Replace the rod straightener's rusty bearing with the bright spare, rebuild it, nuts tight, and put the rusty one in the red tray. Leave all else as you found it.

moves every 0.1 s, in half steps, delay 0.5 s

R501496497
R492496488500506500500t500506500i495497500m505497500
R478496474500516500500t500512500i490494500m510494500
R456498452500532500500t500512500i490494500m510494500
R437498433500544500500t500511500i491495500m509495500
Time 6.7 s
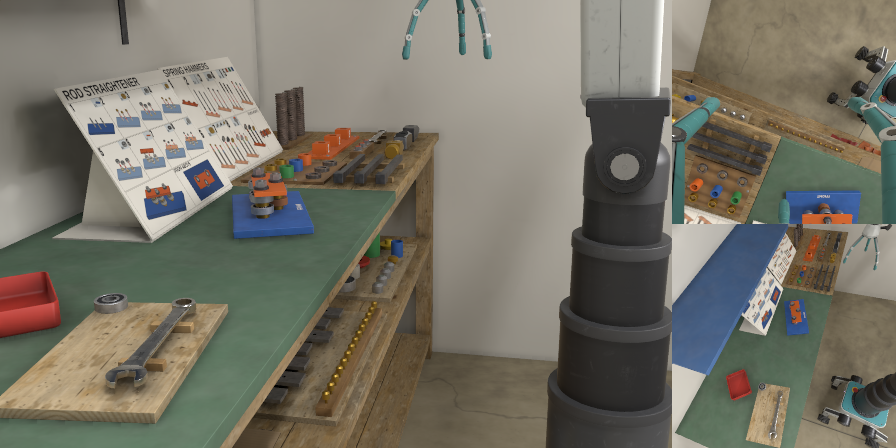C516 R559525648500600500462500407175t500404700i583548700m417548700e644467617

R426498420500554500500t500511500i490495500m510495500
R420498415500556500500t500511500i491495500m509495500
R430496425501552502500t500511500i491495500m509495500
R443496439501542502500t500511500i491494500m509494500
R465496459500528500500t500511500i491494500m509494500
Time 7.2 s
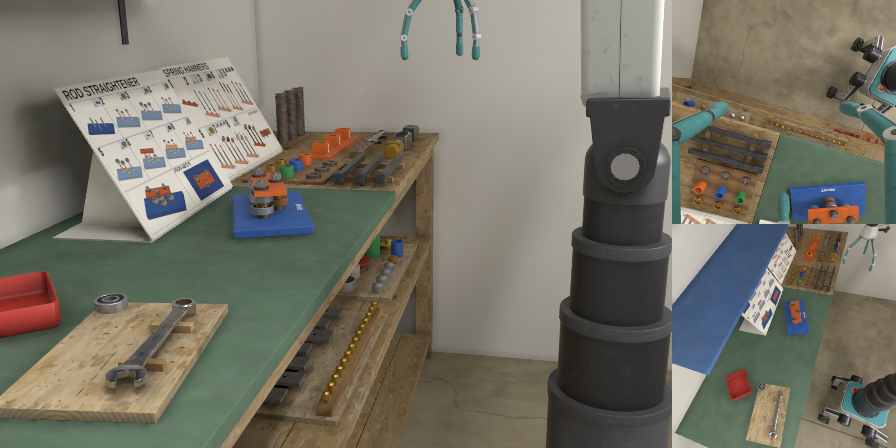C516 R554524643500600500452500413154t500417700i572542700m428542700e642468618

R483496476t500511500i490494500m510494500
Rt500511500i490495500m510495500
Rt500511500i490495500m510495500
Rt500512500i490494500m510494500
Rt500512500i490494500m510494500
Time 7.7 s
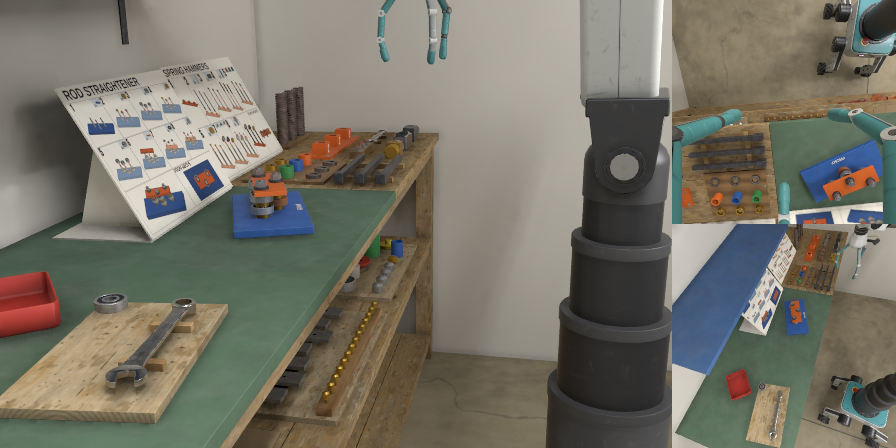C516 R539525628500600500423500436119t500435700i557533700m443533700e629473623

Rt500512500i490494500m510494500
Rt500512500i489494500m511494500
Rt500512500i489494500m511494500
R502496495t500513500i489494500m511494500
Rt500512500i489494500m511494500
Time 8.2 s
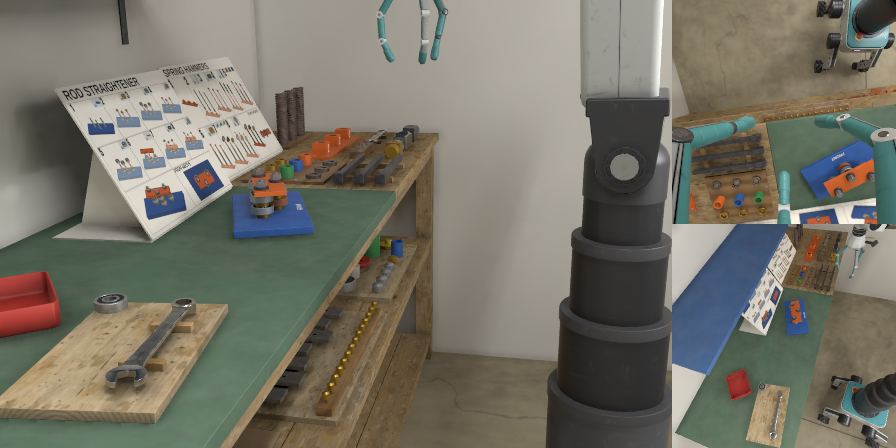C516 R538524626501600500421500439082t500454700i542524700m458524700e626474624

Rt500506500i491494500m509494500
R501496496t500503500i495497500m505497500
Rt500504499i497498499m503498499
Rt500501500i499499500m501499500
B501501500
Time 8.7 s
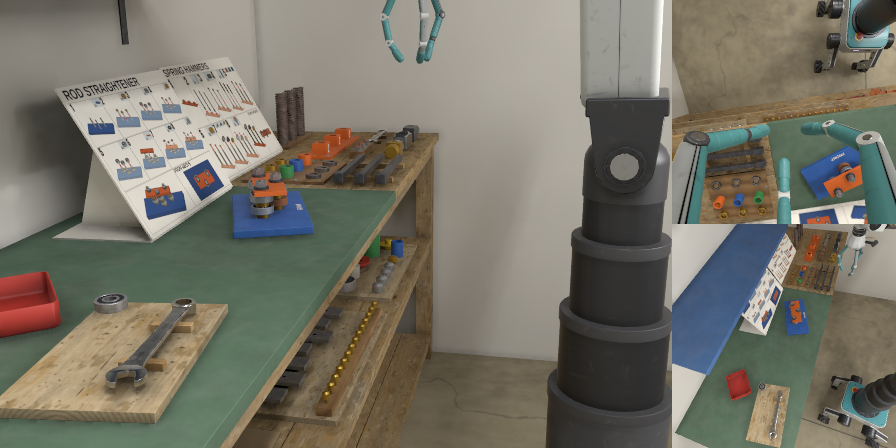C516 R538524626501600500421500439042t500475700i525515700m475515700e627474624

B509505500
B522512500
B531517500
B530516500
B520511500
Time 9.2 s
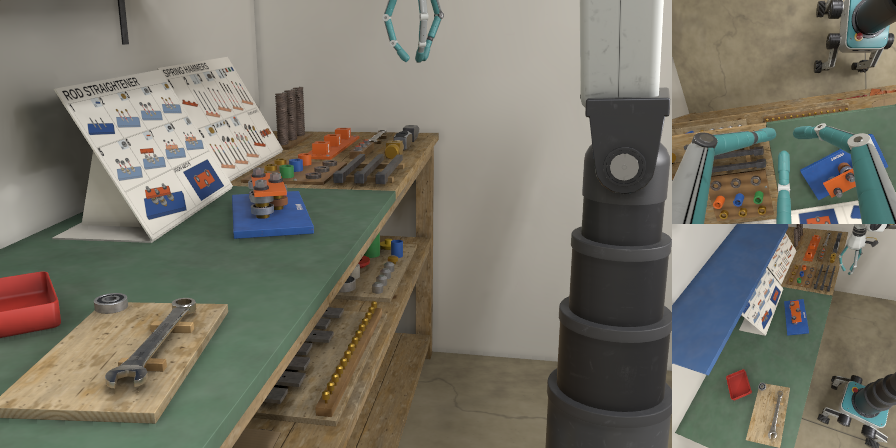C516 R538524626500600500421500439027t500481700i518510700m482510700e627474624

R509494497501500502500
R512498504
hold
hold
hold
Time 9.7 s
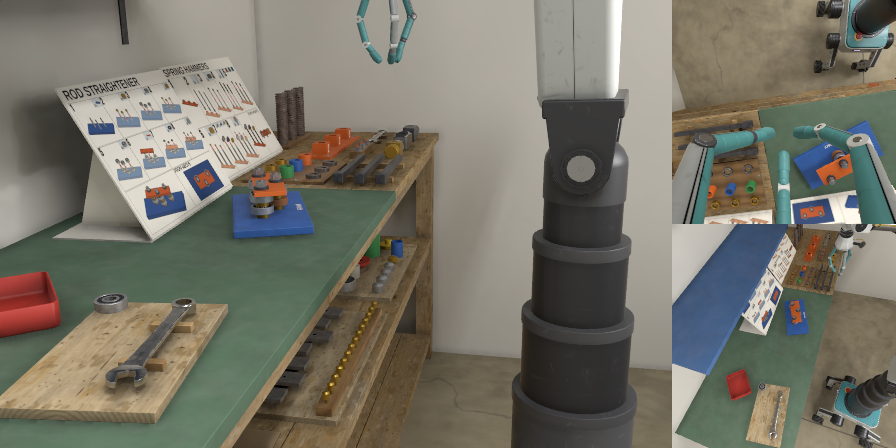C516 R523524624501600500421501439027t500480700i517510700m483510700e613474623

hold
hold
hold
hold
hold
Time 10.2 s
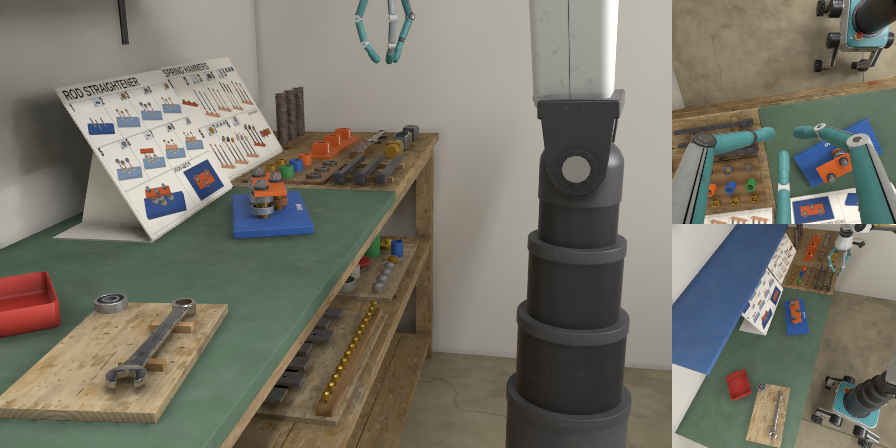C516 R523525626500600500421500439027t500480700i517510700m483510700e613473622

hold
R487508494500520500500
R470518491500542500500
R447536487500574500500
R426548483500600500500
R415558481500620500500
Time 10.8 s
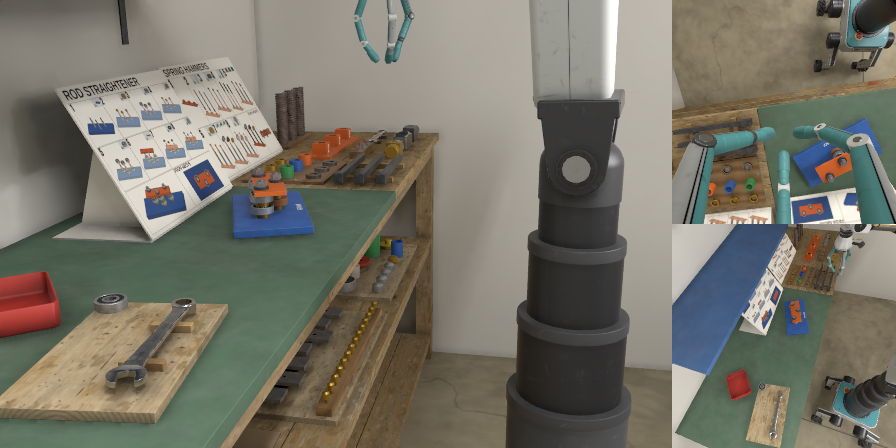C516 R523524625500600500421500439027t500480700i517510700m483510700e612474622

R408564479500630500500
R406566477501634502500
R404566478501636502500e416540501
R404566478501636502500
R404564478501636502500
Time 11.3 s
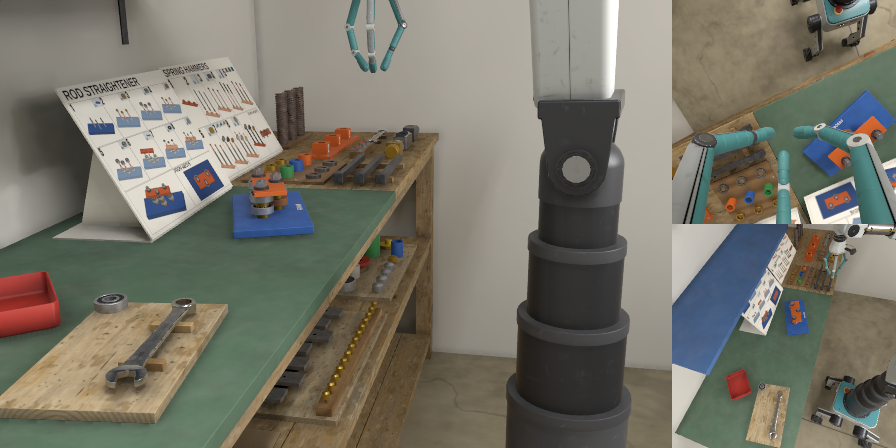C516 R515529623500600500404500471027t500480700i517510700m483510700e605477624

R404566478501636502500
R406566478503638501500
R406566478502638499500
R406566478500636500500
R408562479501630502500e417544467
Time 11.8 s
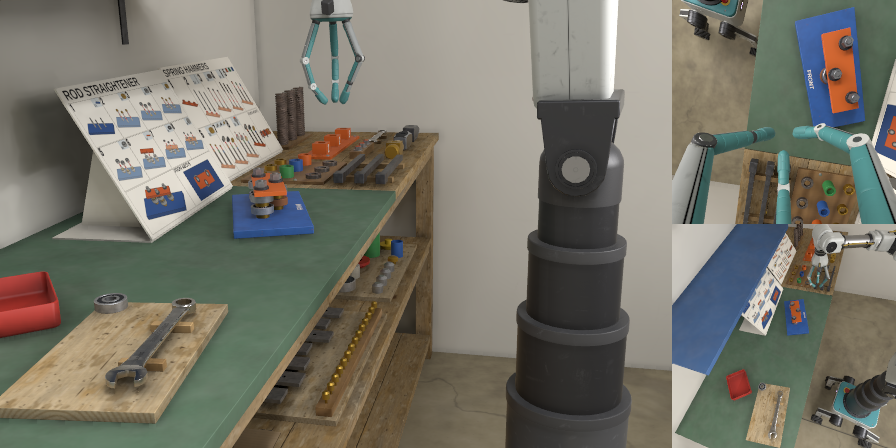C516 R495544619501600500423501564027t500480700i517510700m483510700e585487625

R415558481503620501500e425538467
R433546483503598501500
R451534487503572501500
R474516492501542502500
R490504495501520502500
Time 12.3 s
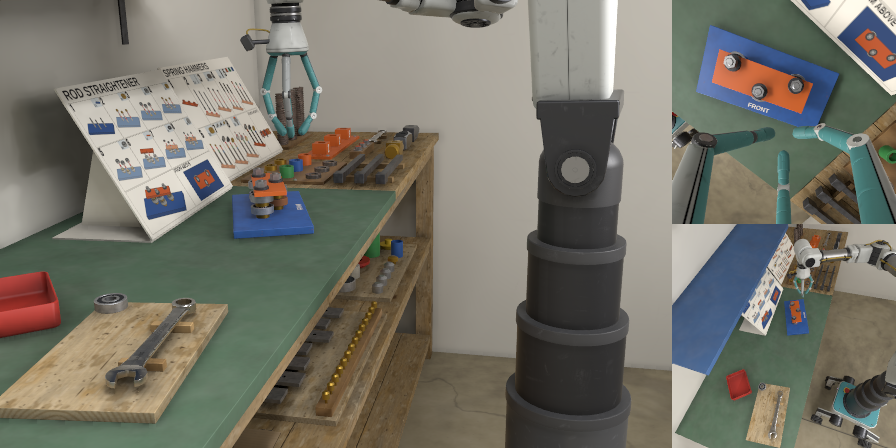C516 R474559615501600499514500599027t500480700i517510700m483510700e564498620

hold
hold
hold
hold
R499510498500502500500
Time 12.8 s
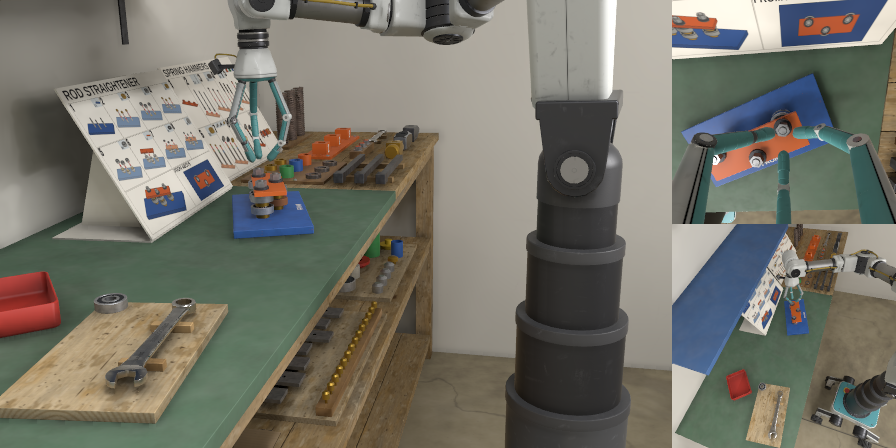C516 R460569612501600500573500569027t500480700i517510700m483510700e552504614

R499522498500506500500
R499532496500508500500
R499530498500508500500
R499520498
hold
hold
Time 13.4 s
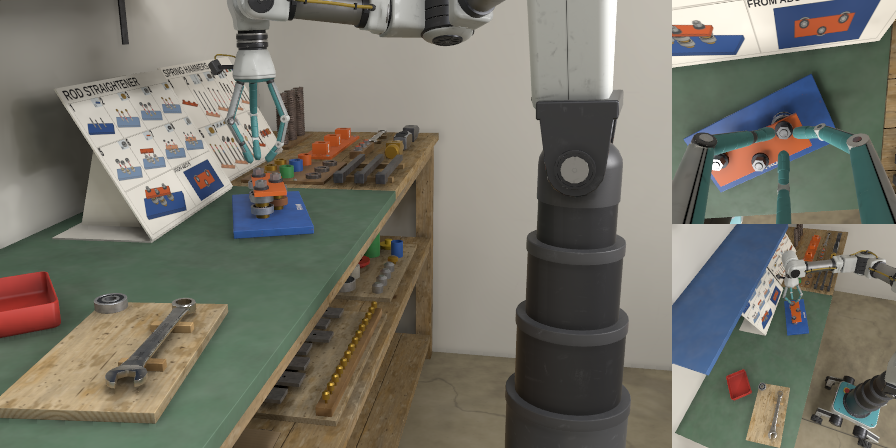C516 R460569612500600500575500566027t500480700i517510700m483510700e551504614

hold
Rt500504500i497499500m503499500
R501496497503498501500t500506500i495497500m505497500
Rt500506500i495497500m505497500
R501496497500488500500t500506500i495497500m505497500
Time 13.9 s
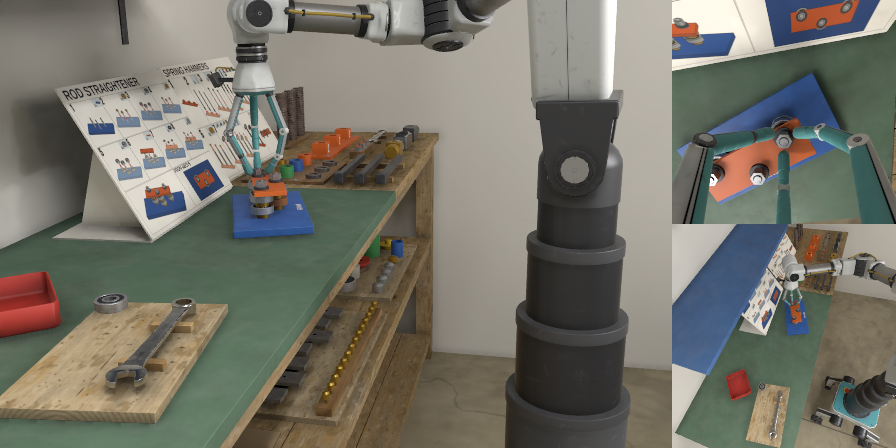C516 R459575612500600499578500563027t500480700i517510700m483510700e551507613

R501496497500450500500t500501500i495497500m505497500
R501498497500404500500t500505498i494497498m506497498
R501498497500372500500t500512495i486491493m515492493e500480506
R501498497500358500500t500519492i478486489m524488489
R501496497500354500500t500520492i477484488m526488488
R501496497500352500500
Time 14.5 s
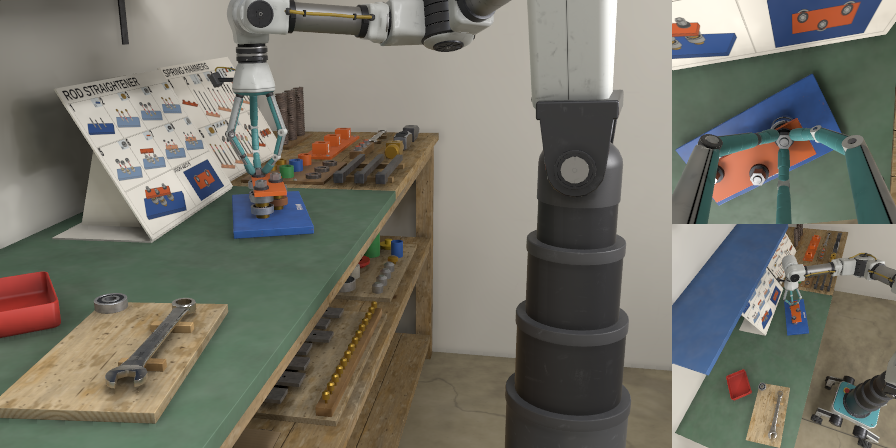C516 R459575612500600500576500565016t500486700i513507700m487507700e551507613

R502496499500352500500i478484489e500482506
R502494499500352500500
R502494499500352500500
R501496497500354500500
R501496497500354500500e499482504
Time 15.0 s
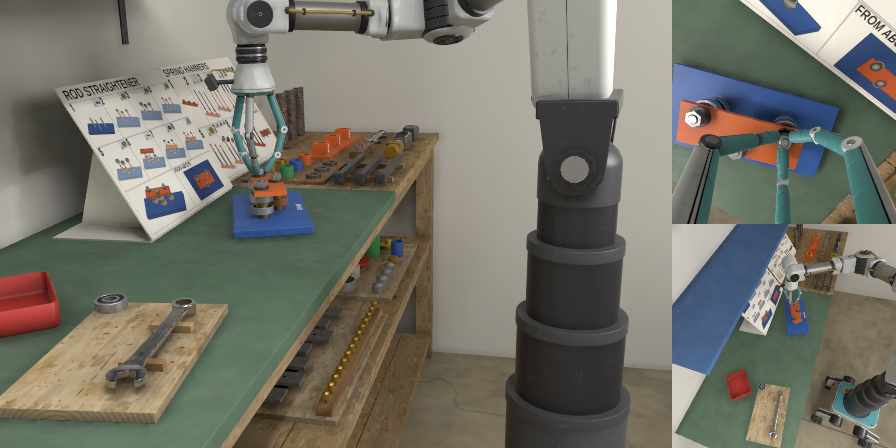C516 R459575612500600500500500600012t500488699i510507699m488505700e551504614

R501496497500354500500
R501494497500352500500
R501494497500352500500
R501496497500352500500
R501496497500352500500e499486503
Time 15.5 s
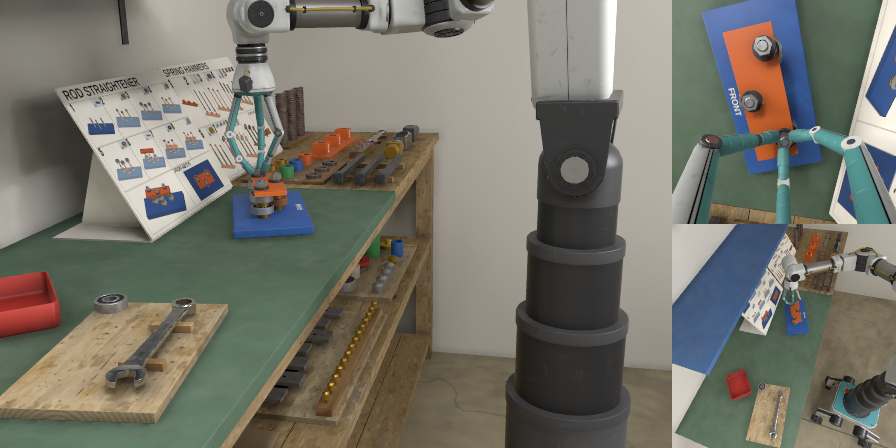C516 R459575612500600500411500546012t500488699i511507699m489506699e551500615

R501496496500352500500
R501494496500352500500t500518493i478483488m526488488
R501496496500352500500
R501496497500354500500e499486503
R501494497500354500500
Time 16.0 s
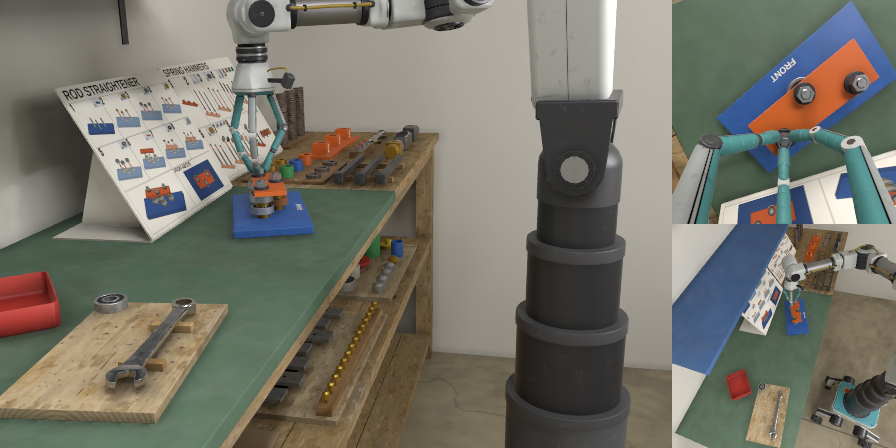C516 R459575612500600500418500443012t500488699i511507699m489506699e551497616

R503494497501352502500i476485489m524488489
R503494497501352502500
R503494497500352500500
R501496497502352499500e498488501
R501496497502360499500
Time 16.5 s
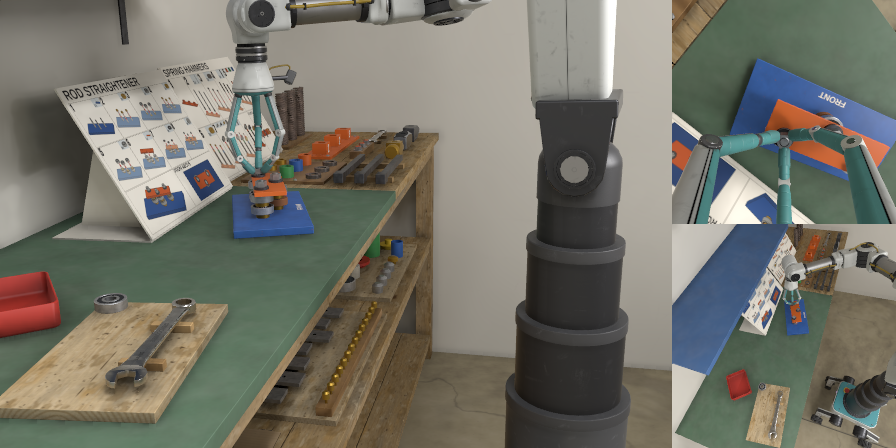C516 R459575612500600500513500401012t500488699i512505699m490506699e551495616

R501494497500402500500i476486489m523487489
R502496499500448500500
hold
hold
hold
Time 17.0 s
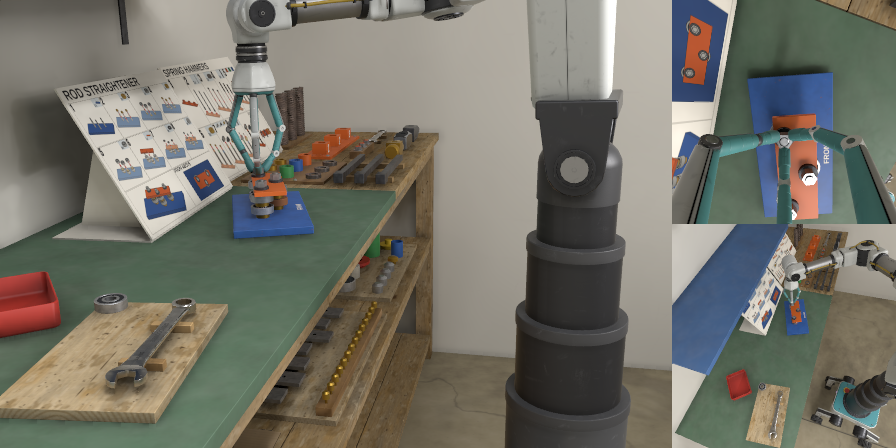C516 R459575612500600500594500466012t500488699i512506699m490507699e551493617

hold
R501496497500502500500t500509497i488492495m512493495
R501496497500512500500t500499500i500500501m501500500
R501496497500552500500i501500500m499500500
R501496497500596500500t500499500i501501500m499501500
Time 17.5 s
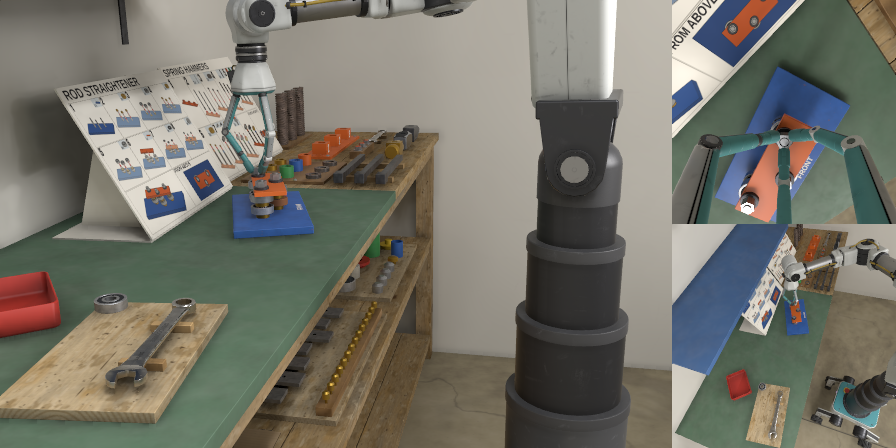C516 R459575612500600500600500510012t500488699i511506699m489506699e551491617

R501496497500628500500t500499499i501501499m499500499e502506499
R503498497500642500500t500498500i502502500m498501500
R503498497500646500500t500495500i504503500m496501500
R501498497500646500500t500495501i503503500m496501500
R501496497500646500500t500497501
R501496497500646500500m499501500e497510497
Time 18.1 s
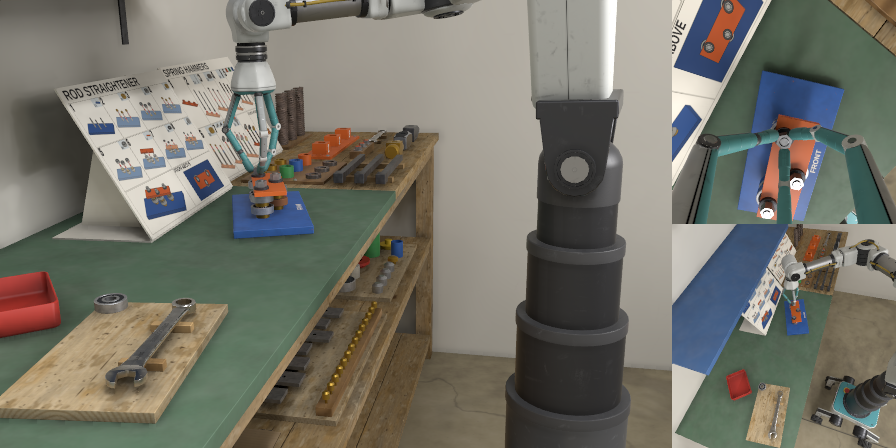C516 R459575612500600500597500474017t500485699i514507700m487508700e551492617

R501498497500648500500
R501498497500648500500
R501498496500648500500e497510497
R501498497500646500500
R501496497500646500500
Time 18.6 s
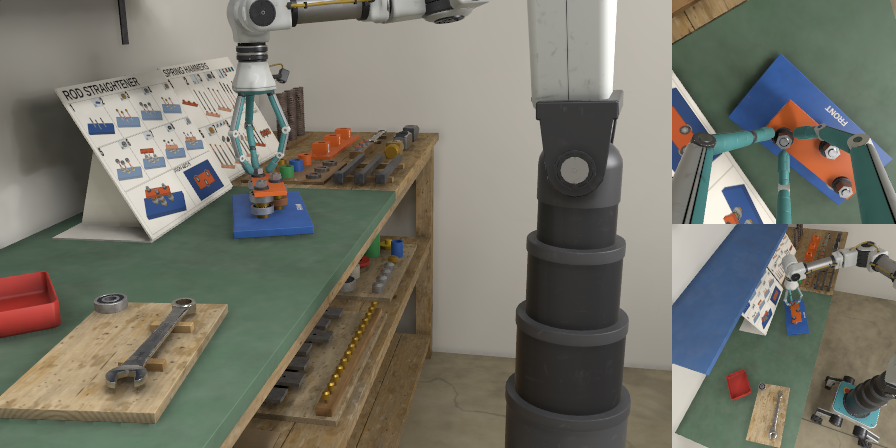C516 R459575612500600500524500403028t500480700i518510700m482510700e551494616

R501496497500646500500
R501496497500646500500e499512496
R501498497500646500500
R501498497500646500500
R501496497500648500500e499512496
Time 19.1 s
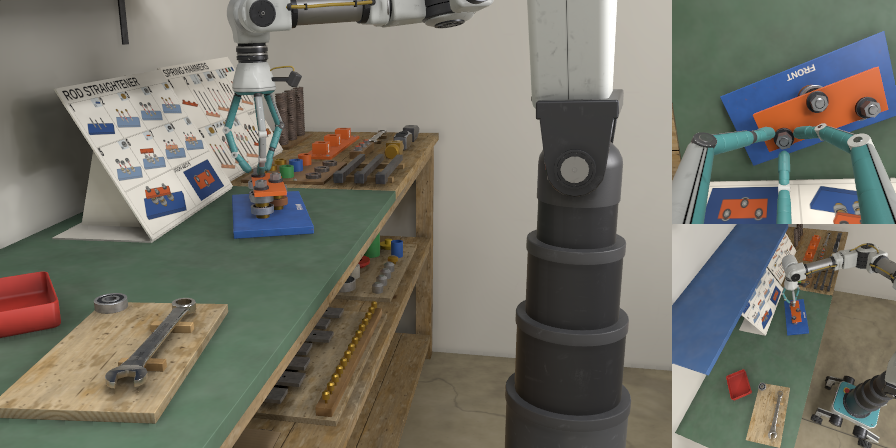C516 R459575612500600500425500434028t500480700i518510700m483510700e551496616

R501496497500648500500
R501496497500646500500
R501498497500646500500
R501498497500646500500e501512496
R501498497500648500500
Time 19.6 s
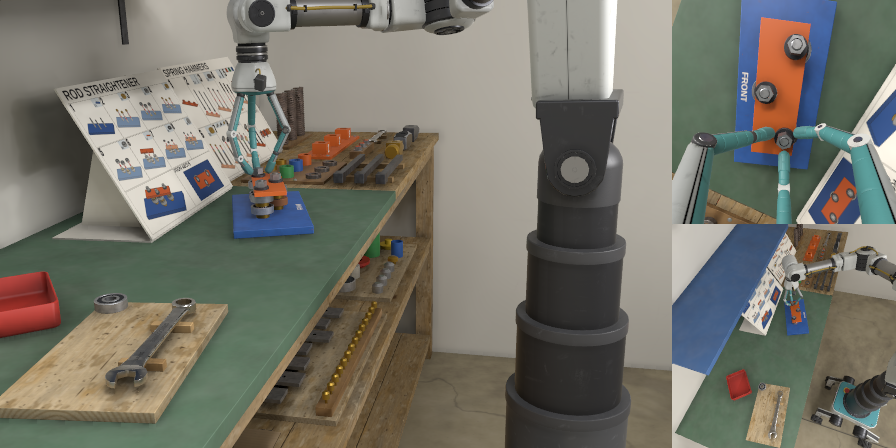C516 R459575612500600500407500536028t500480700i518510700m483510700e551499615

R501496497500638500500
R501496496500598500500
R501498496500552500500
hold
hold
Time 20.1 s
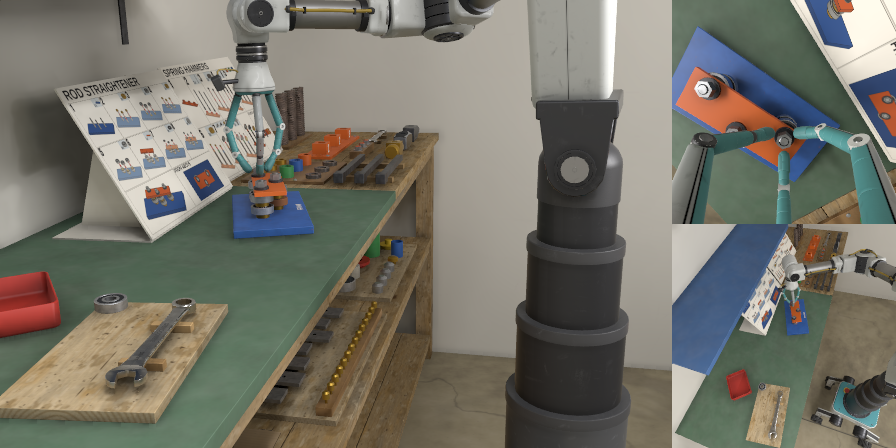C516 R459575612500600500489500599028t500480700i518510700m483510700e551503614

hold
hold
R501498497502508499500t500506500i495497500m504497500
R502498499502514499500
Rt500506500i495497500m504497500
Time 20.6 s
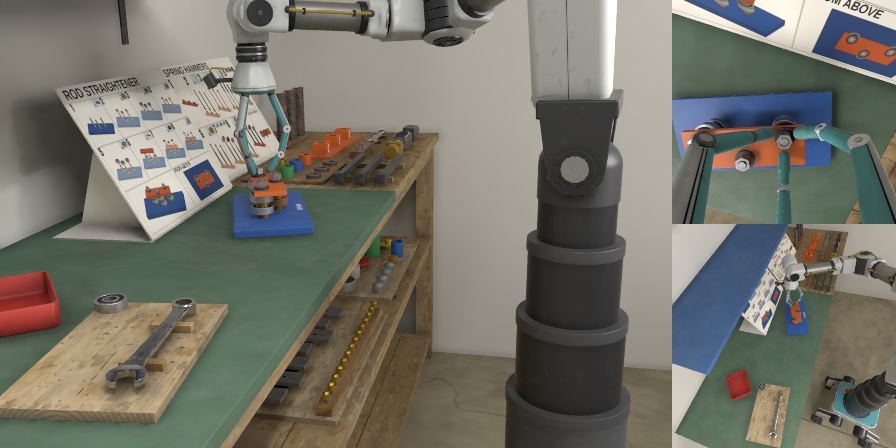C516 R459575612500600499542500591028t500480700i518510700m483510700e551505613

R501498497500496500500t500506500i495497500m505498500
R501498497500452500500t500501499i495497500m505498500
R501496497500404500500t500503499i498499499m502499499
R502496499500370500500t500509497i491494496m509495496e503482508
R501496497500356500500t500516495i484489493m516492493
R501496497500352500500t500519493i479486490m522489491
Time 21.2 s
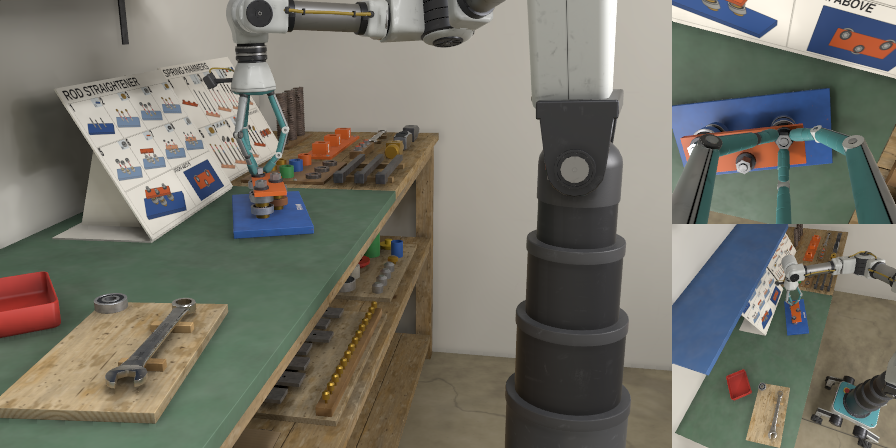C516 R459575612500600500547500588017t500486700i513507700m487507700e551505613

R501496497500350500500m521489491
R502496499500350500500e499482504
R502496499500350500500
R502496499500352500500
R501496497500352500500
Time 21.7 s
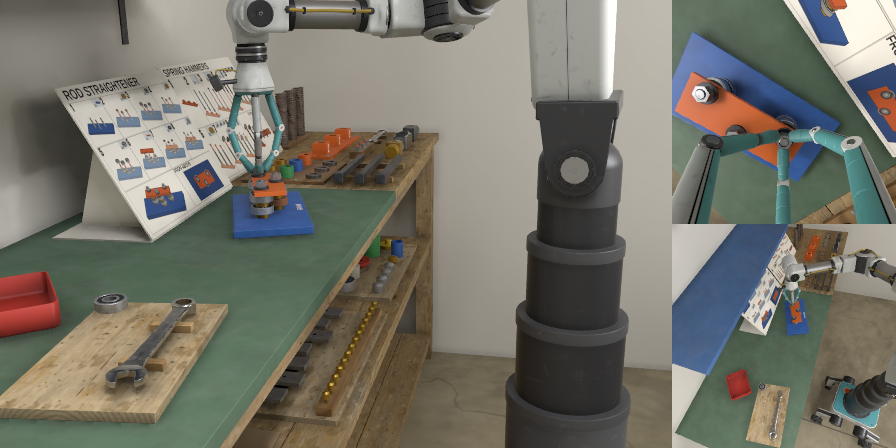C516 R459575612500600500472500596013t500488700i511507700m488506699e551503614

R501496497500352500500e499484504
R499496498500350500500
R499496498500350500500
R499496498500350500500
R501496497500350500500
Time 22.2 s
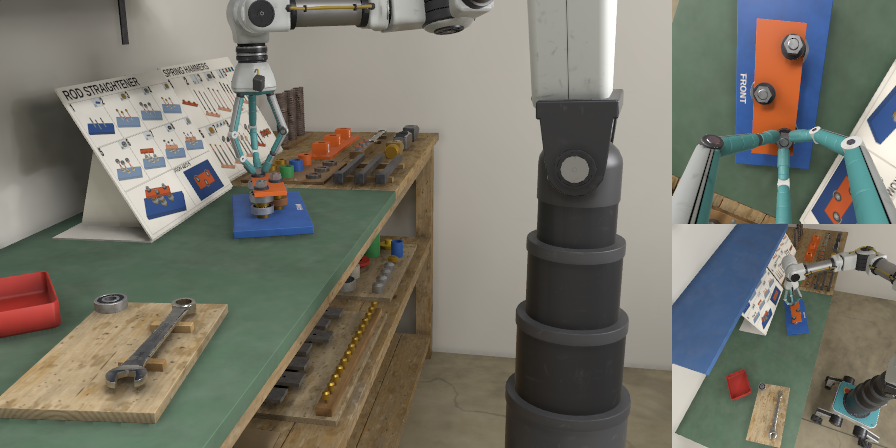C516 R459575612500600500402500518012t500488699i511507699m489506699e551499615

R501496497500350500500e499486503
R501496497500350500500t500517494i481485491m521489491
R501496496500352500500
R501496496500352500500
R501496496501350502500e499488503
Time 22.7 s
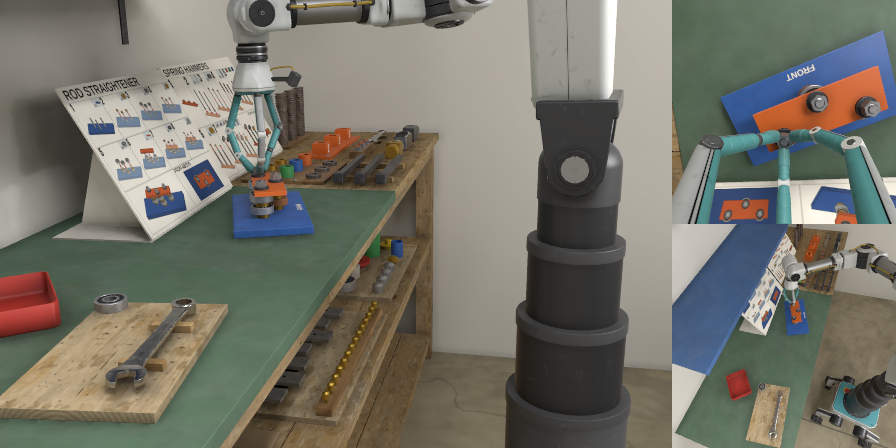C516 R459575612500600500440500420012t500488699i511507699m489506699e551497616

R501496497501350502500
R501496497501350502500
R501496497500352500500
R501496497500360500500
R501496497500400500500e498490501
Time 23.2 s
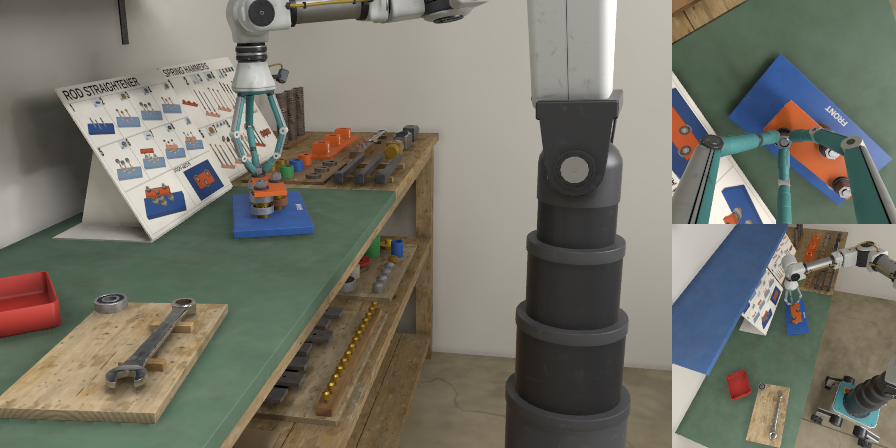C516 R459575612500600500544499410012t500488699i511507699m489506699e551494616

R503496497500446500500
hold
hold
hold
hold
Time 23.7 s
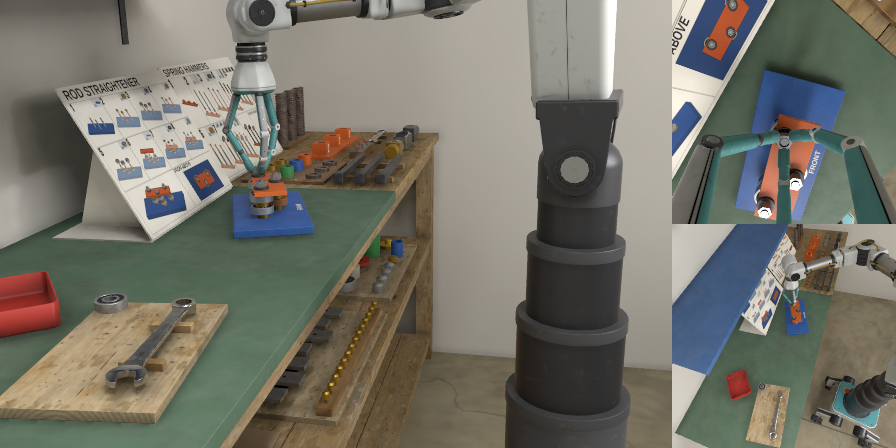C516 R459575612500600499600500496012t500488699i511507699m489507699e551492617

R501496497502502499500t500509497i489493496m510494496
R501496497502512499500t500501500i499500500m500500501
R501496497500552500500t500499500i501501500m499500500
R501496497501596502500t500499500i501501500m499501500
R501498497501628502500t500498499i501501499m498501499
R501496497500642500500t500498500i502501500e499510498
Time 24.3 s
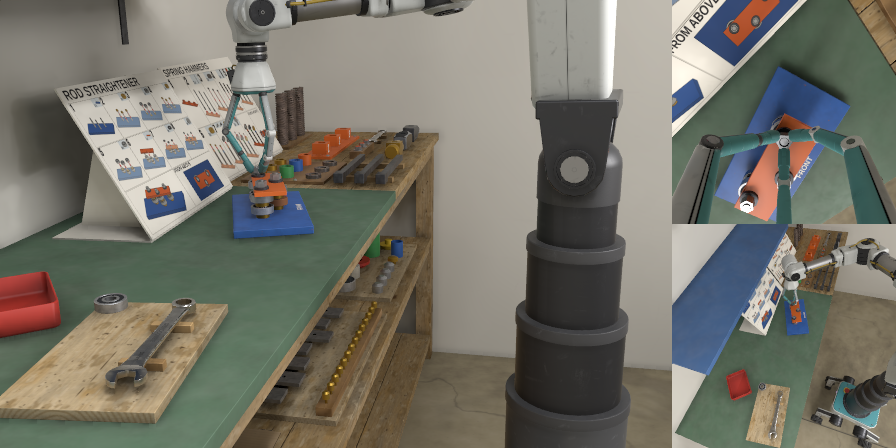C516 R459575612500600499599500511012t500488699i511506699m489506699e551491617

R501498497500646500500t500494500i504503500m495502500
R501496497500646500500t500495500
R501498497500646500500t500497500m498501500
R501496497500646500500e499508498
R501498497500646500500t500501500
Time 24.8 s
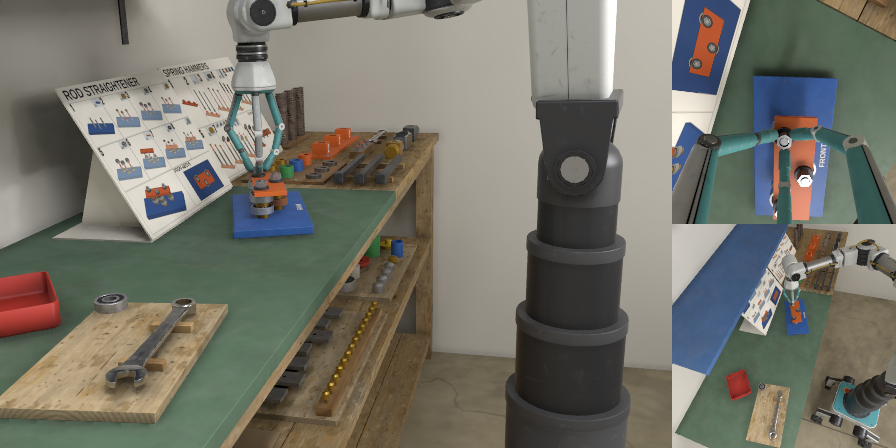C516 R459575612500600500590500456019t500484700i514508700m486509699e551492617

R501498497500646500500
R501498497500648500500
R501496497500648500500e499510496
R501496497500646500500
R501496497500646500500
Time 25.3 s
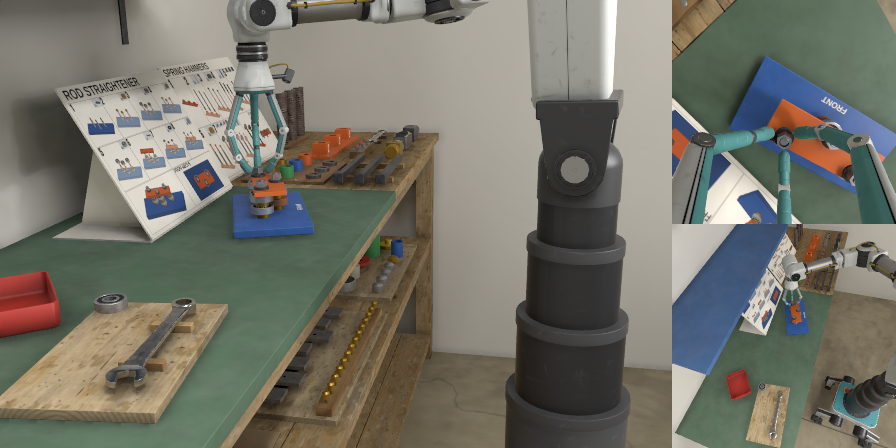C516 R459575612500600500503500400028t500479700i518510700m483510699e551495616

R501498496500646500500
R501498497500646500500e499512496
R501498497500646500500
R501496497500648500500
R501496497500648500500
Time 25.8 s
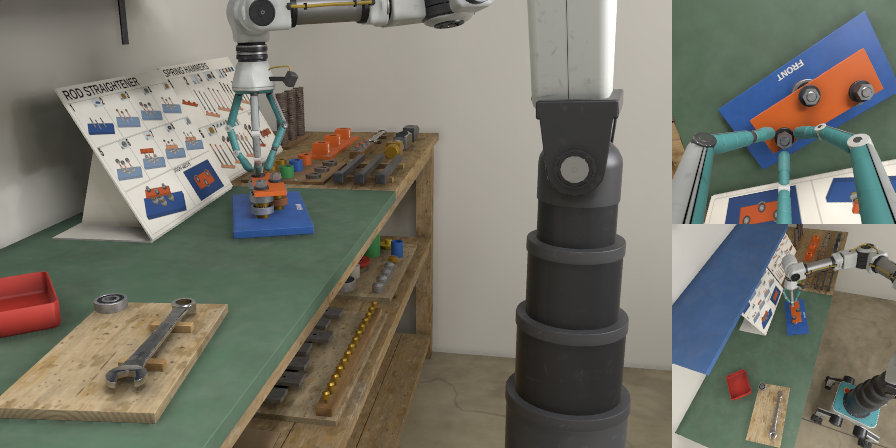C516 R459574612500600500413500451028t500480700i518510700m483510699e551497616

R501498497500646500500e501514496
R501498497500646500500
R501496497500646500500
R501496497500646500500e501516496
R501498497502638499500
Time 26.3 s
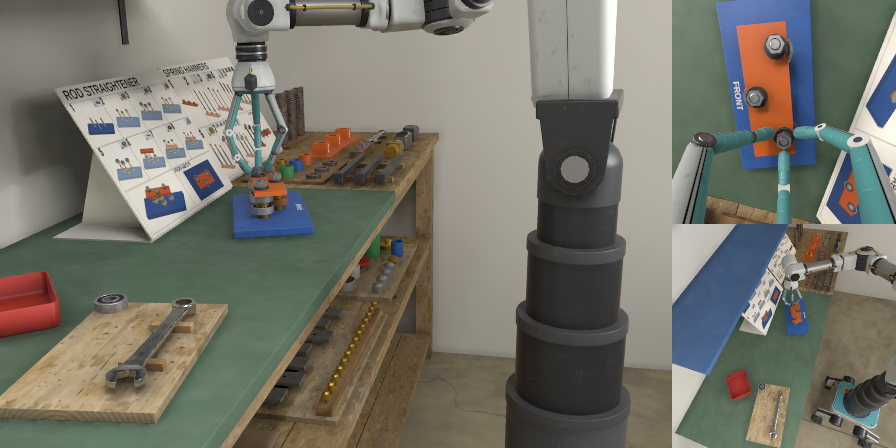C516 R459574612500600500416500554028t500480700i518510700m483510699e551500615

R501498497502598499500
R501498496500552500500
hold
R501496497
hold
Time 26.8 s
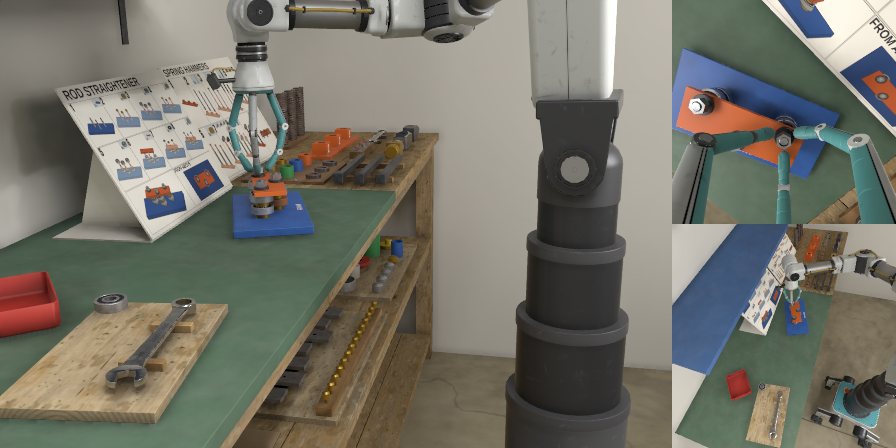C516 R459574612500600499509501600028t500480700i518510700m483510699e551503614

hold
R501496497502506499500t500505500i495497500m504498500
R501498497502508499500
Rt500505500i495497500m504498500
R501498497500494500500t500505500i495497500m504497500
R501496497501452502500t500505500i495497500
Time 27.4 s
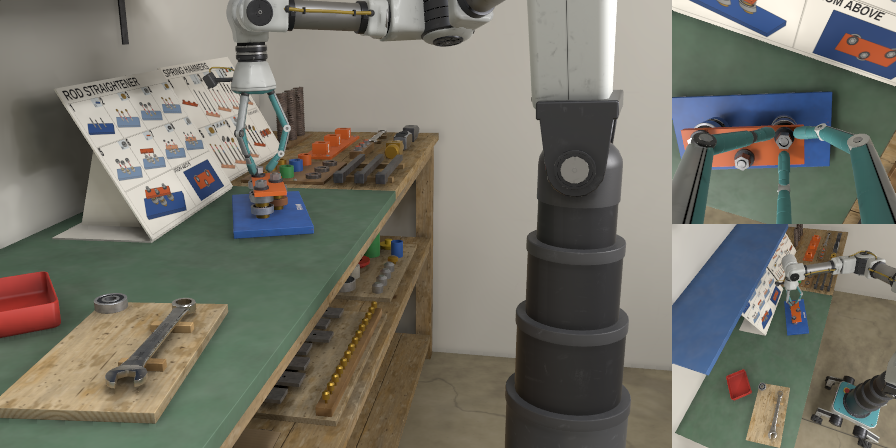C516 R459575612500600499540500591028t500480700i518510700m483510699e551505613

R501496497501406502500t500500499i499499499m500499500e502484506
R501496497500372500500t500507497i492494496m508496497
R501496497500358500500t500513495i484489493m516492494
R501496497500352500500t500518493i479486490m522490490
R502496499500352500500t500517494
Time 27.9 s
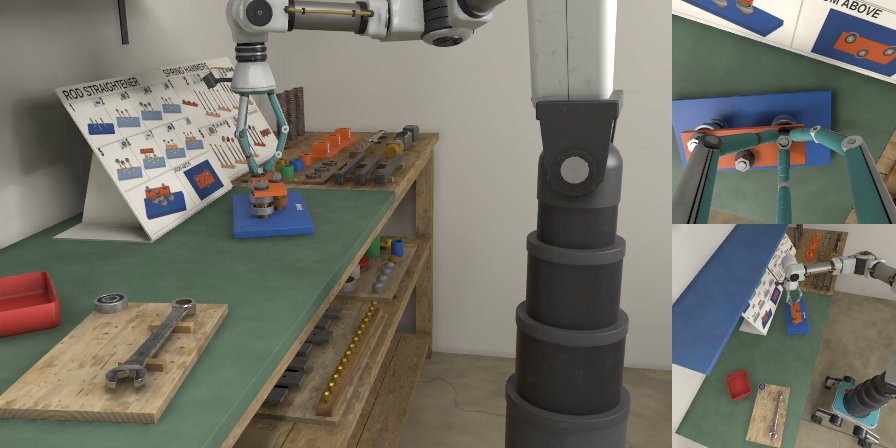C516 R459575612500600500541500591016t500486700i512507700m487507700e551505613

R502496499500352500500m521490491e500480506
R502496499500352500500
R501496497500352500500
R501496497500352500500
R501496497500352500500
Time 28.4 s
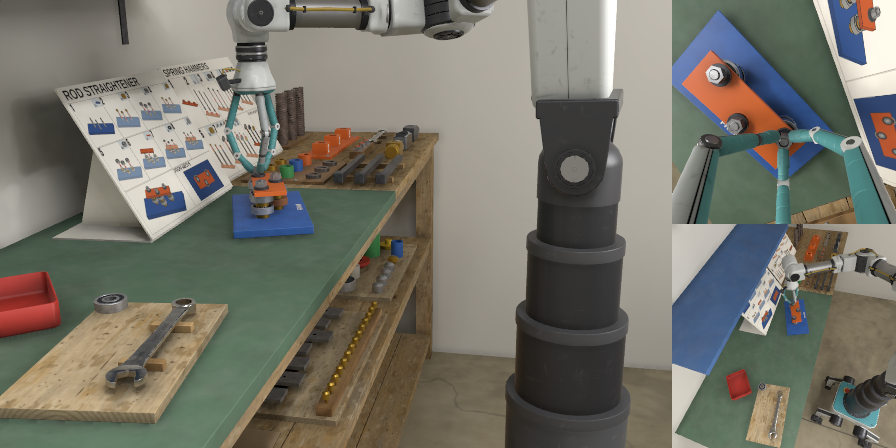C516 R459575612500600500449500586013t500488699i510507699m488506699e551502614

R501496497500352500500e497486503
R501496497500352500500
R501496497500352500500
R501496497501352502500
R501496497501352502500e499486503
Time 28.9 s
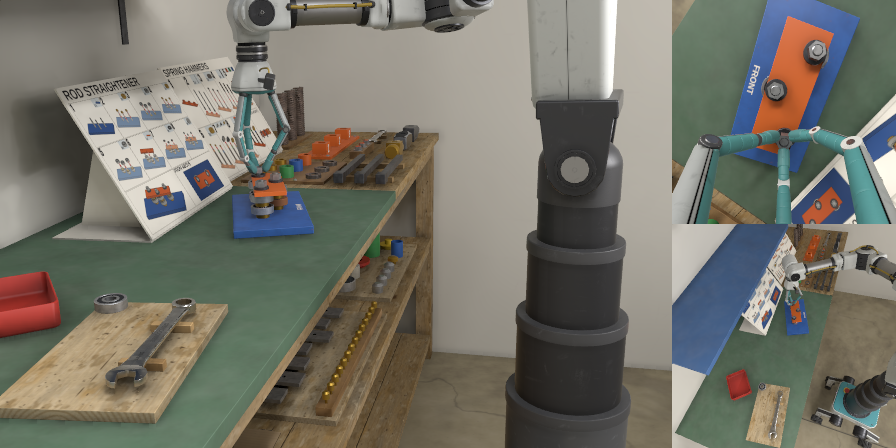C516 R459575612500600500400500494012t500488699i511507699m489506699e551498615

R501496497503352501500
R501496497502352499500
R501496497502352499500
R501496497500352500500i480486490m521491491
R501496497500352500500e499488503
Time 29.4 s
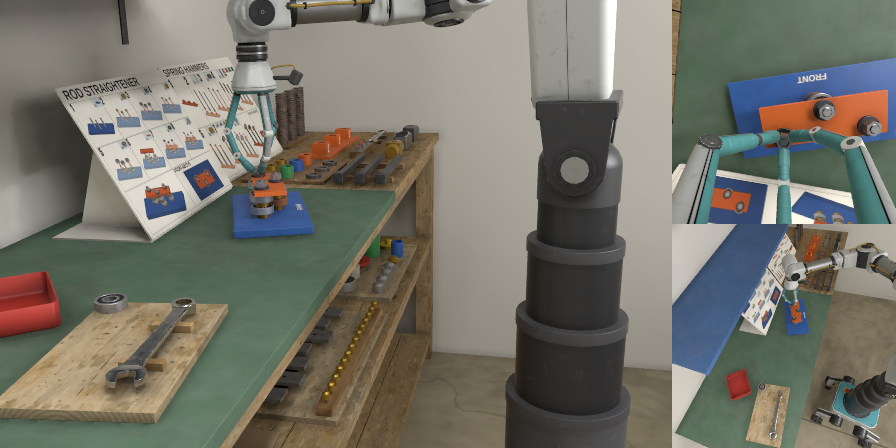C516 R459575612500600499460499408012t500488699i511507699m489506699e551496616

R501496497500352500500
R501494497500352500500
R501496497500360500500
R501496497500400500500
hold
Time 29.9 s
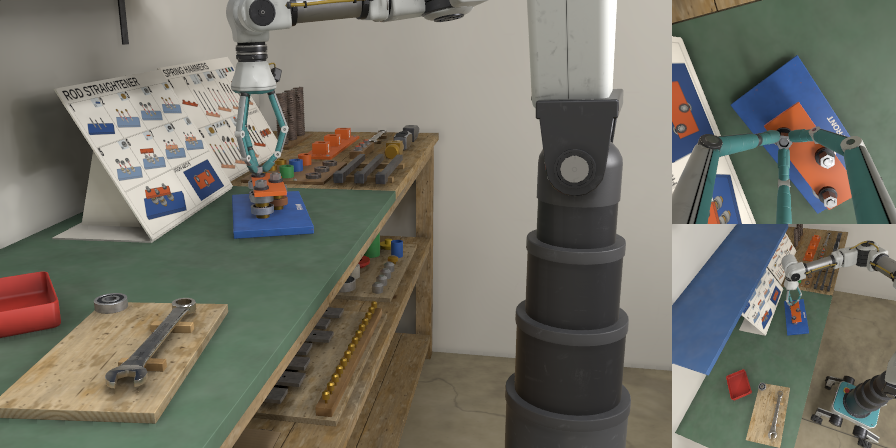C516 R459574612500600500563500422012t500488699i511507699m489507699e551494616

hold
hold
hold
hold
Rt500508498i489493496m511495496
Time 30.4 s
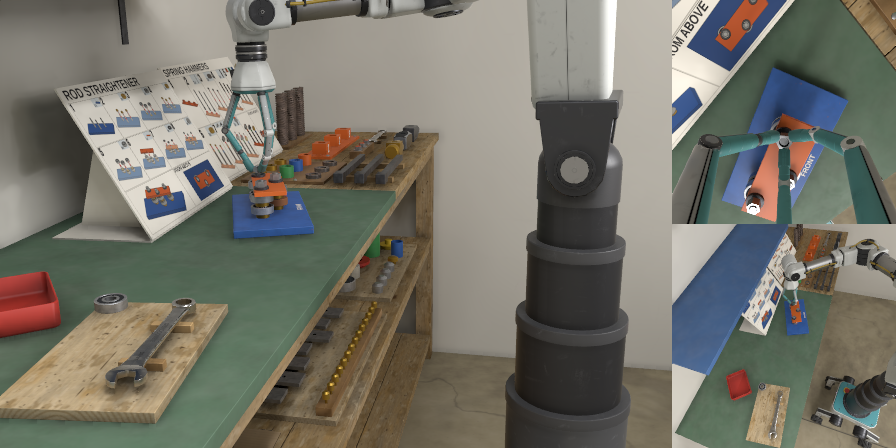C516 R459574612500600500600500506012t500488699i511506699m489507699e551492617

R501496497500510500500t500499500i500500501m500500501
R501496497500552500500i501500500m499500500e500498500
R501496497500596500500t500499500i501501500m499501500
R501496497500628500500t500498500i501501499m498501499
R501496497500640500500i502502499
R503498497500646500500t500495500i504503500m496502500e499510498
R503498497500646500500i504503500m496501500
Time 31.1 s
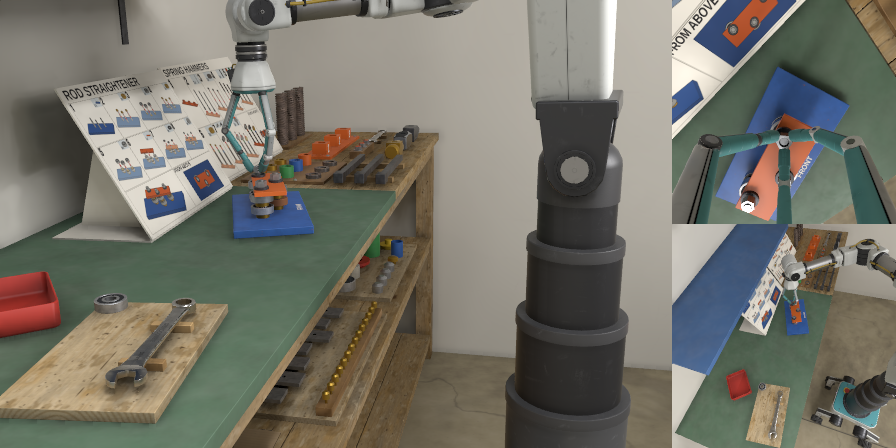C516 R459574612500600500600500509014t500487699i512507700m488507699e551492617

R501498497502646499500i502501500m498501500
R501498497502646499500
R499496496500646500500e499510496
R501498497500648500500
R501496497500648500500
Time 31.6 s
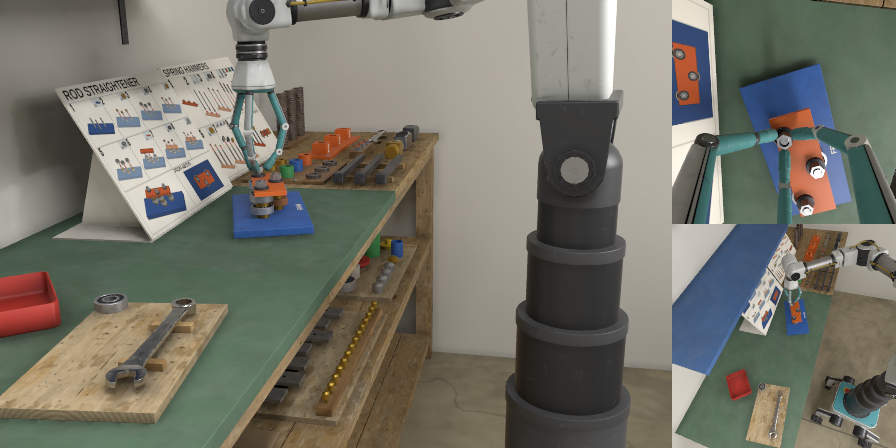C516 R459574612500600499571500430022t500483699i515509699m485509699e551493617

R501498497500646500500
R501498497500646500500e499510498
R501496497500646500500
R501496497500646500500
R501496497500646500500
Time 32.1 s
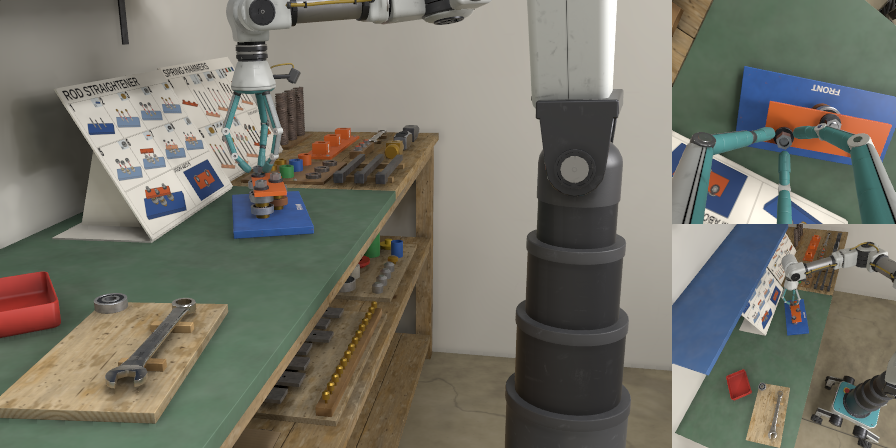C516 R459574612500600500471500404027t500480699i518510700m483510699e551495616

R501498497500646500500e499512496
R501498497500646500500
R501496497500646500500
R501496497500646500500
R501498497500648500500e501514496
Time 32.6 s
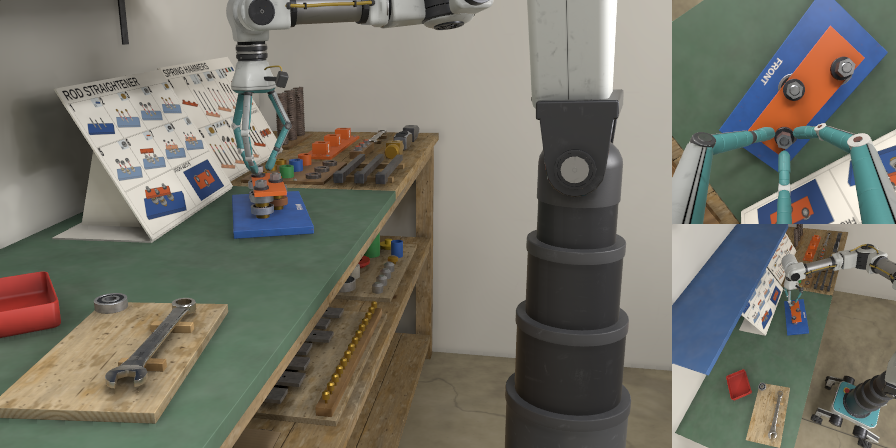C516 R459574612500600500402500481027t500480699i518510700m483510699e551498616

R501498497500648500500
R501498497500646500500
R501498497500638500500
R501496497502598499500
R501496496502552499500
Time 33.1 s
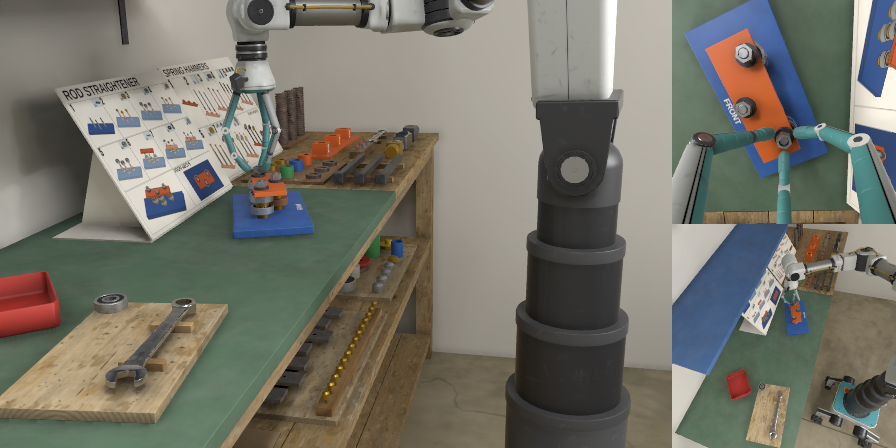C516 R459574612500600500437500578027t500480699i518510700m483510699e551501615

hold
hold
hold
hold
R501498497500508500500t500505500i496498500m503498500
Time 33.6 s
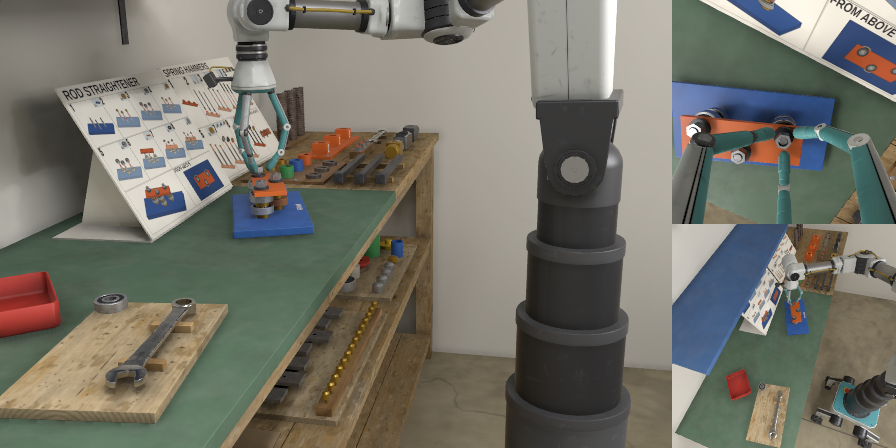C516 R459574612500600499533500594027t500480699i518510700m483510699e551504614

R501498497500516500500
Rt500505500i496498500m503498500
R501496497500498500500t500505500i496498500m503498500e501494502
R501496497500452500500i496498500m503498500e504486505
R502496499500404500500t500499500i496497500m503498500
R502496499500370500500t500503499i497497499m503499499
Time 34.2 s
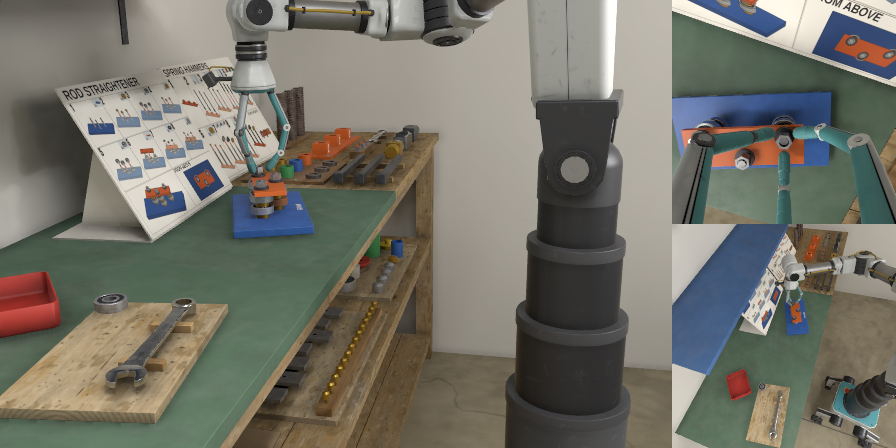C516 R459574612500600500541500591025t500481699i517509699m483510699e551505613

R503498497500356500500t500510496i490493495m511495496
R501496497500352500500t500517494i483489492m517491493
R501496497500352500500t500519493i480487490m520489491e502482506
R501496497500352500500t500517494m519489492
R501496497500352500500
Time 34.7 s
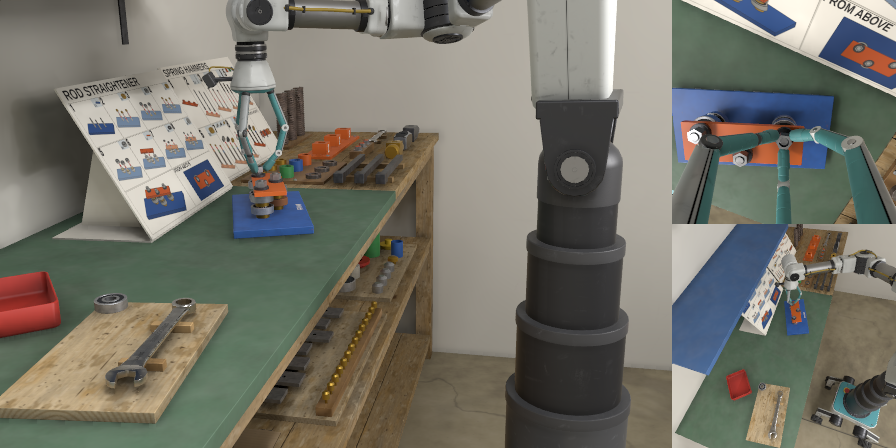C516 R459574612500600500524500597016t500486700i512507700m487507700e551503614

R502496499500350500500i481487491
R502496499500350500500e499484504
R501494497500350500500
R501494497500352500500
R501496497500352500500
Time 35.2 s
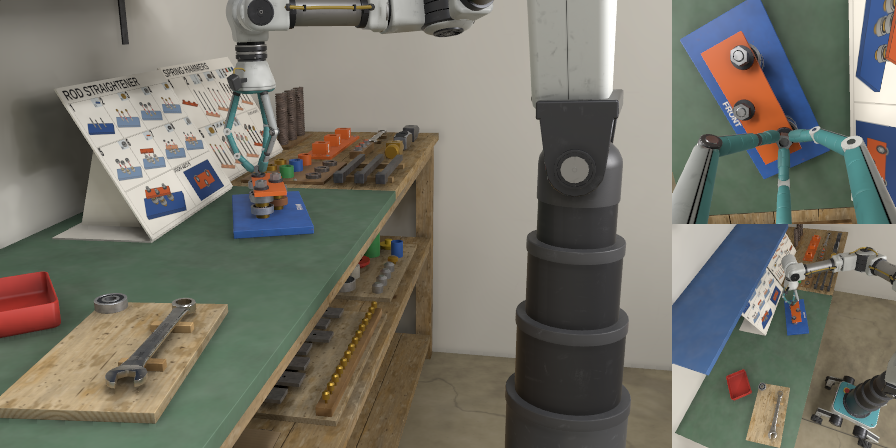C516 R459574612500600500425500567013t500488699i511507699m489506699e551500615

R501496497500352500500
R501496497500350500500e499486503
R501496497500350500500
R501494497500350500500
R501494497500350500500
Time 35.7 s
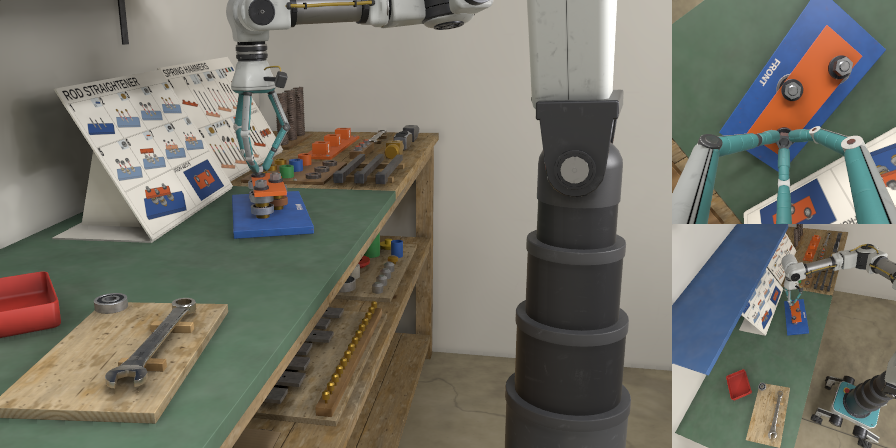C516 R459574612500600500407500463013t500488699i511507699m489507699e551497616

R501496497501352502500e499488503
R501496497501352502500
R501496497501352502500
R501496497500350500500i482486491
R501494497502350499500e496488501
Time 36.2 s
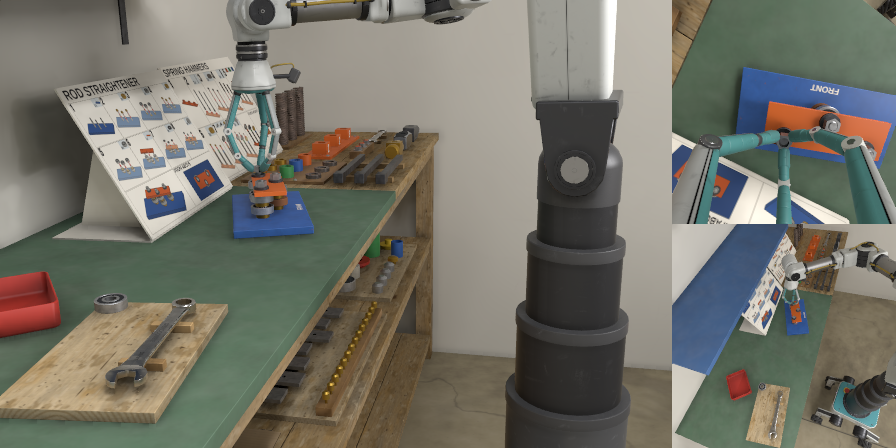C516 R459574612500600500491500400013t500488699i511507699m489506699e551495616

R501494497502358499500
R501496497500400500500
R501496497500446500500
hold
hold
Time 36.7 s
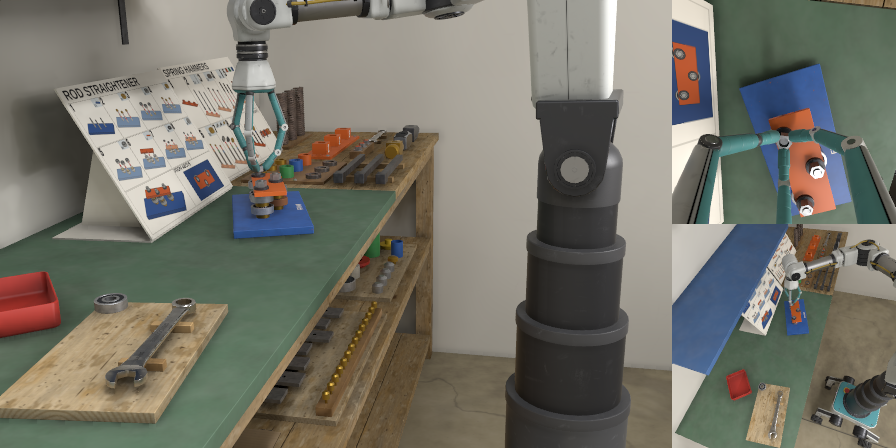C516 R459574612500600500585500447013t500488699i511507699m489506699e551492617

hold
hold
R501496497500504500500t500508497i491493496m509494496
R501496497500512500500t500499500i500500501m500500501
R501496497500552500500i501500500m499500500
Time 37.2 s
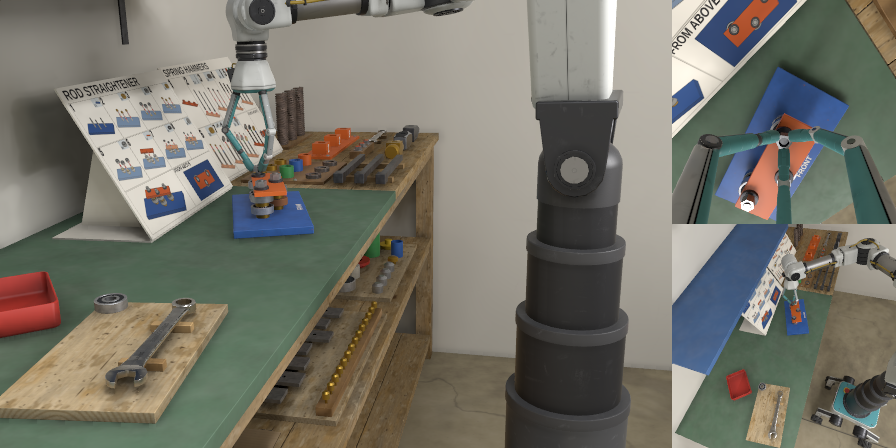C516 R459574612500600500599500511013t500487699i511506699m489506699e551491617

R501496497500596500500t500499500i501501500m499501500
R501496497500628500500t500498500i501501499m498501499e504506499
R501496497500642500500t500497500i502502500m498501500
R501496497500646500500t500496500i503502500m497501500
R501498497500646500500t500498500
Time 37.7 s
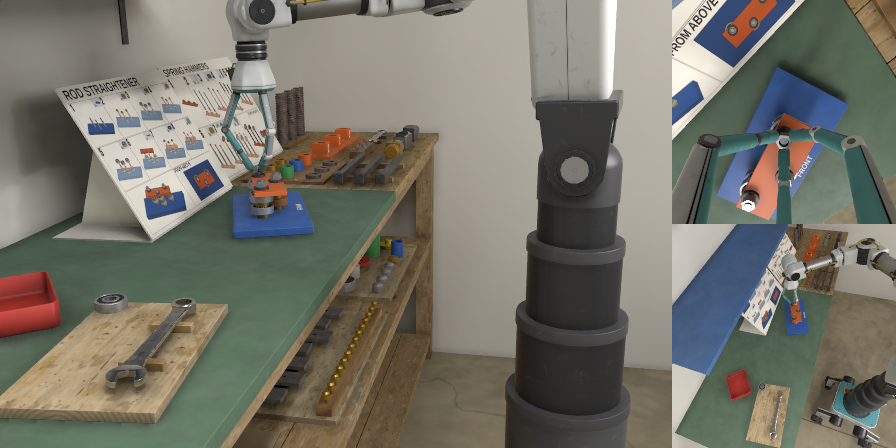C516 R459574612500600500600500507015t500486699i512507700m488507699e551491617

R501498497500646500500t500499500i502501500e499510498
R501498497500646500500t500499500i501501500
R501496496500648500500
R501498497500648500500m499500500
R501498497500646500500e497510497
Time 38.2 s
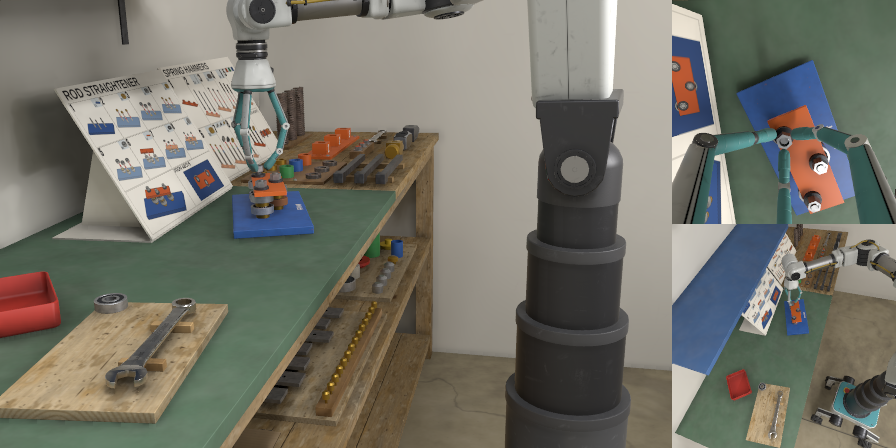C516 R459574612500600499563500423023t500482699i516509700m485509699e551492617

R501498497500646500500
R501496497500646500500
R501498497500648500500
R501496497500648500500e497510497
R501498497500646500500
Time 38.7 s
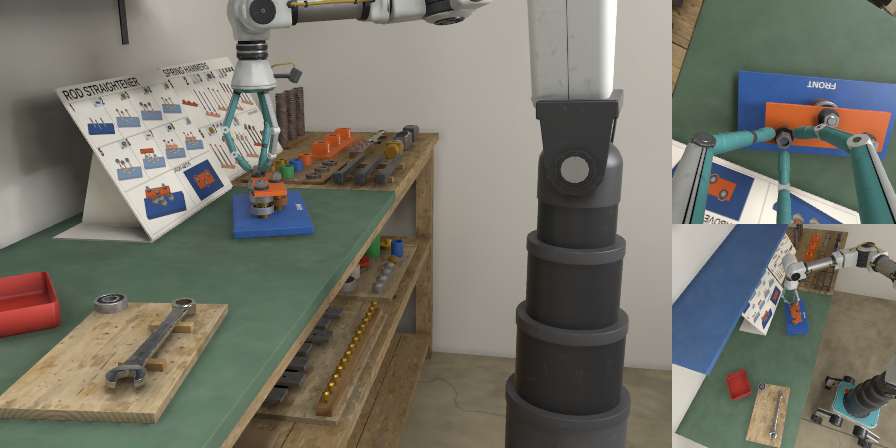C516 R459574612500600500461500408026t500480699i517510700m483509699e551495616

R503496497500646500500
R503498497500646500500
R501498497500646500500e499512496
R501496497500646500500
R501496497500648500500
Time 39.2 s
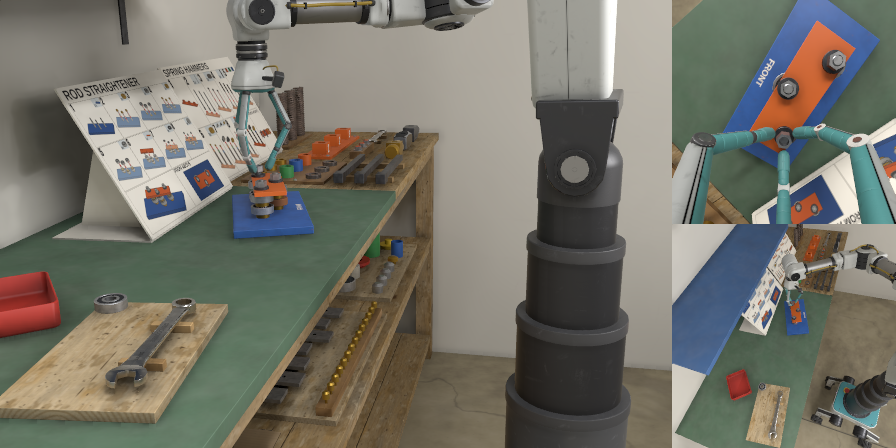C516 R459574612500600500400500492026t500480699i517510700m483509699e551498616

R501496497500648500500
R501498497500648500500e500516494
R501498497500638500500
R501498497501598502500
hold
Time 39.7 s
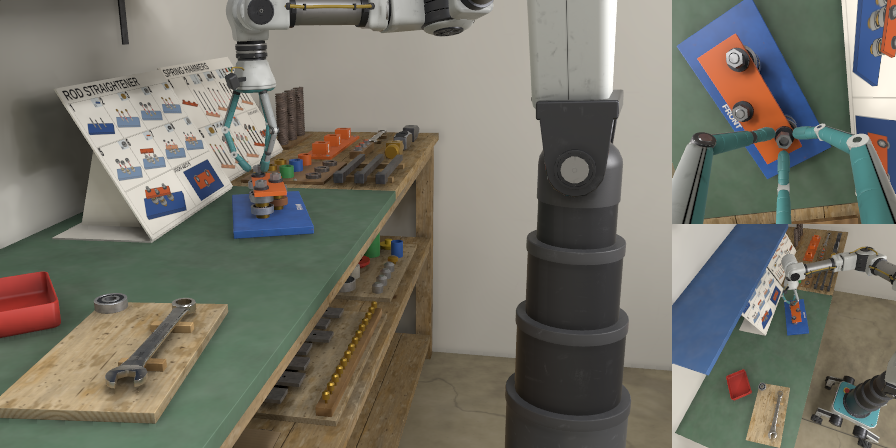C516 R459574612500600500446500584026t500480699i517510700m483509699e551500615

R501496496500518500500
hold
hold
hold
R501496497500510500500t500504500i495497500m504498500
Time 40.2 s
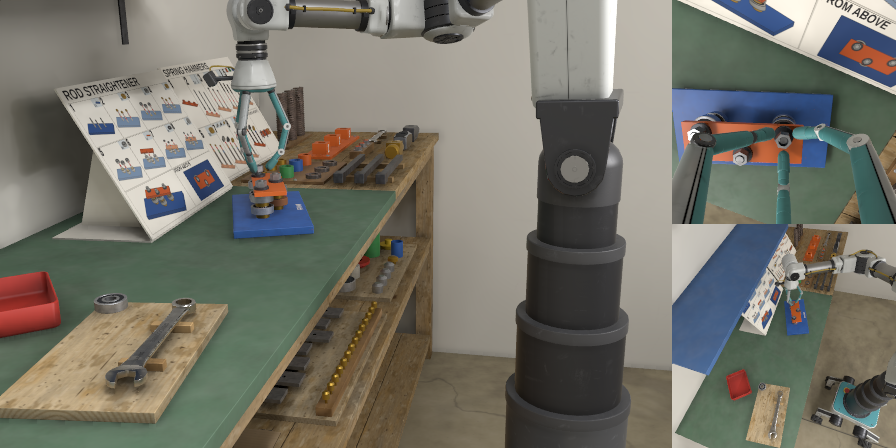C516 R459574612500600500537500593026t500480699i517510700m483509699e551503614

R501496497500518500500
R501496497502518499500t500504500i495497500
R501498497502500499500t500504500i495497500m504498500
R501496497501452502500t500504500i499500499
R501496497500404500500t500499500i500500499m504498500e502486506
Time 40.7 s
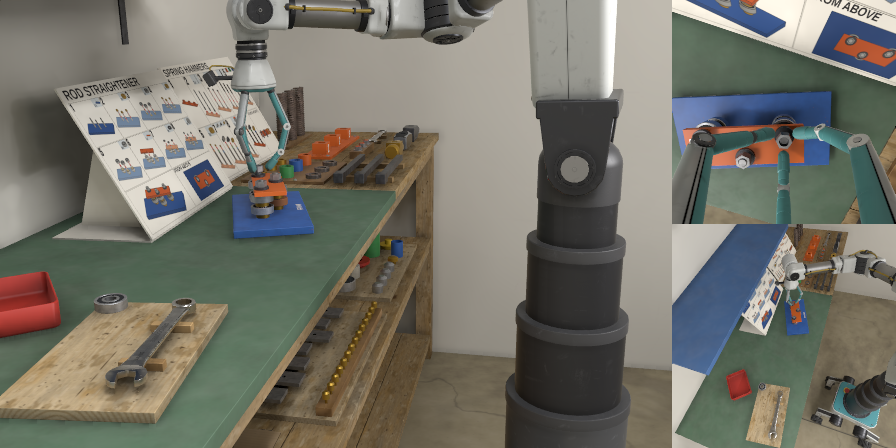C516 R459574612500600499541500591026t500481699i517510700m483509699e551504614

R501496497500370500500t500505498i491494496m507497497
R501496497500356500500t500510496i485490494m513494495
R501496497500352500500t500512496i484489494m514494494
R501496497500350500500t500513495i483488493m517493493e499482504
R501496497500350500500t500514495i481487492m519492492
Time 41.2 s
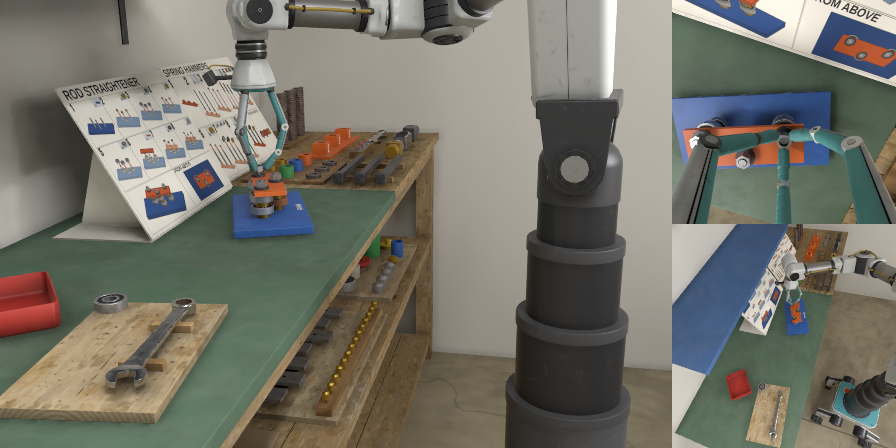C516 R459573612500600500534500594016t500486700i512508700m487507700e551504614

R501496497500350500500t500515495i479485491m520491492
R501496497500350500500
R501496497500350500500e499484504
R501496497500350500500i480485491
R501496497500350500500
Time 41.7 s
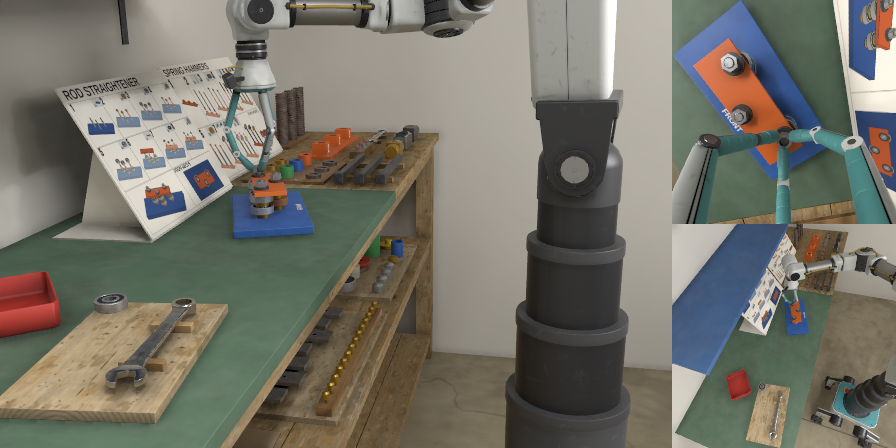C516 R459574612500600500434500576013t500487698i511507699m488506699e551501615

R501496497500350500500
R501496497500350500500e499486503
R501496497500350500500
R501496497500350500500
R501496497500350500500m521492492
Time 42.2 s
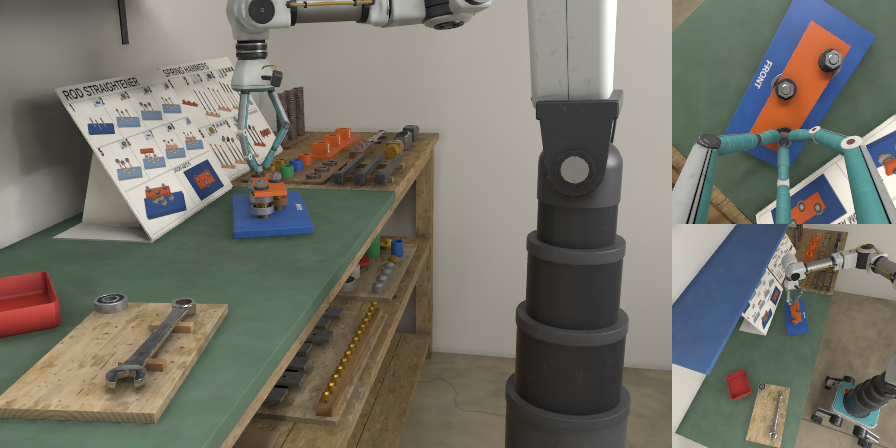C516 R459574612500600500403500475013t500487698i511507699m489506699e551497616

R501496497501350502500
R501496497501350502500e499488503
R501496497503350501500
R501496497502352499500i478487491m518490492
R501496497502352499500
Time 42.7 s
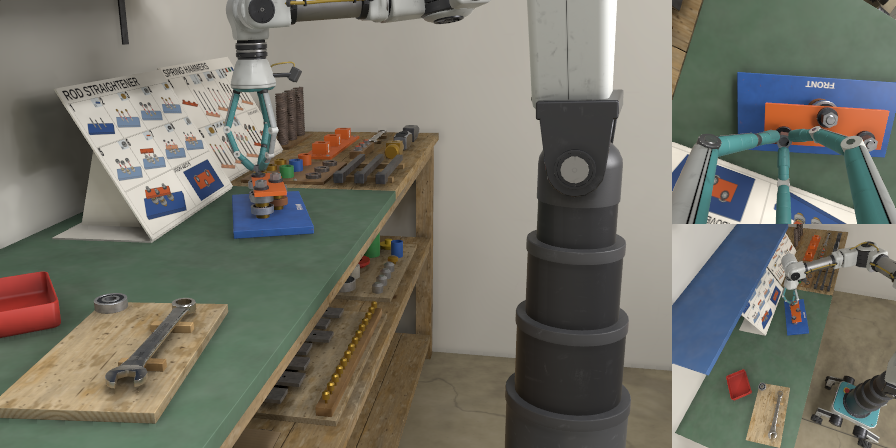C516 R459573612500600499480500402013t500487698i511506699m489506699e551495616

R504496499500350500500i477489490m517488492e499488503
R502496499500358500500
R502496499500400500500
R502496499500448500500i476488490m517488492
hold
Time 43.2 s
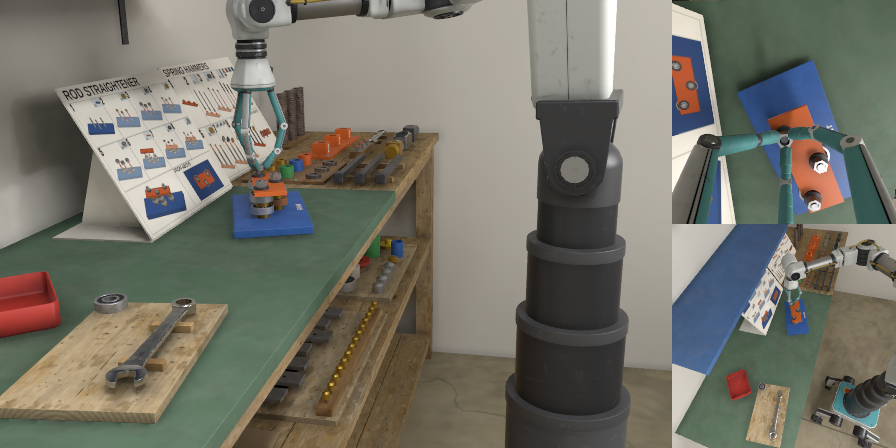C516 R459573612500600500579500438013t500488698i513505700m491508699e551492617

Rt500512496i479490491m514490493
Rt500509497i483492493m511492495
R501498497m512492495
R501496497
R501494497
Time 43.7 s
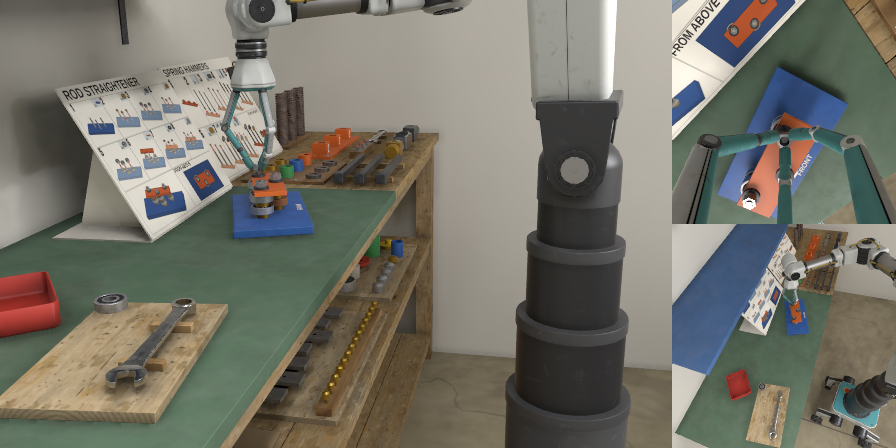C516 R459573612500600500599500510012t500487698i512506700m490507699e551491617

R501490497
R501486497
R502482499500506500500
R501478504500520500500
R503480514500546500500i484490493m514493494
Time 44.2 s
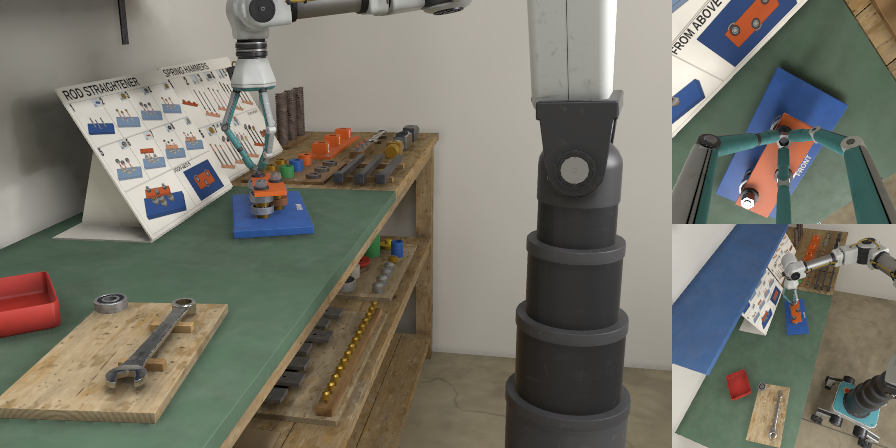C516 R459573612500600500599500511013t500487698i511507700m489506699e551491617

R505484528500576500500
R507492538500602500500
R509496544500618500500e507500502
R509496545502626499500t501511497i482490493e504502501
R509496545502630499500t501512496i480489491m516491493e504500501
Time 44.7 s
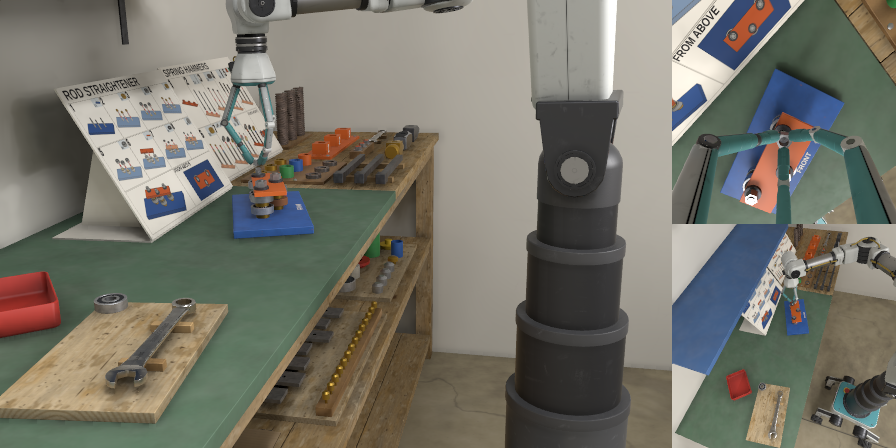C516 R459570612500600500600500504013t500487698i511507700m489506699e551490617

R507498546502630499500t501514495i478488490m518490492e502504499
R508502548500630500500t501515495i477488490m519490492e502506499
R508512548500630500500t501515495e501510497
R508524548500630500500e496516495
R507536546502632499500e493522492
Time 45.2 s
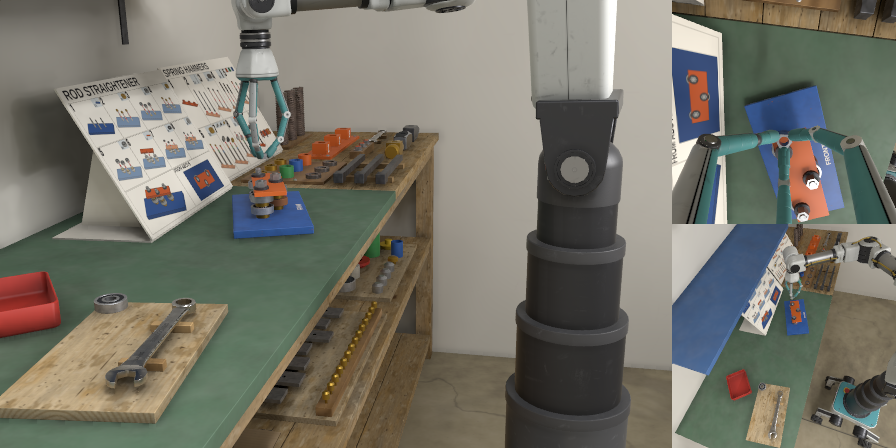C516 R460569621500600500573500432013t500487699i512506700m489506699e552490618

R507542546502632499500e490524491
R509546545502630499500e492524490
R508546548503630501500e488524489
R508546548501630502500
R508546548501630502500
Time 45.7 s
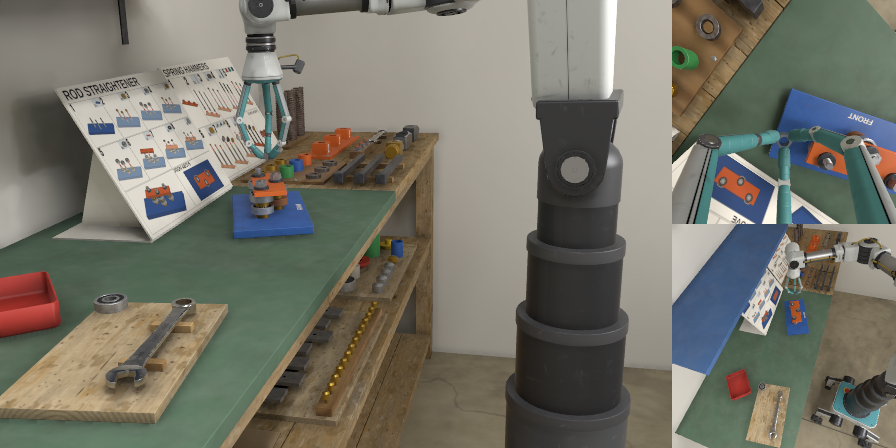C516 R462572632500600499485499401013t500487698i511506700m489506699e553491618

R508546542501618502500
R507550533502596499500
R505546521502566499500
R503540509t501509497i484491493m512493495
R503526503501514502500t501509497
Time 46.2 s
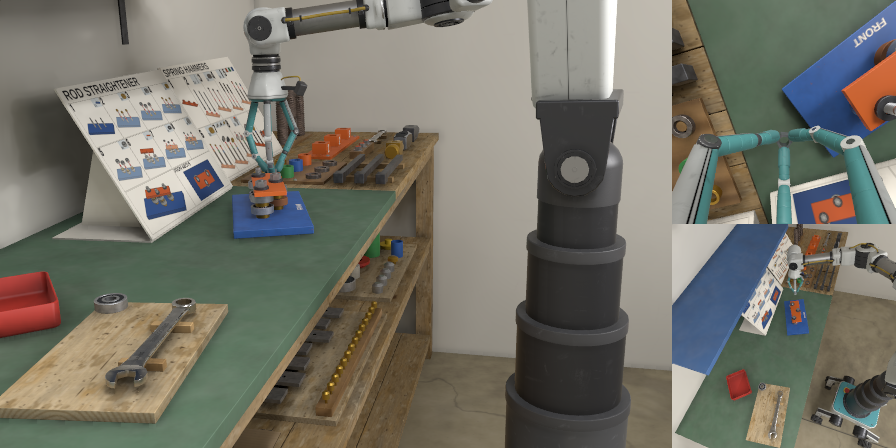C516 R463583643500600500410500457013t500487698i511506700m489506699e551496616

R503514497t501509497i483490493
Rt501509497
Rt501511496i482490492m515492494
Rt501513496i480489492m517491493
Rt501515495i478488491m519490492
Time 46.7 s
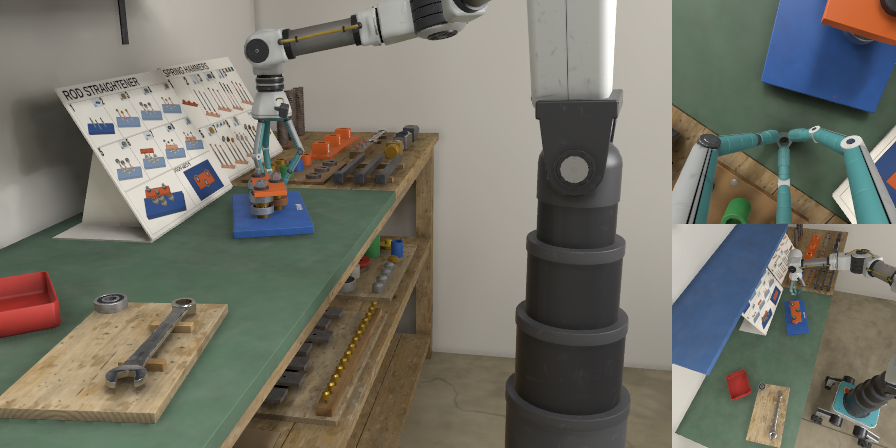C516 R464593649500600500401500512013t500487699i511506700m489506699e547501613

Rt501511496i483491493m515492494
Rt500504499i494497498m505497498
Rt500499500i501500500m499500500
Rt500498500i501501500m499501500
Rt500498500i501501500m498501500
Rt500498500i502501501m498501500
Rt500497500i504502501m497502500
hold
Rt500498500i505503501
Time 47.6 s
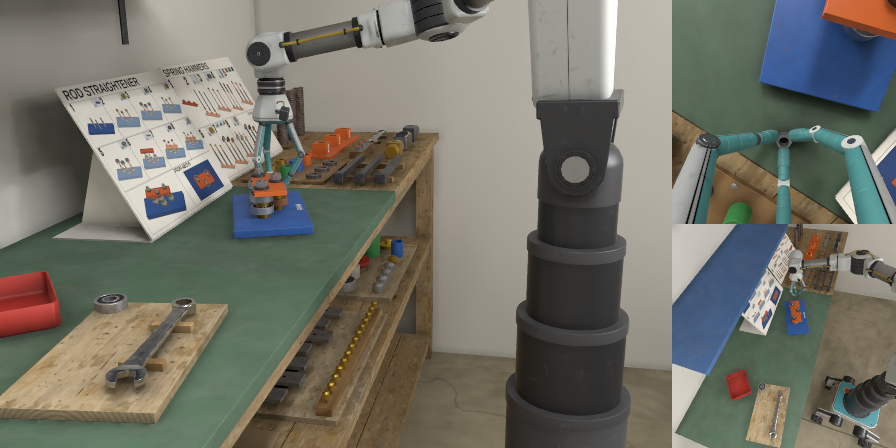C516 R464594649499600500401499513015t500486699i512506699m488506699e547502612

R501496496t500498500i505503501
R501492496i505503501
R501472496i505503501
R502450493500504500500t500502500i504502501e503476509
R504430480500520500500t500501500i501501500
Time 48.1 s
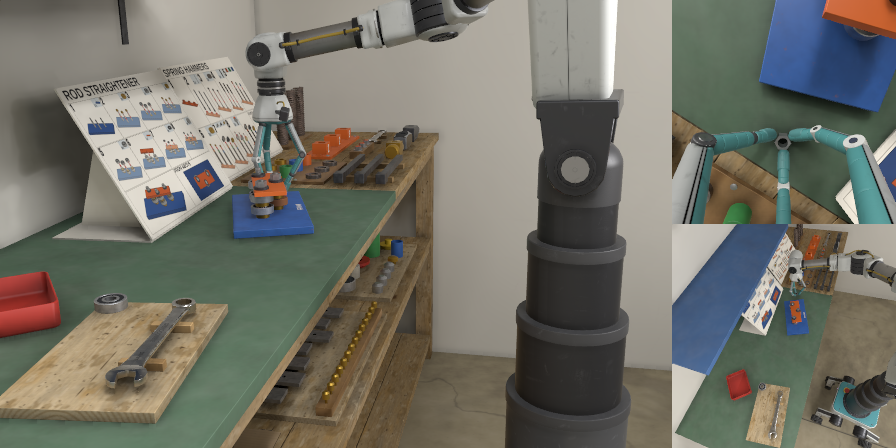C516 R464594650499600500401499513020t500482698i512507698m485508698e547502612

R506424462499540498500t500500501i499500500m499501501
R506422439499568498500
R508422419500592500500t500499501
R510426406500608500500
R512434399500618500500e530490513
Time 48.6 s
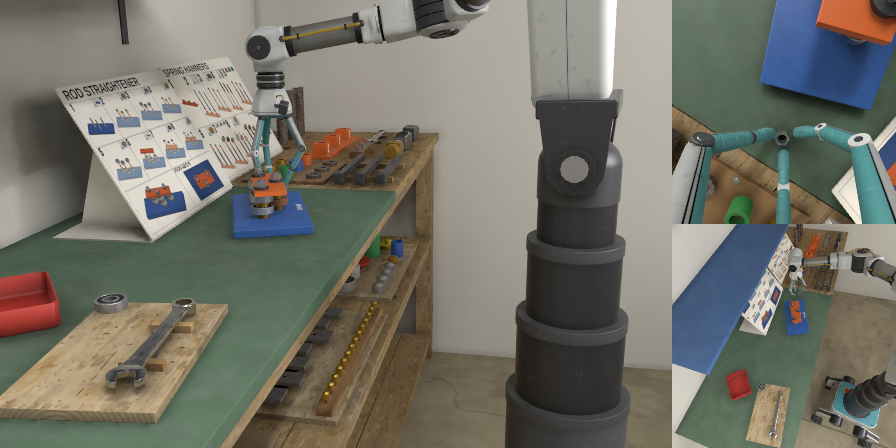C516 R464589649499600500401500514025t500482698i518510699m484509698e548501613

R510454395498624501500e520496508
R510474393498626501500e514506504
R511490390497628499500e508516499
R510498393497628499500e503520497
R509500397497622499500
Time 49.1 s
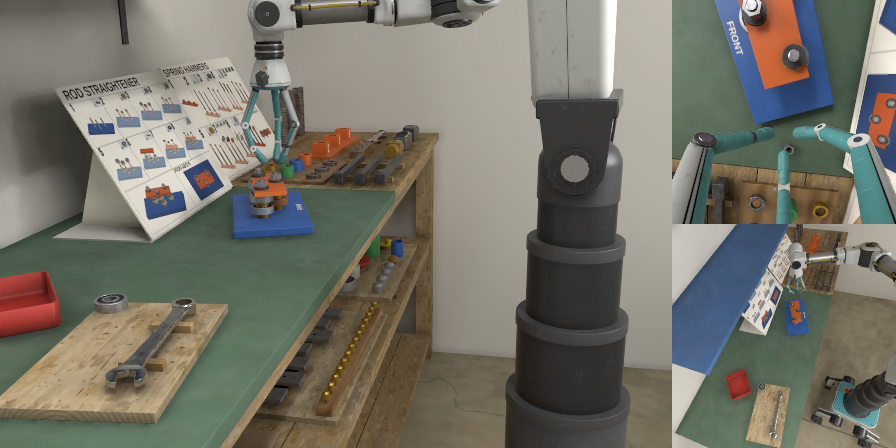C516 R465574635500600501425499567026t500480700i517510699m483510699e556496618

R509500404500612500500
R507498423500590500500
R506498443500568500500
R503498467500540500500
R502498482
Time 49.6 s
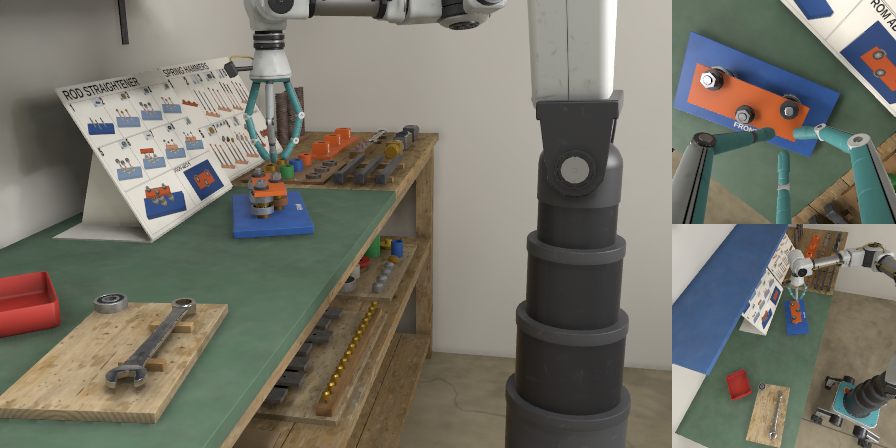C516 R467570612500600500509500600026t500480700i517510699m483510699e559497619

hold
hold
hold
R501510497500514500500
R501520497500528500500
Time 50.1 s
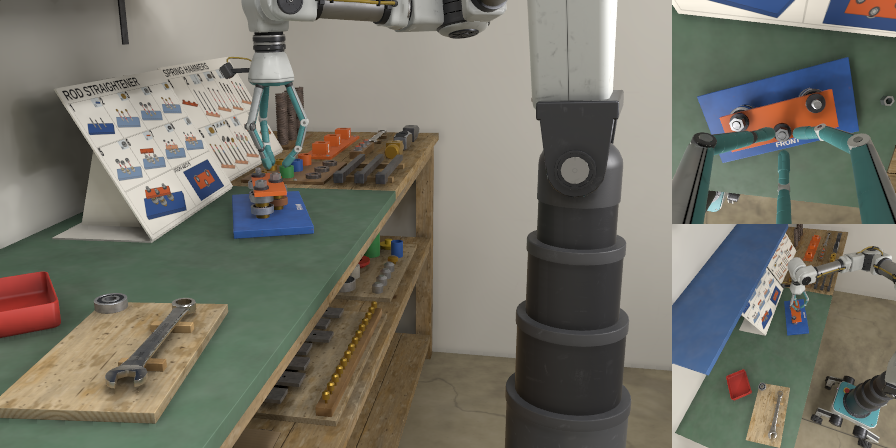C516 R469570599500600500560500580026t500480700i517510699m483510699e559501617

R501528497500538500500
R499526498500536500500
R499516498500526500500
hold
hold
R501498497
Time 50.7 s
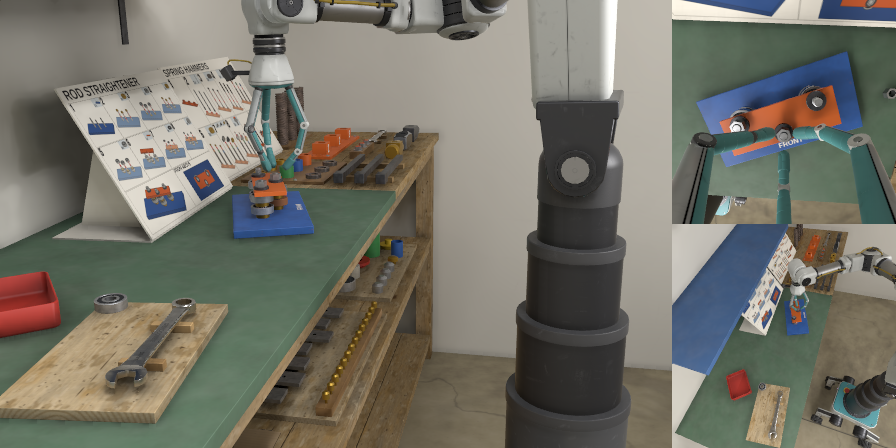C516 R469572599500600500566500575026t500480700i517510699m483510699e559502617

hold
hold
R501498497501498502500t500505500i496498500m504498500
hold
R501496497500496500500t500505500i496498500m504498500
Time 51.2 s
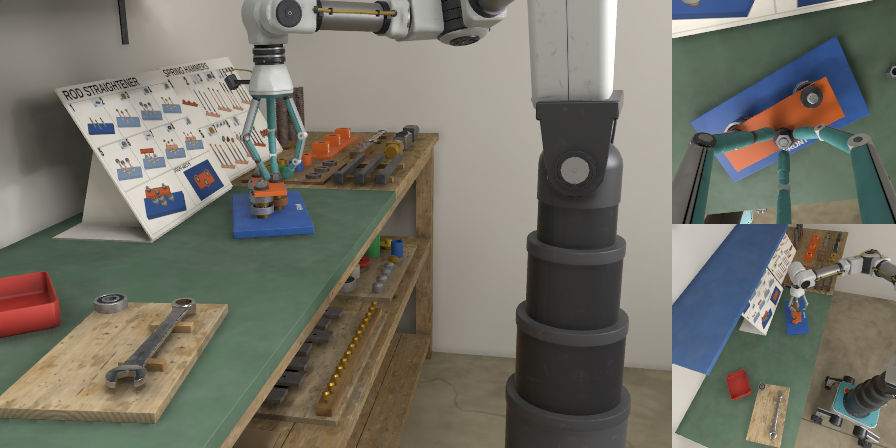C516 R469575599500600500578500563026t500480700i517510699m483510699e559505616

R501496497500490500500t500505500i496498500m504498500
R501496497500452500500t500501500i496498500m504498500e501488504
R501496497500408500500i496497500m501500500
R501496497500376500500t500508497i492494497m509495497
R501498497500364500500t500516494i485489492m518491492
R501498497500360500500t500516494i484489492e502482506
R501496497500358500500i485489493
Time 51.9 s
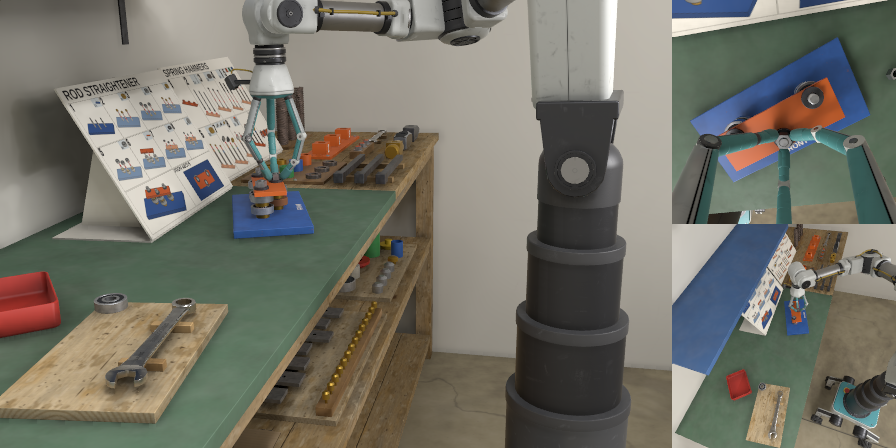C516 R469575599500600500576500565016t500486700i513508699m487507700e559505616

R501496497500358500500t500515495i484488493m518490493
R501496497500358500500t500517494i481486491m520489491
R501496497500360500500t500519493i479485490m522487490
R501496497500360500500i478484489m523487489e499484504
R501496497500358500500t500516494i481486491m520489491
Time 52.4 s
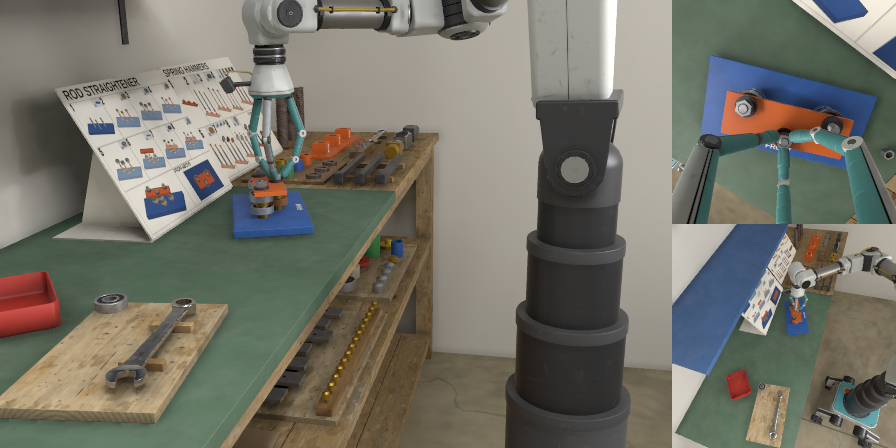C516 R469575599500600500504500600013t500487699i511507699m489506699e559502617

R501496497500358500500t500514495i484487492m518490492
R501496497500358500500t500513496i485488493m516491493
R501496497500360500500t500515495i482487492m519489492e501486504
R501496497500358500500t500514495i483488492m517490492
R501496497500358500500t500514496i485488493m516491493
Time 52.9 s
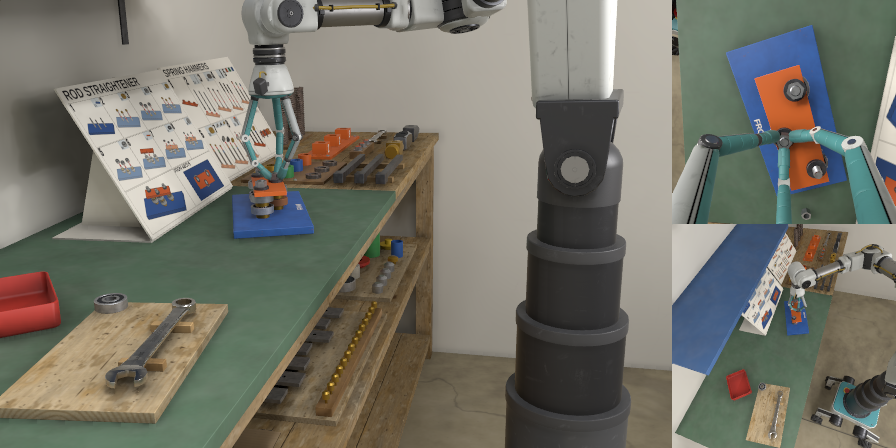C516 R469575599500600500415500553012t500488699i511507699m489506699e558499618

R501496497500358500500t500514495i484487492m517490492
R501496497500360500500t500516494i481486491m520489491e499486503
R501496497501360502500t500518493i479485489m522487490
R501496497501358502500t500519493i477484489m523487489
R503496497500358500500
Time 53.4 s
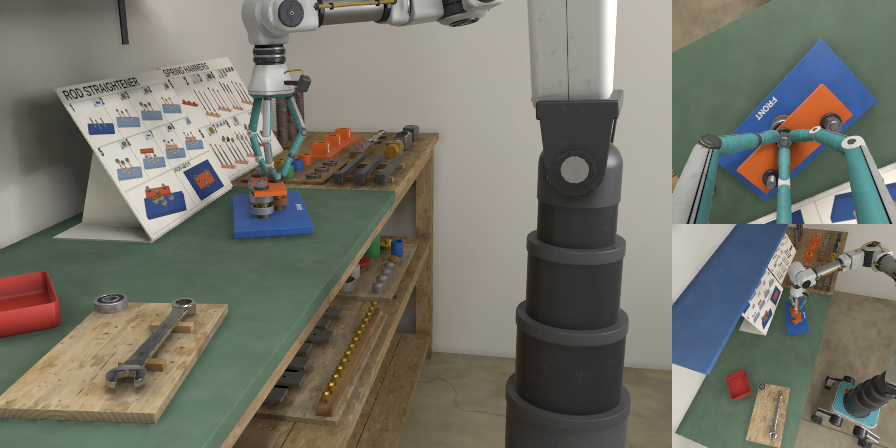C516 R469575599500600500412500453013t500487699i511507699m489506699e558496619

R501496497502358499500
R501496497502358499500e501490502
R501496497500358500500
R501496497500360500500
R501496497500360500500e503486503
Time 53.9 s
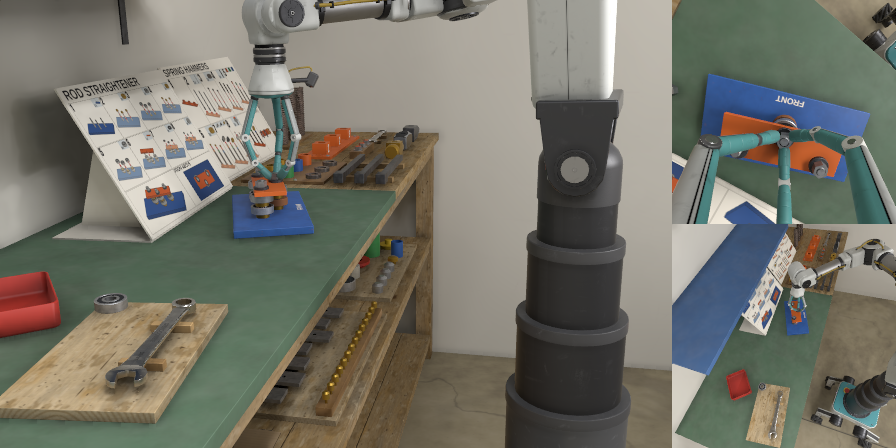C516 R469575599500600500497500400012t500488699i511507699m489507699e558493619

R501496497501360502500
R501496497500366500500
R501496497500404500500
hold
hold
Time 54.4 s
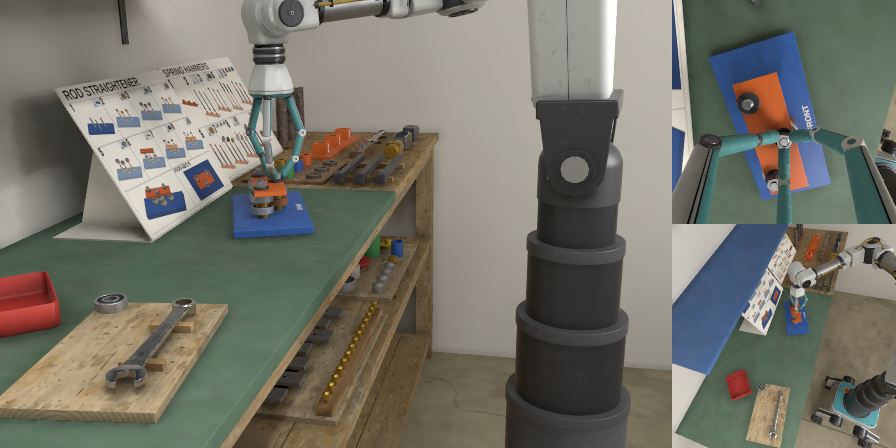C516 R469575599500600500585500447012t500488699i511507699m489506699e557491619

hold
hold
hold
Rt500509497i488491495m512493495
R502496499500510500500t500501500i500500501m500500501
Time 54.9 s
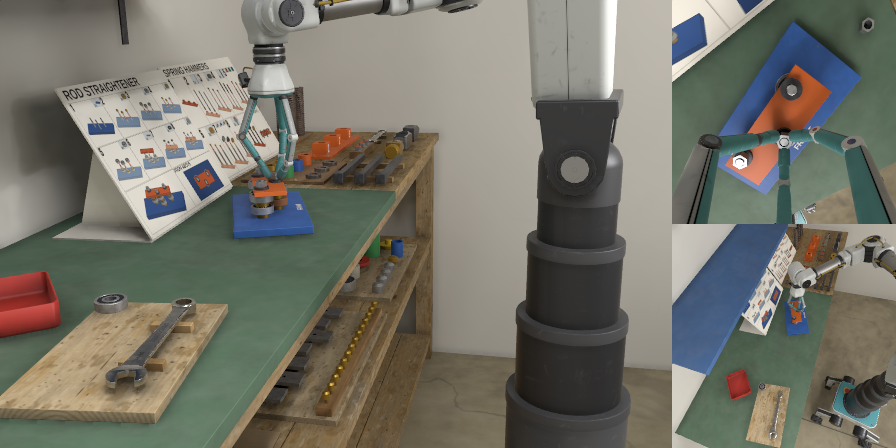C516 R469575599500600500596500526012t500488699i511507699m489507699e557490620

R501496497500552500500t500499500i501500500m499500500
R501496497500598500500t500499500i501501500m499501500
R501498497500630500500t500498499i501501499m499500499e502506499
R501498497502642499500t500498499i502502499m498501499
R501498497502644499500t500496500i503502500m496501500
R501498497500646500500i502502500m497501500
R501498497500646500500e502508499
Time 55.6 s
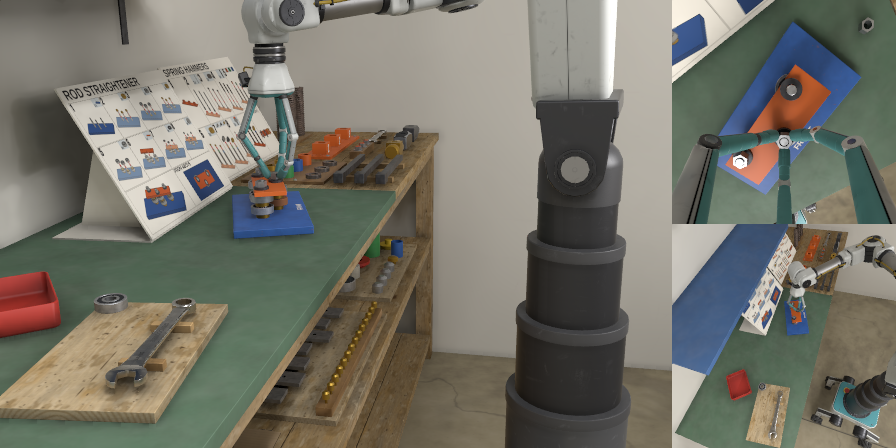C516 R469575599500600499598500519016t500486699i512507700m488508700e557490620

R501496497500648500500i501500500
R501496497500648500500i501500500
R501496497500646500500
R501498497500646500500
R501498497500646500500e499508498
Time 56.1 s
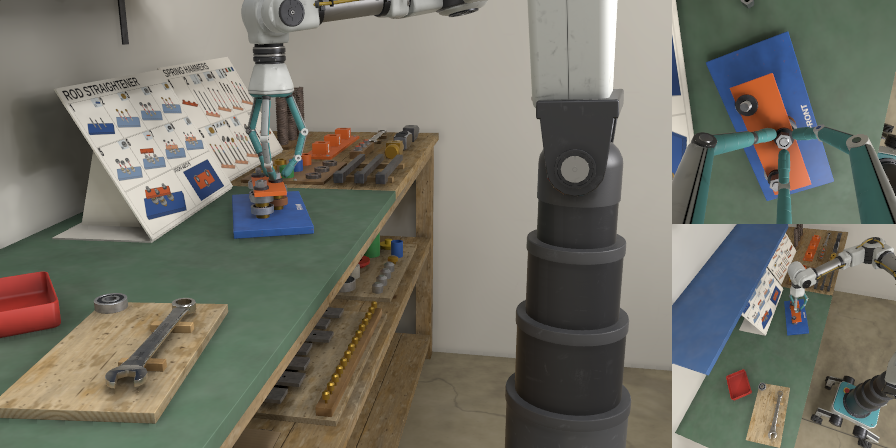C516 R469575599500600500568500427024t500481699i516510699m484509699e558492619

R501498497500648500500m499500500
R501498497500648500500t500499500
R501496497500648500500
R501496497500646500500
R501496497500646500500e501510497
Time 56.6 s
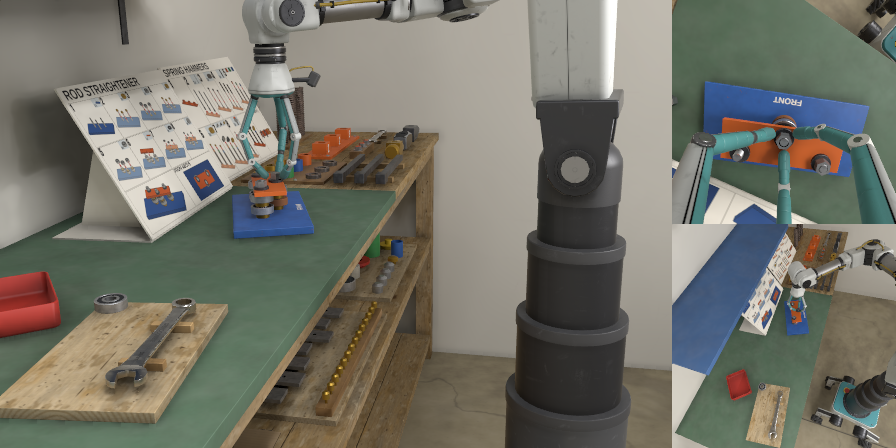C516 R469575599500600500467500406026t500481699i517510699m483510699e558494619

R501498497500646500500
R499498498500648500500
R501498497500648500500e501512497
R501498497500648500500
R501496497500646500500
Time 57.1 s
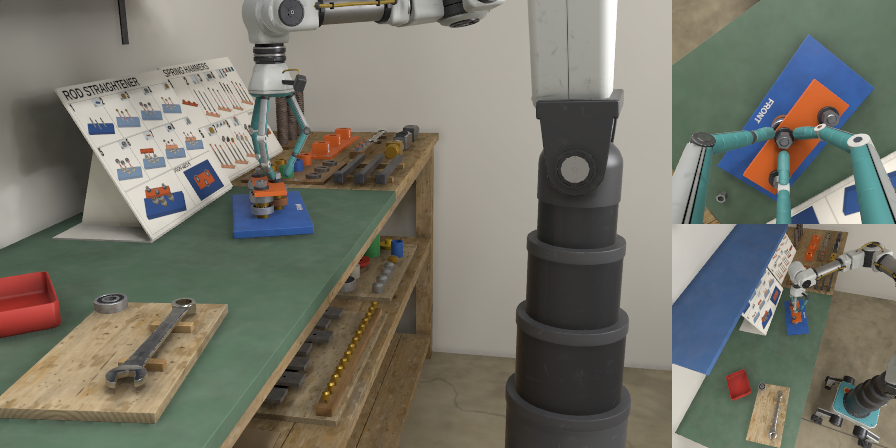C516 R469575599500600500401500486027t500480699i517510699m483510699e558497618

R501498496500646500500
R501498497500638500500e501512497
R501498497500598500500
R501496497500552500500
hold
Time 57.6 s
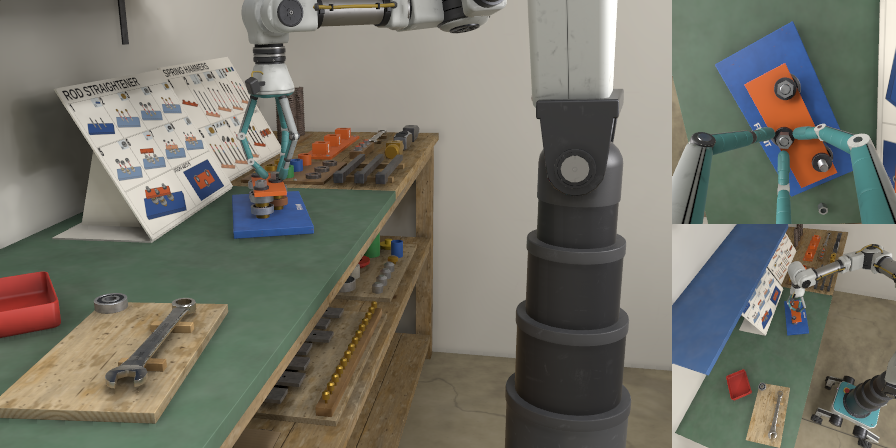C516 R469575599500600500442500582027t500480699i517510699m483510699e558499618

hold
hold
hold
R501498497502512499500t500504500i496498500m504498500
R501500497502522499500
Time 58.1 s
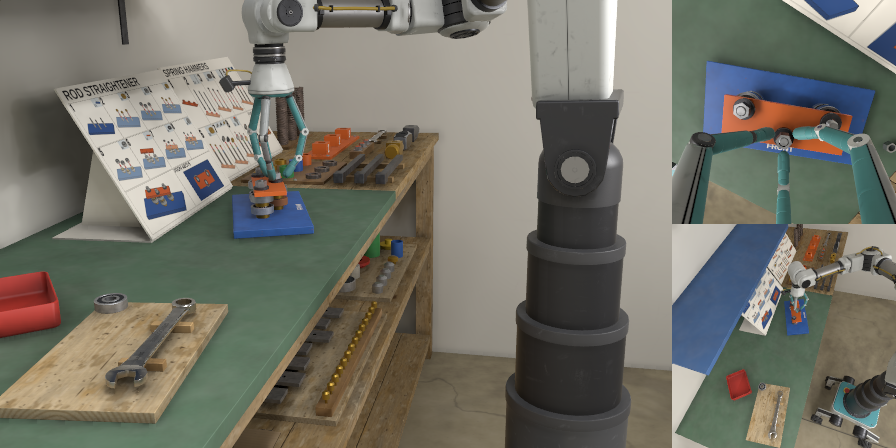C516 R469575599500600499523501597027t500480699i517510699m483510699e559501617

Rt500504500i496498500m504498500
R501498497501502502500t500504500i496498500m504498500
R501498497501454502500t500504500i496498500m504498500
R501496497500404500500t500504500i500499500m504498500
R501496497500368500500t500503499i495496498m505497498e499484504
R501498497500354500500t500509496i487491494m513494494
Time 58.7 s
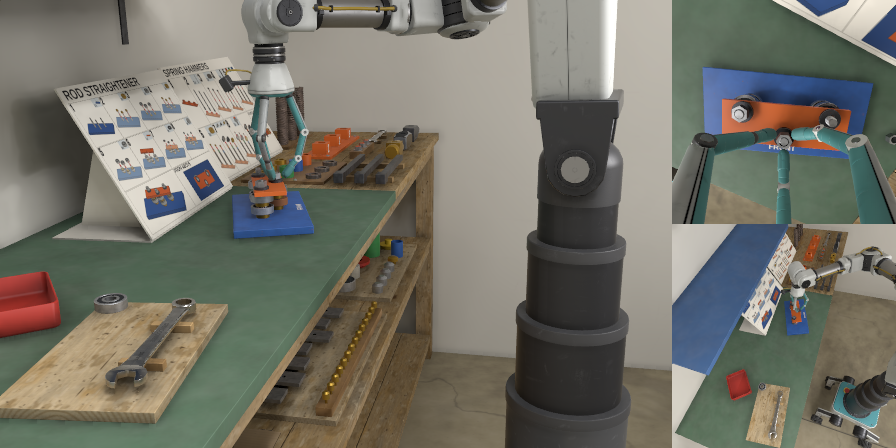C516 R469575599500600500530500595021t500483699i514509699m485508699e558502617

R502498499500350500500t500515494i480487491m521490491
R501496497500350500500i480487491m521490491
R501496497500350500500e499484504
R501496497500350500500
R501496497500350500500
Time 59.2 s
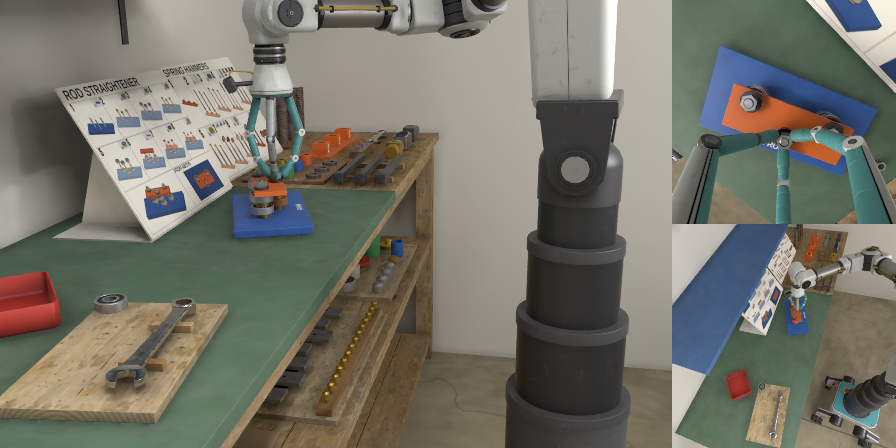C516 R469575598500600500490500599015t500486700i512508700m488506700e559501617

R501496497500350500500
R501496497500350500500e497484503
R501496497500350500500
R501496497502350499500
R501496497502350499500
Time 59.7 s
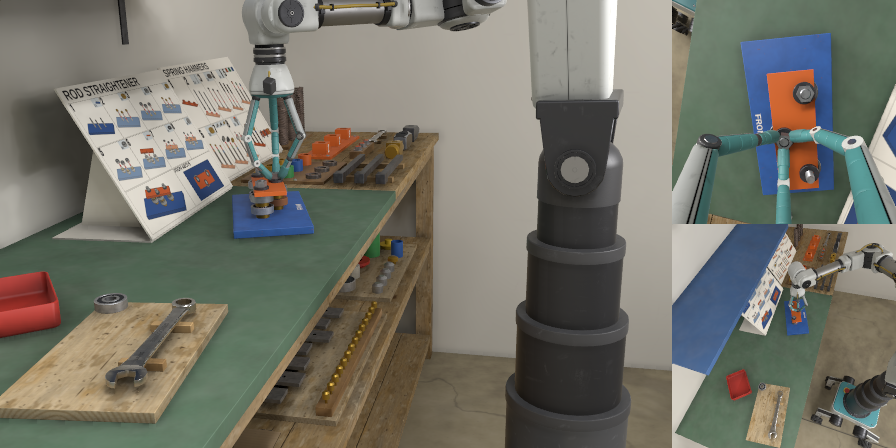C516 R469575599500600500406500535013t500487698i511507699m489506699e558498618

R501496497500348500500
R501496497500348500500e499486503
R501496497500350500500
R501496497501350502500
R501496497500350500500
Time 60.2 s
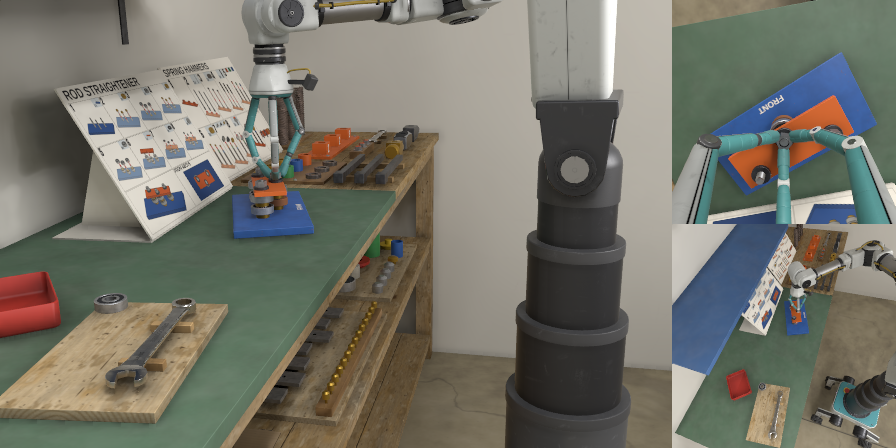C516 R469575599500600500427500432013t500488698i511507699m489506699e558495619

R501496497500350500500e501488502
R501496497500350500500
R501496497501350502500
R501496497501350502500
R501496497500358500500i481487491m521491491e496488501
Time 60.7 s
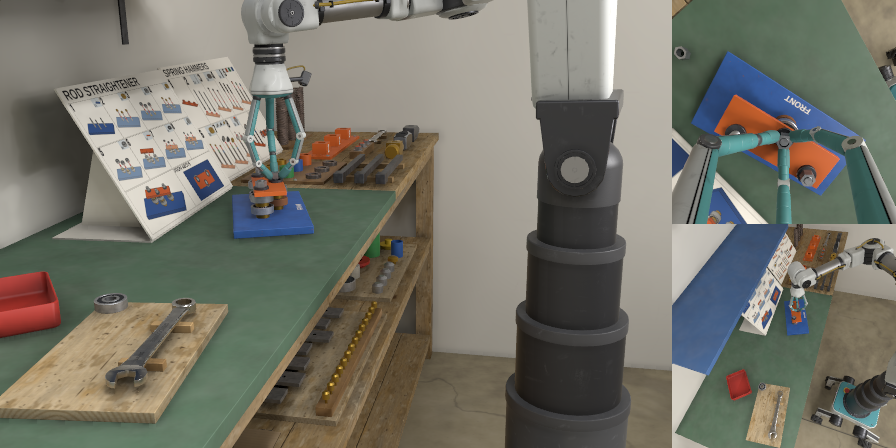C516 R469575599500600500529500404013t500487698i511507699m489506699e558492619

R501496497502398499500
hold
R501496497500480500500
hold
hold
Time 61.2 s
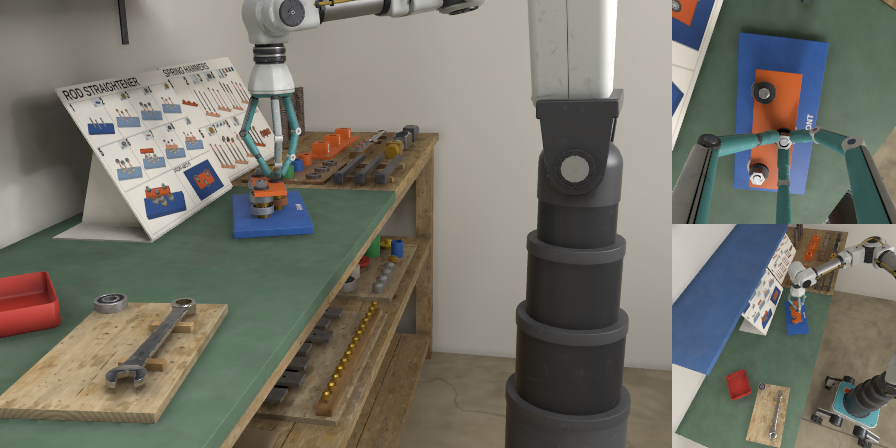C516 R469575599500600500599500484013t500487698i511507699m489506699e558491620

hold
R501496497501502502500t500507497i490493496m511496496
R501496497501512502500t500499500i500500501m500500501
R501496497500552500500i501500500m499500500
R501496497500596500500t500499500i501501500m499501500
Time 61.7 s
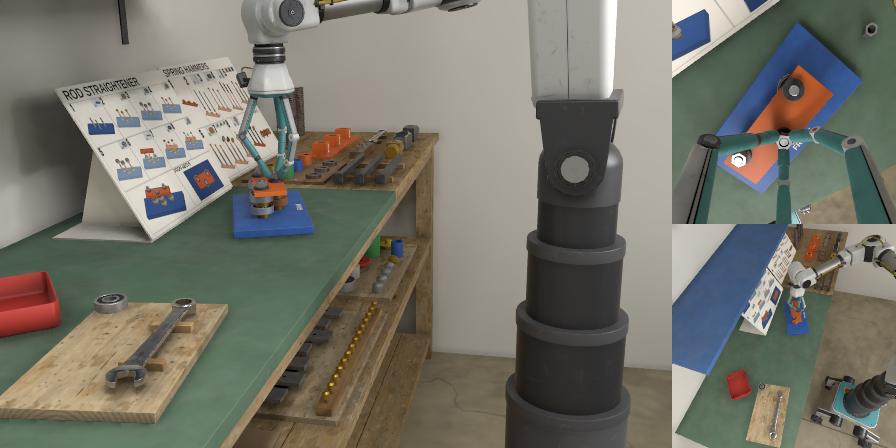C516 R469575599500600500596500529013t500487698i511507699m489506699e557489620

R501498497500628500500t500498500i501501499m499501499
R501498497500642500500t500497500i502502500m498501500e502508499
R501498497500646500500t500497500i502502500m497501500
R501496497500648500500
R501498497500646500500i502501500m498501500
R501498497500646500500t500499501
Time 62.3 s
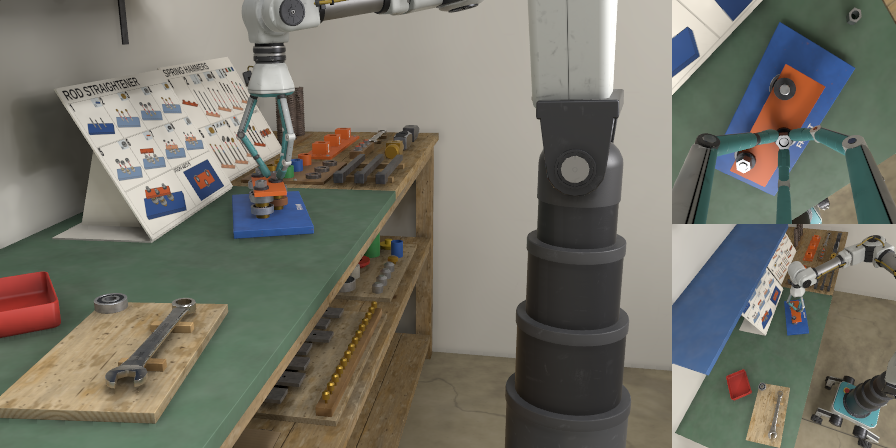C516 R469575599500600500600500504017t500485699i513507700m487507700e557490620

R501498497500646500500e499508498
R501498497500646500500
R501496497500646500500t500499500
R501496497500648500500
R501496497500648500500e499510498
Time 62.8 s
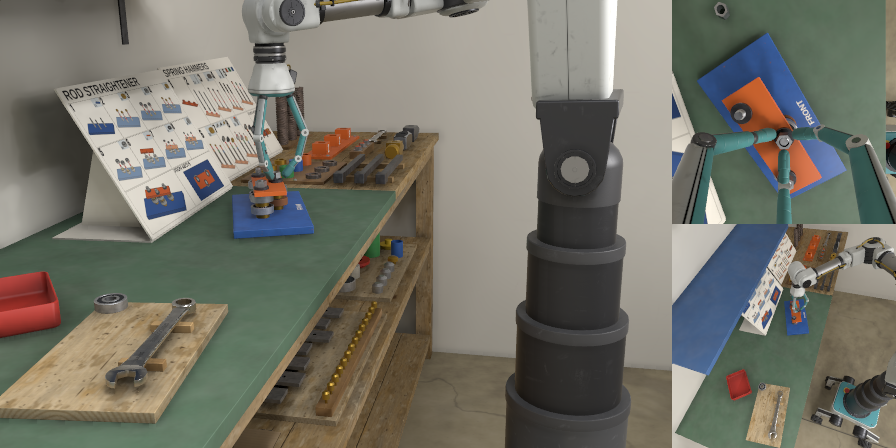C516 R469575599500600500551500414024t500482699i516510699m484509699e558492619

R501498497500646500500
R501498497500646500500
R501498497500646500500
R501498497500648500500e501510497
R501498497500646500500
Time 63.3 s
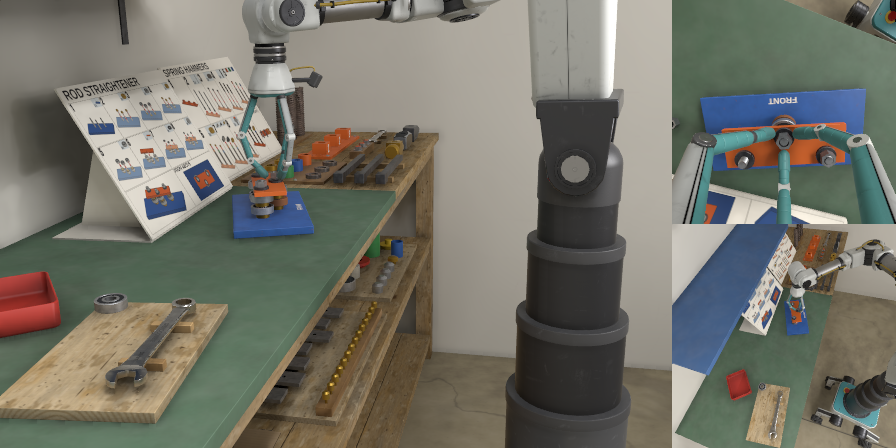C516 R469575599500600500448500415026t500480700i517510699m483510699e558494619

R501496497500646500500
R501496497500646500500
R501498497500646500500e504512499
R501498497501646502500
R501496497501646502500
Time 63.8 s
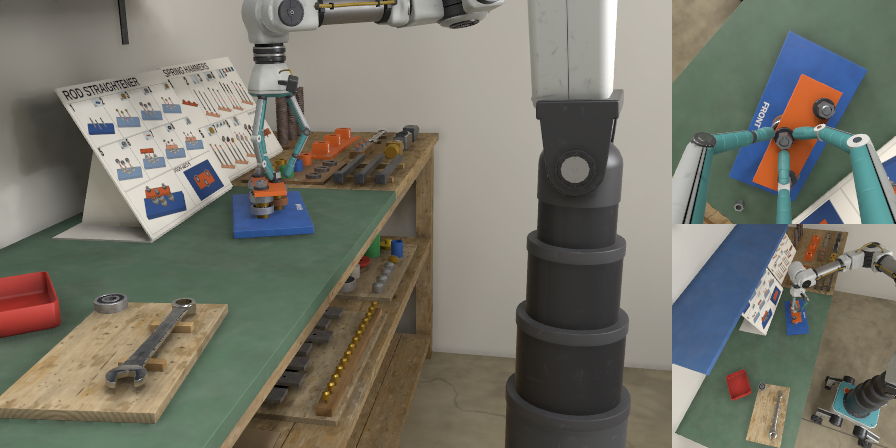C516 R469575599500600500400500506026t500480700i517510699m483510699e558497618

R501496497500640500500
R501498497500600500500
hold
hold
hold
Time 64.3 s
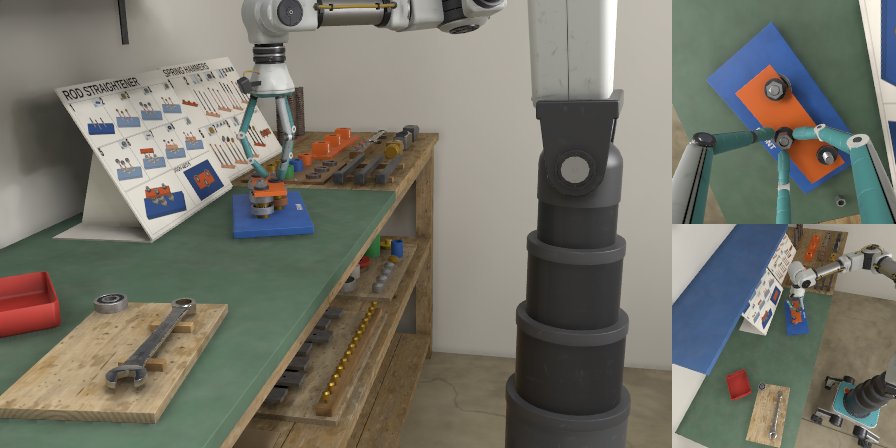C516 R469575599500600500459500591026t500480700i517510699m483510699e558499618

hold
hold
R501496497500512500500t500505500i496497500m504498500
R501496497500520500500
R501496497500518500500t500505500i496497500m504498500
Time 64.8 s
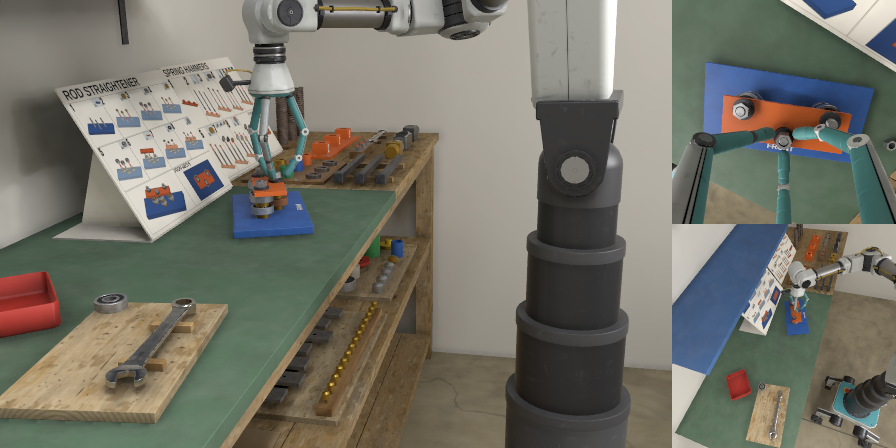C516 R469575599500600500523500597026t500480700i517510699m483510699e559502617

R501498497500502500500t500505500i496498500m504498500e501494502
R499498498500454500500t500501500i495498500m504498500e499488503
R501496497500404500500i500500499m500499500
R501498497500368500500t500507498i493495497m508496497
R501498497500356500500t500514495i486490493m516493493
R501496497500352500500t500518493i480486491m522490491e499484504
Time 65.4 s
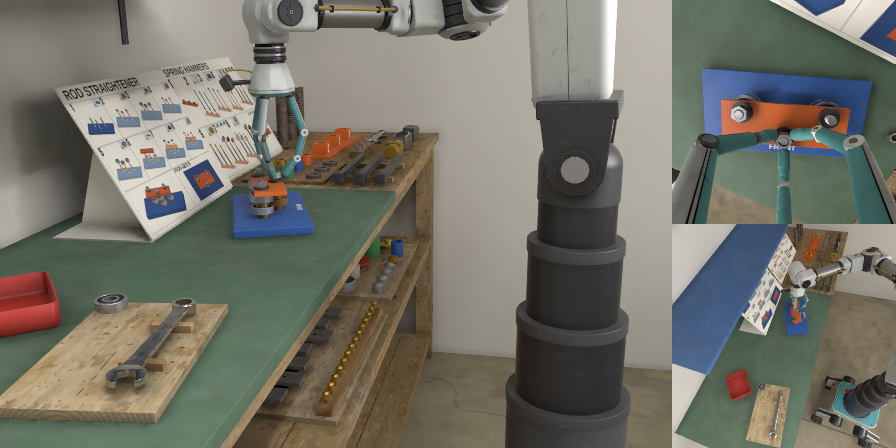C516 R469575599500600500531500595017t500485700i513507700m487508699e559502617

R501496497500350500500i480486491
R501496497501350502500m520489491
R499496498501350502500
R501496497500350500500i480486491m520489491e499484504
R501496497502350499500
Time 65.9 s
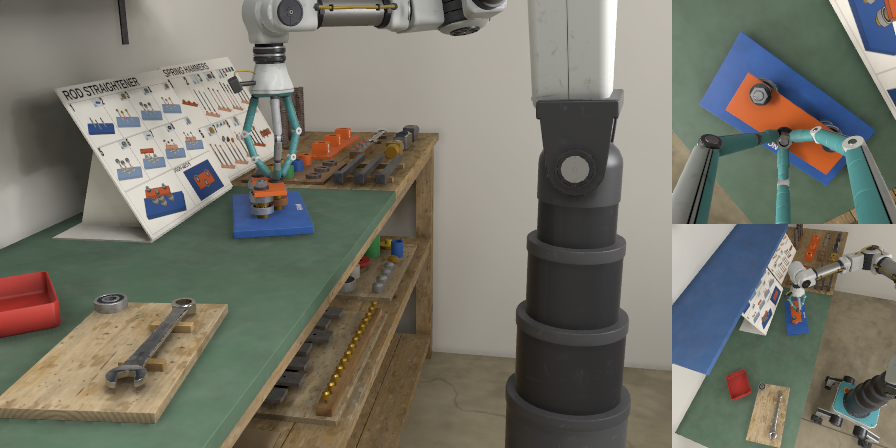C516 R469575599500600500467500594014t500487699i511508699m489506699e558500618

R501496497500350500500
R501496496500350500500
R501496497500350500500
R501496496502350499500e499484503
R501496497502350499500
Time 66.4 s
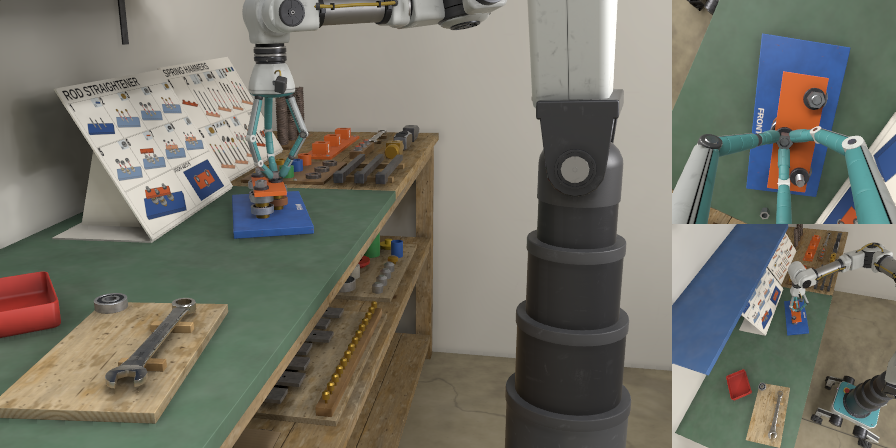C516 R469575599500600500401500512013t500488699i511507699m489506699e559497618

R501496497500350500500i481485491m521490491
R501496497500350500500
R503496497500350500500
R503496497500350500500e499484503
R503496497500350500500
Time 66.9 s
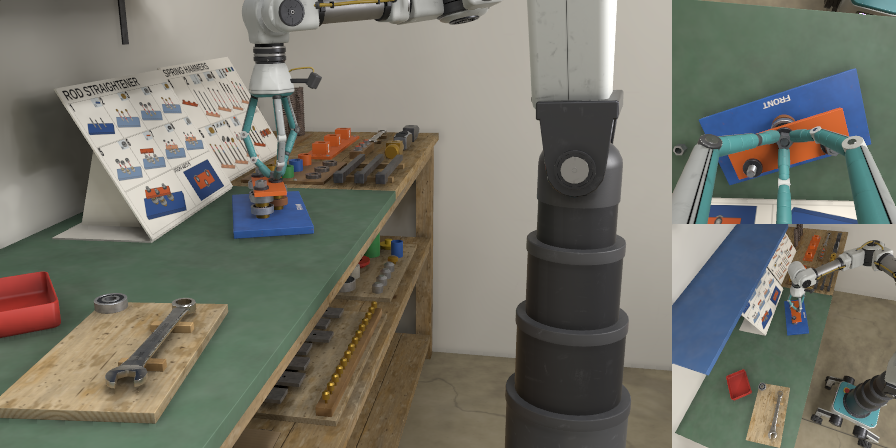C516 R469575599500600500445500416013t500488699i511507699m489506699e558494619

R501496497500352500500
R501496497501352502500
R502496499501350502500
R502496499501358502500
R502496499502398499500
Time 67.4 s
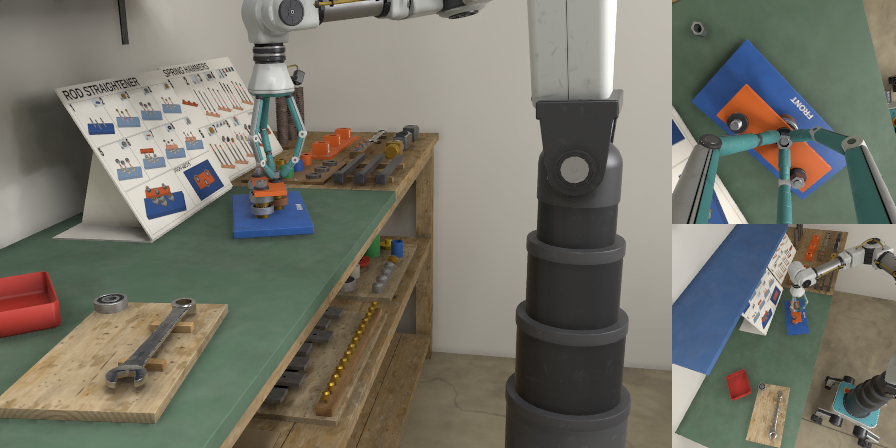C516 R469575599500600500551500414013t500487699i511507699m489506699e558492619

hold
hold
hold
hold
hold
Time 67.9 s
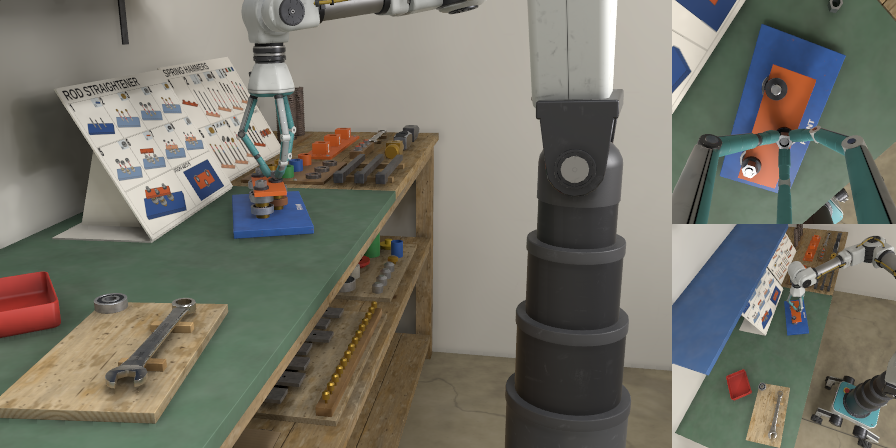C516 R469575598500600499600500506013t500488699i511507699m490507699e558490620

Rt500508497i490493496m511494496
R502496499501512502500t500499500i500500501m500500501e501492502
R502496499501552502500i501500500m499501500
R501496497500598500500t500499500i501501500m499501500
R501498497500630500500t500499500i502501499m499501499
R501498497500642500500t500498500i502502500m498501500
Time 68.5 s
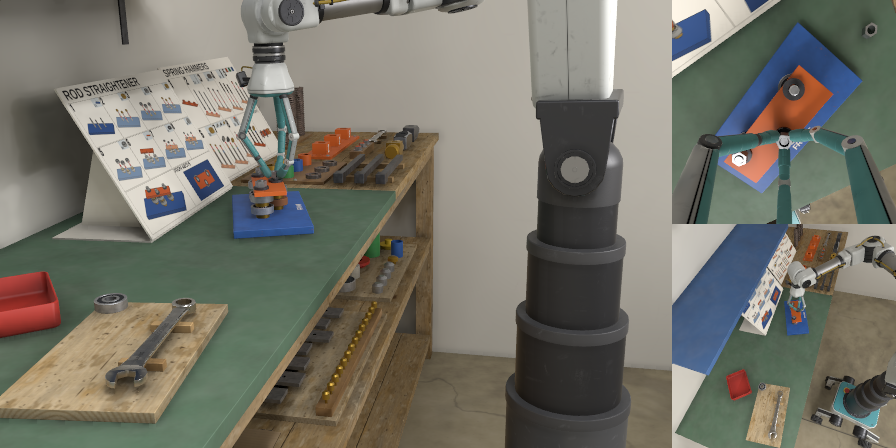C516 R469575598500600500596500529013t500487699i511507699m490507699e557490620

R501498497500646500500t500497500i503502500m497501500e499510498
R501496497500646500500t500497499m497500499
R499496498500646500500t500499500
R501498497500646500500t500499500m499501500
R501498497500646500500m499501501e502508499
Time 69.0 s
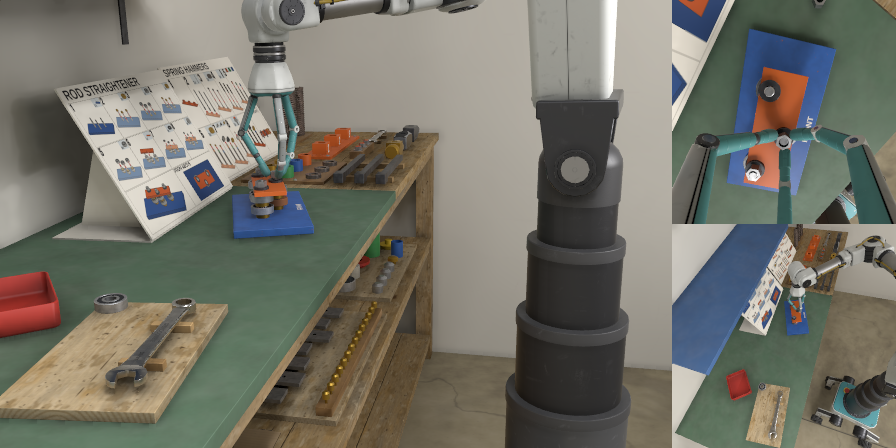C516 R469574599500600500596500473019t500484699i514508699m487509699e557490620

R501498497500646500500
R501498496500646500500
R501496496500648500500
R501496497500648500500i501501500
R501496497500646500500e499508498
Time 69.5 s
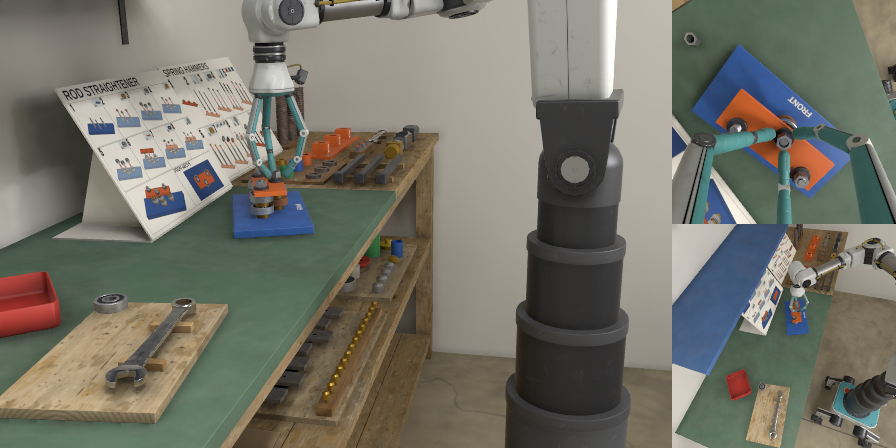C516 R469574599500600500521500402025t500481699i516509699m484510699e558492619

R501498497500646500500
R501498497500646500500
R501498497500646500500
R501496497500646500500e501510497
R501498497500646500500
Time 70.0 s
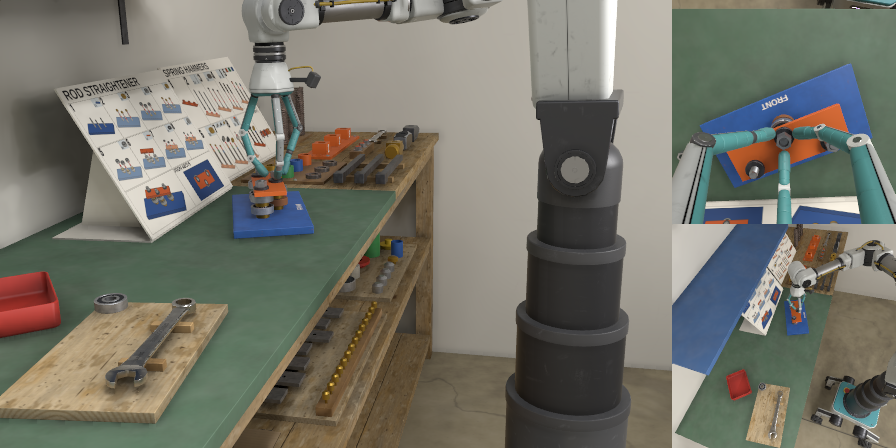C516 R469574599500600500423500436026t500481699i517510699m483510700e558495619

R499496498500648500500
R501498497500648500500
R501498497500646500500e501512497
R501496497500646500500
R501496497500638500500
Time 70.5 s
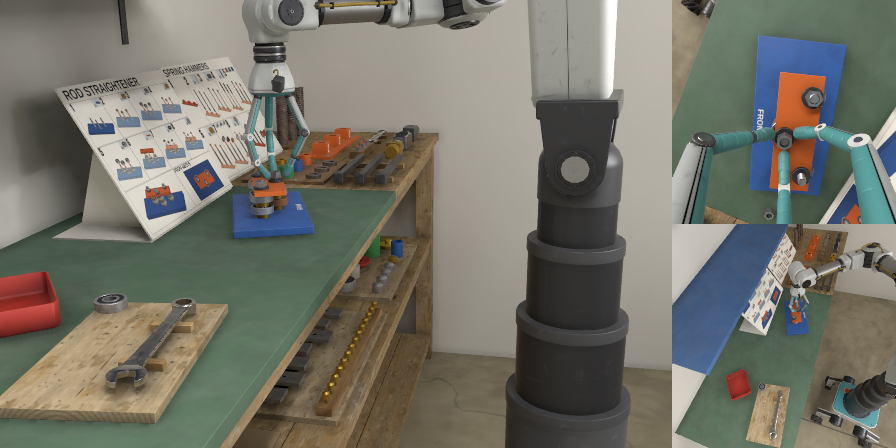C516 R469574599500600500407500538027t500481699i517510699m483510700e558497618

R501498497500598500500
R501498497500552500500
hold
hold
hold
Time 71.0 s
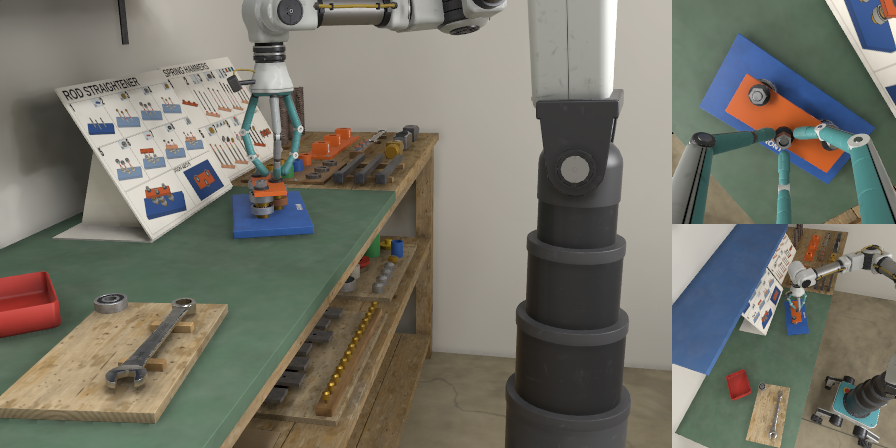C516 R469574599500600500490500600027t500481699i517510699m483510700e559500618

hold
R501498497502510499500t500504501i496497500m504497500
R501498497502518499500
R501498496500516500500t500504500i496497500m504497500
R501498497500500500500t500506500i496498500m505497500
R501496497500452500500t500506500i496498500
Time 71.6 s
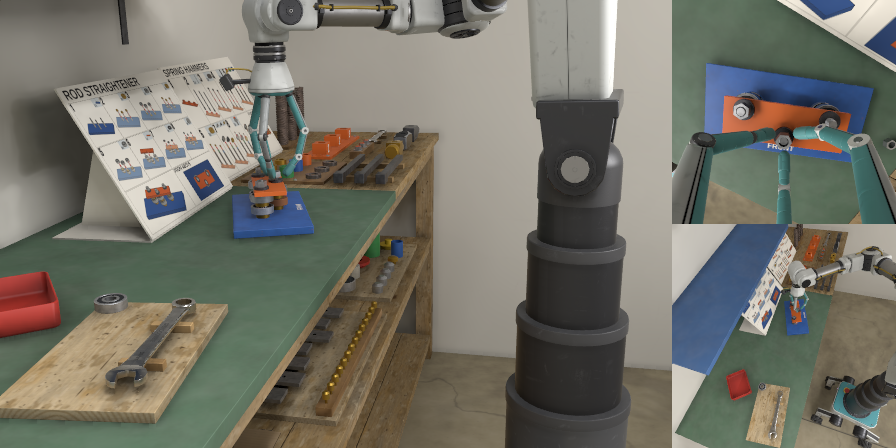C516 R469574599500600499523501597027t500481699i517510699m483510700e559501617

R501496497500404500500t500501499i499499499m502499499e502484506
R501496497500370500500t500506497i491494496m509495496
R502496499500356500500t500513495i484490493m517491493
R501496497500352500500t500517494i480487491m522489491
R501496497501350502500e504484505
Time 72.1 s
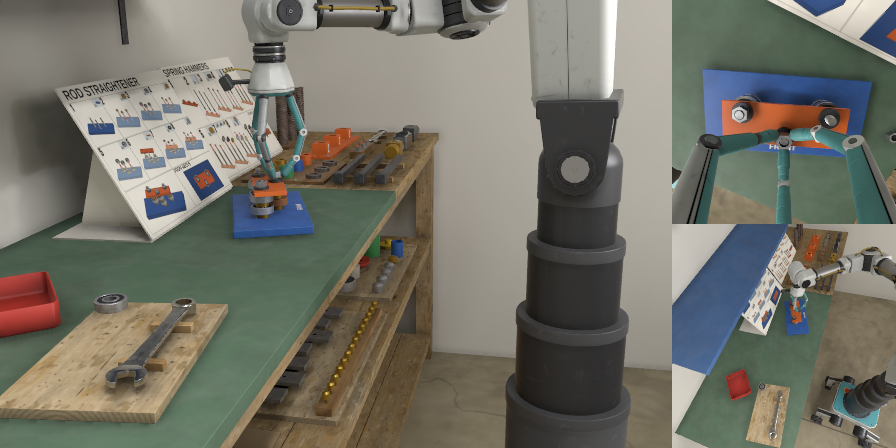C516 R469574599500600500528500596016t500486700i513507700m488507700e559502617

R501496497501350502500
R501496497500350500500
R501496497500352500500
R499496498500352500500
R501496497500350500500e497484503
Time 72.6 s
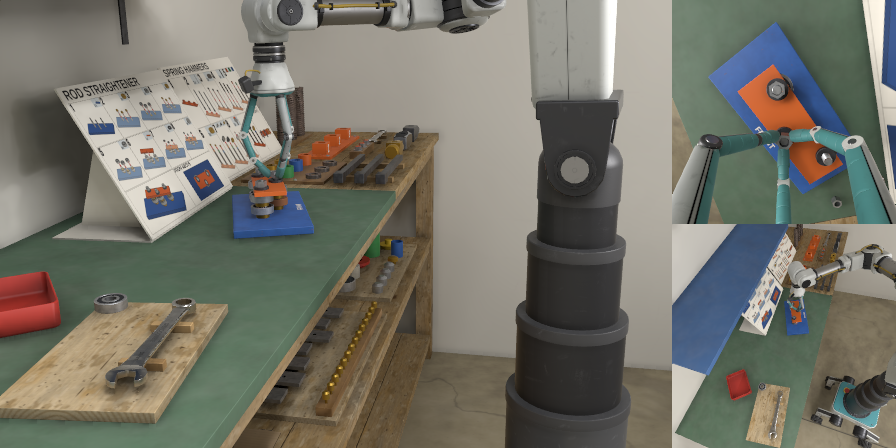C516 R469575599501600500437500578013t500488699i511507699m489506699e558499618

R501496497502350499500
R501496497502350499500
R501496497500350500500
R501496497500350500500
R501496497500352500500e499486503
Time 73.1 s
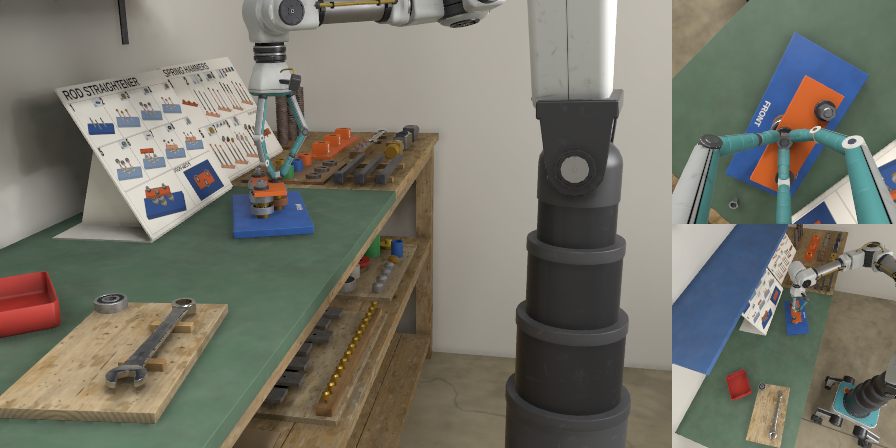C516 R469574599500600500402500479013t500488699i511507699m489506699e559496619

R501496497500352500500
R501496497500350500500
R503496497500350500500
R503496497501350502500e499486503
R503496497501350502500i481486491
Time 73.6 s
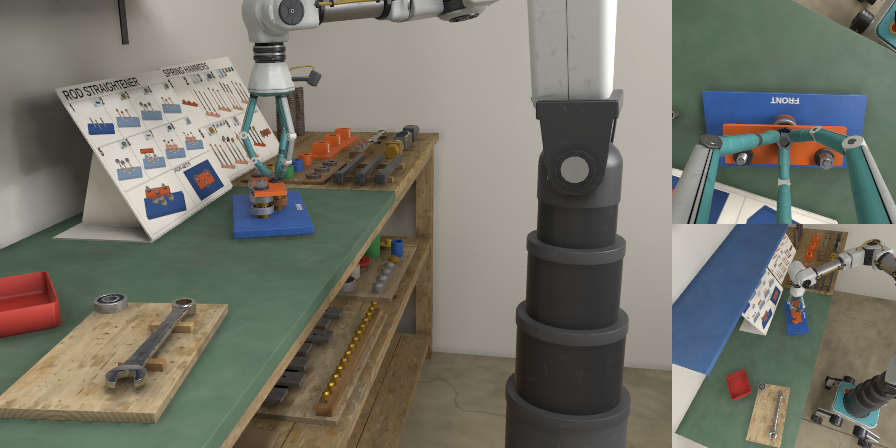C516 R469574599500600500476500403013t500488699i511507699m489506699e558494619

R501496497503350501500m522490490
R501496497502350499500
R501496497502360499500
R502496499500400500500
hold
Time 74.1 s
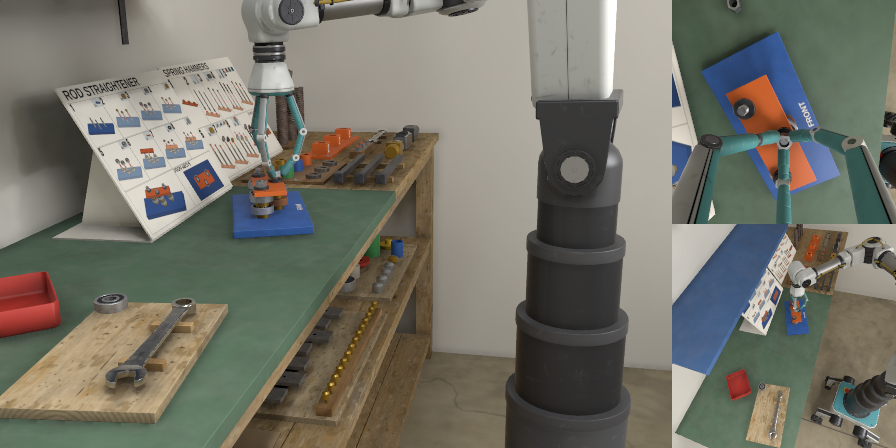C516 R469574599500600499576500435012t500488699i511507699m489506699e558491619

R502496499
hold
hold
R502496499500500500500
hold
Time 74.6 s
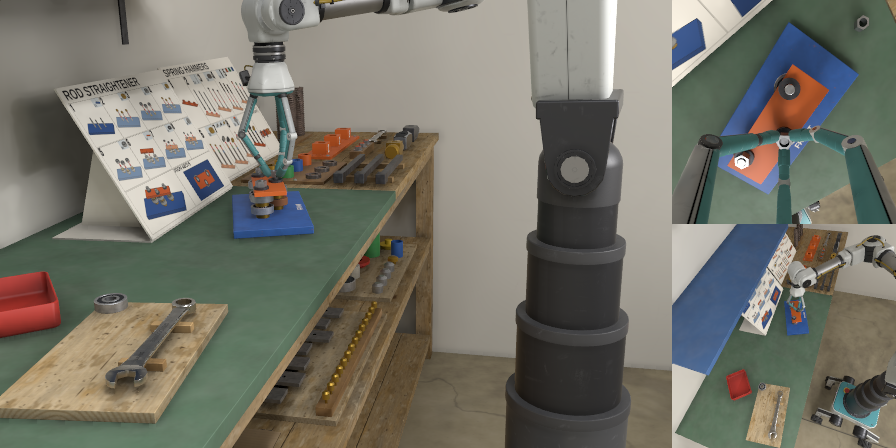C516 R469574598500600500597500525012t500488699i512506699m489506699e557490620

Ri480488491m520490491
hold
Rt500508497i490494496m511495496
R501496497502504499500t500499500i500499500m501500500
R501496497502530499500i501500500m499500500
R501496497500576500500t500499500i502501500m499501500e500500500
R501496497500616500500t500499500m499501500
R501496497500638500500t500498500i502502500m498501500
R501498497500644500500t500496500i503502500m496502500
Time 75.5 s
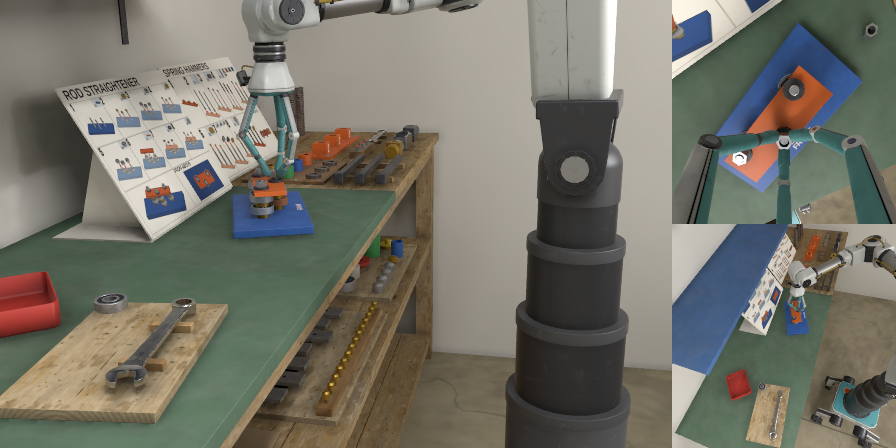C516 R469574599500600499596500529013t500487699i512506699m489506699e558489620

R501498497500646500500t500495500i503502500m495502499e502508499
R501498497500646500500t500497500m497501500
R501498497500646500500m499500500
R501498497500646500500i500501500
R499496498500646500500e502506499
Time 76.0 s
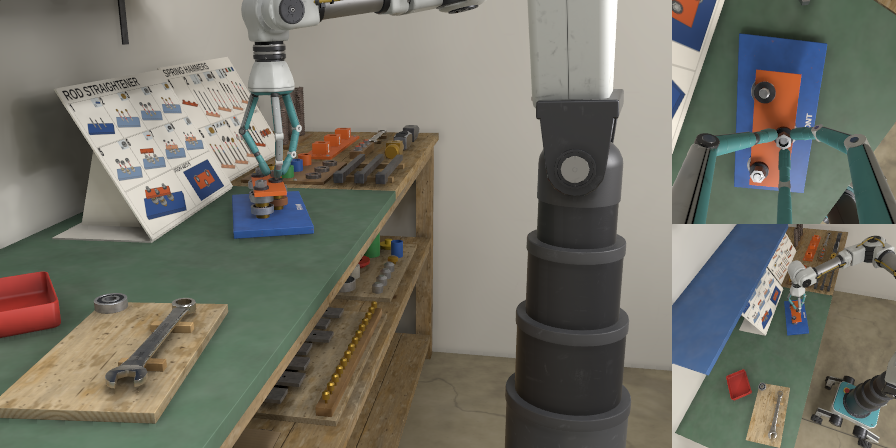C516 R469574599500600500593500463021t500483699i515508699m486509700e558490620

R501496497500648500500
R501496497500648500500
R501498497500648500500
R501498497500646500500
R501498496500646500500e499510498
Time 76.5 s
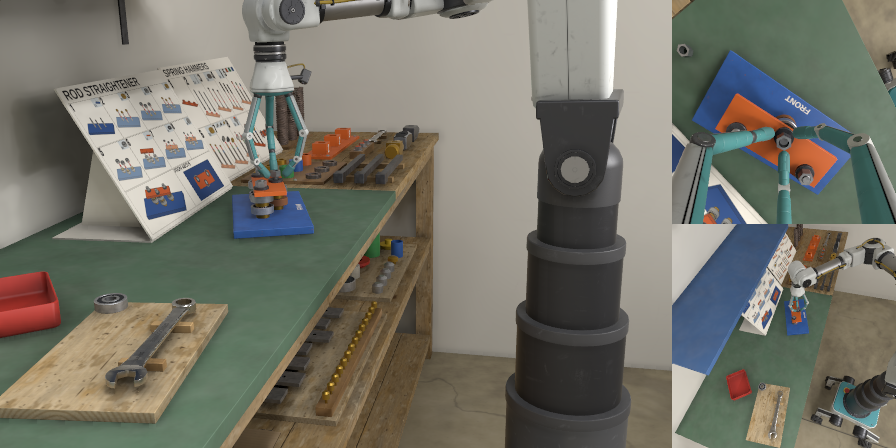C516 R469574599500600500511500401027t500479699i517510699m482510699e558492619

R501498497500646500500
R501496497500646500500
R501496497500646500500
R501496497500648500500
R501498497500648500500e501510497
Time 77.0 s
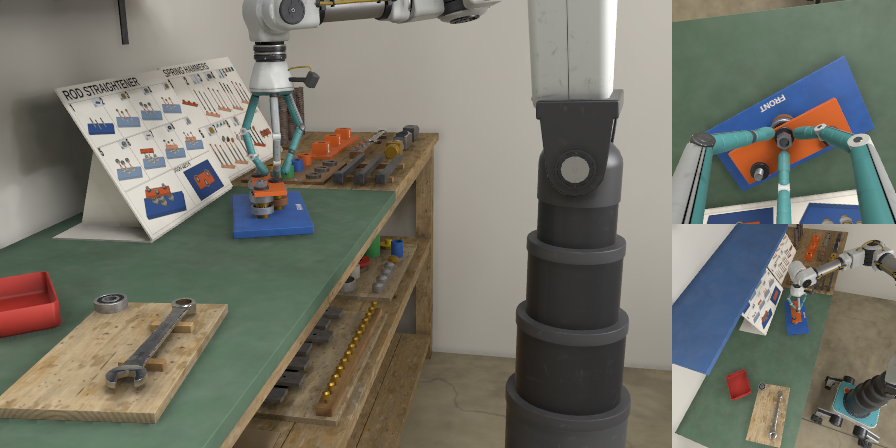C516 R469574599500600500417500445027t500480699i517510699m482510699e558495619

R501498497500646500500
R501498497500646500500
R501498497500646500500
R499496498500646500500e503512497
R501498497500620500500
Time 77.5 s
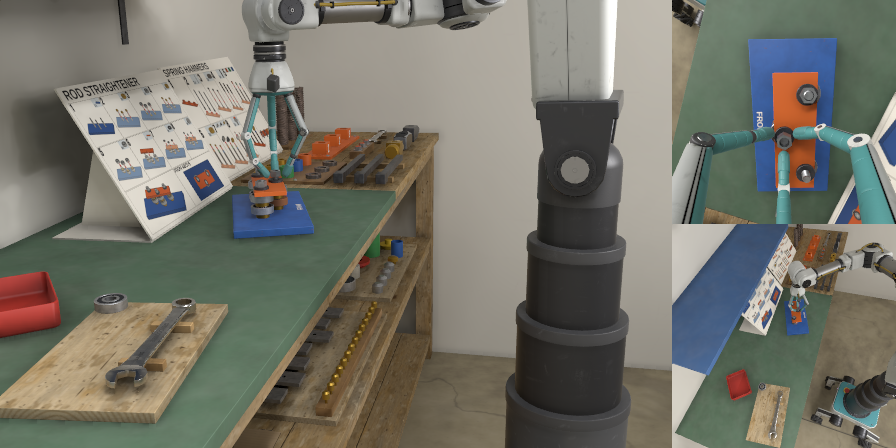C516 R469574599500600500412500548027t500480699i517510699m482510699e558497618

R501498497500574500500
hold
R501496497501510502500
hold
hold
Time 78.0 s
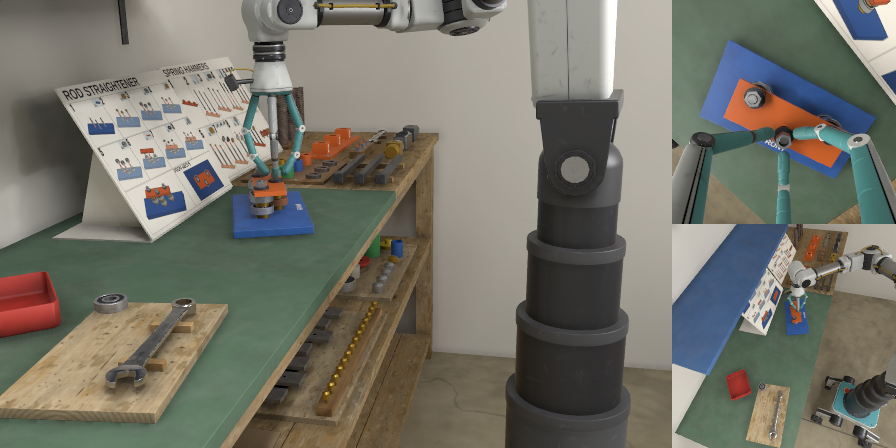C516 R469574599500600500501500600027t500480699i517510699m482510699e558500618

hold
R499496496500502500500t500503500i498499500m502499500
R501496497500506500500t500505500i496498500m504498500
Ri496498500m504498500
R501496497500494500500t500505500i496498500m504498500
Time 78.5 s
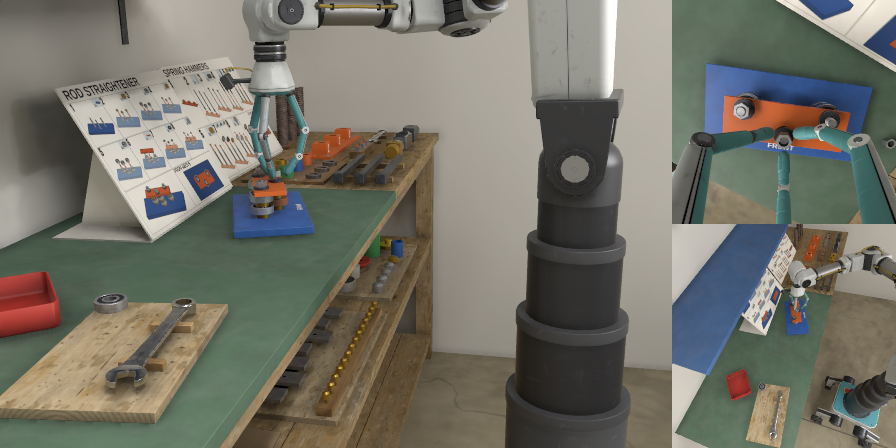C516 R469574599500600500524500597027t500480699i517510699m482510699e559501618

R501496497502452499500t500505500i496498500m504498500
R501496497502404499500t500501500i496497500m504498500
R501498497502372499500t500501500i499499500m501499500e499486504
R501498497500358500500t500508497i492494496m509495496
R501498497500354500500t500515495i485490493m516492493
R501496497500354500500t500518493i480486490m521489490
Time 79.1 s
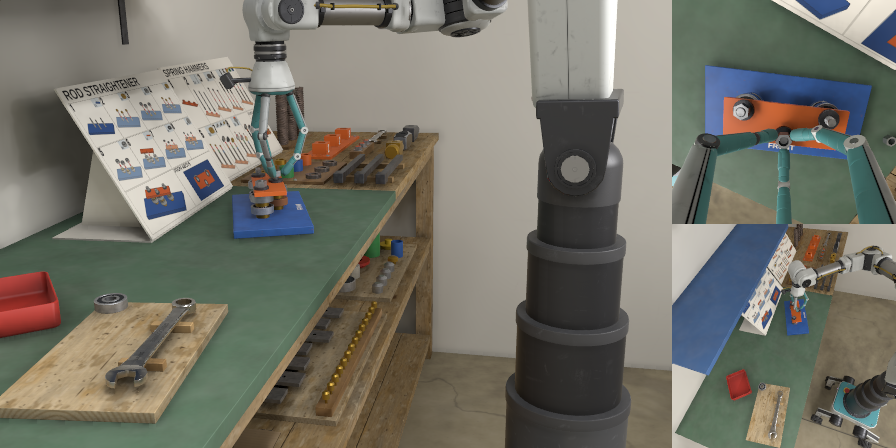C516 R469574599500600500525500597018t500485699i513508699m487508699e559501618

R501496497500354500500m520489491e497484503
R501496497500354500500t500516494i481486491
R501496497500354500500
R501496497500354500500
R501496497502354499500e499486503
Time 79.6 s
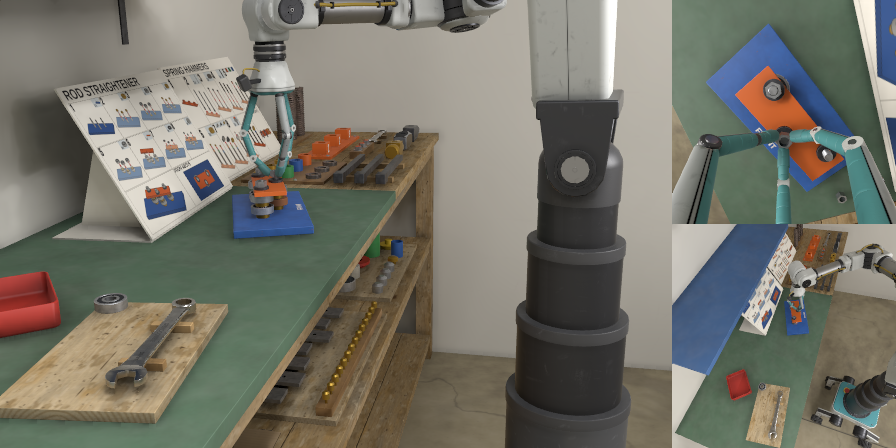C516 R469574599500600500443500582013t500487699i511508699m489506699e559498618

R501496497502352499500
R501496497502352499500
R501496497500354500500
R501496497500354500500m521490491
R501496497500354500500e499486503
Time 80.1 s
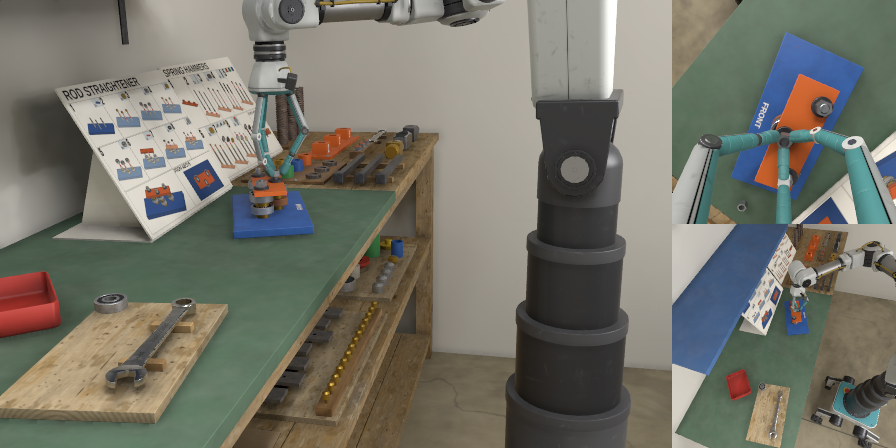C516 R469574599500600500401500488013t500488699i511508699m489506699e558496619

R501496497500354500500
R501496497500354500500
R503496497500352500500
R501496497500352500500
R501496497501354502500e499488503
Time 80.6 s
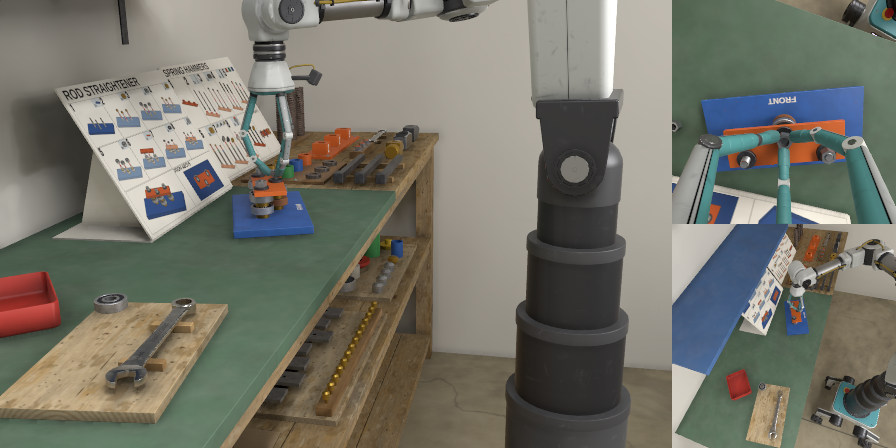C516 R469574599500600500465500406013t500488699i511508699m489506699e558494619

R501496497501354502500
R503496497501354502500
R501496497502362499500
R501498497502402499500
R501498497500448500500
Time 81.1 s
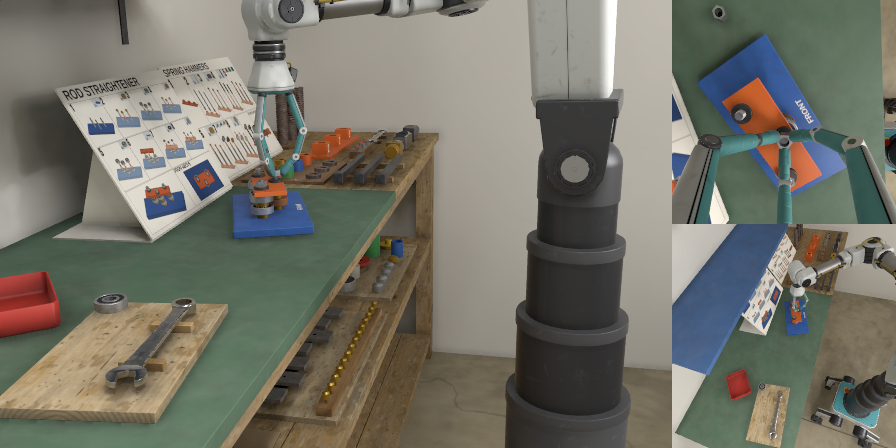C516 R469574599500600499567499426012t500488699i511507699m490507699e558491619

hold
Rt500515495m519488492
hold
hold
R501494497
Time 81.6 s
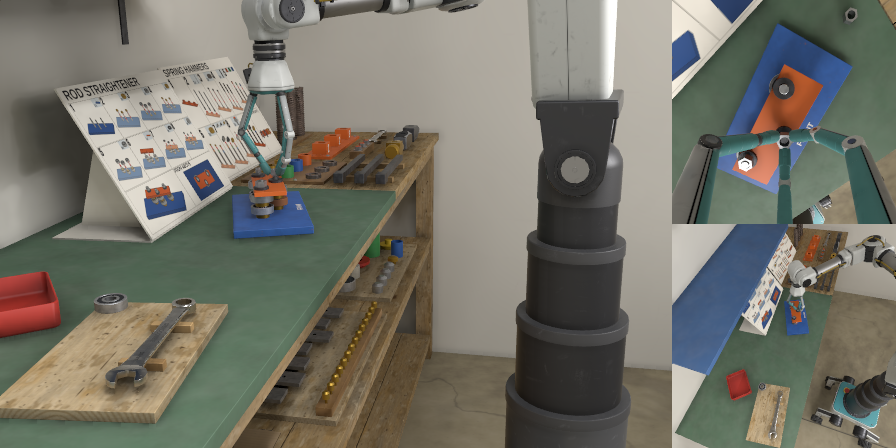C516 R469573599500600500599500516012t500488699i511507699m490507699e557489620

R501492497
R501486497
R502484499
R504480505502512499500
R506478513502530499500e508488504
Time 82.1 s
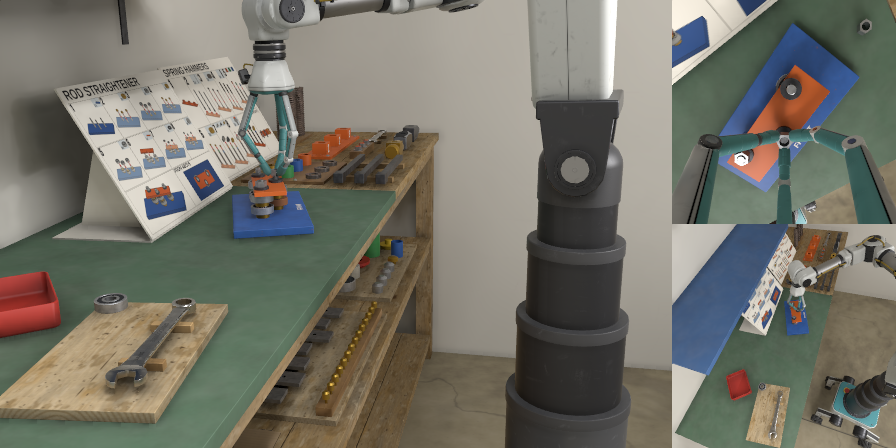C516 R469573599500600499597500524012t500488699i511507699m490507699e558489620

R511482526500560500500e515488506
R517488538500588500500
R521494550500610500500i479488491m518488492
R523498555500622500500
R524496557500628500500
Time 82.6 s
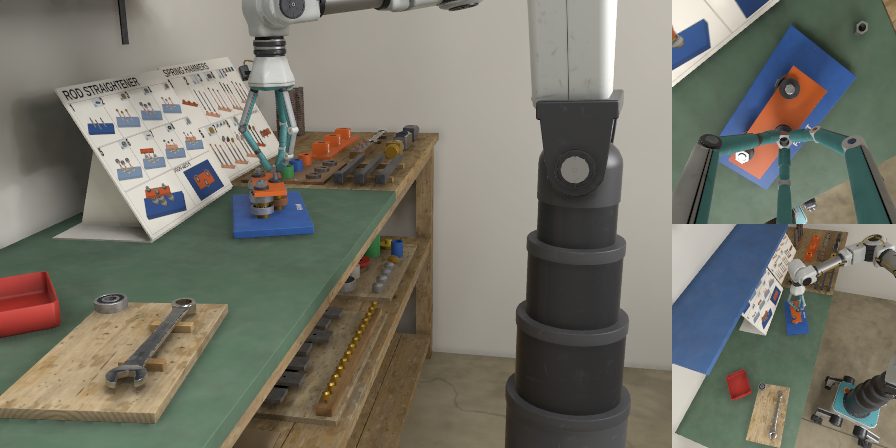C516 R469571599500600500597500522012t500487699i511507699m490507699e558489620

R526496557500630500500e532498508
R526496557500630500500e528496507
R524496557502630499500e525496506
R524500557502630499500
R525504559502630499500
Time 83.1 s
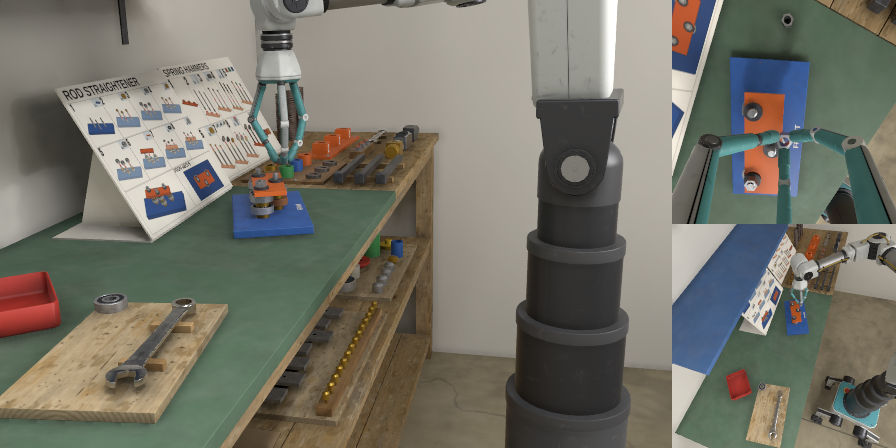C516 R472569608500600500592500460012t500488699i511507699m489506699e563487621

R526520559500630500500
R526536559500630500500
R524552557500630500500e510516499
R524558557502630499500e508516497
R524562557502630499500
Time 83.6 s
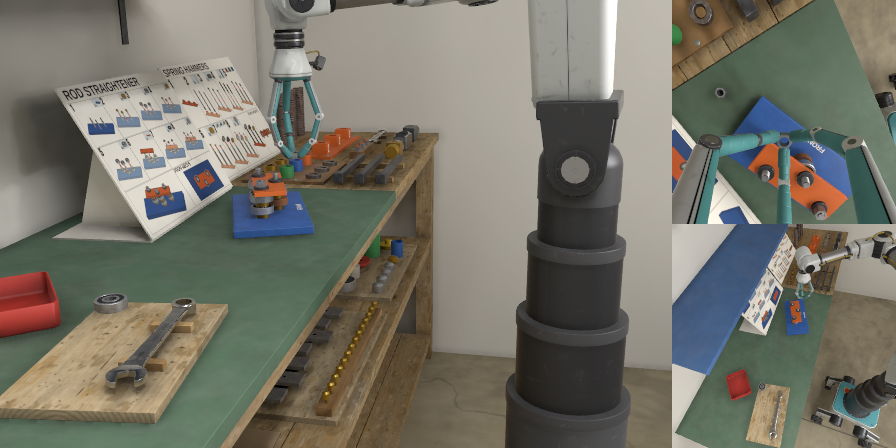C516 R477569621500600500519500402012t500488699i511507699m489506699e569487623

R525562555503624501500
R520562546501604502500
R516558535501578502500
R511548520500548500500
R506536506
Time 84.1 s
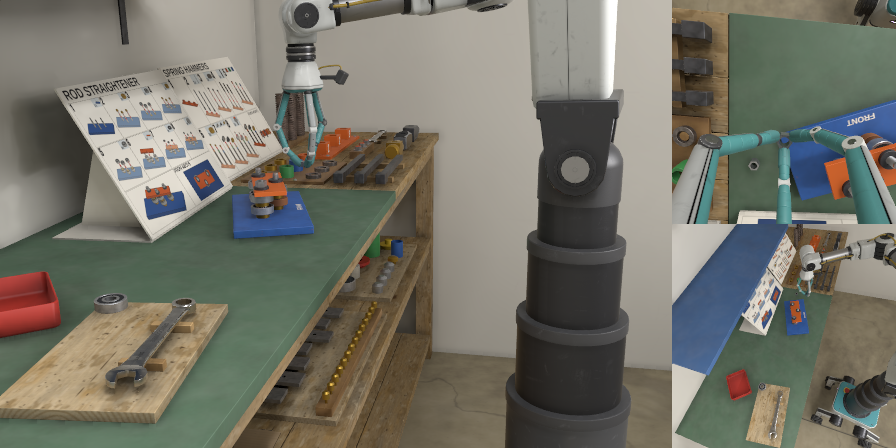C516 R482578634500600500430500429012t500488699i511507699m489506699e572490623

R502520499
hold
hold
hold
Rt500508497i490493496m510494496
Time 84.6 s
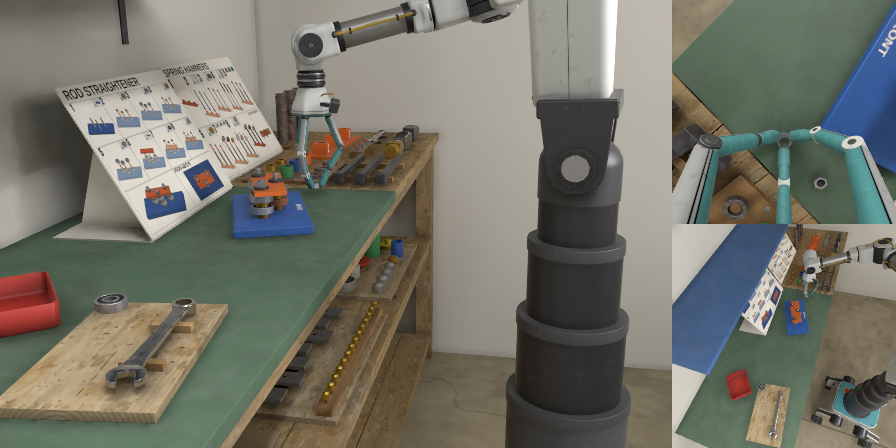C516 R486591644500600500400500492012t500488699i511507699m489506699e573495622

Rt500501500i500500501m500500501
Rt500499500i501501500m499500500
Rt500499500i501501500m499501500
Rt500498500i502501500m498501500
Rt500498500i502501500m497502500
Rt500496500i504503500m496503500
Rt500496500i504503500m496503500
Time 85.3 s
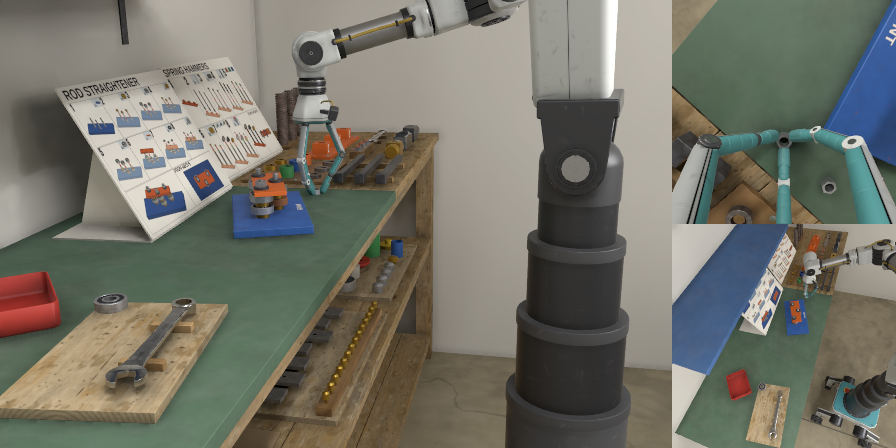C516 R486594644500600500400500495014t500486699i511507699m489506699e572496622

Rt500496500i504503500m496502500
Rt500497500
R501498497
R501496497t500498501i502500501m498501501
R501482496t500504499i496496499m505497499
R501458496500502500500t500509498i490493497m510494497
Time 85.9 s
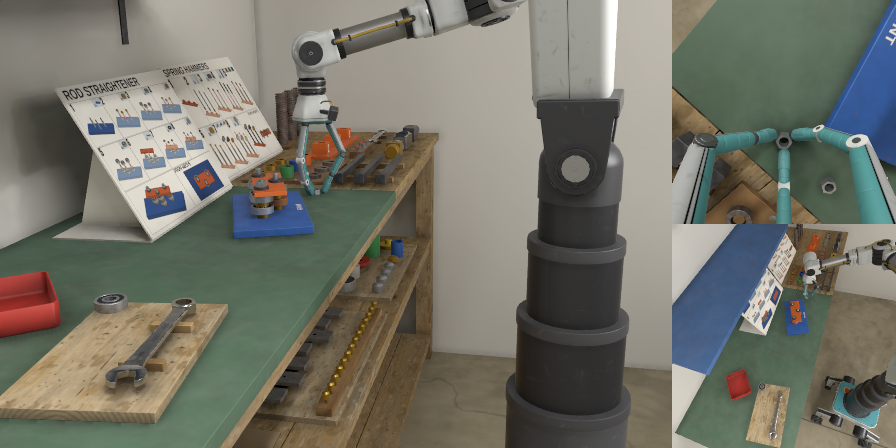C516 R486594644500600500400500495022t500483699i515510699m485509699e572496622

R495434485501514502500t500511497i487492496m513492496
R488418466500534500500t500495502i505503502m495503502e504472507
R479412439500556500500e496472506
R472410419500578500500
R464420402500596500500
R460436389500610500500
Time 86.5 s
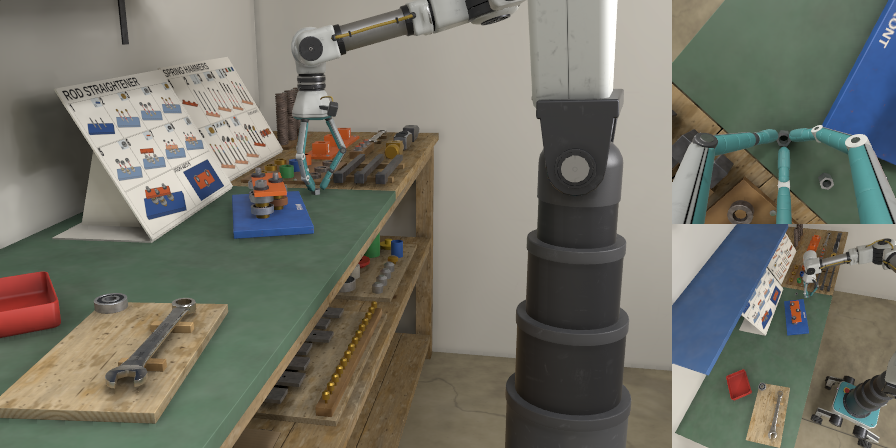C516 R486590644500600500400500496011t500487697i510506697m490506697e573495622

R456460380499620498500
R453478375500626500500e447512488
R451492371498630501500e444516485
R451498371498632501500
R455500374498630501500
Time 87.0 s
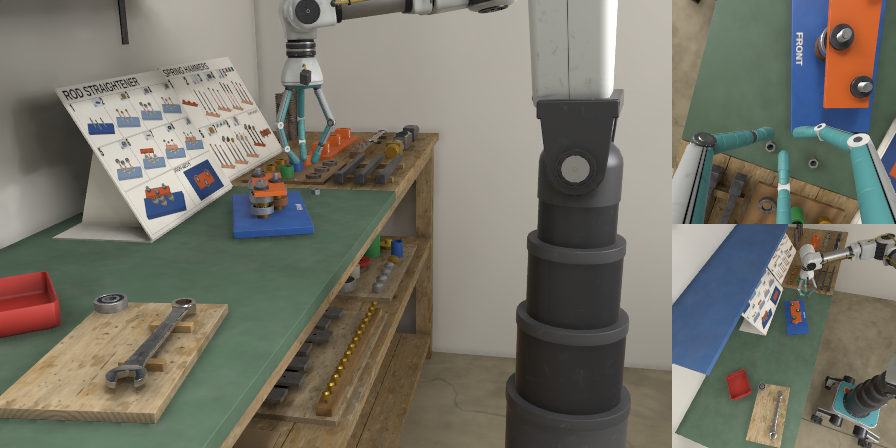C516 R480573629500600500411499545027t500480700i517510699m483510699e573490623

R456500378500624500500
R464500394500608500500
R469498417500584500500
R482498447500556500500e472508486
R492498471
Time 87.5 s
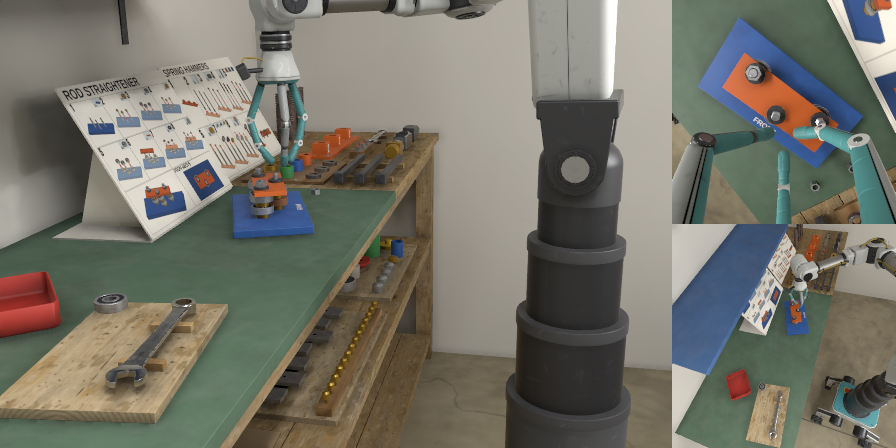C516 R470570603500600500483500599027t500480700i517510699m483510699e562493620

R498498488500512500500
hold
hold
hold
R501508497501514502500
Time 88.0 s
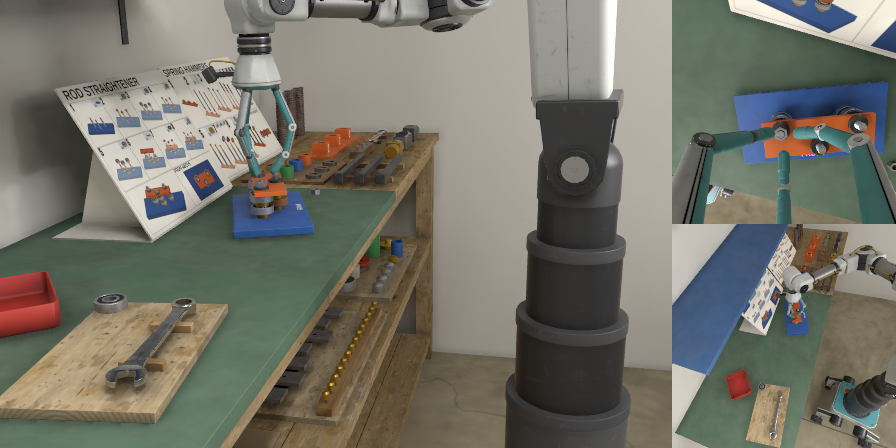C516 R464570584501600500547500588027t500480700i517510699m483510699e550498615

R501518497501526502500
R501526497500534500500
R500526500500534500500
R499516498500524500500
R501508497
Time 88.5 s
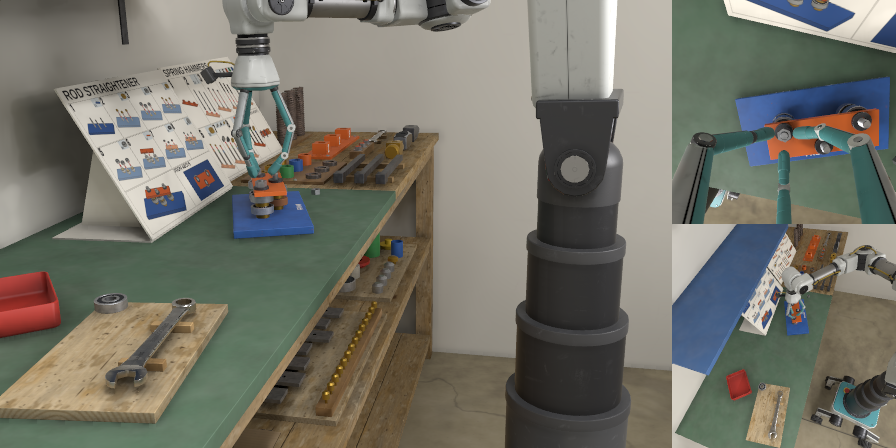C516 R463570583500600500550500587027t500480700i517510699m483510699e549498615

hold
hold
hold
Rt500503500i498499500m502499500
R501496497500498500500t500506500i496498500m504498500
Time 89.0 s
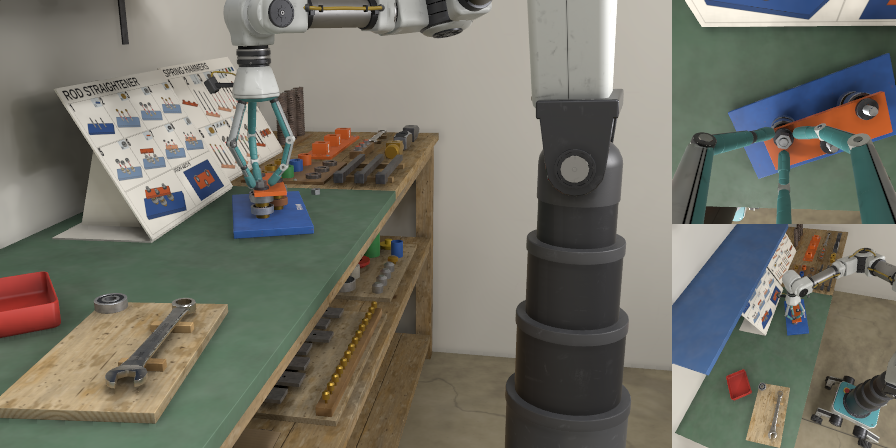C516 R463575584500600500567500574027t500480700i517510699m483510699e550501614

Ri496498500
R501496497500488500500t500506500i496498500m504498500
R501496497500450500500t500506500i496498500m504498500
R501496497500408500500t500501499i496498500m504497500
R501498497500378500500t500505498i496497498m505497498e500482506
R501498497500364500500t500513495i487491494m514492494
R501496497501360502500t500520493i479487490m523488490
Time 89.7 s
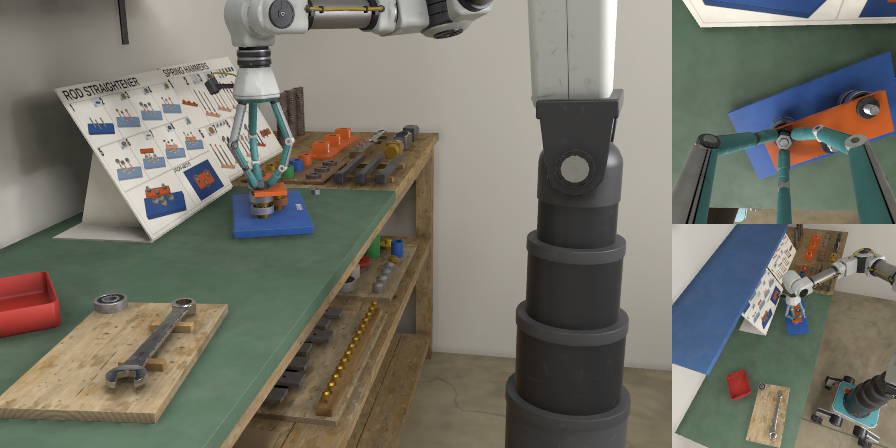C516 R463575583500600500567500574019t500485700i514508699m486508699e550501614

R501496497501358502500t500521492i477486489m524487489
R502496499500358500500e499482504
R502496499500358500500i477485489
R500496500500360500500
R499496498500360500500
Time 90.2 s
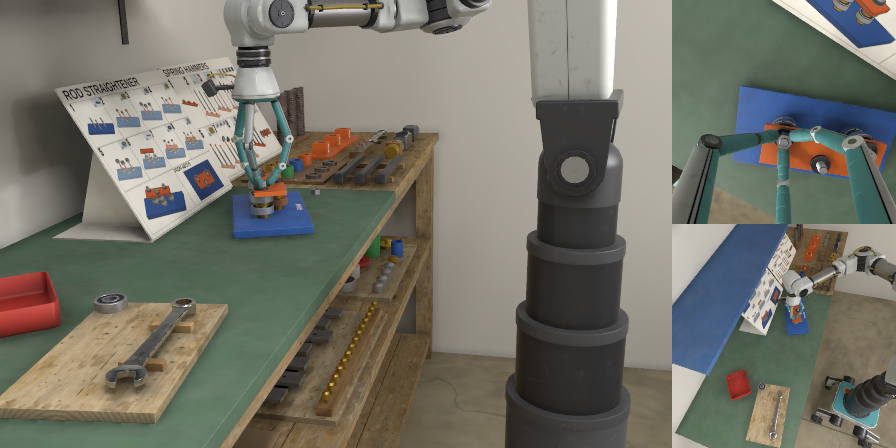C516 R463575583500600500510500599014t500487700i512507699m488506699e549499615

R499496498500360500500e499484503
R501496497501358502500
R501496497501358502500
R501496497500358500500
R499496498502358499500e496486501
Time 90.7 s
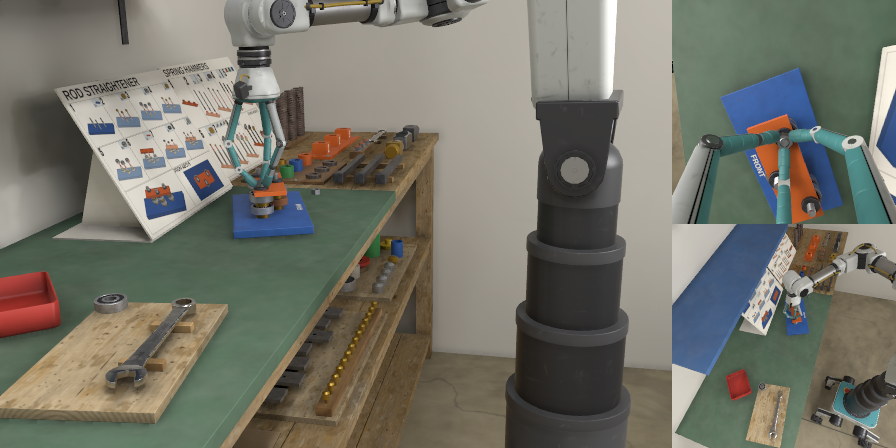C516 R463575583500600500419500558013t500488699i511507699m489507699e549496615

R501496496502358499500
R501496496500358500500
R501496497500360500500
R501496497500360500500e499486503
R501496497500358500500
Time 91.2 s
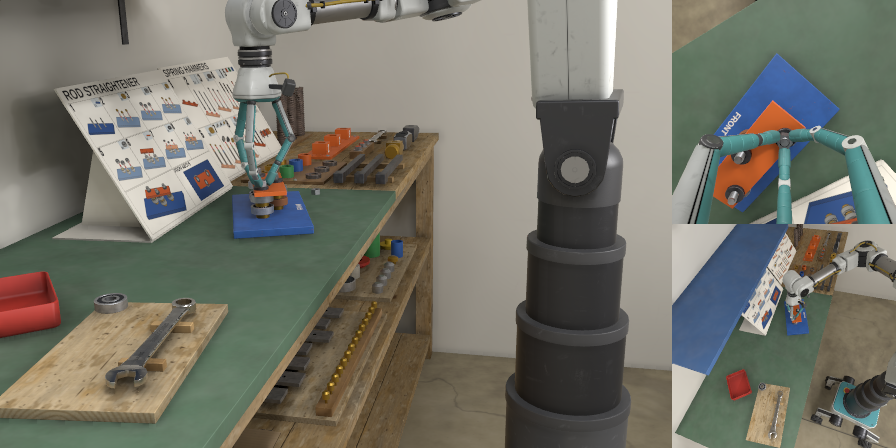C516 R463575584500600500409500459012t500488699i511507699m489507699e549493616

R501496497500358500500
R501496497500358500500
R503496497500360500500e501486502
R503496497501360502500
R503496497501358502500
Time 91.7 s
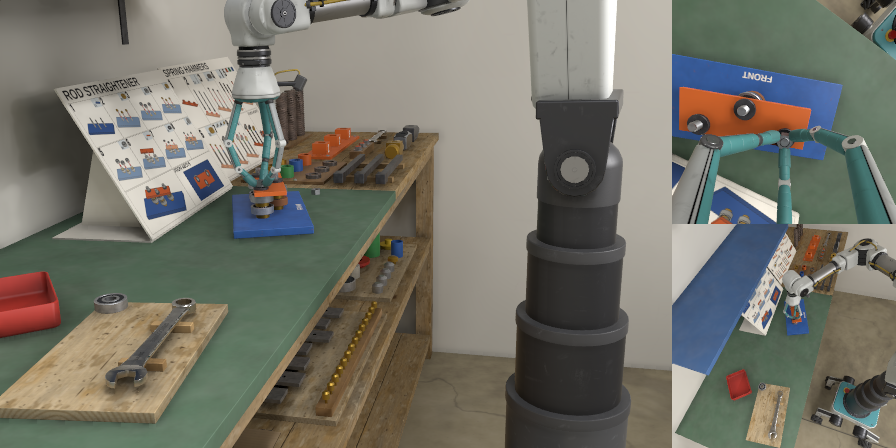C516 R463575584500600500490500401012t500488699i511507699m489507699e548490616

R503496497502358499500
R501496497502358499500e498488501
R501496497500366500500
R501496497500406500500
R502496499500450500500t500519493i477486489m523485489
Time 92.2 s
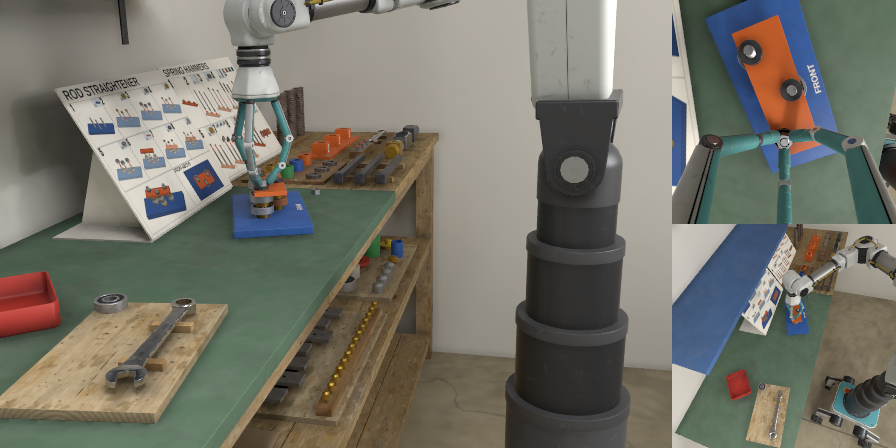C516 R463575584500600499581500441012t500488699i511507699m489507699e548488616

hold
hold
hold
hold
R501496497500502500500t500510497i488493496m512493495
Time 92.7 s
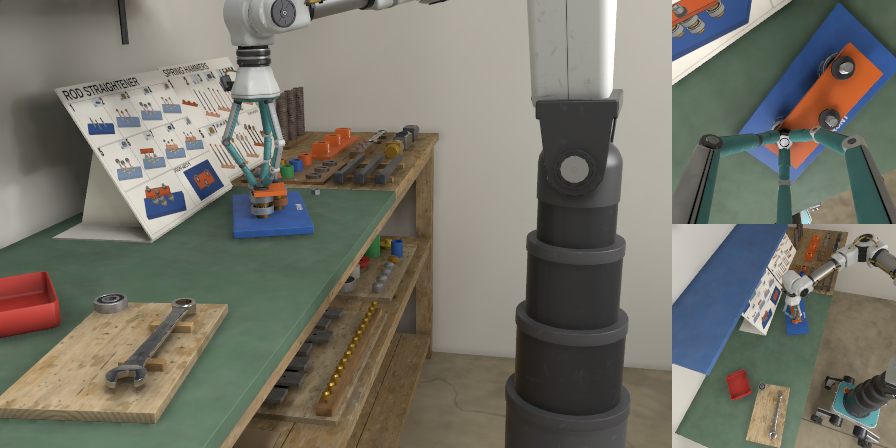C516 R463575583500600500594500534012t500488699i511507699m489507699e547486616

R501496497500512500500t500501500i500500501m501500500
R503496497500550500500t500499500i501500500m499500500
R503496497500592500500t500498500i501501500m499500500
R501498497500622500500t500498499i501501499m498500499e504510501
R501498497500634500500t500498500i502502500m498501500
R501498497502638499500t500496500i504503500m496502500
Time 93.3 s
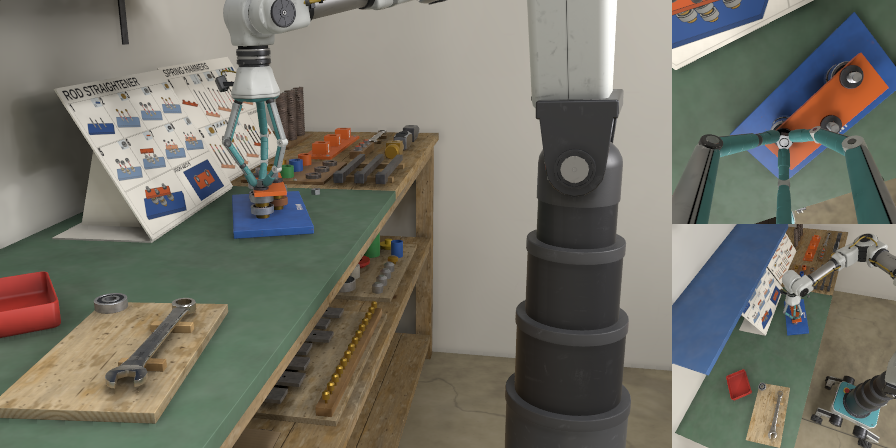C516 R463575583500600500591500541013t500488699i511507699m488507699e547486616

R501498497502640499500t500495500e502508499
R501498497500640500500t500497500i502501500
R501496497500640500500
R501496497500640500500
R499496498500640500500e502508499
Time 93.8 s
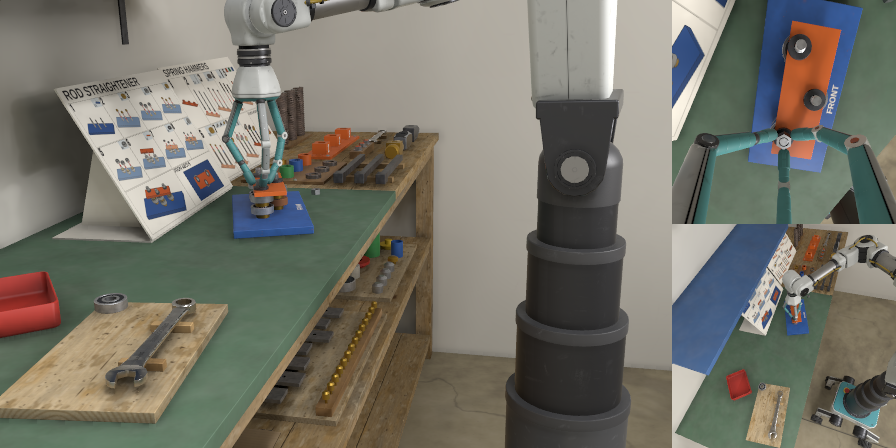C516 R463575583500600499595500469021t500483699i515509699m486508699e548487616

R501498496500638500500
R501498497500638500500
R501498497500640500500
R501498497500640500500e502510499
R501498497500640500500
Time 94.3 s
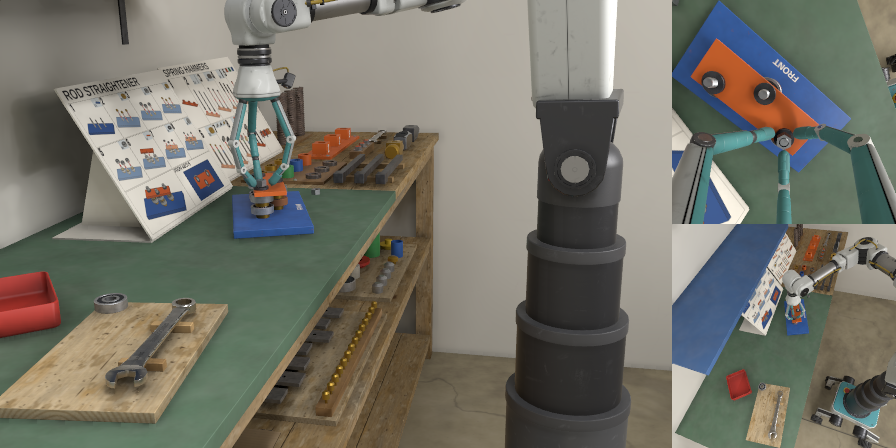C516 R463575584500600500522500402027t500480700i517510699m483510699e548489616

R499496498500640500500
R501496497500640500500
R501498497500640500500e504512499
R501498497500638500500
R501498497500638500500
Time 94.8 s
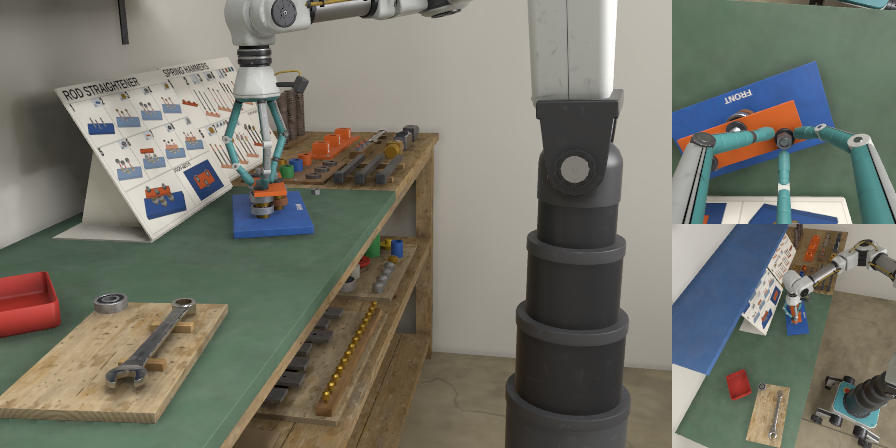C516 R463575583500600500427500431027t500480700i517510699m483510699e549492616

R501498497500640500500e504512499
R501498497500640500500
R501498497500640500500
R501496497500640500500
R501496497500640500500e504512499
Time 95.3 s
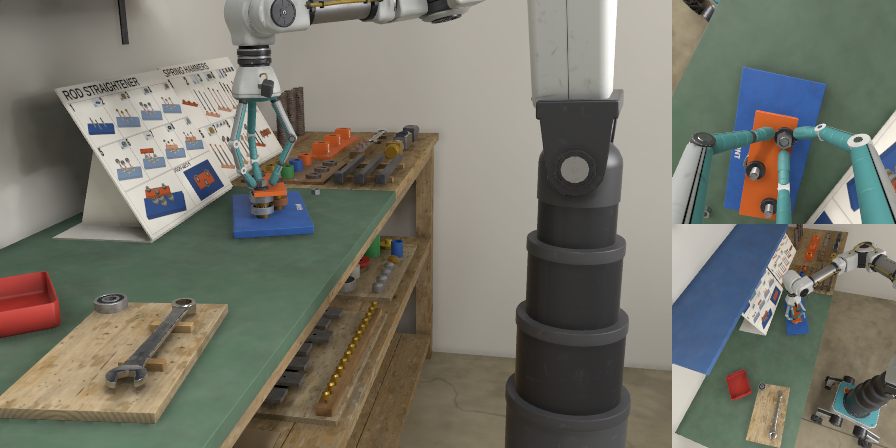C516 R463575583500600500404500528027t500480700i517510699m483510699e549494616

R501498497500632500500
R501498497500592500500
R501498497500550500500
hold
hold
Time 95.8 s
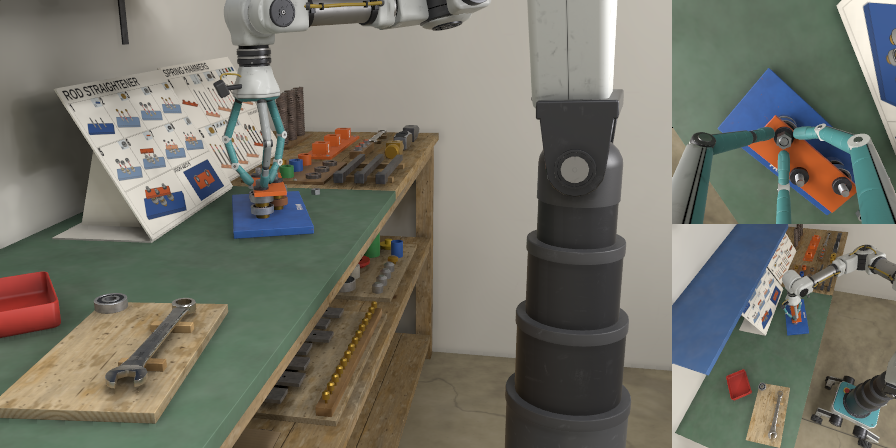C516 R463575583500600500475500597027t500480700i517510699m483510699e549497615

hold
hold
R501498497502498499500t500505500i496497500m504498500
R501498497502496499500
Rt500505500i496497500m504498500
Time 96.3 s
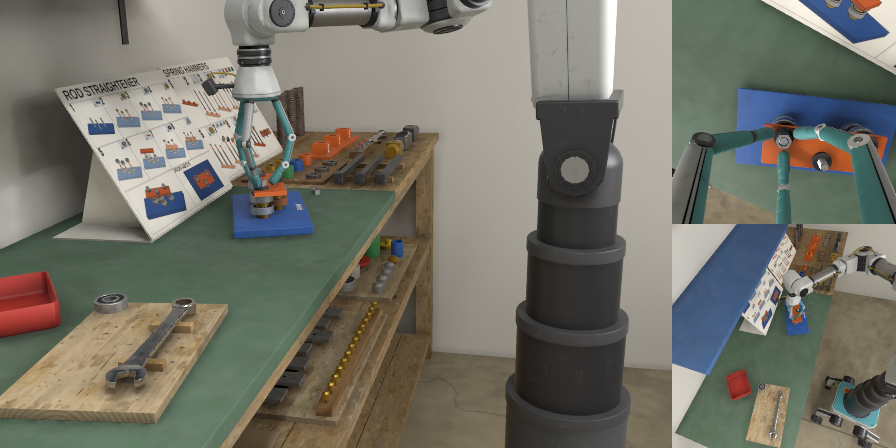C516 R463575584500600499526501596027t500480700i517510699m483510699e550499615

R501498497500488500500t500505500i496498500m504498500
R501498497500452500500t500505500i496498500m504498500
R501498497500410500500t500500499i499500500m504498500e501488504
R501498497500378500500t500506497i493495497m507496497
R501498497500364500500t500513495i486490493m515492493
R501498497500360500500
R501496497500360500500e501486504
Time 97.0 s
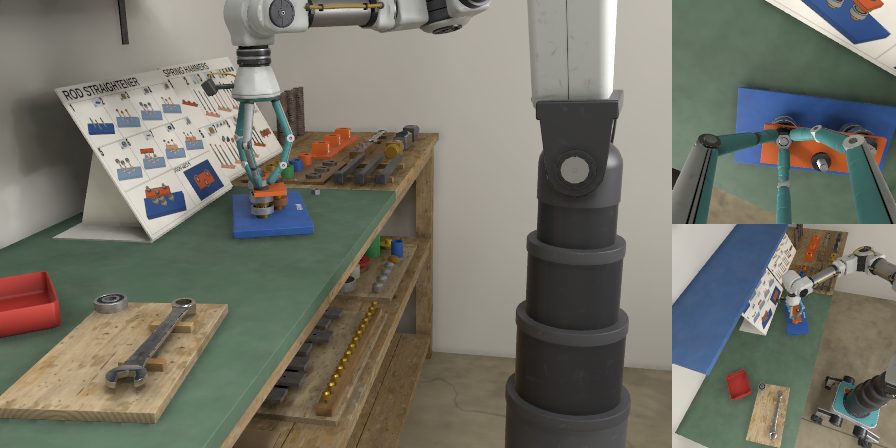C516 R463575584500600500524500597016t500485700i513507700m488507699e549499614

R501496497500360500500i486489494m515493494
R501496497500360500500t500513496i484488494m516492494e499482504
R501496497500360500500i483488493m517491493
R501496497500360500500t500514495i482487492m518491492
R501496497500360500500t500515495i481486491m520490492e499486503
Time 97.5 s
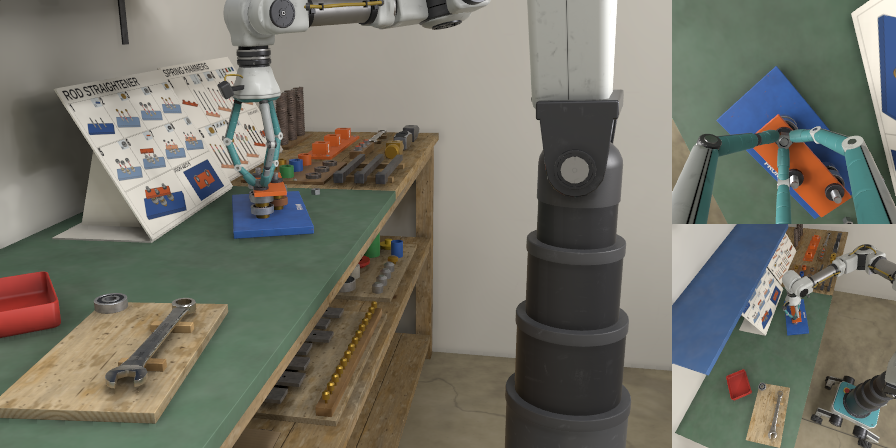C516 R463575584500600500445500583013t500487699i511507699m489506699e549497615

R501496497500360500500
R501496497500362500500m520490491
R501496497500362500500i481485491
R501496497500360500500e496484501
R501496497502360499500
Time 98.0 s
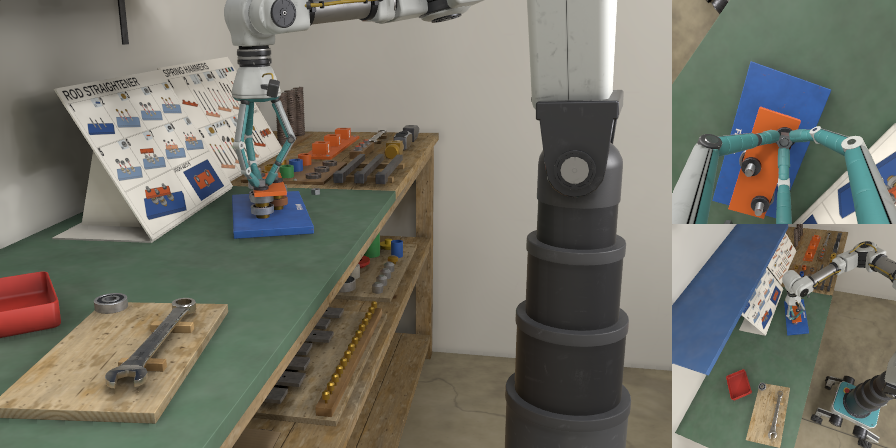C516 R463575584500600500400500495013t500487699i511507699m489506699e549494616

R501496497503360501500
R501496497500360500500
R503496497500360500500
R501496497500360500500e501488502
R501496497500360500500
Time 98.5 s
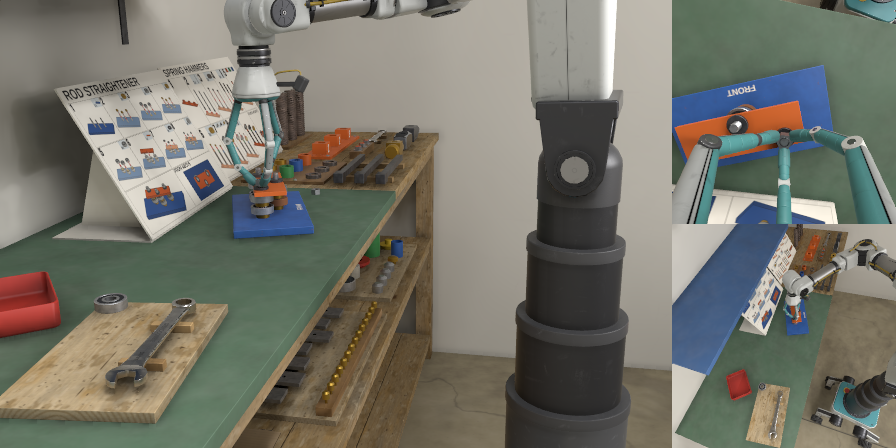C516 R463575584500600499453500412013t500487699i511507699m489506699e549491616

R502496499500360500500
R502496499501360502500e501488502
R502496499501360502500
R502496499501360502500
R502496499502368499500
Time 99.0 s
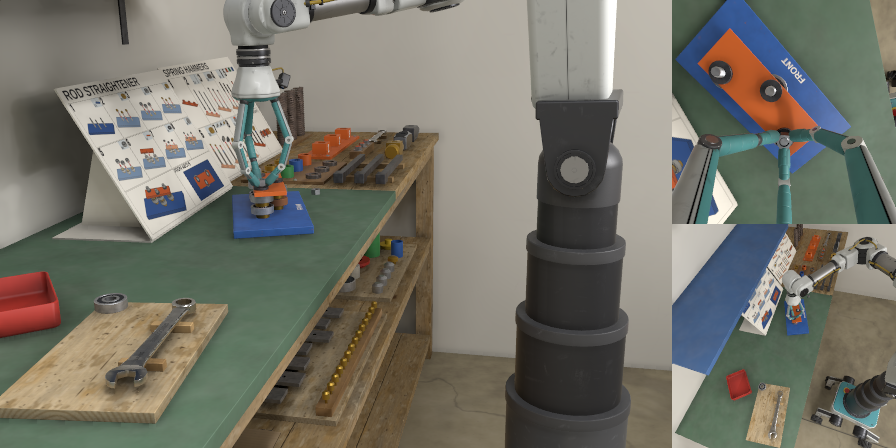C516 R463575583500600500553500415013t500487699i511507699m489506699e548489616

R501496497502406499500
R501496497500450500500
hold
hold
hold
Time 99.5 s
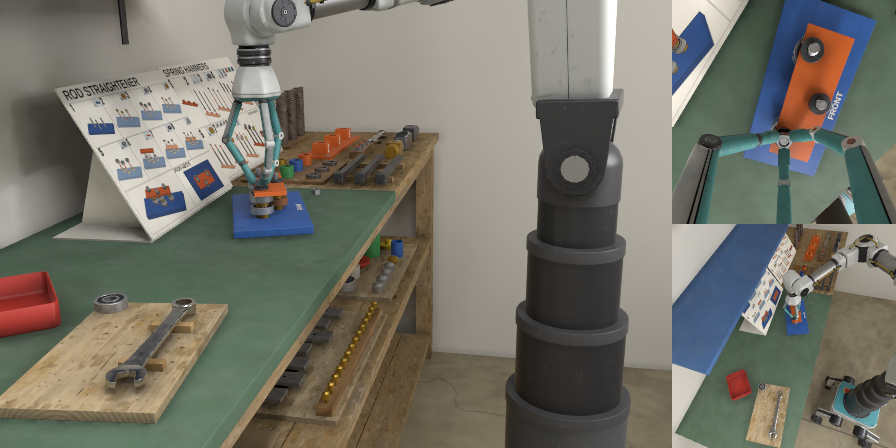C516 R463575583500600499600500502013t500487699i511507699m489506699e548486616

hold
R499496498500502500500t500508498i490493496m510495497
R499496498500512500500t500499500i499500500m500500501
R501498497500552500500i501500500m499500500e500500500
R501498497500596500500t500498500i501500500m499500499
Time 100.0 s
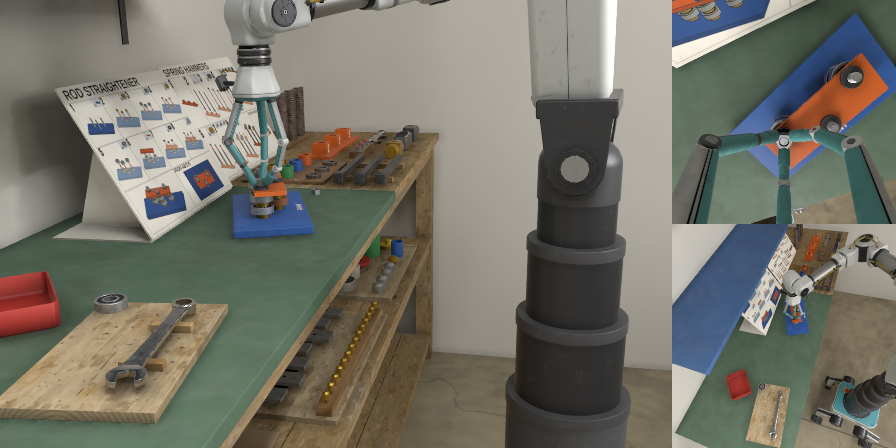C516 R463575583500600500590500543013t500487699i511506699m490506699e548486616

R501498497500628500500t500498500i502501500m499500499
R501498497502642499500t500498500i502502500m498501500e502510499
R501498497502646499500t500496500i503503500m497501500
R501498497500646500500
R501498497500646500500t500499500m498501500e504510501
R501498497500648500500t500499500
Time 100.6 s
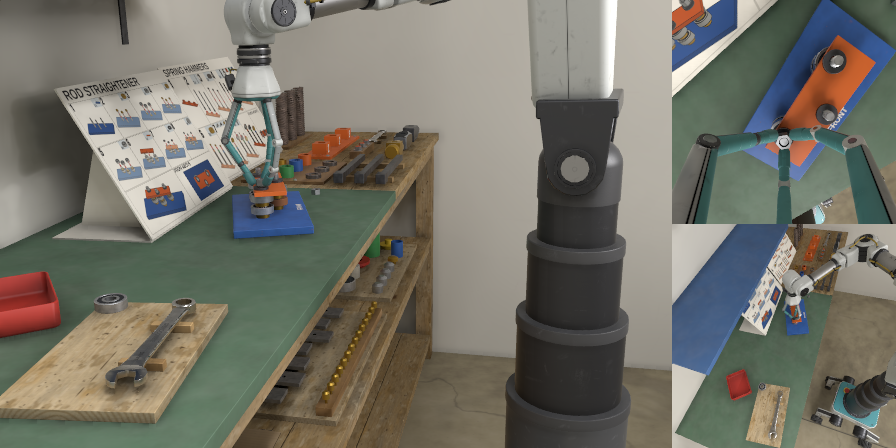C516 R463575583500600499600500508017t500485699i513507700m487508699e548486616

R501496497500648500500
R501496497500646500500e502510499
R501498497500646500500
R501498497500646500500
R501498497500648500500m499501500e502510499
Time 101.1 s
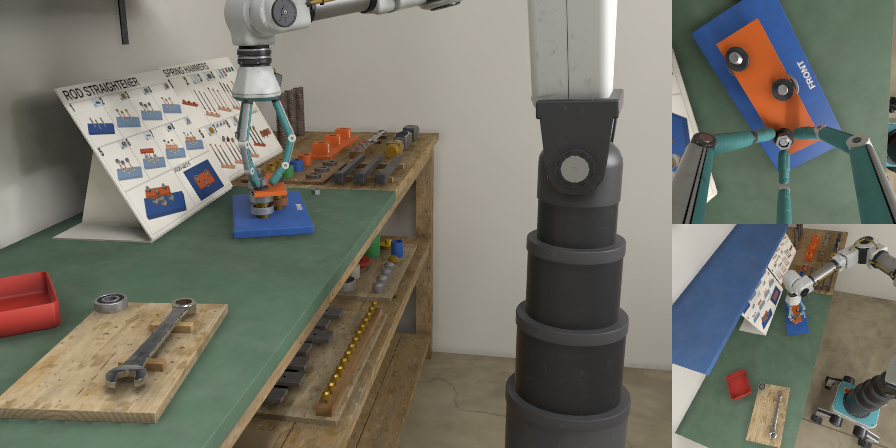C516 R463575584500600500555500416025t500481699i517510700m484509699e548488616

R501496497500648500500
R501498497500646500500
R501498497500646500500
R501498497500646500500e501512497
R501496497500648500500
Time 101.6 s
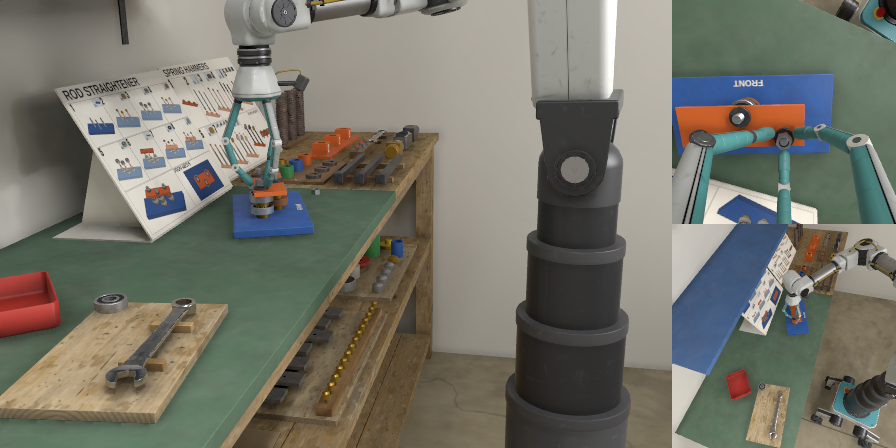C516 R463575583500600500451500413026t500480699i517510700m484509699e549491616

R501496497500648500500
R501498497500646500500
R499498498500646500500e504512499
R501498497500646500500
R501496497501648502500
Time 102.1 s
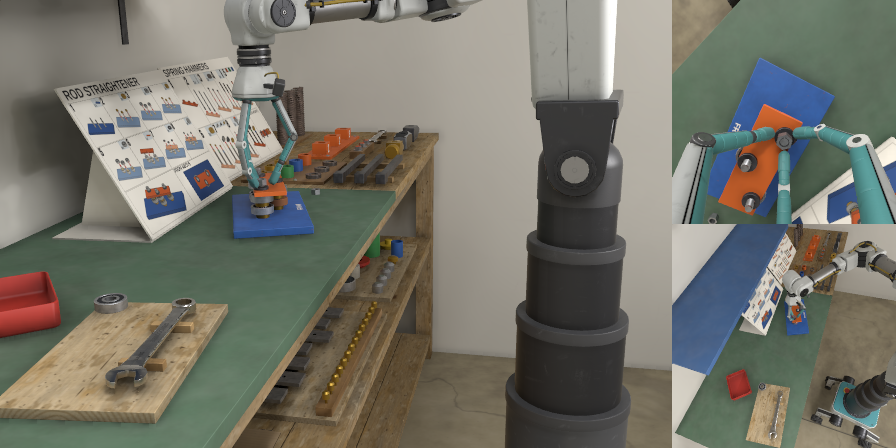C516 R463575584500600500400500503027t500480699i517510700m483510699e549493616

R501498497500640500500
R501498497500598500500e502508499
R501498497500552500500
hold
hold
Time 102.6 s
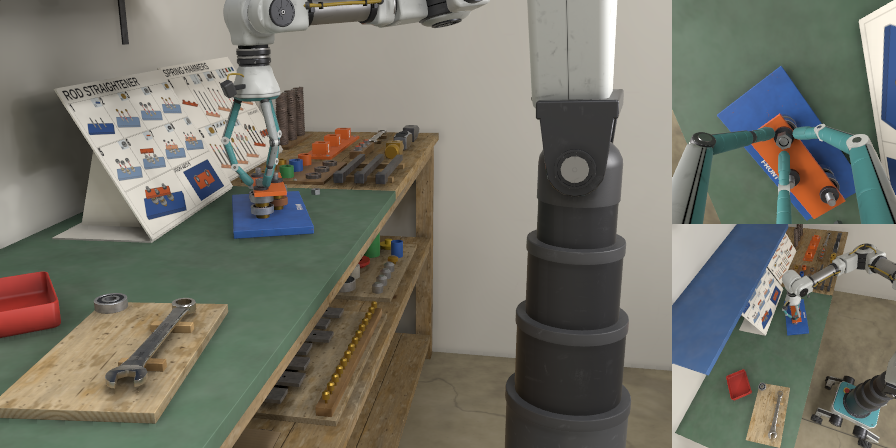C516 R463575584500600500456500590027t500480699i517510700m483510699e549496615

R501496497
hold
R499496498500504500500t500505500i495497500m504497500
R501498497500512500500
R501498497500514500500t500505500i495497500m504498500
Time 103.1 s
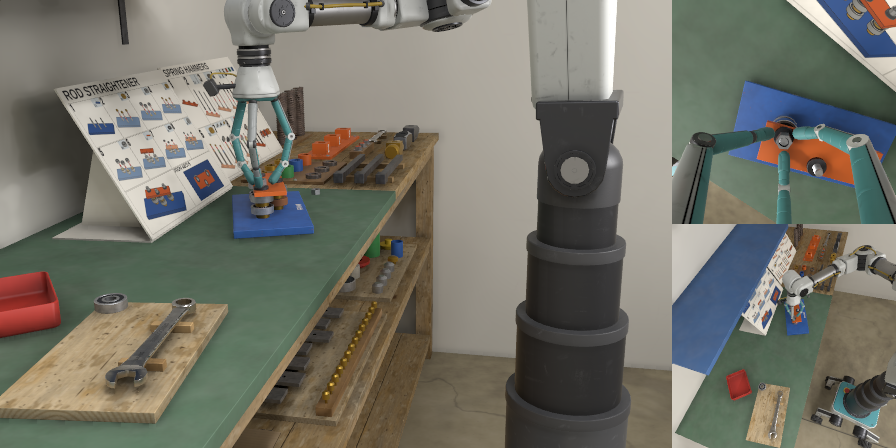C516 R463575583500600500510500600027t500480699i517510700m483510699e550498615

Rt500505500i495497500m504498500
R501498497502476499500t500505500i499499499m504498500
R501498497502426499500t500499500m504498500
R501498497500384500500t500504498i492495497m505497498
R501496497500362500500t500511496i485490495m512494495e501484504
R501496497500354500500t500513496i483489494m514493494
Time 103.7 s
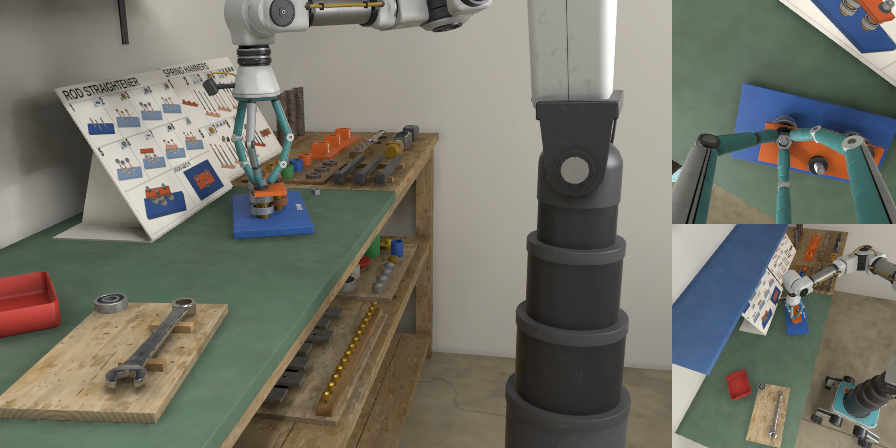C516 R463575583500600499515501599017t500485699i512507700m487508699e550498615

R501496497500352500500t500513495i483489493m515493494
R501496497500350500500t500514495i482487492m518492493e499484504
R501496497500350500500t500516494i480485490m520491491
R501496497500350500500i479484490m521490491
R501496497500350500500e499484503
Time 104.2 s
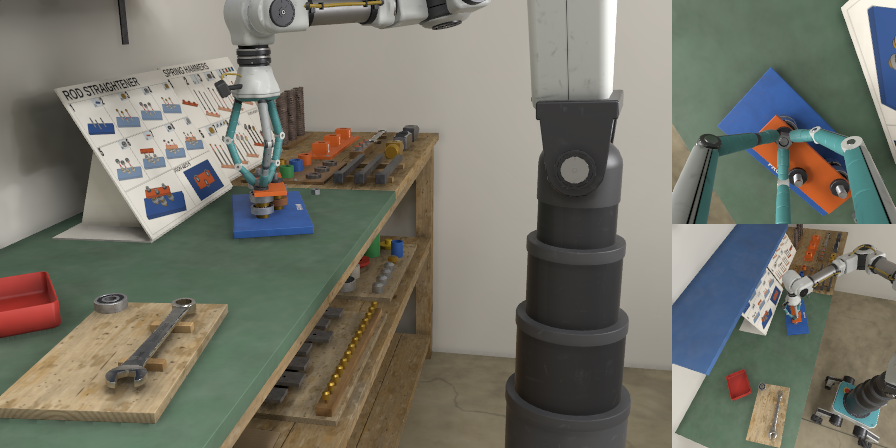C516 R463575584500600500452500588014t500486699i511507700m488506699e549497615

R501496497500350500500
R501496497500352500500
R501496497500352500500
R501496497500350500500e499486503
R501496497502350499500
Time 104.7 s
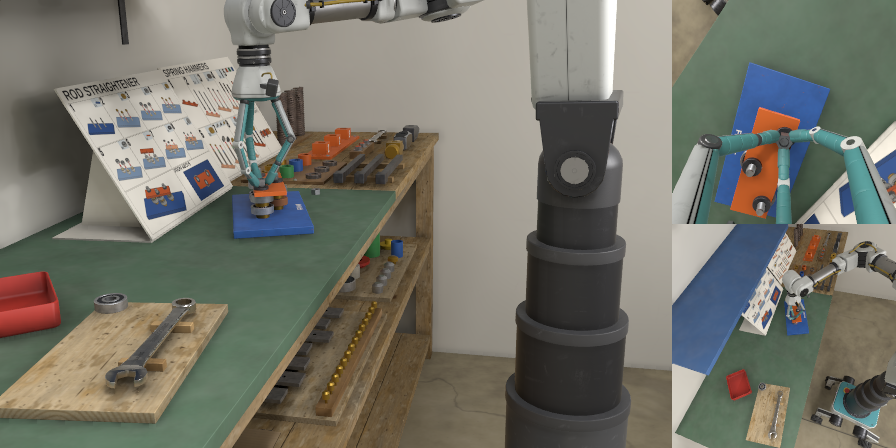C516 R463575583500600500400500496013t500487699i511507700m489506699e549494616

R501496497502350499500
R501496497500350500500
R501496497500350500500e501486502
R501496497500352500500
R501496497501352502500i480484490m521491491
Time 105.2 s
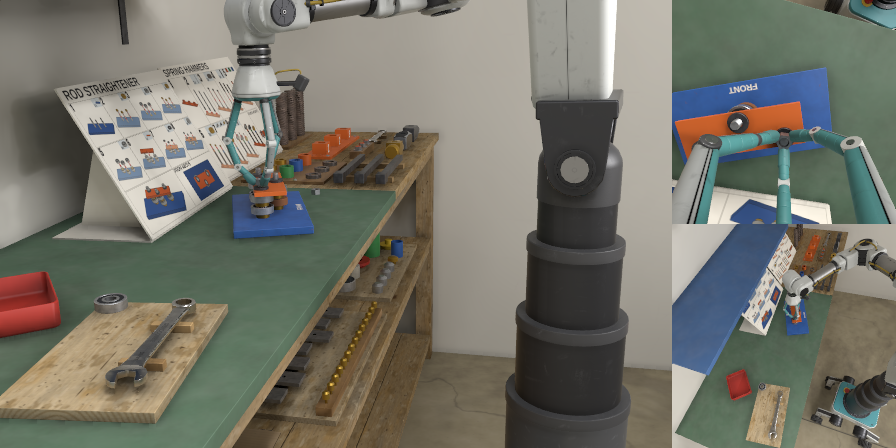C516 R463575583500600499459500409013t500487699i511507700m489506699e549491616

R501496497501352502500
R501496497501350502500e501488502
R501496497500350500500
R501496497500350500500
R502496499500376500500
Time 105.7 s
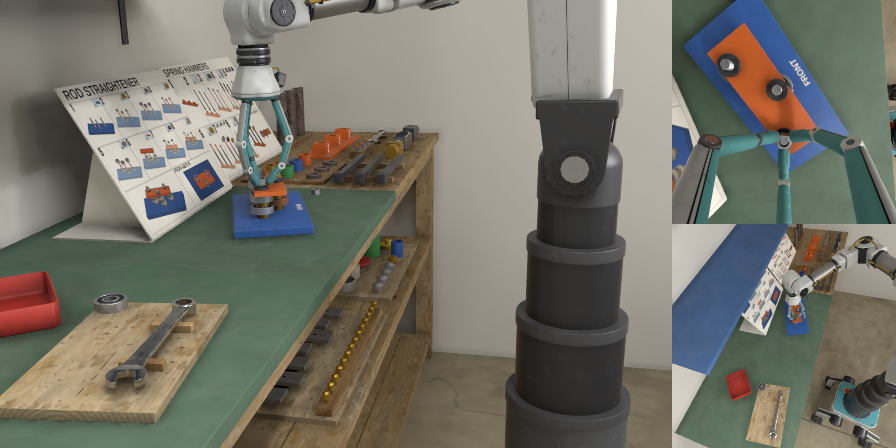C516 R463575583500600500563500422013t500487699i511507700m489506699e548488616

R502496499501424502500
hold
hold
Rt500513496i482487492m517492493
Rt500512496i484489493m515493494
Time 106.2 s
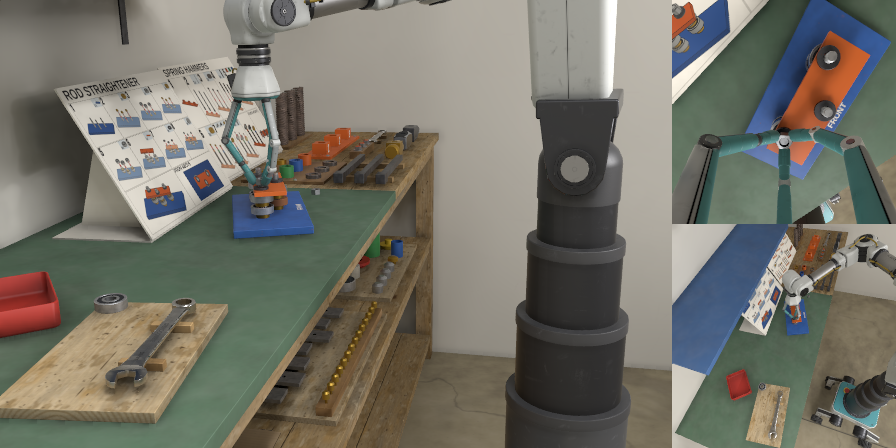C516 R463575583500600500598500521012t500487699i511506700m490507699e548486616

Rt500509497i487491495m512494495
R499496498500502500500t500503499i496497499m504498499
R499496498500512500500t500499500i501500500m500501500
R501496497500552500500i501501500m499501500e498496501
R501498497500596500500t500498500i502501500
R501498497500628500500t500498500i502501500m499500500
R501498497500640500500t500495500i505503500m496502500
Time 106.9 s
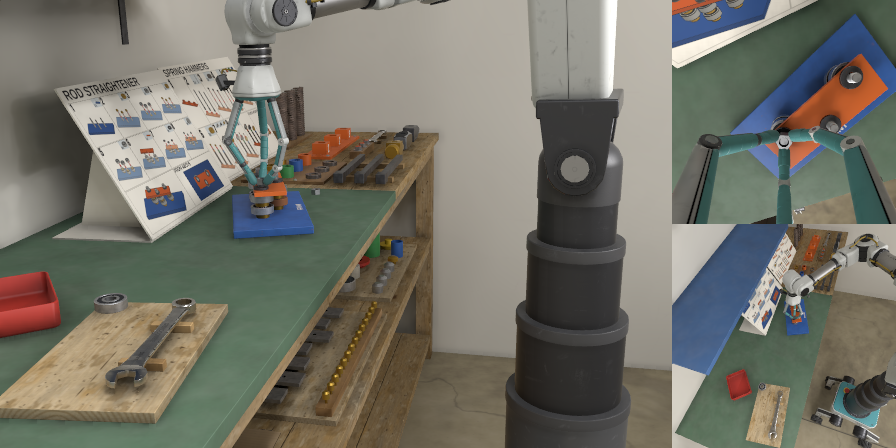C516 R463574583500600500590500543013t500487699i511506700m489507699e548486617

R501498497500644500500m495502500
R501498497500646500500i502502499e502508499
R501496497500648500500m499500500
R501498497499648498500
R501498497499646498500
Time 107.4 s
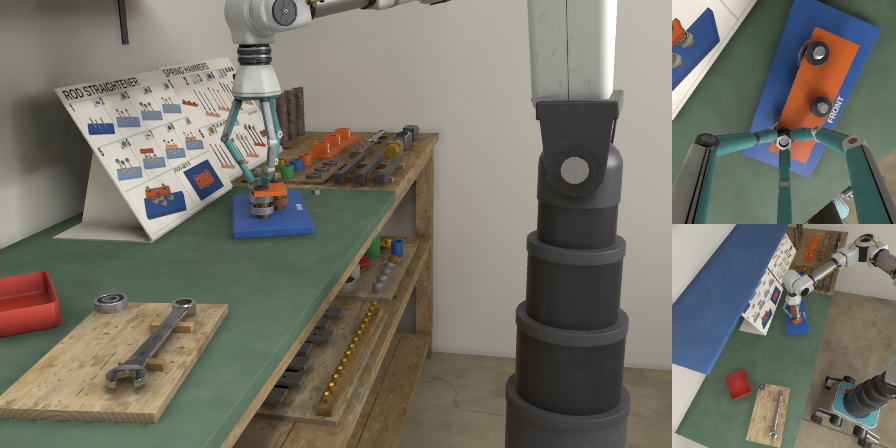C516 R463574584500600500599500488020t500484699i514508700m487509700e548486617

R501498497500646500500e502510499
R501496496500646500500
R503498497500646500500
R501498497500646500500
R501498497500646500500e502510499
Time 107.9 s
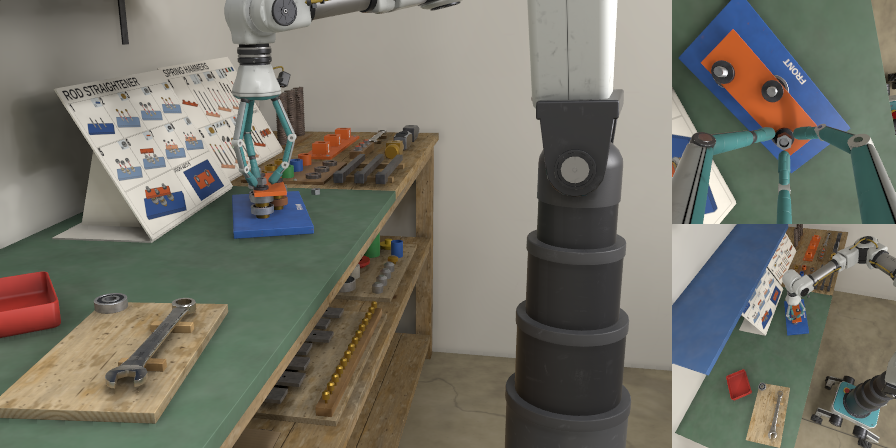C516 R463574584500600500536500407027t500480699i517510699m483510700e548488616

R501498497500648500500
R501496497500648500500
R501496497500646500500
R501498497500646500500e501512497
R501498497500646500500
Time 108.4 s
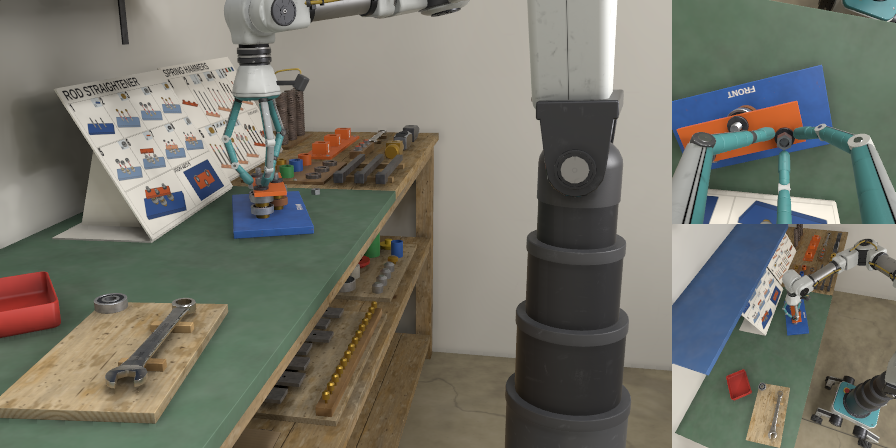C516 R463574584500600500434500425027t500480699i517510699m483510700e549491616

R501498497500646500500
R501496497500646500500e504512499
R501496497500648500500
R501498497500648500500
R499498498500638500500
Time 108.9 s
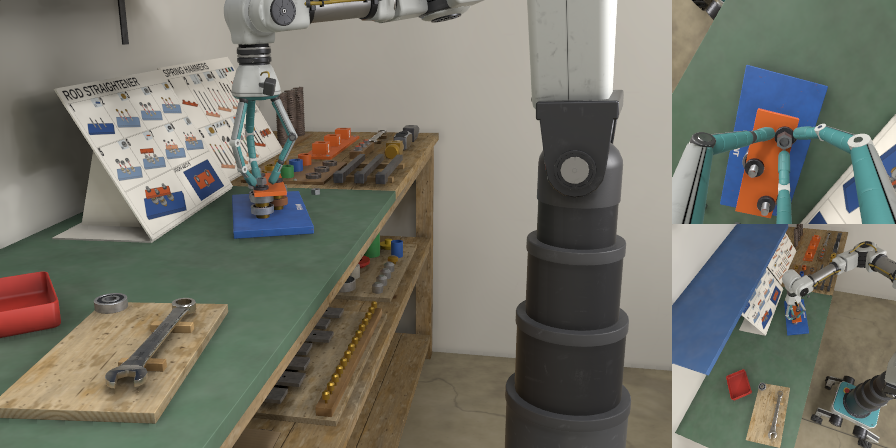C516 R463574583500600500403500523027t500480699i517510699m483510700e549494616

R501498497500598500500
Re500500500
R501496497502518499500
hold
hold
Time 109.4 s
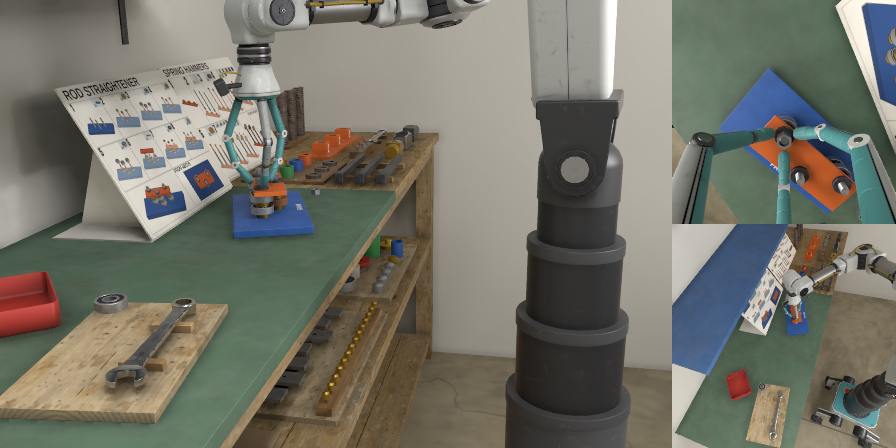C516 R463574584500600500476501597027t500480699i517510699m483510700e549497615

hold
R501498497501508502500t500504500i496497500m504497500
R501498496501514502500
R501498497500512500500t500504500m504497500
R501498497500498500500t500504500i496498500m505498500
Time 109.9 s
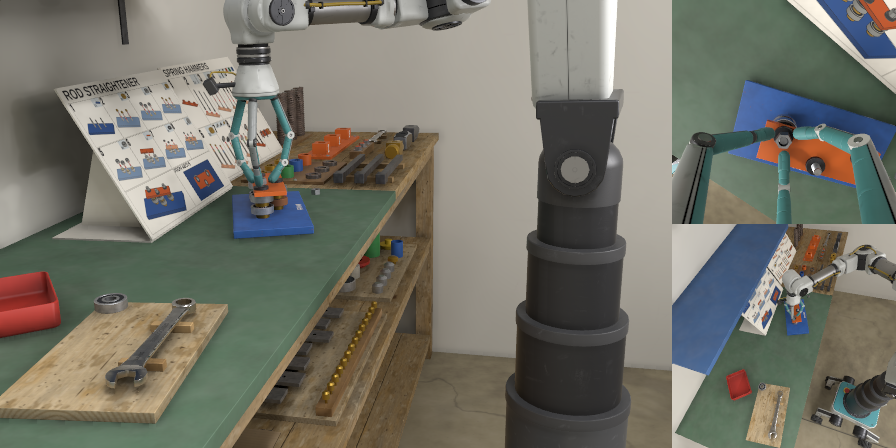C516 R463574584501600500508500600027t500480699i517510699m483510700e549497615

R501498497500452500500t500504500i496498500m505498500
R501498497500404500500t500499500i496498500m501500500
R501496497500370500500t500504499i495496498m506497498
R501498497500356500500t500510496i488492494m514493494e499482504
R501498497500352500500t500513496i487490494m516492493
R501496497500352500500t500513495i485489493m518491492
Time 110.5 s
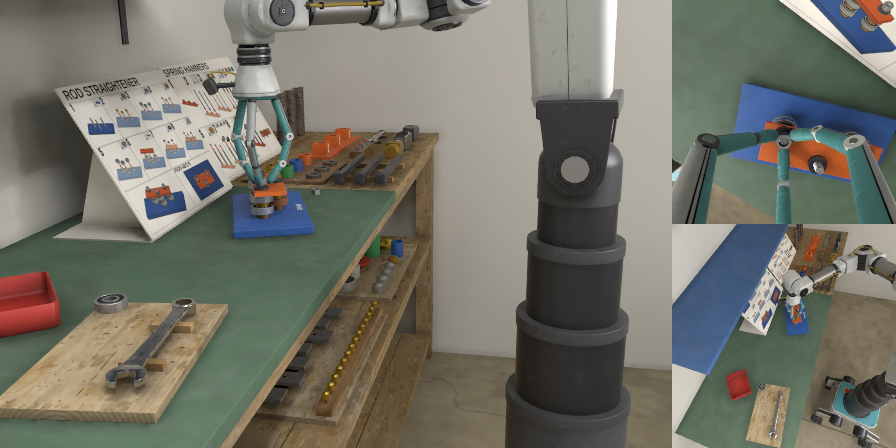C516 R463574584500600500513500599017t500485699i513507699m487507700e549498615

R501496497500352500500t500514495i483488492m519490492
R501496497500352500500t500515494i481486491m521489491e499484503
R501496497500352500500
R501496497500352500500
R501496497500350500500
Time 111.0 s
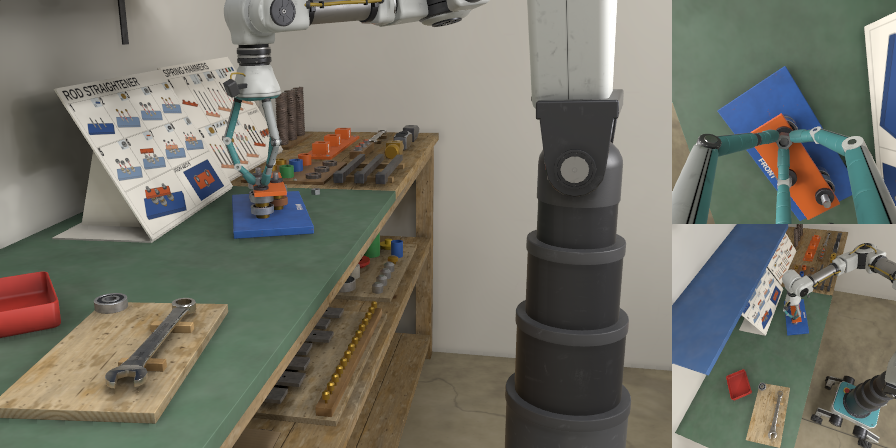C516 R463574584500600500433500574013t500487699i511508699m489506699e549495615

R501496497500350500500e499486503
R501496497502350499500
R501496497503352501500
R501496497501352502500
R501496497500352500500e499484503
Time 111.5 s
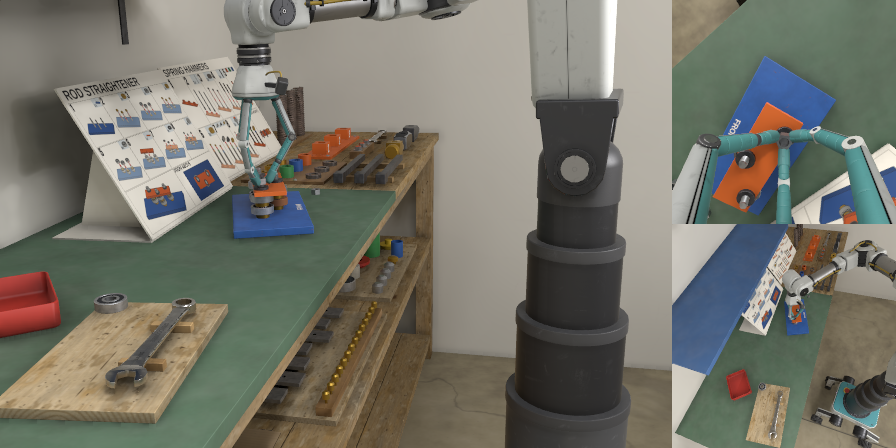C516 R463574584500600500404500474013t500487698i511507699m489506699e549492616

R501496497500352500500
R501496497502352499500
R501494497500350500500
R501496497500350500500e501488502
R501496497500350500500
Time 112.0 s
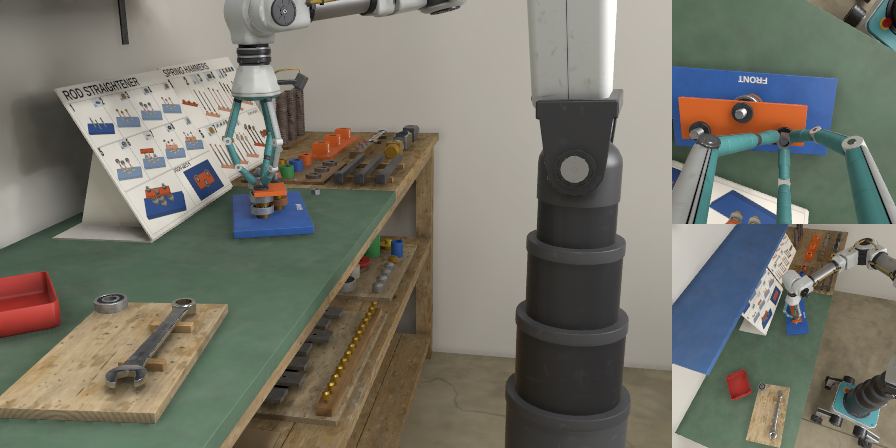C516 R463574583500600500480500402013t500487698i511507699m489506699e549490616

R501496497501352502500
R501496497501352502500t500514496i482485491
R502496499501360502500e501488502
R502496499500400500500
R499496498500446500500
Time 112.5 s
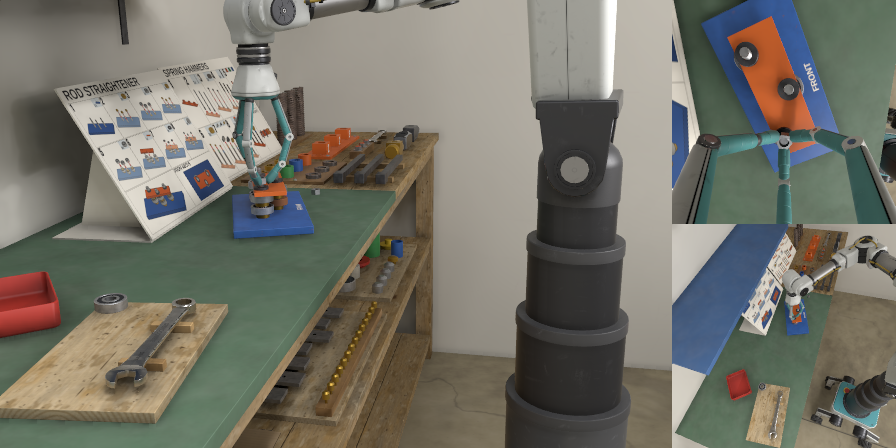C516 R463574583500600499579499438013t500487698i511507699m489506699e548487616

R499496498
hold
hold
hold
R499496498503502501500t500507498i490493496m511494496
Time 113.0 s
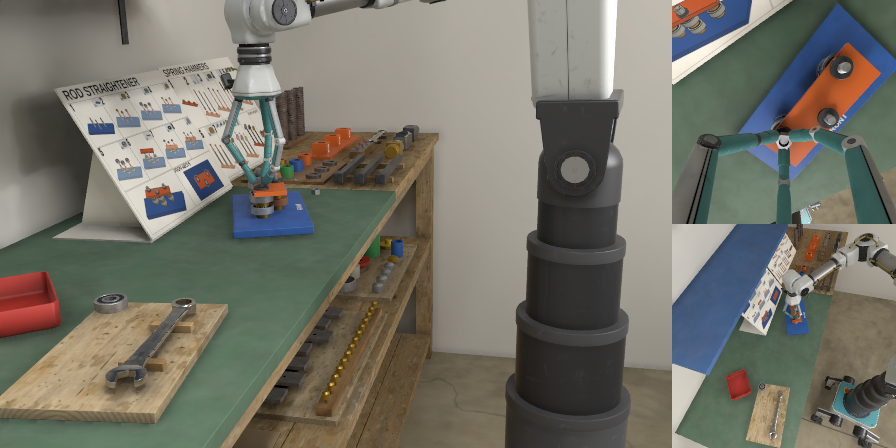C516 R463574583500600500594500535013t500487699i511506699m489506699e548485617

R499496498503512501500t500499500i500500501m500499500
R501496497500552500500i501500500m499500500
R501496497500598500500t500498500i501500500m499500500
R501498497500630500500t500498500i502501499m499500499
R501498497500642500500t500497500m498501500e502510499
R501498497500646500500t500497500i503502500m497501500
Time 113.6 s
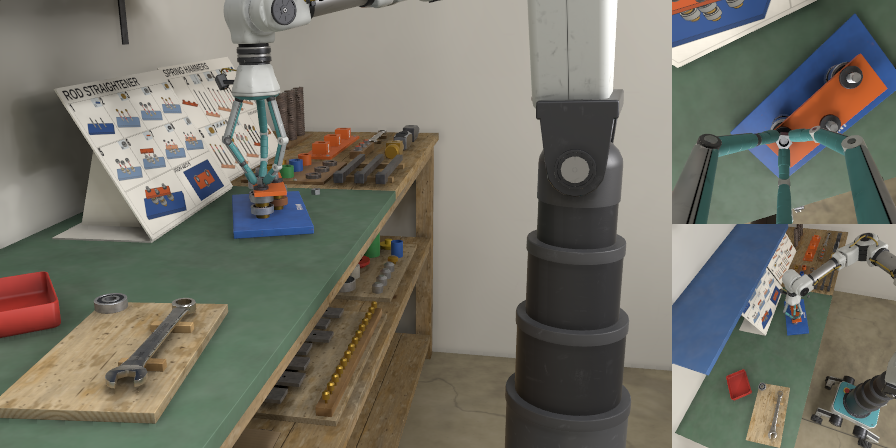C516 R463574583500600500590500543013t500487699i511506699m489506699e547485617

R501498497500646500500i502502500m498501500
R501498497500646500500m497501500e502510499
R501498497500646500500i501501500
R501498497500646500500t500499500
R501498497500648500500e502510499
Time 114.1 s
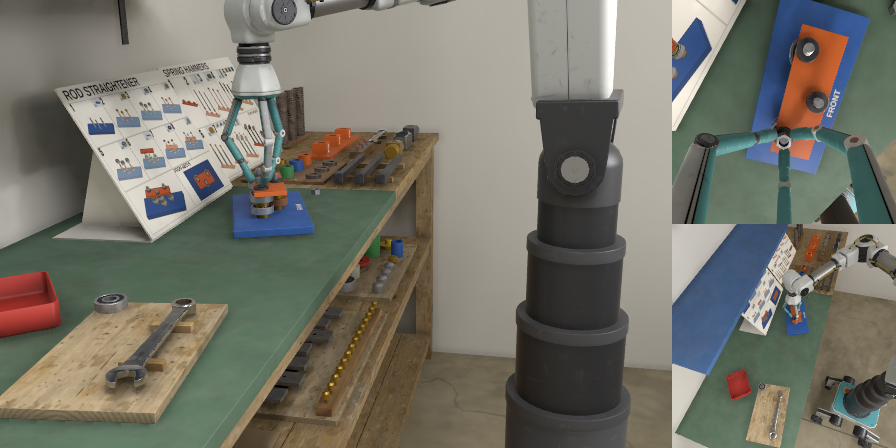C516 R463574583500600500597500477020t500483699i515508699m486508700e548487616

R501498497500648500500
R501498497500646500500
R501498497500646500500
R501496497500646500500e502510499
R501496497500646500500
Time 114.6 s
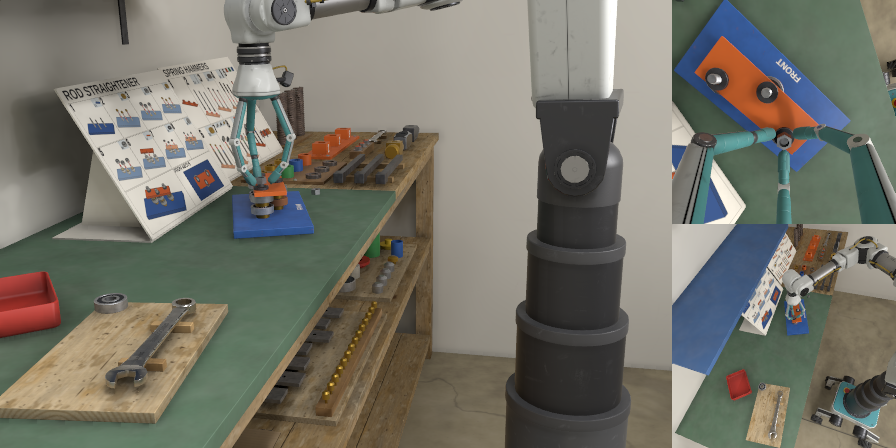C516 R463574583500600500525500403026t500481699i517510699m483510700e548489616

R501496497500646500500
R501498497500648500500
R501498497500648500500e504512499
R501498497500646500500
R501498497500646500500
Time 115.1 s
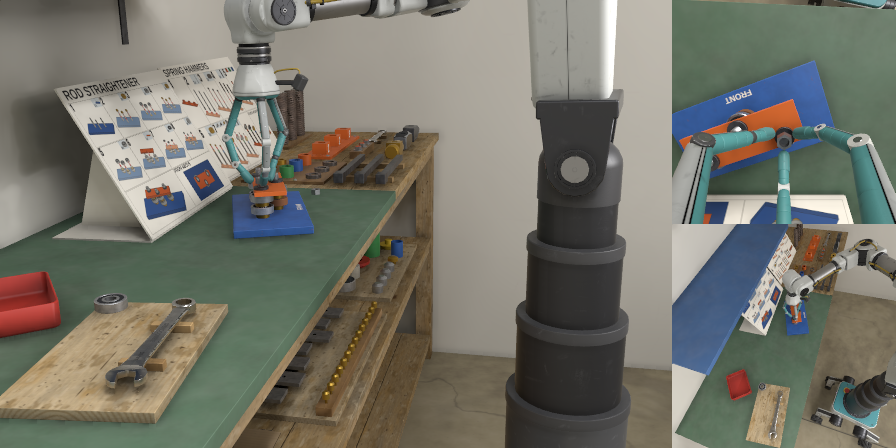C516 R463574584500600500426500433026t500480699i517510699m483510700e549491616

R501498497500646500500e504512499
R501496497500646500500
R501498497500646500500
R501498497500640500500
R501498497500600500500
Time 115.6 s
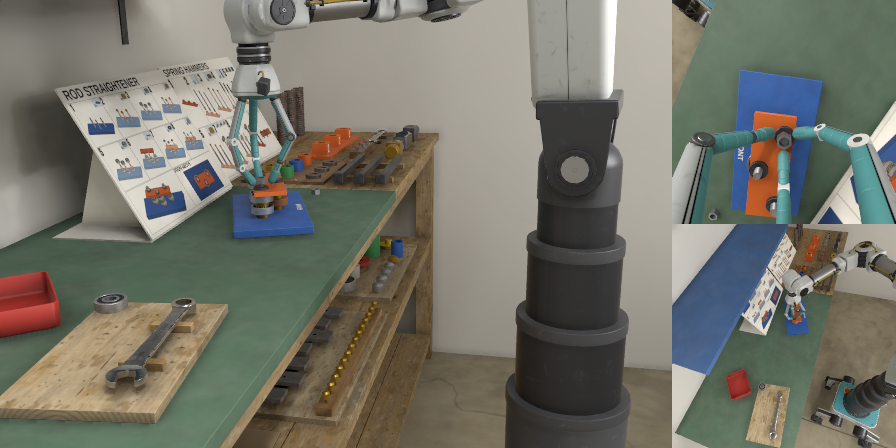C516 R463574584500600500406500535026t500480699i517510699m483510700e549494616

hold
hold
hold
hold
hold
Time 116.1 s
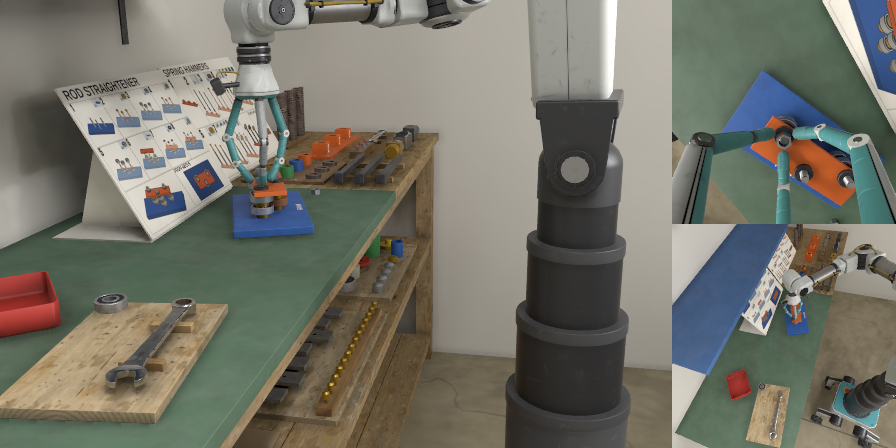C516 R463574584500600499486501599026t500480699i517510699m483510700e549497615

R501496497503512501500t500504500i496498500m505497499e501494502
R501494497502520499500
R499494498500518500500t500504500i496498500m505498500
R501496497500500500500t500504500i496498500m504498500
R501498497500454500500t500504500i496498500m504498500
R501498497500408500500t500499500i500499500m500501500
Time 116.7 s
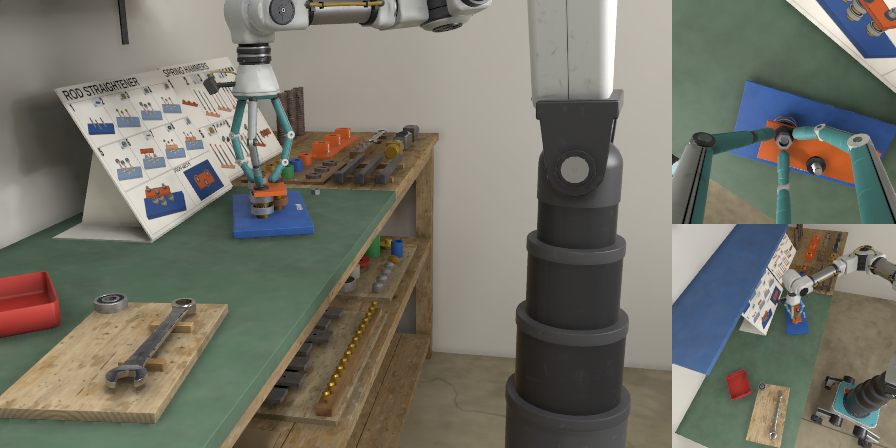C516 R463574583500600499509501600026t500480699i517510699m483510700e550498615

R501498497500374500500t500505498i493495497m508496497e501486504
R501498497500360500500t500512496i486490494m516492494
R501496497500356500500
R501496497500356500500t500512496i484489493m517491493
R501496497500356500500t500513495i482488492m518490492e501486504
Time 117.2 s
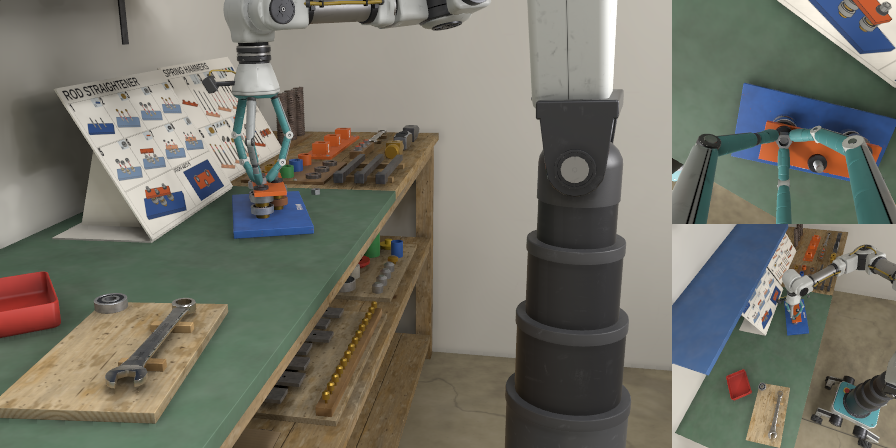C516 R463574583500600500510500600016t500486700i512508700m488507700e549497615

R501496497500356500500t500515495i480487491m520489491
R501496497500356500500
R501496497500356500500t500514495e499484503
R501496497500356500500
R501496497500354500500
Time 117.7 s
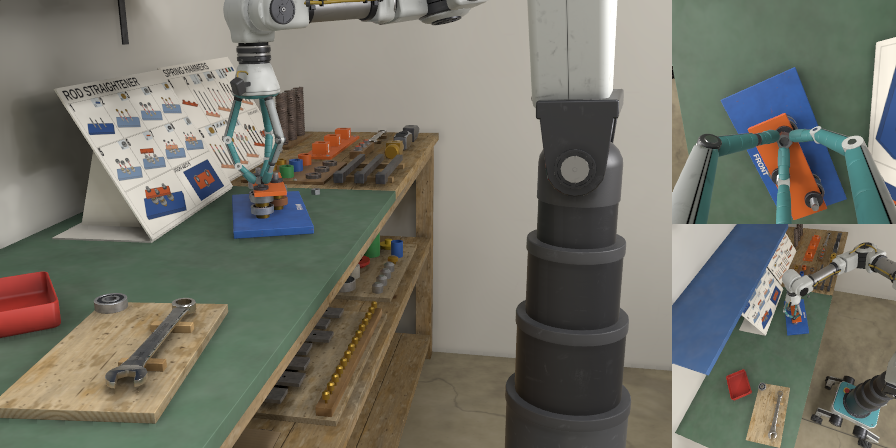C516 R463574584500600500422500563013t500487699i511507699m489506699e549495615

R501496497500354500500
R501496497500356500500e499486503
R501496497500356500500
R501496497501356502500
R501496497501354502500
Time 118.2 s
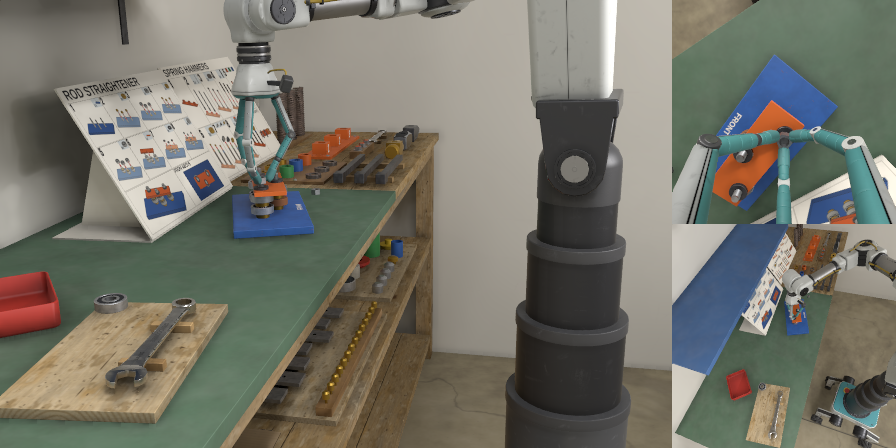C516 R463574584500600500408500462013t500487699i511507699m489506699e549492616

R501496497500356500500e501488502
R501496497502356499500i481486491m521490491
R501496497502356499500
R501496497501354502500
R501498497500354500500e501488502
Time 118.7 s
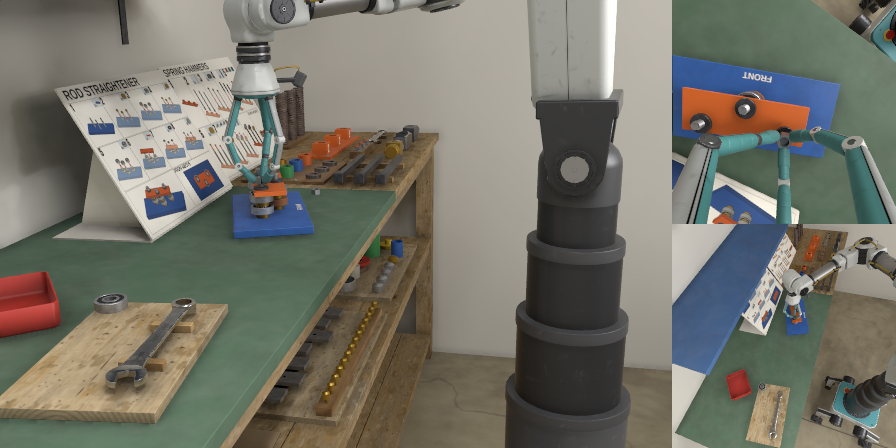C516 R463574583500600500489500401013t500487699i511507699m489506699e548489616

R502498499500356500500i479489491m519488492
R502496499502364499500
R502496499500404500500
R501498497500448500500
hold
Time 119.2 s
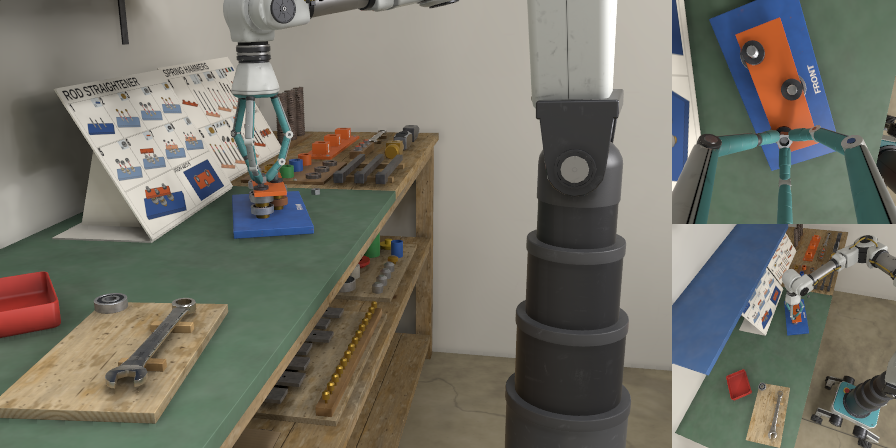C516 R463573583500600500582500443013t500487699i512506699m490507699e548487616

R501498497t500509497i485492494m513492495
hold
hold
R501494497
R501492497
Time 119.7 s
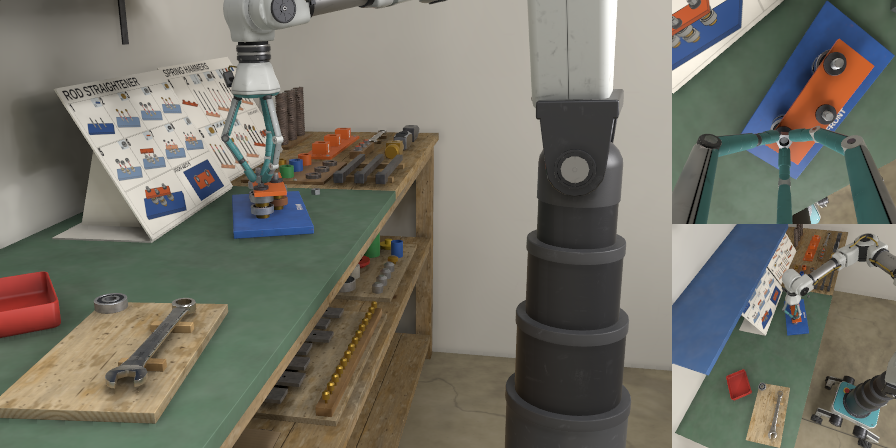C516 R463573583500600500597500524013t500487699i511506699m490507699e548485616

R501488497
R501484497500502500500
R501480489500516500500
R499478479500536500500
R496482463500570500500e485494494
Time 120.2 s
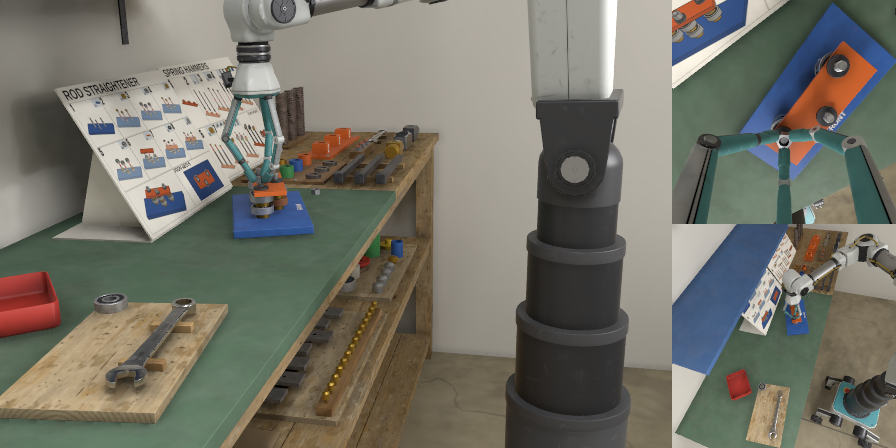C516 R463573583500600500597500526013t500487699i512506699m489507699e548485616

R493488448500600500500
R492494435500624500500
R492498429500634500500t500511496i483491492m515490493
R492506429502640499500t500513496i480490492m517489493
R494516428500642500500t500514495i478489490m519488491e468524479
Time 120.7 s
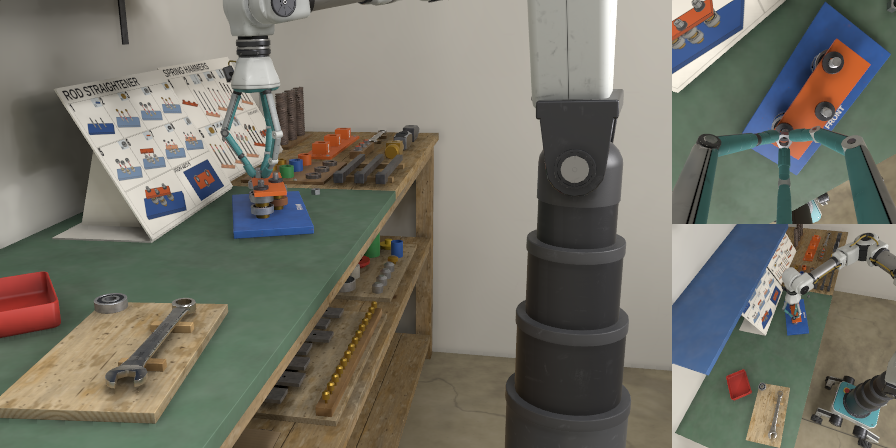C516 R463571582500600500599500517013t500487699i512506699m489507699e548485617

R494538426500644500500i479489491e466534476
R492556427500644500500e467546471
R494570428500642500500e467558467
R493574430500638500500e471564465
R494572439500620500500e478562467
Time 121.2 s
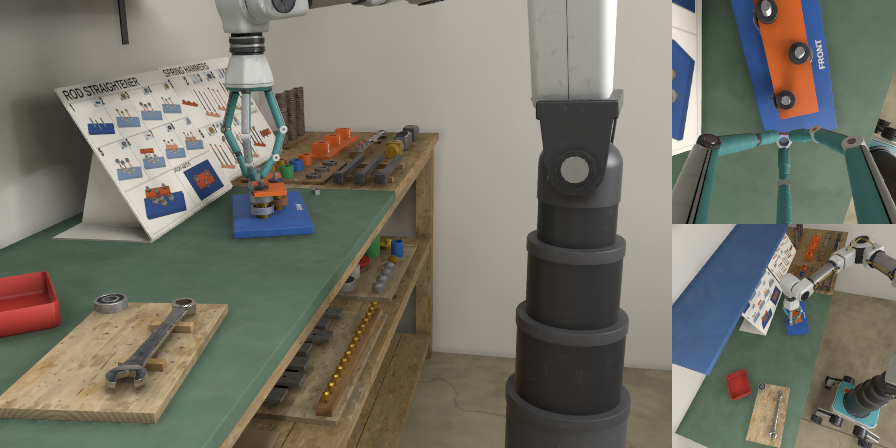C516 R462570570500600500577500436013t500487699i511507699m489506699e542487613

R496568451501596502500e486556471
R497558472501560502500
R501544485501530502500t500512496i482490492m516490493
R502526493t500509497i485492494m513492495
hold
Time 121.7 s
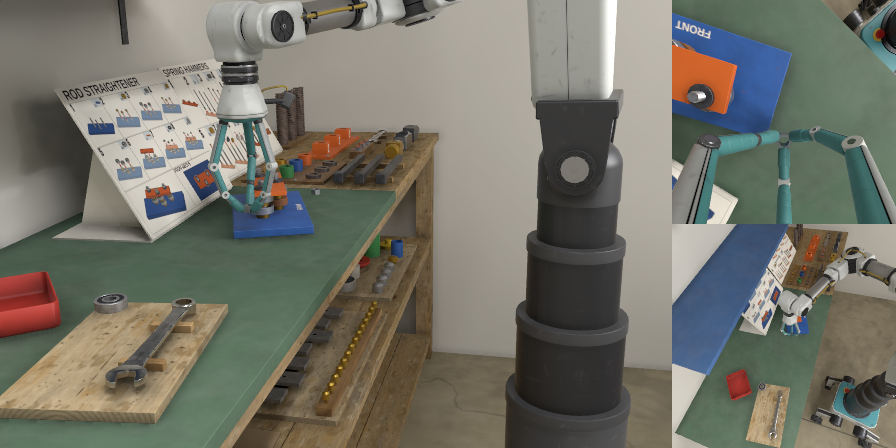C516 R460582555500600500483500402013t500487698i511507699m489506699e534496607

R501502497
hold
hold
Rt500505499i492496498m507496498
Rt500499500i499500500m500500501
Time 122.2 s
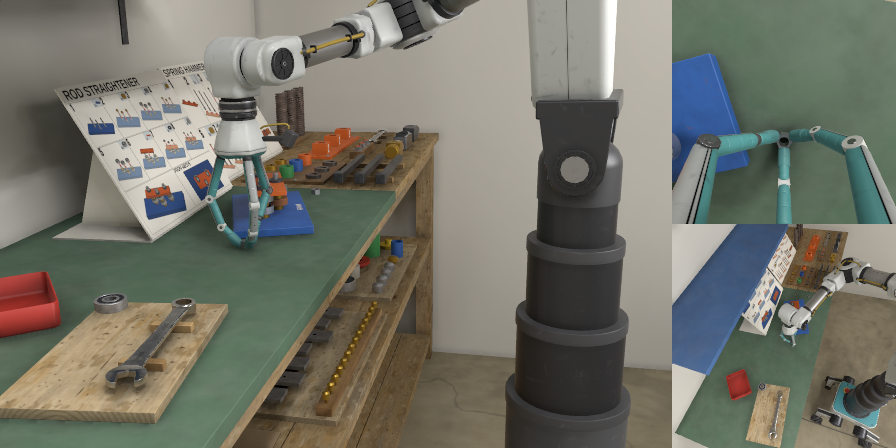C516 R460594549500600500442500419013t500487699i511507699m489506699e532505602

Ri501500500m499500500
Rt500499500i501501500m499501500
Rt500499500i502501500m498501500
Rt500498500i502502500m497502500
Rt500492500i508505500m491506500
Ri510506500m489507500
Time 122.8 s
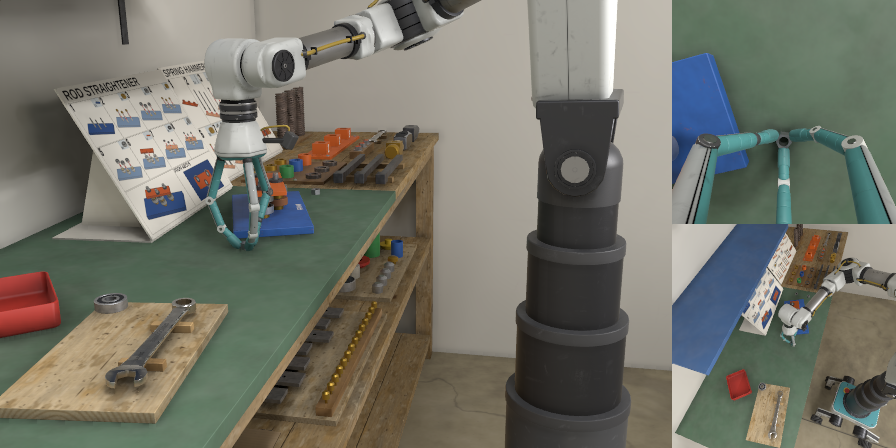C516 R459594548500600500442500419015t500485699i512507699m488506700e532505602

Ri510506500m490506500
Ri507504501m493504501
R501498497i502501500m498501500
R501496497t500505499i493496499m507496499
R501484497t500511497i485491496m516491496
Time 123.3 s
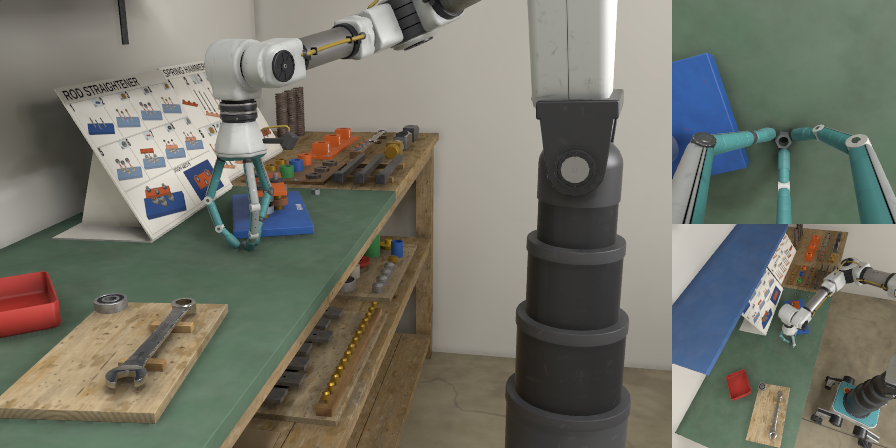C516 R460594549500600500442500419027t500479699i517510699m483510699e532505602

R502460499t500515495i479488493m522488493
R503438509t500494502i504502502m496502502
R505424528500496500500
R509416550500492500500
R516414571499490498500
R519420586500488500500
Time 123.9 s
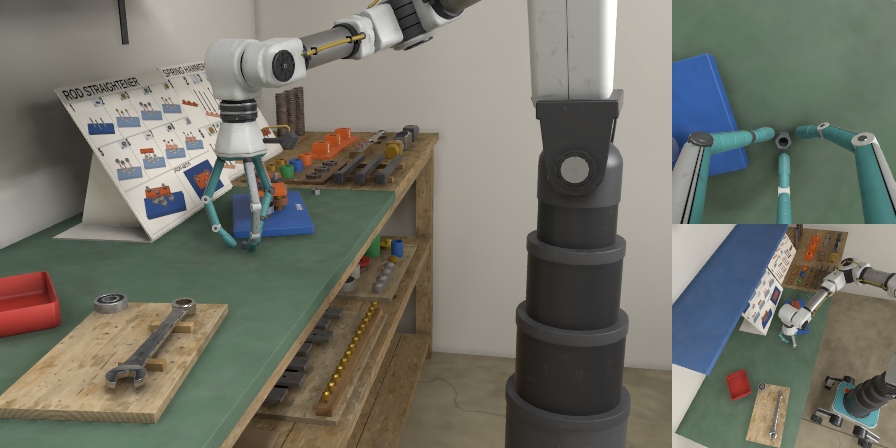C516 R460594548500600500442500419024t500482698i516509697m484510698e532505602

R522434600500486500500e557452544
R523454610500484500500
R524474619500484500500
R526490620501482497500
R525498621502482499500
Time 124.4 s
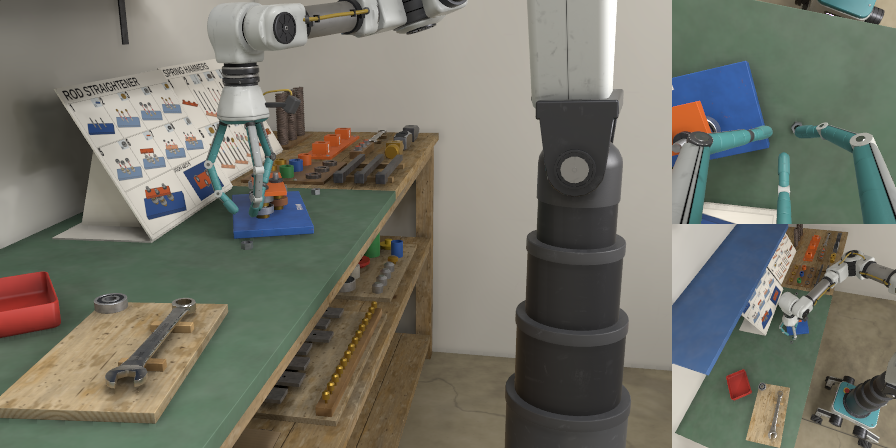C516 R461578556500600500445500417033t500476700i520511699m480511700e536497608

R523500609502484499500
R519500591500488500500
R514498561500492500500
R509498531
hold
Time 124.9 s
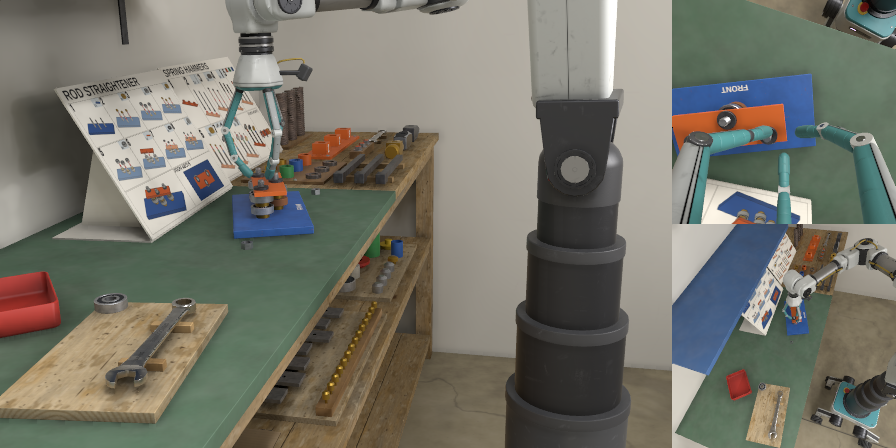C516 R465570580500600500455499411034t500476700i520511699m480511700e550490617

hold
hold
R499514498
R499530498e497506499
R501538497
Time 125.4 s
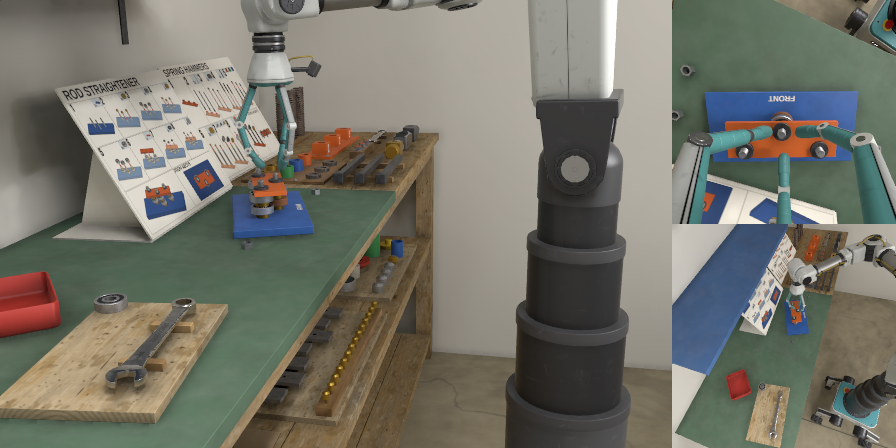C516 R469570598500600499463499407034t500476700i520511699m480511700e558489620

R501532497
R501518497
R501508497
hold
Rm499501500
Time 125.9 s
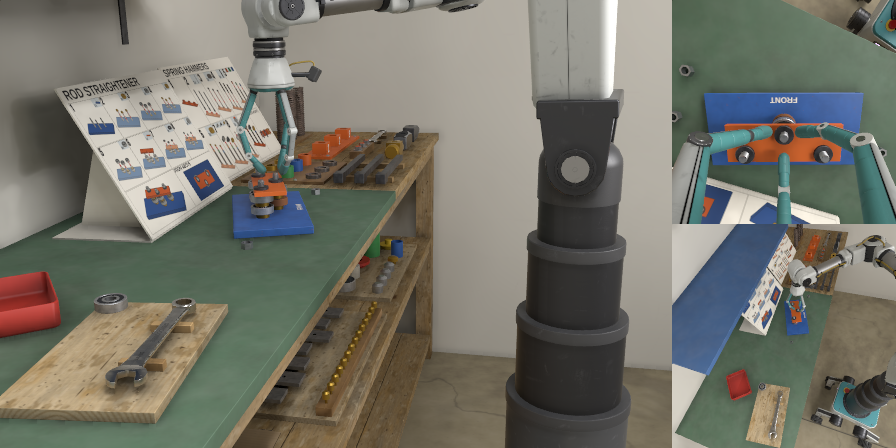C516 R469573599500600500463500407034t500476700i520511699m480511700e558489620

R501500497i501501500
hold
Rt500505500i496498500m504498500
Ri496498500
Rt500505500
Rt500505500i496498500m504498500
Rt500505500i497498500m504498500
Rt500505500i496498500m504498500
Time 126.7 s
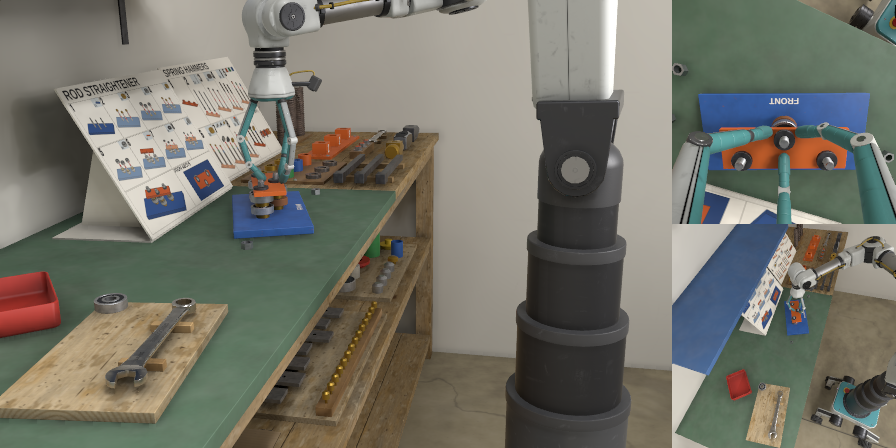C516 R469577599500600500463500407034t500476699i520512699m480512699e557490620

Rt500504498i495497498m505497498
Rt500506497i491495496m509495496
hold
Rm508496498
Rt500505499i493496498m507497498
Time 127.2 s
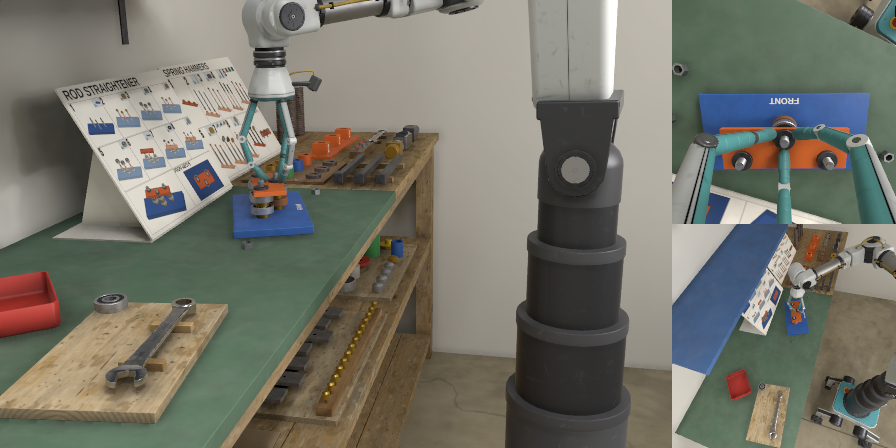C516 R469577599500600500463500407023t500483700i516509700m484509700e557490620

hold
Rt500504499i493496498m507496498
Rt500505499i491495498m508495498
Rt500506498i490494497m509494497
R501496497t500507498i489493496m511494496
R501488497
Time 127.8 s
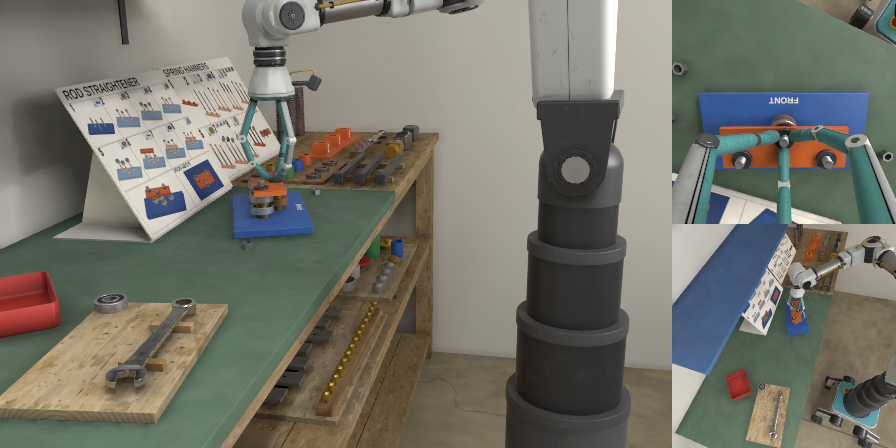C516 R468576599500600500463500407015t500487698i512507698m488507698e557490620

R501476497
R501462496
R495456487
R488458472
R472468444
R457482418
R446492398
R441496389e417510461
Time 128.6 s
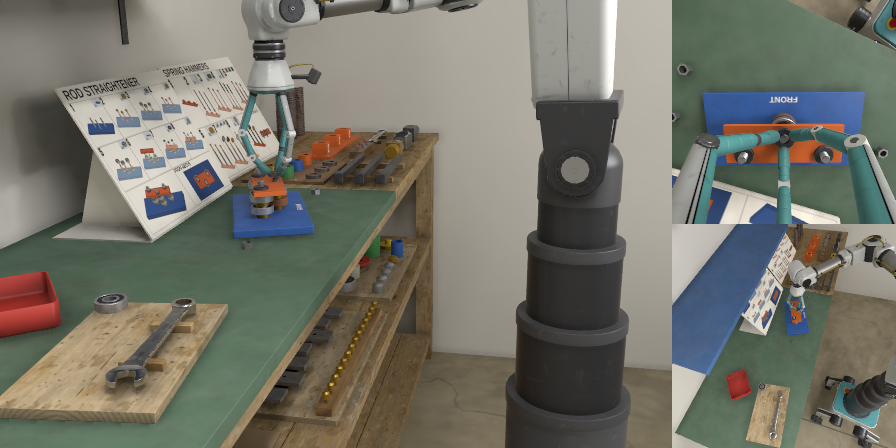C516 R468572598500600500463500407014t500487698i513507698m488507698e557489620

R440504387e417508457
R443516390
R448538397
R453560406
R456576414
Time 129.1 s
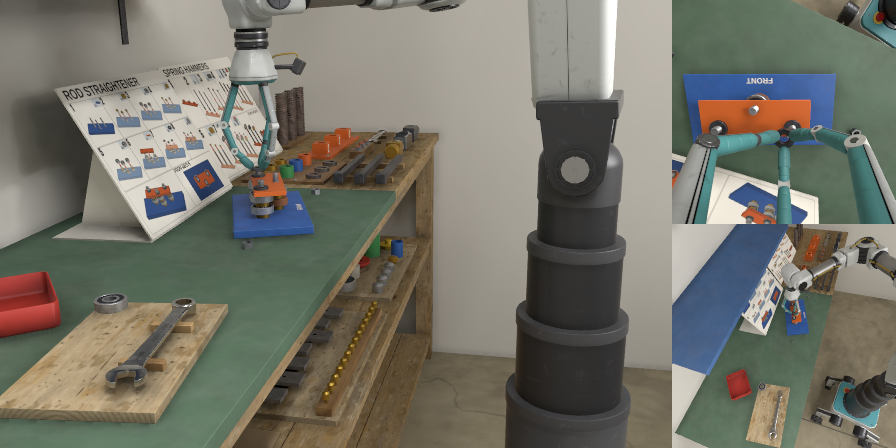C516 R461568584500600500463500407014t500487698i513507698m488507698e549489616

R458582421
R467582435
R477574451
R488556472e483526476
R495540487
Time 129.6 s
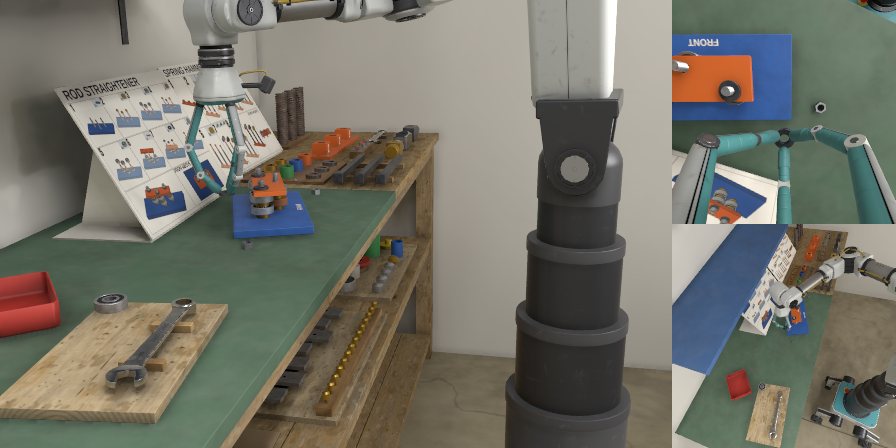C516 R449575562501600500463500407014t500487698i513507698m488507698e531493606

R499522496
hold
hold
hold
Ri488494496
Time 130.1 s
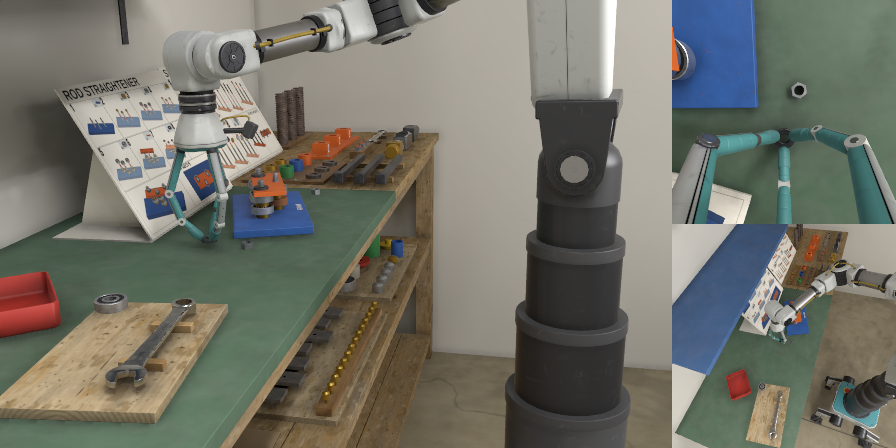C516 R443591551501600500463500407014t500487698i513507698m488507698e523502595

R501498497t500496500i499500499m500500499
Rt500475502i519511502m480511502
Rt500467503i533519502m466520502
Rt500466501i532519501m468519501
hold
Rt500492499
Ri501501500
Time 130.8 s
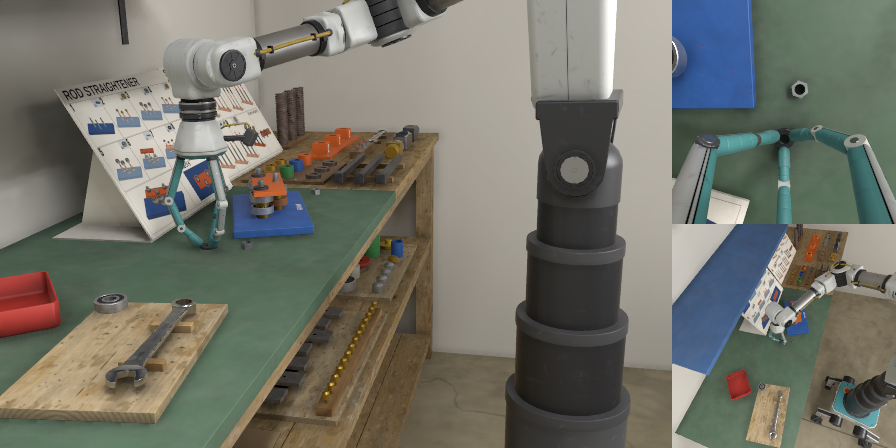C516 R443593551500600500463500407015t500487698i513507698m488507698e522503595

R501496497
hold
R501490497
R502472499
R503450503500502500500
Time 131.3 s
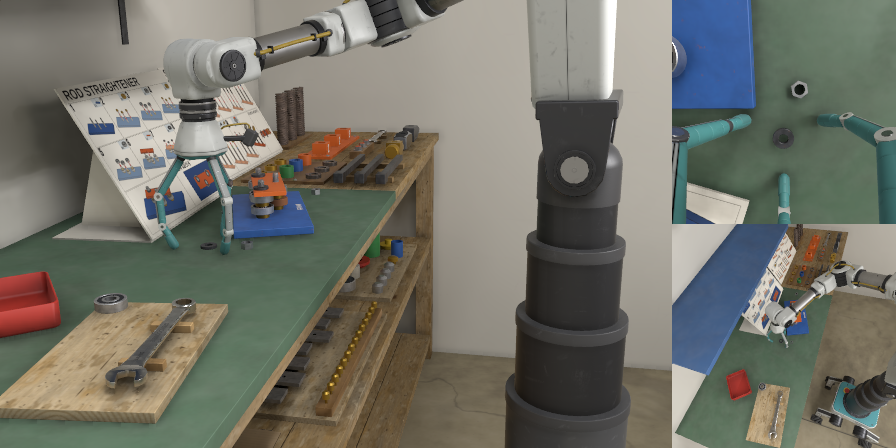C516 R443593551500600500463500407096t500446699i547527699m453527699e522503595

R509432520500514500500
R518424540500528500500
R528422564500542500500
R534422581500552500500
R540432592500560500500e556464553
R543442600501566497500
R545462605501570497500
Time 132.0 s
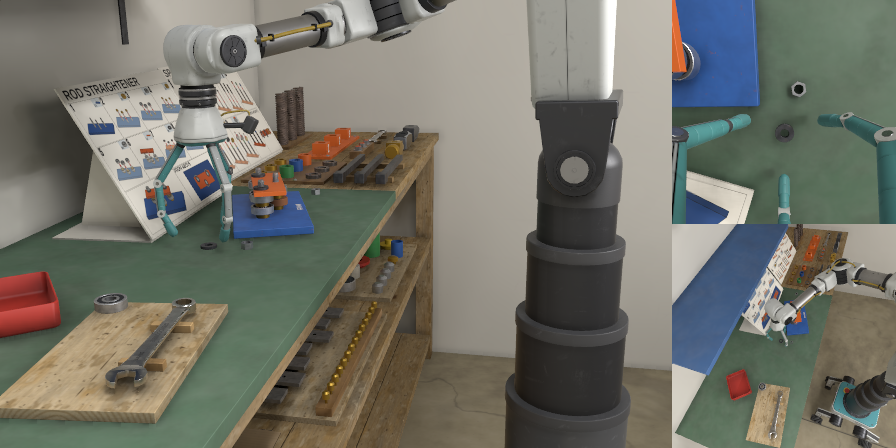C516 R443587552500600500461500408096t500446699i547527699m453527699e523500597

R548480608499574498500
R548494610500574500500
R547500605500570500500
R538500586500558500500
R528500564502542499500
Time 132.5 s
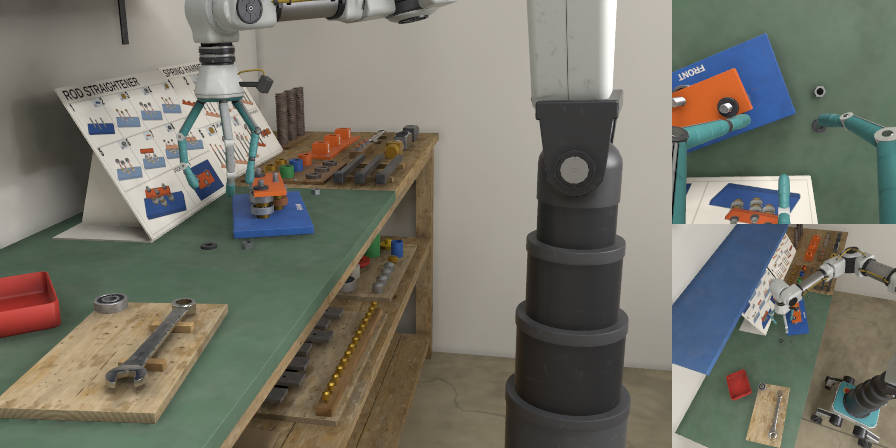C516 R450572570499600500429499430096t500446699i547527699m453527699e534493608

R516498535502526499500
R507498514
hold
hold
hold
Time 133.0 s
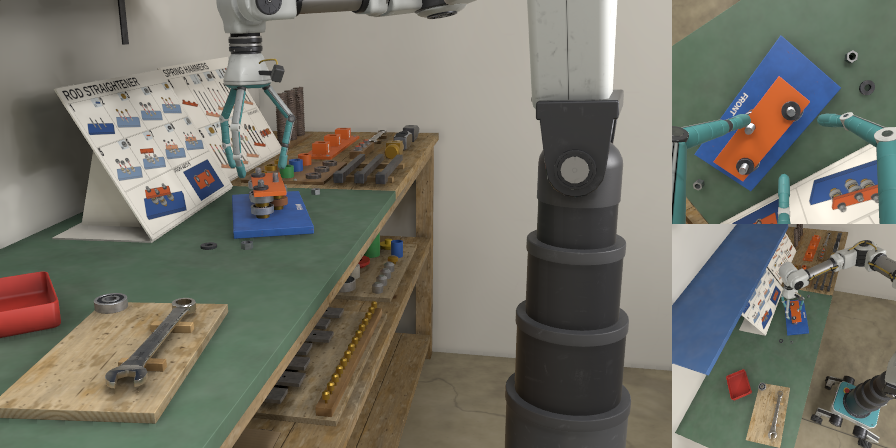C516 R460570593500600499403500475096t500446699i547527699m453527699e549492616

R501520497e502504499
R501542497e499512496
R501552497
R499544498
R501526496
hold
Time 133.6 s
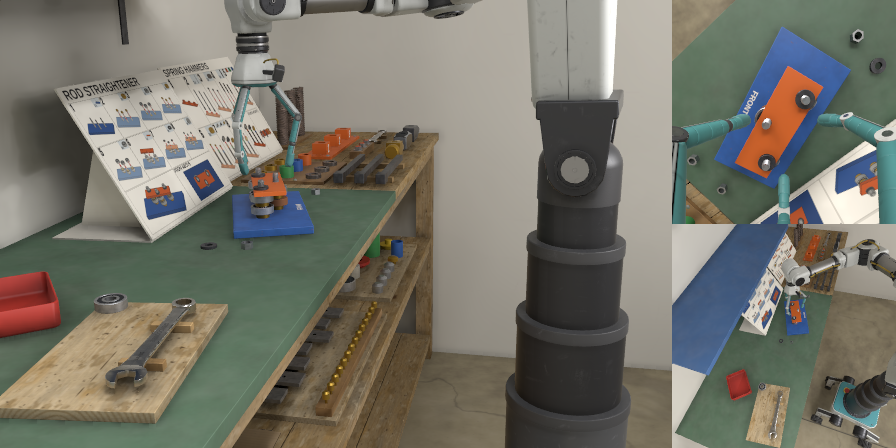C516 R461570598500600500401500486096t500446699i547527699m453527699e551492617

hold
hold
Rt500514500i490494500m511494500
Rt500515500i486492500m514492500
Rt500515500i488493500m512493500
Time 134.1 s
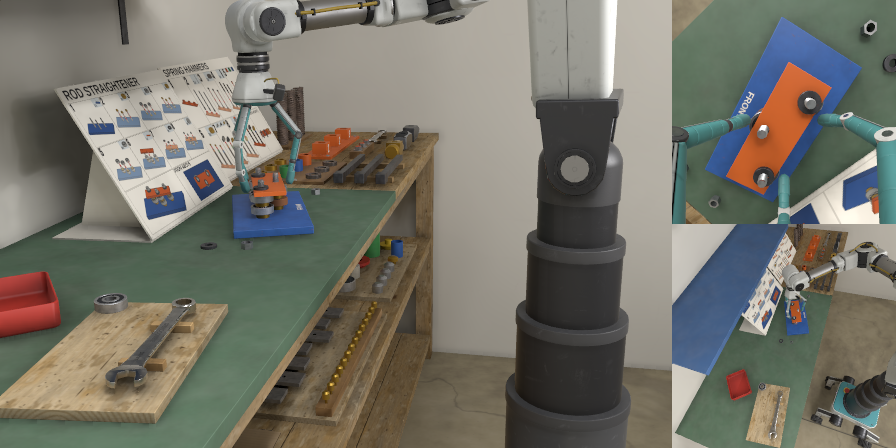C516 R461579598501600500401501486096t500446699i547527699m453527699e551495616

Rt500516499
Rt500517498i494494500m507494500
Ri492492499m509491500
Ri490488499m510488499
Ri489486498m510486498
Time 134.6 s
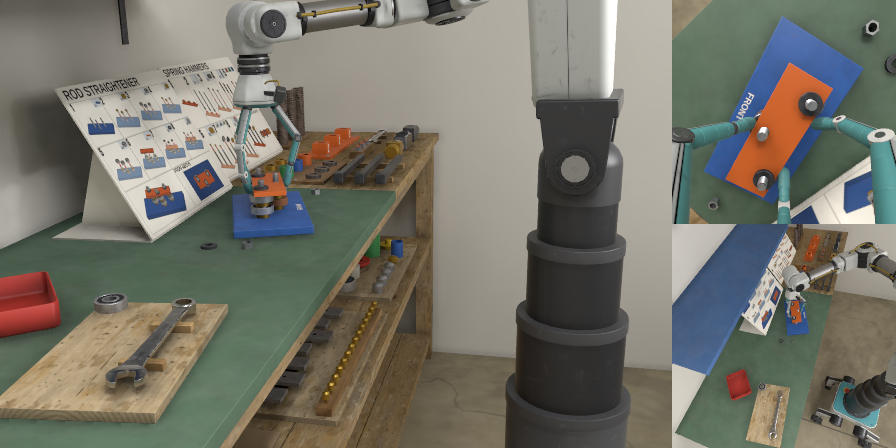C516 R462579598501600500401501486075t500454700i537522700m463522699e551495616

Ri490485497m510485497
Ri491485497m508484497
hold
hold
R499492498
R501486497
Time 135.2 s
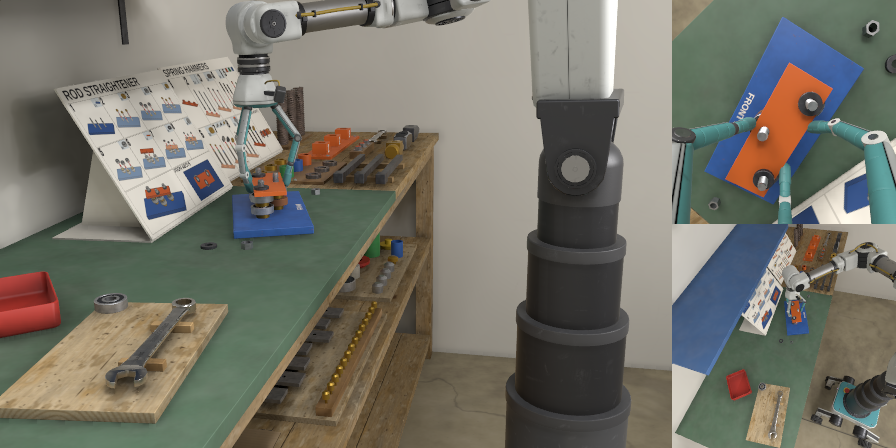C516 R462579598501600500401501486068t500454700i532519700m468520700e551495616

R501476497
R501464497
R501456497
R501452497
R501464497
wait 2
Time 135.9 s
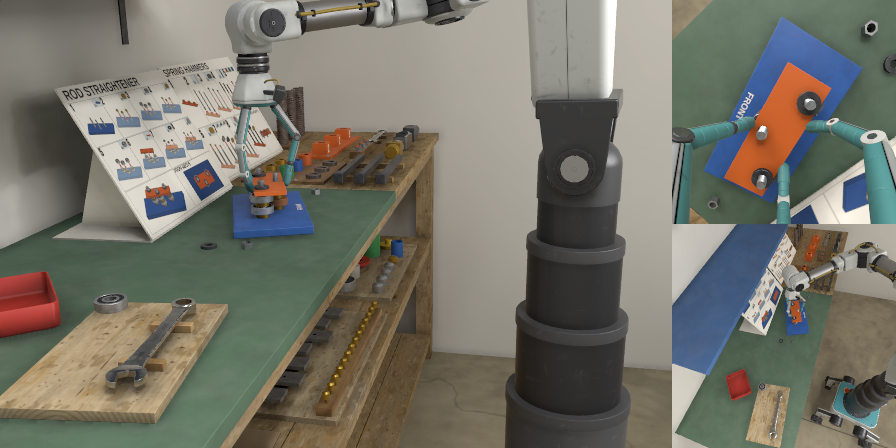C516 R461579598500600500401500486068t500453700i531518700m467518700e551495616

hold
R501480485
R502470470
R503470440
R504480414
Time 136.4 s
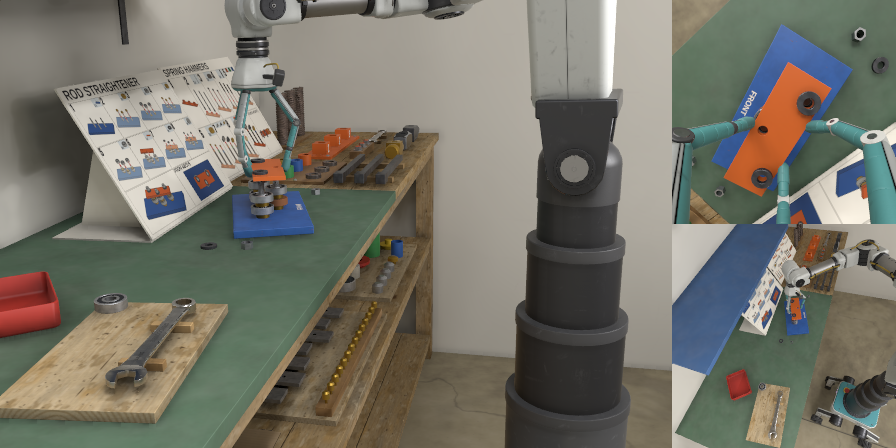C516 R461572598500600500401500486068t500453700i531518700m467518700e551492617

R504490395e473504488
R504494389e469506485
R504492389e467506484
R504492389499498498500e464510481
R504494389e461510478
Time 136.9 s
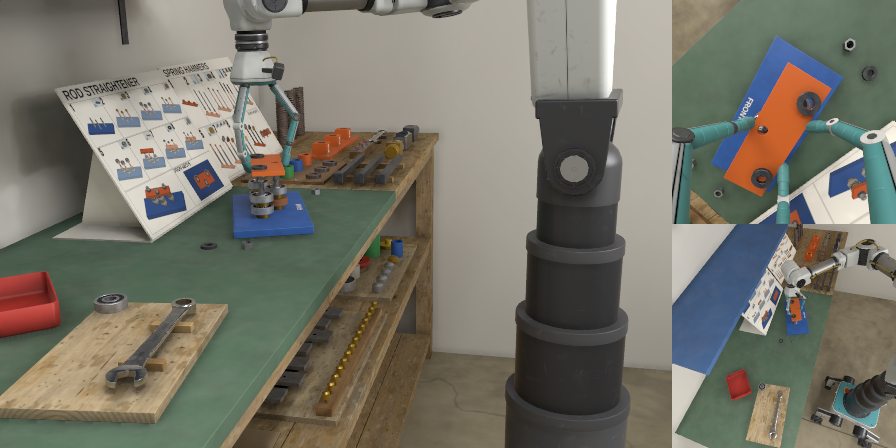C516 R461569592500600500401500486068t500453700i531518700m467518700e550492617

R504494389e457512474
R504496389e456514471
R506502388e455516469
R505514391e454522465
R504526395e455528461
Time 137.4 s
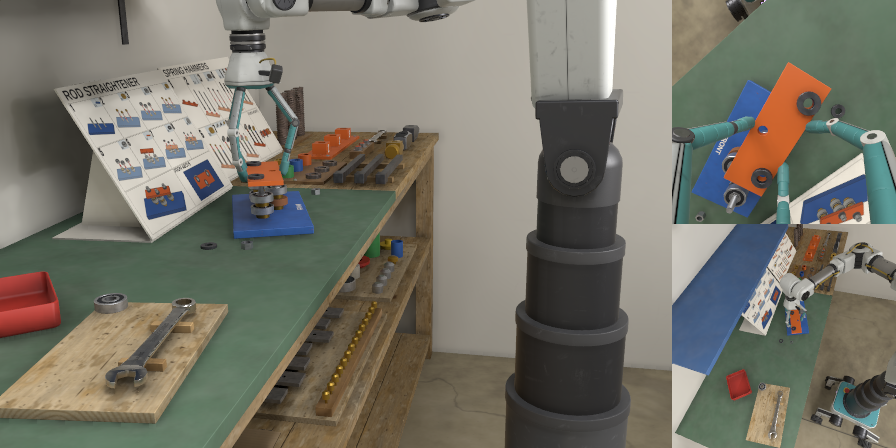C516 R462568569500600500401500485068t500453700i531518700m467518700e544493613

R503538399e458534459
R504544401e462536456
R505550403e463538454
R505552405e464540451
R504550408e465540448
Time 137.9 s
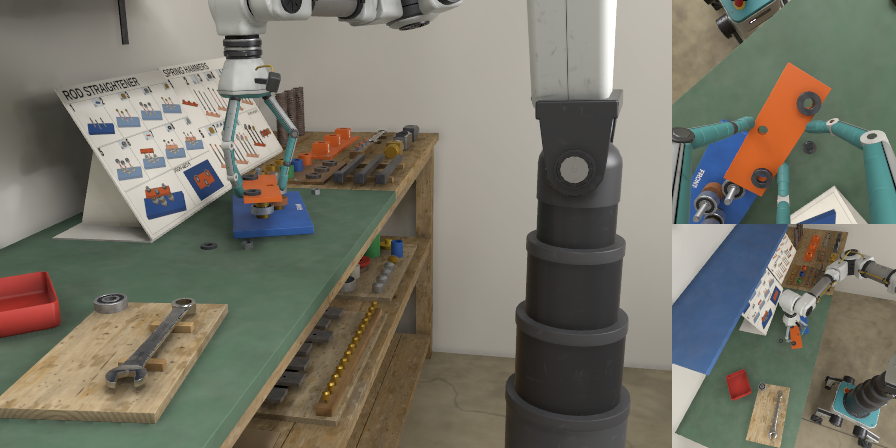C516 R463570545500600500401500485068t500453700i531518700m467518700e533497606

R504550412e470538449
R502548432e479534458
R503546453e490530470
R500538477e499524485
R502526489e502514493
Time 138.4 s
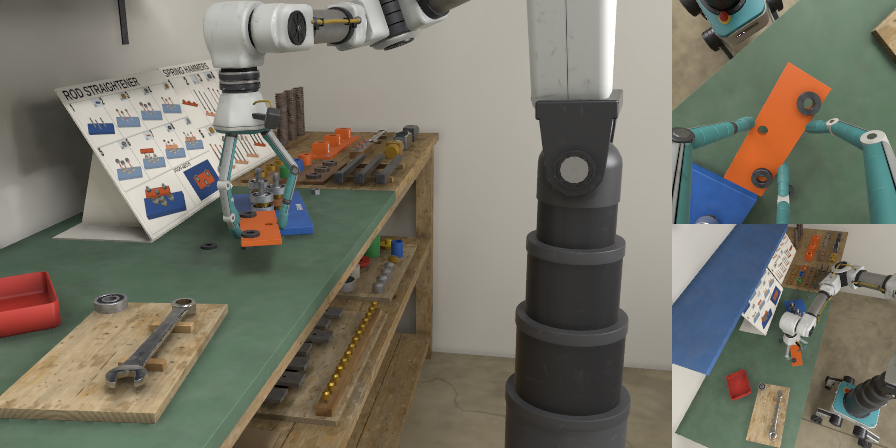C516 R464582525501600500401501485068t500453700i531518700m467518700e524505595

R501512496e502506499
R501502497e503502503
Re501498504
R502498499500500500500i503501500m500503500
Ri505502499m500504499
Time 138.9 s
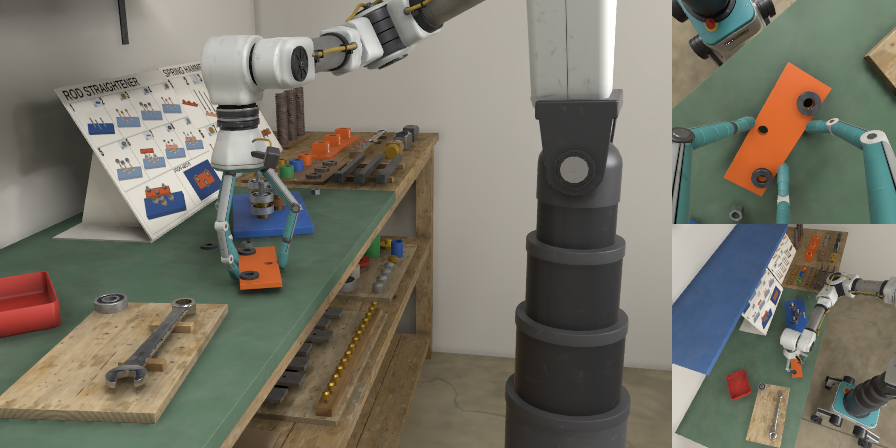C516 R464592513501600500401501485068t500453700i531518700m467518700e519512586

Ri506502499m500504499
Rt500500499i492492499m504492499
Rt500503499i484487498m510485498
R501496497t500506499i480485497m515482497
R503496497t500512499i486488497
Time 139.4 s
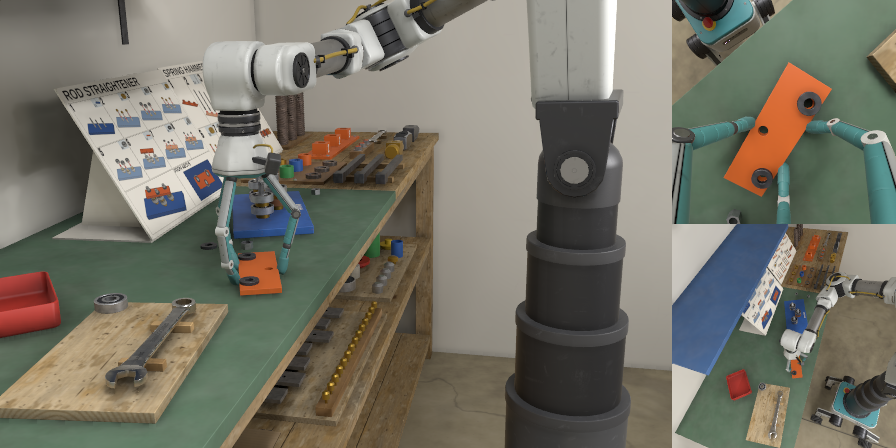C516 R465594513500600500401500485069t500455700i532521700m467521700e519513586

R503494497t500512498i496492498m506490498
R501494497t500510499i503494500m499493500
R502478499t500507499i506494500m497494500
R501454502500498500500t500506499i505495500m497496500
R503436520500492500500t500505500i502497500m500498500
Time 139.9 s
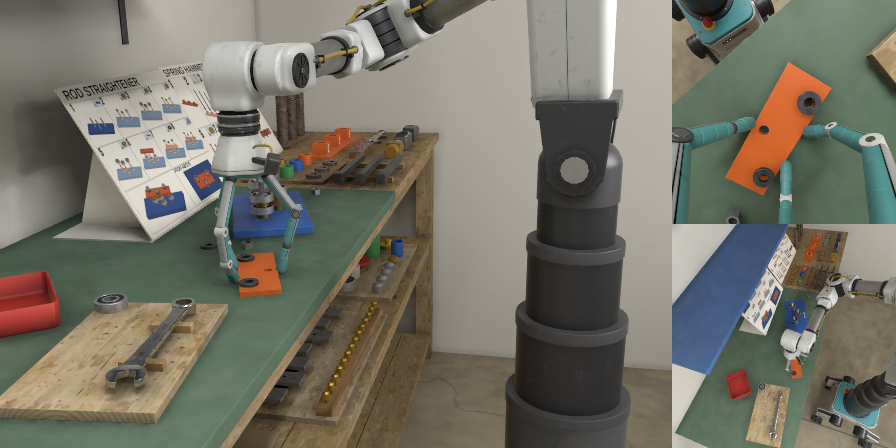C516 R464594513500600500401500485061t500453700i524519699m473519699e519513586

R504440549500480500500t500502501i506506501m495505501
R506448585500470500500
R509454611500462500500m495503500
R511458623502456499500i502501500
R508458628502454499500e565446573
R509458630502454499500e568446568
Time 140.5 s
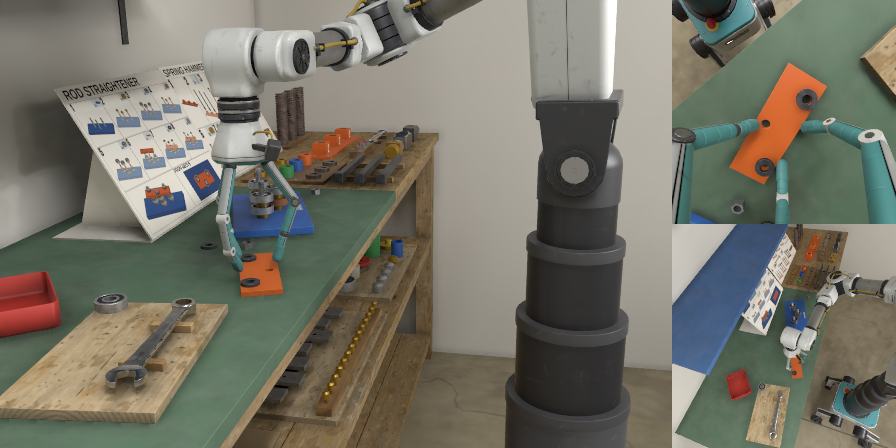C516 R465588514500600500401500484058t500458699i529514699m471515699e519510588

R509458630500454500500e570448561
R509460630500452500500
R509464632502452499500
R510472634502452499500
R510482634502452499500
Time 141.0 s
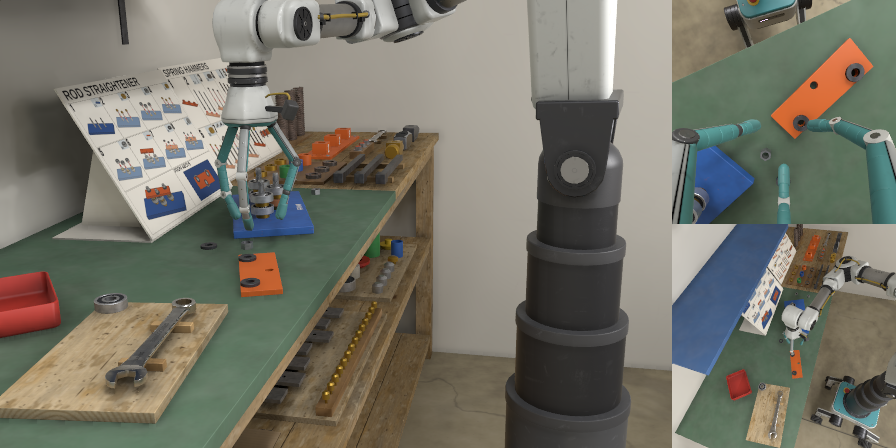C516 R466578537500600500410500457067t500460700i535520700m466520700e530501602

R510490634500452500500
R508496635502452499500
R508498622502456499500
R507500601502462499500e534486514
R507498570502474499500
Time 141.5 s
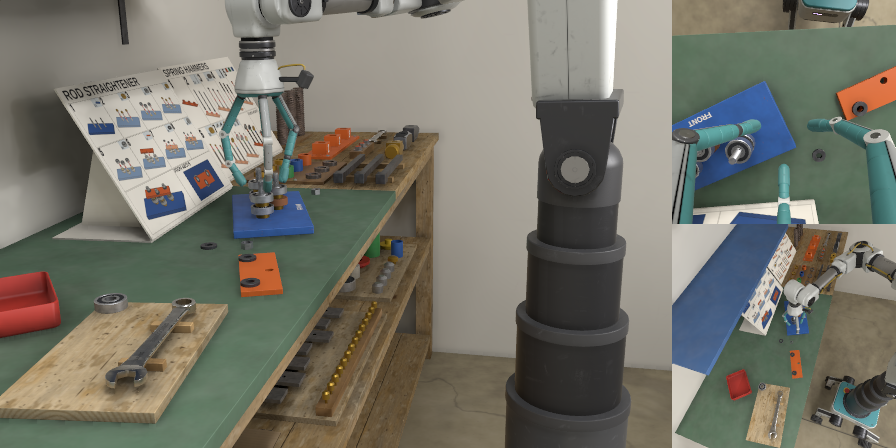C516 R467571566500600500430500429067t500460700i535520700m466520699e545491614

hold
R501498510
R500498500501498502500
hold
hold
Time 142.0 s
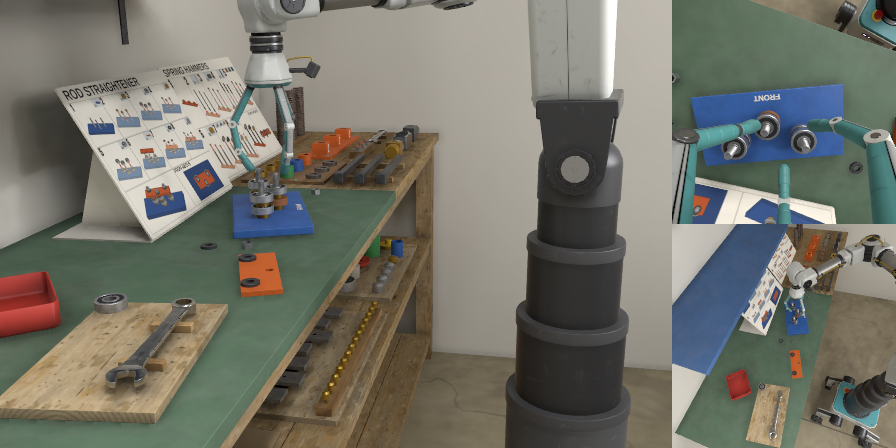C516 R468570594500600499457500410067t500460700i535520700m466520699e556488619

R501514496t500503500i497498500m502499500
R501532496t500505500i495497500m504498500
R501548496t500505500m504498500
R501552497t500503499i497498499
R501544497t500510498i488493497m511493498
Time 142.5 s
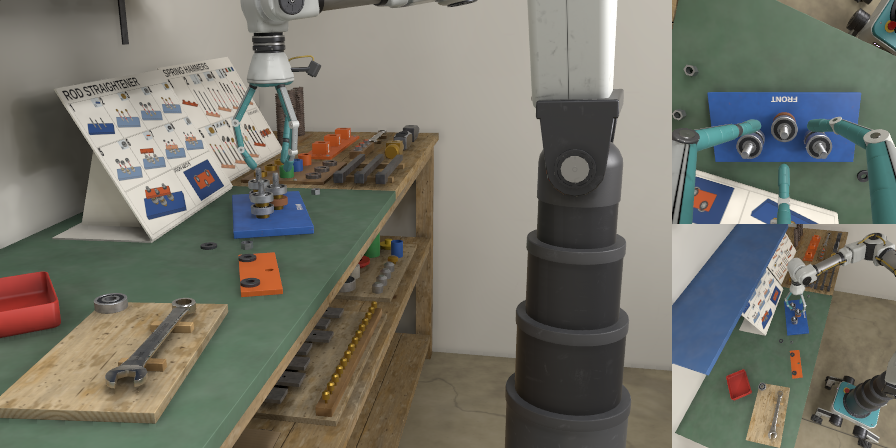C516 R469570599500600500463500407067t500460700i535520700m466520699e558487620

R503534497t500502499i497498499m503498499
Rt500499501i502501501m499501501
R501506497m495503501
hold
hold
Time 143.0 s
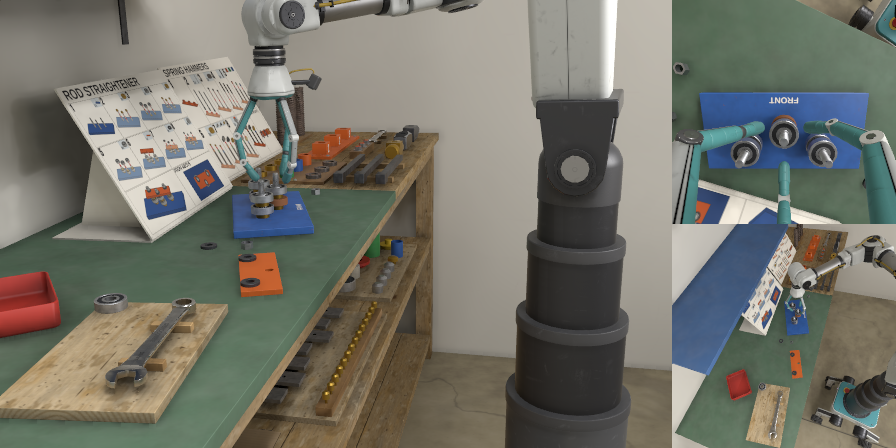C516 R468577599500600500463500407057t500465700i530517700m469518700e557490619

Rt500503500i497499500m503499500
Rt500505500i495497500m504498500
Rt500506500m504498500
Rt500506500i496497500m504497500
Rt500505500i496497500m504497500
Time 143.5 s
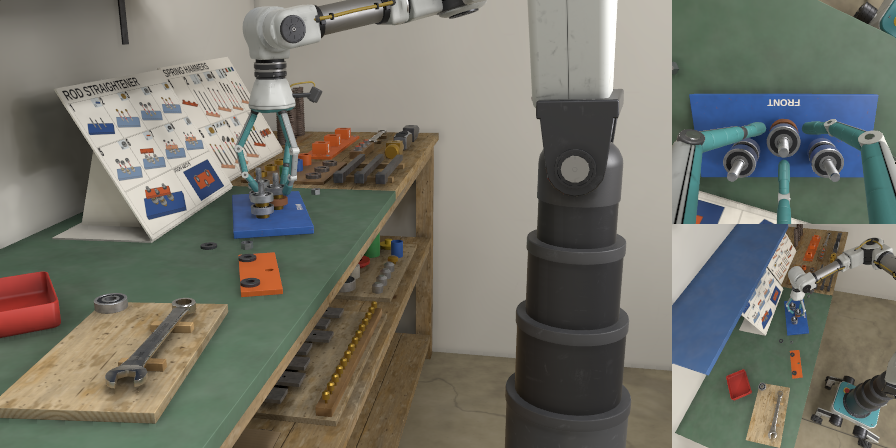C516 R469582598500600500463500407054t500467700i529516700m471517699e557492619

Rt500501500i496498500m504498500
R501498497i499500500m501500500
Rt500509497i491495497m509495497
Rt500517495i482489494m517490494
Rt500522493i475485490m524486491
Rt500520494
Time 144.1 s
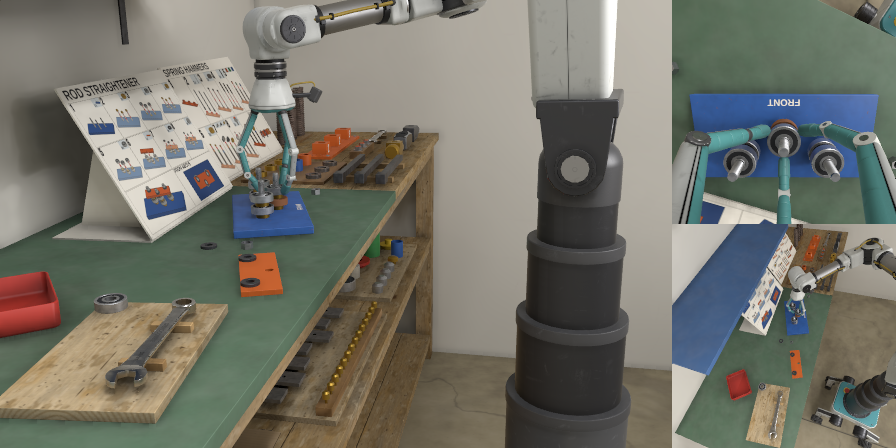C516 R469582599500600500463500407040t500474700i523513700m477513699e557492619

hold
Ri475486491m523486492
hold
hold
R501490497t500516496i479488493m519488494
R501484497t500513497i483490494m516490495
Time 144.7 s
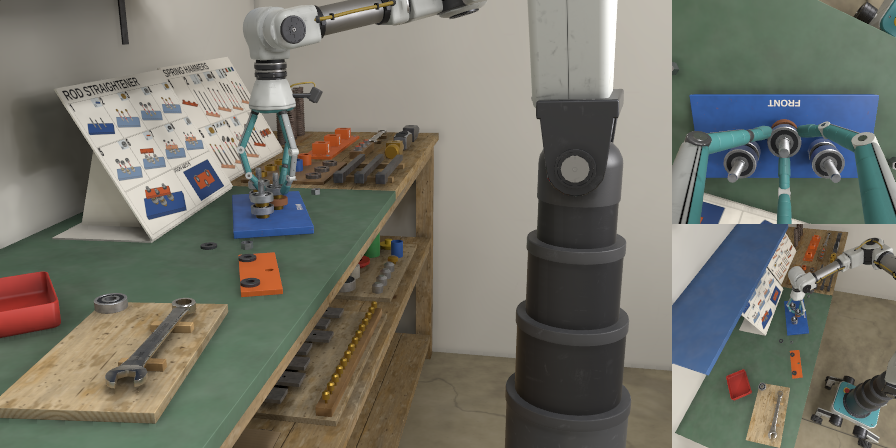C516 R469582599500600500463500407036t500476699i521512699m479513699e557492619

R501472497
R501464497
R501452497
R502444499
R511442509t500515496i480488493m518488494e516472509
R527450523t500517495i478487492m521487492
R553468549t500519494i476485491m523486491
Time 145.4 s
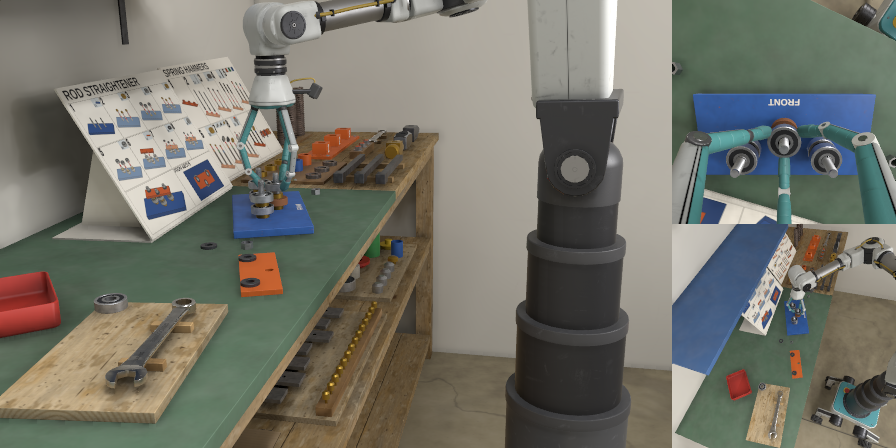C516 R469579599500600500463500407036t500476699i521513699m479513699e557491619

R574488574
R585518587
R587546586
R582572580
R573586572
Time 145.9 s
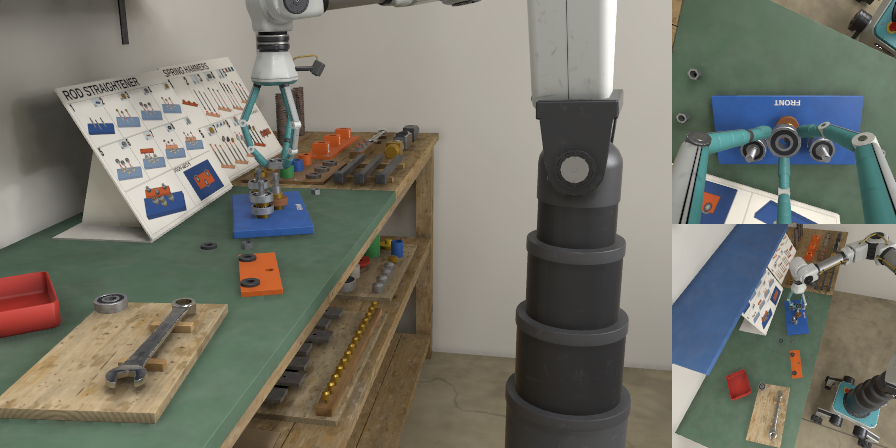C516 R471569601500600500463500407036t500476699i521512699m479512699e560487621

R561590560e540514501
R547584545e527514499
R531568528e510514499
R515548512502500499500
R505526502
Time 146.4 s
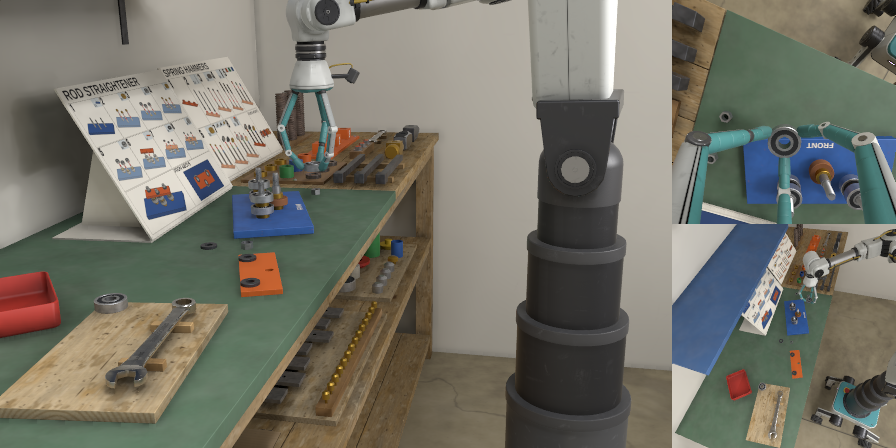C516 R488577619500600500463499407036t500476699i521512699m479513699e577486624

hold
R501500497
hold
hold
hold
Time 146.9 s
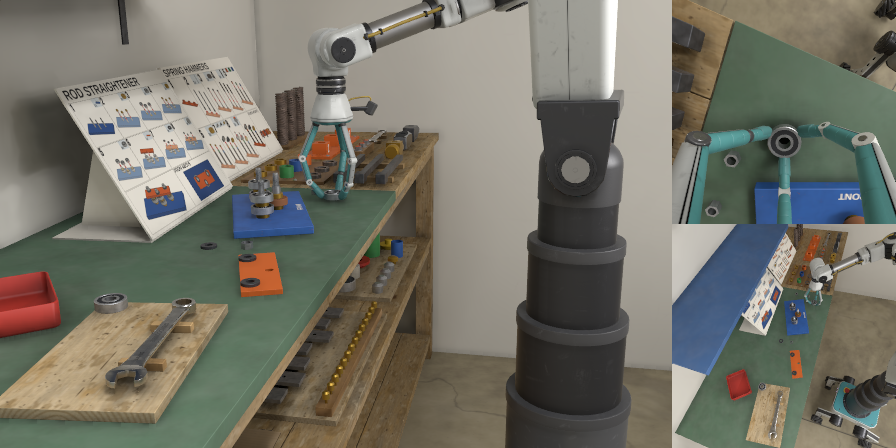C516 R496593628500600500463500407036t500476699i521512699m479513699e583489624

Rt500509498i487493496m512492497
Rt500501500i500500501m500500501
Rt500499500i501500500m499500500
Rt500499500i501501500m499501500
Rt500498499i501501499m499501499
Rt500498500i502501500m498501500
Rt500498500i502501500
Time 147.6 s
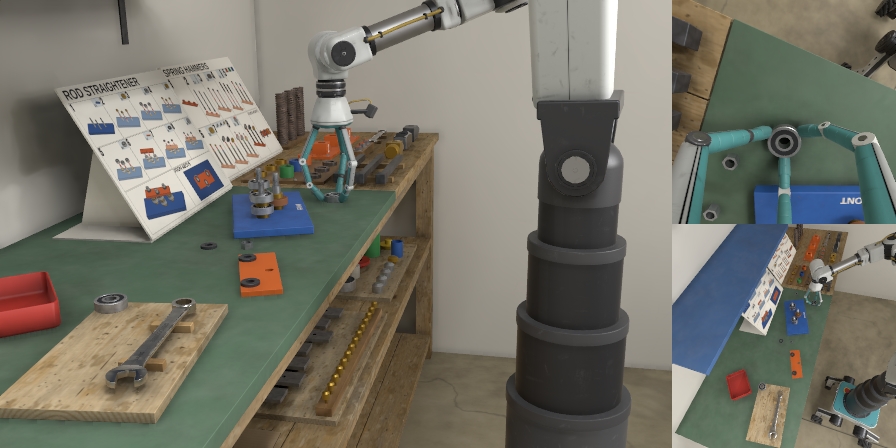C516 R496594628500600500463500407036t500476699i522512699m479513699e583490624

hold
Ri502501500
R501494497
R499482498
R499460496t500499500
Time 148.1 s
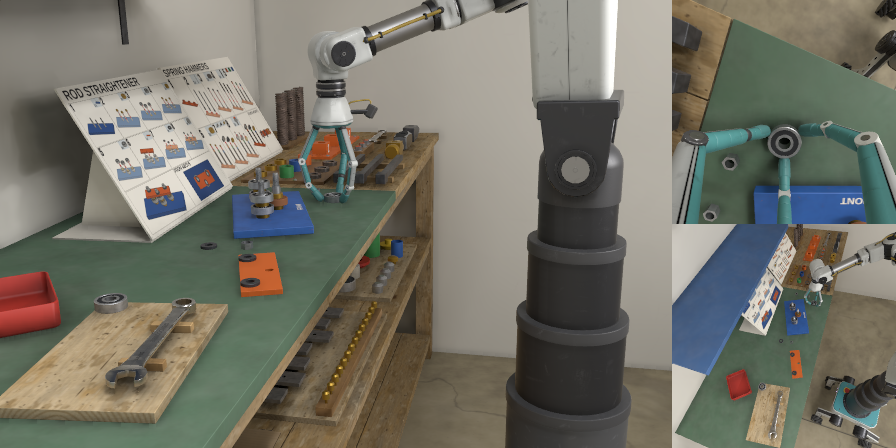C516 R496594628500600500463500407043t500473699i524514699m476514699e583490624

R492440488m499500500
R478426474t500498500
R464420457
R449418444
R436424431m499501500
R428434421e430488494
R424452414
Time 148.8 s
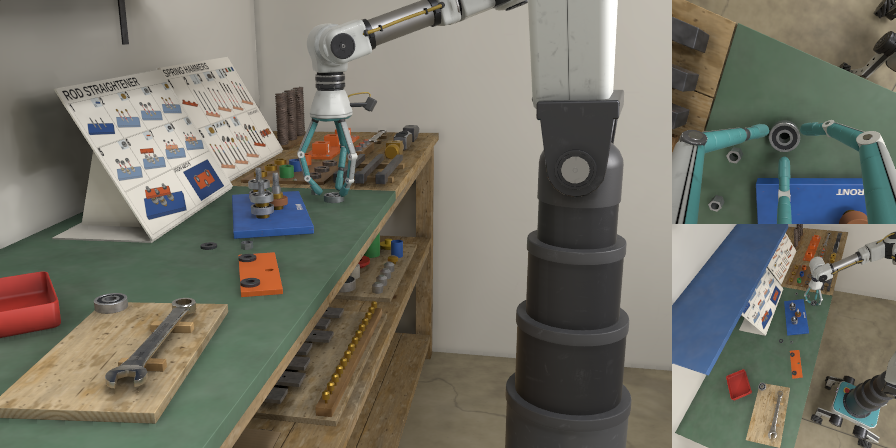C516 R495589627500600500463500407046t500471699i526515699m475515699e583488625

R419470412
R425488418
R438496430
R458498451
R478498474
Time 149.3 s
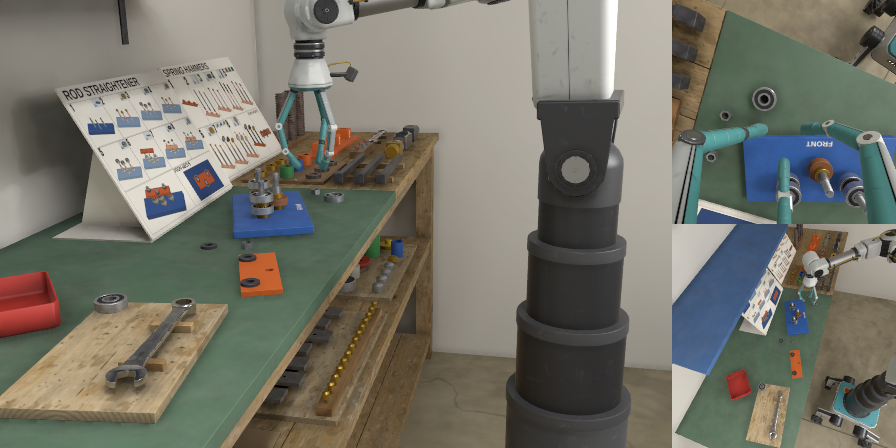C516 R484573616500600500463500407047t500470699i526515699m474515699e575486624

hold
hold
R501498497
hold
R501502497t500501500i498499500m502499500
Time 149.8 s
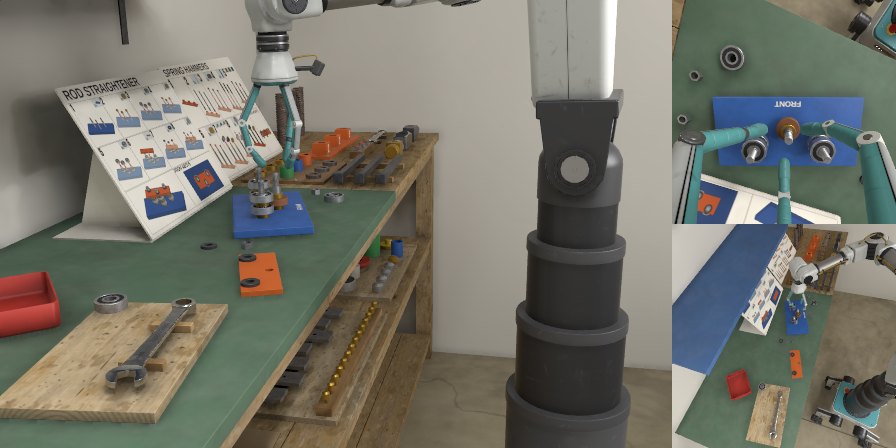C516 R470570600500600500463500407048t500470699i526515699m474515699e558487620

R501518497t500503500i496498500m504498500
R501540497
R501558497t500503500i497498500m503498500
R501562497t500501500i497498499m502498499
R501554497t500507498i490494497m510494497
R501540497t500499500i499500500m501500500e497512497
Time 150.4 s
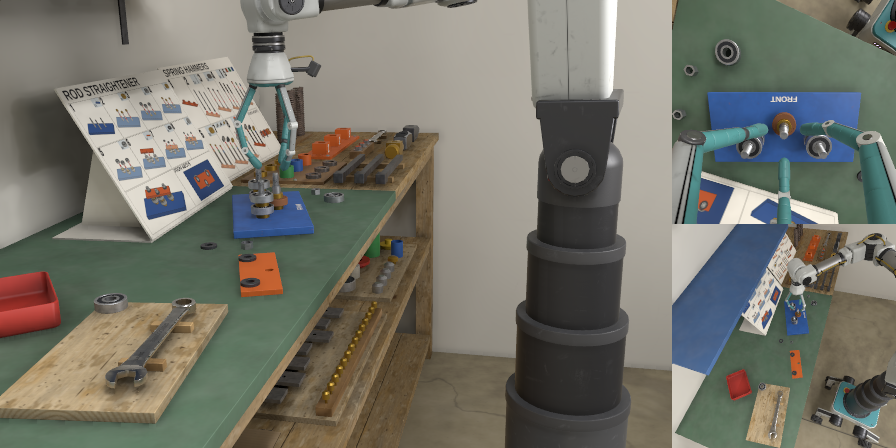C516 R469570599500600500463500407046t500470699i525515699m475515699e557487620

R501524497t500505499i494497499m506496499
Rt500498502i506503502m495503502
hold
hold
hold
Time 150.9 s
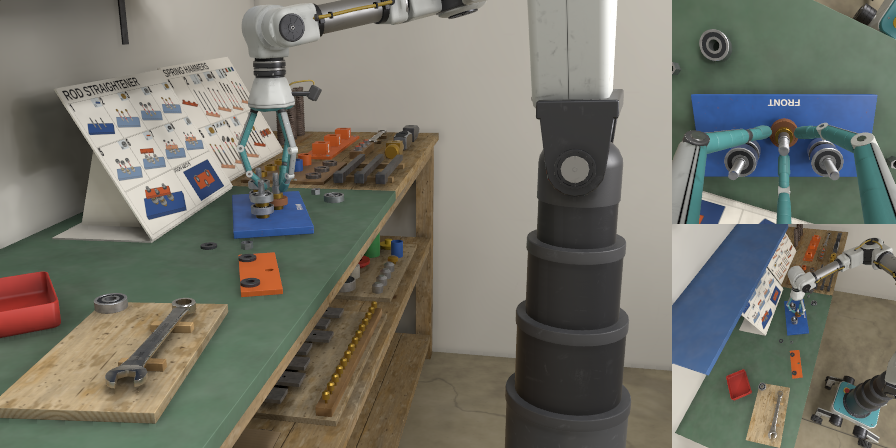C516 R469582599500600500463500407028t500477698i516509697m483510697e557492619

hold
Rt500505500i496498500m504498500
hold
Rt500505500i496498500m504498500
Rt500505500i496498500m504498500
Rt500505500i500501500m499500500
Rt500504498i495497498m505497498
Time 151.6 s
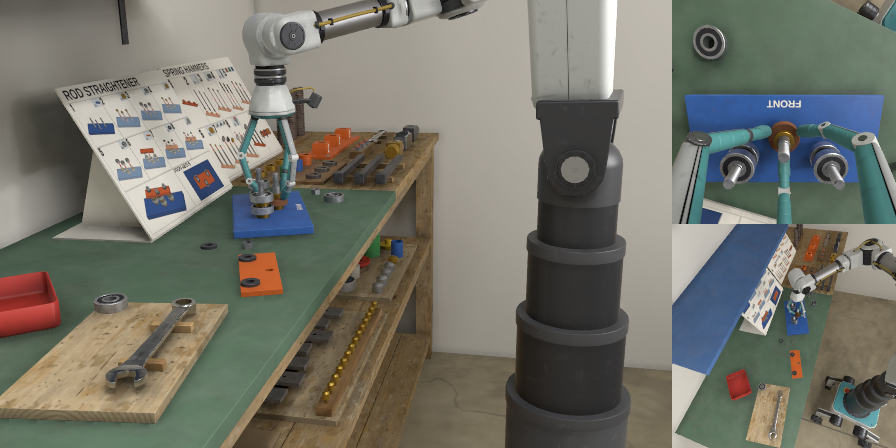C516 R469584599500600500463500407037t500475700i522512699m479512699e556493619

Rt500509496i489493496m511493496
Rt500508497
Rt500507498i491495497m510494497
Rt500508498i490494497m511494497
Ri491495497m509495497
hold
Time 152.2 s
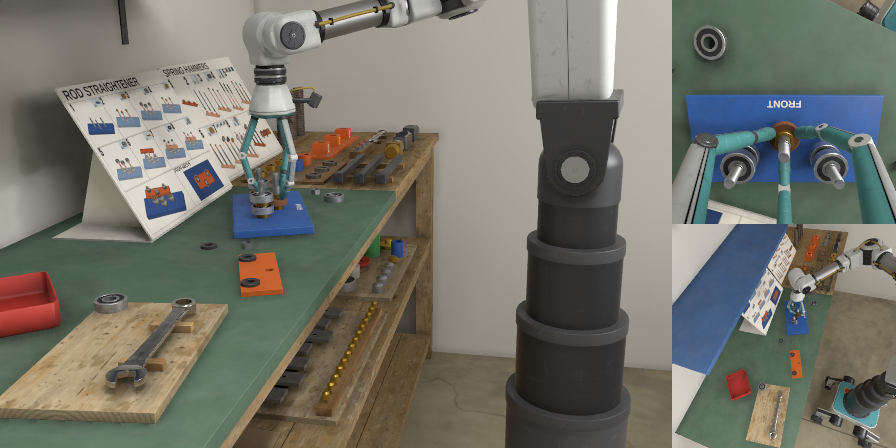C516 R469584599500600500463500407027t500481700i518511700m483510699e556493619

Rm509495497
hold
R501496497
R501490497
R501482497
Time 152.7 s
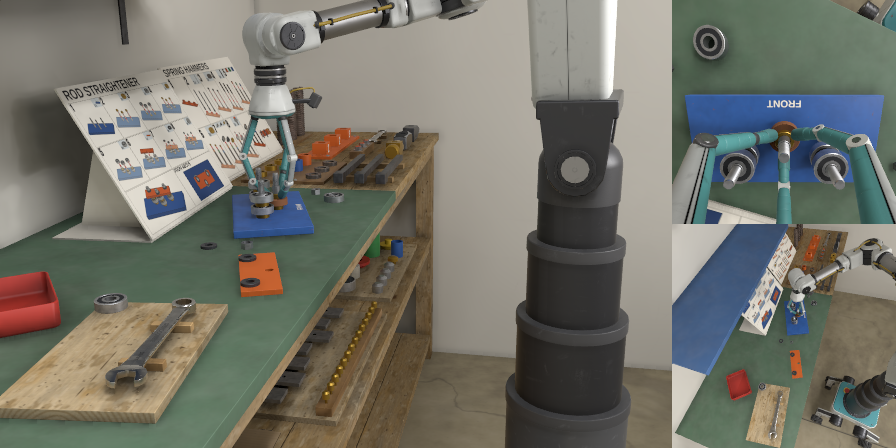C516 R469584599500600500463500407019t500485698i514508698m486508698e556493619

R501468497
R501456497
R501442497
R502432493
R502434482
R506448462
R507466428
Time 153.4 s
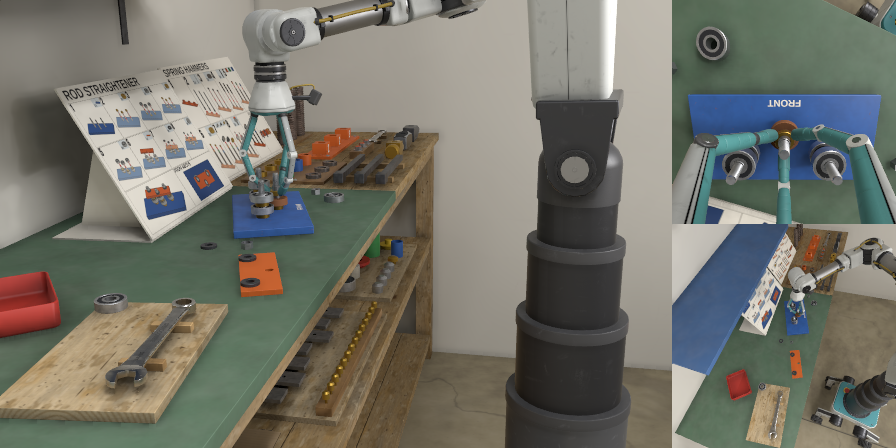C516 R469582599500600500463500407019t500485698i514508698m486508698e557492619

R510482395e481498494
R511494373e471506489
R513504365e463510485
R511524367
R512548375
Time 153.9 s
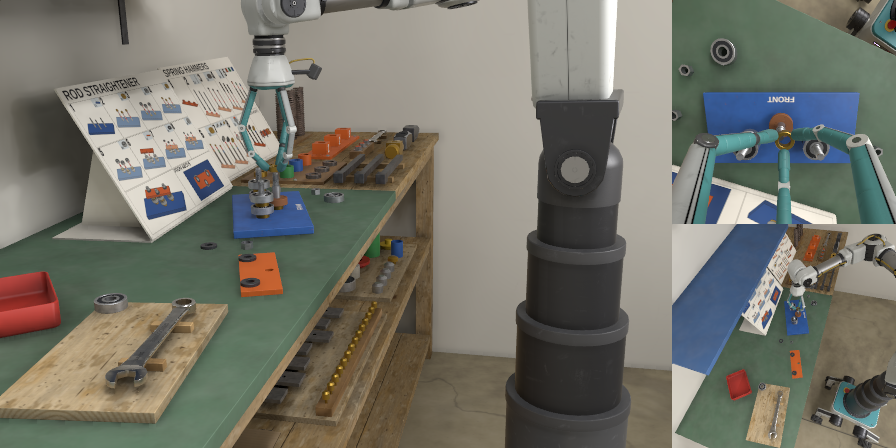C516 R469570596500600500463500407019t500485698i515509698m486508699e557488620

R512572388
R510588401498500501500
R511592420
R506586439
R504568463
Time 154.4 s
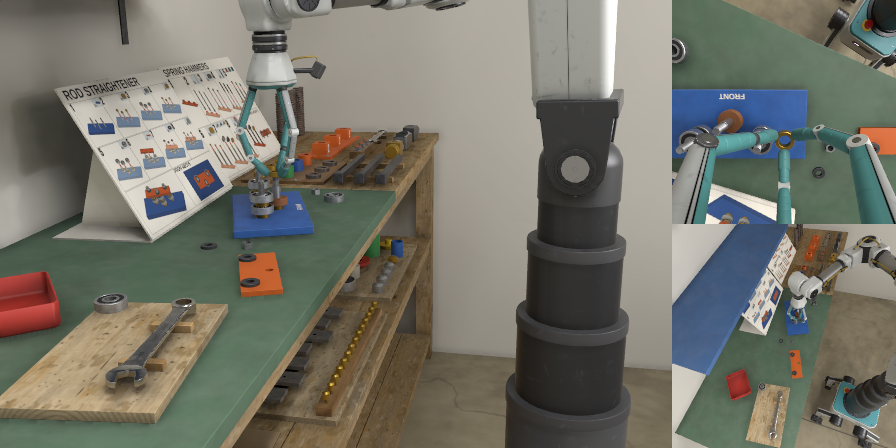C516 R471570572500600501463501407019t500485698i515509698m486508699e550489617

R504548480t500506498i491494497m510495496
R502526493
hold
hold
hold
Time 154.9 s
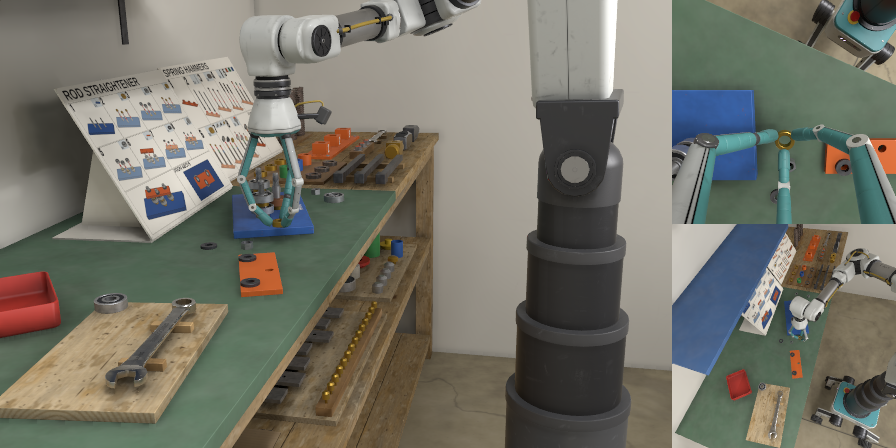C516 R474587552500600500463500407019t500485698i515509698m486508699e542501610

Rt500503499i495498498m504497498
Rt500499500i499500500m500500501
Ri501500500m499500500
Rt500499500i502501500m499501500
Rt500498500i502501500m499501499
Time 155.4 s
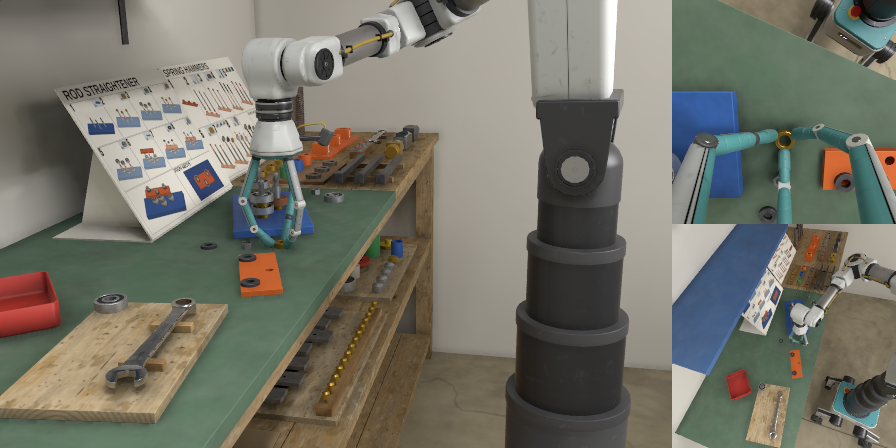C516 R474594550500600500463500407019t500485698i515508698m487508698e542504609

Rt500497500i502501500m498501500
Rt500491500i507504500m492504500
Rt500486501i513508501m488507501
Rm489506501
Ri508505501
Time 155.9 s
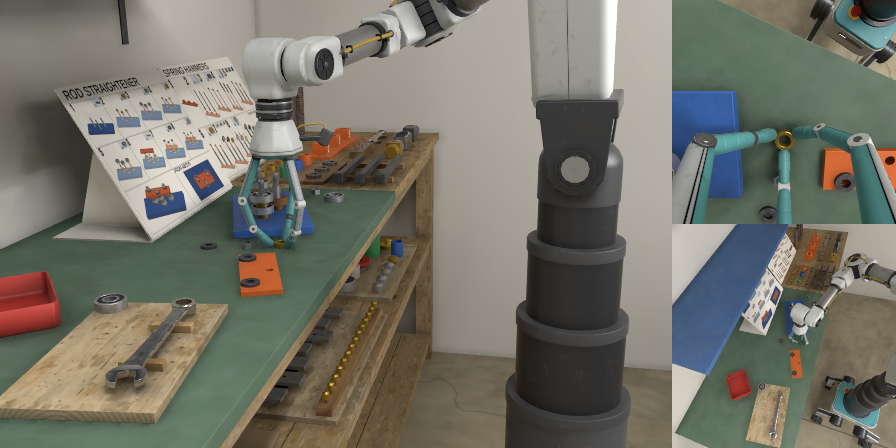C516 R474594550500600500463500407023t500483698i517509699m485509698e542504609

R501498497t500497500i505503500
Rt500497500
Rt500498500i502502500
R501496497t500500501i499500500
R501482497i500501500
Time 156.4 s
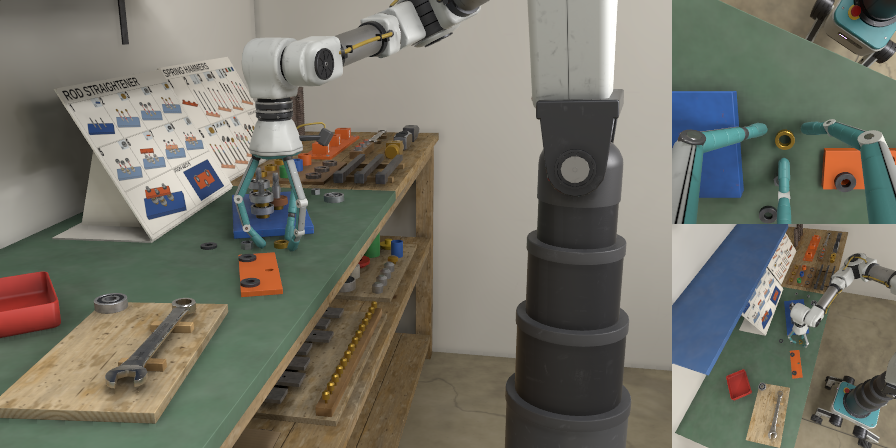C516 R474594550500600500463500407051t500468699i528516699m473516699e542504609

R500462500t500505499i494497499m506497499e499476509
R499440509t500501499i498498500m500501500
R498428526
R497418547i501500501
R496416569
R494422587
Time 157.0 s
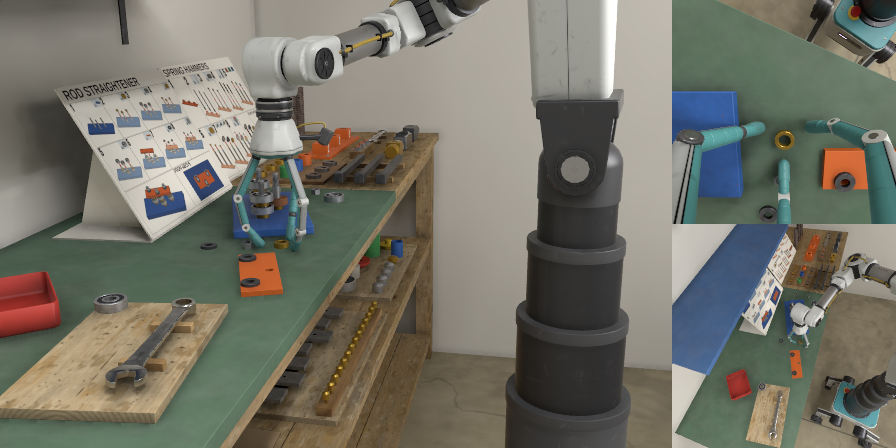C516 R474593550500600500463500407056t500466700i531518699m472516699e542504609

R491434598
R490452607
R490472613
R490488618e537480517
R490496620e534486514
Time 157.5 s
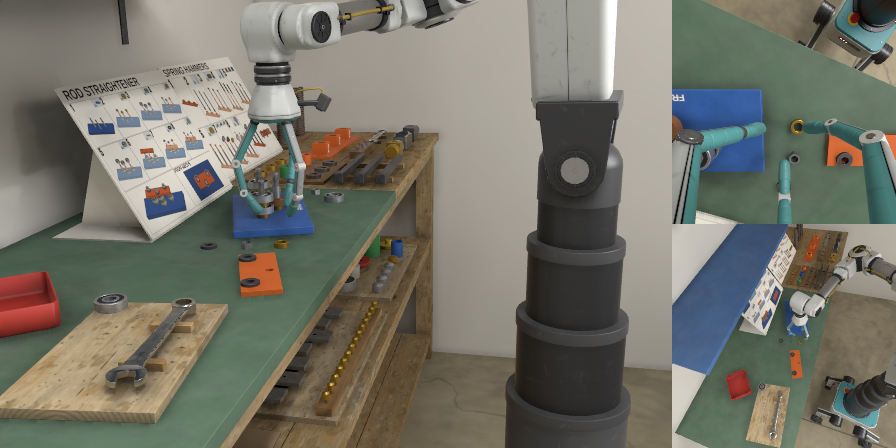C516 R473579557500600500463500407053t500467699i529516699m472517699e545495613

R491498609e529488511
R493500589e517492507
R496500561
R498498530
hold
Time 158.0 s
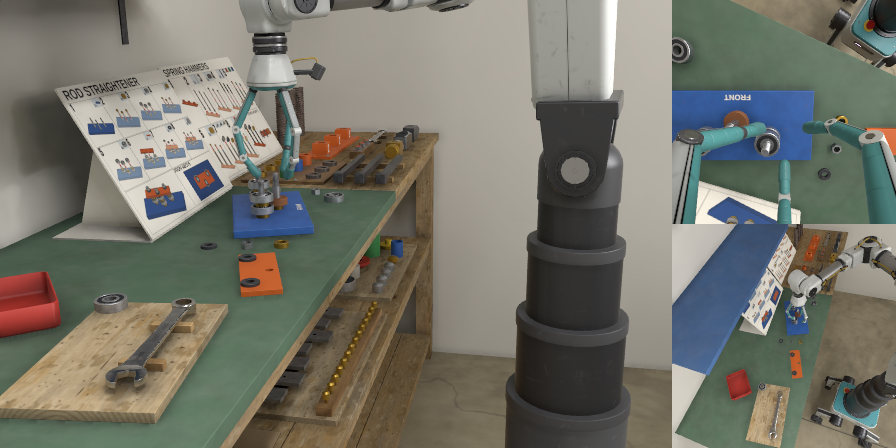C516 R471570580500600499463499407053t500467699i529516700m472517699e554489619

hold
hold
R501522497
R501548497
R501572497
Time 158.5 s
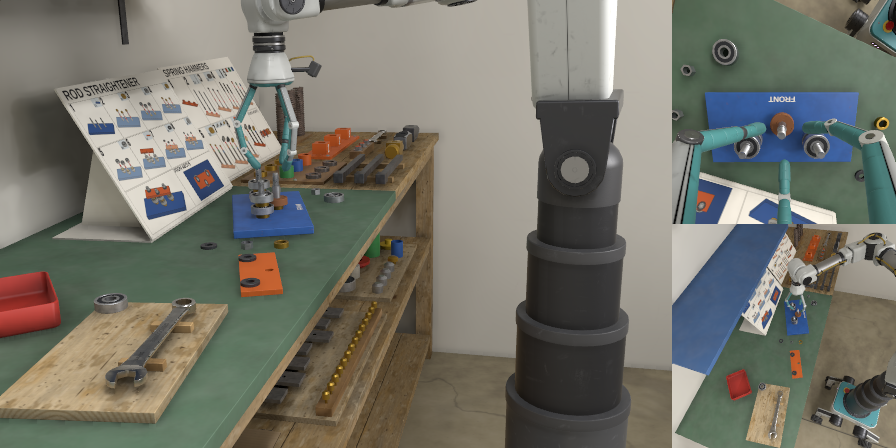C516 R469570598500600499463499407053t500467699i529516700m472517699e558487620

R501578497
R501566497
R501550497
R501528497
R501512496
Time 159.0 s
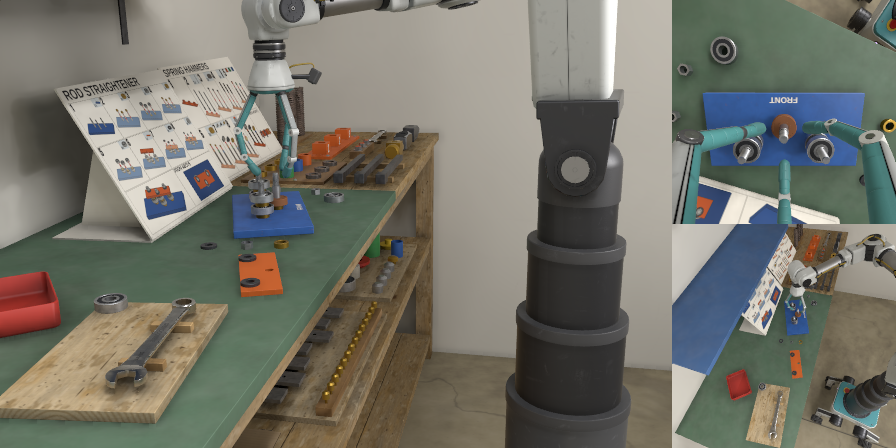C516 R469575599500600500463500407053t500467699i529516700m472517699e557488620

hold
hold
hold
Rt500502500i497499500m502498500
Rt500504500i495498500m503497500
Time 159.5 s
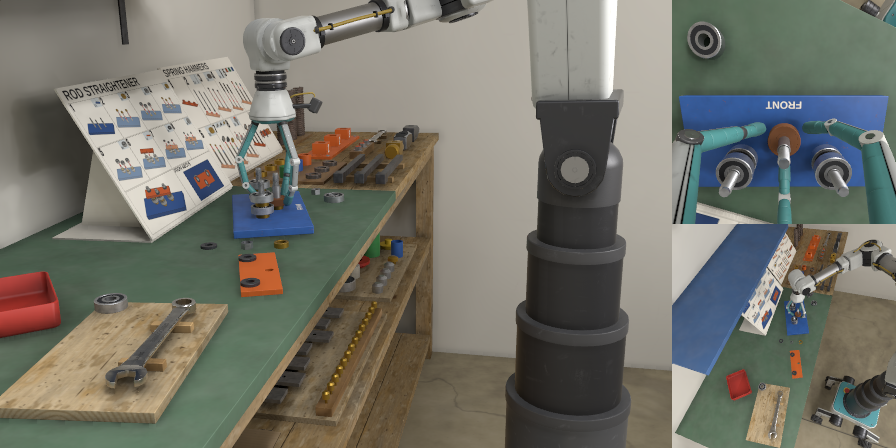C516 R469587599500600500463500407053t500467699i529516700m472517699e556494618

Rm504497500
Rt500504500i496497500m504498500
Rt500504500i496497500m504498500
Rt500504500i496497500m504498500
Rt500499500i496498500m504498500
Rt500504499i494497498m505497499
Rt500512497i485492495m514492496
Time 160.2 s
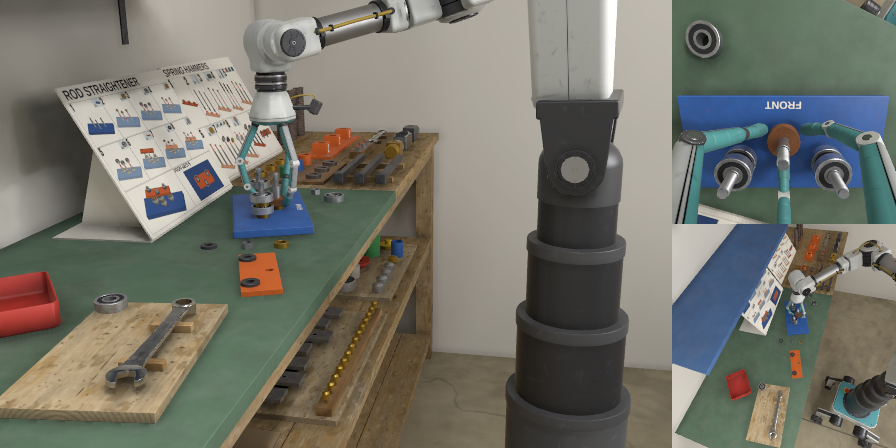C516 R469587598500600500463500407046t500471699i525515699m475514699e556494618

Rt500520494i477487491m522487491
Rt500519494i477486491m524486491
hold
hold
R501490497m522484491
R501484497
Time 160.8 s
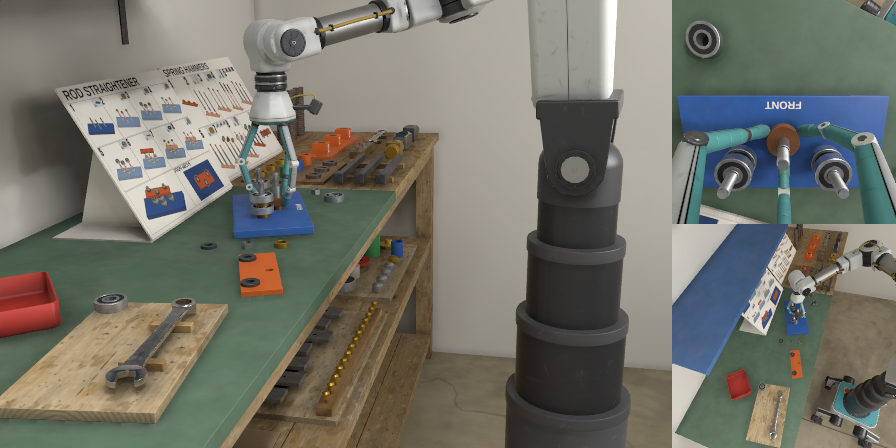C516 R469587598500600500463500407038t500474699i521512699m478513699e556494618

R501472497
R501464497
R499450498
R499442498
R501436497e504468507
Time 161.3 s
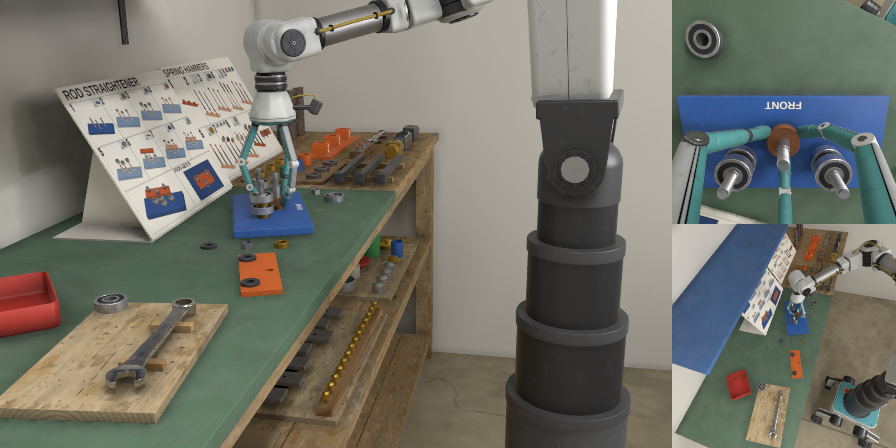C516 R469587598500600500463500407036t500475698i520512699m479513699e556494618

R501436496e502470506
R497440486
R490450470
R477468438
R464482409
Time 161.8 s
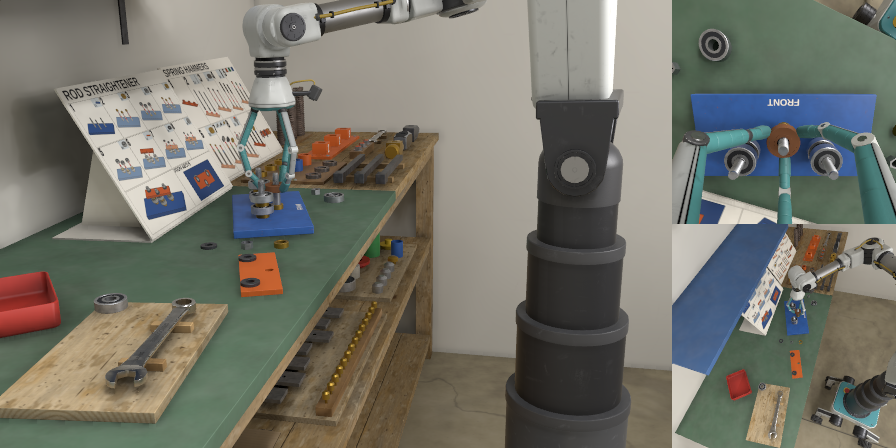C516 R469580598500600500463500407036t500475698i520512699m479513699e557491619

R455492388m522483491
R452496379
R451500377e421510460
R451504377e419510454
R452512379e419512450
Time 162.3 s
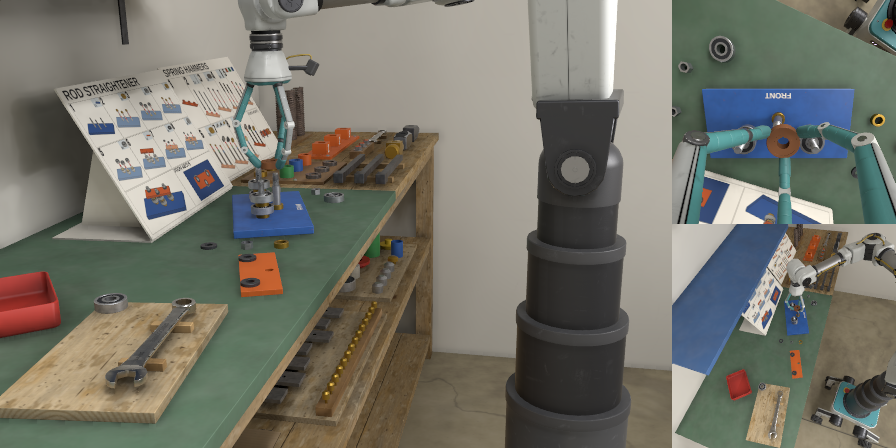C516 R467569594500600500463500407036t500475698i520512699m479513699e555487619

R453520381
R455528380
R455530382
R455532382
R453532383t500518495i479486492
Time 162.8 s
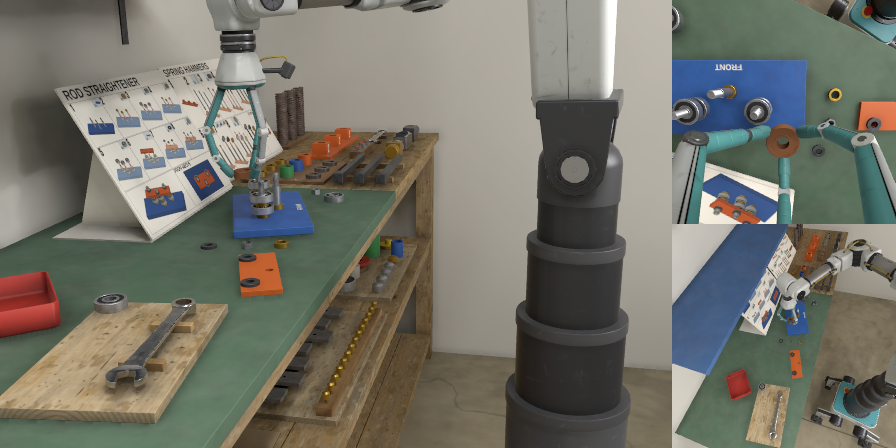C516 R457568569500600500463500407036t500475698i520512699m479512699e538489611

R453534381e432522418
R453532381
R455532382
R455532382
R455532382
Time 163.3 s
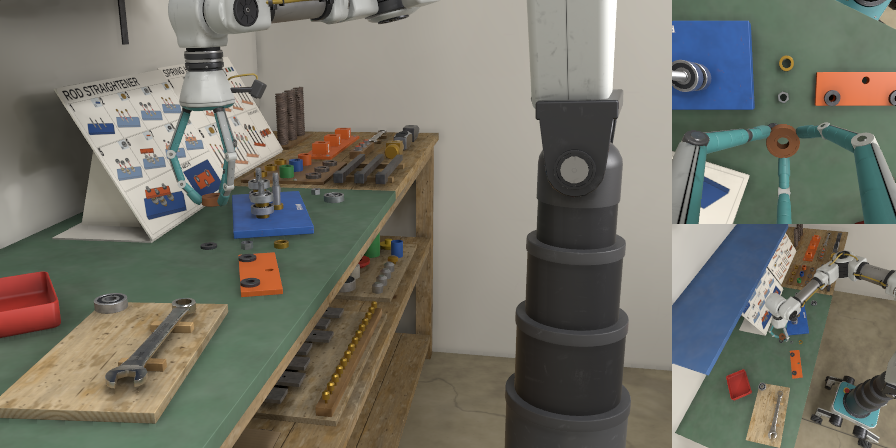C516 R447575544500600500463500407036t500475698i520512699m479512699e521494597

R454532385
R462538401
R471542421e471518417
R484540453
R492532477i479486492m522482490
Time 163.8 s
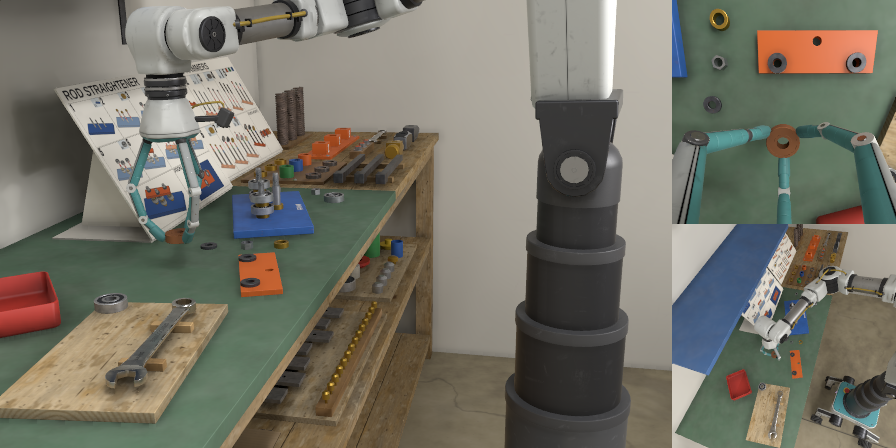C516 R437582519501600500463500407036t500475698i520512699m479512699e507499577

R499520492
R501510497
hold
hold
hold
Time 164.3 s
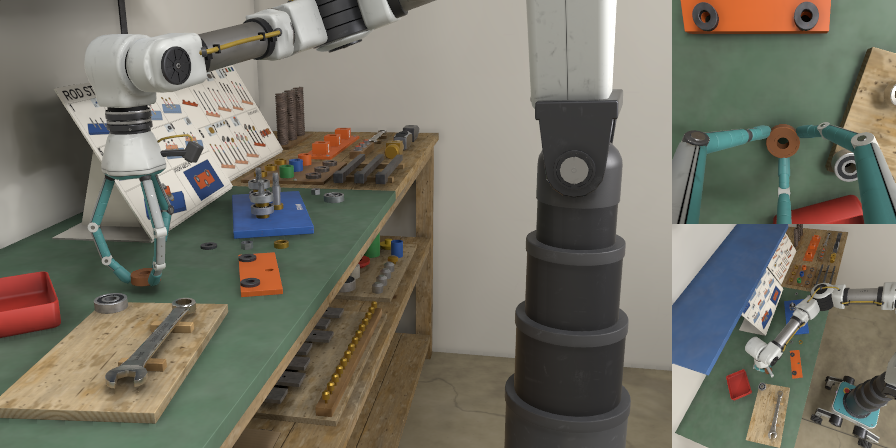C516 R429591499501600500463500407036t500475698i520512699m479512699e499504557

hold
Rt500518495m523486491
hold
hold
Rt500509498i490492497m512493496
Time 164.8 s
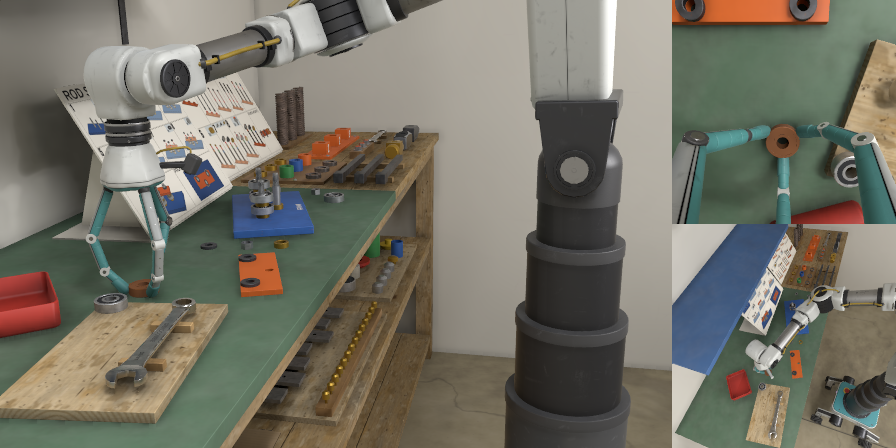C516 R429594499500600500463500407036t500474698i520511699m478511699e500505556

Rt500499500i499500500m500499500
Ri501500500m499500500
Rt500499500i501501500m499500500
Rt500499500i502501500m499501500
Rt500498500i502501500m498501500
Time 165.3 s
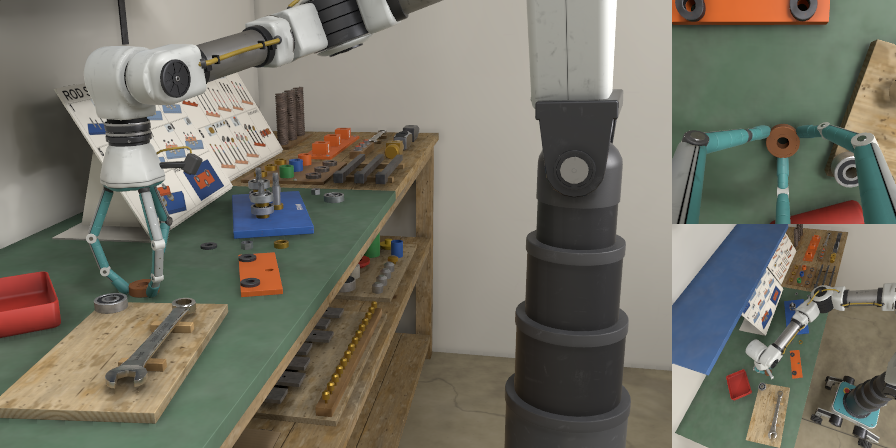C516 R429594499500600500463500407036t500475698i520512699m478511699e500505556

Rt500494500i506503500m495504500
Rt500495500
Rt500498500
Ri502501500
Rt500500501m500501500
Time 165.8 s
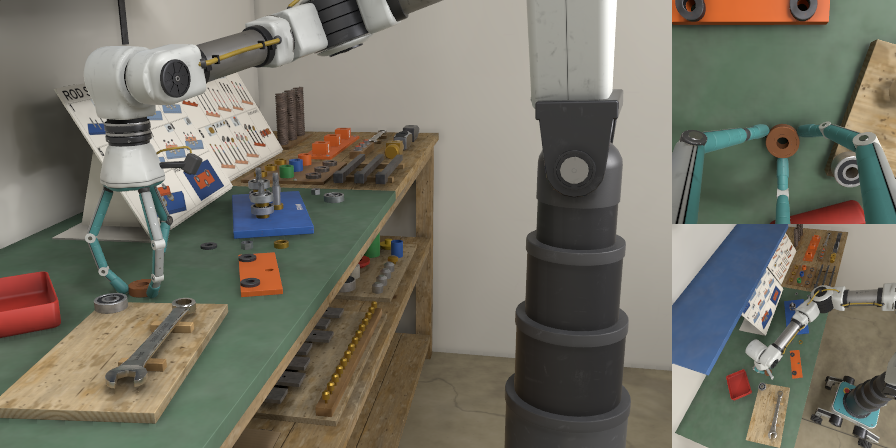C516 R429594499500600500463500407042t500472699i523513699m476512699e500505556

R501496497
R501482497
R501458497
R501442489
R499440473
R495456442
R492482408
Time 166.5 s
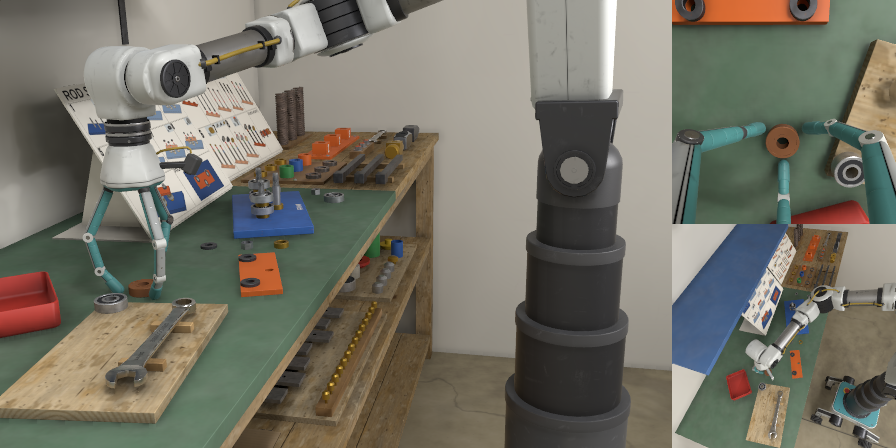C516 R429594499500600500463500407053t500467700i529516699m471516699e500505556

R491502393e476496405
R491510401
R492508429
R497504461
hold
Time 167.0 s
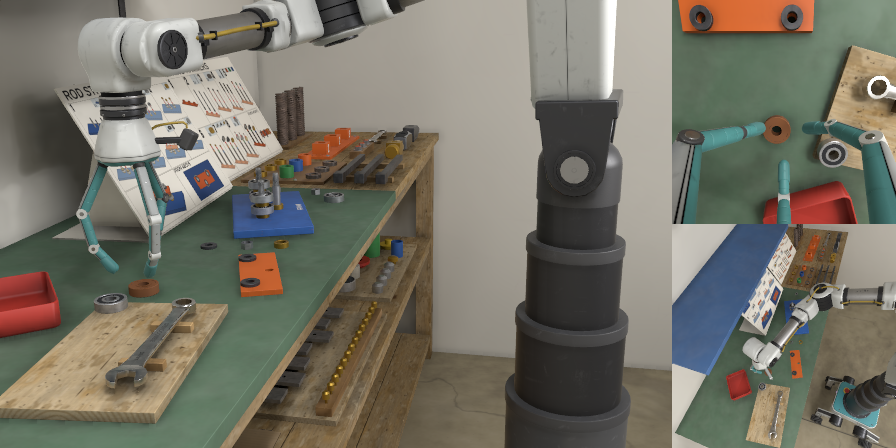C516 R429584495500600500463500407054t500466700i529516699m471516699e498501555

hold
hold
R490508501
R480518505
R482528504
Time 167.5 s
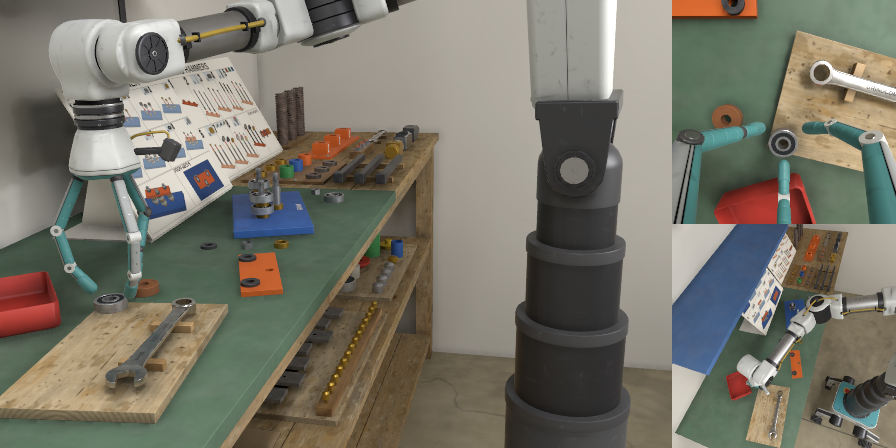C516 R427585477500600500463500407054t500466700i529516699m471516699e495501539

R490530501
R497522499
hold
hold
hold
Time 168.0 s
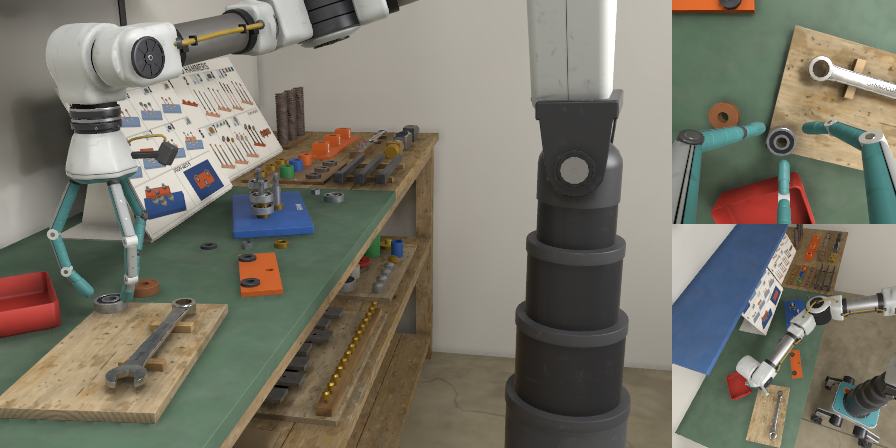C516 R425587477500600500463500407054t500466700i529516699m471516699e495501537

Rt500505500i496498501m504498501
hold
Rt500505500m504498500
Rt500505500i495498500m505497500
Rt500505500i495497500m505497500
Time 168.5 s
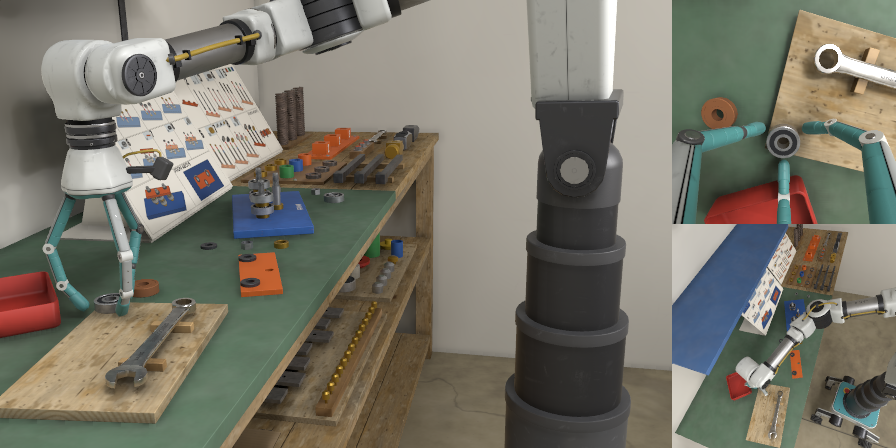C516 R424591477500600500463500407054t500466700i529516699m471516699e495503534

Rt500505500i495497500m505497500
Rt500500499i495497500m500500499
Rt500499500i495497500
Rt500506499i494497499m507495498
Rt500514496i485491495m517490495
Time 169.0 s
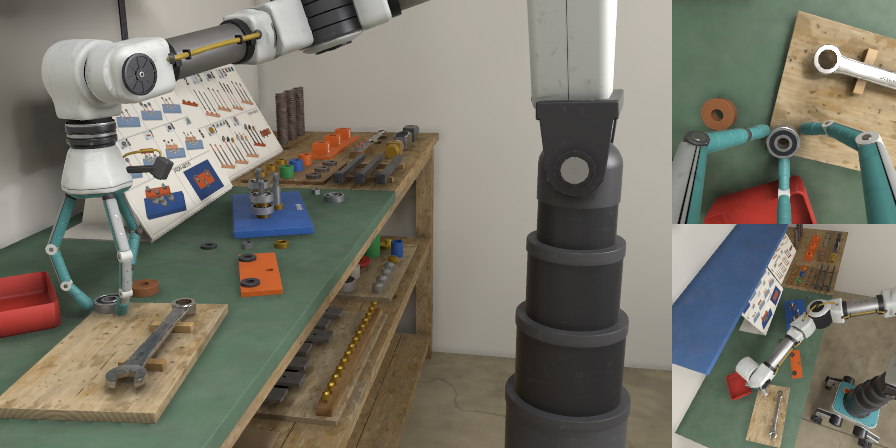C516 R424591477500600499463500407042t500474700i526515700m477513700e495503534

Rt500521493i476487491m526485491
Rt500521493i475485490m526485490
Rt500519494
Ri476486491
hold
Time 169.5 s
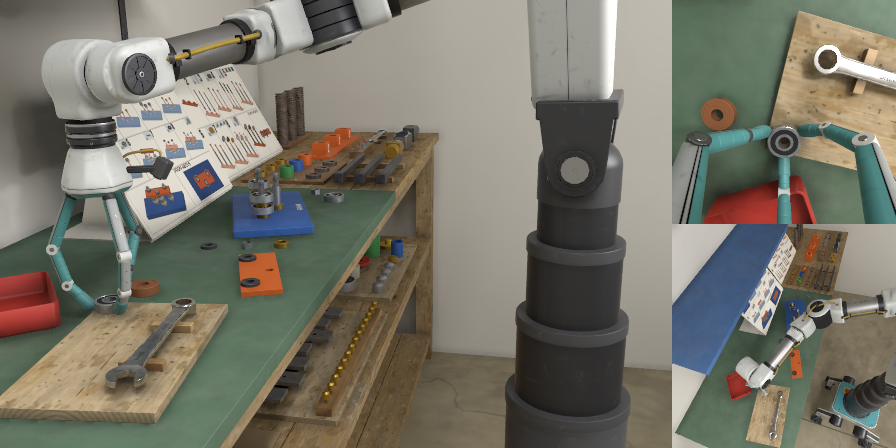C516 R424591477500600499463500407037t500476700i522513700m479512699e495503534

hold
R504478507
R508458518
R519450549
R533456577
R542466604e523486621
R546472615e531486627
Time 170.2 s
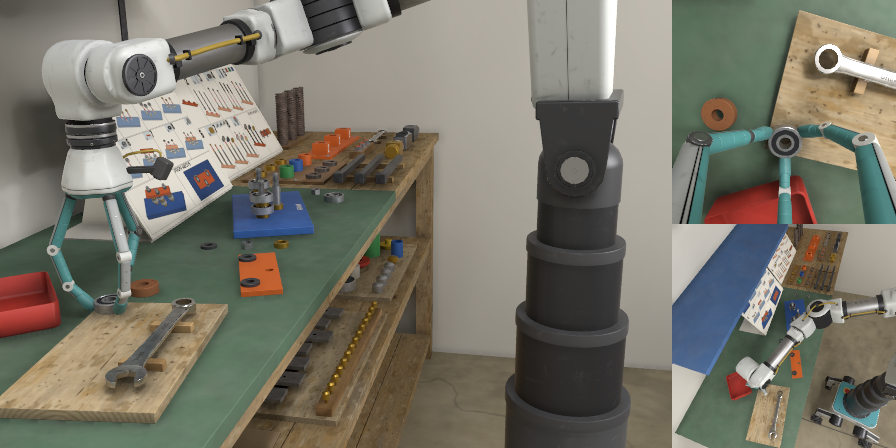C516 R424591477500600500463500407035t500478699i521513699m480513699e495503534

R547474619
R547476619
R547474619
R549476618
R549476617e560482600
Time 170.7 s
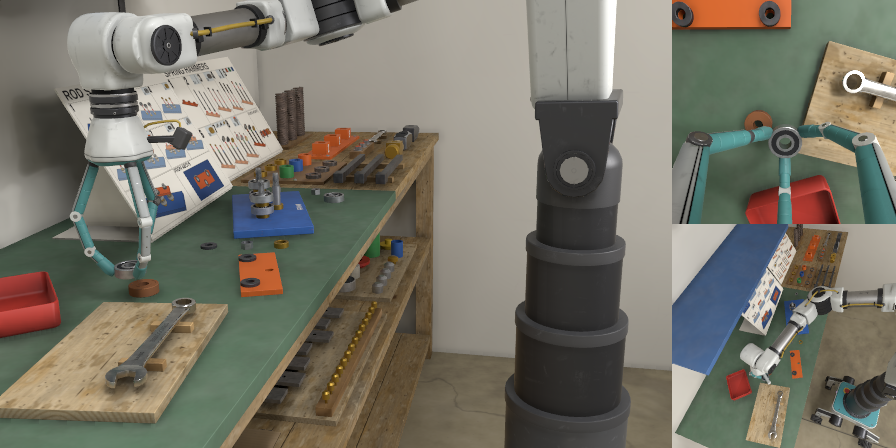C516 R429583492499600500463500407035t500478699i521513699m480513699e497501551

R549476617
R547476617
R547476617
R547476617
R547476617
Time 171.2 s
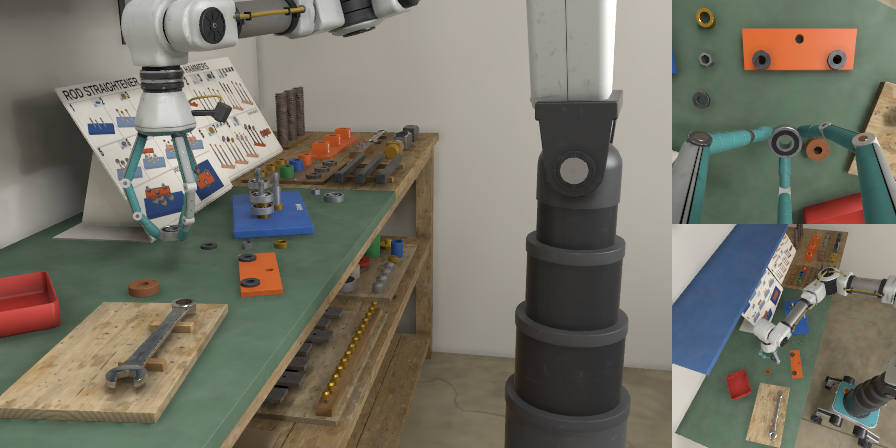C516 R439578518499600500463499407035t500478699i521513699m480513699e507498577

R547476617e577476569
R547478617e577474564
R547482617
R549488618
R549494618t500518495i475486491m527485490
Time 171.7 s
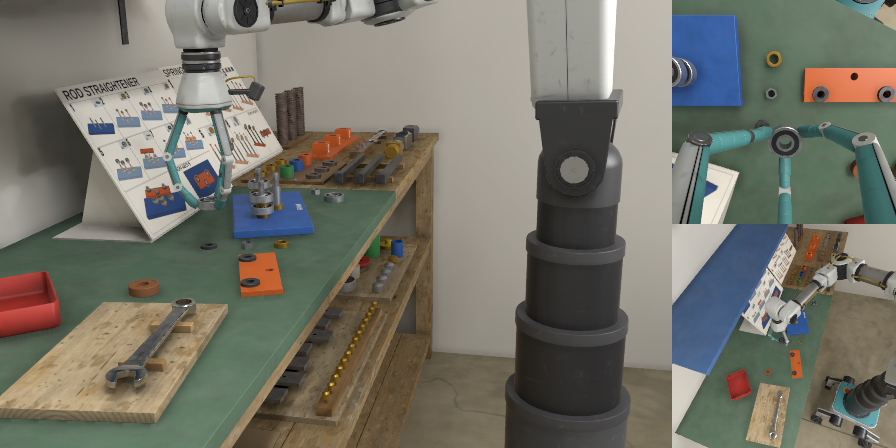C516 R448573544499600500463499407035t500478699i521513699m480513699e521495597

R549498618
R547502619
R546502615e570486531
R540502598
R530500576502500499500
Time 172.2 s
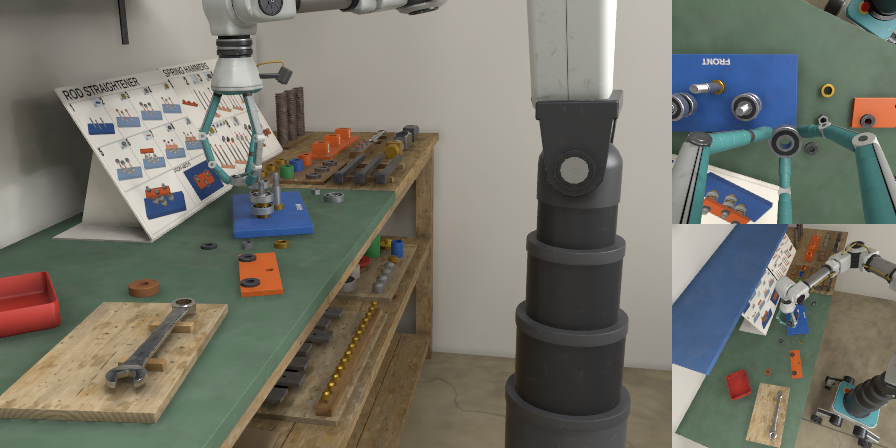C516 R458570570500600500463499407035t500478699i521513699m480513699e538490611

R519500544
hold
hold
hold
R501496497
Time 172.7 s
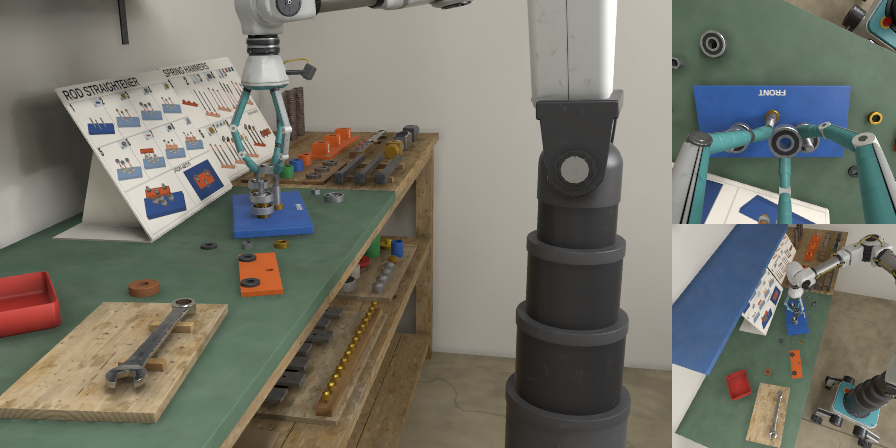C516 R467571595500600499463499407035t500478699i521513699m480513699e554488619

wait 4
R501494496
hold
hold
hold
R499500498
R499504498
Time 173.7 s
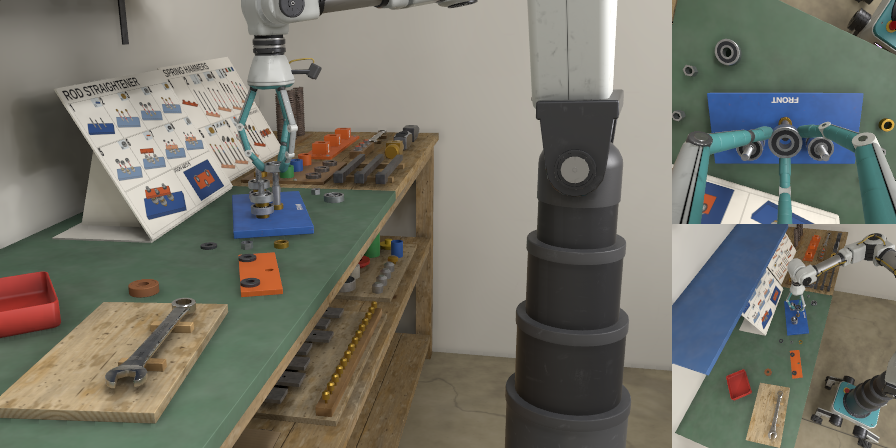C516 R469571599500600500463500407035t500478699i521513699m480513699e558487620

R501514497
R501524497
R501530497
R501532497
R501528497
R501524497
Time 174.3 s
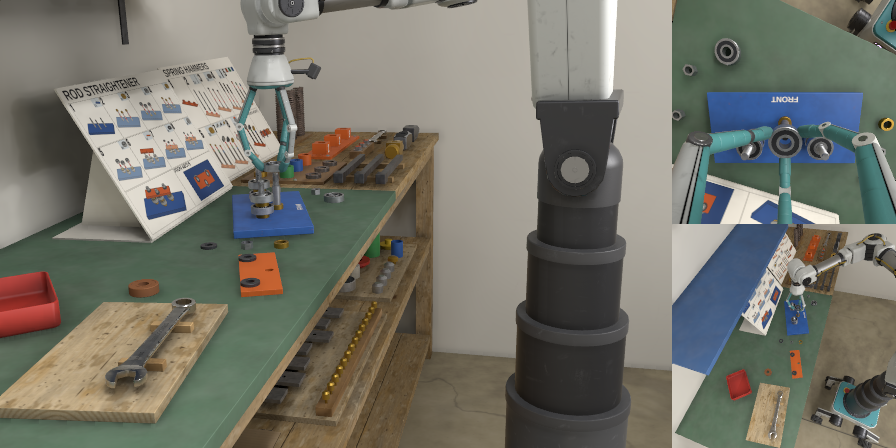C516 R468571599500600500463500407035t500478699i521513699m480513699e557488620

R502514499
hold
hold
Rt501517495i476487491m528485489
hold
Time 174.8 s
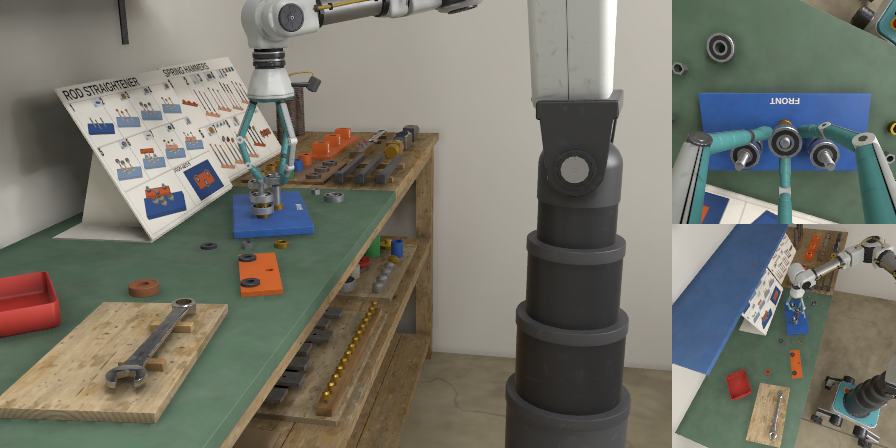C516 R468578599500600500463500407035t500478699i521513699m480513699e557490619

hold
R501510497
R501522497
R501534497
R501536497
R501528497
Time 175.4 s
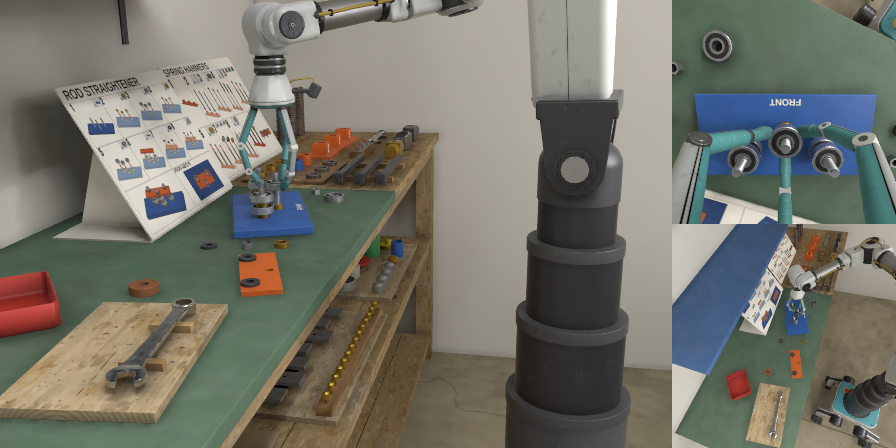C516 R469580599500600500463500407035t500478699i522513699m480513699e557491619

R501518496
hold
R501502497
hold
hold
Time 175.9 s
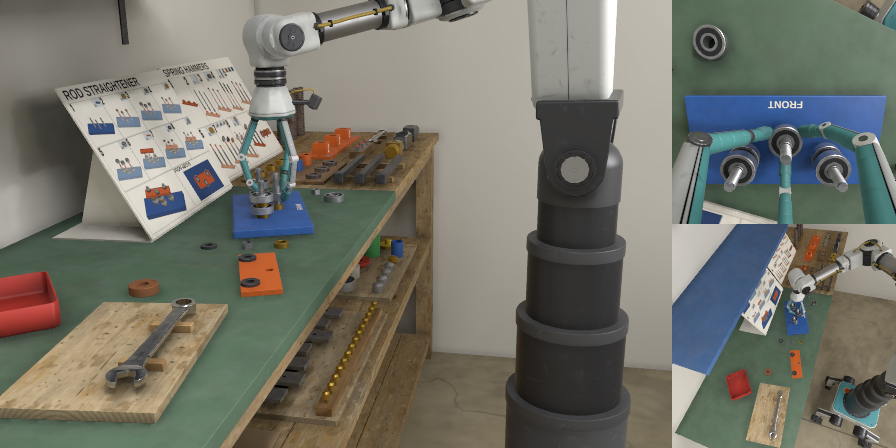C516 R469586599500600500463500407035t500478699i522513699m480513699e556494619

hold
Rt501513497i481490494m521488492
R501496497t500504499i494497498m507496498
R501492497t500499500i501500500m499500500
R501486497t500499500i501501500m499501500
R501474497t500498500i501501500m499501500
R501464497t500498500i501501500m499501500
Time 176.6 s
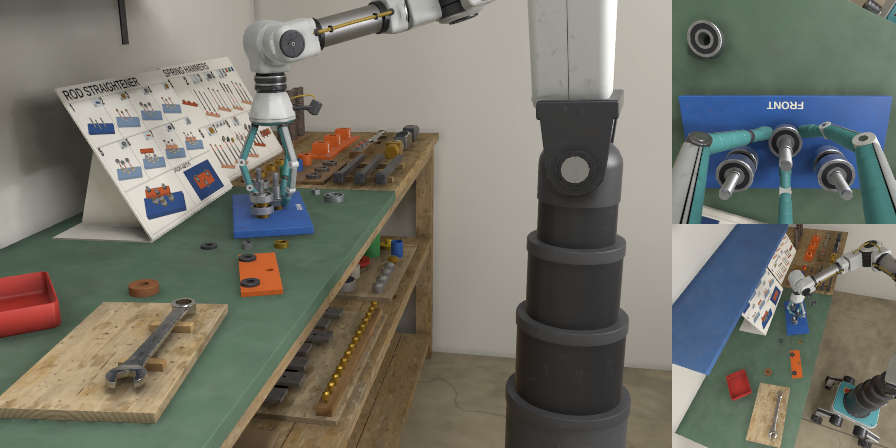C516 R468588599500600500463500407035t500478699i522513699m480513699e556495618

R501452497t500498500i502501500m498501500
R501444497t500498500i501500500e502474506
R501436497t500498500m498500500
R501438496t500498500m498499500
R502444480
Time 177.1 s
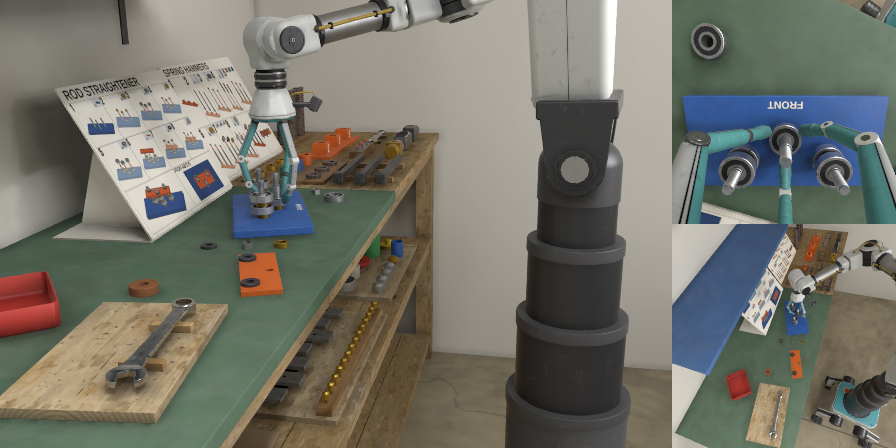C516 R469585599500600500463500407040t500475699i524514699m478515699e556494618

R505456460
R508472425
R510484393
R511496372e471508489
R513504365e463510485
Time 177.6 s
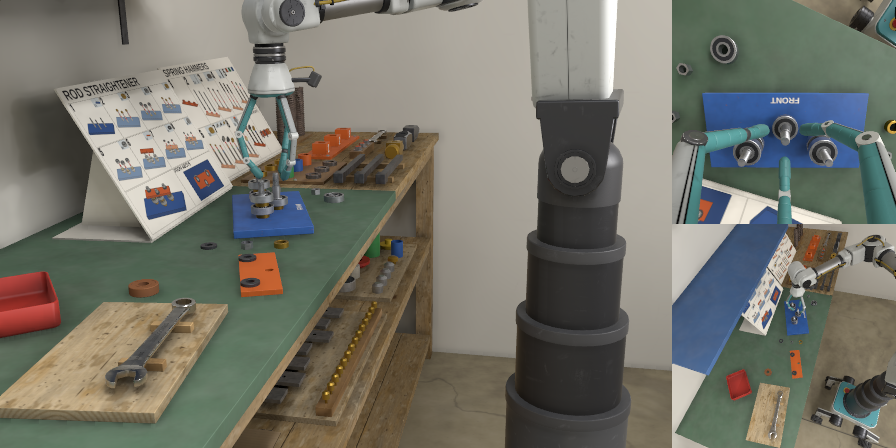C516 R469574599500600500463500407045t500472699i525515699m475515699e557489620

R514524368
R513546377
R512572388
R509584402
R510580418
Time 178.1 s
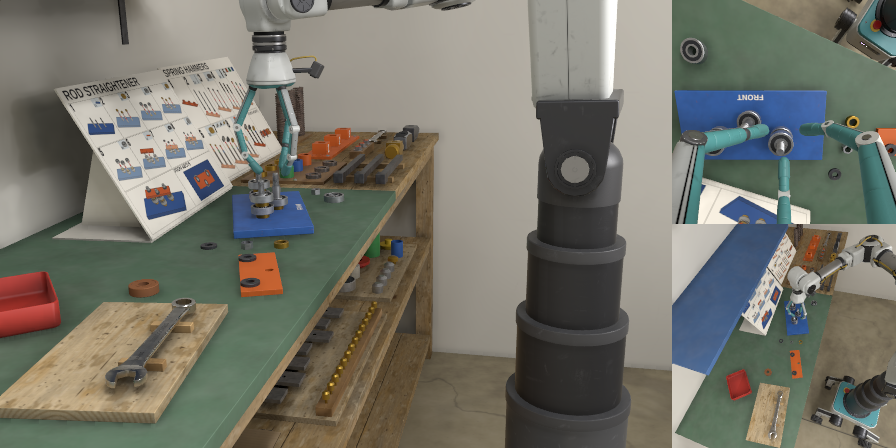C516 R470569580500600500463500407045t500471699i525515699m475514699e554488619

R506564437
R505540460
hold
hold
hold
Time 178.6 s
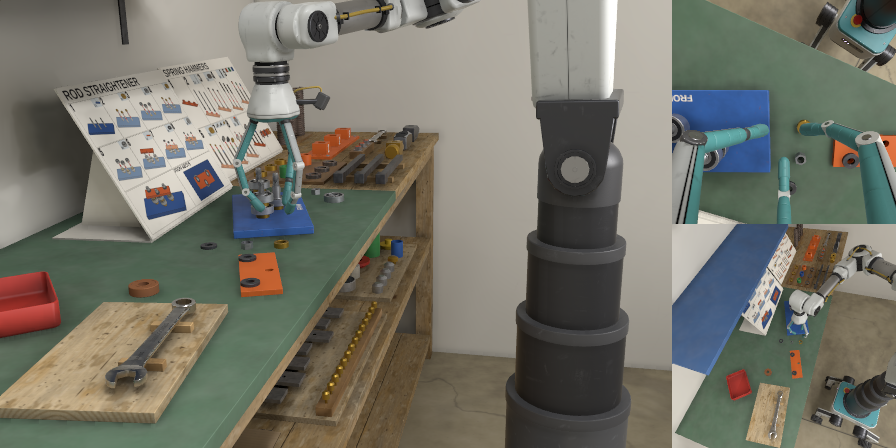C516 R473582556501600500463501407045t500471699i525515699m475514699e544496613

hold
R501510497t500504500i496498500m504498500
R503520497i494496499m506497499
R503526497t500500501i499499500m501499500
R503522497t500502499i496498499m503498499
Rt500501501i501501501m499500501
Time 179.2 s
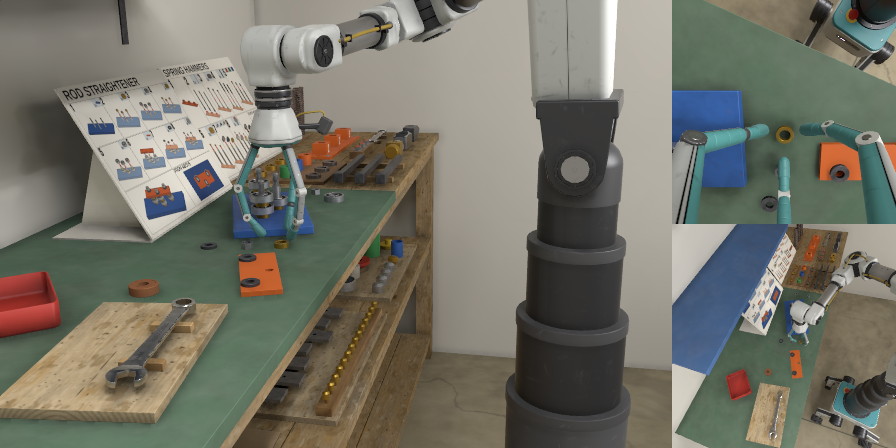C516 R474589550500600500463500407045t500471699i525515699m475514699e541502609

R501504497t500501500
hold
hold
hold
Rm499501500
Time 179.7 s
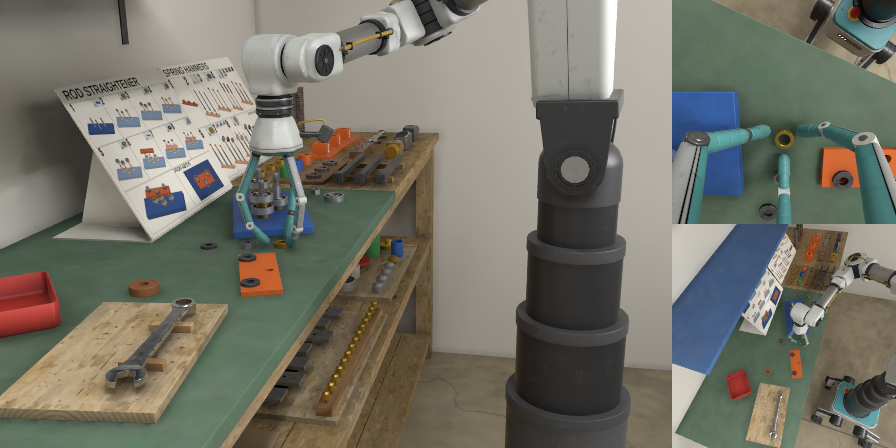C516 R474593549500600500463500407037t500474699i521512699m479512699e542504609

Rt500505500i496498500m504498500
hold
Rt500505500i495498500m504498500
Rt500505500i496498500m504498500
Rt500505500i496498500m504498500
Rt500505500i496497500m504498500
Rt500500501i496497500m504497500
Rt500503499i495497498m505497498
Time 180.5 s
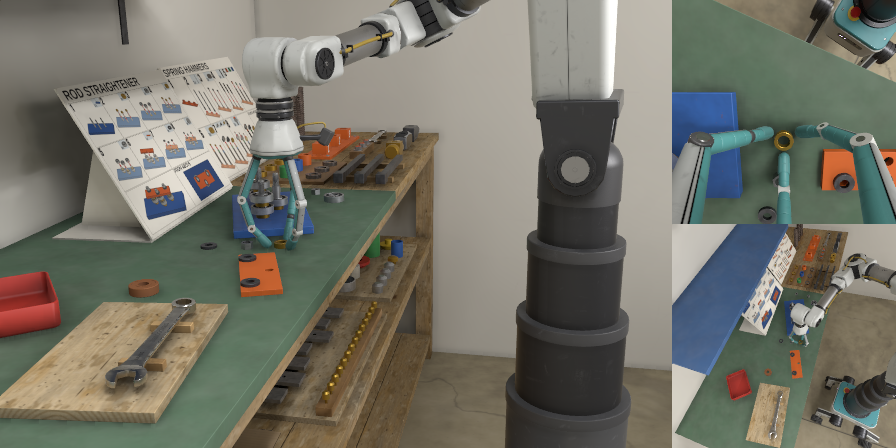C516 R474594549500600500463500407030t500479699i519511699m481511699e542504609

Rt500509497i489494496m511494496
Rt500515494i483491493m517491493
Ri482490493
Rt500512496
Ri483490493
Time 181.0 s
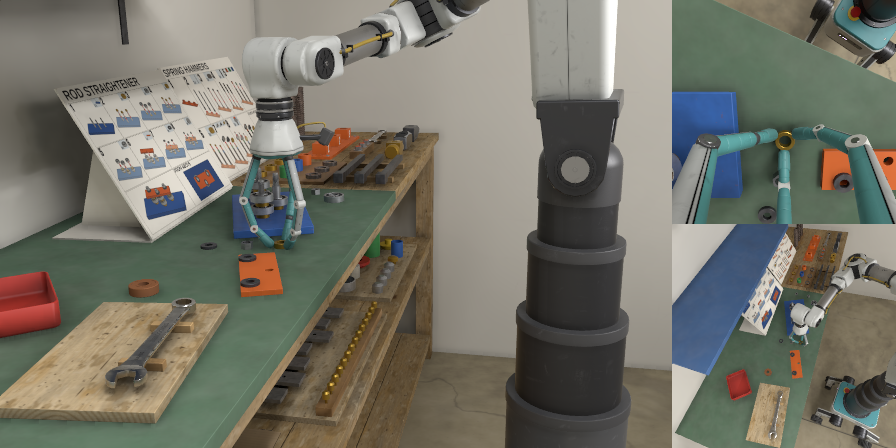C516 R474594549500600500463500407021t500484700i515509700m485509700e542504609

hold
hold
hold
hold
R499500498
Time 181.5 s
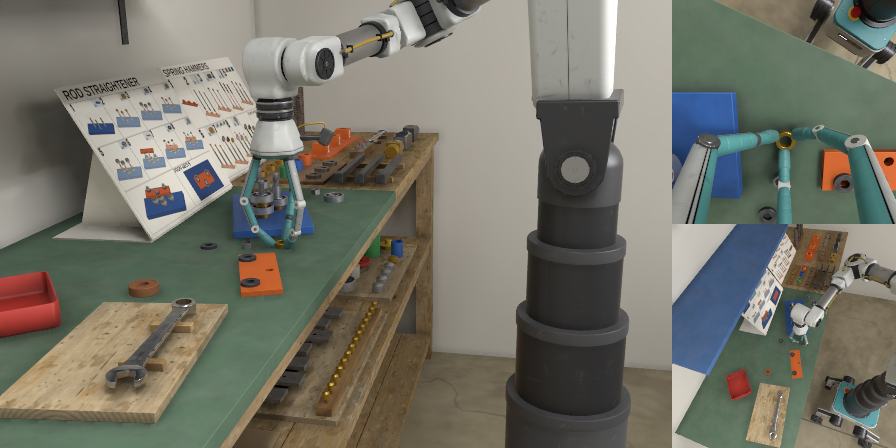C516 R474594549500600500463500407018t500486698i515509699m486508699e542504609

hold
hold
R501500497
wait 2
R502478499
R501454502e505472513
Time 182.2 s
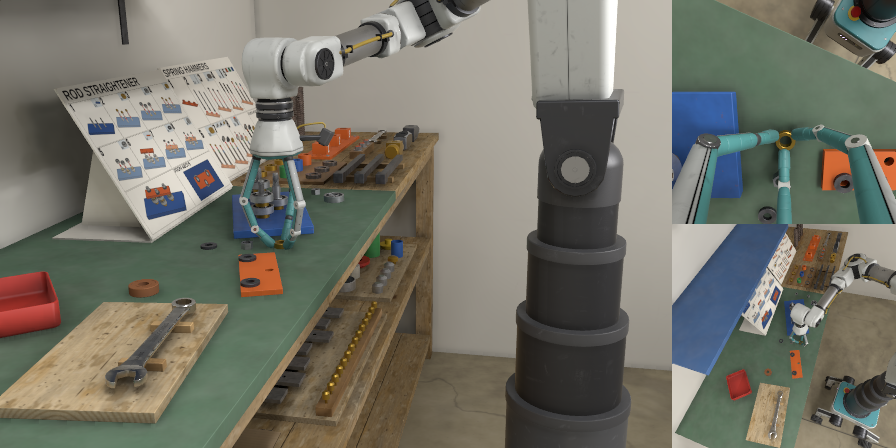C516 R474594549500600500463500407018t500486699i515509699m487508699e541504609

R499430515
R499420534i482489493m517492493
R494416557
R493416578
R492426594
R490440607
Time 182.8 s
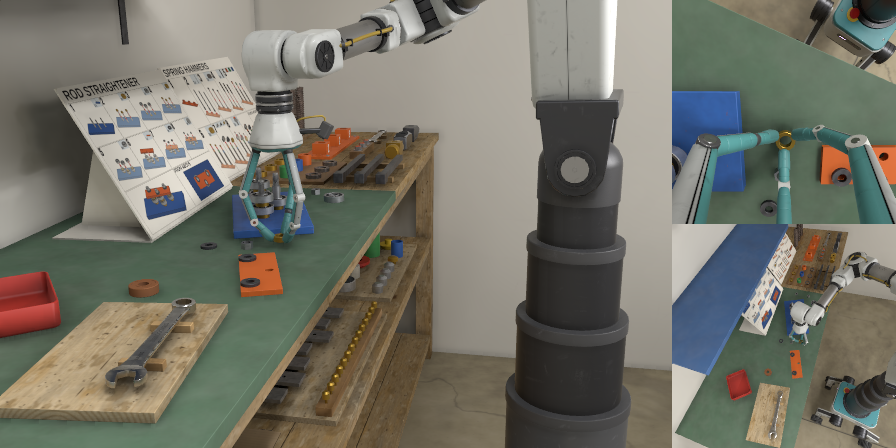C516 R474590550500600500463500407018t500486699i514509699m486508699e542503609

R489464616
R489482620
R488496620e537482517
R490500618
R492502600
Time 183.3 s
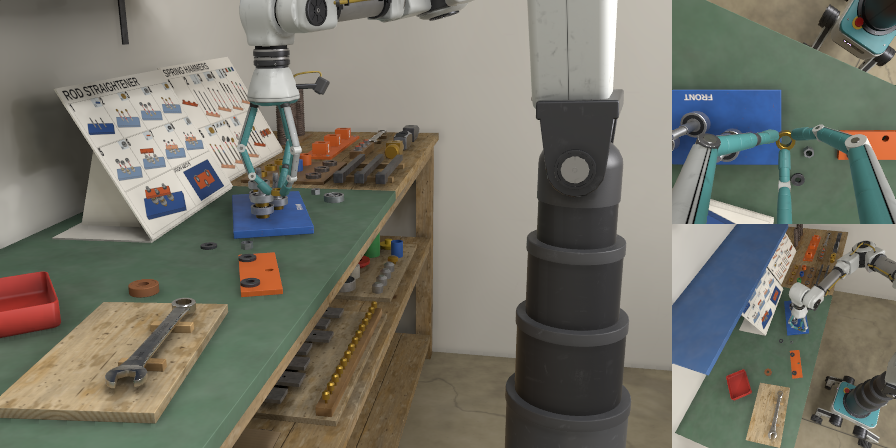C516 R472573565500600500463500407018t500486699i515509699m487508699e547493615

R493502578
R497500546
hold
R501498504
hold
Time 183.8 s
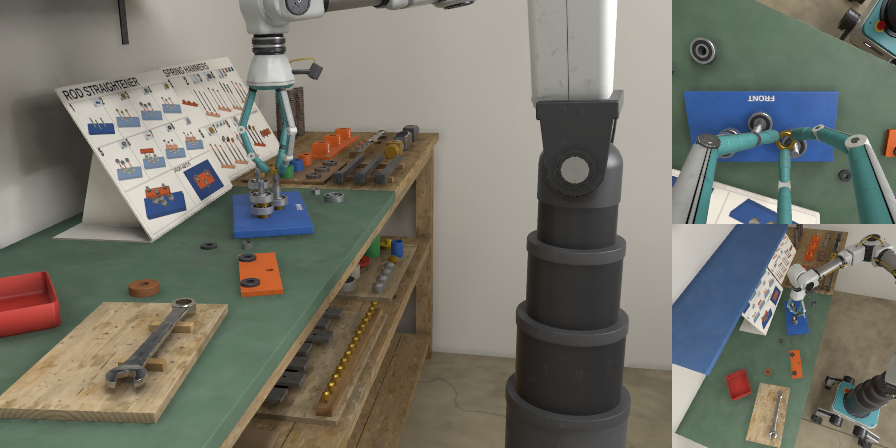C516 R469571591500600500463500407018t500486699i515509699m487508699e556488619

hold
hold
R501500496
R500504494
R501514496
R501524496
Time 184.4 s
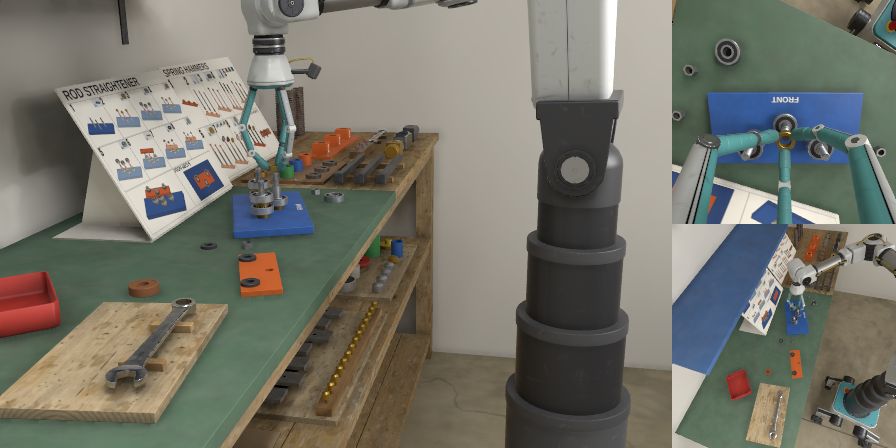C516 R469571599500600500463500407018t500486699i515509699m487508699e557488620

R501530497
R501532497
R501530497
R501524497
R501514497
hold
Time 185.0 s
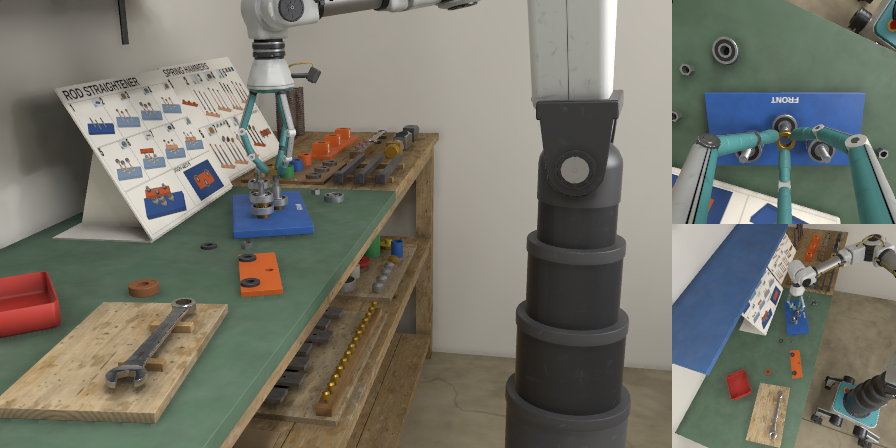C516 R468574599500600500463500407018t500486699i515509699m487508699e557489620

hold
hold
R501512497t501511496i481490492m516493494
R501524497
R501528497
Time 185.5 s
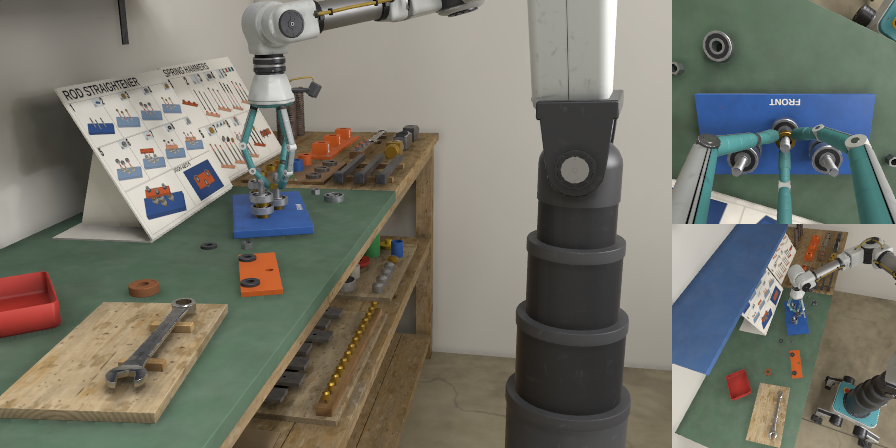C516 R468580599500600500463500407018t500486699i515508699m487508699e557491619

R499518498
hold
R501500497
R501500497
hold
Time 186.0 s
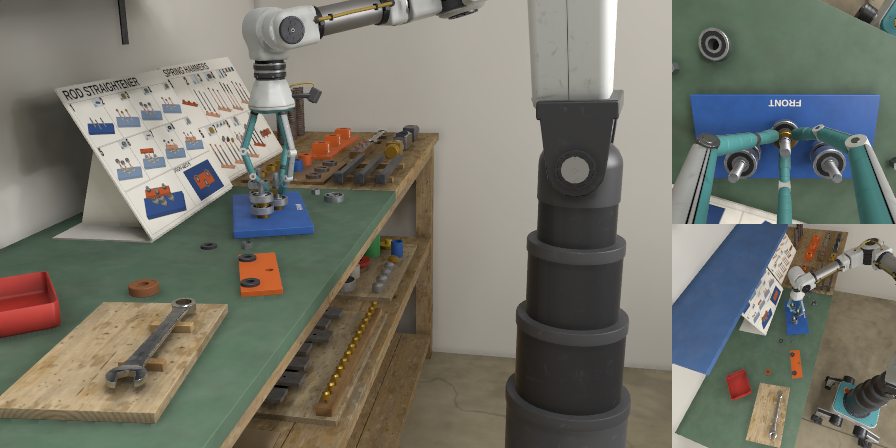C516 R469583599500600500463500407018t500486698i515509699m487508699e557492619

hold
Rt500505499i490495497m508496498
R501498497t500501500i500500501m500500501
R501492497t500499500i501500500m499501500
R501484497t500499500i501501500m499501500
R501472497t500498499i501501499m499501499
R501458497t500497500i502501500m498501500e504478505
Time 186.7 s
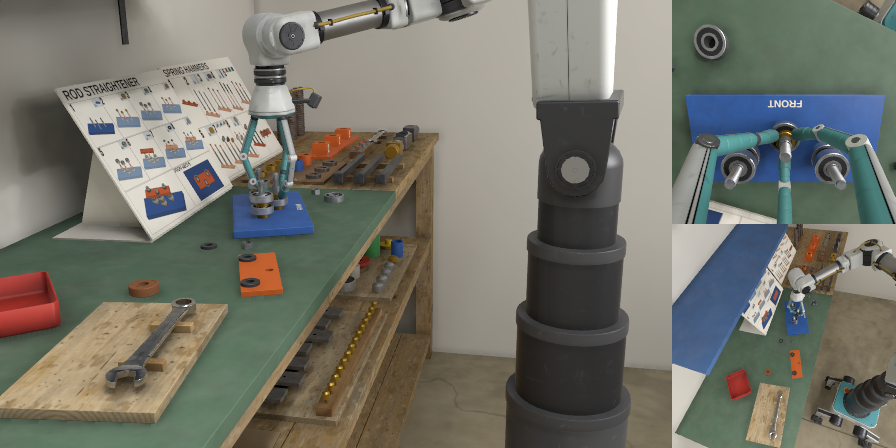C516 R468585599500600500463500407018t500486698i515508699m487508699e556493619

R501442497t500491500i507504500m493504500
R502434499t500485501i512507501m488507501
R512438511i510506500m489506500
R527454524t500493500
R554472551m497501500
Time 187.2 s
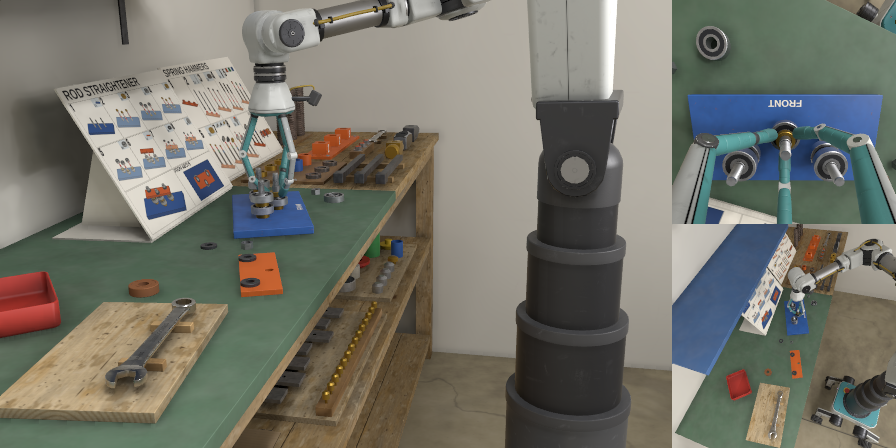C516 R468583599500600500463500407023t500484699i517510699m485510699e557493619

R576492573t500499500
R586518585
R589542586
R580566580
R573580572e563510504
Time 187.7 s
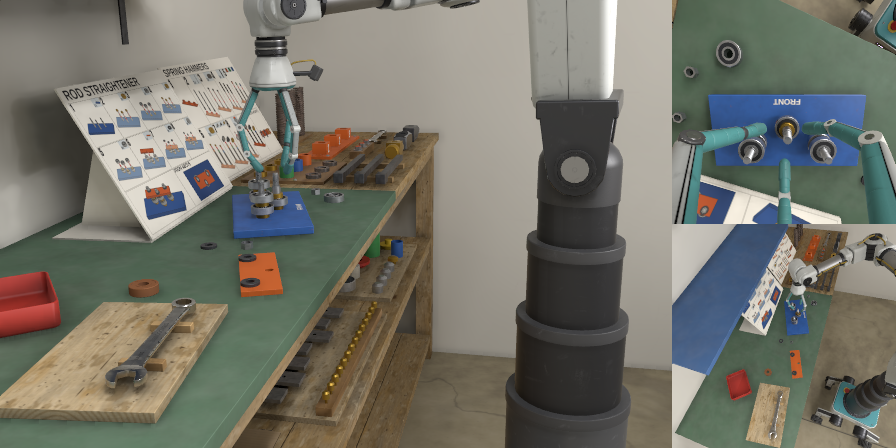C516 R470571601500600500463500407052t500468699i529517699m472517699e559487621

R561576560e545508501
R547560545
R530536526
R514516510
hold
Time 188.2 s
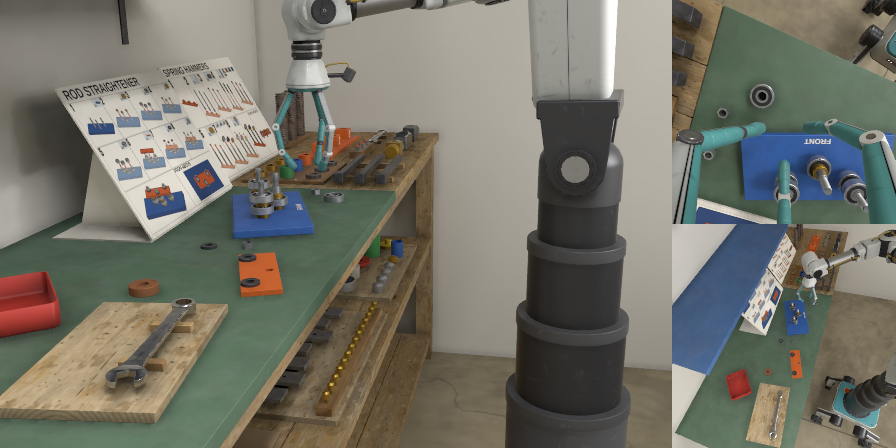C516 R487576618500600500463500407054t500467699i529517699m471517700e577487624

hold
hold
R501510496
R501524496
R502530495
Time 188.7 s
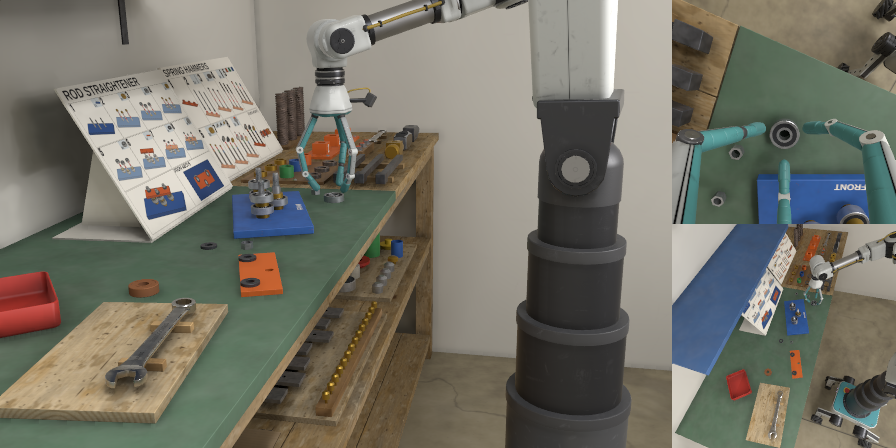C516 R496588628500600500463500407054t500467699i529517699m471517700e584488625

R501526497
R501514497
hold
hold
R501500497t500502500i498499500m502499500
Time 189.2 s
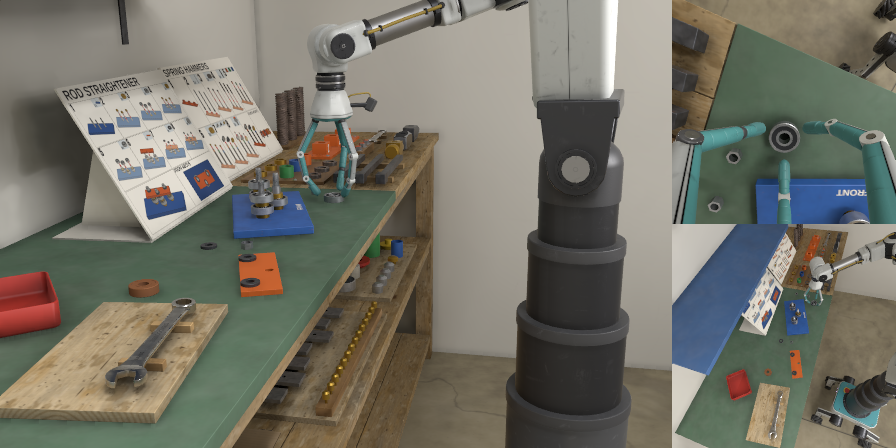C516 R496591628500600500463500407054t500467699i529517699m471517700e583489624

Rt500505500i496498500m504498500
hold
Rt500505500i496498500m504498500
Rt500504500i496498500m504498500
Rt500504500m504498500
Rt500505500i496498500m504497500
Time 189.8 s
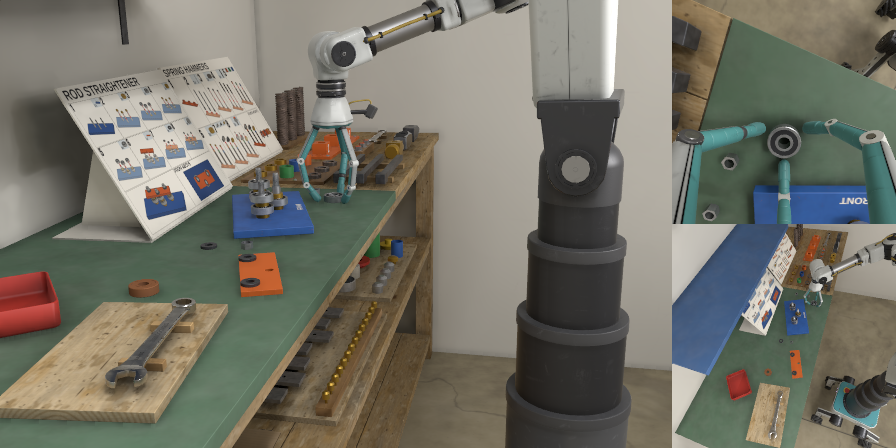C516 R496594627500600500463500407053t500467699i529517699m472517699e583490624

Rm504497500
Rt500499500i501500500
Rt500504499i495496499m505497499
Rt500512496i485491495m514491495
Rt500520494i476486492m523487492
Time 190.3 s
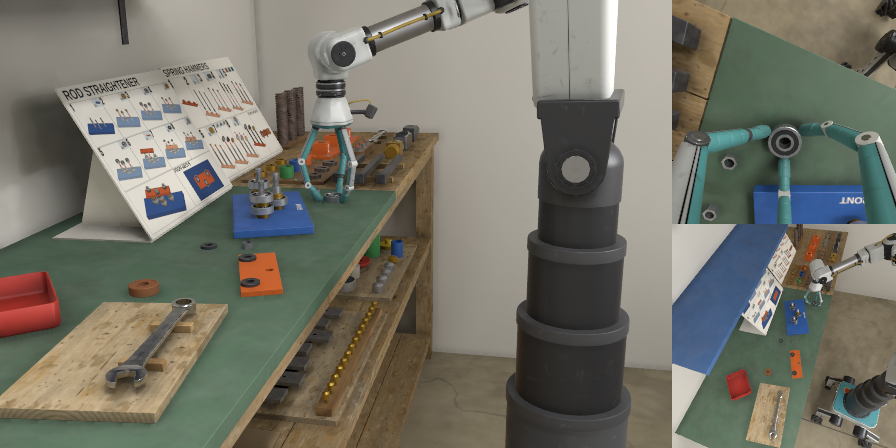C516 R496594627500600500463500407041t500474699i524514699m476514699e583490624

Rt500520494i476486492m523486492
Rm523486492
hold
hold
R501476497
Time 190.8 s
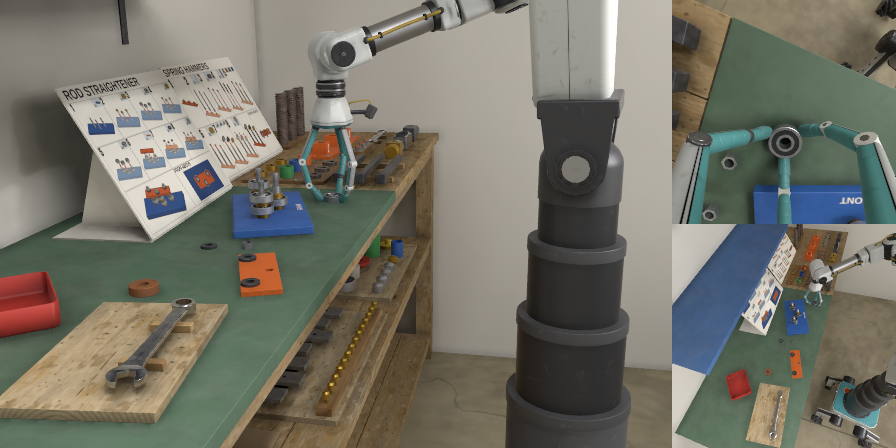C516 R496594627500600500463500407036t500477699i522513699m479513699e583490624

R498452494
R486428484
R475418471
R457416454
R443418439e453486499
R432428426e435484497
R425440418e428492493
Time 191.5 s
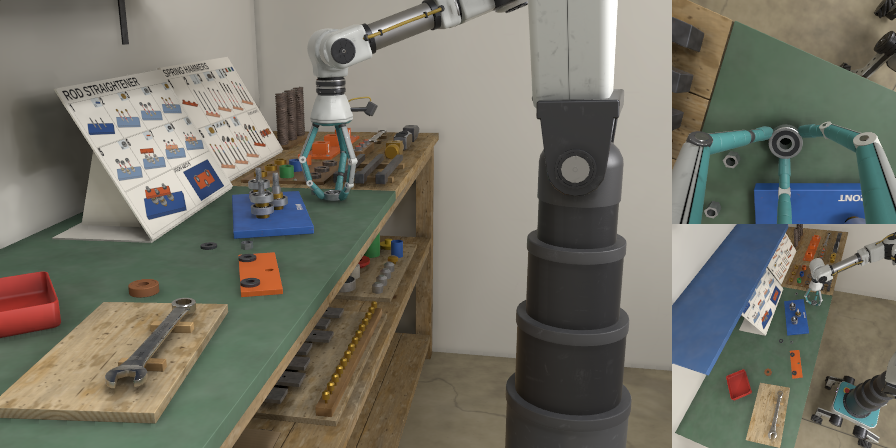C516 R496591627500600500463500407035t500478699i522513699m479513699e583489624

R419462413e420504487
R419482413e414508483
R430496425
R446500440
R468500462
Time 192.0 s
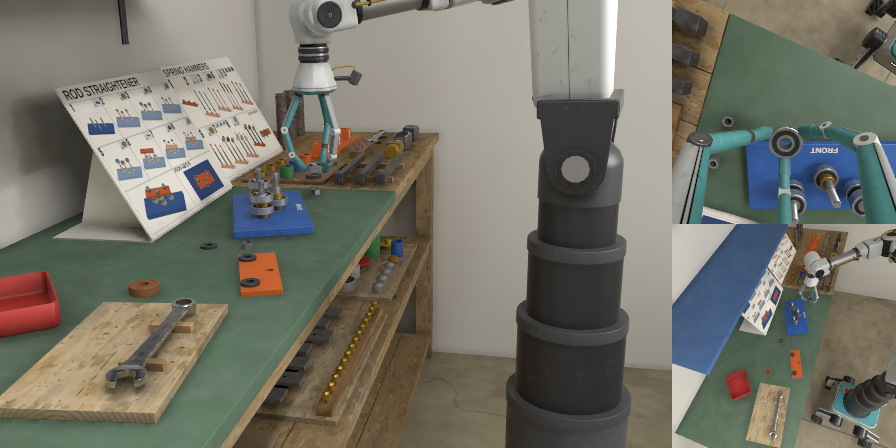C516 R486575618500600500463500407035t500478699i522513699m479513699e577486624

hold
hold
hold
hold
R501500497
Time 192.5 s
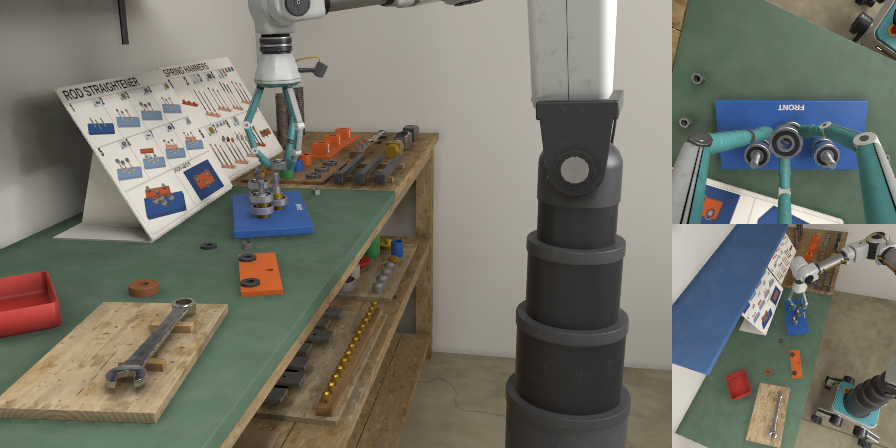C516 R471571601501600500463500407035t500478699i522513699m479513699e560487621

R501504497
R501514497
R501524497
R501530497
R501532497
R501528497
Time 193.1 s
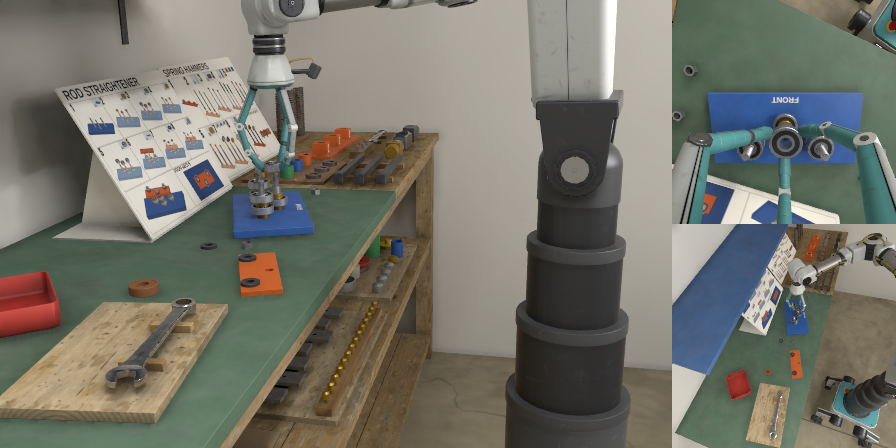C516 R469571599500600500463500407035t500478699i522513699m479513699e558487620

R501524497
R501514497
hold
hold
hold
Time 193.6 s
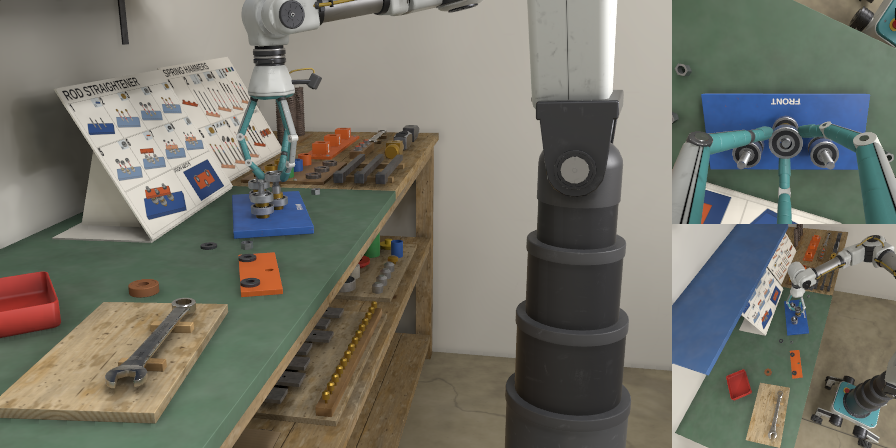C516 R469576599500600500463500407035t500478699i522513699m479513699e557490620

R501502497
R501508497t500517494i476486491
R501512497
R501510497
hold
R501500497
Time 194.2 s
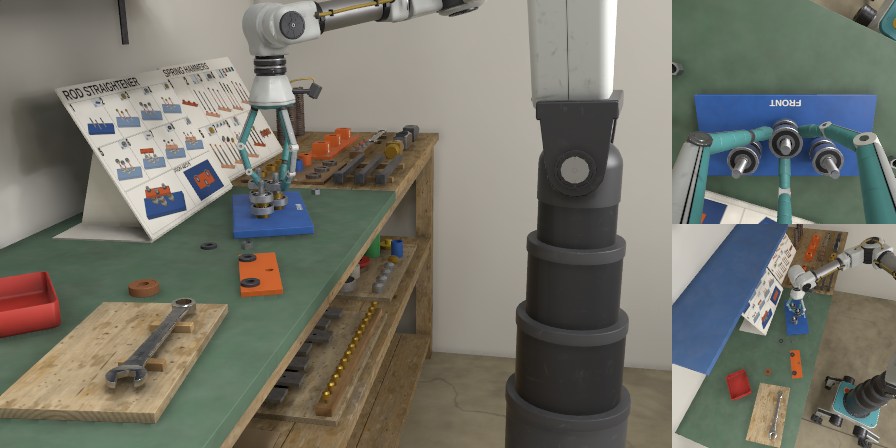C516 R469580599500600500463500407035t500478699i522513699m479513699e557491619

hold
hold
Rt500509498i488493496m512493496
R501496497t500501500i500500501m500500501
R501492497t500499500i501500500m499500500
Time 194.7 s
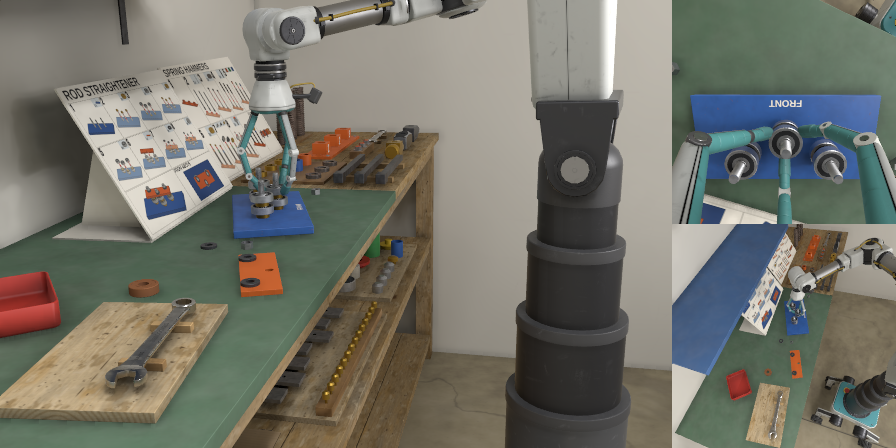C516 R469582599500600500463500407035t500478698i522513699m479513699e557492619

R501486497t500499500i501501500m499501500
R501476497t500498499i501501499m499501499
R501464497t500497500i502501500m498501500
R501452497t500490500i507504500m493504500
R501446496500502500500t500485501i512506500m488506500
R499448484500506500500t500482501i515508500m485508500
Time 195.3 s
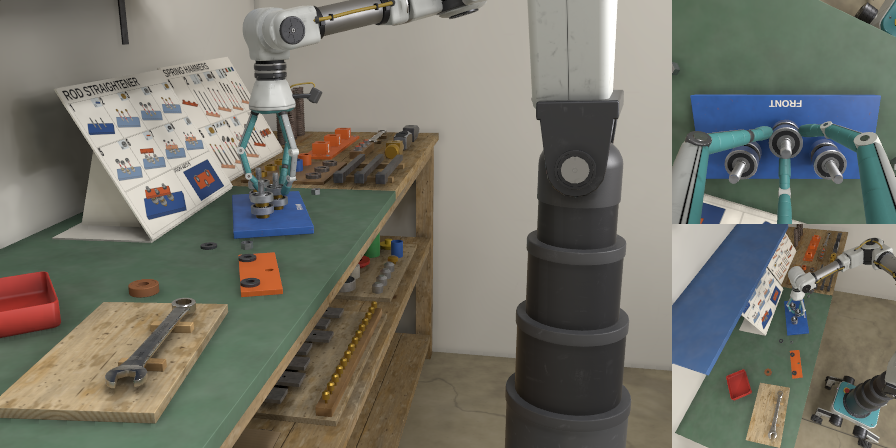C516 R469582599500600500463500407039t500477699i524514699m478514700e557492619

R498458465500512500500t500482501i515508500m484508500
R497472431500522500500e484494495
R495484400500534500500e469500490
R494492377500542500500e459504485
R492496367500546500500
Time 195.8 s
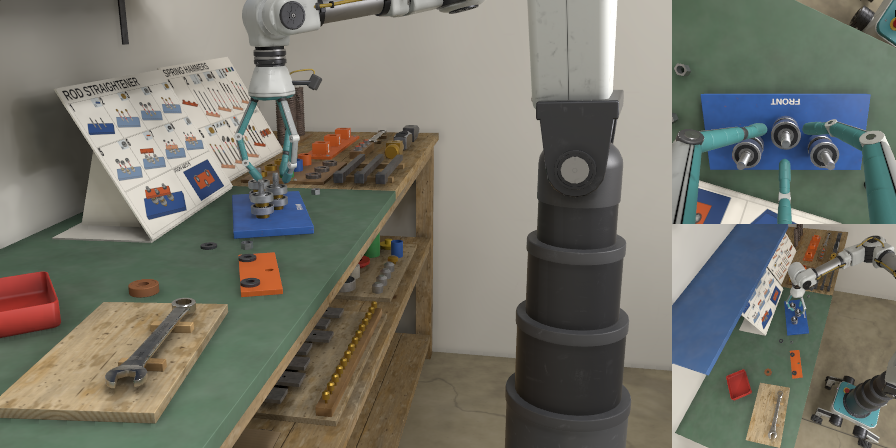C516 R469575599500600500463500407057t500466699i531518699m470518699e558490620

R494498365500546500500
R494504365500546500500
R494512367500546500500
R495522368500546500500
R494534371498546501500
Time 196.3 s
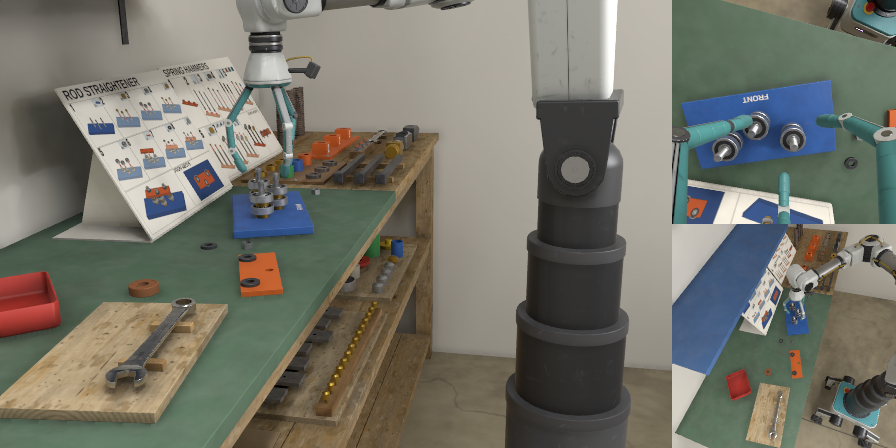C516 R468569584500600500447500415091t500448700i545526699m455526699e553488618

R494544373498544501500e438542449
R495548375498544501500
R495550375500542500500
R493548375500542500500
R494546379500542500500
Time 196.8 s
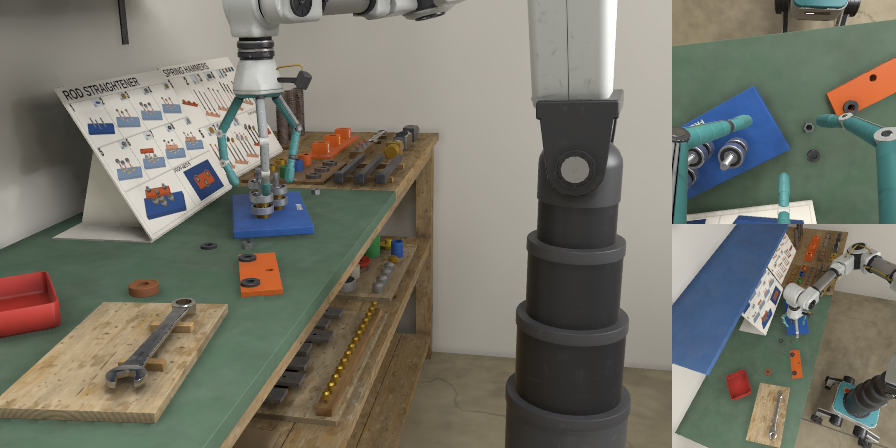C516 R467571556500600501421500438092t500448700i545526699m455526699e539494611

R496540398498536501500
R498530420499528503500
R500518451
R500506477501508502500
hold
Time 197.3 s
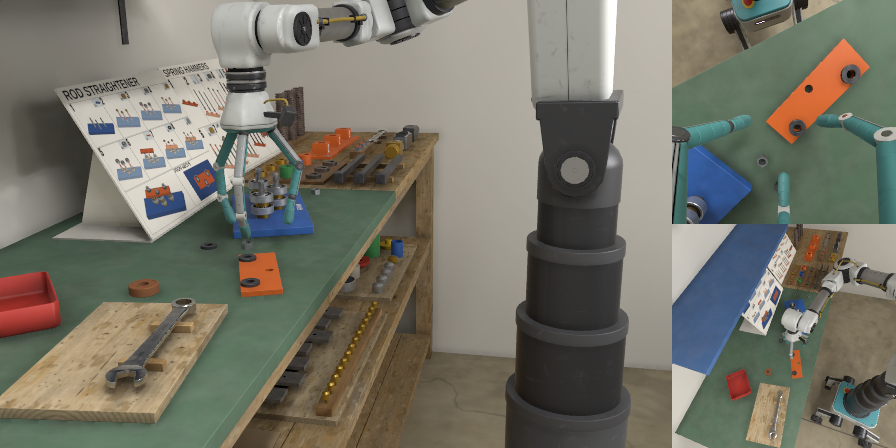C516 R466582529500600500406501467092t500448700i545526699m455526699e525504597

hold
hold
R501512497
R503526497
R503534497
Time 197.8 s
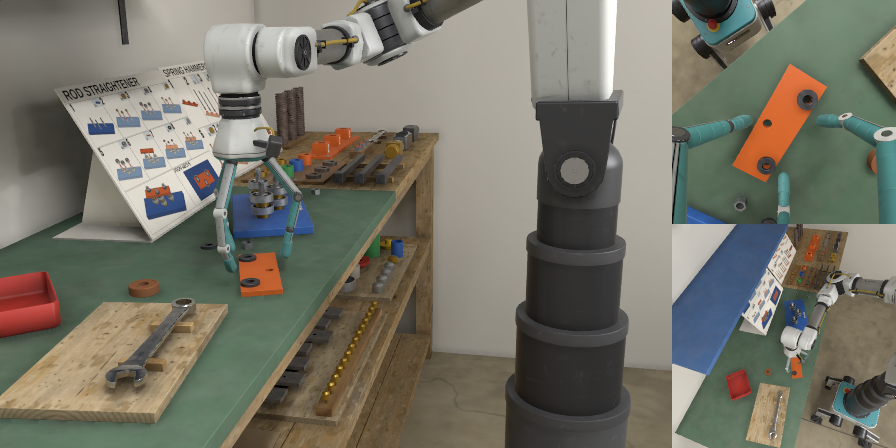C516 R465588514500600500401500485092t500448700i545526699m455526699e519511587

R501532497e503510497
R501520497
R501510497
Ri500500501
hold
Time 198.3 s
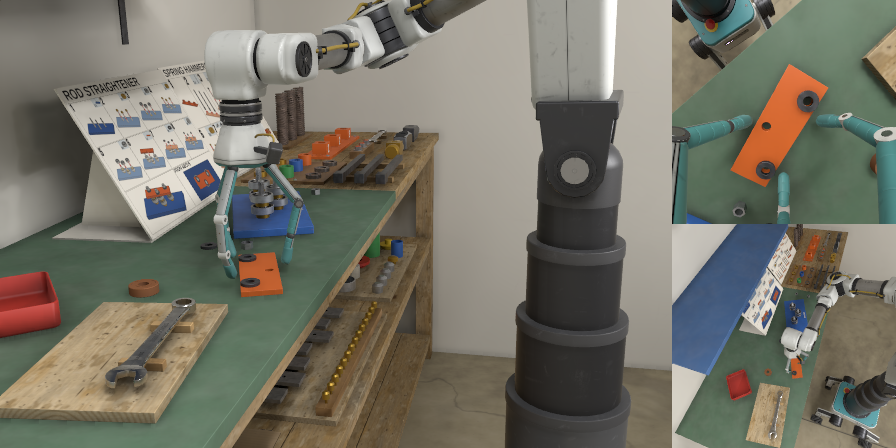C516 R465591514500600500401500486092t500448700i545526699m455526699e520512587

hold
Rt500505500i495498500m505498500
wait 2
Rt500505500i496497500m504497500
Rt500505500i496497500m504497500
Rt500505500m504497500
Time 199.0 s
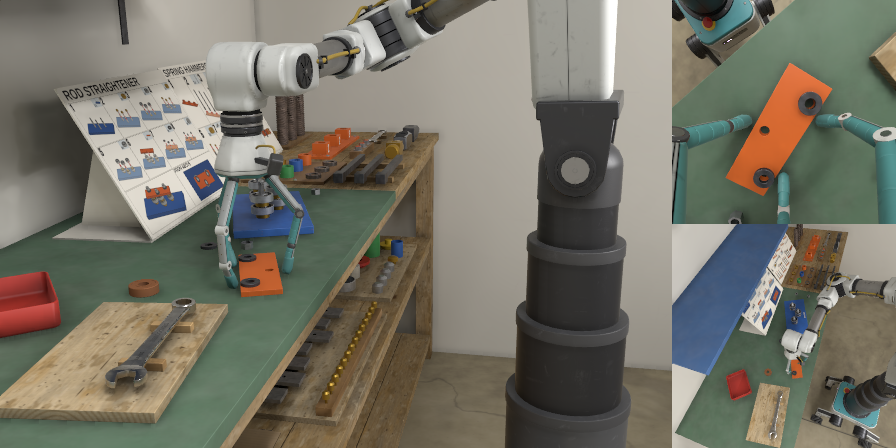C516 R465594513500600500401500485092t500448699i545526699m455526699e520513586

Rt500505500i496497500m504498500
Ri496497500m504498500
Rt500500501
Ri496498500m504498500
Ri500500501m504497500
Rm504497501
Rt500500499m504497500
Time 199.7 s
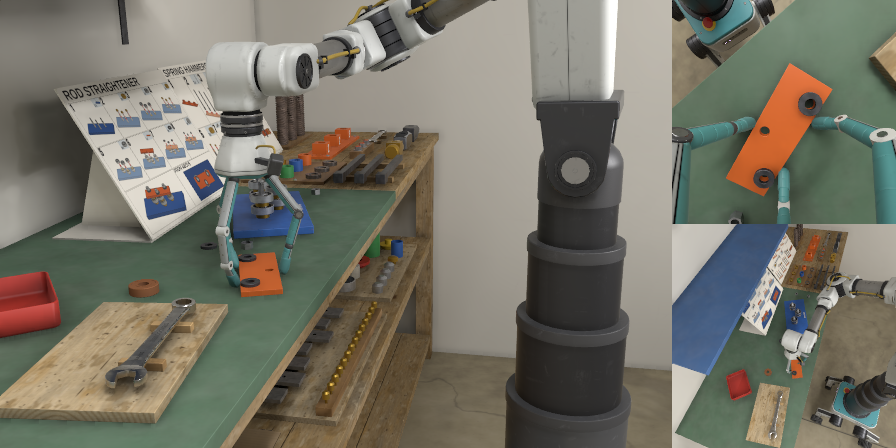C516 R465594513500600500401500485078t500453699i539523699m461522699e520513586

Rt500506499i493496499m506496499
Rt500518497i478488496m520488495
Rt500529494i465480490m533480490
Rt500531493i467479489m533478488
Rt500537492i476477491m525476490
Rt500536493i482479493m519478492
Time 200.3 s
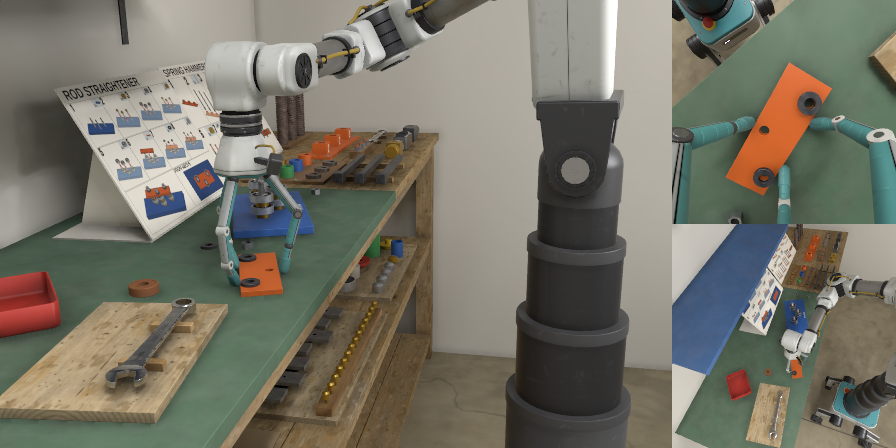C516 R465594513500600500401500485075t500452700i538521699m465521700e520513586

Ri486479494m514478494
hold
Ri489478494m511477494
hold
R501496497
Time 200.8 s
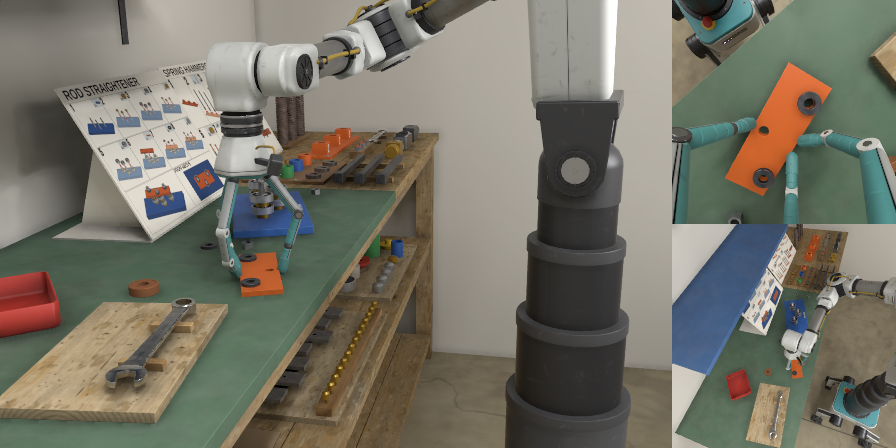C516 R465594513499600500401500485047t500454699i512519695m489519694e520513586

R501488497i490477494m510476494
R501476497
R502462499i491475493m509474493
R501446508
R501438521
R500434549
R499436577i493475493m507474493
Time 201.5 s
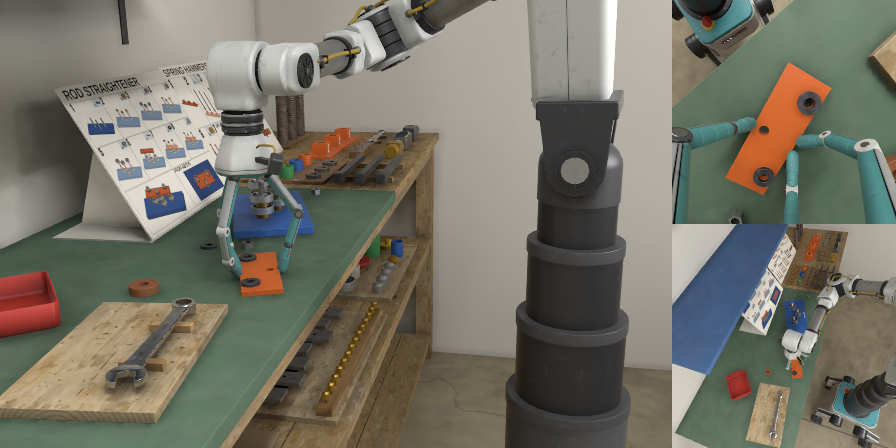C516 R465593513499600500401499486045t500454699i510518695m491518695e520513587

R496440594
R499444602e546454560
R497446602e547454556
R497446602i494474493m505473493e548458553
R498456604e550466548
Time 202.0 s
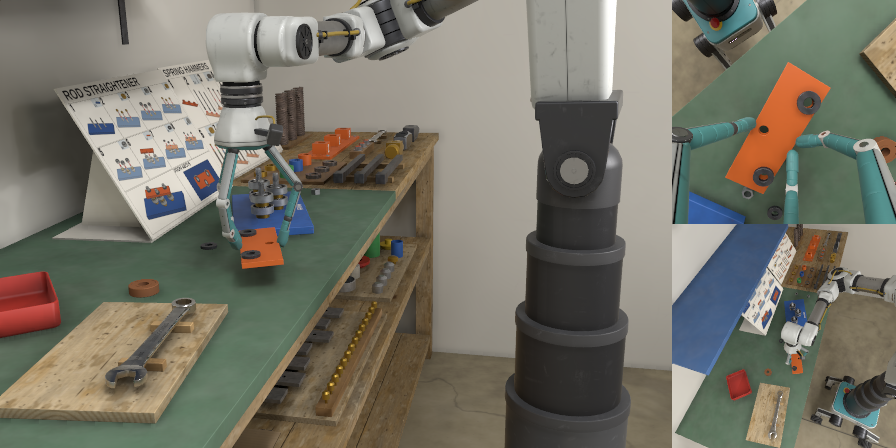C516 R465583519499600500401500485045t500454699i510518695m491518696e521509590

R497466609i495474494e552470546
R498480611e552476539
R499490613t500537492i496474494m504473493e550480536
R499494613e549484532
R497496613e548488528
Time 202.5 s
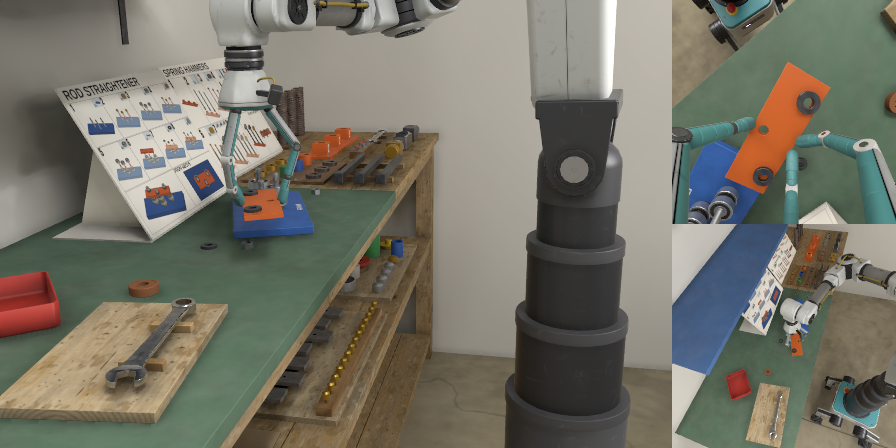C516 R464572541499600500401499485045t500454699i510517695m491517696e530500603

R497496613i498474494m503473494e542488524
R499498613i486481492m515480492e539488520
R499498613e534488518
R498496606502502499500e528490514
R499496589e520492510
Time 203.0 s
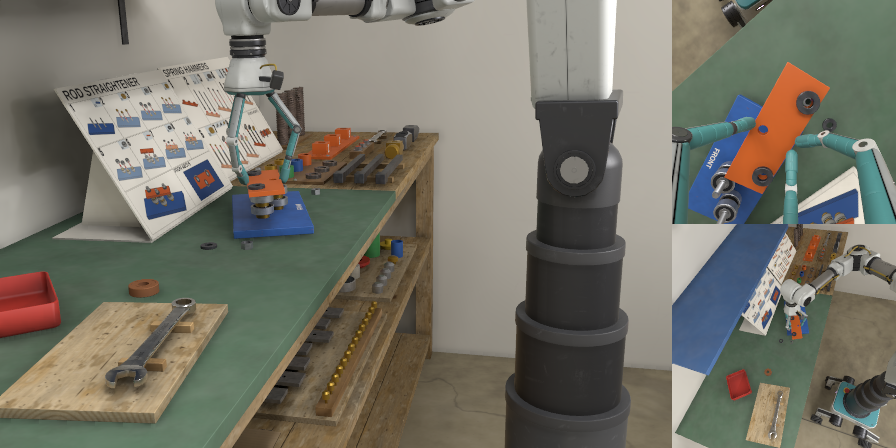C516 R463570566500600500401500485045t500453699i510517696m490517696e541495612

R501494570i488478492m511477492e513494506
R501494540e508496504
R500494519e503498501
R501492504
hold
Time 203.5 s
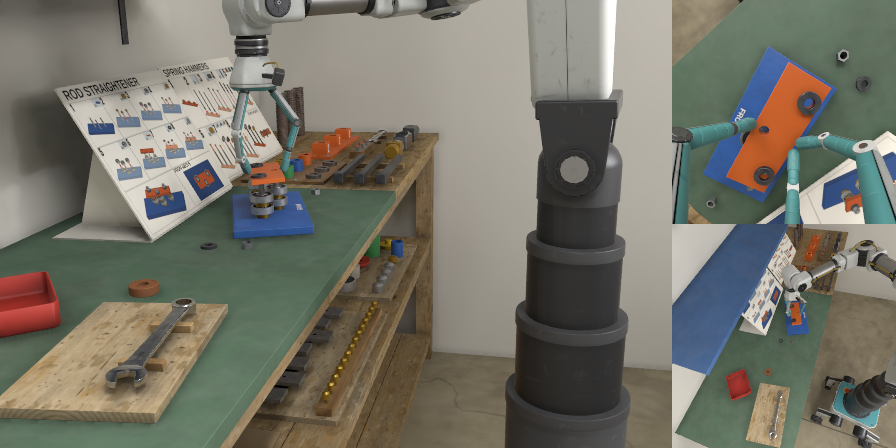C516 R462571590500600500401500486044t500455699i508518695m493519695e549493616

Ri489477492m510476492
hold
hold
hold
R501492496
hold
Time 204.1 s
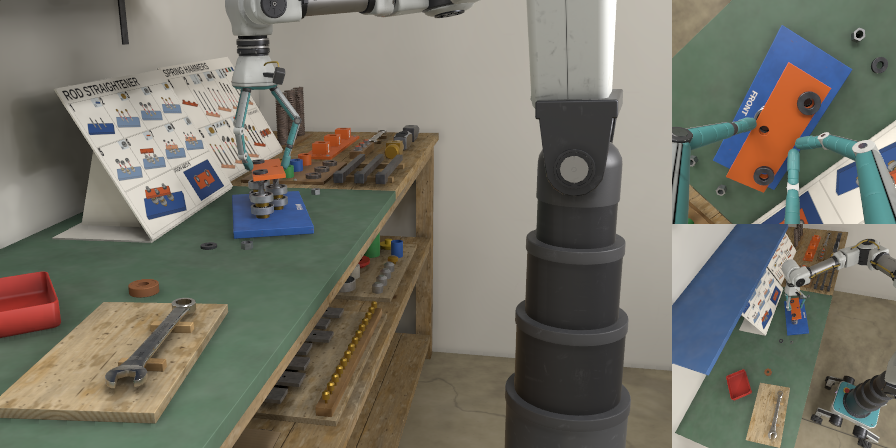C516 R461571598500600500401500486044t500454699i508518695m493518695e551492617

Ri490476492m510475492
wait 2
R505494496501500504500
R505496496501498508500m509474492
R507498496
R505502496
R502504495
R501506497
R501504497
Ri488480493m512479492
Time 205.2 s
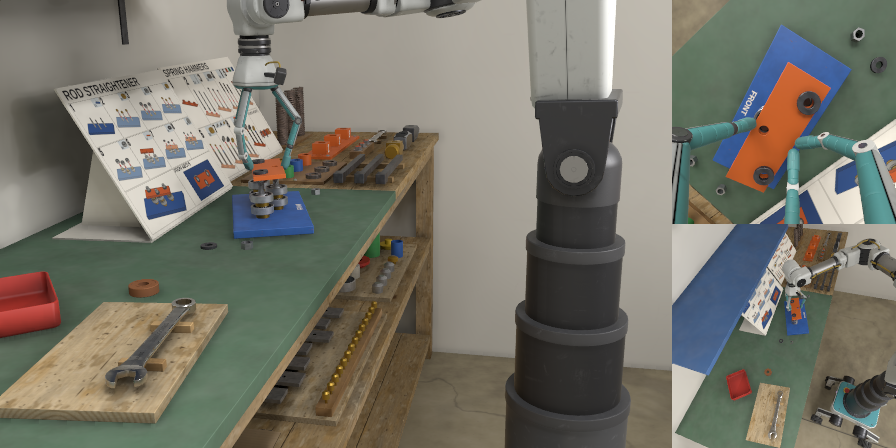C516 R462571598498600501401498486044t500454699i508518695m493518695e553492618

hold
hold
R501500497
R501508497
R501514497
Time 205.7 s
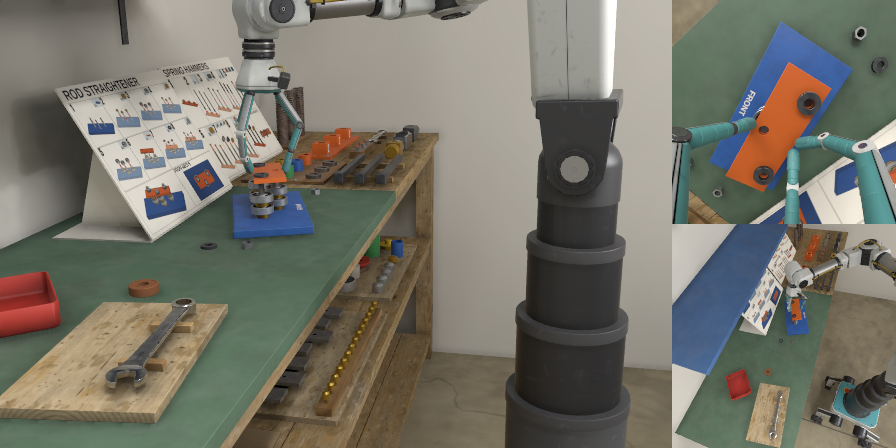C516 R462573597496600500401496485044t500454699i508518695m493518695e554493618

R502514495
R502512495
R501510497
R501504497
hold
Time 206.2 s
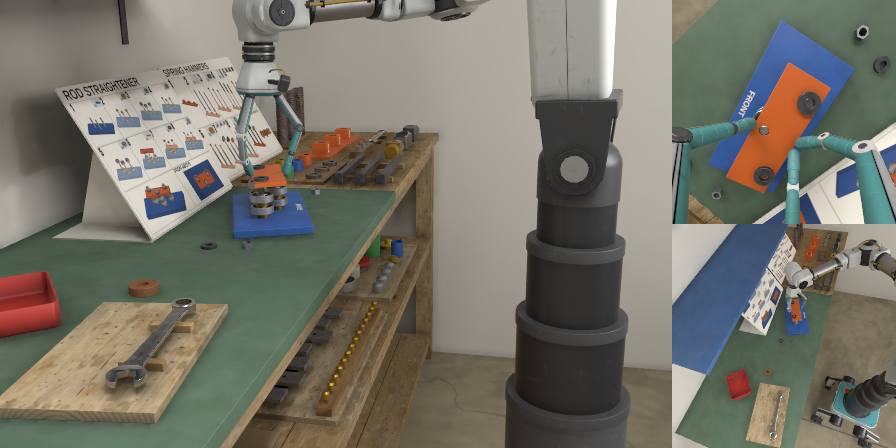C516 R462574598496600500401496485044t500455699i508518695m493518695e554493618

hold
R501498497t500518498i493490497m507490497
R501496497t500499500i499500500m500500501
R501490497i501500500m499500500
R501482497t500498500i502501500m498501500
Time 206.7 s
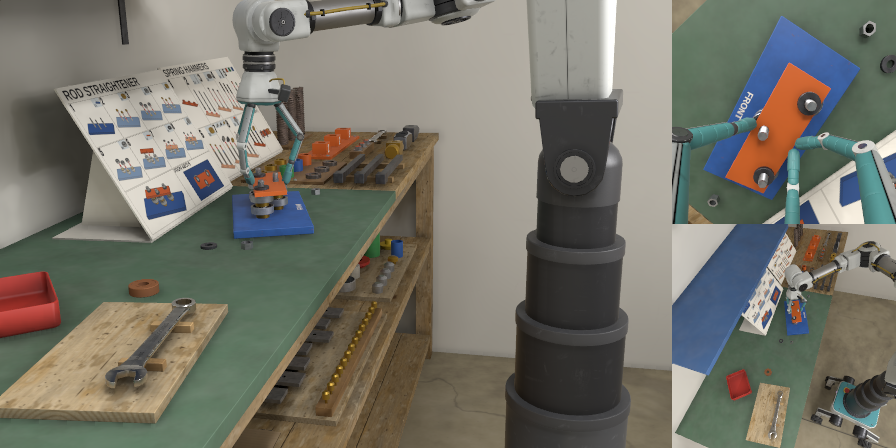C516 R462578597496600500401496485044t500455699i508518695m493518695e554495617

R501470497t500498500i503501500m497501500
R500460494i506502501m494502501
R494458483501500496500t500499500i515501502m485501502
R486462465499500492500t500501501i520501503m479501503
R473474433t500503501i517500503m482500503e444492479
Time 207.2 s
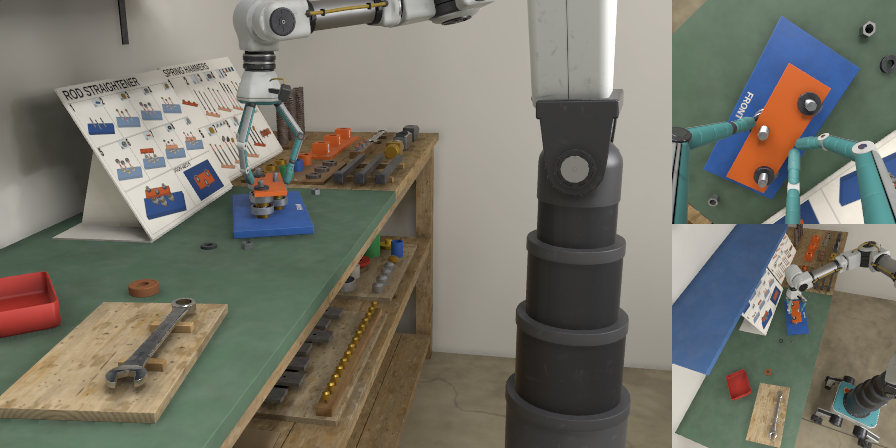C516 R462578597496600501401496485046t500453699i508519695m493519696e554495617

R460484402t500504501e433498470
R455496380t500504500i504500501m496500501e426508462
R450506373t500504500i502500500m498500500e421516455
R452530379t500504500e426528449
R455554387t500505500e431536446
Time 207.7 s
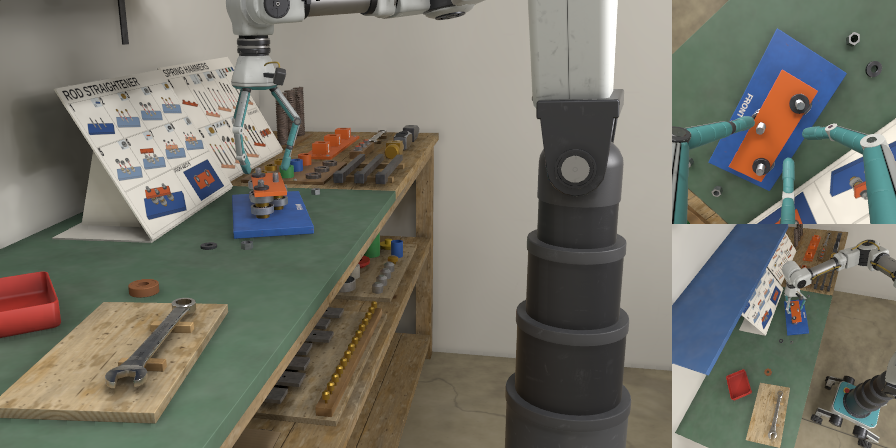C516 R460570594499600500401499485064t500452699i527520698m474520698e551493617

R460576395
R463586405
R471580421
R477564438
R487538462
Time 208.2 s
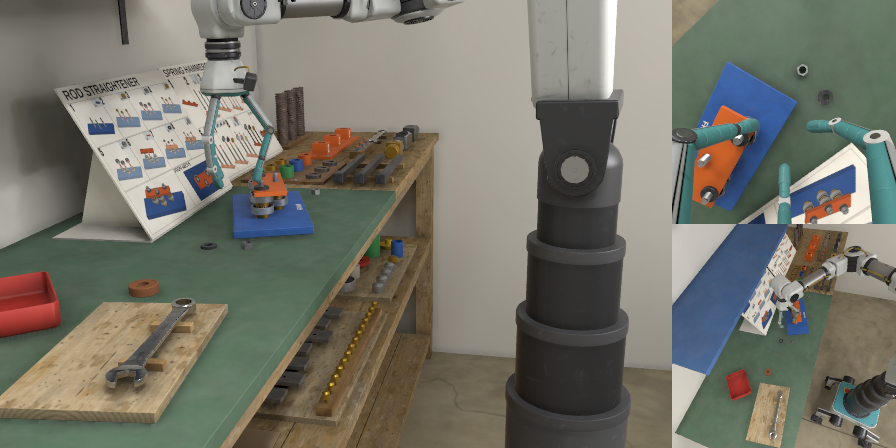C516 R451572570500600501401500485067t500458700i533520699m467520700e536494608

hold
R499502492
hold
hold
hold
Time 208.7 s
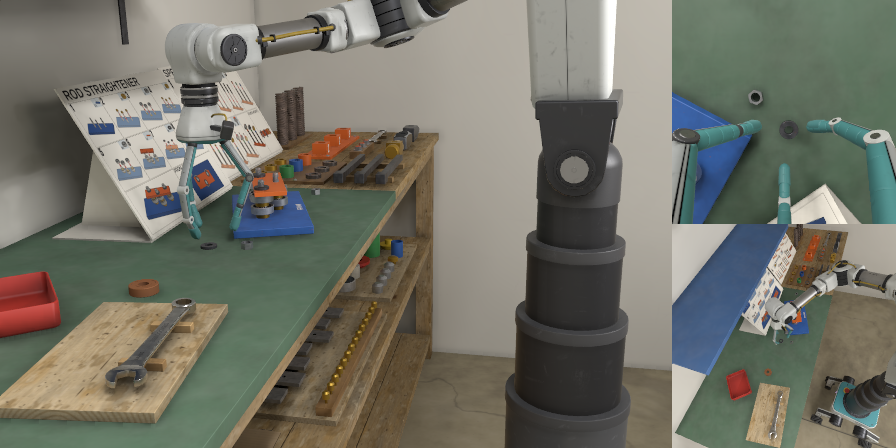C516 R444589552500600500401500485065t500461700i533520699m467520700e524504596

R502512499t500506500i496497500m505497500
R502524499t500511500i491494500m509494500
R502524499t500512500i490494500m510493500
Rt500501500i499499500m501499500
Rt500509498i490494498m510494498
R501500497t500503500i498499500m502499500
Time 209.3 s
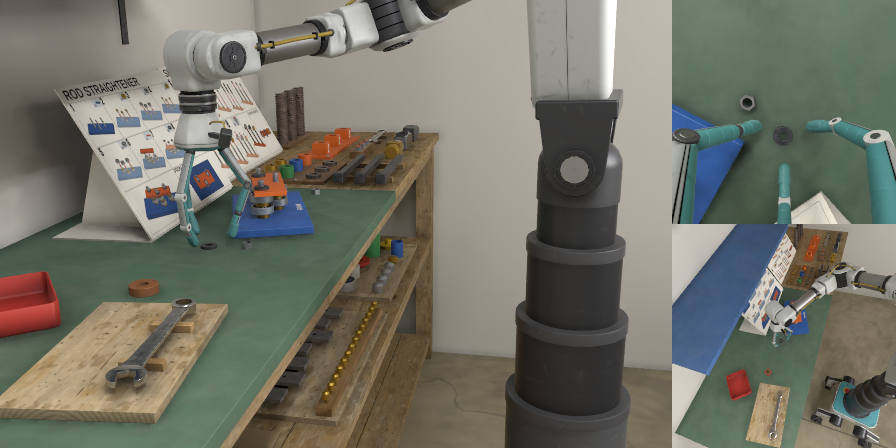C516 R443590551500600500401500485065t500461700i533520699m467520700e523505595

Rt500504500i496498500m503498500
Rt500507499i491495498m509495498
Rt500515495i481489493m520489493
Rt500514496i483490494m518490494
R502500499t500493502i508505503m492505503
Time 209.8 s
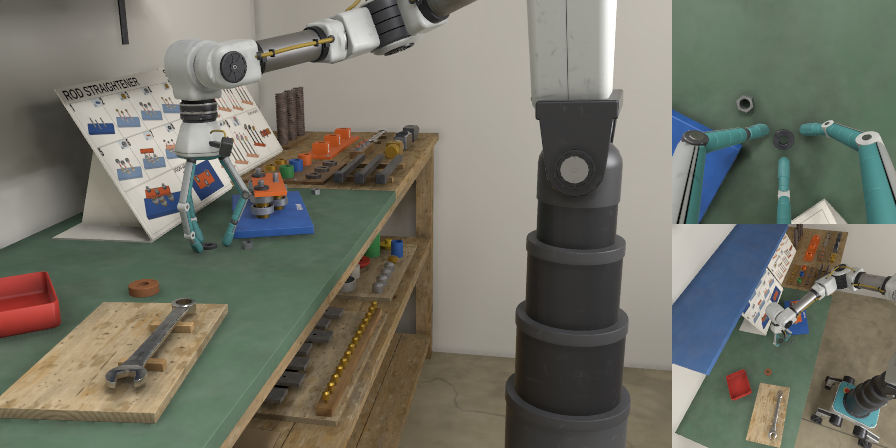C516 R443594551500600500401500485043t500472699i524514699m476514699e524507594

Rt500488504i511507504m488507504
Rt500486504i513508504m486508504
Rt500493502i505503501m496502501
R501498497t500496501
hold
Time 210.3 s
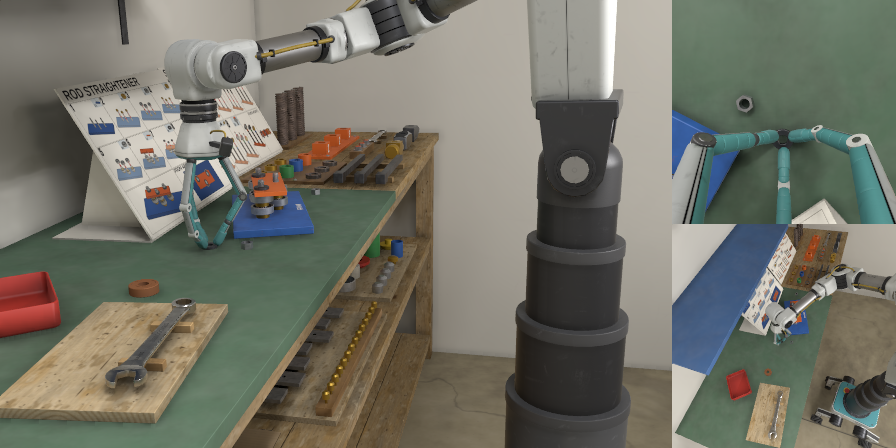C516 R443594551500600500401500485015t500486696i512507696m488507696e524507594

Ri499499500
Rt500498500i498499500
Rt500499500
Rm501499500
R502500499t500501500m501499499
R504502499
Rt500502500
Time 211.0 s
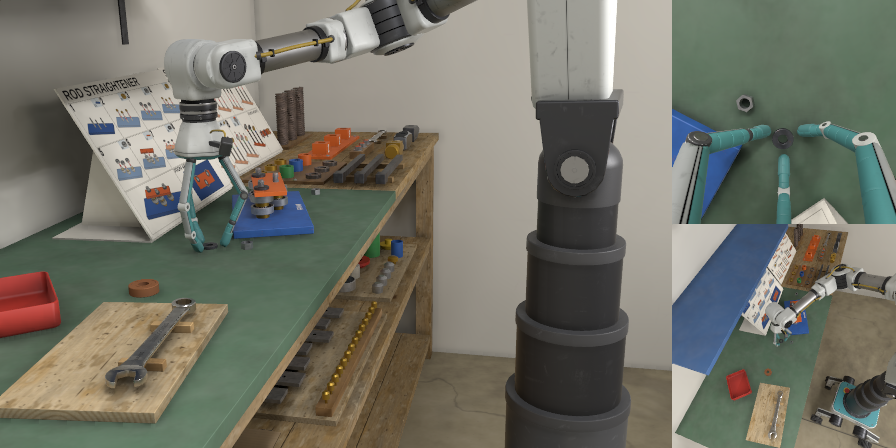C516 R443594551500600500401500485039t500474700i522513700m478513700e523507594

hold
Ri500499500
R501502497t500502500
hold
Rt500502499
Rt500505500i497497500m502499501
Rt500506500i496497500m504498500
hold
Rt500506500i496497500m505497500
Ri496497500m504498500
Rt500506500i496497500m504498500
Rt500502499i498499499m502499499
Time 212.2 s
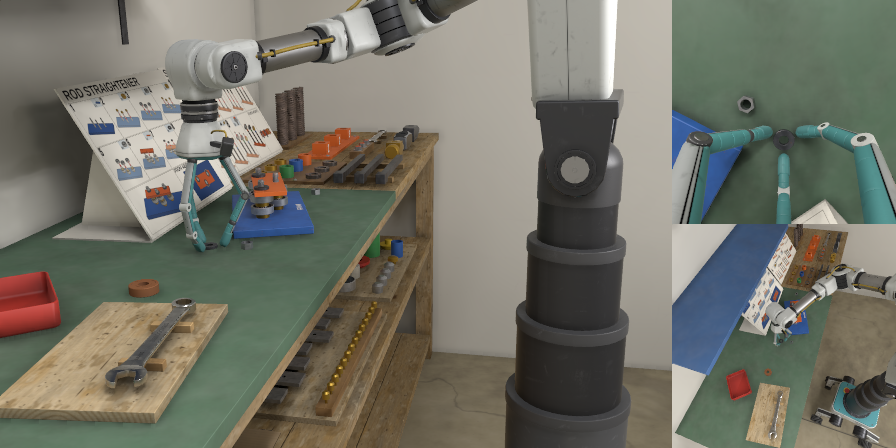C516 R444594551500600500401500485034t500477699i520512699m479512699e524507594

Rt500507497i492496497m508495497
Rt500507497i490495496m509494496
hold
Ri492496498
Rm508495498
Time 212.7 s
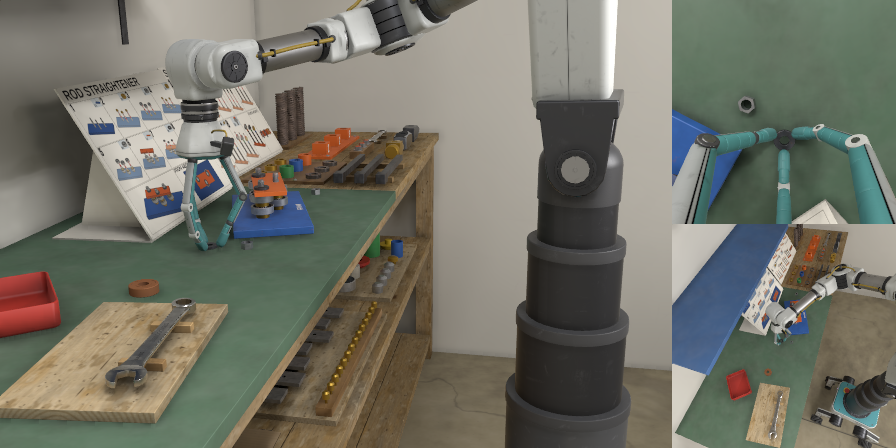C516 R444594551500600500401500485023t500483700i516509700m484509700e524507594

hold
R502504499
Rt500505499i492496498m508496498
R502490499t500506499i491495497m509495497
R503466501t500507498i489494496m511494496
R508438512500492500500
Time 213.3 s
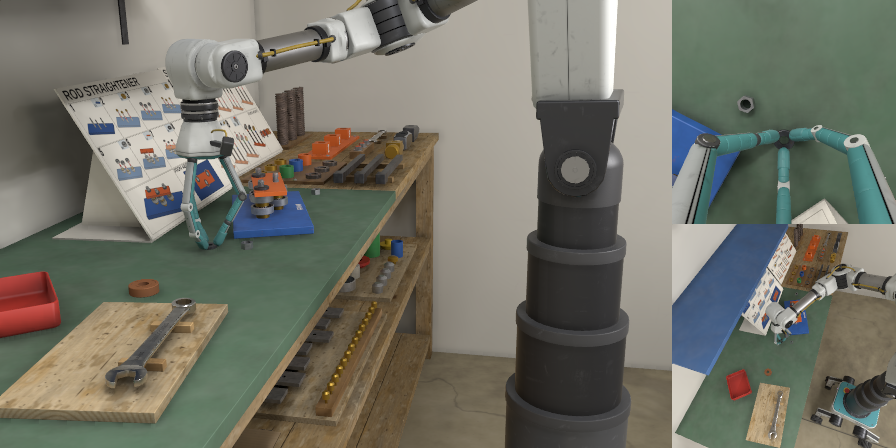C516 R443593551499600500401499485015t500488698i512507698m487507698e524507594

R519418530500480500500t500509497i487493495m513493495
R533412552500464500500
R542412572500452500500
R550420589499444498500
R557436599499436498500e572450562
R560458606499432498500e577456558
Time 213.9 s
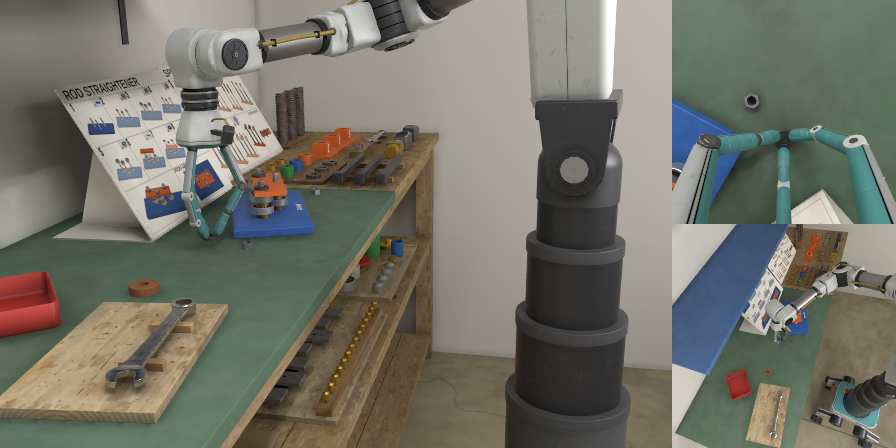C516 R444588552500600500401500483014t500488698i512507698m487507698e524505596

R563480609500428500500
R564494611502426499500
R564502611502426499500
R557502599502434499500
R546502579501448497500
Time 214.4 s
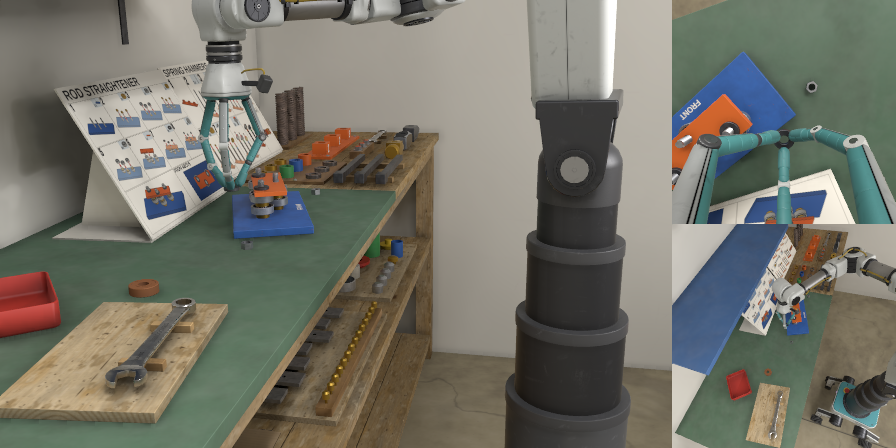C516 R454571570499600500415499447014t500488698i512507698m487507698e535495608

R530500549502466499500
R515498525502482499500
R506498506
hold
hold
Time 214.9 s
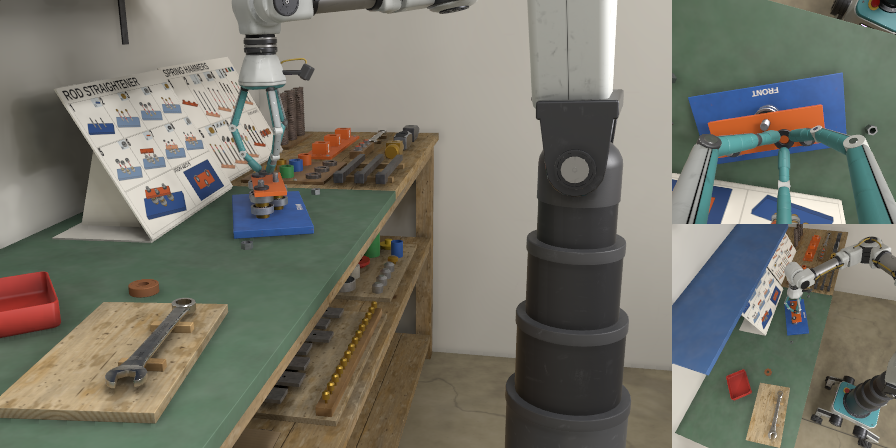C516 R466571594500600500453499412014t500488698i512507698m487507698e553490618

R501500496
R501502496
R501506496
R501506496
R501508497
R501508497
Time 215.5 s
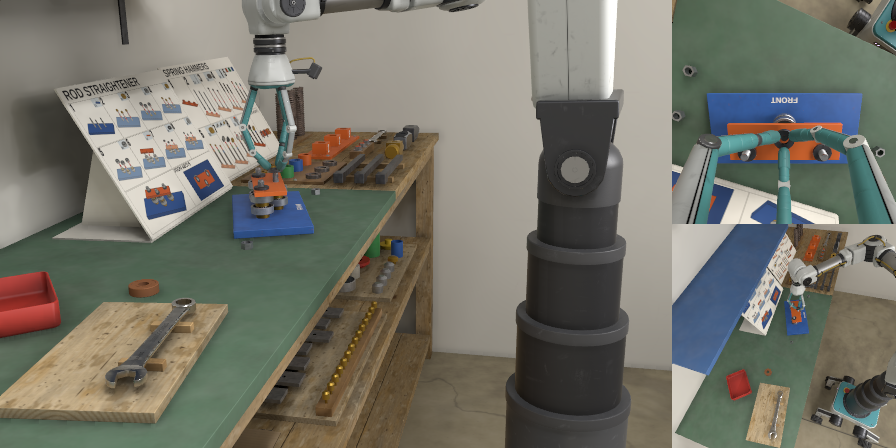C516 R469571599500600500463500407014t500488698i512507698m487507698e558489620

hold
hold
hold
hold
hold
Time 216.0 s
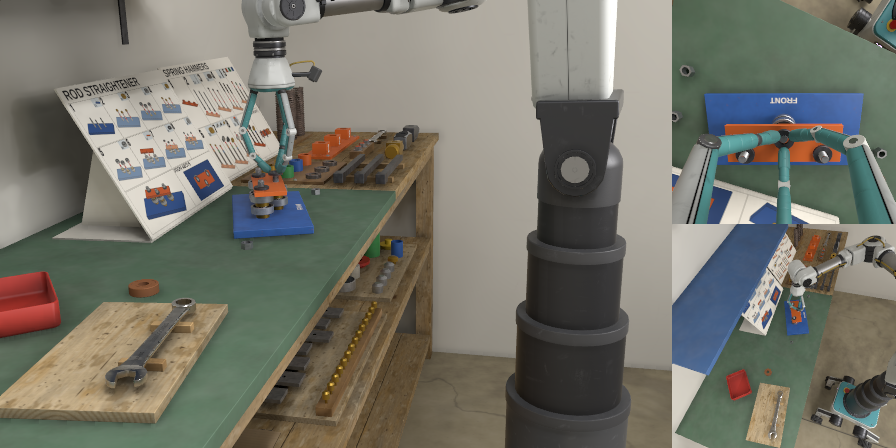C516 R469573598500600500463500407014t500488698i512507698m487507698e558490620

hold
R499496498
hold
hold
R501504497
R501514497
R501518497
R501514497
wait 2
Ri488493495
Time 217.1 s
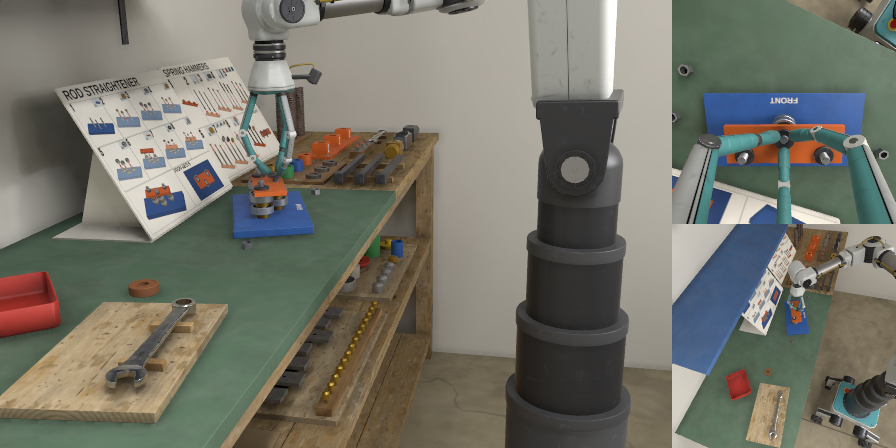C516 R469574599500600500463500407014t500488698i512507698m487507698e558490620

R501500497t500505498i492495497m508495497
R501496497t500497500i500500499m501500499
R501492497t500492501i505503501m495503501
R501482497t500492501i506504501m494504501
R502472499
R501466508498508501500e506482504
R499468522498518501500
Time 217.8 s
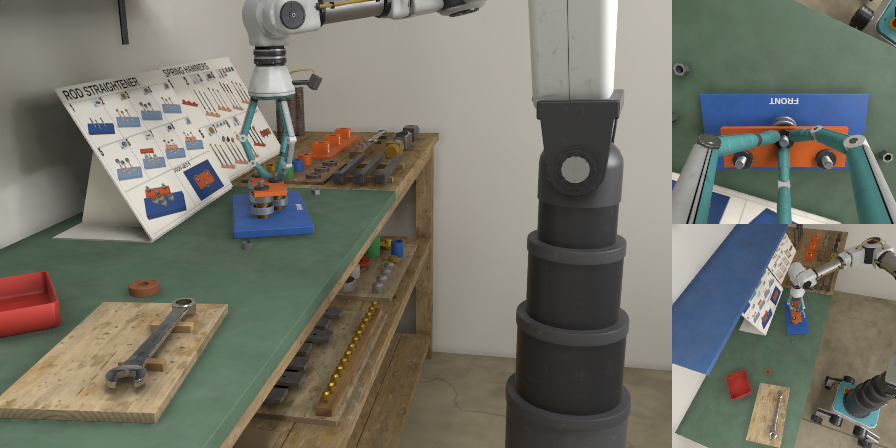C516 R469576599500600500463500407014t500487698i512507698m488507698e557492619

R497476547500538500500
R496486573500558500500
R494492599500576500500
R492498613500586500500
R492504619500590500500
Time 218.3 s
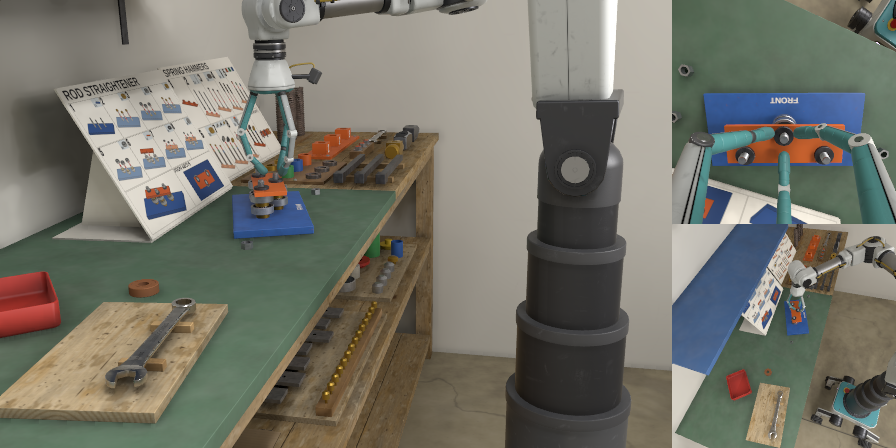C516 R469573599500600500462500407029t500479699i518510699m482510699e558490620

R492516617502588499500e481504494
R493538608502582499500
R491558598503574501500
R495572589503568501500
R494574582503562501500
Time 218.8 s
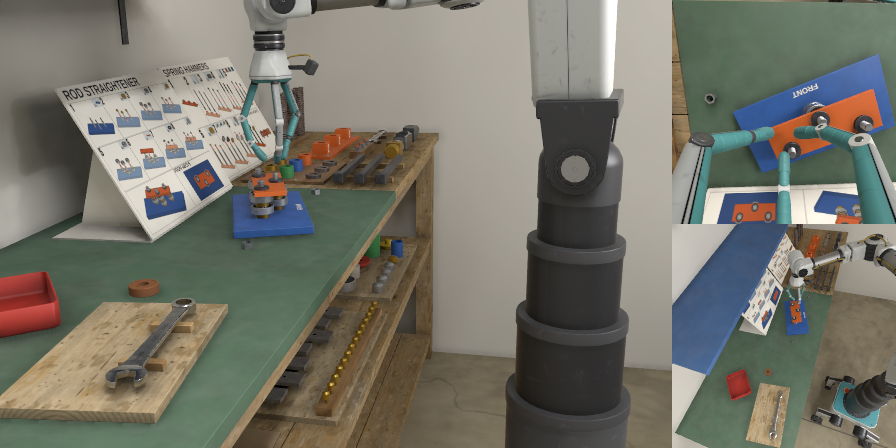C516 R467570616500600499427499432029t500479699i518510699m482511699e559488620

R497564566503552501500
R497548547503538501500
R500528525503522501500
hold
hold
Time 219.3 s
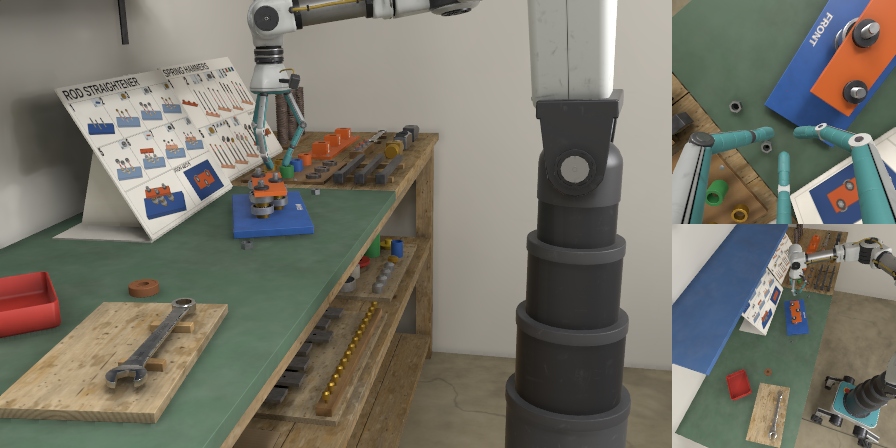C516 R465579639500600499401500486029t500479699i518510699m482511699e554492618

hold
R502508499500504500500t500501500i499500500m501499500
R502518499500508500500t500503499i495497499m504497499
R502524499500508500500t500501500i499500500m501499500
R504522499500506500500t500503500i496498499m504498499
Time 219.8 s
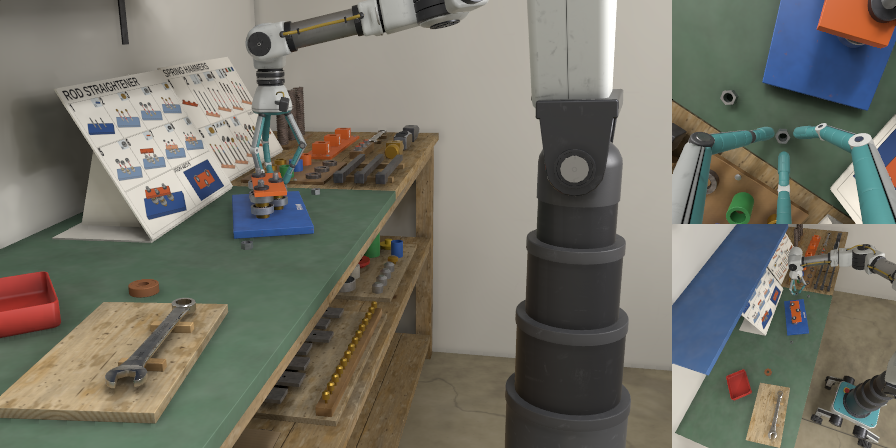C516 R464589649500600500401500512029t500479699i518510699m482511699e548497615

Rt500499501i502501501m499501501
R503504497
hold
Rm498501501
Rt500498501i502501501
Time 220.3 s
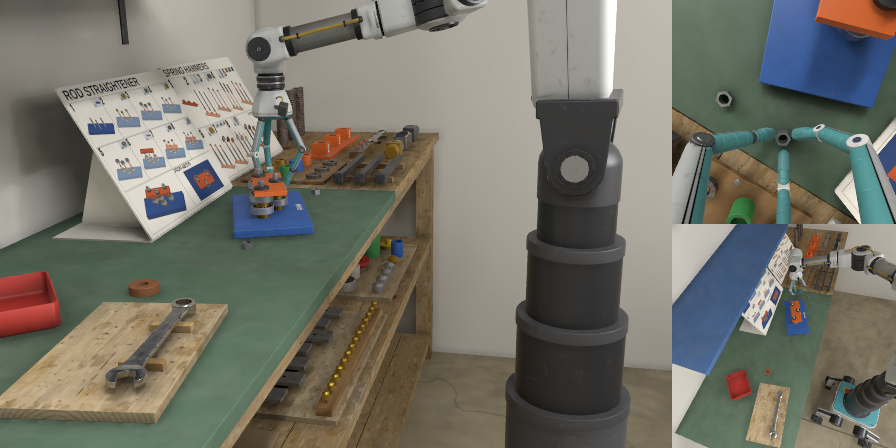C516 R464592650500600500401500516024t500481699i515509699m484509699e547498614

Ri503501501m498502501
R501500497t500504500i497498500m503498500
Rt500505500i496498500m504498500
hold
Rt500505500i496498500m504498500
Rt500505500i496498500m504498500
Rt500500499i500499500m501500500
Rt500506498i492495497m508496497
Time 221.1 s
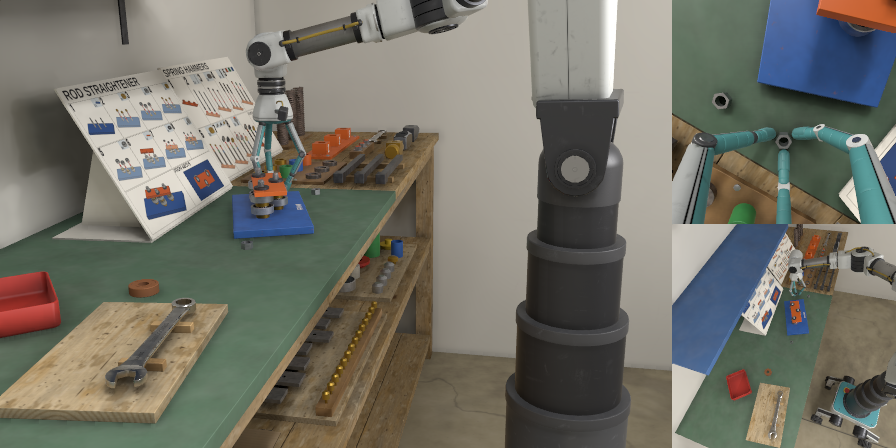C516 R464594650500600500401500517024t500481700i516509699m484509699e547499613

Rt500512495i485491493m515491493
Rt500517494i479488491m520488491
hold
hold
hold
R503474497500498500500
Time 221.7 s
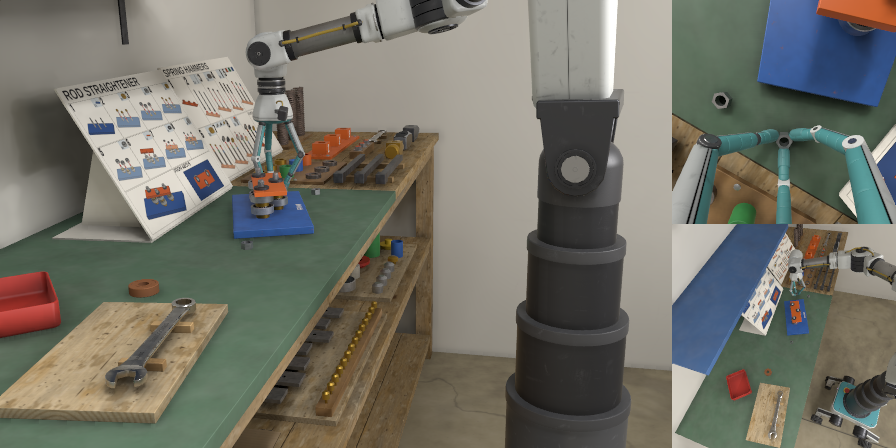C516 R464594650500600500402500517015t500486699i513507699m488507699e547499613

R502448493500492500500e506474511
R499430485500468500500
R498432471500436500500
R496442457500402500500
R495448449500380500500
R494452445500366500500e511476507
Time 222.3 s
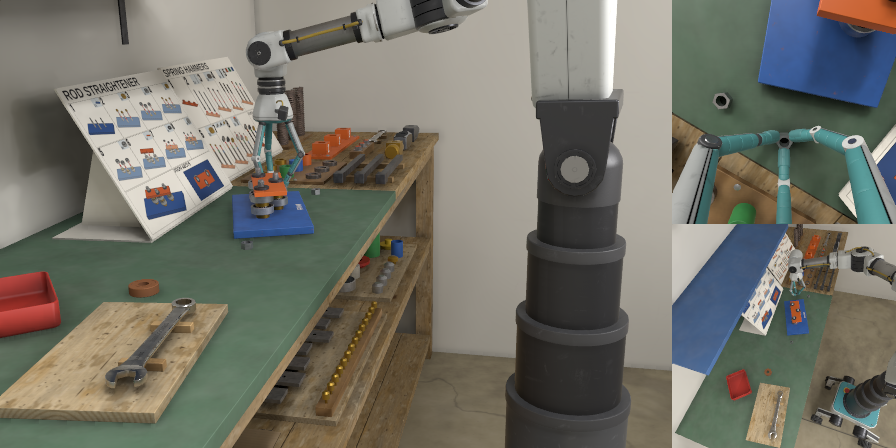C516 R464593650500600500401500517012t500488699i511507699m489506699e547499613

R495454442500362500500
R493454443500360500500
R493456443500360500500
R493462443500358500500
R493468443500358500500e496486501
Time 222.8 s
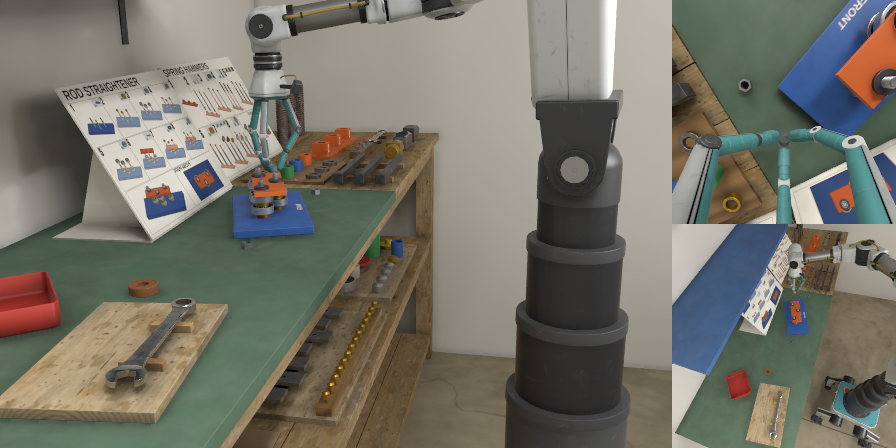C516 R463580643499600500409499458012t500488699i511507699m489506699e551493617

R493480443500360500500e494488500
R493492443500360500500e493492498
R493500443500360500500e492498496
R493502443500360500500e488500496
R495502442500360500500e492502496
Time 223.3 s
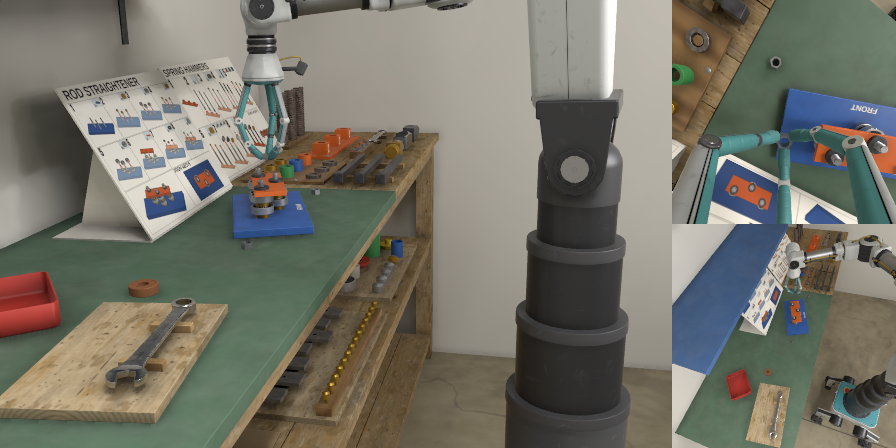C516 R462571631500600499491499400012t500488699i511507699m489506699e553488618

R494502445500366500500e488502496
R494500453500386500500e492502496
R496500463500414500500e492500496
R499500477500448500500
hold
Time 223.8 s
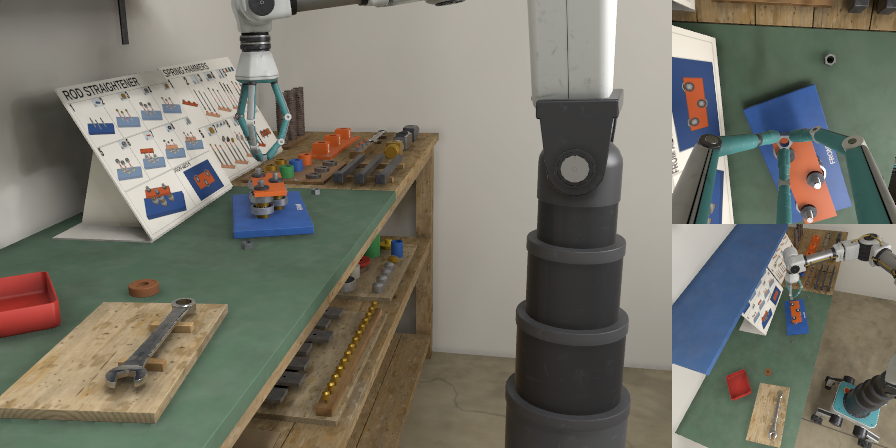C516 R460570620500600500581499442012t500488699i511507699m489506699e552486618

hold
hold
hold
R501504497
R503510497
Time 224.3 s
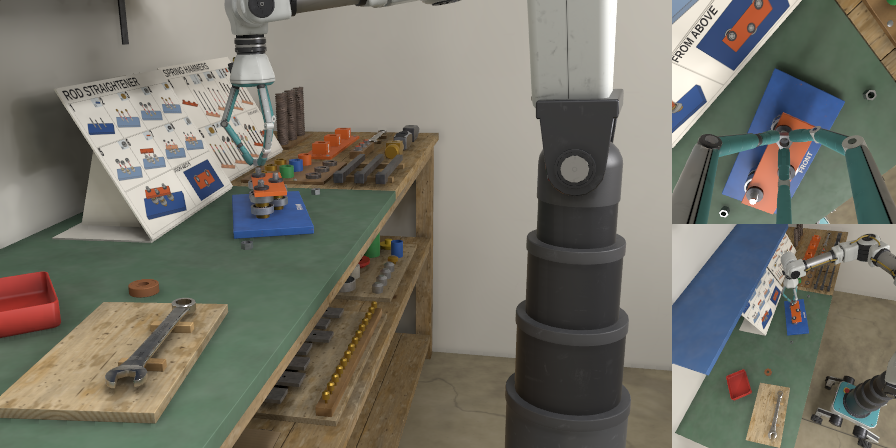C516 R459571612501600500600499507012t500488699i511507699m489506699e550486617

R503512497
R501508497
R501506497
R501504497
R501502497501506502500
R501500497500520500500
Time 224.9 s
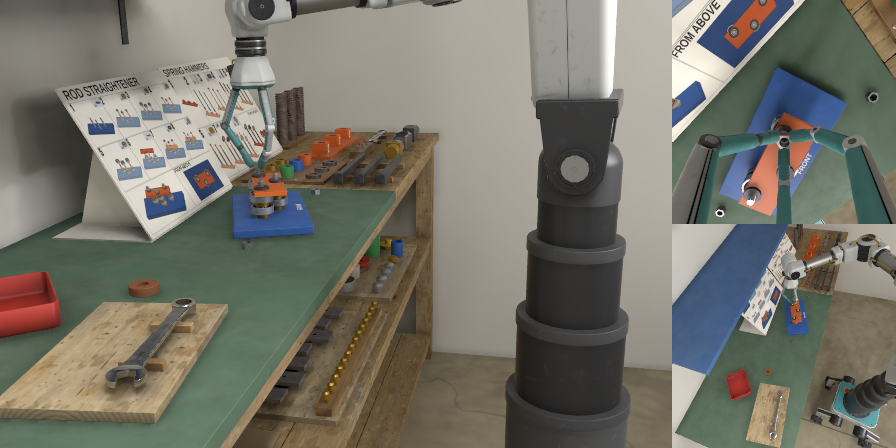C516 R459573612501600500600499508012t500488699i511507699m489506699e550487617

R501500497500562500500
R501500497500604500500t500515495i479490492
R501500497500632500500e502508499
R501500497500644500500
R501500497500648500500
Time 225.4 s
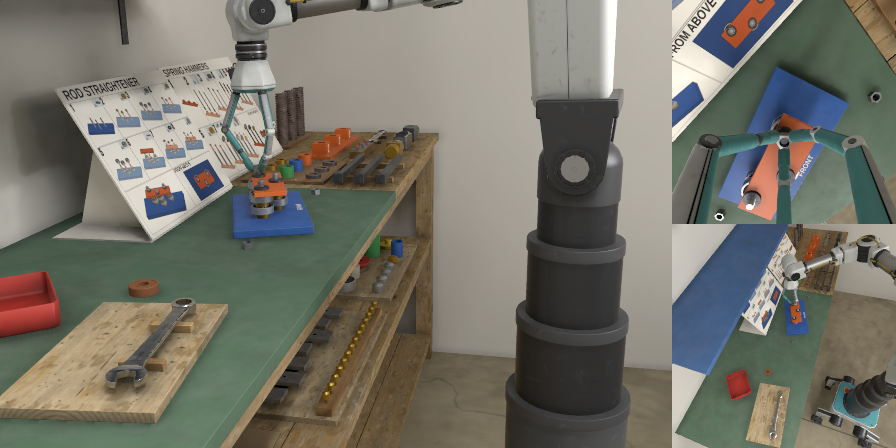C516 R459574612500600500600500506012t500488699i511507699m489506699e550487617

R503500497500650500500e500508500
R503500497500650500500
R503500497500650500500
R501500497500650500500
R501500496500650500500e499508498
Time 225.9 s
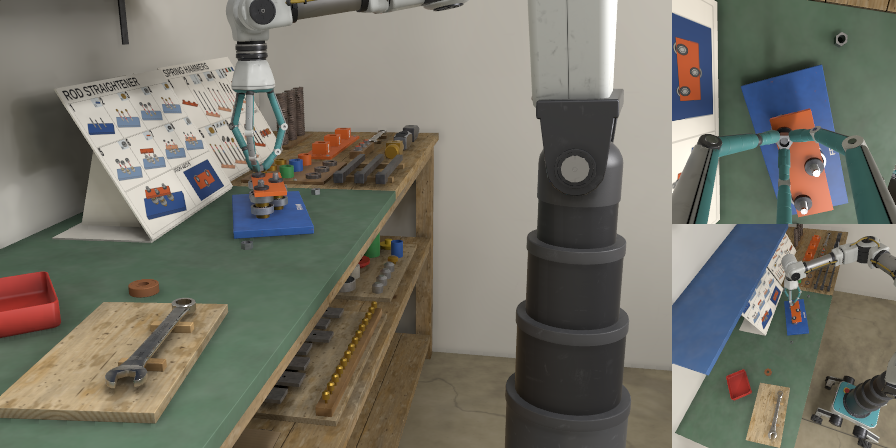C516 R459574612500600500574500432012t500488699i511507699m489506699e550489617

R501500496500650500500
R501498496500648500500
R501498496498648501500
R501498496498648501500e499510498
R501500497500648500500
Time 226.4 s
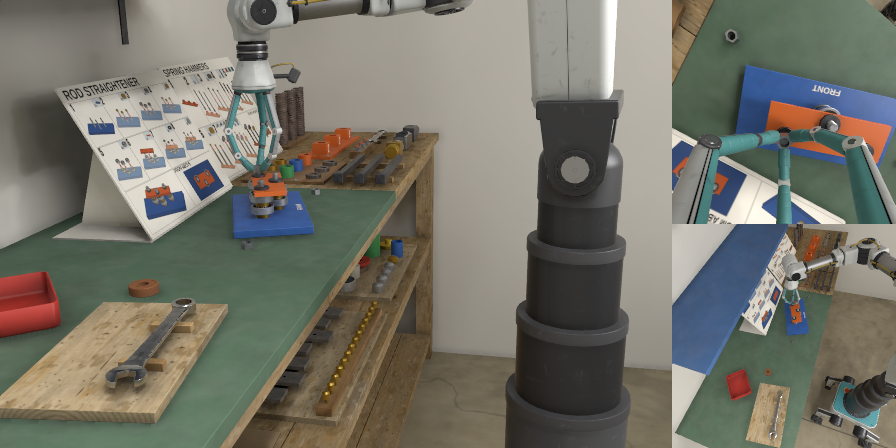C516 R459574612500600500473500404012t500488699i511507699m489506699e551491617

R501498497500648500500
R501498496500650500500e497510497
R501498497500650500500i480489491m521489491
R501498497500648500500
R501498497500648500500
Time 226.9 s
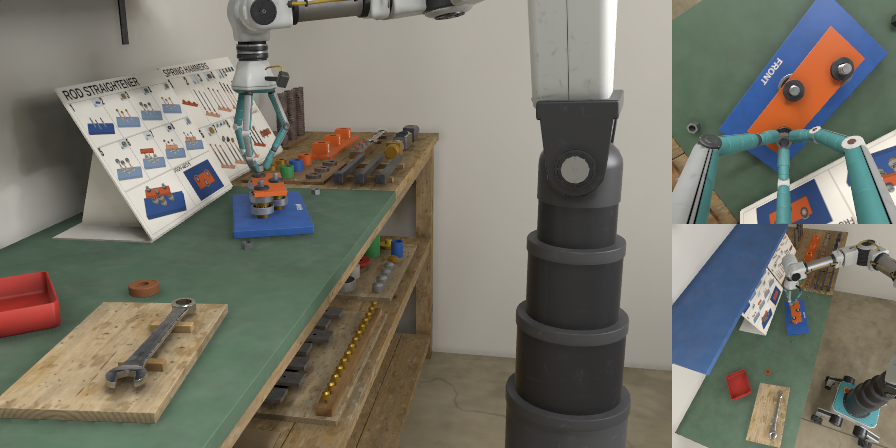C516 R459574612500600500402500481012t500488699i511507699m489506699e551493617

R501498497500648500500e499510498
R501498497500648500500
R501498497500648500500
R501498497500648500500
R501498497500648500500e499512496
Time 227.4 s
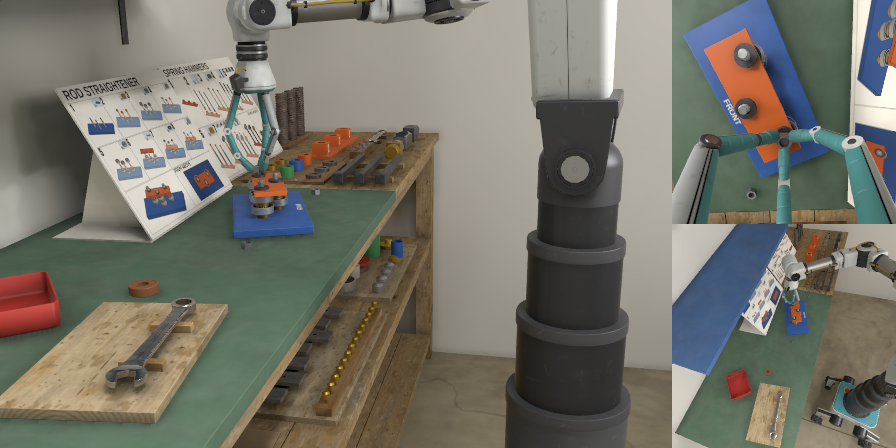C516 R459574612500600500438500579012t500488699i511507699m489507699e551495616

R501498497502640499500
R501498497502600499500
R501498497500554500500
hold
Rt500514495m519488491
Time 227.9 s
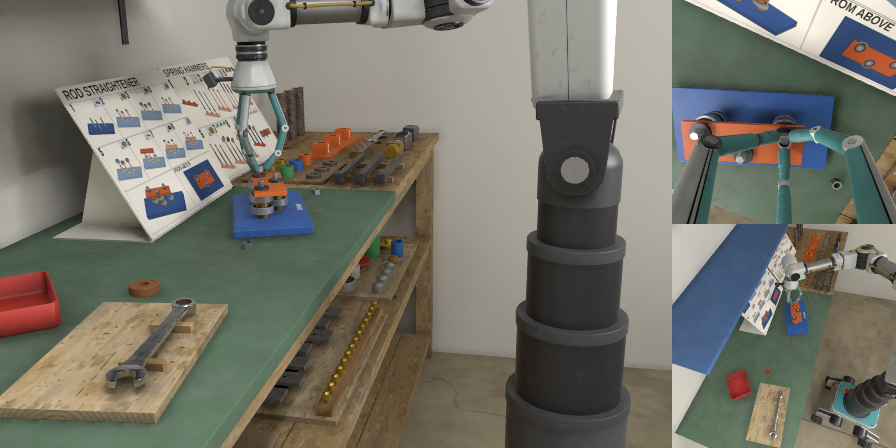C516 R459574612500600500542500591012t500488699i511507699m489507699e551497616

hold
hold
R501498497502498499500t500507498i489495496m510494496
R501498497502488499500t500501500i500500501m500501500
R501498497500448500500t500499500i501500500m499501500
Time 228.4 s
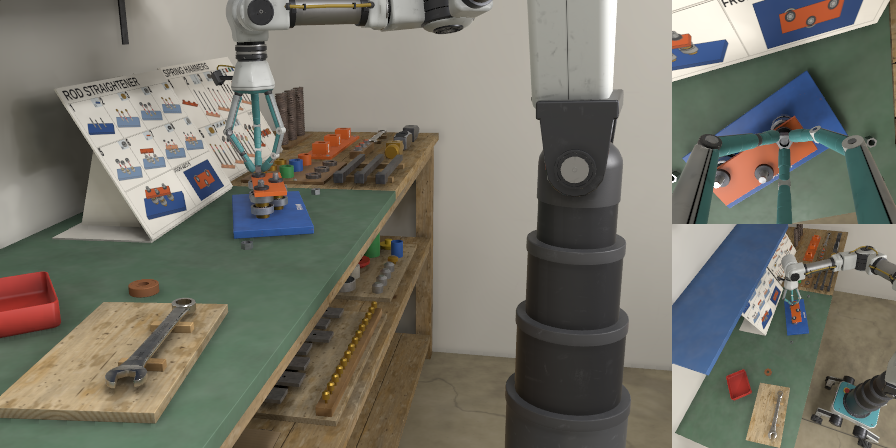C516 R459574612500600500583500555012t500488699i511507699m489507699e551499615

R502498499500404500500t500499500i501501500m499501500
R502498499500372500500t500498500i501500499m499501500e501486504
R501496497500358500500t500498500i502501500m498501500
R501496497500354500500t500497500i503501500m498502500
R501498497500354500500t500498499
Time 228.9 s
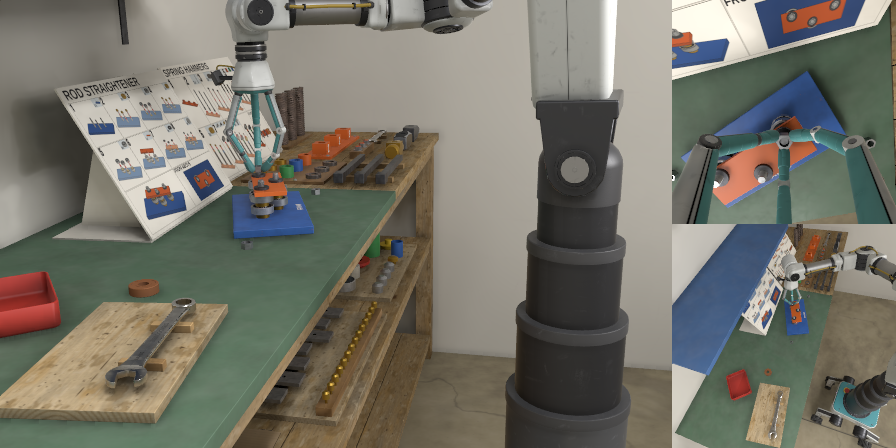C516 R459574612501600500581499559015t500487699i512507700m488507699e551499615

R501498497500354500500t500498500e501486504
R501496497500352500500i501501500m499500500
R501496497500352500500m499500500
R501496497500352500500t500499500m499500500
R501498497500354500500i501500500e499488503
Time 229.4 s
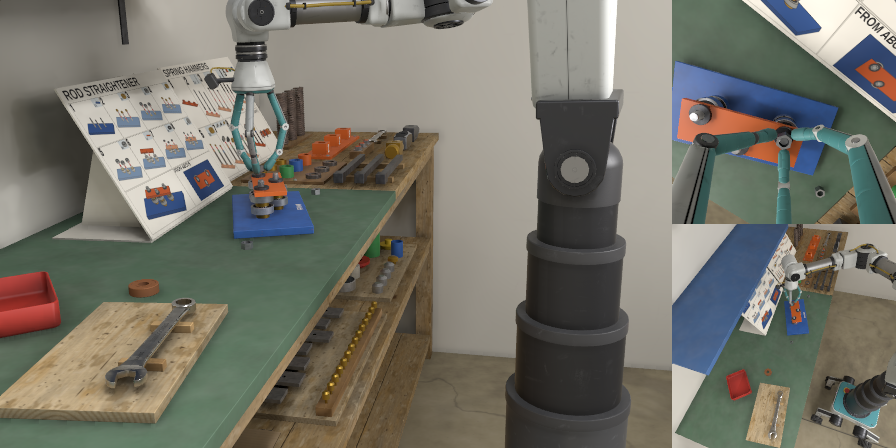C516 R459574612500600500499500600022t500482699i515509699m485509699e551497616

R501498497500354500500m499500500
R501496497500354500500
R501496497500352500500
R501496497500352500500e498490501
R501498497500354500500
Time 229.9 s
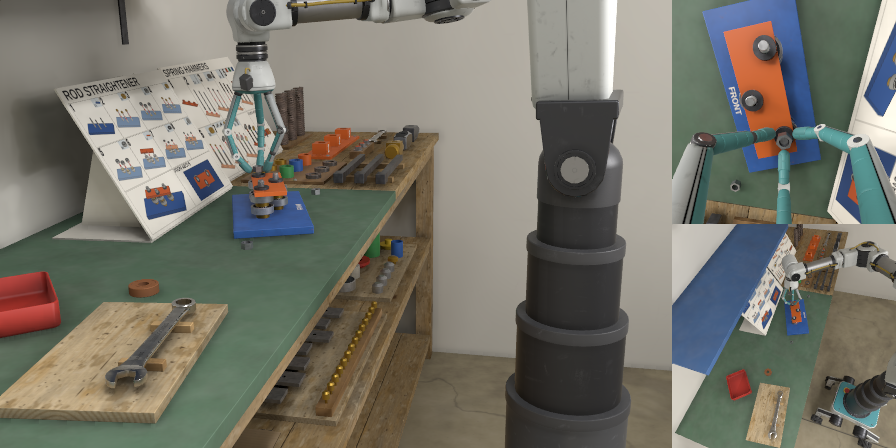C516 R459574612500600500411500545026t500481699i517510699m484510699e551494616

R501498497500354500500
R501498497500354500500
R499496498500352500500e496490499
R499496498503352501500
R501496497503354501500
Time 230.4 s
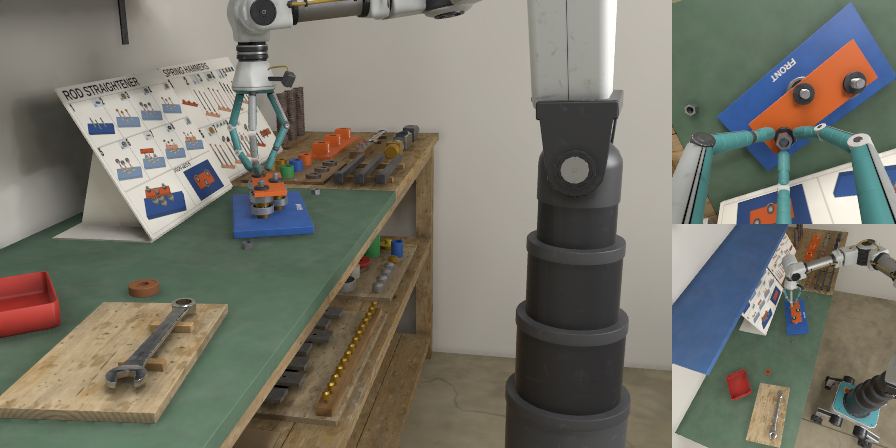C516 R459574612500600500419500442027t500480699i517510699m483510699e551492617

R503498497500354500500
R501496497500354500500e498490501
R501496497500360500500
R501496496500400500500
hold
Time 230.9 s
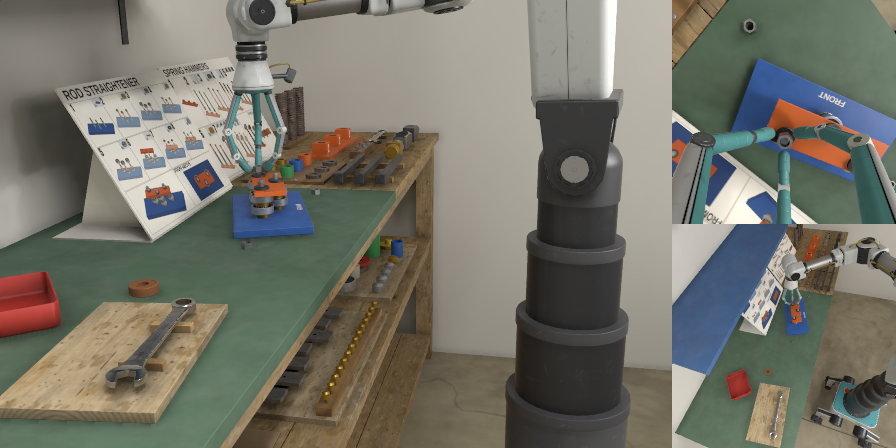C516 R459574612500600500514500401027t500480699i517510699m483510699e551490617

R501498497
hold
hold
hold
R501498497501488502500t500504500i496498500m504498500
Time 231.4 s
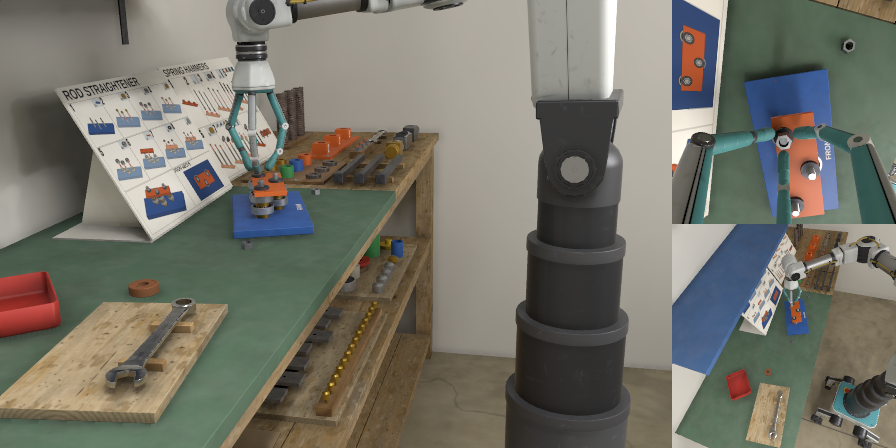C516 R459574612500600499588499453027t500480699i517510699m483510699e550488617

R501498497501478502500
R501496497500478500500t500504500i496498500m504498500
R501496497500496500500t500504500i496498500m504498500
R501496497500544500500t500504500i496498500m504498500
R501498497500590500500t500504500i500499500m500500501
R501498497500622500500t500504498i493496497m506496497e497506499
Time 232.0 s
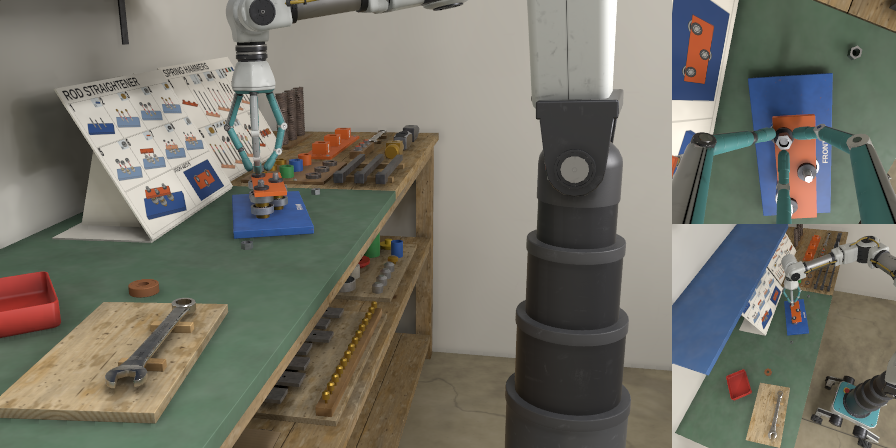C516 R459574612500600499591500459022t500482699i515509699m485509699e550488617

R501498497500634500500t500510496i484492494m514490494
R501498497500638500500t500515494i478489491m521487490
R501496497500640500500m519487491e497506499
R501496497500640500500i479490491m519488491
R501496497500640500500
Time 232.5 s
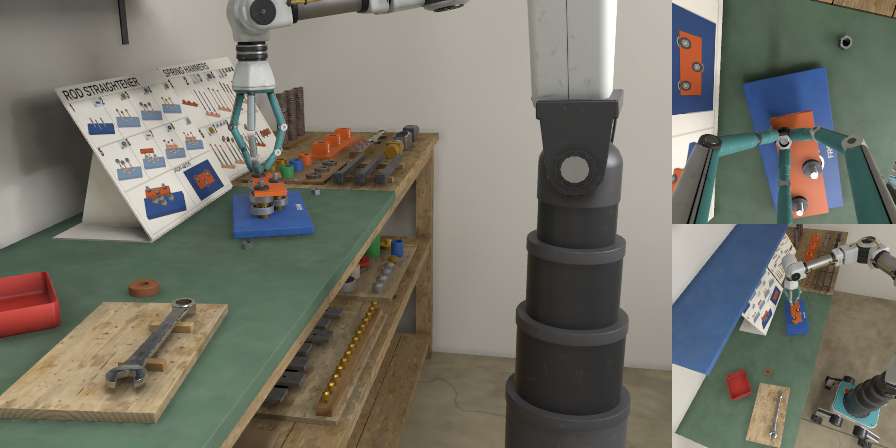C516 R459574612500600499578500438016t500486700i513507700m488508700e551489617

R501496497500640500500
R501496497500640500500e499508498
R501496497500640500500
R501496497500640500500
R501496497500640500500e499508498
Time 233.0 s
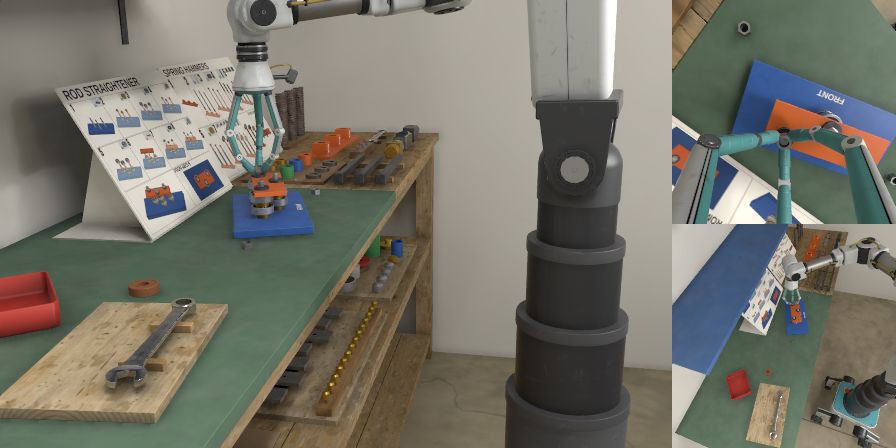C516 R459575612500600500488500401013t500487698i511506699m489507699e551490617

R501496497500640500500
R501496497500640500500
R501496497500640500500
R501496497500640500500e501508497
R501496497500640500500
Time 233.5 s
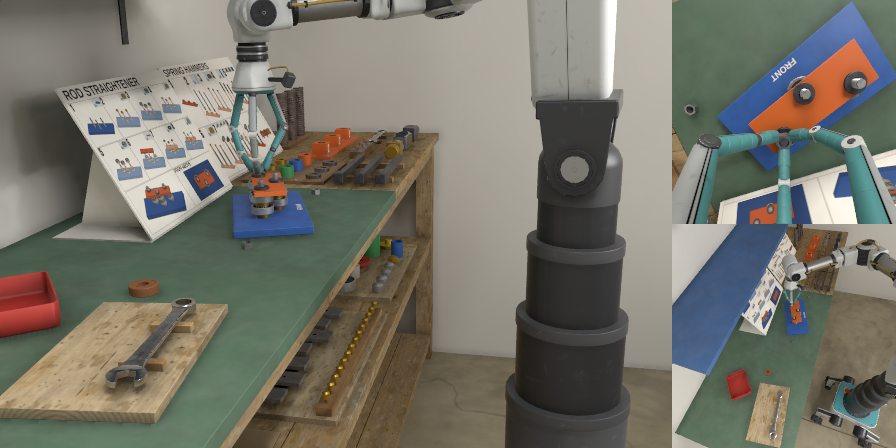C516 R459575612500600500408500460013t500487698i511506699m489507699e551492617

R501496497500640500500
R501496497500640500500e501510497
R501496497500640500500
R501496497500640500500i479491491m519487491
R501496497500640500500e499512496
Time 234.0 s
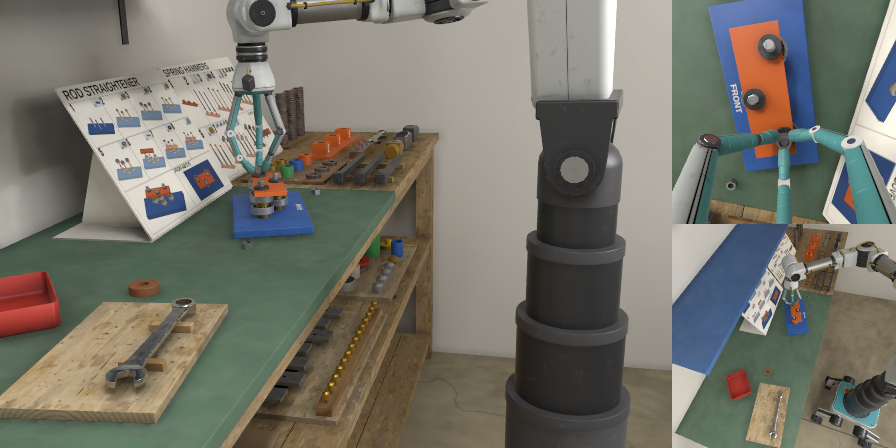C516 R459575612500600500419500559013t500487698i511506699m489507699e551495616

R501496497500640500500
R501496497502640499500
R501496497502632499500e499510496
R501496497502594499500
R501496497500550500500
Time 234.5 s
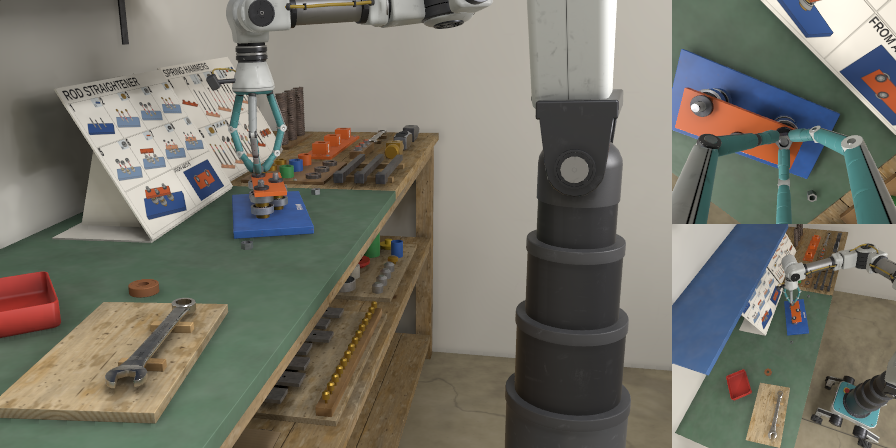C516 R459575612500600500510500600013t500487698i511506699m489506699e551497616

hold
Rm520489491
hold
hold
R501496497501498502500t500507498i490495496m510494496
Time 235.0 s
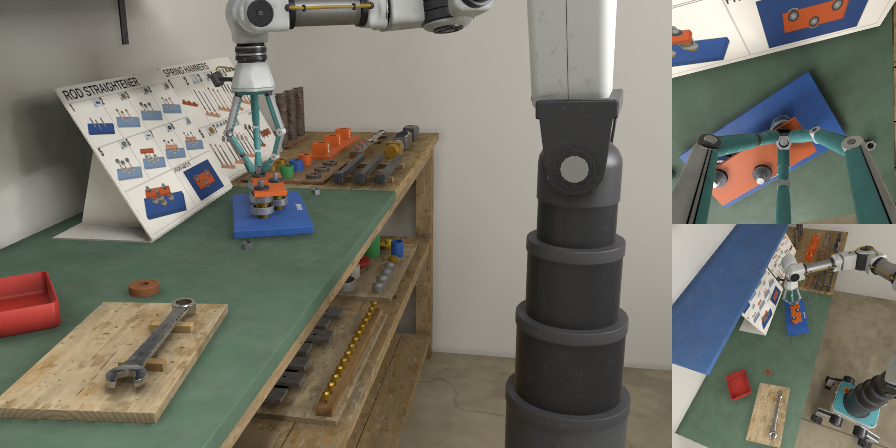C516 R459575612501600500584499555013t500487698i511507699m489506699e551499615

R501496497501488502500t500499500i500500501m500499500
R501496497500448500500i501500500m499500500
R501496497502404499500t500498500i501501500m499501500
R501498497502372499500t500498500i502501500m499501500e499488503
R501498497500360500500t500498500i502501500m499502500
R503496497500356500500t500498500i503501500m498502500
R501498497500354500500m499502499
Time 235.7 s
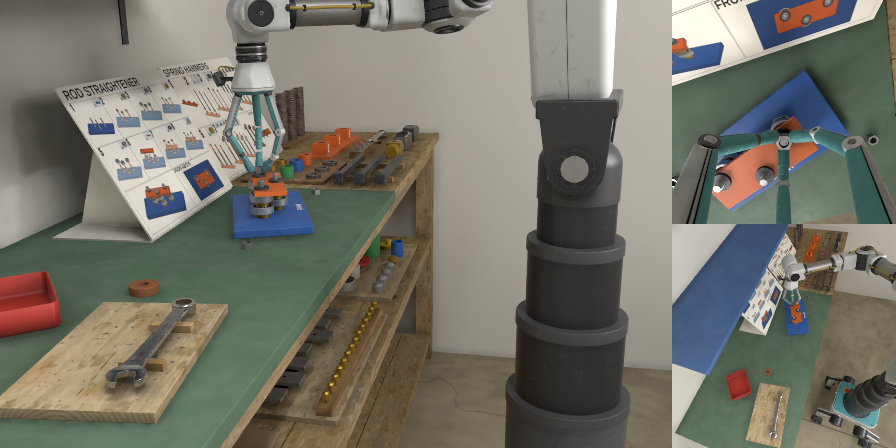C516 R459575612500600500585500553014t500487699i511507699m488506699e551499615

R501498497500352500500t500499500i502501500m498501500e497486503
R501496497500352500500t500499500m499501500
R501496497500354500500t500498501i501500500
R501496497500354500500i501500500
R501496497500354500500e496490501
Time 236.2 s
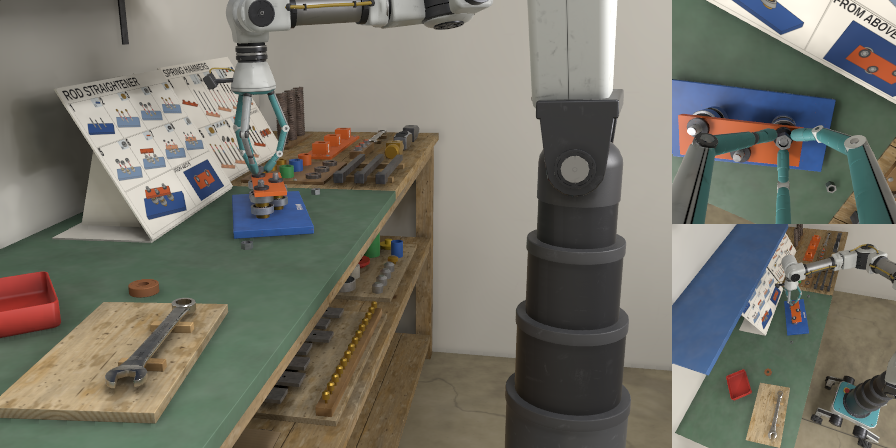C516 R459575612500600500515500599021t500483699i514509699m485508699e551497616

R501498497500354500500
R501498497500354500500
R501498497500354500500e498490501
R501496497502354499500
R501496497502354499500
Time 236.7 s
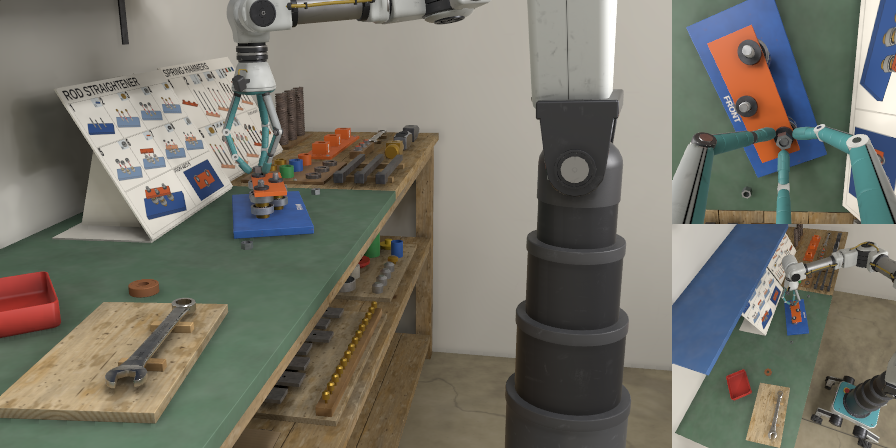C516 R459575612500600500419500559026t500480700i516510700m483509699e551495616

R501496497500352500500
R501498497500352500500e496490501
R501498497500354500500
R501496497500354500500
R501496497500354500500
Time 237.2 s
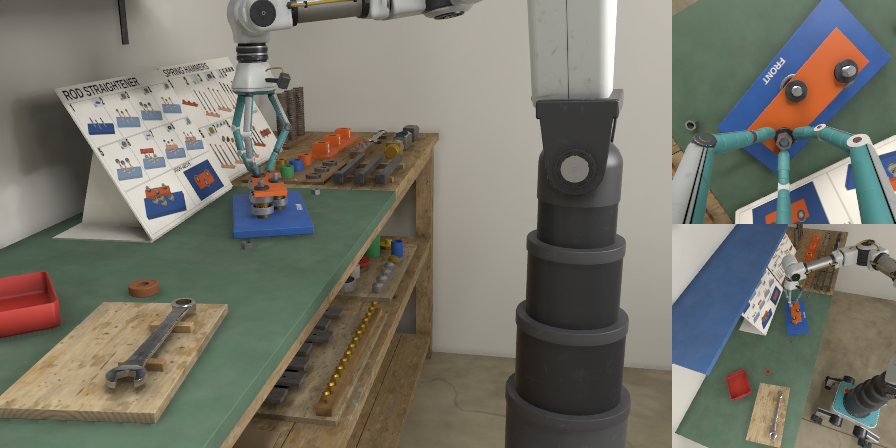C516 R459575612500600500410500456026t500480700i517510700m483509699e551492617

R501496497500354500500e498492501
R501498497500354500500
R501496497501360502500
R501498497501402502500
R501496497500448500500
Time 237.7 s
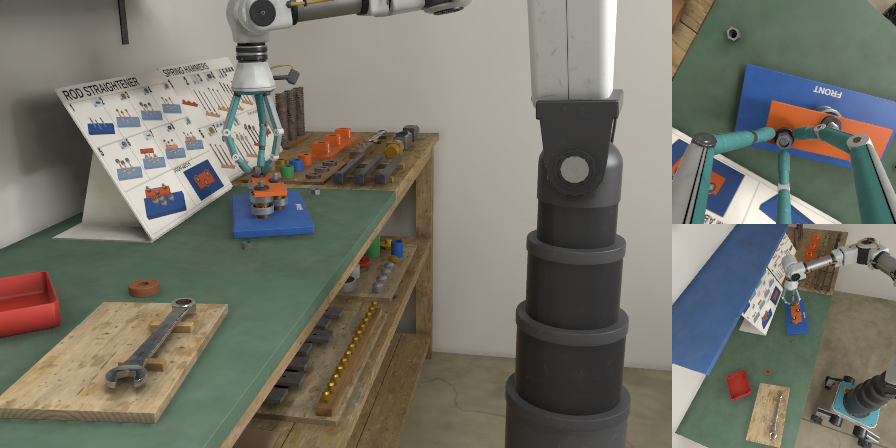C516 R459575612500600500497500400026t500480700i517510700m483509699e551490617

hold
hold
hold
hold
R501498497501498502500t500506500i496497500m504498500
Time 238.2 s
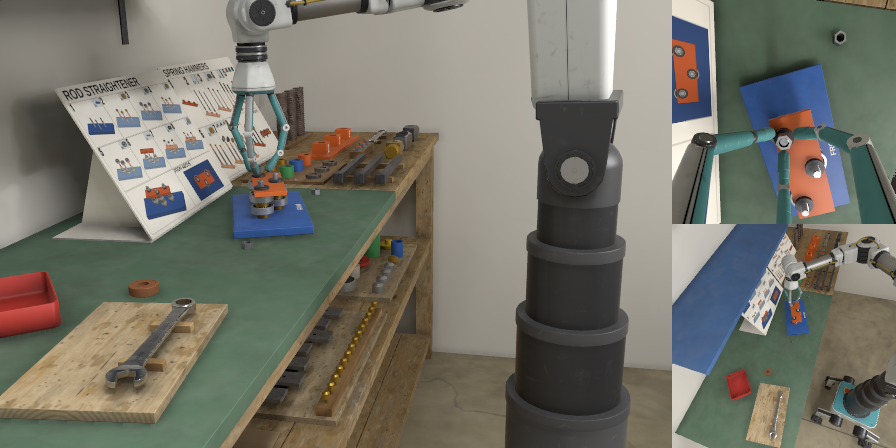C516 R459575612500600500583500444026t500480700i517510700m483509699e550489617

R501498497501494502500
Rt500506500i496497500m504498500
R501498497500506500500t500506500i495497500m504498500
R501498497500550500500t500501500m504498500e497498499
R501498497500596500500t500504498i496498498m504498498
R501498497500630500500t500510496i488494495m511493496
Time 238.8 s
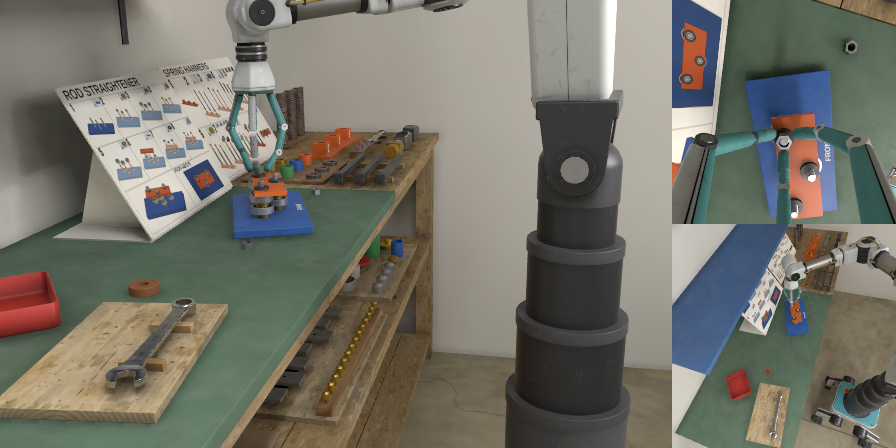C516 R459575612500600499588500452021t500484700i515509700m485508699e550489617

R501498497500642500500t500517493i480490491m517488492
R501496497500646500500t500518493i478489490m519487491e497508499
R501496496500648500500t500517494
R501496496500648500500t500516494i479489491
R501496496500648500500e499508498
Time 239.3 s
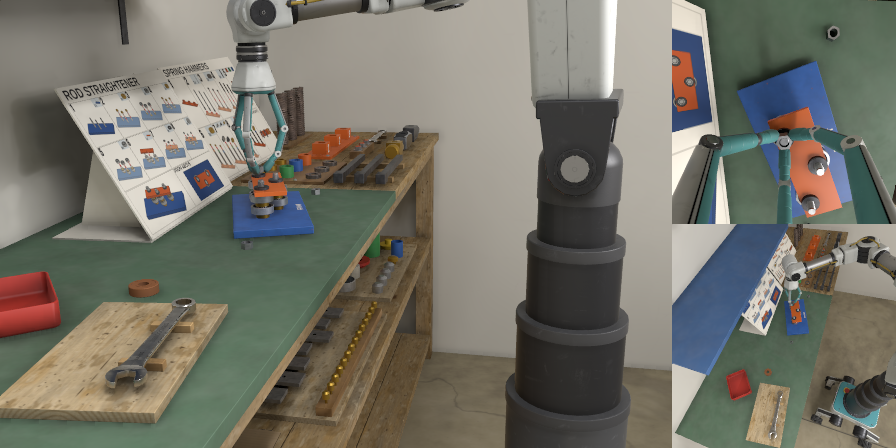C516 R459575612500600500567500426015t500487700i513506700m488508699e551489617

R501496496500648500500
R501496496500648500500
R501496497500648500500e499508498
R501496497500648500500
R501496497500648500500
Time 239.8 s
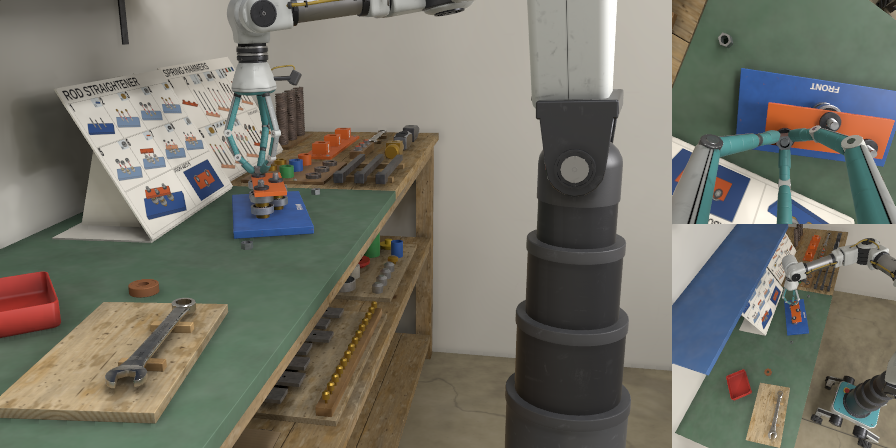C516 R459575612500600500466500406012t500488699i512506699m489507699e551491617

R499496498500648500500
R499496498500646500500e499508498
R499496498501646502500i478490491m518486491
R499496498501648502500
R501496497500648500500
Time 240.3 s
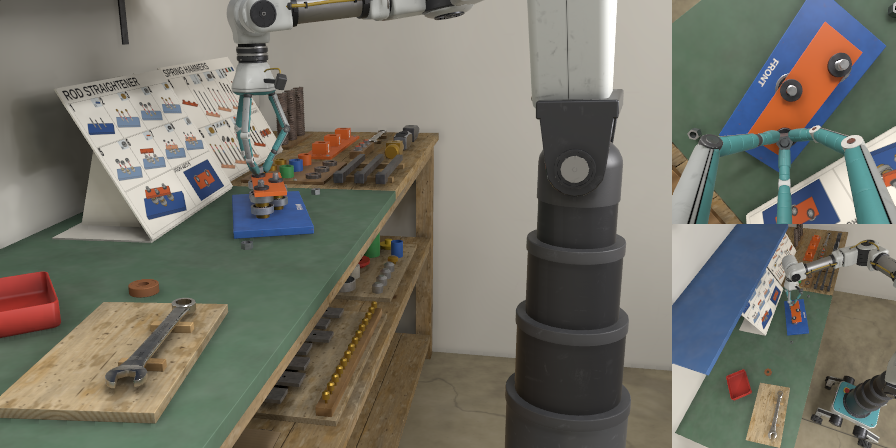C516 R459575612500600500401500487012t500488699i512506699m489507699e551493617

R501496497500648500500e499510496
R502496499500648500500
R502496499500648500500
R502496499500648500500e499512496
R501496497500648500500
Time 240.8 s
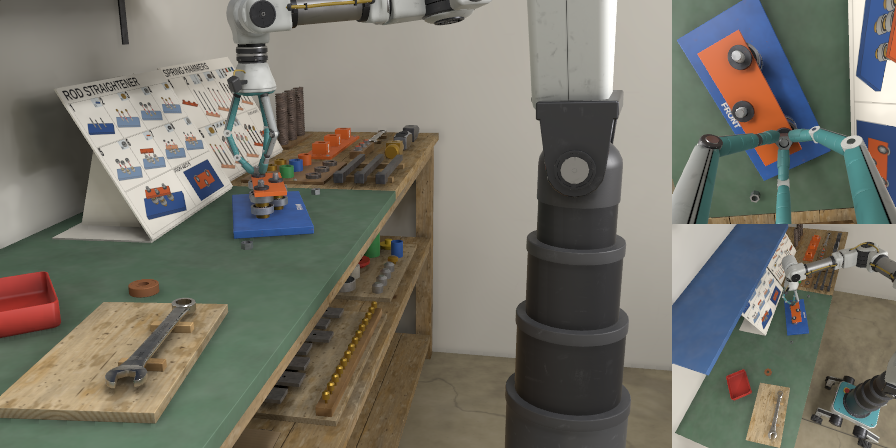C516 R459575612500600500443500582012t500488699i511506699m488506699e551495616

R503496497502640499500
R503496497500598500500i480489491m520488491
R503496497500552500500
hold
hold
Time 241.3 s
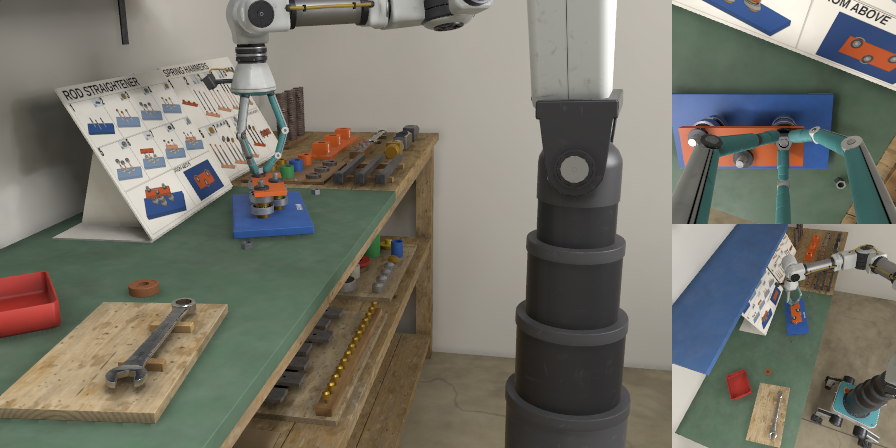C516 R459575612500600500547500588012t500488699i510506699m488506699e551498615

hold
hold
R503496497502498499500t500508497i490494496m510494496
R501496497502488499500t500501500i500500501m500500501
R501496497500448500500t500499500i501501500m499501500e499490503
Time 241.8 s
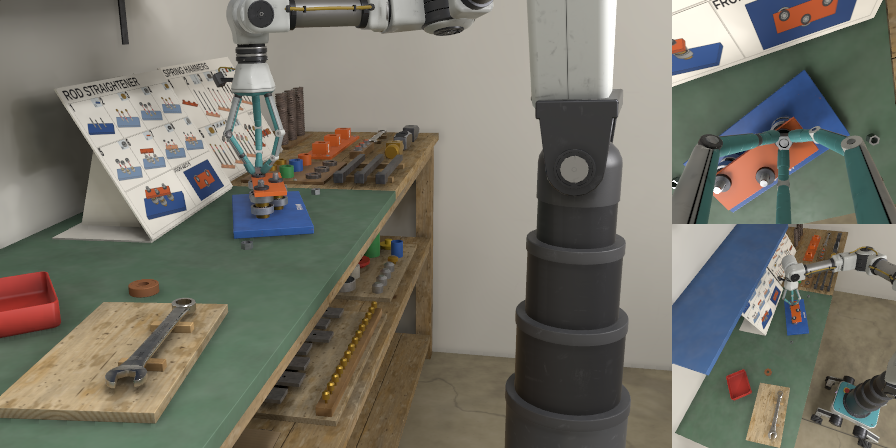C516 R459575612500600500586500551012t500488699i511506699m488506699e551500615

R501496497500404500500t500499500i501501500m499501500
R501496497500372500500t500498499i501500499m499501499
R501496497500358500500t500498500i502501500m498501500
R501498497500354500500t500496500i505502500m496503500e499486503
R501498497500354500500t500496500
R501496497500354500500t500497500m499502500
R501496497500354500500
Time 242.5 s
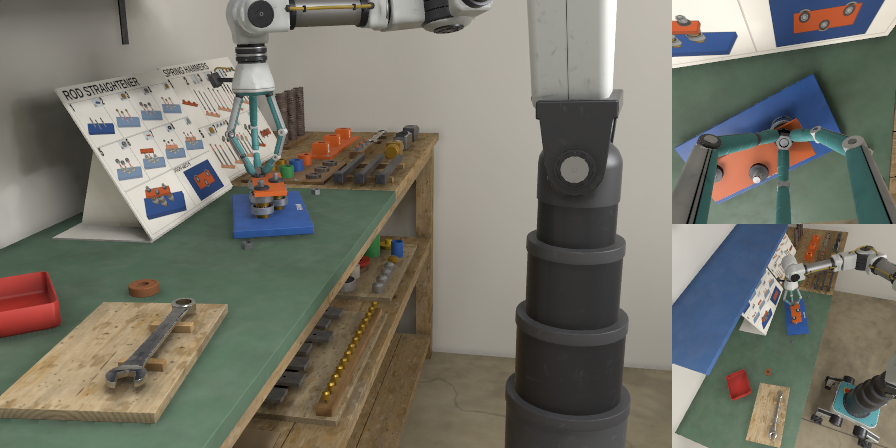C516 R459575612500600500570500571017t500485699i512508700m486507699e551498615

R501498497500354500500e499488503
R501498497500354500500i499500500
R501496497500354500500
R501496497500352500500
R501496497500352500500e499488503
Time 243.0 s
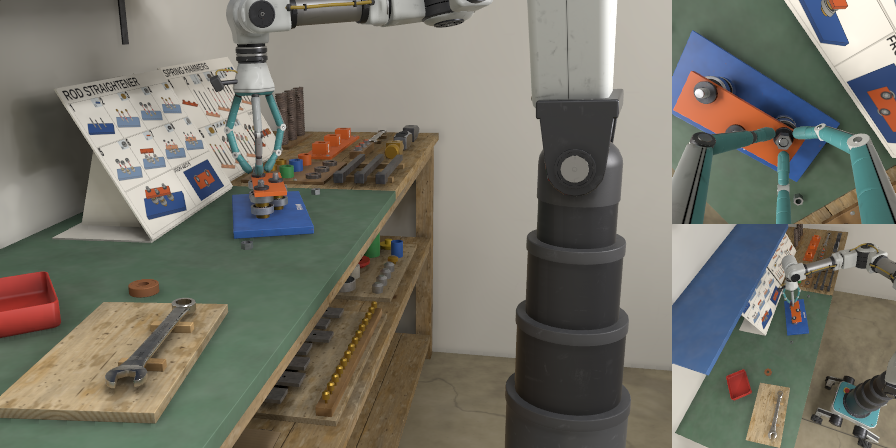C516 R459575612500600500472500596028t500480699i518510700m482510699e551496616

R501496497500354500500
R501496497500354500500
R501498497500354500500
R501498497500354500500e498490501
R501498497500354500500
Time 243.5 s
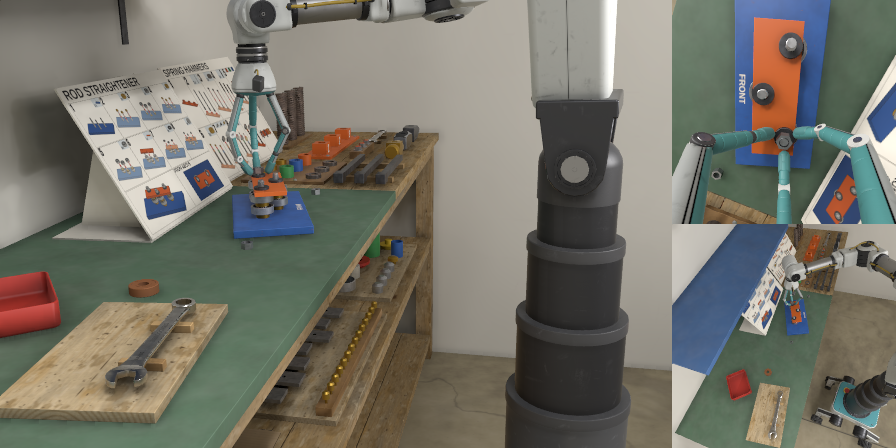C516 R459575612500600500402500520027t500480699i517510700m483510699e551494616

R501496497501354502500
R501496497501352502500
R501498497500352500500e500490500
R501496497502354499500
R501496497502354499500
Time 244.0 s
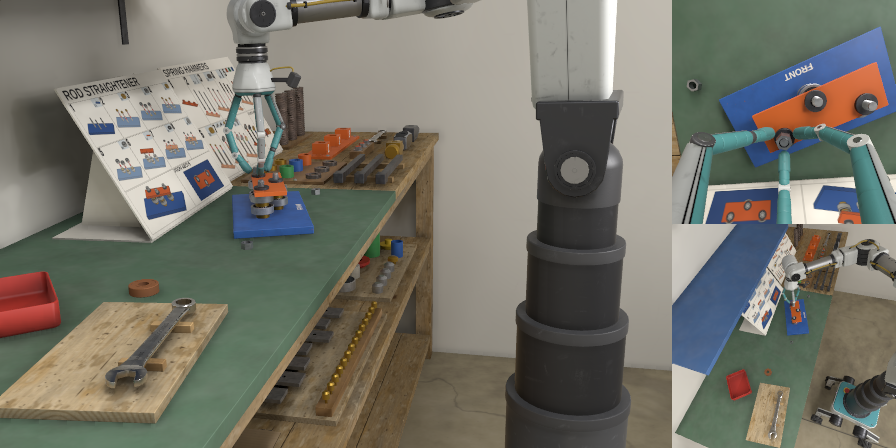C516 R459575612500600499437500422027t500480699i517510700m483510699e551492617

R501496497500362500500
R501498497500402500500
R501498497500448500500
hold
hold
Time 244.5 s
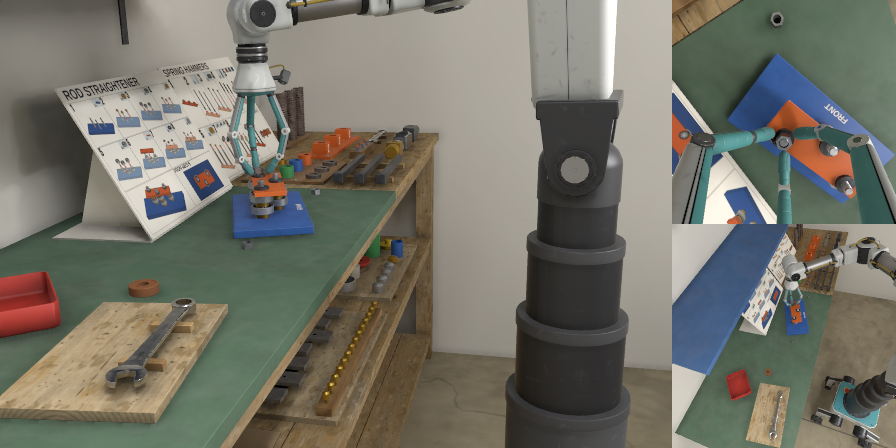C516 R459575612500600499540499408027t500480699i517510700m483510699e550490617

hold
hold
R501496497501494502500t500504500i496497500m504497500
R501496497501490502500
R501496497500490500500t500504500i496497500m504498500
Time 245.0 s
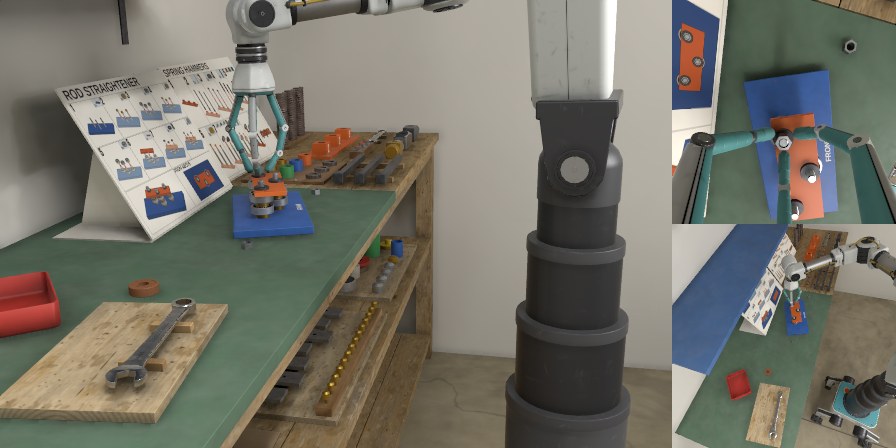C516 R459575612501600500587499451027t500480699i517510700m483510699e550489617

R501498497500504500500t500504500i495497500m504498500
R499498498500548500500t500504500m504498500e497498499
R501498497500596500500t500504500i499500500m499500500
R501498497500630500500t500504498i492496496m507495497
R501498497500644500500t500510496i483492493m515490494e497508499
R501498497500646500500t500515494i477488490m521487491
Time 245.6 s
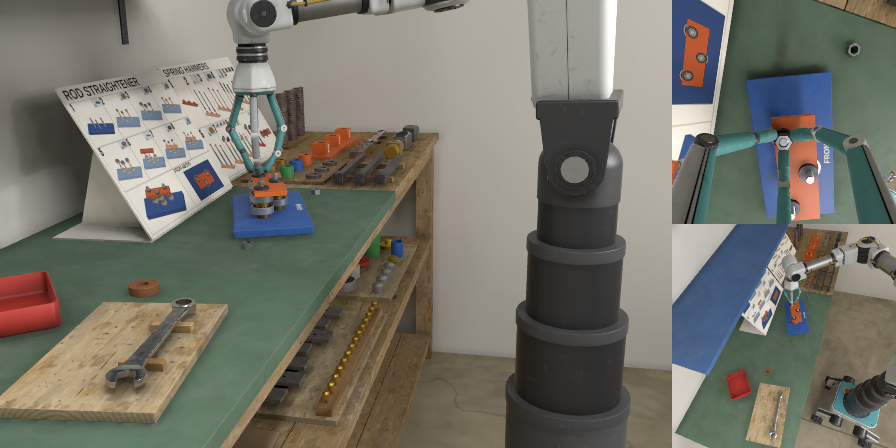C516 R459575612500600500589500455018t500484699i513507700m487508699e551489617

R501496497500648500500
R501496497500648500500i478489491
R501496497500648500500e499506498
R501496497500648500500
R501496497500648500500
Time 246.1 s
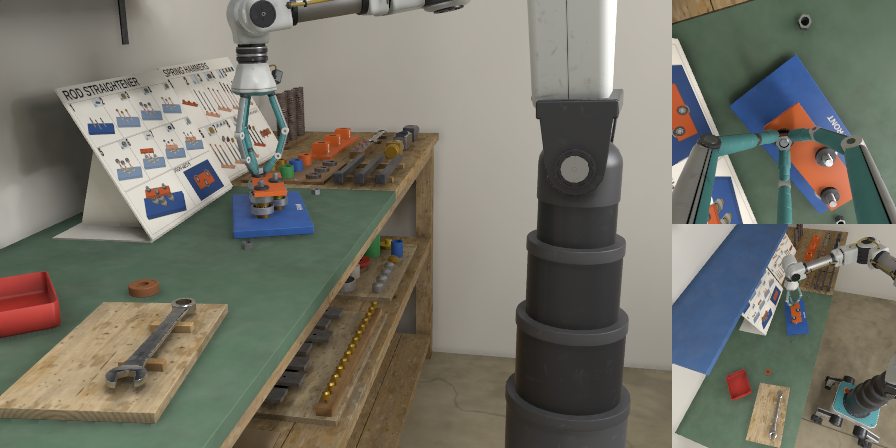C516 R459575612500600500543500410014t500487699i511506699m488507699e551490617

R501496497500648500500
R501496497500648500500e499508498
R501496497500650500500
R501496497500650500500
R501496497500648500500i478491491m519487491
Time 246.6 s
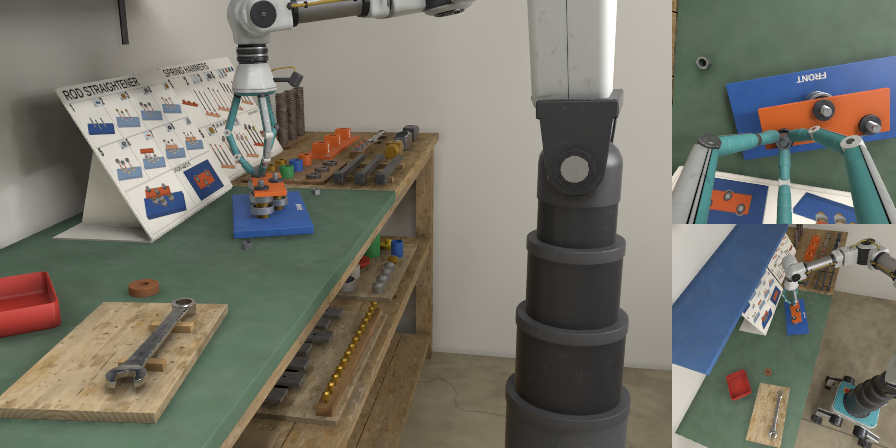C516 R459575612500600500440500420013t500487698i511506699m489507699e551491617

R501496497500648500500e495510498
R501496497500648500500
R501496497500648500500
R501498497500648500500e497510497
R501498497500648500500
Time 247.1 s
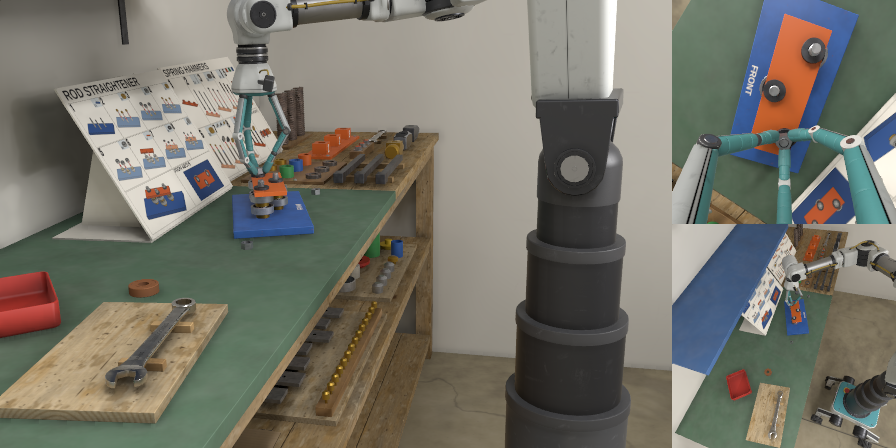C516 R459575612500600500402500518013t500487698i511505699m489507699e551494617

R501498497500650500500
R501498497500650500500
R501498497500648500500e499512496
R501498497500640500500i477492491
R501498497500600500500
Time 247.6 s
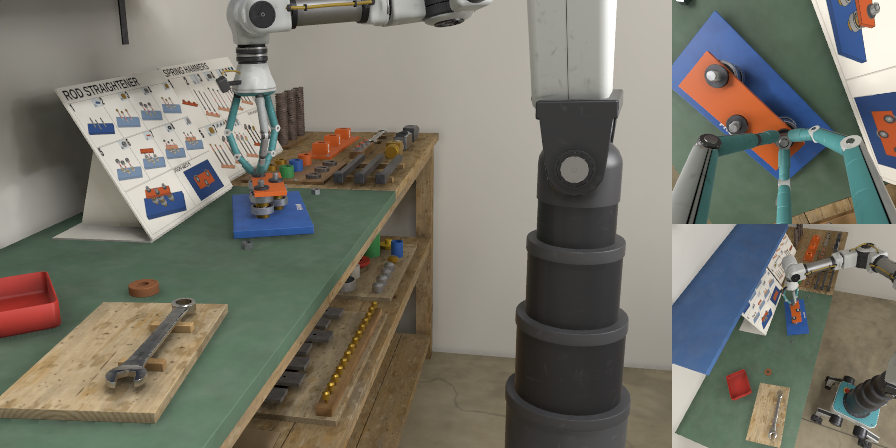C516 R459575612500600500471500596013t500487699i511505699m489507699e551496616

R501498497500554500500
hold
hold
hold
hold
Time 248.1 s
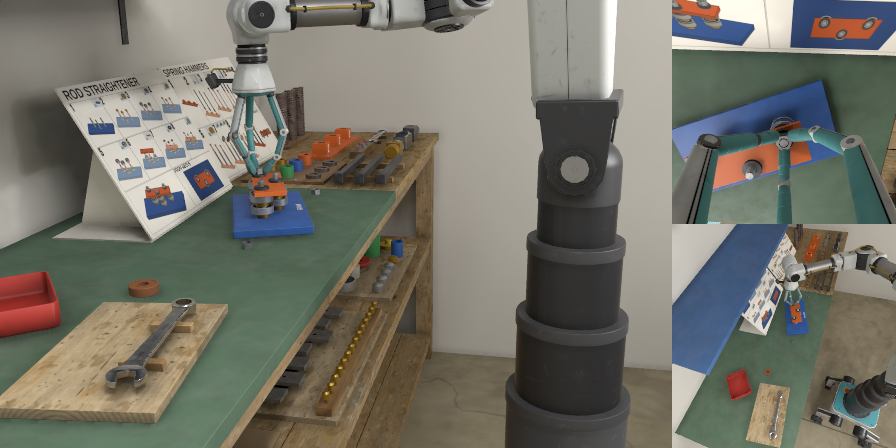C516 R459575612500600500572500570013t500487698i511505699m489507699e551499615

R501496497500498500500t500507498i488497496m510493496
R501496497500488500500t500501500i500500501m500500501
R501496497500448500500t500499500i501500500m499501500
R501496497500404500500t500499500i502500500m499501500
R501496497500372500500t500498499i501500499m499502499e501486504
R501496497500360500500t500497500i502501500m498502500
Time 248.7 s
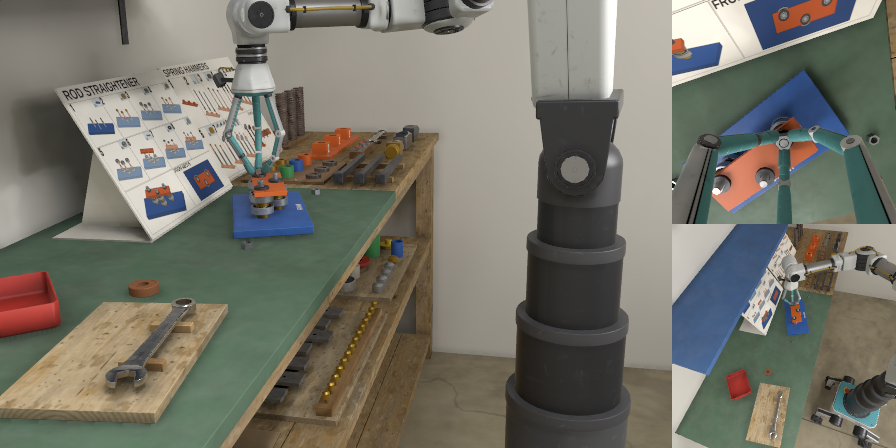C516 R459575612500600500586500551013t500487698i511505699m489507699e551499615

R501496497500354500500t500496500i503501500m497502500
R503498497500354500500m498501500
R501498497500354500500t500499500i502501500m498501500e499488503
R501496497500354500500i501502500m499500500
R501496497500354500500t500500501
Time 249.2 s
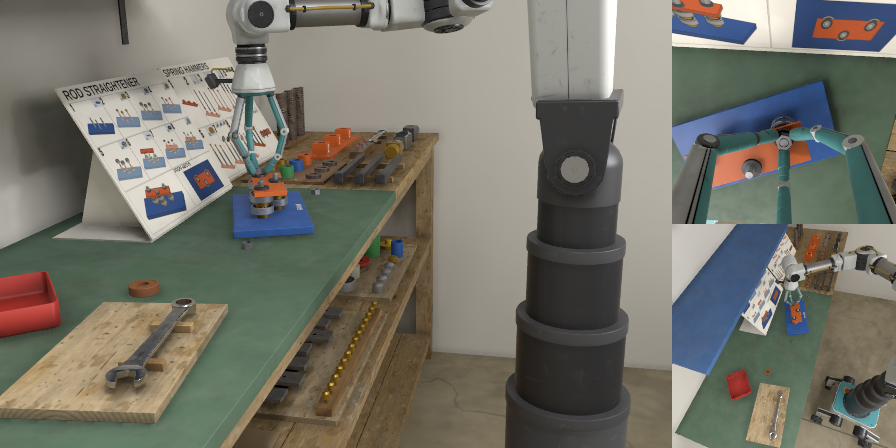C516 R459575612500600500554500584018t500485699i514507700m486508699e551498615

R501498497500352500500e499488503
R501498497500352500500t500499500
R501496497500354500500
R501496497500354500500
R501496497500354500500e496488501
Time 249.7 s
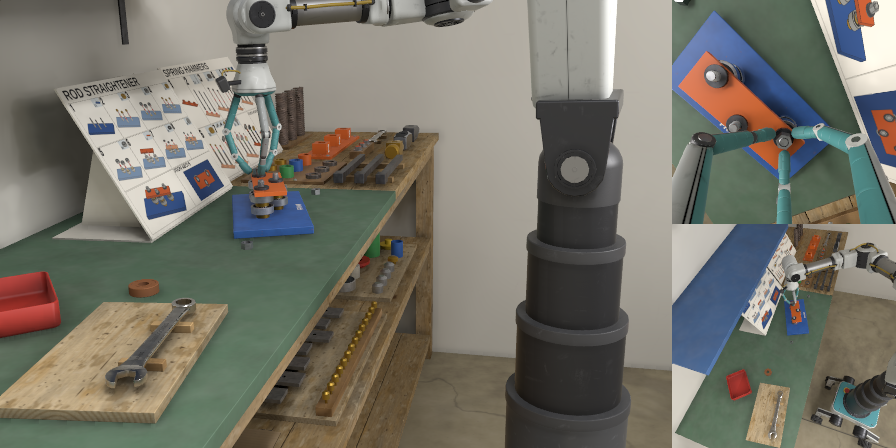C516 R459575612500600500452500588025t500481699i517509700m484510699e551495616

R501498497500354500500
R501496497500354500500
R501498497500354500500
R501496497501354502500e496492501
R501496497501352502500
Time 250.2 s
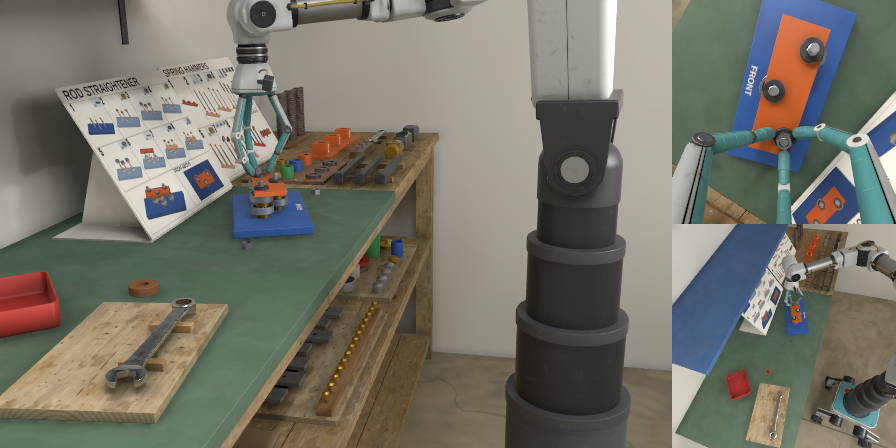C516 R459575612500600500400500498026t500480699i517510700m483510699e551493617

R501496497501352502500
R501498497502354499500e496492499
R501498497502354499500
R499496498502354499500
R501496497500360500500
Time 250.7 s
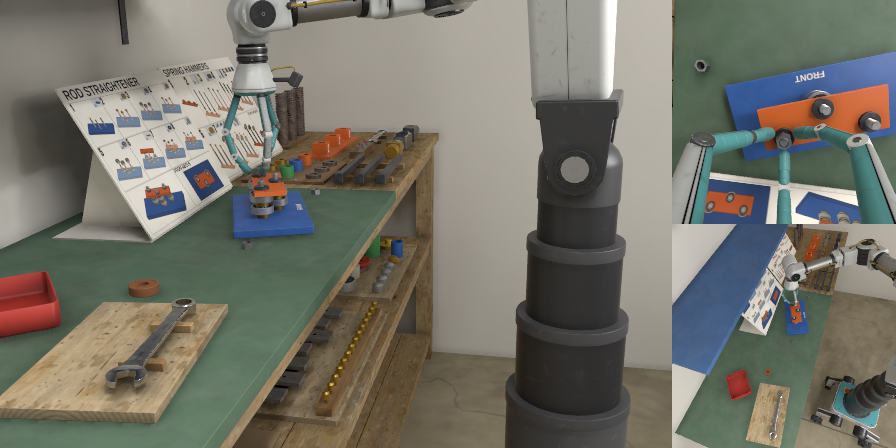C516 R459575612500600499455499411026t500480699i517510700m483510699e551491617

R501496497500402500500
R501498497500448500500
hold
hold
hold
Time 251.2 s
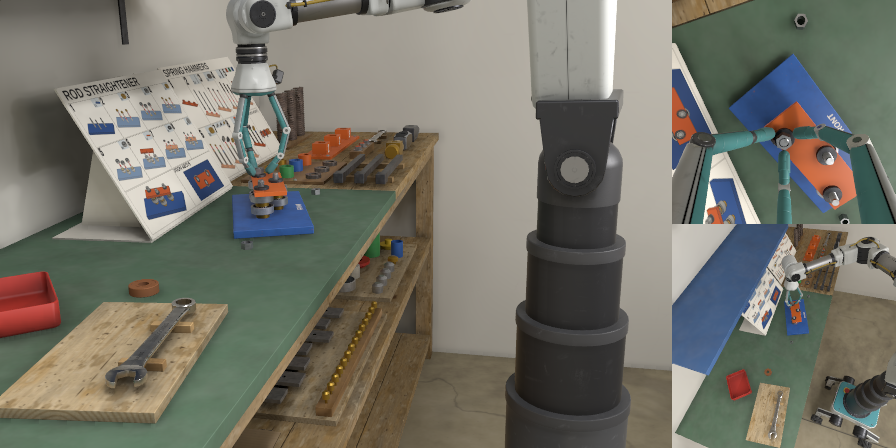C516 R459575612500600500559500419026t500480699i517510700m483510699e550489617

hold
R501496497500486500500t500504500i495497500m504498500e500496500
R501496497500476500500
R501496497500478500500t500504500i495497500m504498500
R501498497500498500500t500504500i495497499m504497500
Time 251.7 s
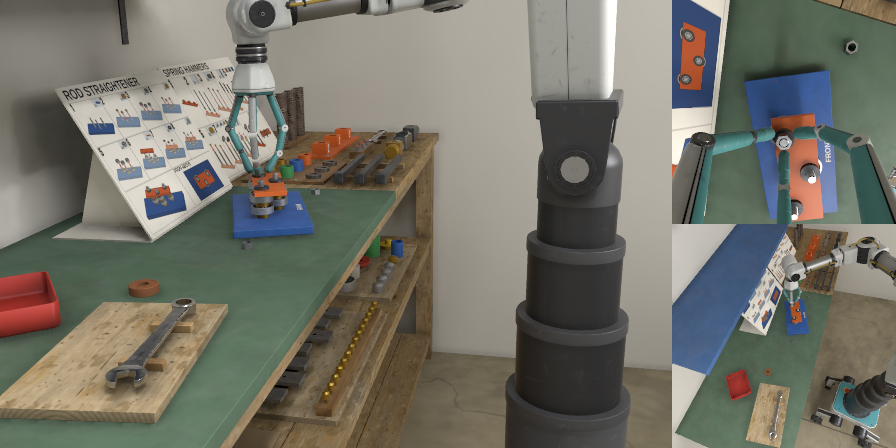C516 R459575612500600500587499451026t500480699i517510700m483510699e550489617

R501498497500546500500t500504500i495497499
R501498497500596500500t500504501i499500500m499500500e502504499
R501498497500632500500t500504498i492496497m507495497
R501498497500646500500t500510495i484492493m515490493
R501498496500650500500t500515493i477488489m522487490e502508499
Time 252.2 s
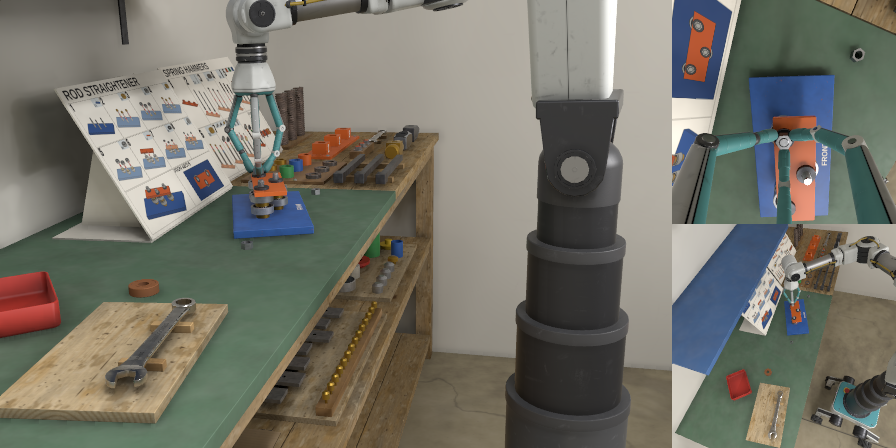C516 R459575612500600500592499461017t500485699i512507700m487508699e550489617

R501496497500650500500i478489490
R501496497500650500500m520488491
R501496497500650500500i478490491
R501496497500650500500e499508498
R501496497502650499500
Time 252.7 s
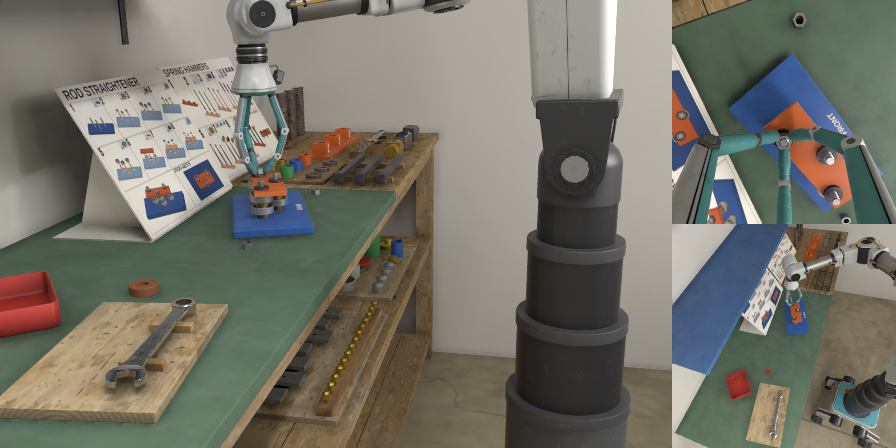C516 R459575612500600499538499408013t500487698i511506699m488507699e550490617

R501496497500650500500
R501496497500650500500e499508498
R501496497500652500500i478491491
R501496497500652500500
R501496497500652500500
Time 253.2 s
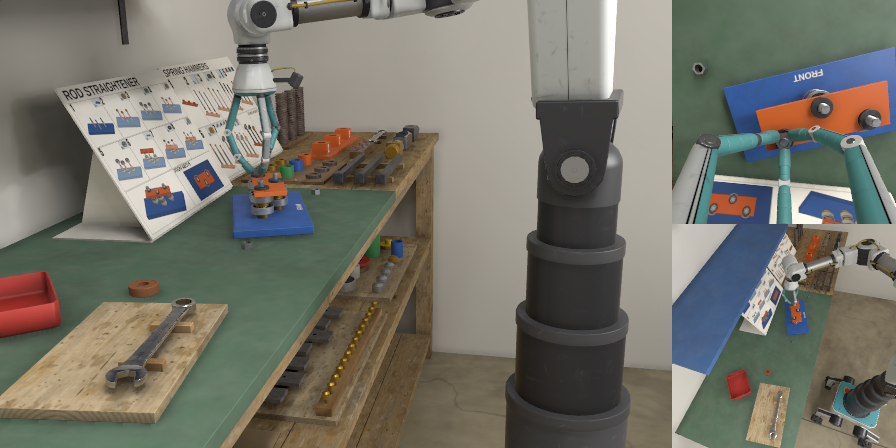C516 R459575612500600499434499425013t500487698i511505699m489507699e551492617

R501496497500650500500t500514495i477492491m519487491e499510498
R501498497500650500500
R501498497500650500500
R501498497500650500500e497510497
R501498497500642500500
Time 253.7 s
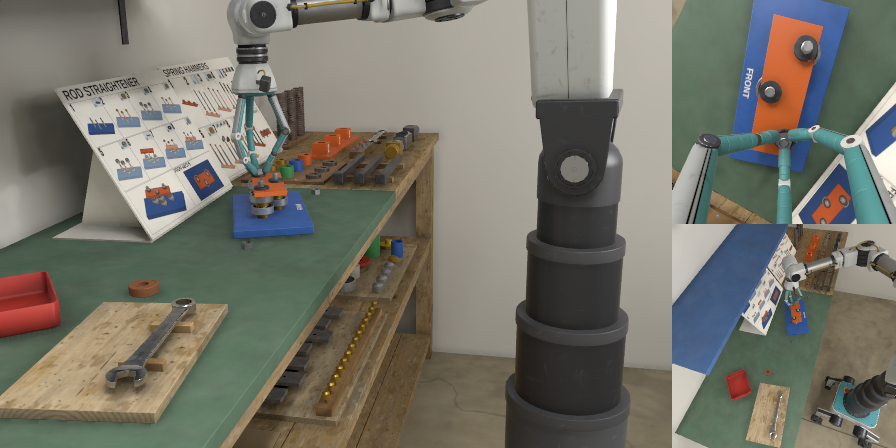C516 R459575612500600500404500526013t500487698i511505699m489507699e551494617

R501498497500602500500i476494491m519486491
Ri475496491m517484492
R499498498500520500500
hold
Ri474497491m516483492
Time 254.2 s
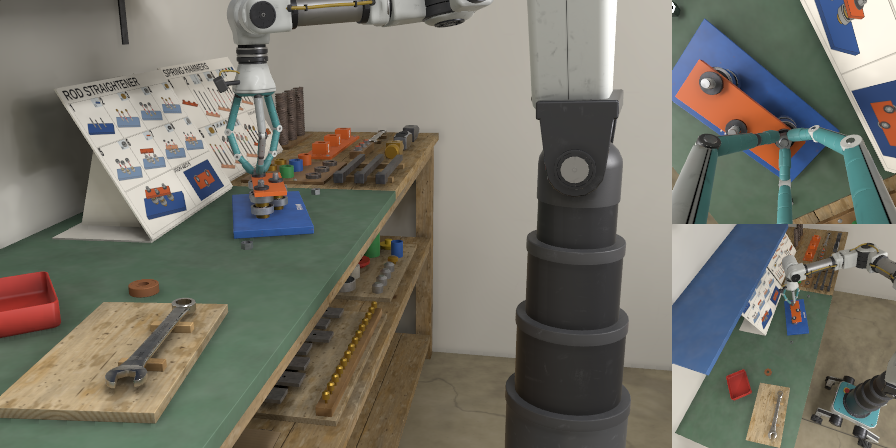C516 R459576612500600500480500598013t500487698i512504699m490508699e551496616

hold
Rt500507498i487498496m508491496
Rt500500499i500499500m501500500
Rt500499500i501500500m499501500
R501498497t500499500i501501500m499501500
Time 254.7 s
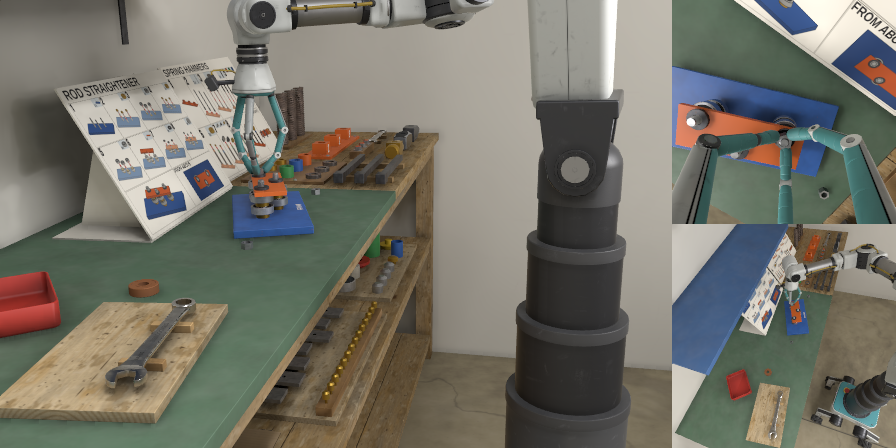C516 R459576612500600500514500599013t500487698i512504699m490509699e551497616

Rt500499500i502501500m498501500
Rt500498500i502502500m498501500
Rt500497500m498501500
Rt500498500i502502500m498501500
R501496497i502503500m497500500
Rt500499501
Rm498499500
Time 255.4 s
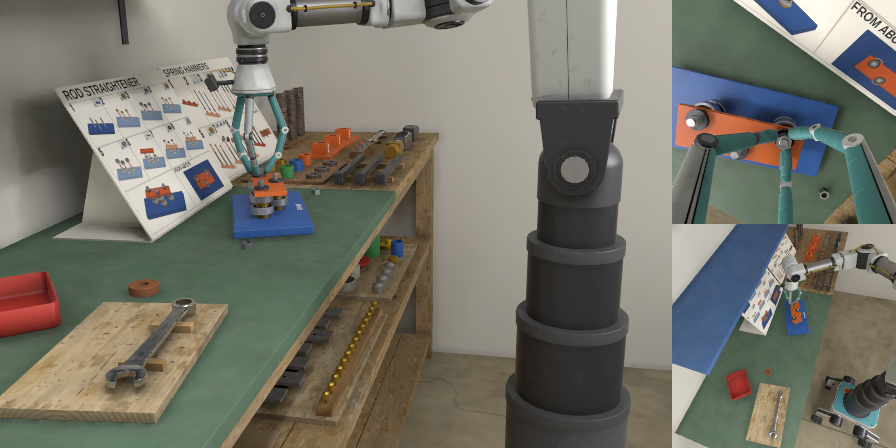C516 R459576612500600500514500599019t500484698i515505699m488510699e551497616

Ri500501500
Rt500499500
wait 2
R501494497
R501490497
R501482497
R502476499500498500500
R506472504500490500500
R512470511500478500500
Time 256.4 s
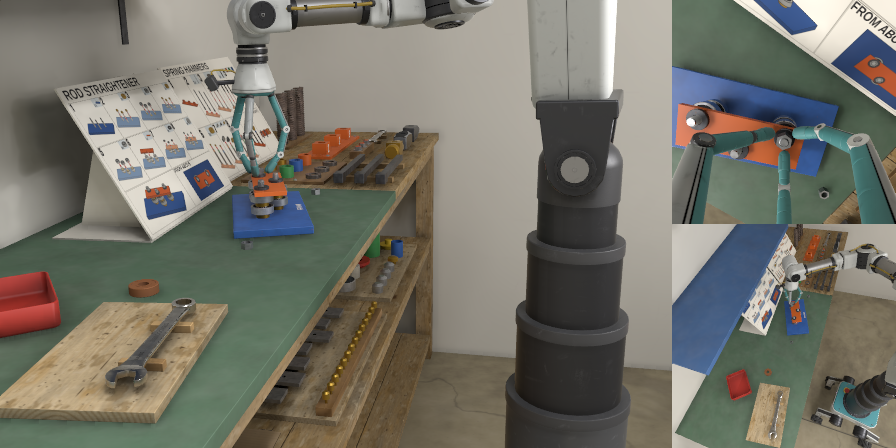C516 R459576612500600500514500599026t500480699i517509699m483510699e551497616

R526476527502454499500
R540486541502430499500
R554492558500406500500
R561498568499390498500e558480520
R565506573500382500500e555484519
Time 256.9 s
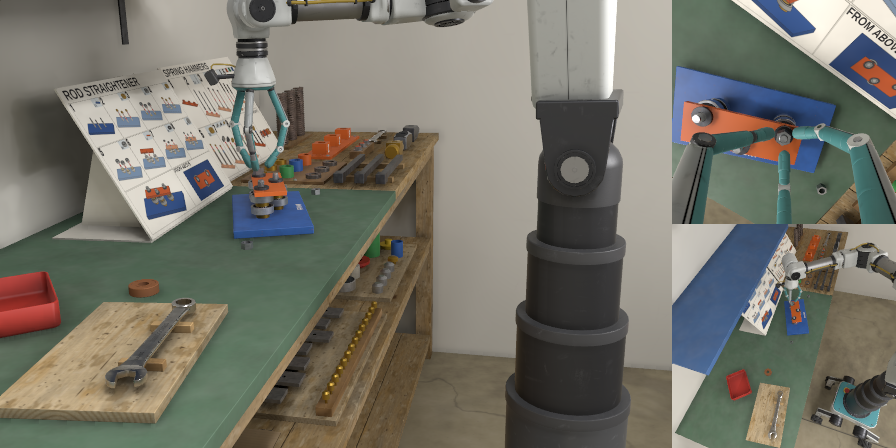C516 R459572612500600500513500599026t500480699i517509699m483510699e552496616

R565520573500380500500e554488515
R562542570500384500500e548500511
R559564566502390499500e542506507
R554576560502400499500
R548574553502410499500
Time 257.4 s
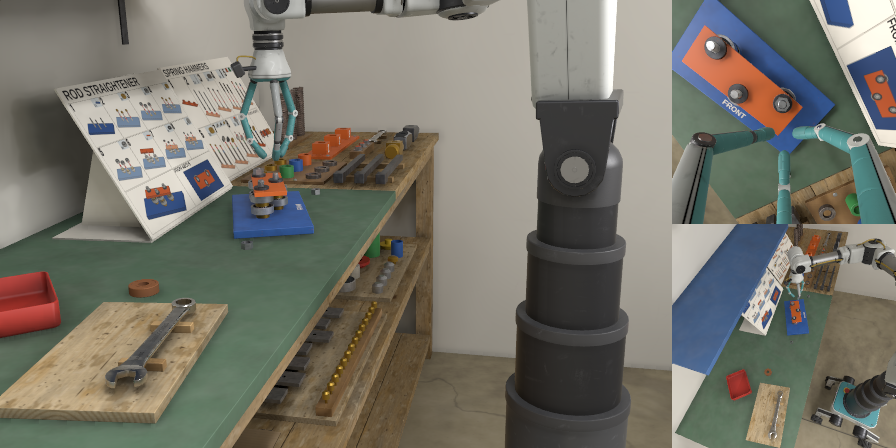C516 R468570622500600500461500592026t500480699i517509699m483510699e560493620

R540560541500428500500
R529542528500446500500
R516522516500468500500
hold
hold
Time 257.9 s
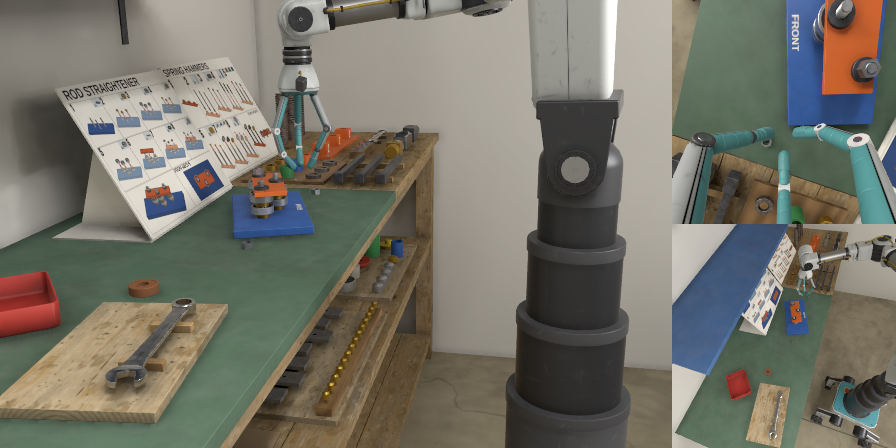C516 R480580637500600500405500532026t500480699i517509699m483510699e570492623

R501498497
hold
hold
R501508497501510502500
R501518496500518500500
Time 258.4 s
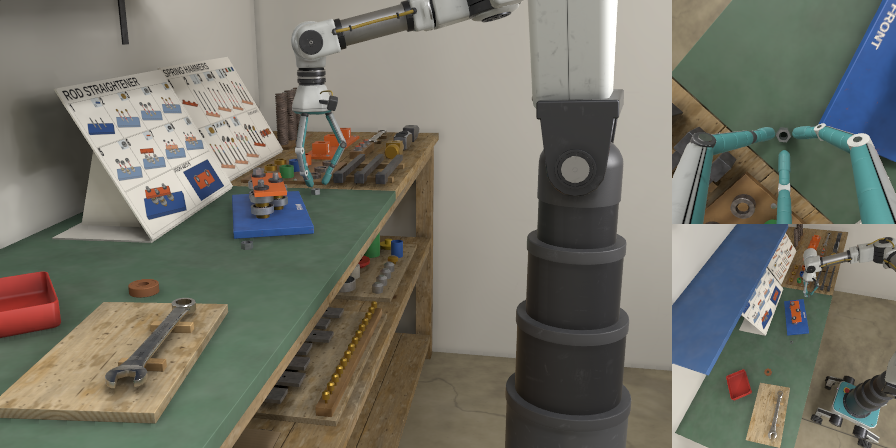C516 R486589644500600499400500495026t500480699i517509699m483510699e573494623

R503524497500518500500
R501522497500512500500
R501514497
hold
R501500496502502499500
hold
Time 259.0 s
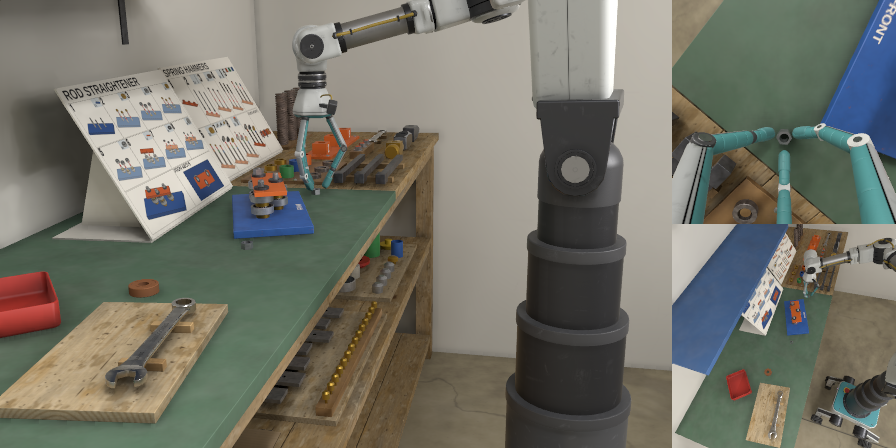C516 R486591644500600500400500501026t500480699i517509699m483510699e573495622

Rm499500500
R501500497i500501501m499500501
Rt500504500i496498500m503498500
hold
Rt500504500i496498500m504498500
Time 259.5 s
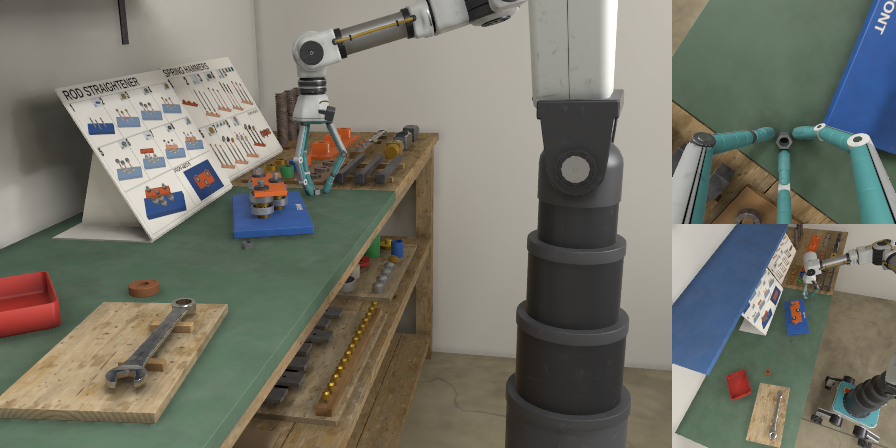C516 R486594644500600500400500506026t500480699i517509699m483510699e572496622

Rt500504500i496498500m504498500
Rt500504500i496498500m504498500
Rt500504500i496498500m504498500
Rt500501500i499499500m501499500
Rt500507497i491495496m509495496
Rt500513495i483491493m516490493
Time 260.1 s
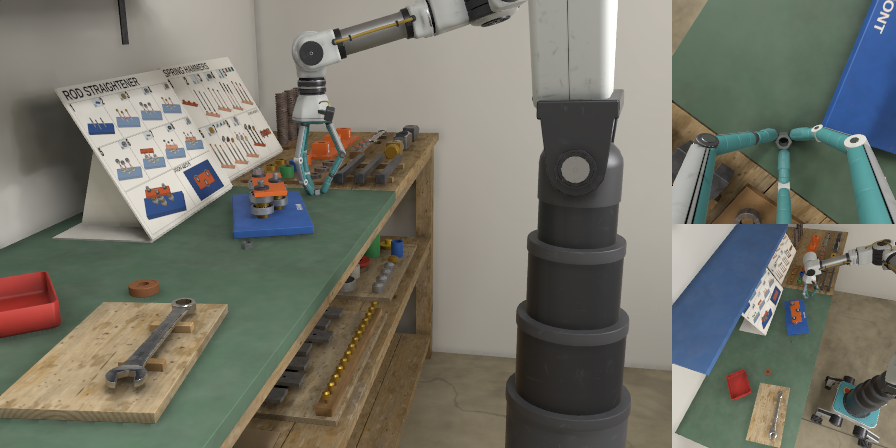C516 R486594644500600500400500506020t500484699i514507699m485509699e572496622

Rt500516494i479488491m520488491
hold
hold
R501476497500498500500i481488492
R501452496500494500500
R495432487501476502500
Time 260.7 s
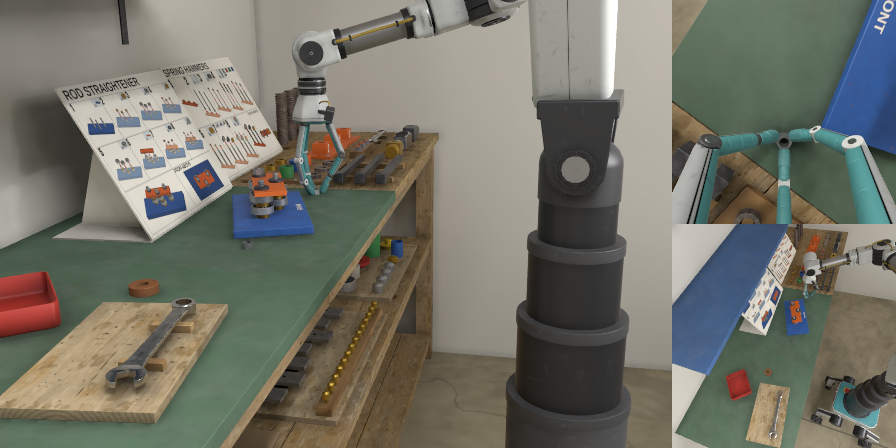C516 R486594644500600500400500506013t500487699i511507699m488507699e572496622

R493430475500450500500
R486434460500418500500e499476504
R482440449500394500500e495476504
R480444441500378500500e488482502
R479446439500372500500e485484501
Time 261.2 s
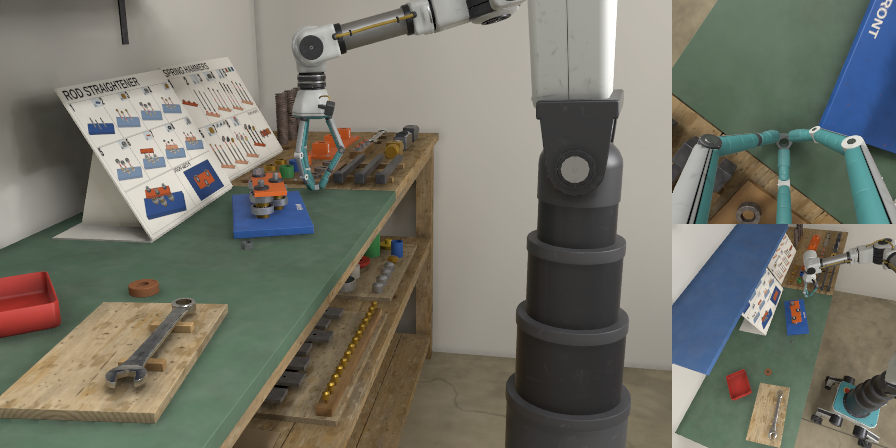C516 R486590644500600500400500503013t500488699i511506699m489507699e573495622

R477448438499370498500e483486500
R477454438499370498500e478486499
R477468438500370500500
R479480438500370500500
R479492438500370500500
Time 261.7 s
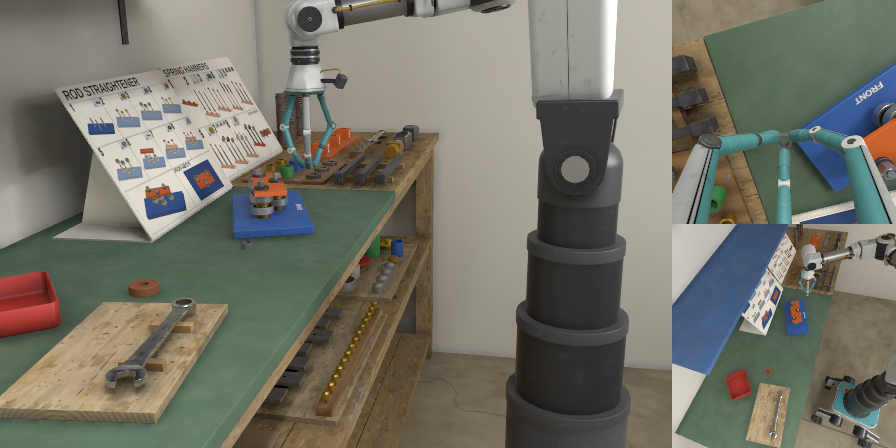C516 R482577635499600500420499440013t500488699i511506699m489507699e574490623

R477498438500370500500
R477500440500370500500e473500495
R479500439500370500500e473498495
R479500438500370500500e475500494
R479500438500370500500e472502493
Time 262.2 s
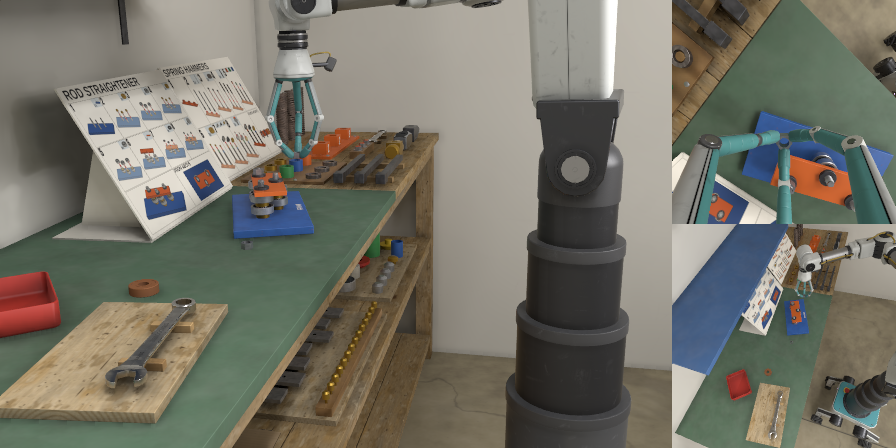C516 R477570622500600500505500400013t500488699i511506699m489507699e570488623

R479502439500374500500e472502493
R479502444500380500500e472500493
R482500453498400501500
R488498464498424501500
R495498479501454502500
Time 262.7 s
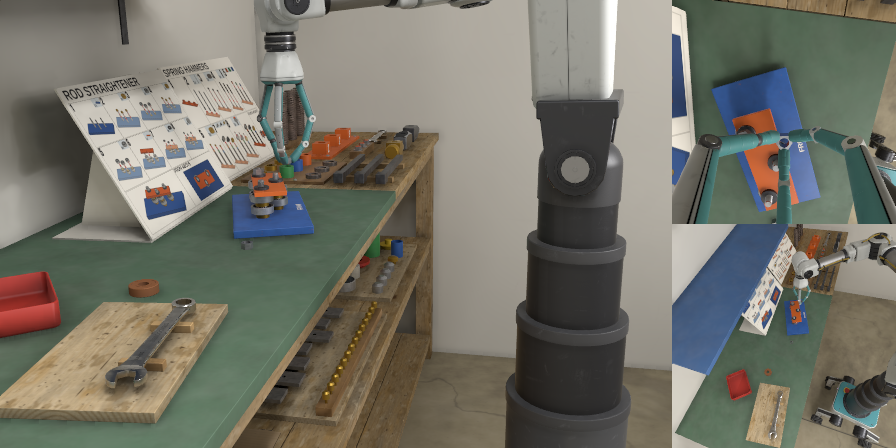C516 R473570609501600500585499447013t500488699i511506699m489507699e564488622

R498498488
hold
hold
hold
R501504497
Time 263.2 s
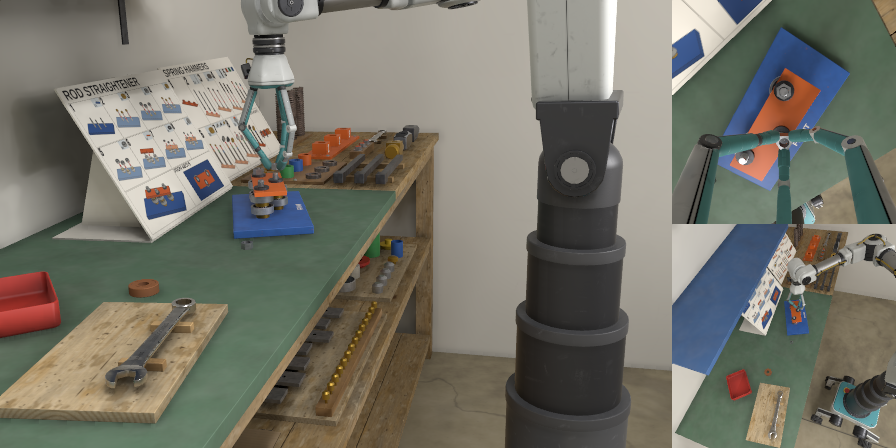C516 R469571599501600500598499520013t500488699i511506699m489507699e558488620

R501510497
R501512497
R501510497
R501506497m520490492
R501504497
R501500497500508500500
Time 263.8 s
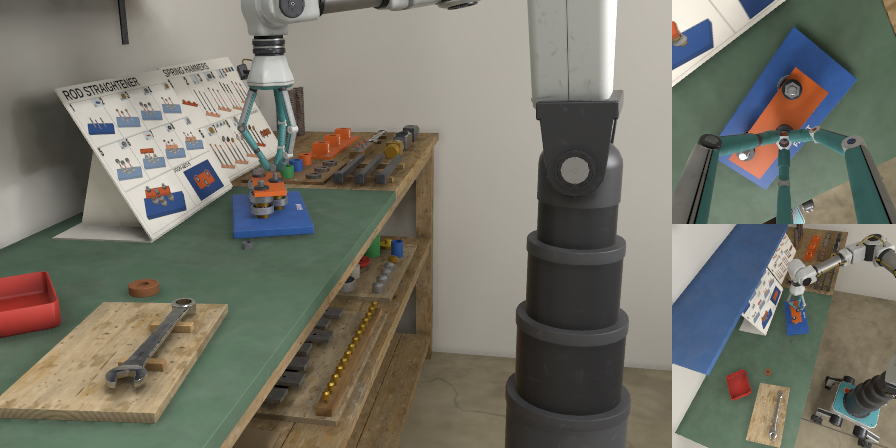C516 R468572599500600500597500526013t500488699i511506699m489507699e557488620

R501500497500522500500
R501500497500562500500
R501500497500602500500t500514495i480489491m519488492
R501500497500632500500e502506499
R502500499500644500500
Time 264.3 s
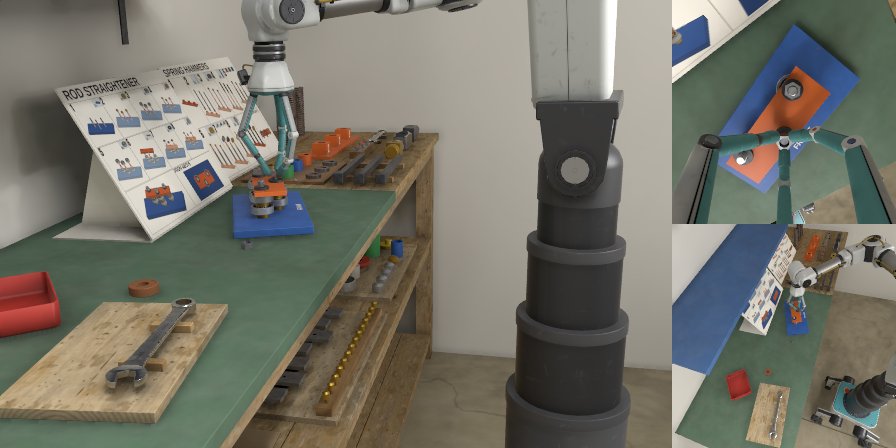C516 R468574599500600500597500525012t500488699i511506699m489507699e557489620

R501500497500648500500
R501500497500648500500i478490491m518487492
R501500497500648500500
R501500497500648500500e504508499
R501500497500648500500
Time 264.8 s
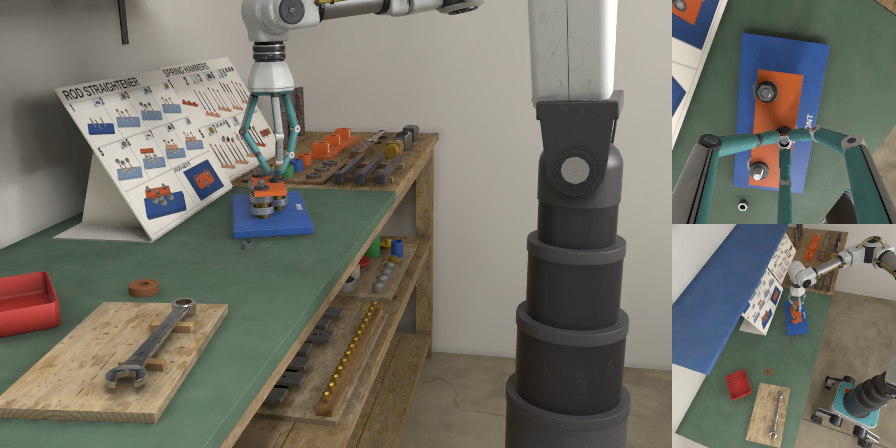C516 R468574599500600500594500465012t500488699i512505699m490508699e557491620

R501500497500648500500
R501500497500650500500
R501498497500650500500e504510499
R501498497500648500500
R501498497500648500500
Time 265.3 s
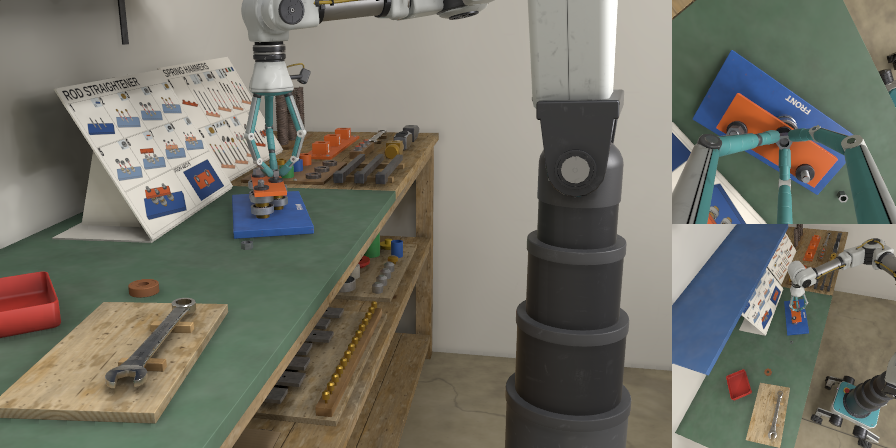C516 R469574599500600500511500401012t500488699i511506699m490507699e558493619

R501500497500648500500
R501498497501648502500e504512499
R501498497501648502500i478491491m517487492
R499498498500648500500
R499498498500650500500
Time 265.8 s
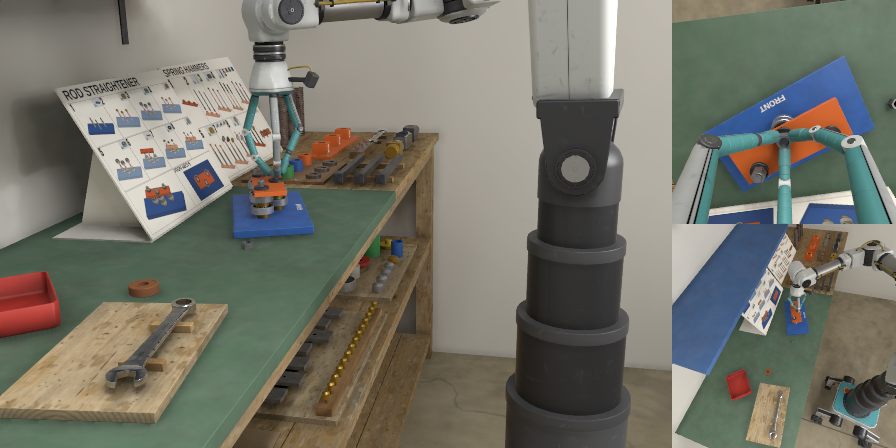C516 R469574599500600500417500445012t500488699i511506699m489507699e558495619

R499498498500650500500e501512497
R501498497500648500500
R501498497500648500500
R501498497500648500500
R501498497500648500500e503514497
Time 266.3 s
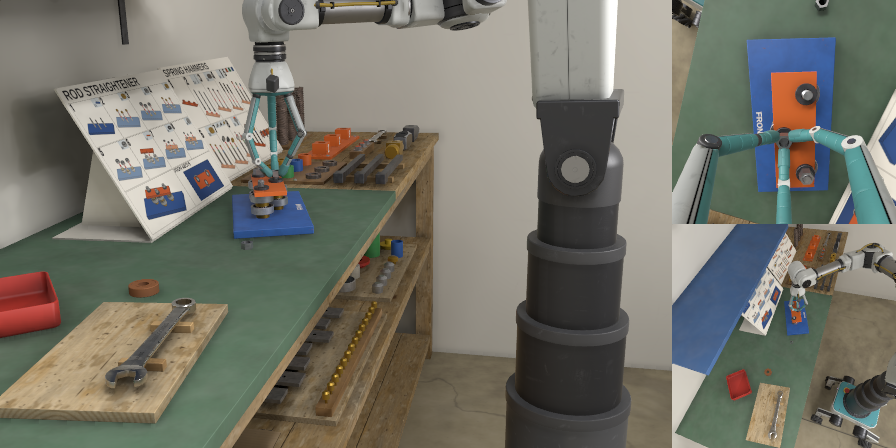C516 R469574599500600500413500549012t500488699i511506699m489506699e558498618

R501498497500648500500
R501498497500640500500
R501498497502600499500
R501498497502554499500
Ri480489491m519488492
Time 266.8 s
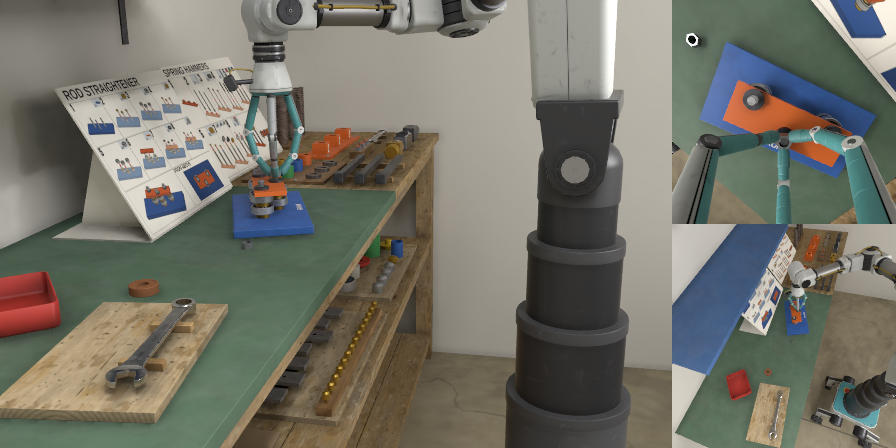C516 R469574599500600500505500600012t500488699i511507699m489506699e558501617

hold
hold
hold
R501498497500498500500t500507498i490495496m510494496
R501498497500488500500t500499500i500500501m500500501
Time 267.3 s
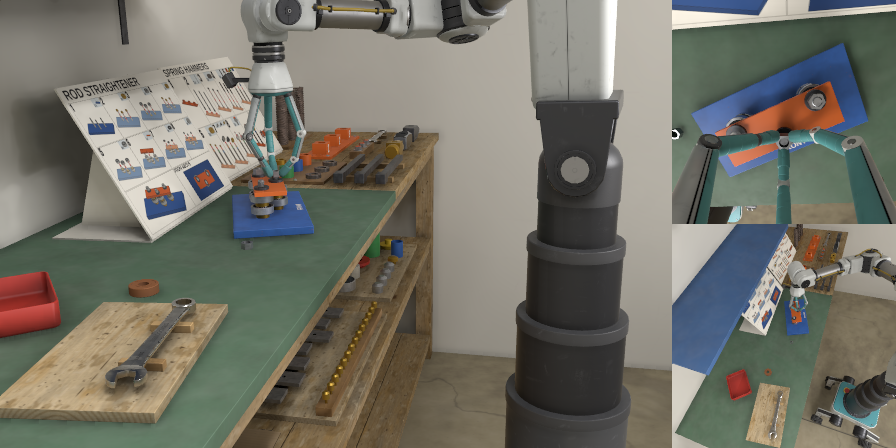C516 R468574599501600500573499569012t500488699i511507699m489506699e558504616

R501498497500448500500i501500500m499500500e504488505
R501498497500404500500t500499500i501501500m499501500
R501498497500372500500t500498499i501501499m499501499
R501496497500358500500t500498500i502501500m498502500
R503498497500354500500t500497500i503500500m498502500e504484505
R501498497500354500500
R501496497500354500500i502501500
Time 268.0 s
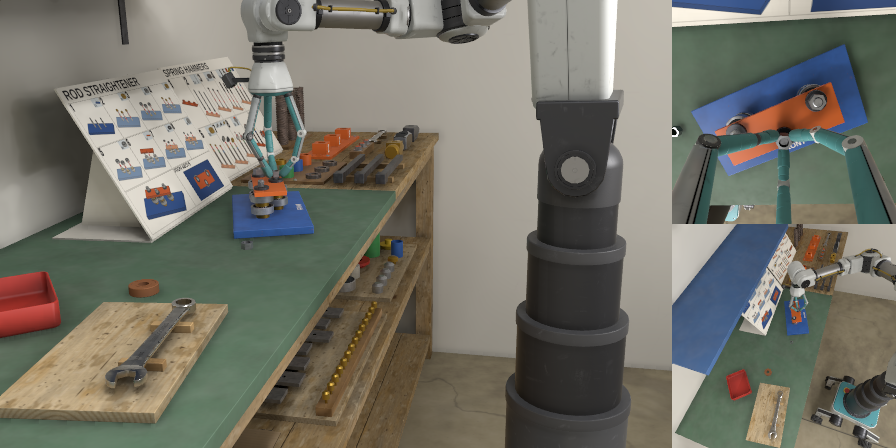C516 R469574599501600500566500575016t500486699i512507699m487507700e558503617

R501496497500354500500t500499500m499501500
R501496497500352500500i501501500e502484506
R501498497500352500500
R499496498500354500500t500499500
R501498497500354500500
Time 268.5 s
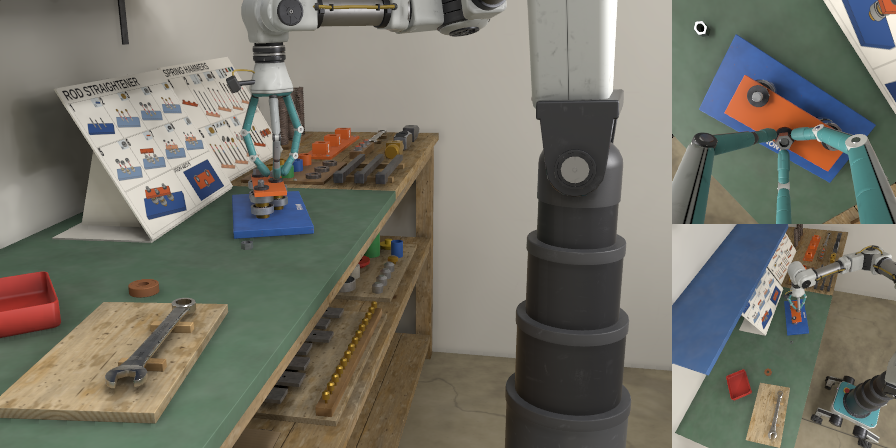C516 R469574599500600500472500596023t500482699i515509699m484509699e558500618

R501496497500354500500e501486504
R501498497500354500500
R501498497500354500500
R500498500500354500500
R502498499500352500500e499486503
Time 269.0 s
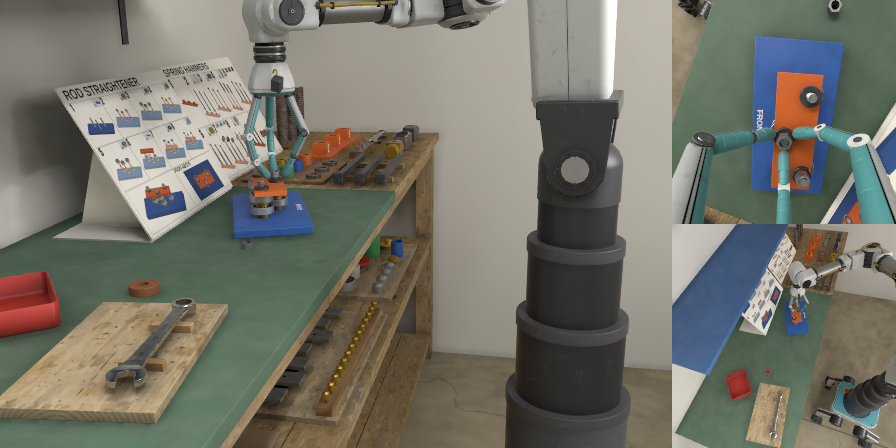C516 R469574598500600500402500520026t500481699i517510699m483510699e558497618

R501496497502352499500
R501496497500354500500
R501496496500354500500
R501498497500354500500e501488502
R501498497501352502500
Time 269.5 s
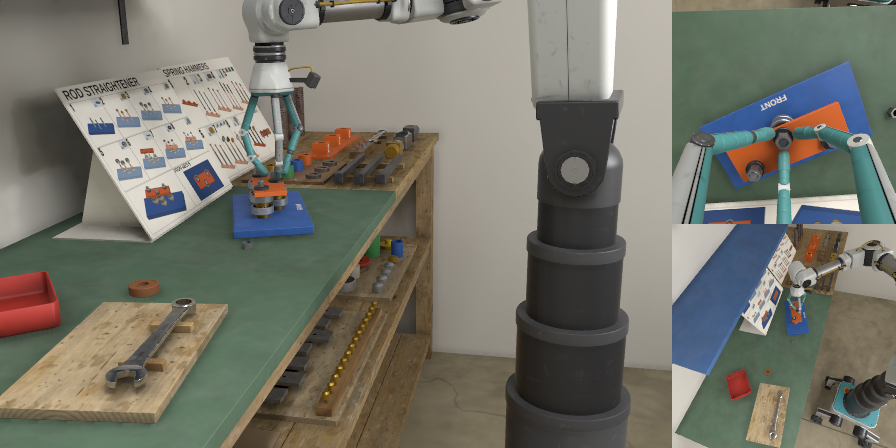C516 R469574599500600499437499423026t500480699i517510699m483510699e558495619

R501496497501352502500
R501496497500362500500
R501498497500402500500
R501498497500448500500
hold
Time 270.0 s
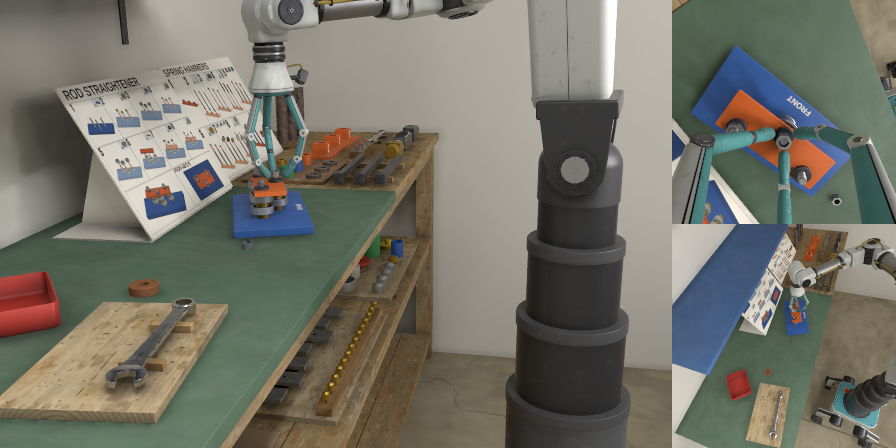C516 R469574599500600499539499408026t500480699i517510699m483510699e558492619

hold
hold
hold
R501498497500496500500t500503500i496498500m504498500
R501498497500494500500
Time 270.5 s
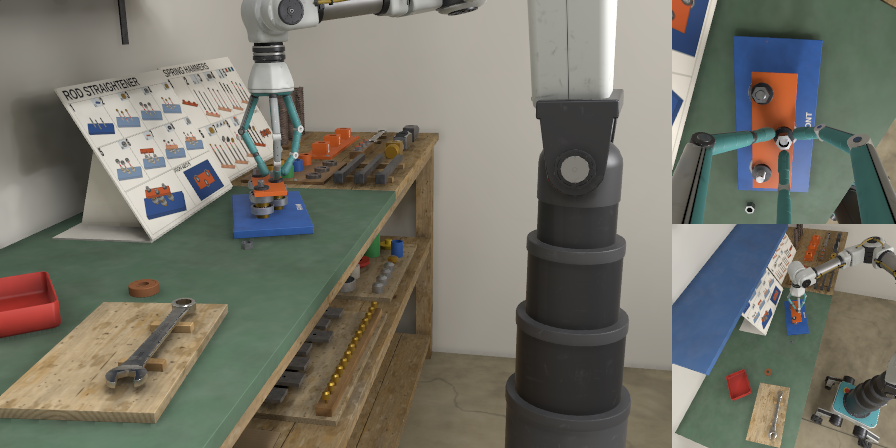C516 R469574599501600499595499469026t500480699i517510699m483510699e557491619

Rt500503500i496498500m504498500
R501498496502506499500t500503500i496498500m504498500
R501496496502548499500t500503500i496498500m504498500
R501496497500596500500t500503501i501500500m500499500e500502500
R501498497501630502500t500501500i496498499m503497499
R502498499501644502500t500507497i487494495m510492495
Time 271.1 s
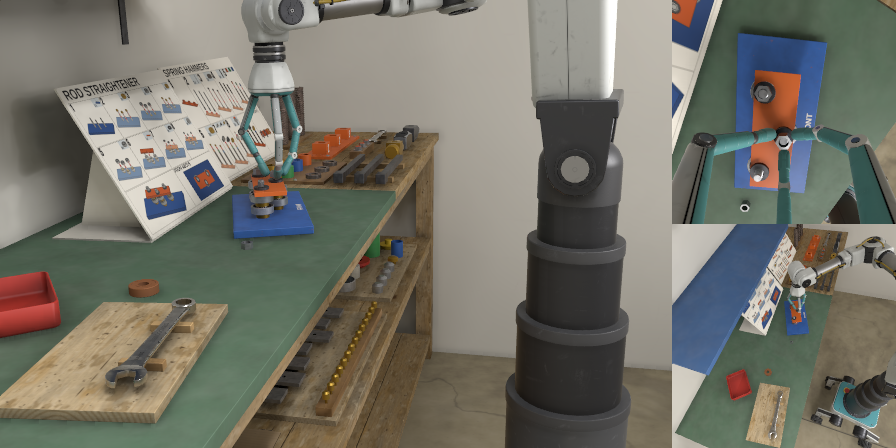C516 R469574599500600499596499473020t500483699i514508699m486508699e558491619

R501498497500648500500t500513495i480490492m518488492
R499498498500650500500t500515494i479490491m520488491e502508499
R499496498500650500500m521488491
R501496497500650500500i479490491
R501496497500650500500
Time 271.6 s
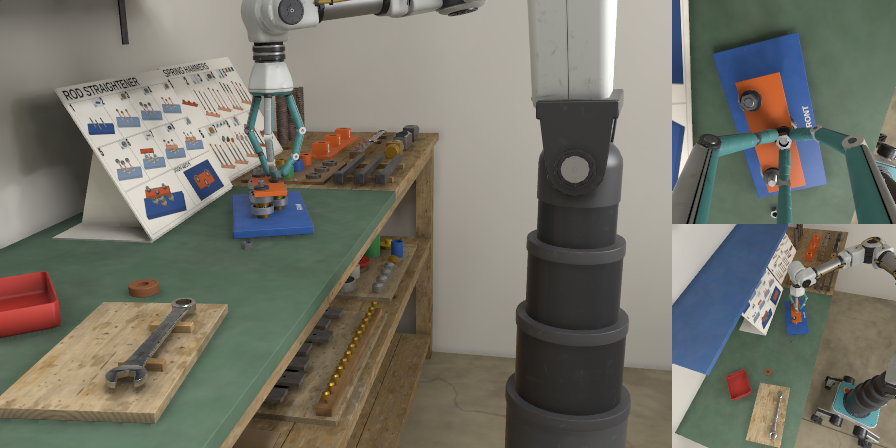C516 R469574599500600500576499435016t500485700i513507700m488508700e558491619

R501496497500650500500
R501496497500648500500e501508497
R501496497500648500500
R501496497500650500500
R501496497500650500500t500511497i482491493m517489493
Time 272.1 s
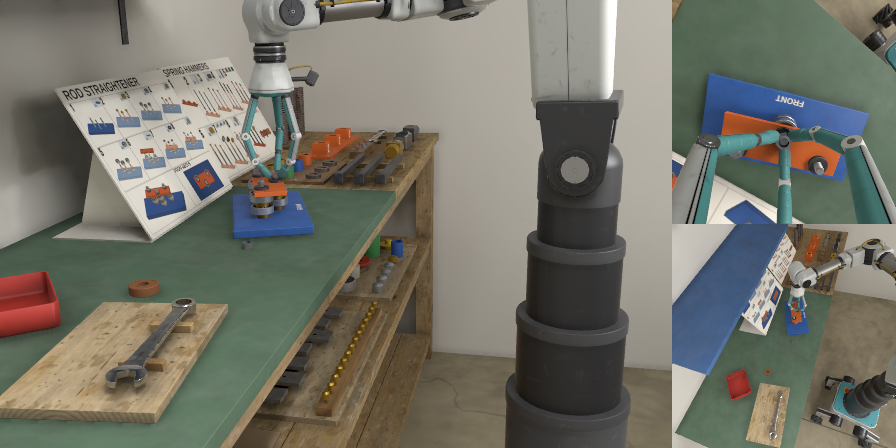C516 R469575599500600500476500403013t500487698i511506699m489507699e558493619

R501496497500650500500t500512496i480490492m519488492e501512497
R501496497500650500500t500513495i478490491m520487491
R501496497500650500500m520488491
R501496497500648500500i479490491e501512497
R501496497500648500500
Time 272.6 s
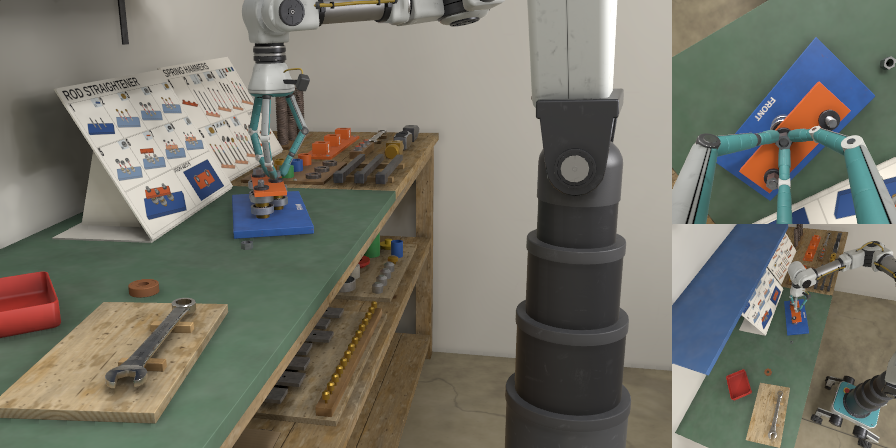C516 R469575599500600500402500478013t500487698i511506699m489507699e558496619

R501496497500650500500
R501496497500650500500
R501496497500650500500e501512497
R501496497500648500500
R501496497500640500500
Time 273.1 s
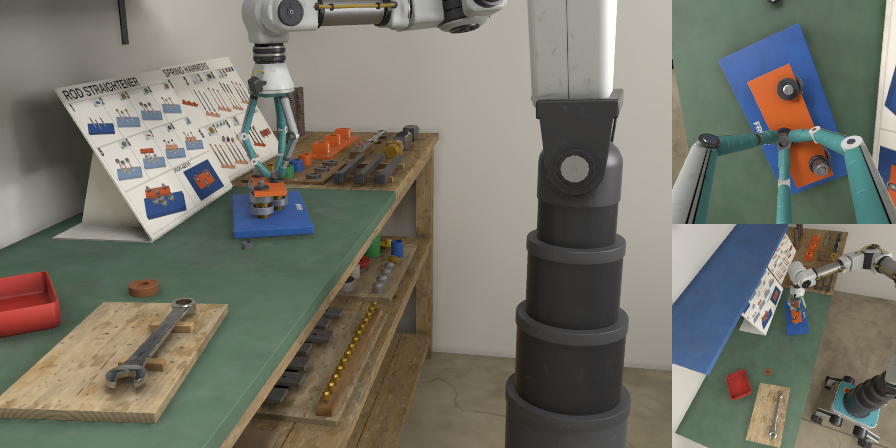C516 R469575599500600500437500578013t500487698i511506699m489507699e558499618

R501496497500600500500
R501496497502554499500
Rt500508497i485494494m515492494
hold
hold
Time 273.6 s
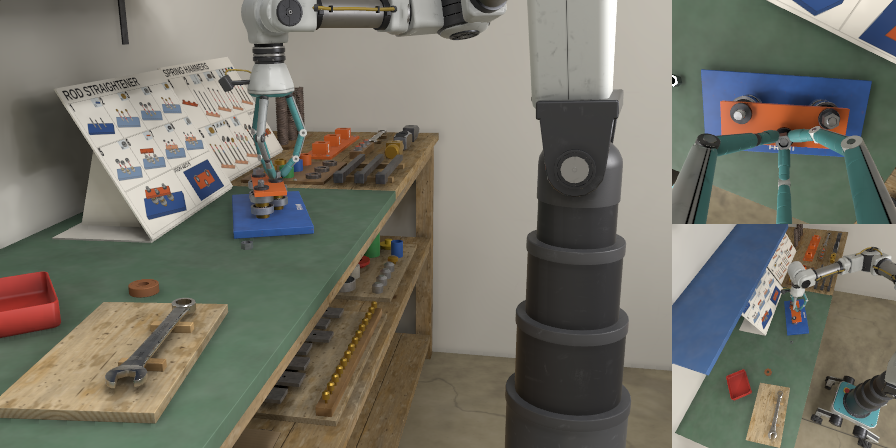C516 R469575599500600500541500591013t500487698i511506699m489507699e559502617

hold
R501496496500498500500t500504499i492497498m507496498
R501496496500488500500t500501500i500500501m500500501
R501496497500448500500t500499500i501500500m499500500
R501498497500404500500t500498499i501500499m499501499e504486505
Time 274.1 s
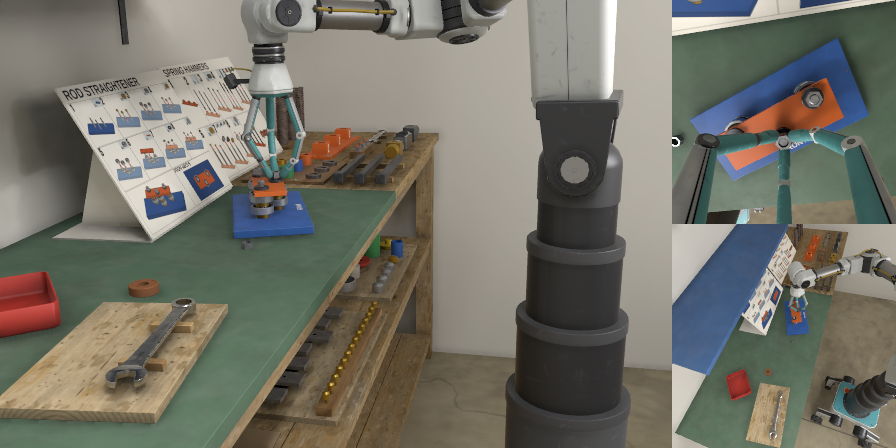C516 R469575599501600500576499565013t500486698i511506699m489507699e558504616

R501498497500372500500t500497500i501501499m499501499
R501498497500358500500t500497500i502501499m498502499
R501496497500354500500t500499500i502501500
R501498497500354500500t500501500m499501500e504482507
R501496497500354500500t500500501i502501500m498501500
R501496497500354500500t500499501i502501500
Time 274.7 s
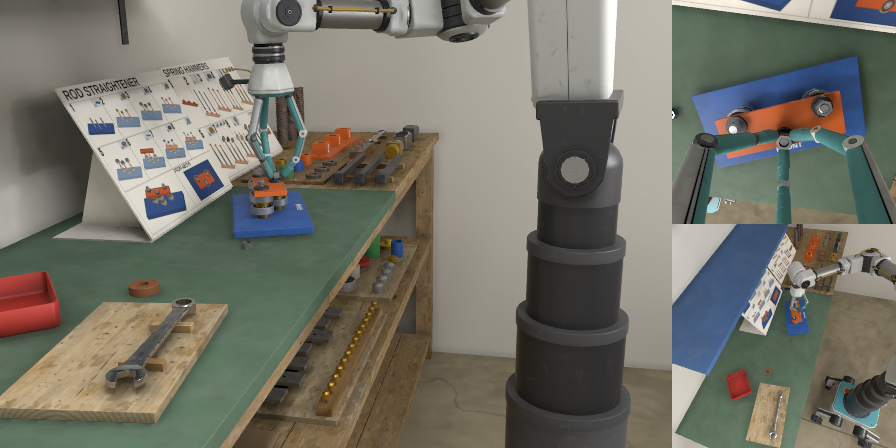C516 R469575599501600500549499587018t500484698i513508699m487507699e558503617

R501498497500354500500t500498501m498501501
R501498497500354500500
R501498497500354500500t500498500e501484504
R501498497500354500500t500499500i501500500
R501496497500352500500
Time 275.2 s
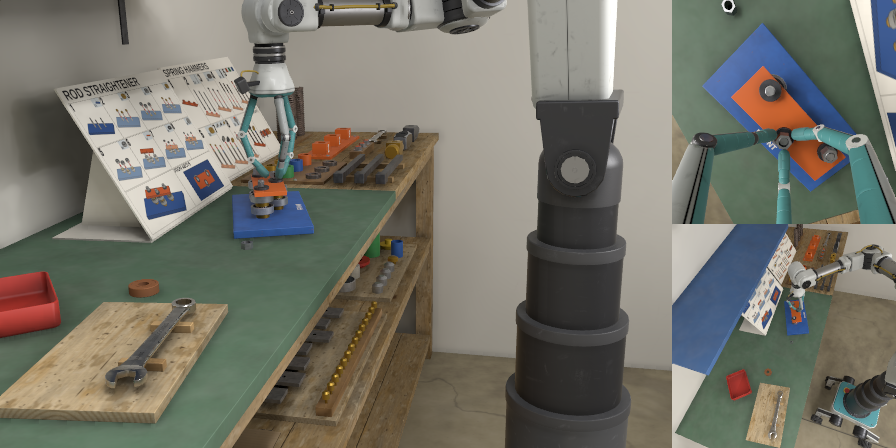C516 R469575599500600501447499585023t500483699i515509699m484509699e558499618

R502496499500352500500
R502498499502354499500
R501498497502354499500e497486503
R501496497502354499500
R501496497500354500500
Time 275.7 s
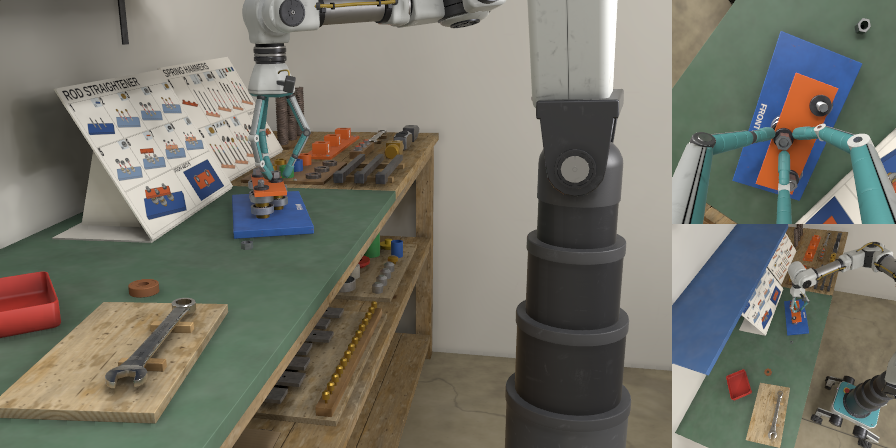C516 R468575598499600500400499492027t500480699i517510699m483510700e559497619

R501496497500354500500
R501498497500354500500
R501498497500352500500e496486501
R501498497500352500500
R501496497500354500500
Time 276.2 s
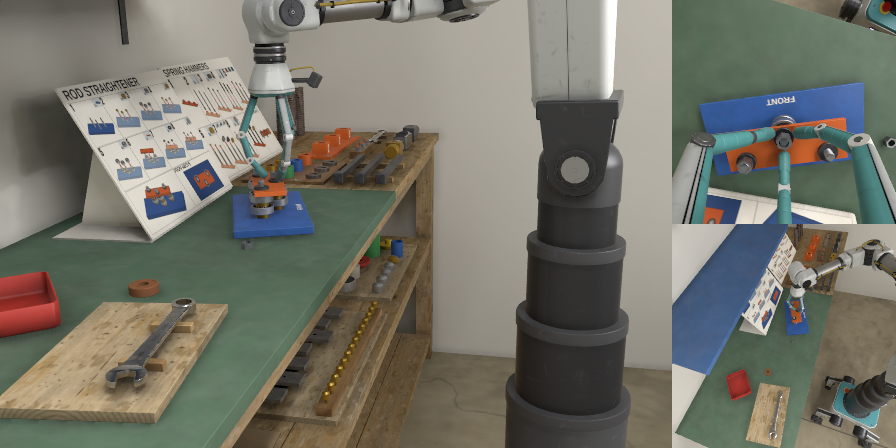C516 R469575599500600500461500408027t500480699i517510699m483510700e558494619

R499496498501362502500
R501498497500402500500
R501498497500448500500
hold
hold
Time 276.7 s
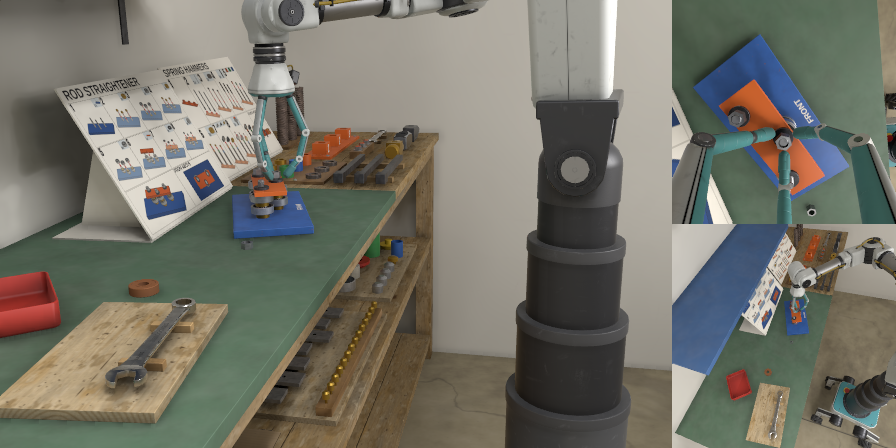C516 R469575599500600499563499423027t500480699i517510699m483510700e558492619

hold
hold
R501496496501484502500t500504500i496498500m505497499
R501496497501470502500
R501498497502472499500t500504501m505497500
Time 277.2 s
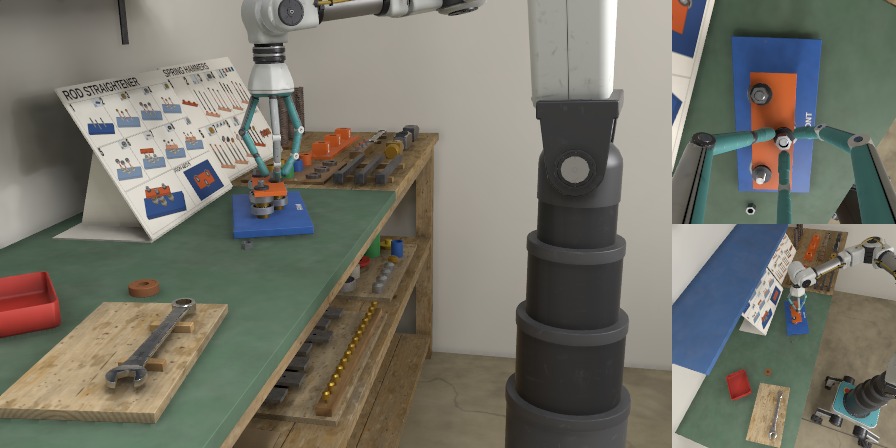C516 R469575599501600499594499466027t500480699i517510699m483510700e557491619

R501498497502494499500t500504500i497498500m504498500
R501498497500542500500t500505500i497498500m504498500e496498499
R501496497500590500500t500501500i497498501m500499500
R501496497500622500500t500504499i496498499m504496499
R501498497500634500500t500510496i488494495m512491495
R501498497500638500500t500517493i481491491m520487491
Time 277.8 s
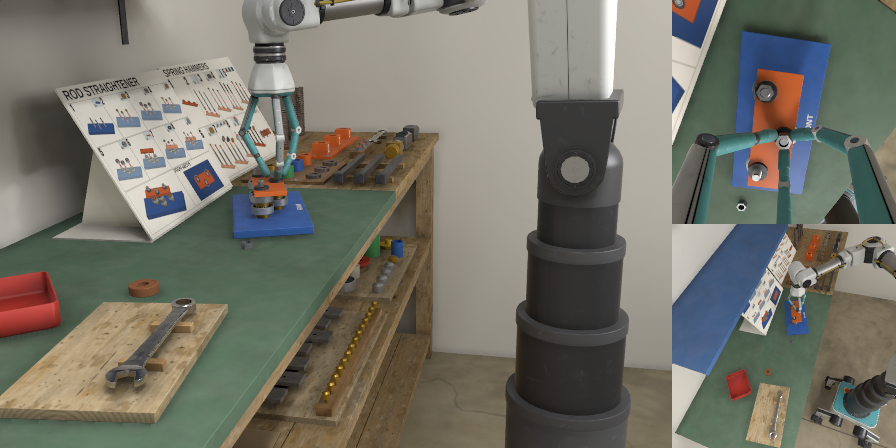C516 R469575599500600500598500478018t500484699i514508699m487508699e558491620

R501498497500638500500t500517493i480490491m520487490e502508499
R501496497500640500500
R501496497500640500500
R501496497500640500500
R501496497500638500500m520486491e499508498
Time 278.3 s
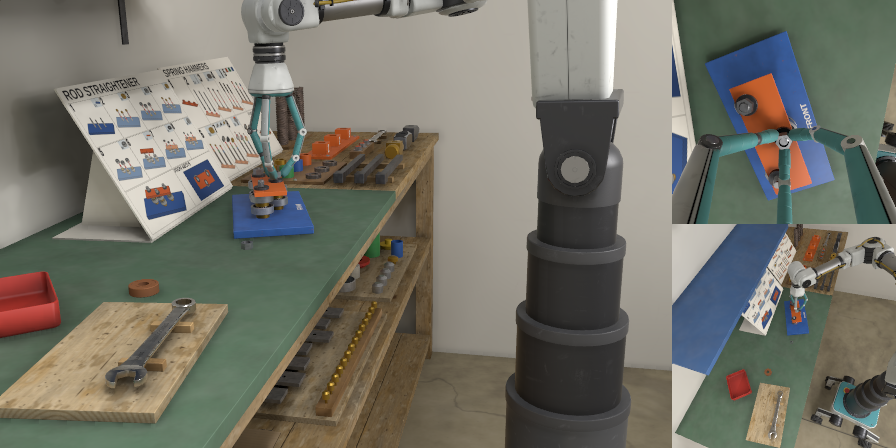C516 R469575599500600500568500426014t500486700i512506700m489507700e558492619

R501496497500638500500
R501496497500640500500
R501496497500640500500
R501496497500640500500e501510497
R501496497500638500500
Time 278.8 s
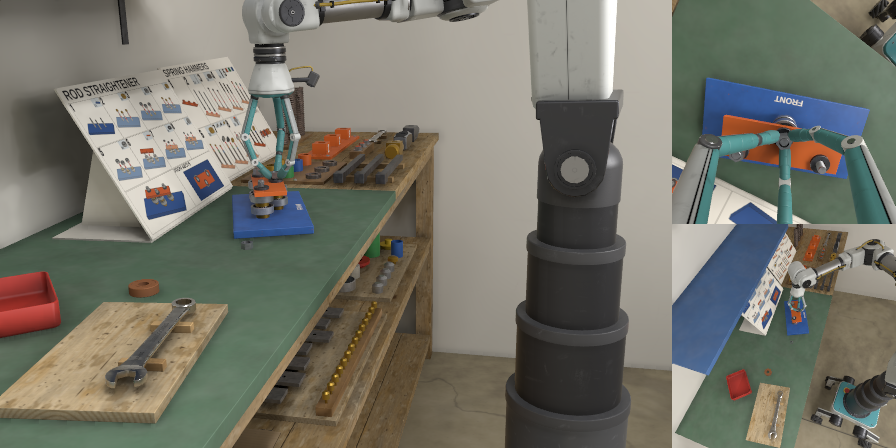C516 R469575599500600499471499404012t500488699i511506699m490507699e558494619

R501496497500640500500
R501496497500640500500t500515495i479491491m519486491
R501496497500640500500e499510498
R501496497500638500500
R501496497500638500500
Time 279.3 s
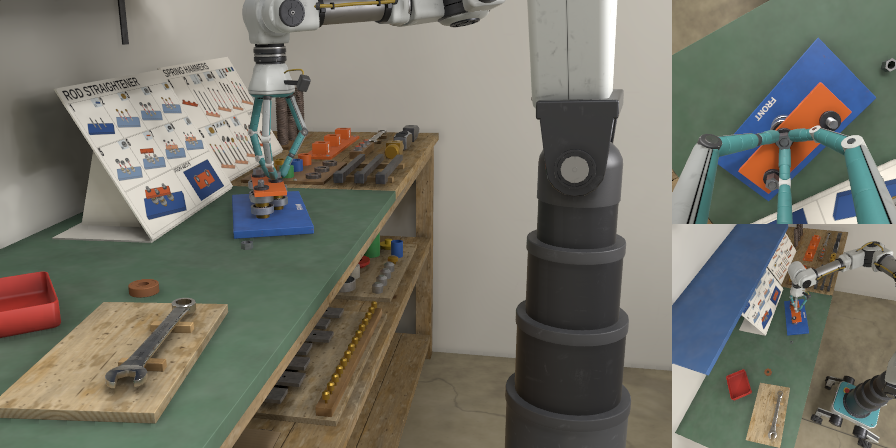C516 R469575599500600500403500475012t500488699i511506699m490507699e559496619

R501496497500640500500
R501498497500640500500e499512496
R501498497500640500500
R501496497500638500500
R501496497500638500500
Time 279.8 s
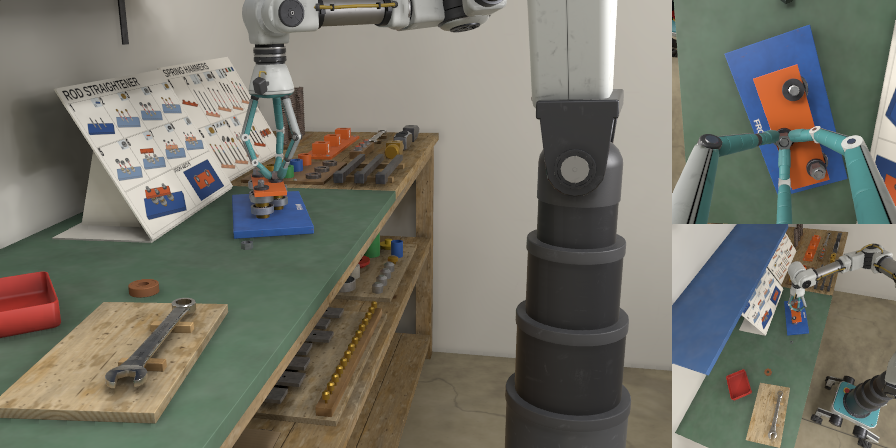C516 R469575599500600500429500571012t500487699i511506699m489507699e559499618

R501496497500632500500
R501496497500594500500e501508497
R501496497502550499500
R501496497
hold
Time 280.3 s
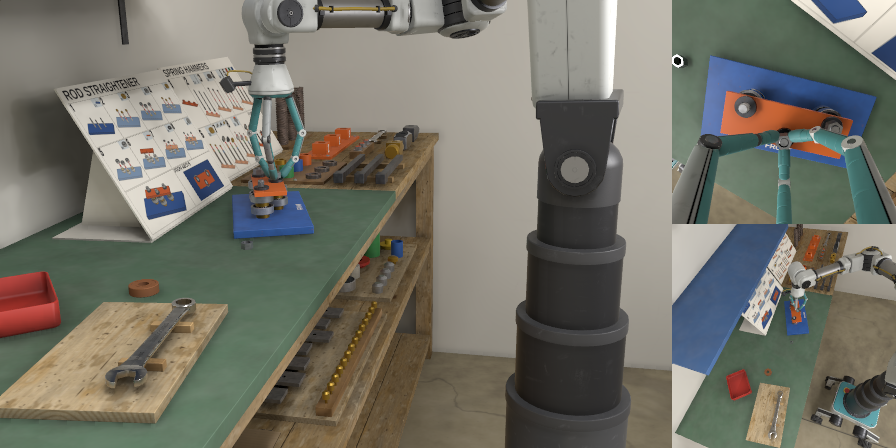C516 R469575599500600500524500597012t500487699i511506699m489507699e559502617

hold
hold
R501496497500498500500t500508498i490495496m510493496
R501496497500488500500t500501500i500500501m500500501
R501496497500448500500t500499500i501500500m499500500
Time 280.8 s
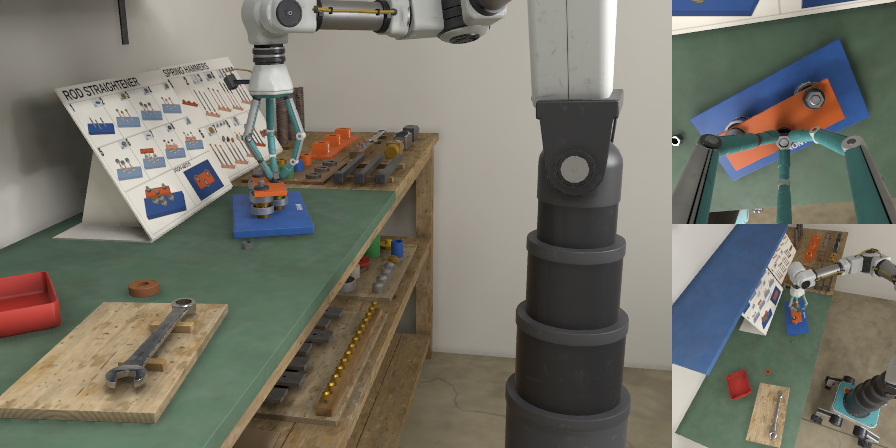C516 R469575599500600500576500565012t500487699i511507699m489507699e558504616

R501498497500404500500t500499500i501501500m499501500
R501498497500372500500t500498499i502501499m499501499
R501498497500360500500t500497499i502501499m499502499e504482507
R501496497500356500500t500495500i504502500m496503500
R501496497500354500500i504501501
R501498497500352500500t500498501i503501501
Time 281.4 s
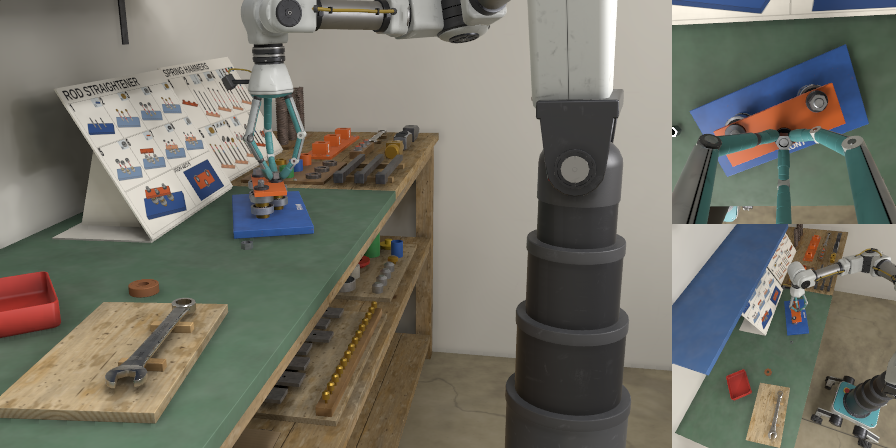C516 R469575599500600500564499577016t500486699i512508700m487507700e558503616

R501498497500352500500i501500500e502484506
R501498497500354500500
R501496497500354500500
R501496497500354500500
R501498497500354500500e499486503
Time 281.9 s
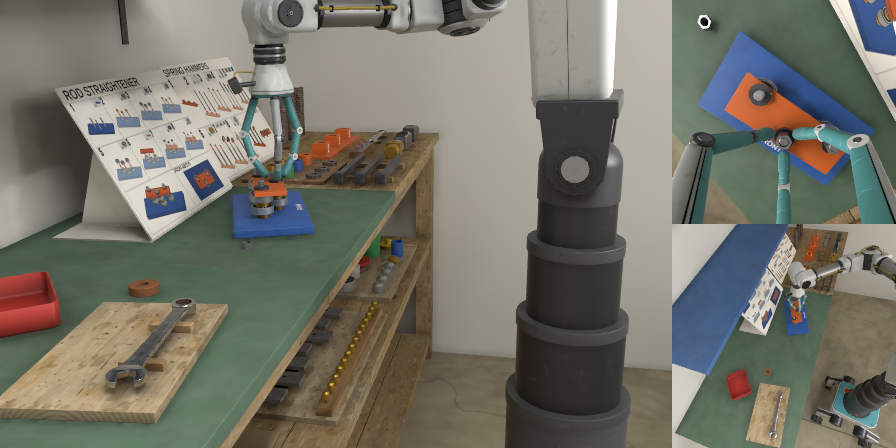C516 R469575599500600500466500594027t500480699i517510700m483510700e558500617

R501498497500354500500
R501496497500354500500
R501498497500354500500
R501496497500354500500e499486503
R501496497502354499500
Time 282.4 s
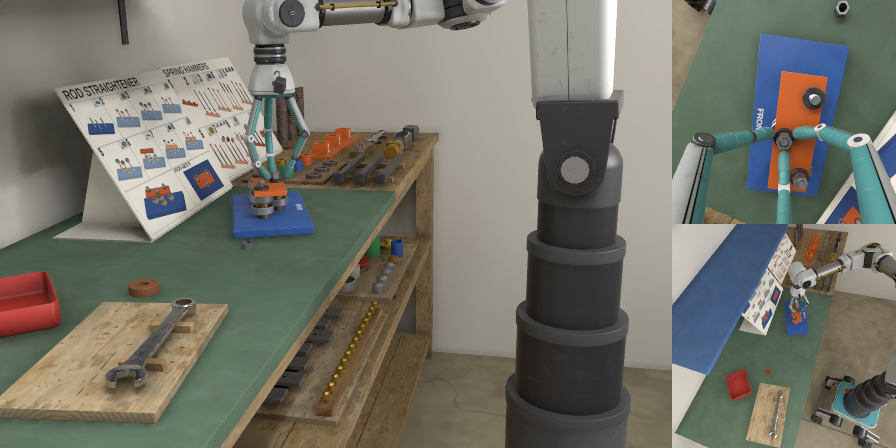C516 R469575599500600500401500514027t500480700i517510699m483510700e559498618

R501496497503354501500
R501498497500352500500
R501498497500352500500
R499496498500354500500e499488503
R501496497500354500500
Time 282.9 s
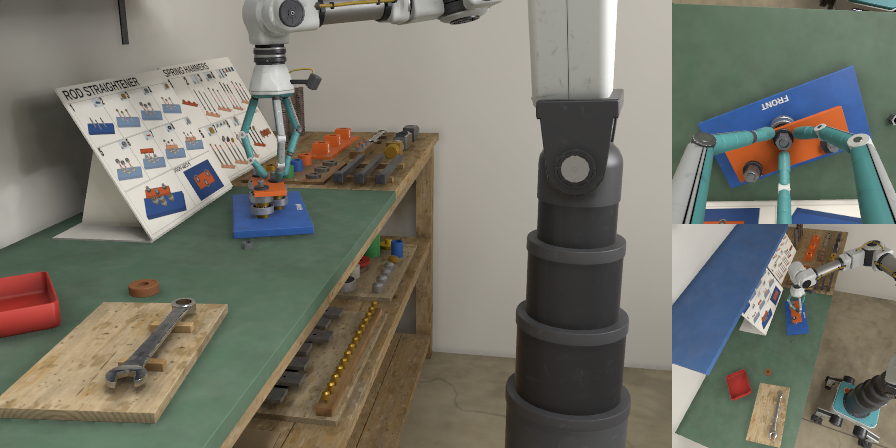C516 R469575599500600499441499419027t500480700i517510699m483510700e558495619

R501496497500354500500
R501496497500362500500
R501498497501402502500e501490502
R501498497501448502500
hold
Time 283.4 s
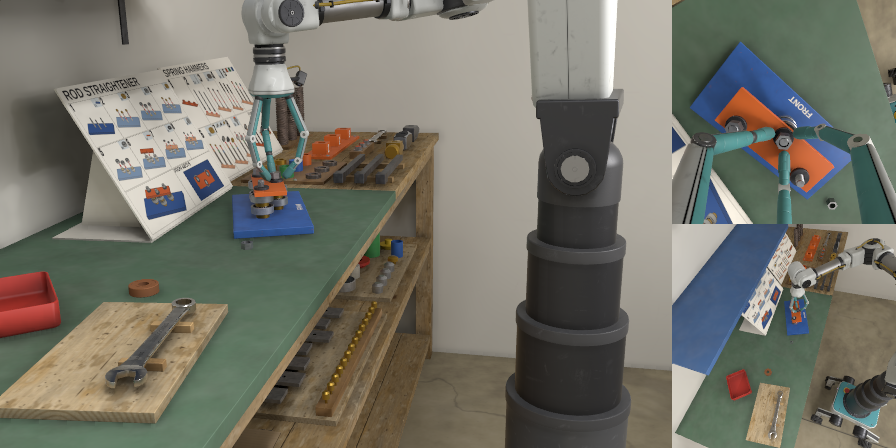C516 R469575599500600499545499411027t500480700i517510699m483510700e558493619

hold
hold
hold
R501498497500492500500t500505500i496498500m505497500
R501498497500484500500
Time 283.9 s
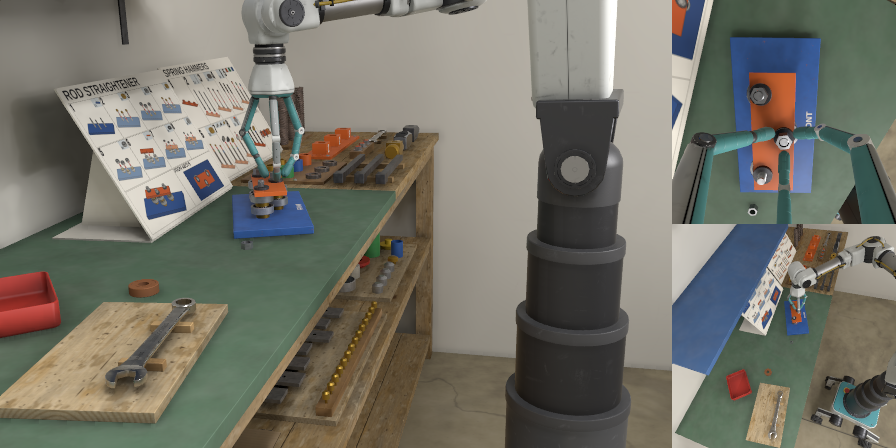C516 R469575599500600500594500465027t500480700i517510699m483510700e558490620

Rt500506500i496498500m505497500
R501496497502502499500t500505500i496498500m505497500
R501496497502548499500t500502500i496498500m505497500
R501498497500596500500t500500499i496497500m501499499
R501498497500630500500t500506498i495497498m506495497
R501498497500644500500t500513496i487494495m513491494e502508499
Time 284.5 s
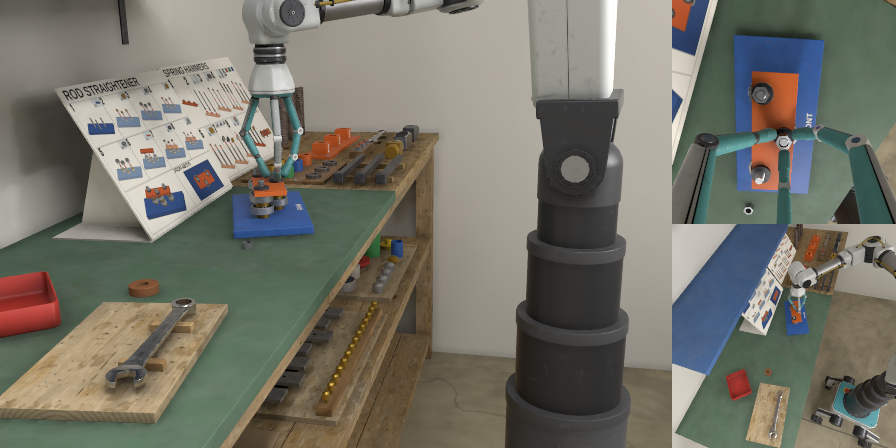C516 R469575599500600499595500470020t500484700i514508699m486508700e558490620

R501498497500646500500t500515495i485493493m516489493
R501498497500648500500t500515495i484492493m518488492
R501498497500648500500t500516494i482491492m519486491
R501496497500650500500t500517494i480489491m521485490
R501496497500650500500e502508499
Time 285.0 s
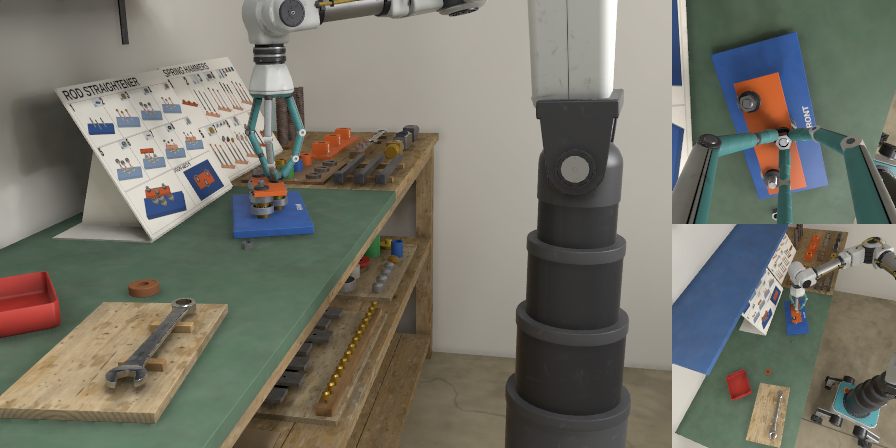C516 R469575599500600500575500434015t500486700i512506700m488508700e558492619

R501496497500648500500
R501496497500648500500
R501496497500648500500t500514495i482492493m518486492
R501498497500650500500t500513496i484493494m515488493e501512497
R501498497500650500500t500512496i485494494m514488494
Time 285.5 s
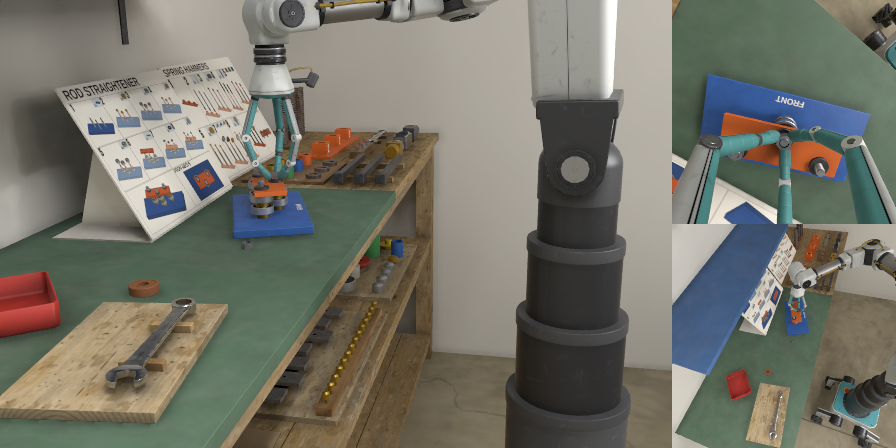C516 R469575599500600500475500403013t500488699i511506699m489507700e558494619

R501498497500650500500i485493494
R501498497500648500500
R501498497500648500500e501512497
R501498497500648500500
R501498497500650500500
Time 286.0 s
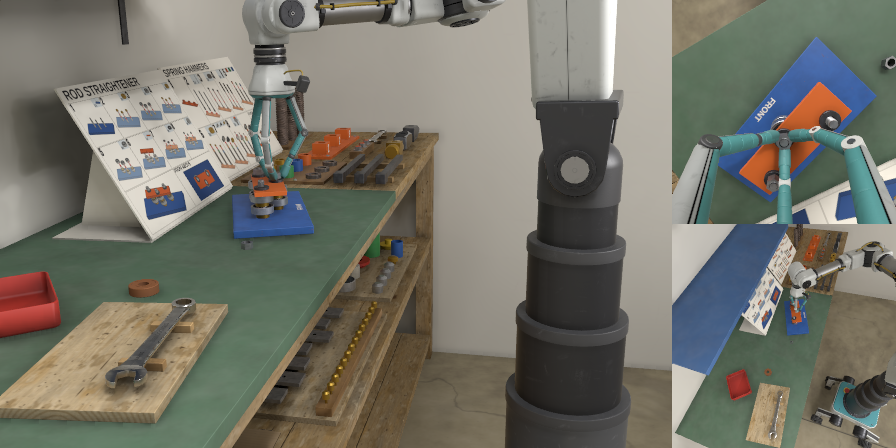C516 R469575599500600500402500478013t500488699i511506699m489507700e558496619

R501498497500650500500
R501498497500650500500i485494494m513487494e501512496
R501498497500648500500
R501498497500648500500
R501498497500640500500
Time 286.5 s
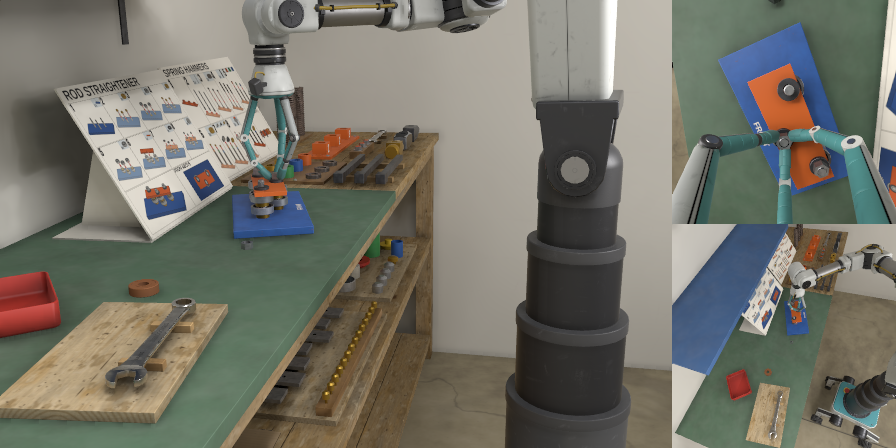C516 R469575599500600500436500577013t500487699i511506699m489508699e558499618

R501498497500600500500i484494494m512486494
R501498497500554500500m512485494
Ri484495494
Rt500513496i483494494
Rt500515495i481493492m515483492
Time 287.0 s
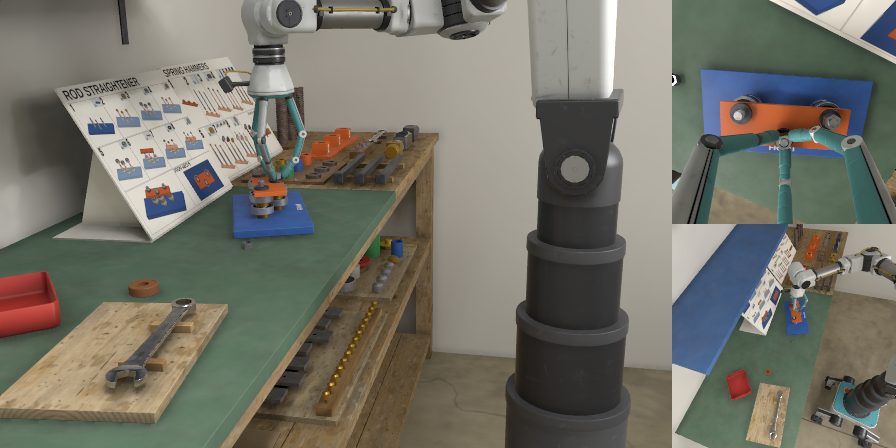C516 R469575599500600500540500591013t500487699i511506699m490508699e558502617

Rt500517494i479492491m517482491
Rt500508497i489496496m509491496
R501496497501498502500t500499500i500500501m500501500
R501496497501470502500i501501500m499501500e504490505
R501496497500424500500t500499500i502501500m499501500
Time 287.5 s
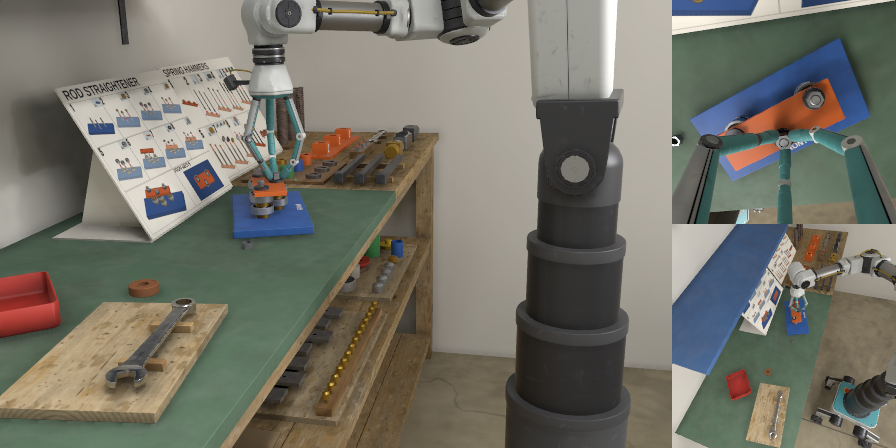C516 R469575599501600500576500565013t500487699i511506699m490507699e558504616

R501496497500386500500t500498500m498501500
R501498497500364500500t500497500i502501500m498501500
R501496497501356502500t500495500i504502500m496502500e502482506
R501496497501354502500i504502500
R501496497500354500500t500498500i502501500
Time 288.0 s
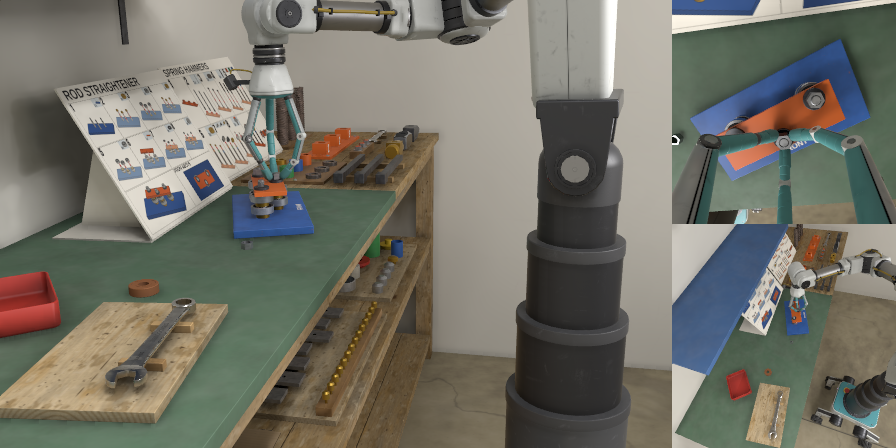C516 R469575599500600500573500569016t500486700i513507700m488508699e559504616

R501498497500354500500m499500500
R501498497500354500500e499484504
R501498497500354500500
R501496497502354499500
R501496497500354500500
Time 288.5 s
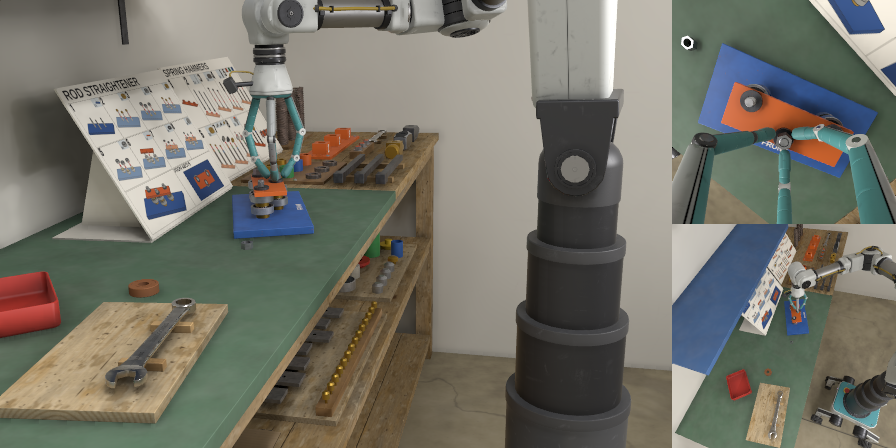C516 R469575599500600500487500599026t500480700i517510700m484510700e559500617

R501498497500352500500
R501498497500352500500e499484504
R501498497500354500500
R501496497500354500500
R501496497500354500500
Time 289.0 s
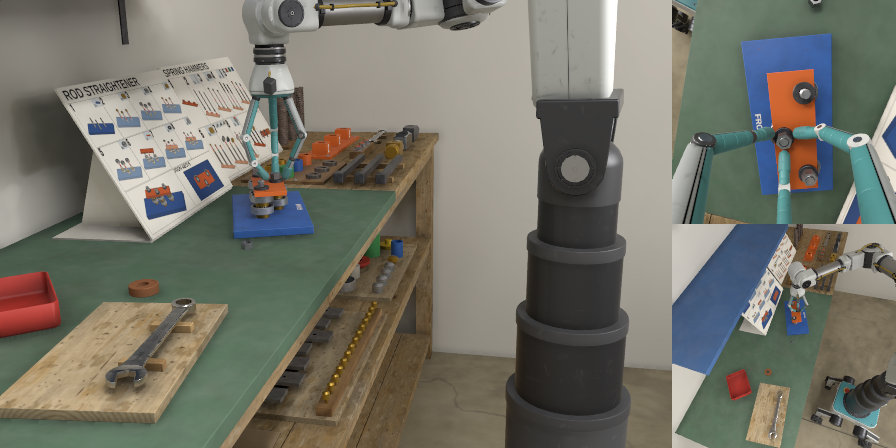C516 R469575599500600500406500535027t500480700i517510700m483510700e558497618

R501496497501354502500
R501498497500354500500e499486503
R501498497500354500500
R499496498500354500500
R501498497500354500500
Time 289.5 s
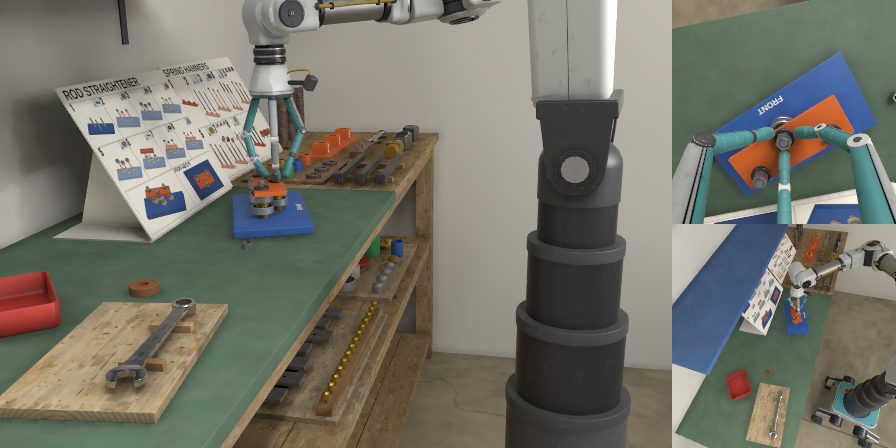C516 R469575598500600500426500433027t500480700i517510700m483510700e558495619

R501496497501352502500
R501496497501352502500e496488501
R501496497501380502500
R501498497500426500500
R501498497
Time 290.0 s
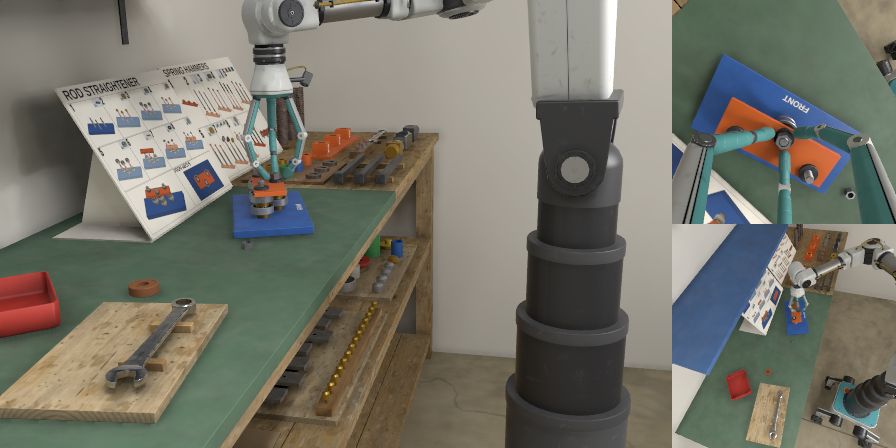C516 R469575599500600499525499403027t500480700i517510700m483510700e558492619

hold
hold
hold
R501498497503486501500t500503500i497499500m502498500
R501498497503476501500t500505500i495497500m504497500
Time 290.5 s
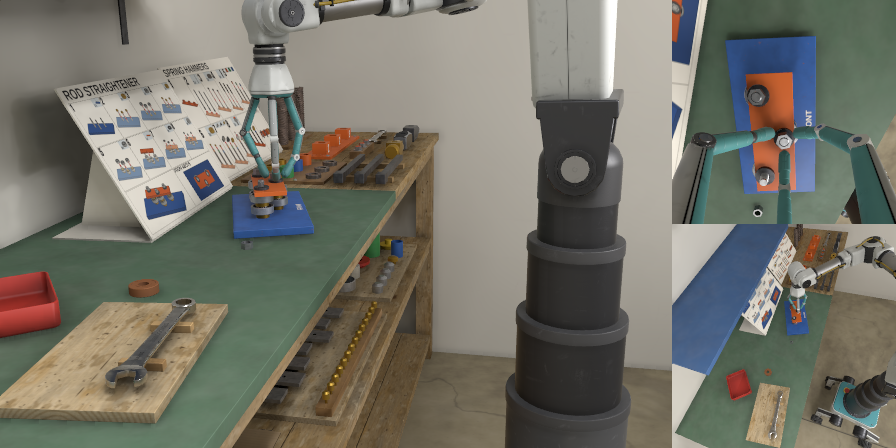C516 R469575599500600499593500463027t500480700i517510700m483510700e557490620

R501498497500478500500t500505500m504497500
R501496497500498500500t500505500i496497500m505497500
R501496497500546500500t500505500i495497500m505497500
R501498497500596500500t500501500i499499500m501499500
R501498497500632500500t500507497i491495496m508495496e502508499
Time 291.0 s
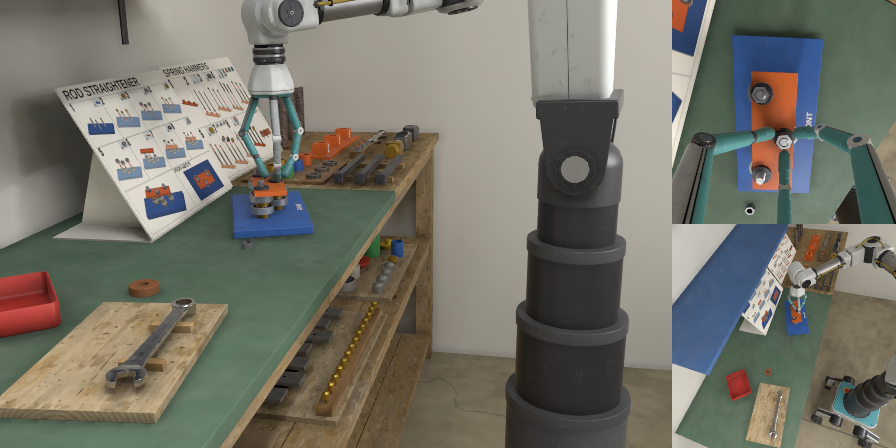C516 R469575599500600500595500468026t500481700i517510700m483510700e557490619

R501498497500646500500t500513495i483492493m515490493
R501498497500650500500t500517493i478489490m520487490
R501498497500650500500
R501496497500650500500e502508499
R501496497500650500500
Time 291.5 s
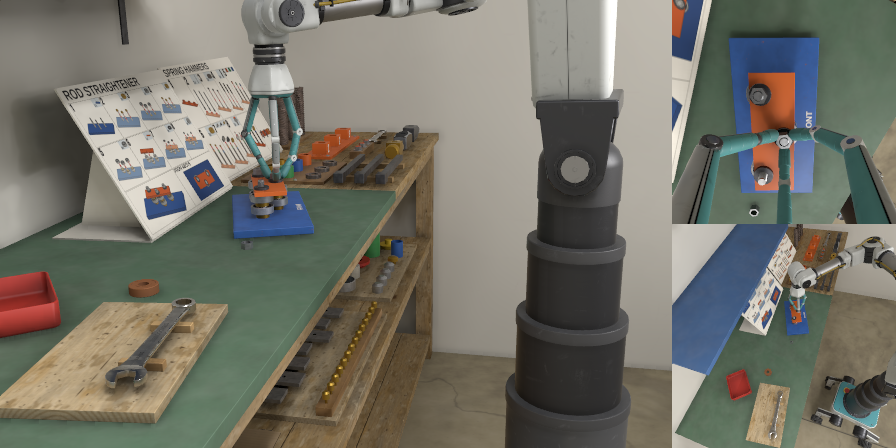C516 R469575599500600500589500455015t500486700i513507701m488507700e557491619

R501496497500650500500i479490491m519487491
R501496497500652500500
R501496497500652500500e501510497
R501496497500652500500
R501496497500650500500
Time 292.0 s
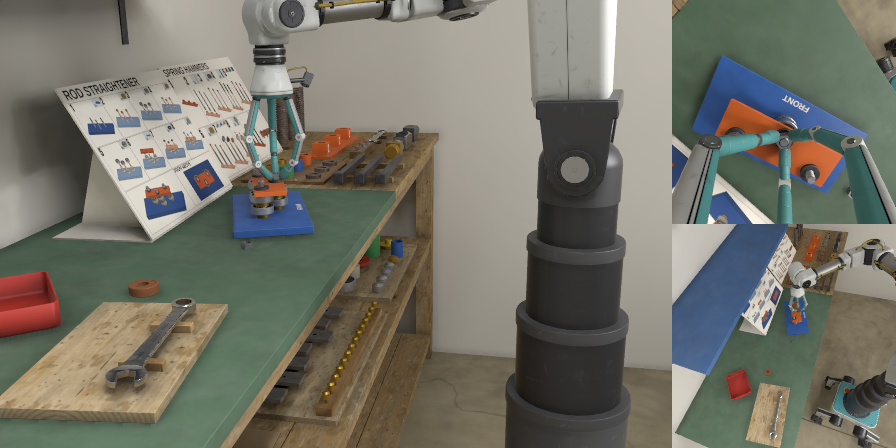C516 R469575599500600500500500400012t500487699i511506699m489507699e558493619

R501496497500650500500i478491491m518486491
R501498497500650500500e501512497
R501498497500652500500
R501498497500652500500
R501498497500652500500
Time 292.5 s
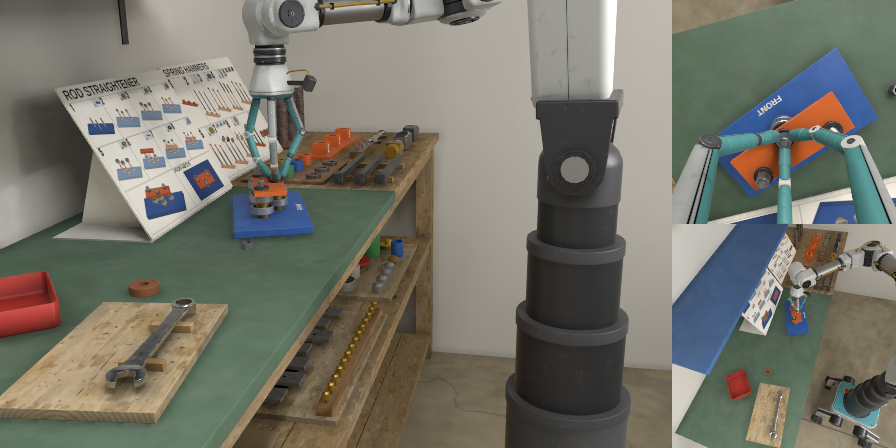C516 R469575599500600500410500456012t500487699i511506699m490507699e558496619

R501498497500650500500e499512496
R501498497500642500500
R501498497500602500500i477493491m518485491
hold
Ri476495491m516483491
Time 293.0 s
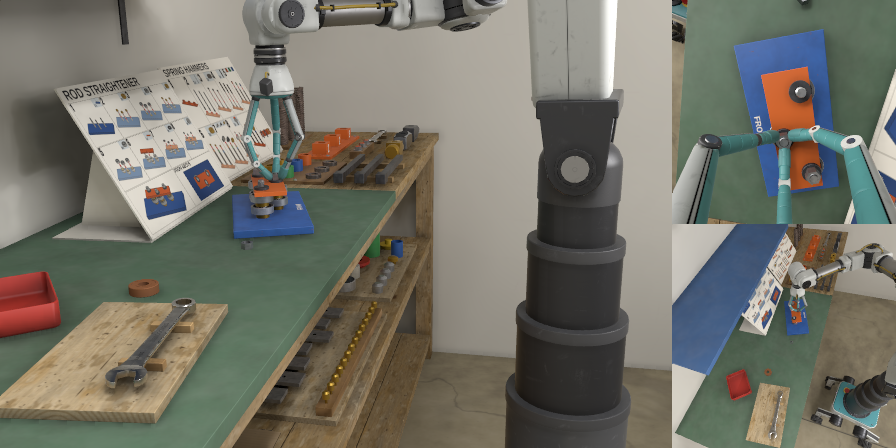C516 R469575599500600500421500561013t500487699i511506699m489507699e559499618

hold
Ri475496491m515482491
hold
Rt500508497i487498496m508491496
Rt500499500i500499500m501500500
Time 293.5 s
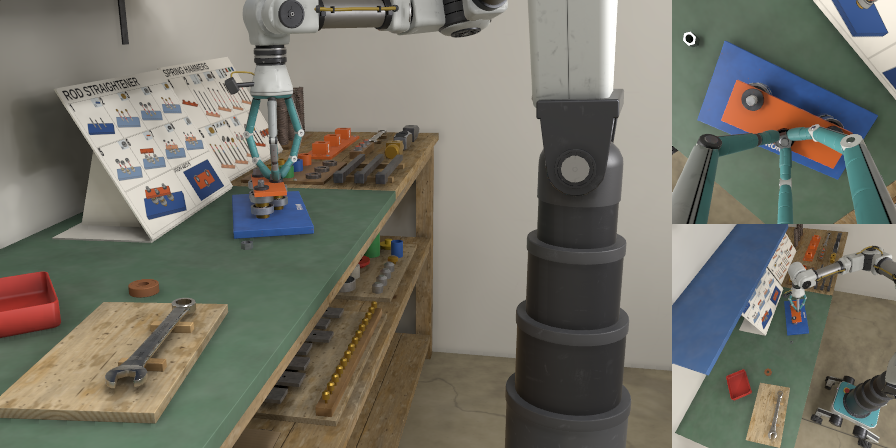C516 R469575599500600500496500600013t500487699i512504699m491508699e559501617

Ri501500500m499501500
Rt500499500i501501500m499501500
Rt500499500i501501500m498501500
Rt500498500i502502500m497501500
Rt500496500i503502500m496502500
Rt500497500m496502500
Ri501502500m497501500
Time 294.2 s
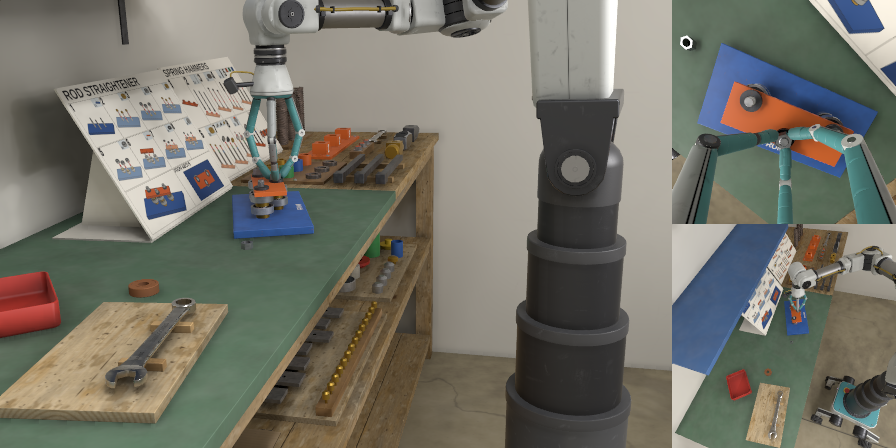C516 R469575599500600500498500600016t500485699i514505700m489509699e559501617

Ri500502500m498500500
Rt500499500i500502500
Rm499499500
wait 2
R501492497
R501488497
R501482497
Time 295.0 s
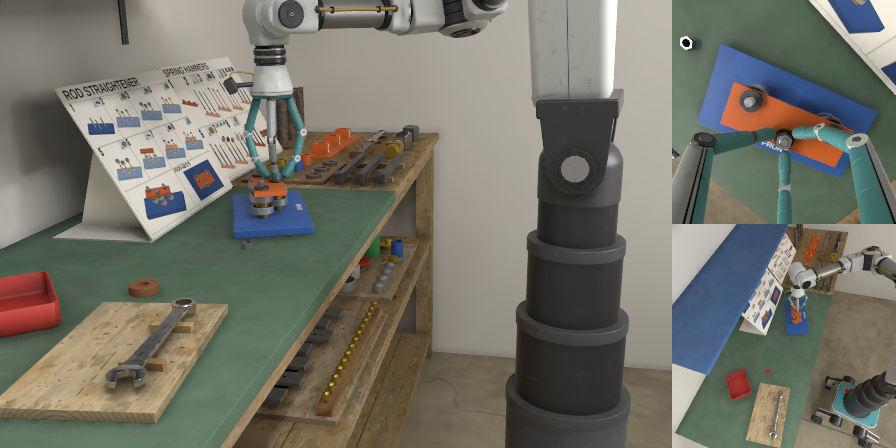C516 R469576599500600500498500600027t500480699i517510700m483510699e559501617

R501478496
R499472490500490500500
R497470478500472500500
R491476456500442500500
R489486436502414499500
R485492420502390499500e467496490
R484496410502376499500e462496488
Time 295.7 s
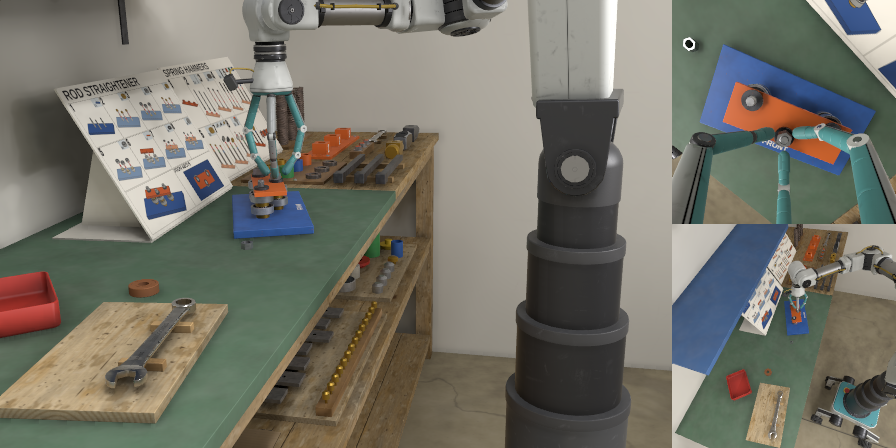C516 R469574599500600500498500600027t500480699i517510700m483510699e559500618

R483496407500368500500e457494485
R484498404499366498500e456498481
R482502405500364500500e453498480
R484512404500366500500
R485538406500366500500
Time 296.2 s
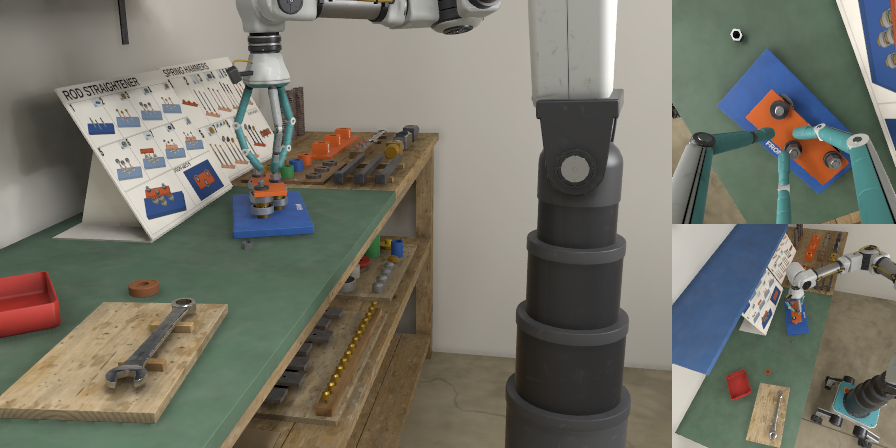C516 R467570589500600500454500589027t500480699i517510700m483510699e555499616

R483560408500370500500
R485578412500376500500
R485580420500388500500e460528465
R491566436500410500500e467520471
R494548451500434500500
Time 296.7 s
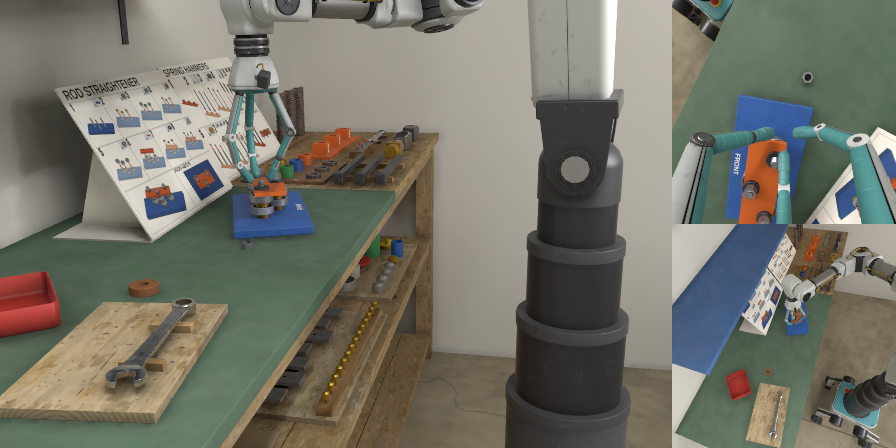C516 R463571569500600500401500510027t500480699i517510700m483510699e544499612

R497528472500460500500
hold
hold
hold
hold
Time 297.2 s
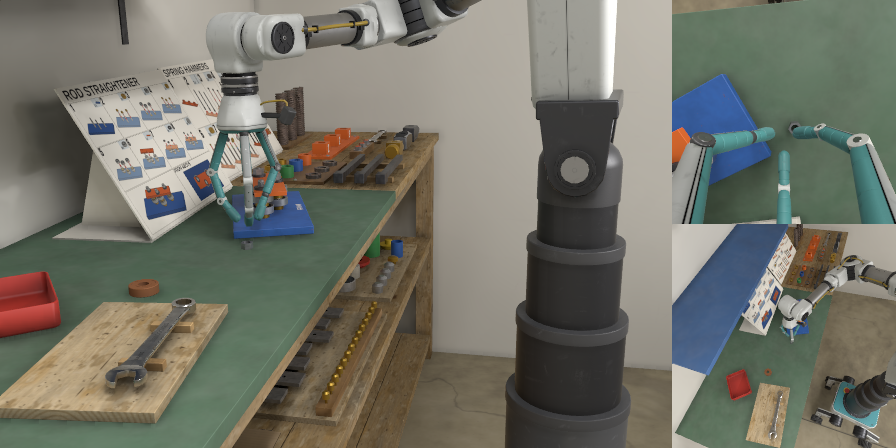C516 R460585552500600500429500430027t500480699i517510700m483510699e535504604

R502508499500512500500
R502520499500520500500
R504526499500522500500
R501524497
R501514497501508502500
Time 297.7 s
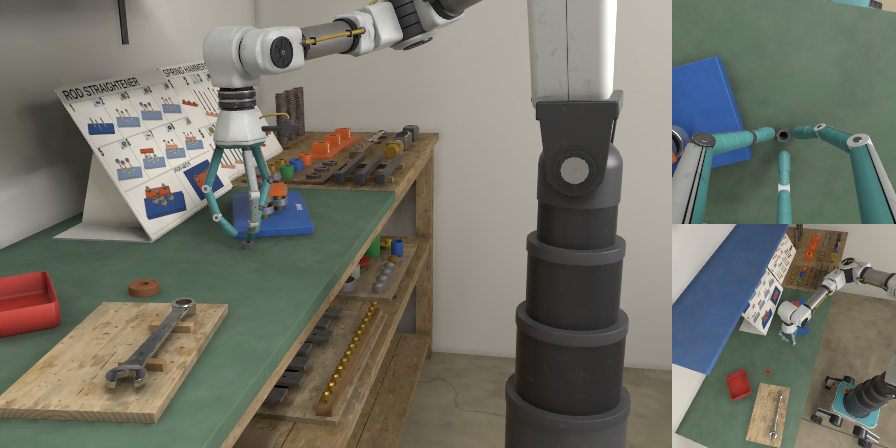C516 R460589548500600500442500419027t500480699i517510700m483510699e533505603

R501506497
hold
hold
Rt500502500i498499500m501499500
Rt500504500i496498500m503498500
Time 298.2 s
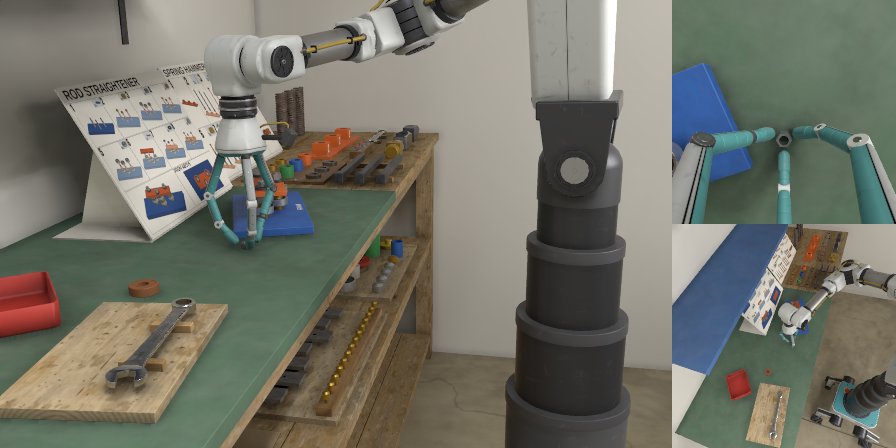C516 R460593549500600500434500425027t500480699i517510700m483510699e533508602

hold
Rt500504500i496498500m503498500
Rt500504500i496498500m503498500
Rt500504500i496498500
Rt500504500i496498500m503498500
Rt500503499i496498499m504498499
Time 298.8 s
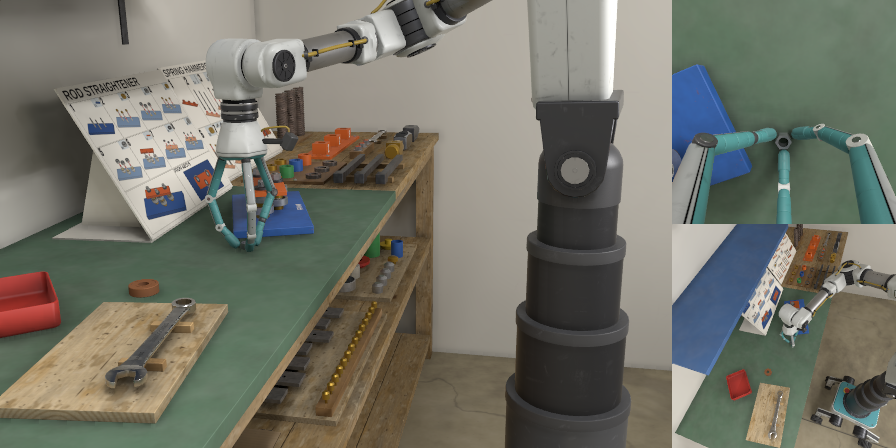C516 R460594548500600500433499426022t500483699i515508699m485509699e534508602

Rt500509496i488493495m512493495
Rt500515494i481489491m519489491
Rt500515494i480489491m520488491
hold
Rm519489492
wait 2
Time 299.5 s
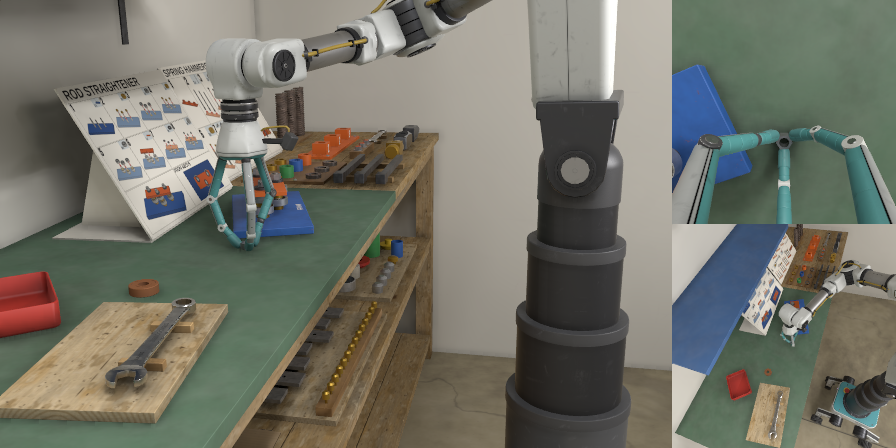C516 R460594548500600500432500426014t500487699i512507699m488507699e534508602

R501476497
R500452500500494500500
R501434510500474500500
R503432520500448500500
R506434536500416500500
R506440547500392500500e519444530
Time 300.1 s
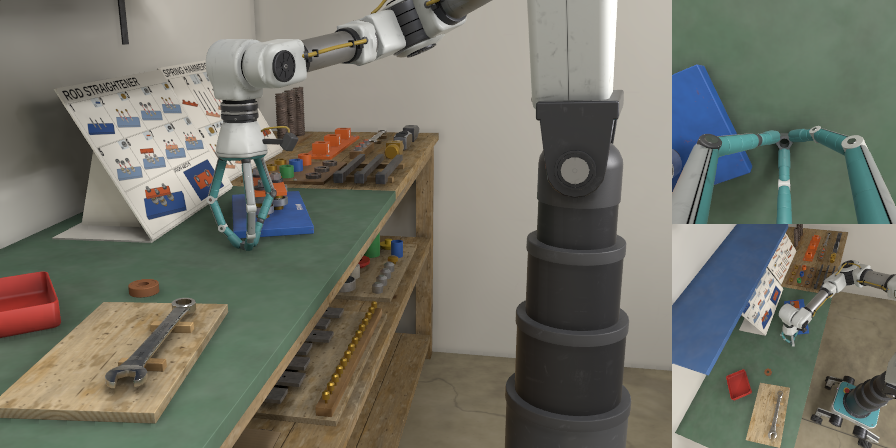C516 R460594549500600500433500426012t500488698i511506699m489507699e534509602

R507442552500378500500
R506444555502372499500
R509450556502370499500
R508456554501368497500
R507470557502368499500
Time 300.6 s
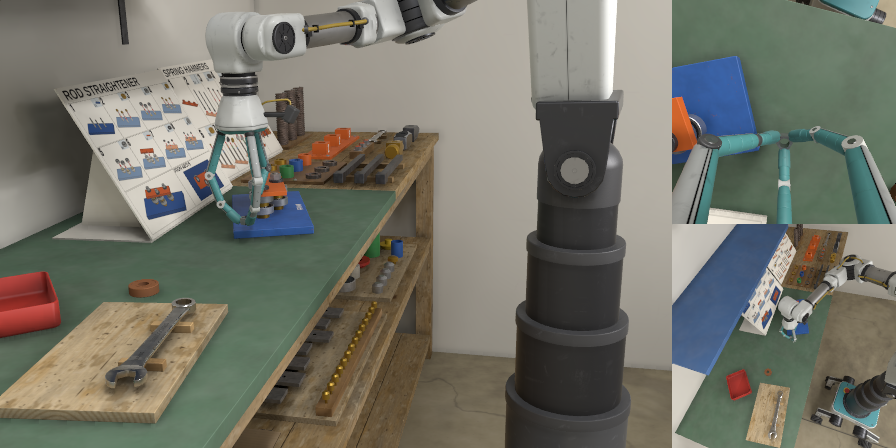C516 R460583552499600500454499411012t500488698i511506699m488507699e535502605

R506484555500368500500e525474519
R509496556500368500500e527478518
R508500554500368500500e524484515
R508502554502372499500e526488514
R507504551500378500500e521488512
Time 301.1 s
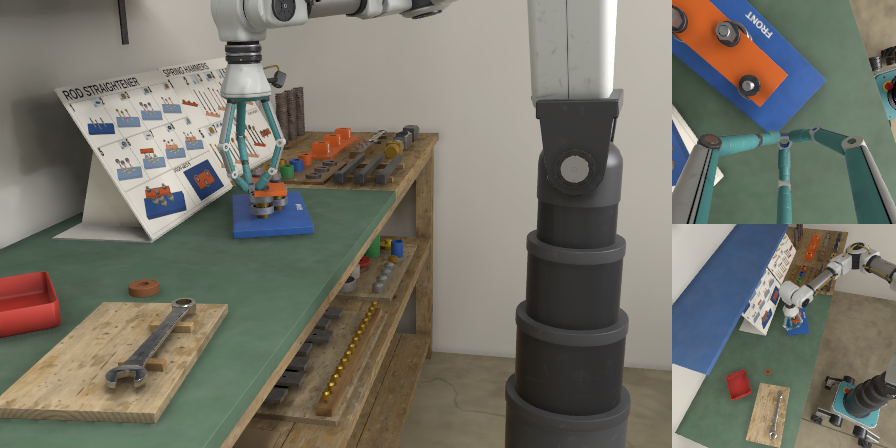C516 R461572564500600500544500410012t500488698i511506699m488507699e540491611

R504502543500398500500
R505500532501422502500
R504500518501452502500
hold
Rt500513496
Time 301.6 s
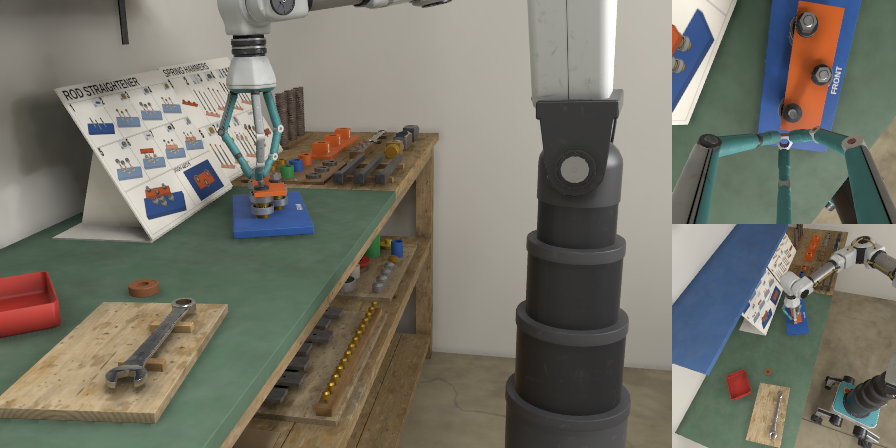C516 R463570577501600500599499486012t500488698i511506699m488507699e545487615

hold
hold
R501504496
R501510496
R499512496
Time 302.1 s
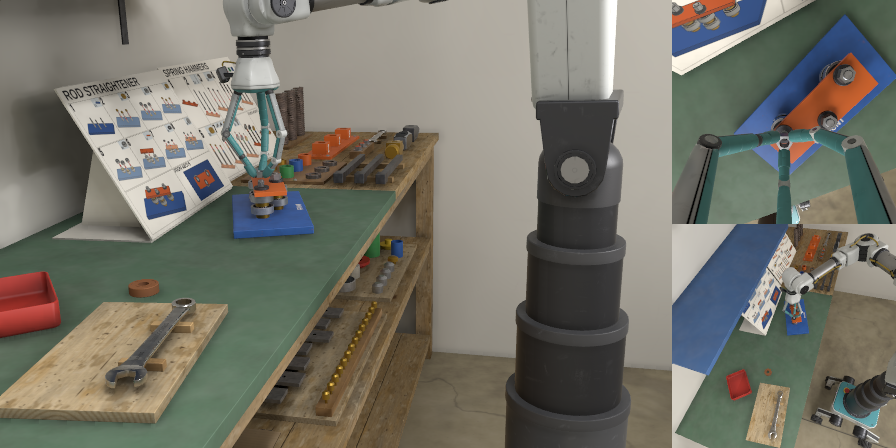C516 R463571584500600500592500538012t500488698i511506699m488507699e548485617

R499510498
R501506497
R501504497
R501500496500508500500
R501500496500522500500
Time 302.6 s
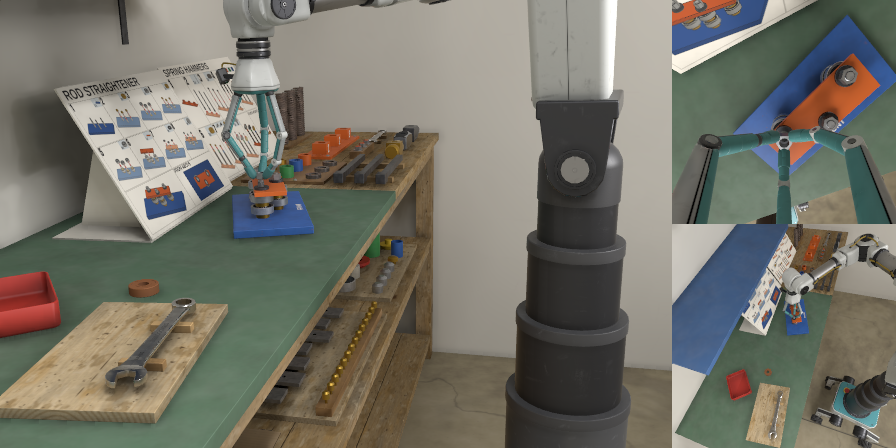C516 R463572583500600500592500539013t500488698i511506699m488507699e548486617

R501500497500562500500
R501500497500602500500
R501500497500632500500e502510499
R501500497500644500500
R501500496500648500500
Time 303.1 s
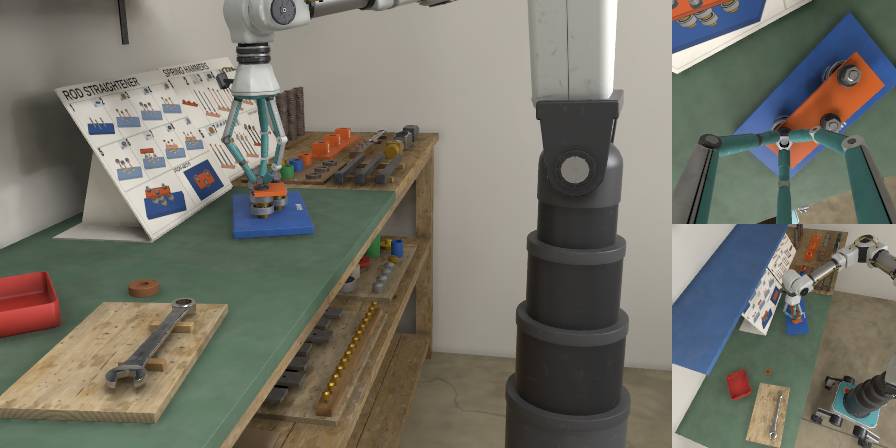C516 R463574583500600500593500538012t500488698i511506699m489507698e548487616

R501500496500650500500i479490491m518487491
R501500496500650500500e502510499
R501500496500650500500
R499498496500648500500
R499498496500648500500
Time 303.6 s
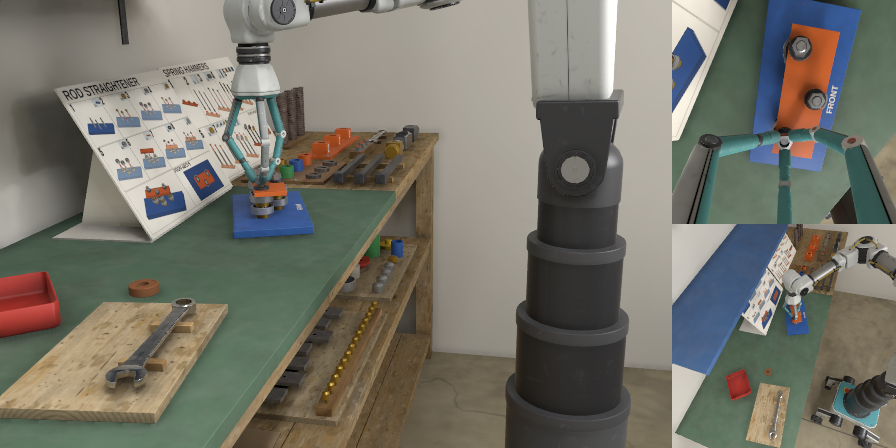C516 R463574584500600500595500468012t500488698i511506699m489508698e548488616

R499498496500648500500e504512499
R499498496500650500500
R499498496500650500500
R499500496501650502500i478492491m517488492
R499500496501648502500e506512500
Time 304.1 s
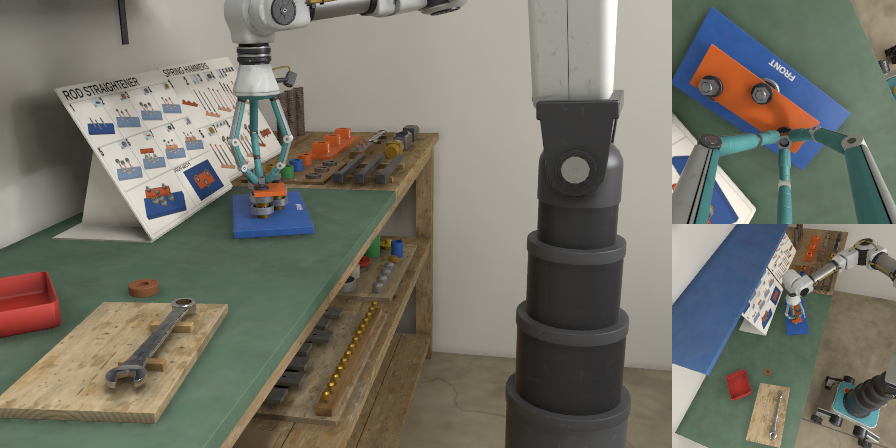C516 R463574583500600500514500401012t500488699i512506699m489507698e548491616

R499498496501648502500
R499498498498648501500
R499498498498650501500
R499498498500650500500e503516497
R499498498500648500500
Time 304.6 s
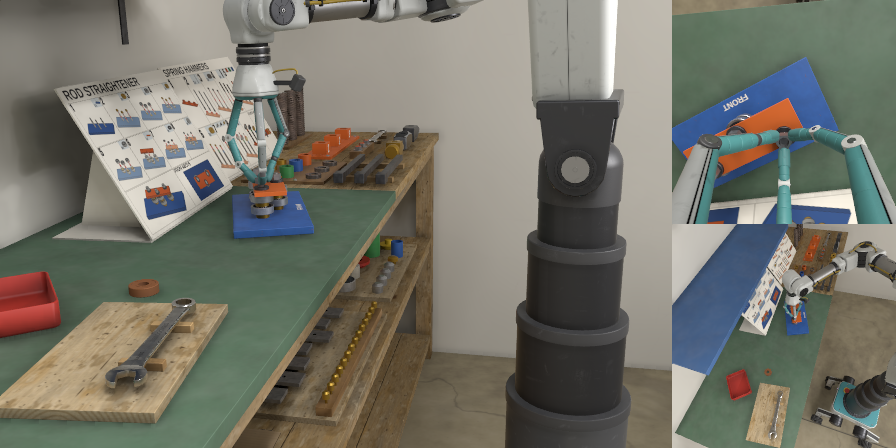C516 R463574583500600500418500443012t500487699i511505699m489506698e549494615

R499498498501648502500i480491492
R499498498501648502500e503514497
R501498497500648500500
R501498497500648500500
R501498497500650500500
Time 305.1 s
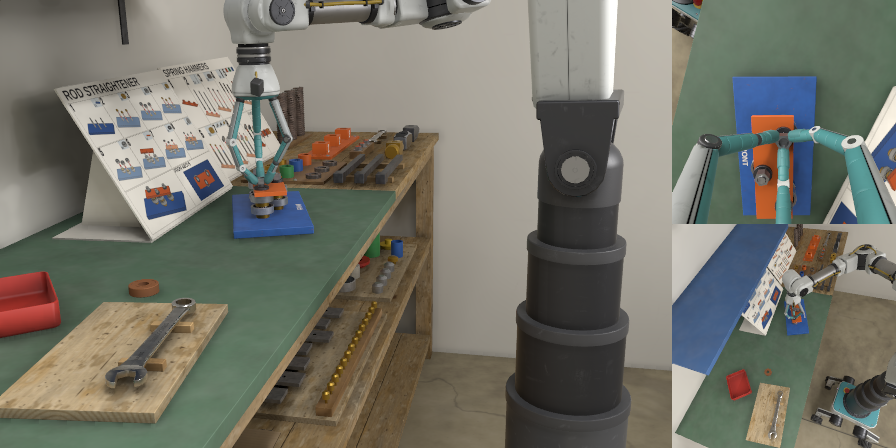C516 R463574583500600500412500547012t500487699i511506698m488506698e549497615

R501498497500642500500t500514495i481490492m520489492e501516496
R501498497500600500500
R501498497502552499500
hold
hold
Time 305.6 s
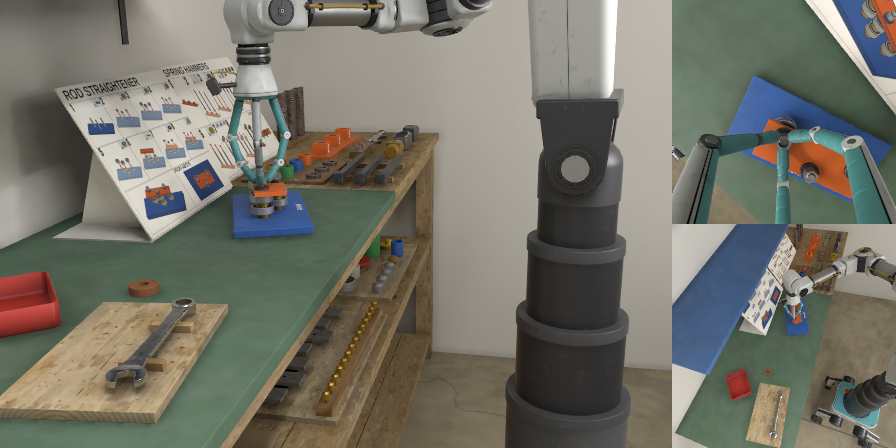C516 R463574583500600500502500600013t500488699i510506698m488506698e550501614

hold
R501498497500500500500
Rt500507498i490494497m510494497
R503498497500498500500t500501500i499500500m500500501
R503498497500470500500t500499500i501500500m499500500
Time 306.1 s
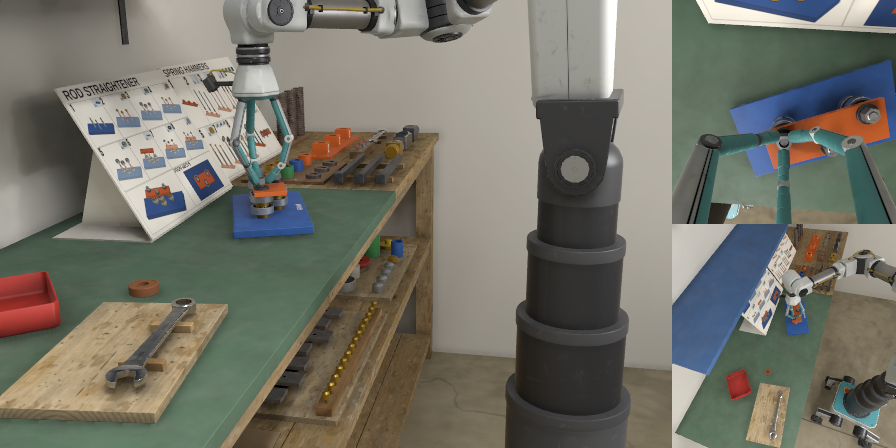C516 R463574583500600500563500578012t500488698i510506698m488507698e550503613

R503498497500424500500t500498500i501501500m499501500
R504498499500384500500t500498499i501501499m498501499
R501498497500364500500t500498500i502501500e503480508
R501498497500356500500t500498500i502500500m498501500
R499496498500354500500i502500499m499500500
R501498497500354500500t500498500i502501500m499501500
R501496497500354500500e502482506
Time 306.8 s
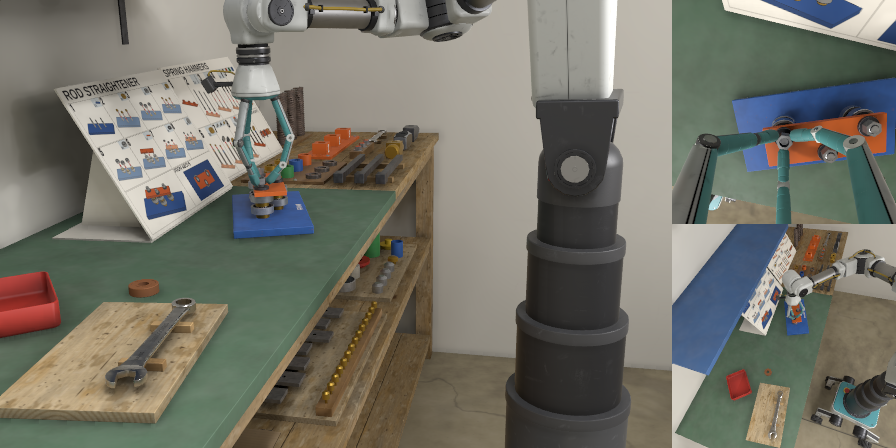C516 R463574583500600500541500591018t500485699i513508699m486507699e550502613

R501498497500354500500t500498501m499501501
R501496497500354500500i501500501m499501501
R501498497500354500500
R501498497500354500500e499484504
R501498497500354500500
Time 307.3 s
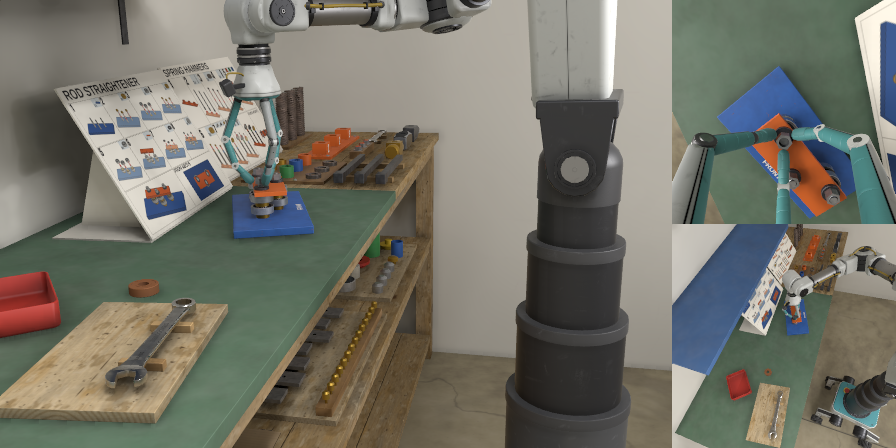C516 R463574583500600500440500580023t500482699i516509699m484509699e550499615

R499496498500354500500
R501496497500354500500
R499496498500352500500e499484503
R501496497500352500500
R501498497500354500500
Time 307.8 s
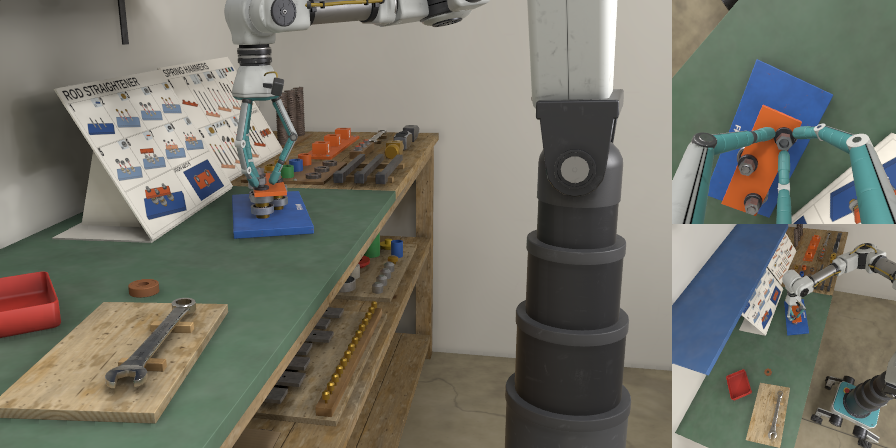C516 R463575583500600500401500485026t500480700i517510700m483510699e549496615

R501498497501354502500
R501498497501354502500e499486503
R501498497501354502500
R501496497502354499500
R501498497502354499500
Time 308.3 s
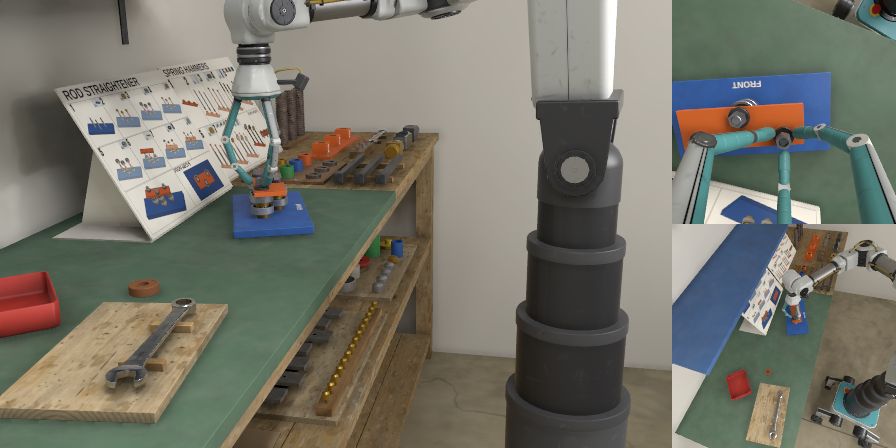C516 R463574583500600499468499405026t500480700i517510700m483510699e549492616

R501496497500352500500e498488501
R501498497500378500500
R501498497500426500500
hold
hold
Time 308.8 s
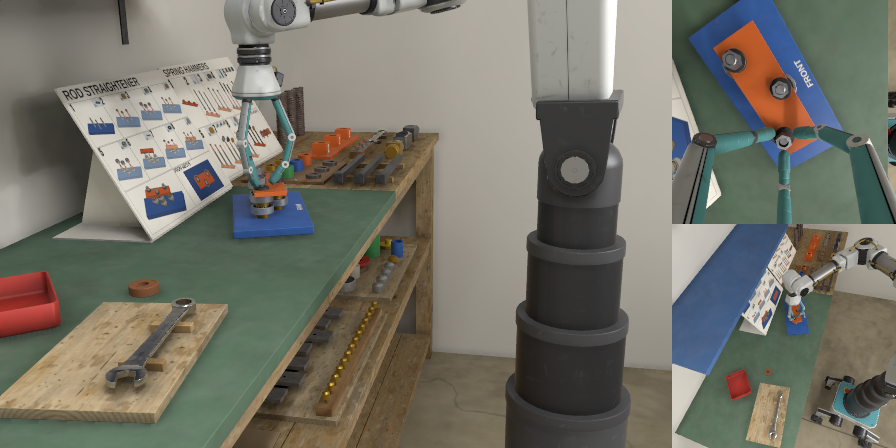C516 R463574583500600500568500427026t500480700i517510700m483510699e548490616

R501496497
hold
Rt500504500i497498500m502499500
Rt500506500i495497500m504497500
Rt500506500i495497500
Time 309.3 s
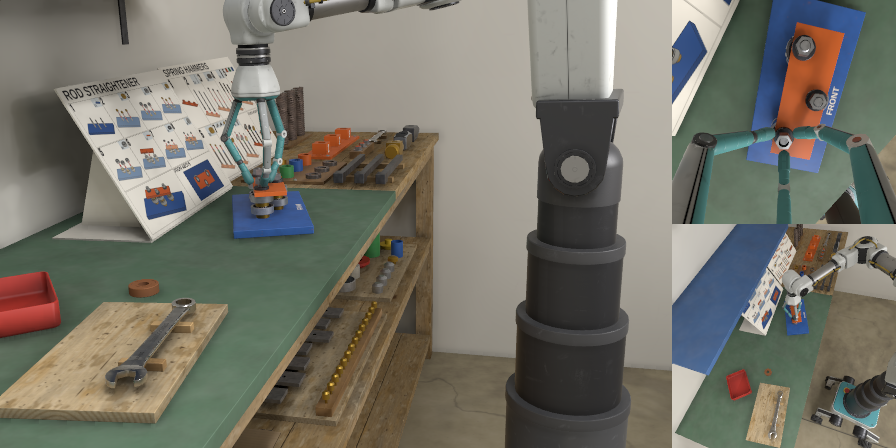C516 R463574583501600500599499483026t500480700i517510700m483510699e548488616

Rt500506500i495497500m504498500
R501498497500510500500t500501499i499499499m504498500
R501498497500550500500t500500499i499500499m504498500
R501498497500596500500t500507498i493496497m505497498
R501498497500630500500t500514496i485492495m511493495e504508501
R502498499500642500500t500515496i482491494m513490494
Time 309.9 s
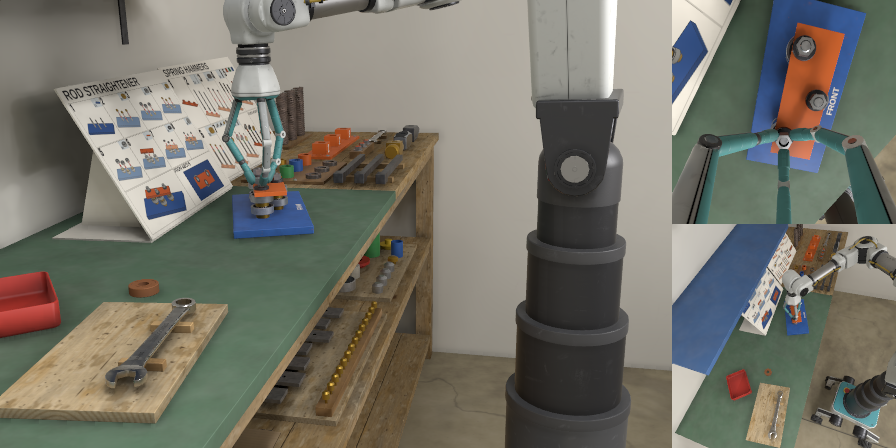C516 R463574583501600500599499483017t500486700i513507700m487507699e548488616

R501498497500646500500m513490494
R503498497500648500500t500515495i482489493m515489493
R501498497500648500500t500516494i480488492m518488492e502512499
R501498497500648500500t500518493i479487490m520487490
R501498497500648500500
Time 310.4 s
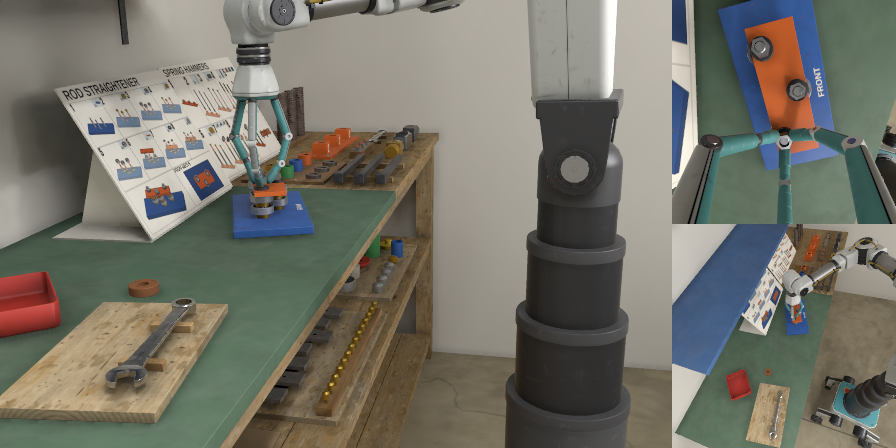C516 R463574583500600499575499434013t500487700i512507699m489507699e548489616

R501498497500648500500
R501498496500648500500e501510497
R501498496500648500500
R501498497500648500500
R501498497500648500500
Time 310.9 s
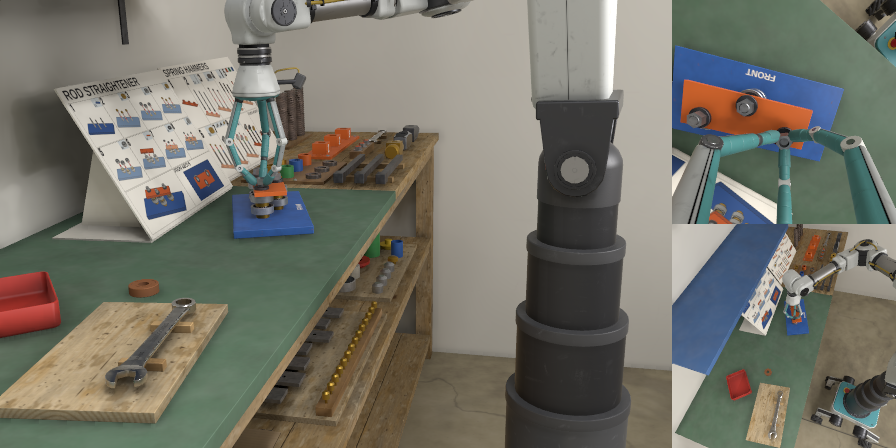C516 R463574584500600500476499403012t500488699i511507700m489507699e549492616

R501498497500648500500e501514497
R501498497500648500500
R501498497500648500500t500517494m519486491
R501498497500648500500
R501498497500648500500e503514497
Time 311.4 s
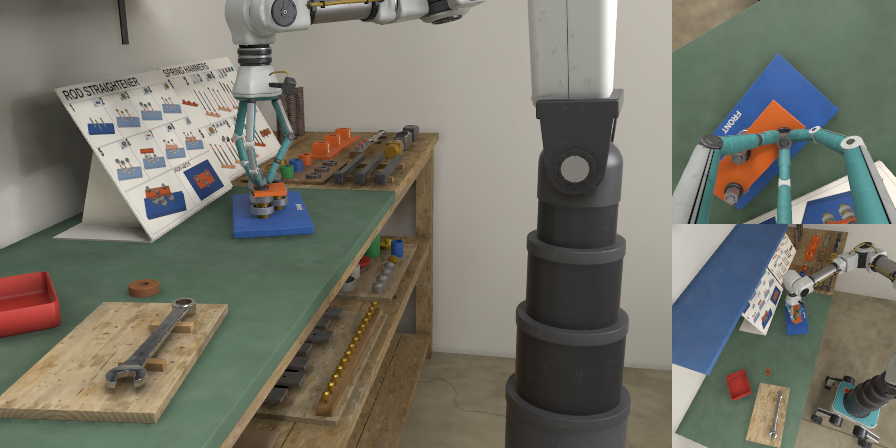C516 R463575583500600500403500477012t500488699i511506699m489507699e549495616

R501498497500648500500
R501498497500648500500
R501498497500648500500
R501498497500648500500e503516497
R501498497502638499500
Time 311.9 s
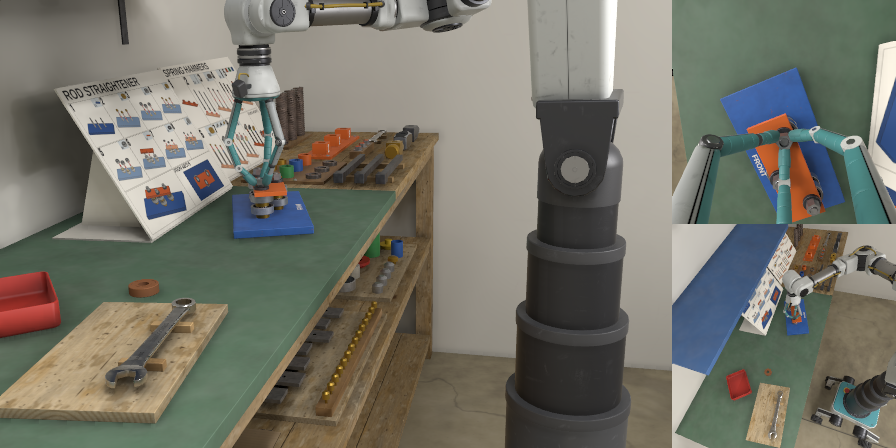C516 R463575583500600500435500576012t500488699i511507699m489507699e550498615

R501498497502598499500
R501498497500552500500
Rt500512496i485491494m513489494
hold
hold
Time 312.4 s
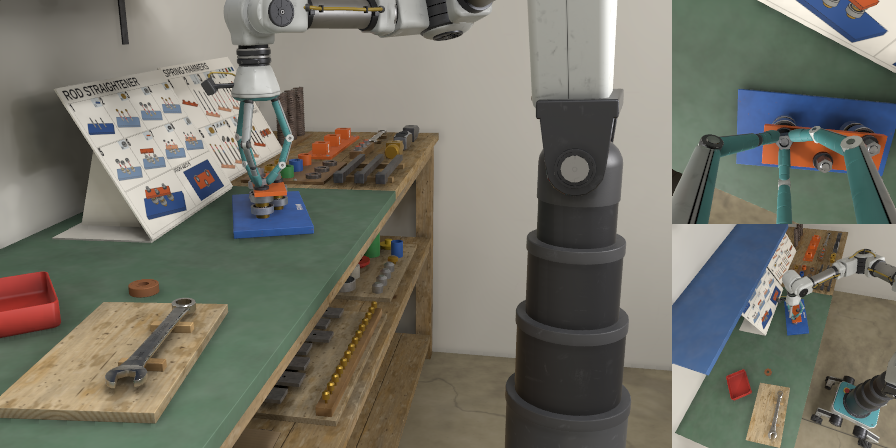C516 R463575583500600500538500592012t500488699i511506699m489507699e550502614

hold
R501496497502498499500t500506498i492495497m507494497
R501496497502488499500t500499500i500500501m501500500
R501498497500448500500i501501500m499501500
R501498497500404500500t500499500i501501500m499501500
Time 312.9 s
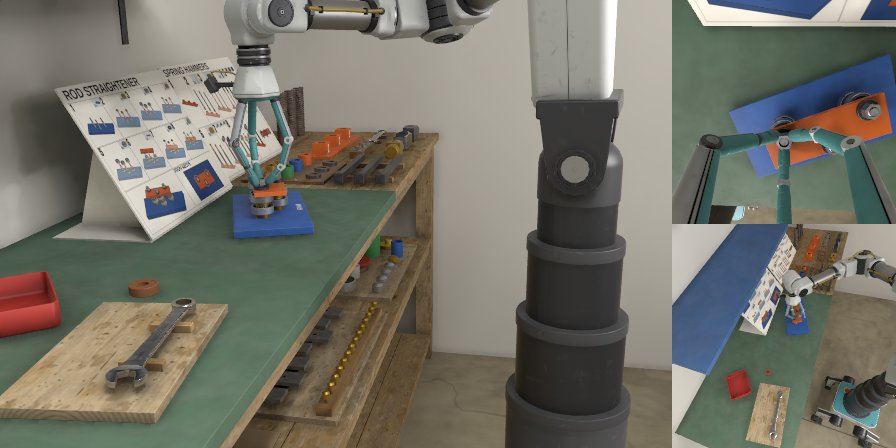C516 R463575583500600500566500575013t500487699i511507700m489507699e550503613

R501498497500372500500t500498500i502500499m498501500e503480508
R501498497500360500500t500498500i502501500m498501500
R501496497500356500500t500495500i505502500m496503500
R501496497500354500500m497502500
R501496497500354500500i502501500e502482506
R501498497500354500500
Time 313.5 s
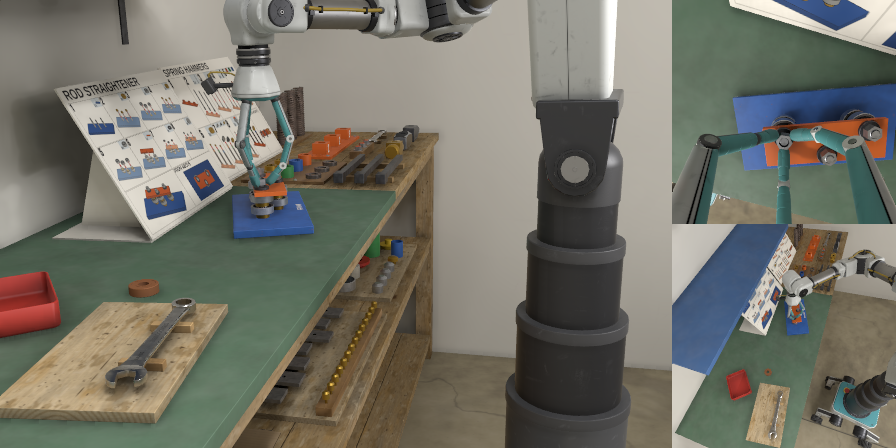C516 R463575583500600500536500593018t500485700i513508700m487507700e550503613

R501498497500354500500t500501500
R501498497500354500500
R499496498500354500500e499482504
R501498497500352500500
R501498497500352500500
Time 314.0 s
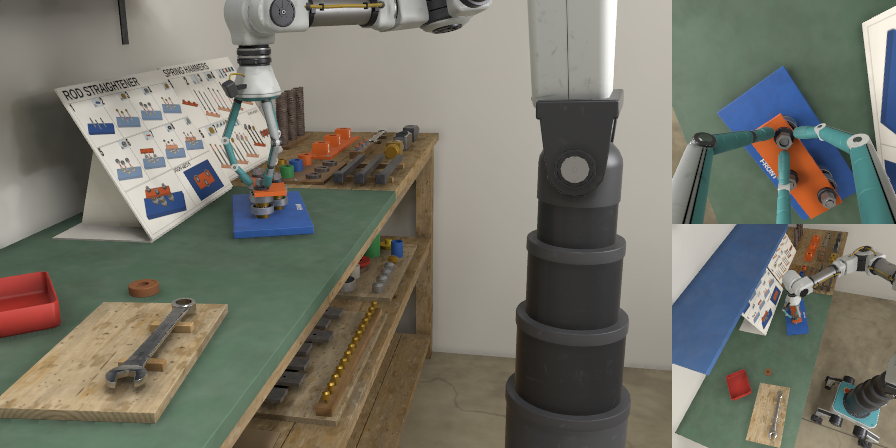C516 R463575583500600500435500576028t500479700i518510700m483510700e549499615

R501498497500354500500
R501496497500354500500e499486503
R499496498500354500500
R501496497500354500500
R501498497500354500500e499486503
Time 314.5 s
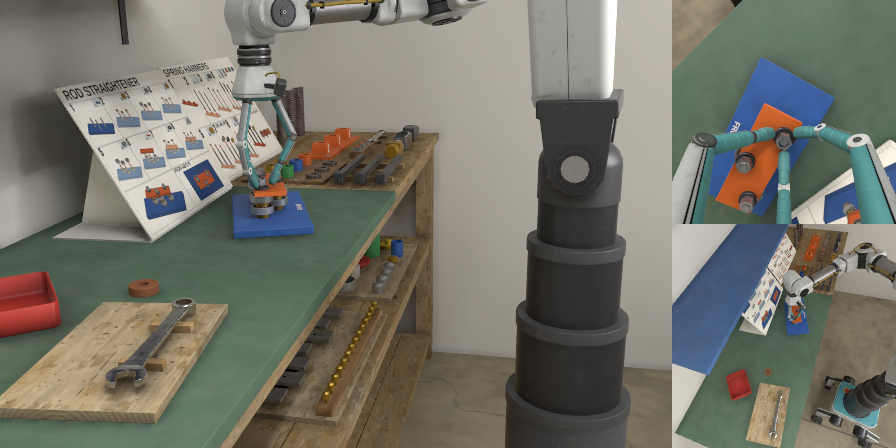C516 R463575583500600500402500478027t500480700i518510700m483510700e549495615

R501498497501354502500
R501496497501354502500
R501498497502354499500
R501498497502354499500e496486501
R501498497500354500500
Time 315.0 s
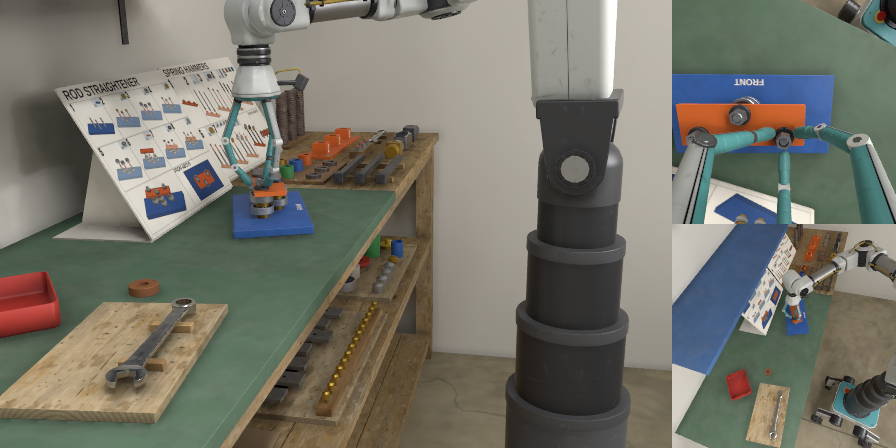C516 R463575583500600499474499403027t500480700i518510700m483510700e549493616

R501496497500362500500
R501498497500402500500
R499496498501446502500
hold
hold
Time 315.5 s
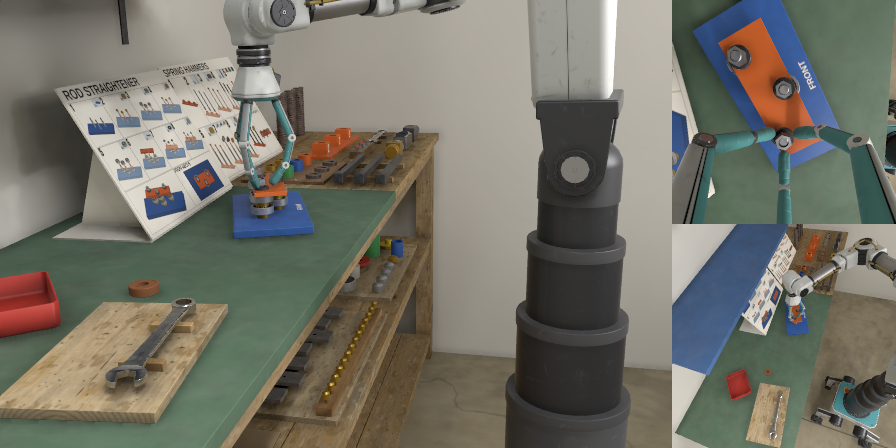C516 R463575583500600500573500432027t500480700i518510700m483510700e548490616

R501498497500500500500
R501498497
R501498497500496500500t500506500i495497500m505497500
R501496497500486500500
R501496497500482500500t500506500i495497500m505497500
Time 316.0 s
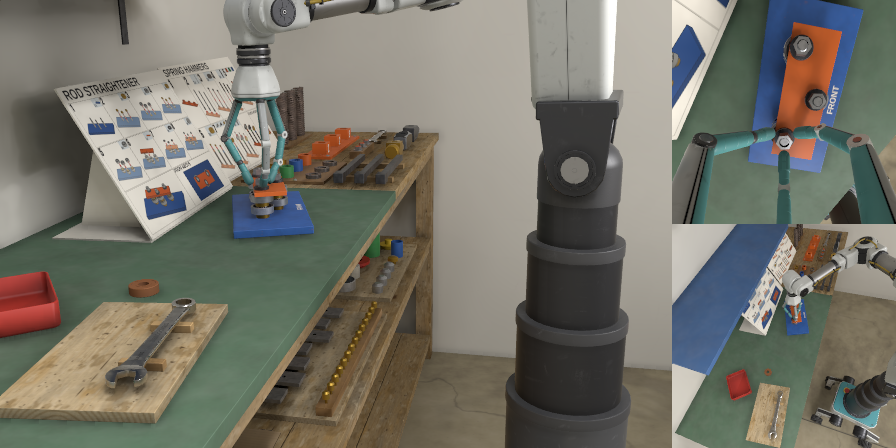C516 R463575583500600500598500480027t500480700i518510700m483510700e548489616

Rt500506500i495497500m505497500
R501498497500522500500t500501500i494497500m501499500
R501498497500572500500t500505498i494496498m506497498e502504499
R503498497500616500500t500511495i486492493m513492494
R501498497500640500500t500514495i484492492m516490493
R501498497500646500500e502508499
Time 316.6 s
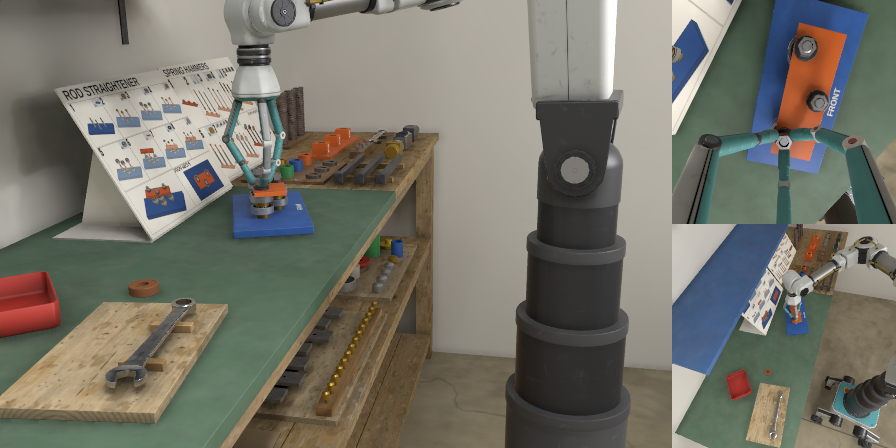C516 R463575583500600500599500486017t500486700i513507700m487508700e548489616

R501498497500648500500i483492493
R501498497500650500500t500515494i481491492m517489492
R501498497500650500500t500516494i479489491m519487491
R501496497500650500500t500517494i478489491m520486491e502512499
R501496496500650500500
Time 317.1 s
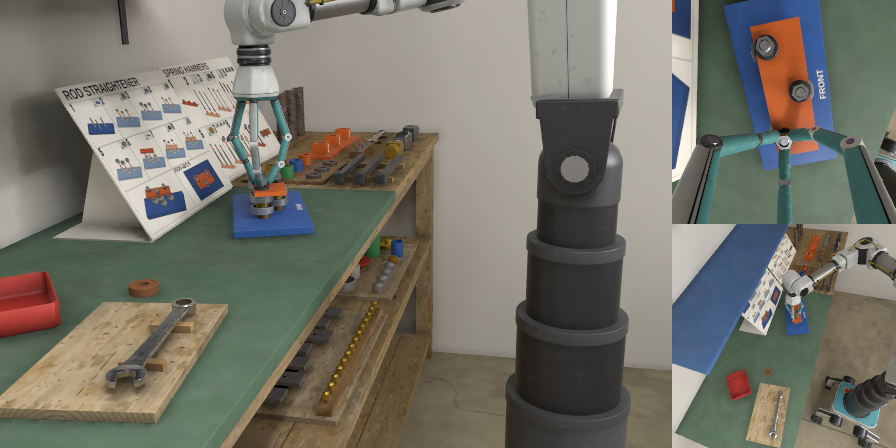C516 R463575583500600499578500438013t500487699i512506700m489507699e548490616

R501496496500650500500
R501496496500650500500e501512497
R501496497500650500500
R501498497500650500500
R501498497500650500500e504514499
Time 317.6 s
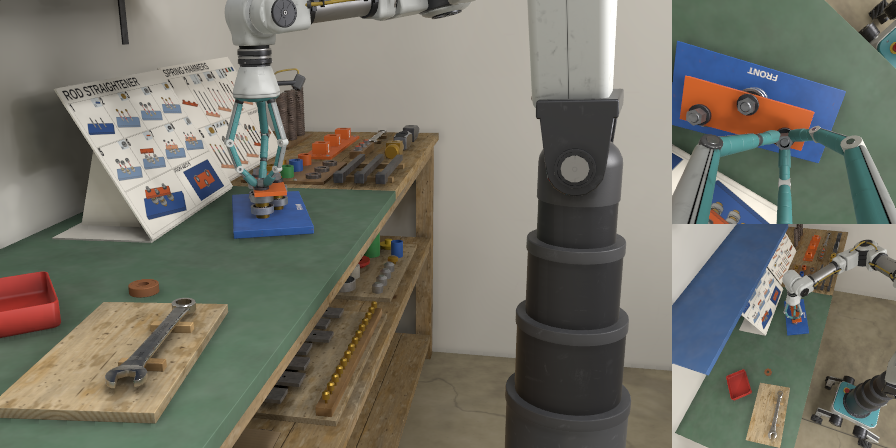C516 R463575584500600500479500402012t500488699i511506700m489507699e549492616

R501498497500650500500
R499496498500648500500
R499496498500648500500
R501498497500650500500e503514497
R501496497501650502500
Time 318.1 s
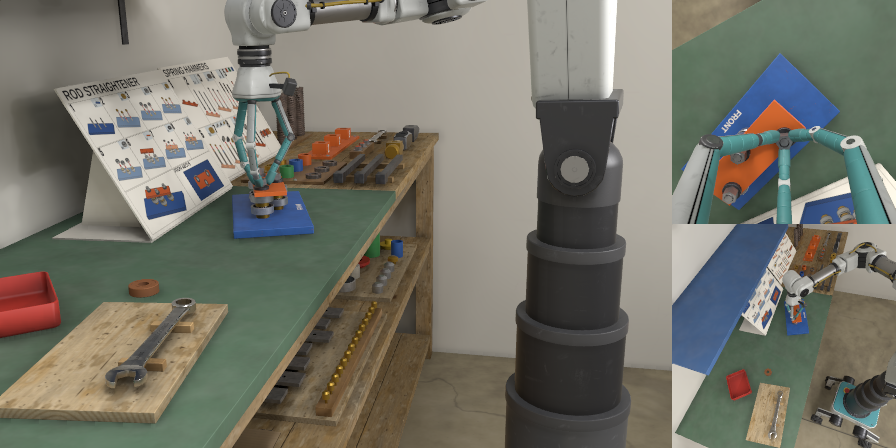C516 R463575583500600500403500475012t500488699i511506700m489507699e549495615

R501496497501650502500
R501498497500650500500e503516497
R501498497500650500500
R501498497500650500500
R501496497500622500500
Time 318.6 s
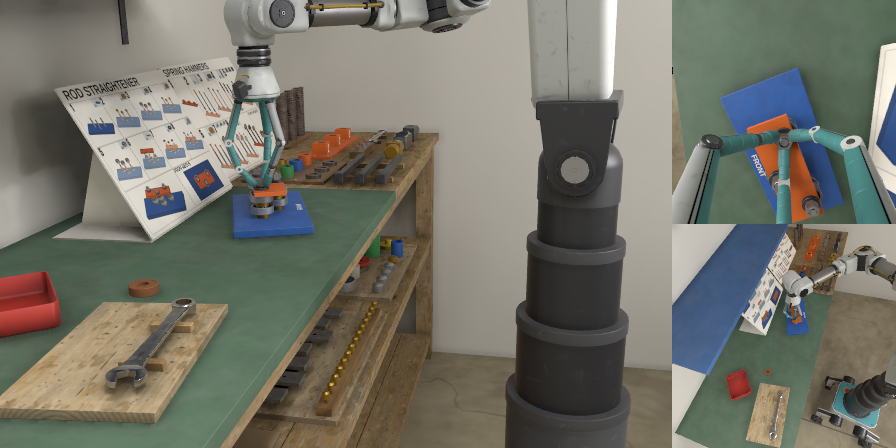C516 R463575583500600500434500575012t500488699i511506700m489507699e549499615

R502496499500576500500
hold
hold
hold
hold
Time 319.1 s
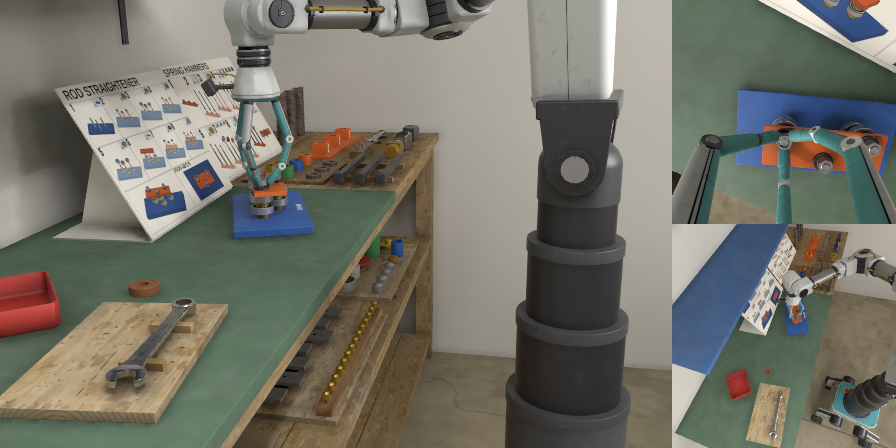C516 R463575583500600500538500592012t500488699i511506700m489507699e550502614

R501496497500498500500t500512495i483492493m515489493
R501496497500488500500t500504499i494497498m505496498
R501496497500448500500t500499500i501500500m499500500e499486504
R501496497500404500500t500499500i501501500m499501500
R501498497502372499500t500499500i502501500m499502500
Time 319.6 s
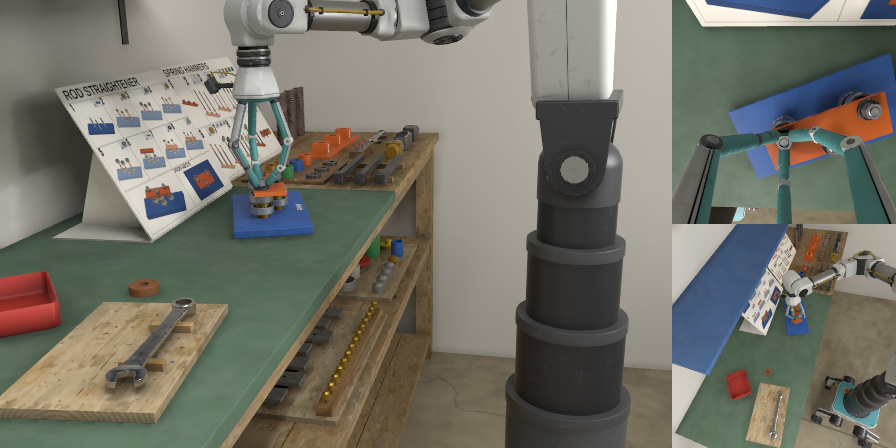C516 R463575583500600500567500575012t500488699i511506700m489507699e550504613

R501498497500358500500t500498500i502501500m499502500
R501498497500354500500t500496500i505502500m496503500e502482506
R503498497500354500500t500495500
R501498497500354500500i502501500
R501498496500354500500t500499500
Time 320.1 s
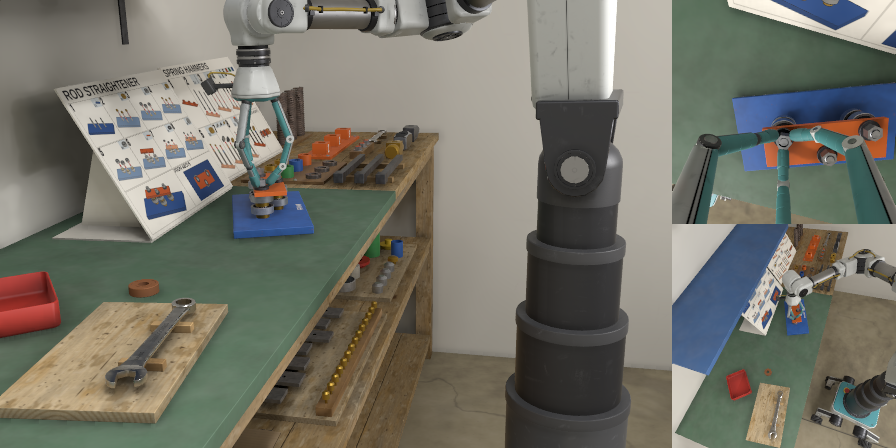C516 R463575583500600500537500593017t500485700i513508700m487507700e550502614

R501496497500354500500e499484504
R501496497500352500500
R501496497500352500500
R501498497500354500500e499482504
R501498497500354500500
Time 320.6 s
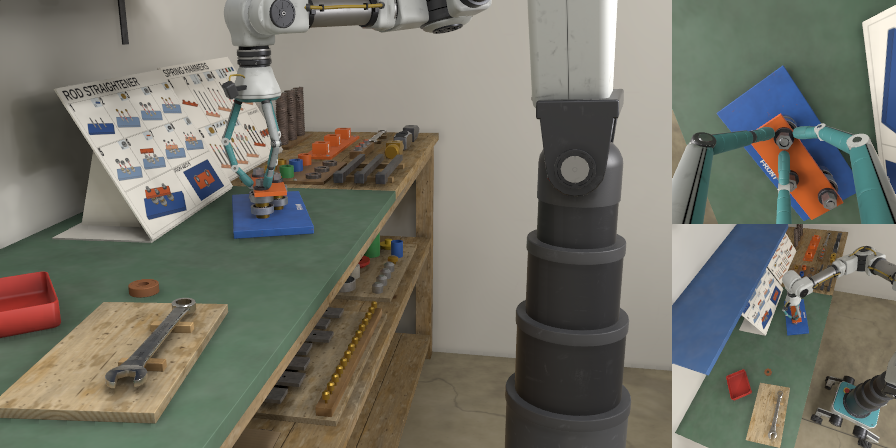C516 R463575583500600500435500576028t500479700i517510700m483510700e550499615

R501496497500354500500
R501498497500354500500
R499498498500354500500e499484503
R500498500500354500500
R501496497500352500500
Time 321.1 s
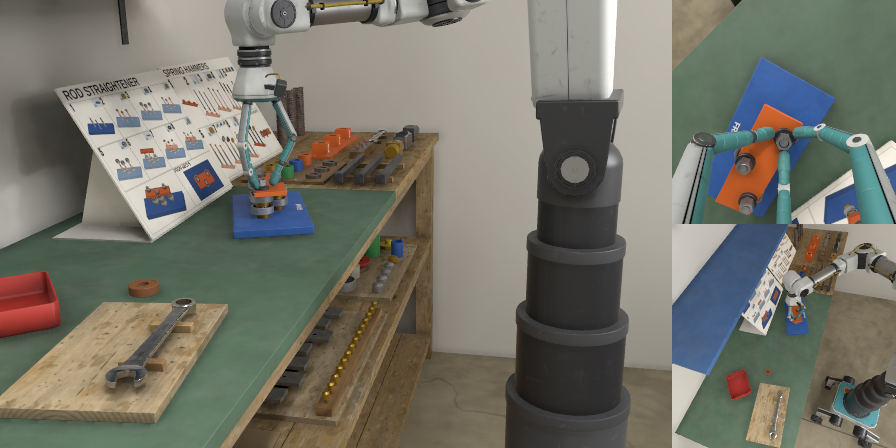C516 R463575583500600500402500478027t500480700i517510700m482510700e549496615

R501496497500352500500
R501496497501352502500e499486503
R501498497501354502500
R501498497501354502500
R501496497500354500500
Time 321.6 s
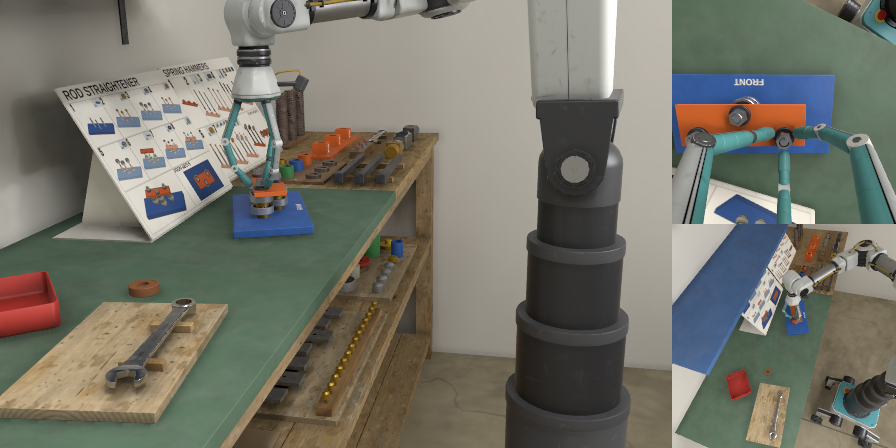C516 R463575583500600499474499404027t500480700i517510700m482510700e549492616

R501498497502362499500
R501498497502402499500e498490501
R501498497500448500500
hold
hold
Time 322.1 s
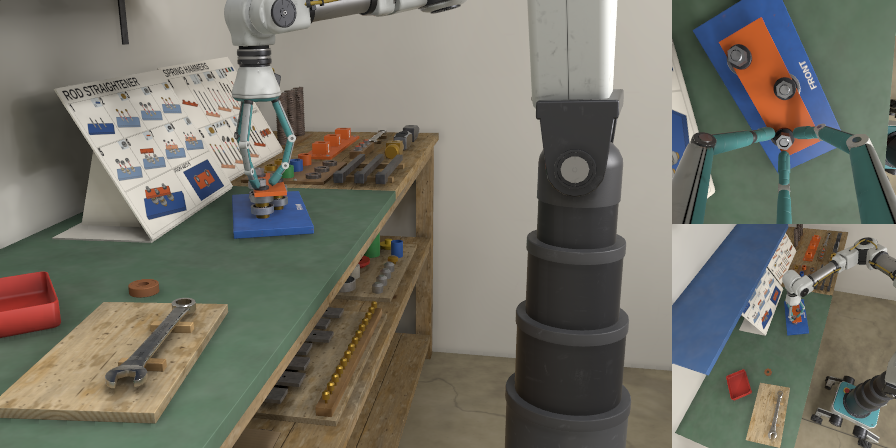C516 R463575583500600499573500432027t500480700i517510700m482510700e548490616

hold
hold
R501496497500480500500t500505500i495497500m505497500
R501496497500462500500
R501498497501464502500t500505500i495497500m505497500
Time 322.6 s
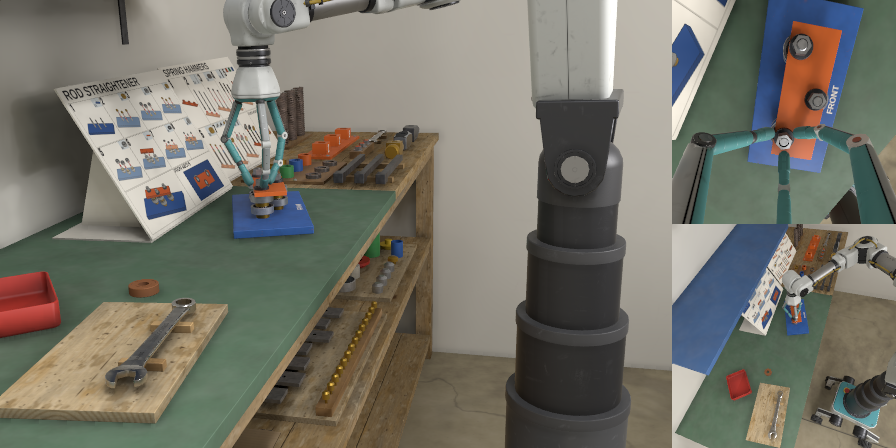C516 R463575583500600499598499480027t500480700i517510700m482510700e548488616

R501498497503488501500t500505500i495497500m505497500
R501498497502540499500t500505500i499499500m505497500
R501498497500590500500t500503499i495497498m505497498
R501500497500624500500t500509496i487493494m512493494e504508501
R501498497500636500500t500515494i478489491m518488491
R501498497500640500500t500517493i477489490m520487490
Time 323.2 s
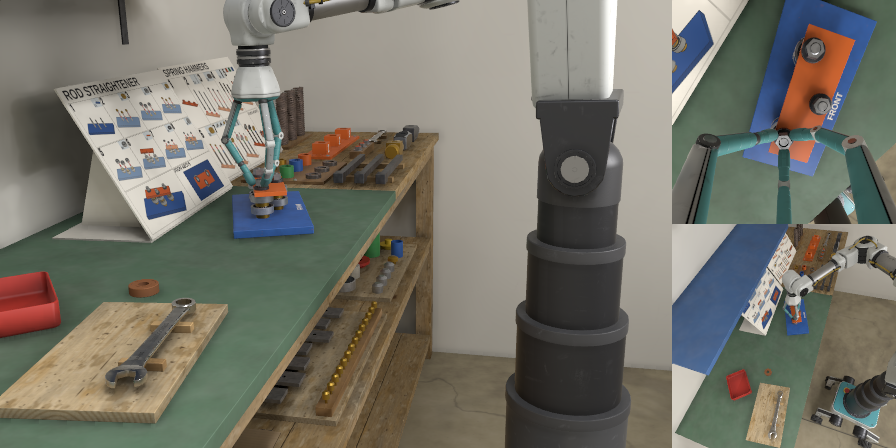C516 R463575583500600499600500495017t500485700i513507700m487508700e548488616

R501498497500640500500m520487491
R501496497500640500500e504508501
R501496497500640500500
R501496497500640500500
R501496497500640500500
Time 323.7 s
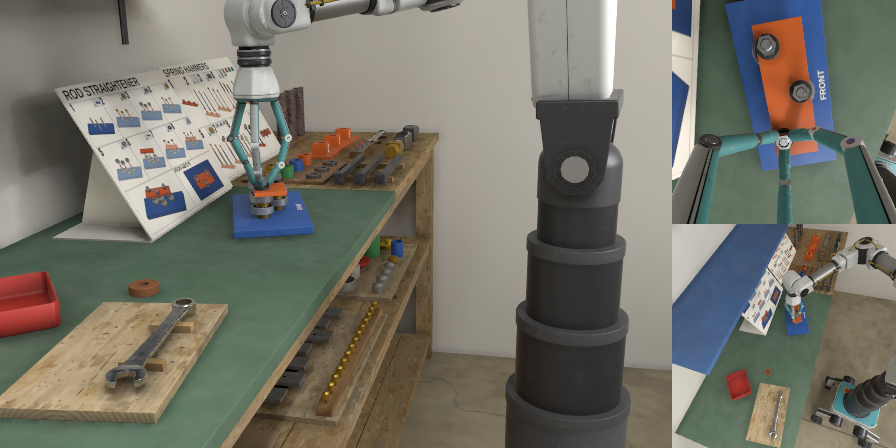C516 R463575583500600500580500440013t500487699i511506700m489507699e548489616

R501496497500640500500
R501496497500640500500e504510499
R501496497500640500500
R501496497500642500500
R501496497500642500500
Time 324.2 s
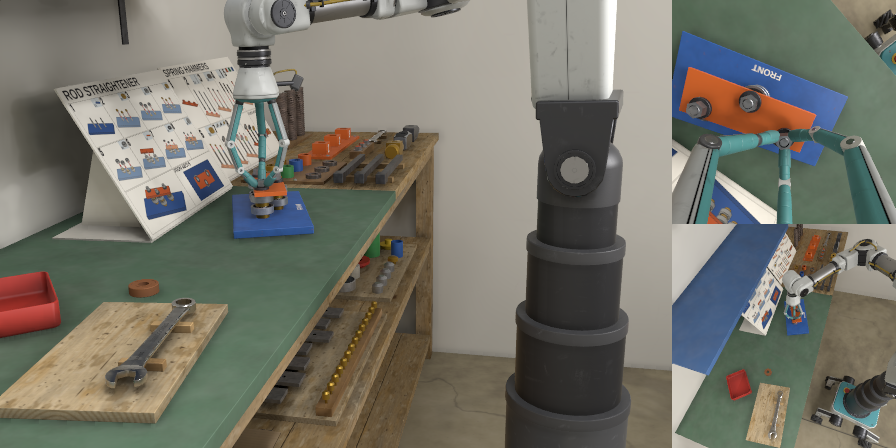C516 R463575583500600500488500401012t500488699i511506699m489507699e549492616

R501498497500640500500e501512497
R501498497500640500500
R501498497500640500500
R501498497500640500500
R501498497502640499500t500515495i477490491m519486491e499514496
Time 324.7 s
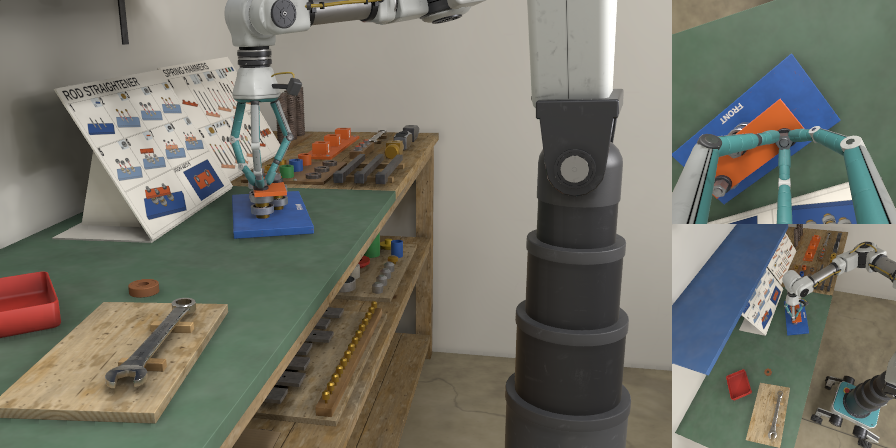C516 R463575583500600500408500460012t500488699i511506699m489507699e549495616

R501498497502640499500
R501498497500642500500
R501498497500642500500e503514497
R501498497500642500500
R501498497500640500500i477491491m519485491
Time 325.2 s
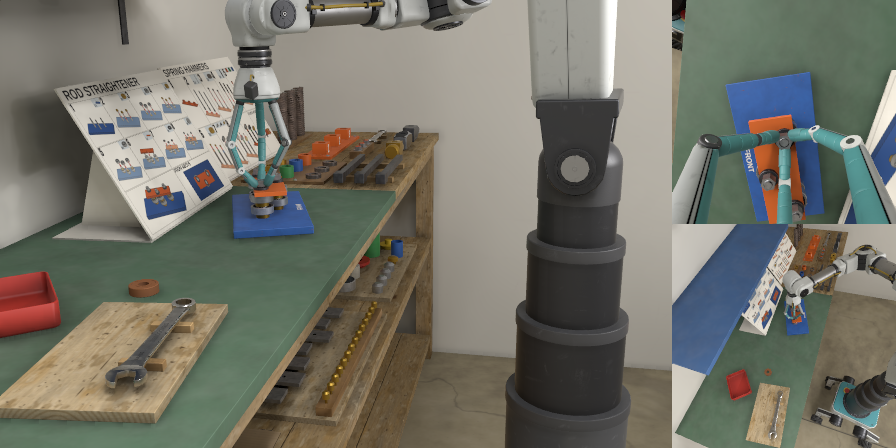C516 R463575583500600500419500559012t500488699i512505699m490507699e550498615

R501498497500632500500
R501498497500594500500
R501498497500550500500
hold
Ri476492491
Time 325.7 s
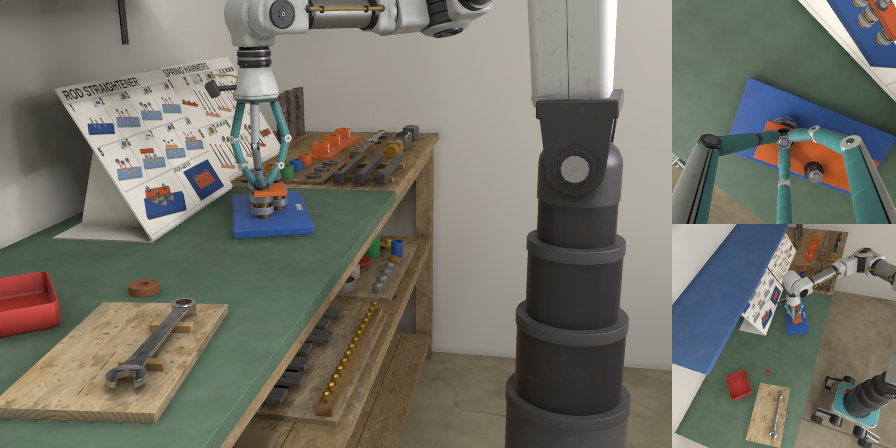C516 R463575583500600500510500599012t500487699i511505699m489507699e550501614

hold
hold
R501496497500498500500t500508498i488496496m510492496
R501496497500490500500t500499500i500500501m500500501
R501496497500450500500i501500500m499501500e499488504
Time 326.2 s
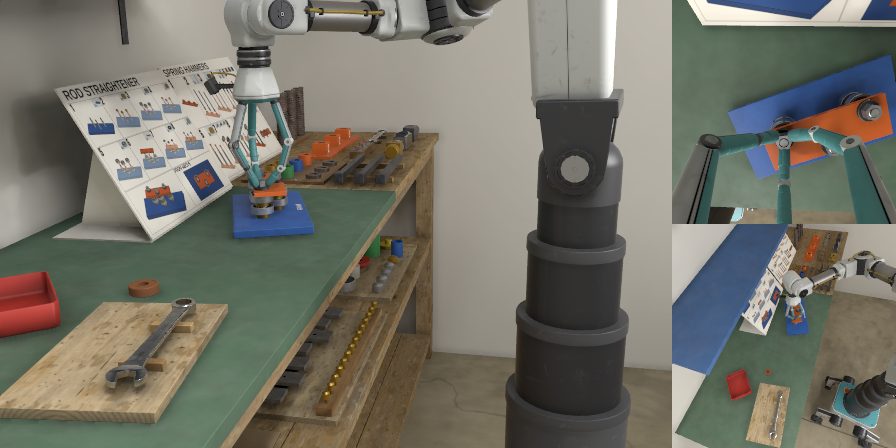C516 R463575583500600500566500575012t500487699i511505699m489507699e550504613

R501496497500404500500t500499500i501501500m499501500
R501498497500372500500t500499499i502500499m499501499
R501498497500358500500t500498499i502501499m498501499e500480506
R501496497500354500500t500495500i505502500m496503500
R501496497500354500500t500495501i504502500m496502500
R501498497500354500500t500498501i502502500m498501500
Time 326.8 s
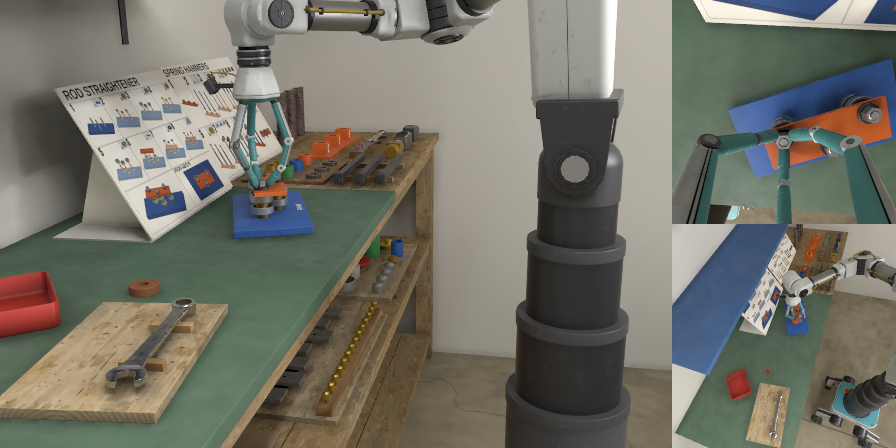C516 R463575583500600500559500581016t500485699i512507700m488507700e550503613

R501498497500354500500e499484504
R501498497500354500500
R501496497500354500500
R499496498500354500500e499482504
R501498497500354500500
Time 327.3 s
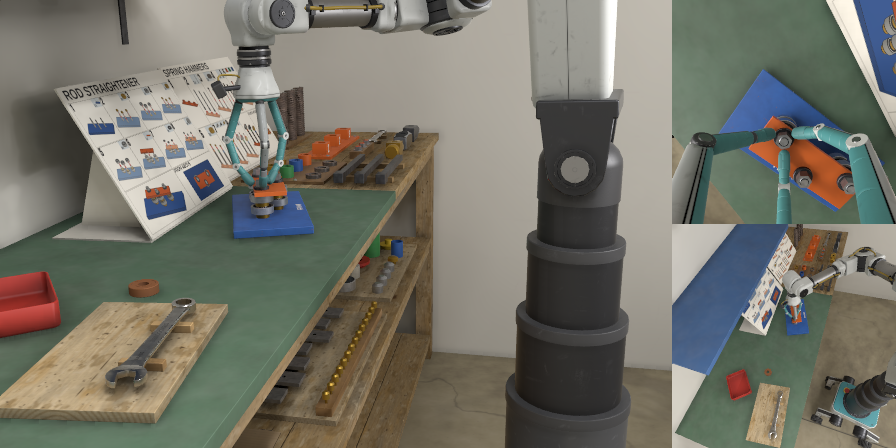C516 R463575583500600500463500593026t500480699i517509700m483510699e550499614

R501498497500354500500
R501498497500354500500
R501496497500352500500e499484503
R501496497501352502500
R501496497501354502500
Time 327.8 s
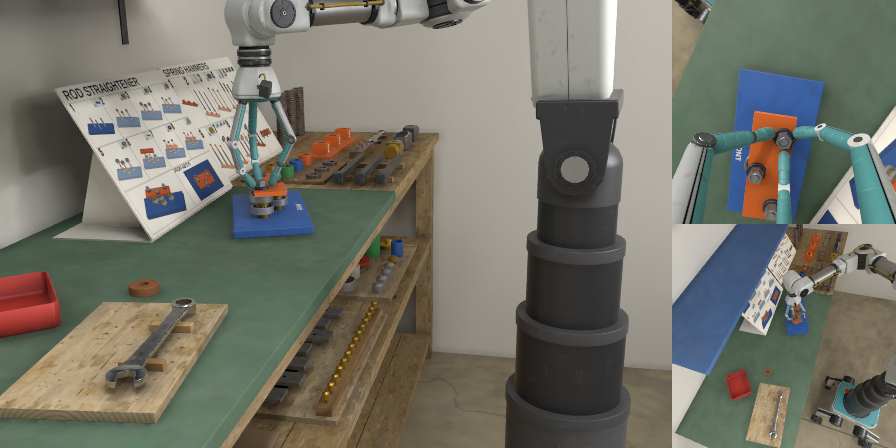C516 R463575583500600500401500511027t500480700i517510699m483510699e549496615

R501498497500354500500
R501498497502354499500e496486501
R499498498502354499500
R501496497501354502500
R501498497500354500500
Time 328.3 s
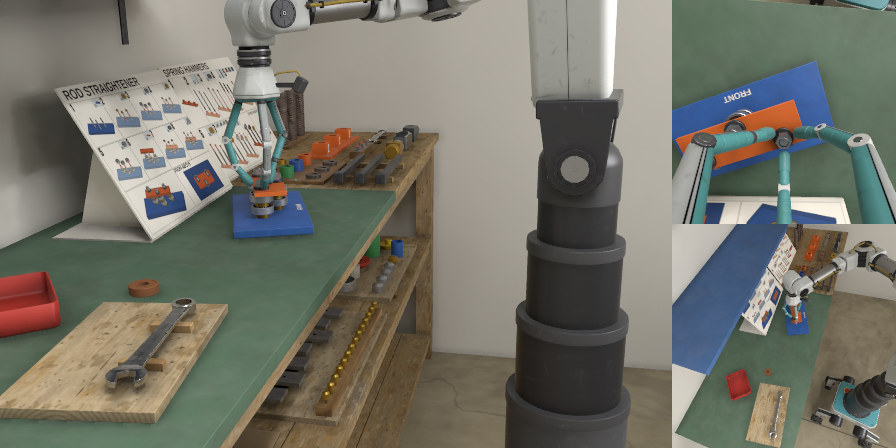C516 R463575583500600499444499417027t500480700i517510699m483510699e549493616

R501496497500354500500e499486503
R501496497500362500500
R501498497500402500500
R501498497500448500500
hold
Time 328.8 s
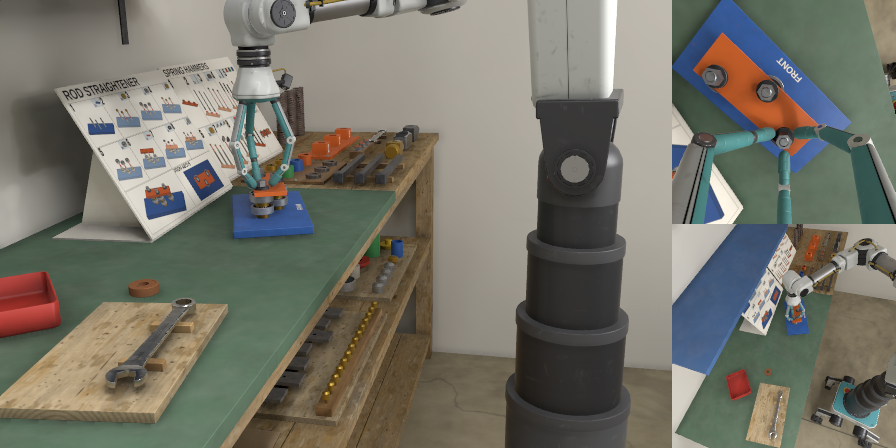C516 R463575583500600500547500412027t500480700i517510699m483510699e548490616

hold
hold
hold
R501496497501488502500t500505500i496498500m504498500
R501496497501478502500
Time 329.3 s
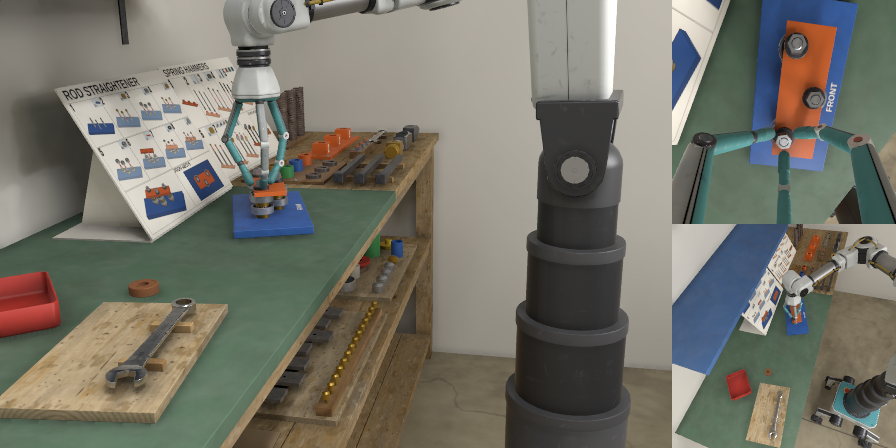C516 R463575583501600499597499477027t500480700i517510699m483510699e548488616

Rt500505500i496498500m504498500
R501498497500498500500t500505500i496497500m504498500
R501498497500546500500t500505500i496497500m504498500
R501498497500596500500t500500499i500499500m500499500e502506499
R501498497500632500500t500507497i492496497m507495497
R501498497500644500500t500513495i484492493m514490494
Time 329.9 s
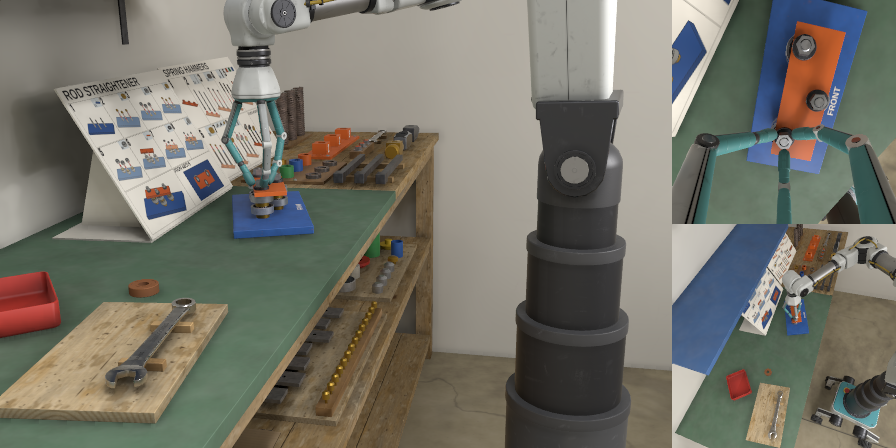C516 R463575583500600500599500485020t500484700i515509699m486509699e548488616

R501498497500648500500t500518494i478490491m520487491e502510499
R501498497500650500500t500517494
R501498497500650500500
R501498497500650500500
R501498497500650500500e504512499
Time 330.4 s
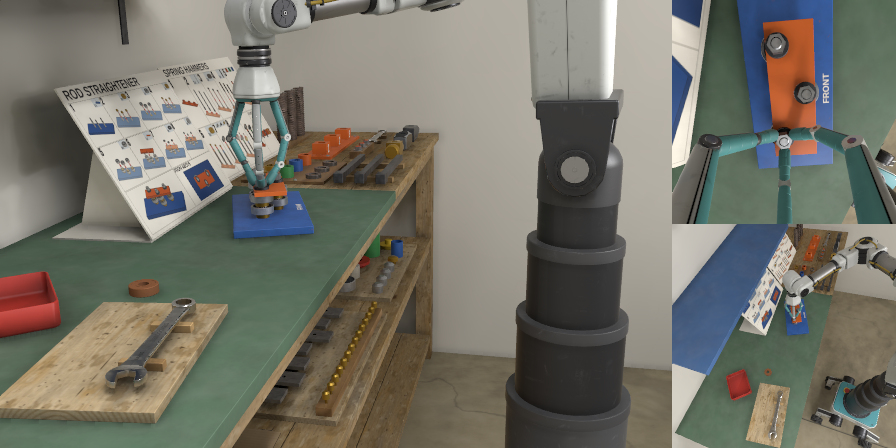C516 R463575583500600500585500447015t500486699i513506700m488508699e548489616

R501498496500650500500
R501498496500650500500
R501498497500650500500
R501496497500650500500e504512499
R501496497500650500500
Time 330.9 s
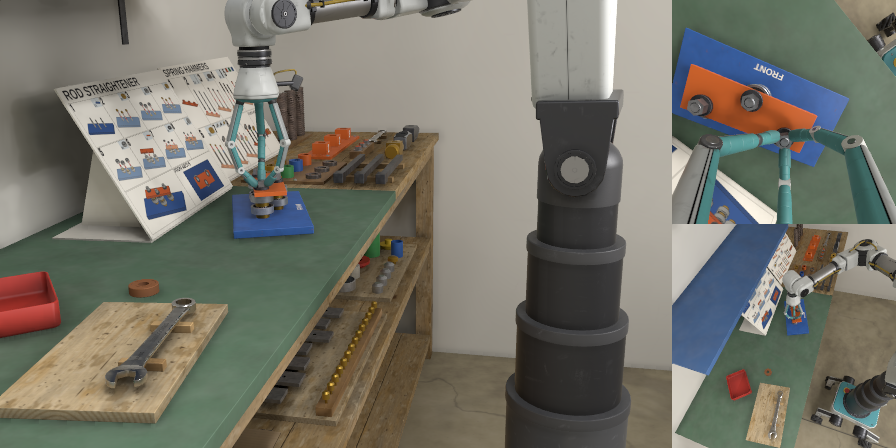C516 R463575584500600500491500400013t500488699i511506699m489507699e549492616

R501498497500650500500
R501498497501650502500e504514499
R501498497501648502500
R501498497500648500500
R499498498500650500500m519486491
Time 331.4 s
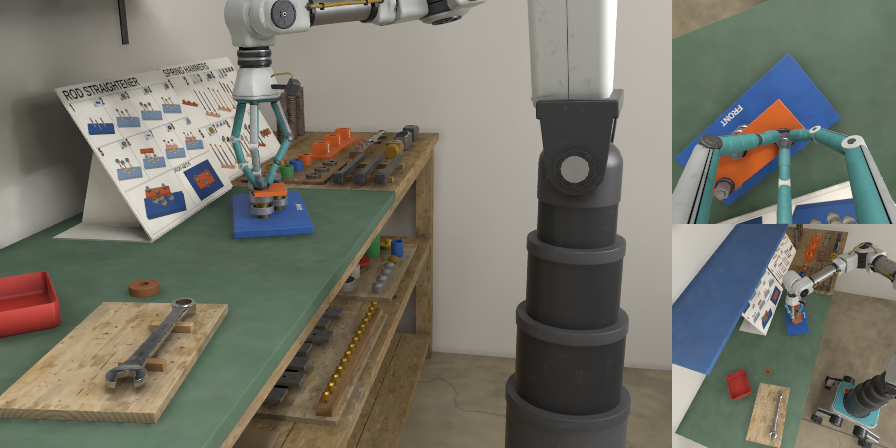C516 R463575584500600500407500464013t500488699i511506699m489507699e549495615

R499498498500642500500e503514497
R501498497500600500500
R501498497500554500500i478492491m518486491
hold
Ri477494491m516484491
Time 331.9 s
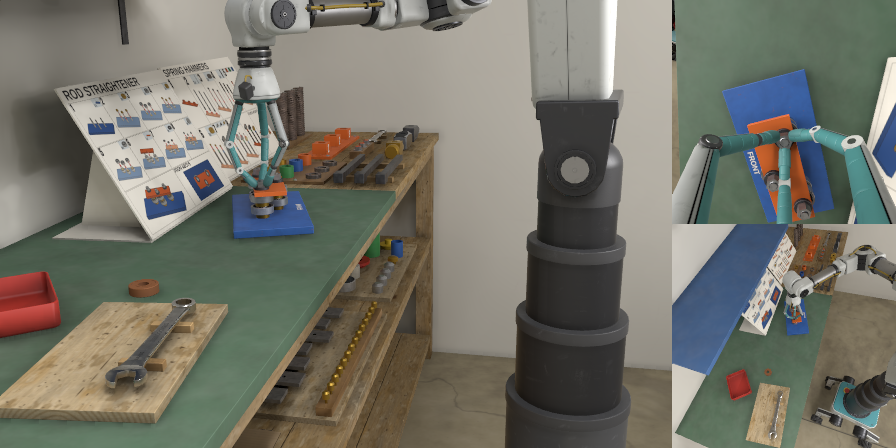C516 R463575583500600500426500567013t500488699i511506699m489507699e549498615

hold
hold
Rt500508497i488497496m508491496
Rt500499500i500500501m501500500
Ri501500500m499500500
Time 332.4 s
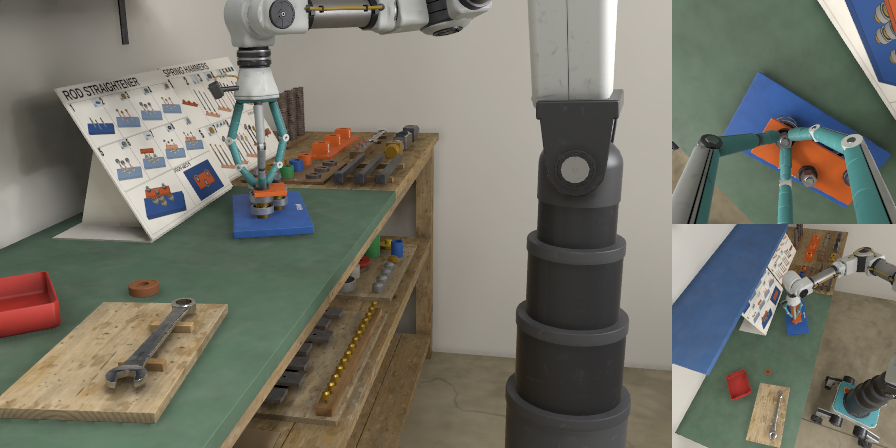C516 R463575583500600500484500599013t500488699i513505699m490508699e549500614

Rt500499500i501501500m499501500
Rt500499500i501501500m498501500
Rt500498500i502502500m497501500
Rt500495500i503503500m495502500
Ri502503500m496500500
R501496497
Ri500501500
Ri500501500m499500500
hold
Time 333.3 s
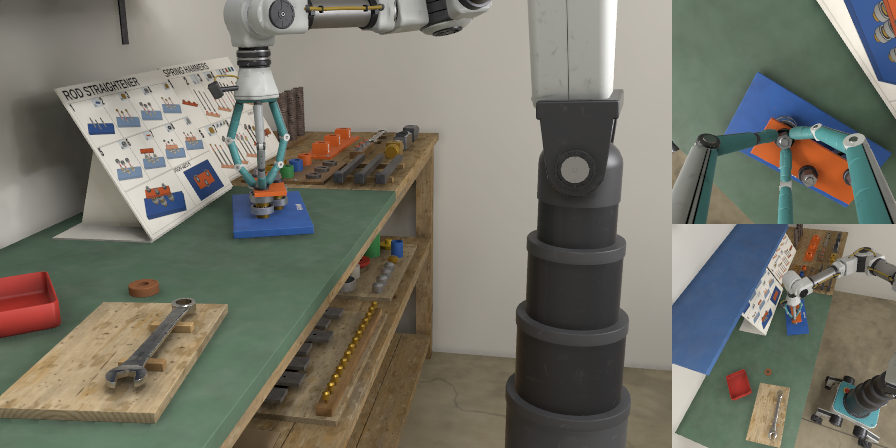C516 R463576583501600500484500599019t500484699i515506699m488510699e549500614

hold
R501494497t500494500i505503500m495503500
R501490497t500492500i508504500m492504500
R501482497t500493500
R501478496501498502500
R500472487501488502500
R498470475500472500500
R495476449500440500500
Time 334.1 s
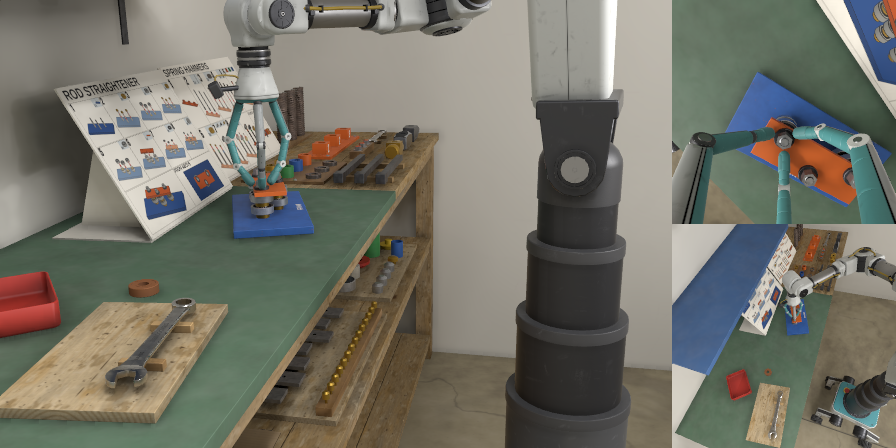C516 R463575583501600500484500599029t500479699i518510699m482511699e549500614

R492486422500410500500
R489494400500384500500e455496480
R488500390502370499500e449494475
R488506386502362499500e443496471
R489512383500360500500e444502466
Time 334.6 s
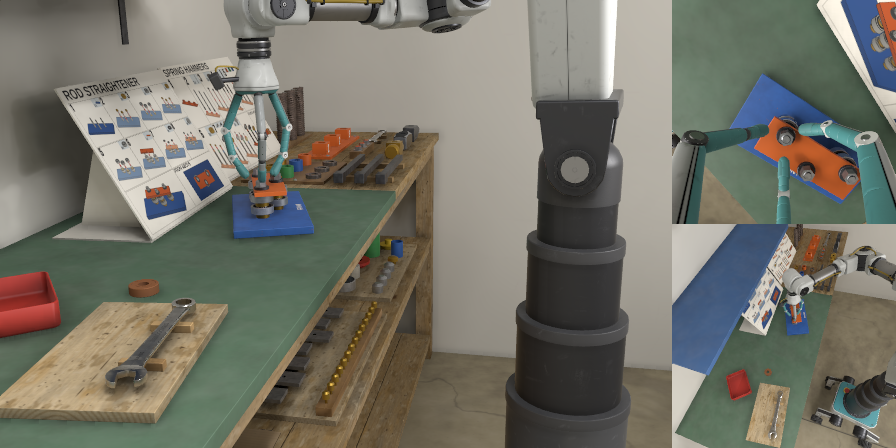C516 R463571582500600500478500597044t500472699i525514700m475514699e549498615

R489514383500360500500e443504463
R489514383500360500500e439502458
R487514384500360500500e438500454
R487514384500358500500e436498450
R487514384500358500500e437498446
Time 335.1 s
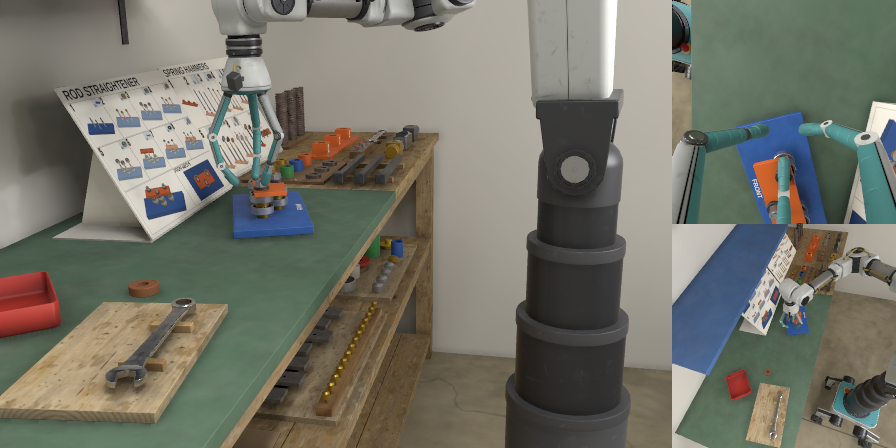C516 R461570562500600501413500550044t500472699i525514700m475514699e539497610

R489514383500358500500e437496441
R487514384500360500500e438496437
R487514384500360500500e439494432
R487516384500360500500e439494428
R489516383500358500500e442492425
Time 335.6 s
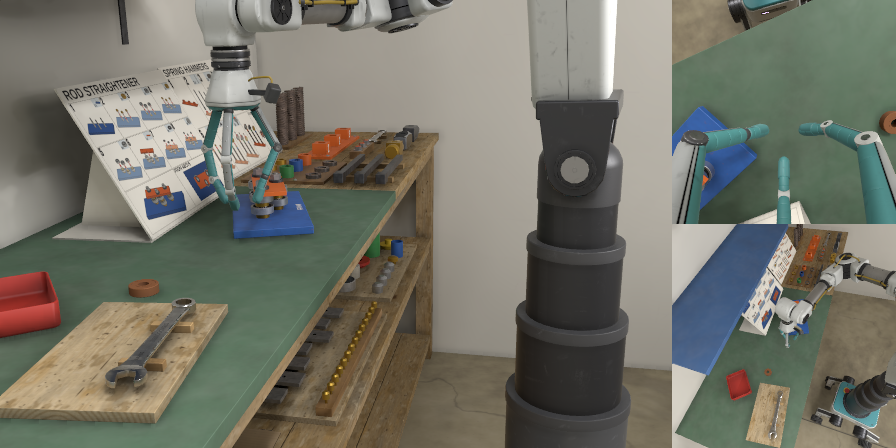C516 R459574538500600500413500450044t500472699i525514700m475514699e526498600

R489514383500358500500e443490420
R489514383500360500500e448490416
R489514383500360500500e450492411
R488514386498360501500e457494411
R489514388498364501500e460492408
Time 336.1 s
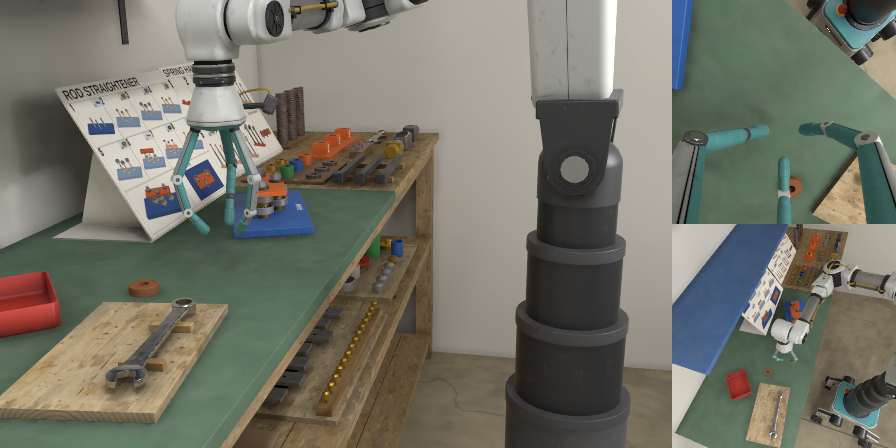C516 R456577513500600500500500400044t500472699i525514700m475514699e512496585

R490512396498372501500
R492510414501394502500
R495508436501422502500
R498504463501454502500
hold
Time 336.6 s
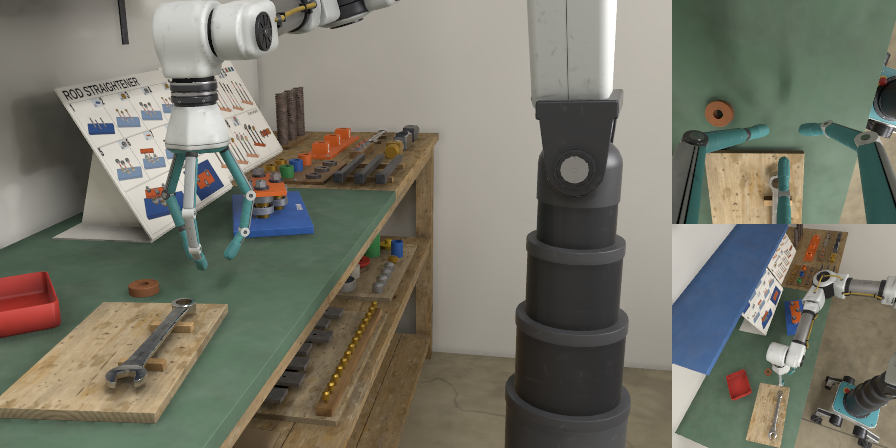C516 R454581488501600500587499451044t500472699i525514700m475514699e500494566

hold
R501498497
hold
hold
hold
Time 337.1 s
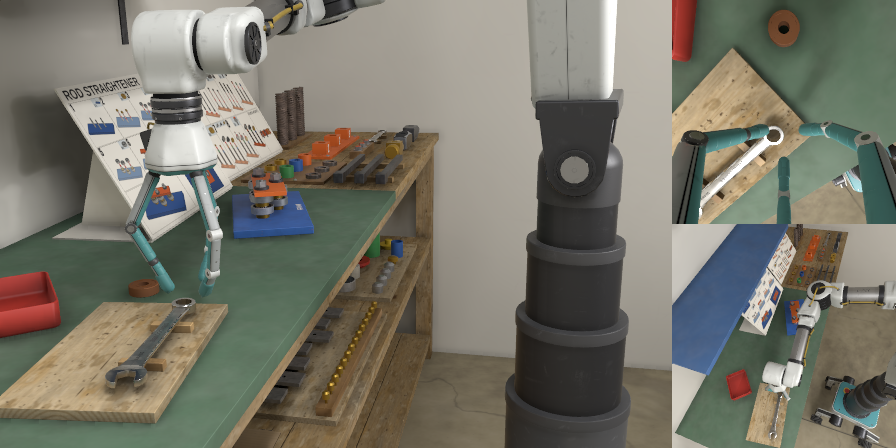C516 R452583471500600500598499520044t500472699i525514700m475514699e495493550

hold
R502500499
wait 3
R492510494
R484520491500498500500
R483528489
R489530491
R496528495
R499528498
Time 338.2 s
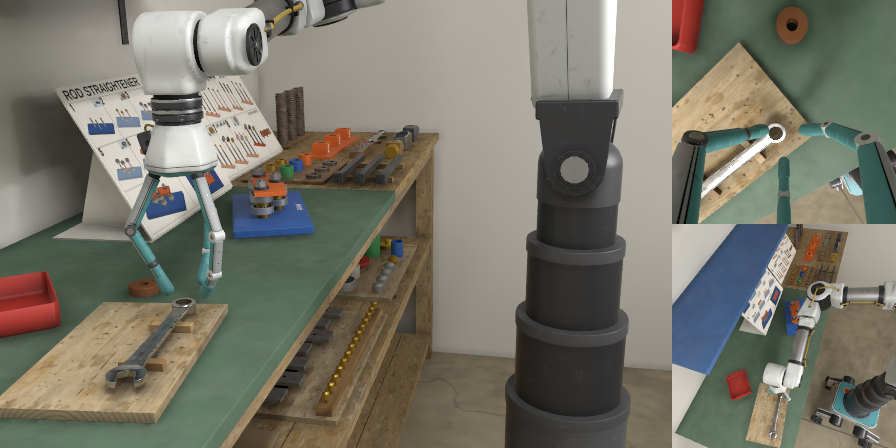C516 R452584471500600500597500523044t500472699i525514700m475514699e495493550

hold
R501508497
R501504497
hold
Rm500500501
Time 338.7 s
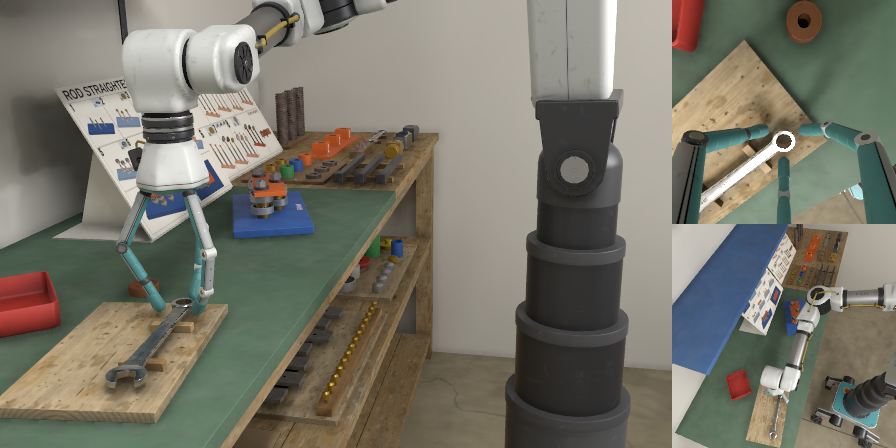C516 R449589469500600500597500524044t500472699i525514700m475514699e495496547

Ri499500501
R501500497
R501494497
R501492497i499501500
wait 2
Ri501500500
hold
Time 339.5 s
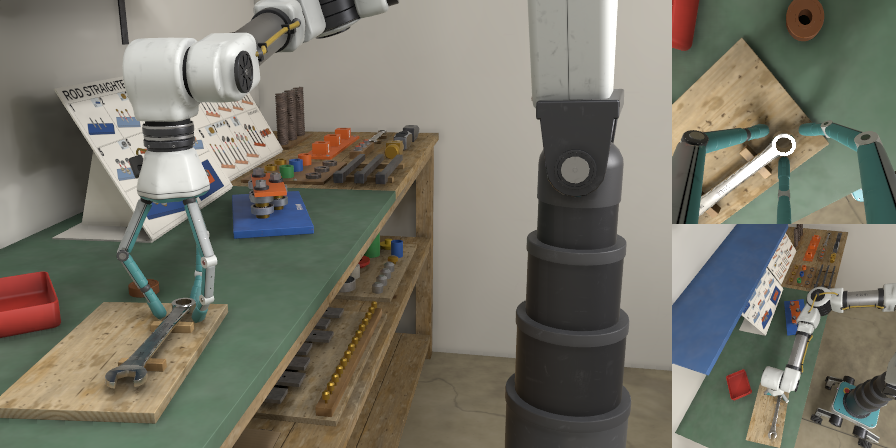C516 R449591469500600500597500524044t500472699i525514700m475514700e495498546

hold
hold
R502496499
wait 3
Rt500502500i498498500m503498500
Rt500508500i493495500m508495500
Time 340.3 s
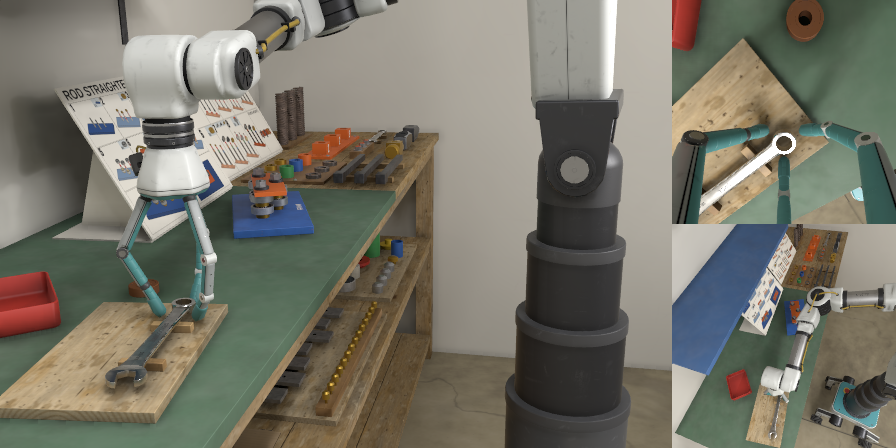C516 R449590469500600500597500524044t500472699i525514700m475514700e495497546

Rt500503500i498499500m502499499
Rt500508498i489494497m511494497
Rt500502500i498499500m503499500
Rt500503501i497498501m503498501
Rt500504499i495497498m506497498
Rt500515495i480489492m520488492
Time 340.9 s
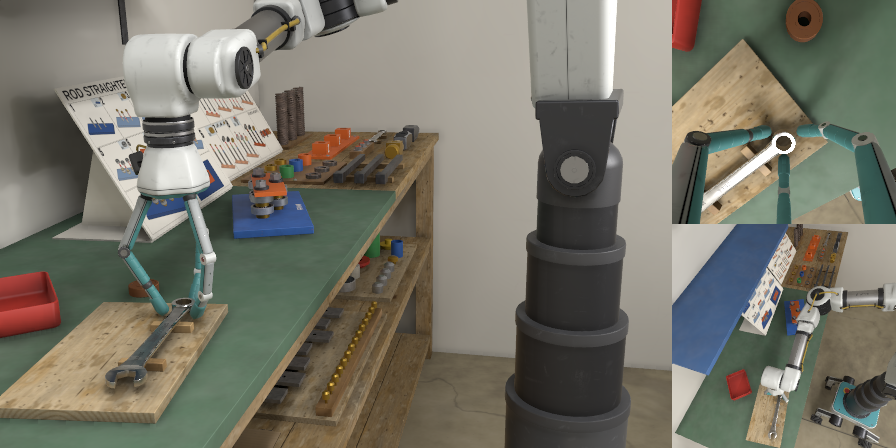C516 R449590469500600500597500524033t500477699i520511700m480511700e495497547

Rt500524490i469482485m531481485
Ri472483487m529482486
Rm530482485
Rm531481485
Rt500523492i473482487
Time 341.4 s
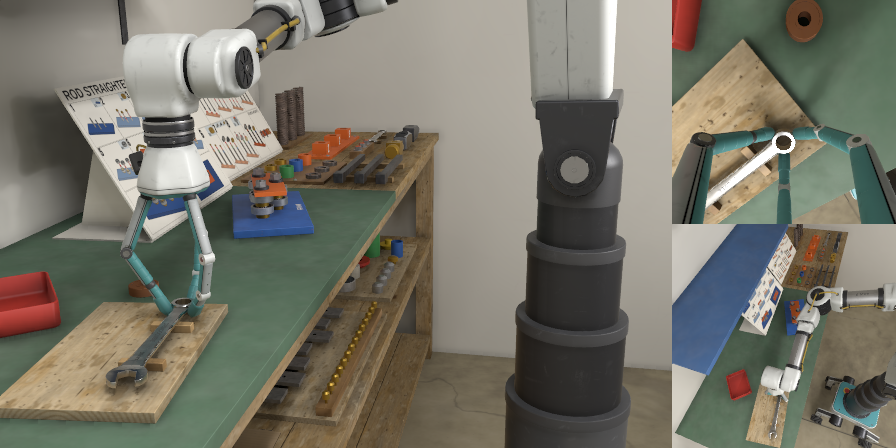C516 R449590469500600500597500524025t500480699i516509699m484509699e495497547

hold
hold
R501494497
R499488498498500501500
R500480500496500499500
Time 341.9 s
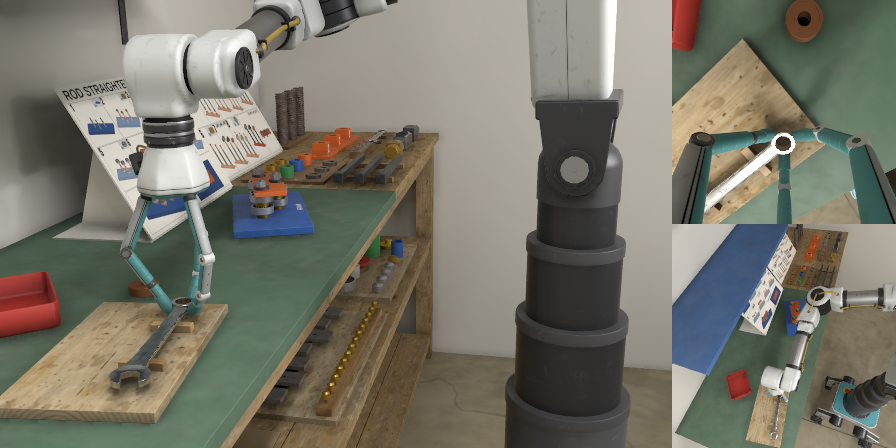C516 R449590469500600500597500524022t500482698i514509698m485509698e495497547

R500474500494500500500t500523491m531480484
R502470499494500500500
R502464499492500501500
R502462499492500501500
R501464502492500501500t500525491i472483488m532479483
R502468499492500501500
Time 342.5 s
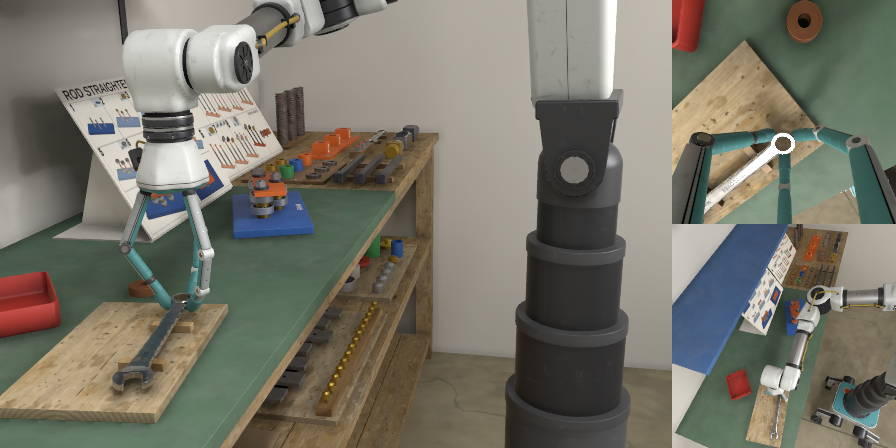C516 R449588469500600499597500524022t500482698i514508698m485509699e495496547

R501474497e501486516
R502482499496500501500
Ri473483488m532478483
hold
hold
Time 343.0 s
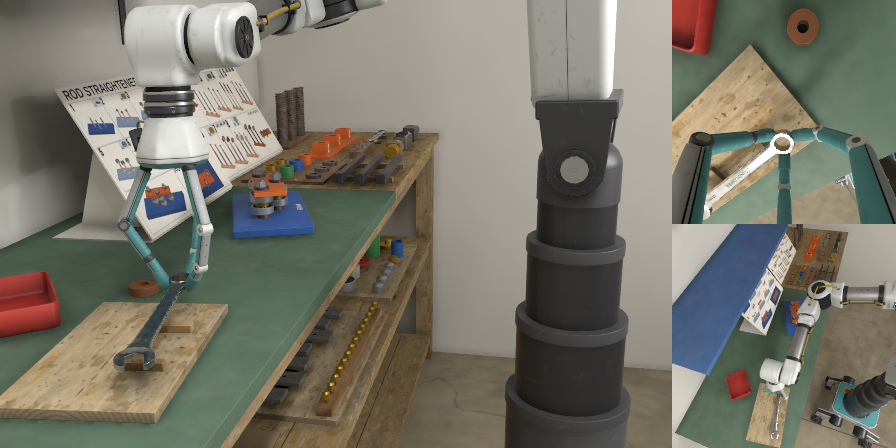C516 R449581469500600493597502524021t500482698i513508697m485509699e495494552

R501480497496500501500
R502460499494502502500
R503434501490502501500i474484488m531477482
R503418501490502501500
R503412503490504501500
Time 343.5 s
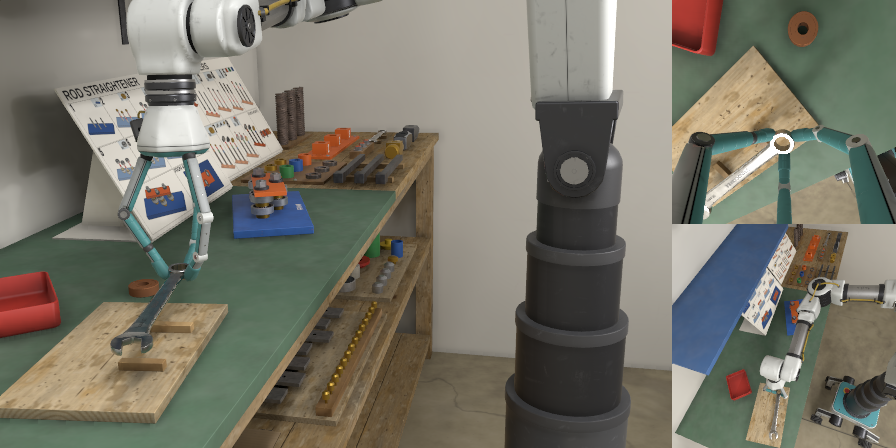C516 R449578469499600492597503524021t500482698i513508697m485509699e495492554

R503416501490504501500
R503434501492506501500t500525490i474484489m533477481
R504456499492506501500
R503492497494508502500
R503522497496510499500
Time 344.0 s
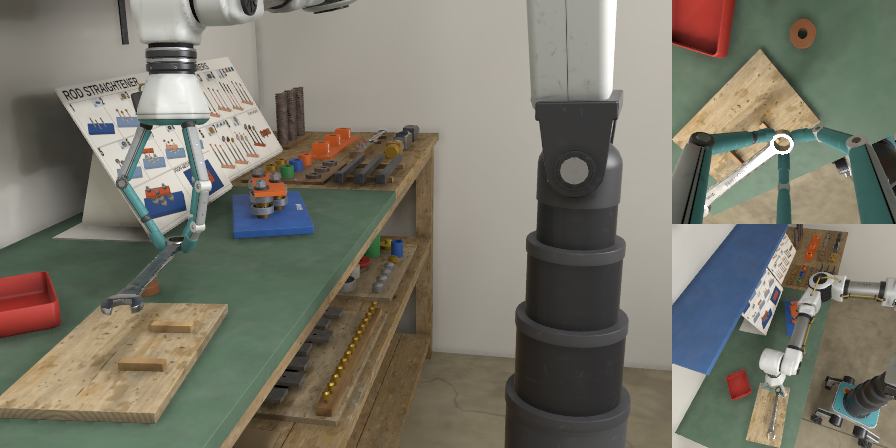C516 R450568469498599487597505522021t500481698i513508697m485508699e496489558

R501556497493510498500e510534509
R502576499489508499500i475484490
R503586501489506499500
R503582501492504501500
R500568500
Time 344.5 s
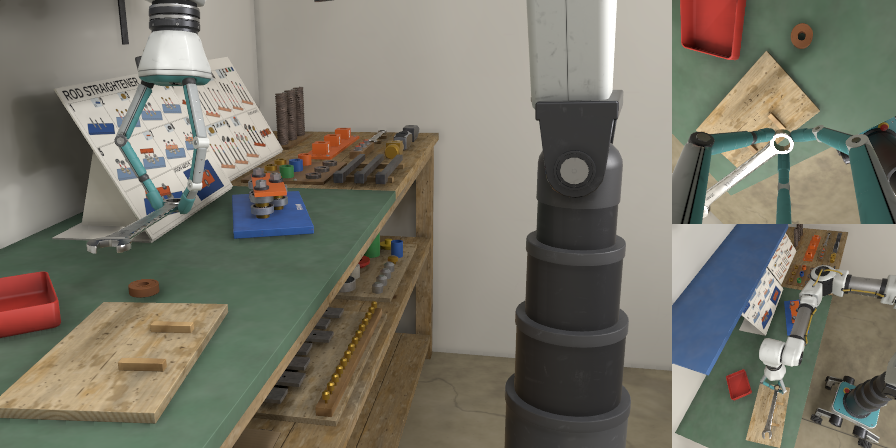C516 R450558470496598482598507517021t500481698i513508697m485508698e497485563

R501552497
R501530497498500501500
R501514497
Rt499526490i475484490m532476481
hold
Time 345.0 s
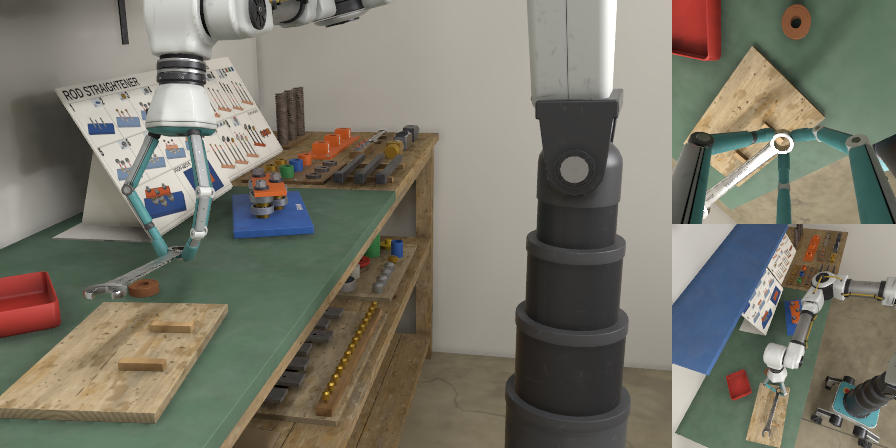C516 R450574470497597476599506512021t500481698i513508697m485508698e500494565

hold
R501510497498500501500
R503522497
R503532497496500499500
R501534497t499526490i476485491
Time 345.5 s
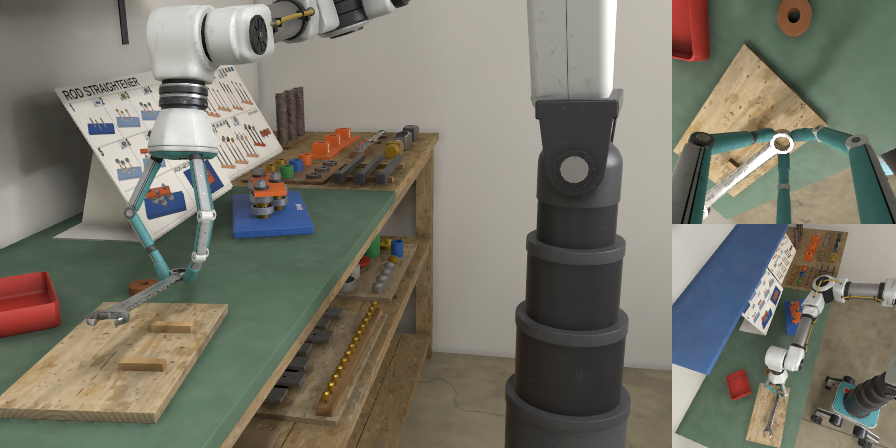C516 R450580470496597476599507512021t500481698i513508697m485508698e501498565

R502532499496500499500
R502528499
R501524497496500501500m533475480
R499518498496500501500
hold
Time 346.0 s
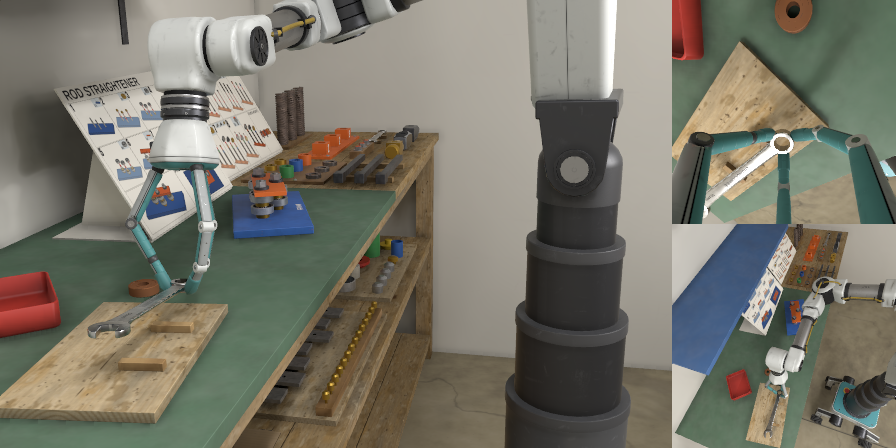C516 R450584469497597475599506512021t500481698i513508697m485508698e501500564

R501504497
hold
Rt499527490i477485491
hold
hold
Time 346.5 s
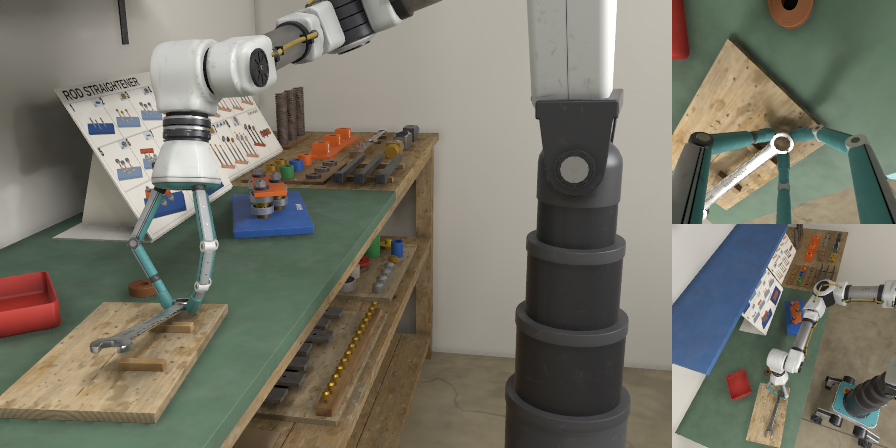C516 R450590469497596473599507512021t500481698i513508698m485508698e503505564

Rt500514496i488492497m517487492
Rt500500499i499500500m500500501
Rt500499500i501501500m499500500
Rt500499500m499501500
Rt500499500i502501500m499501499
Rt500498500i503501500m499501499
Rt500494500i509505501m495504500
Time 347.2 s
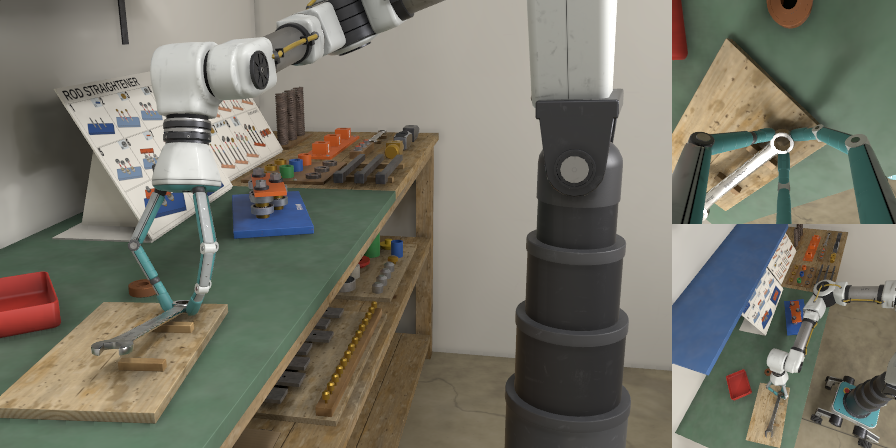C516 R450590469497596472599507511022t500481698i514507698m485508698e503505565

Rt500494501i511506502
Rt500497501i512507502m496503501
Rt500500501i511506503
R502500499i511506503
R502500499i511506503m499500500
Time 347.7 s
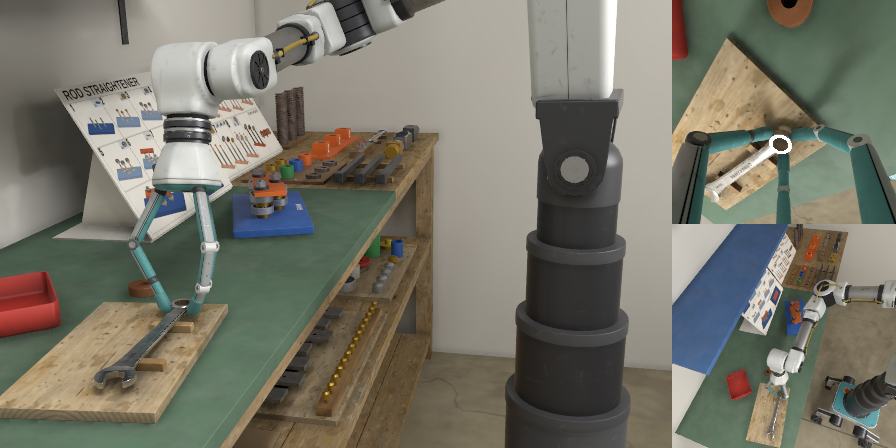C516 R450590469497596472599507511027t500477698i515509698m482510699e503505565

R502500499506498498500i511506503
R501500496516494499500
R498500494527490497500i510505503
R497502492531488498500
R497502492534486499500
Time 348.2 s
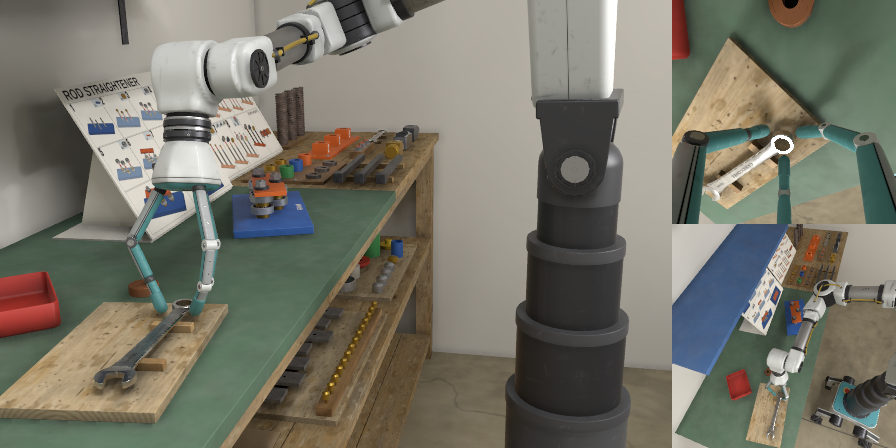C516 R450590469497596472599507511039t500473699i521512698m477514699e503505565

R497502492533486497500
R498500494527490499500i505501501
R499498496516494499500i501500500
Ri496498499
Ri493497499
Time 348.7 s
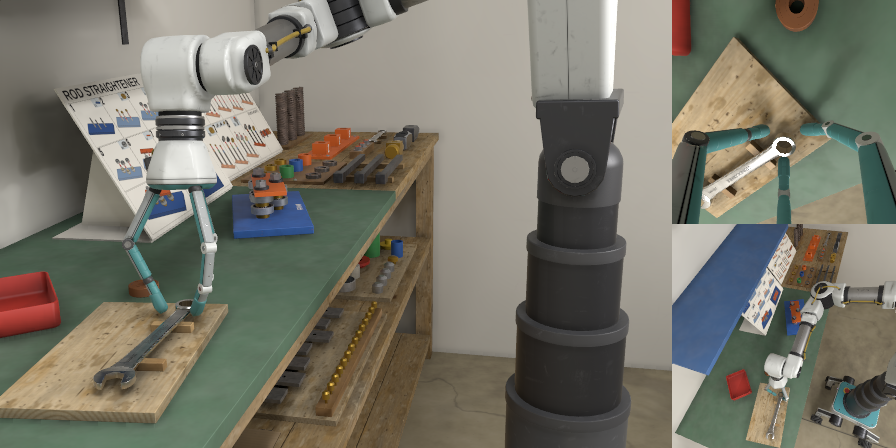C516 R450589469499599483598504517044t500473699i526516700m476514699e499501558

Ri494497499
Ri496498499
R503498497500502500500
R506500494500510500500
R509500489500516500500
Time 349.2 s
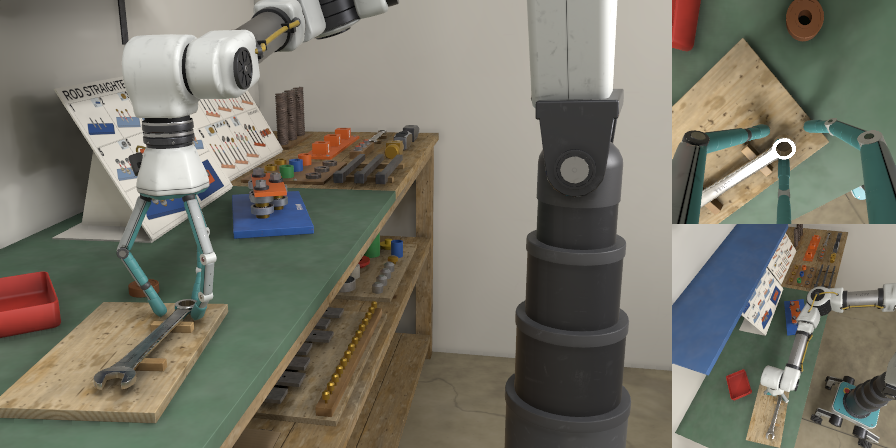C516 R449590469500600500597500524047t500473699i530517701m476514699e495498547

R507500489500514500500
hold
R503498497
hold
hold
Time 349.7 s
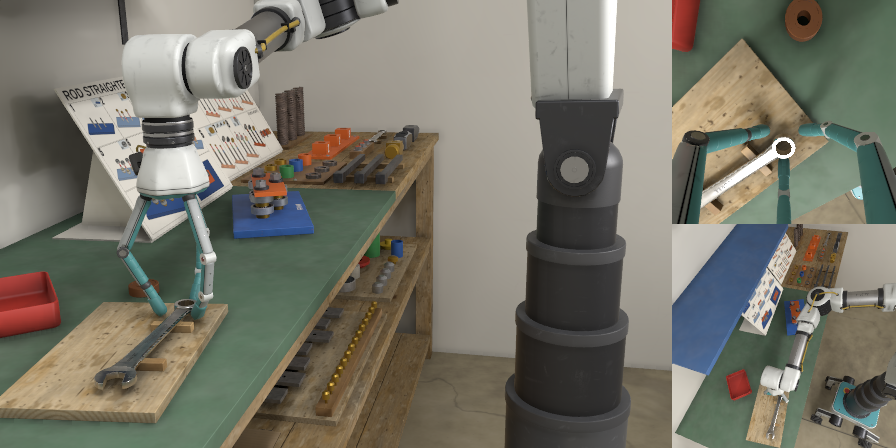C516 R450590469501600500597500522042t500473699i524514700m476514699e495498547

hold
Rt500505500i495497500m505497500
Rt500511500i490494500m510495500
Rt500504499i495497499m505497499
Rt500513496i483491494m517491494
Rt500520493i475485489m526485489
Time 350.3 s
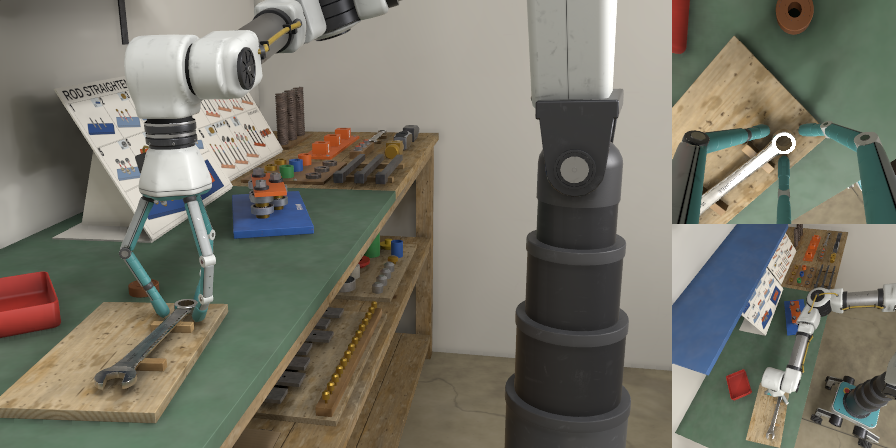C516 R451590468501600500599500516042t500473699i524514700m476514699e495498546

Rt500526491i470483487m530482487
Rt500526490i470481486m532481485
Rm531481485
Ri472482486
hold
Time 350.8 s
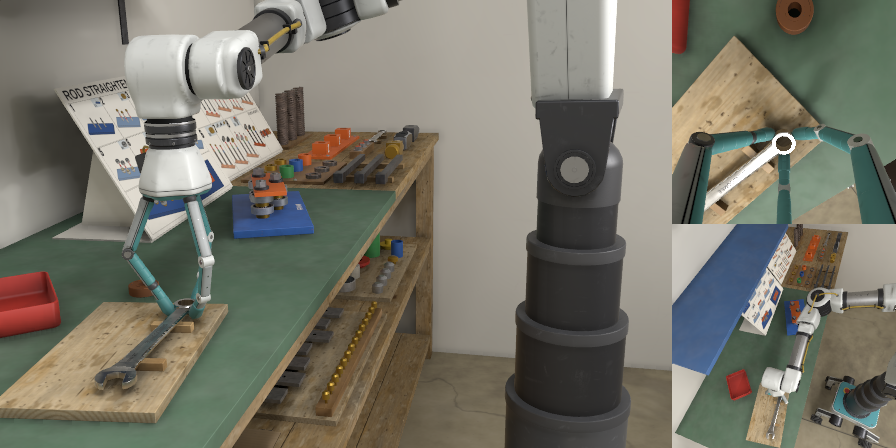C516 R450590468501600500599499516024t500481698i515509698m484509698e495498546

hold
R501494497
R501488497498500501500i472481486m531479485
R502480499496500501500e498486511
R500474500494500502500
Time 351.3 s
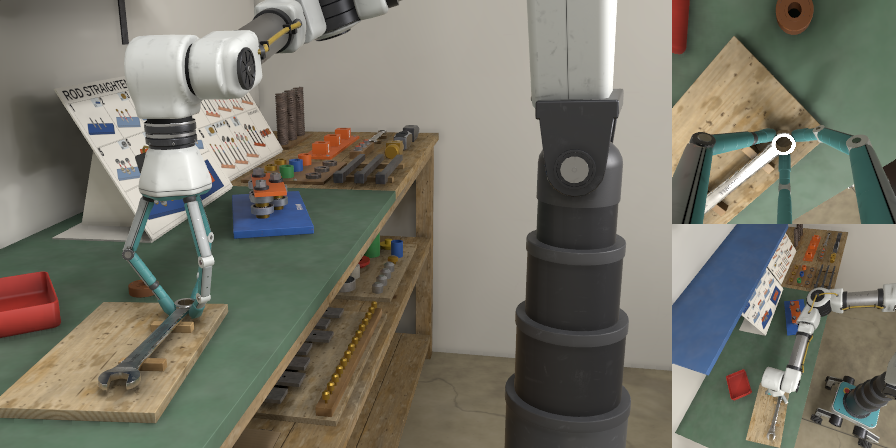C516 R450590468501600500599499516022t500482698i514509698m485510698e495498546

R501468502494500502500
R502464499492500503500
R502462499492500501500
R502464499492500501500i474482488m531478484
R500468500492500501500
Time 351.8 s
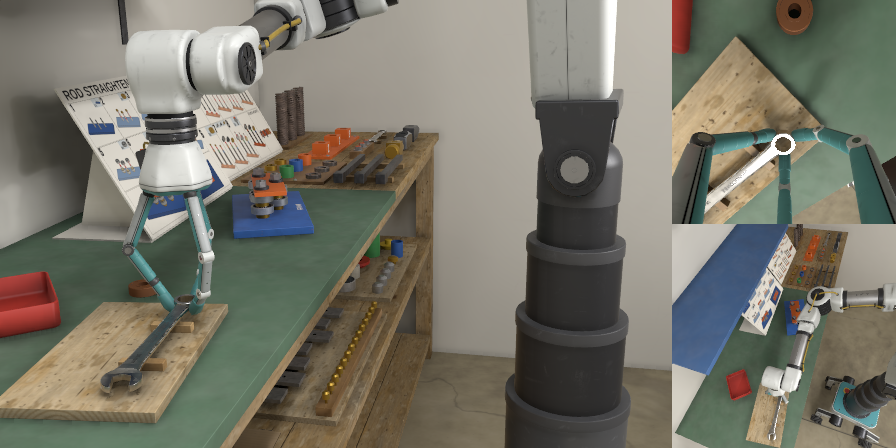C516 R451588468500600498599500516021t500482698i514509698m485510698e495498547

R502474499
R502482499
hold
hold
hold
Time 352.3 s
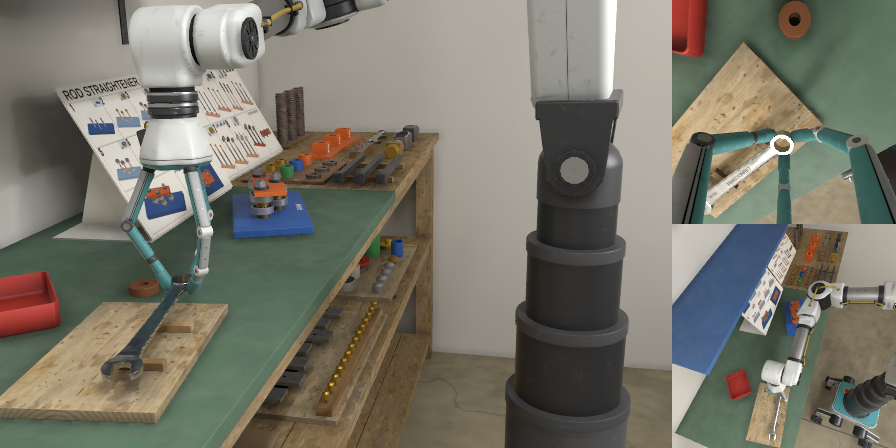C516 R450581468499600493599502516021t500482698i513508697m484509699e495494552

R504492518498502501500i475482489m531477483
R505484539498504501500
R506472568499506503500
R509466588501506502500
R512460604501508502500
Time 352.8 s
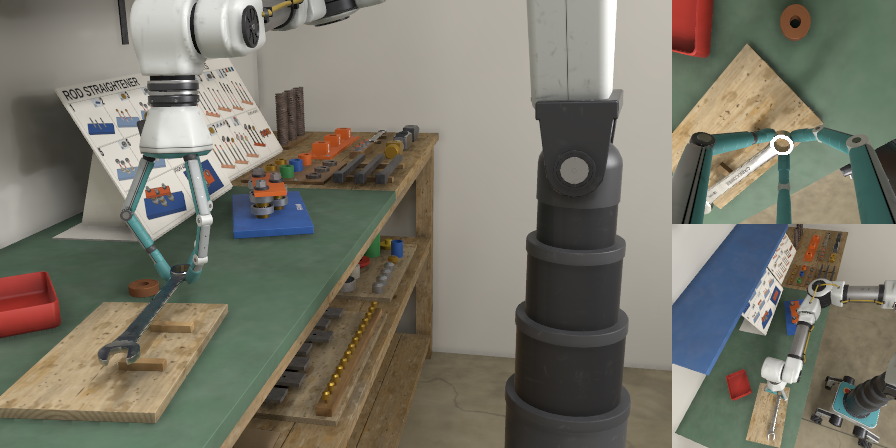C516 R450579468499600492599502516021t500482698i513508697m484509699e496493554

R512458610501508502500
R512456614500508500500e545468594
R512456614500508500500e551468592
R512458614500508500500e557470591
R512466616499508503500i476482489m531476482e558474584
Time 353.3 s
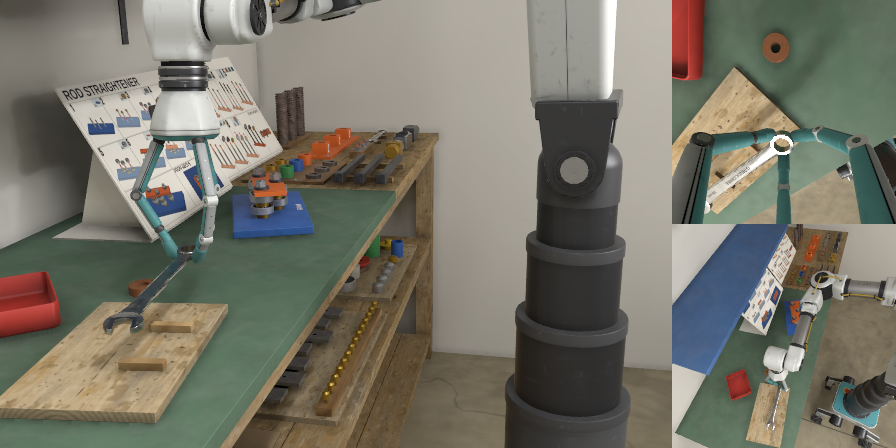C516 R451574480498600492599503513021t500482698i513508697m484509699e498491563

R513476618498508501500e564484582
R512486621498510501500e569490578
R512496621498510501500
R512500621498510501500t499527490m532476482
R514502620497508499500t499527490
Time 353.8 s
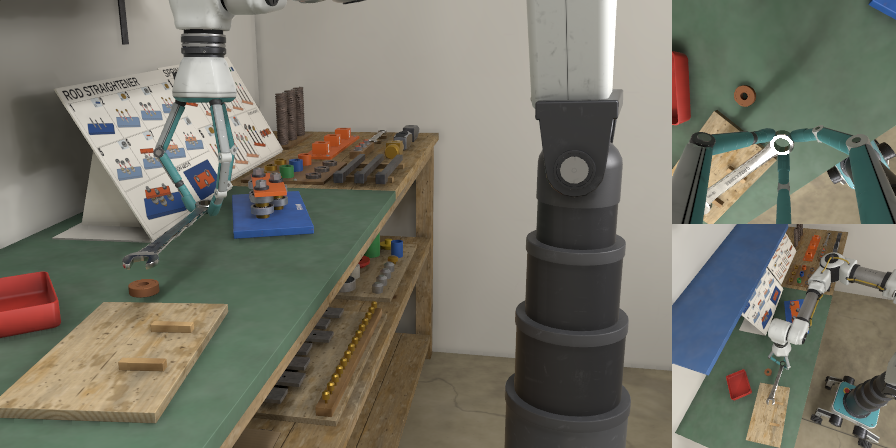C516 R453566505496600492600504507021t500482698i513508697m484509699e508485583

R512502621497508499500t499527490
R512502621498508501500t499526490i477482490
R512502621496508501500t499526490m532476481
R512502621496510501500e573492545
R513500623496510501500
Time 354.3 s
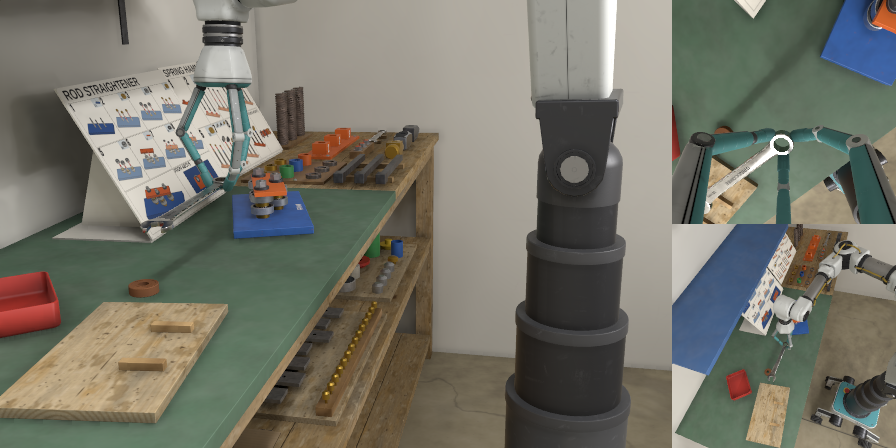C516 R455564532495599491600505500021t500482698i513507697m484508699e523483600

R512500621498510501500
R512502621498508501500
R512502621496508501500
R513502623496508501500
R512500621498510501500t499527490i477483491m532475482e544496517
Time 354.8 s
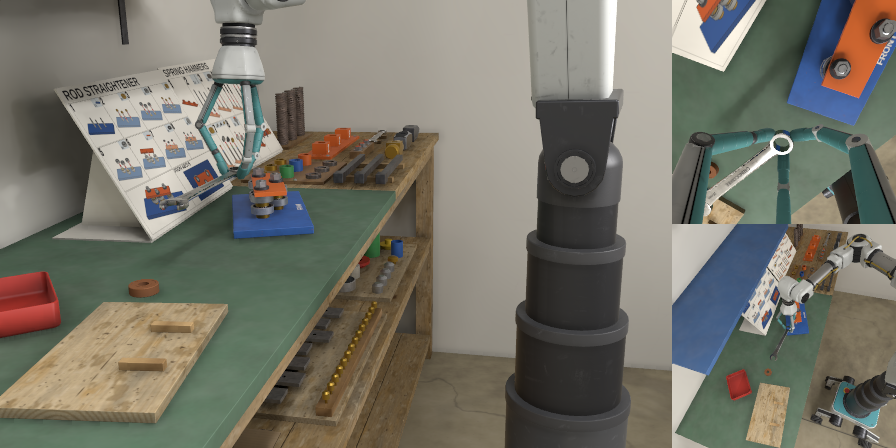C516 R457565558494599489600505493021t500481698i513507697m485508698e538483612

R513498618500510500500e539494514
R512494614500508500500e531494510
R511490612503508501500e524494509
R511486611504508501500t499527490i478484491m531475482
R512484608506508500500
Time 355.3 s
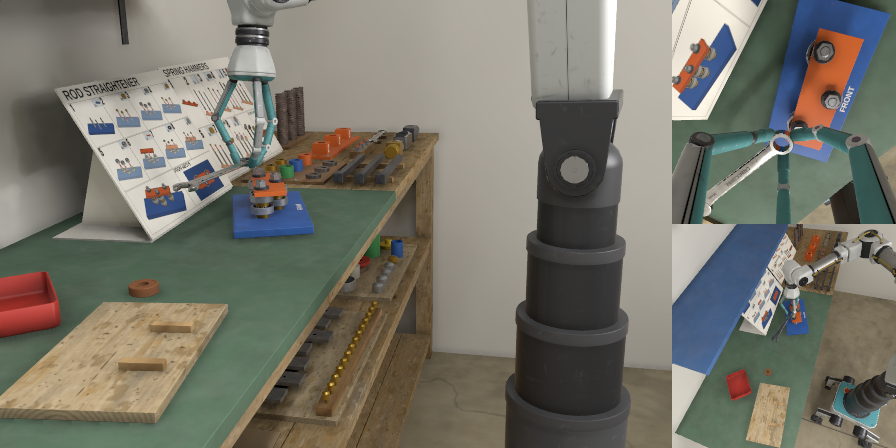C516 R459566585493599487599505486021t500481698i513507697m485508698e551482618

R511484606506508498500
R511484606506508498500t499526490i479484491
R510484602506508498500
R510484596506508500500e491494499
R508484580504506501500e493492498
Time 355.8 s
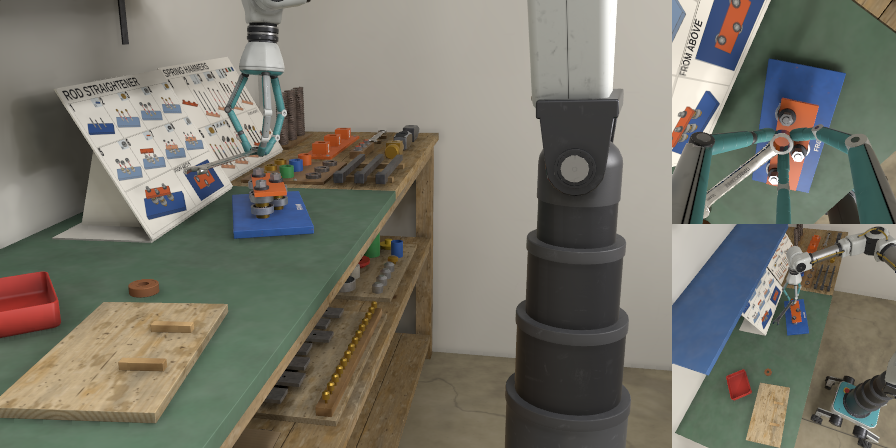C516 R461566611493599489598505480021t500481698i514507697m485508698e557481621

R508488561504506501500t499527490m532474481
R505490534
R503494514
hold
hold
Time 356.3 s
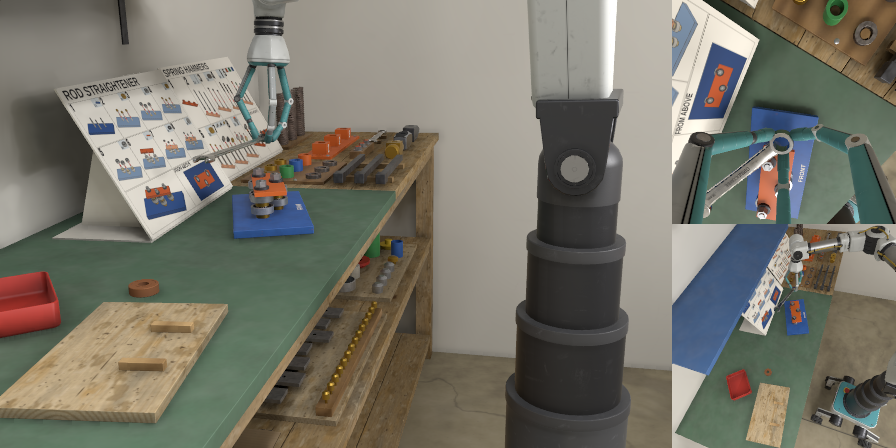C516 R462563634494600493597504475021t500481698i514507697m485508698e557480621

Rt499527490i480485492m531474481
hold
R501496496498500501500
B500499500
B495492500
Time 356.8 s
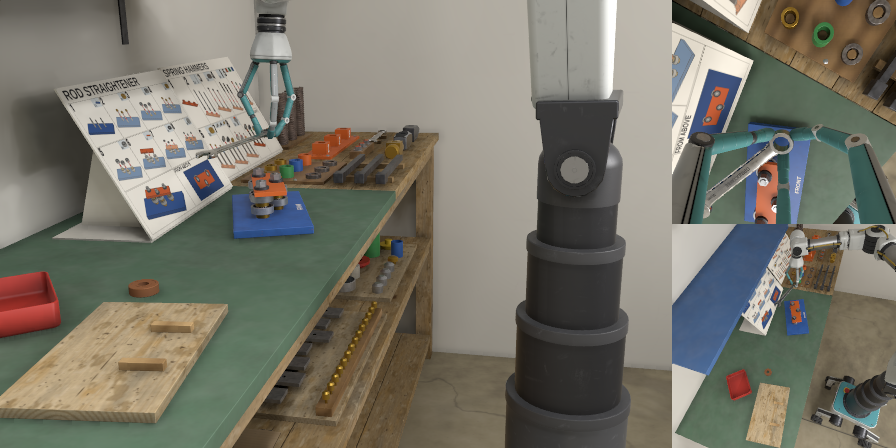C516 R463562640494600495596505473021t500481698i514507697m485508698e557479621

B488480500
B481467500
R511498509 B476457500
B474454500
Rt499527490i481486493m531473480 B475458500
B480467499
B488480499
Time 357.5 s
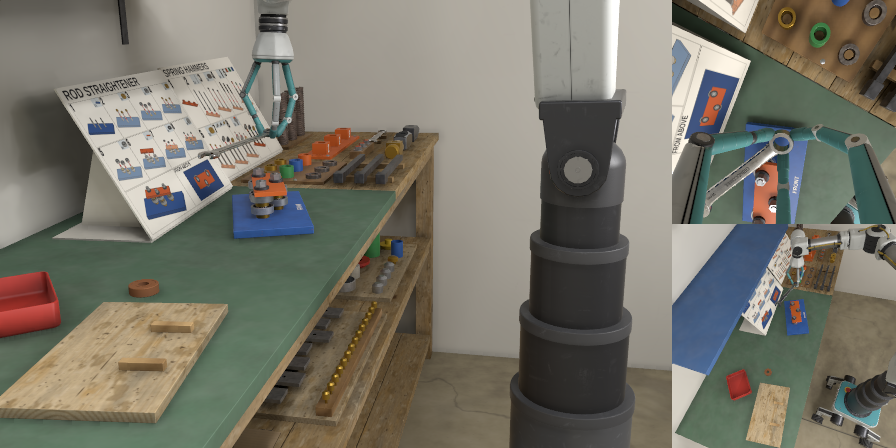C516 R465562641494600495596504473021t500481698i514507697m485508698e560479623

hold
hold
hold
hold
hold
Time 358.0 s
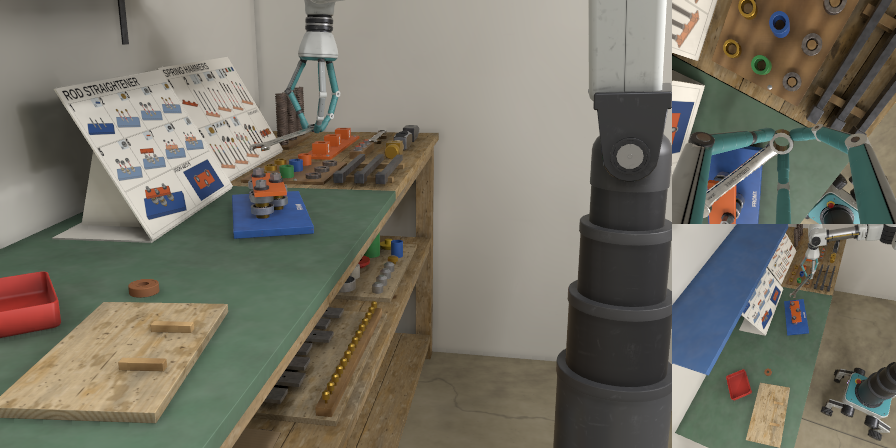C516 R488563661493600494596505472021t500481698i514507698m485508698e581479639

hold
hold
hold
hold
Rt499527490i482486493m530472481
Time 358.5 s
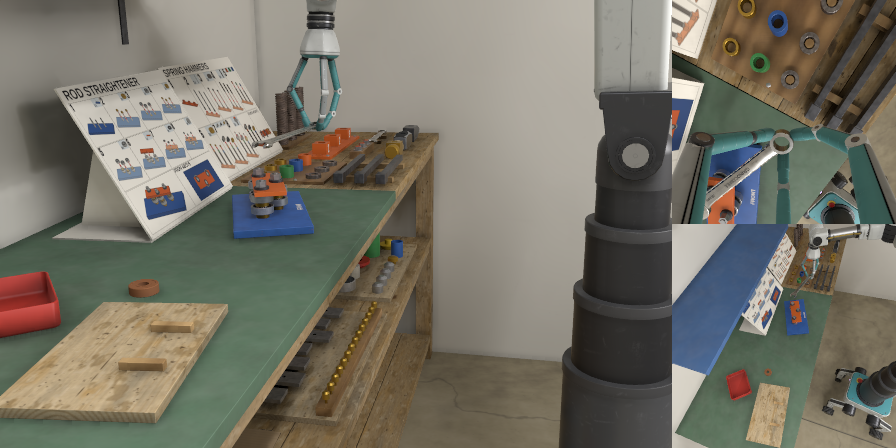C516 R488562658494600495596505473021t500481698i514507698m485508698e582478640

hold
hold
R501512496
R500528494
R502540493
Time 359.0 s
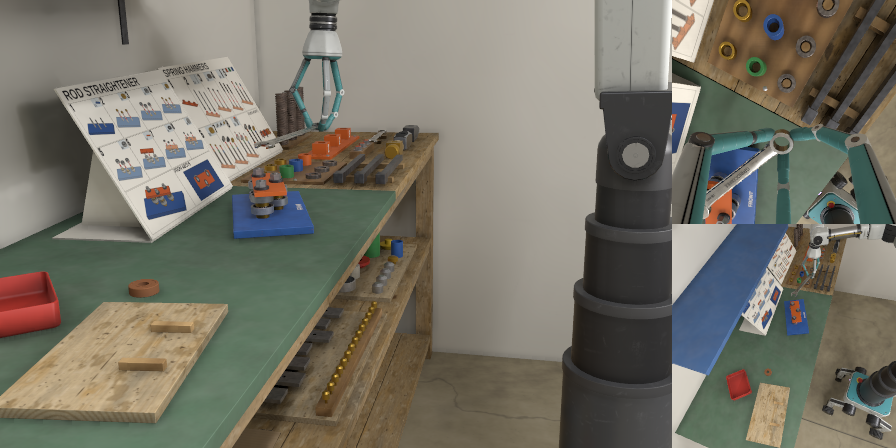C516 R489563660494600494596505473021t500481698i514507698m485508698e582479640

R500538494
R501526496t499528490i483487494
hold
R501500496
hold
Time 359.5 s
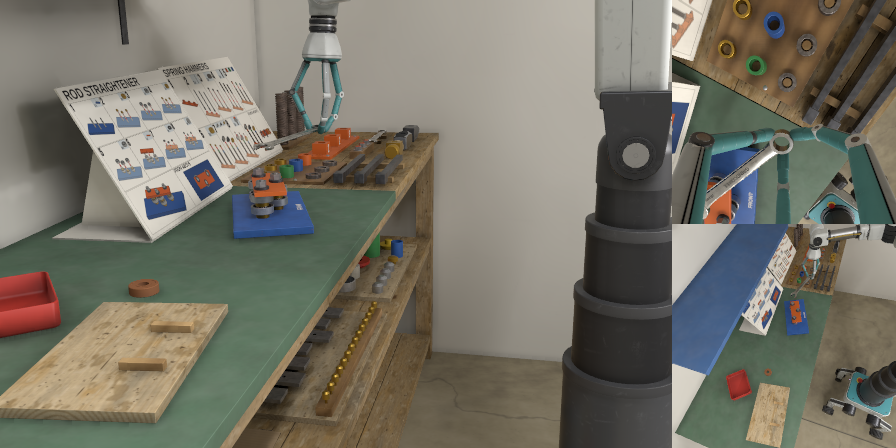C516 R488565660494600494596505473022t500481698i514507698m485507698e582480640

Rt499527490i484487494m529473481
hold
hold
hold
R503494497
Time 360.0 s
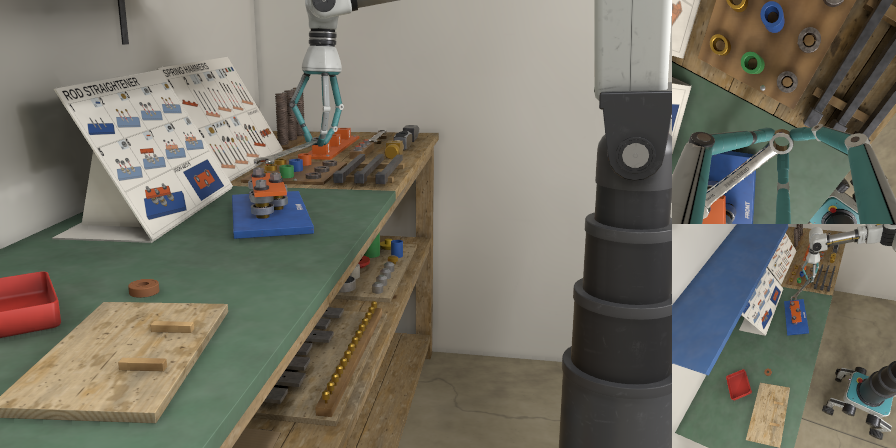C516 R488570659494600494596505473022t500481698i514507698m485507698e581482640

hold
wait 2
R501506496
R500516494497498499500
R500516494
hold
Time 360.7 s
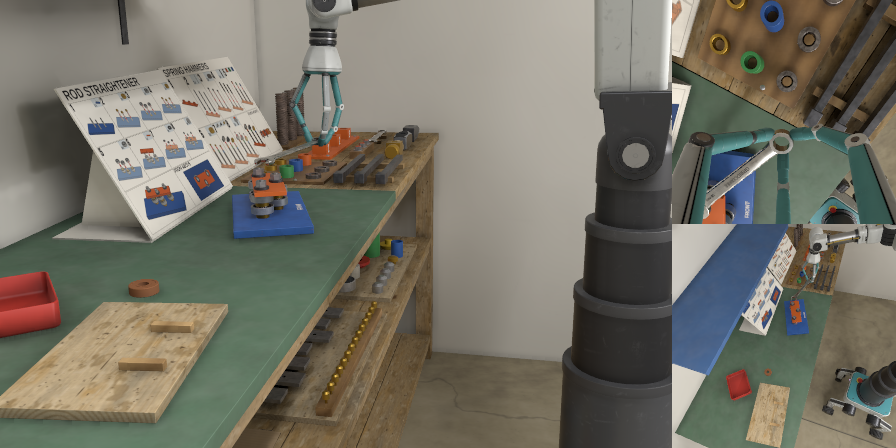C516 R488570659494600494596505473022t500481698i514506698m485507698e582482640

R501498497500500500500t499527489i485487494
Rt499528489
Rt499528490m530472481
Rt499528489i484487494m531472480
Rt499529489m531471480
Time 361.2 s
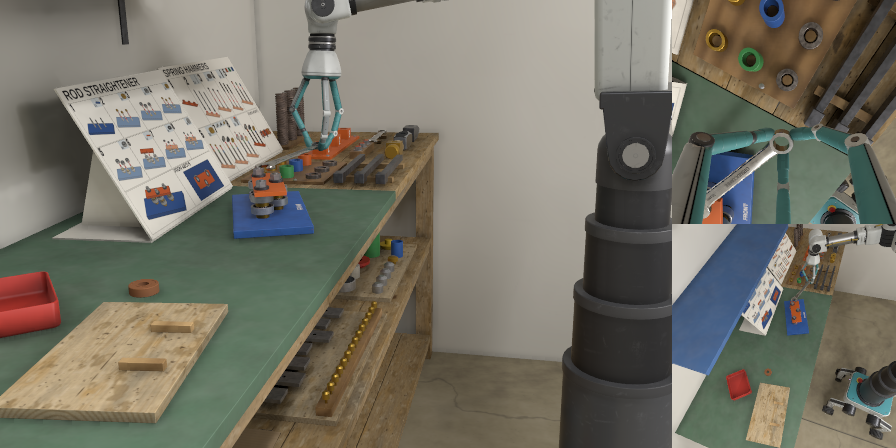C516 R488573659495600493596504473022t500481698i514506698m485507698e581483639

R502494495501502502500t499529489i484488494m530472480
R499494492
R498494488
R497498484
R497502480
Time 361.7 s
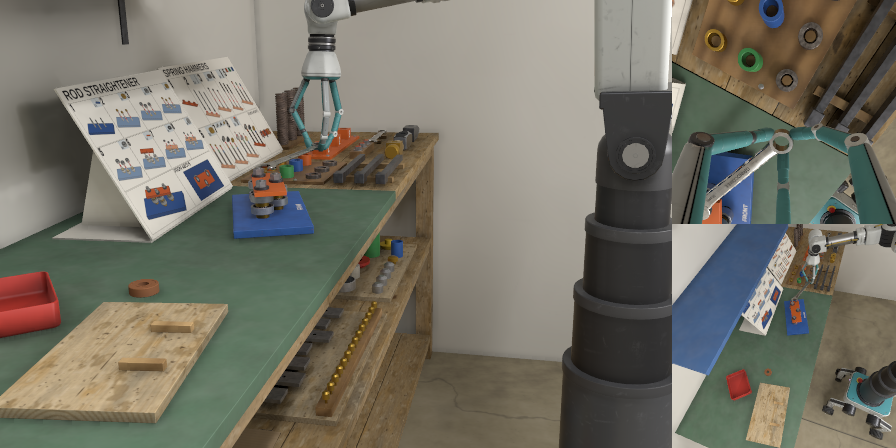C516 R488573659495600494596503473022t500480698i514506698m485507698e580483639

R497504480498502501500
R499502479
R500502481t499529489m529472481
R500500483500502500500
R502498482500504500500
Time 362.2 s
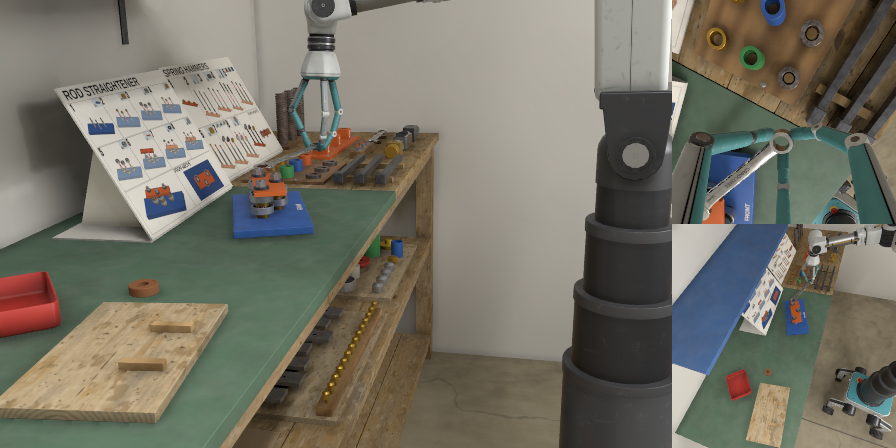C516 R488573657494600494596504472022t500480698i514506698m485507698e581483639

R503498484
R504496486
R504496492498502501500
hold
hold
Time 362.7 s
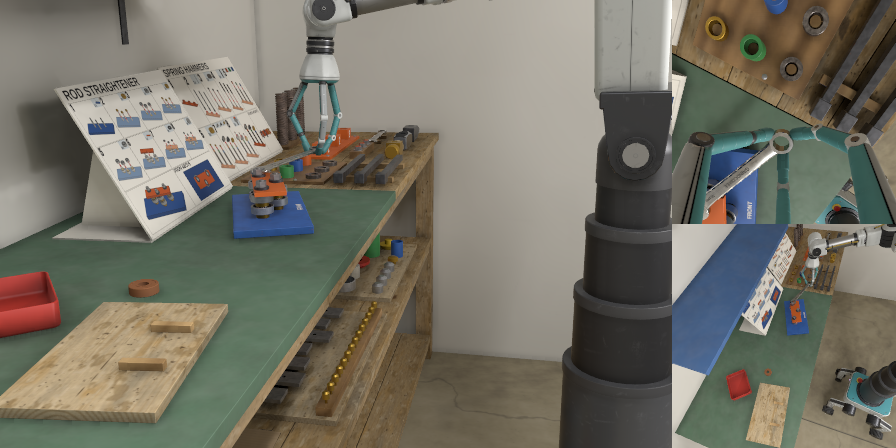C516 R487574654494600494596504471022t500480698i514506698m485507698e581484639

hold
R509496490501506502500
R518496483501512502500
R534496469500524500500e534492512
R548496456498534501500
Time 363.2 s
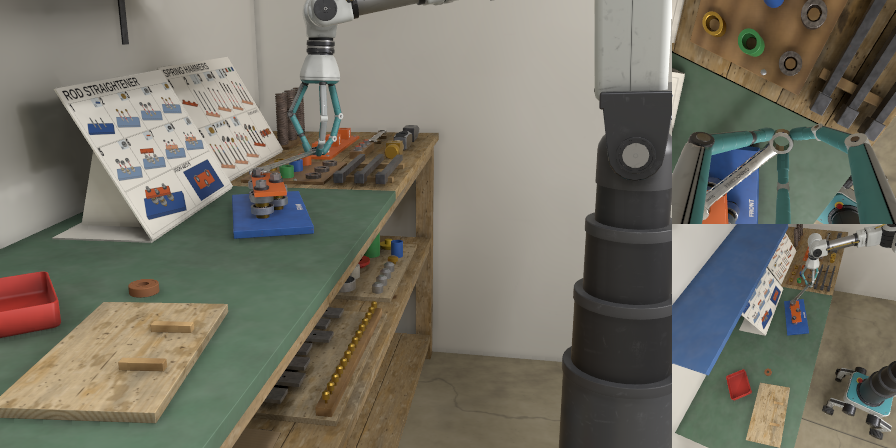C516 R488575652494600494595503469022t500480698i514506698m485507698e581484639

R557496438498546501500
R563496425498554501500
R561496413498558501500
R555496407498560501500
R546496401498560501500
R537496398497562499500
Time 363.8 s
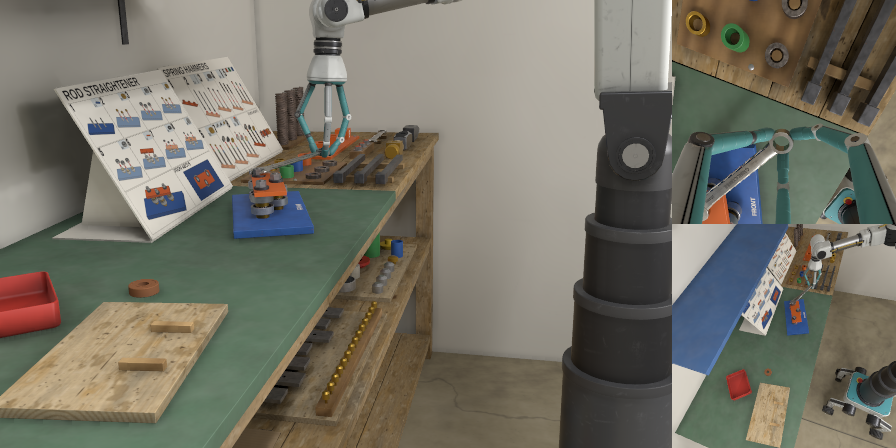C516 R492575648494600495591504458022t500480698i514506698m485507698e587483641

R527496395497562499500t499529489i485488495
R518496394498562501500t499529489m530472481e493506498
R509496391498560501500t499529489e475506496
R500496390498560501500t499529489
R492496391500560500500t499529489m529472481
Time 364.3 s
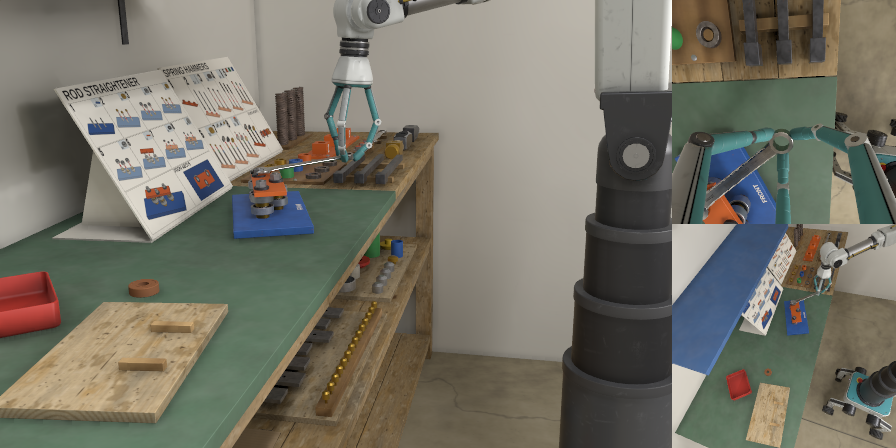C516 R504575631492600498566504425022t500480698i514506698m485507698e600483644

R482498394500560500500t499530489
R477496404498554501500t499530489m530472481
R476496417498546501500t499530488
R476496432498538501500t499531488i485490495
R478496444498530501500
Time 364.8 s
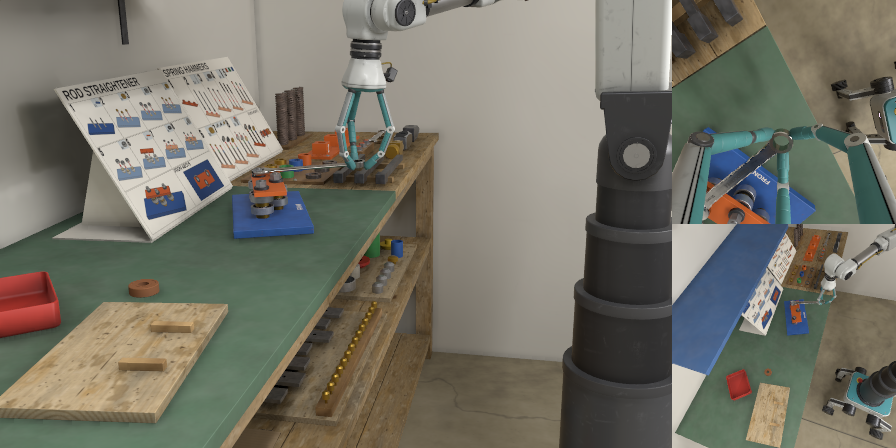C516 R508574610492600501526503403022t500480698i515506698m485507698e597485643

R480496456500524500500
R486496467500518500500
R490496476
hold
hold
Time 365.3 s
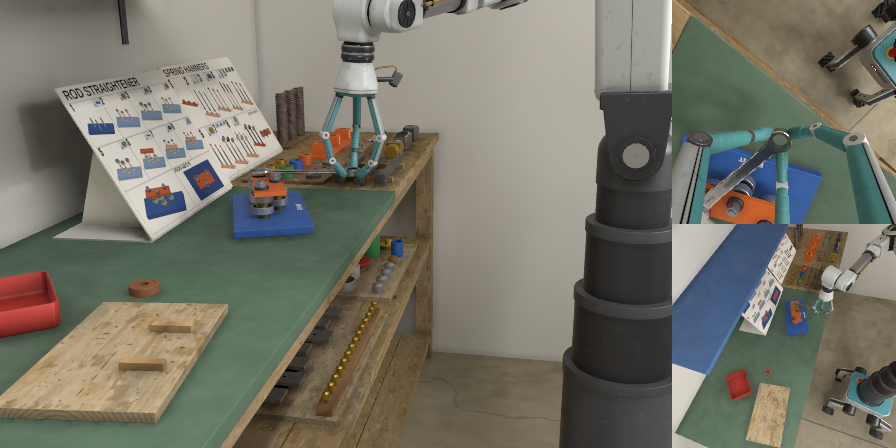C516 R504575592494600504488503401022t500478699i514504698m485505698e583489640

R499496492
hold
Rt499532488m529474482
R498496488499502503500
R493496481499506503500t499532488
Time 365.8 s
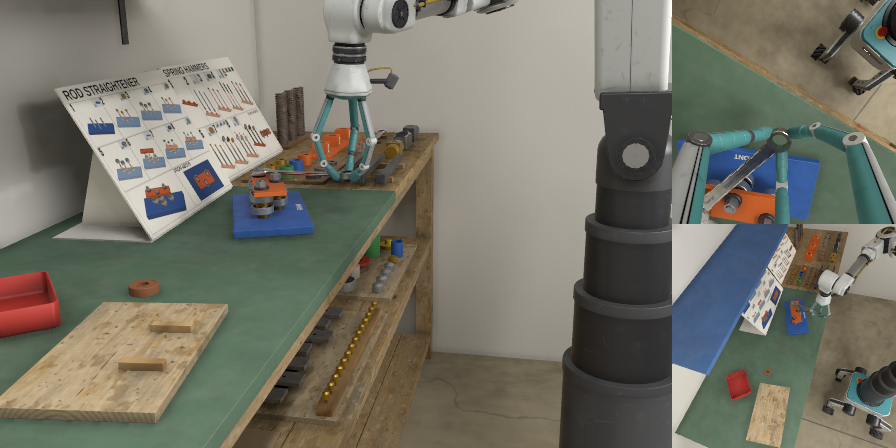C516 R502575586495600505475504403022t500478699i514503698m486505698e577490637

R486496473501512502500t499533488i485492496m528474482
R483496468500516500500t499533488e473500488
R483496468500516500500t499533487
R488496477t499533488i486492495
Rt499532488
Rt499533488
Rt499533488
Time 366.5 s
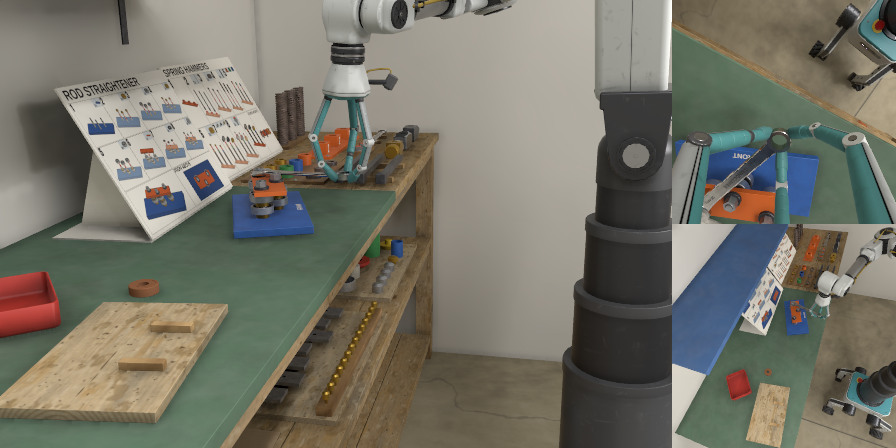C516 R501575584494600505471504404022t500478699i514503698m485505698e576491637

Rt499533488
Rt499533488
R503496497499496503500t499533488
R507496502499492503500t499533488
R508496506500490500500t499533488m528474483
R509496507500490500500t499532488m527475484
R508496506
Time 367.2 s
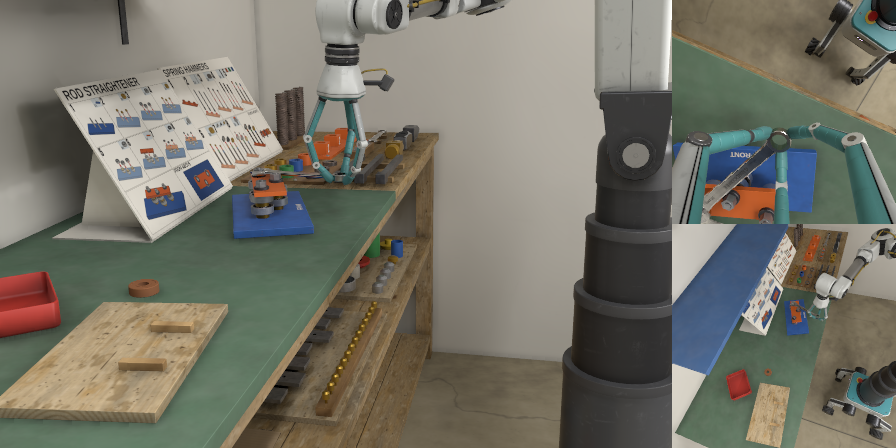C516 R499575582495600506465504406022t500477699i514503698m485504698e572491635

R508496504
R509498501500498500500t499531488i488491495m527475483
R510498499t499531488
R514498497t499531488
R516498497t499531488i487490495m528474483
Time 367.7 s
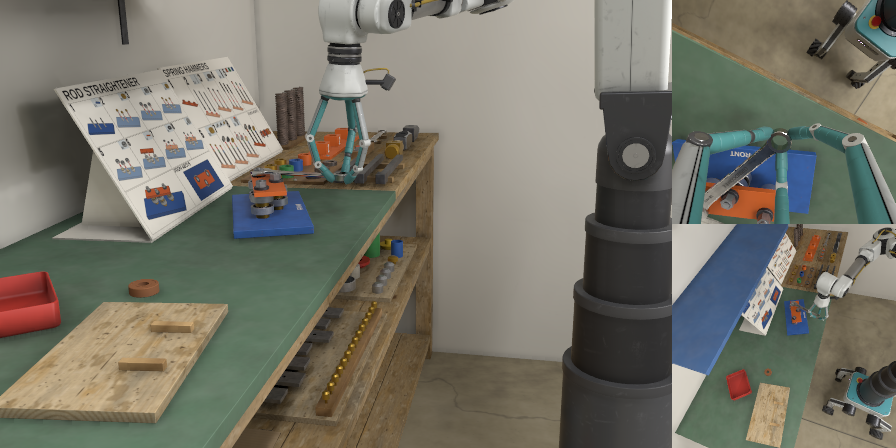C516 R500574583495600505470503405022t500478698i514504699m485505698e574491636

R518498496t499531488
R518498496t499531488
R514498497t499531488m528474482
R508498497503498501500t499531488
R502498499t499531488
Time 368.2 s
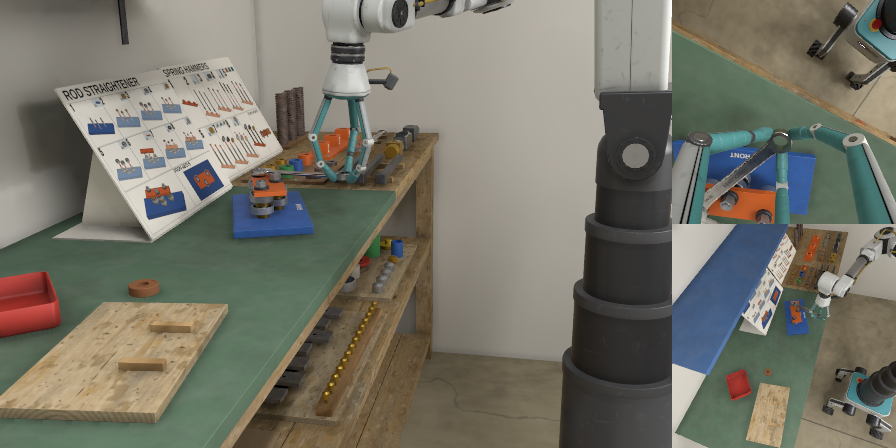C516 R501574583494600505471503404022t500479698i514505698m485506698e576490637

Rt499531488
Rt499531488
Rt499531488i486489494
Rt499531488
Rt499531488
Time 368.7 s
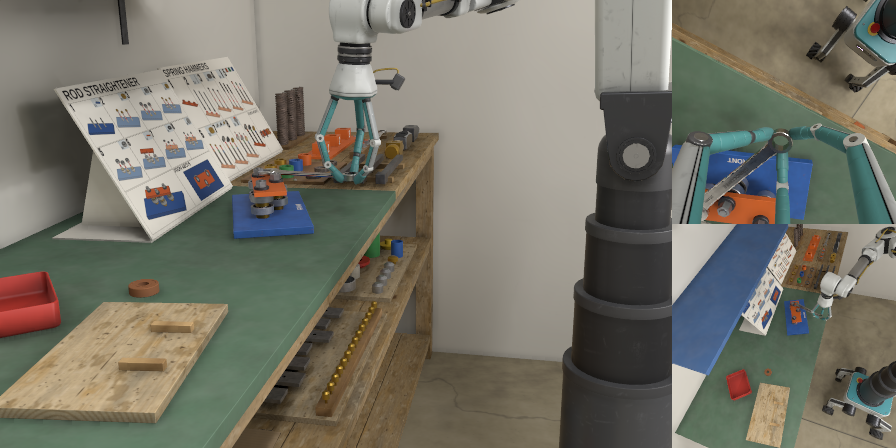C516 R504575583494600505472503404022t500479698i514505698m485506698e578491637

R499496498t499531489
Rt499531489
Rt499531489i487488495
Rt499531488
Rt499531488
Rt499531488
Rt499531488
R505496496t499531488
R511496494t499531488
R516494492t499531488
R518494492t499531488
R519492500503496501500t499531488
R520490516503488501500t499531488m528473482
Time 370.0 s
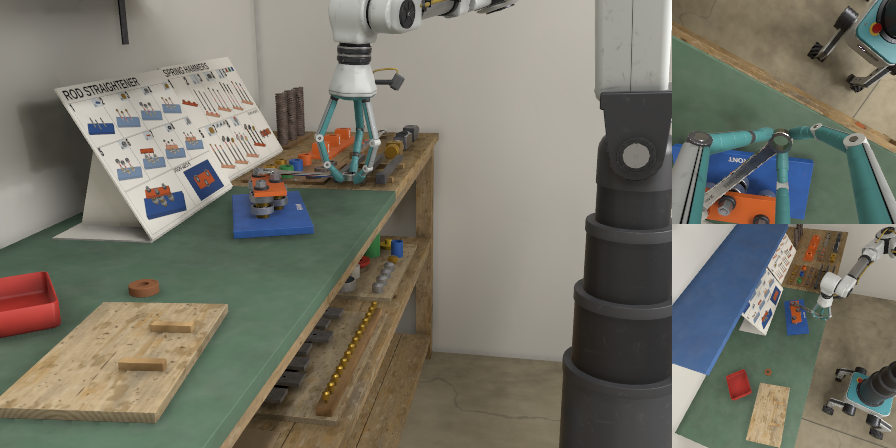C516 R504575583494600505472503404022t500479698i514505698m485506698e578491637

R523490536501478502500t499531488
R530488555500468500500t499531488
R534490575500458500500t499531488
R535492589502450499500t499531488
R531494601503446501500t499531488e591474519
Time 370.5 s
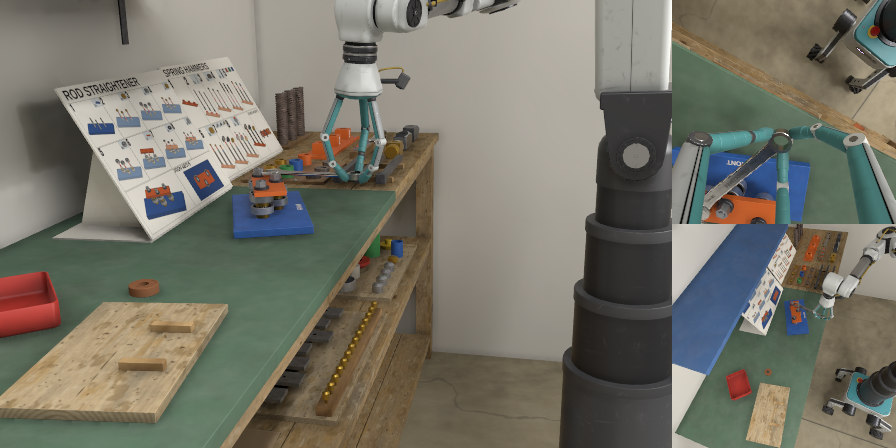C516 R506574582494600505472504404022t500479698i514505698m485506698e579491638

R522496607501442502500t499531488e581472514
R513496610501442502500t499531488
R503496611501442502500t499531488
R494496610503442501500t499531488
R485494609503442501500t499531488
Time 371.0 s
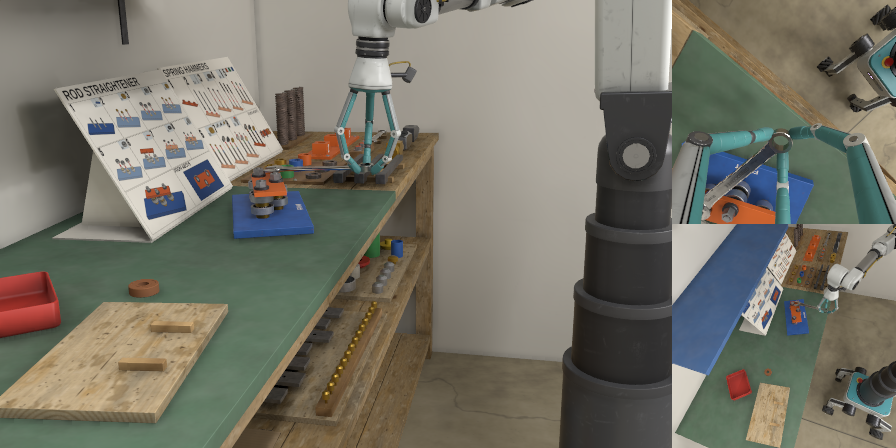C516 R512573595493600504497504400022t500479698i515505698m485506698e593487642

R477496599503444501500t499531488
R473496588503450501500t499531488
R473496569501458502500t499530488
R478494552501468502500t499530488
R486494532501480502500t499531488
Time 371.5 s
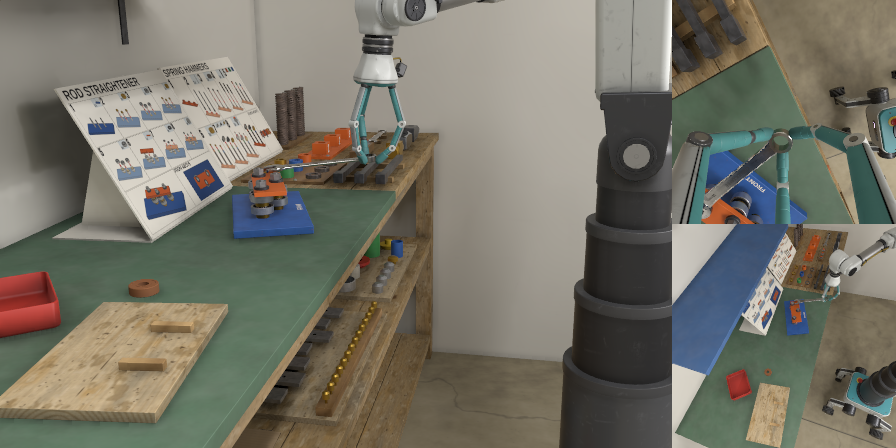C516 R514573619492600500538503408022t500479698i515505698m485506698e606483645

R493496517t499530489
Rt499530489
R501496497501498502500t499530489
Rt499530488
Rt499530489
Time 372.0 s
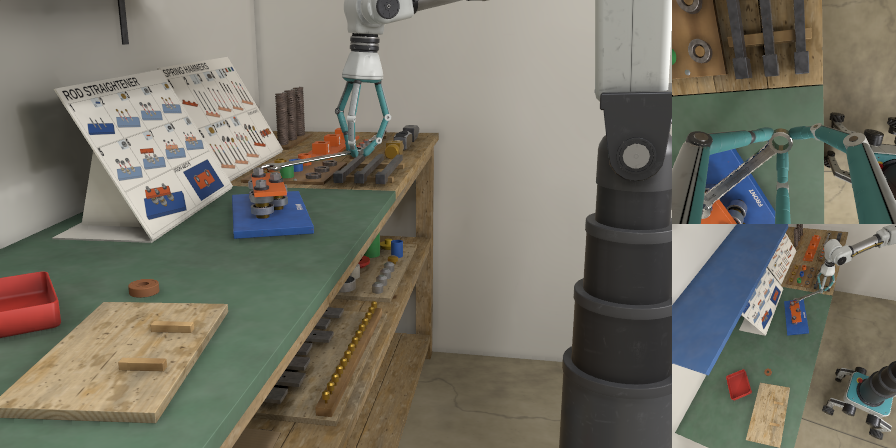C516 R508573637492600498568504427022t500479698i515505698m485506698e604482645

R501496497t499530489
R499498496t499530489i486488494
R495500493t499530489
R492500490t499530489
R490500489t499530489
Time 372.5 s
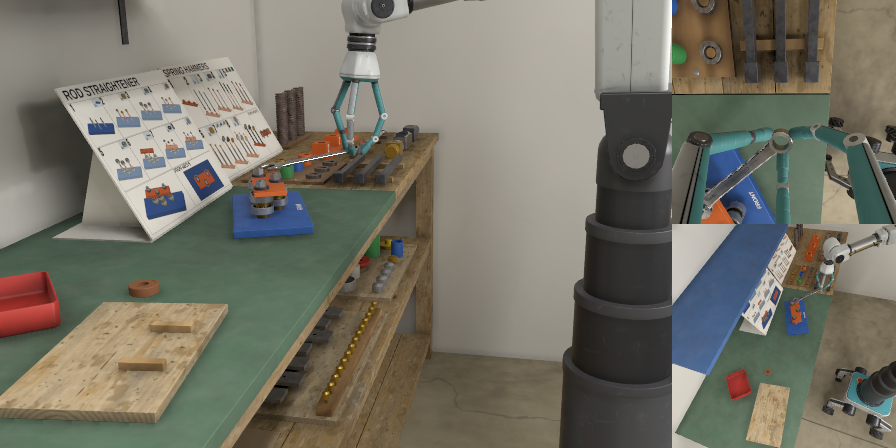C516 R507573640492600498571504430022t500479698i515505698m485506698e604482645

R489500487t499530489
R488502485t499530489
R490502484498502501500t499530489
R490502484t499530489
R492502484500502500500t499530489
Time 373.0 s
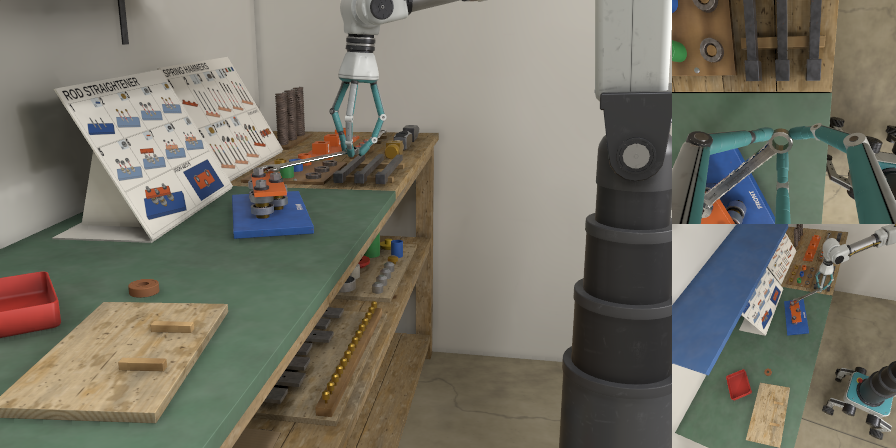C516 R507573639492600498571504430022t500479698i514505698m485506698e603482644

R494500483500502500500t499530489
R497498484500504500500t499530489
R497496486t499530489e496496499
R499496490t499530489e496496499
Rt499530489e500498500
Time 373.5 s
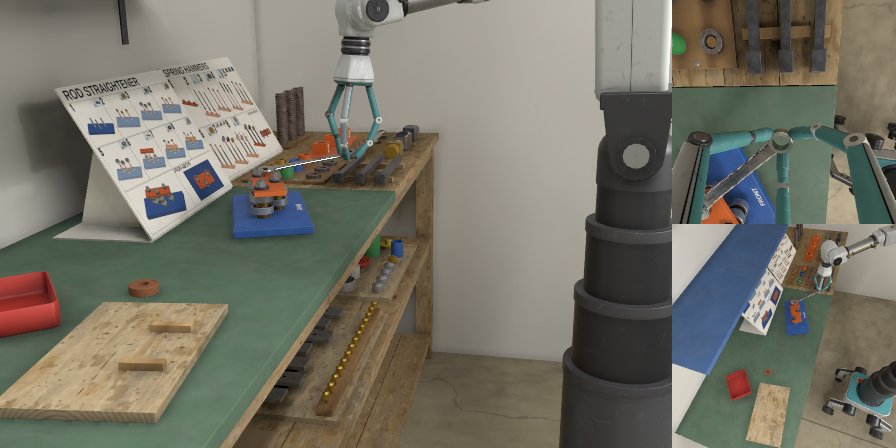C516 R504574636492600497571504429022t500479698i514505698m485506698e600483644

Rt499530489
Rt499530489
Rt499530489
Rt499530489
R504496492501504502500t499530489
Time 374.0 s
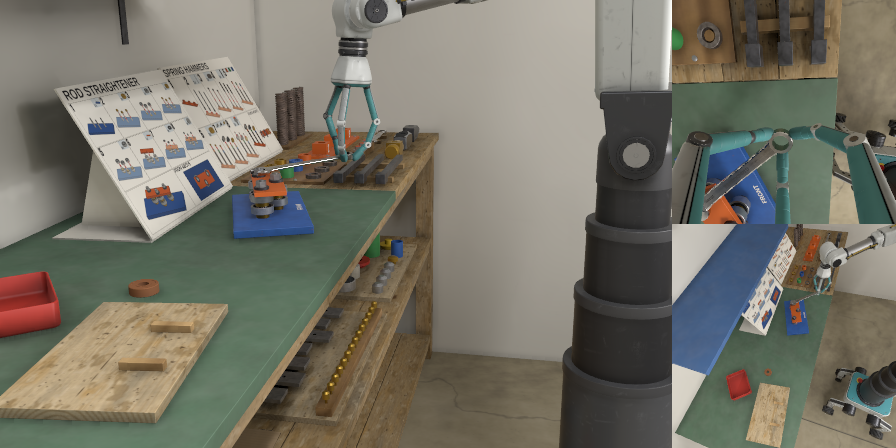C516 R503575634492600498569503428022t500479698i514505698m485506698e599483644

R507496485501508502500t499530489
R510496475501514502500t499530489
R512496468500518500500t499530489
R515498463500520500500t499531489m529473482
R516498461498518501500t499532488i486491495m528474482
R517498456498516501500t499534488i485493495m526475483
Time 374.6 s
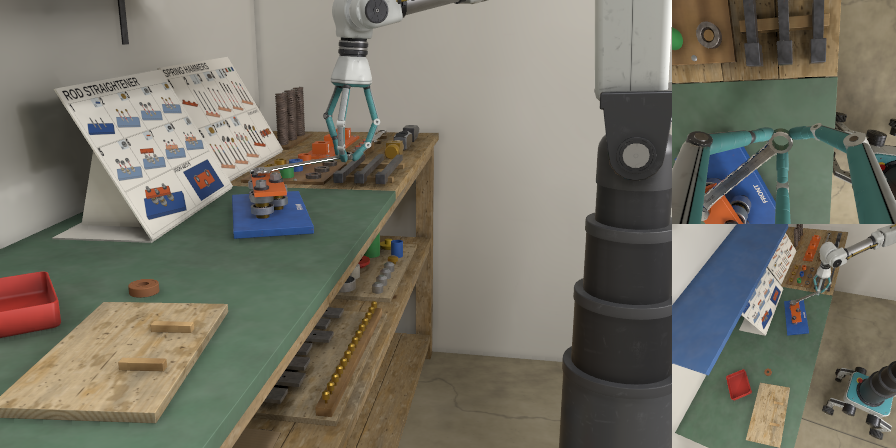C516 R503575633492600498568504427022t500479698i514505698m485506698e599483644

R515498452497518499500t499535487i485495495
R515498450497518499500t499535488
R513498451497518499500t499535488
R513498451497516499500t499535488m525477484
R511498447497518499500t499535487
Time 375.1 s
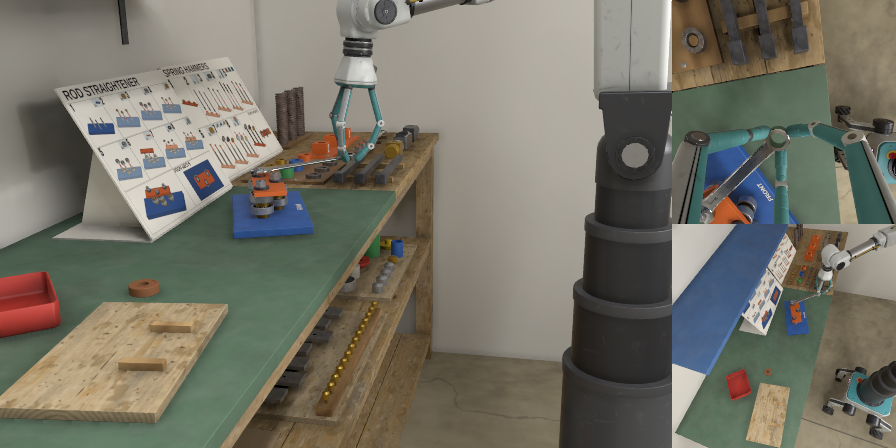C516 R505574629491600500558505419023t500475699i516500698m487503697e600483644

R509498452497516499500t499535487
Rt499535487
Rt499536487
hold
Rt499536487m523478485
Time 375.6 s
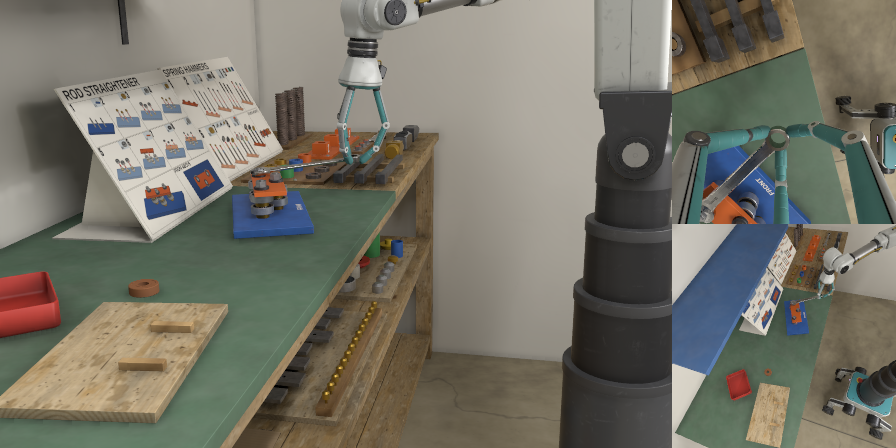C516 R507574623491600501546505411023t500475699i515500698m487503697e601484644

hold
R504498482
R502498493498490501500
R500498506498482501500
R499498515498478501500
R496498520498480501500e503490501
R497498516t499534488i486491495e503490501
R499498509500492500500e500496500
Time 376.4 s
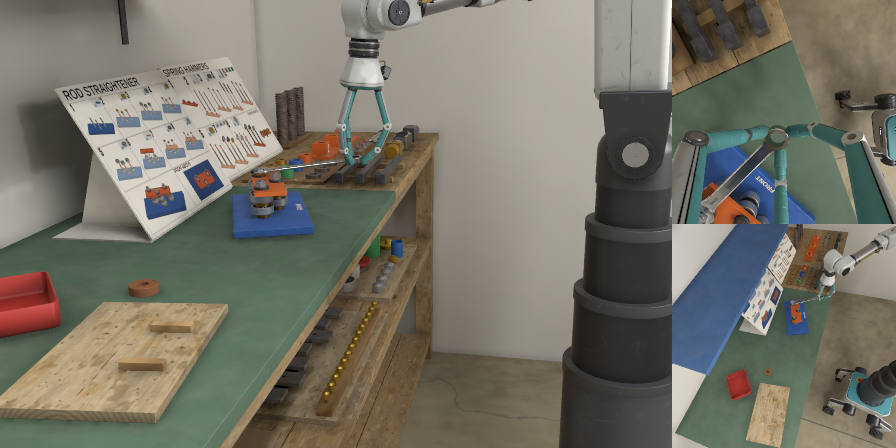C516 R508574620491600501540505409023t500474699i515500698m487502697e600484644

R502496506t499532488i487488495m526474484
R505498502
R510496503
R512498504
R515496507
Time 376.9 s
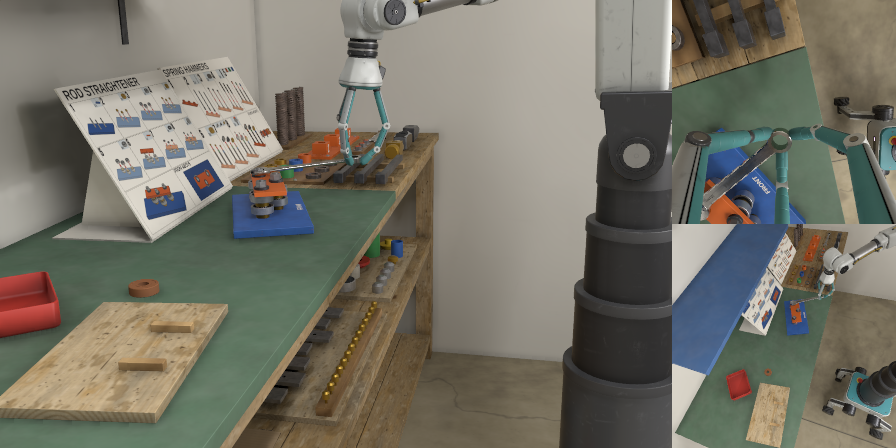C516 R507575623491600499551504414022t500478698i514505698m486505698e601483644

R515496507t499532488i487487494
hold
hold
hold
R509496501
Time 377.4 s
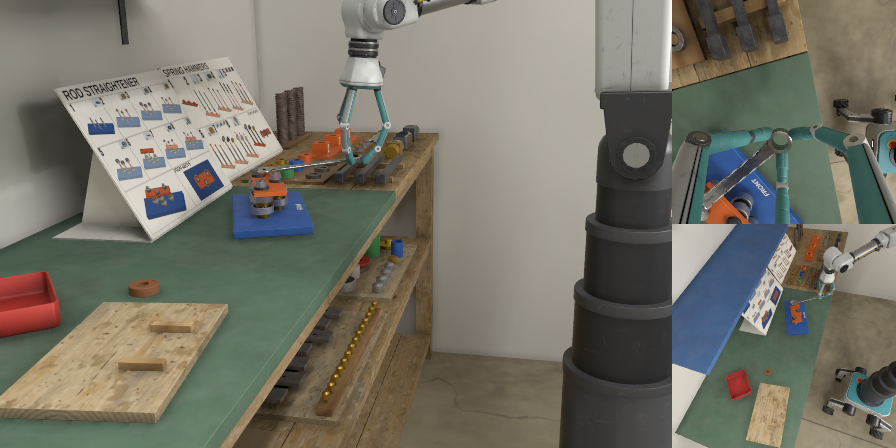C516 R508575625492600499553504415022t500478698i514505698m486505698e602483644

R515496506
R518494509
R517488507
R511472502
R504454501500498500500
R492448507500488500500t499532488i487486494m526474484
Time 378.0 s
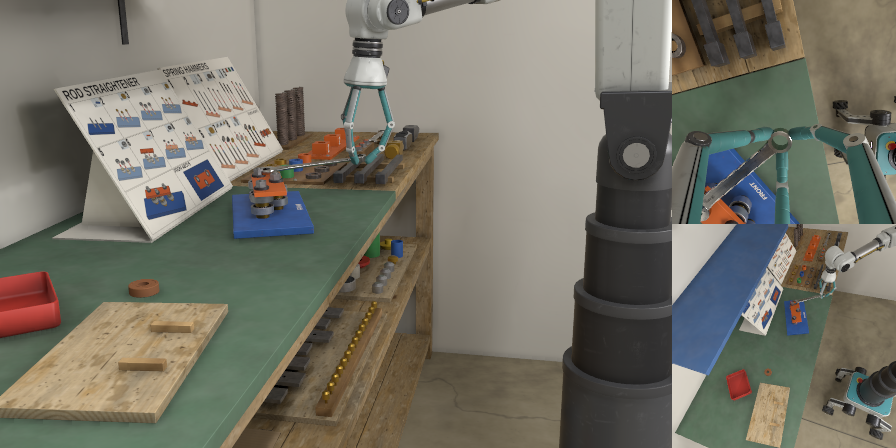C516 R510575626492600499552504415022t500478698i514505698m486505698e604483644

R481452519500476500500
R466470535500458500500
R454482550501444502500
R444492559501432502500
R442494565501428502500e439496494
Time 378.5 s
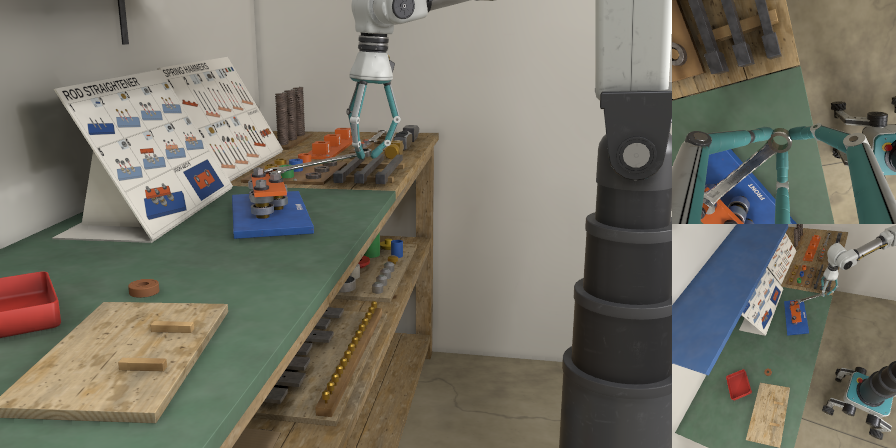C516 R513571628492600499553504415022t500478698i514505698m486506698e607481645

R442496565501428502500
R444498559501432502500
R457510547501444502500
R471522531501458502500
R484532516501476502500
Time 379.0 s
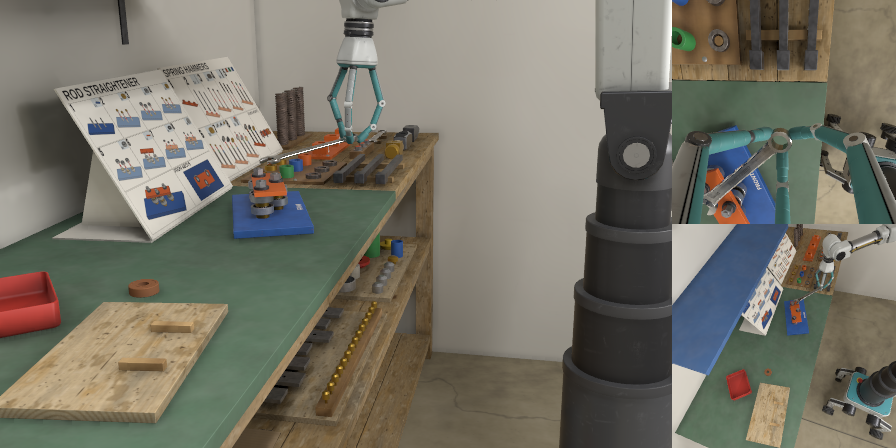C516 R505565636493600497576503436022t500478698i514504698m486506698e601480644

R494534506
R498524501
hold
hold
R503496497
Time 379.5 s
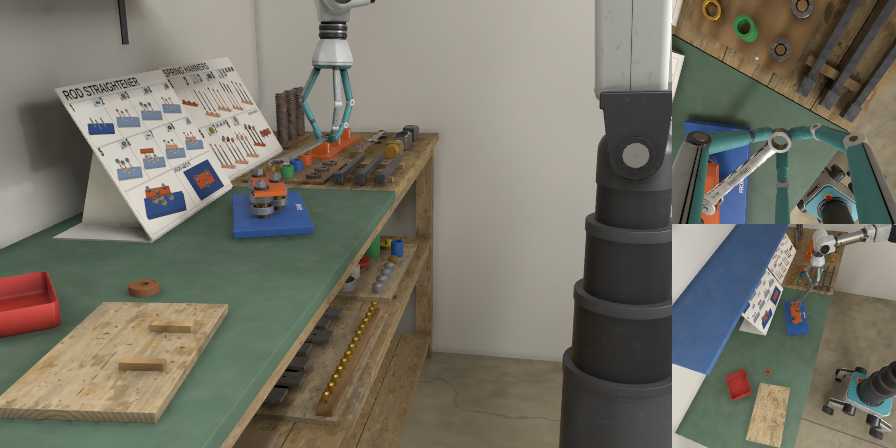C516 R494568648495600493597503476022t500478698i514504698m486506698e589481642

hold
hold
hold
Rt499532488i488486495
R501492497
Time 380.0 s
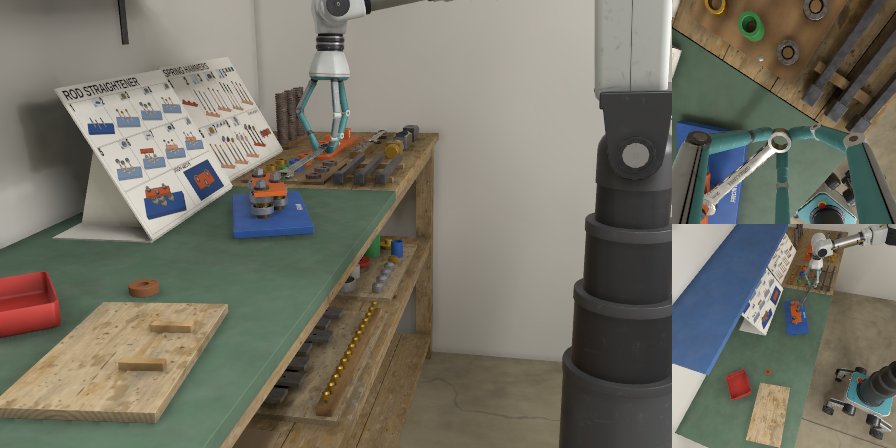C516 R493573649495600494598504481022t500478698i514504698m486506698e587483641

R502484495499504503500
R504478492499506503500
hold
hold
hold
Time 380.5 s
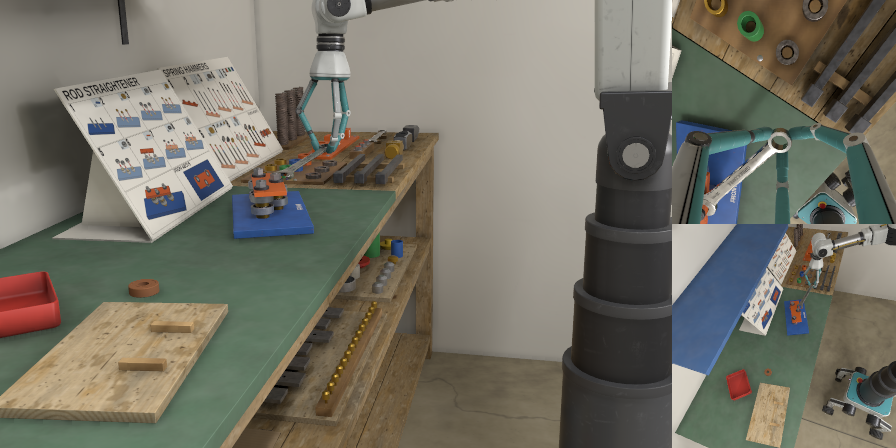C516 R493573649495600494598504481022t500478698i514504698m486506698e587483641

R499498496500502500500
R497500492
R498502488500502500500
R497502484
R498502482
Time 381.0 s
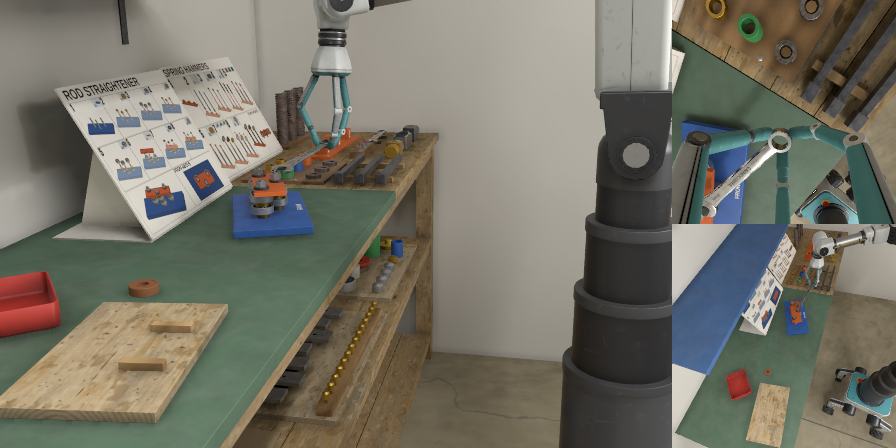C516 R493570648494600494597505478022t500478698i515504698m486506698e589482642

R497502480
R499502479498502501500
R502502480
R502500482
R503500484500504500500
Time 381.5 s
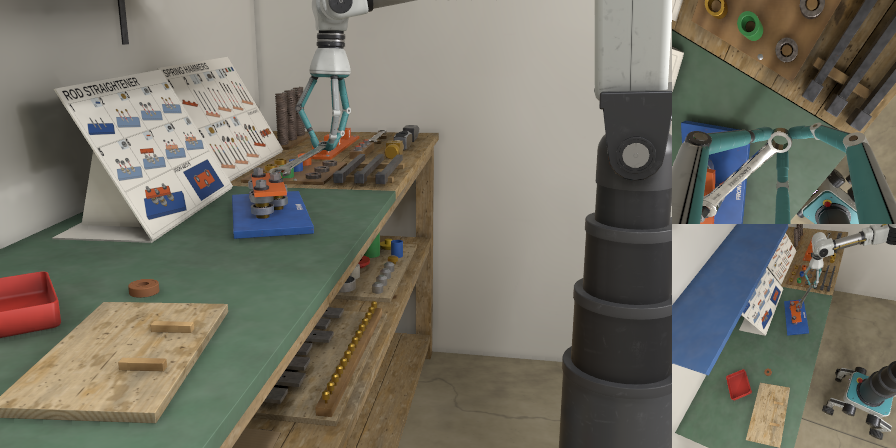C516 R493571647494600494597504477022t500478698i515504698m486506698e588482642

R503498484
R505498483500504500500
Rt499532488i487486493m525474484
hold
hold
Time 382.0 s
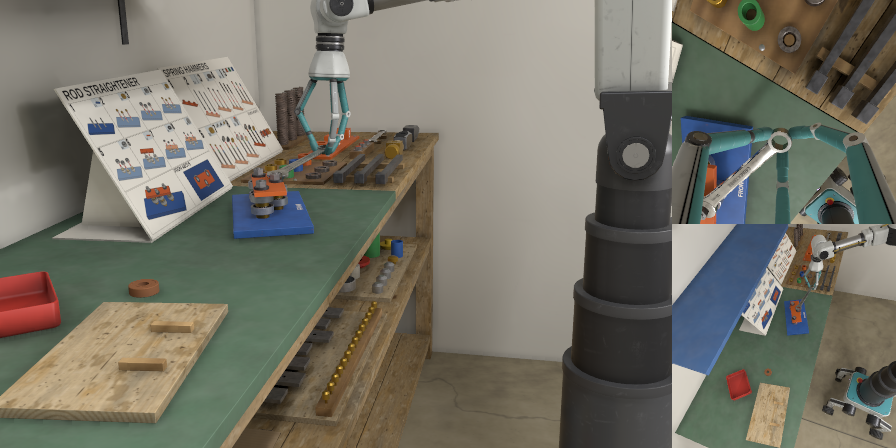C516 R493573644494600494597504476022t500478698i515504698m486506698e588483642

hold
R509496490499506503500
R519496483499514503500e519494506
R538496470500526500500
R555494456500538500500
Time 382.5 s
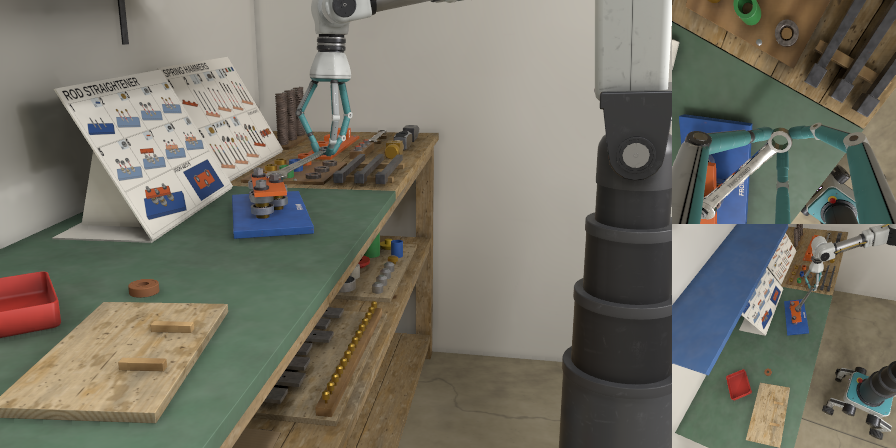C516 R493573642494600494596504474022t500478698i515504698m486506698e588483642

R567496437500550500500
R572496422498558501500
R570496410498564501500
R563496402498566501500
R553498395498566501500
R544498389498566501500t499532488i486486494m524474485
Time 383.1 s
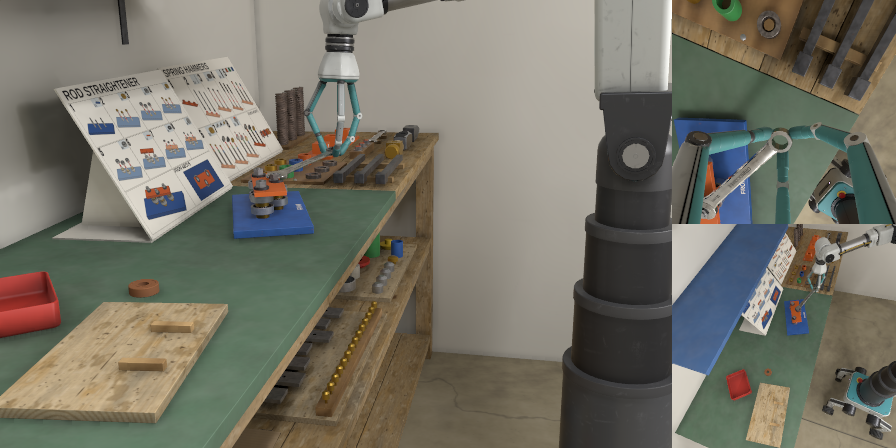C516 R498573638493600495592504461022t500478698i515504698m487506698e594482643

R532496385498566501500e493506498
R521496383498566501500
R509496380500566500500
R499498382497564499500
R490498391498558501500
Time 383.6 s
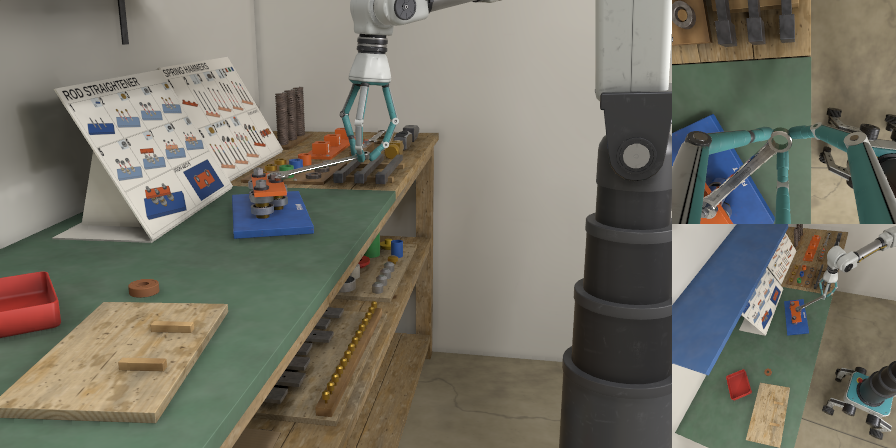C516 R513573620491600499565505424022t500478698i515504698m487506698e606483645

R484498406498550501500
R483496421500542500500
R482496436500534500500
R484496448500526500500
R486498460498518501500t499533488m522475485
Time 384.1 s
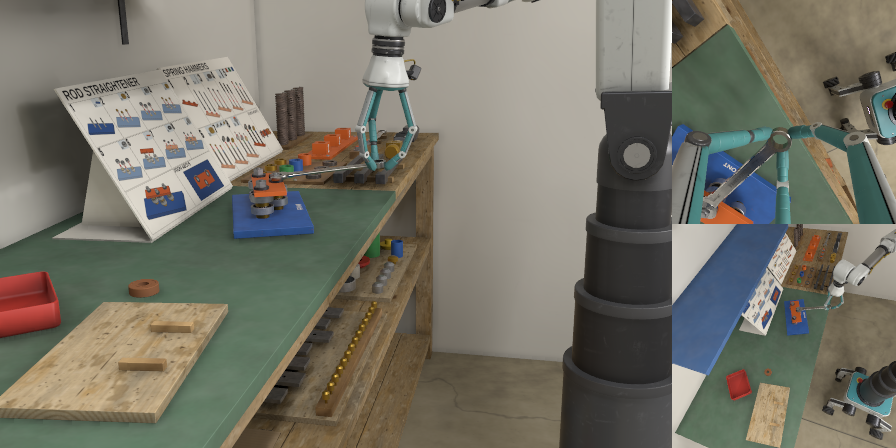C516 R518573597492600503521505402022t500478698i515503698m487505698e599486644

R491498474
hold
R498496488
hold
hold
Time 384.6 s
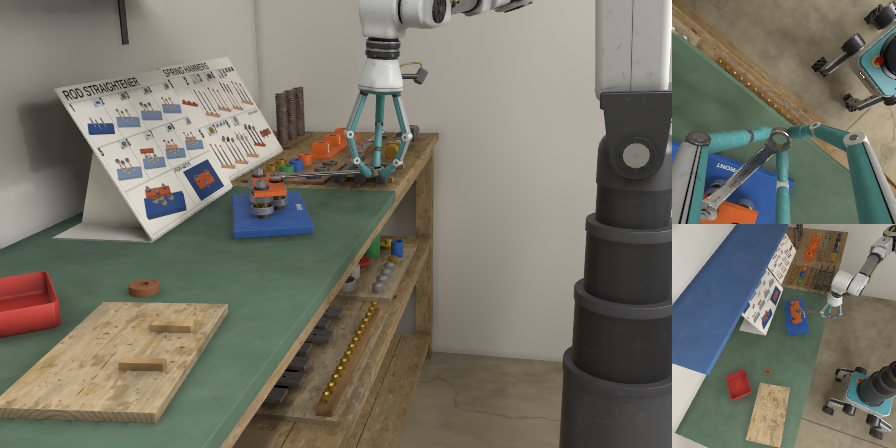C516 R515573583494600505490505401022t500477698i515503698m487505698e586490640

hold
R499496498501494502500
R504498505501490502500e517490505
R505498509501488502500
R504496511500490500500
R503496508
R502496506500496500500
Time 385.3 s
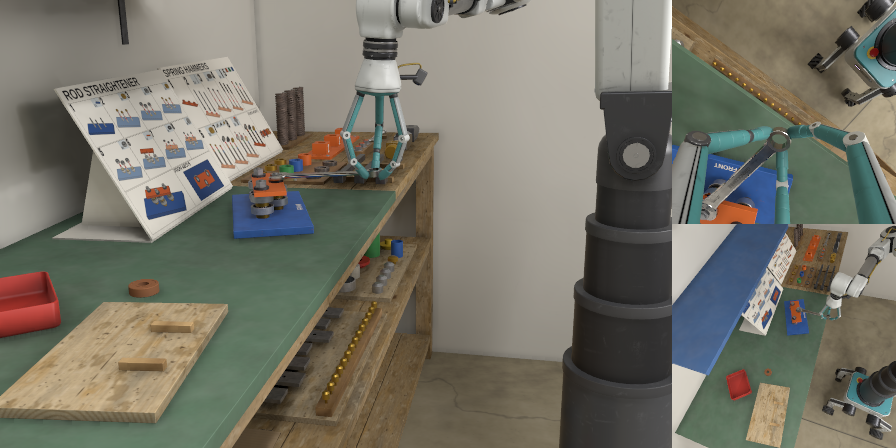C516 R514573580494600505485504401022t500477698i515502698m487505698e584491639

R505498502
R506498500
R510498499
R514496497503498501500
R516496499
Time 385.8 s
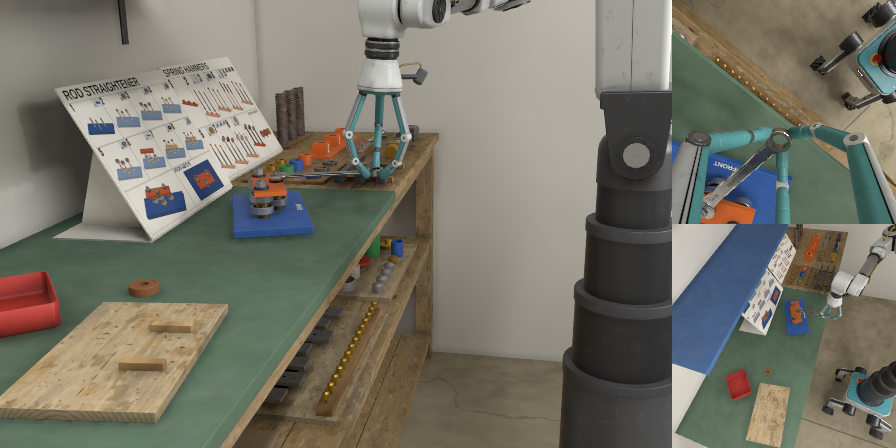C516 R515573582493600504491504400022t500478698i515504698m486505698e586489640

R518498498
hold
R508498497
hold
hold
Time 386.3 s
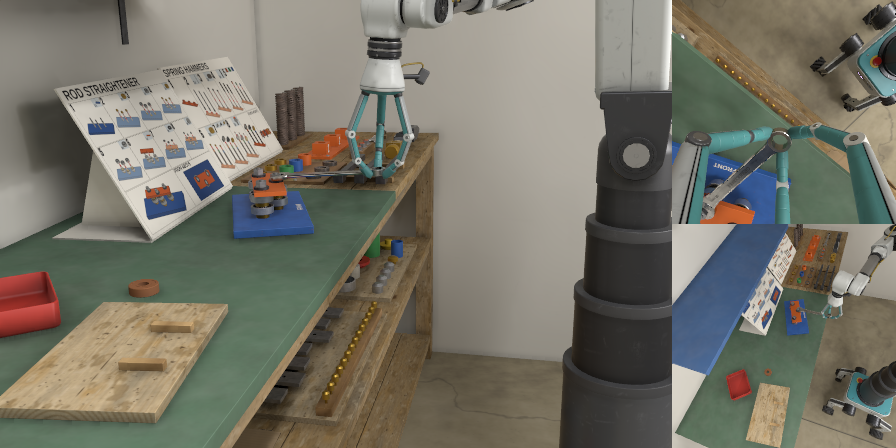C516 R516573582493600504493504400022t500478698i515504698m486505698e588489641

R508496497
R516496497
R520494495
R518488496
R511472496
R504456499
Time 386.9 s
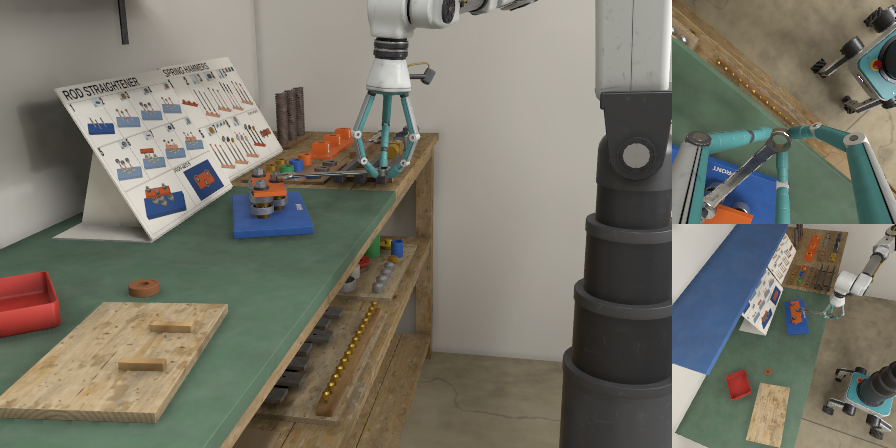C516 R519573583493600505493505400022t500478698i515504698m486505698e589489641

R495446504500494500500
R486448513501486502500i485487494
R482462527503470501500
R482480540503454501500
R489492548500442500500
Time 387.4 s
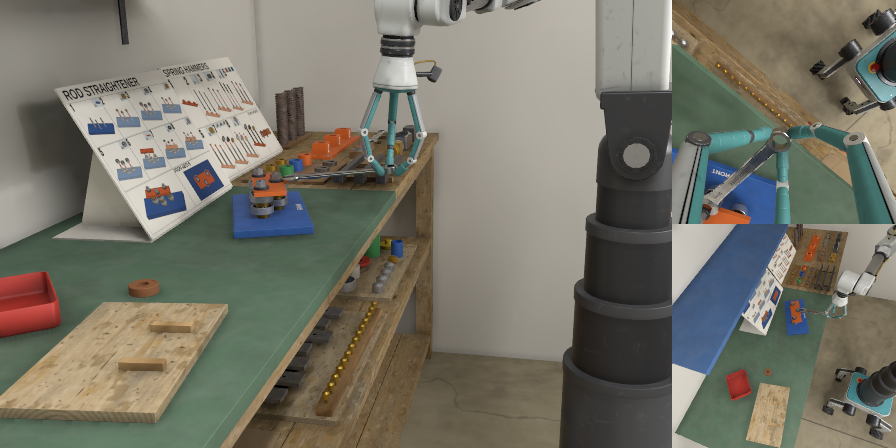C516 R522571583493600505493504400022t500478698i515503698m486505698e592489642

R494498551500438500500
R497510541501446502500
R497522528501460502500
R497534516501476502500
R498536507e508508499
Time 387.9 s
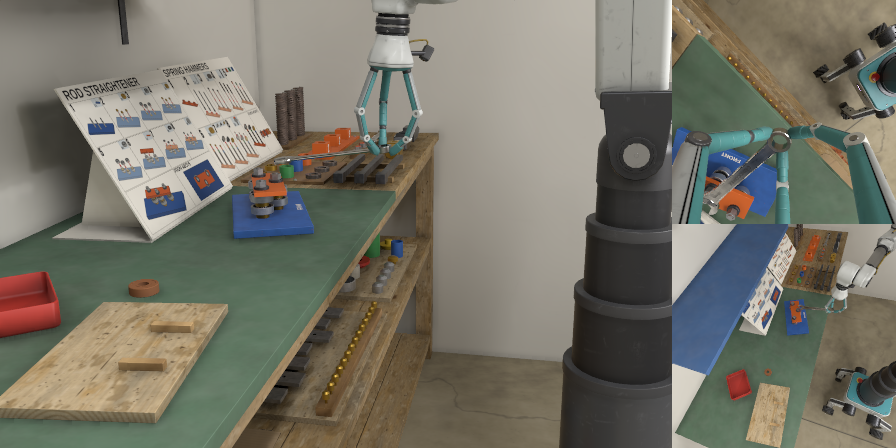C516 R519563587492600504508505400022t500478698i515504698m486505698e594484643

R500526500
hold
hold
hold
hold
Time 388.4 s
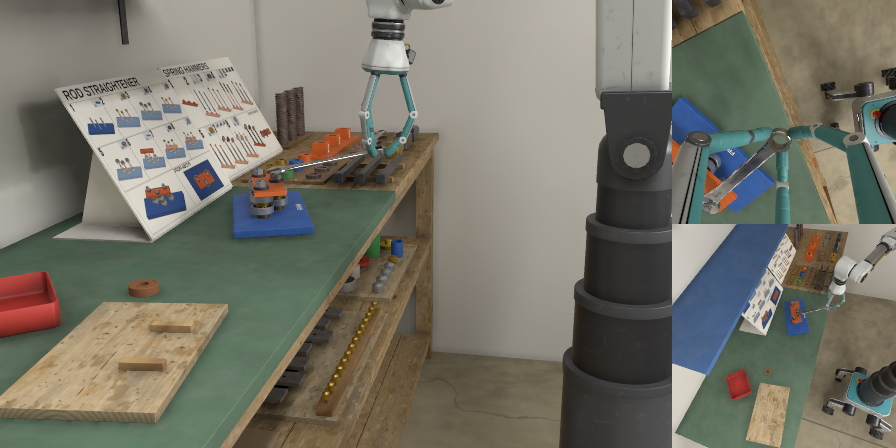C516 R518566595492600501542504410022t500478698i515504698m486505698e600484644

R499496498501502504500
R496496499
R493496498501500502500
R492496494
R489498491
R486500490
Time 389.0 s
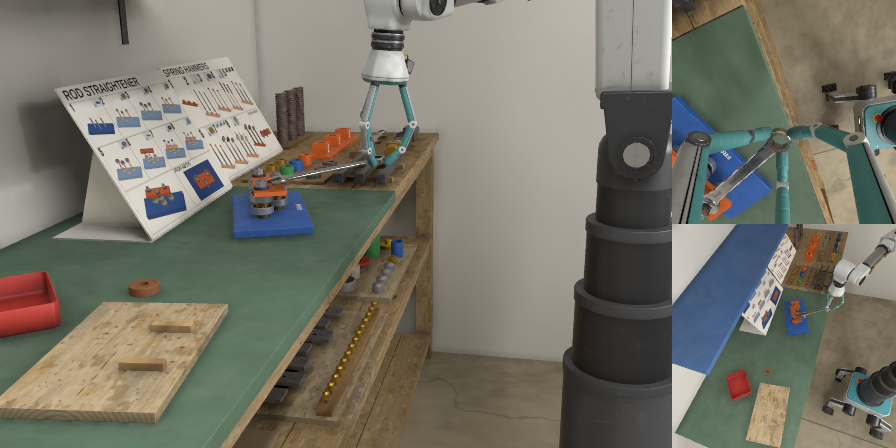C516 R517570595492600501544505410022t500478698i515504698m486505698e600485644

R486502490
R487504487
R487506487501502502500
R489504487
R491504486501504502500
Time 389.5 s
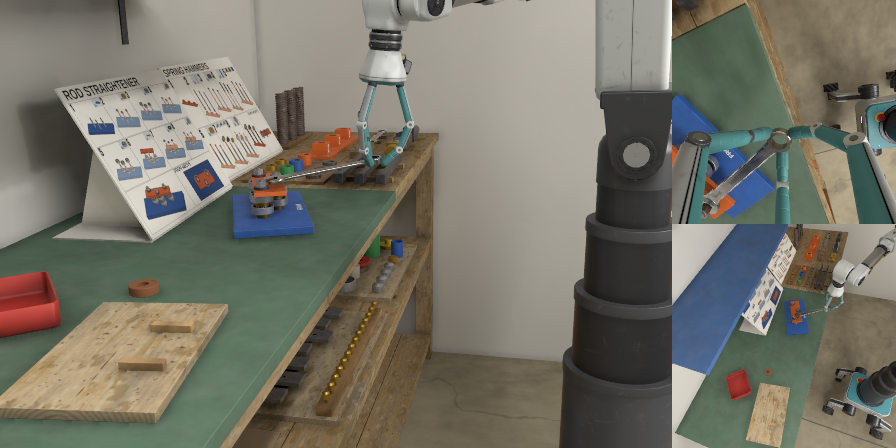C516 R516570595491600501544505410022t500478698i515504698m486505698e598485644

R493502486
R495500487500504500500
R497498491
Rt500533487i485487494m522475486
hold
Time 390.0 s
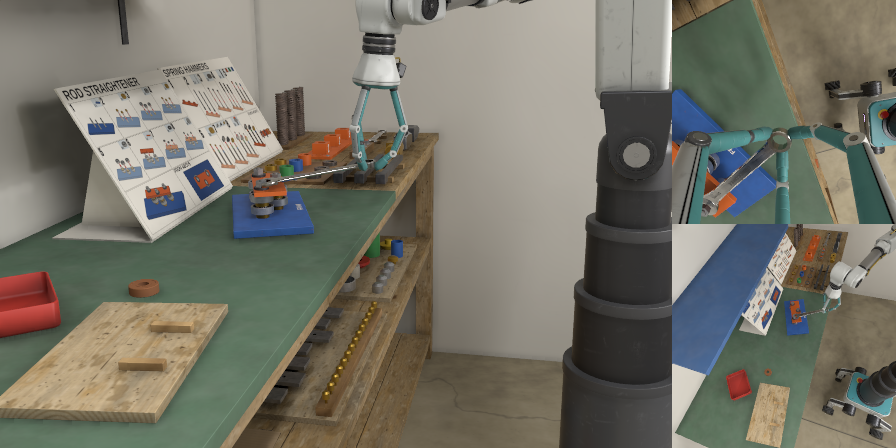C516 R513572593491600502543505410022t500478698i515504698m486505698e594486643

hold
R502498489499506503500
R504498475501514502500
R504496450501526502500
R502496427500538500500
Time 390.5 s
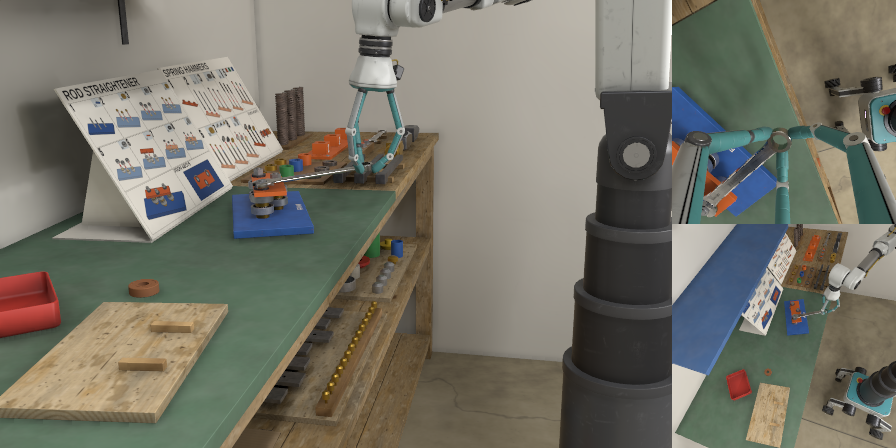C516 R511572591491600502541505409022t500478698i515504698m486505698e592487642

R495496406500552500500e434518481
R487496395500560500500e413522469
R476498388501566502500e398526457
R467496387501566502500
R455496389499568503500
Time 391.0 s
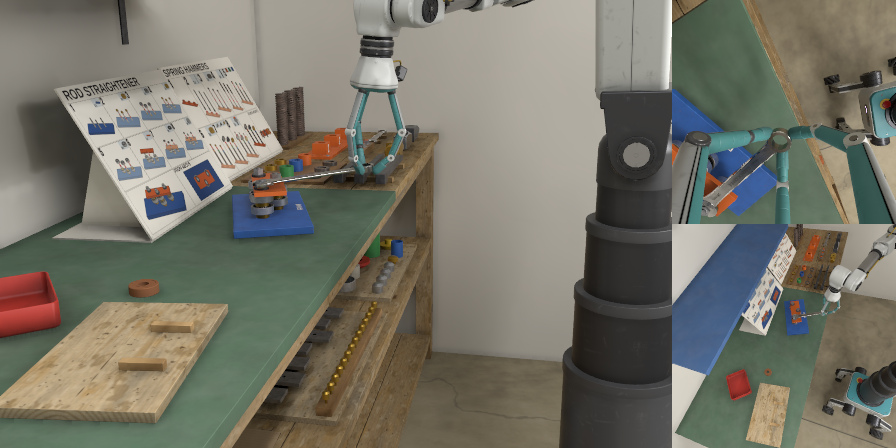C516 R512572588491600502534505406022t500478698i515504698m486505698e590488642

R444496393499568503500
R434498400501568502500
R426496409501566502500
R418496416500566500500
R412496424498566501500
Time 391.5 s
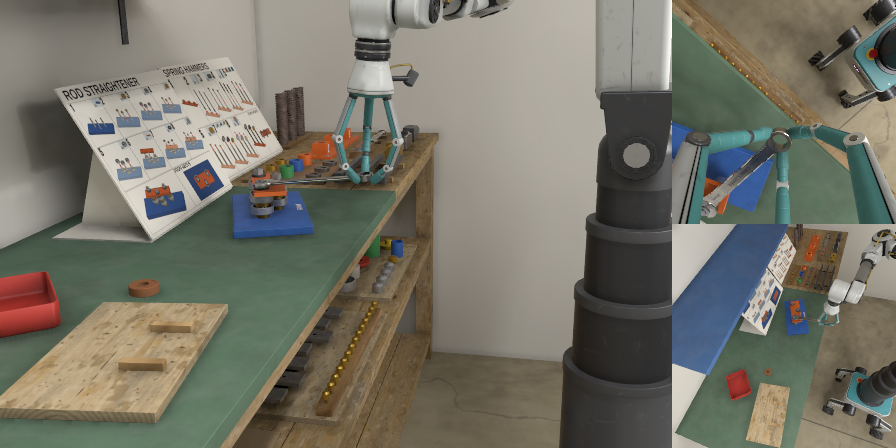C516 R509572567493600506492506400022t500478698i515504698m486505698e571493634

R415498438501560502500e432506426
R424498452501552502500
R434496463501542502500
R443494471499534503500
R455496480499526503500
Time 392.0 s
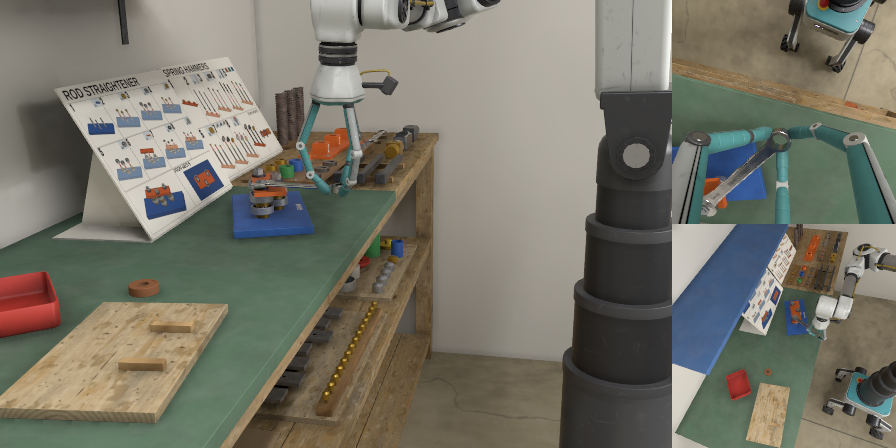C516 R496572547497600509445505417022t500478698i514504698m486505698e548499617

R467496484499518503500
R479496488501510502500
hold
R495496493501502502500
hold
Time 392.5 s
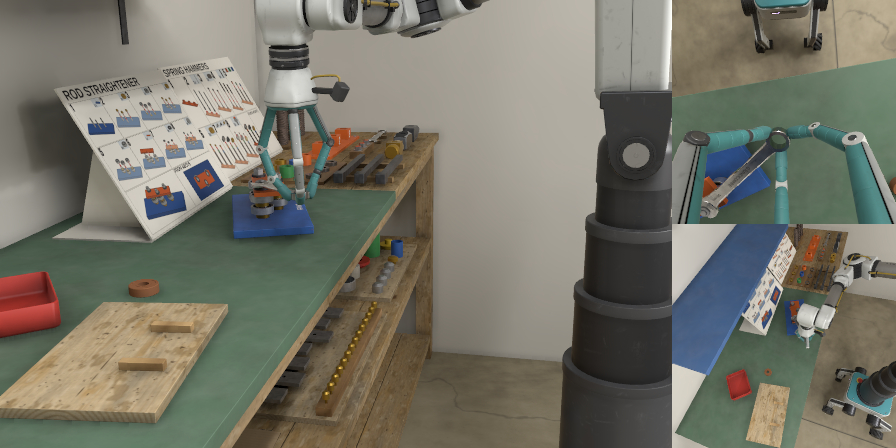C516 R481572538501600509418506443022t500476698i514502698m486504698e537500602

hold
hold
R487496492501504502500
R475496490500512500500
R452496485500524500500
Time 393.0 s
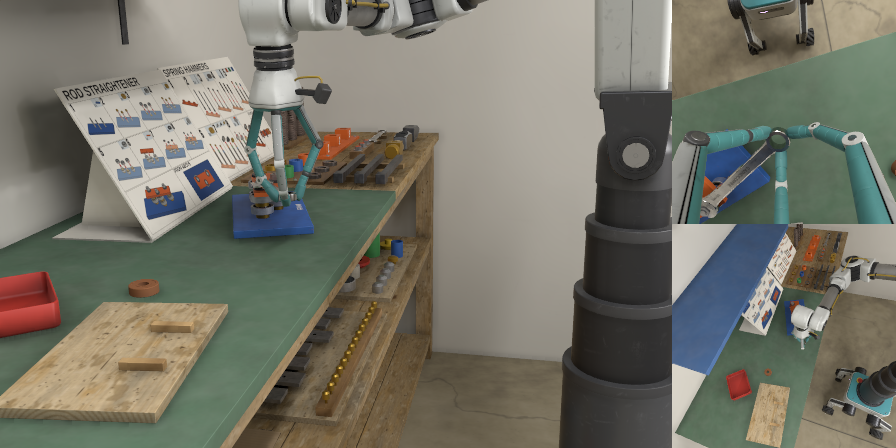C516 R477572536501600510414506450022t500476698i514502698m486504698e534500599

R433496485498536501500
R421496487499542503500
R421496491501544502500
R428494495501538502500
R438494498501532502500
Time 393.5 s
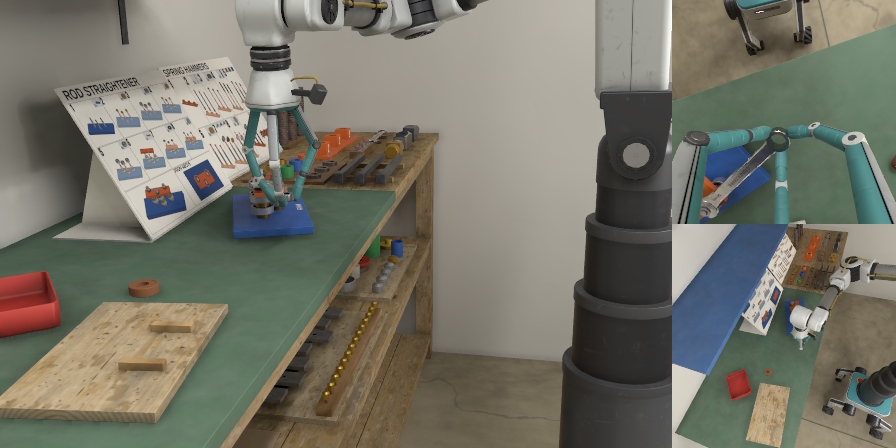C516 R475572536501600510411506454022t500476698i514502698m486504698e534501598

R449494501499526504500i485490495m521476486
R460496501499520504500
hold
hold
R490494497
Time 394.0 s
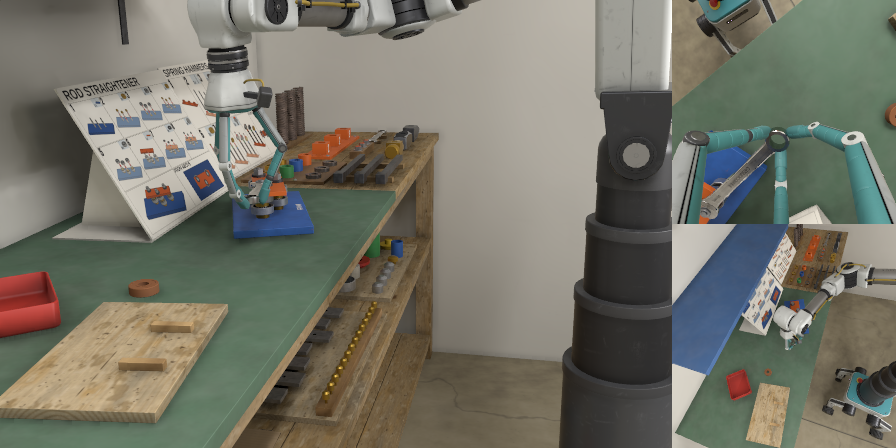C516 R461572534505600509402506481022t500475698i514501698m486503698e528500587

hold
hold
R489496498500504500500
R481496500500510500500
R463496504501520502500
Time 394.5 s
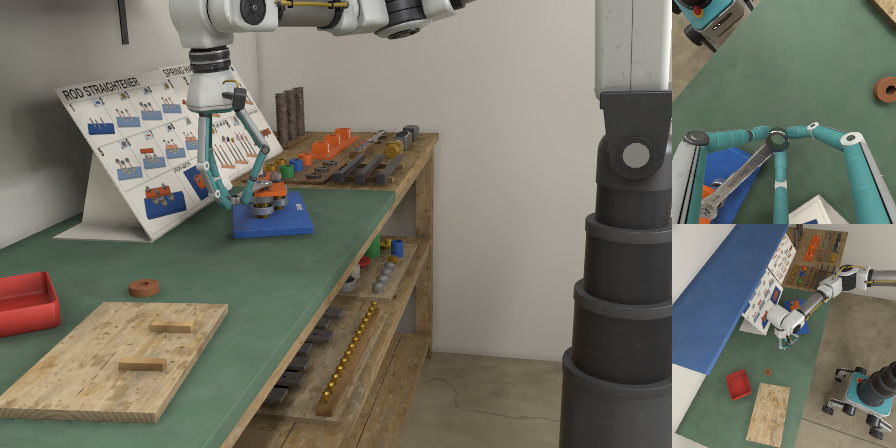C516 R455572535505600508400505492022t500476698i513501698m486503698e526500583

R446494510501530502500
R429494520501538502500
R421494527501544502500e470472432
R424496531501544502500
R433494532501538504500
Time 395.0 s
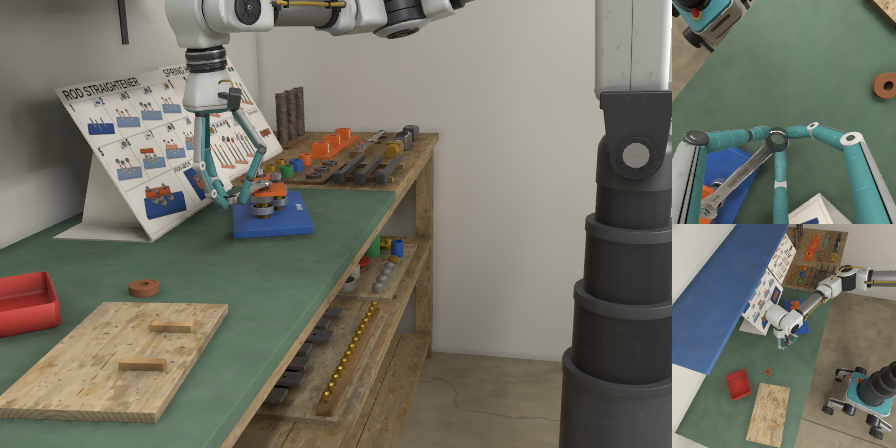C516 R454572535505600507400506496023t500475698i514501698m486503698e525500582

R445494530501532504500i487493495m521479487
R454494531503526503500
R466494529503520503500i484494495m519478488
R475496526503516503500
hold
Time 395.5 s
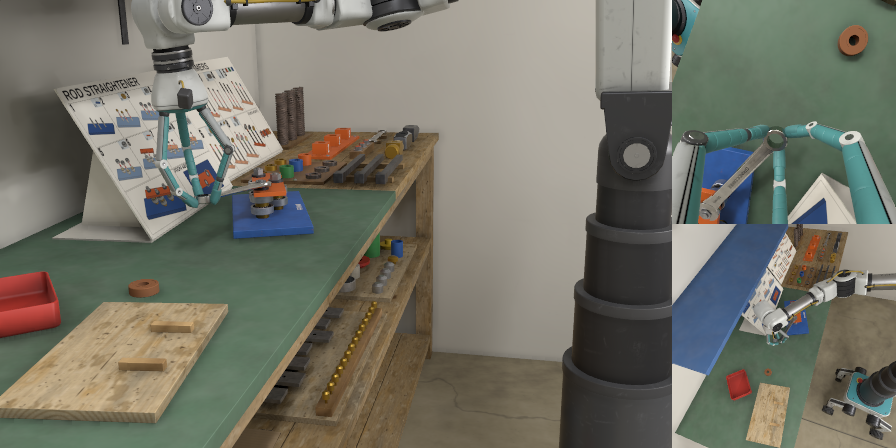C516 R441573539508600505403507524023t500473698i514499698m486502697e521496570

R488496519t500538486i483495494m516478488
hold
hold
hold
Ri481495494
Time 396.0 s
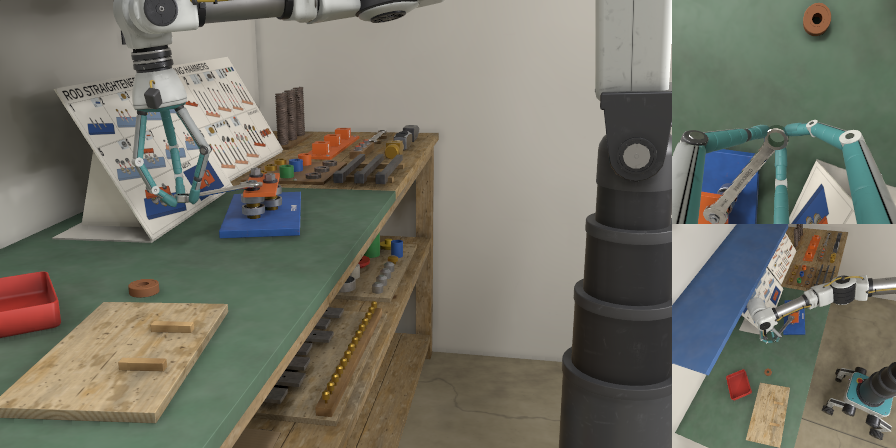C516 R434573542509600504408506539023t500473698i516498698m489502697e518493558

R500494513503498501500
R509494507503492501500
R516496503503486501500
R522496501503484501500
R522496501503488501500
R517496505502492499500i481491493m518474487
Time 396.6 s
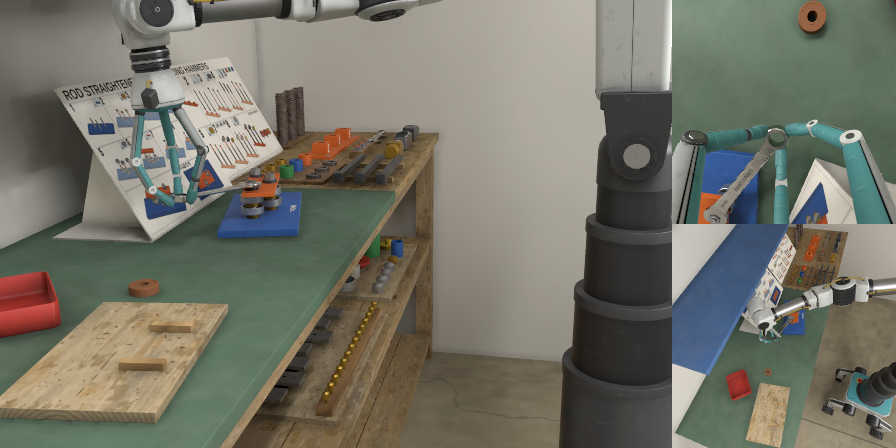C516 R433573542508600504409506540023t500474698i516498698m489502697e518492556

R510496505
R506496504
R504498501i480489492
R503498497
R504496492
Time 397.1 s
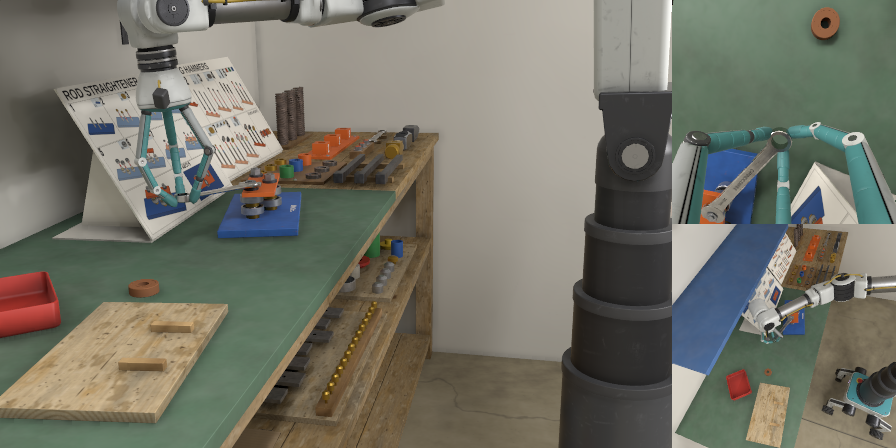C516 R436572541507600505405505532021t500478697i515504699m487507698e519494564

R502496487
R502496487
R502496489
hold
Rm519471486
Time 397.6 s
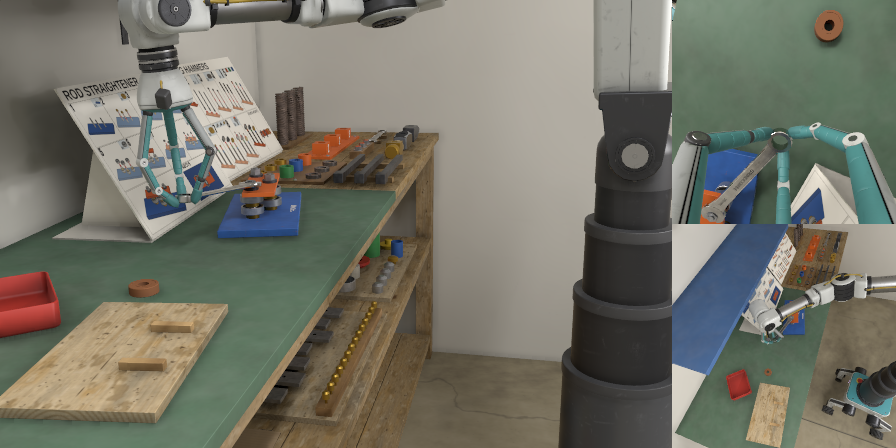C516 R436572540507600506405505531021t500478697i514504698m487507698e519495564

hold
hold
hold
hold
hold
R505498496
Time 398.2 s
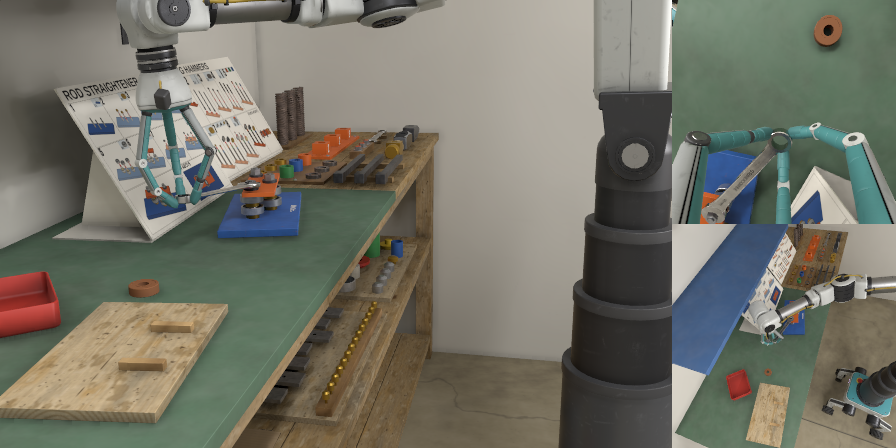C516 R436572539507600506405505530021t500478697i514504698m487507698e519495563

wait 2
R504496499
hold
Rt500533488i479490492
R498496501502504499500
R487496506502510499500
R486496507500512500500
hold
R499498498
R501498496
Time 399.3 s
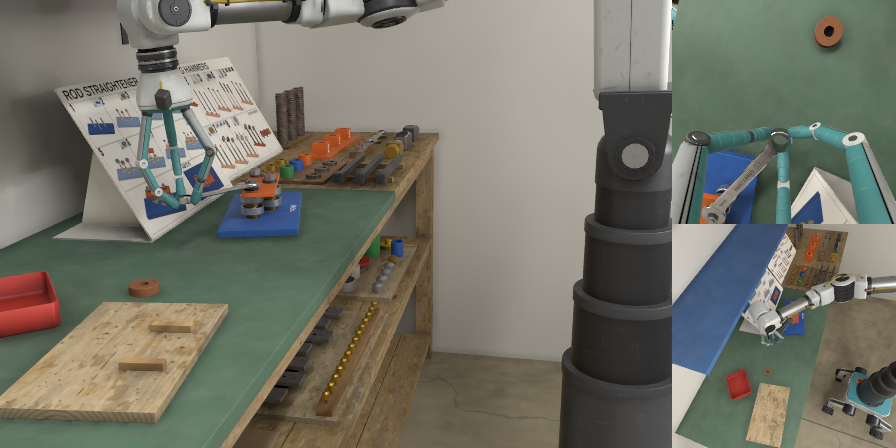C516 R436572538507600506405505530021t500478697i514504698m487507698e519495563

R499498492
R498496488
R499496485
hold
hold
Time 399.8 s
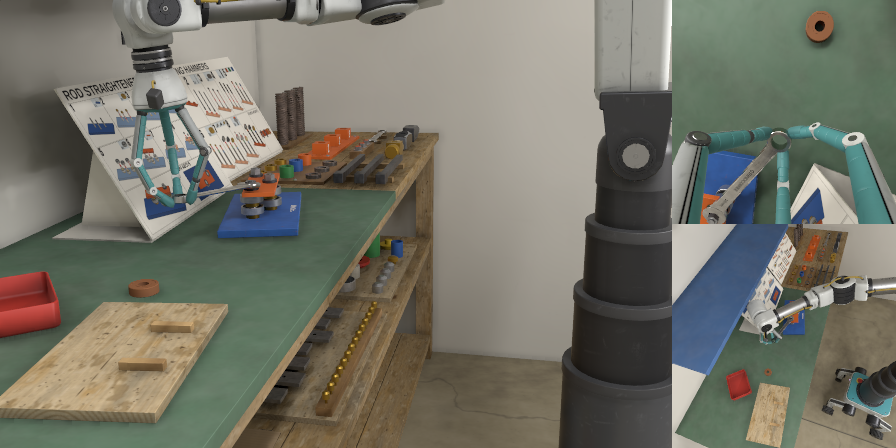C516 R434572539508600505406505535021t500478698i514503698m487506698e518493559

Ri482491493m522471485
R499496490
hold
hold
hold
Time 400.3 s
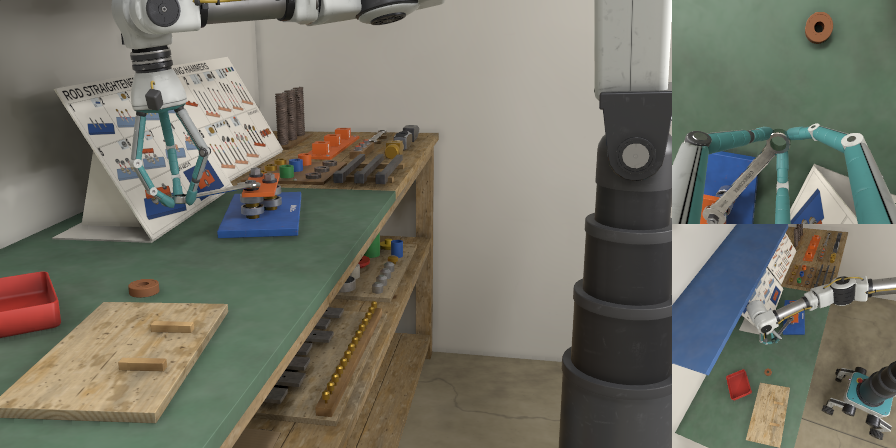C516 R434572539508600505407505535021t500478698i512503698m485506698e518493557

R491496499500506500500
R486496507500512500500
hold
Rt500534487i483493493
R493496498
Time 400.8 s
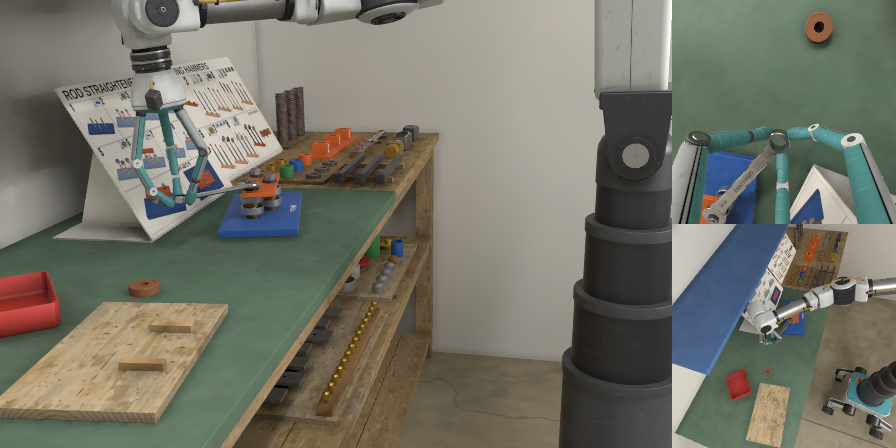C516 R434572539508600505407505535021t500478698i512503698m485506698e518493556

R494496496
R494496489i483495494m521474486
R493494486
Re501494489
Ri485496495m522474485e501498502
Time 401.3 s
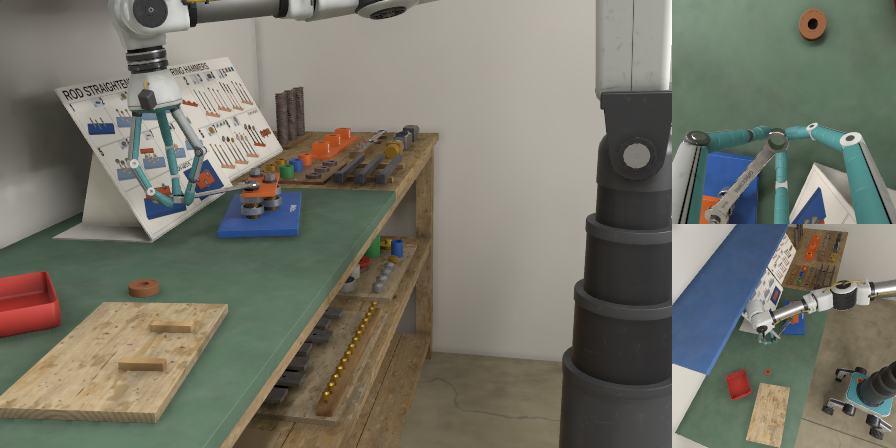C516 R433572539509599505408507539022t500476698i512501698m486504698e517491549

Rt500533489i473490486m534486484e501500504
Re501496497
Re502498493
Re501496497
R497496491e503498497
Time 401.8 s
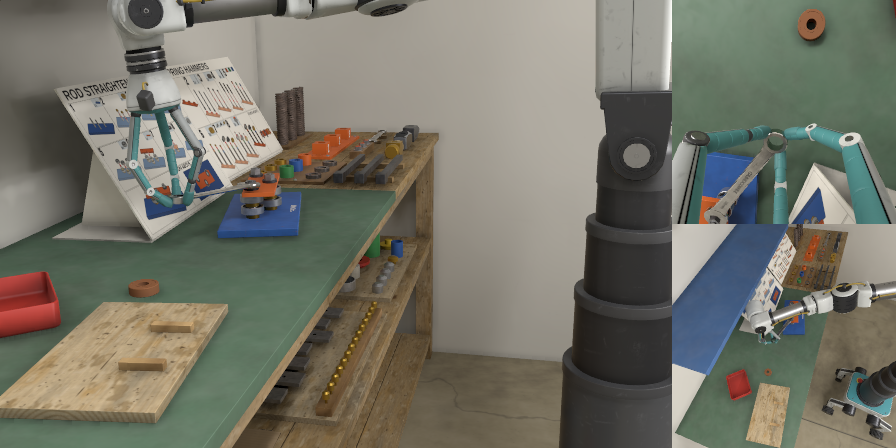C516 R433572539509599505408506540022t500475698i510500697m484504698e517490544

Re503496497
hold
hold
hold
Re502504487
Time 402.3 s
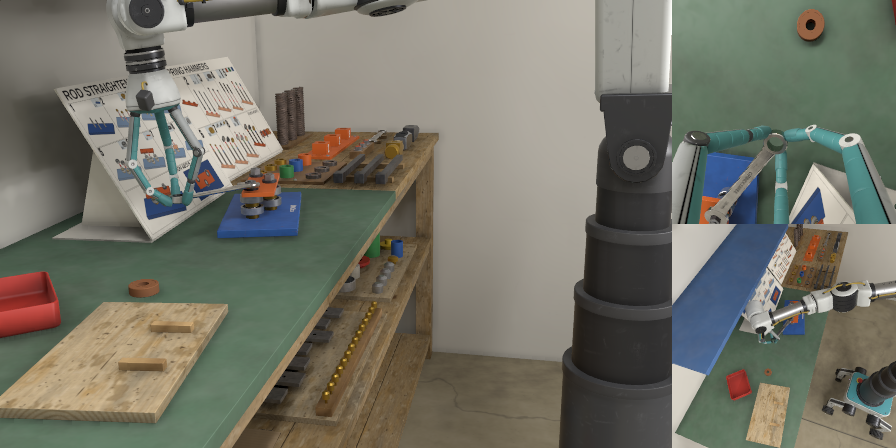C516 R433572539509599505408506540021t500476698i509501697m484505698e517490546

Re504504480
R497498491
R497500497501502502500e500486468
R493494505501506502500e500476475
R491490505m533483483e499476498
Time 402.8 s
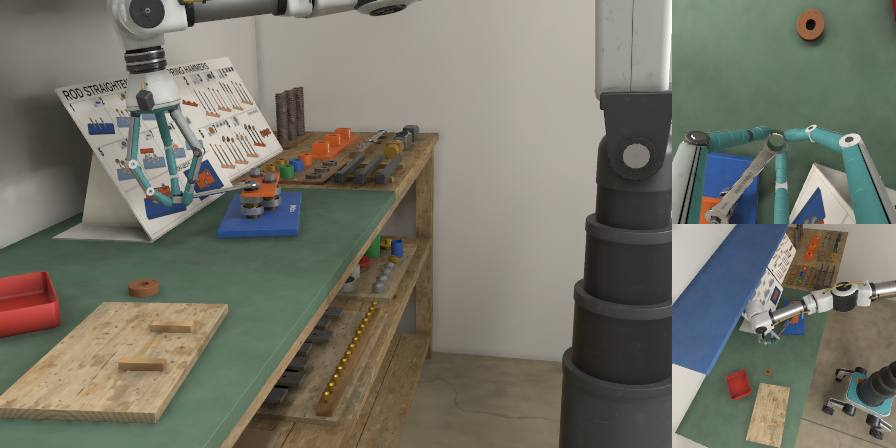C516 R433572539509599505409506540021t500476698i509501697m484505698e517490546

Re499486522
R494494500e502492518
R495496498m532483484e504496501
R496494495501500504500e501498491
Re502500493
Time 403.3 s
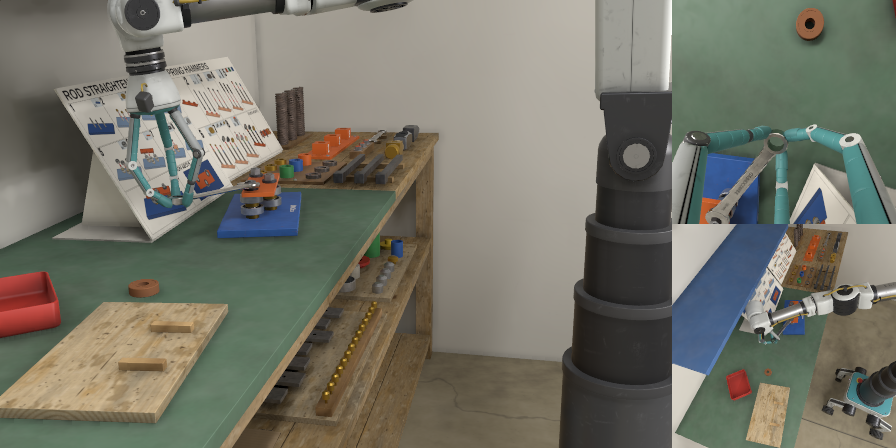C516 R433573539509599505409506541021t500476698i510501697m485505698e517489540

hold
R497496497
hold
hold
R499496496499494503500e499494564
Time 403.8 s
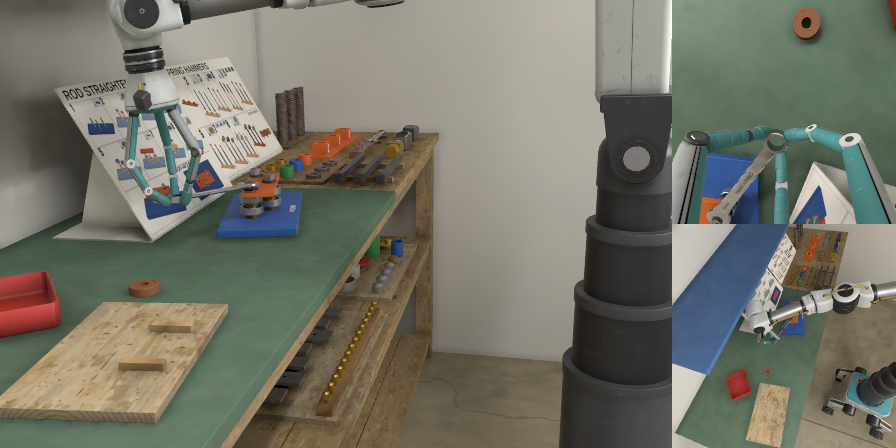C516 R432572539509599505410506542021t500475698i510500696m485505698e517487541

R509496497499486504500e500490623
R518496496499482504500
R523496494499482503500
R520496495499488503500t500531490i472487486m531482484
R511496496t500528491i472484485m531480484
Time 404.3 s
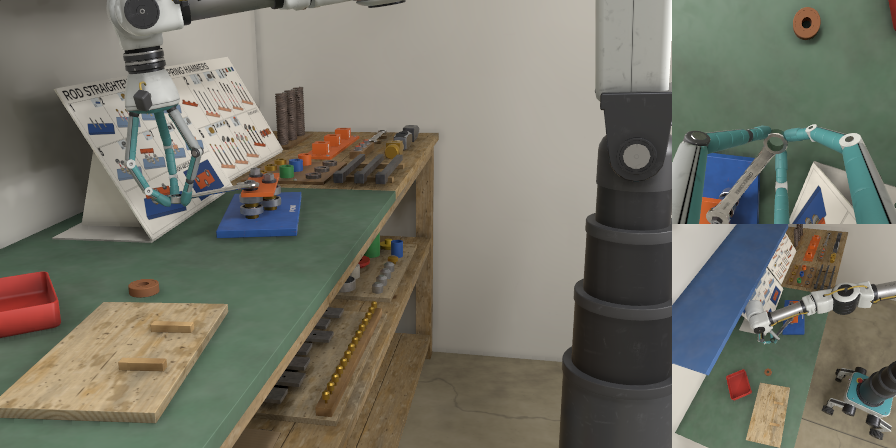C516 R432572539509599505409506542021t500476698i510500696m485505698e517487541

R505496496
R504498492
R502498489
R501498485
R501496485
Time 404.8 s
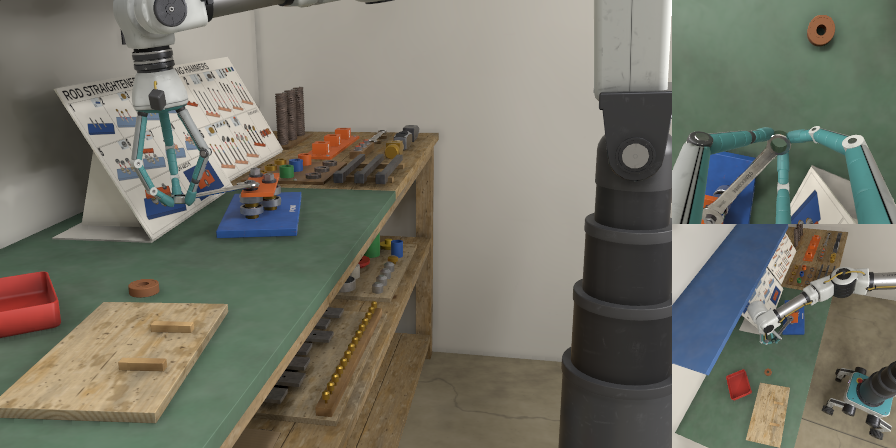C516 R435572538506600505405504532020t500480698i510505697m484508698e517486561

hold
R502496495500498500500i473482485m533480484
hold
hold
hold
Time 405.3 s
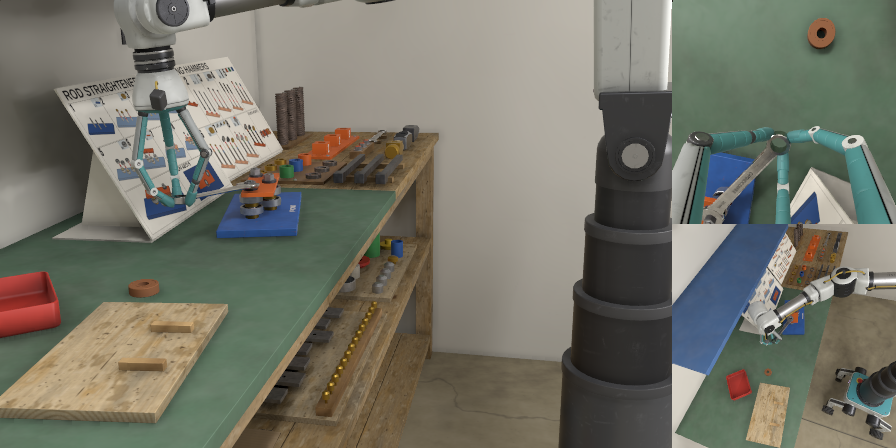C516 R435572537506600505405504532020t500480698i509505697m484508698e517486562

R501498489
R500496481
R498494477
R500492477500498500500
R513488476503492501500
R529484475504482501500
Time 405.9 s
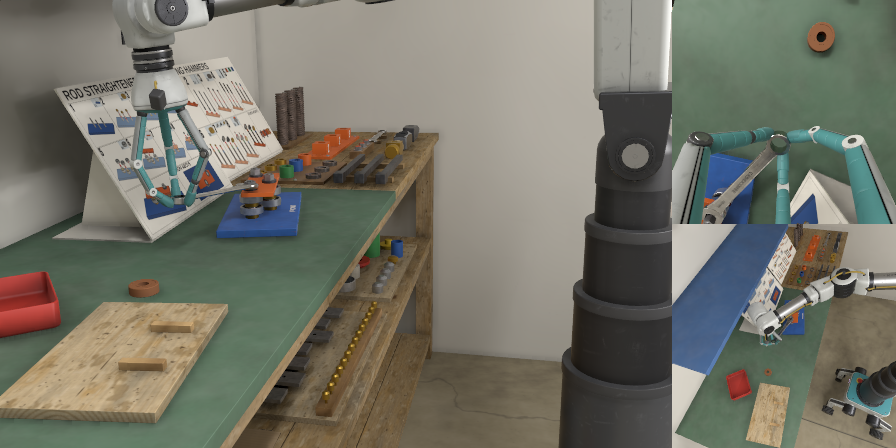C516 R435572536506600505405504531020t500480698i510505697m484508699e517486561

R543478472504476501500
R554476473506470500500e508480552
R565474475506466500500e510476560
R577474478506460500500t500526491i474483486e512474564
R585472481504458499500i476484487e518476570
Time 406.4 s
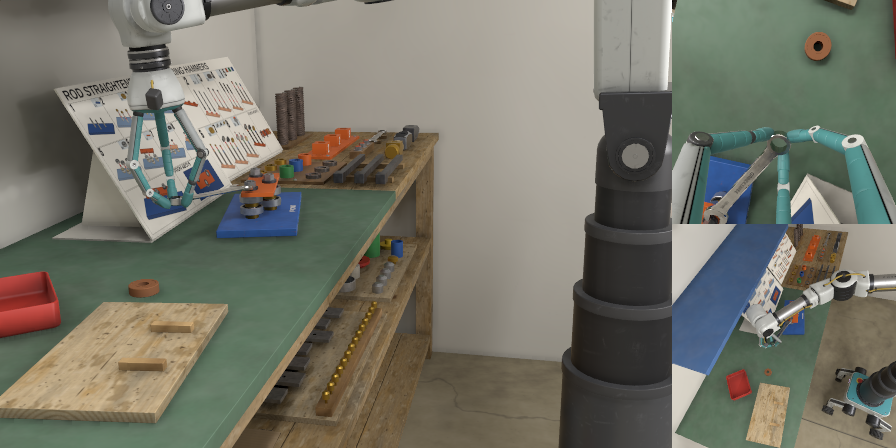C516 R434571532506600505405504529020t500480698i510504697m484508698e517486558

R588474486504456499500e518478566
R596478501504454499500t500527491i474483487m535479482e526480576
R601484516504452499500e533482582
R607490533502450499500e543486595
R611494544501450497500e551488599
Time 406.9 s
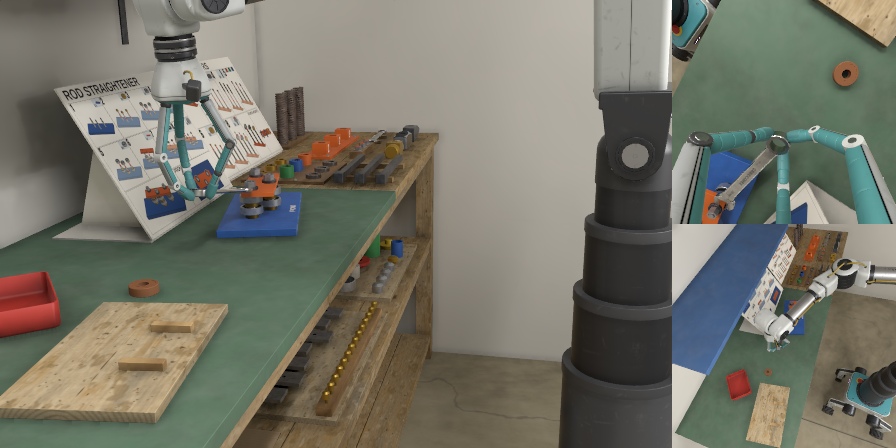C516 R446567527503599511400502507020t500479698i509504696m484508699e519481572

R613496552501450497500i476485488e557490599
R612498561504450499500e563490597
R609500570504448499500e572490598
R603500577504448499500i471486488m529477483e576490592
R592500582501450497500e585492591
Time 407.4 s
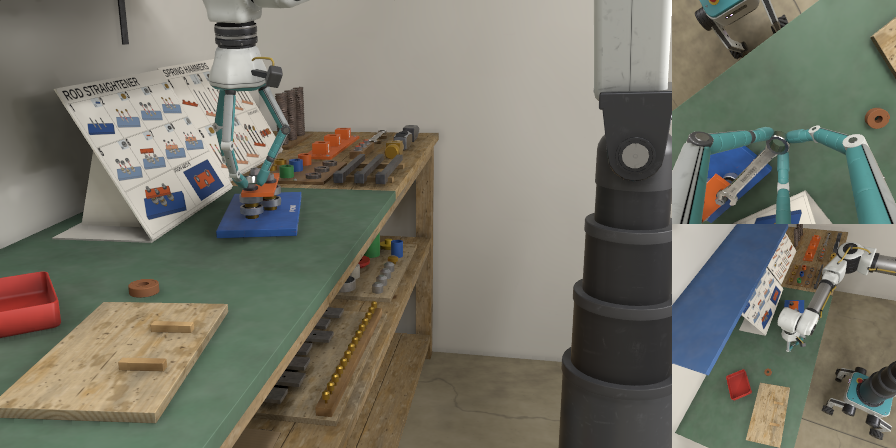C516 R466563529498599513404502473020t500479698i510504696m484508699e525477590

R579500589501452497500i470488488m526475483e589488586
R577500588501452496500i469490488
R573496587501454497500i469491488m524473483
R571496588501454496500t501528490i468492488m523472483
R568496586501456497500t501528490m522471484
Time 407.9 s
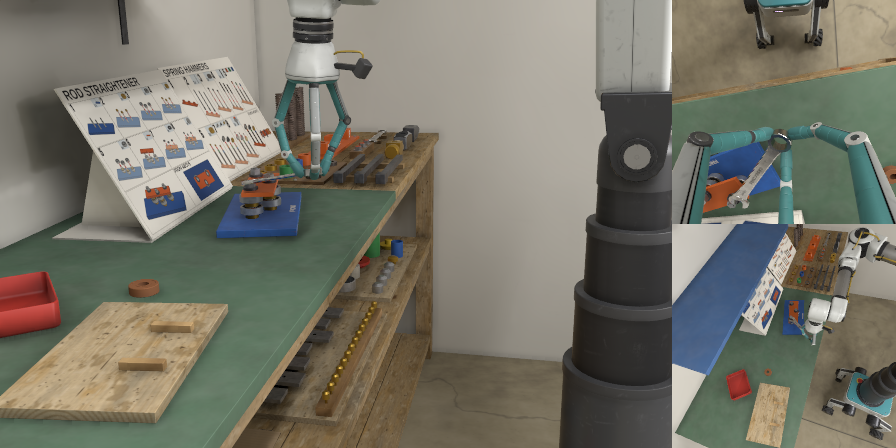C516 R490563540494599511421502438020t500479698i514503696m489510698e539474611

R565498583501458497500
R560500576501460497500t501528490i466492486m523470483
R547510558501468497500t501528490i473487488m532476482
R535522539501478497500t501527490i483484491m540483481
R519532519i495481497m547492481e531514510
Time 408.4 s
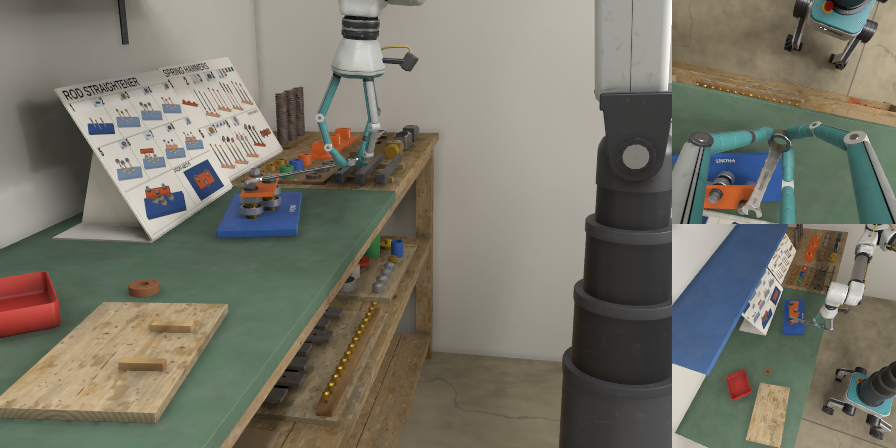C516 R506563560492599508449503414020t500479698i514501696m491511698e560473630

R506534506503496501500t500520493i504479500m549499482e515514506
R502524499t500518494i508478501m549502483e508510504
R501512497t499516495i507476500m547501484e505504502
Ri498477496m541494484e508502504
Ri481484492m527480485
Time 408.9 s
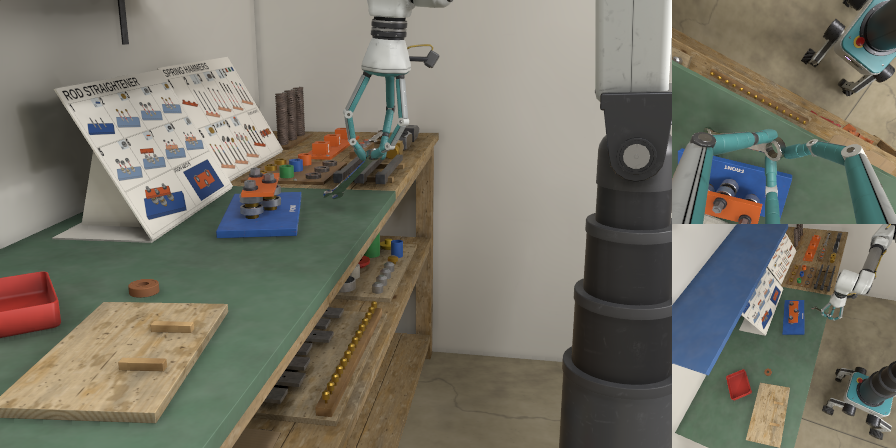C516 R518565576493600505473503404027t500485697i491510689m470495699e581474640

Ri471497491m508476491
Rt501516494i467508492m495476497
Rt500508498i478504494m498491501
Rt500501502i492507501m494494504
R499498496t500496504i498509503m491497504
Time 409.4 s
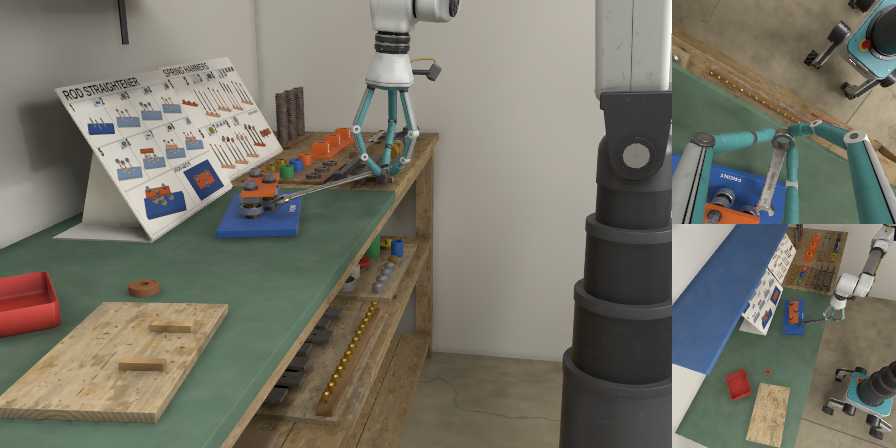C516 R518570577492600506475504403024t500482698i521498698m500516695e581475640

Rt500494503
R499500496t500489503i507510503m485504504
Rt500492502i507507502
Ri506505502
hold
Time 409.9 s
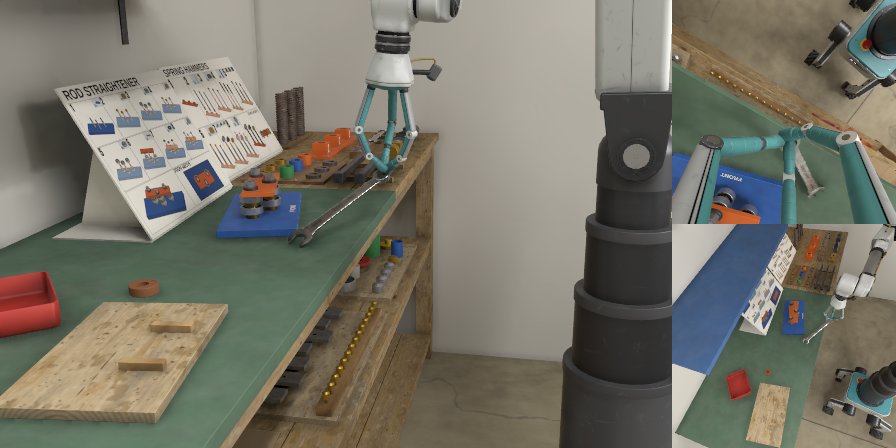C516 R518570577492599506475504403000t500496695i508495695m502505694e581475640

Rt500498500i501501500m498501500
R501504497501488497500t500493500i506504500m494504500
R503514497501470496500t500489500i509506500m491505500
R506528498502444493500
R508540497501424491500
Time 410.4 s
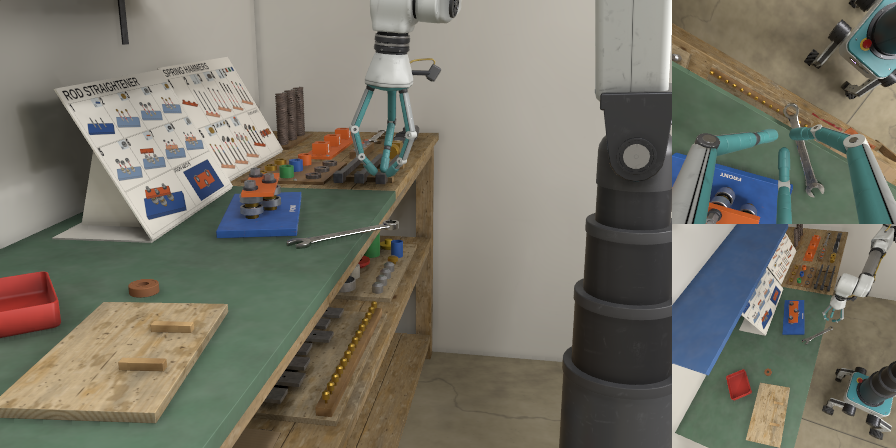C516 R518570577492599506475504403019t500484699i514507699m487508699e581476640

R509546497501410491500
R509550497499404492500e497506499
R509550497499404492500e496502499
R509550497497404492500
R509542497497416492500
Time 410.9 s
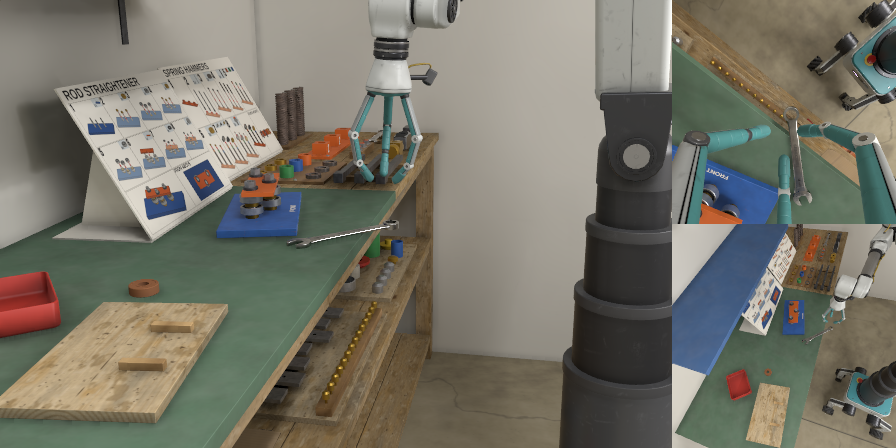C516 R519573577494600505496505400040t500473699i523514700m477513699e581476640

R508534497498432494500
R506520498499456496500
R503510497
hold
hold
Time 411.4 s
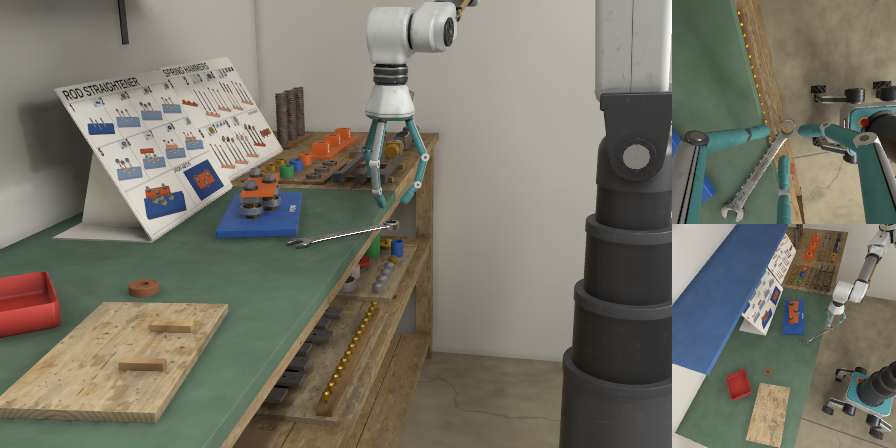C516 R521585576498600501561502421041t500473699i523514700m477513699e579478639

hold
R501514497
R502530499
R502538499500498500500
R500534500
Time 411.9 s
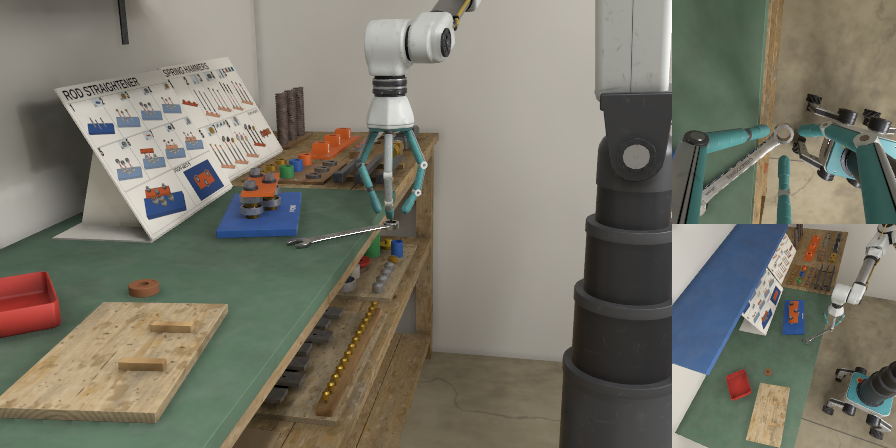C516 R522589576500600500579500439041t500473699i523514700m477513699e577479638

R501522497
hold
hold
hold
Rt500503500i498498500m502499500
Rt500508500i493495500m507496500
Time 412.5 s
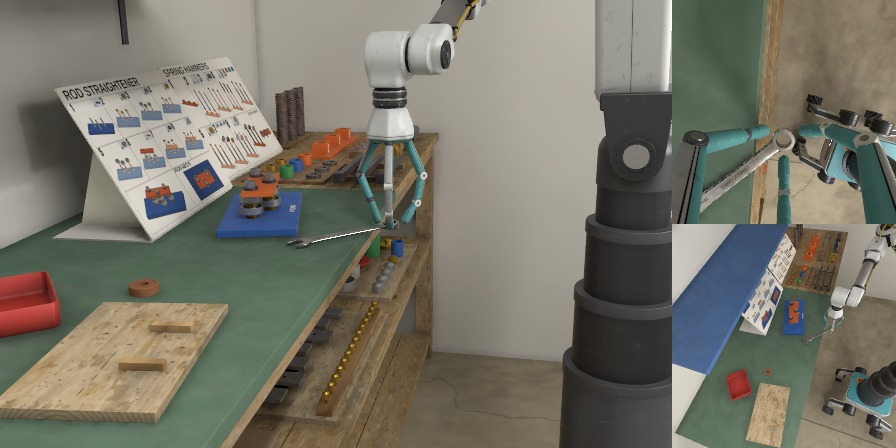C516 R522594576500600500580500439041t500473699i523514700m477513699e576482638

Rt500502499i497498499m503498499
Rt500511497i485492495m514492496
Rt500504500i497499500m502499500
Rt500497501i503502501m497502501
Rt500507498i490493497m511494497
Rt500518493i476485489m525485489
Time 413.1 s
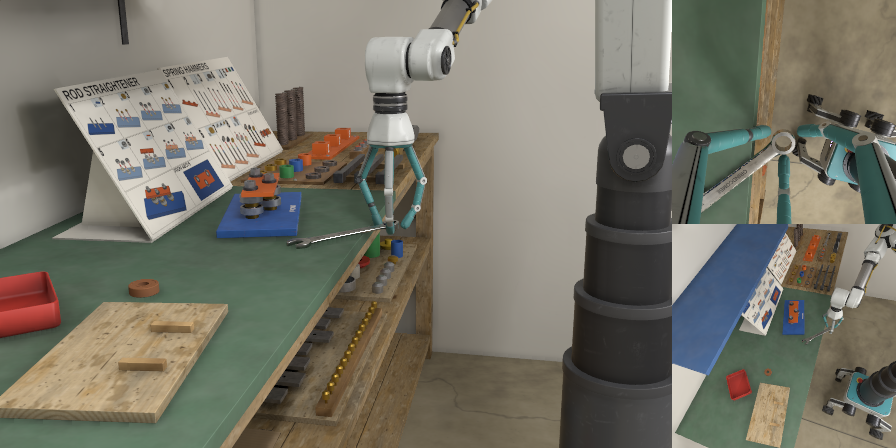C516 R522596576500600500580500440035t500476699i521512700m479512699e576483638

Rt500528489i466480483m535480483
Ri468481484m533481484
Ri469481485m533481484
Rt500525491
Rm533480484
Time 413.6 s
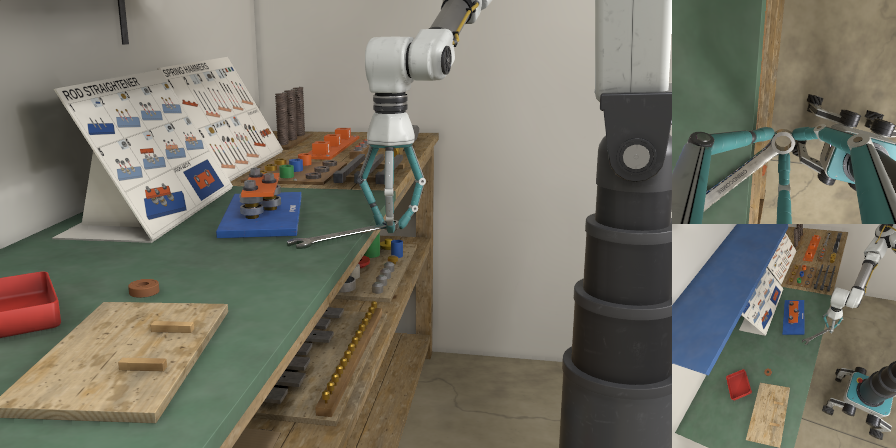C516 R522596576500600500580500440024t500480698i515509698m484509698e576483638

hold
hold
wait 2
R499496498
hold
hold
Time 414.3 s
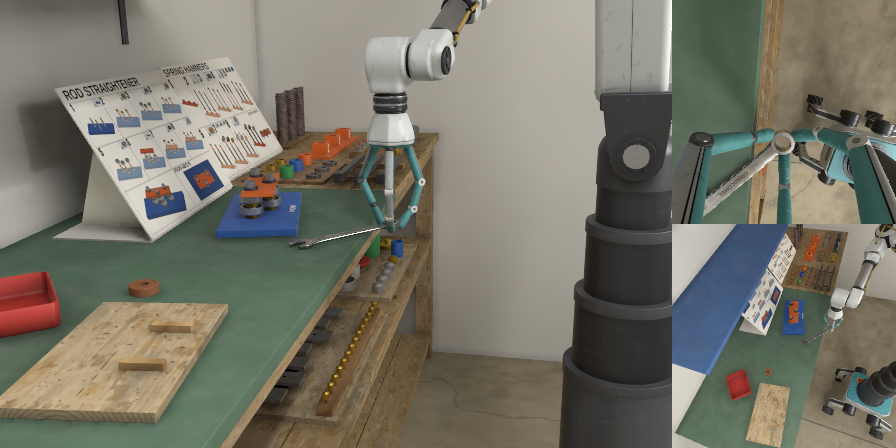C516 R522596576500600500580500440021t500482697i513508698m485509698e576483638

R499492498501500502500
R499488498499500503500
R501480497
R503474497498500505500
R501466497496500508500
R502462499496500508500
R502462499496500508500m532479483e531482510
R503464497496500506500e532478512
R501468497496500506500
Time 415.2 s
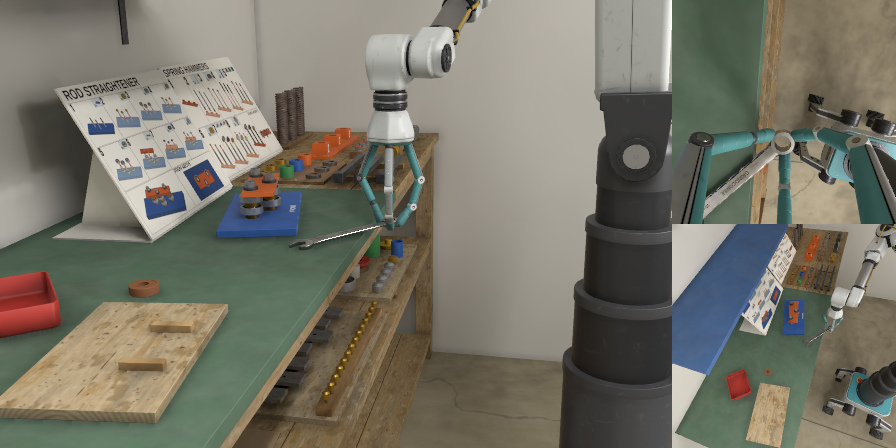C516 R522594576499600499580500439021t500482697i513508698m486509698e577482638

R501474497496500506500
R501482497
hold
Ri470482486m533478482
hold
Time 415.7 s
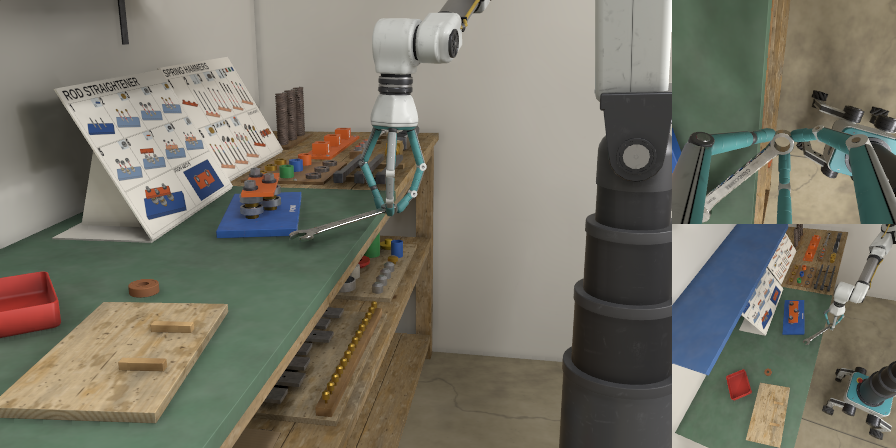C516 R522587576495600497580502439021t500482698i513508697m485509698e582479640

hold
R496480499500506500500
R490462501500514500500
R482440504501522502500
R479426505501530502500
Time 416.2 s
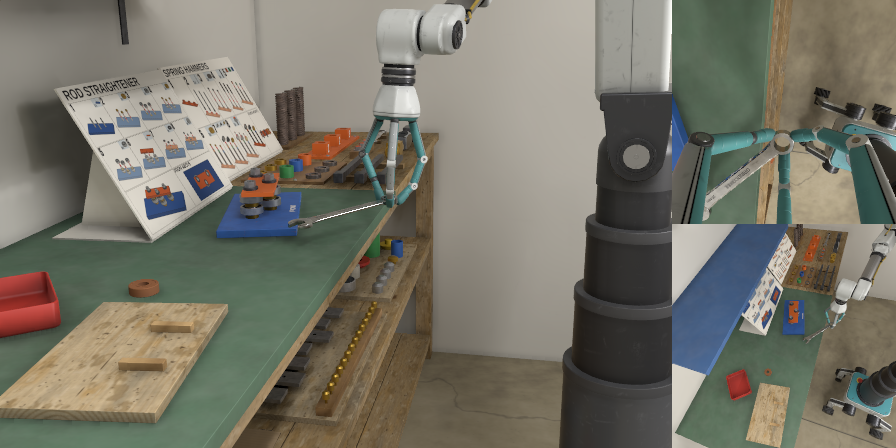C516 R522584576493600495579503439021t500481698i513508697m485509698e585477641

R473418507501540502500
R475422507502550499500i471482487m533478482
R478444503502558499500
R485468501500564500500e490486495
R493486498500566500500
R499494496500568500500
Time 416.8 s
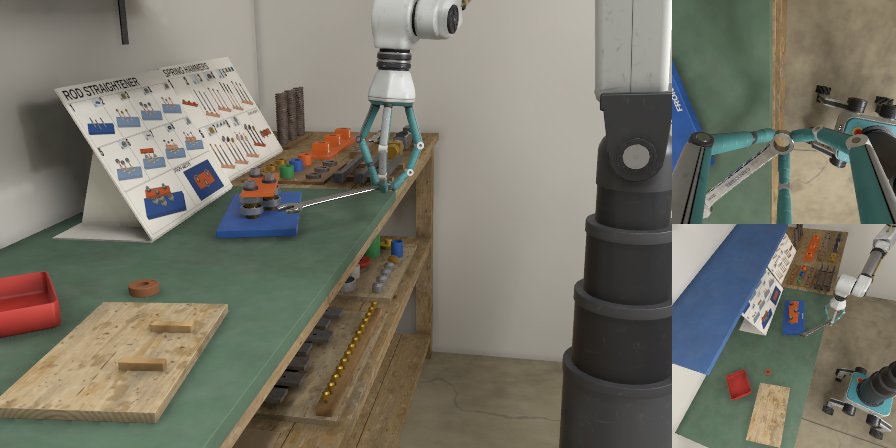C516 R519576577492600496572503431021t500481698i513508697m485509698e585474641

R508498493501568502500
R518502490501564502500
R519512489501552502500
R518524492501538502500
R510534492501522502500
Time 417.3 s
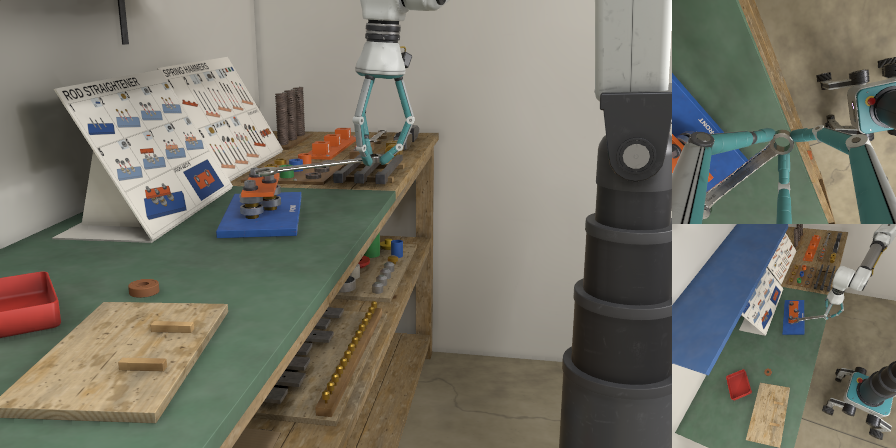C516 R515566579492600500537503407021t500481698i513508697m485509698e583469640

R507534495e500514500
R503524497m533477481e503508501
hold
hold
Ri472483488
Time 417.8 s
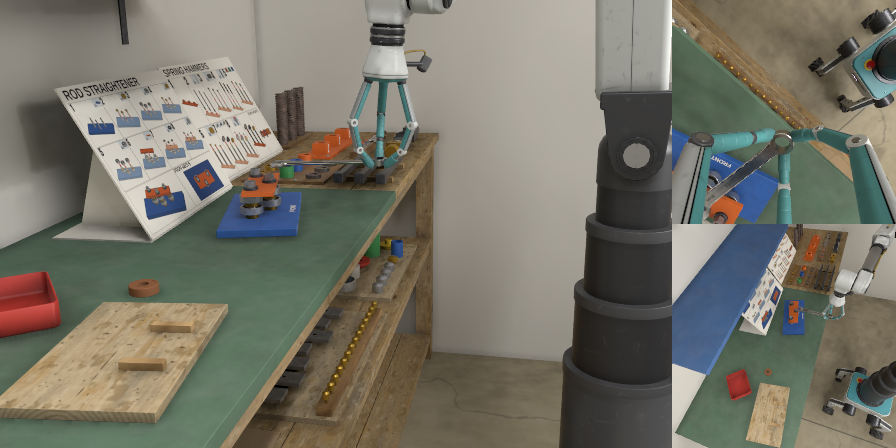C516 R517568578493600504495504400021t500481698i513508697m485509698e582472640

hold
hold
R496496499
R490498501500498500500
R486498503
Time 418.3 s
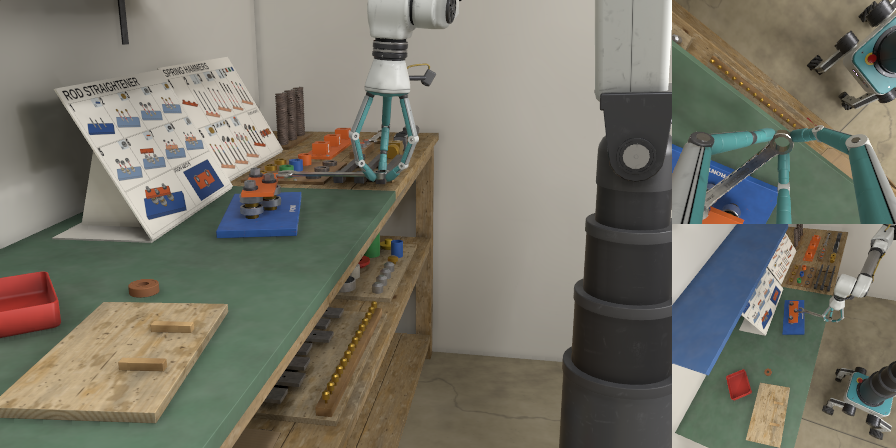C516 R518573577493600504490504401021t500481698i513507697m485508698e581474640

R484500501
R483500500
R485502499
R484504497
R484504497501502502500
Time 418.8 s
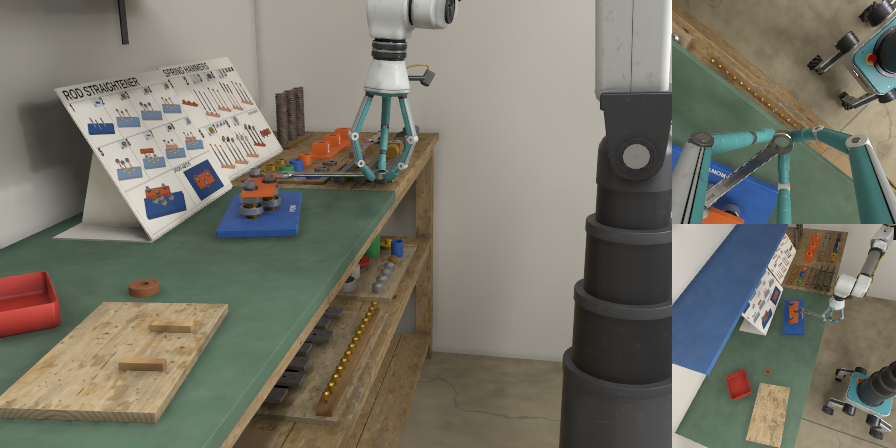C516 R517573578493600504491504400021t500481698i513508697m485508698e580474640

R485502494
R485500494501504502500
R487498494
R489498493501504502500
Rt499525491i473482488m534476481
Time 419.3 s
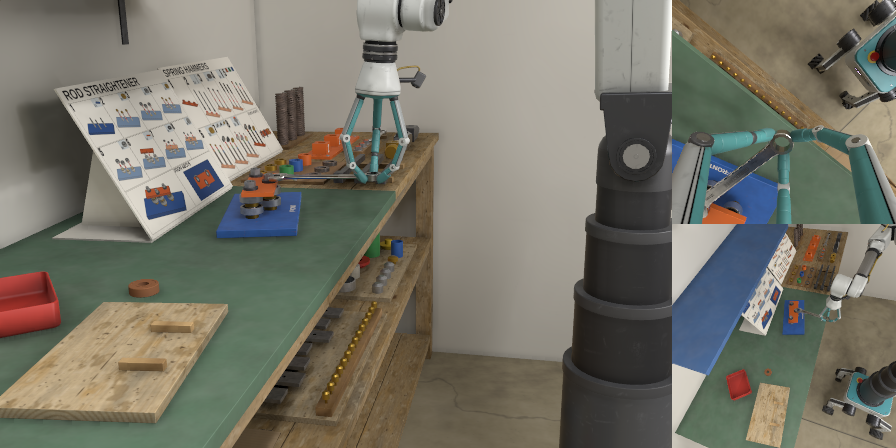C516 R514574578493600504492503400021t500481698i513508697m485508698e578474639

hold
hold
R493496492501504502500
R488496485501508502500
R483496476501514502500
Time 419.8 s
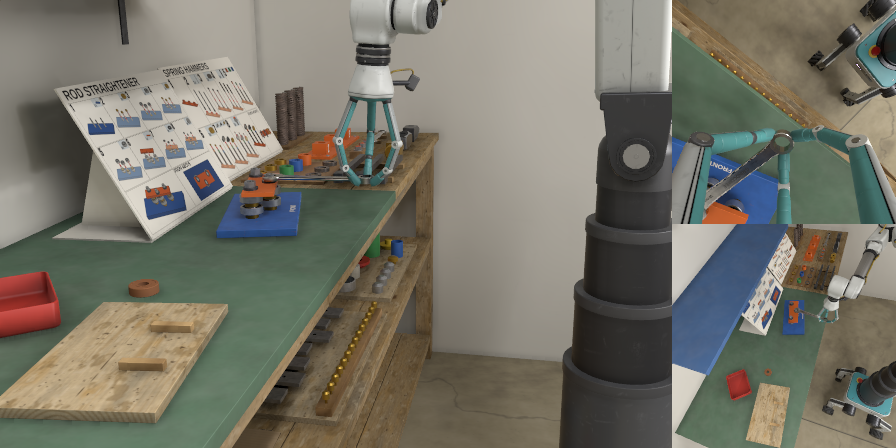C516 R511575577493600504489503401021t500481698i513508697m485508698e575475638

R481496470501516502500
R480494467501516502500i471486489m531479482
R478494467501514502500t499530490i471489489m530481483
R475494464501514502500
R474494462499516504500
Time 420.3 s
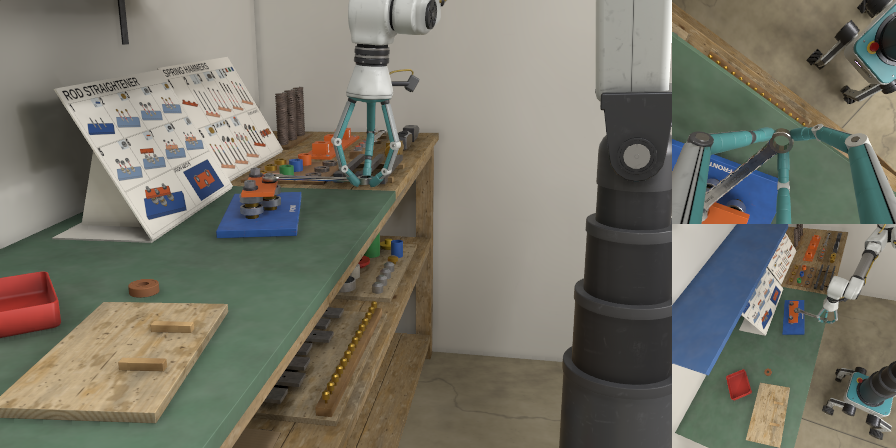C516 R510575576494600504485503401021t500479698i514506697m486507698e574475637

R473494465499516504500
R474494467499514504500i472490489m528481483
R472494467499514503500
R472494467499516503500
R476494472e484496491
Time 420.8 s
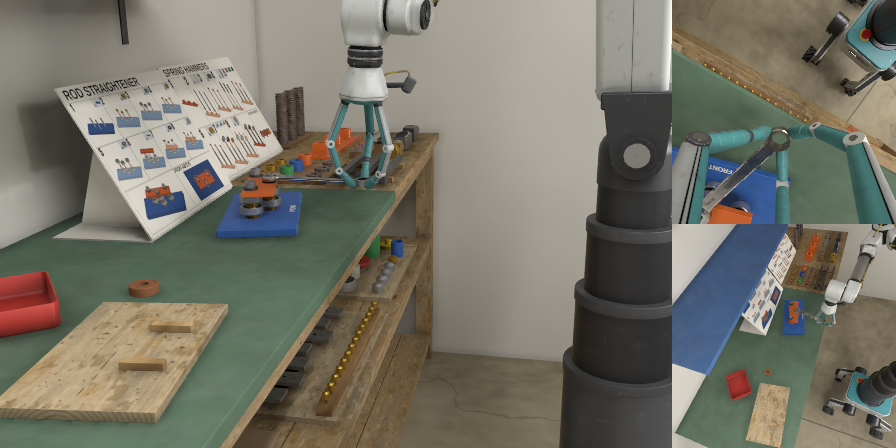C516 R508575572495600506473505404022t500476699i514503697m487504698e568476634

hold
hold
Ri473489490m527481484
hold
hold
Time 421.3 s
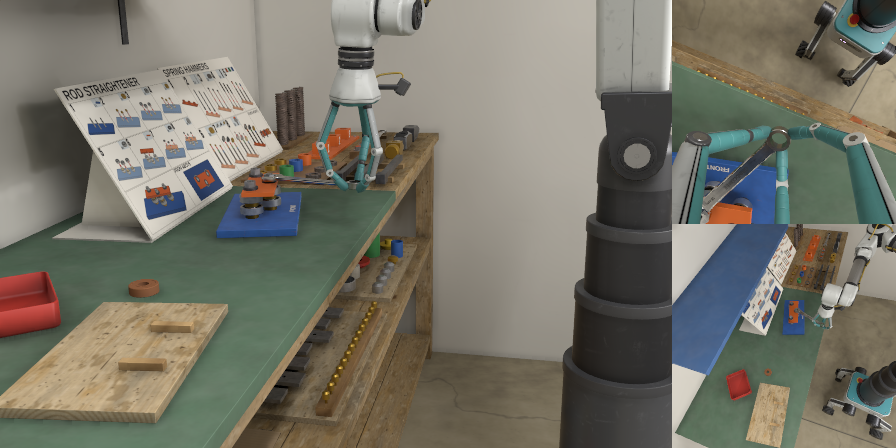C516 R504575567496600507461505408022t500476699i514503697m487504698e561477631

R496494499499494504500
R502494506499488504500
R506494513499484504500
R507494514499484503500t500531489i474487489m527479484
R506494511
R503496508501494502500i476484489m529477483
R504496505
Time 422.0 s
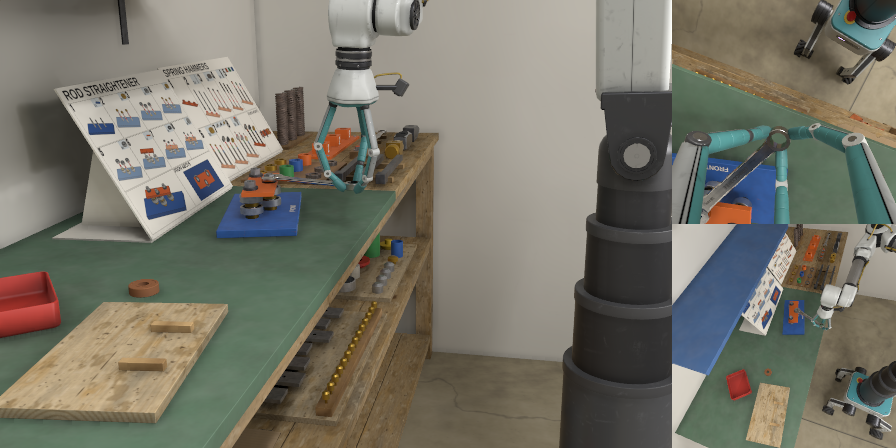C516 R504575566496600507460505408021t500476699i513503698m487504698e560476630

R507496502t500528490i478483489
R511496496501498502500
R513498495
R516498492
R516498492
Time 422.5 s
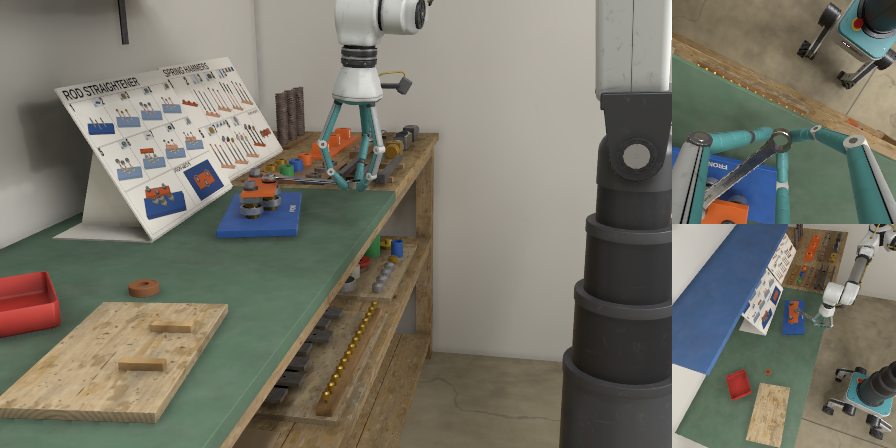C516 R505575568494600505468503405021t500478698i512506698m485506698e564476632

R513496494
hold
hold
Rt499529490i479483490m530477482
hold
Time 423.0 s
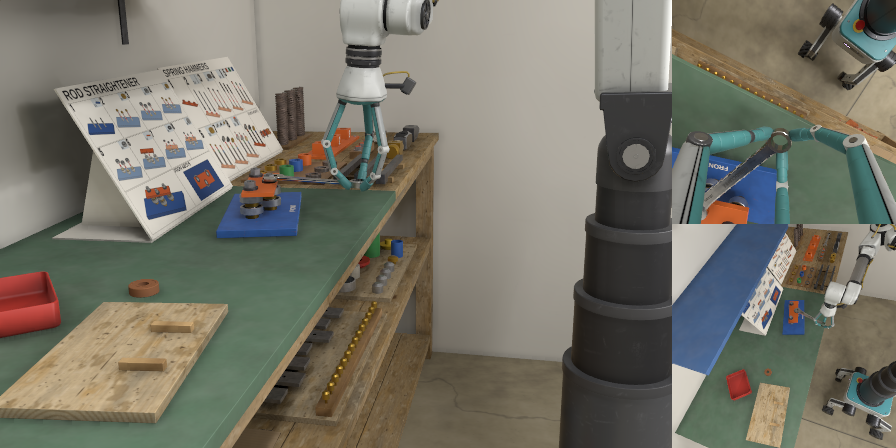C516 R507575569494600506469503405021t500478698i512506698m485505698e566476633

hold
R511496494
R518496492
R524494490
R522490490
R514476493
R506460494502498499500t499529490i480483491
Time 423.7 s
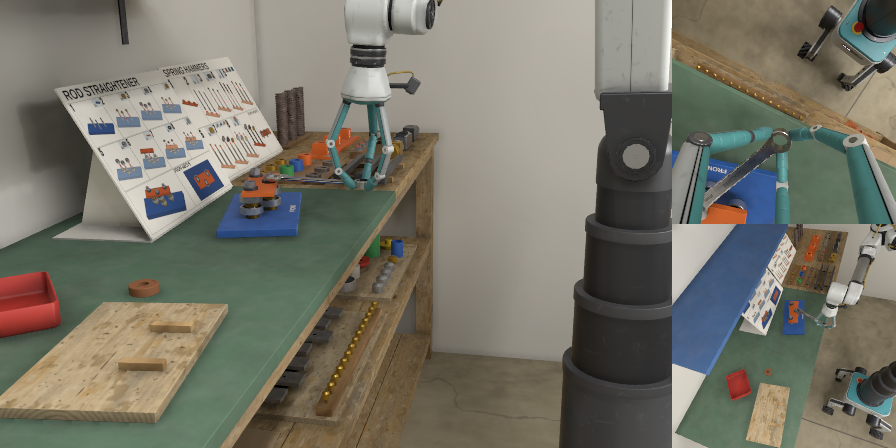C516 R509575568494600506469503405021t500478698i512505698m485505698e566476634

R498448494502494499500
R495446491502486499500
R489458487500472500500e497470497
R484476484500460500500
R479490482500450500500t499529490m528477483
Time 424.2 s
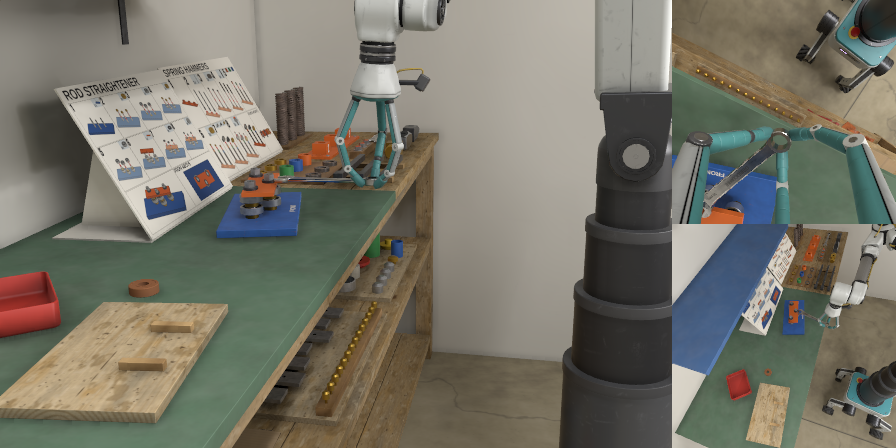C516 R513573567494600505470503405021t500478698i513505698m486505698e568476634

R479496482500448500500
R479496482501446502500
R478496480501448502500
R478496480501448502500
R476496481501448502500t499529490i481483491
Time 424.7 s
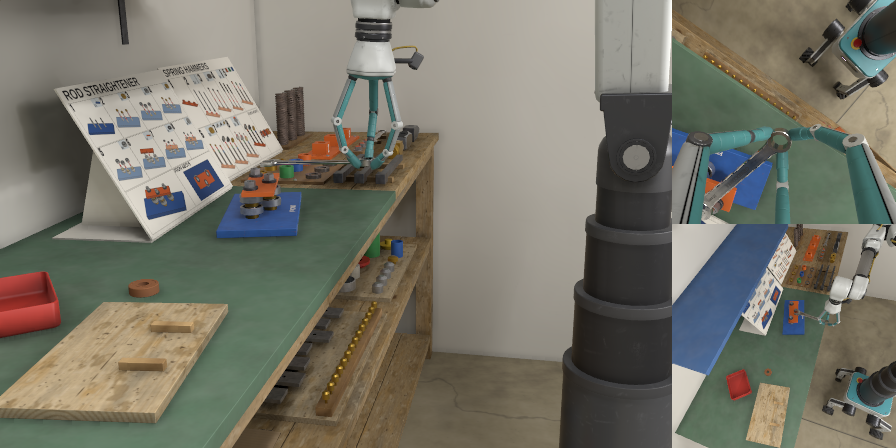C516 R510565565494600504487503401021t500478698i513505698m486506698e567470634

R476498481501446502500e487492492
R478498480501446502500e486490490
R478496480501446502500
R479496482501448502500
R479498482501448502500
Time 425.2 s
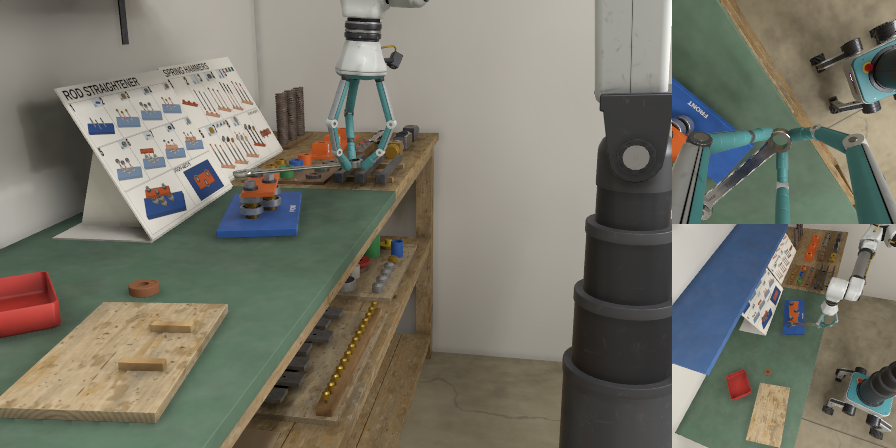C516 R505564561493600501526503404021t500478698i513505698m486505698e563470632

R477498483501448502500
R478496480499446503500
R478496480499446503500
R478498480501446502500
R476502481500448500500
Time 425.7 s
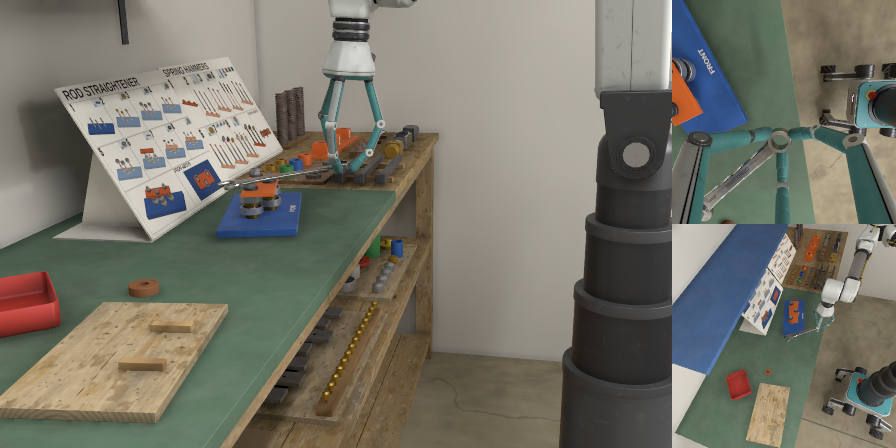C516 R501564557492600499562504421021t500478698i513505698m486506698e559468629

R476508479500448500500
R476512481498448501500e480500484
R478518480499446503500e480504484
R479522482499446503500i482484492e480510484
R478524480499448503500
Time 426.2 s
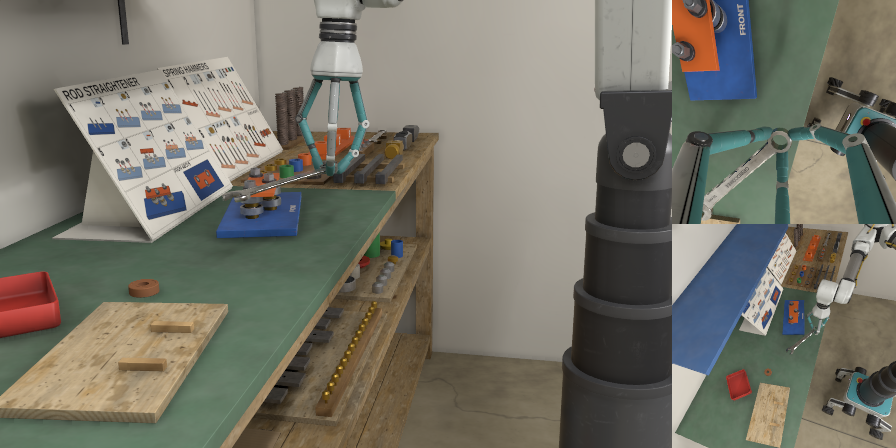C516 R496565553493600496588504452021t500478698i513505698m486505698e555468626

R479526482498450501500
R481522483498456501500
R485518486498464501500
R490510491499478503500m527476483
hold
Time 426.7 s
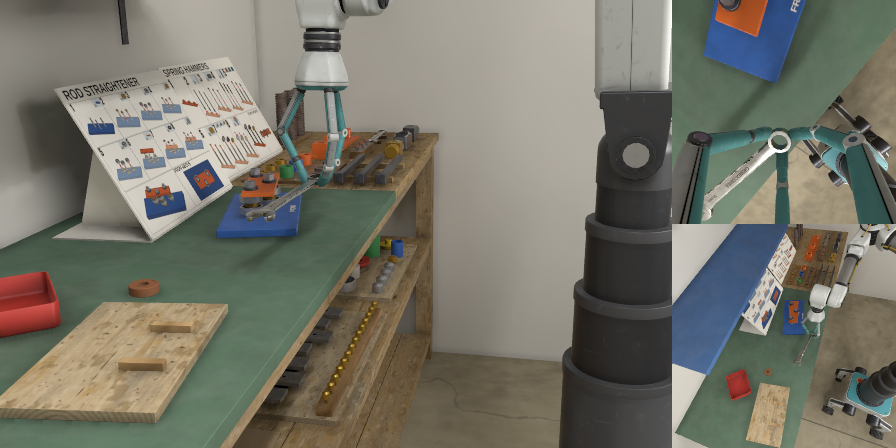C516 R491569549496600493599504490021t500478698i513505698m486506698e550468622

hold
hold
hold
hold
R501496497499500498500 B500502500
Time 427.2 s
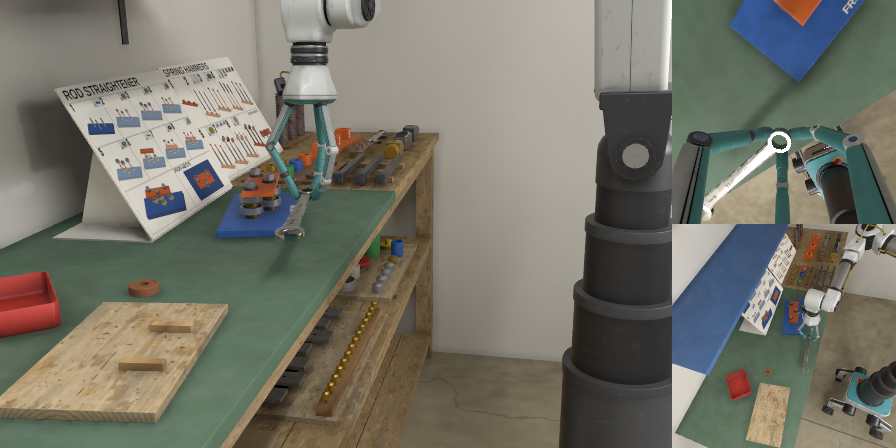C516 R487573547497600491599504517021t500478698i513505698m486506698e546471619

B501510500
B503521500
B505533500
R496498489500500500500 B506542500
Ri483484492m526475483 B507550500
B507556500
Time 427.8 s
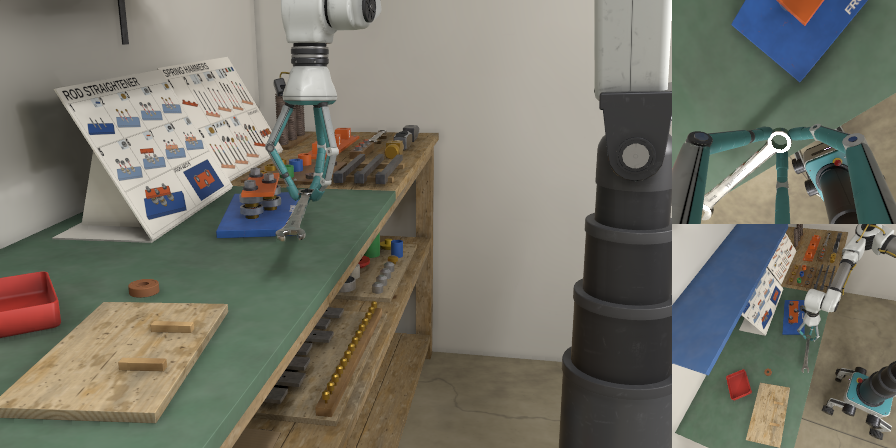C516 R487573546497600491598504517021t500478698i513505698m486505698e546471618

B508561499
B509564499
B509565500
B508564500
B508561500
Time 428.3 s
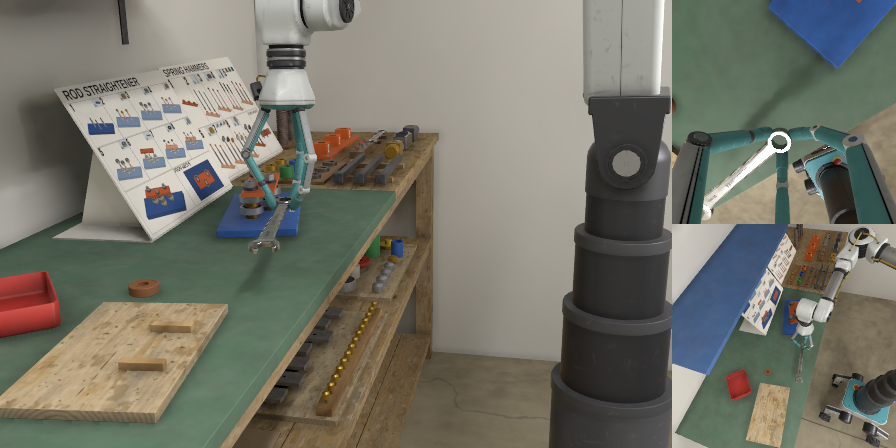C516 R478573530498600491598504517021t500478699i513505698m486505698e535471601

B508556500
B507550500
B506543500
B505535500
B503524500
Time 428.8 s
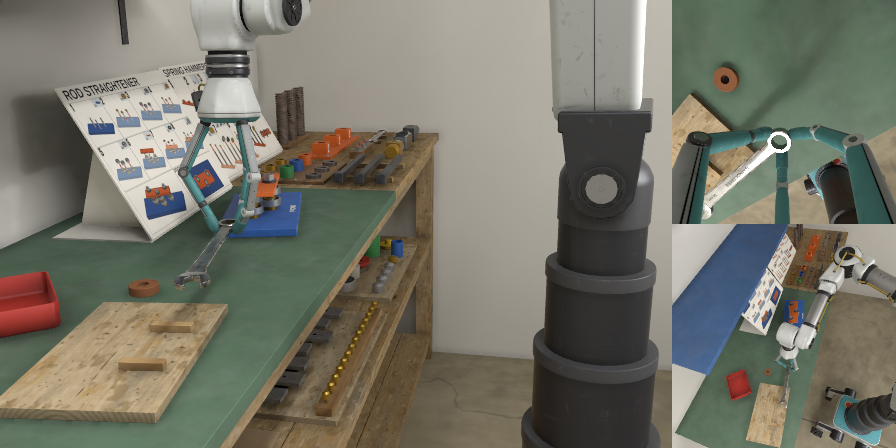C516 R460574499498600491598504517021t500478699i513505698m486505698e518471571

B502513500
hold
hold
hold
Rt499530489i484484492
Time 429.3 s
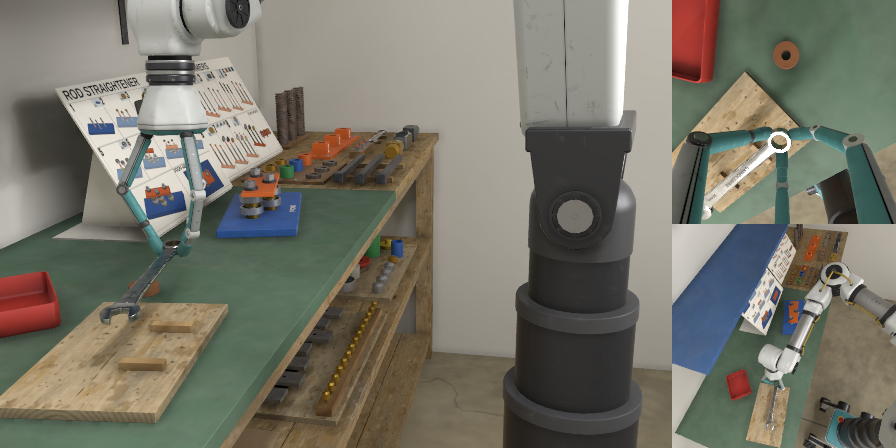C516 R446573477498600491598504517021t500478699i513505698m486505698e506471549

hold
hold
R508512487 B500500500
R516528480498502501500
R524544477
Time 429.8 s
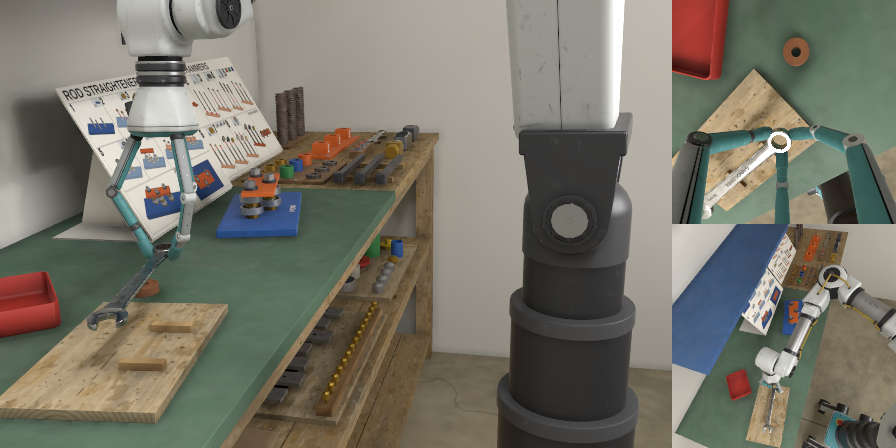C516 R445573475498600491598504517021t500478699i513505698m486505698e504471547

R525546474496502499500
R524546477496502499500
R519544481
R512538487496502501500
R506532494
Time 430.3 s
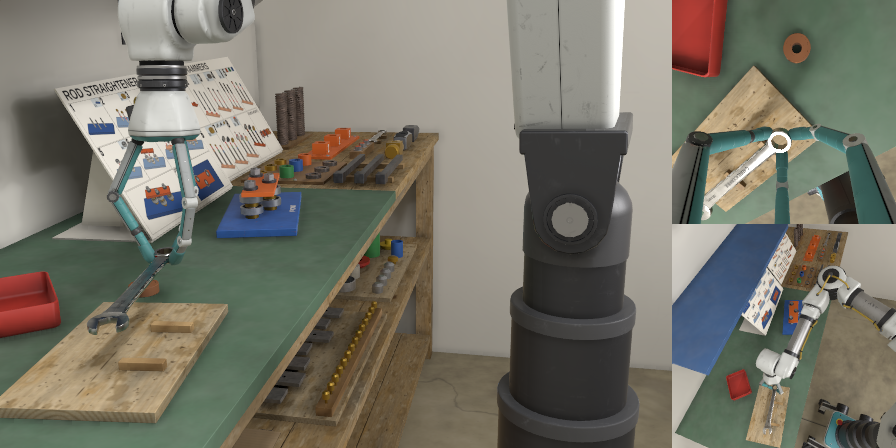C516 R446576473498600491599504517021t500478698i513505698m486505698e504473546

R503526497496500499500
R502522499496500499500
hold
hold
hold
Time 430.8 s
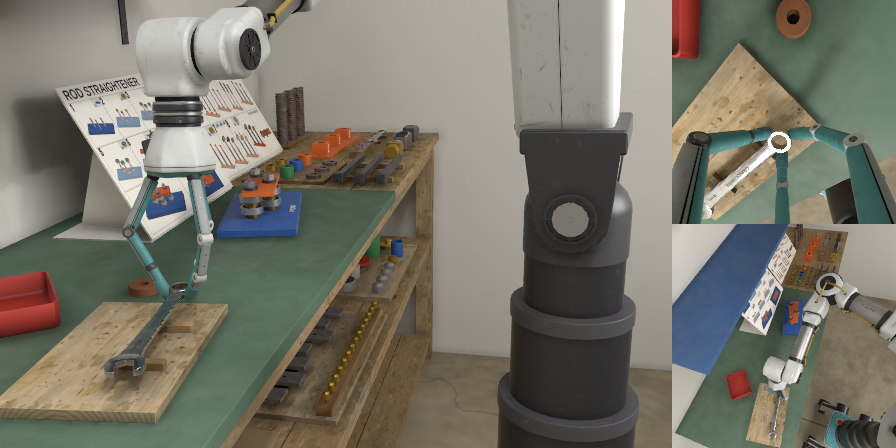C516 R450586469498599489599504515021t500478698i513505698m486505698e503480545

hold
R501498497500500500500t500516495i492491497m514487493
Rt500499500i500500501m500500501
Ri501500500m499500500
Rt500499500i501501500m499501500
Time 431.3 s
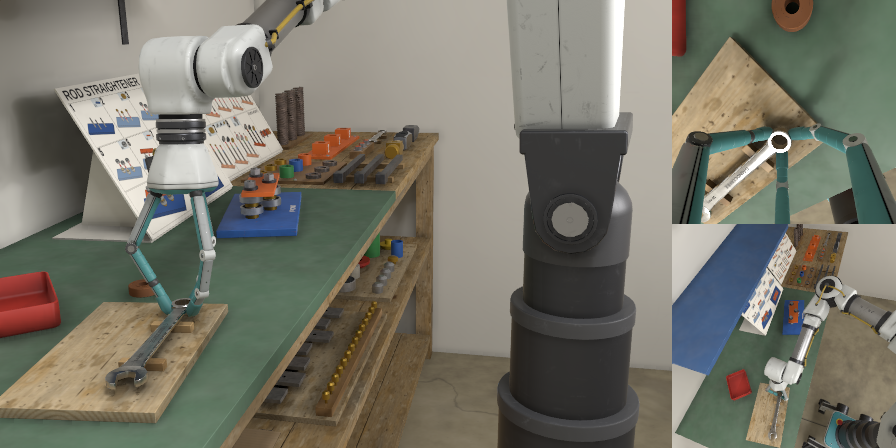C516 R451590469498599487599504515021t500478698i513505698m486505698e504483546

Rt500499500i501501499m499501499
Rt500498500i502501500m498501500
Rt500491500i511507500m489507500
Rt500490501i513509501m488508501
Rt500493501i510508501m491507501
Rt500499500i505505501
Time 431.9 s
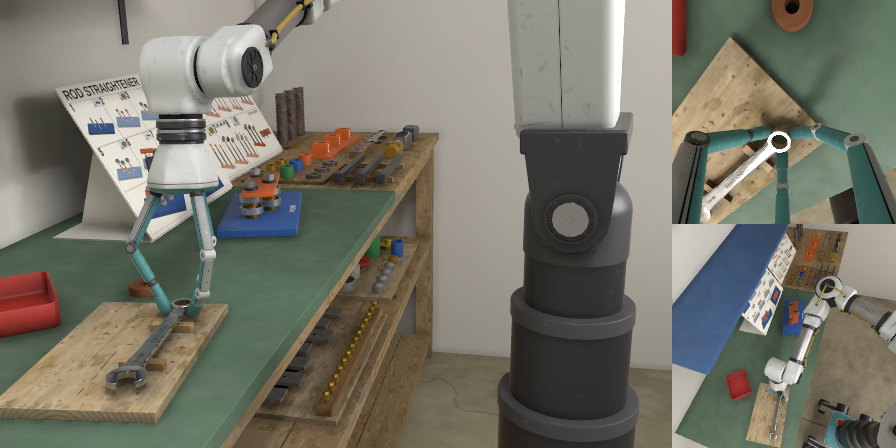C516 R451590469498599487599504515026t500475699i515506699m484507699e504483546

R501498497t500502500i504504501m499502500
R501496497i504504501m499501500
R501484497506500500500i505504501
R499462496516500499500i504504501e476464481
R490448508522500497500i501501500
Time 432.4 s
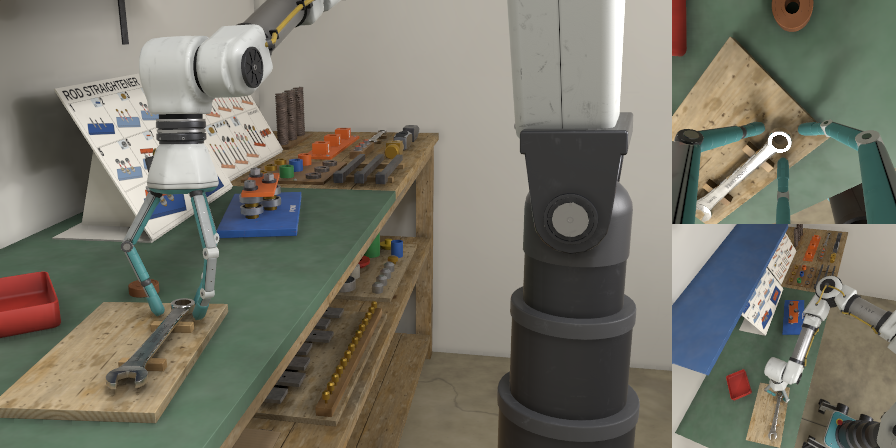C516 R451590469498599487599504515051t500465700i526513699m473515699e504483546

R474450528520500497500i498499500
R455468558514500497500i498498500
R439488585
R429508601504500499500
R426524604e506512506
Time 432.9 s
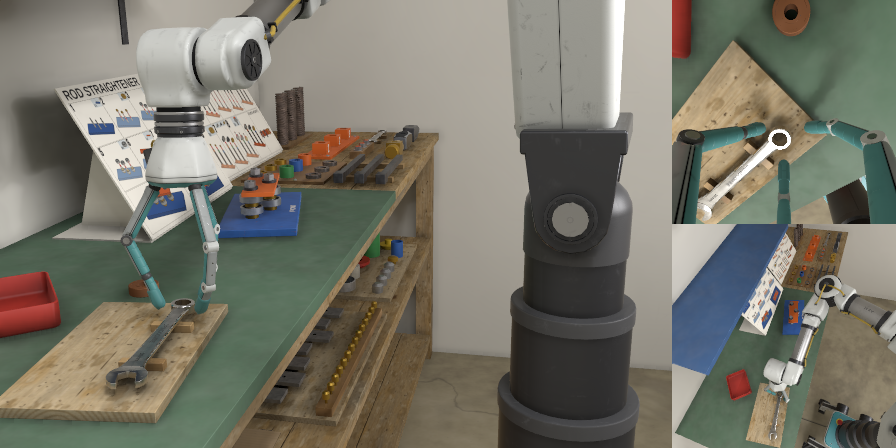C516 R450587469498600492599503515055t500467700i531519700m471516699e502481544

R434532595
R443530579
R461522554
R480510528
hold
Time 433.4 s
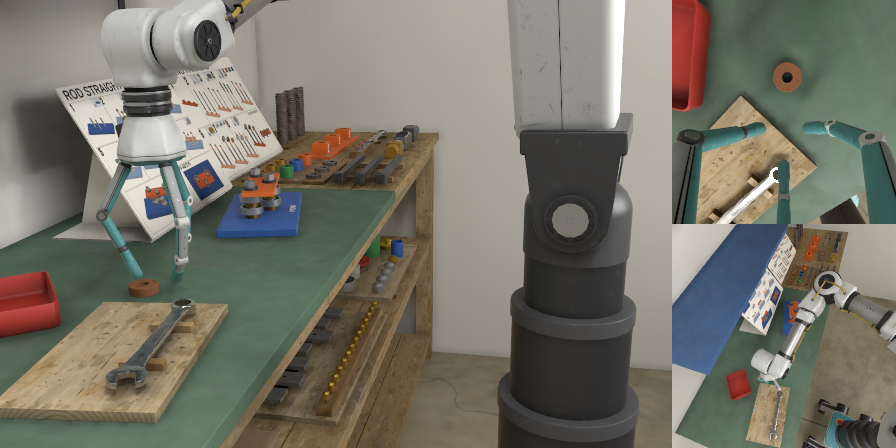C516 R439583485500600500599500515054t500467700i529517700m471516699e501475543

hold
hold
hold
R499512498
R500524500
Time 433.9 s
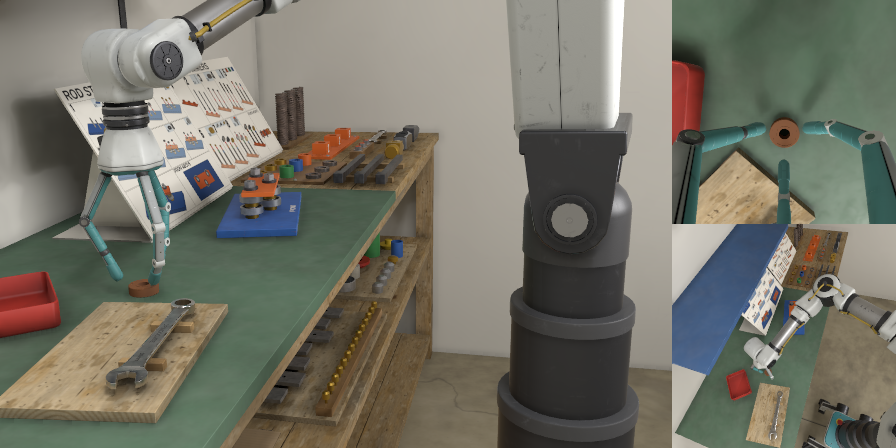C516 R429588499501600500599499515054t500467700i529517700m471516699e501479543

R502532499
R502526499
R501516497
R501506497
hold
hold
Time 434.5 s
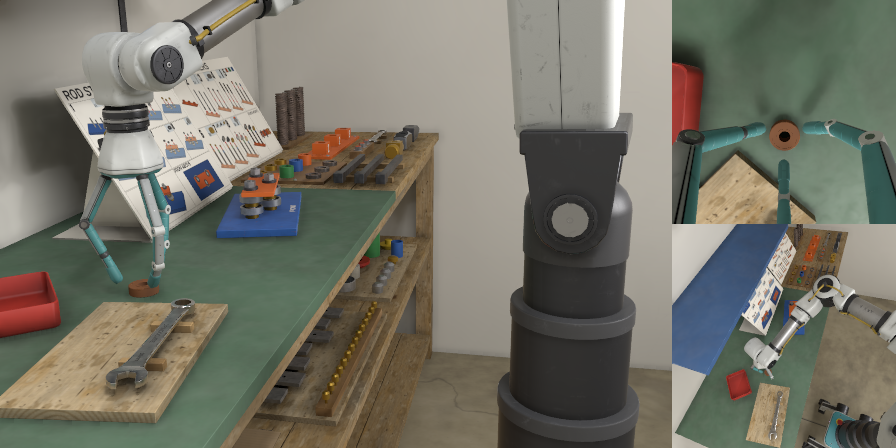C516 R429590499500600500599500515054t500467700i529517700m471516699e501480543

Rt500505500i495497500m504498500
hold
Rt500505500m504498500
Rt500505500i495497500m504498500
Rt500505500m504498500
Rt500505500i495497500m504498500
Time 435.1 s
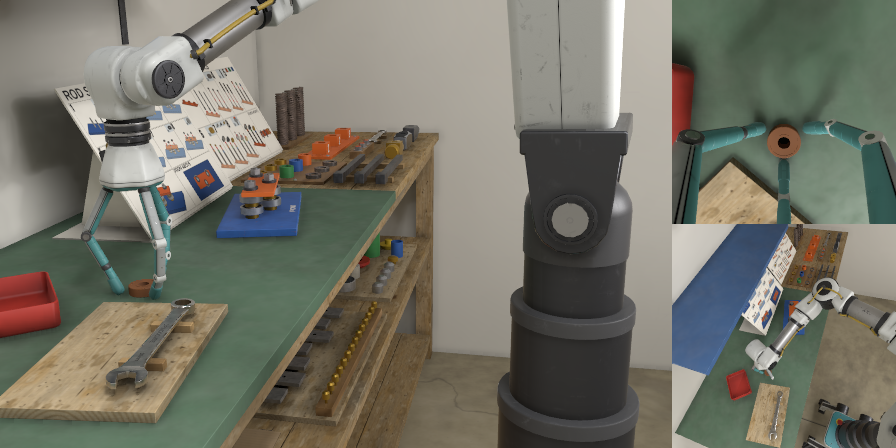C516 R429594499500600500599500515054t500467700i529517700m471516699e500482542

Rt500501500i495497500m504497500
Rt500505499i494497499m505497499
Rt500512496i485491495m514491495
Rt500520493i477487491m523487491
Rt500520493i476486490m524486491
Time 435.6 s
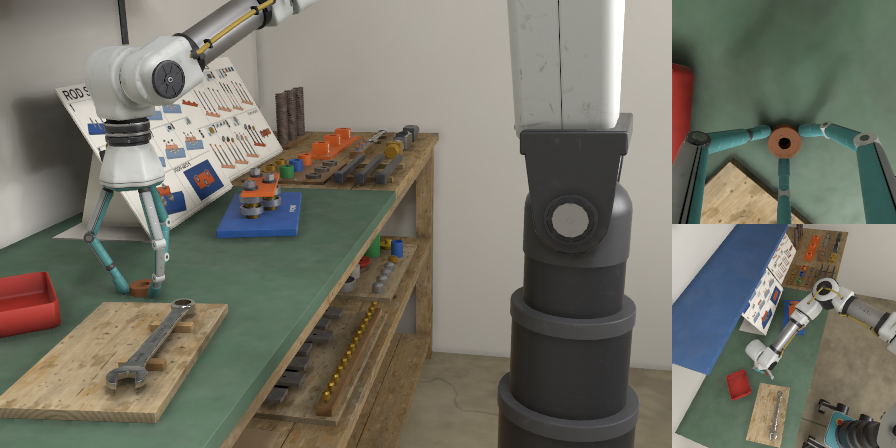C516 R429594499500600500599500515040t500475700i523514700m476514699e500482542

hold
Rt500518494i476485491
hold
hold
R501476497
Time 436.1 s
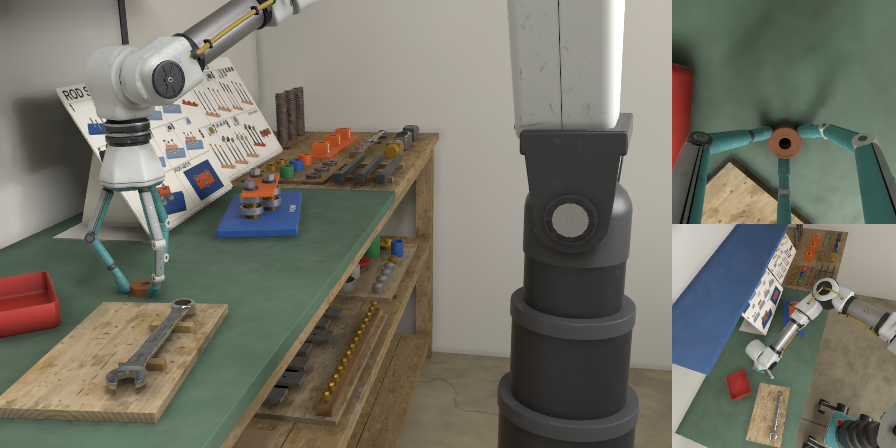C516 R429594499500600500599500515036t500477699i521513699m478513699e500482542

R501452497e505470507
R497430497501506502500
R494426494500518500500
R478444486500546500500
R465468478499574498500
R452486472500600500500e463502460
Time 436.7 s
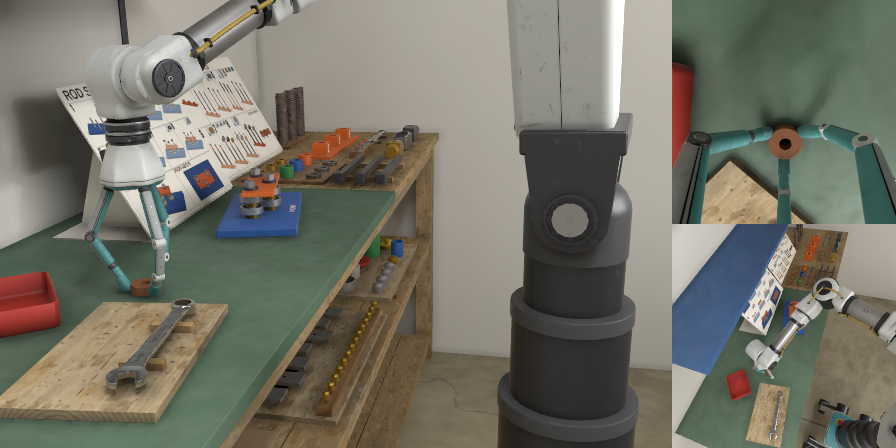C516 R429593499500600500599500515035t500478698i521513699m478513699e500482542

R445494468500616500500e455506450
R442496467500624500500t500517495i477485491m525486491e456508447
R441498465500628500500e458514445
R441498465500628500500e456516441
R441498465501628502500e458516440
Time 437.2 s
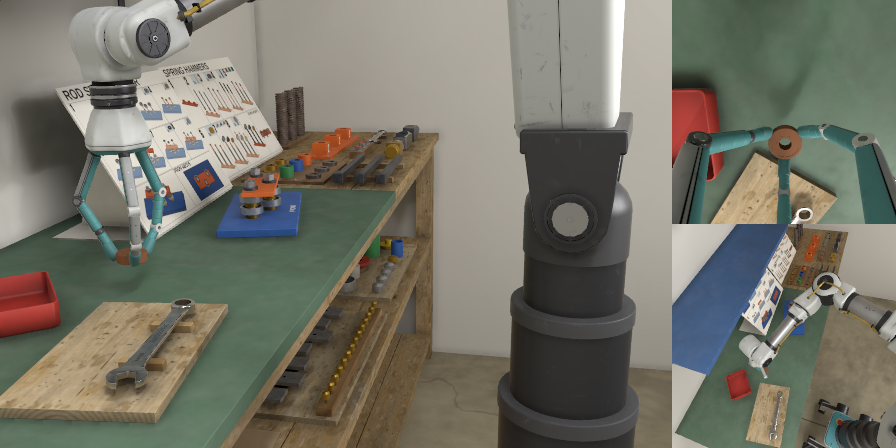C516 R425581497500600500599500485035t500478698i521513699m478513699e500476542

R441498465501628502500e459514436
R441498465501630502500e459514432
R441496465501630502500e460516427
R441498465500628500500e462520420
R442498467500624500500e465522417
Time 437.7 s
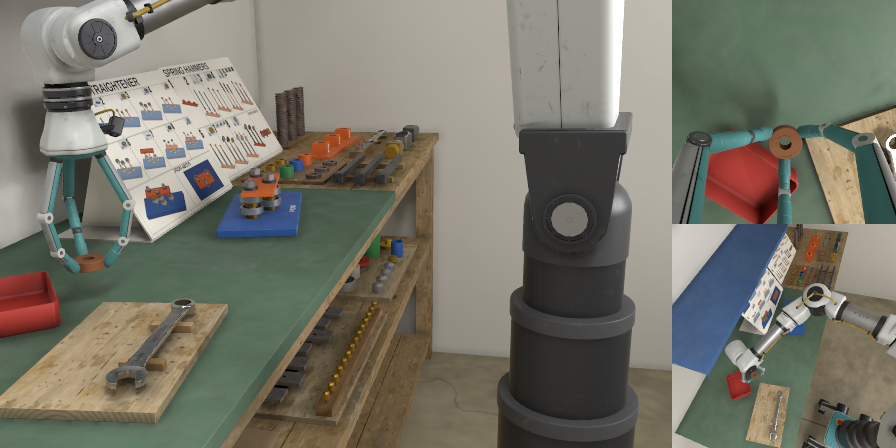C516 R412581490501600500548499412035t500478698i521513699m478513699e490477530

R447498470500618500500e469522416
R457496475501598502500e474520426
R467496480501574502500e481516439
R483498487501544502500
hold
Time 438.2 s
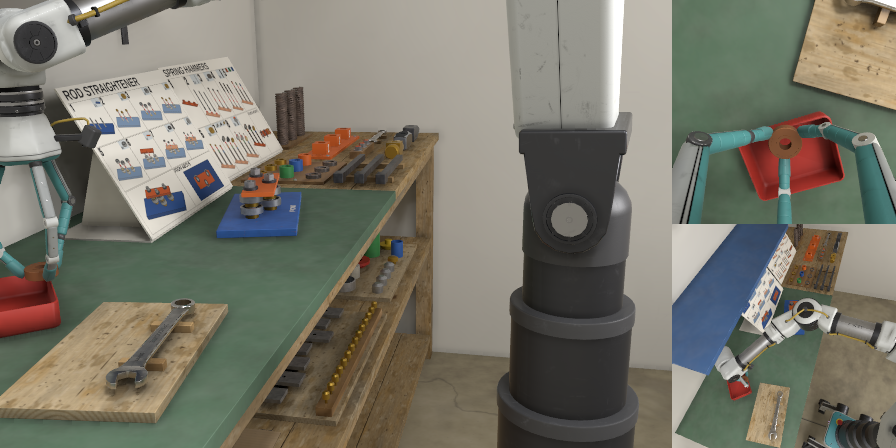C516 R399581483501600500456500410035t500478698i521513699m478513699e482480516

hold
hold
hold
hold
hold
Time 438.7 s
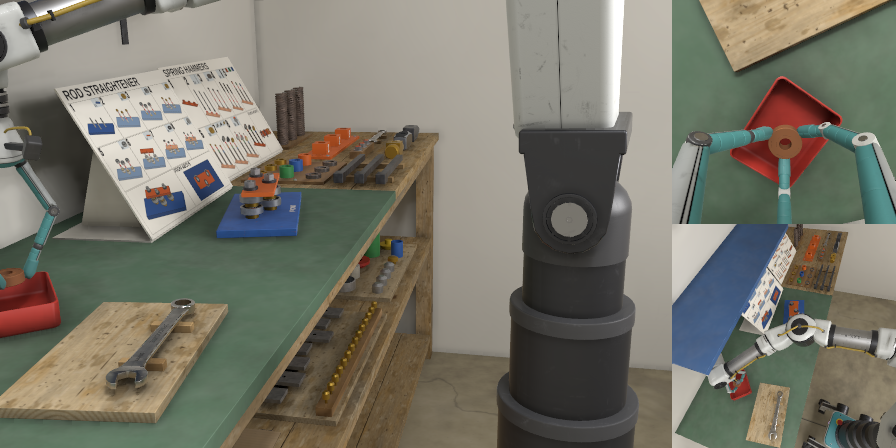C516 R391582478500600500413500451035t500478698i521513699m478513699e478483501

hold
R504496499
hold
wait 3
R494514496500504500500
R485530493500508500500
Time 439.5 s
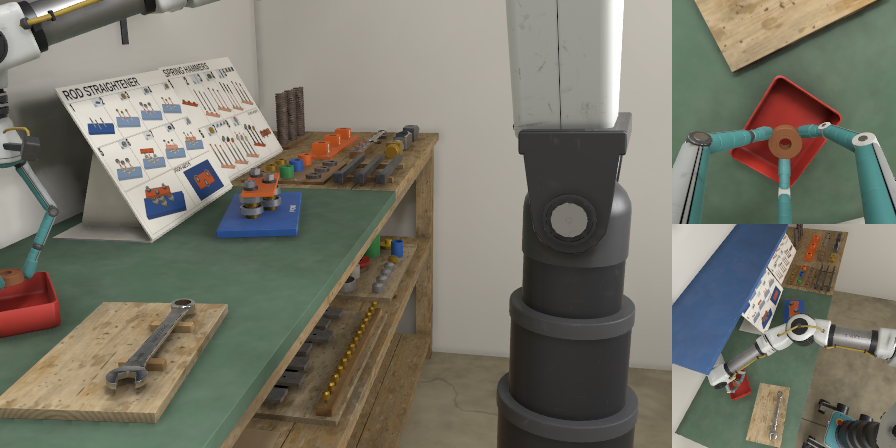C516 R391582479500600500412500452035t500478698i521513699m478513699e478483502

R487546492
R493550492
R499544496
R502532499
R504518499
hold
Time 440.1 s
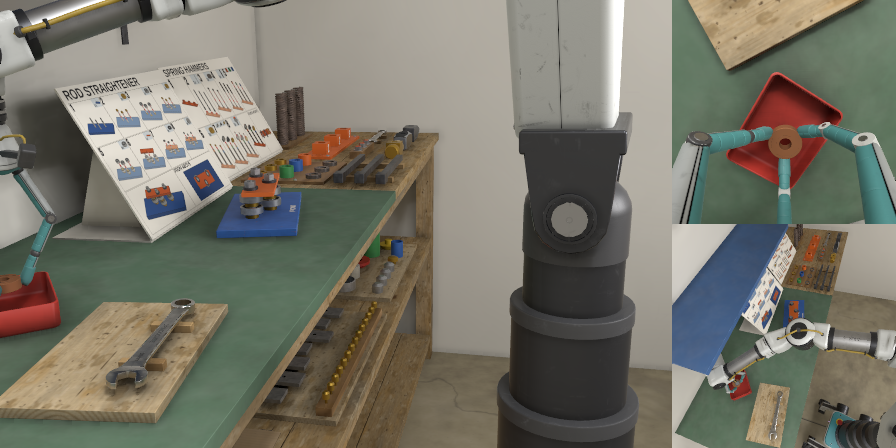C516 R389585478500600499411500454035t500478698i521513699m478513699e477486499

hold
hold
R503498497t500508498i488493496m513493496
Rt500501500i500500501m500500501
Rt500499500i501500500m499500500
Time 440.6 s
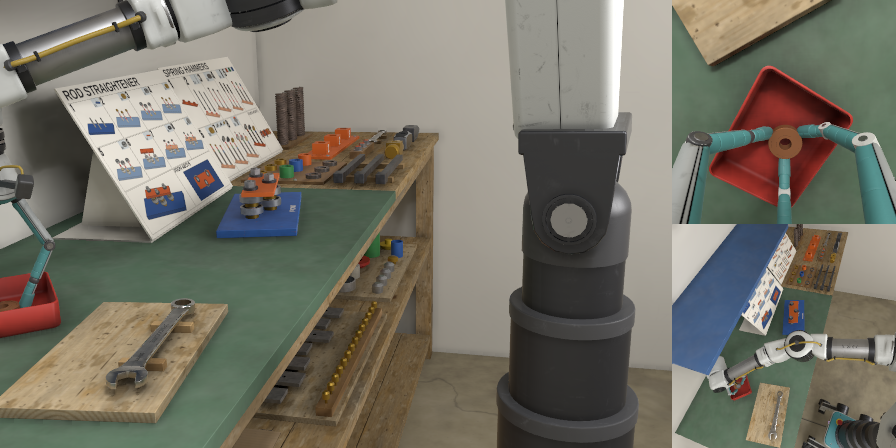C516 R389593478500600499411500455035t500478698i521513699m478513699e477493491

Rt500499500i501501500m499501500
Rt500498500i501501500m498501500
Rt500498500i502501500m498502500
Rt500495500i504503500m495503500
Rt500495500i505503500m495503500
Ri505503500m495503500
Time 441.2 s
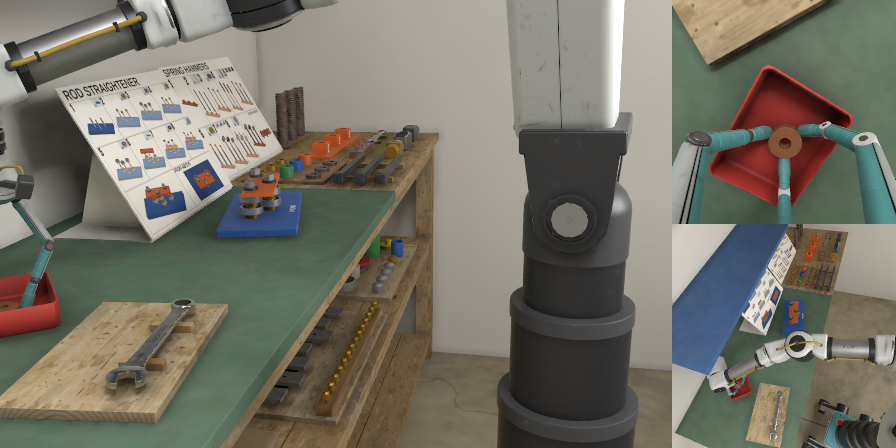C516 R389593478500600499411500455039t500476699i523513699m477514699e477493491

Ri504502501m496502501
Rm497501501
R504496499t500501500i500499500m500499500
R504482499t500505499i493495498m507496498
R504462499t500508498i488493497m512493497
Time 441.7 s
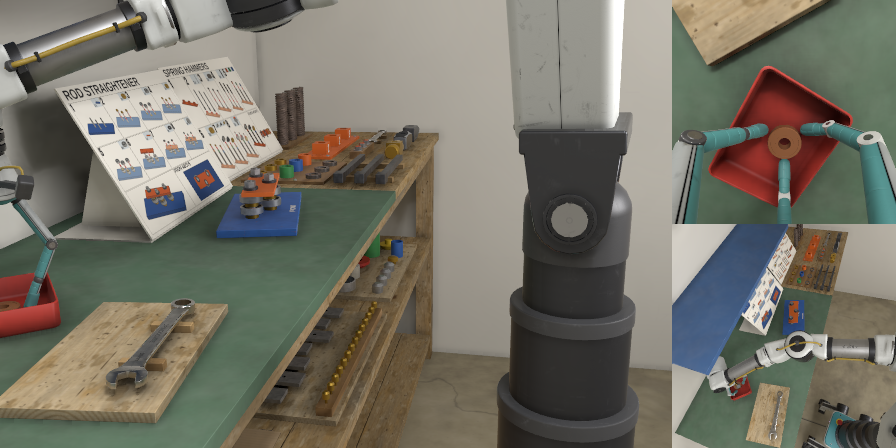C516 R389593478500600499411500455049t500470699i527516699m473516699e477493491

R506440498t500498501i500500501m500500501e497458529
R513428500i505503502
R530434502
R562452508t500498500
R591472511
R612484512e548452621
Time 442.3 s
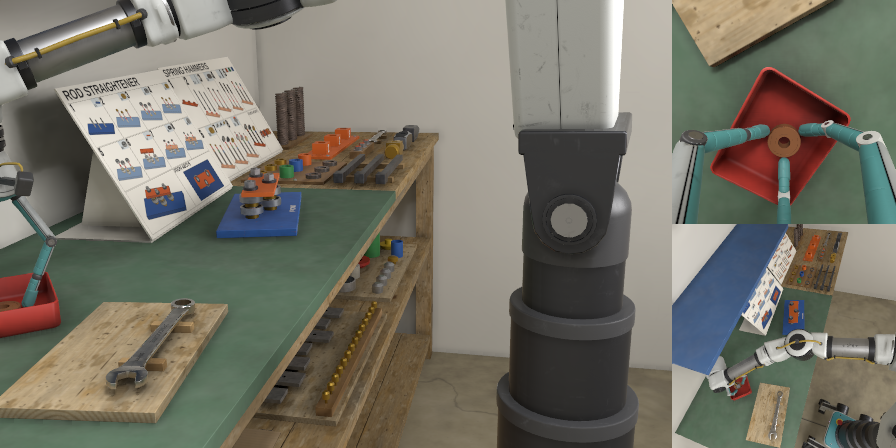C516 R389591478500600500411500455039t500474698i522512698m477513697e477492492

R625488512e554454612
R629490512499500498500e559458602
R631488512e563464595
R629482512e564466586
R627476511e566464579
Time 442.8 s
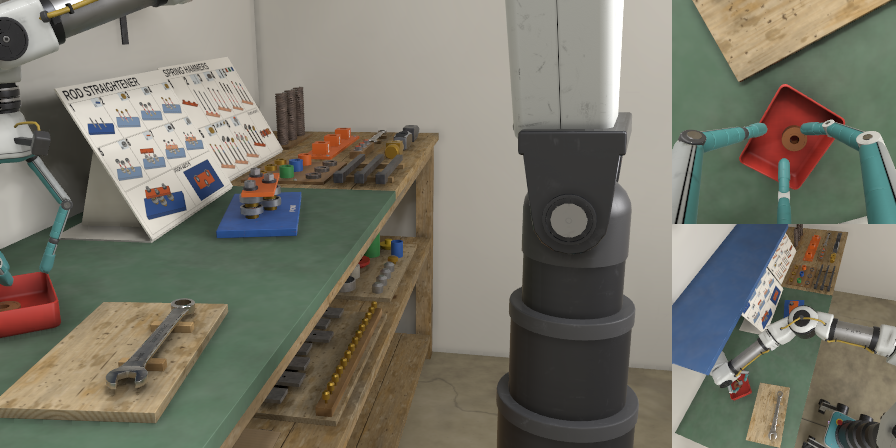C516 R397580479499600500411499455049t500469699i527515700m473516700e480479511

R625466512
R622458510
R618452512
R608452511
R590460509
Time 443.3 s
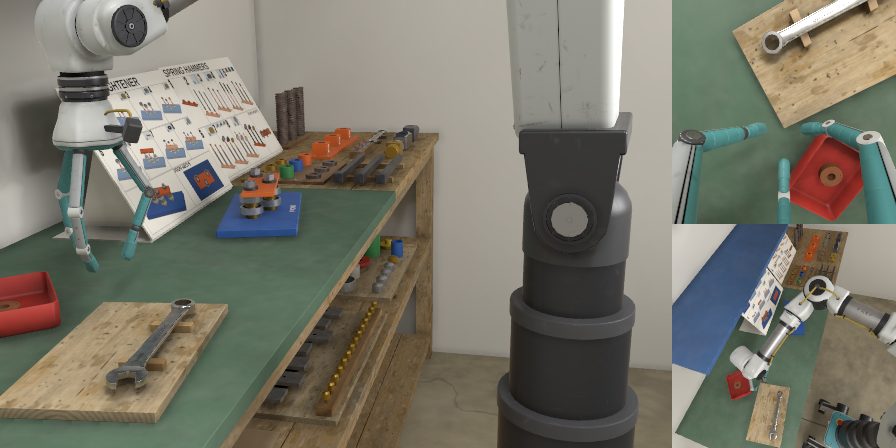C516 R424577483499600500411499455050t500468699i527515700m473516700e493470534

R563470505
R536482500e522488514
Re508492504
hold
hold
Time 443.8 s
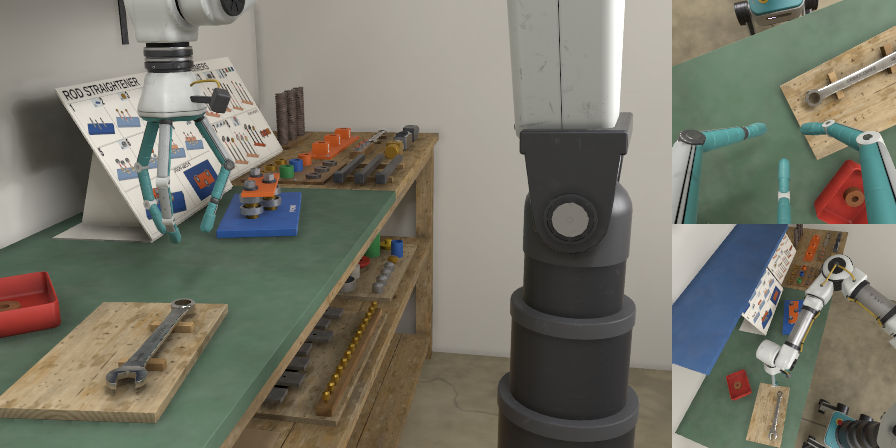C516 R449569486499600500411499455050t500468699i527515700m473516700e508462549

hold
hold
hold
R499498498
hold
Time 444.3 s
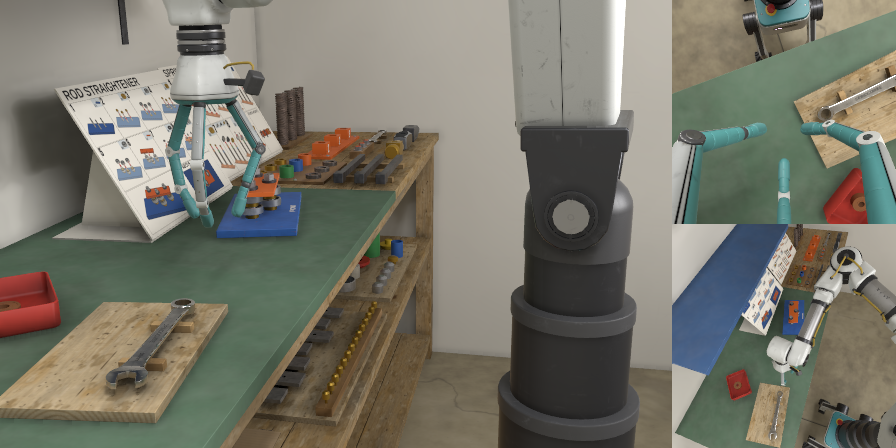C516 R458565487500600500411500455050t500468699i527515700m473516700e513459553

R499498496
hold
hold
hold
hold
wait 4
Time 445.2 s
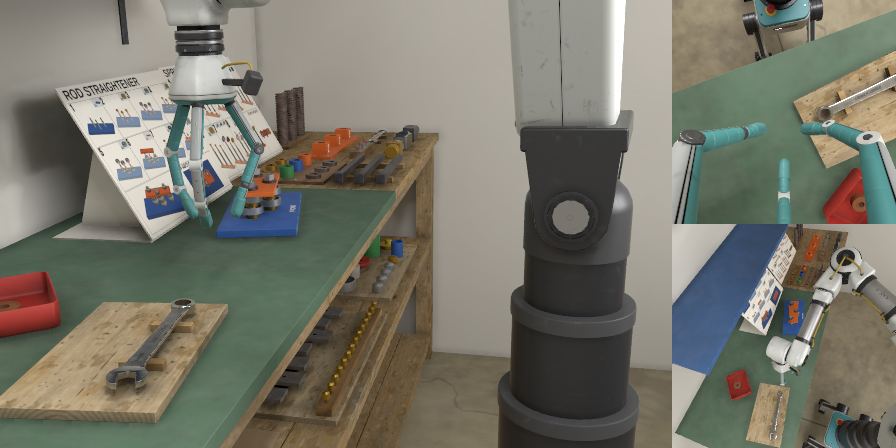C516 R457565487500600500411500455050t500468699i527515700m473516700e513459552

hold
hold
hold
hold
hold
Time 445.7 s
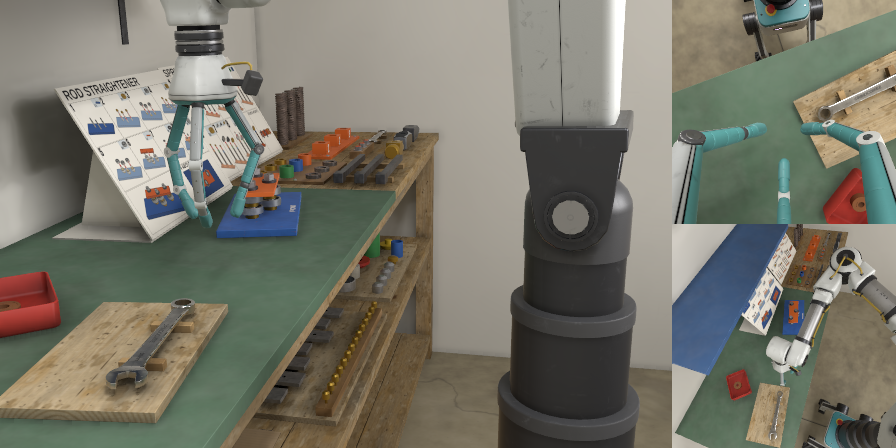C516 R457565487500600500411500455050t500468699i527515700m473516700e513459552

hold
hold
hold
hold
hold
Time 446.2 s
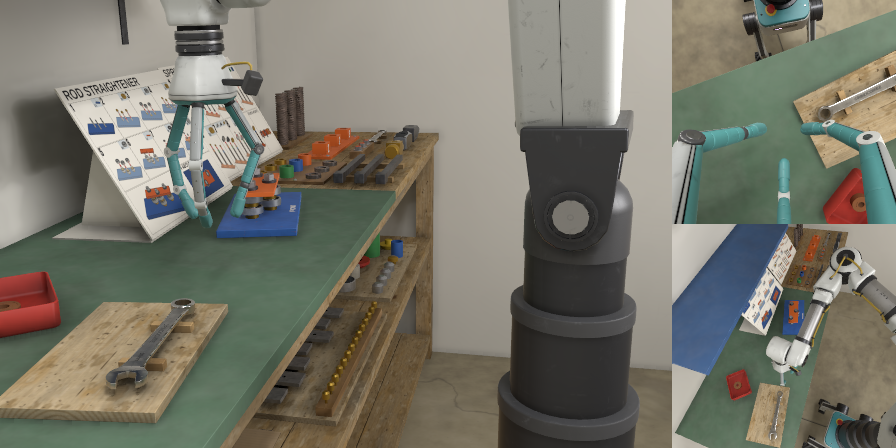C516 R457565487500600500411500455050t500468699i527515700m473516700e513459552

done
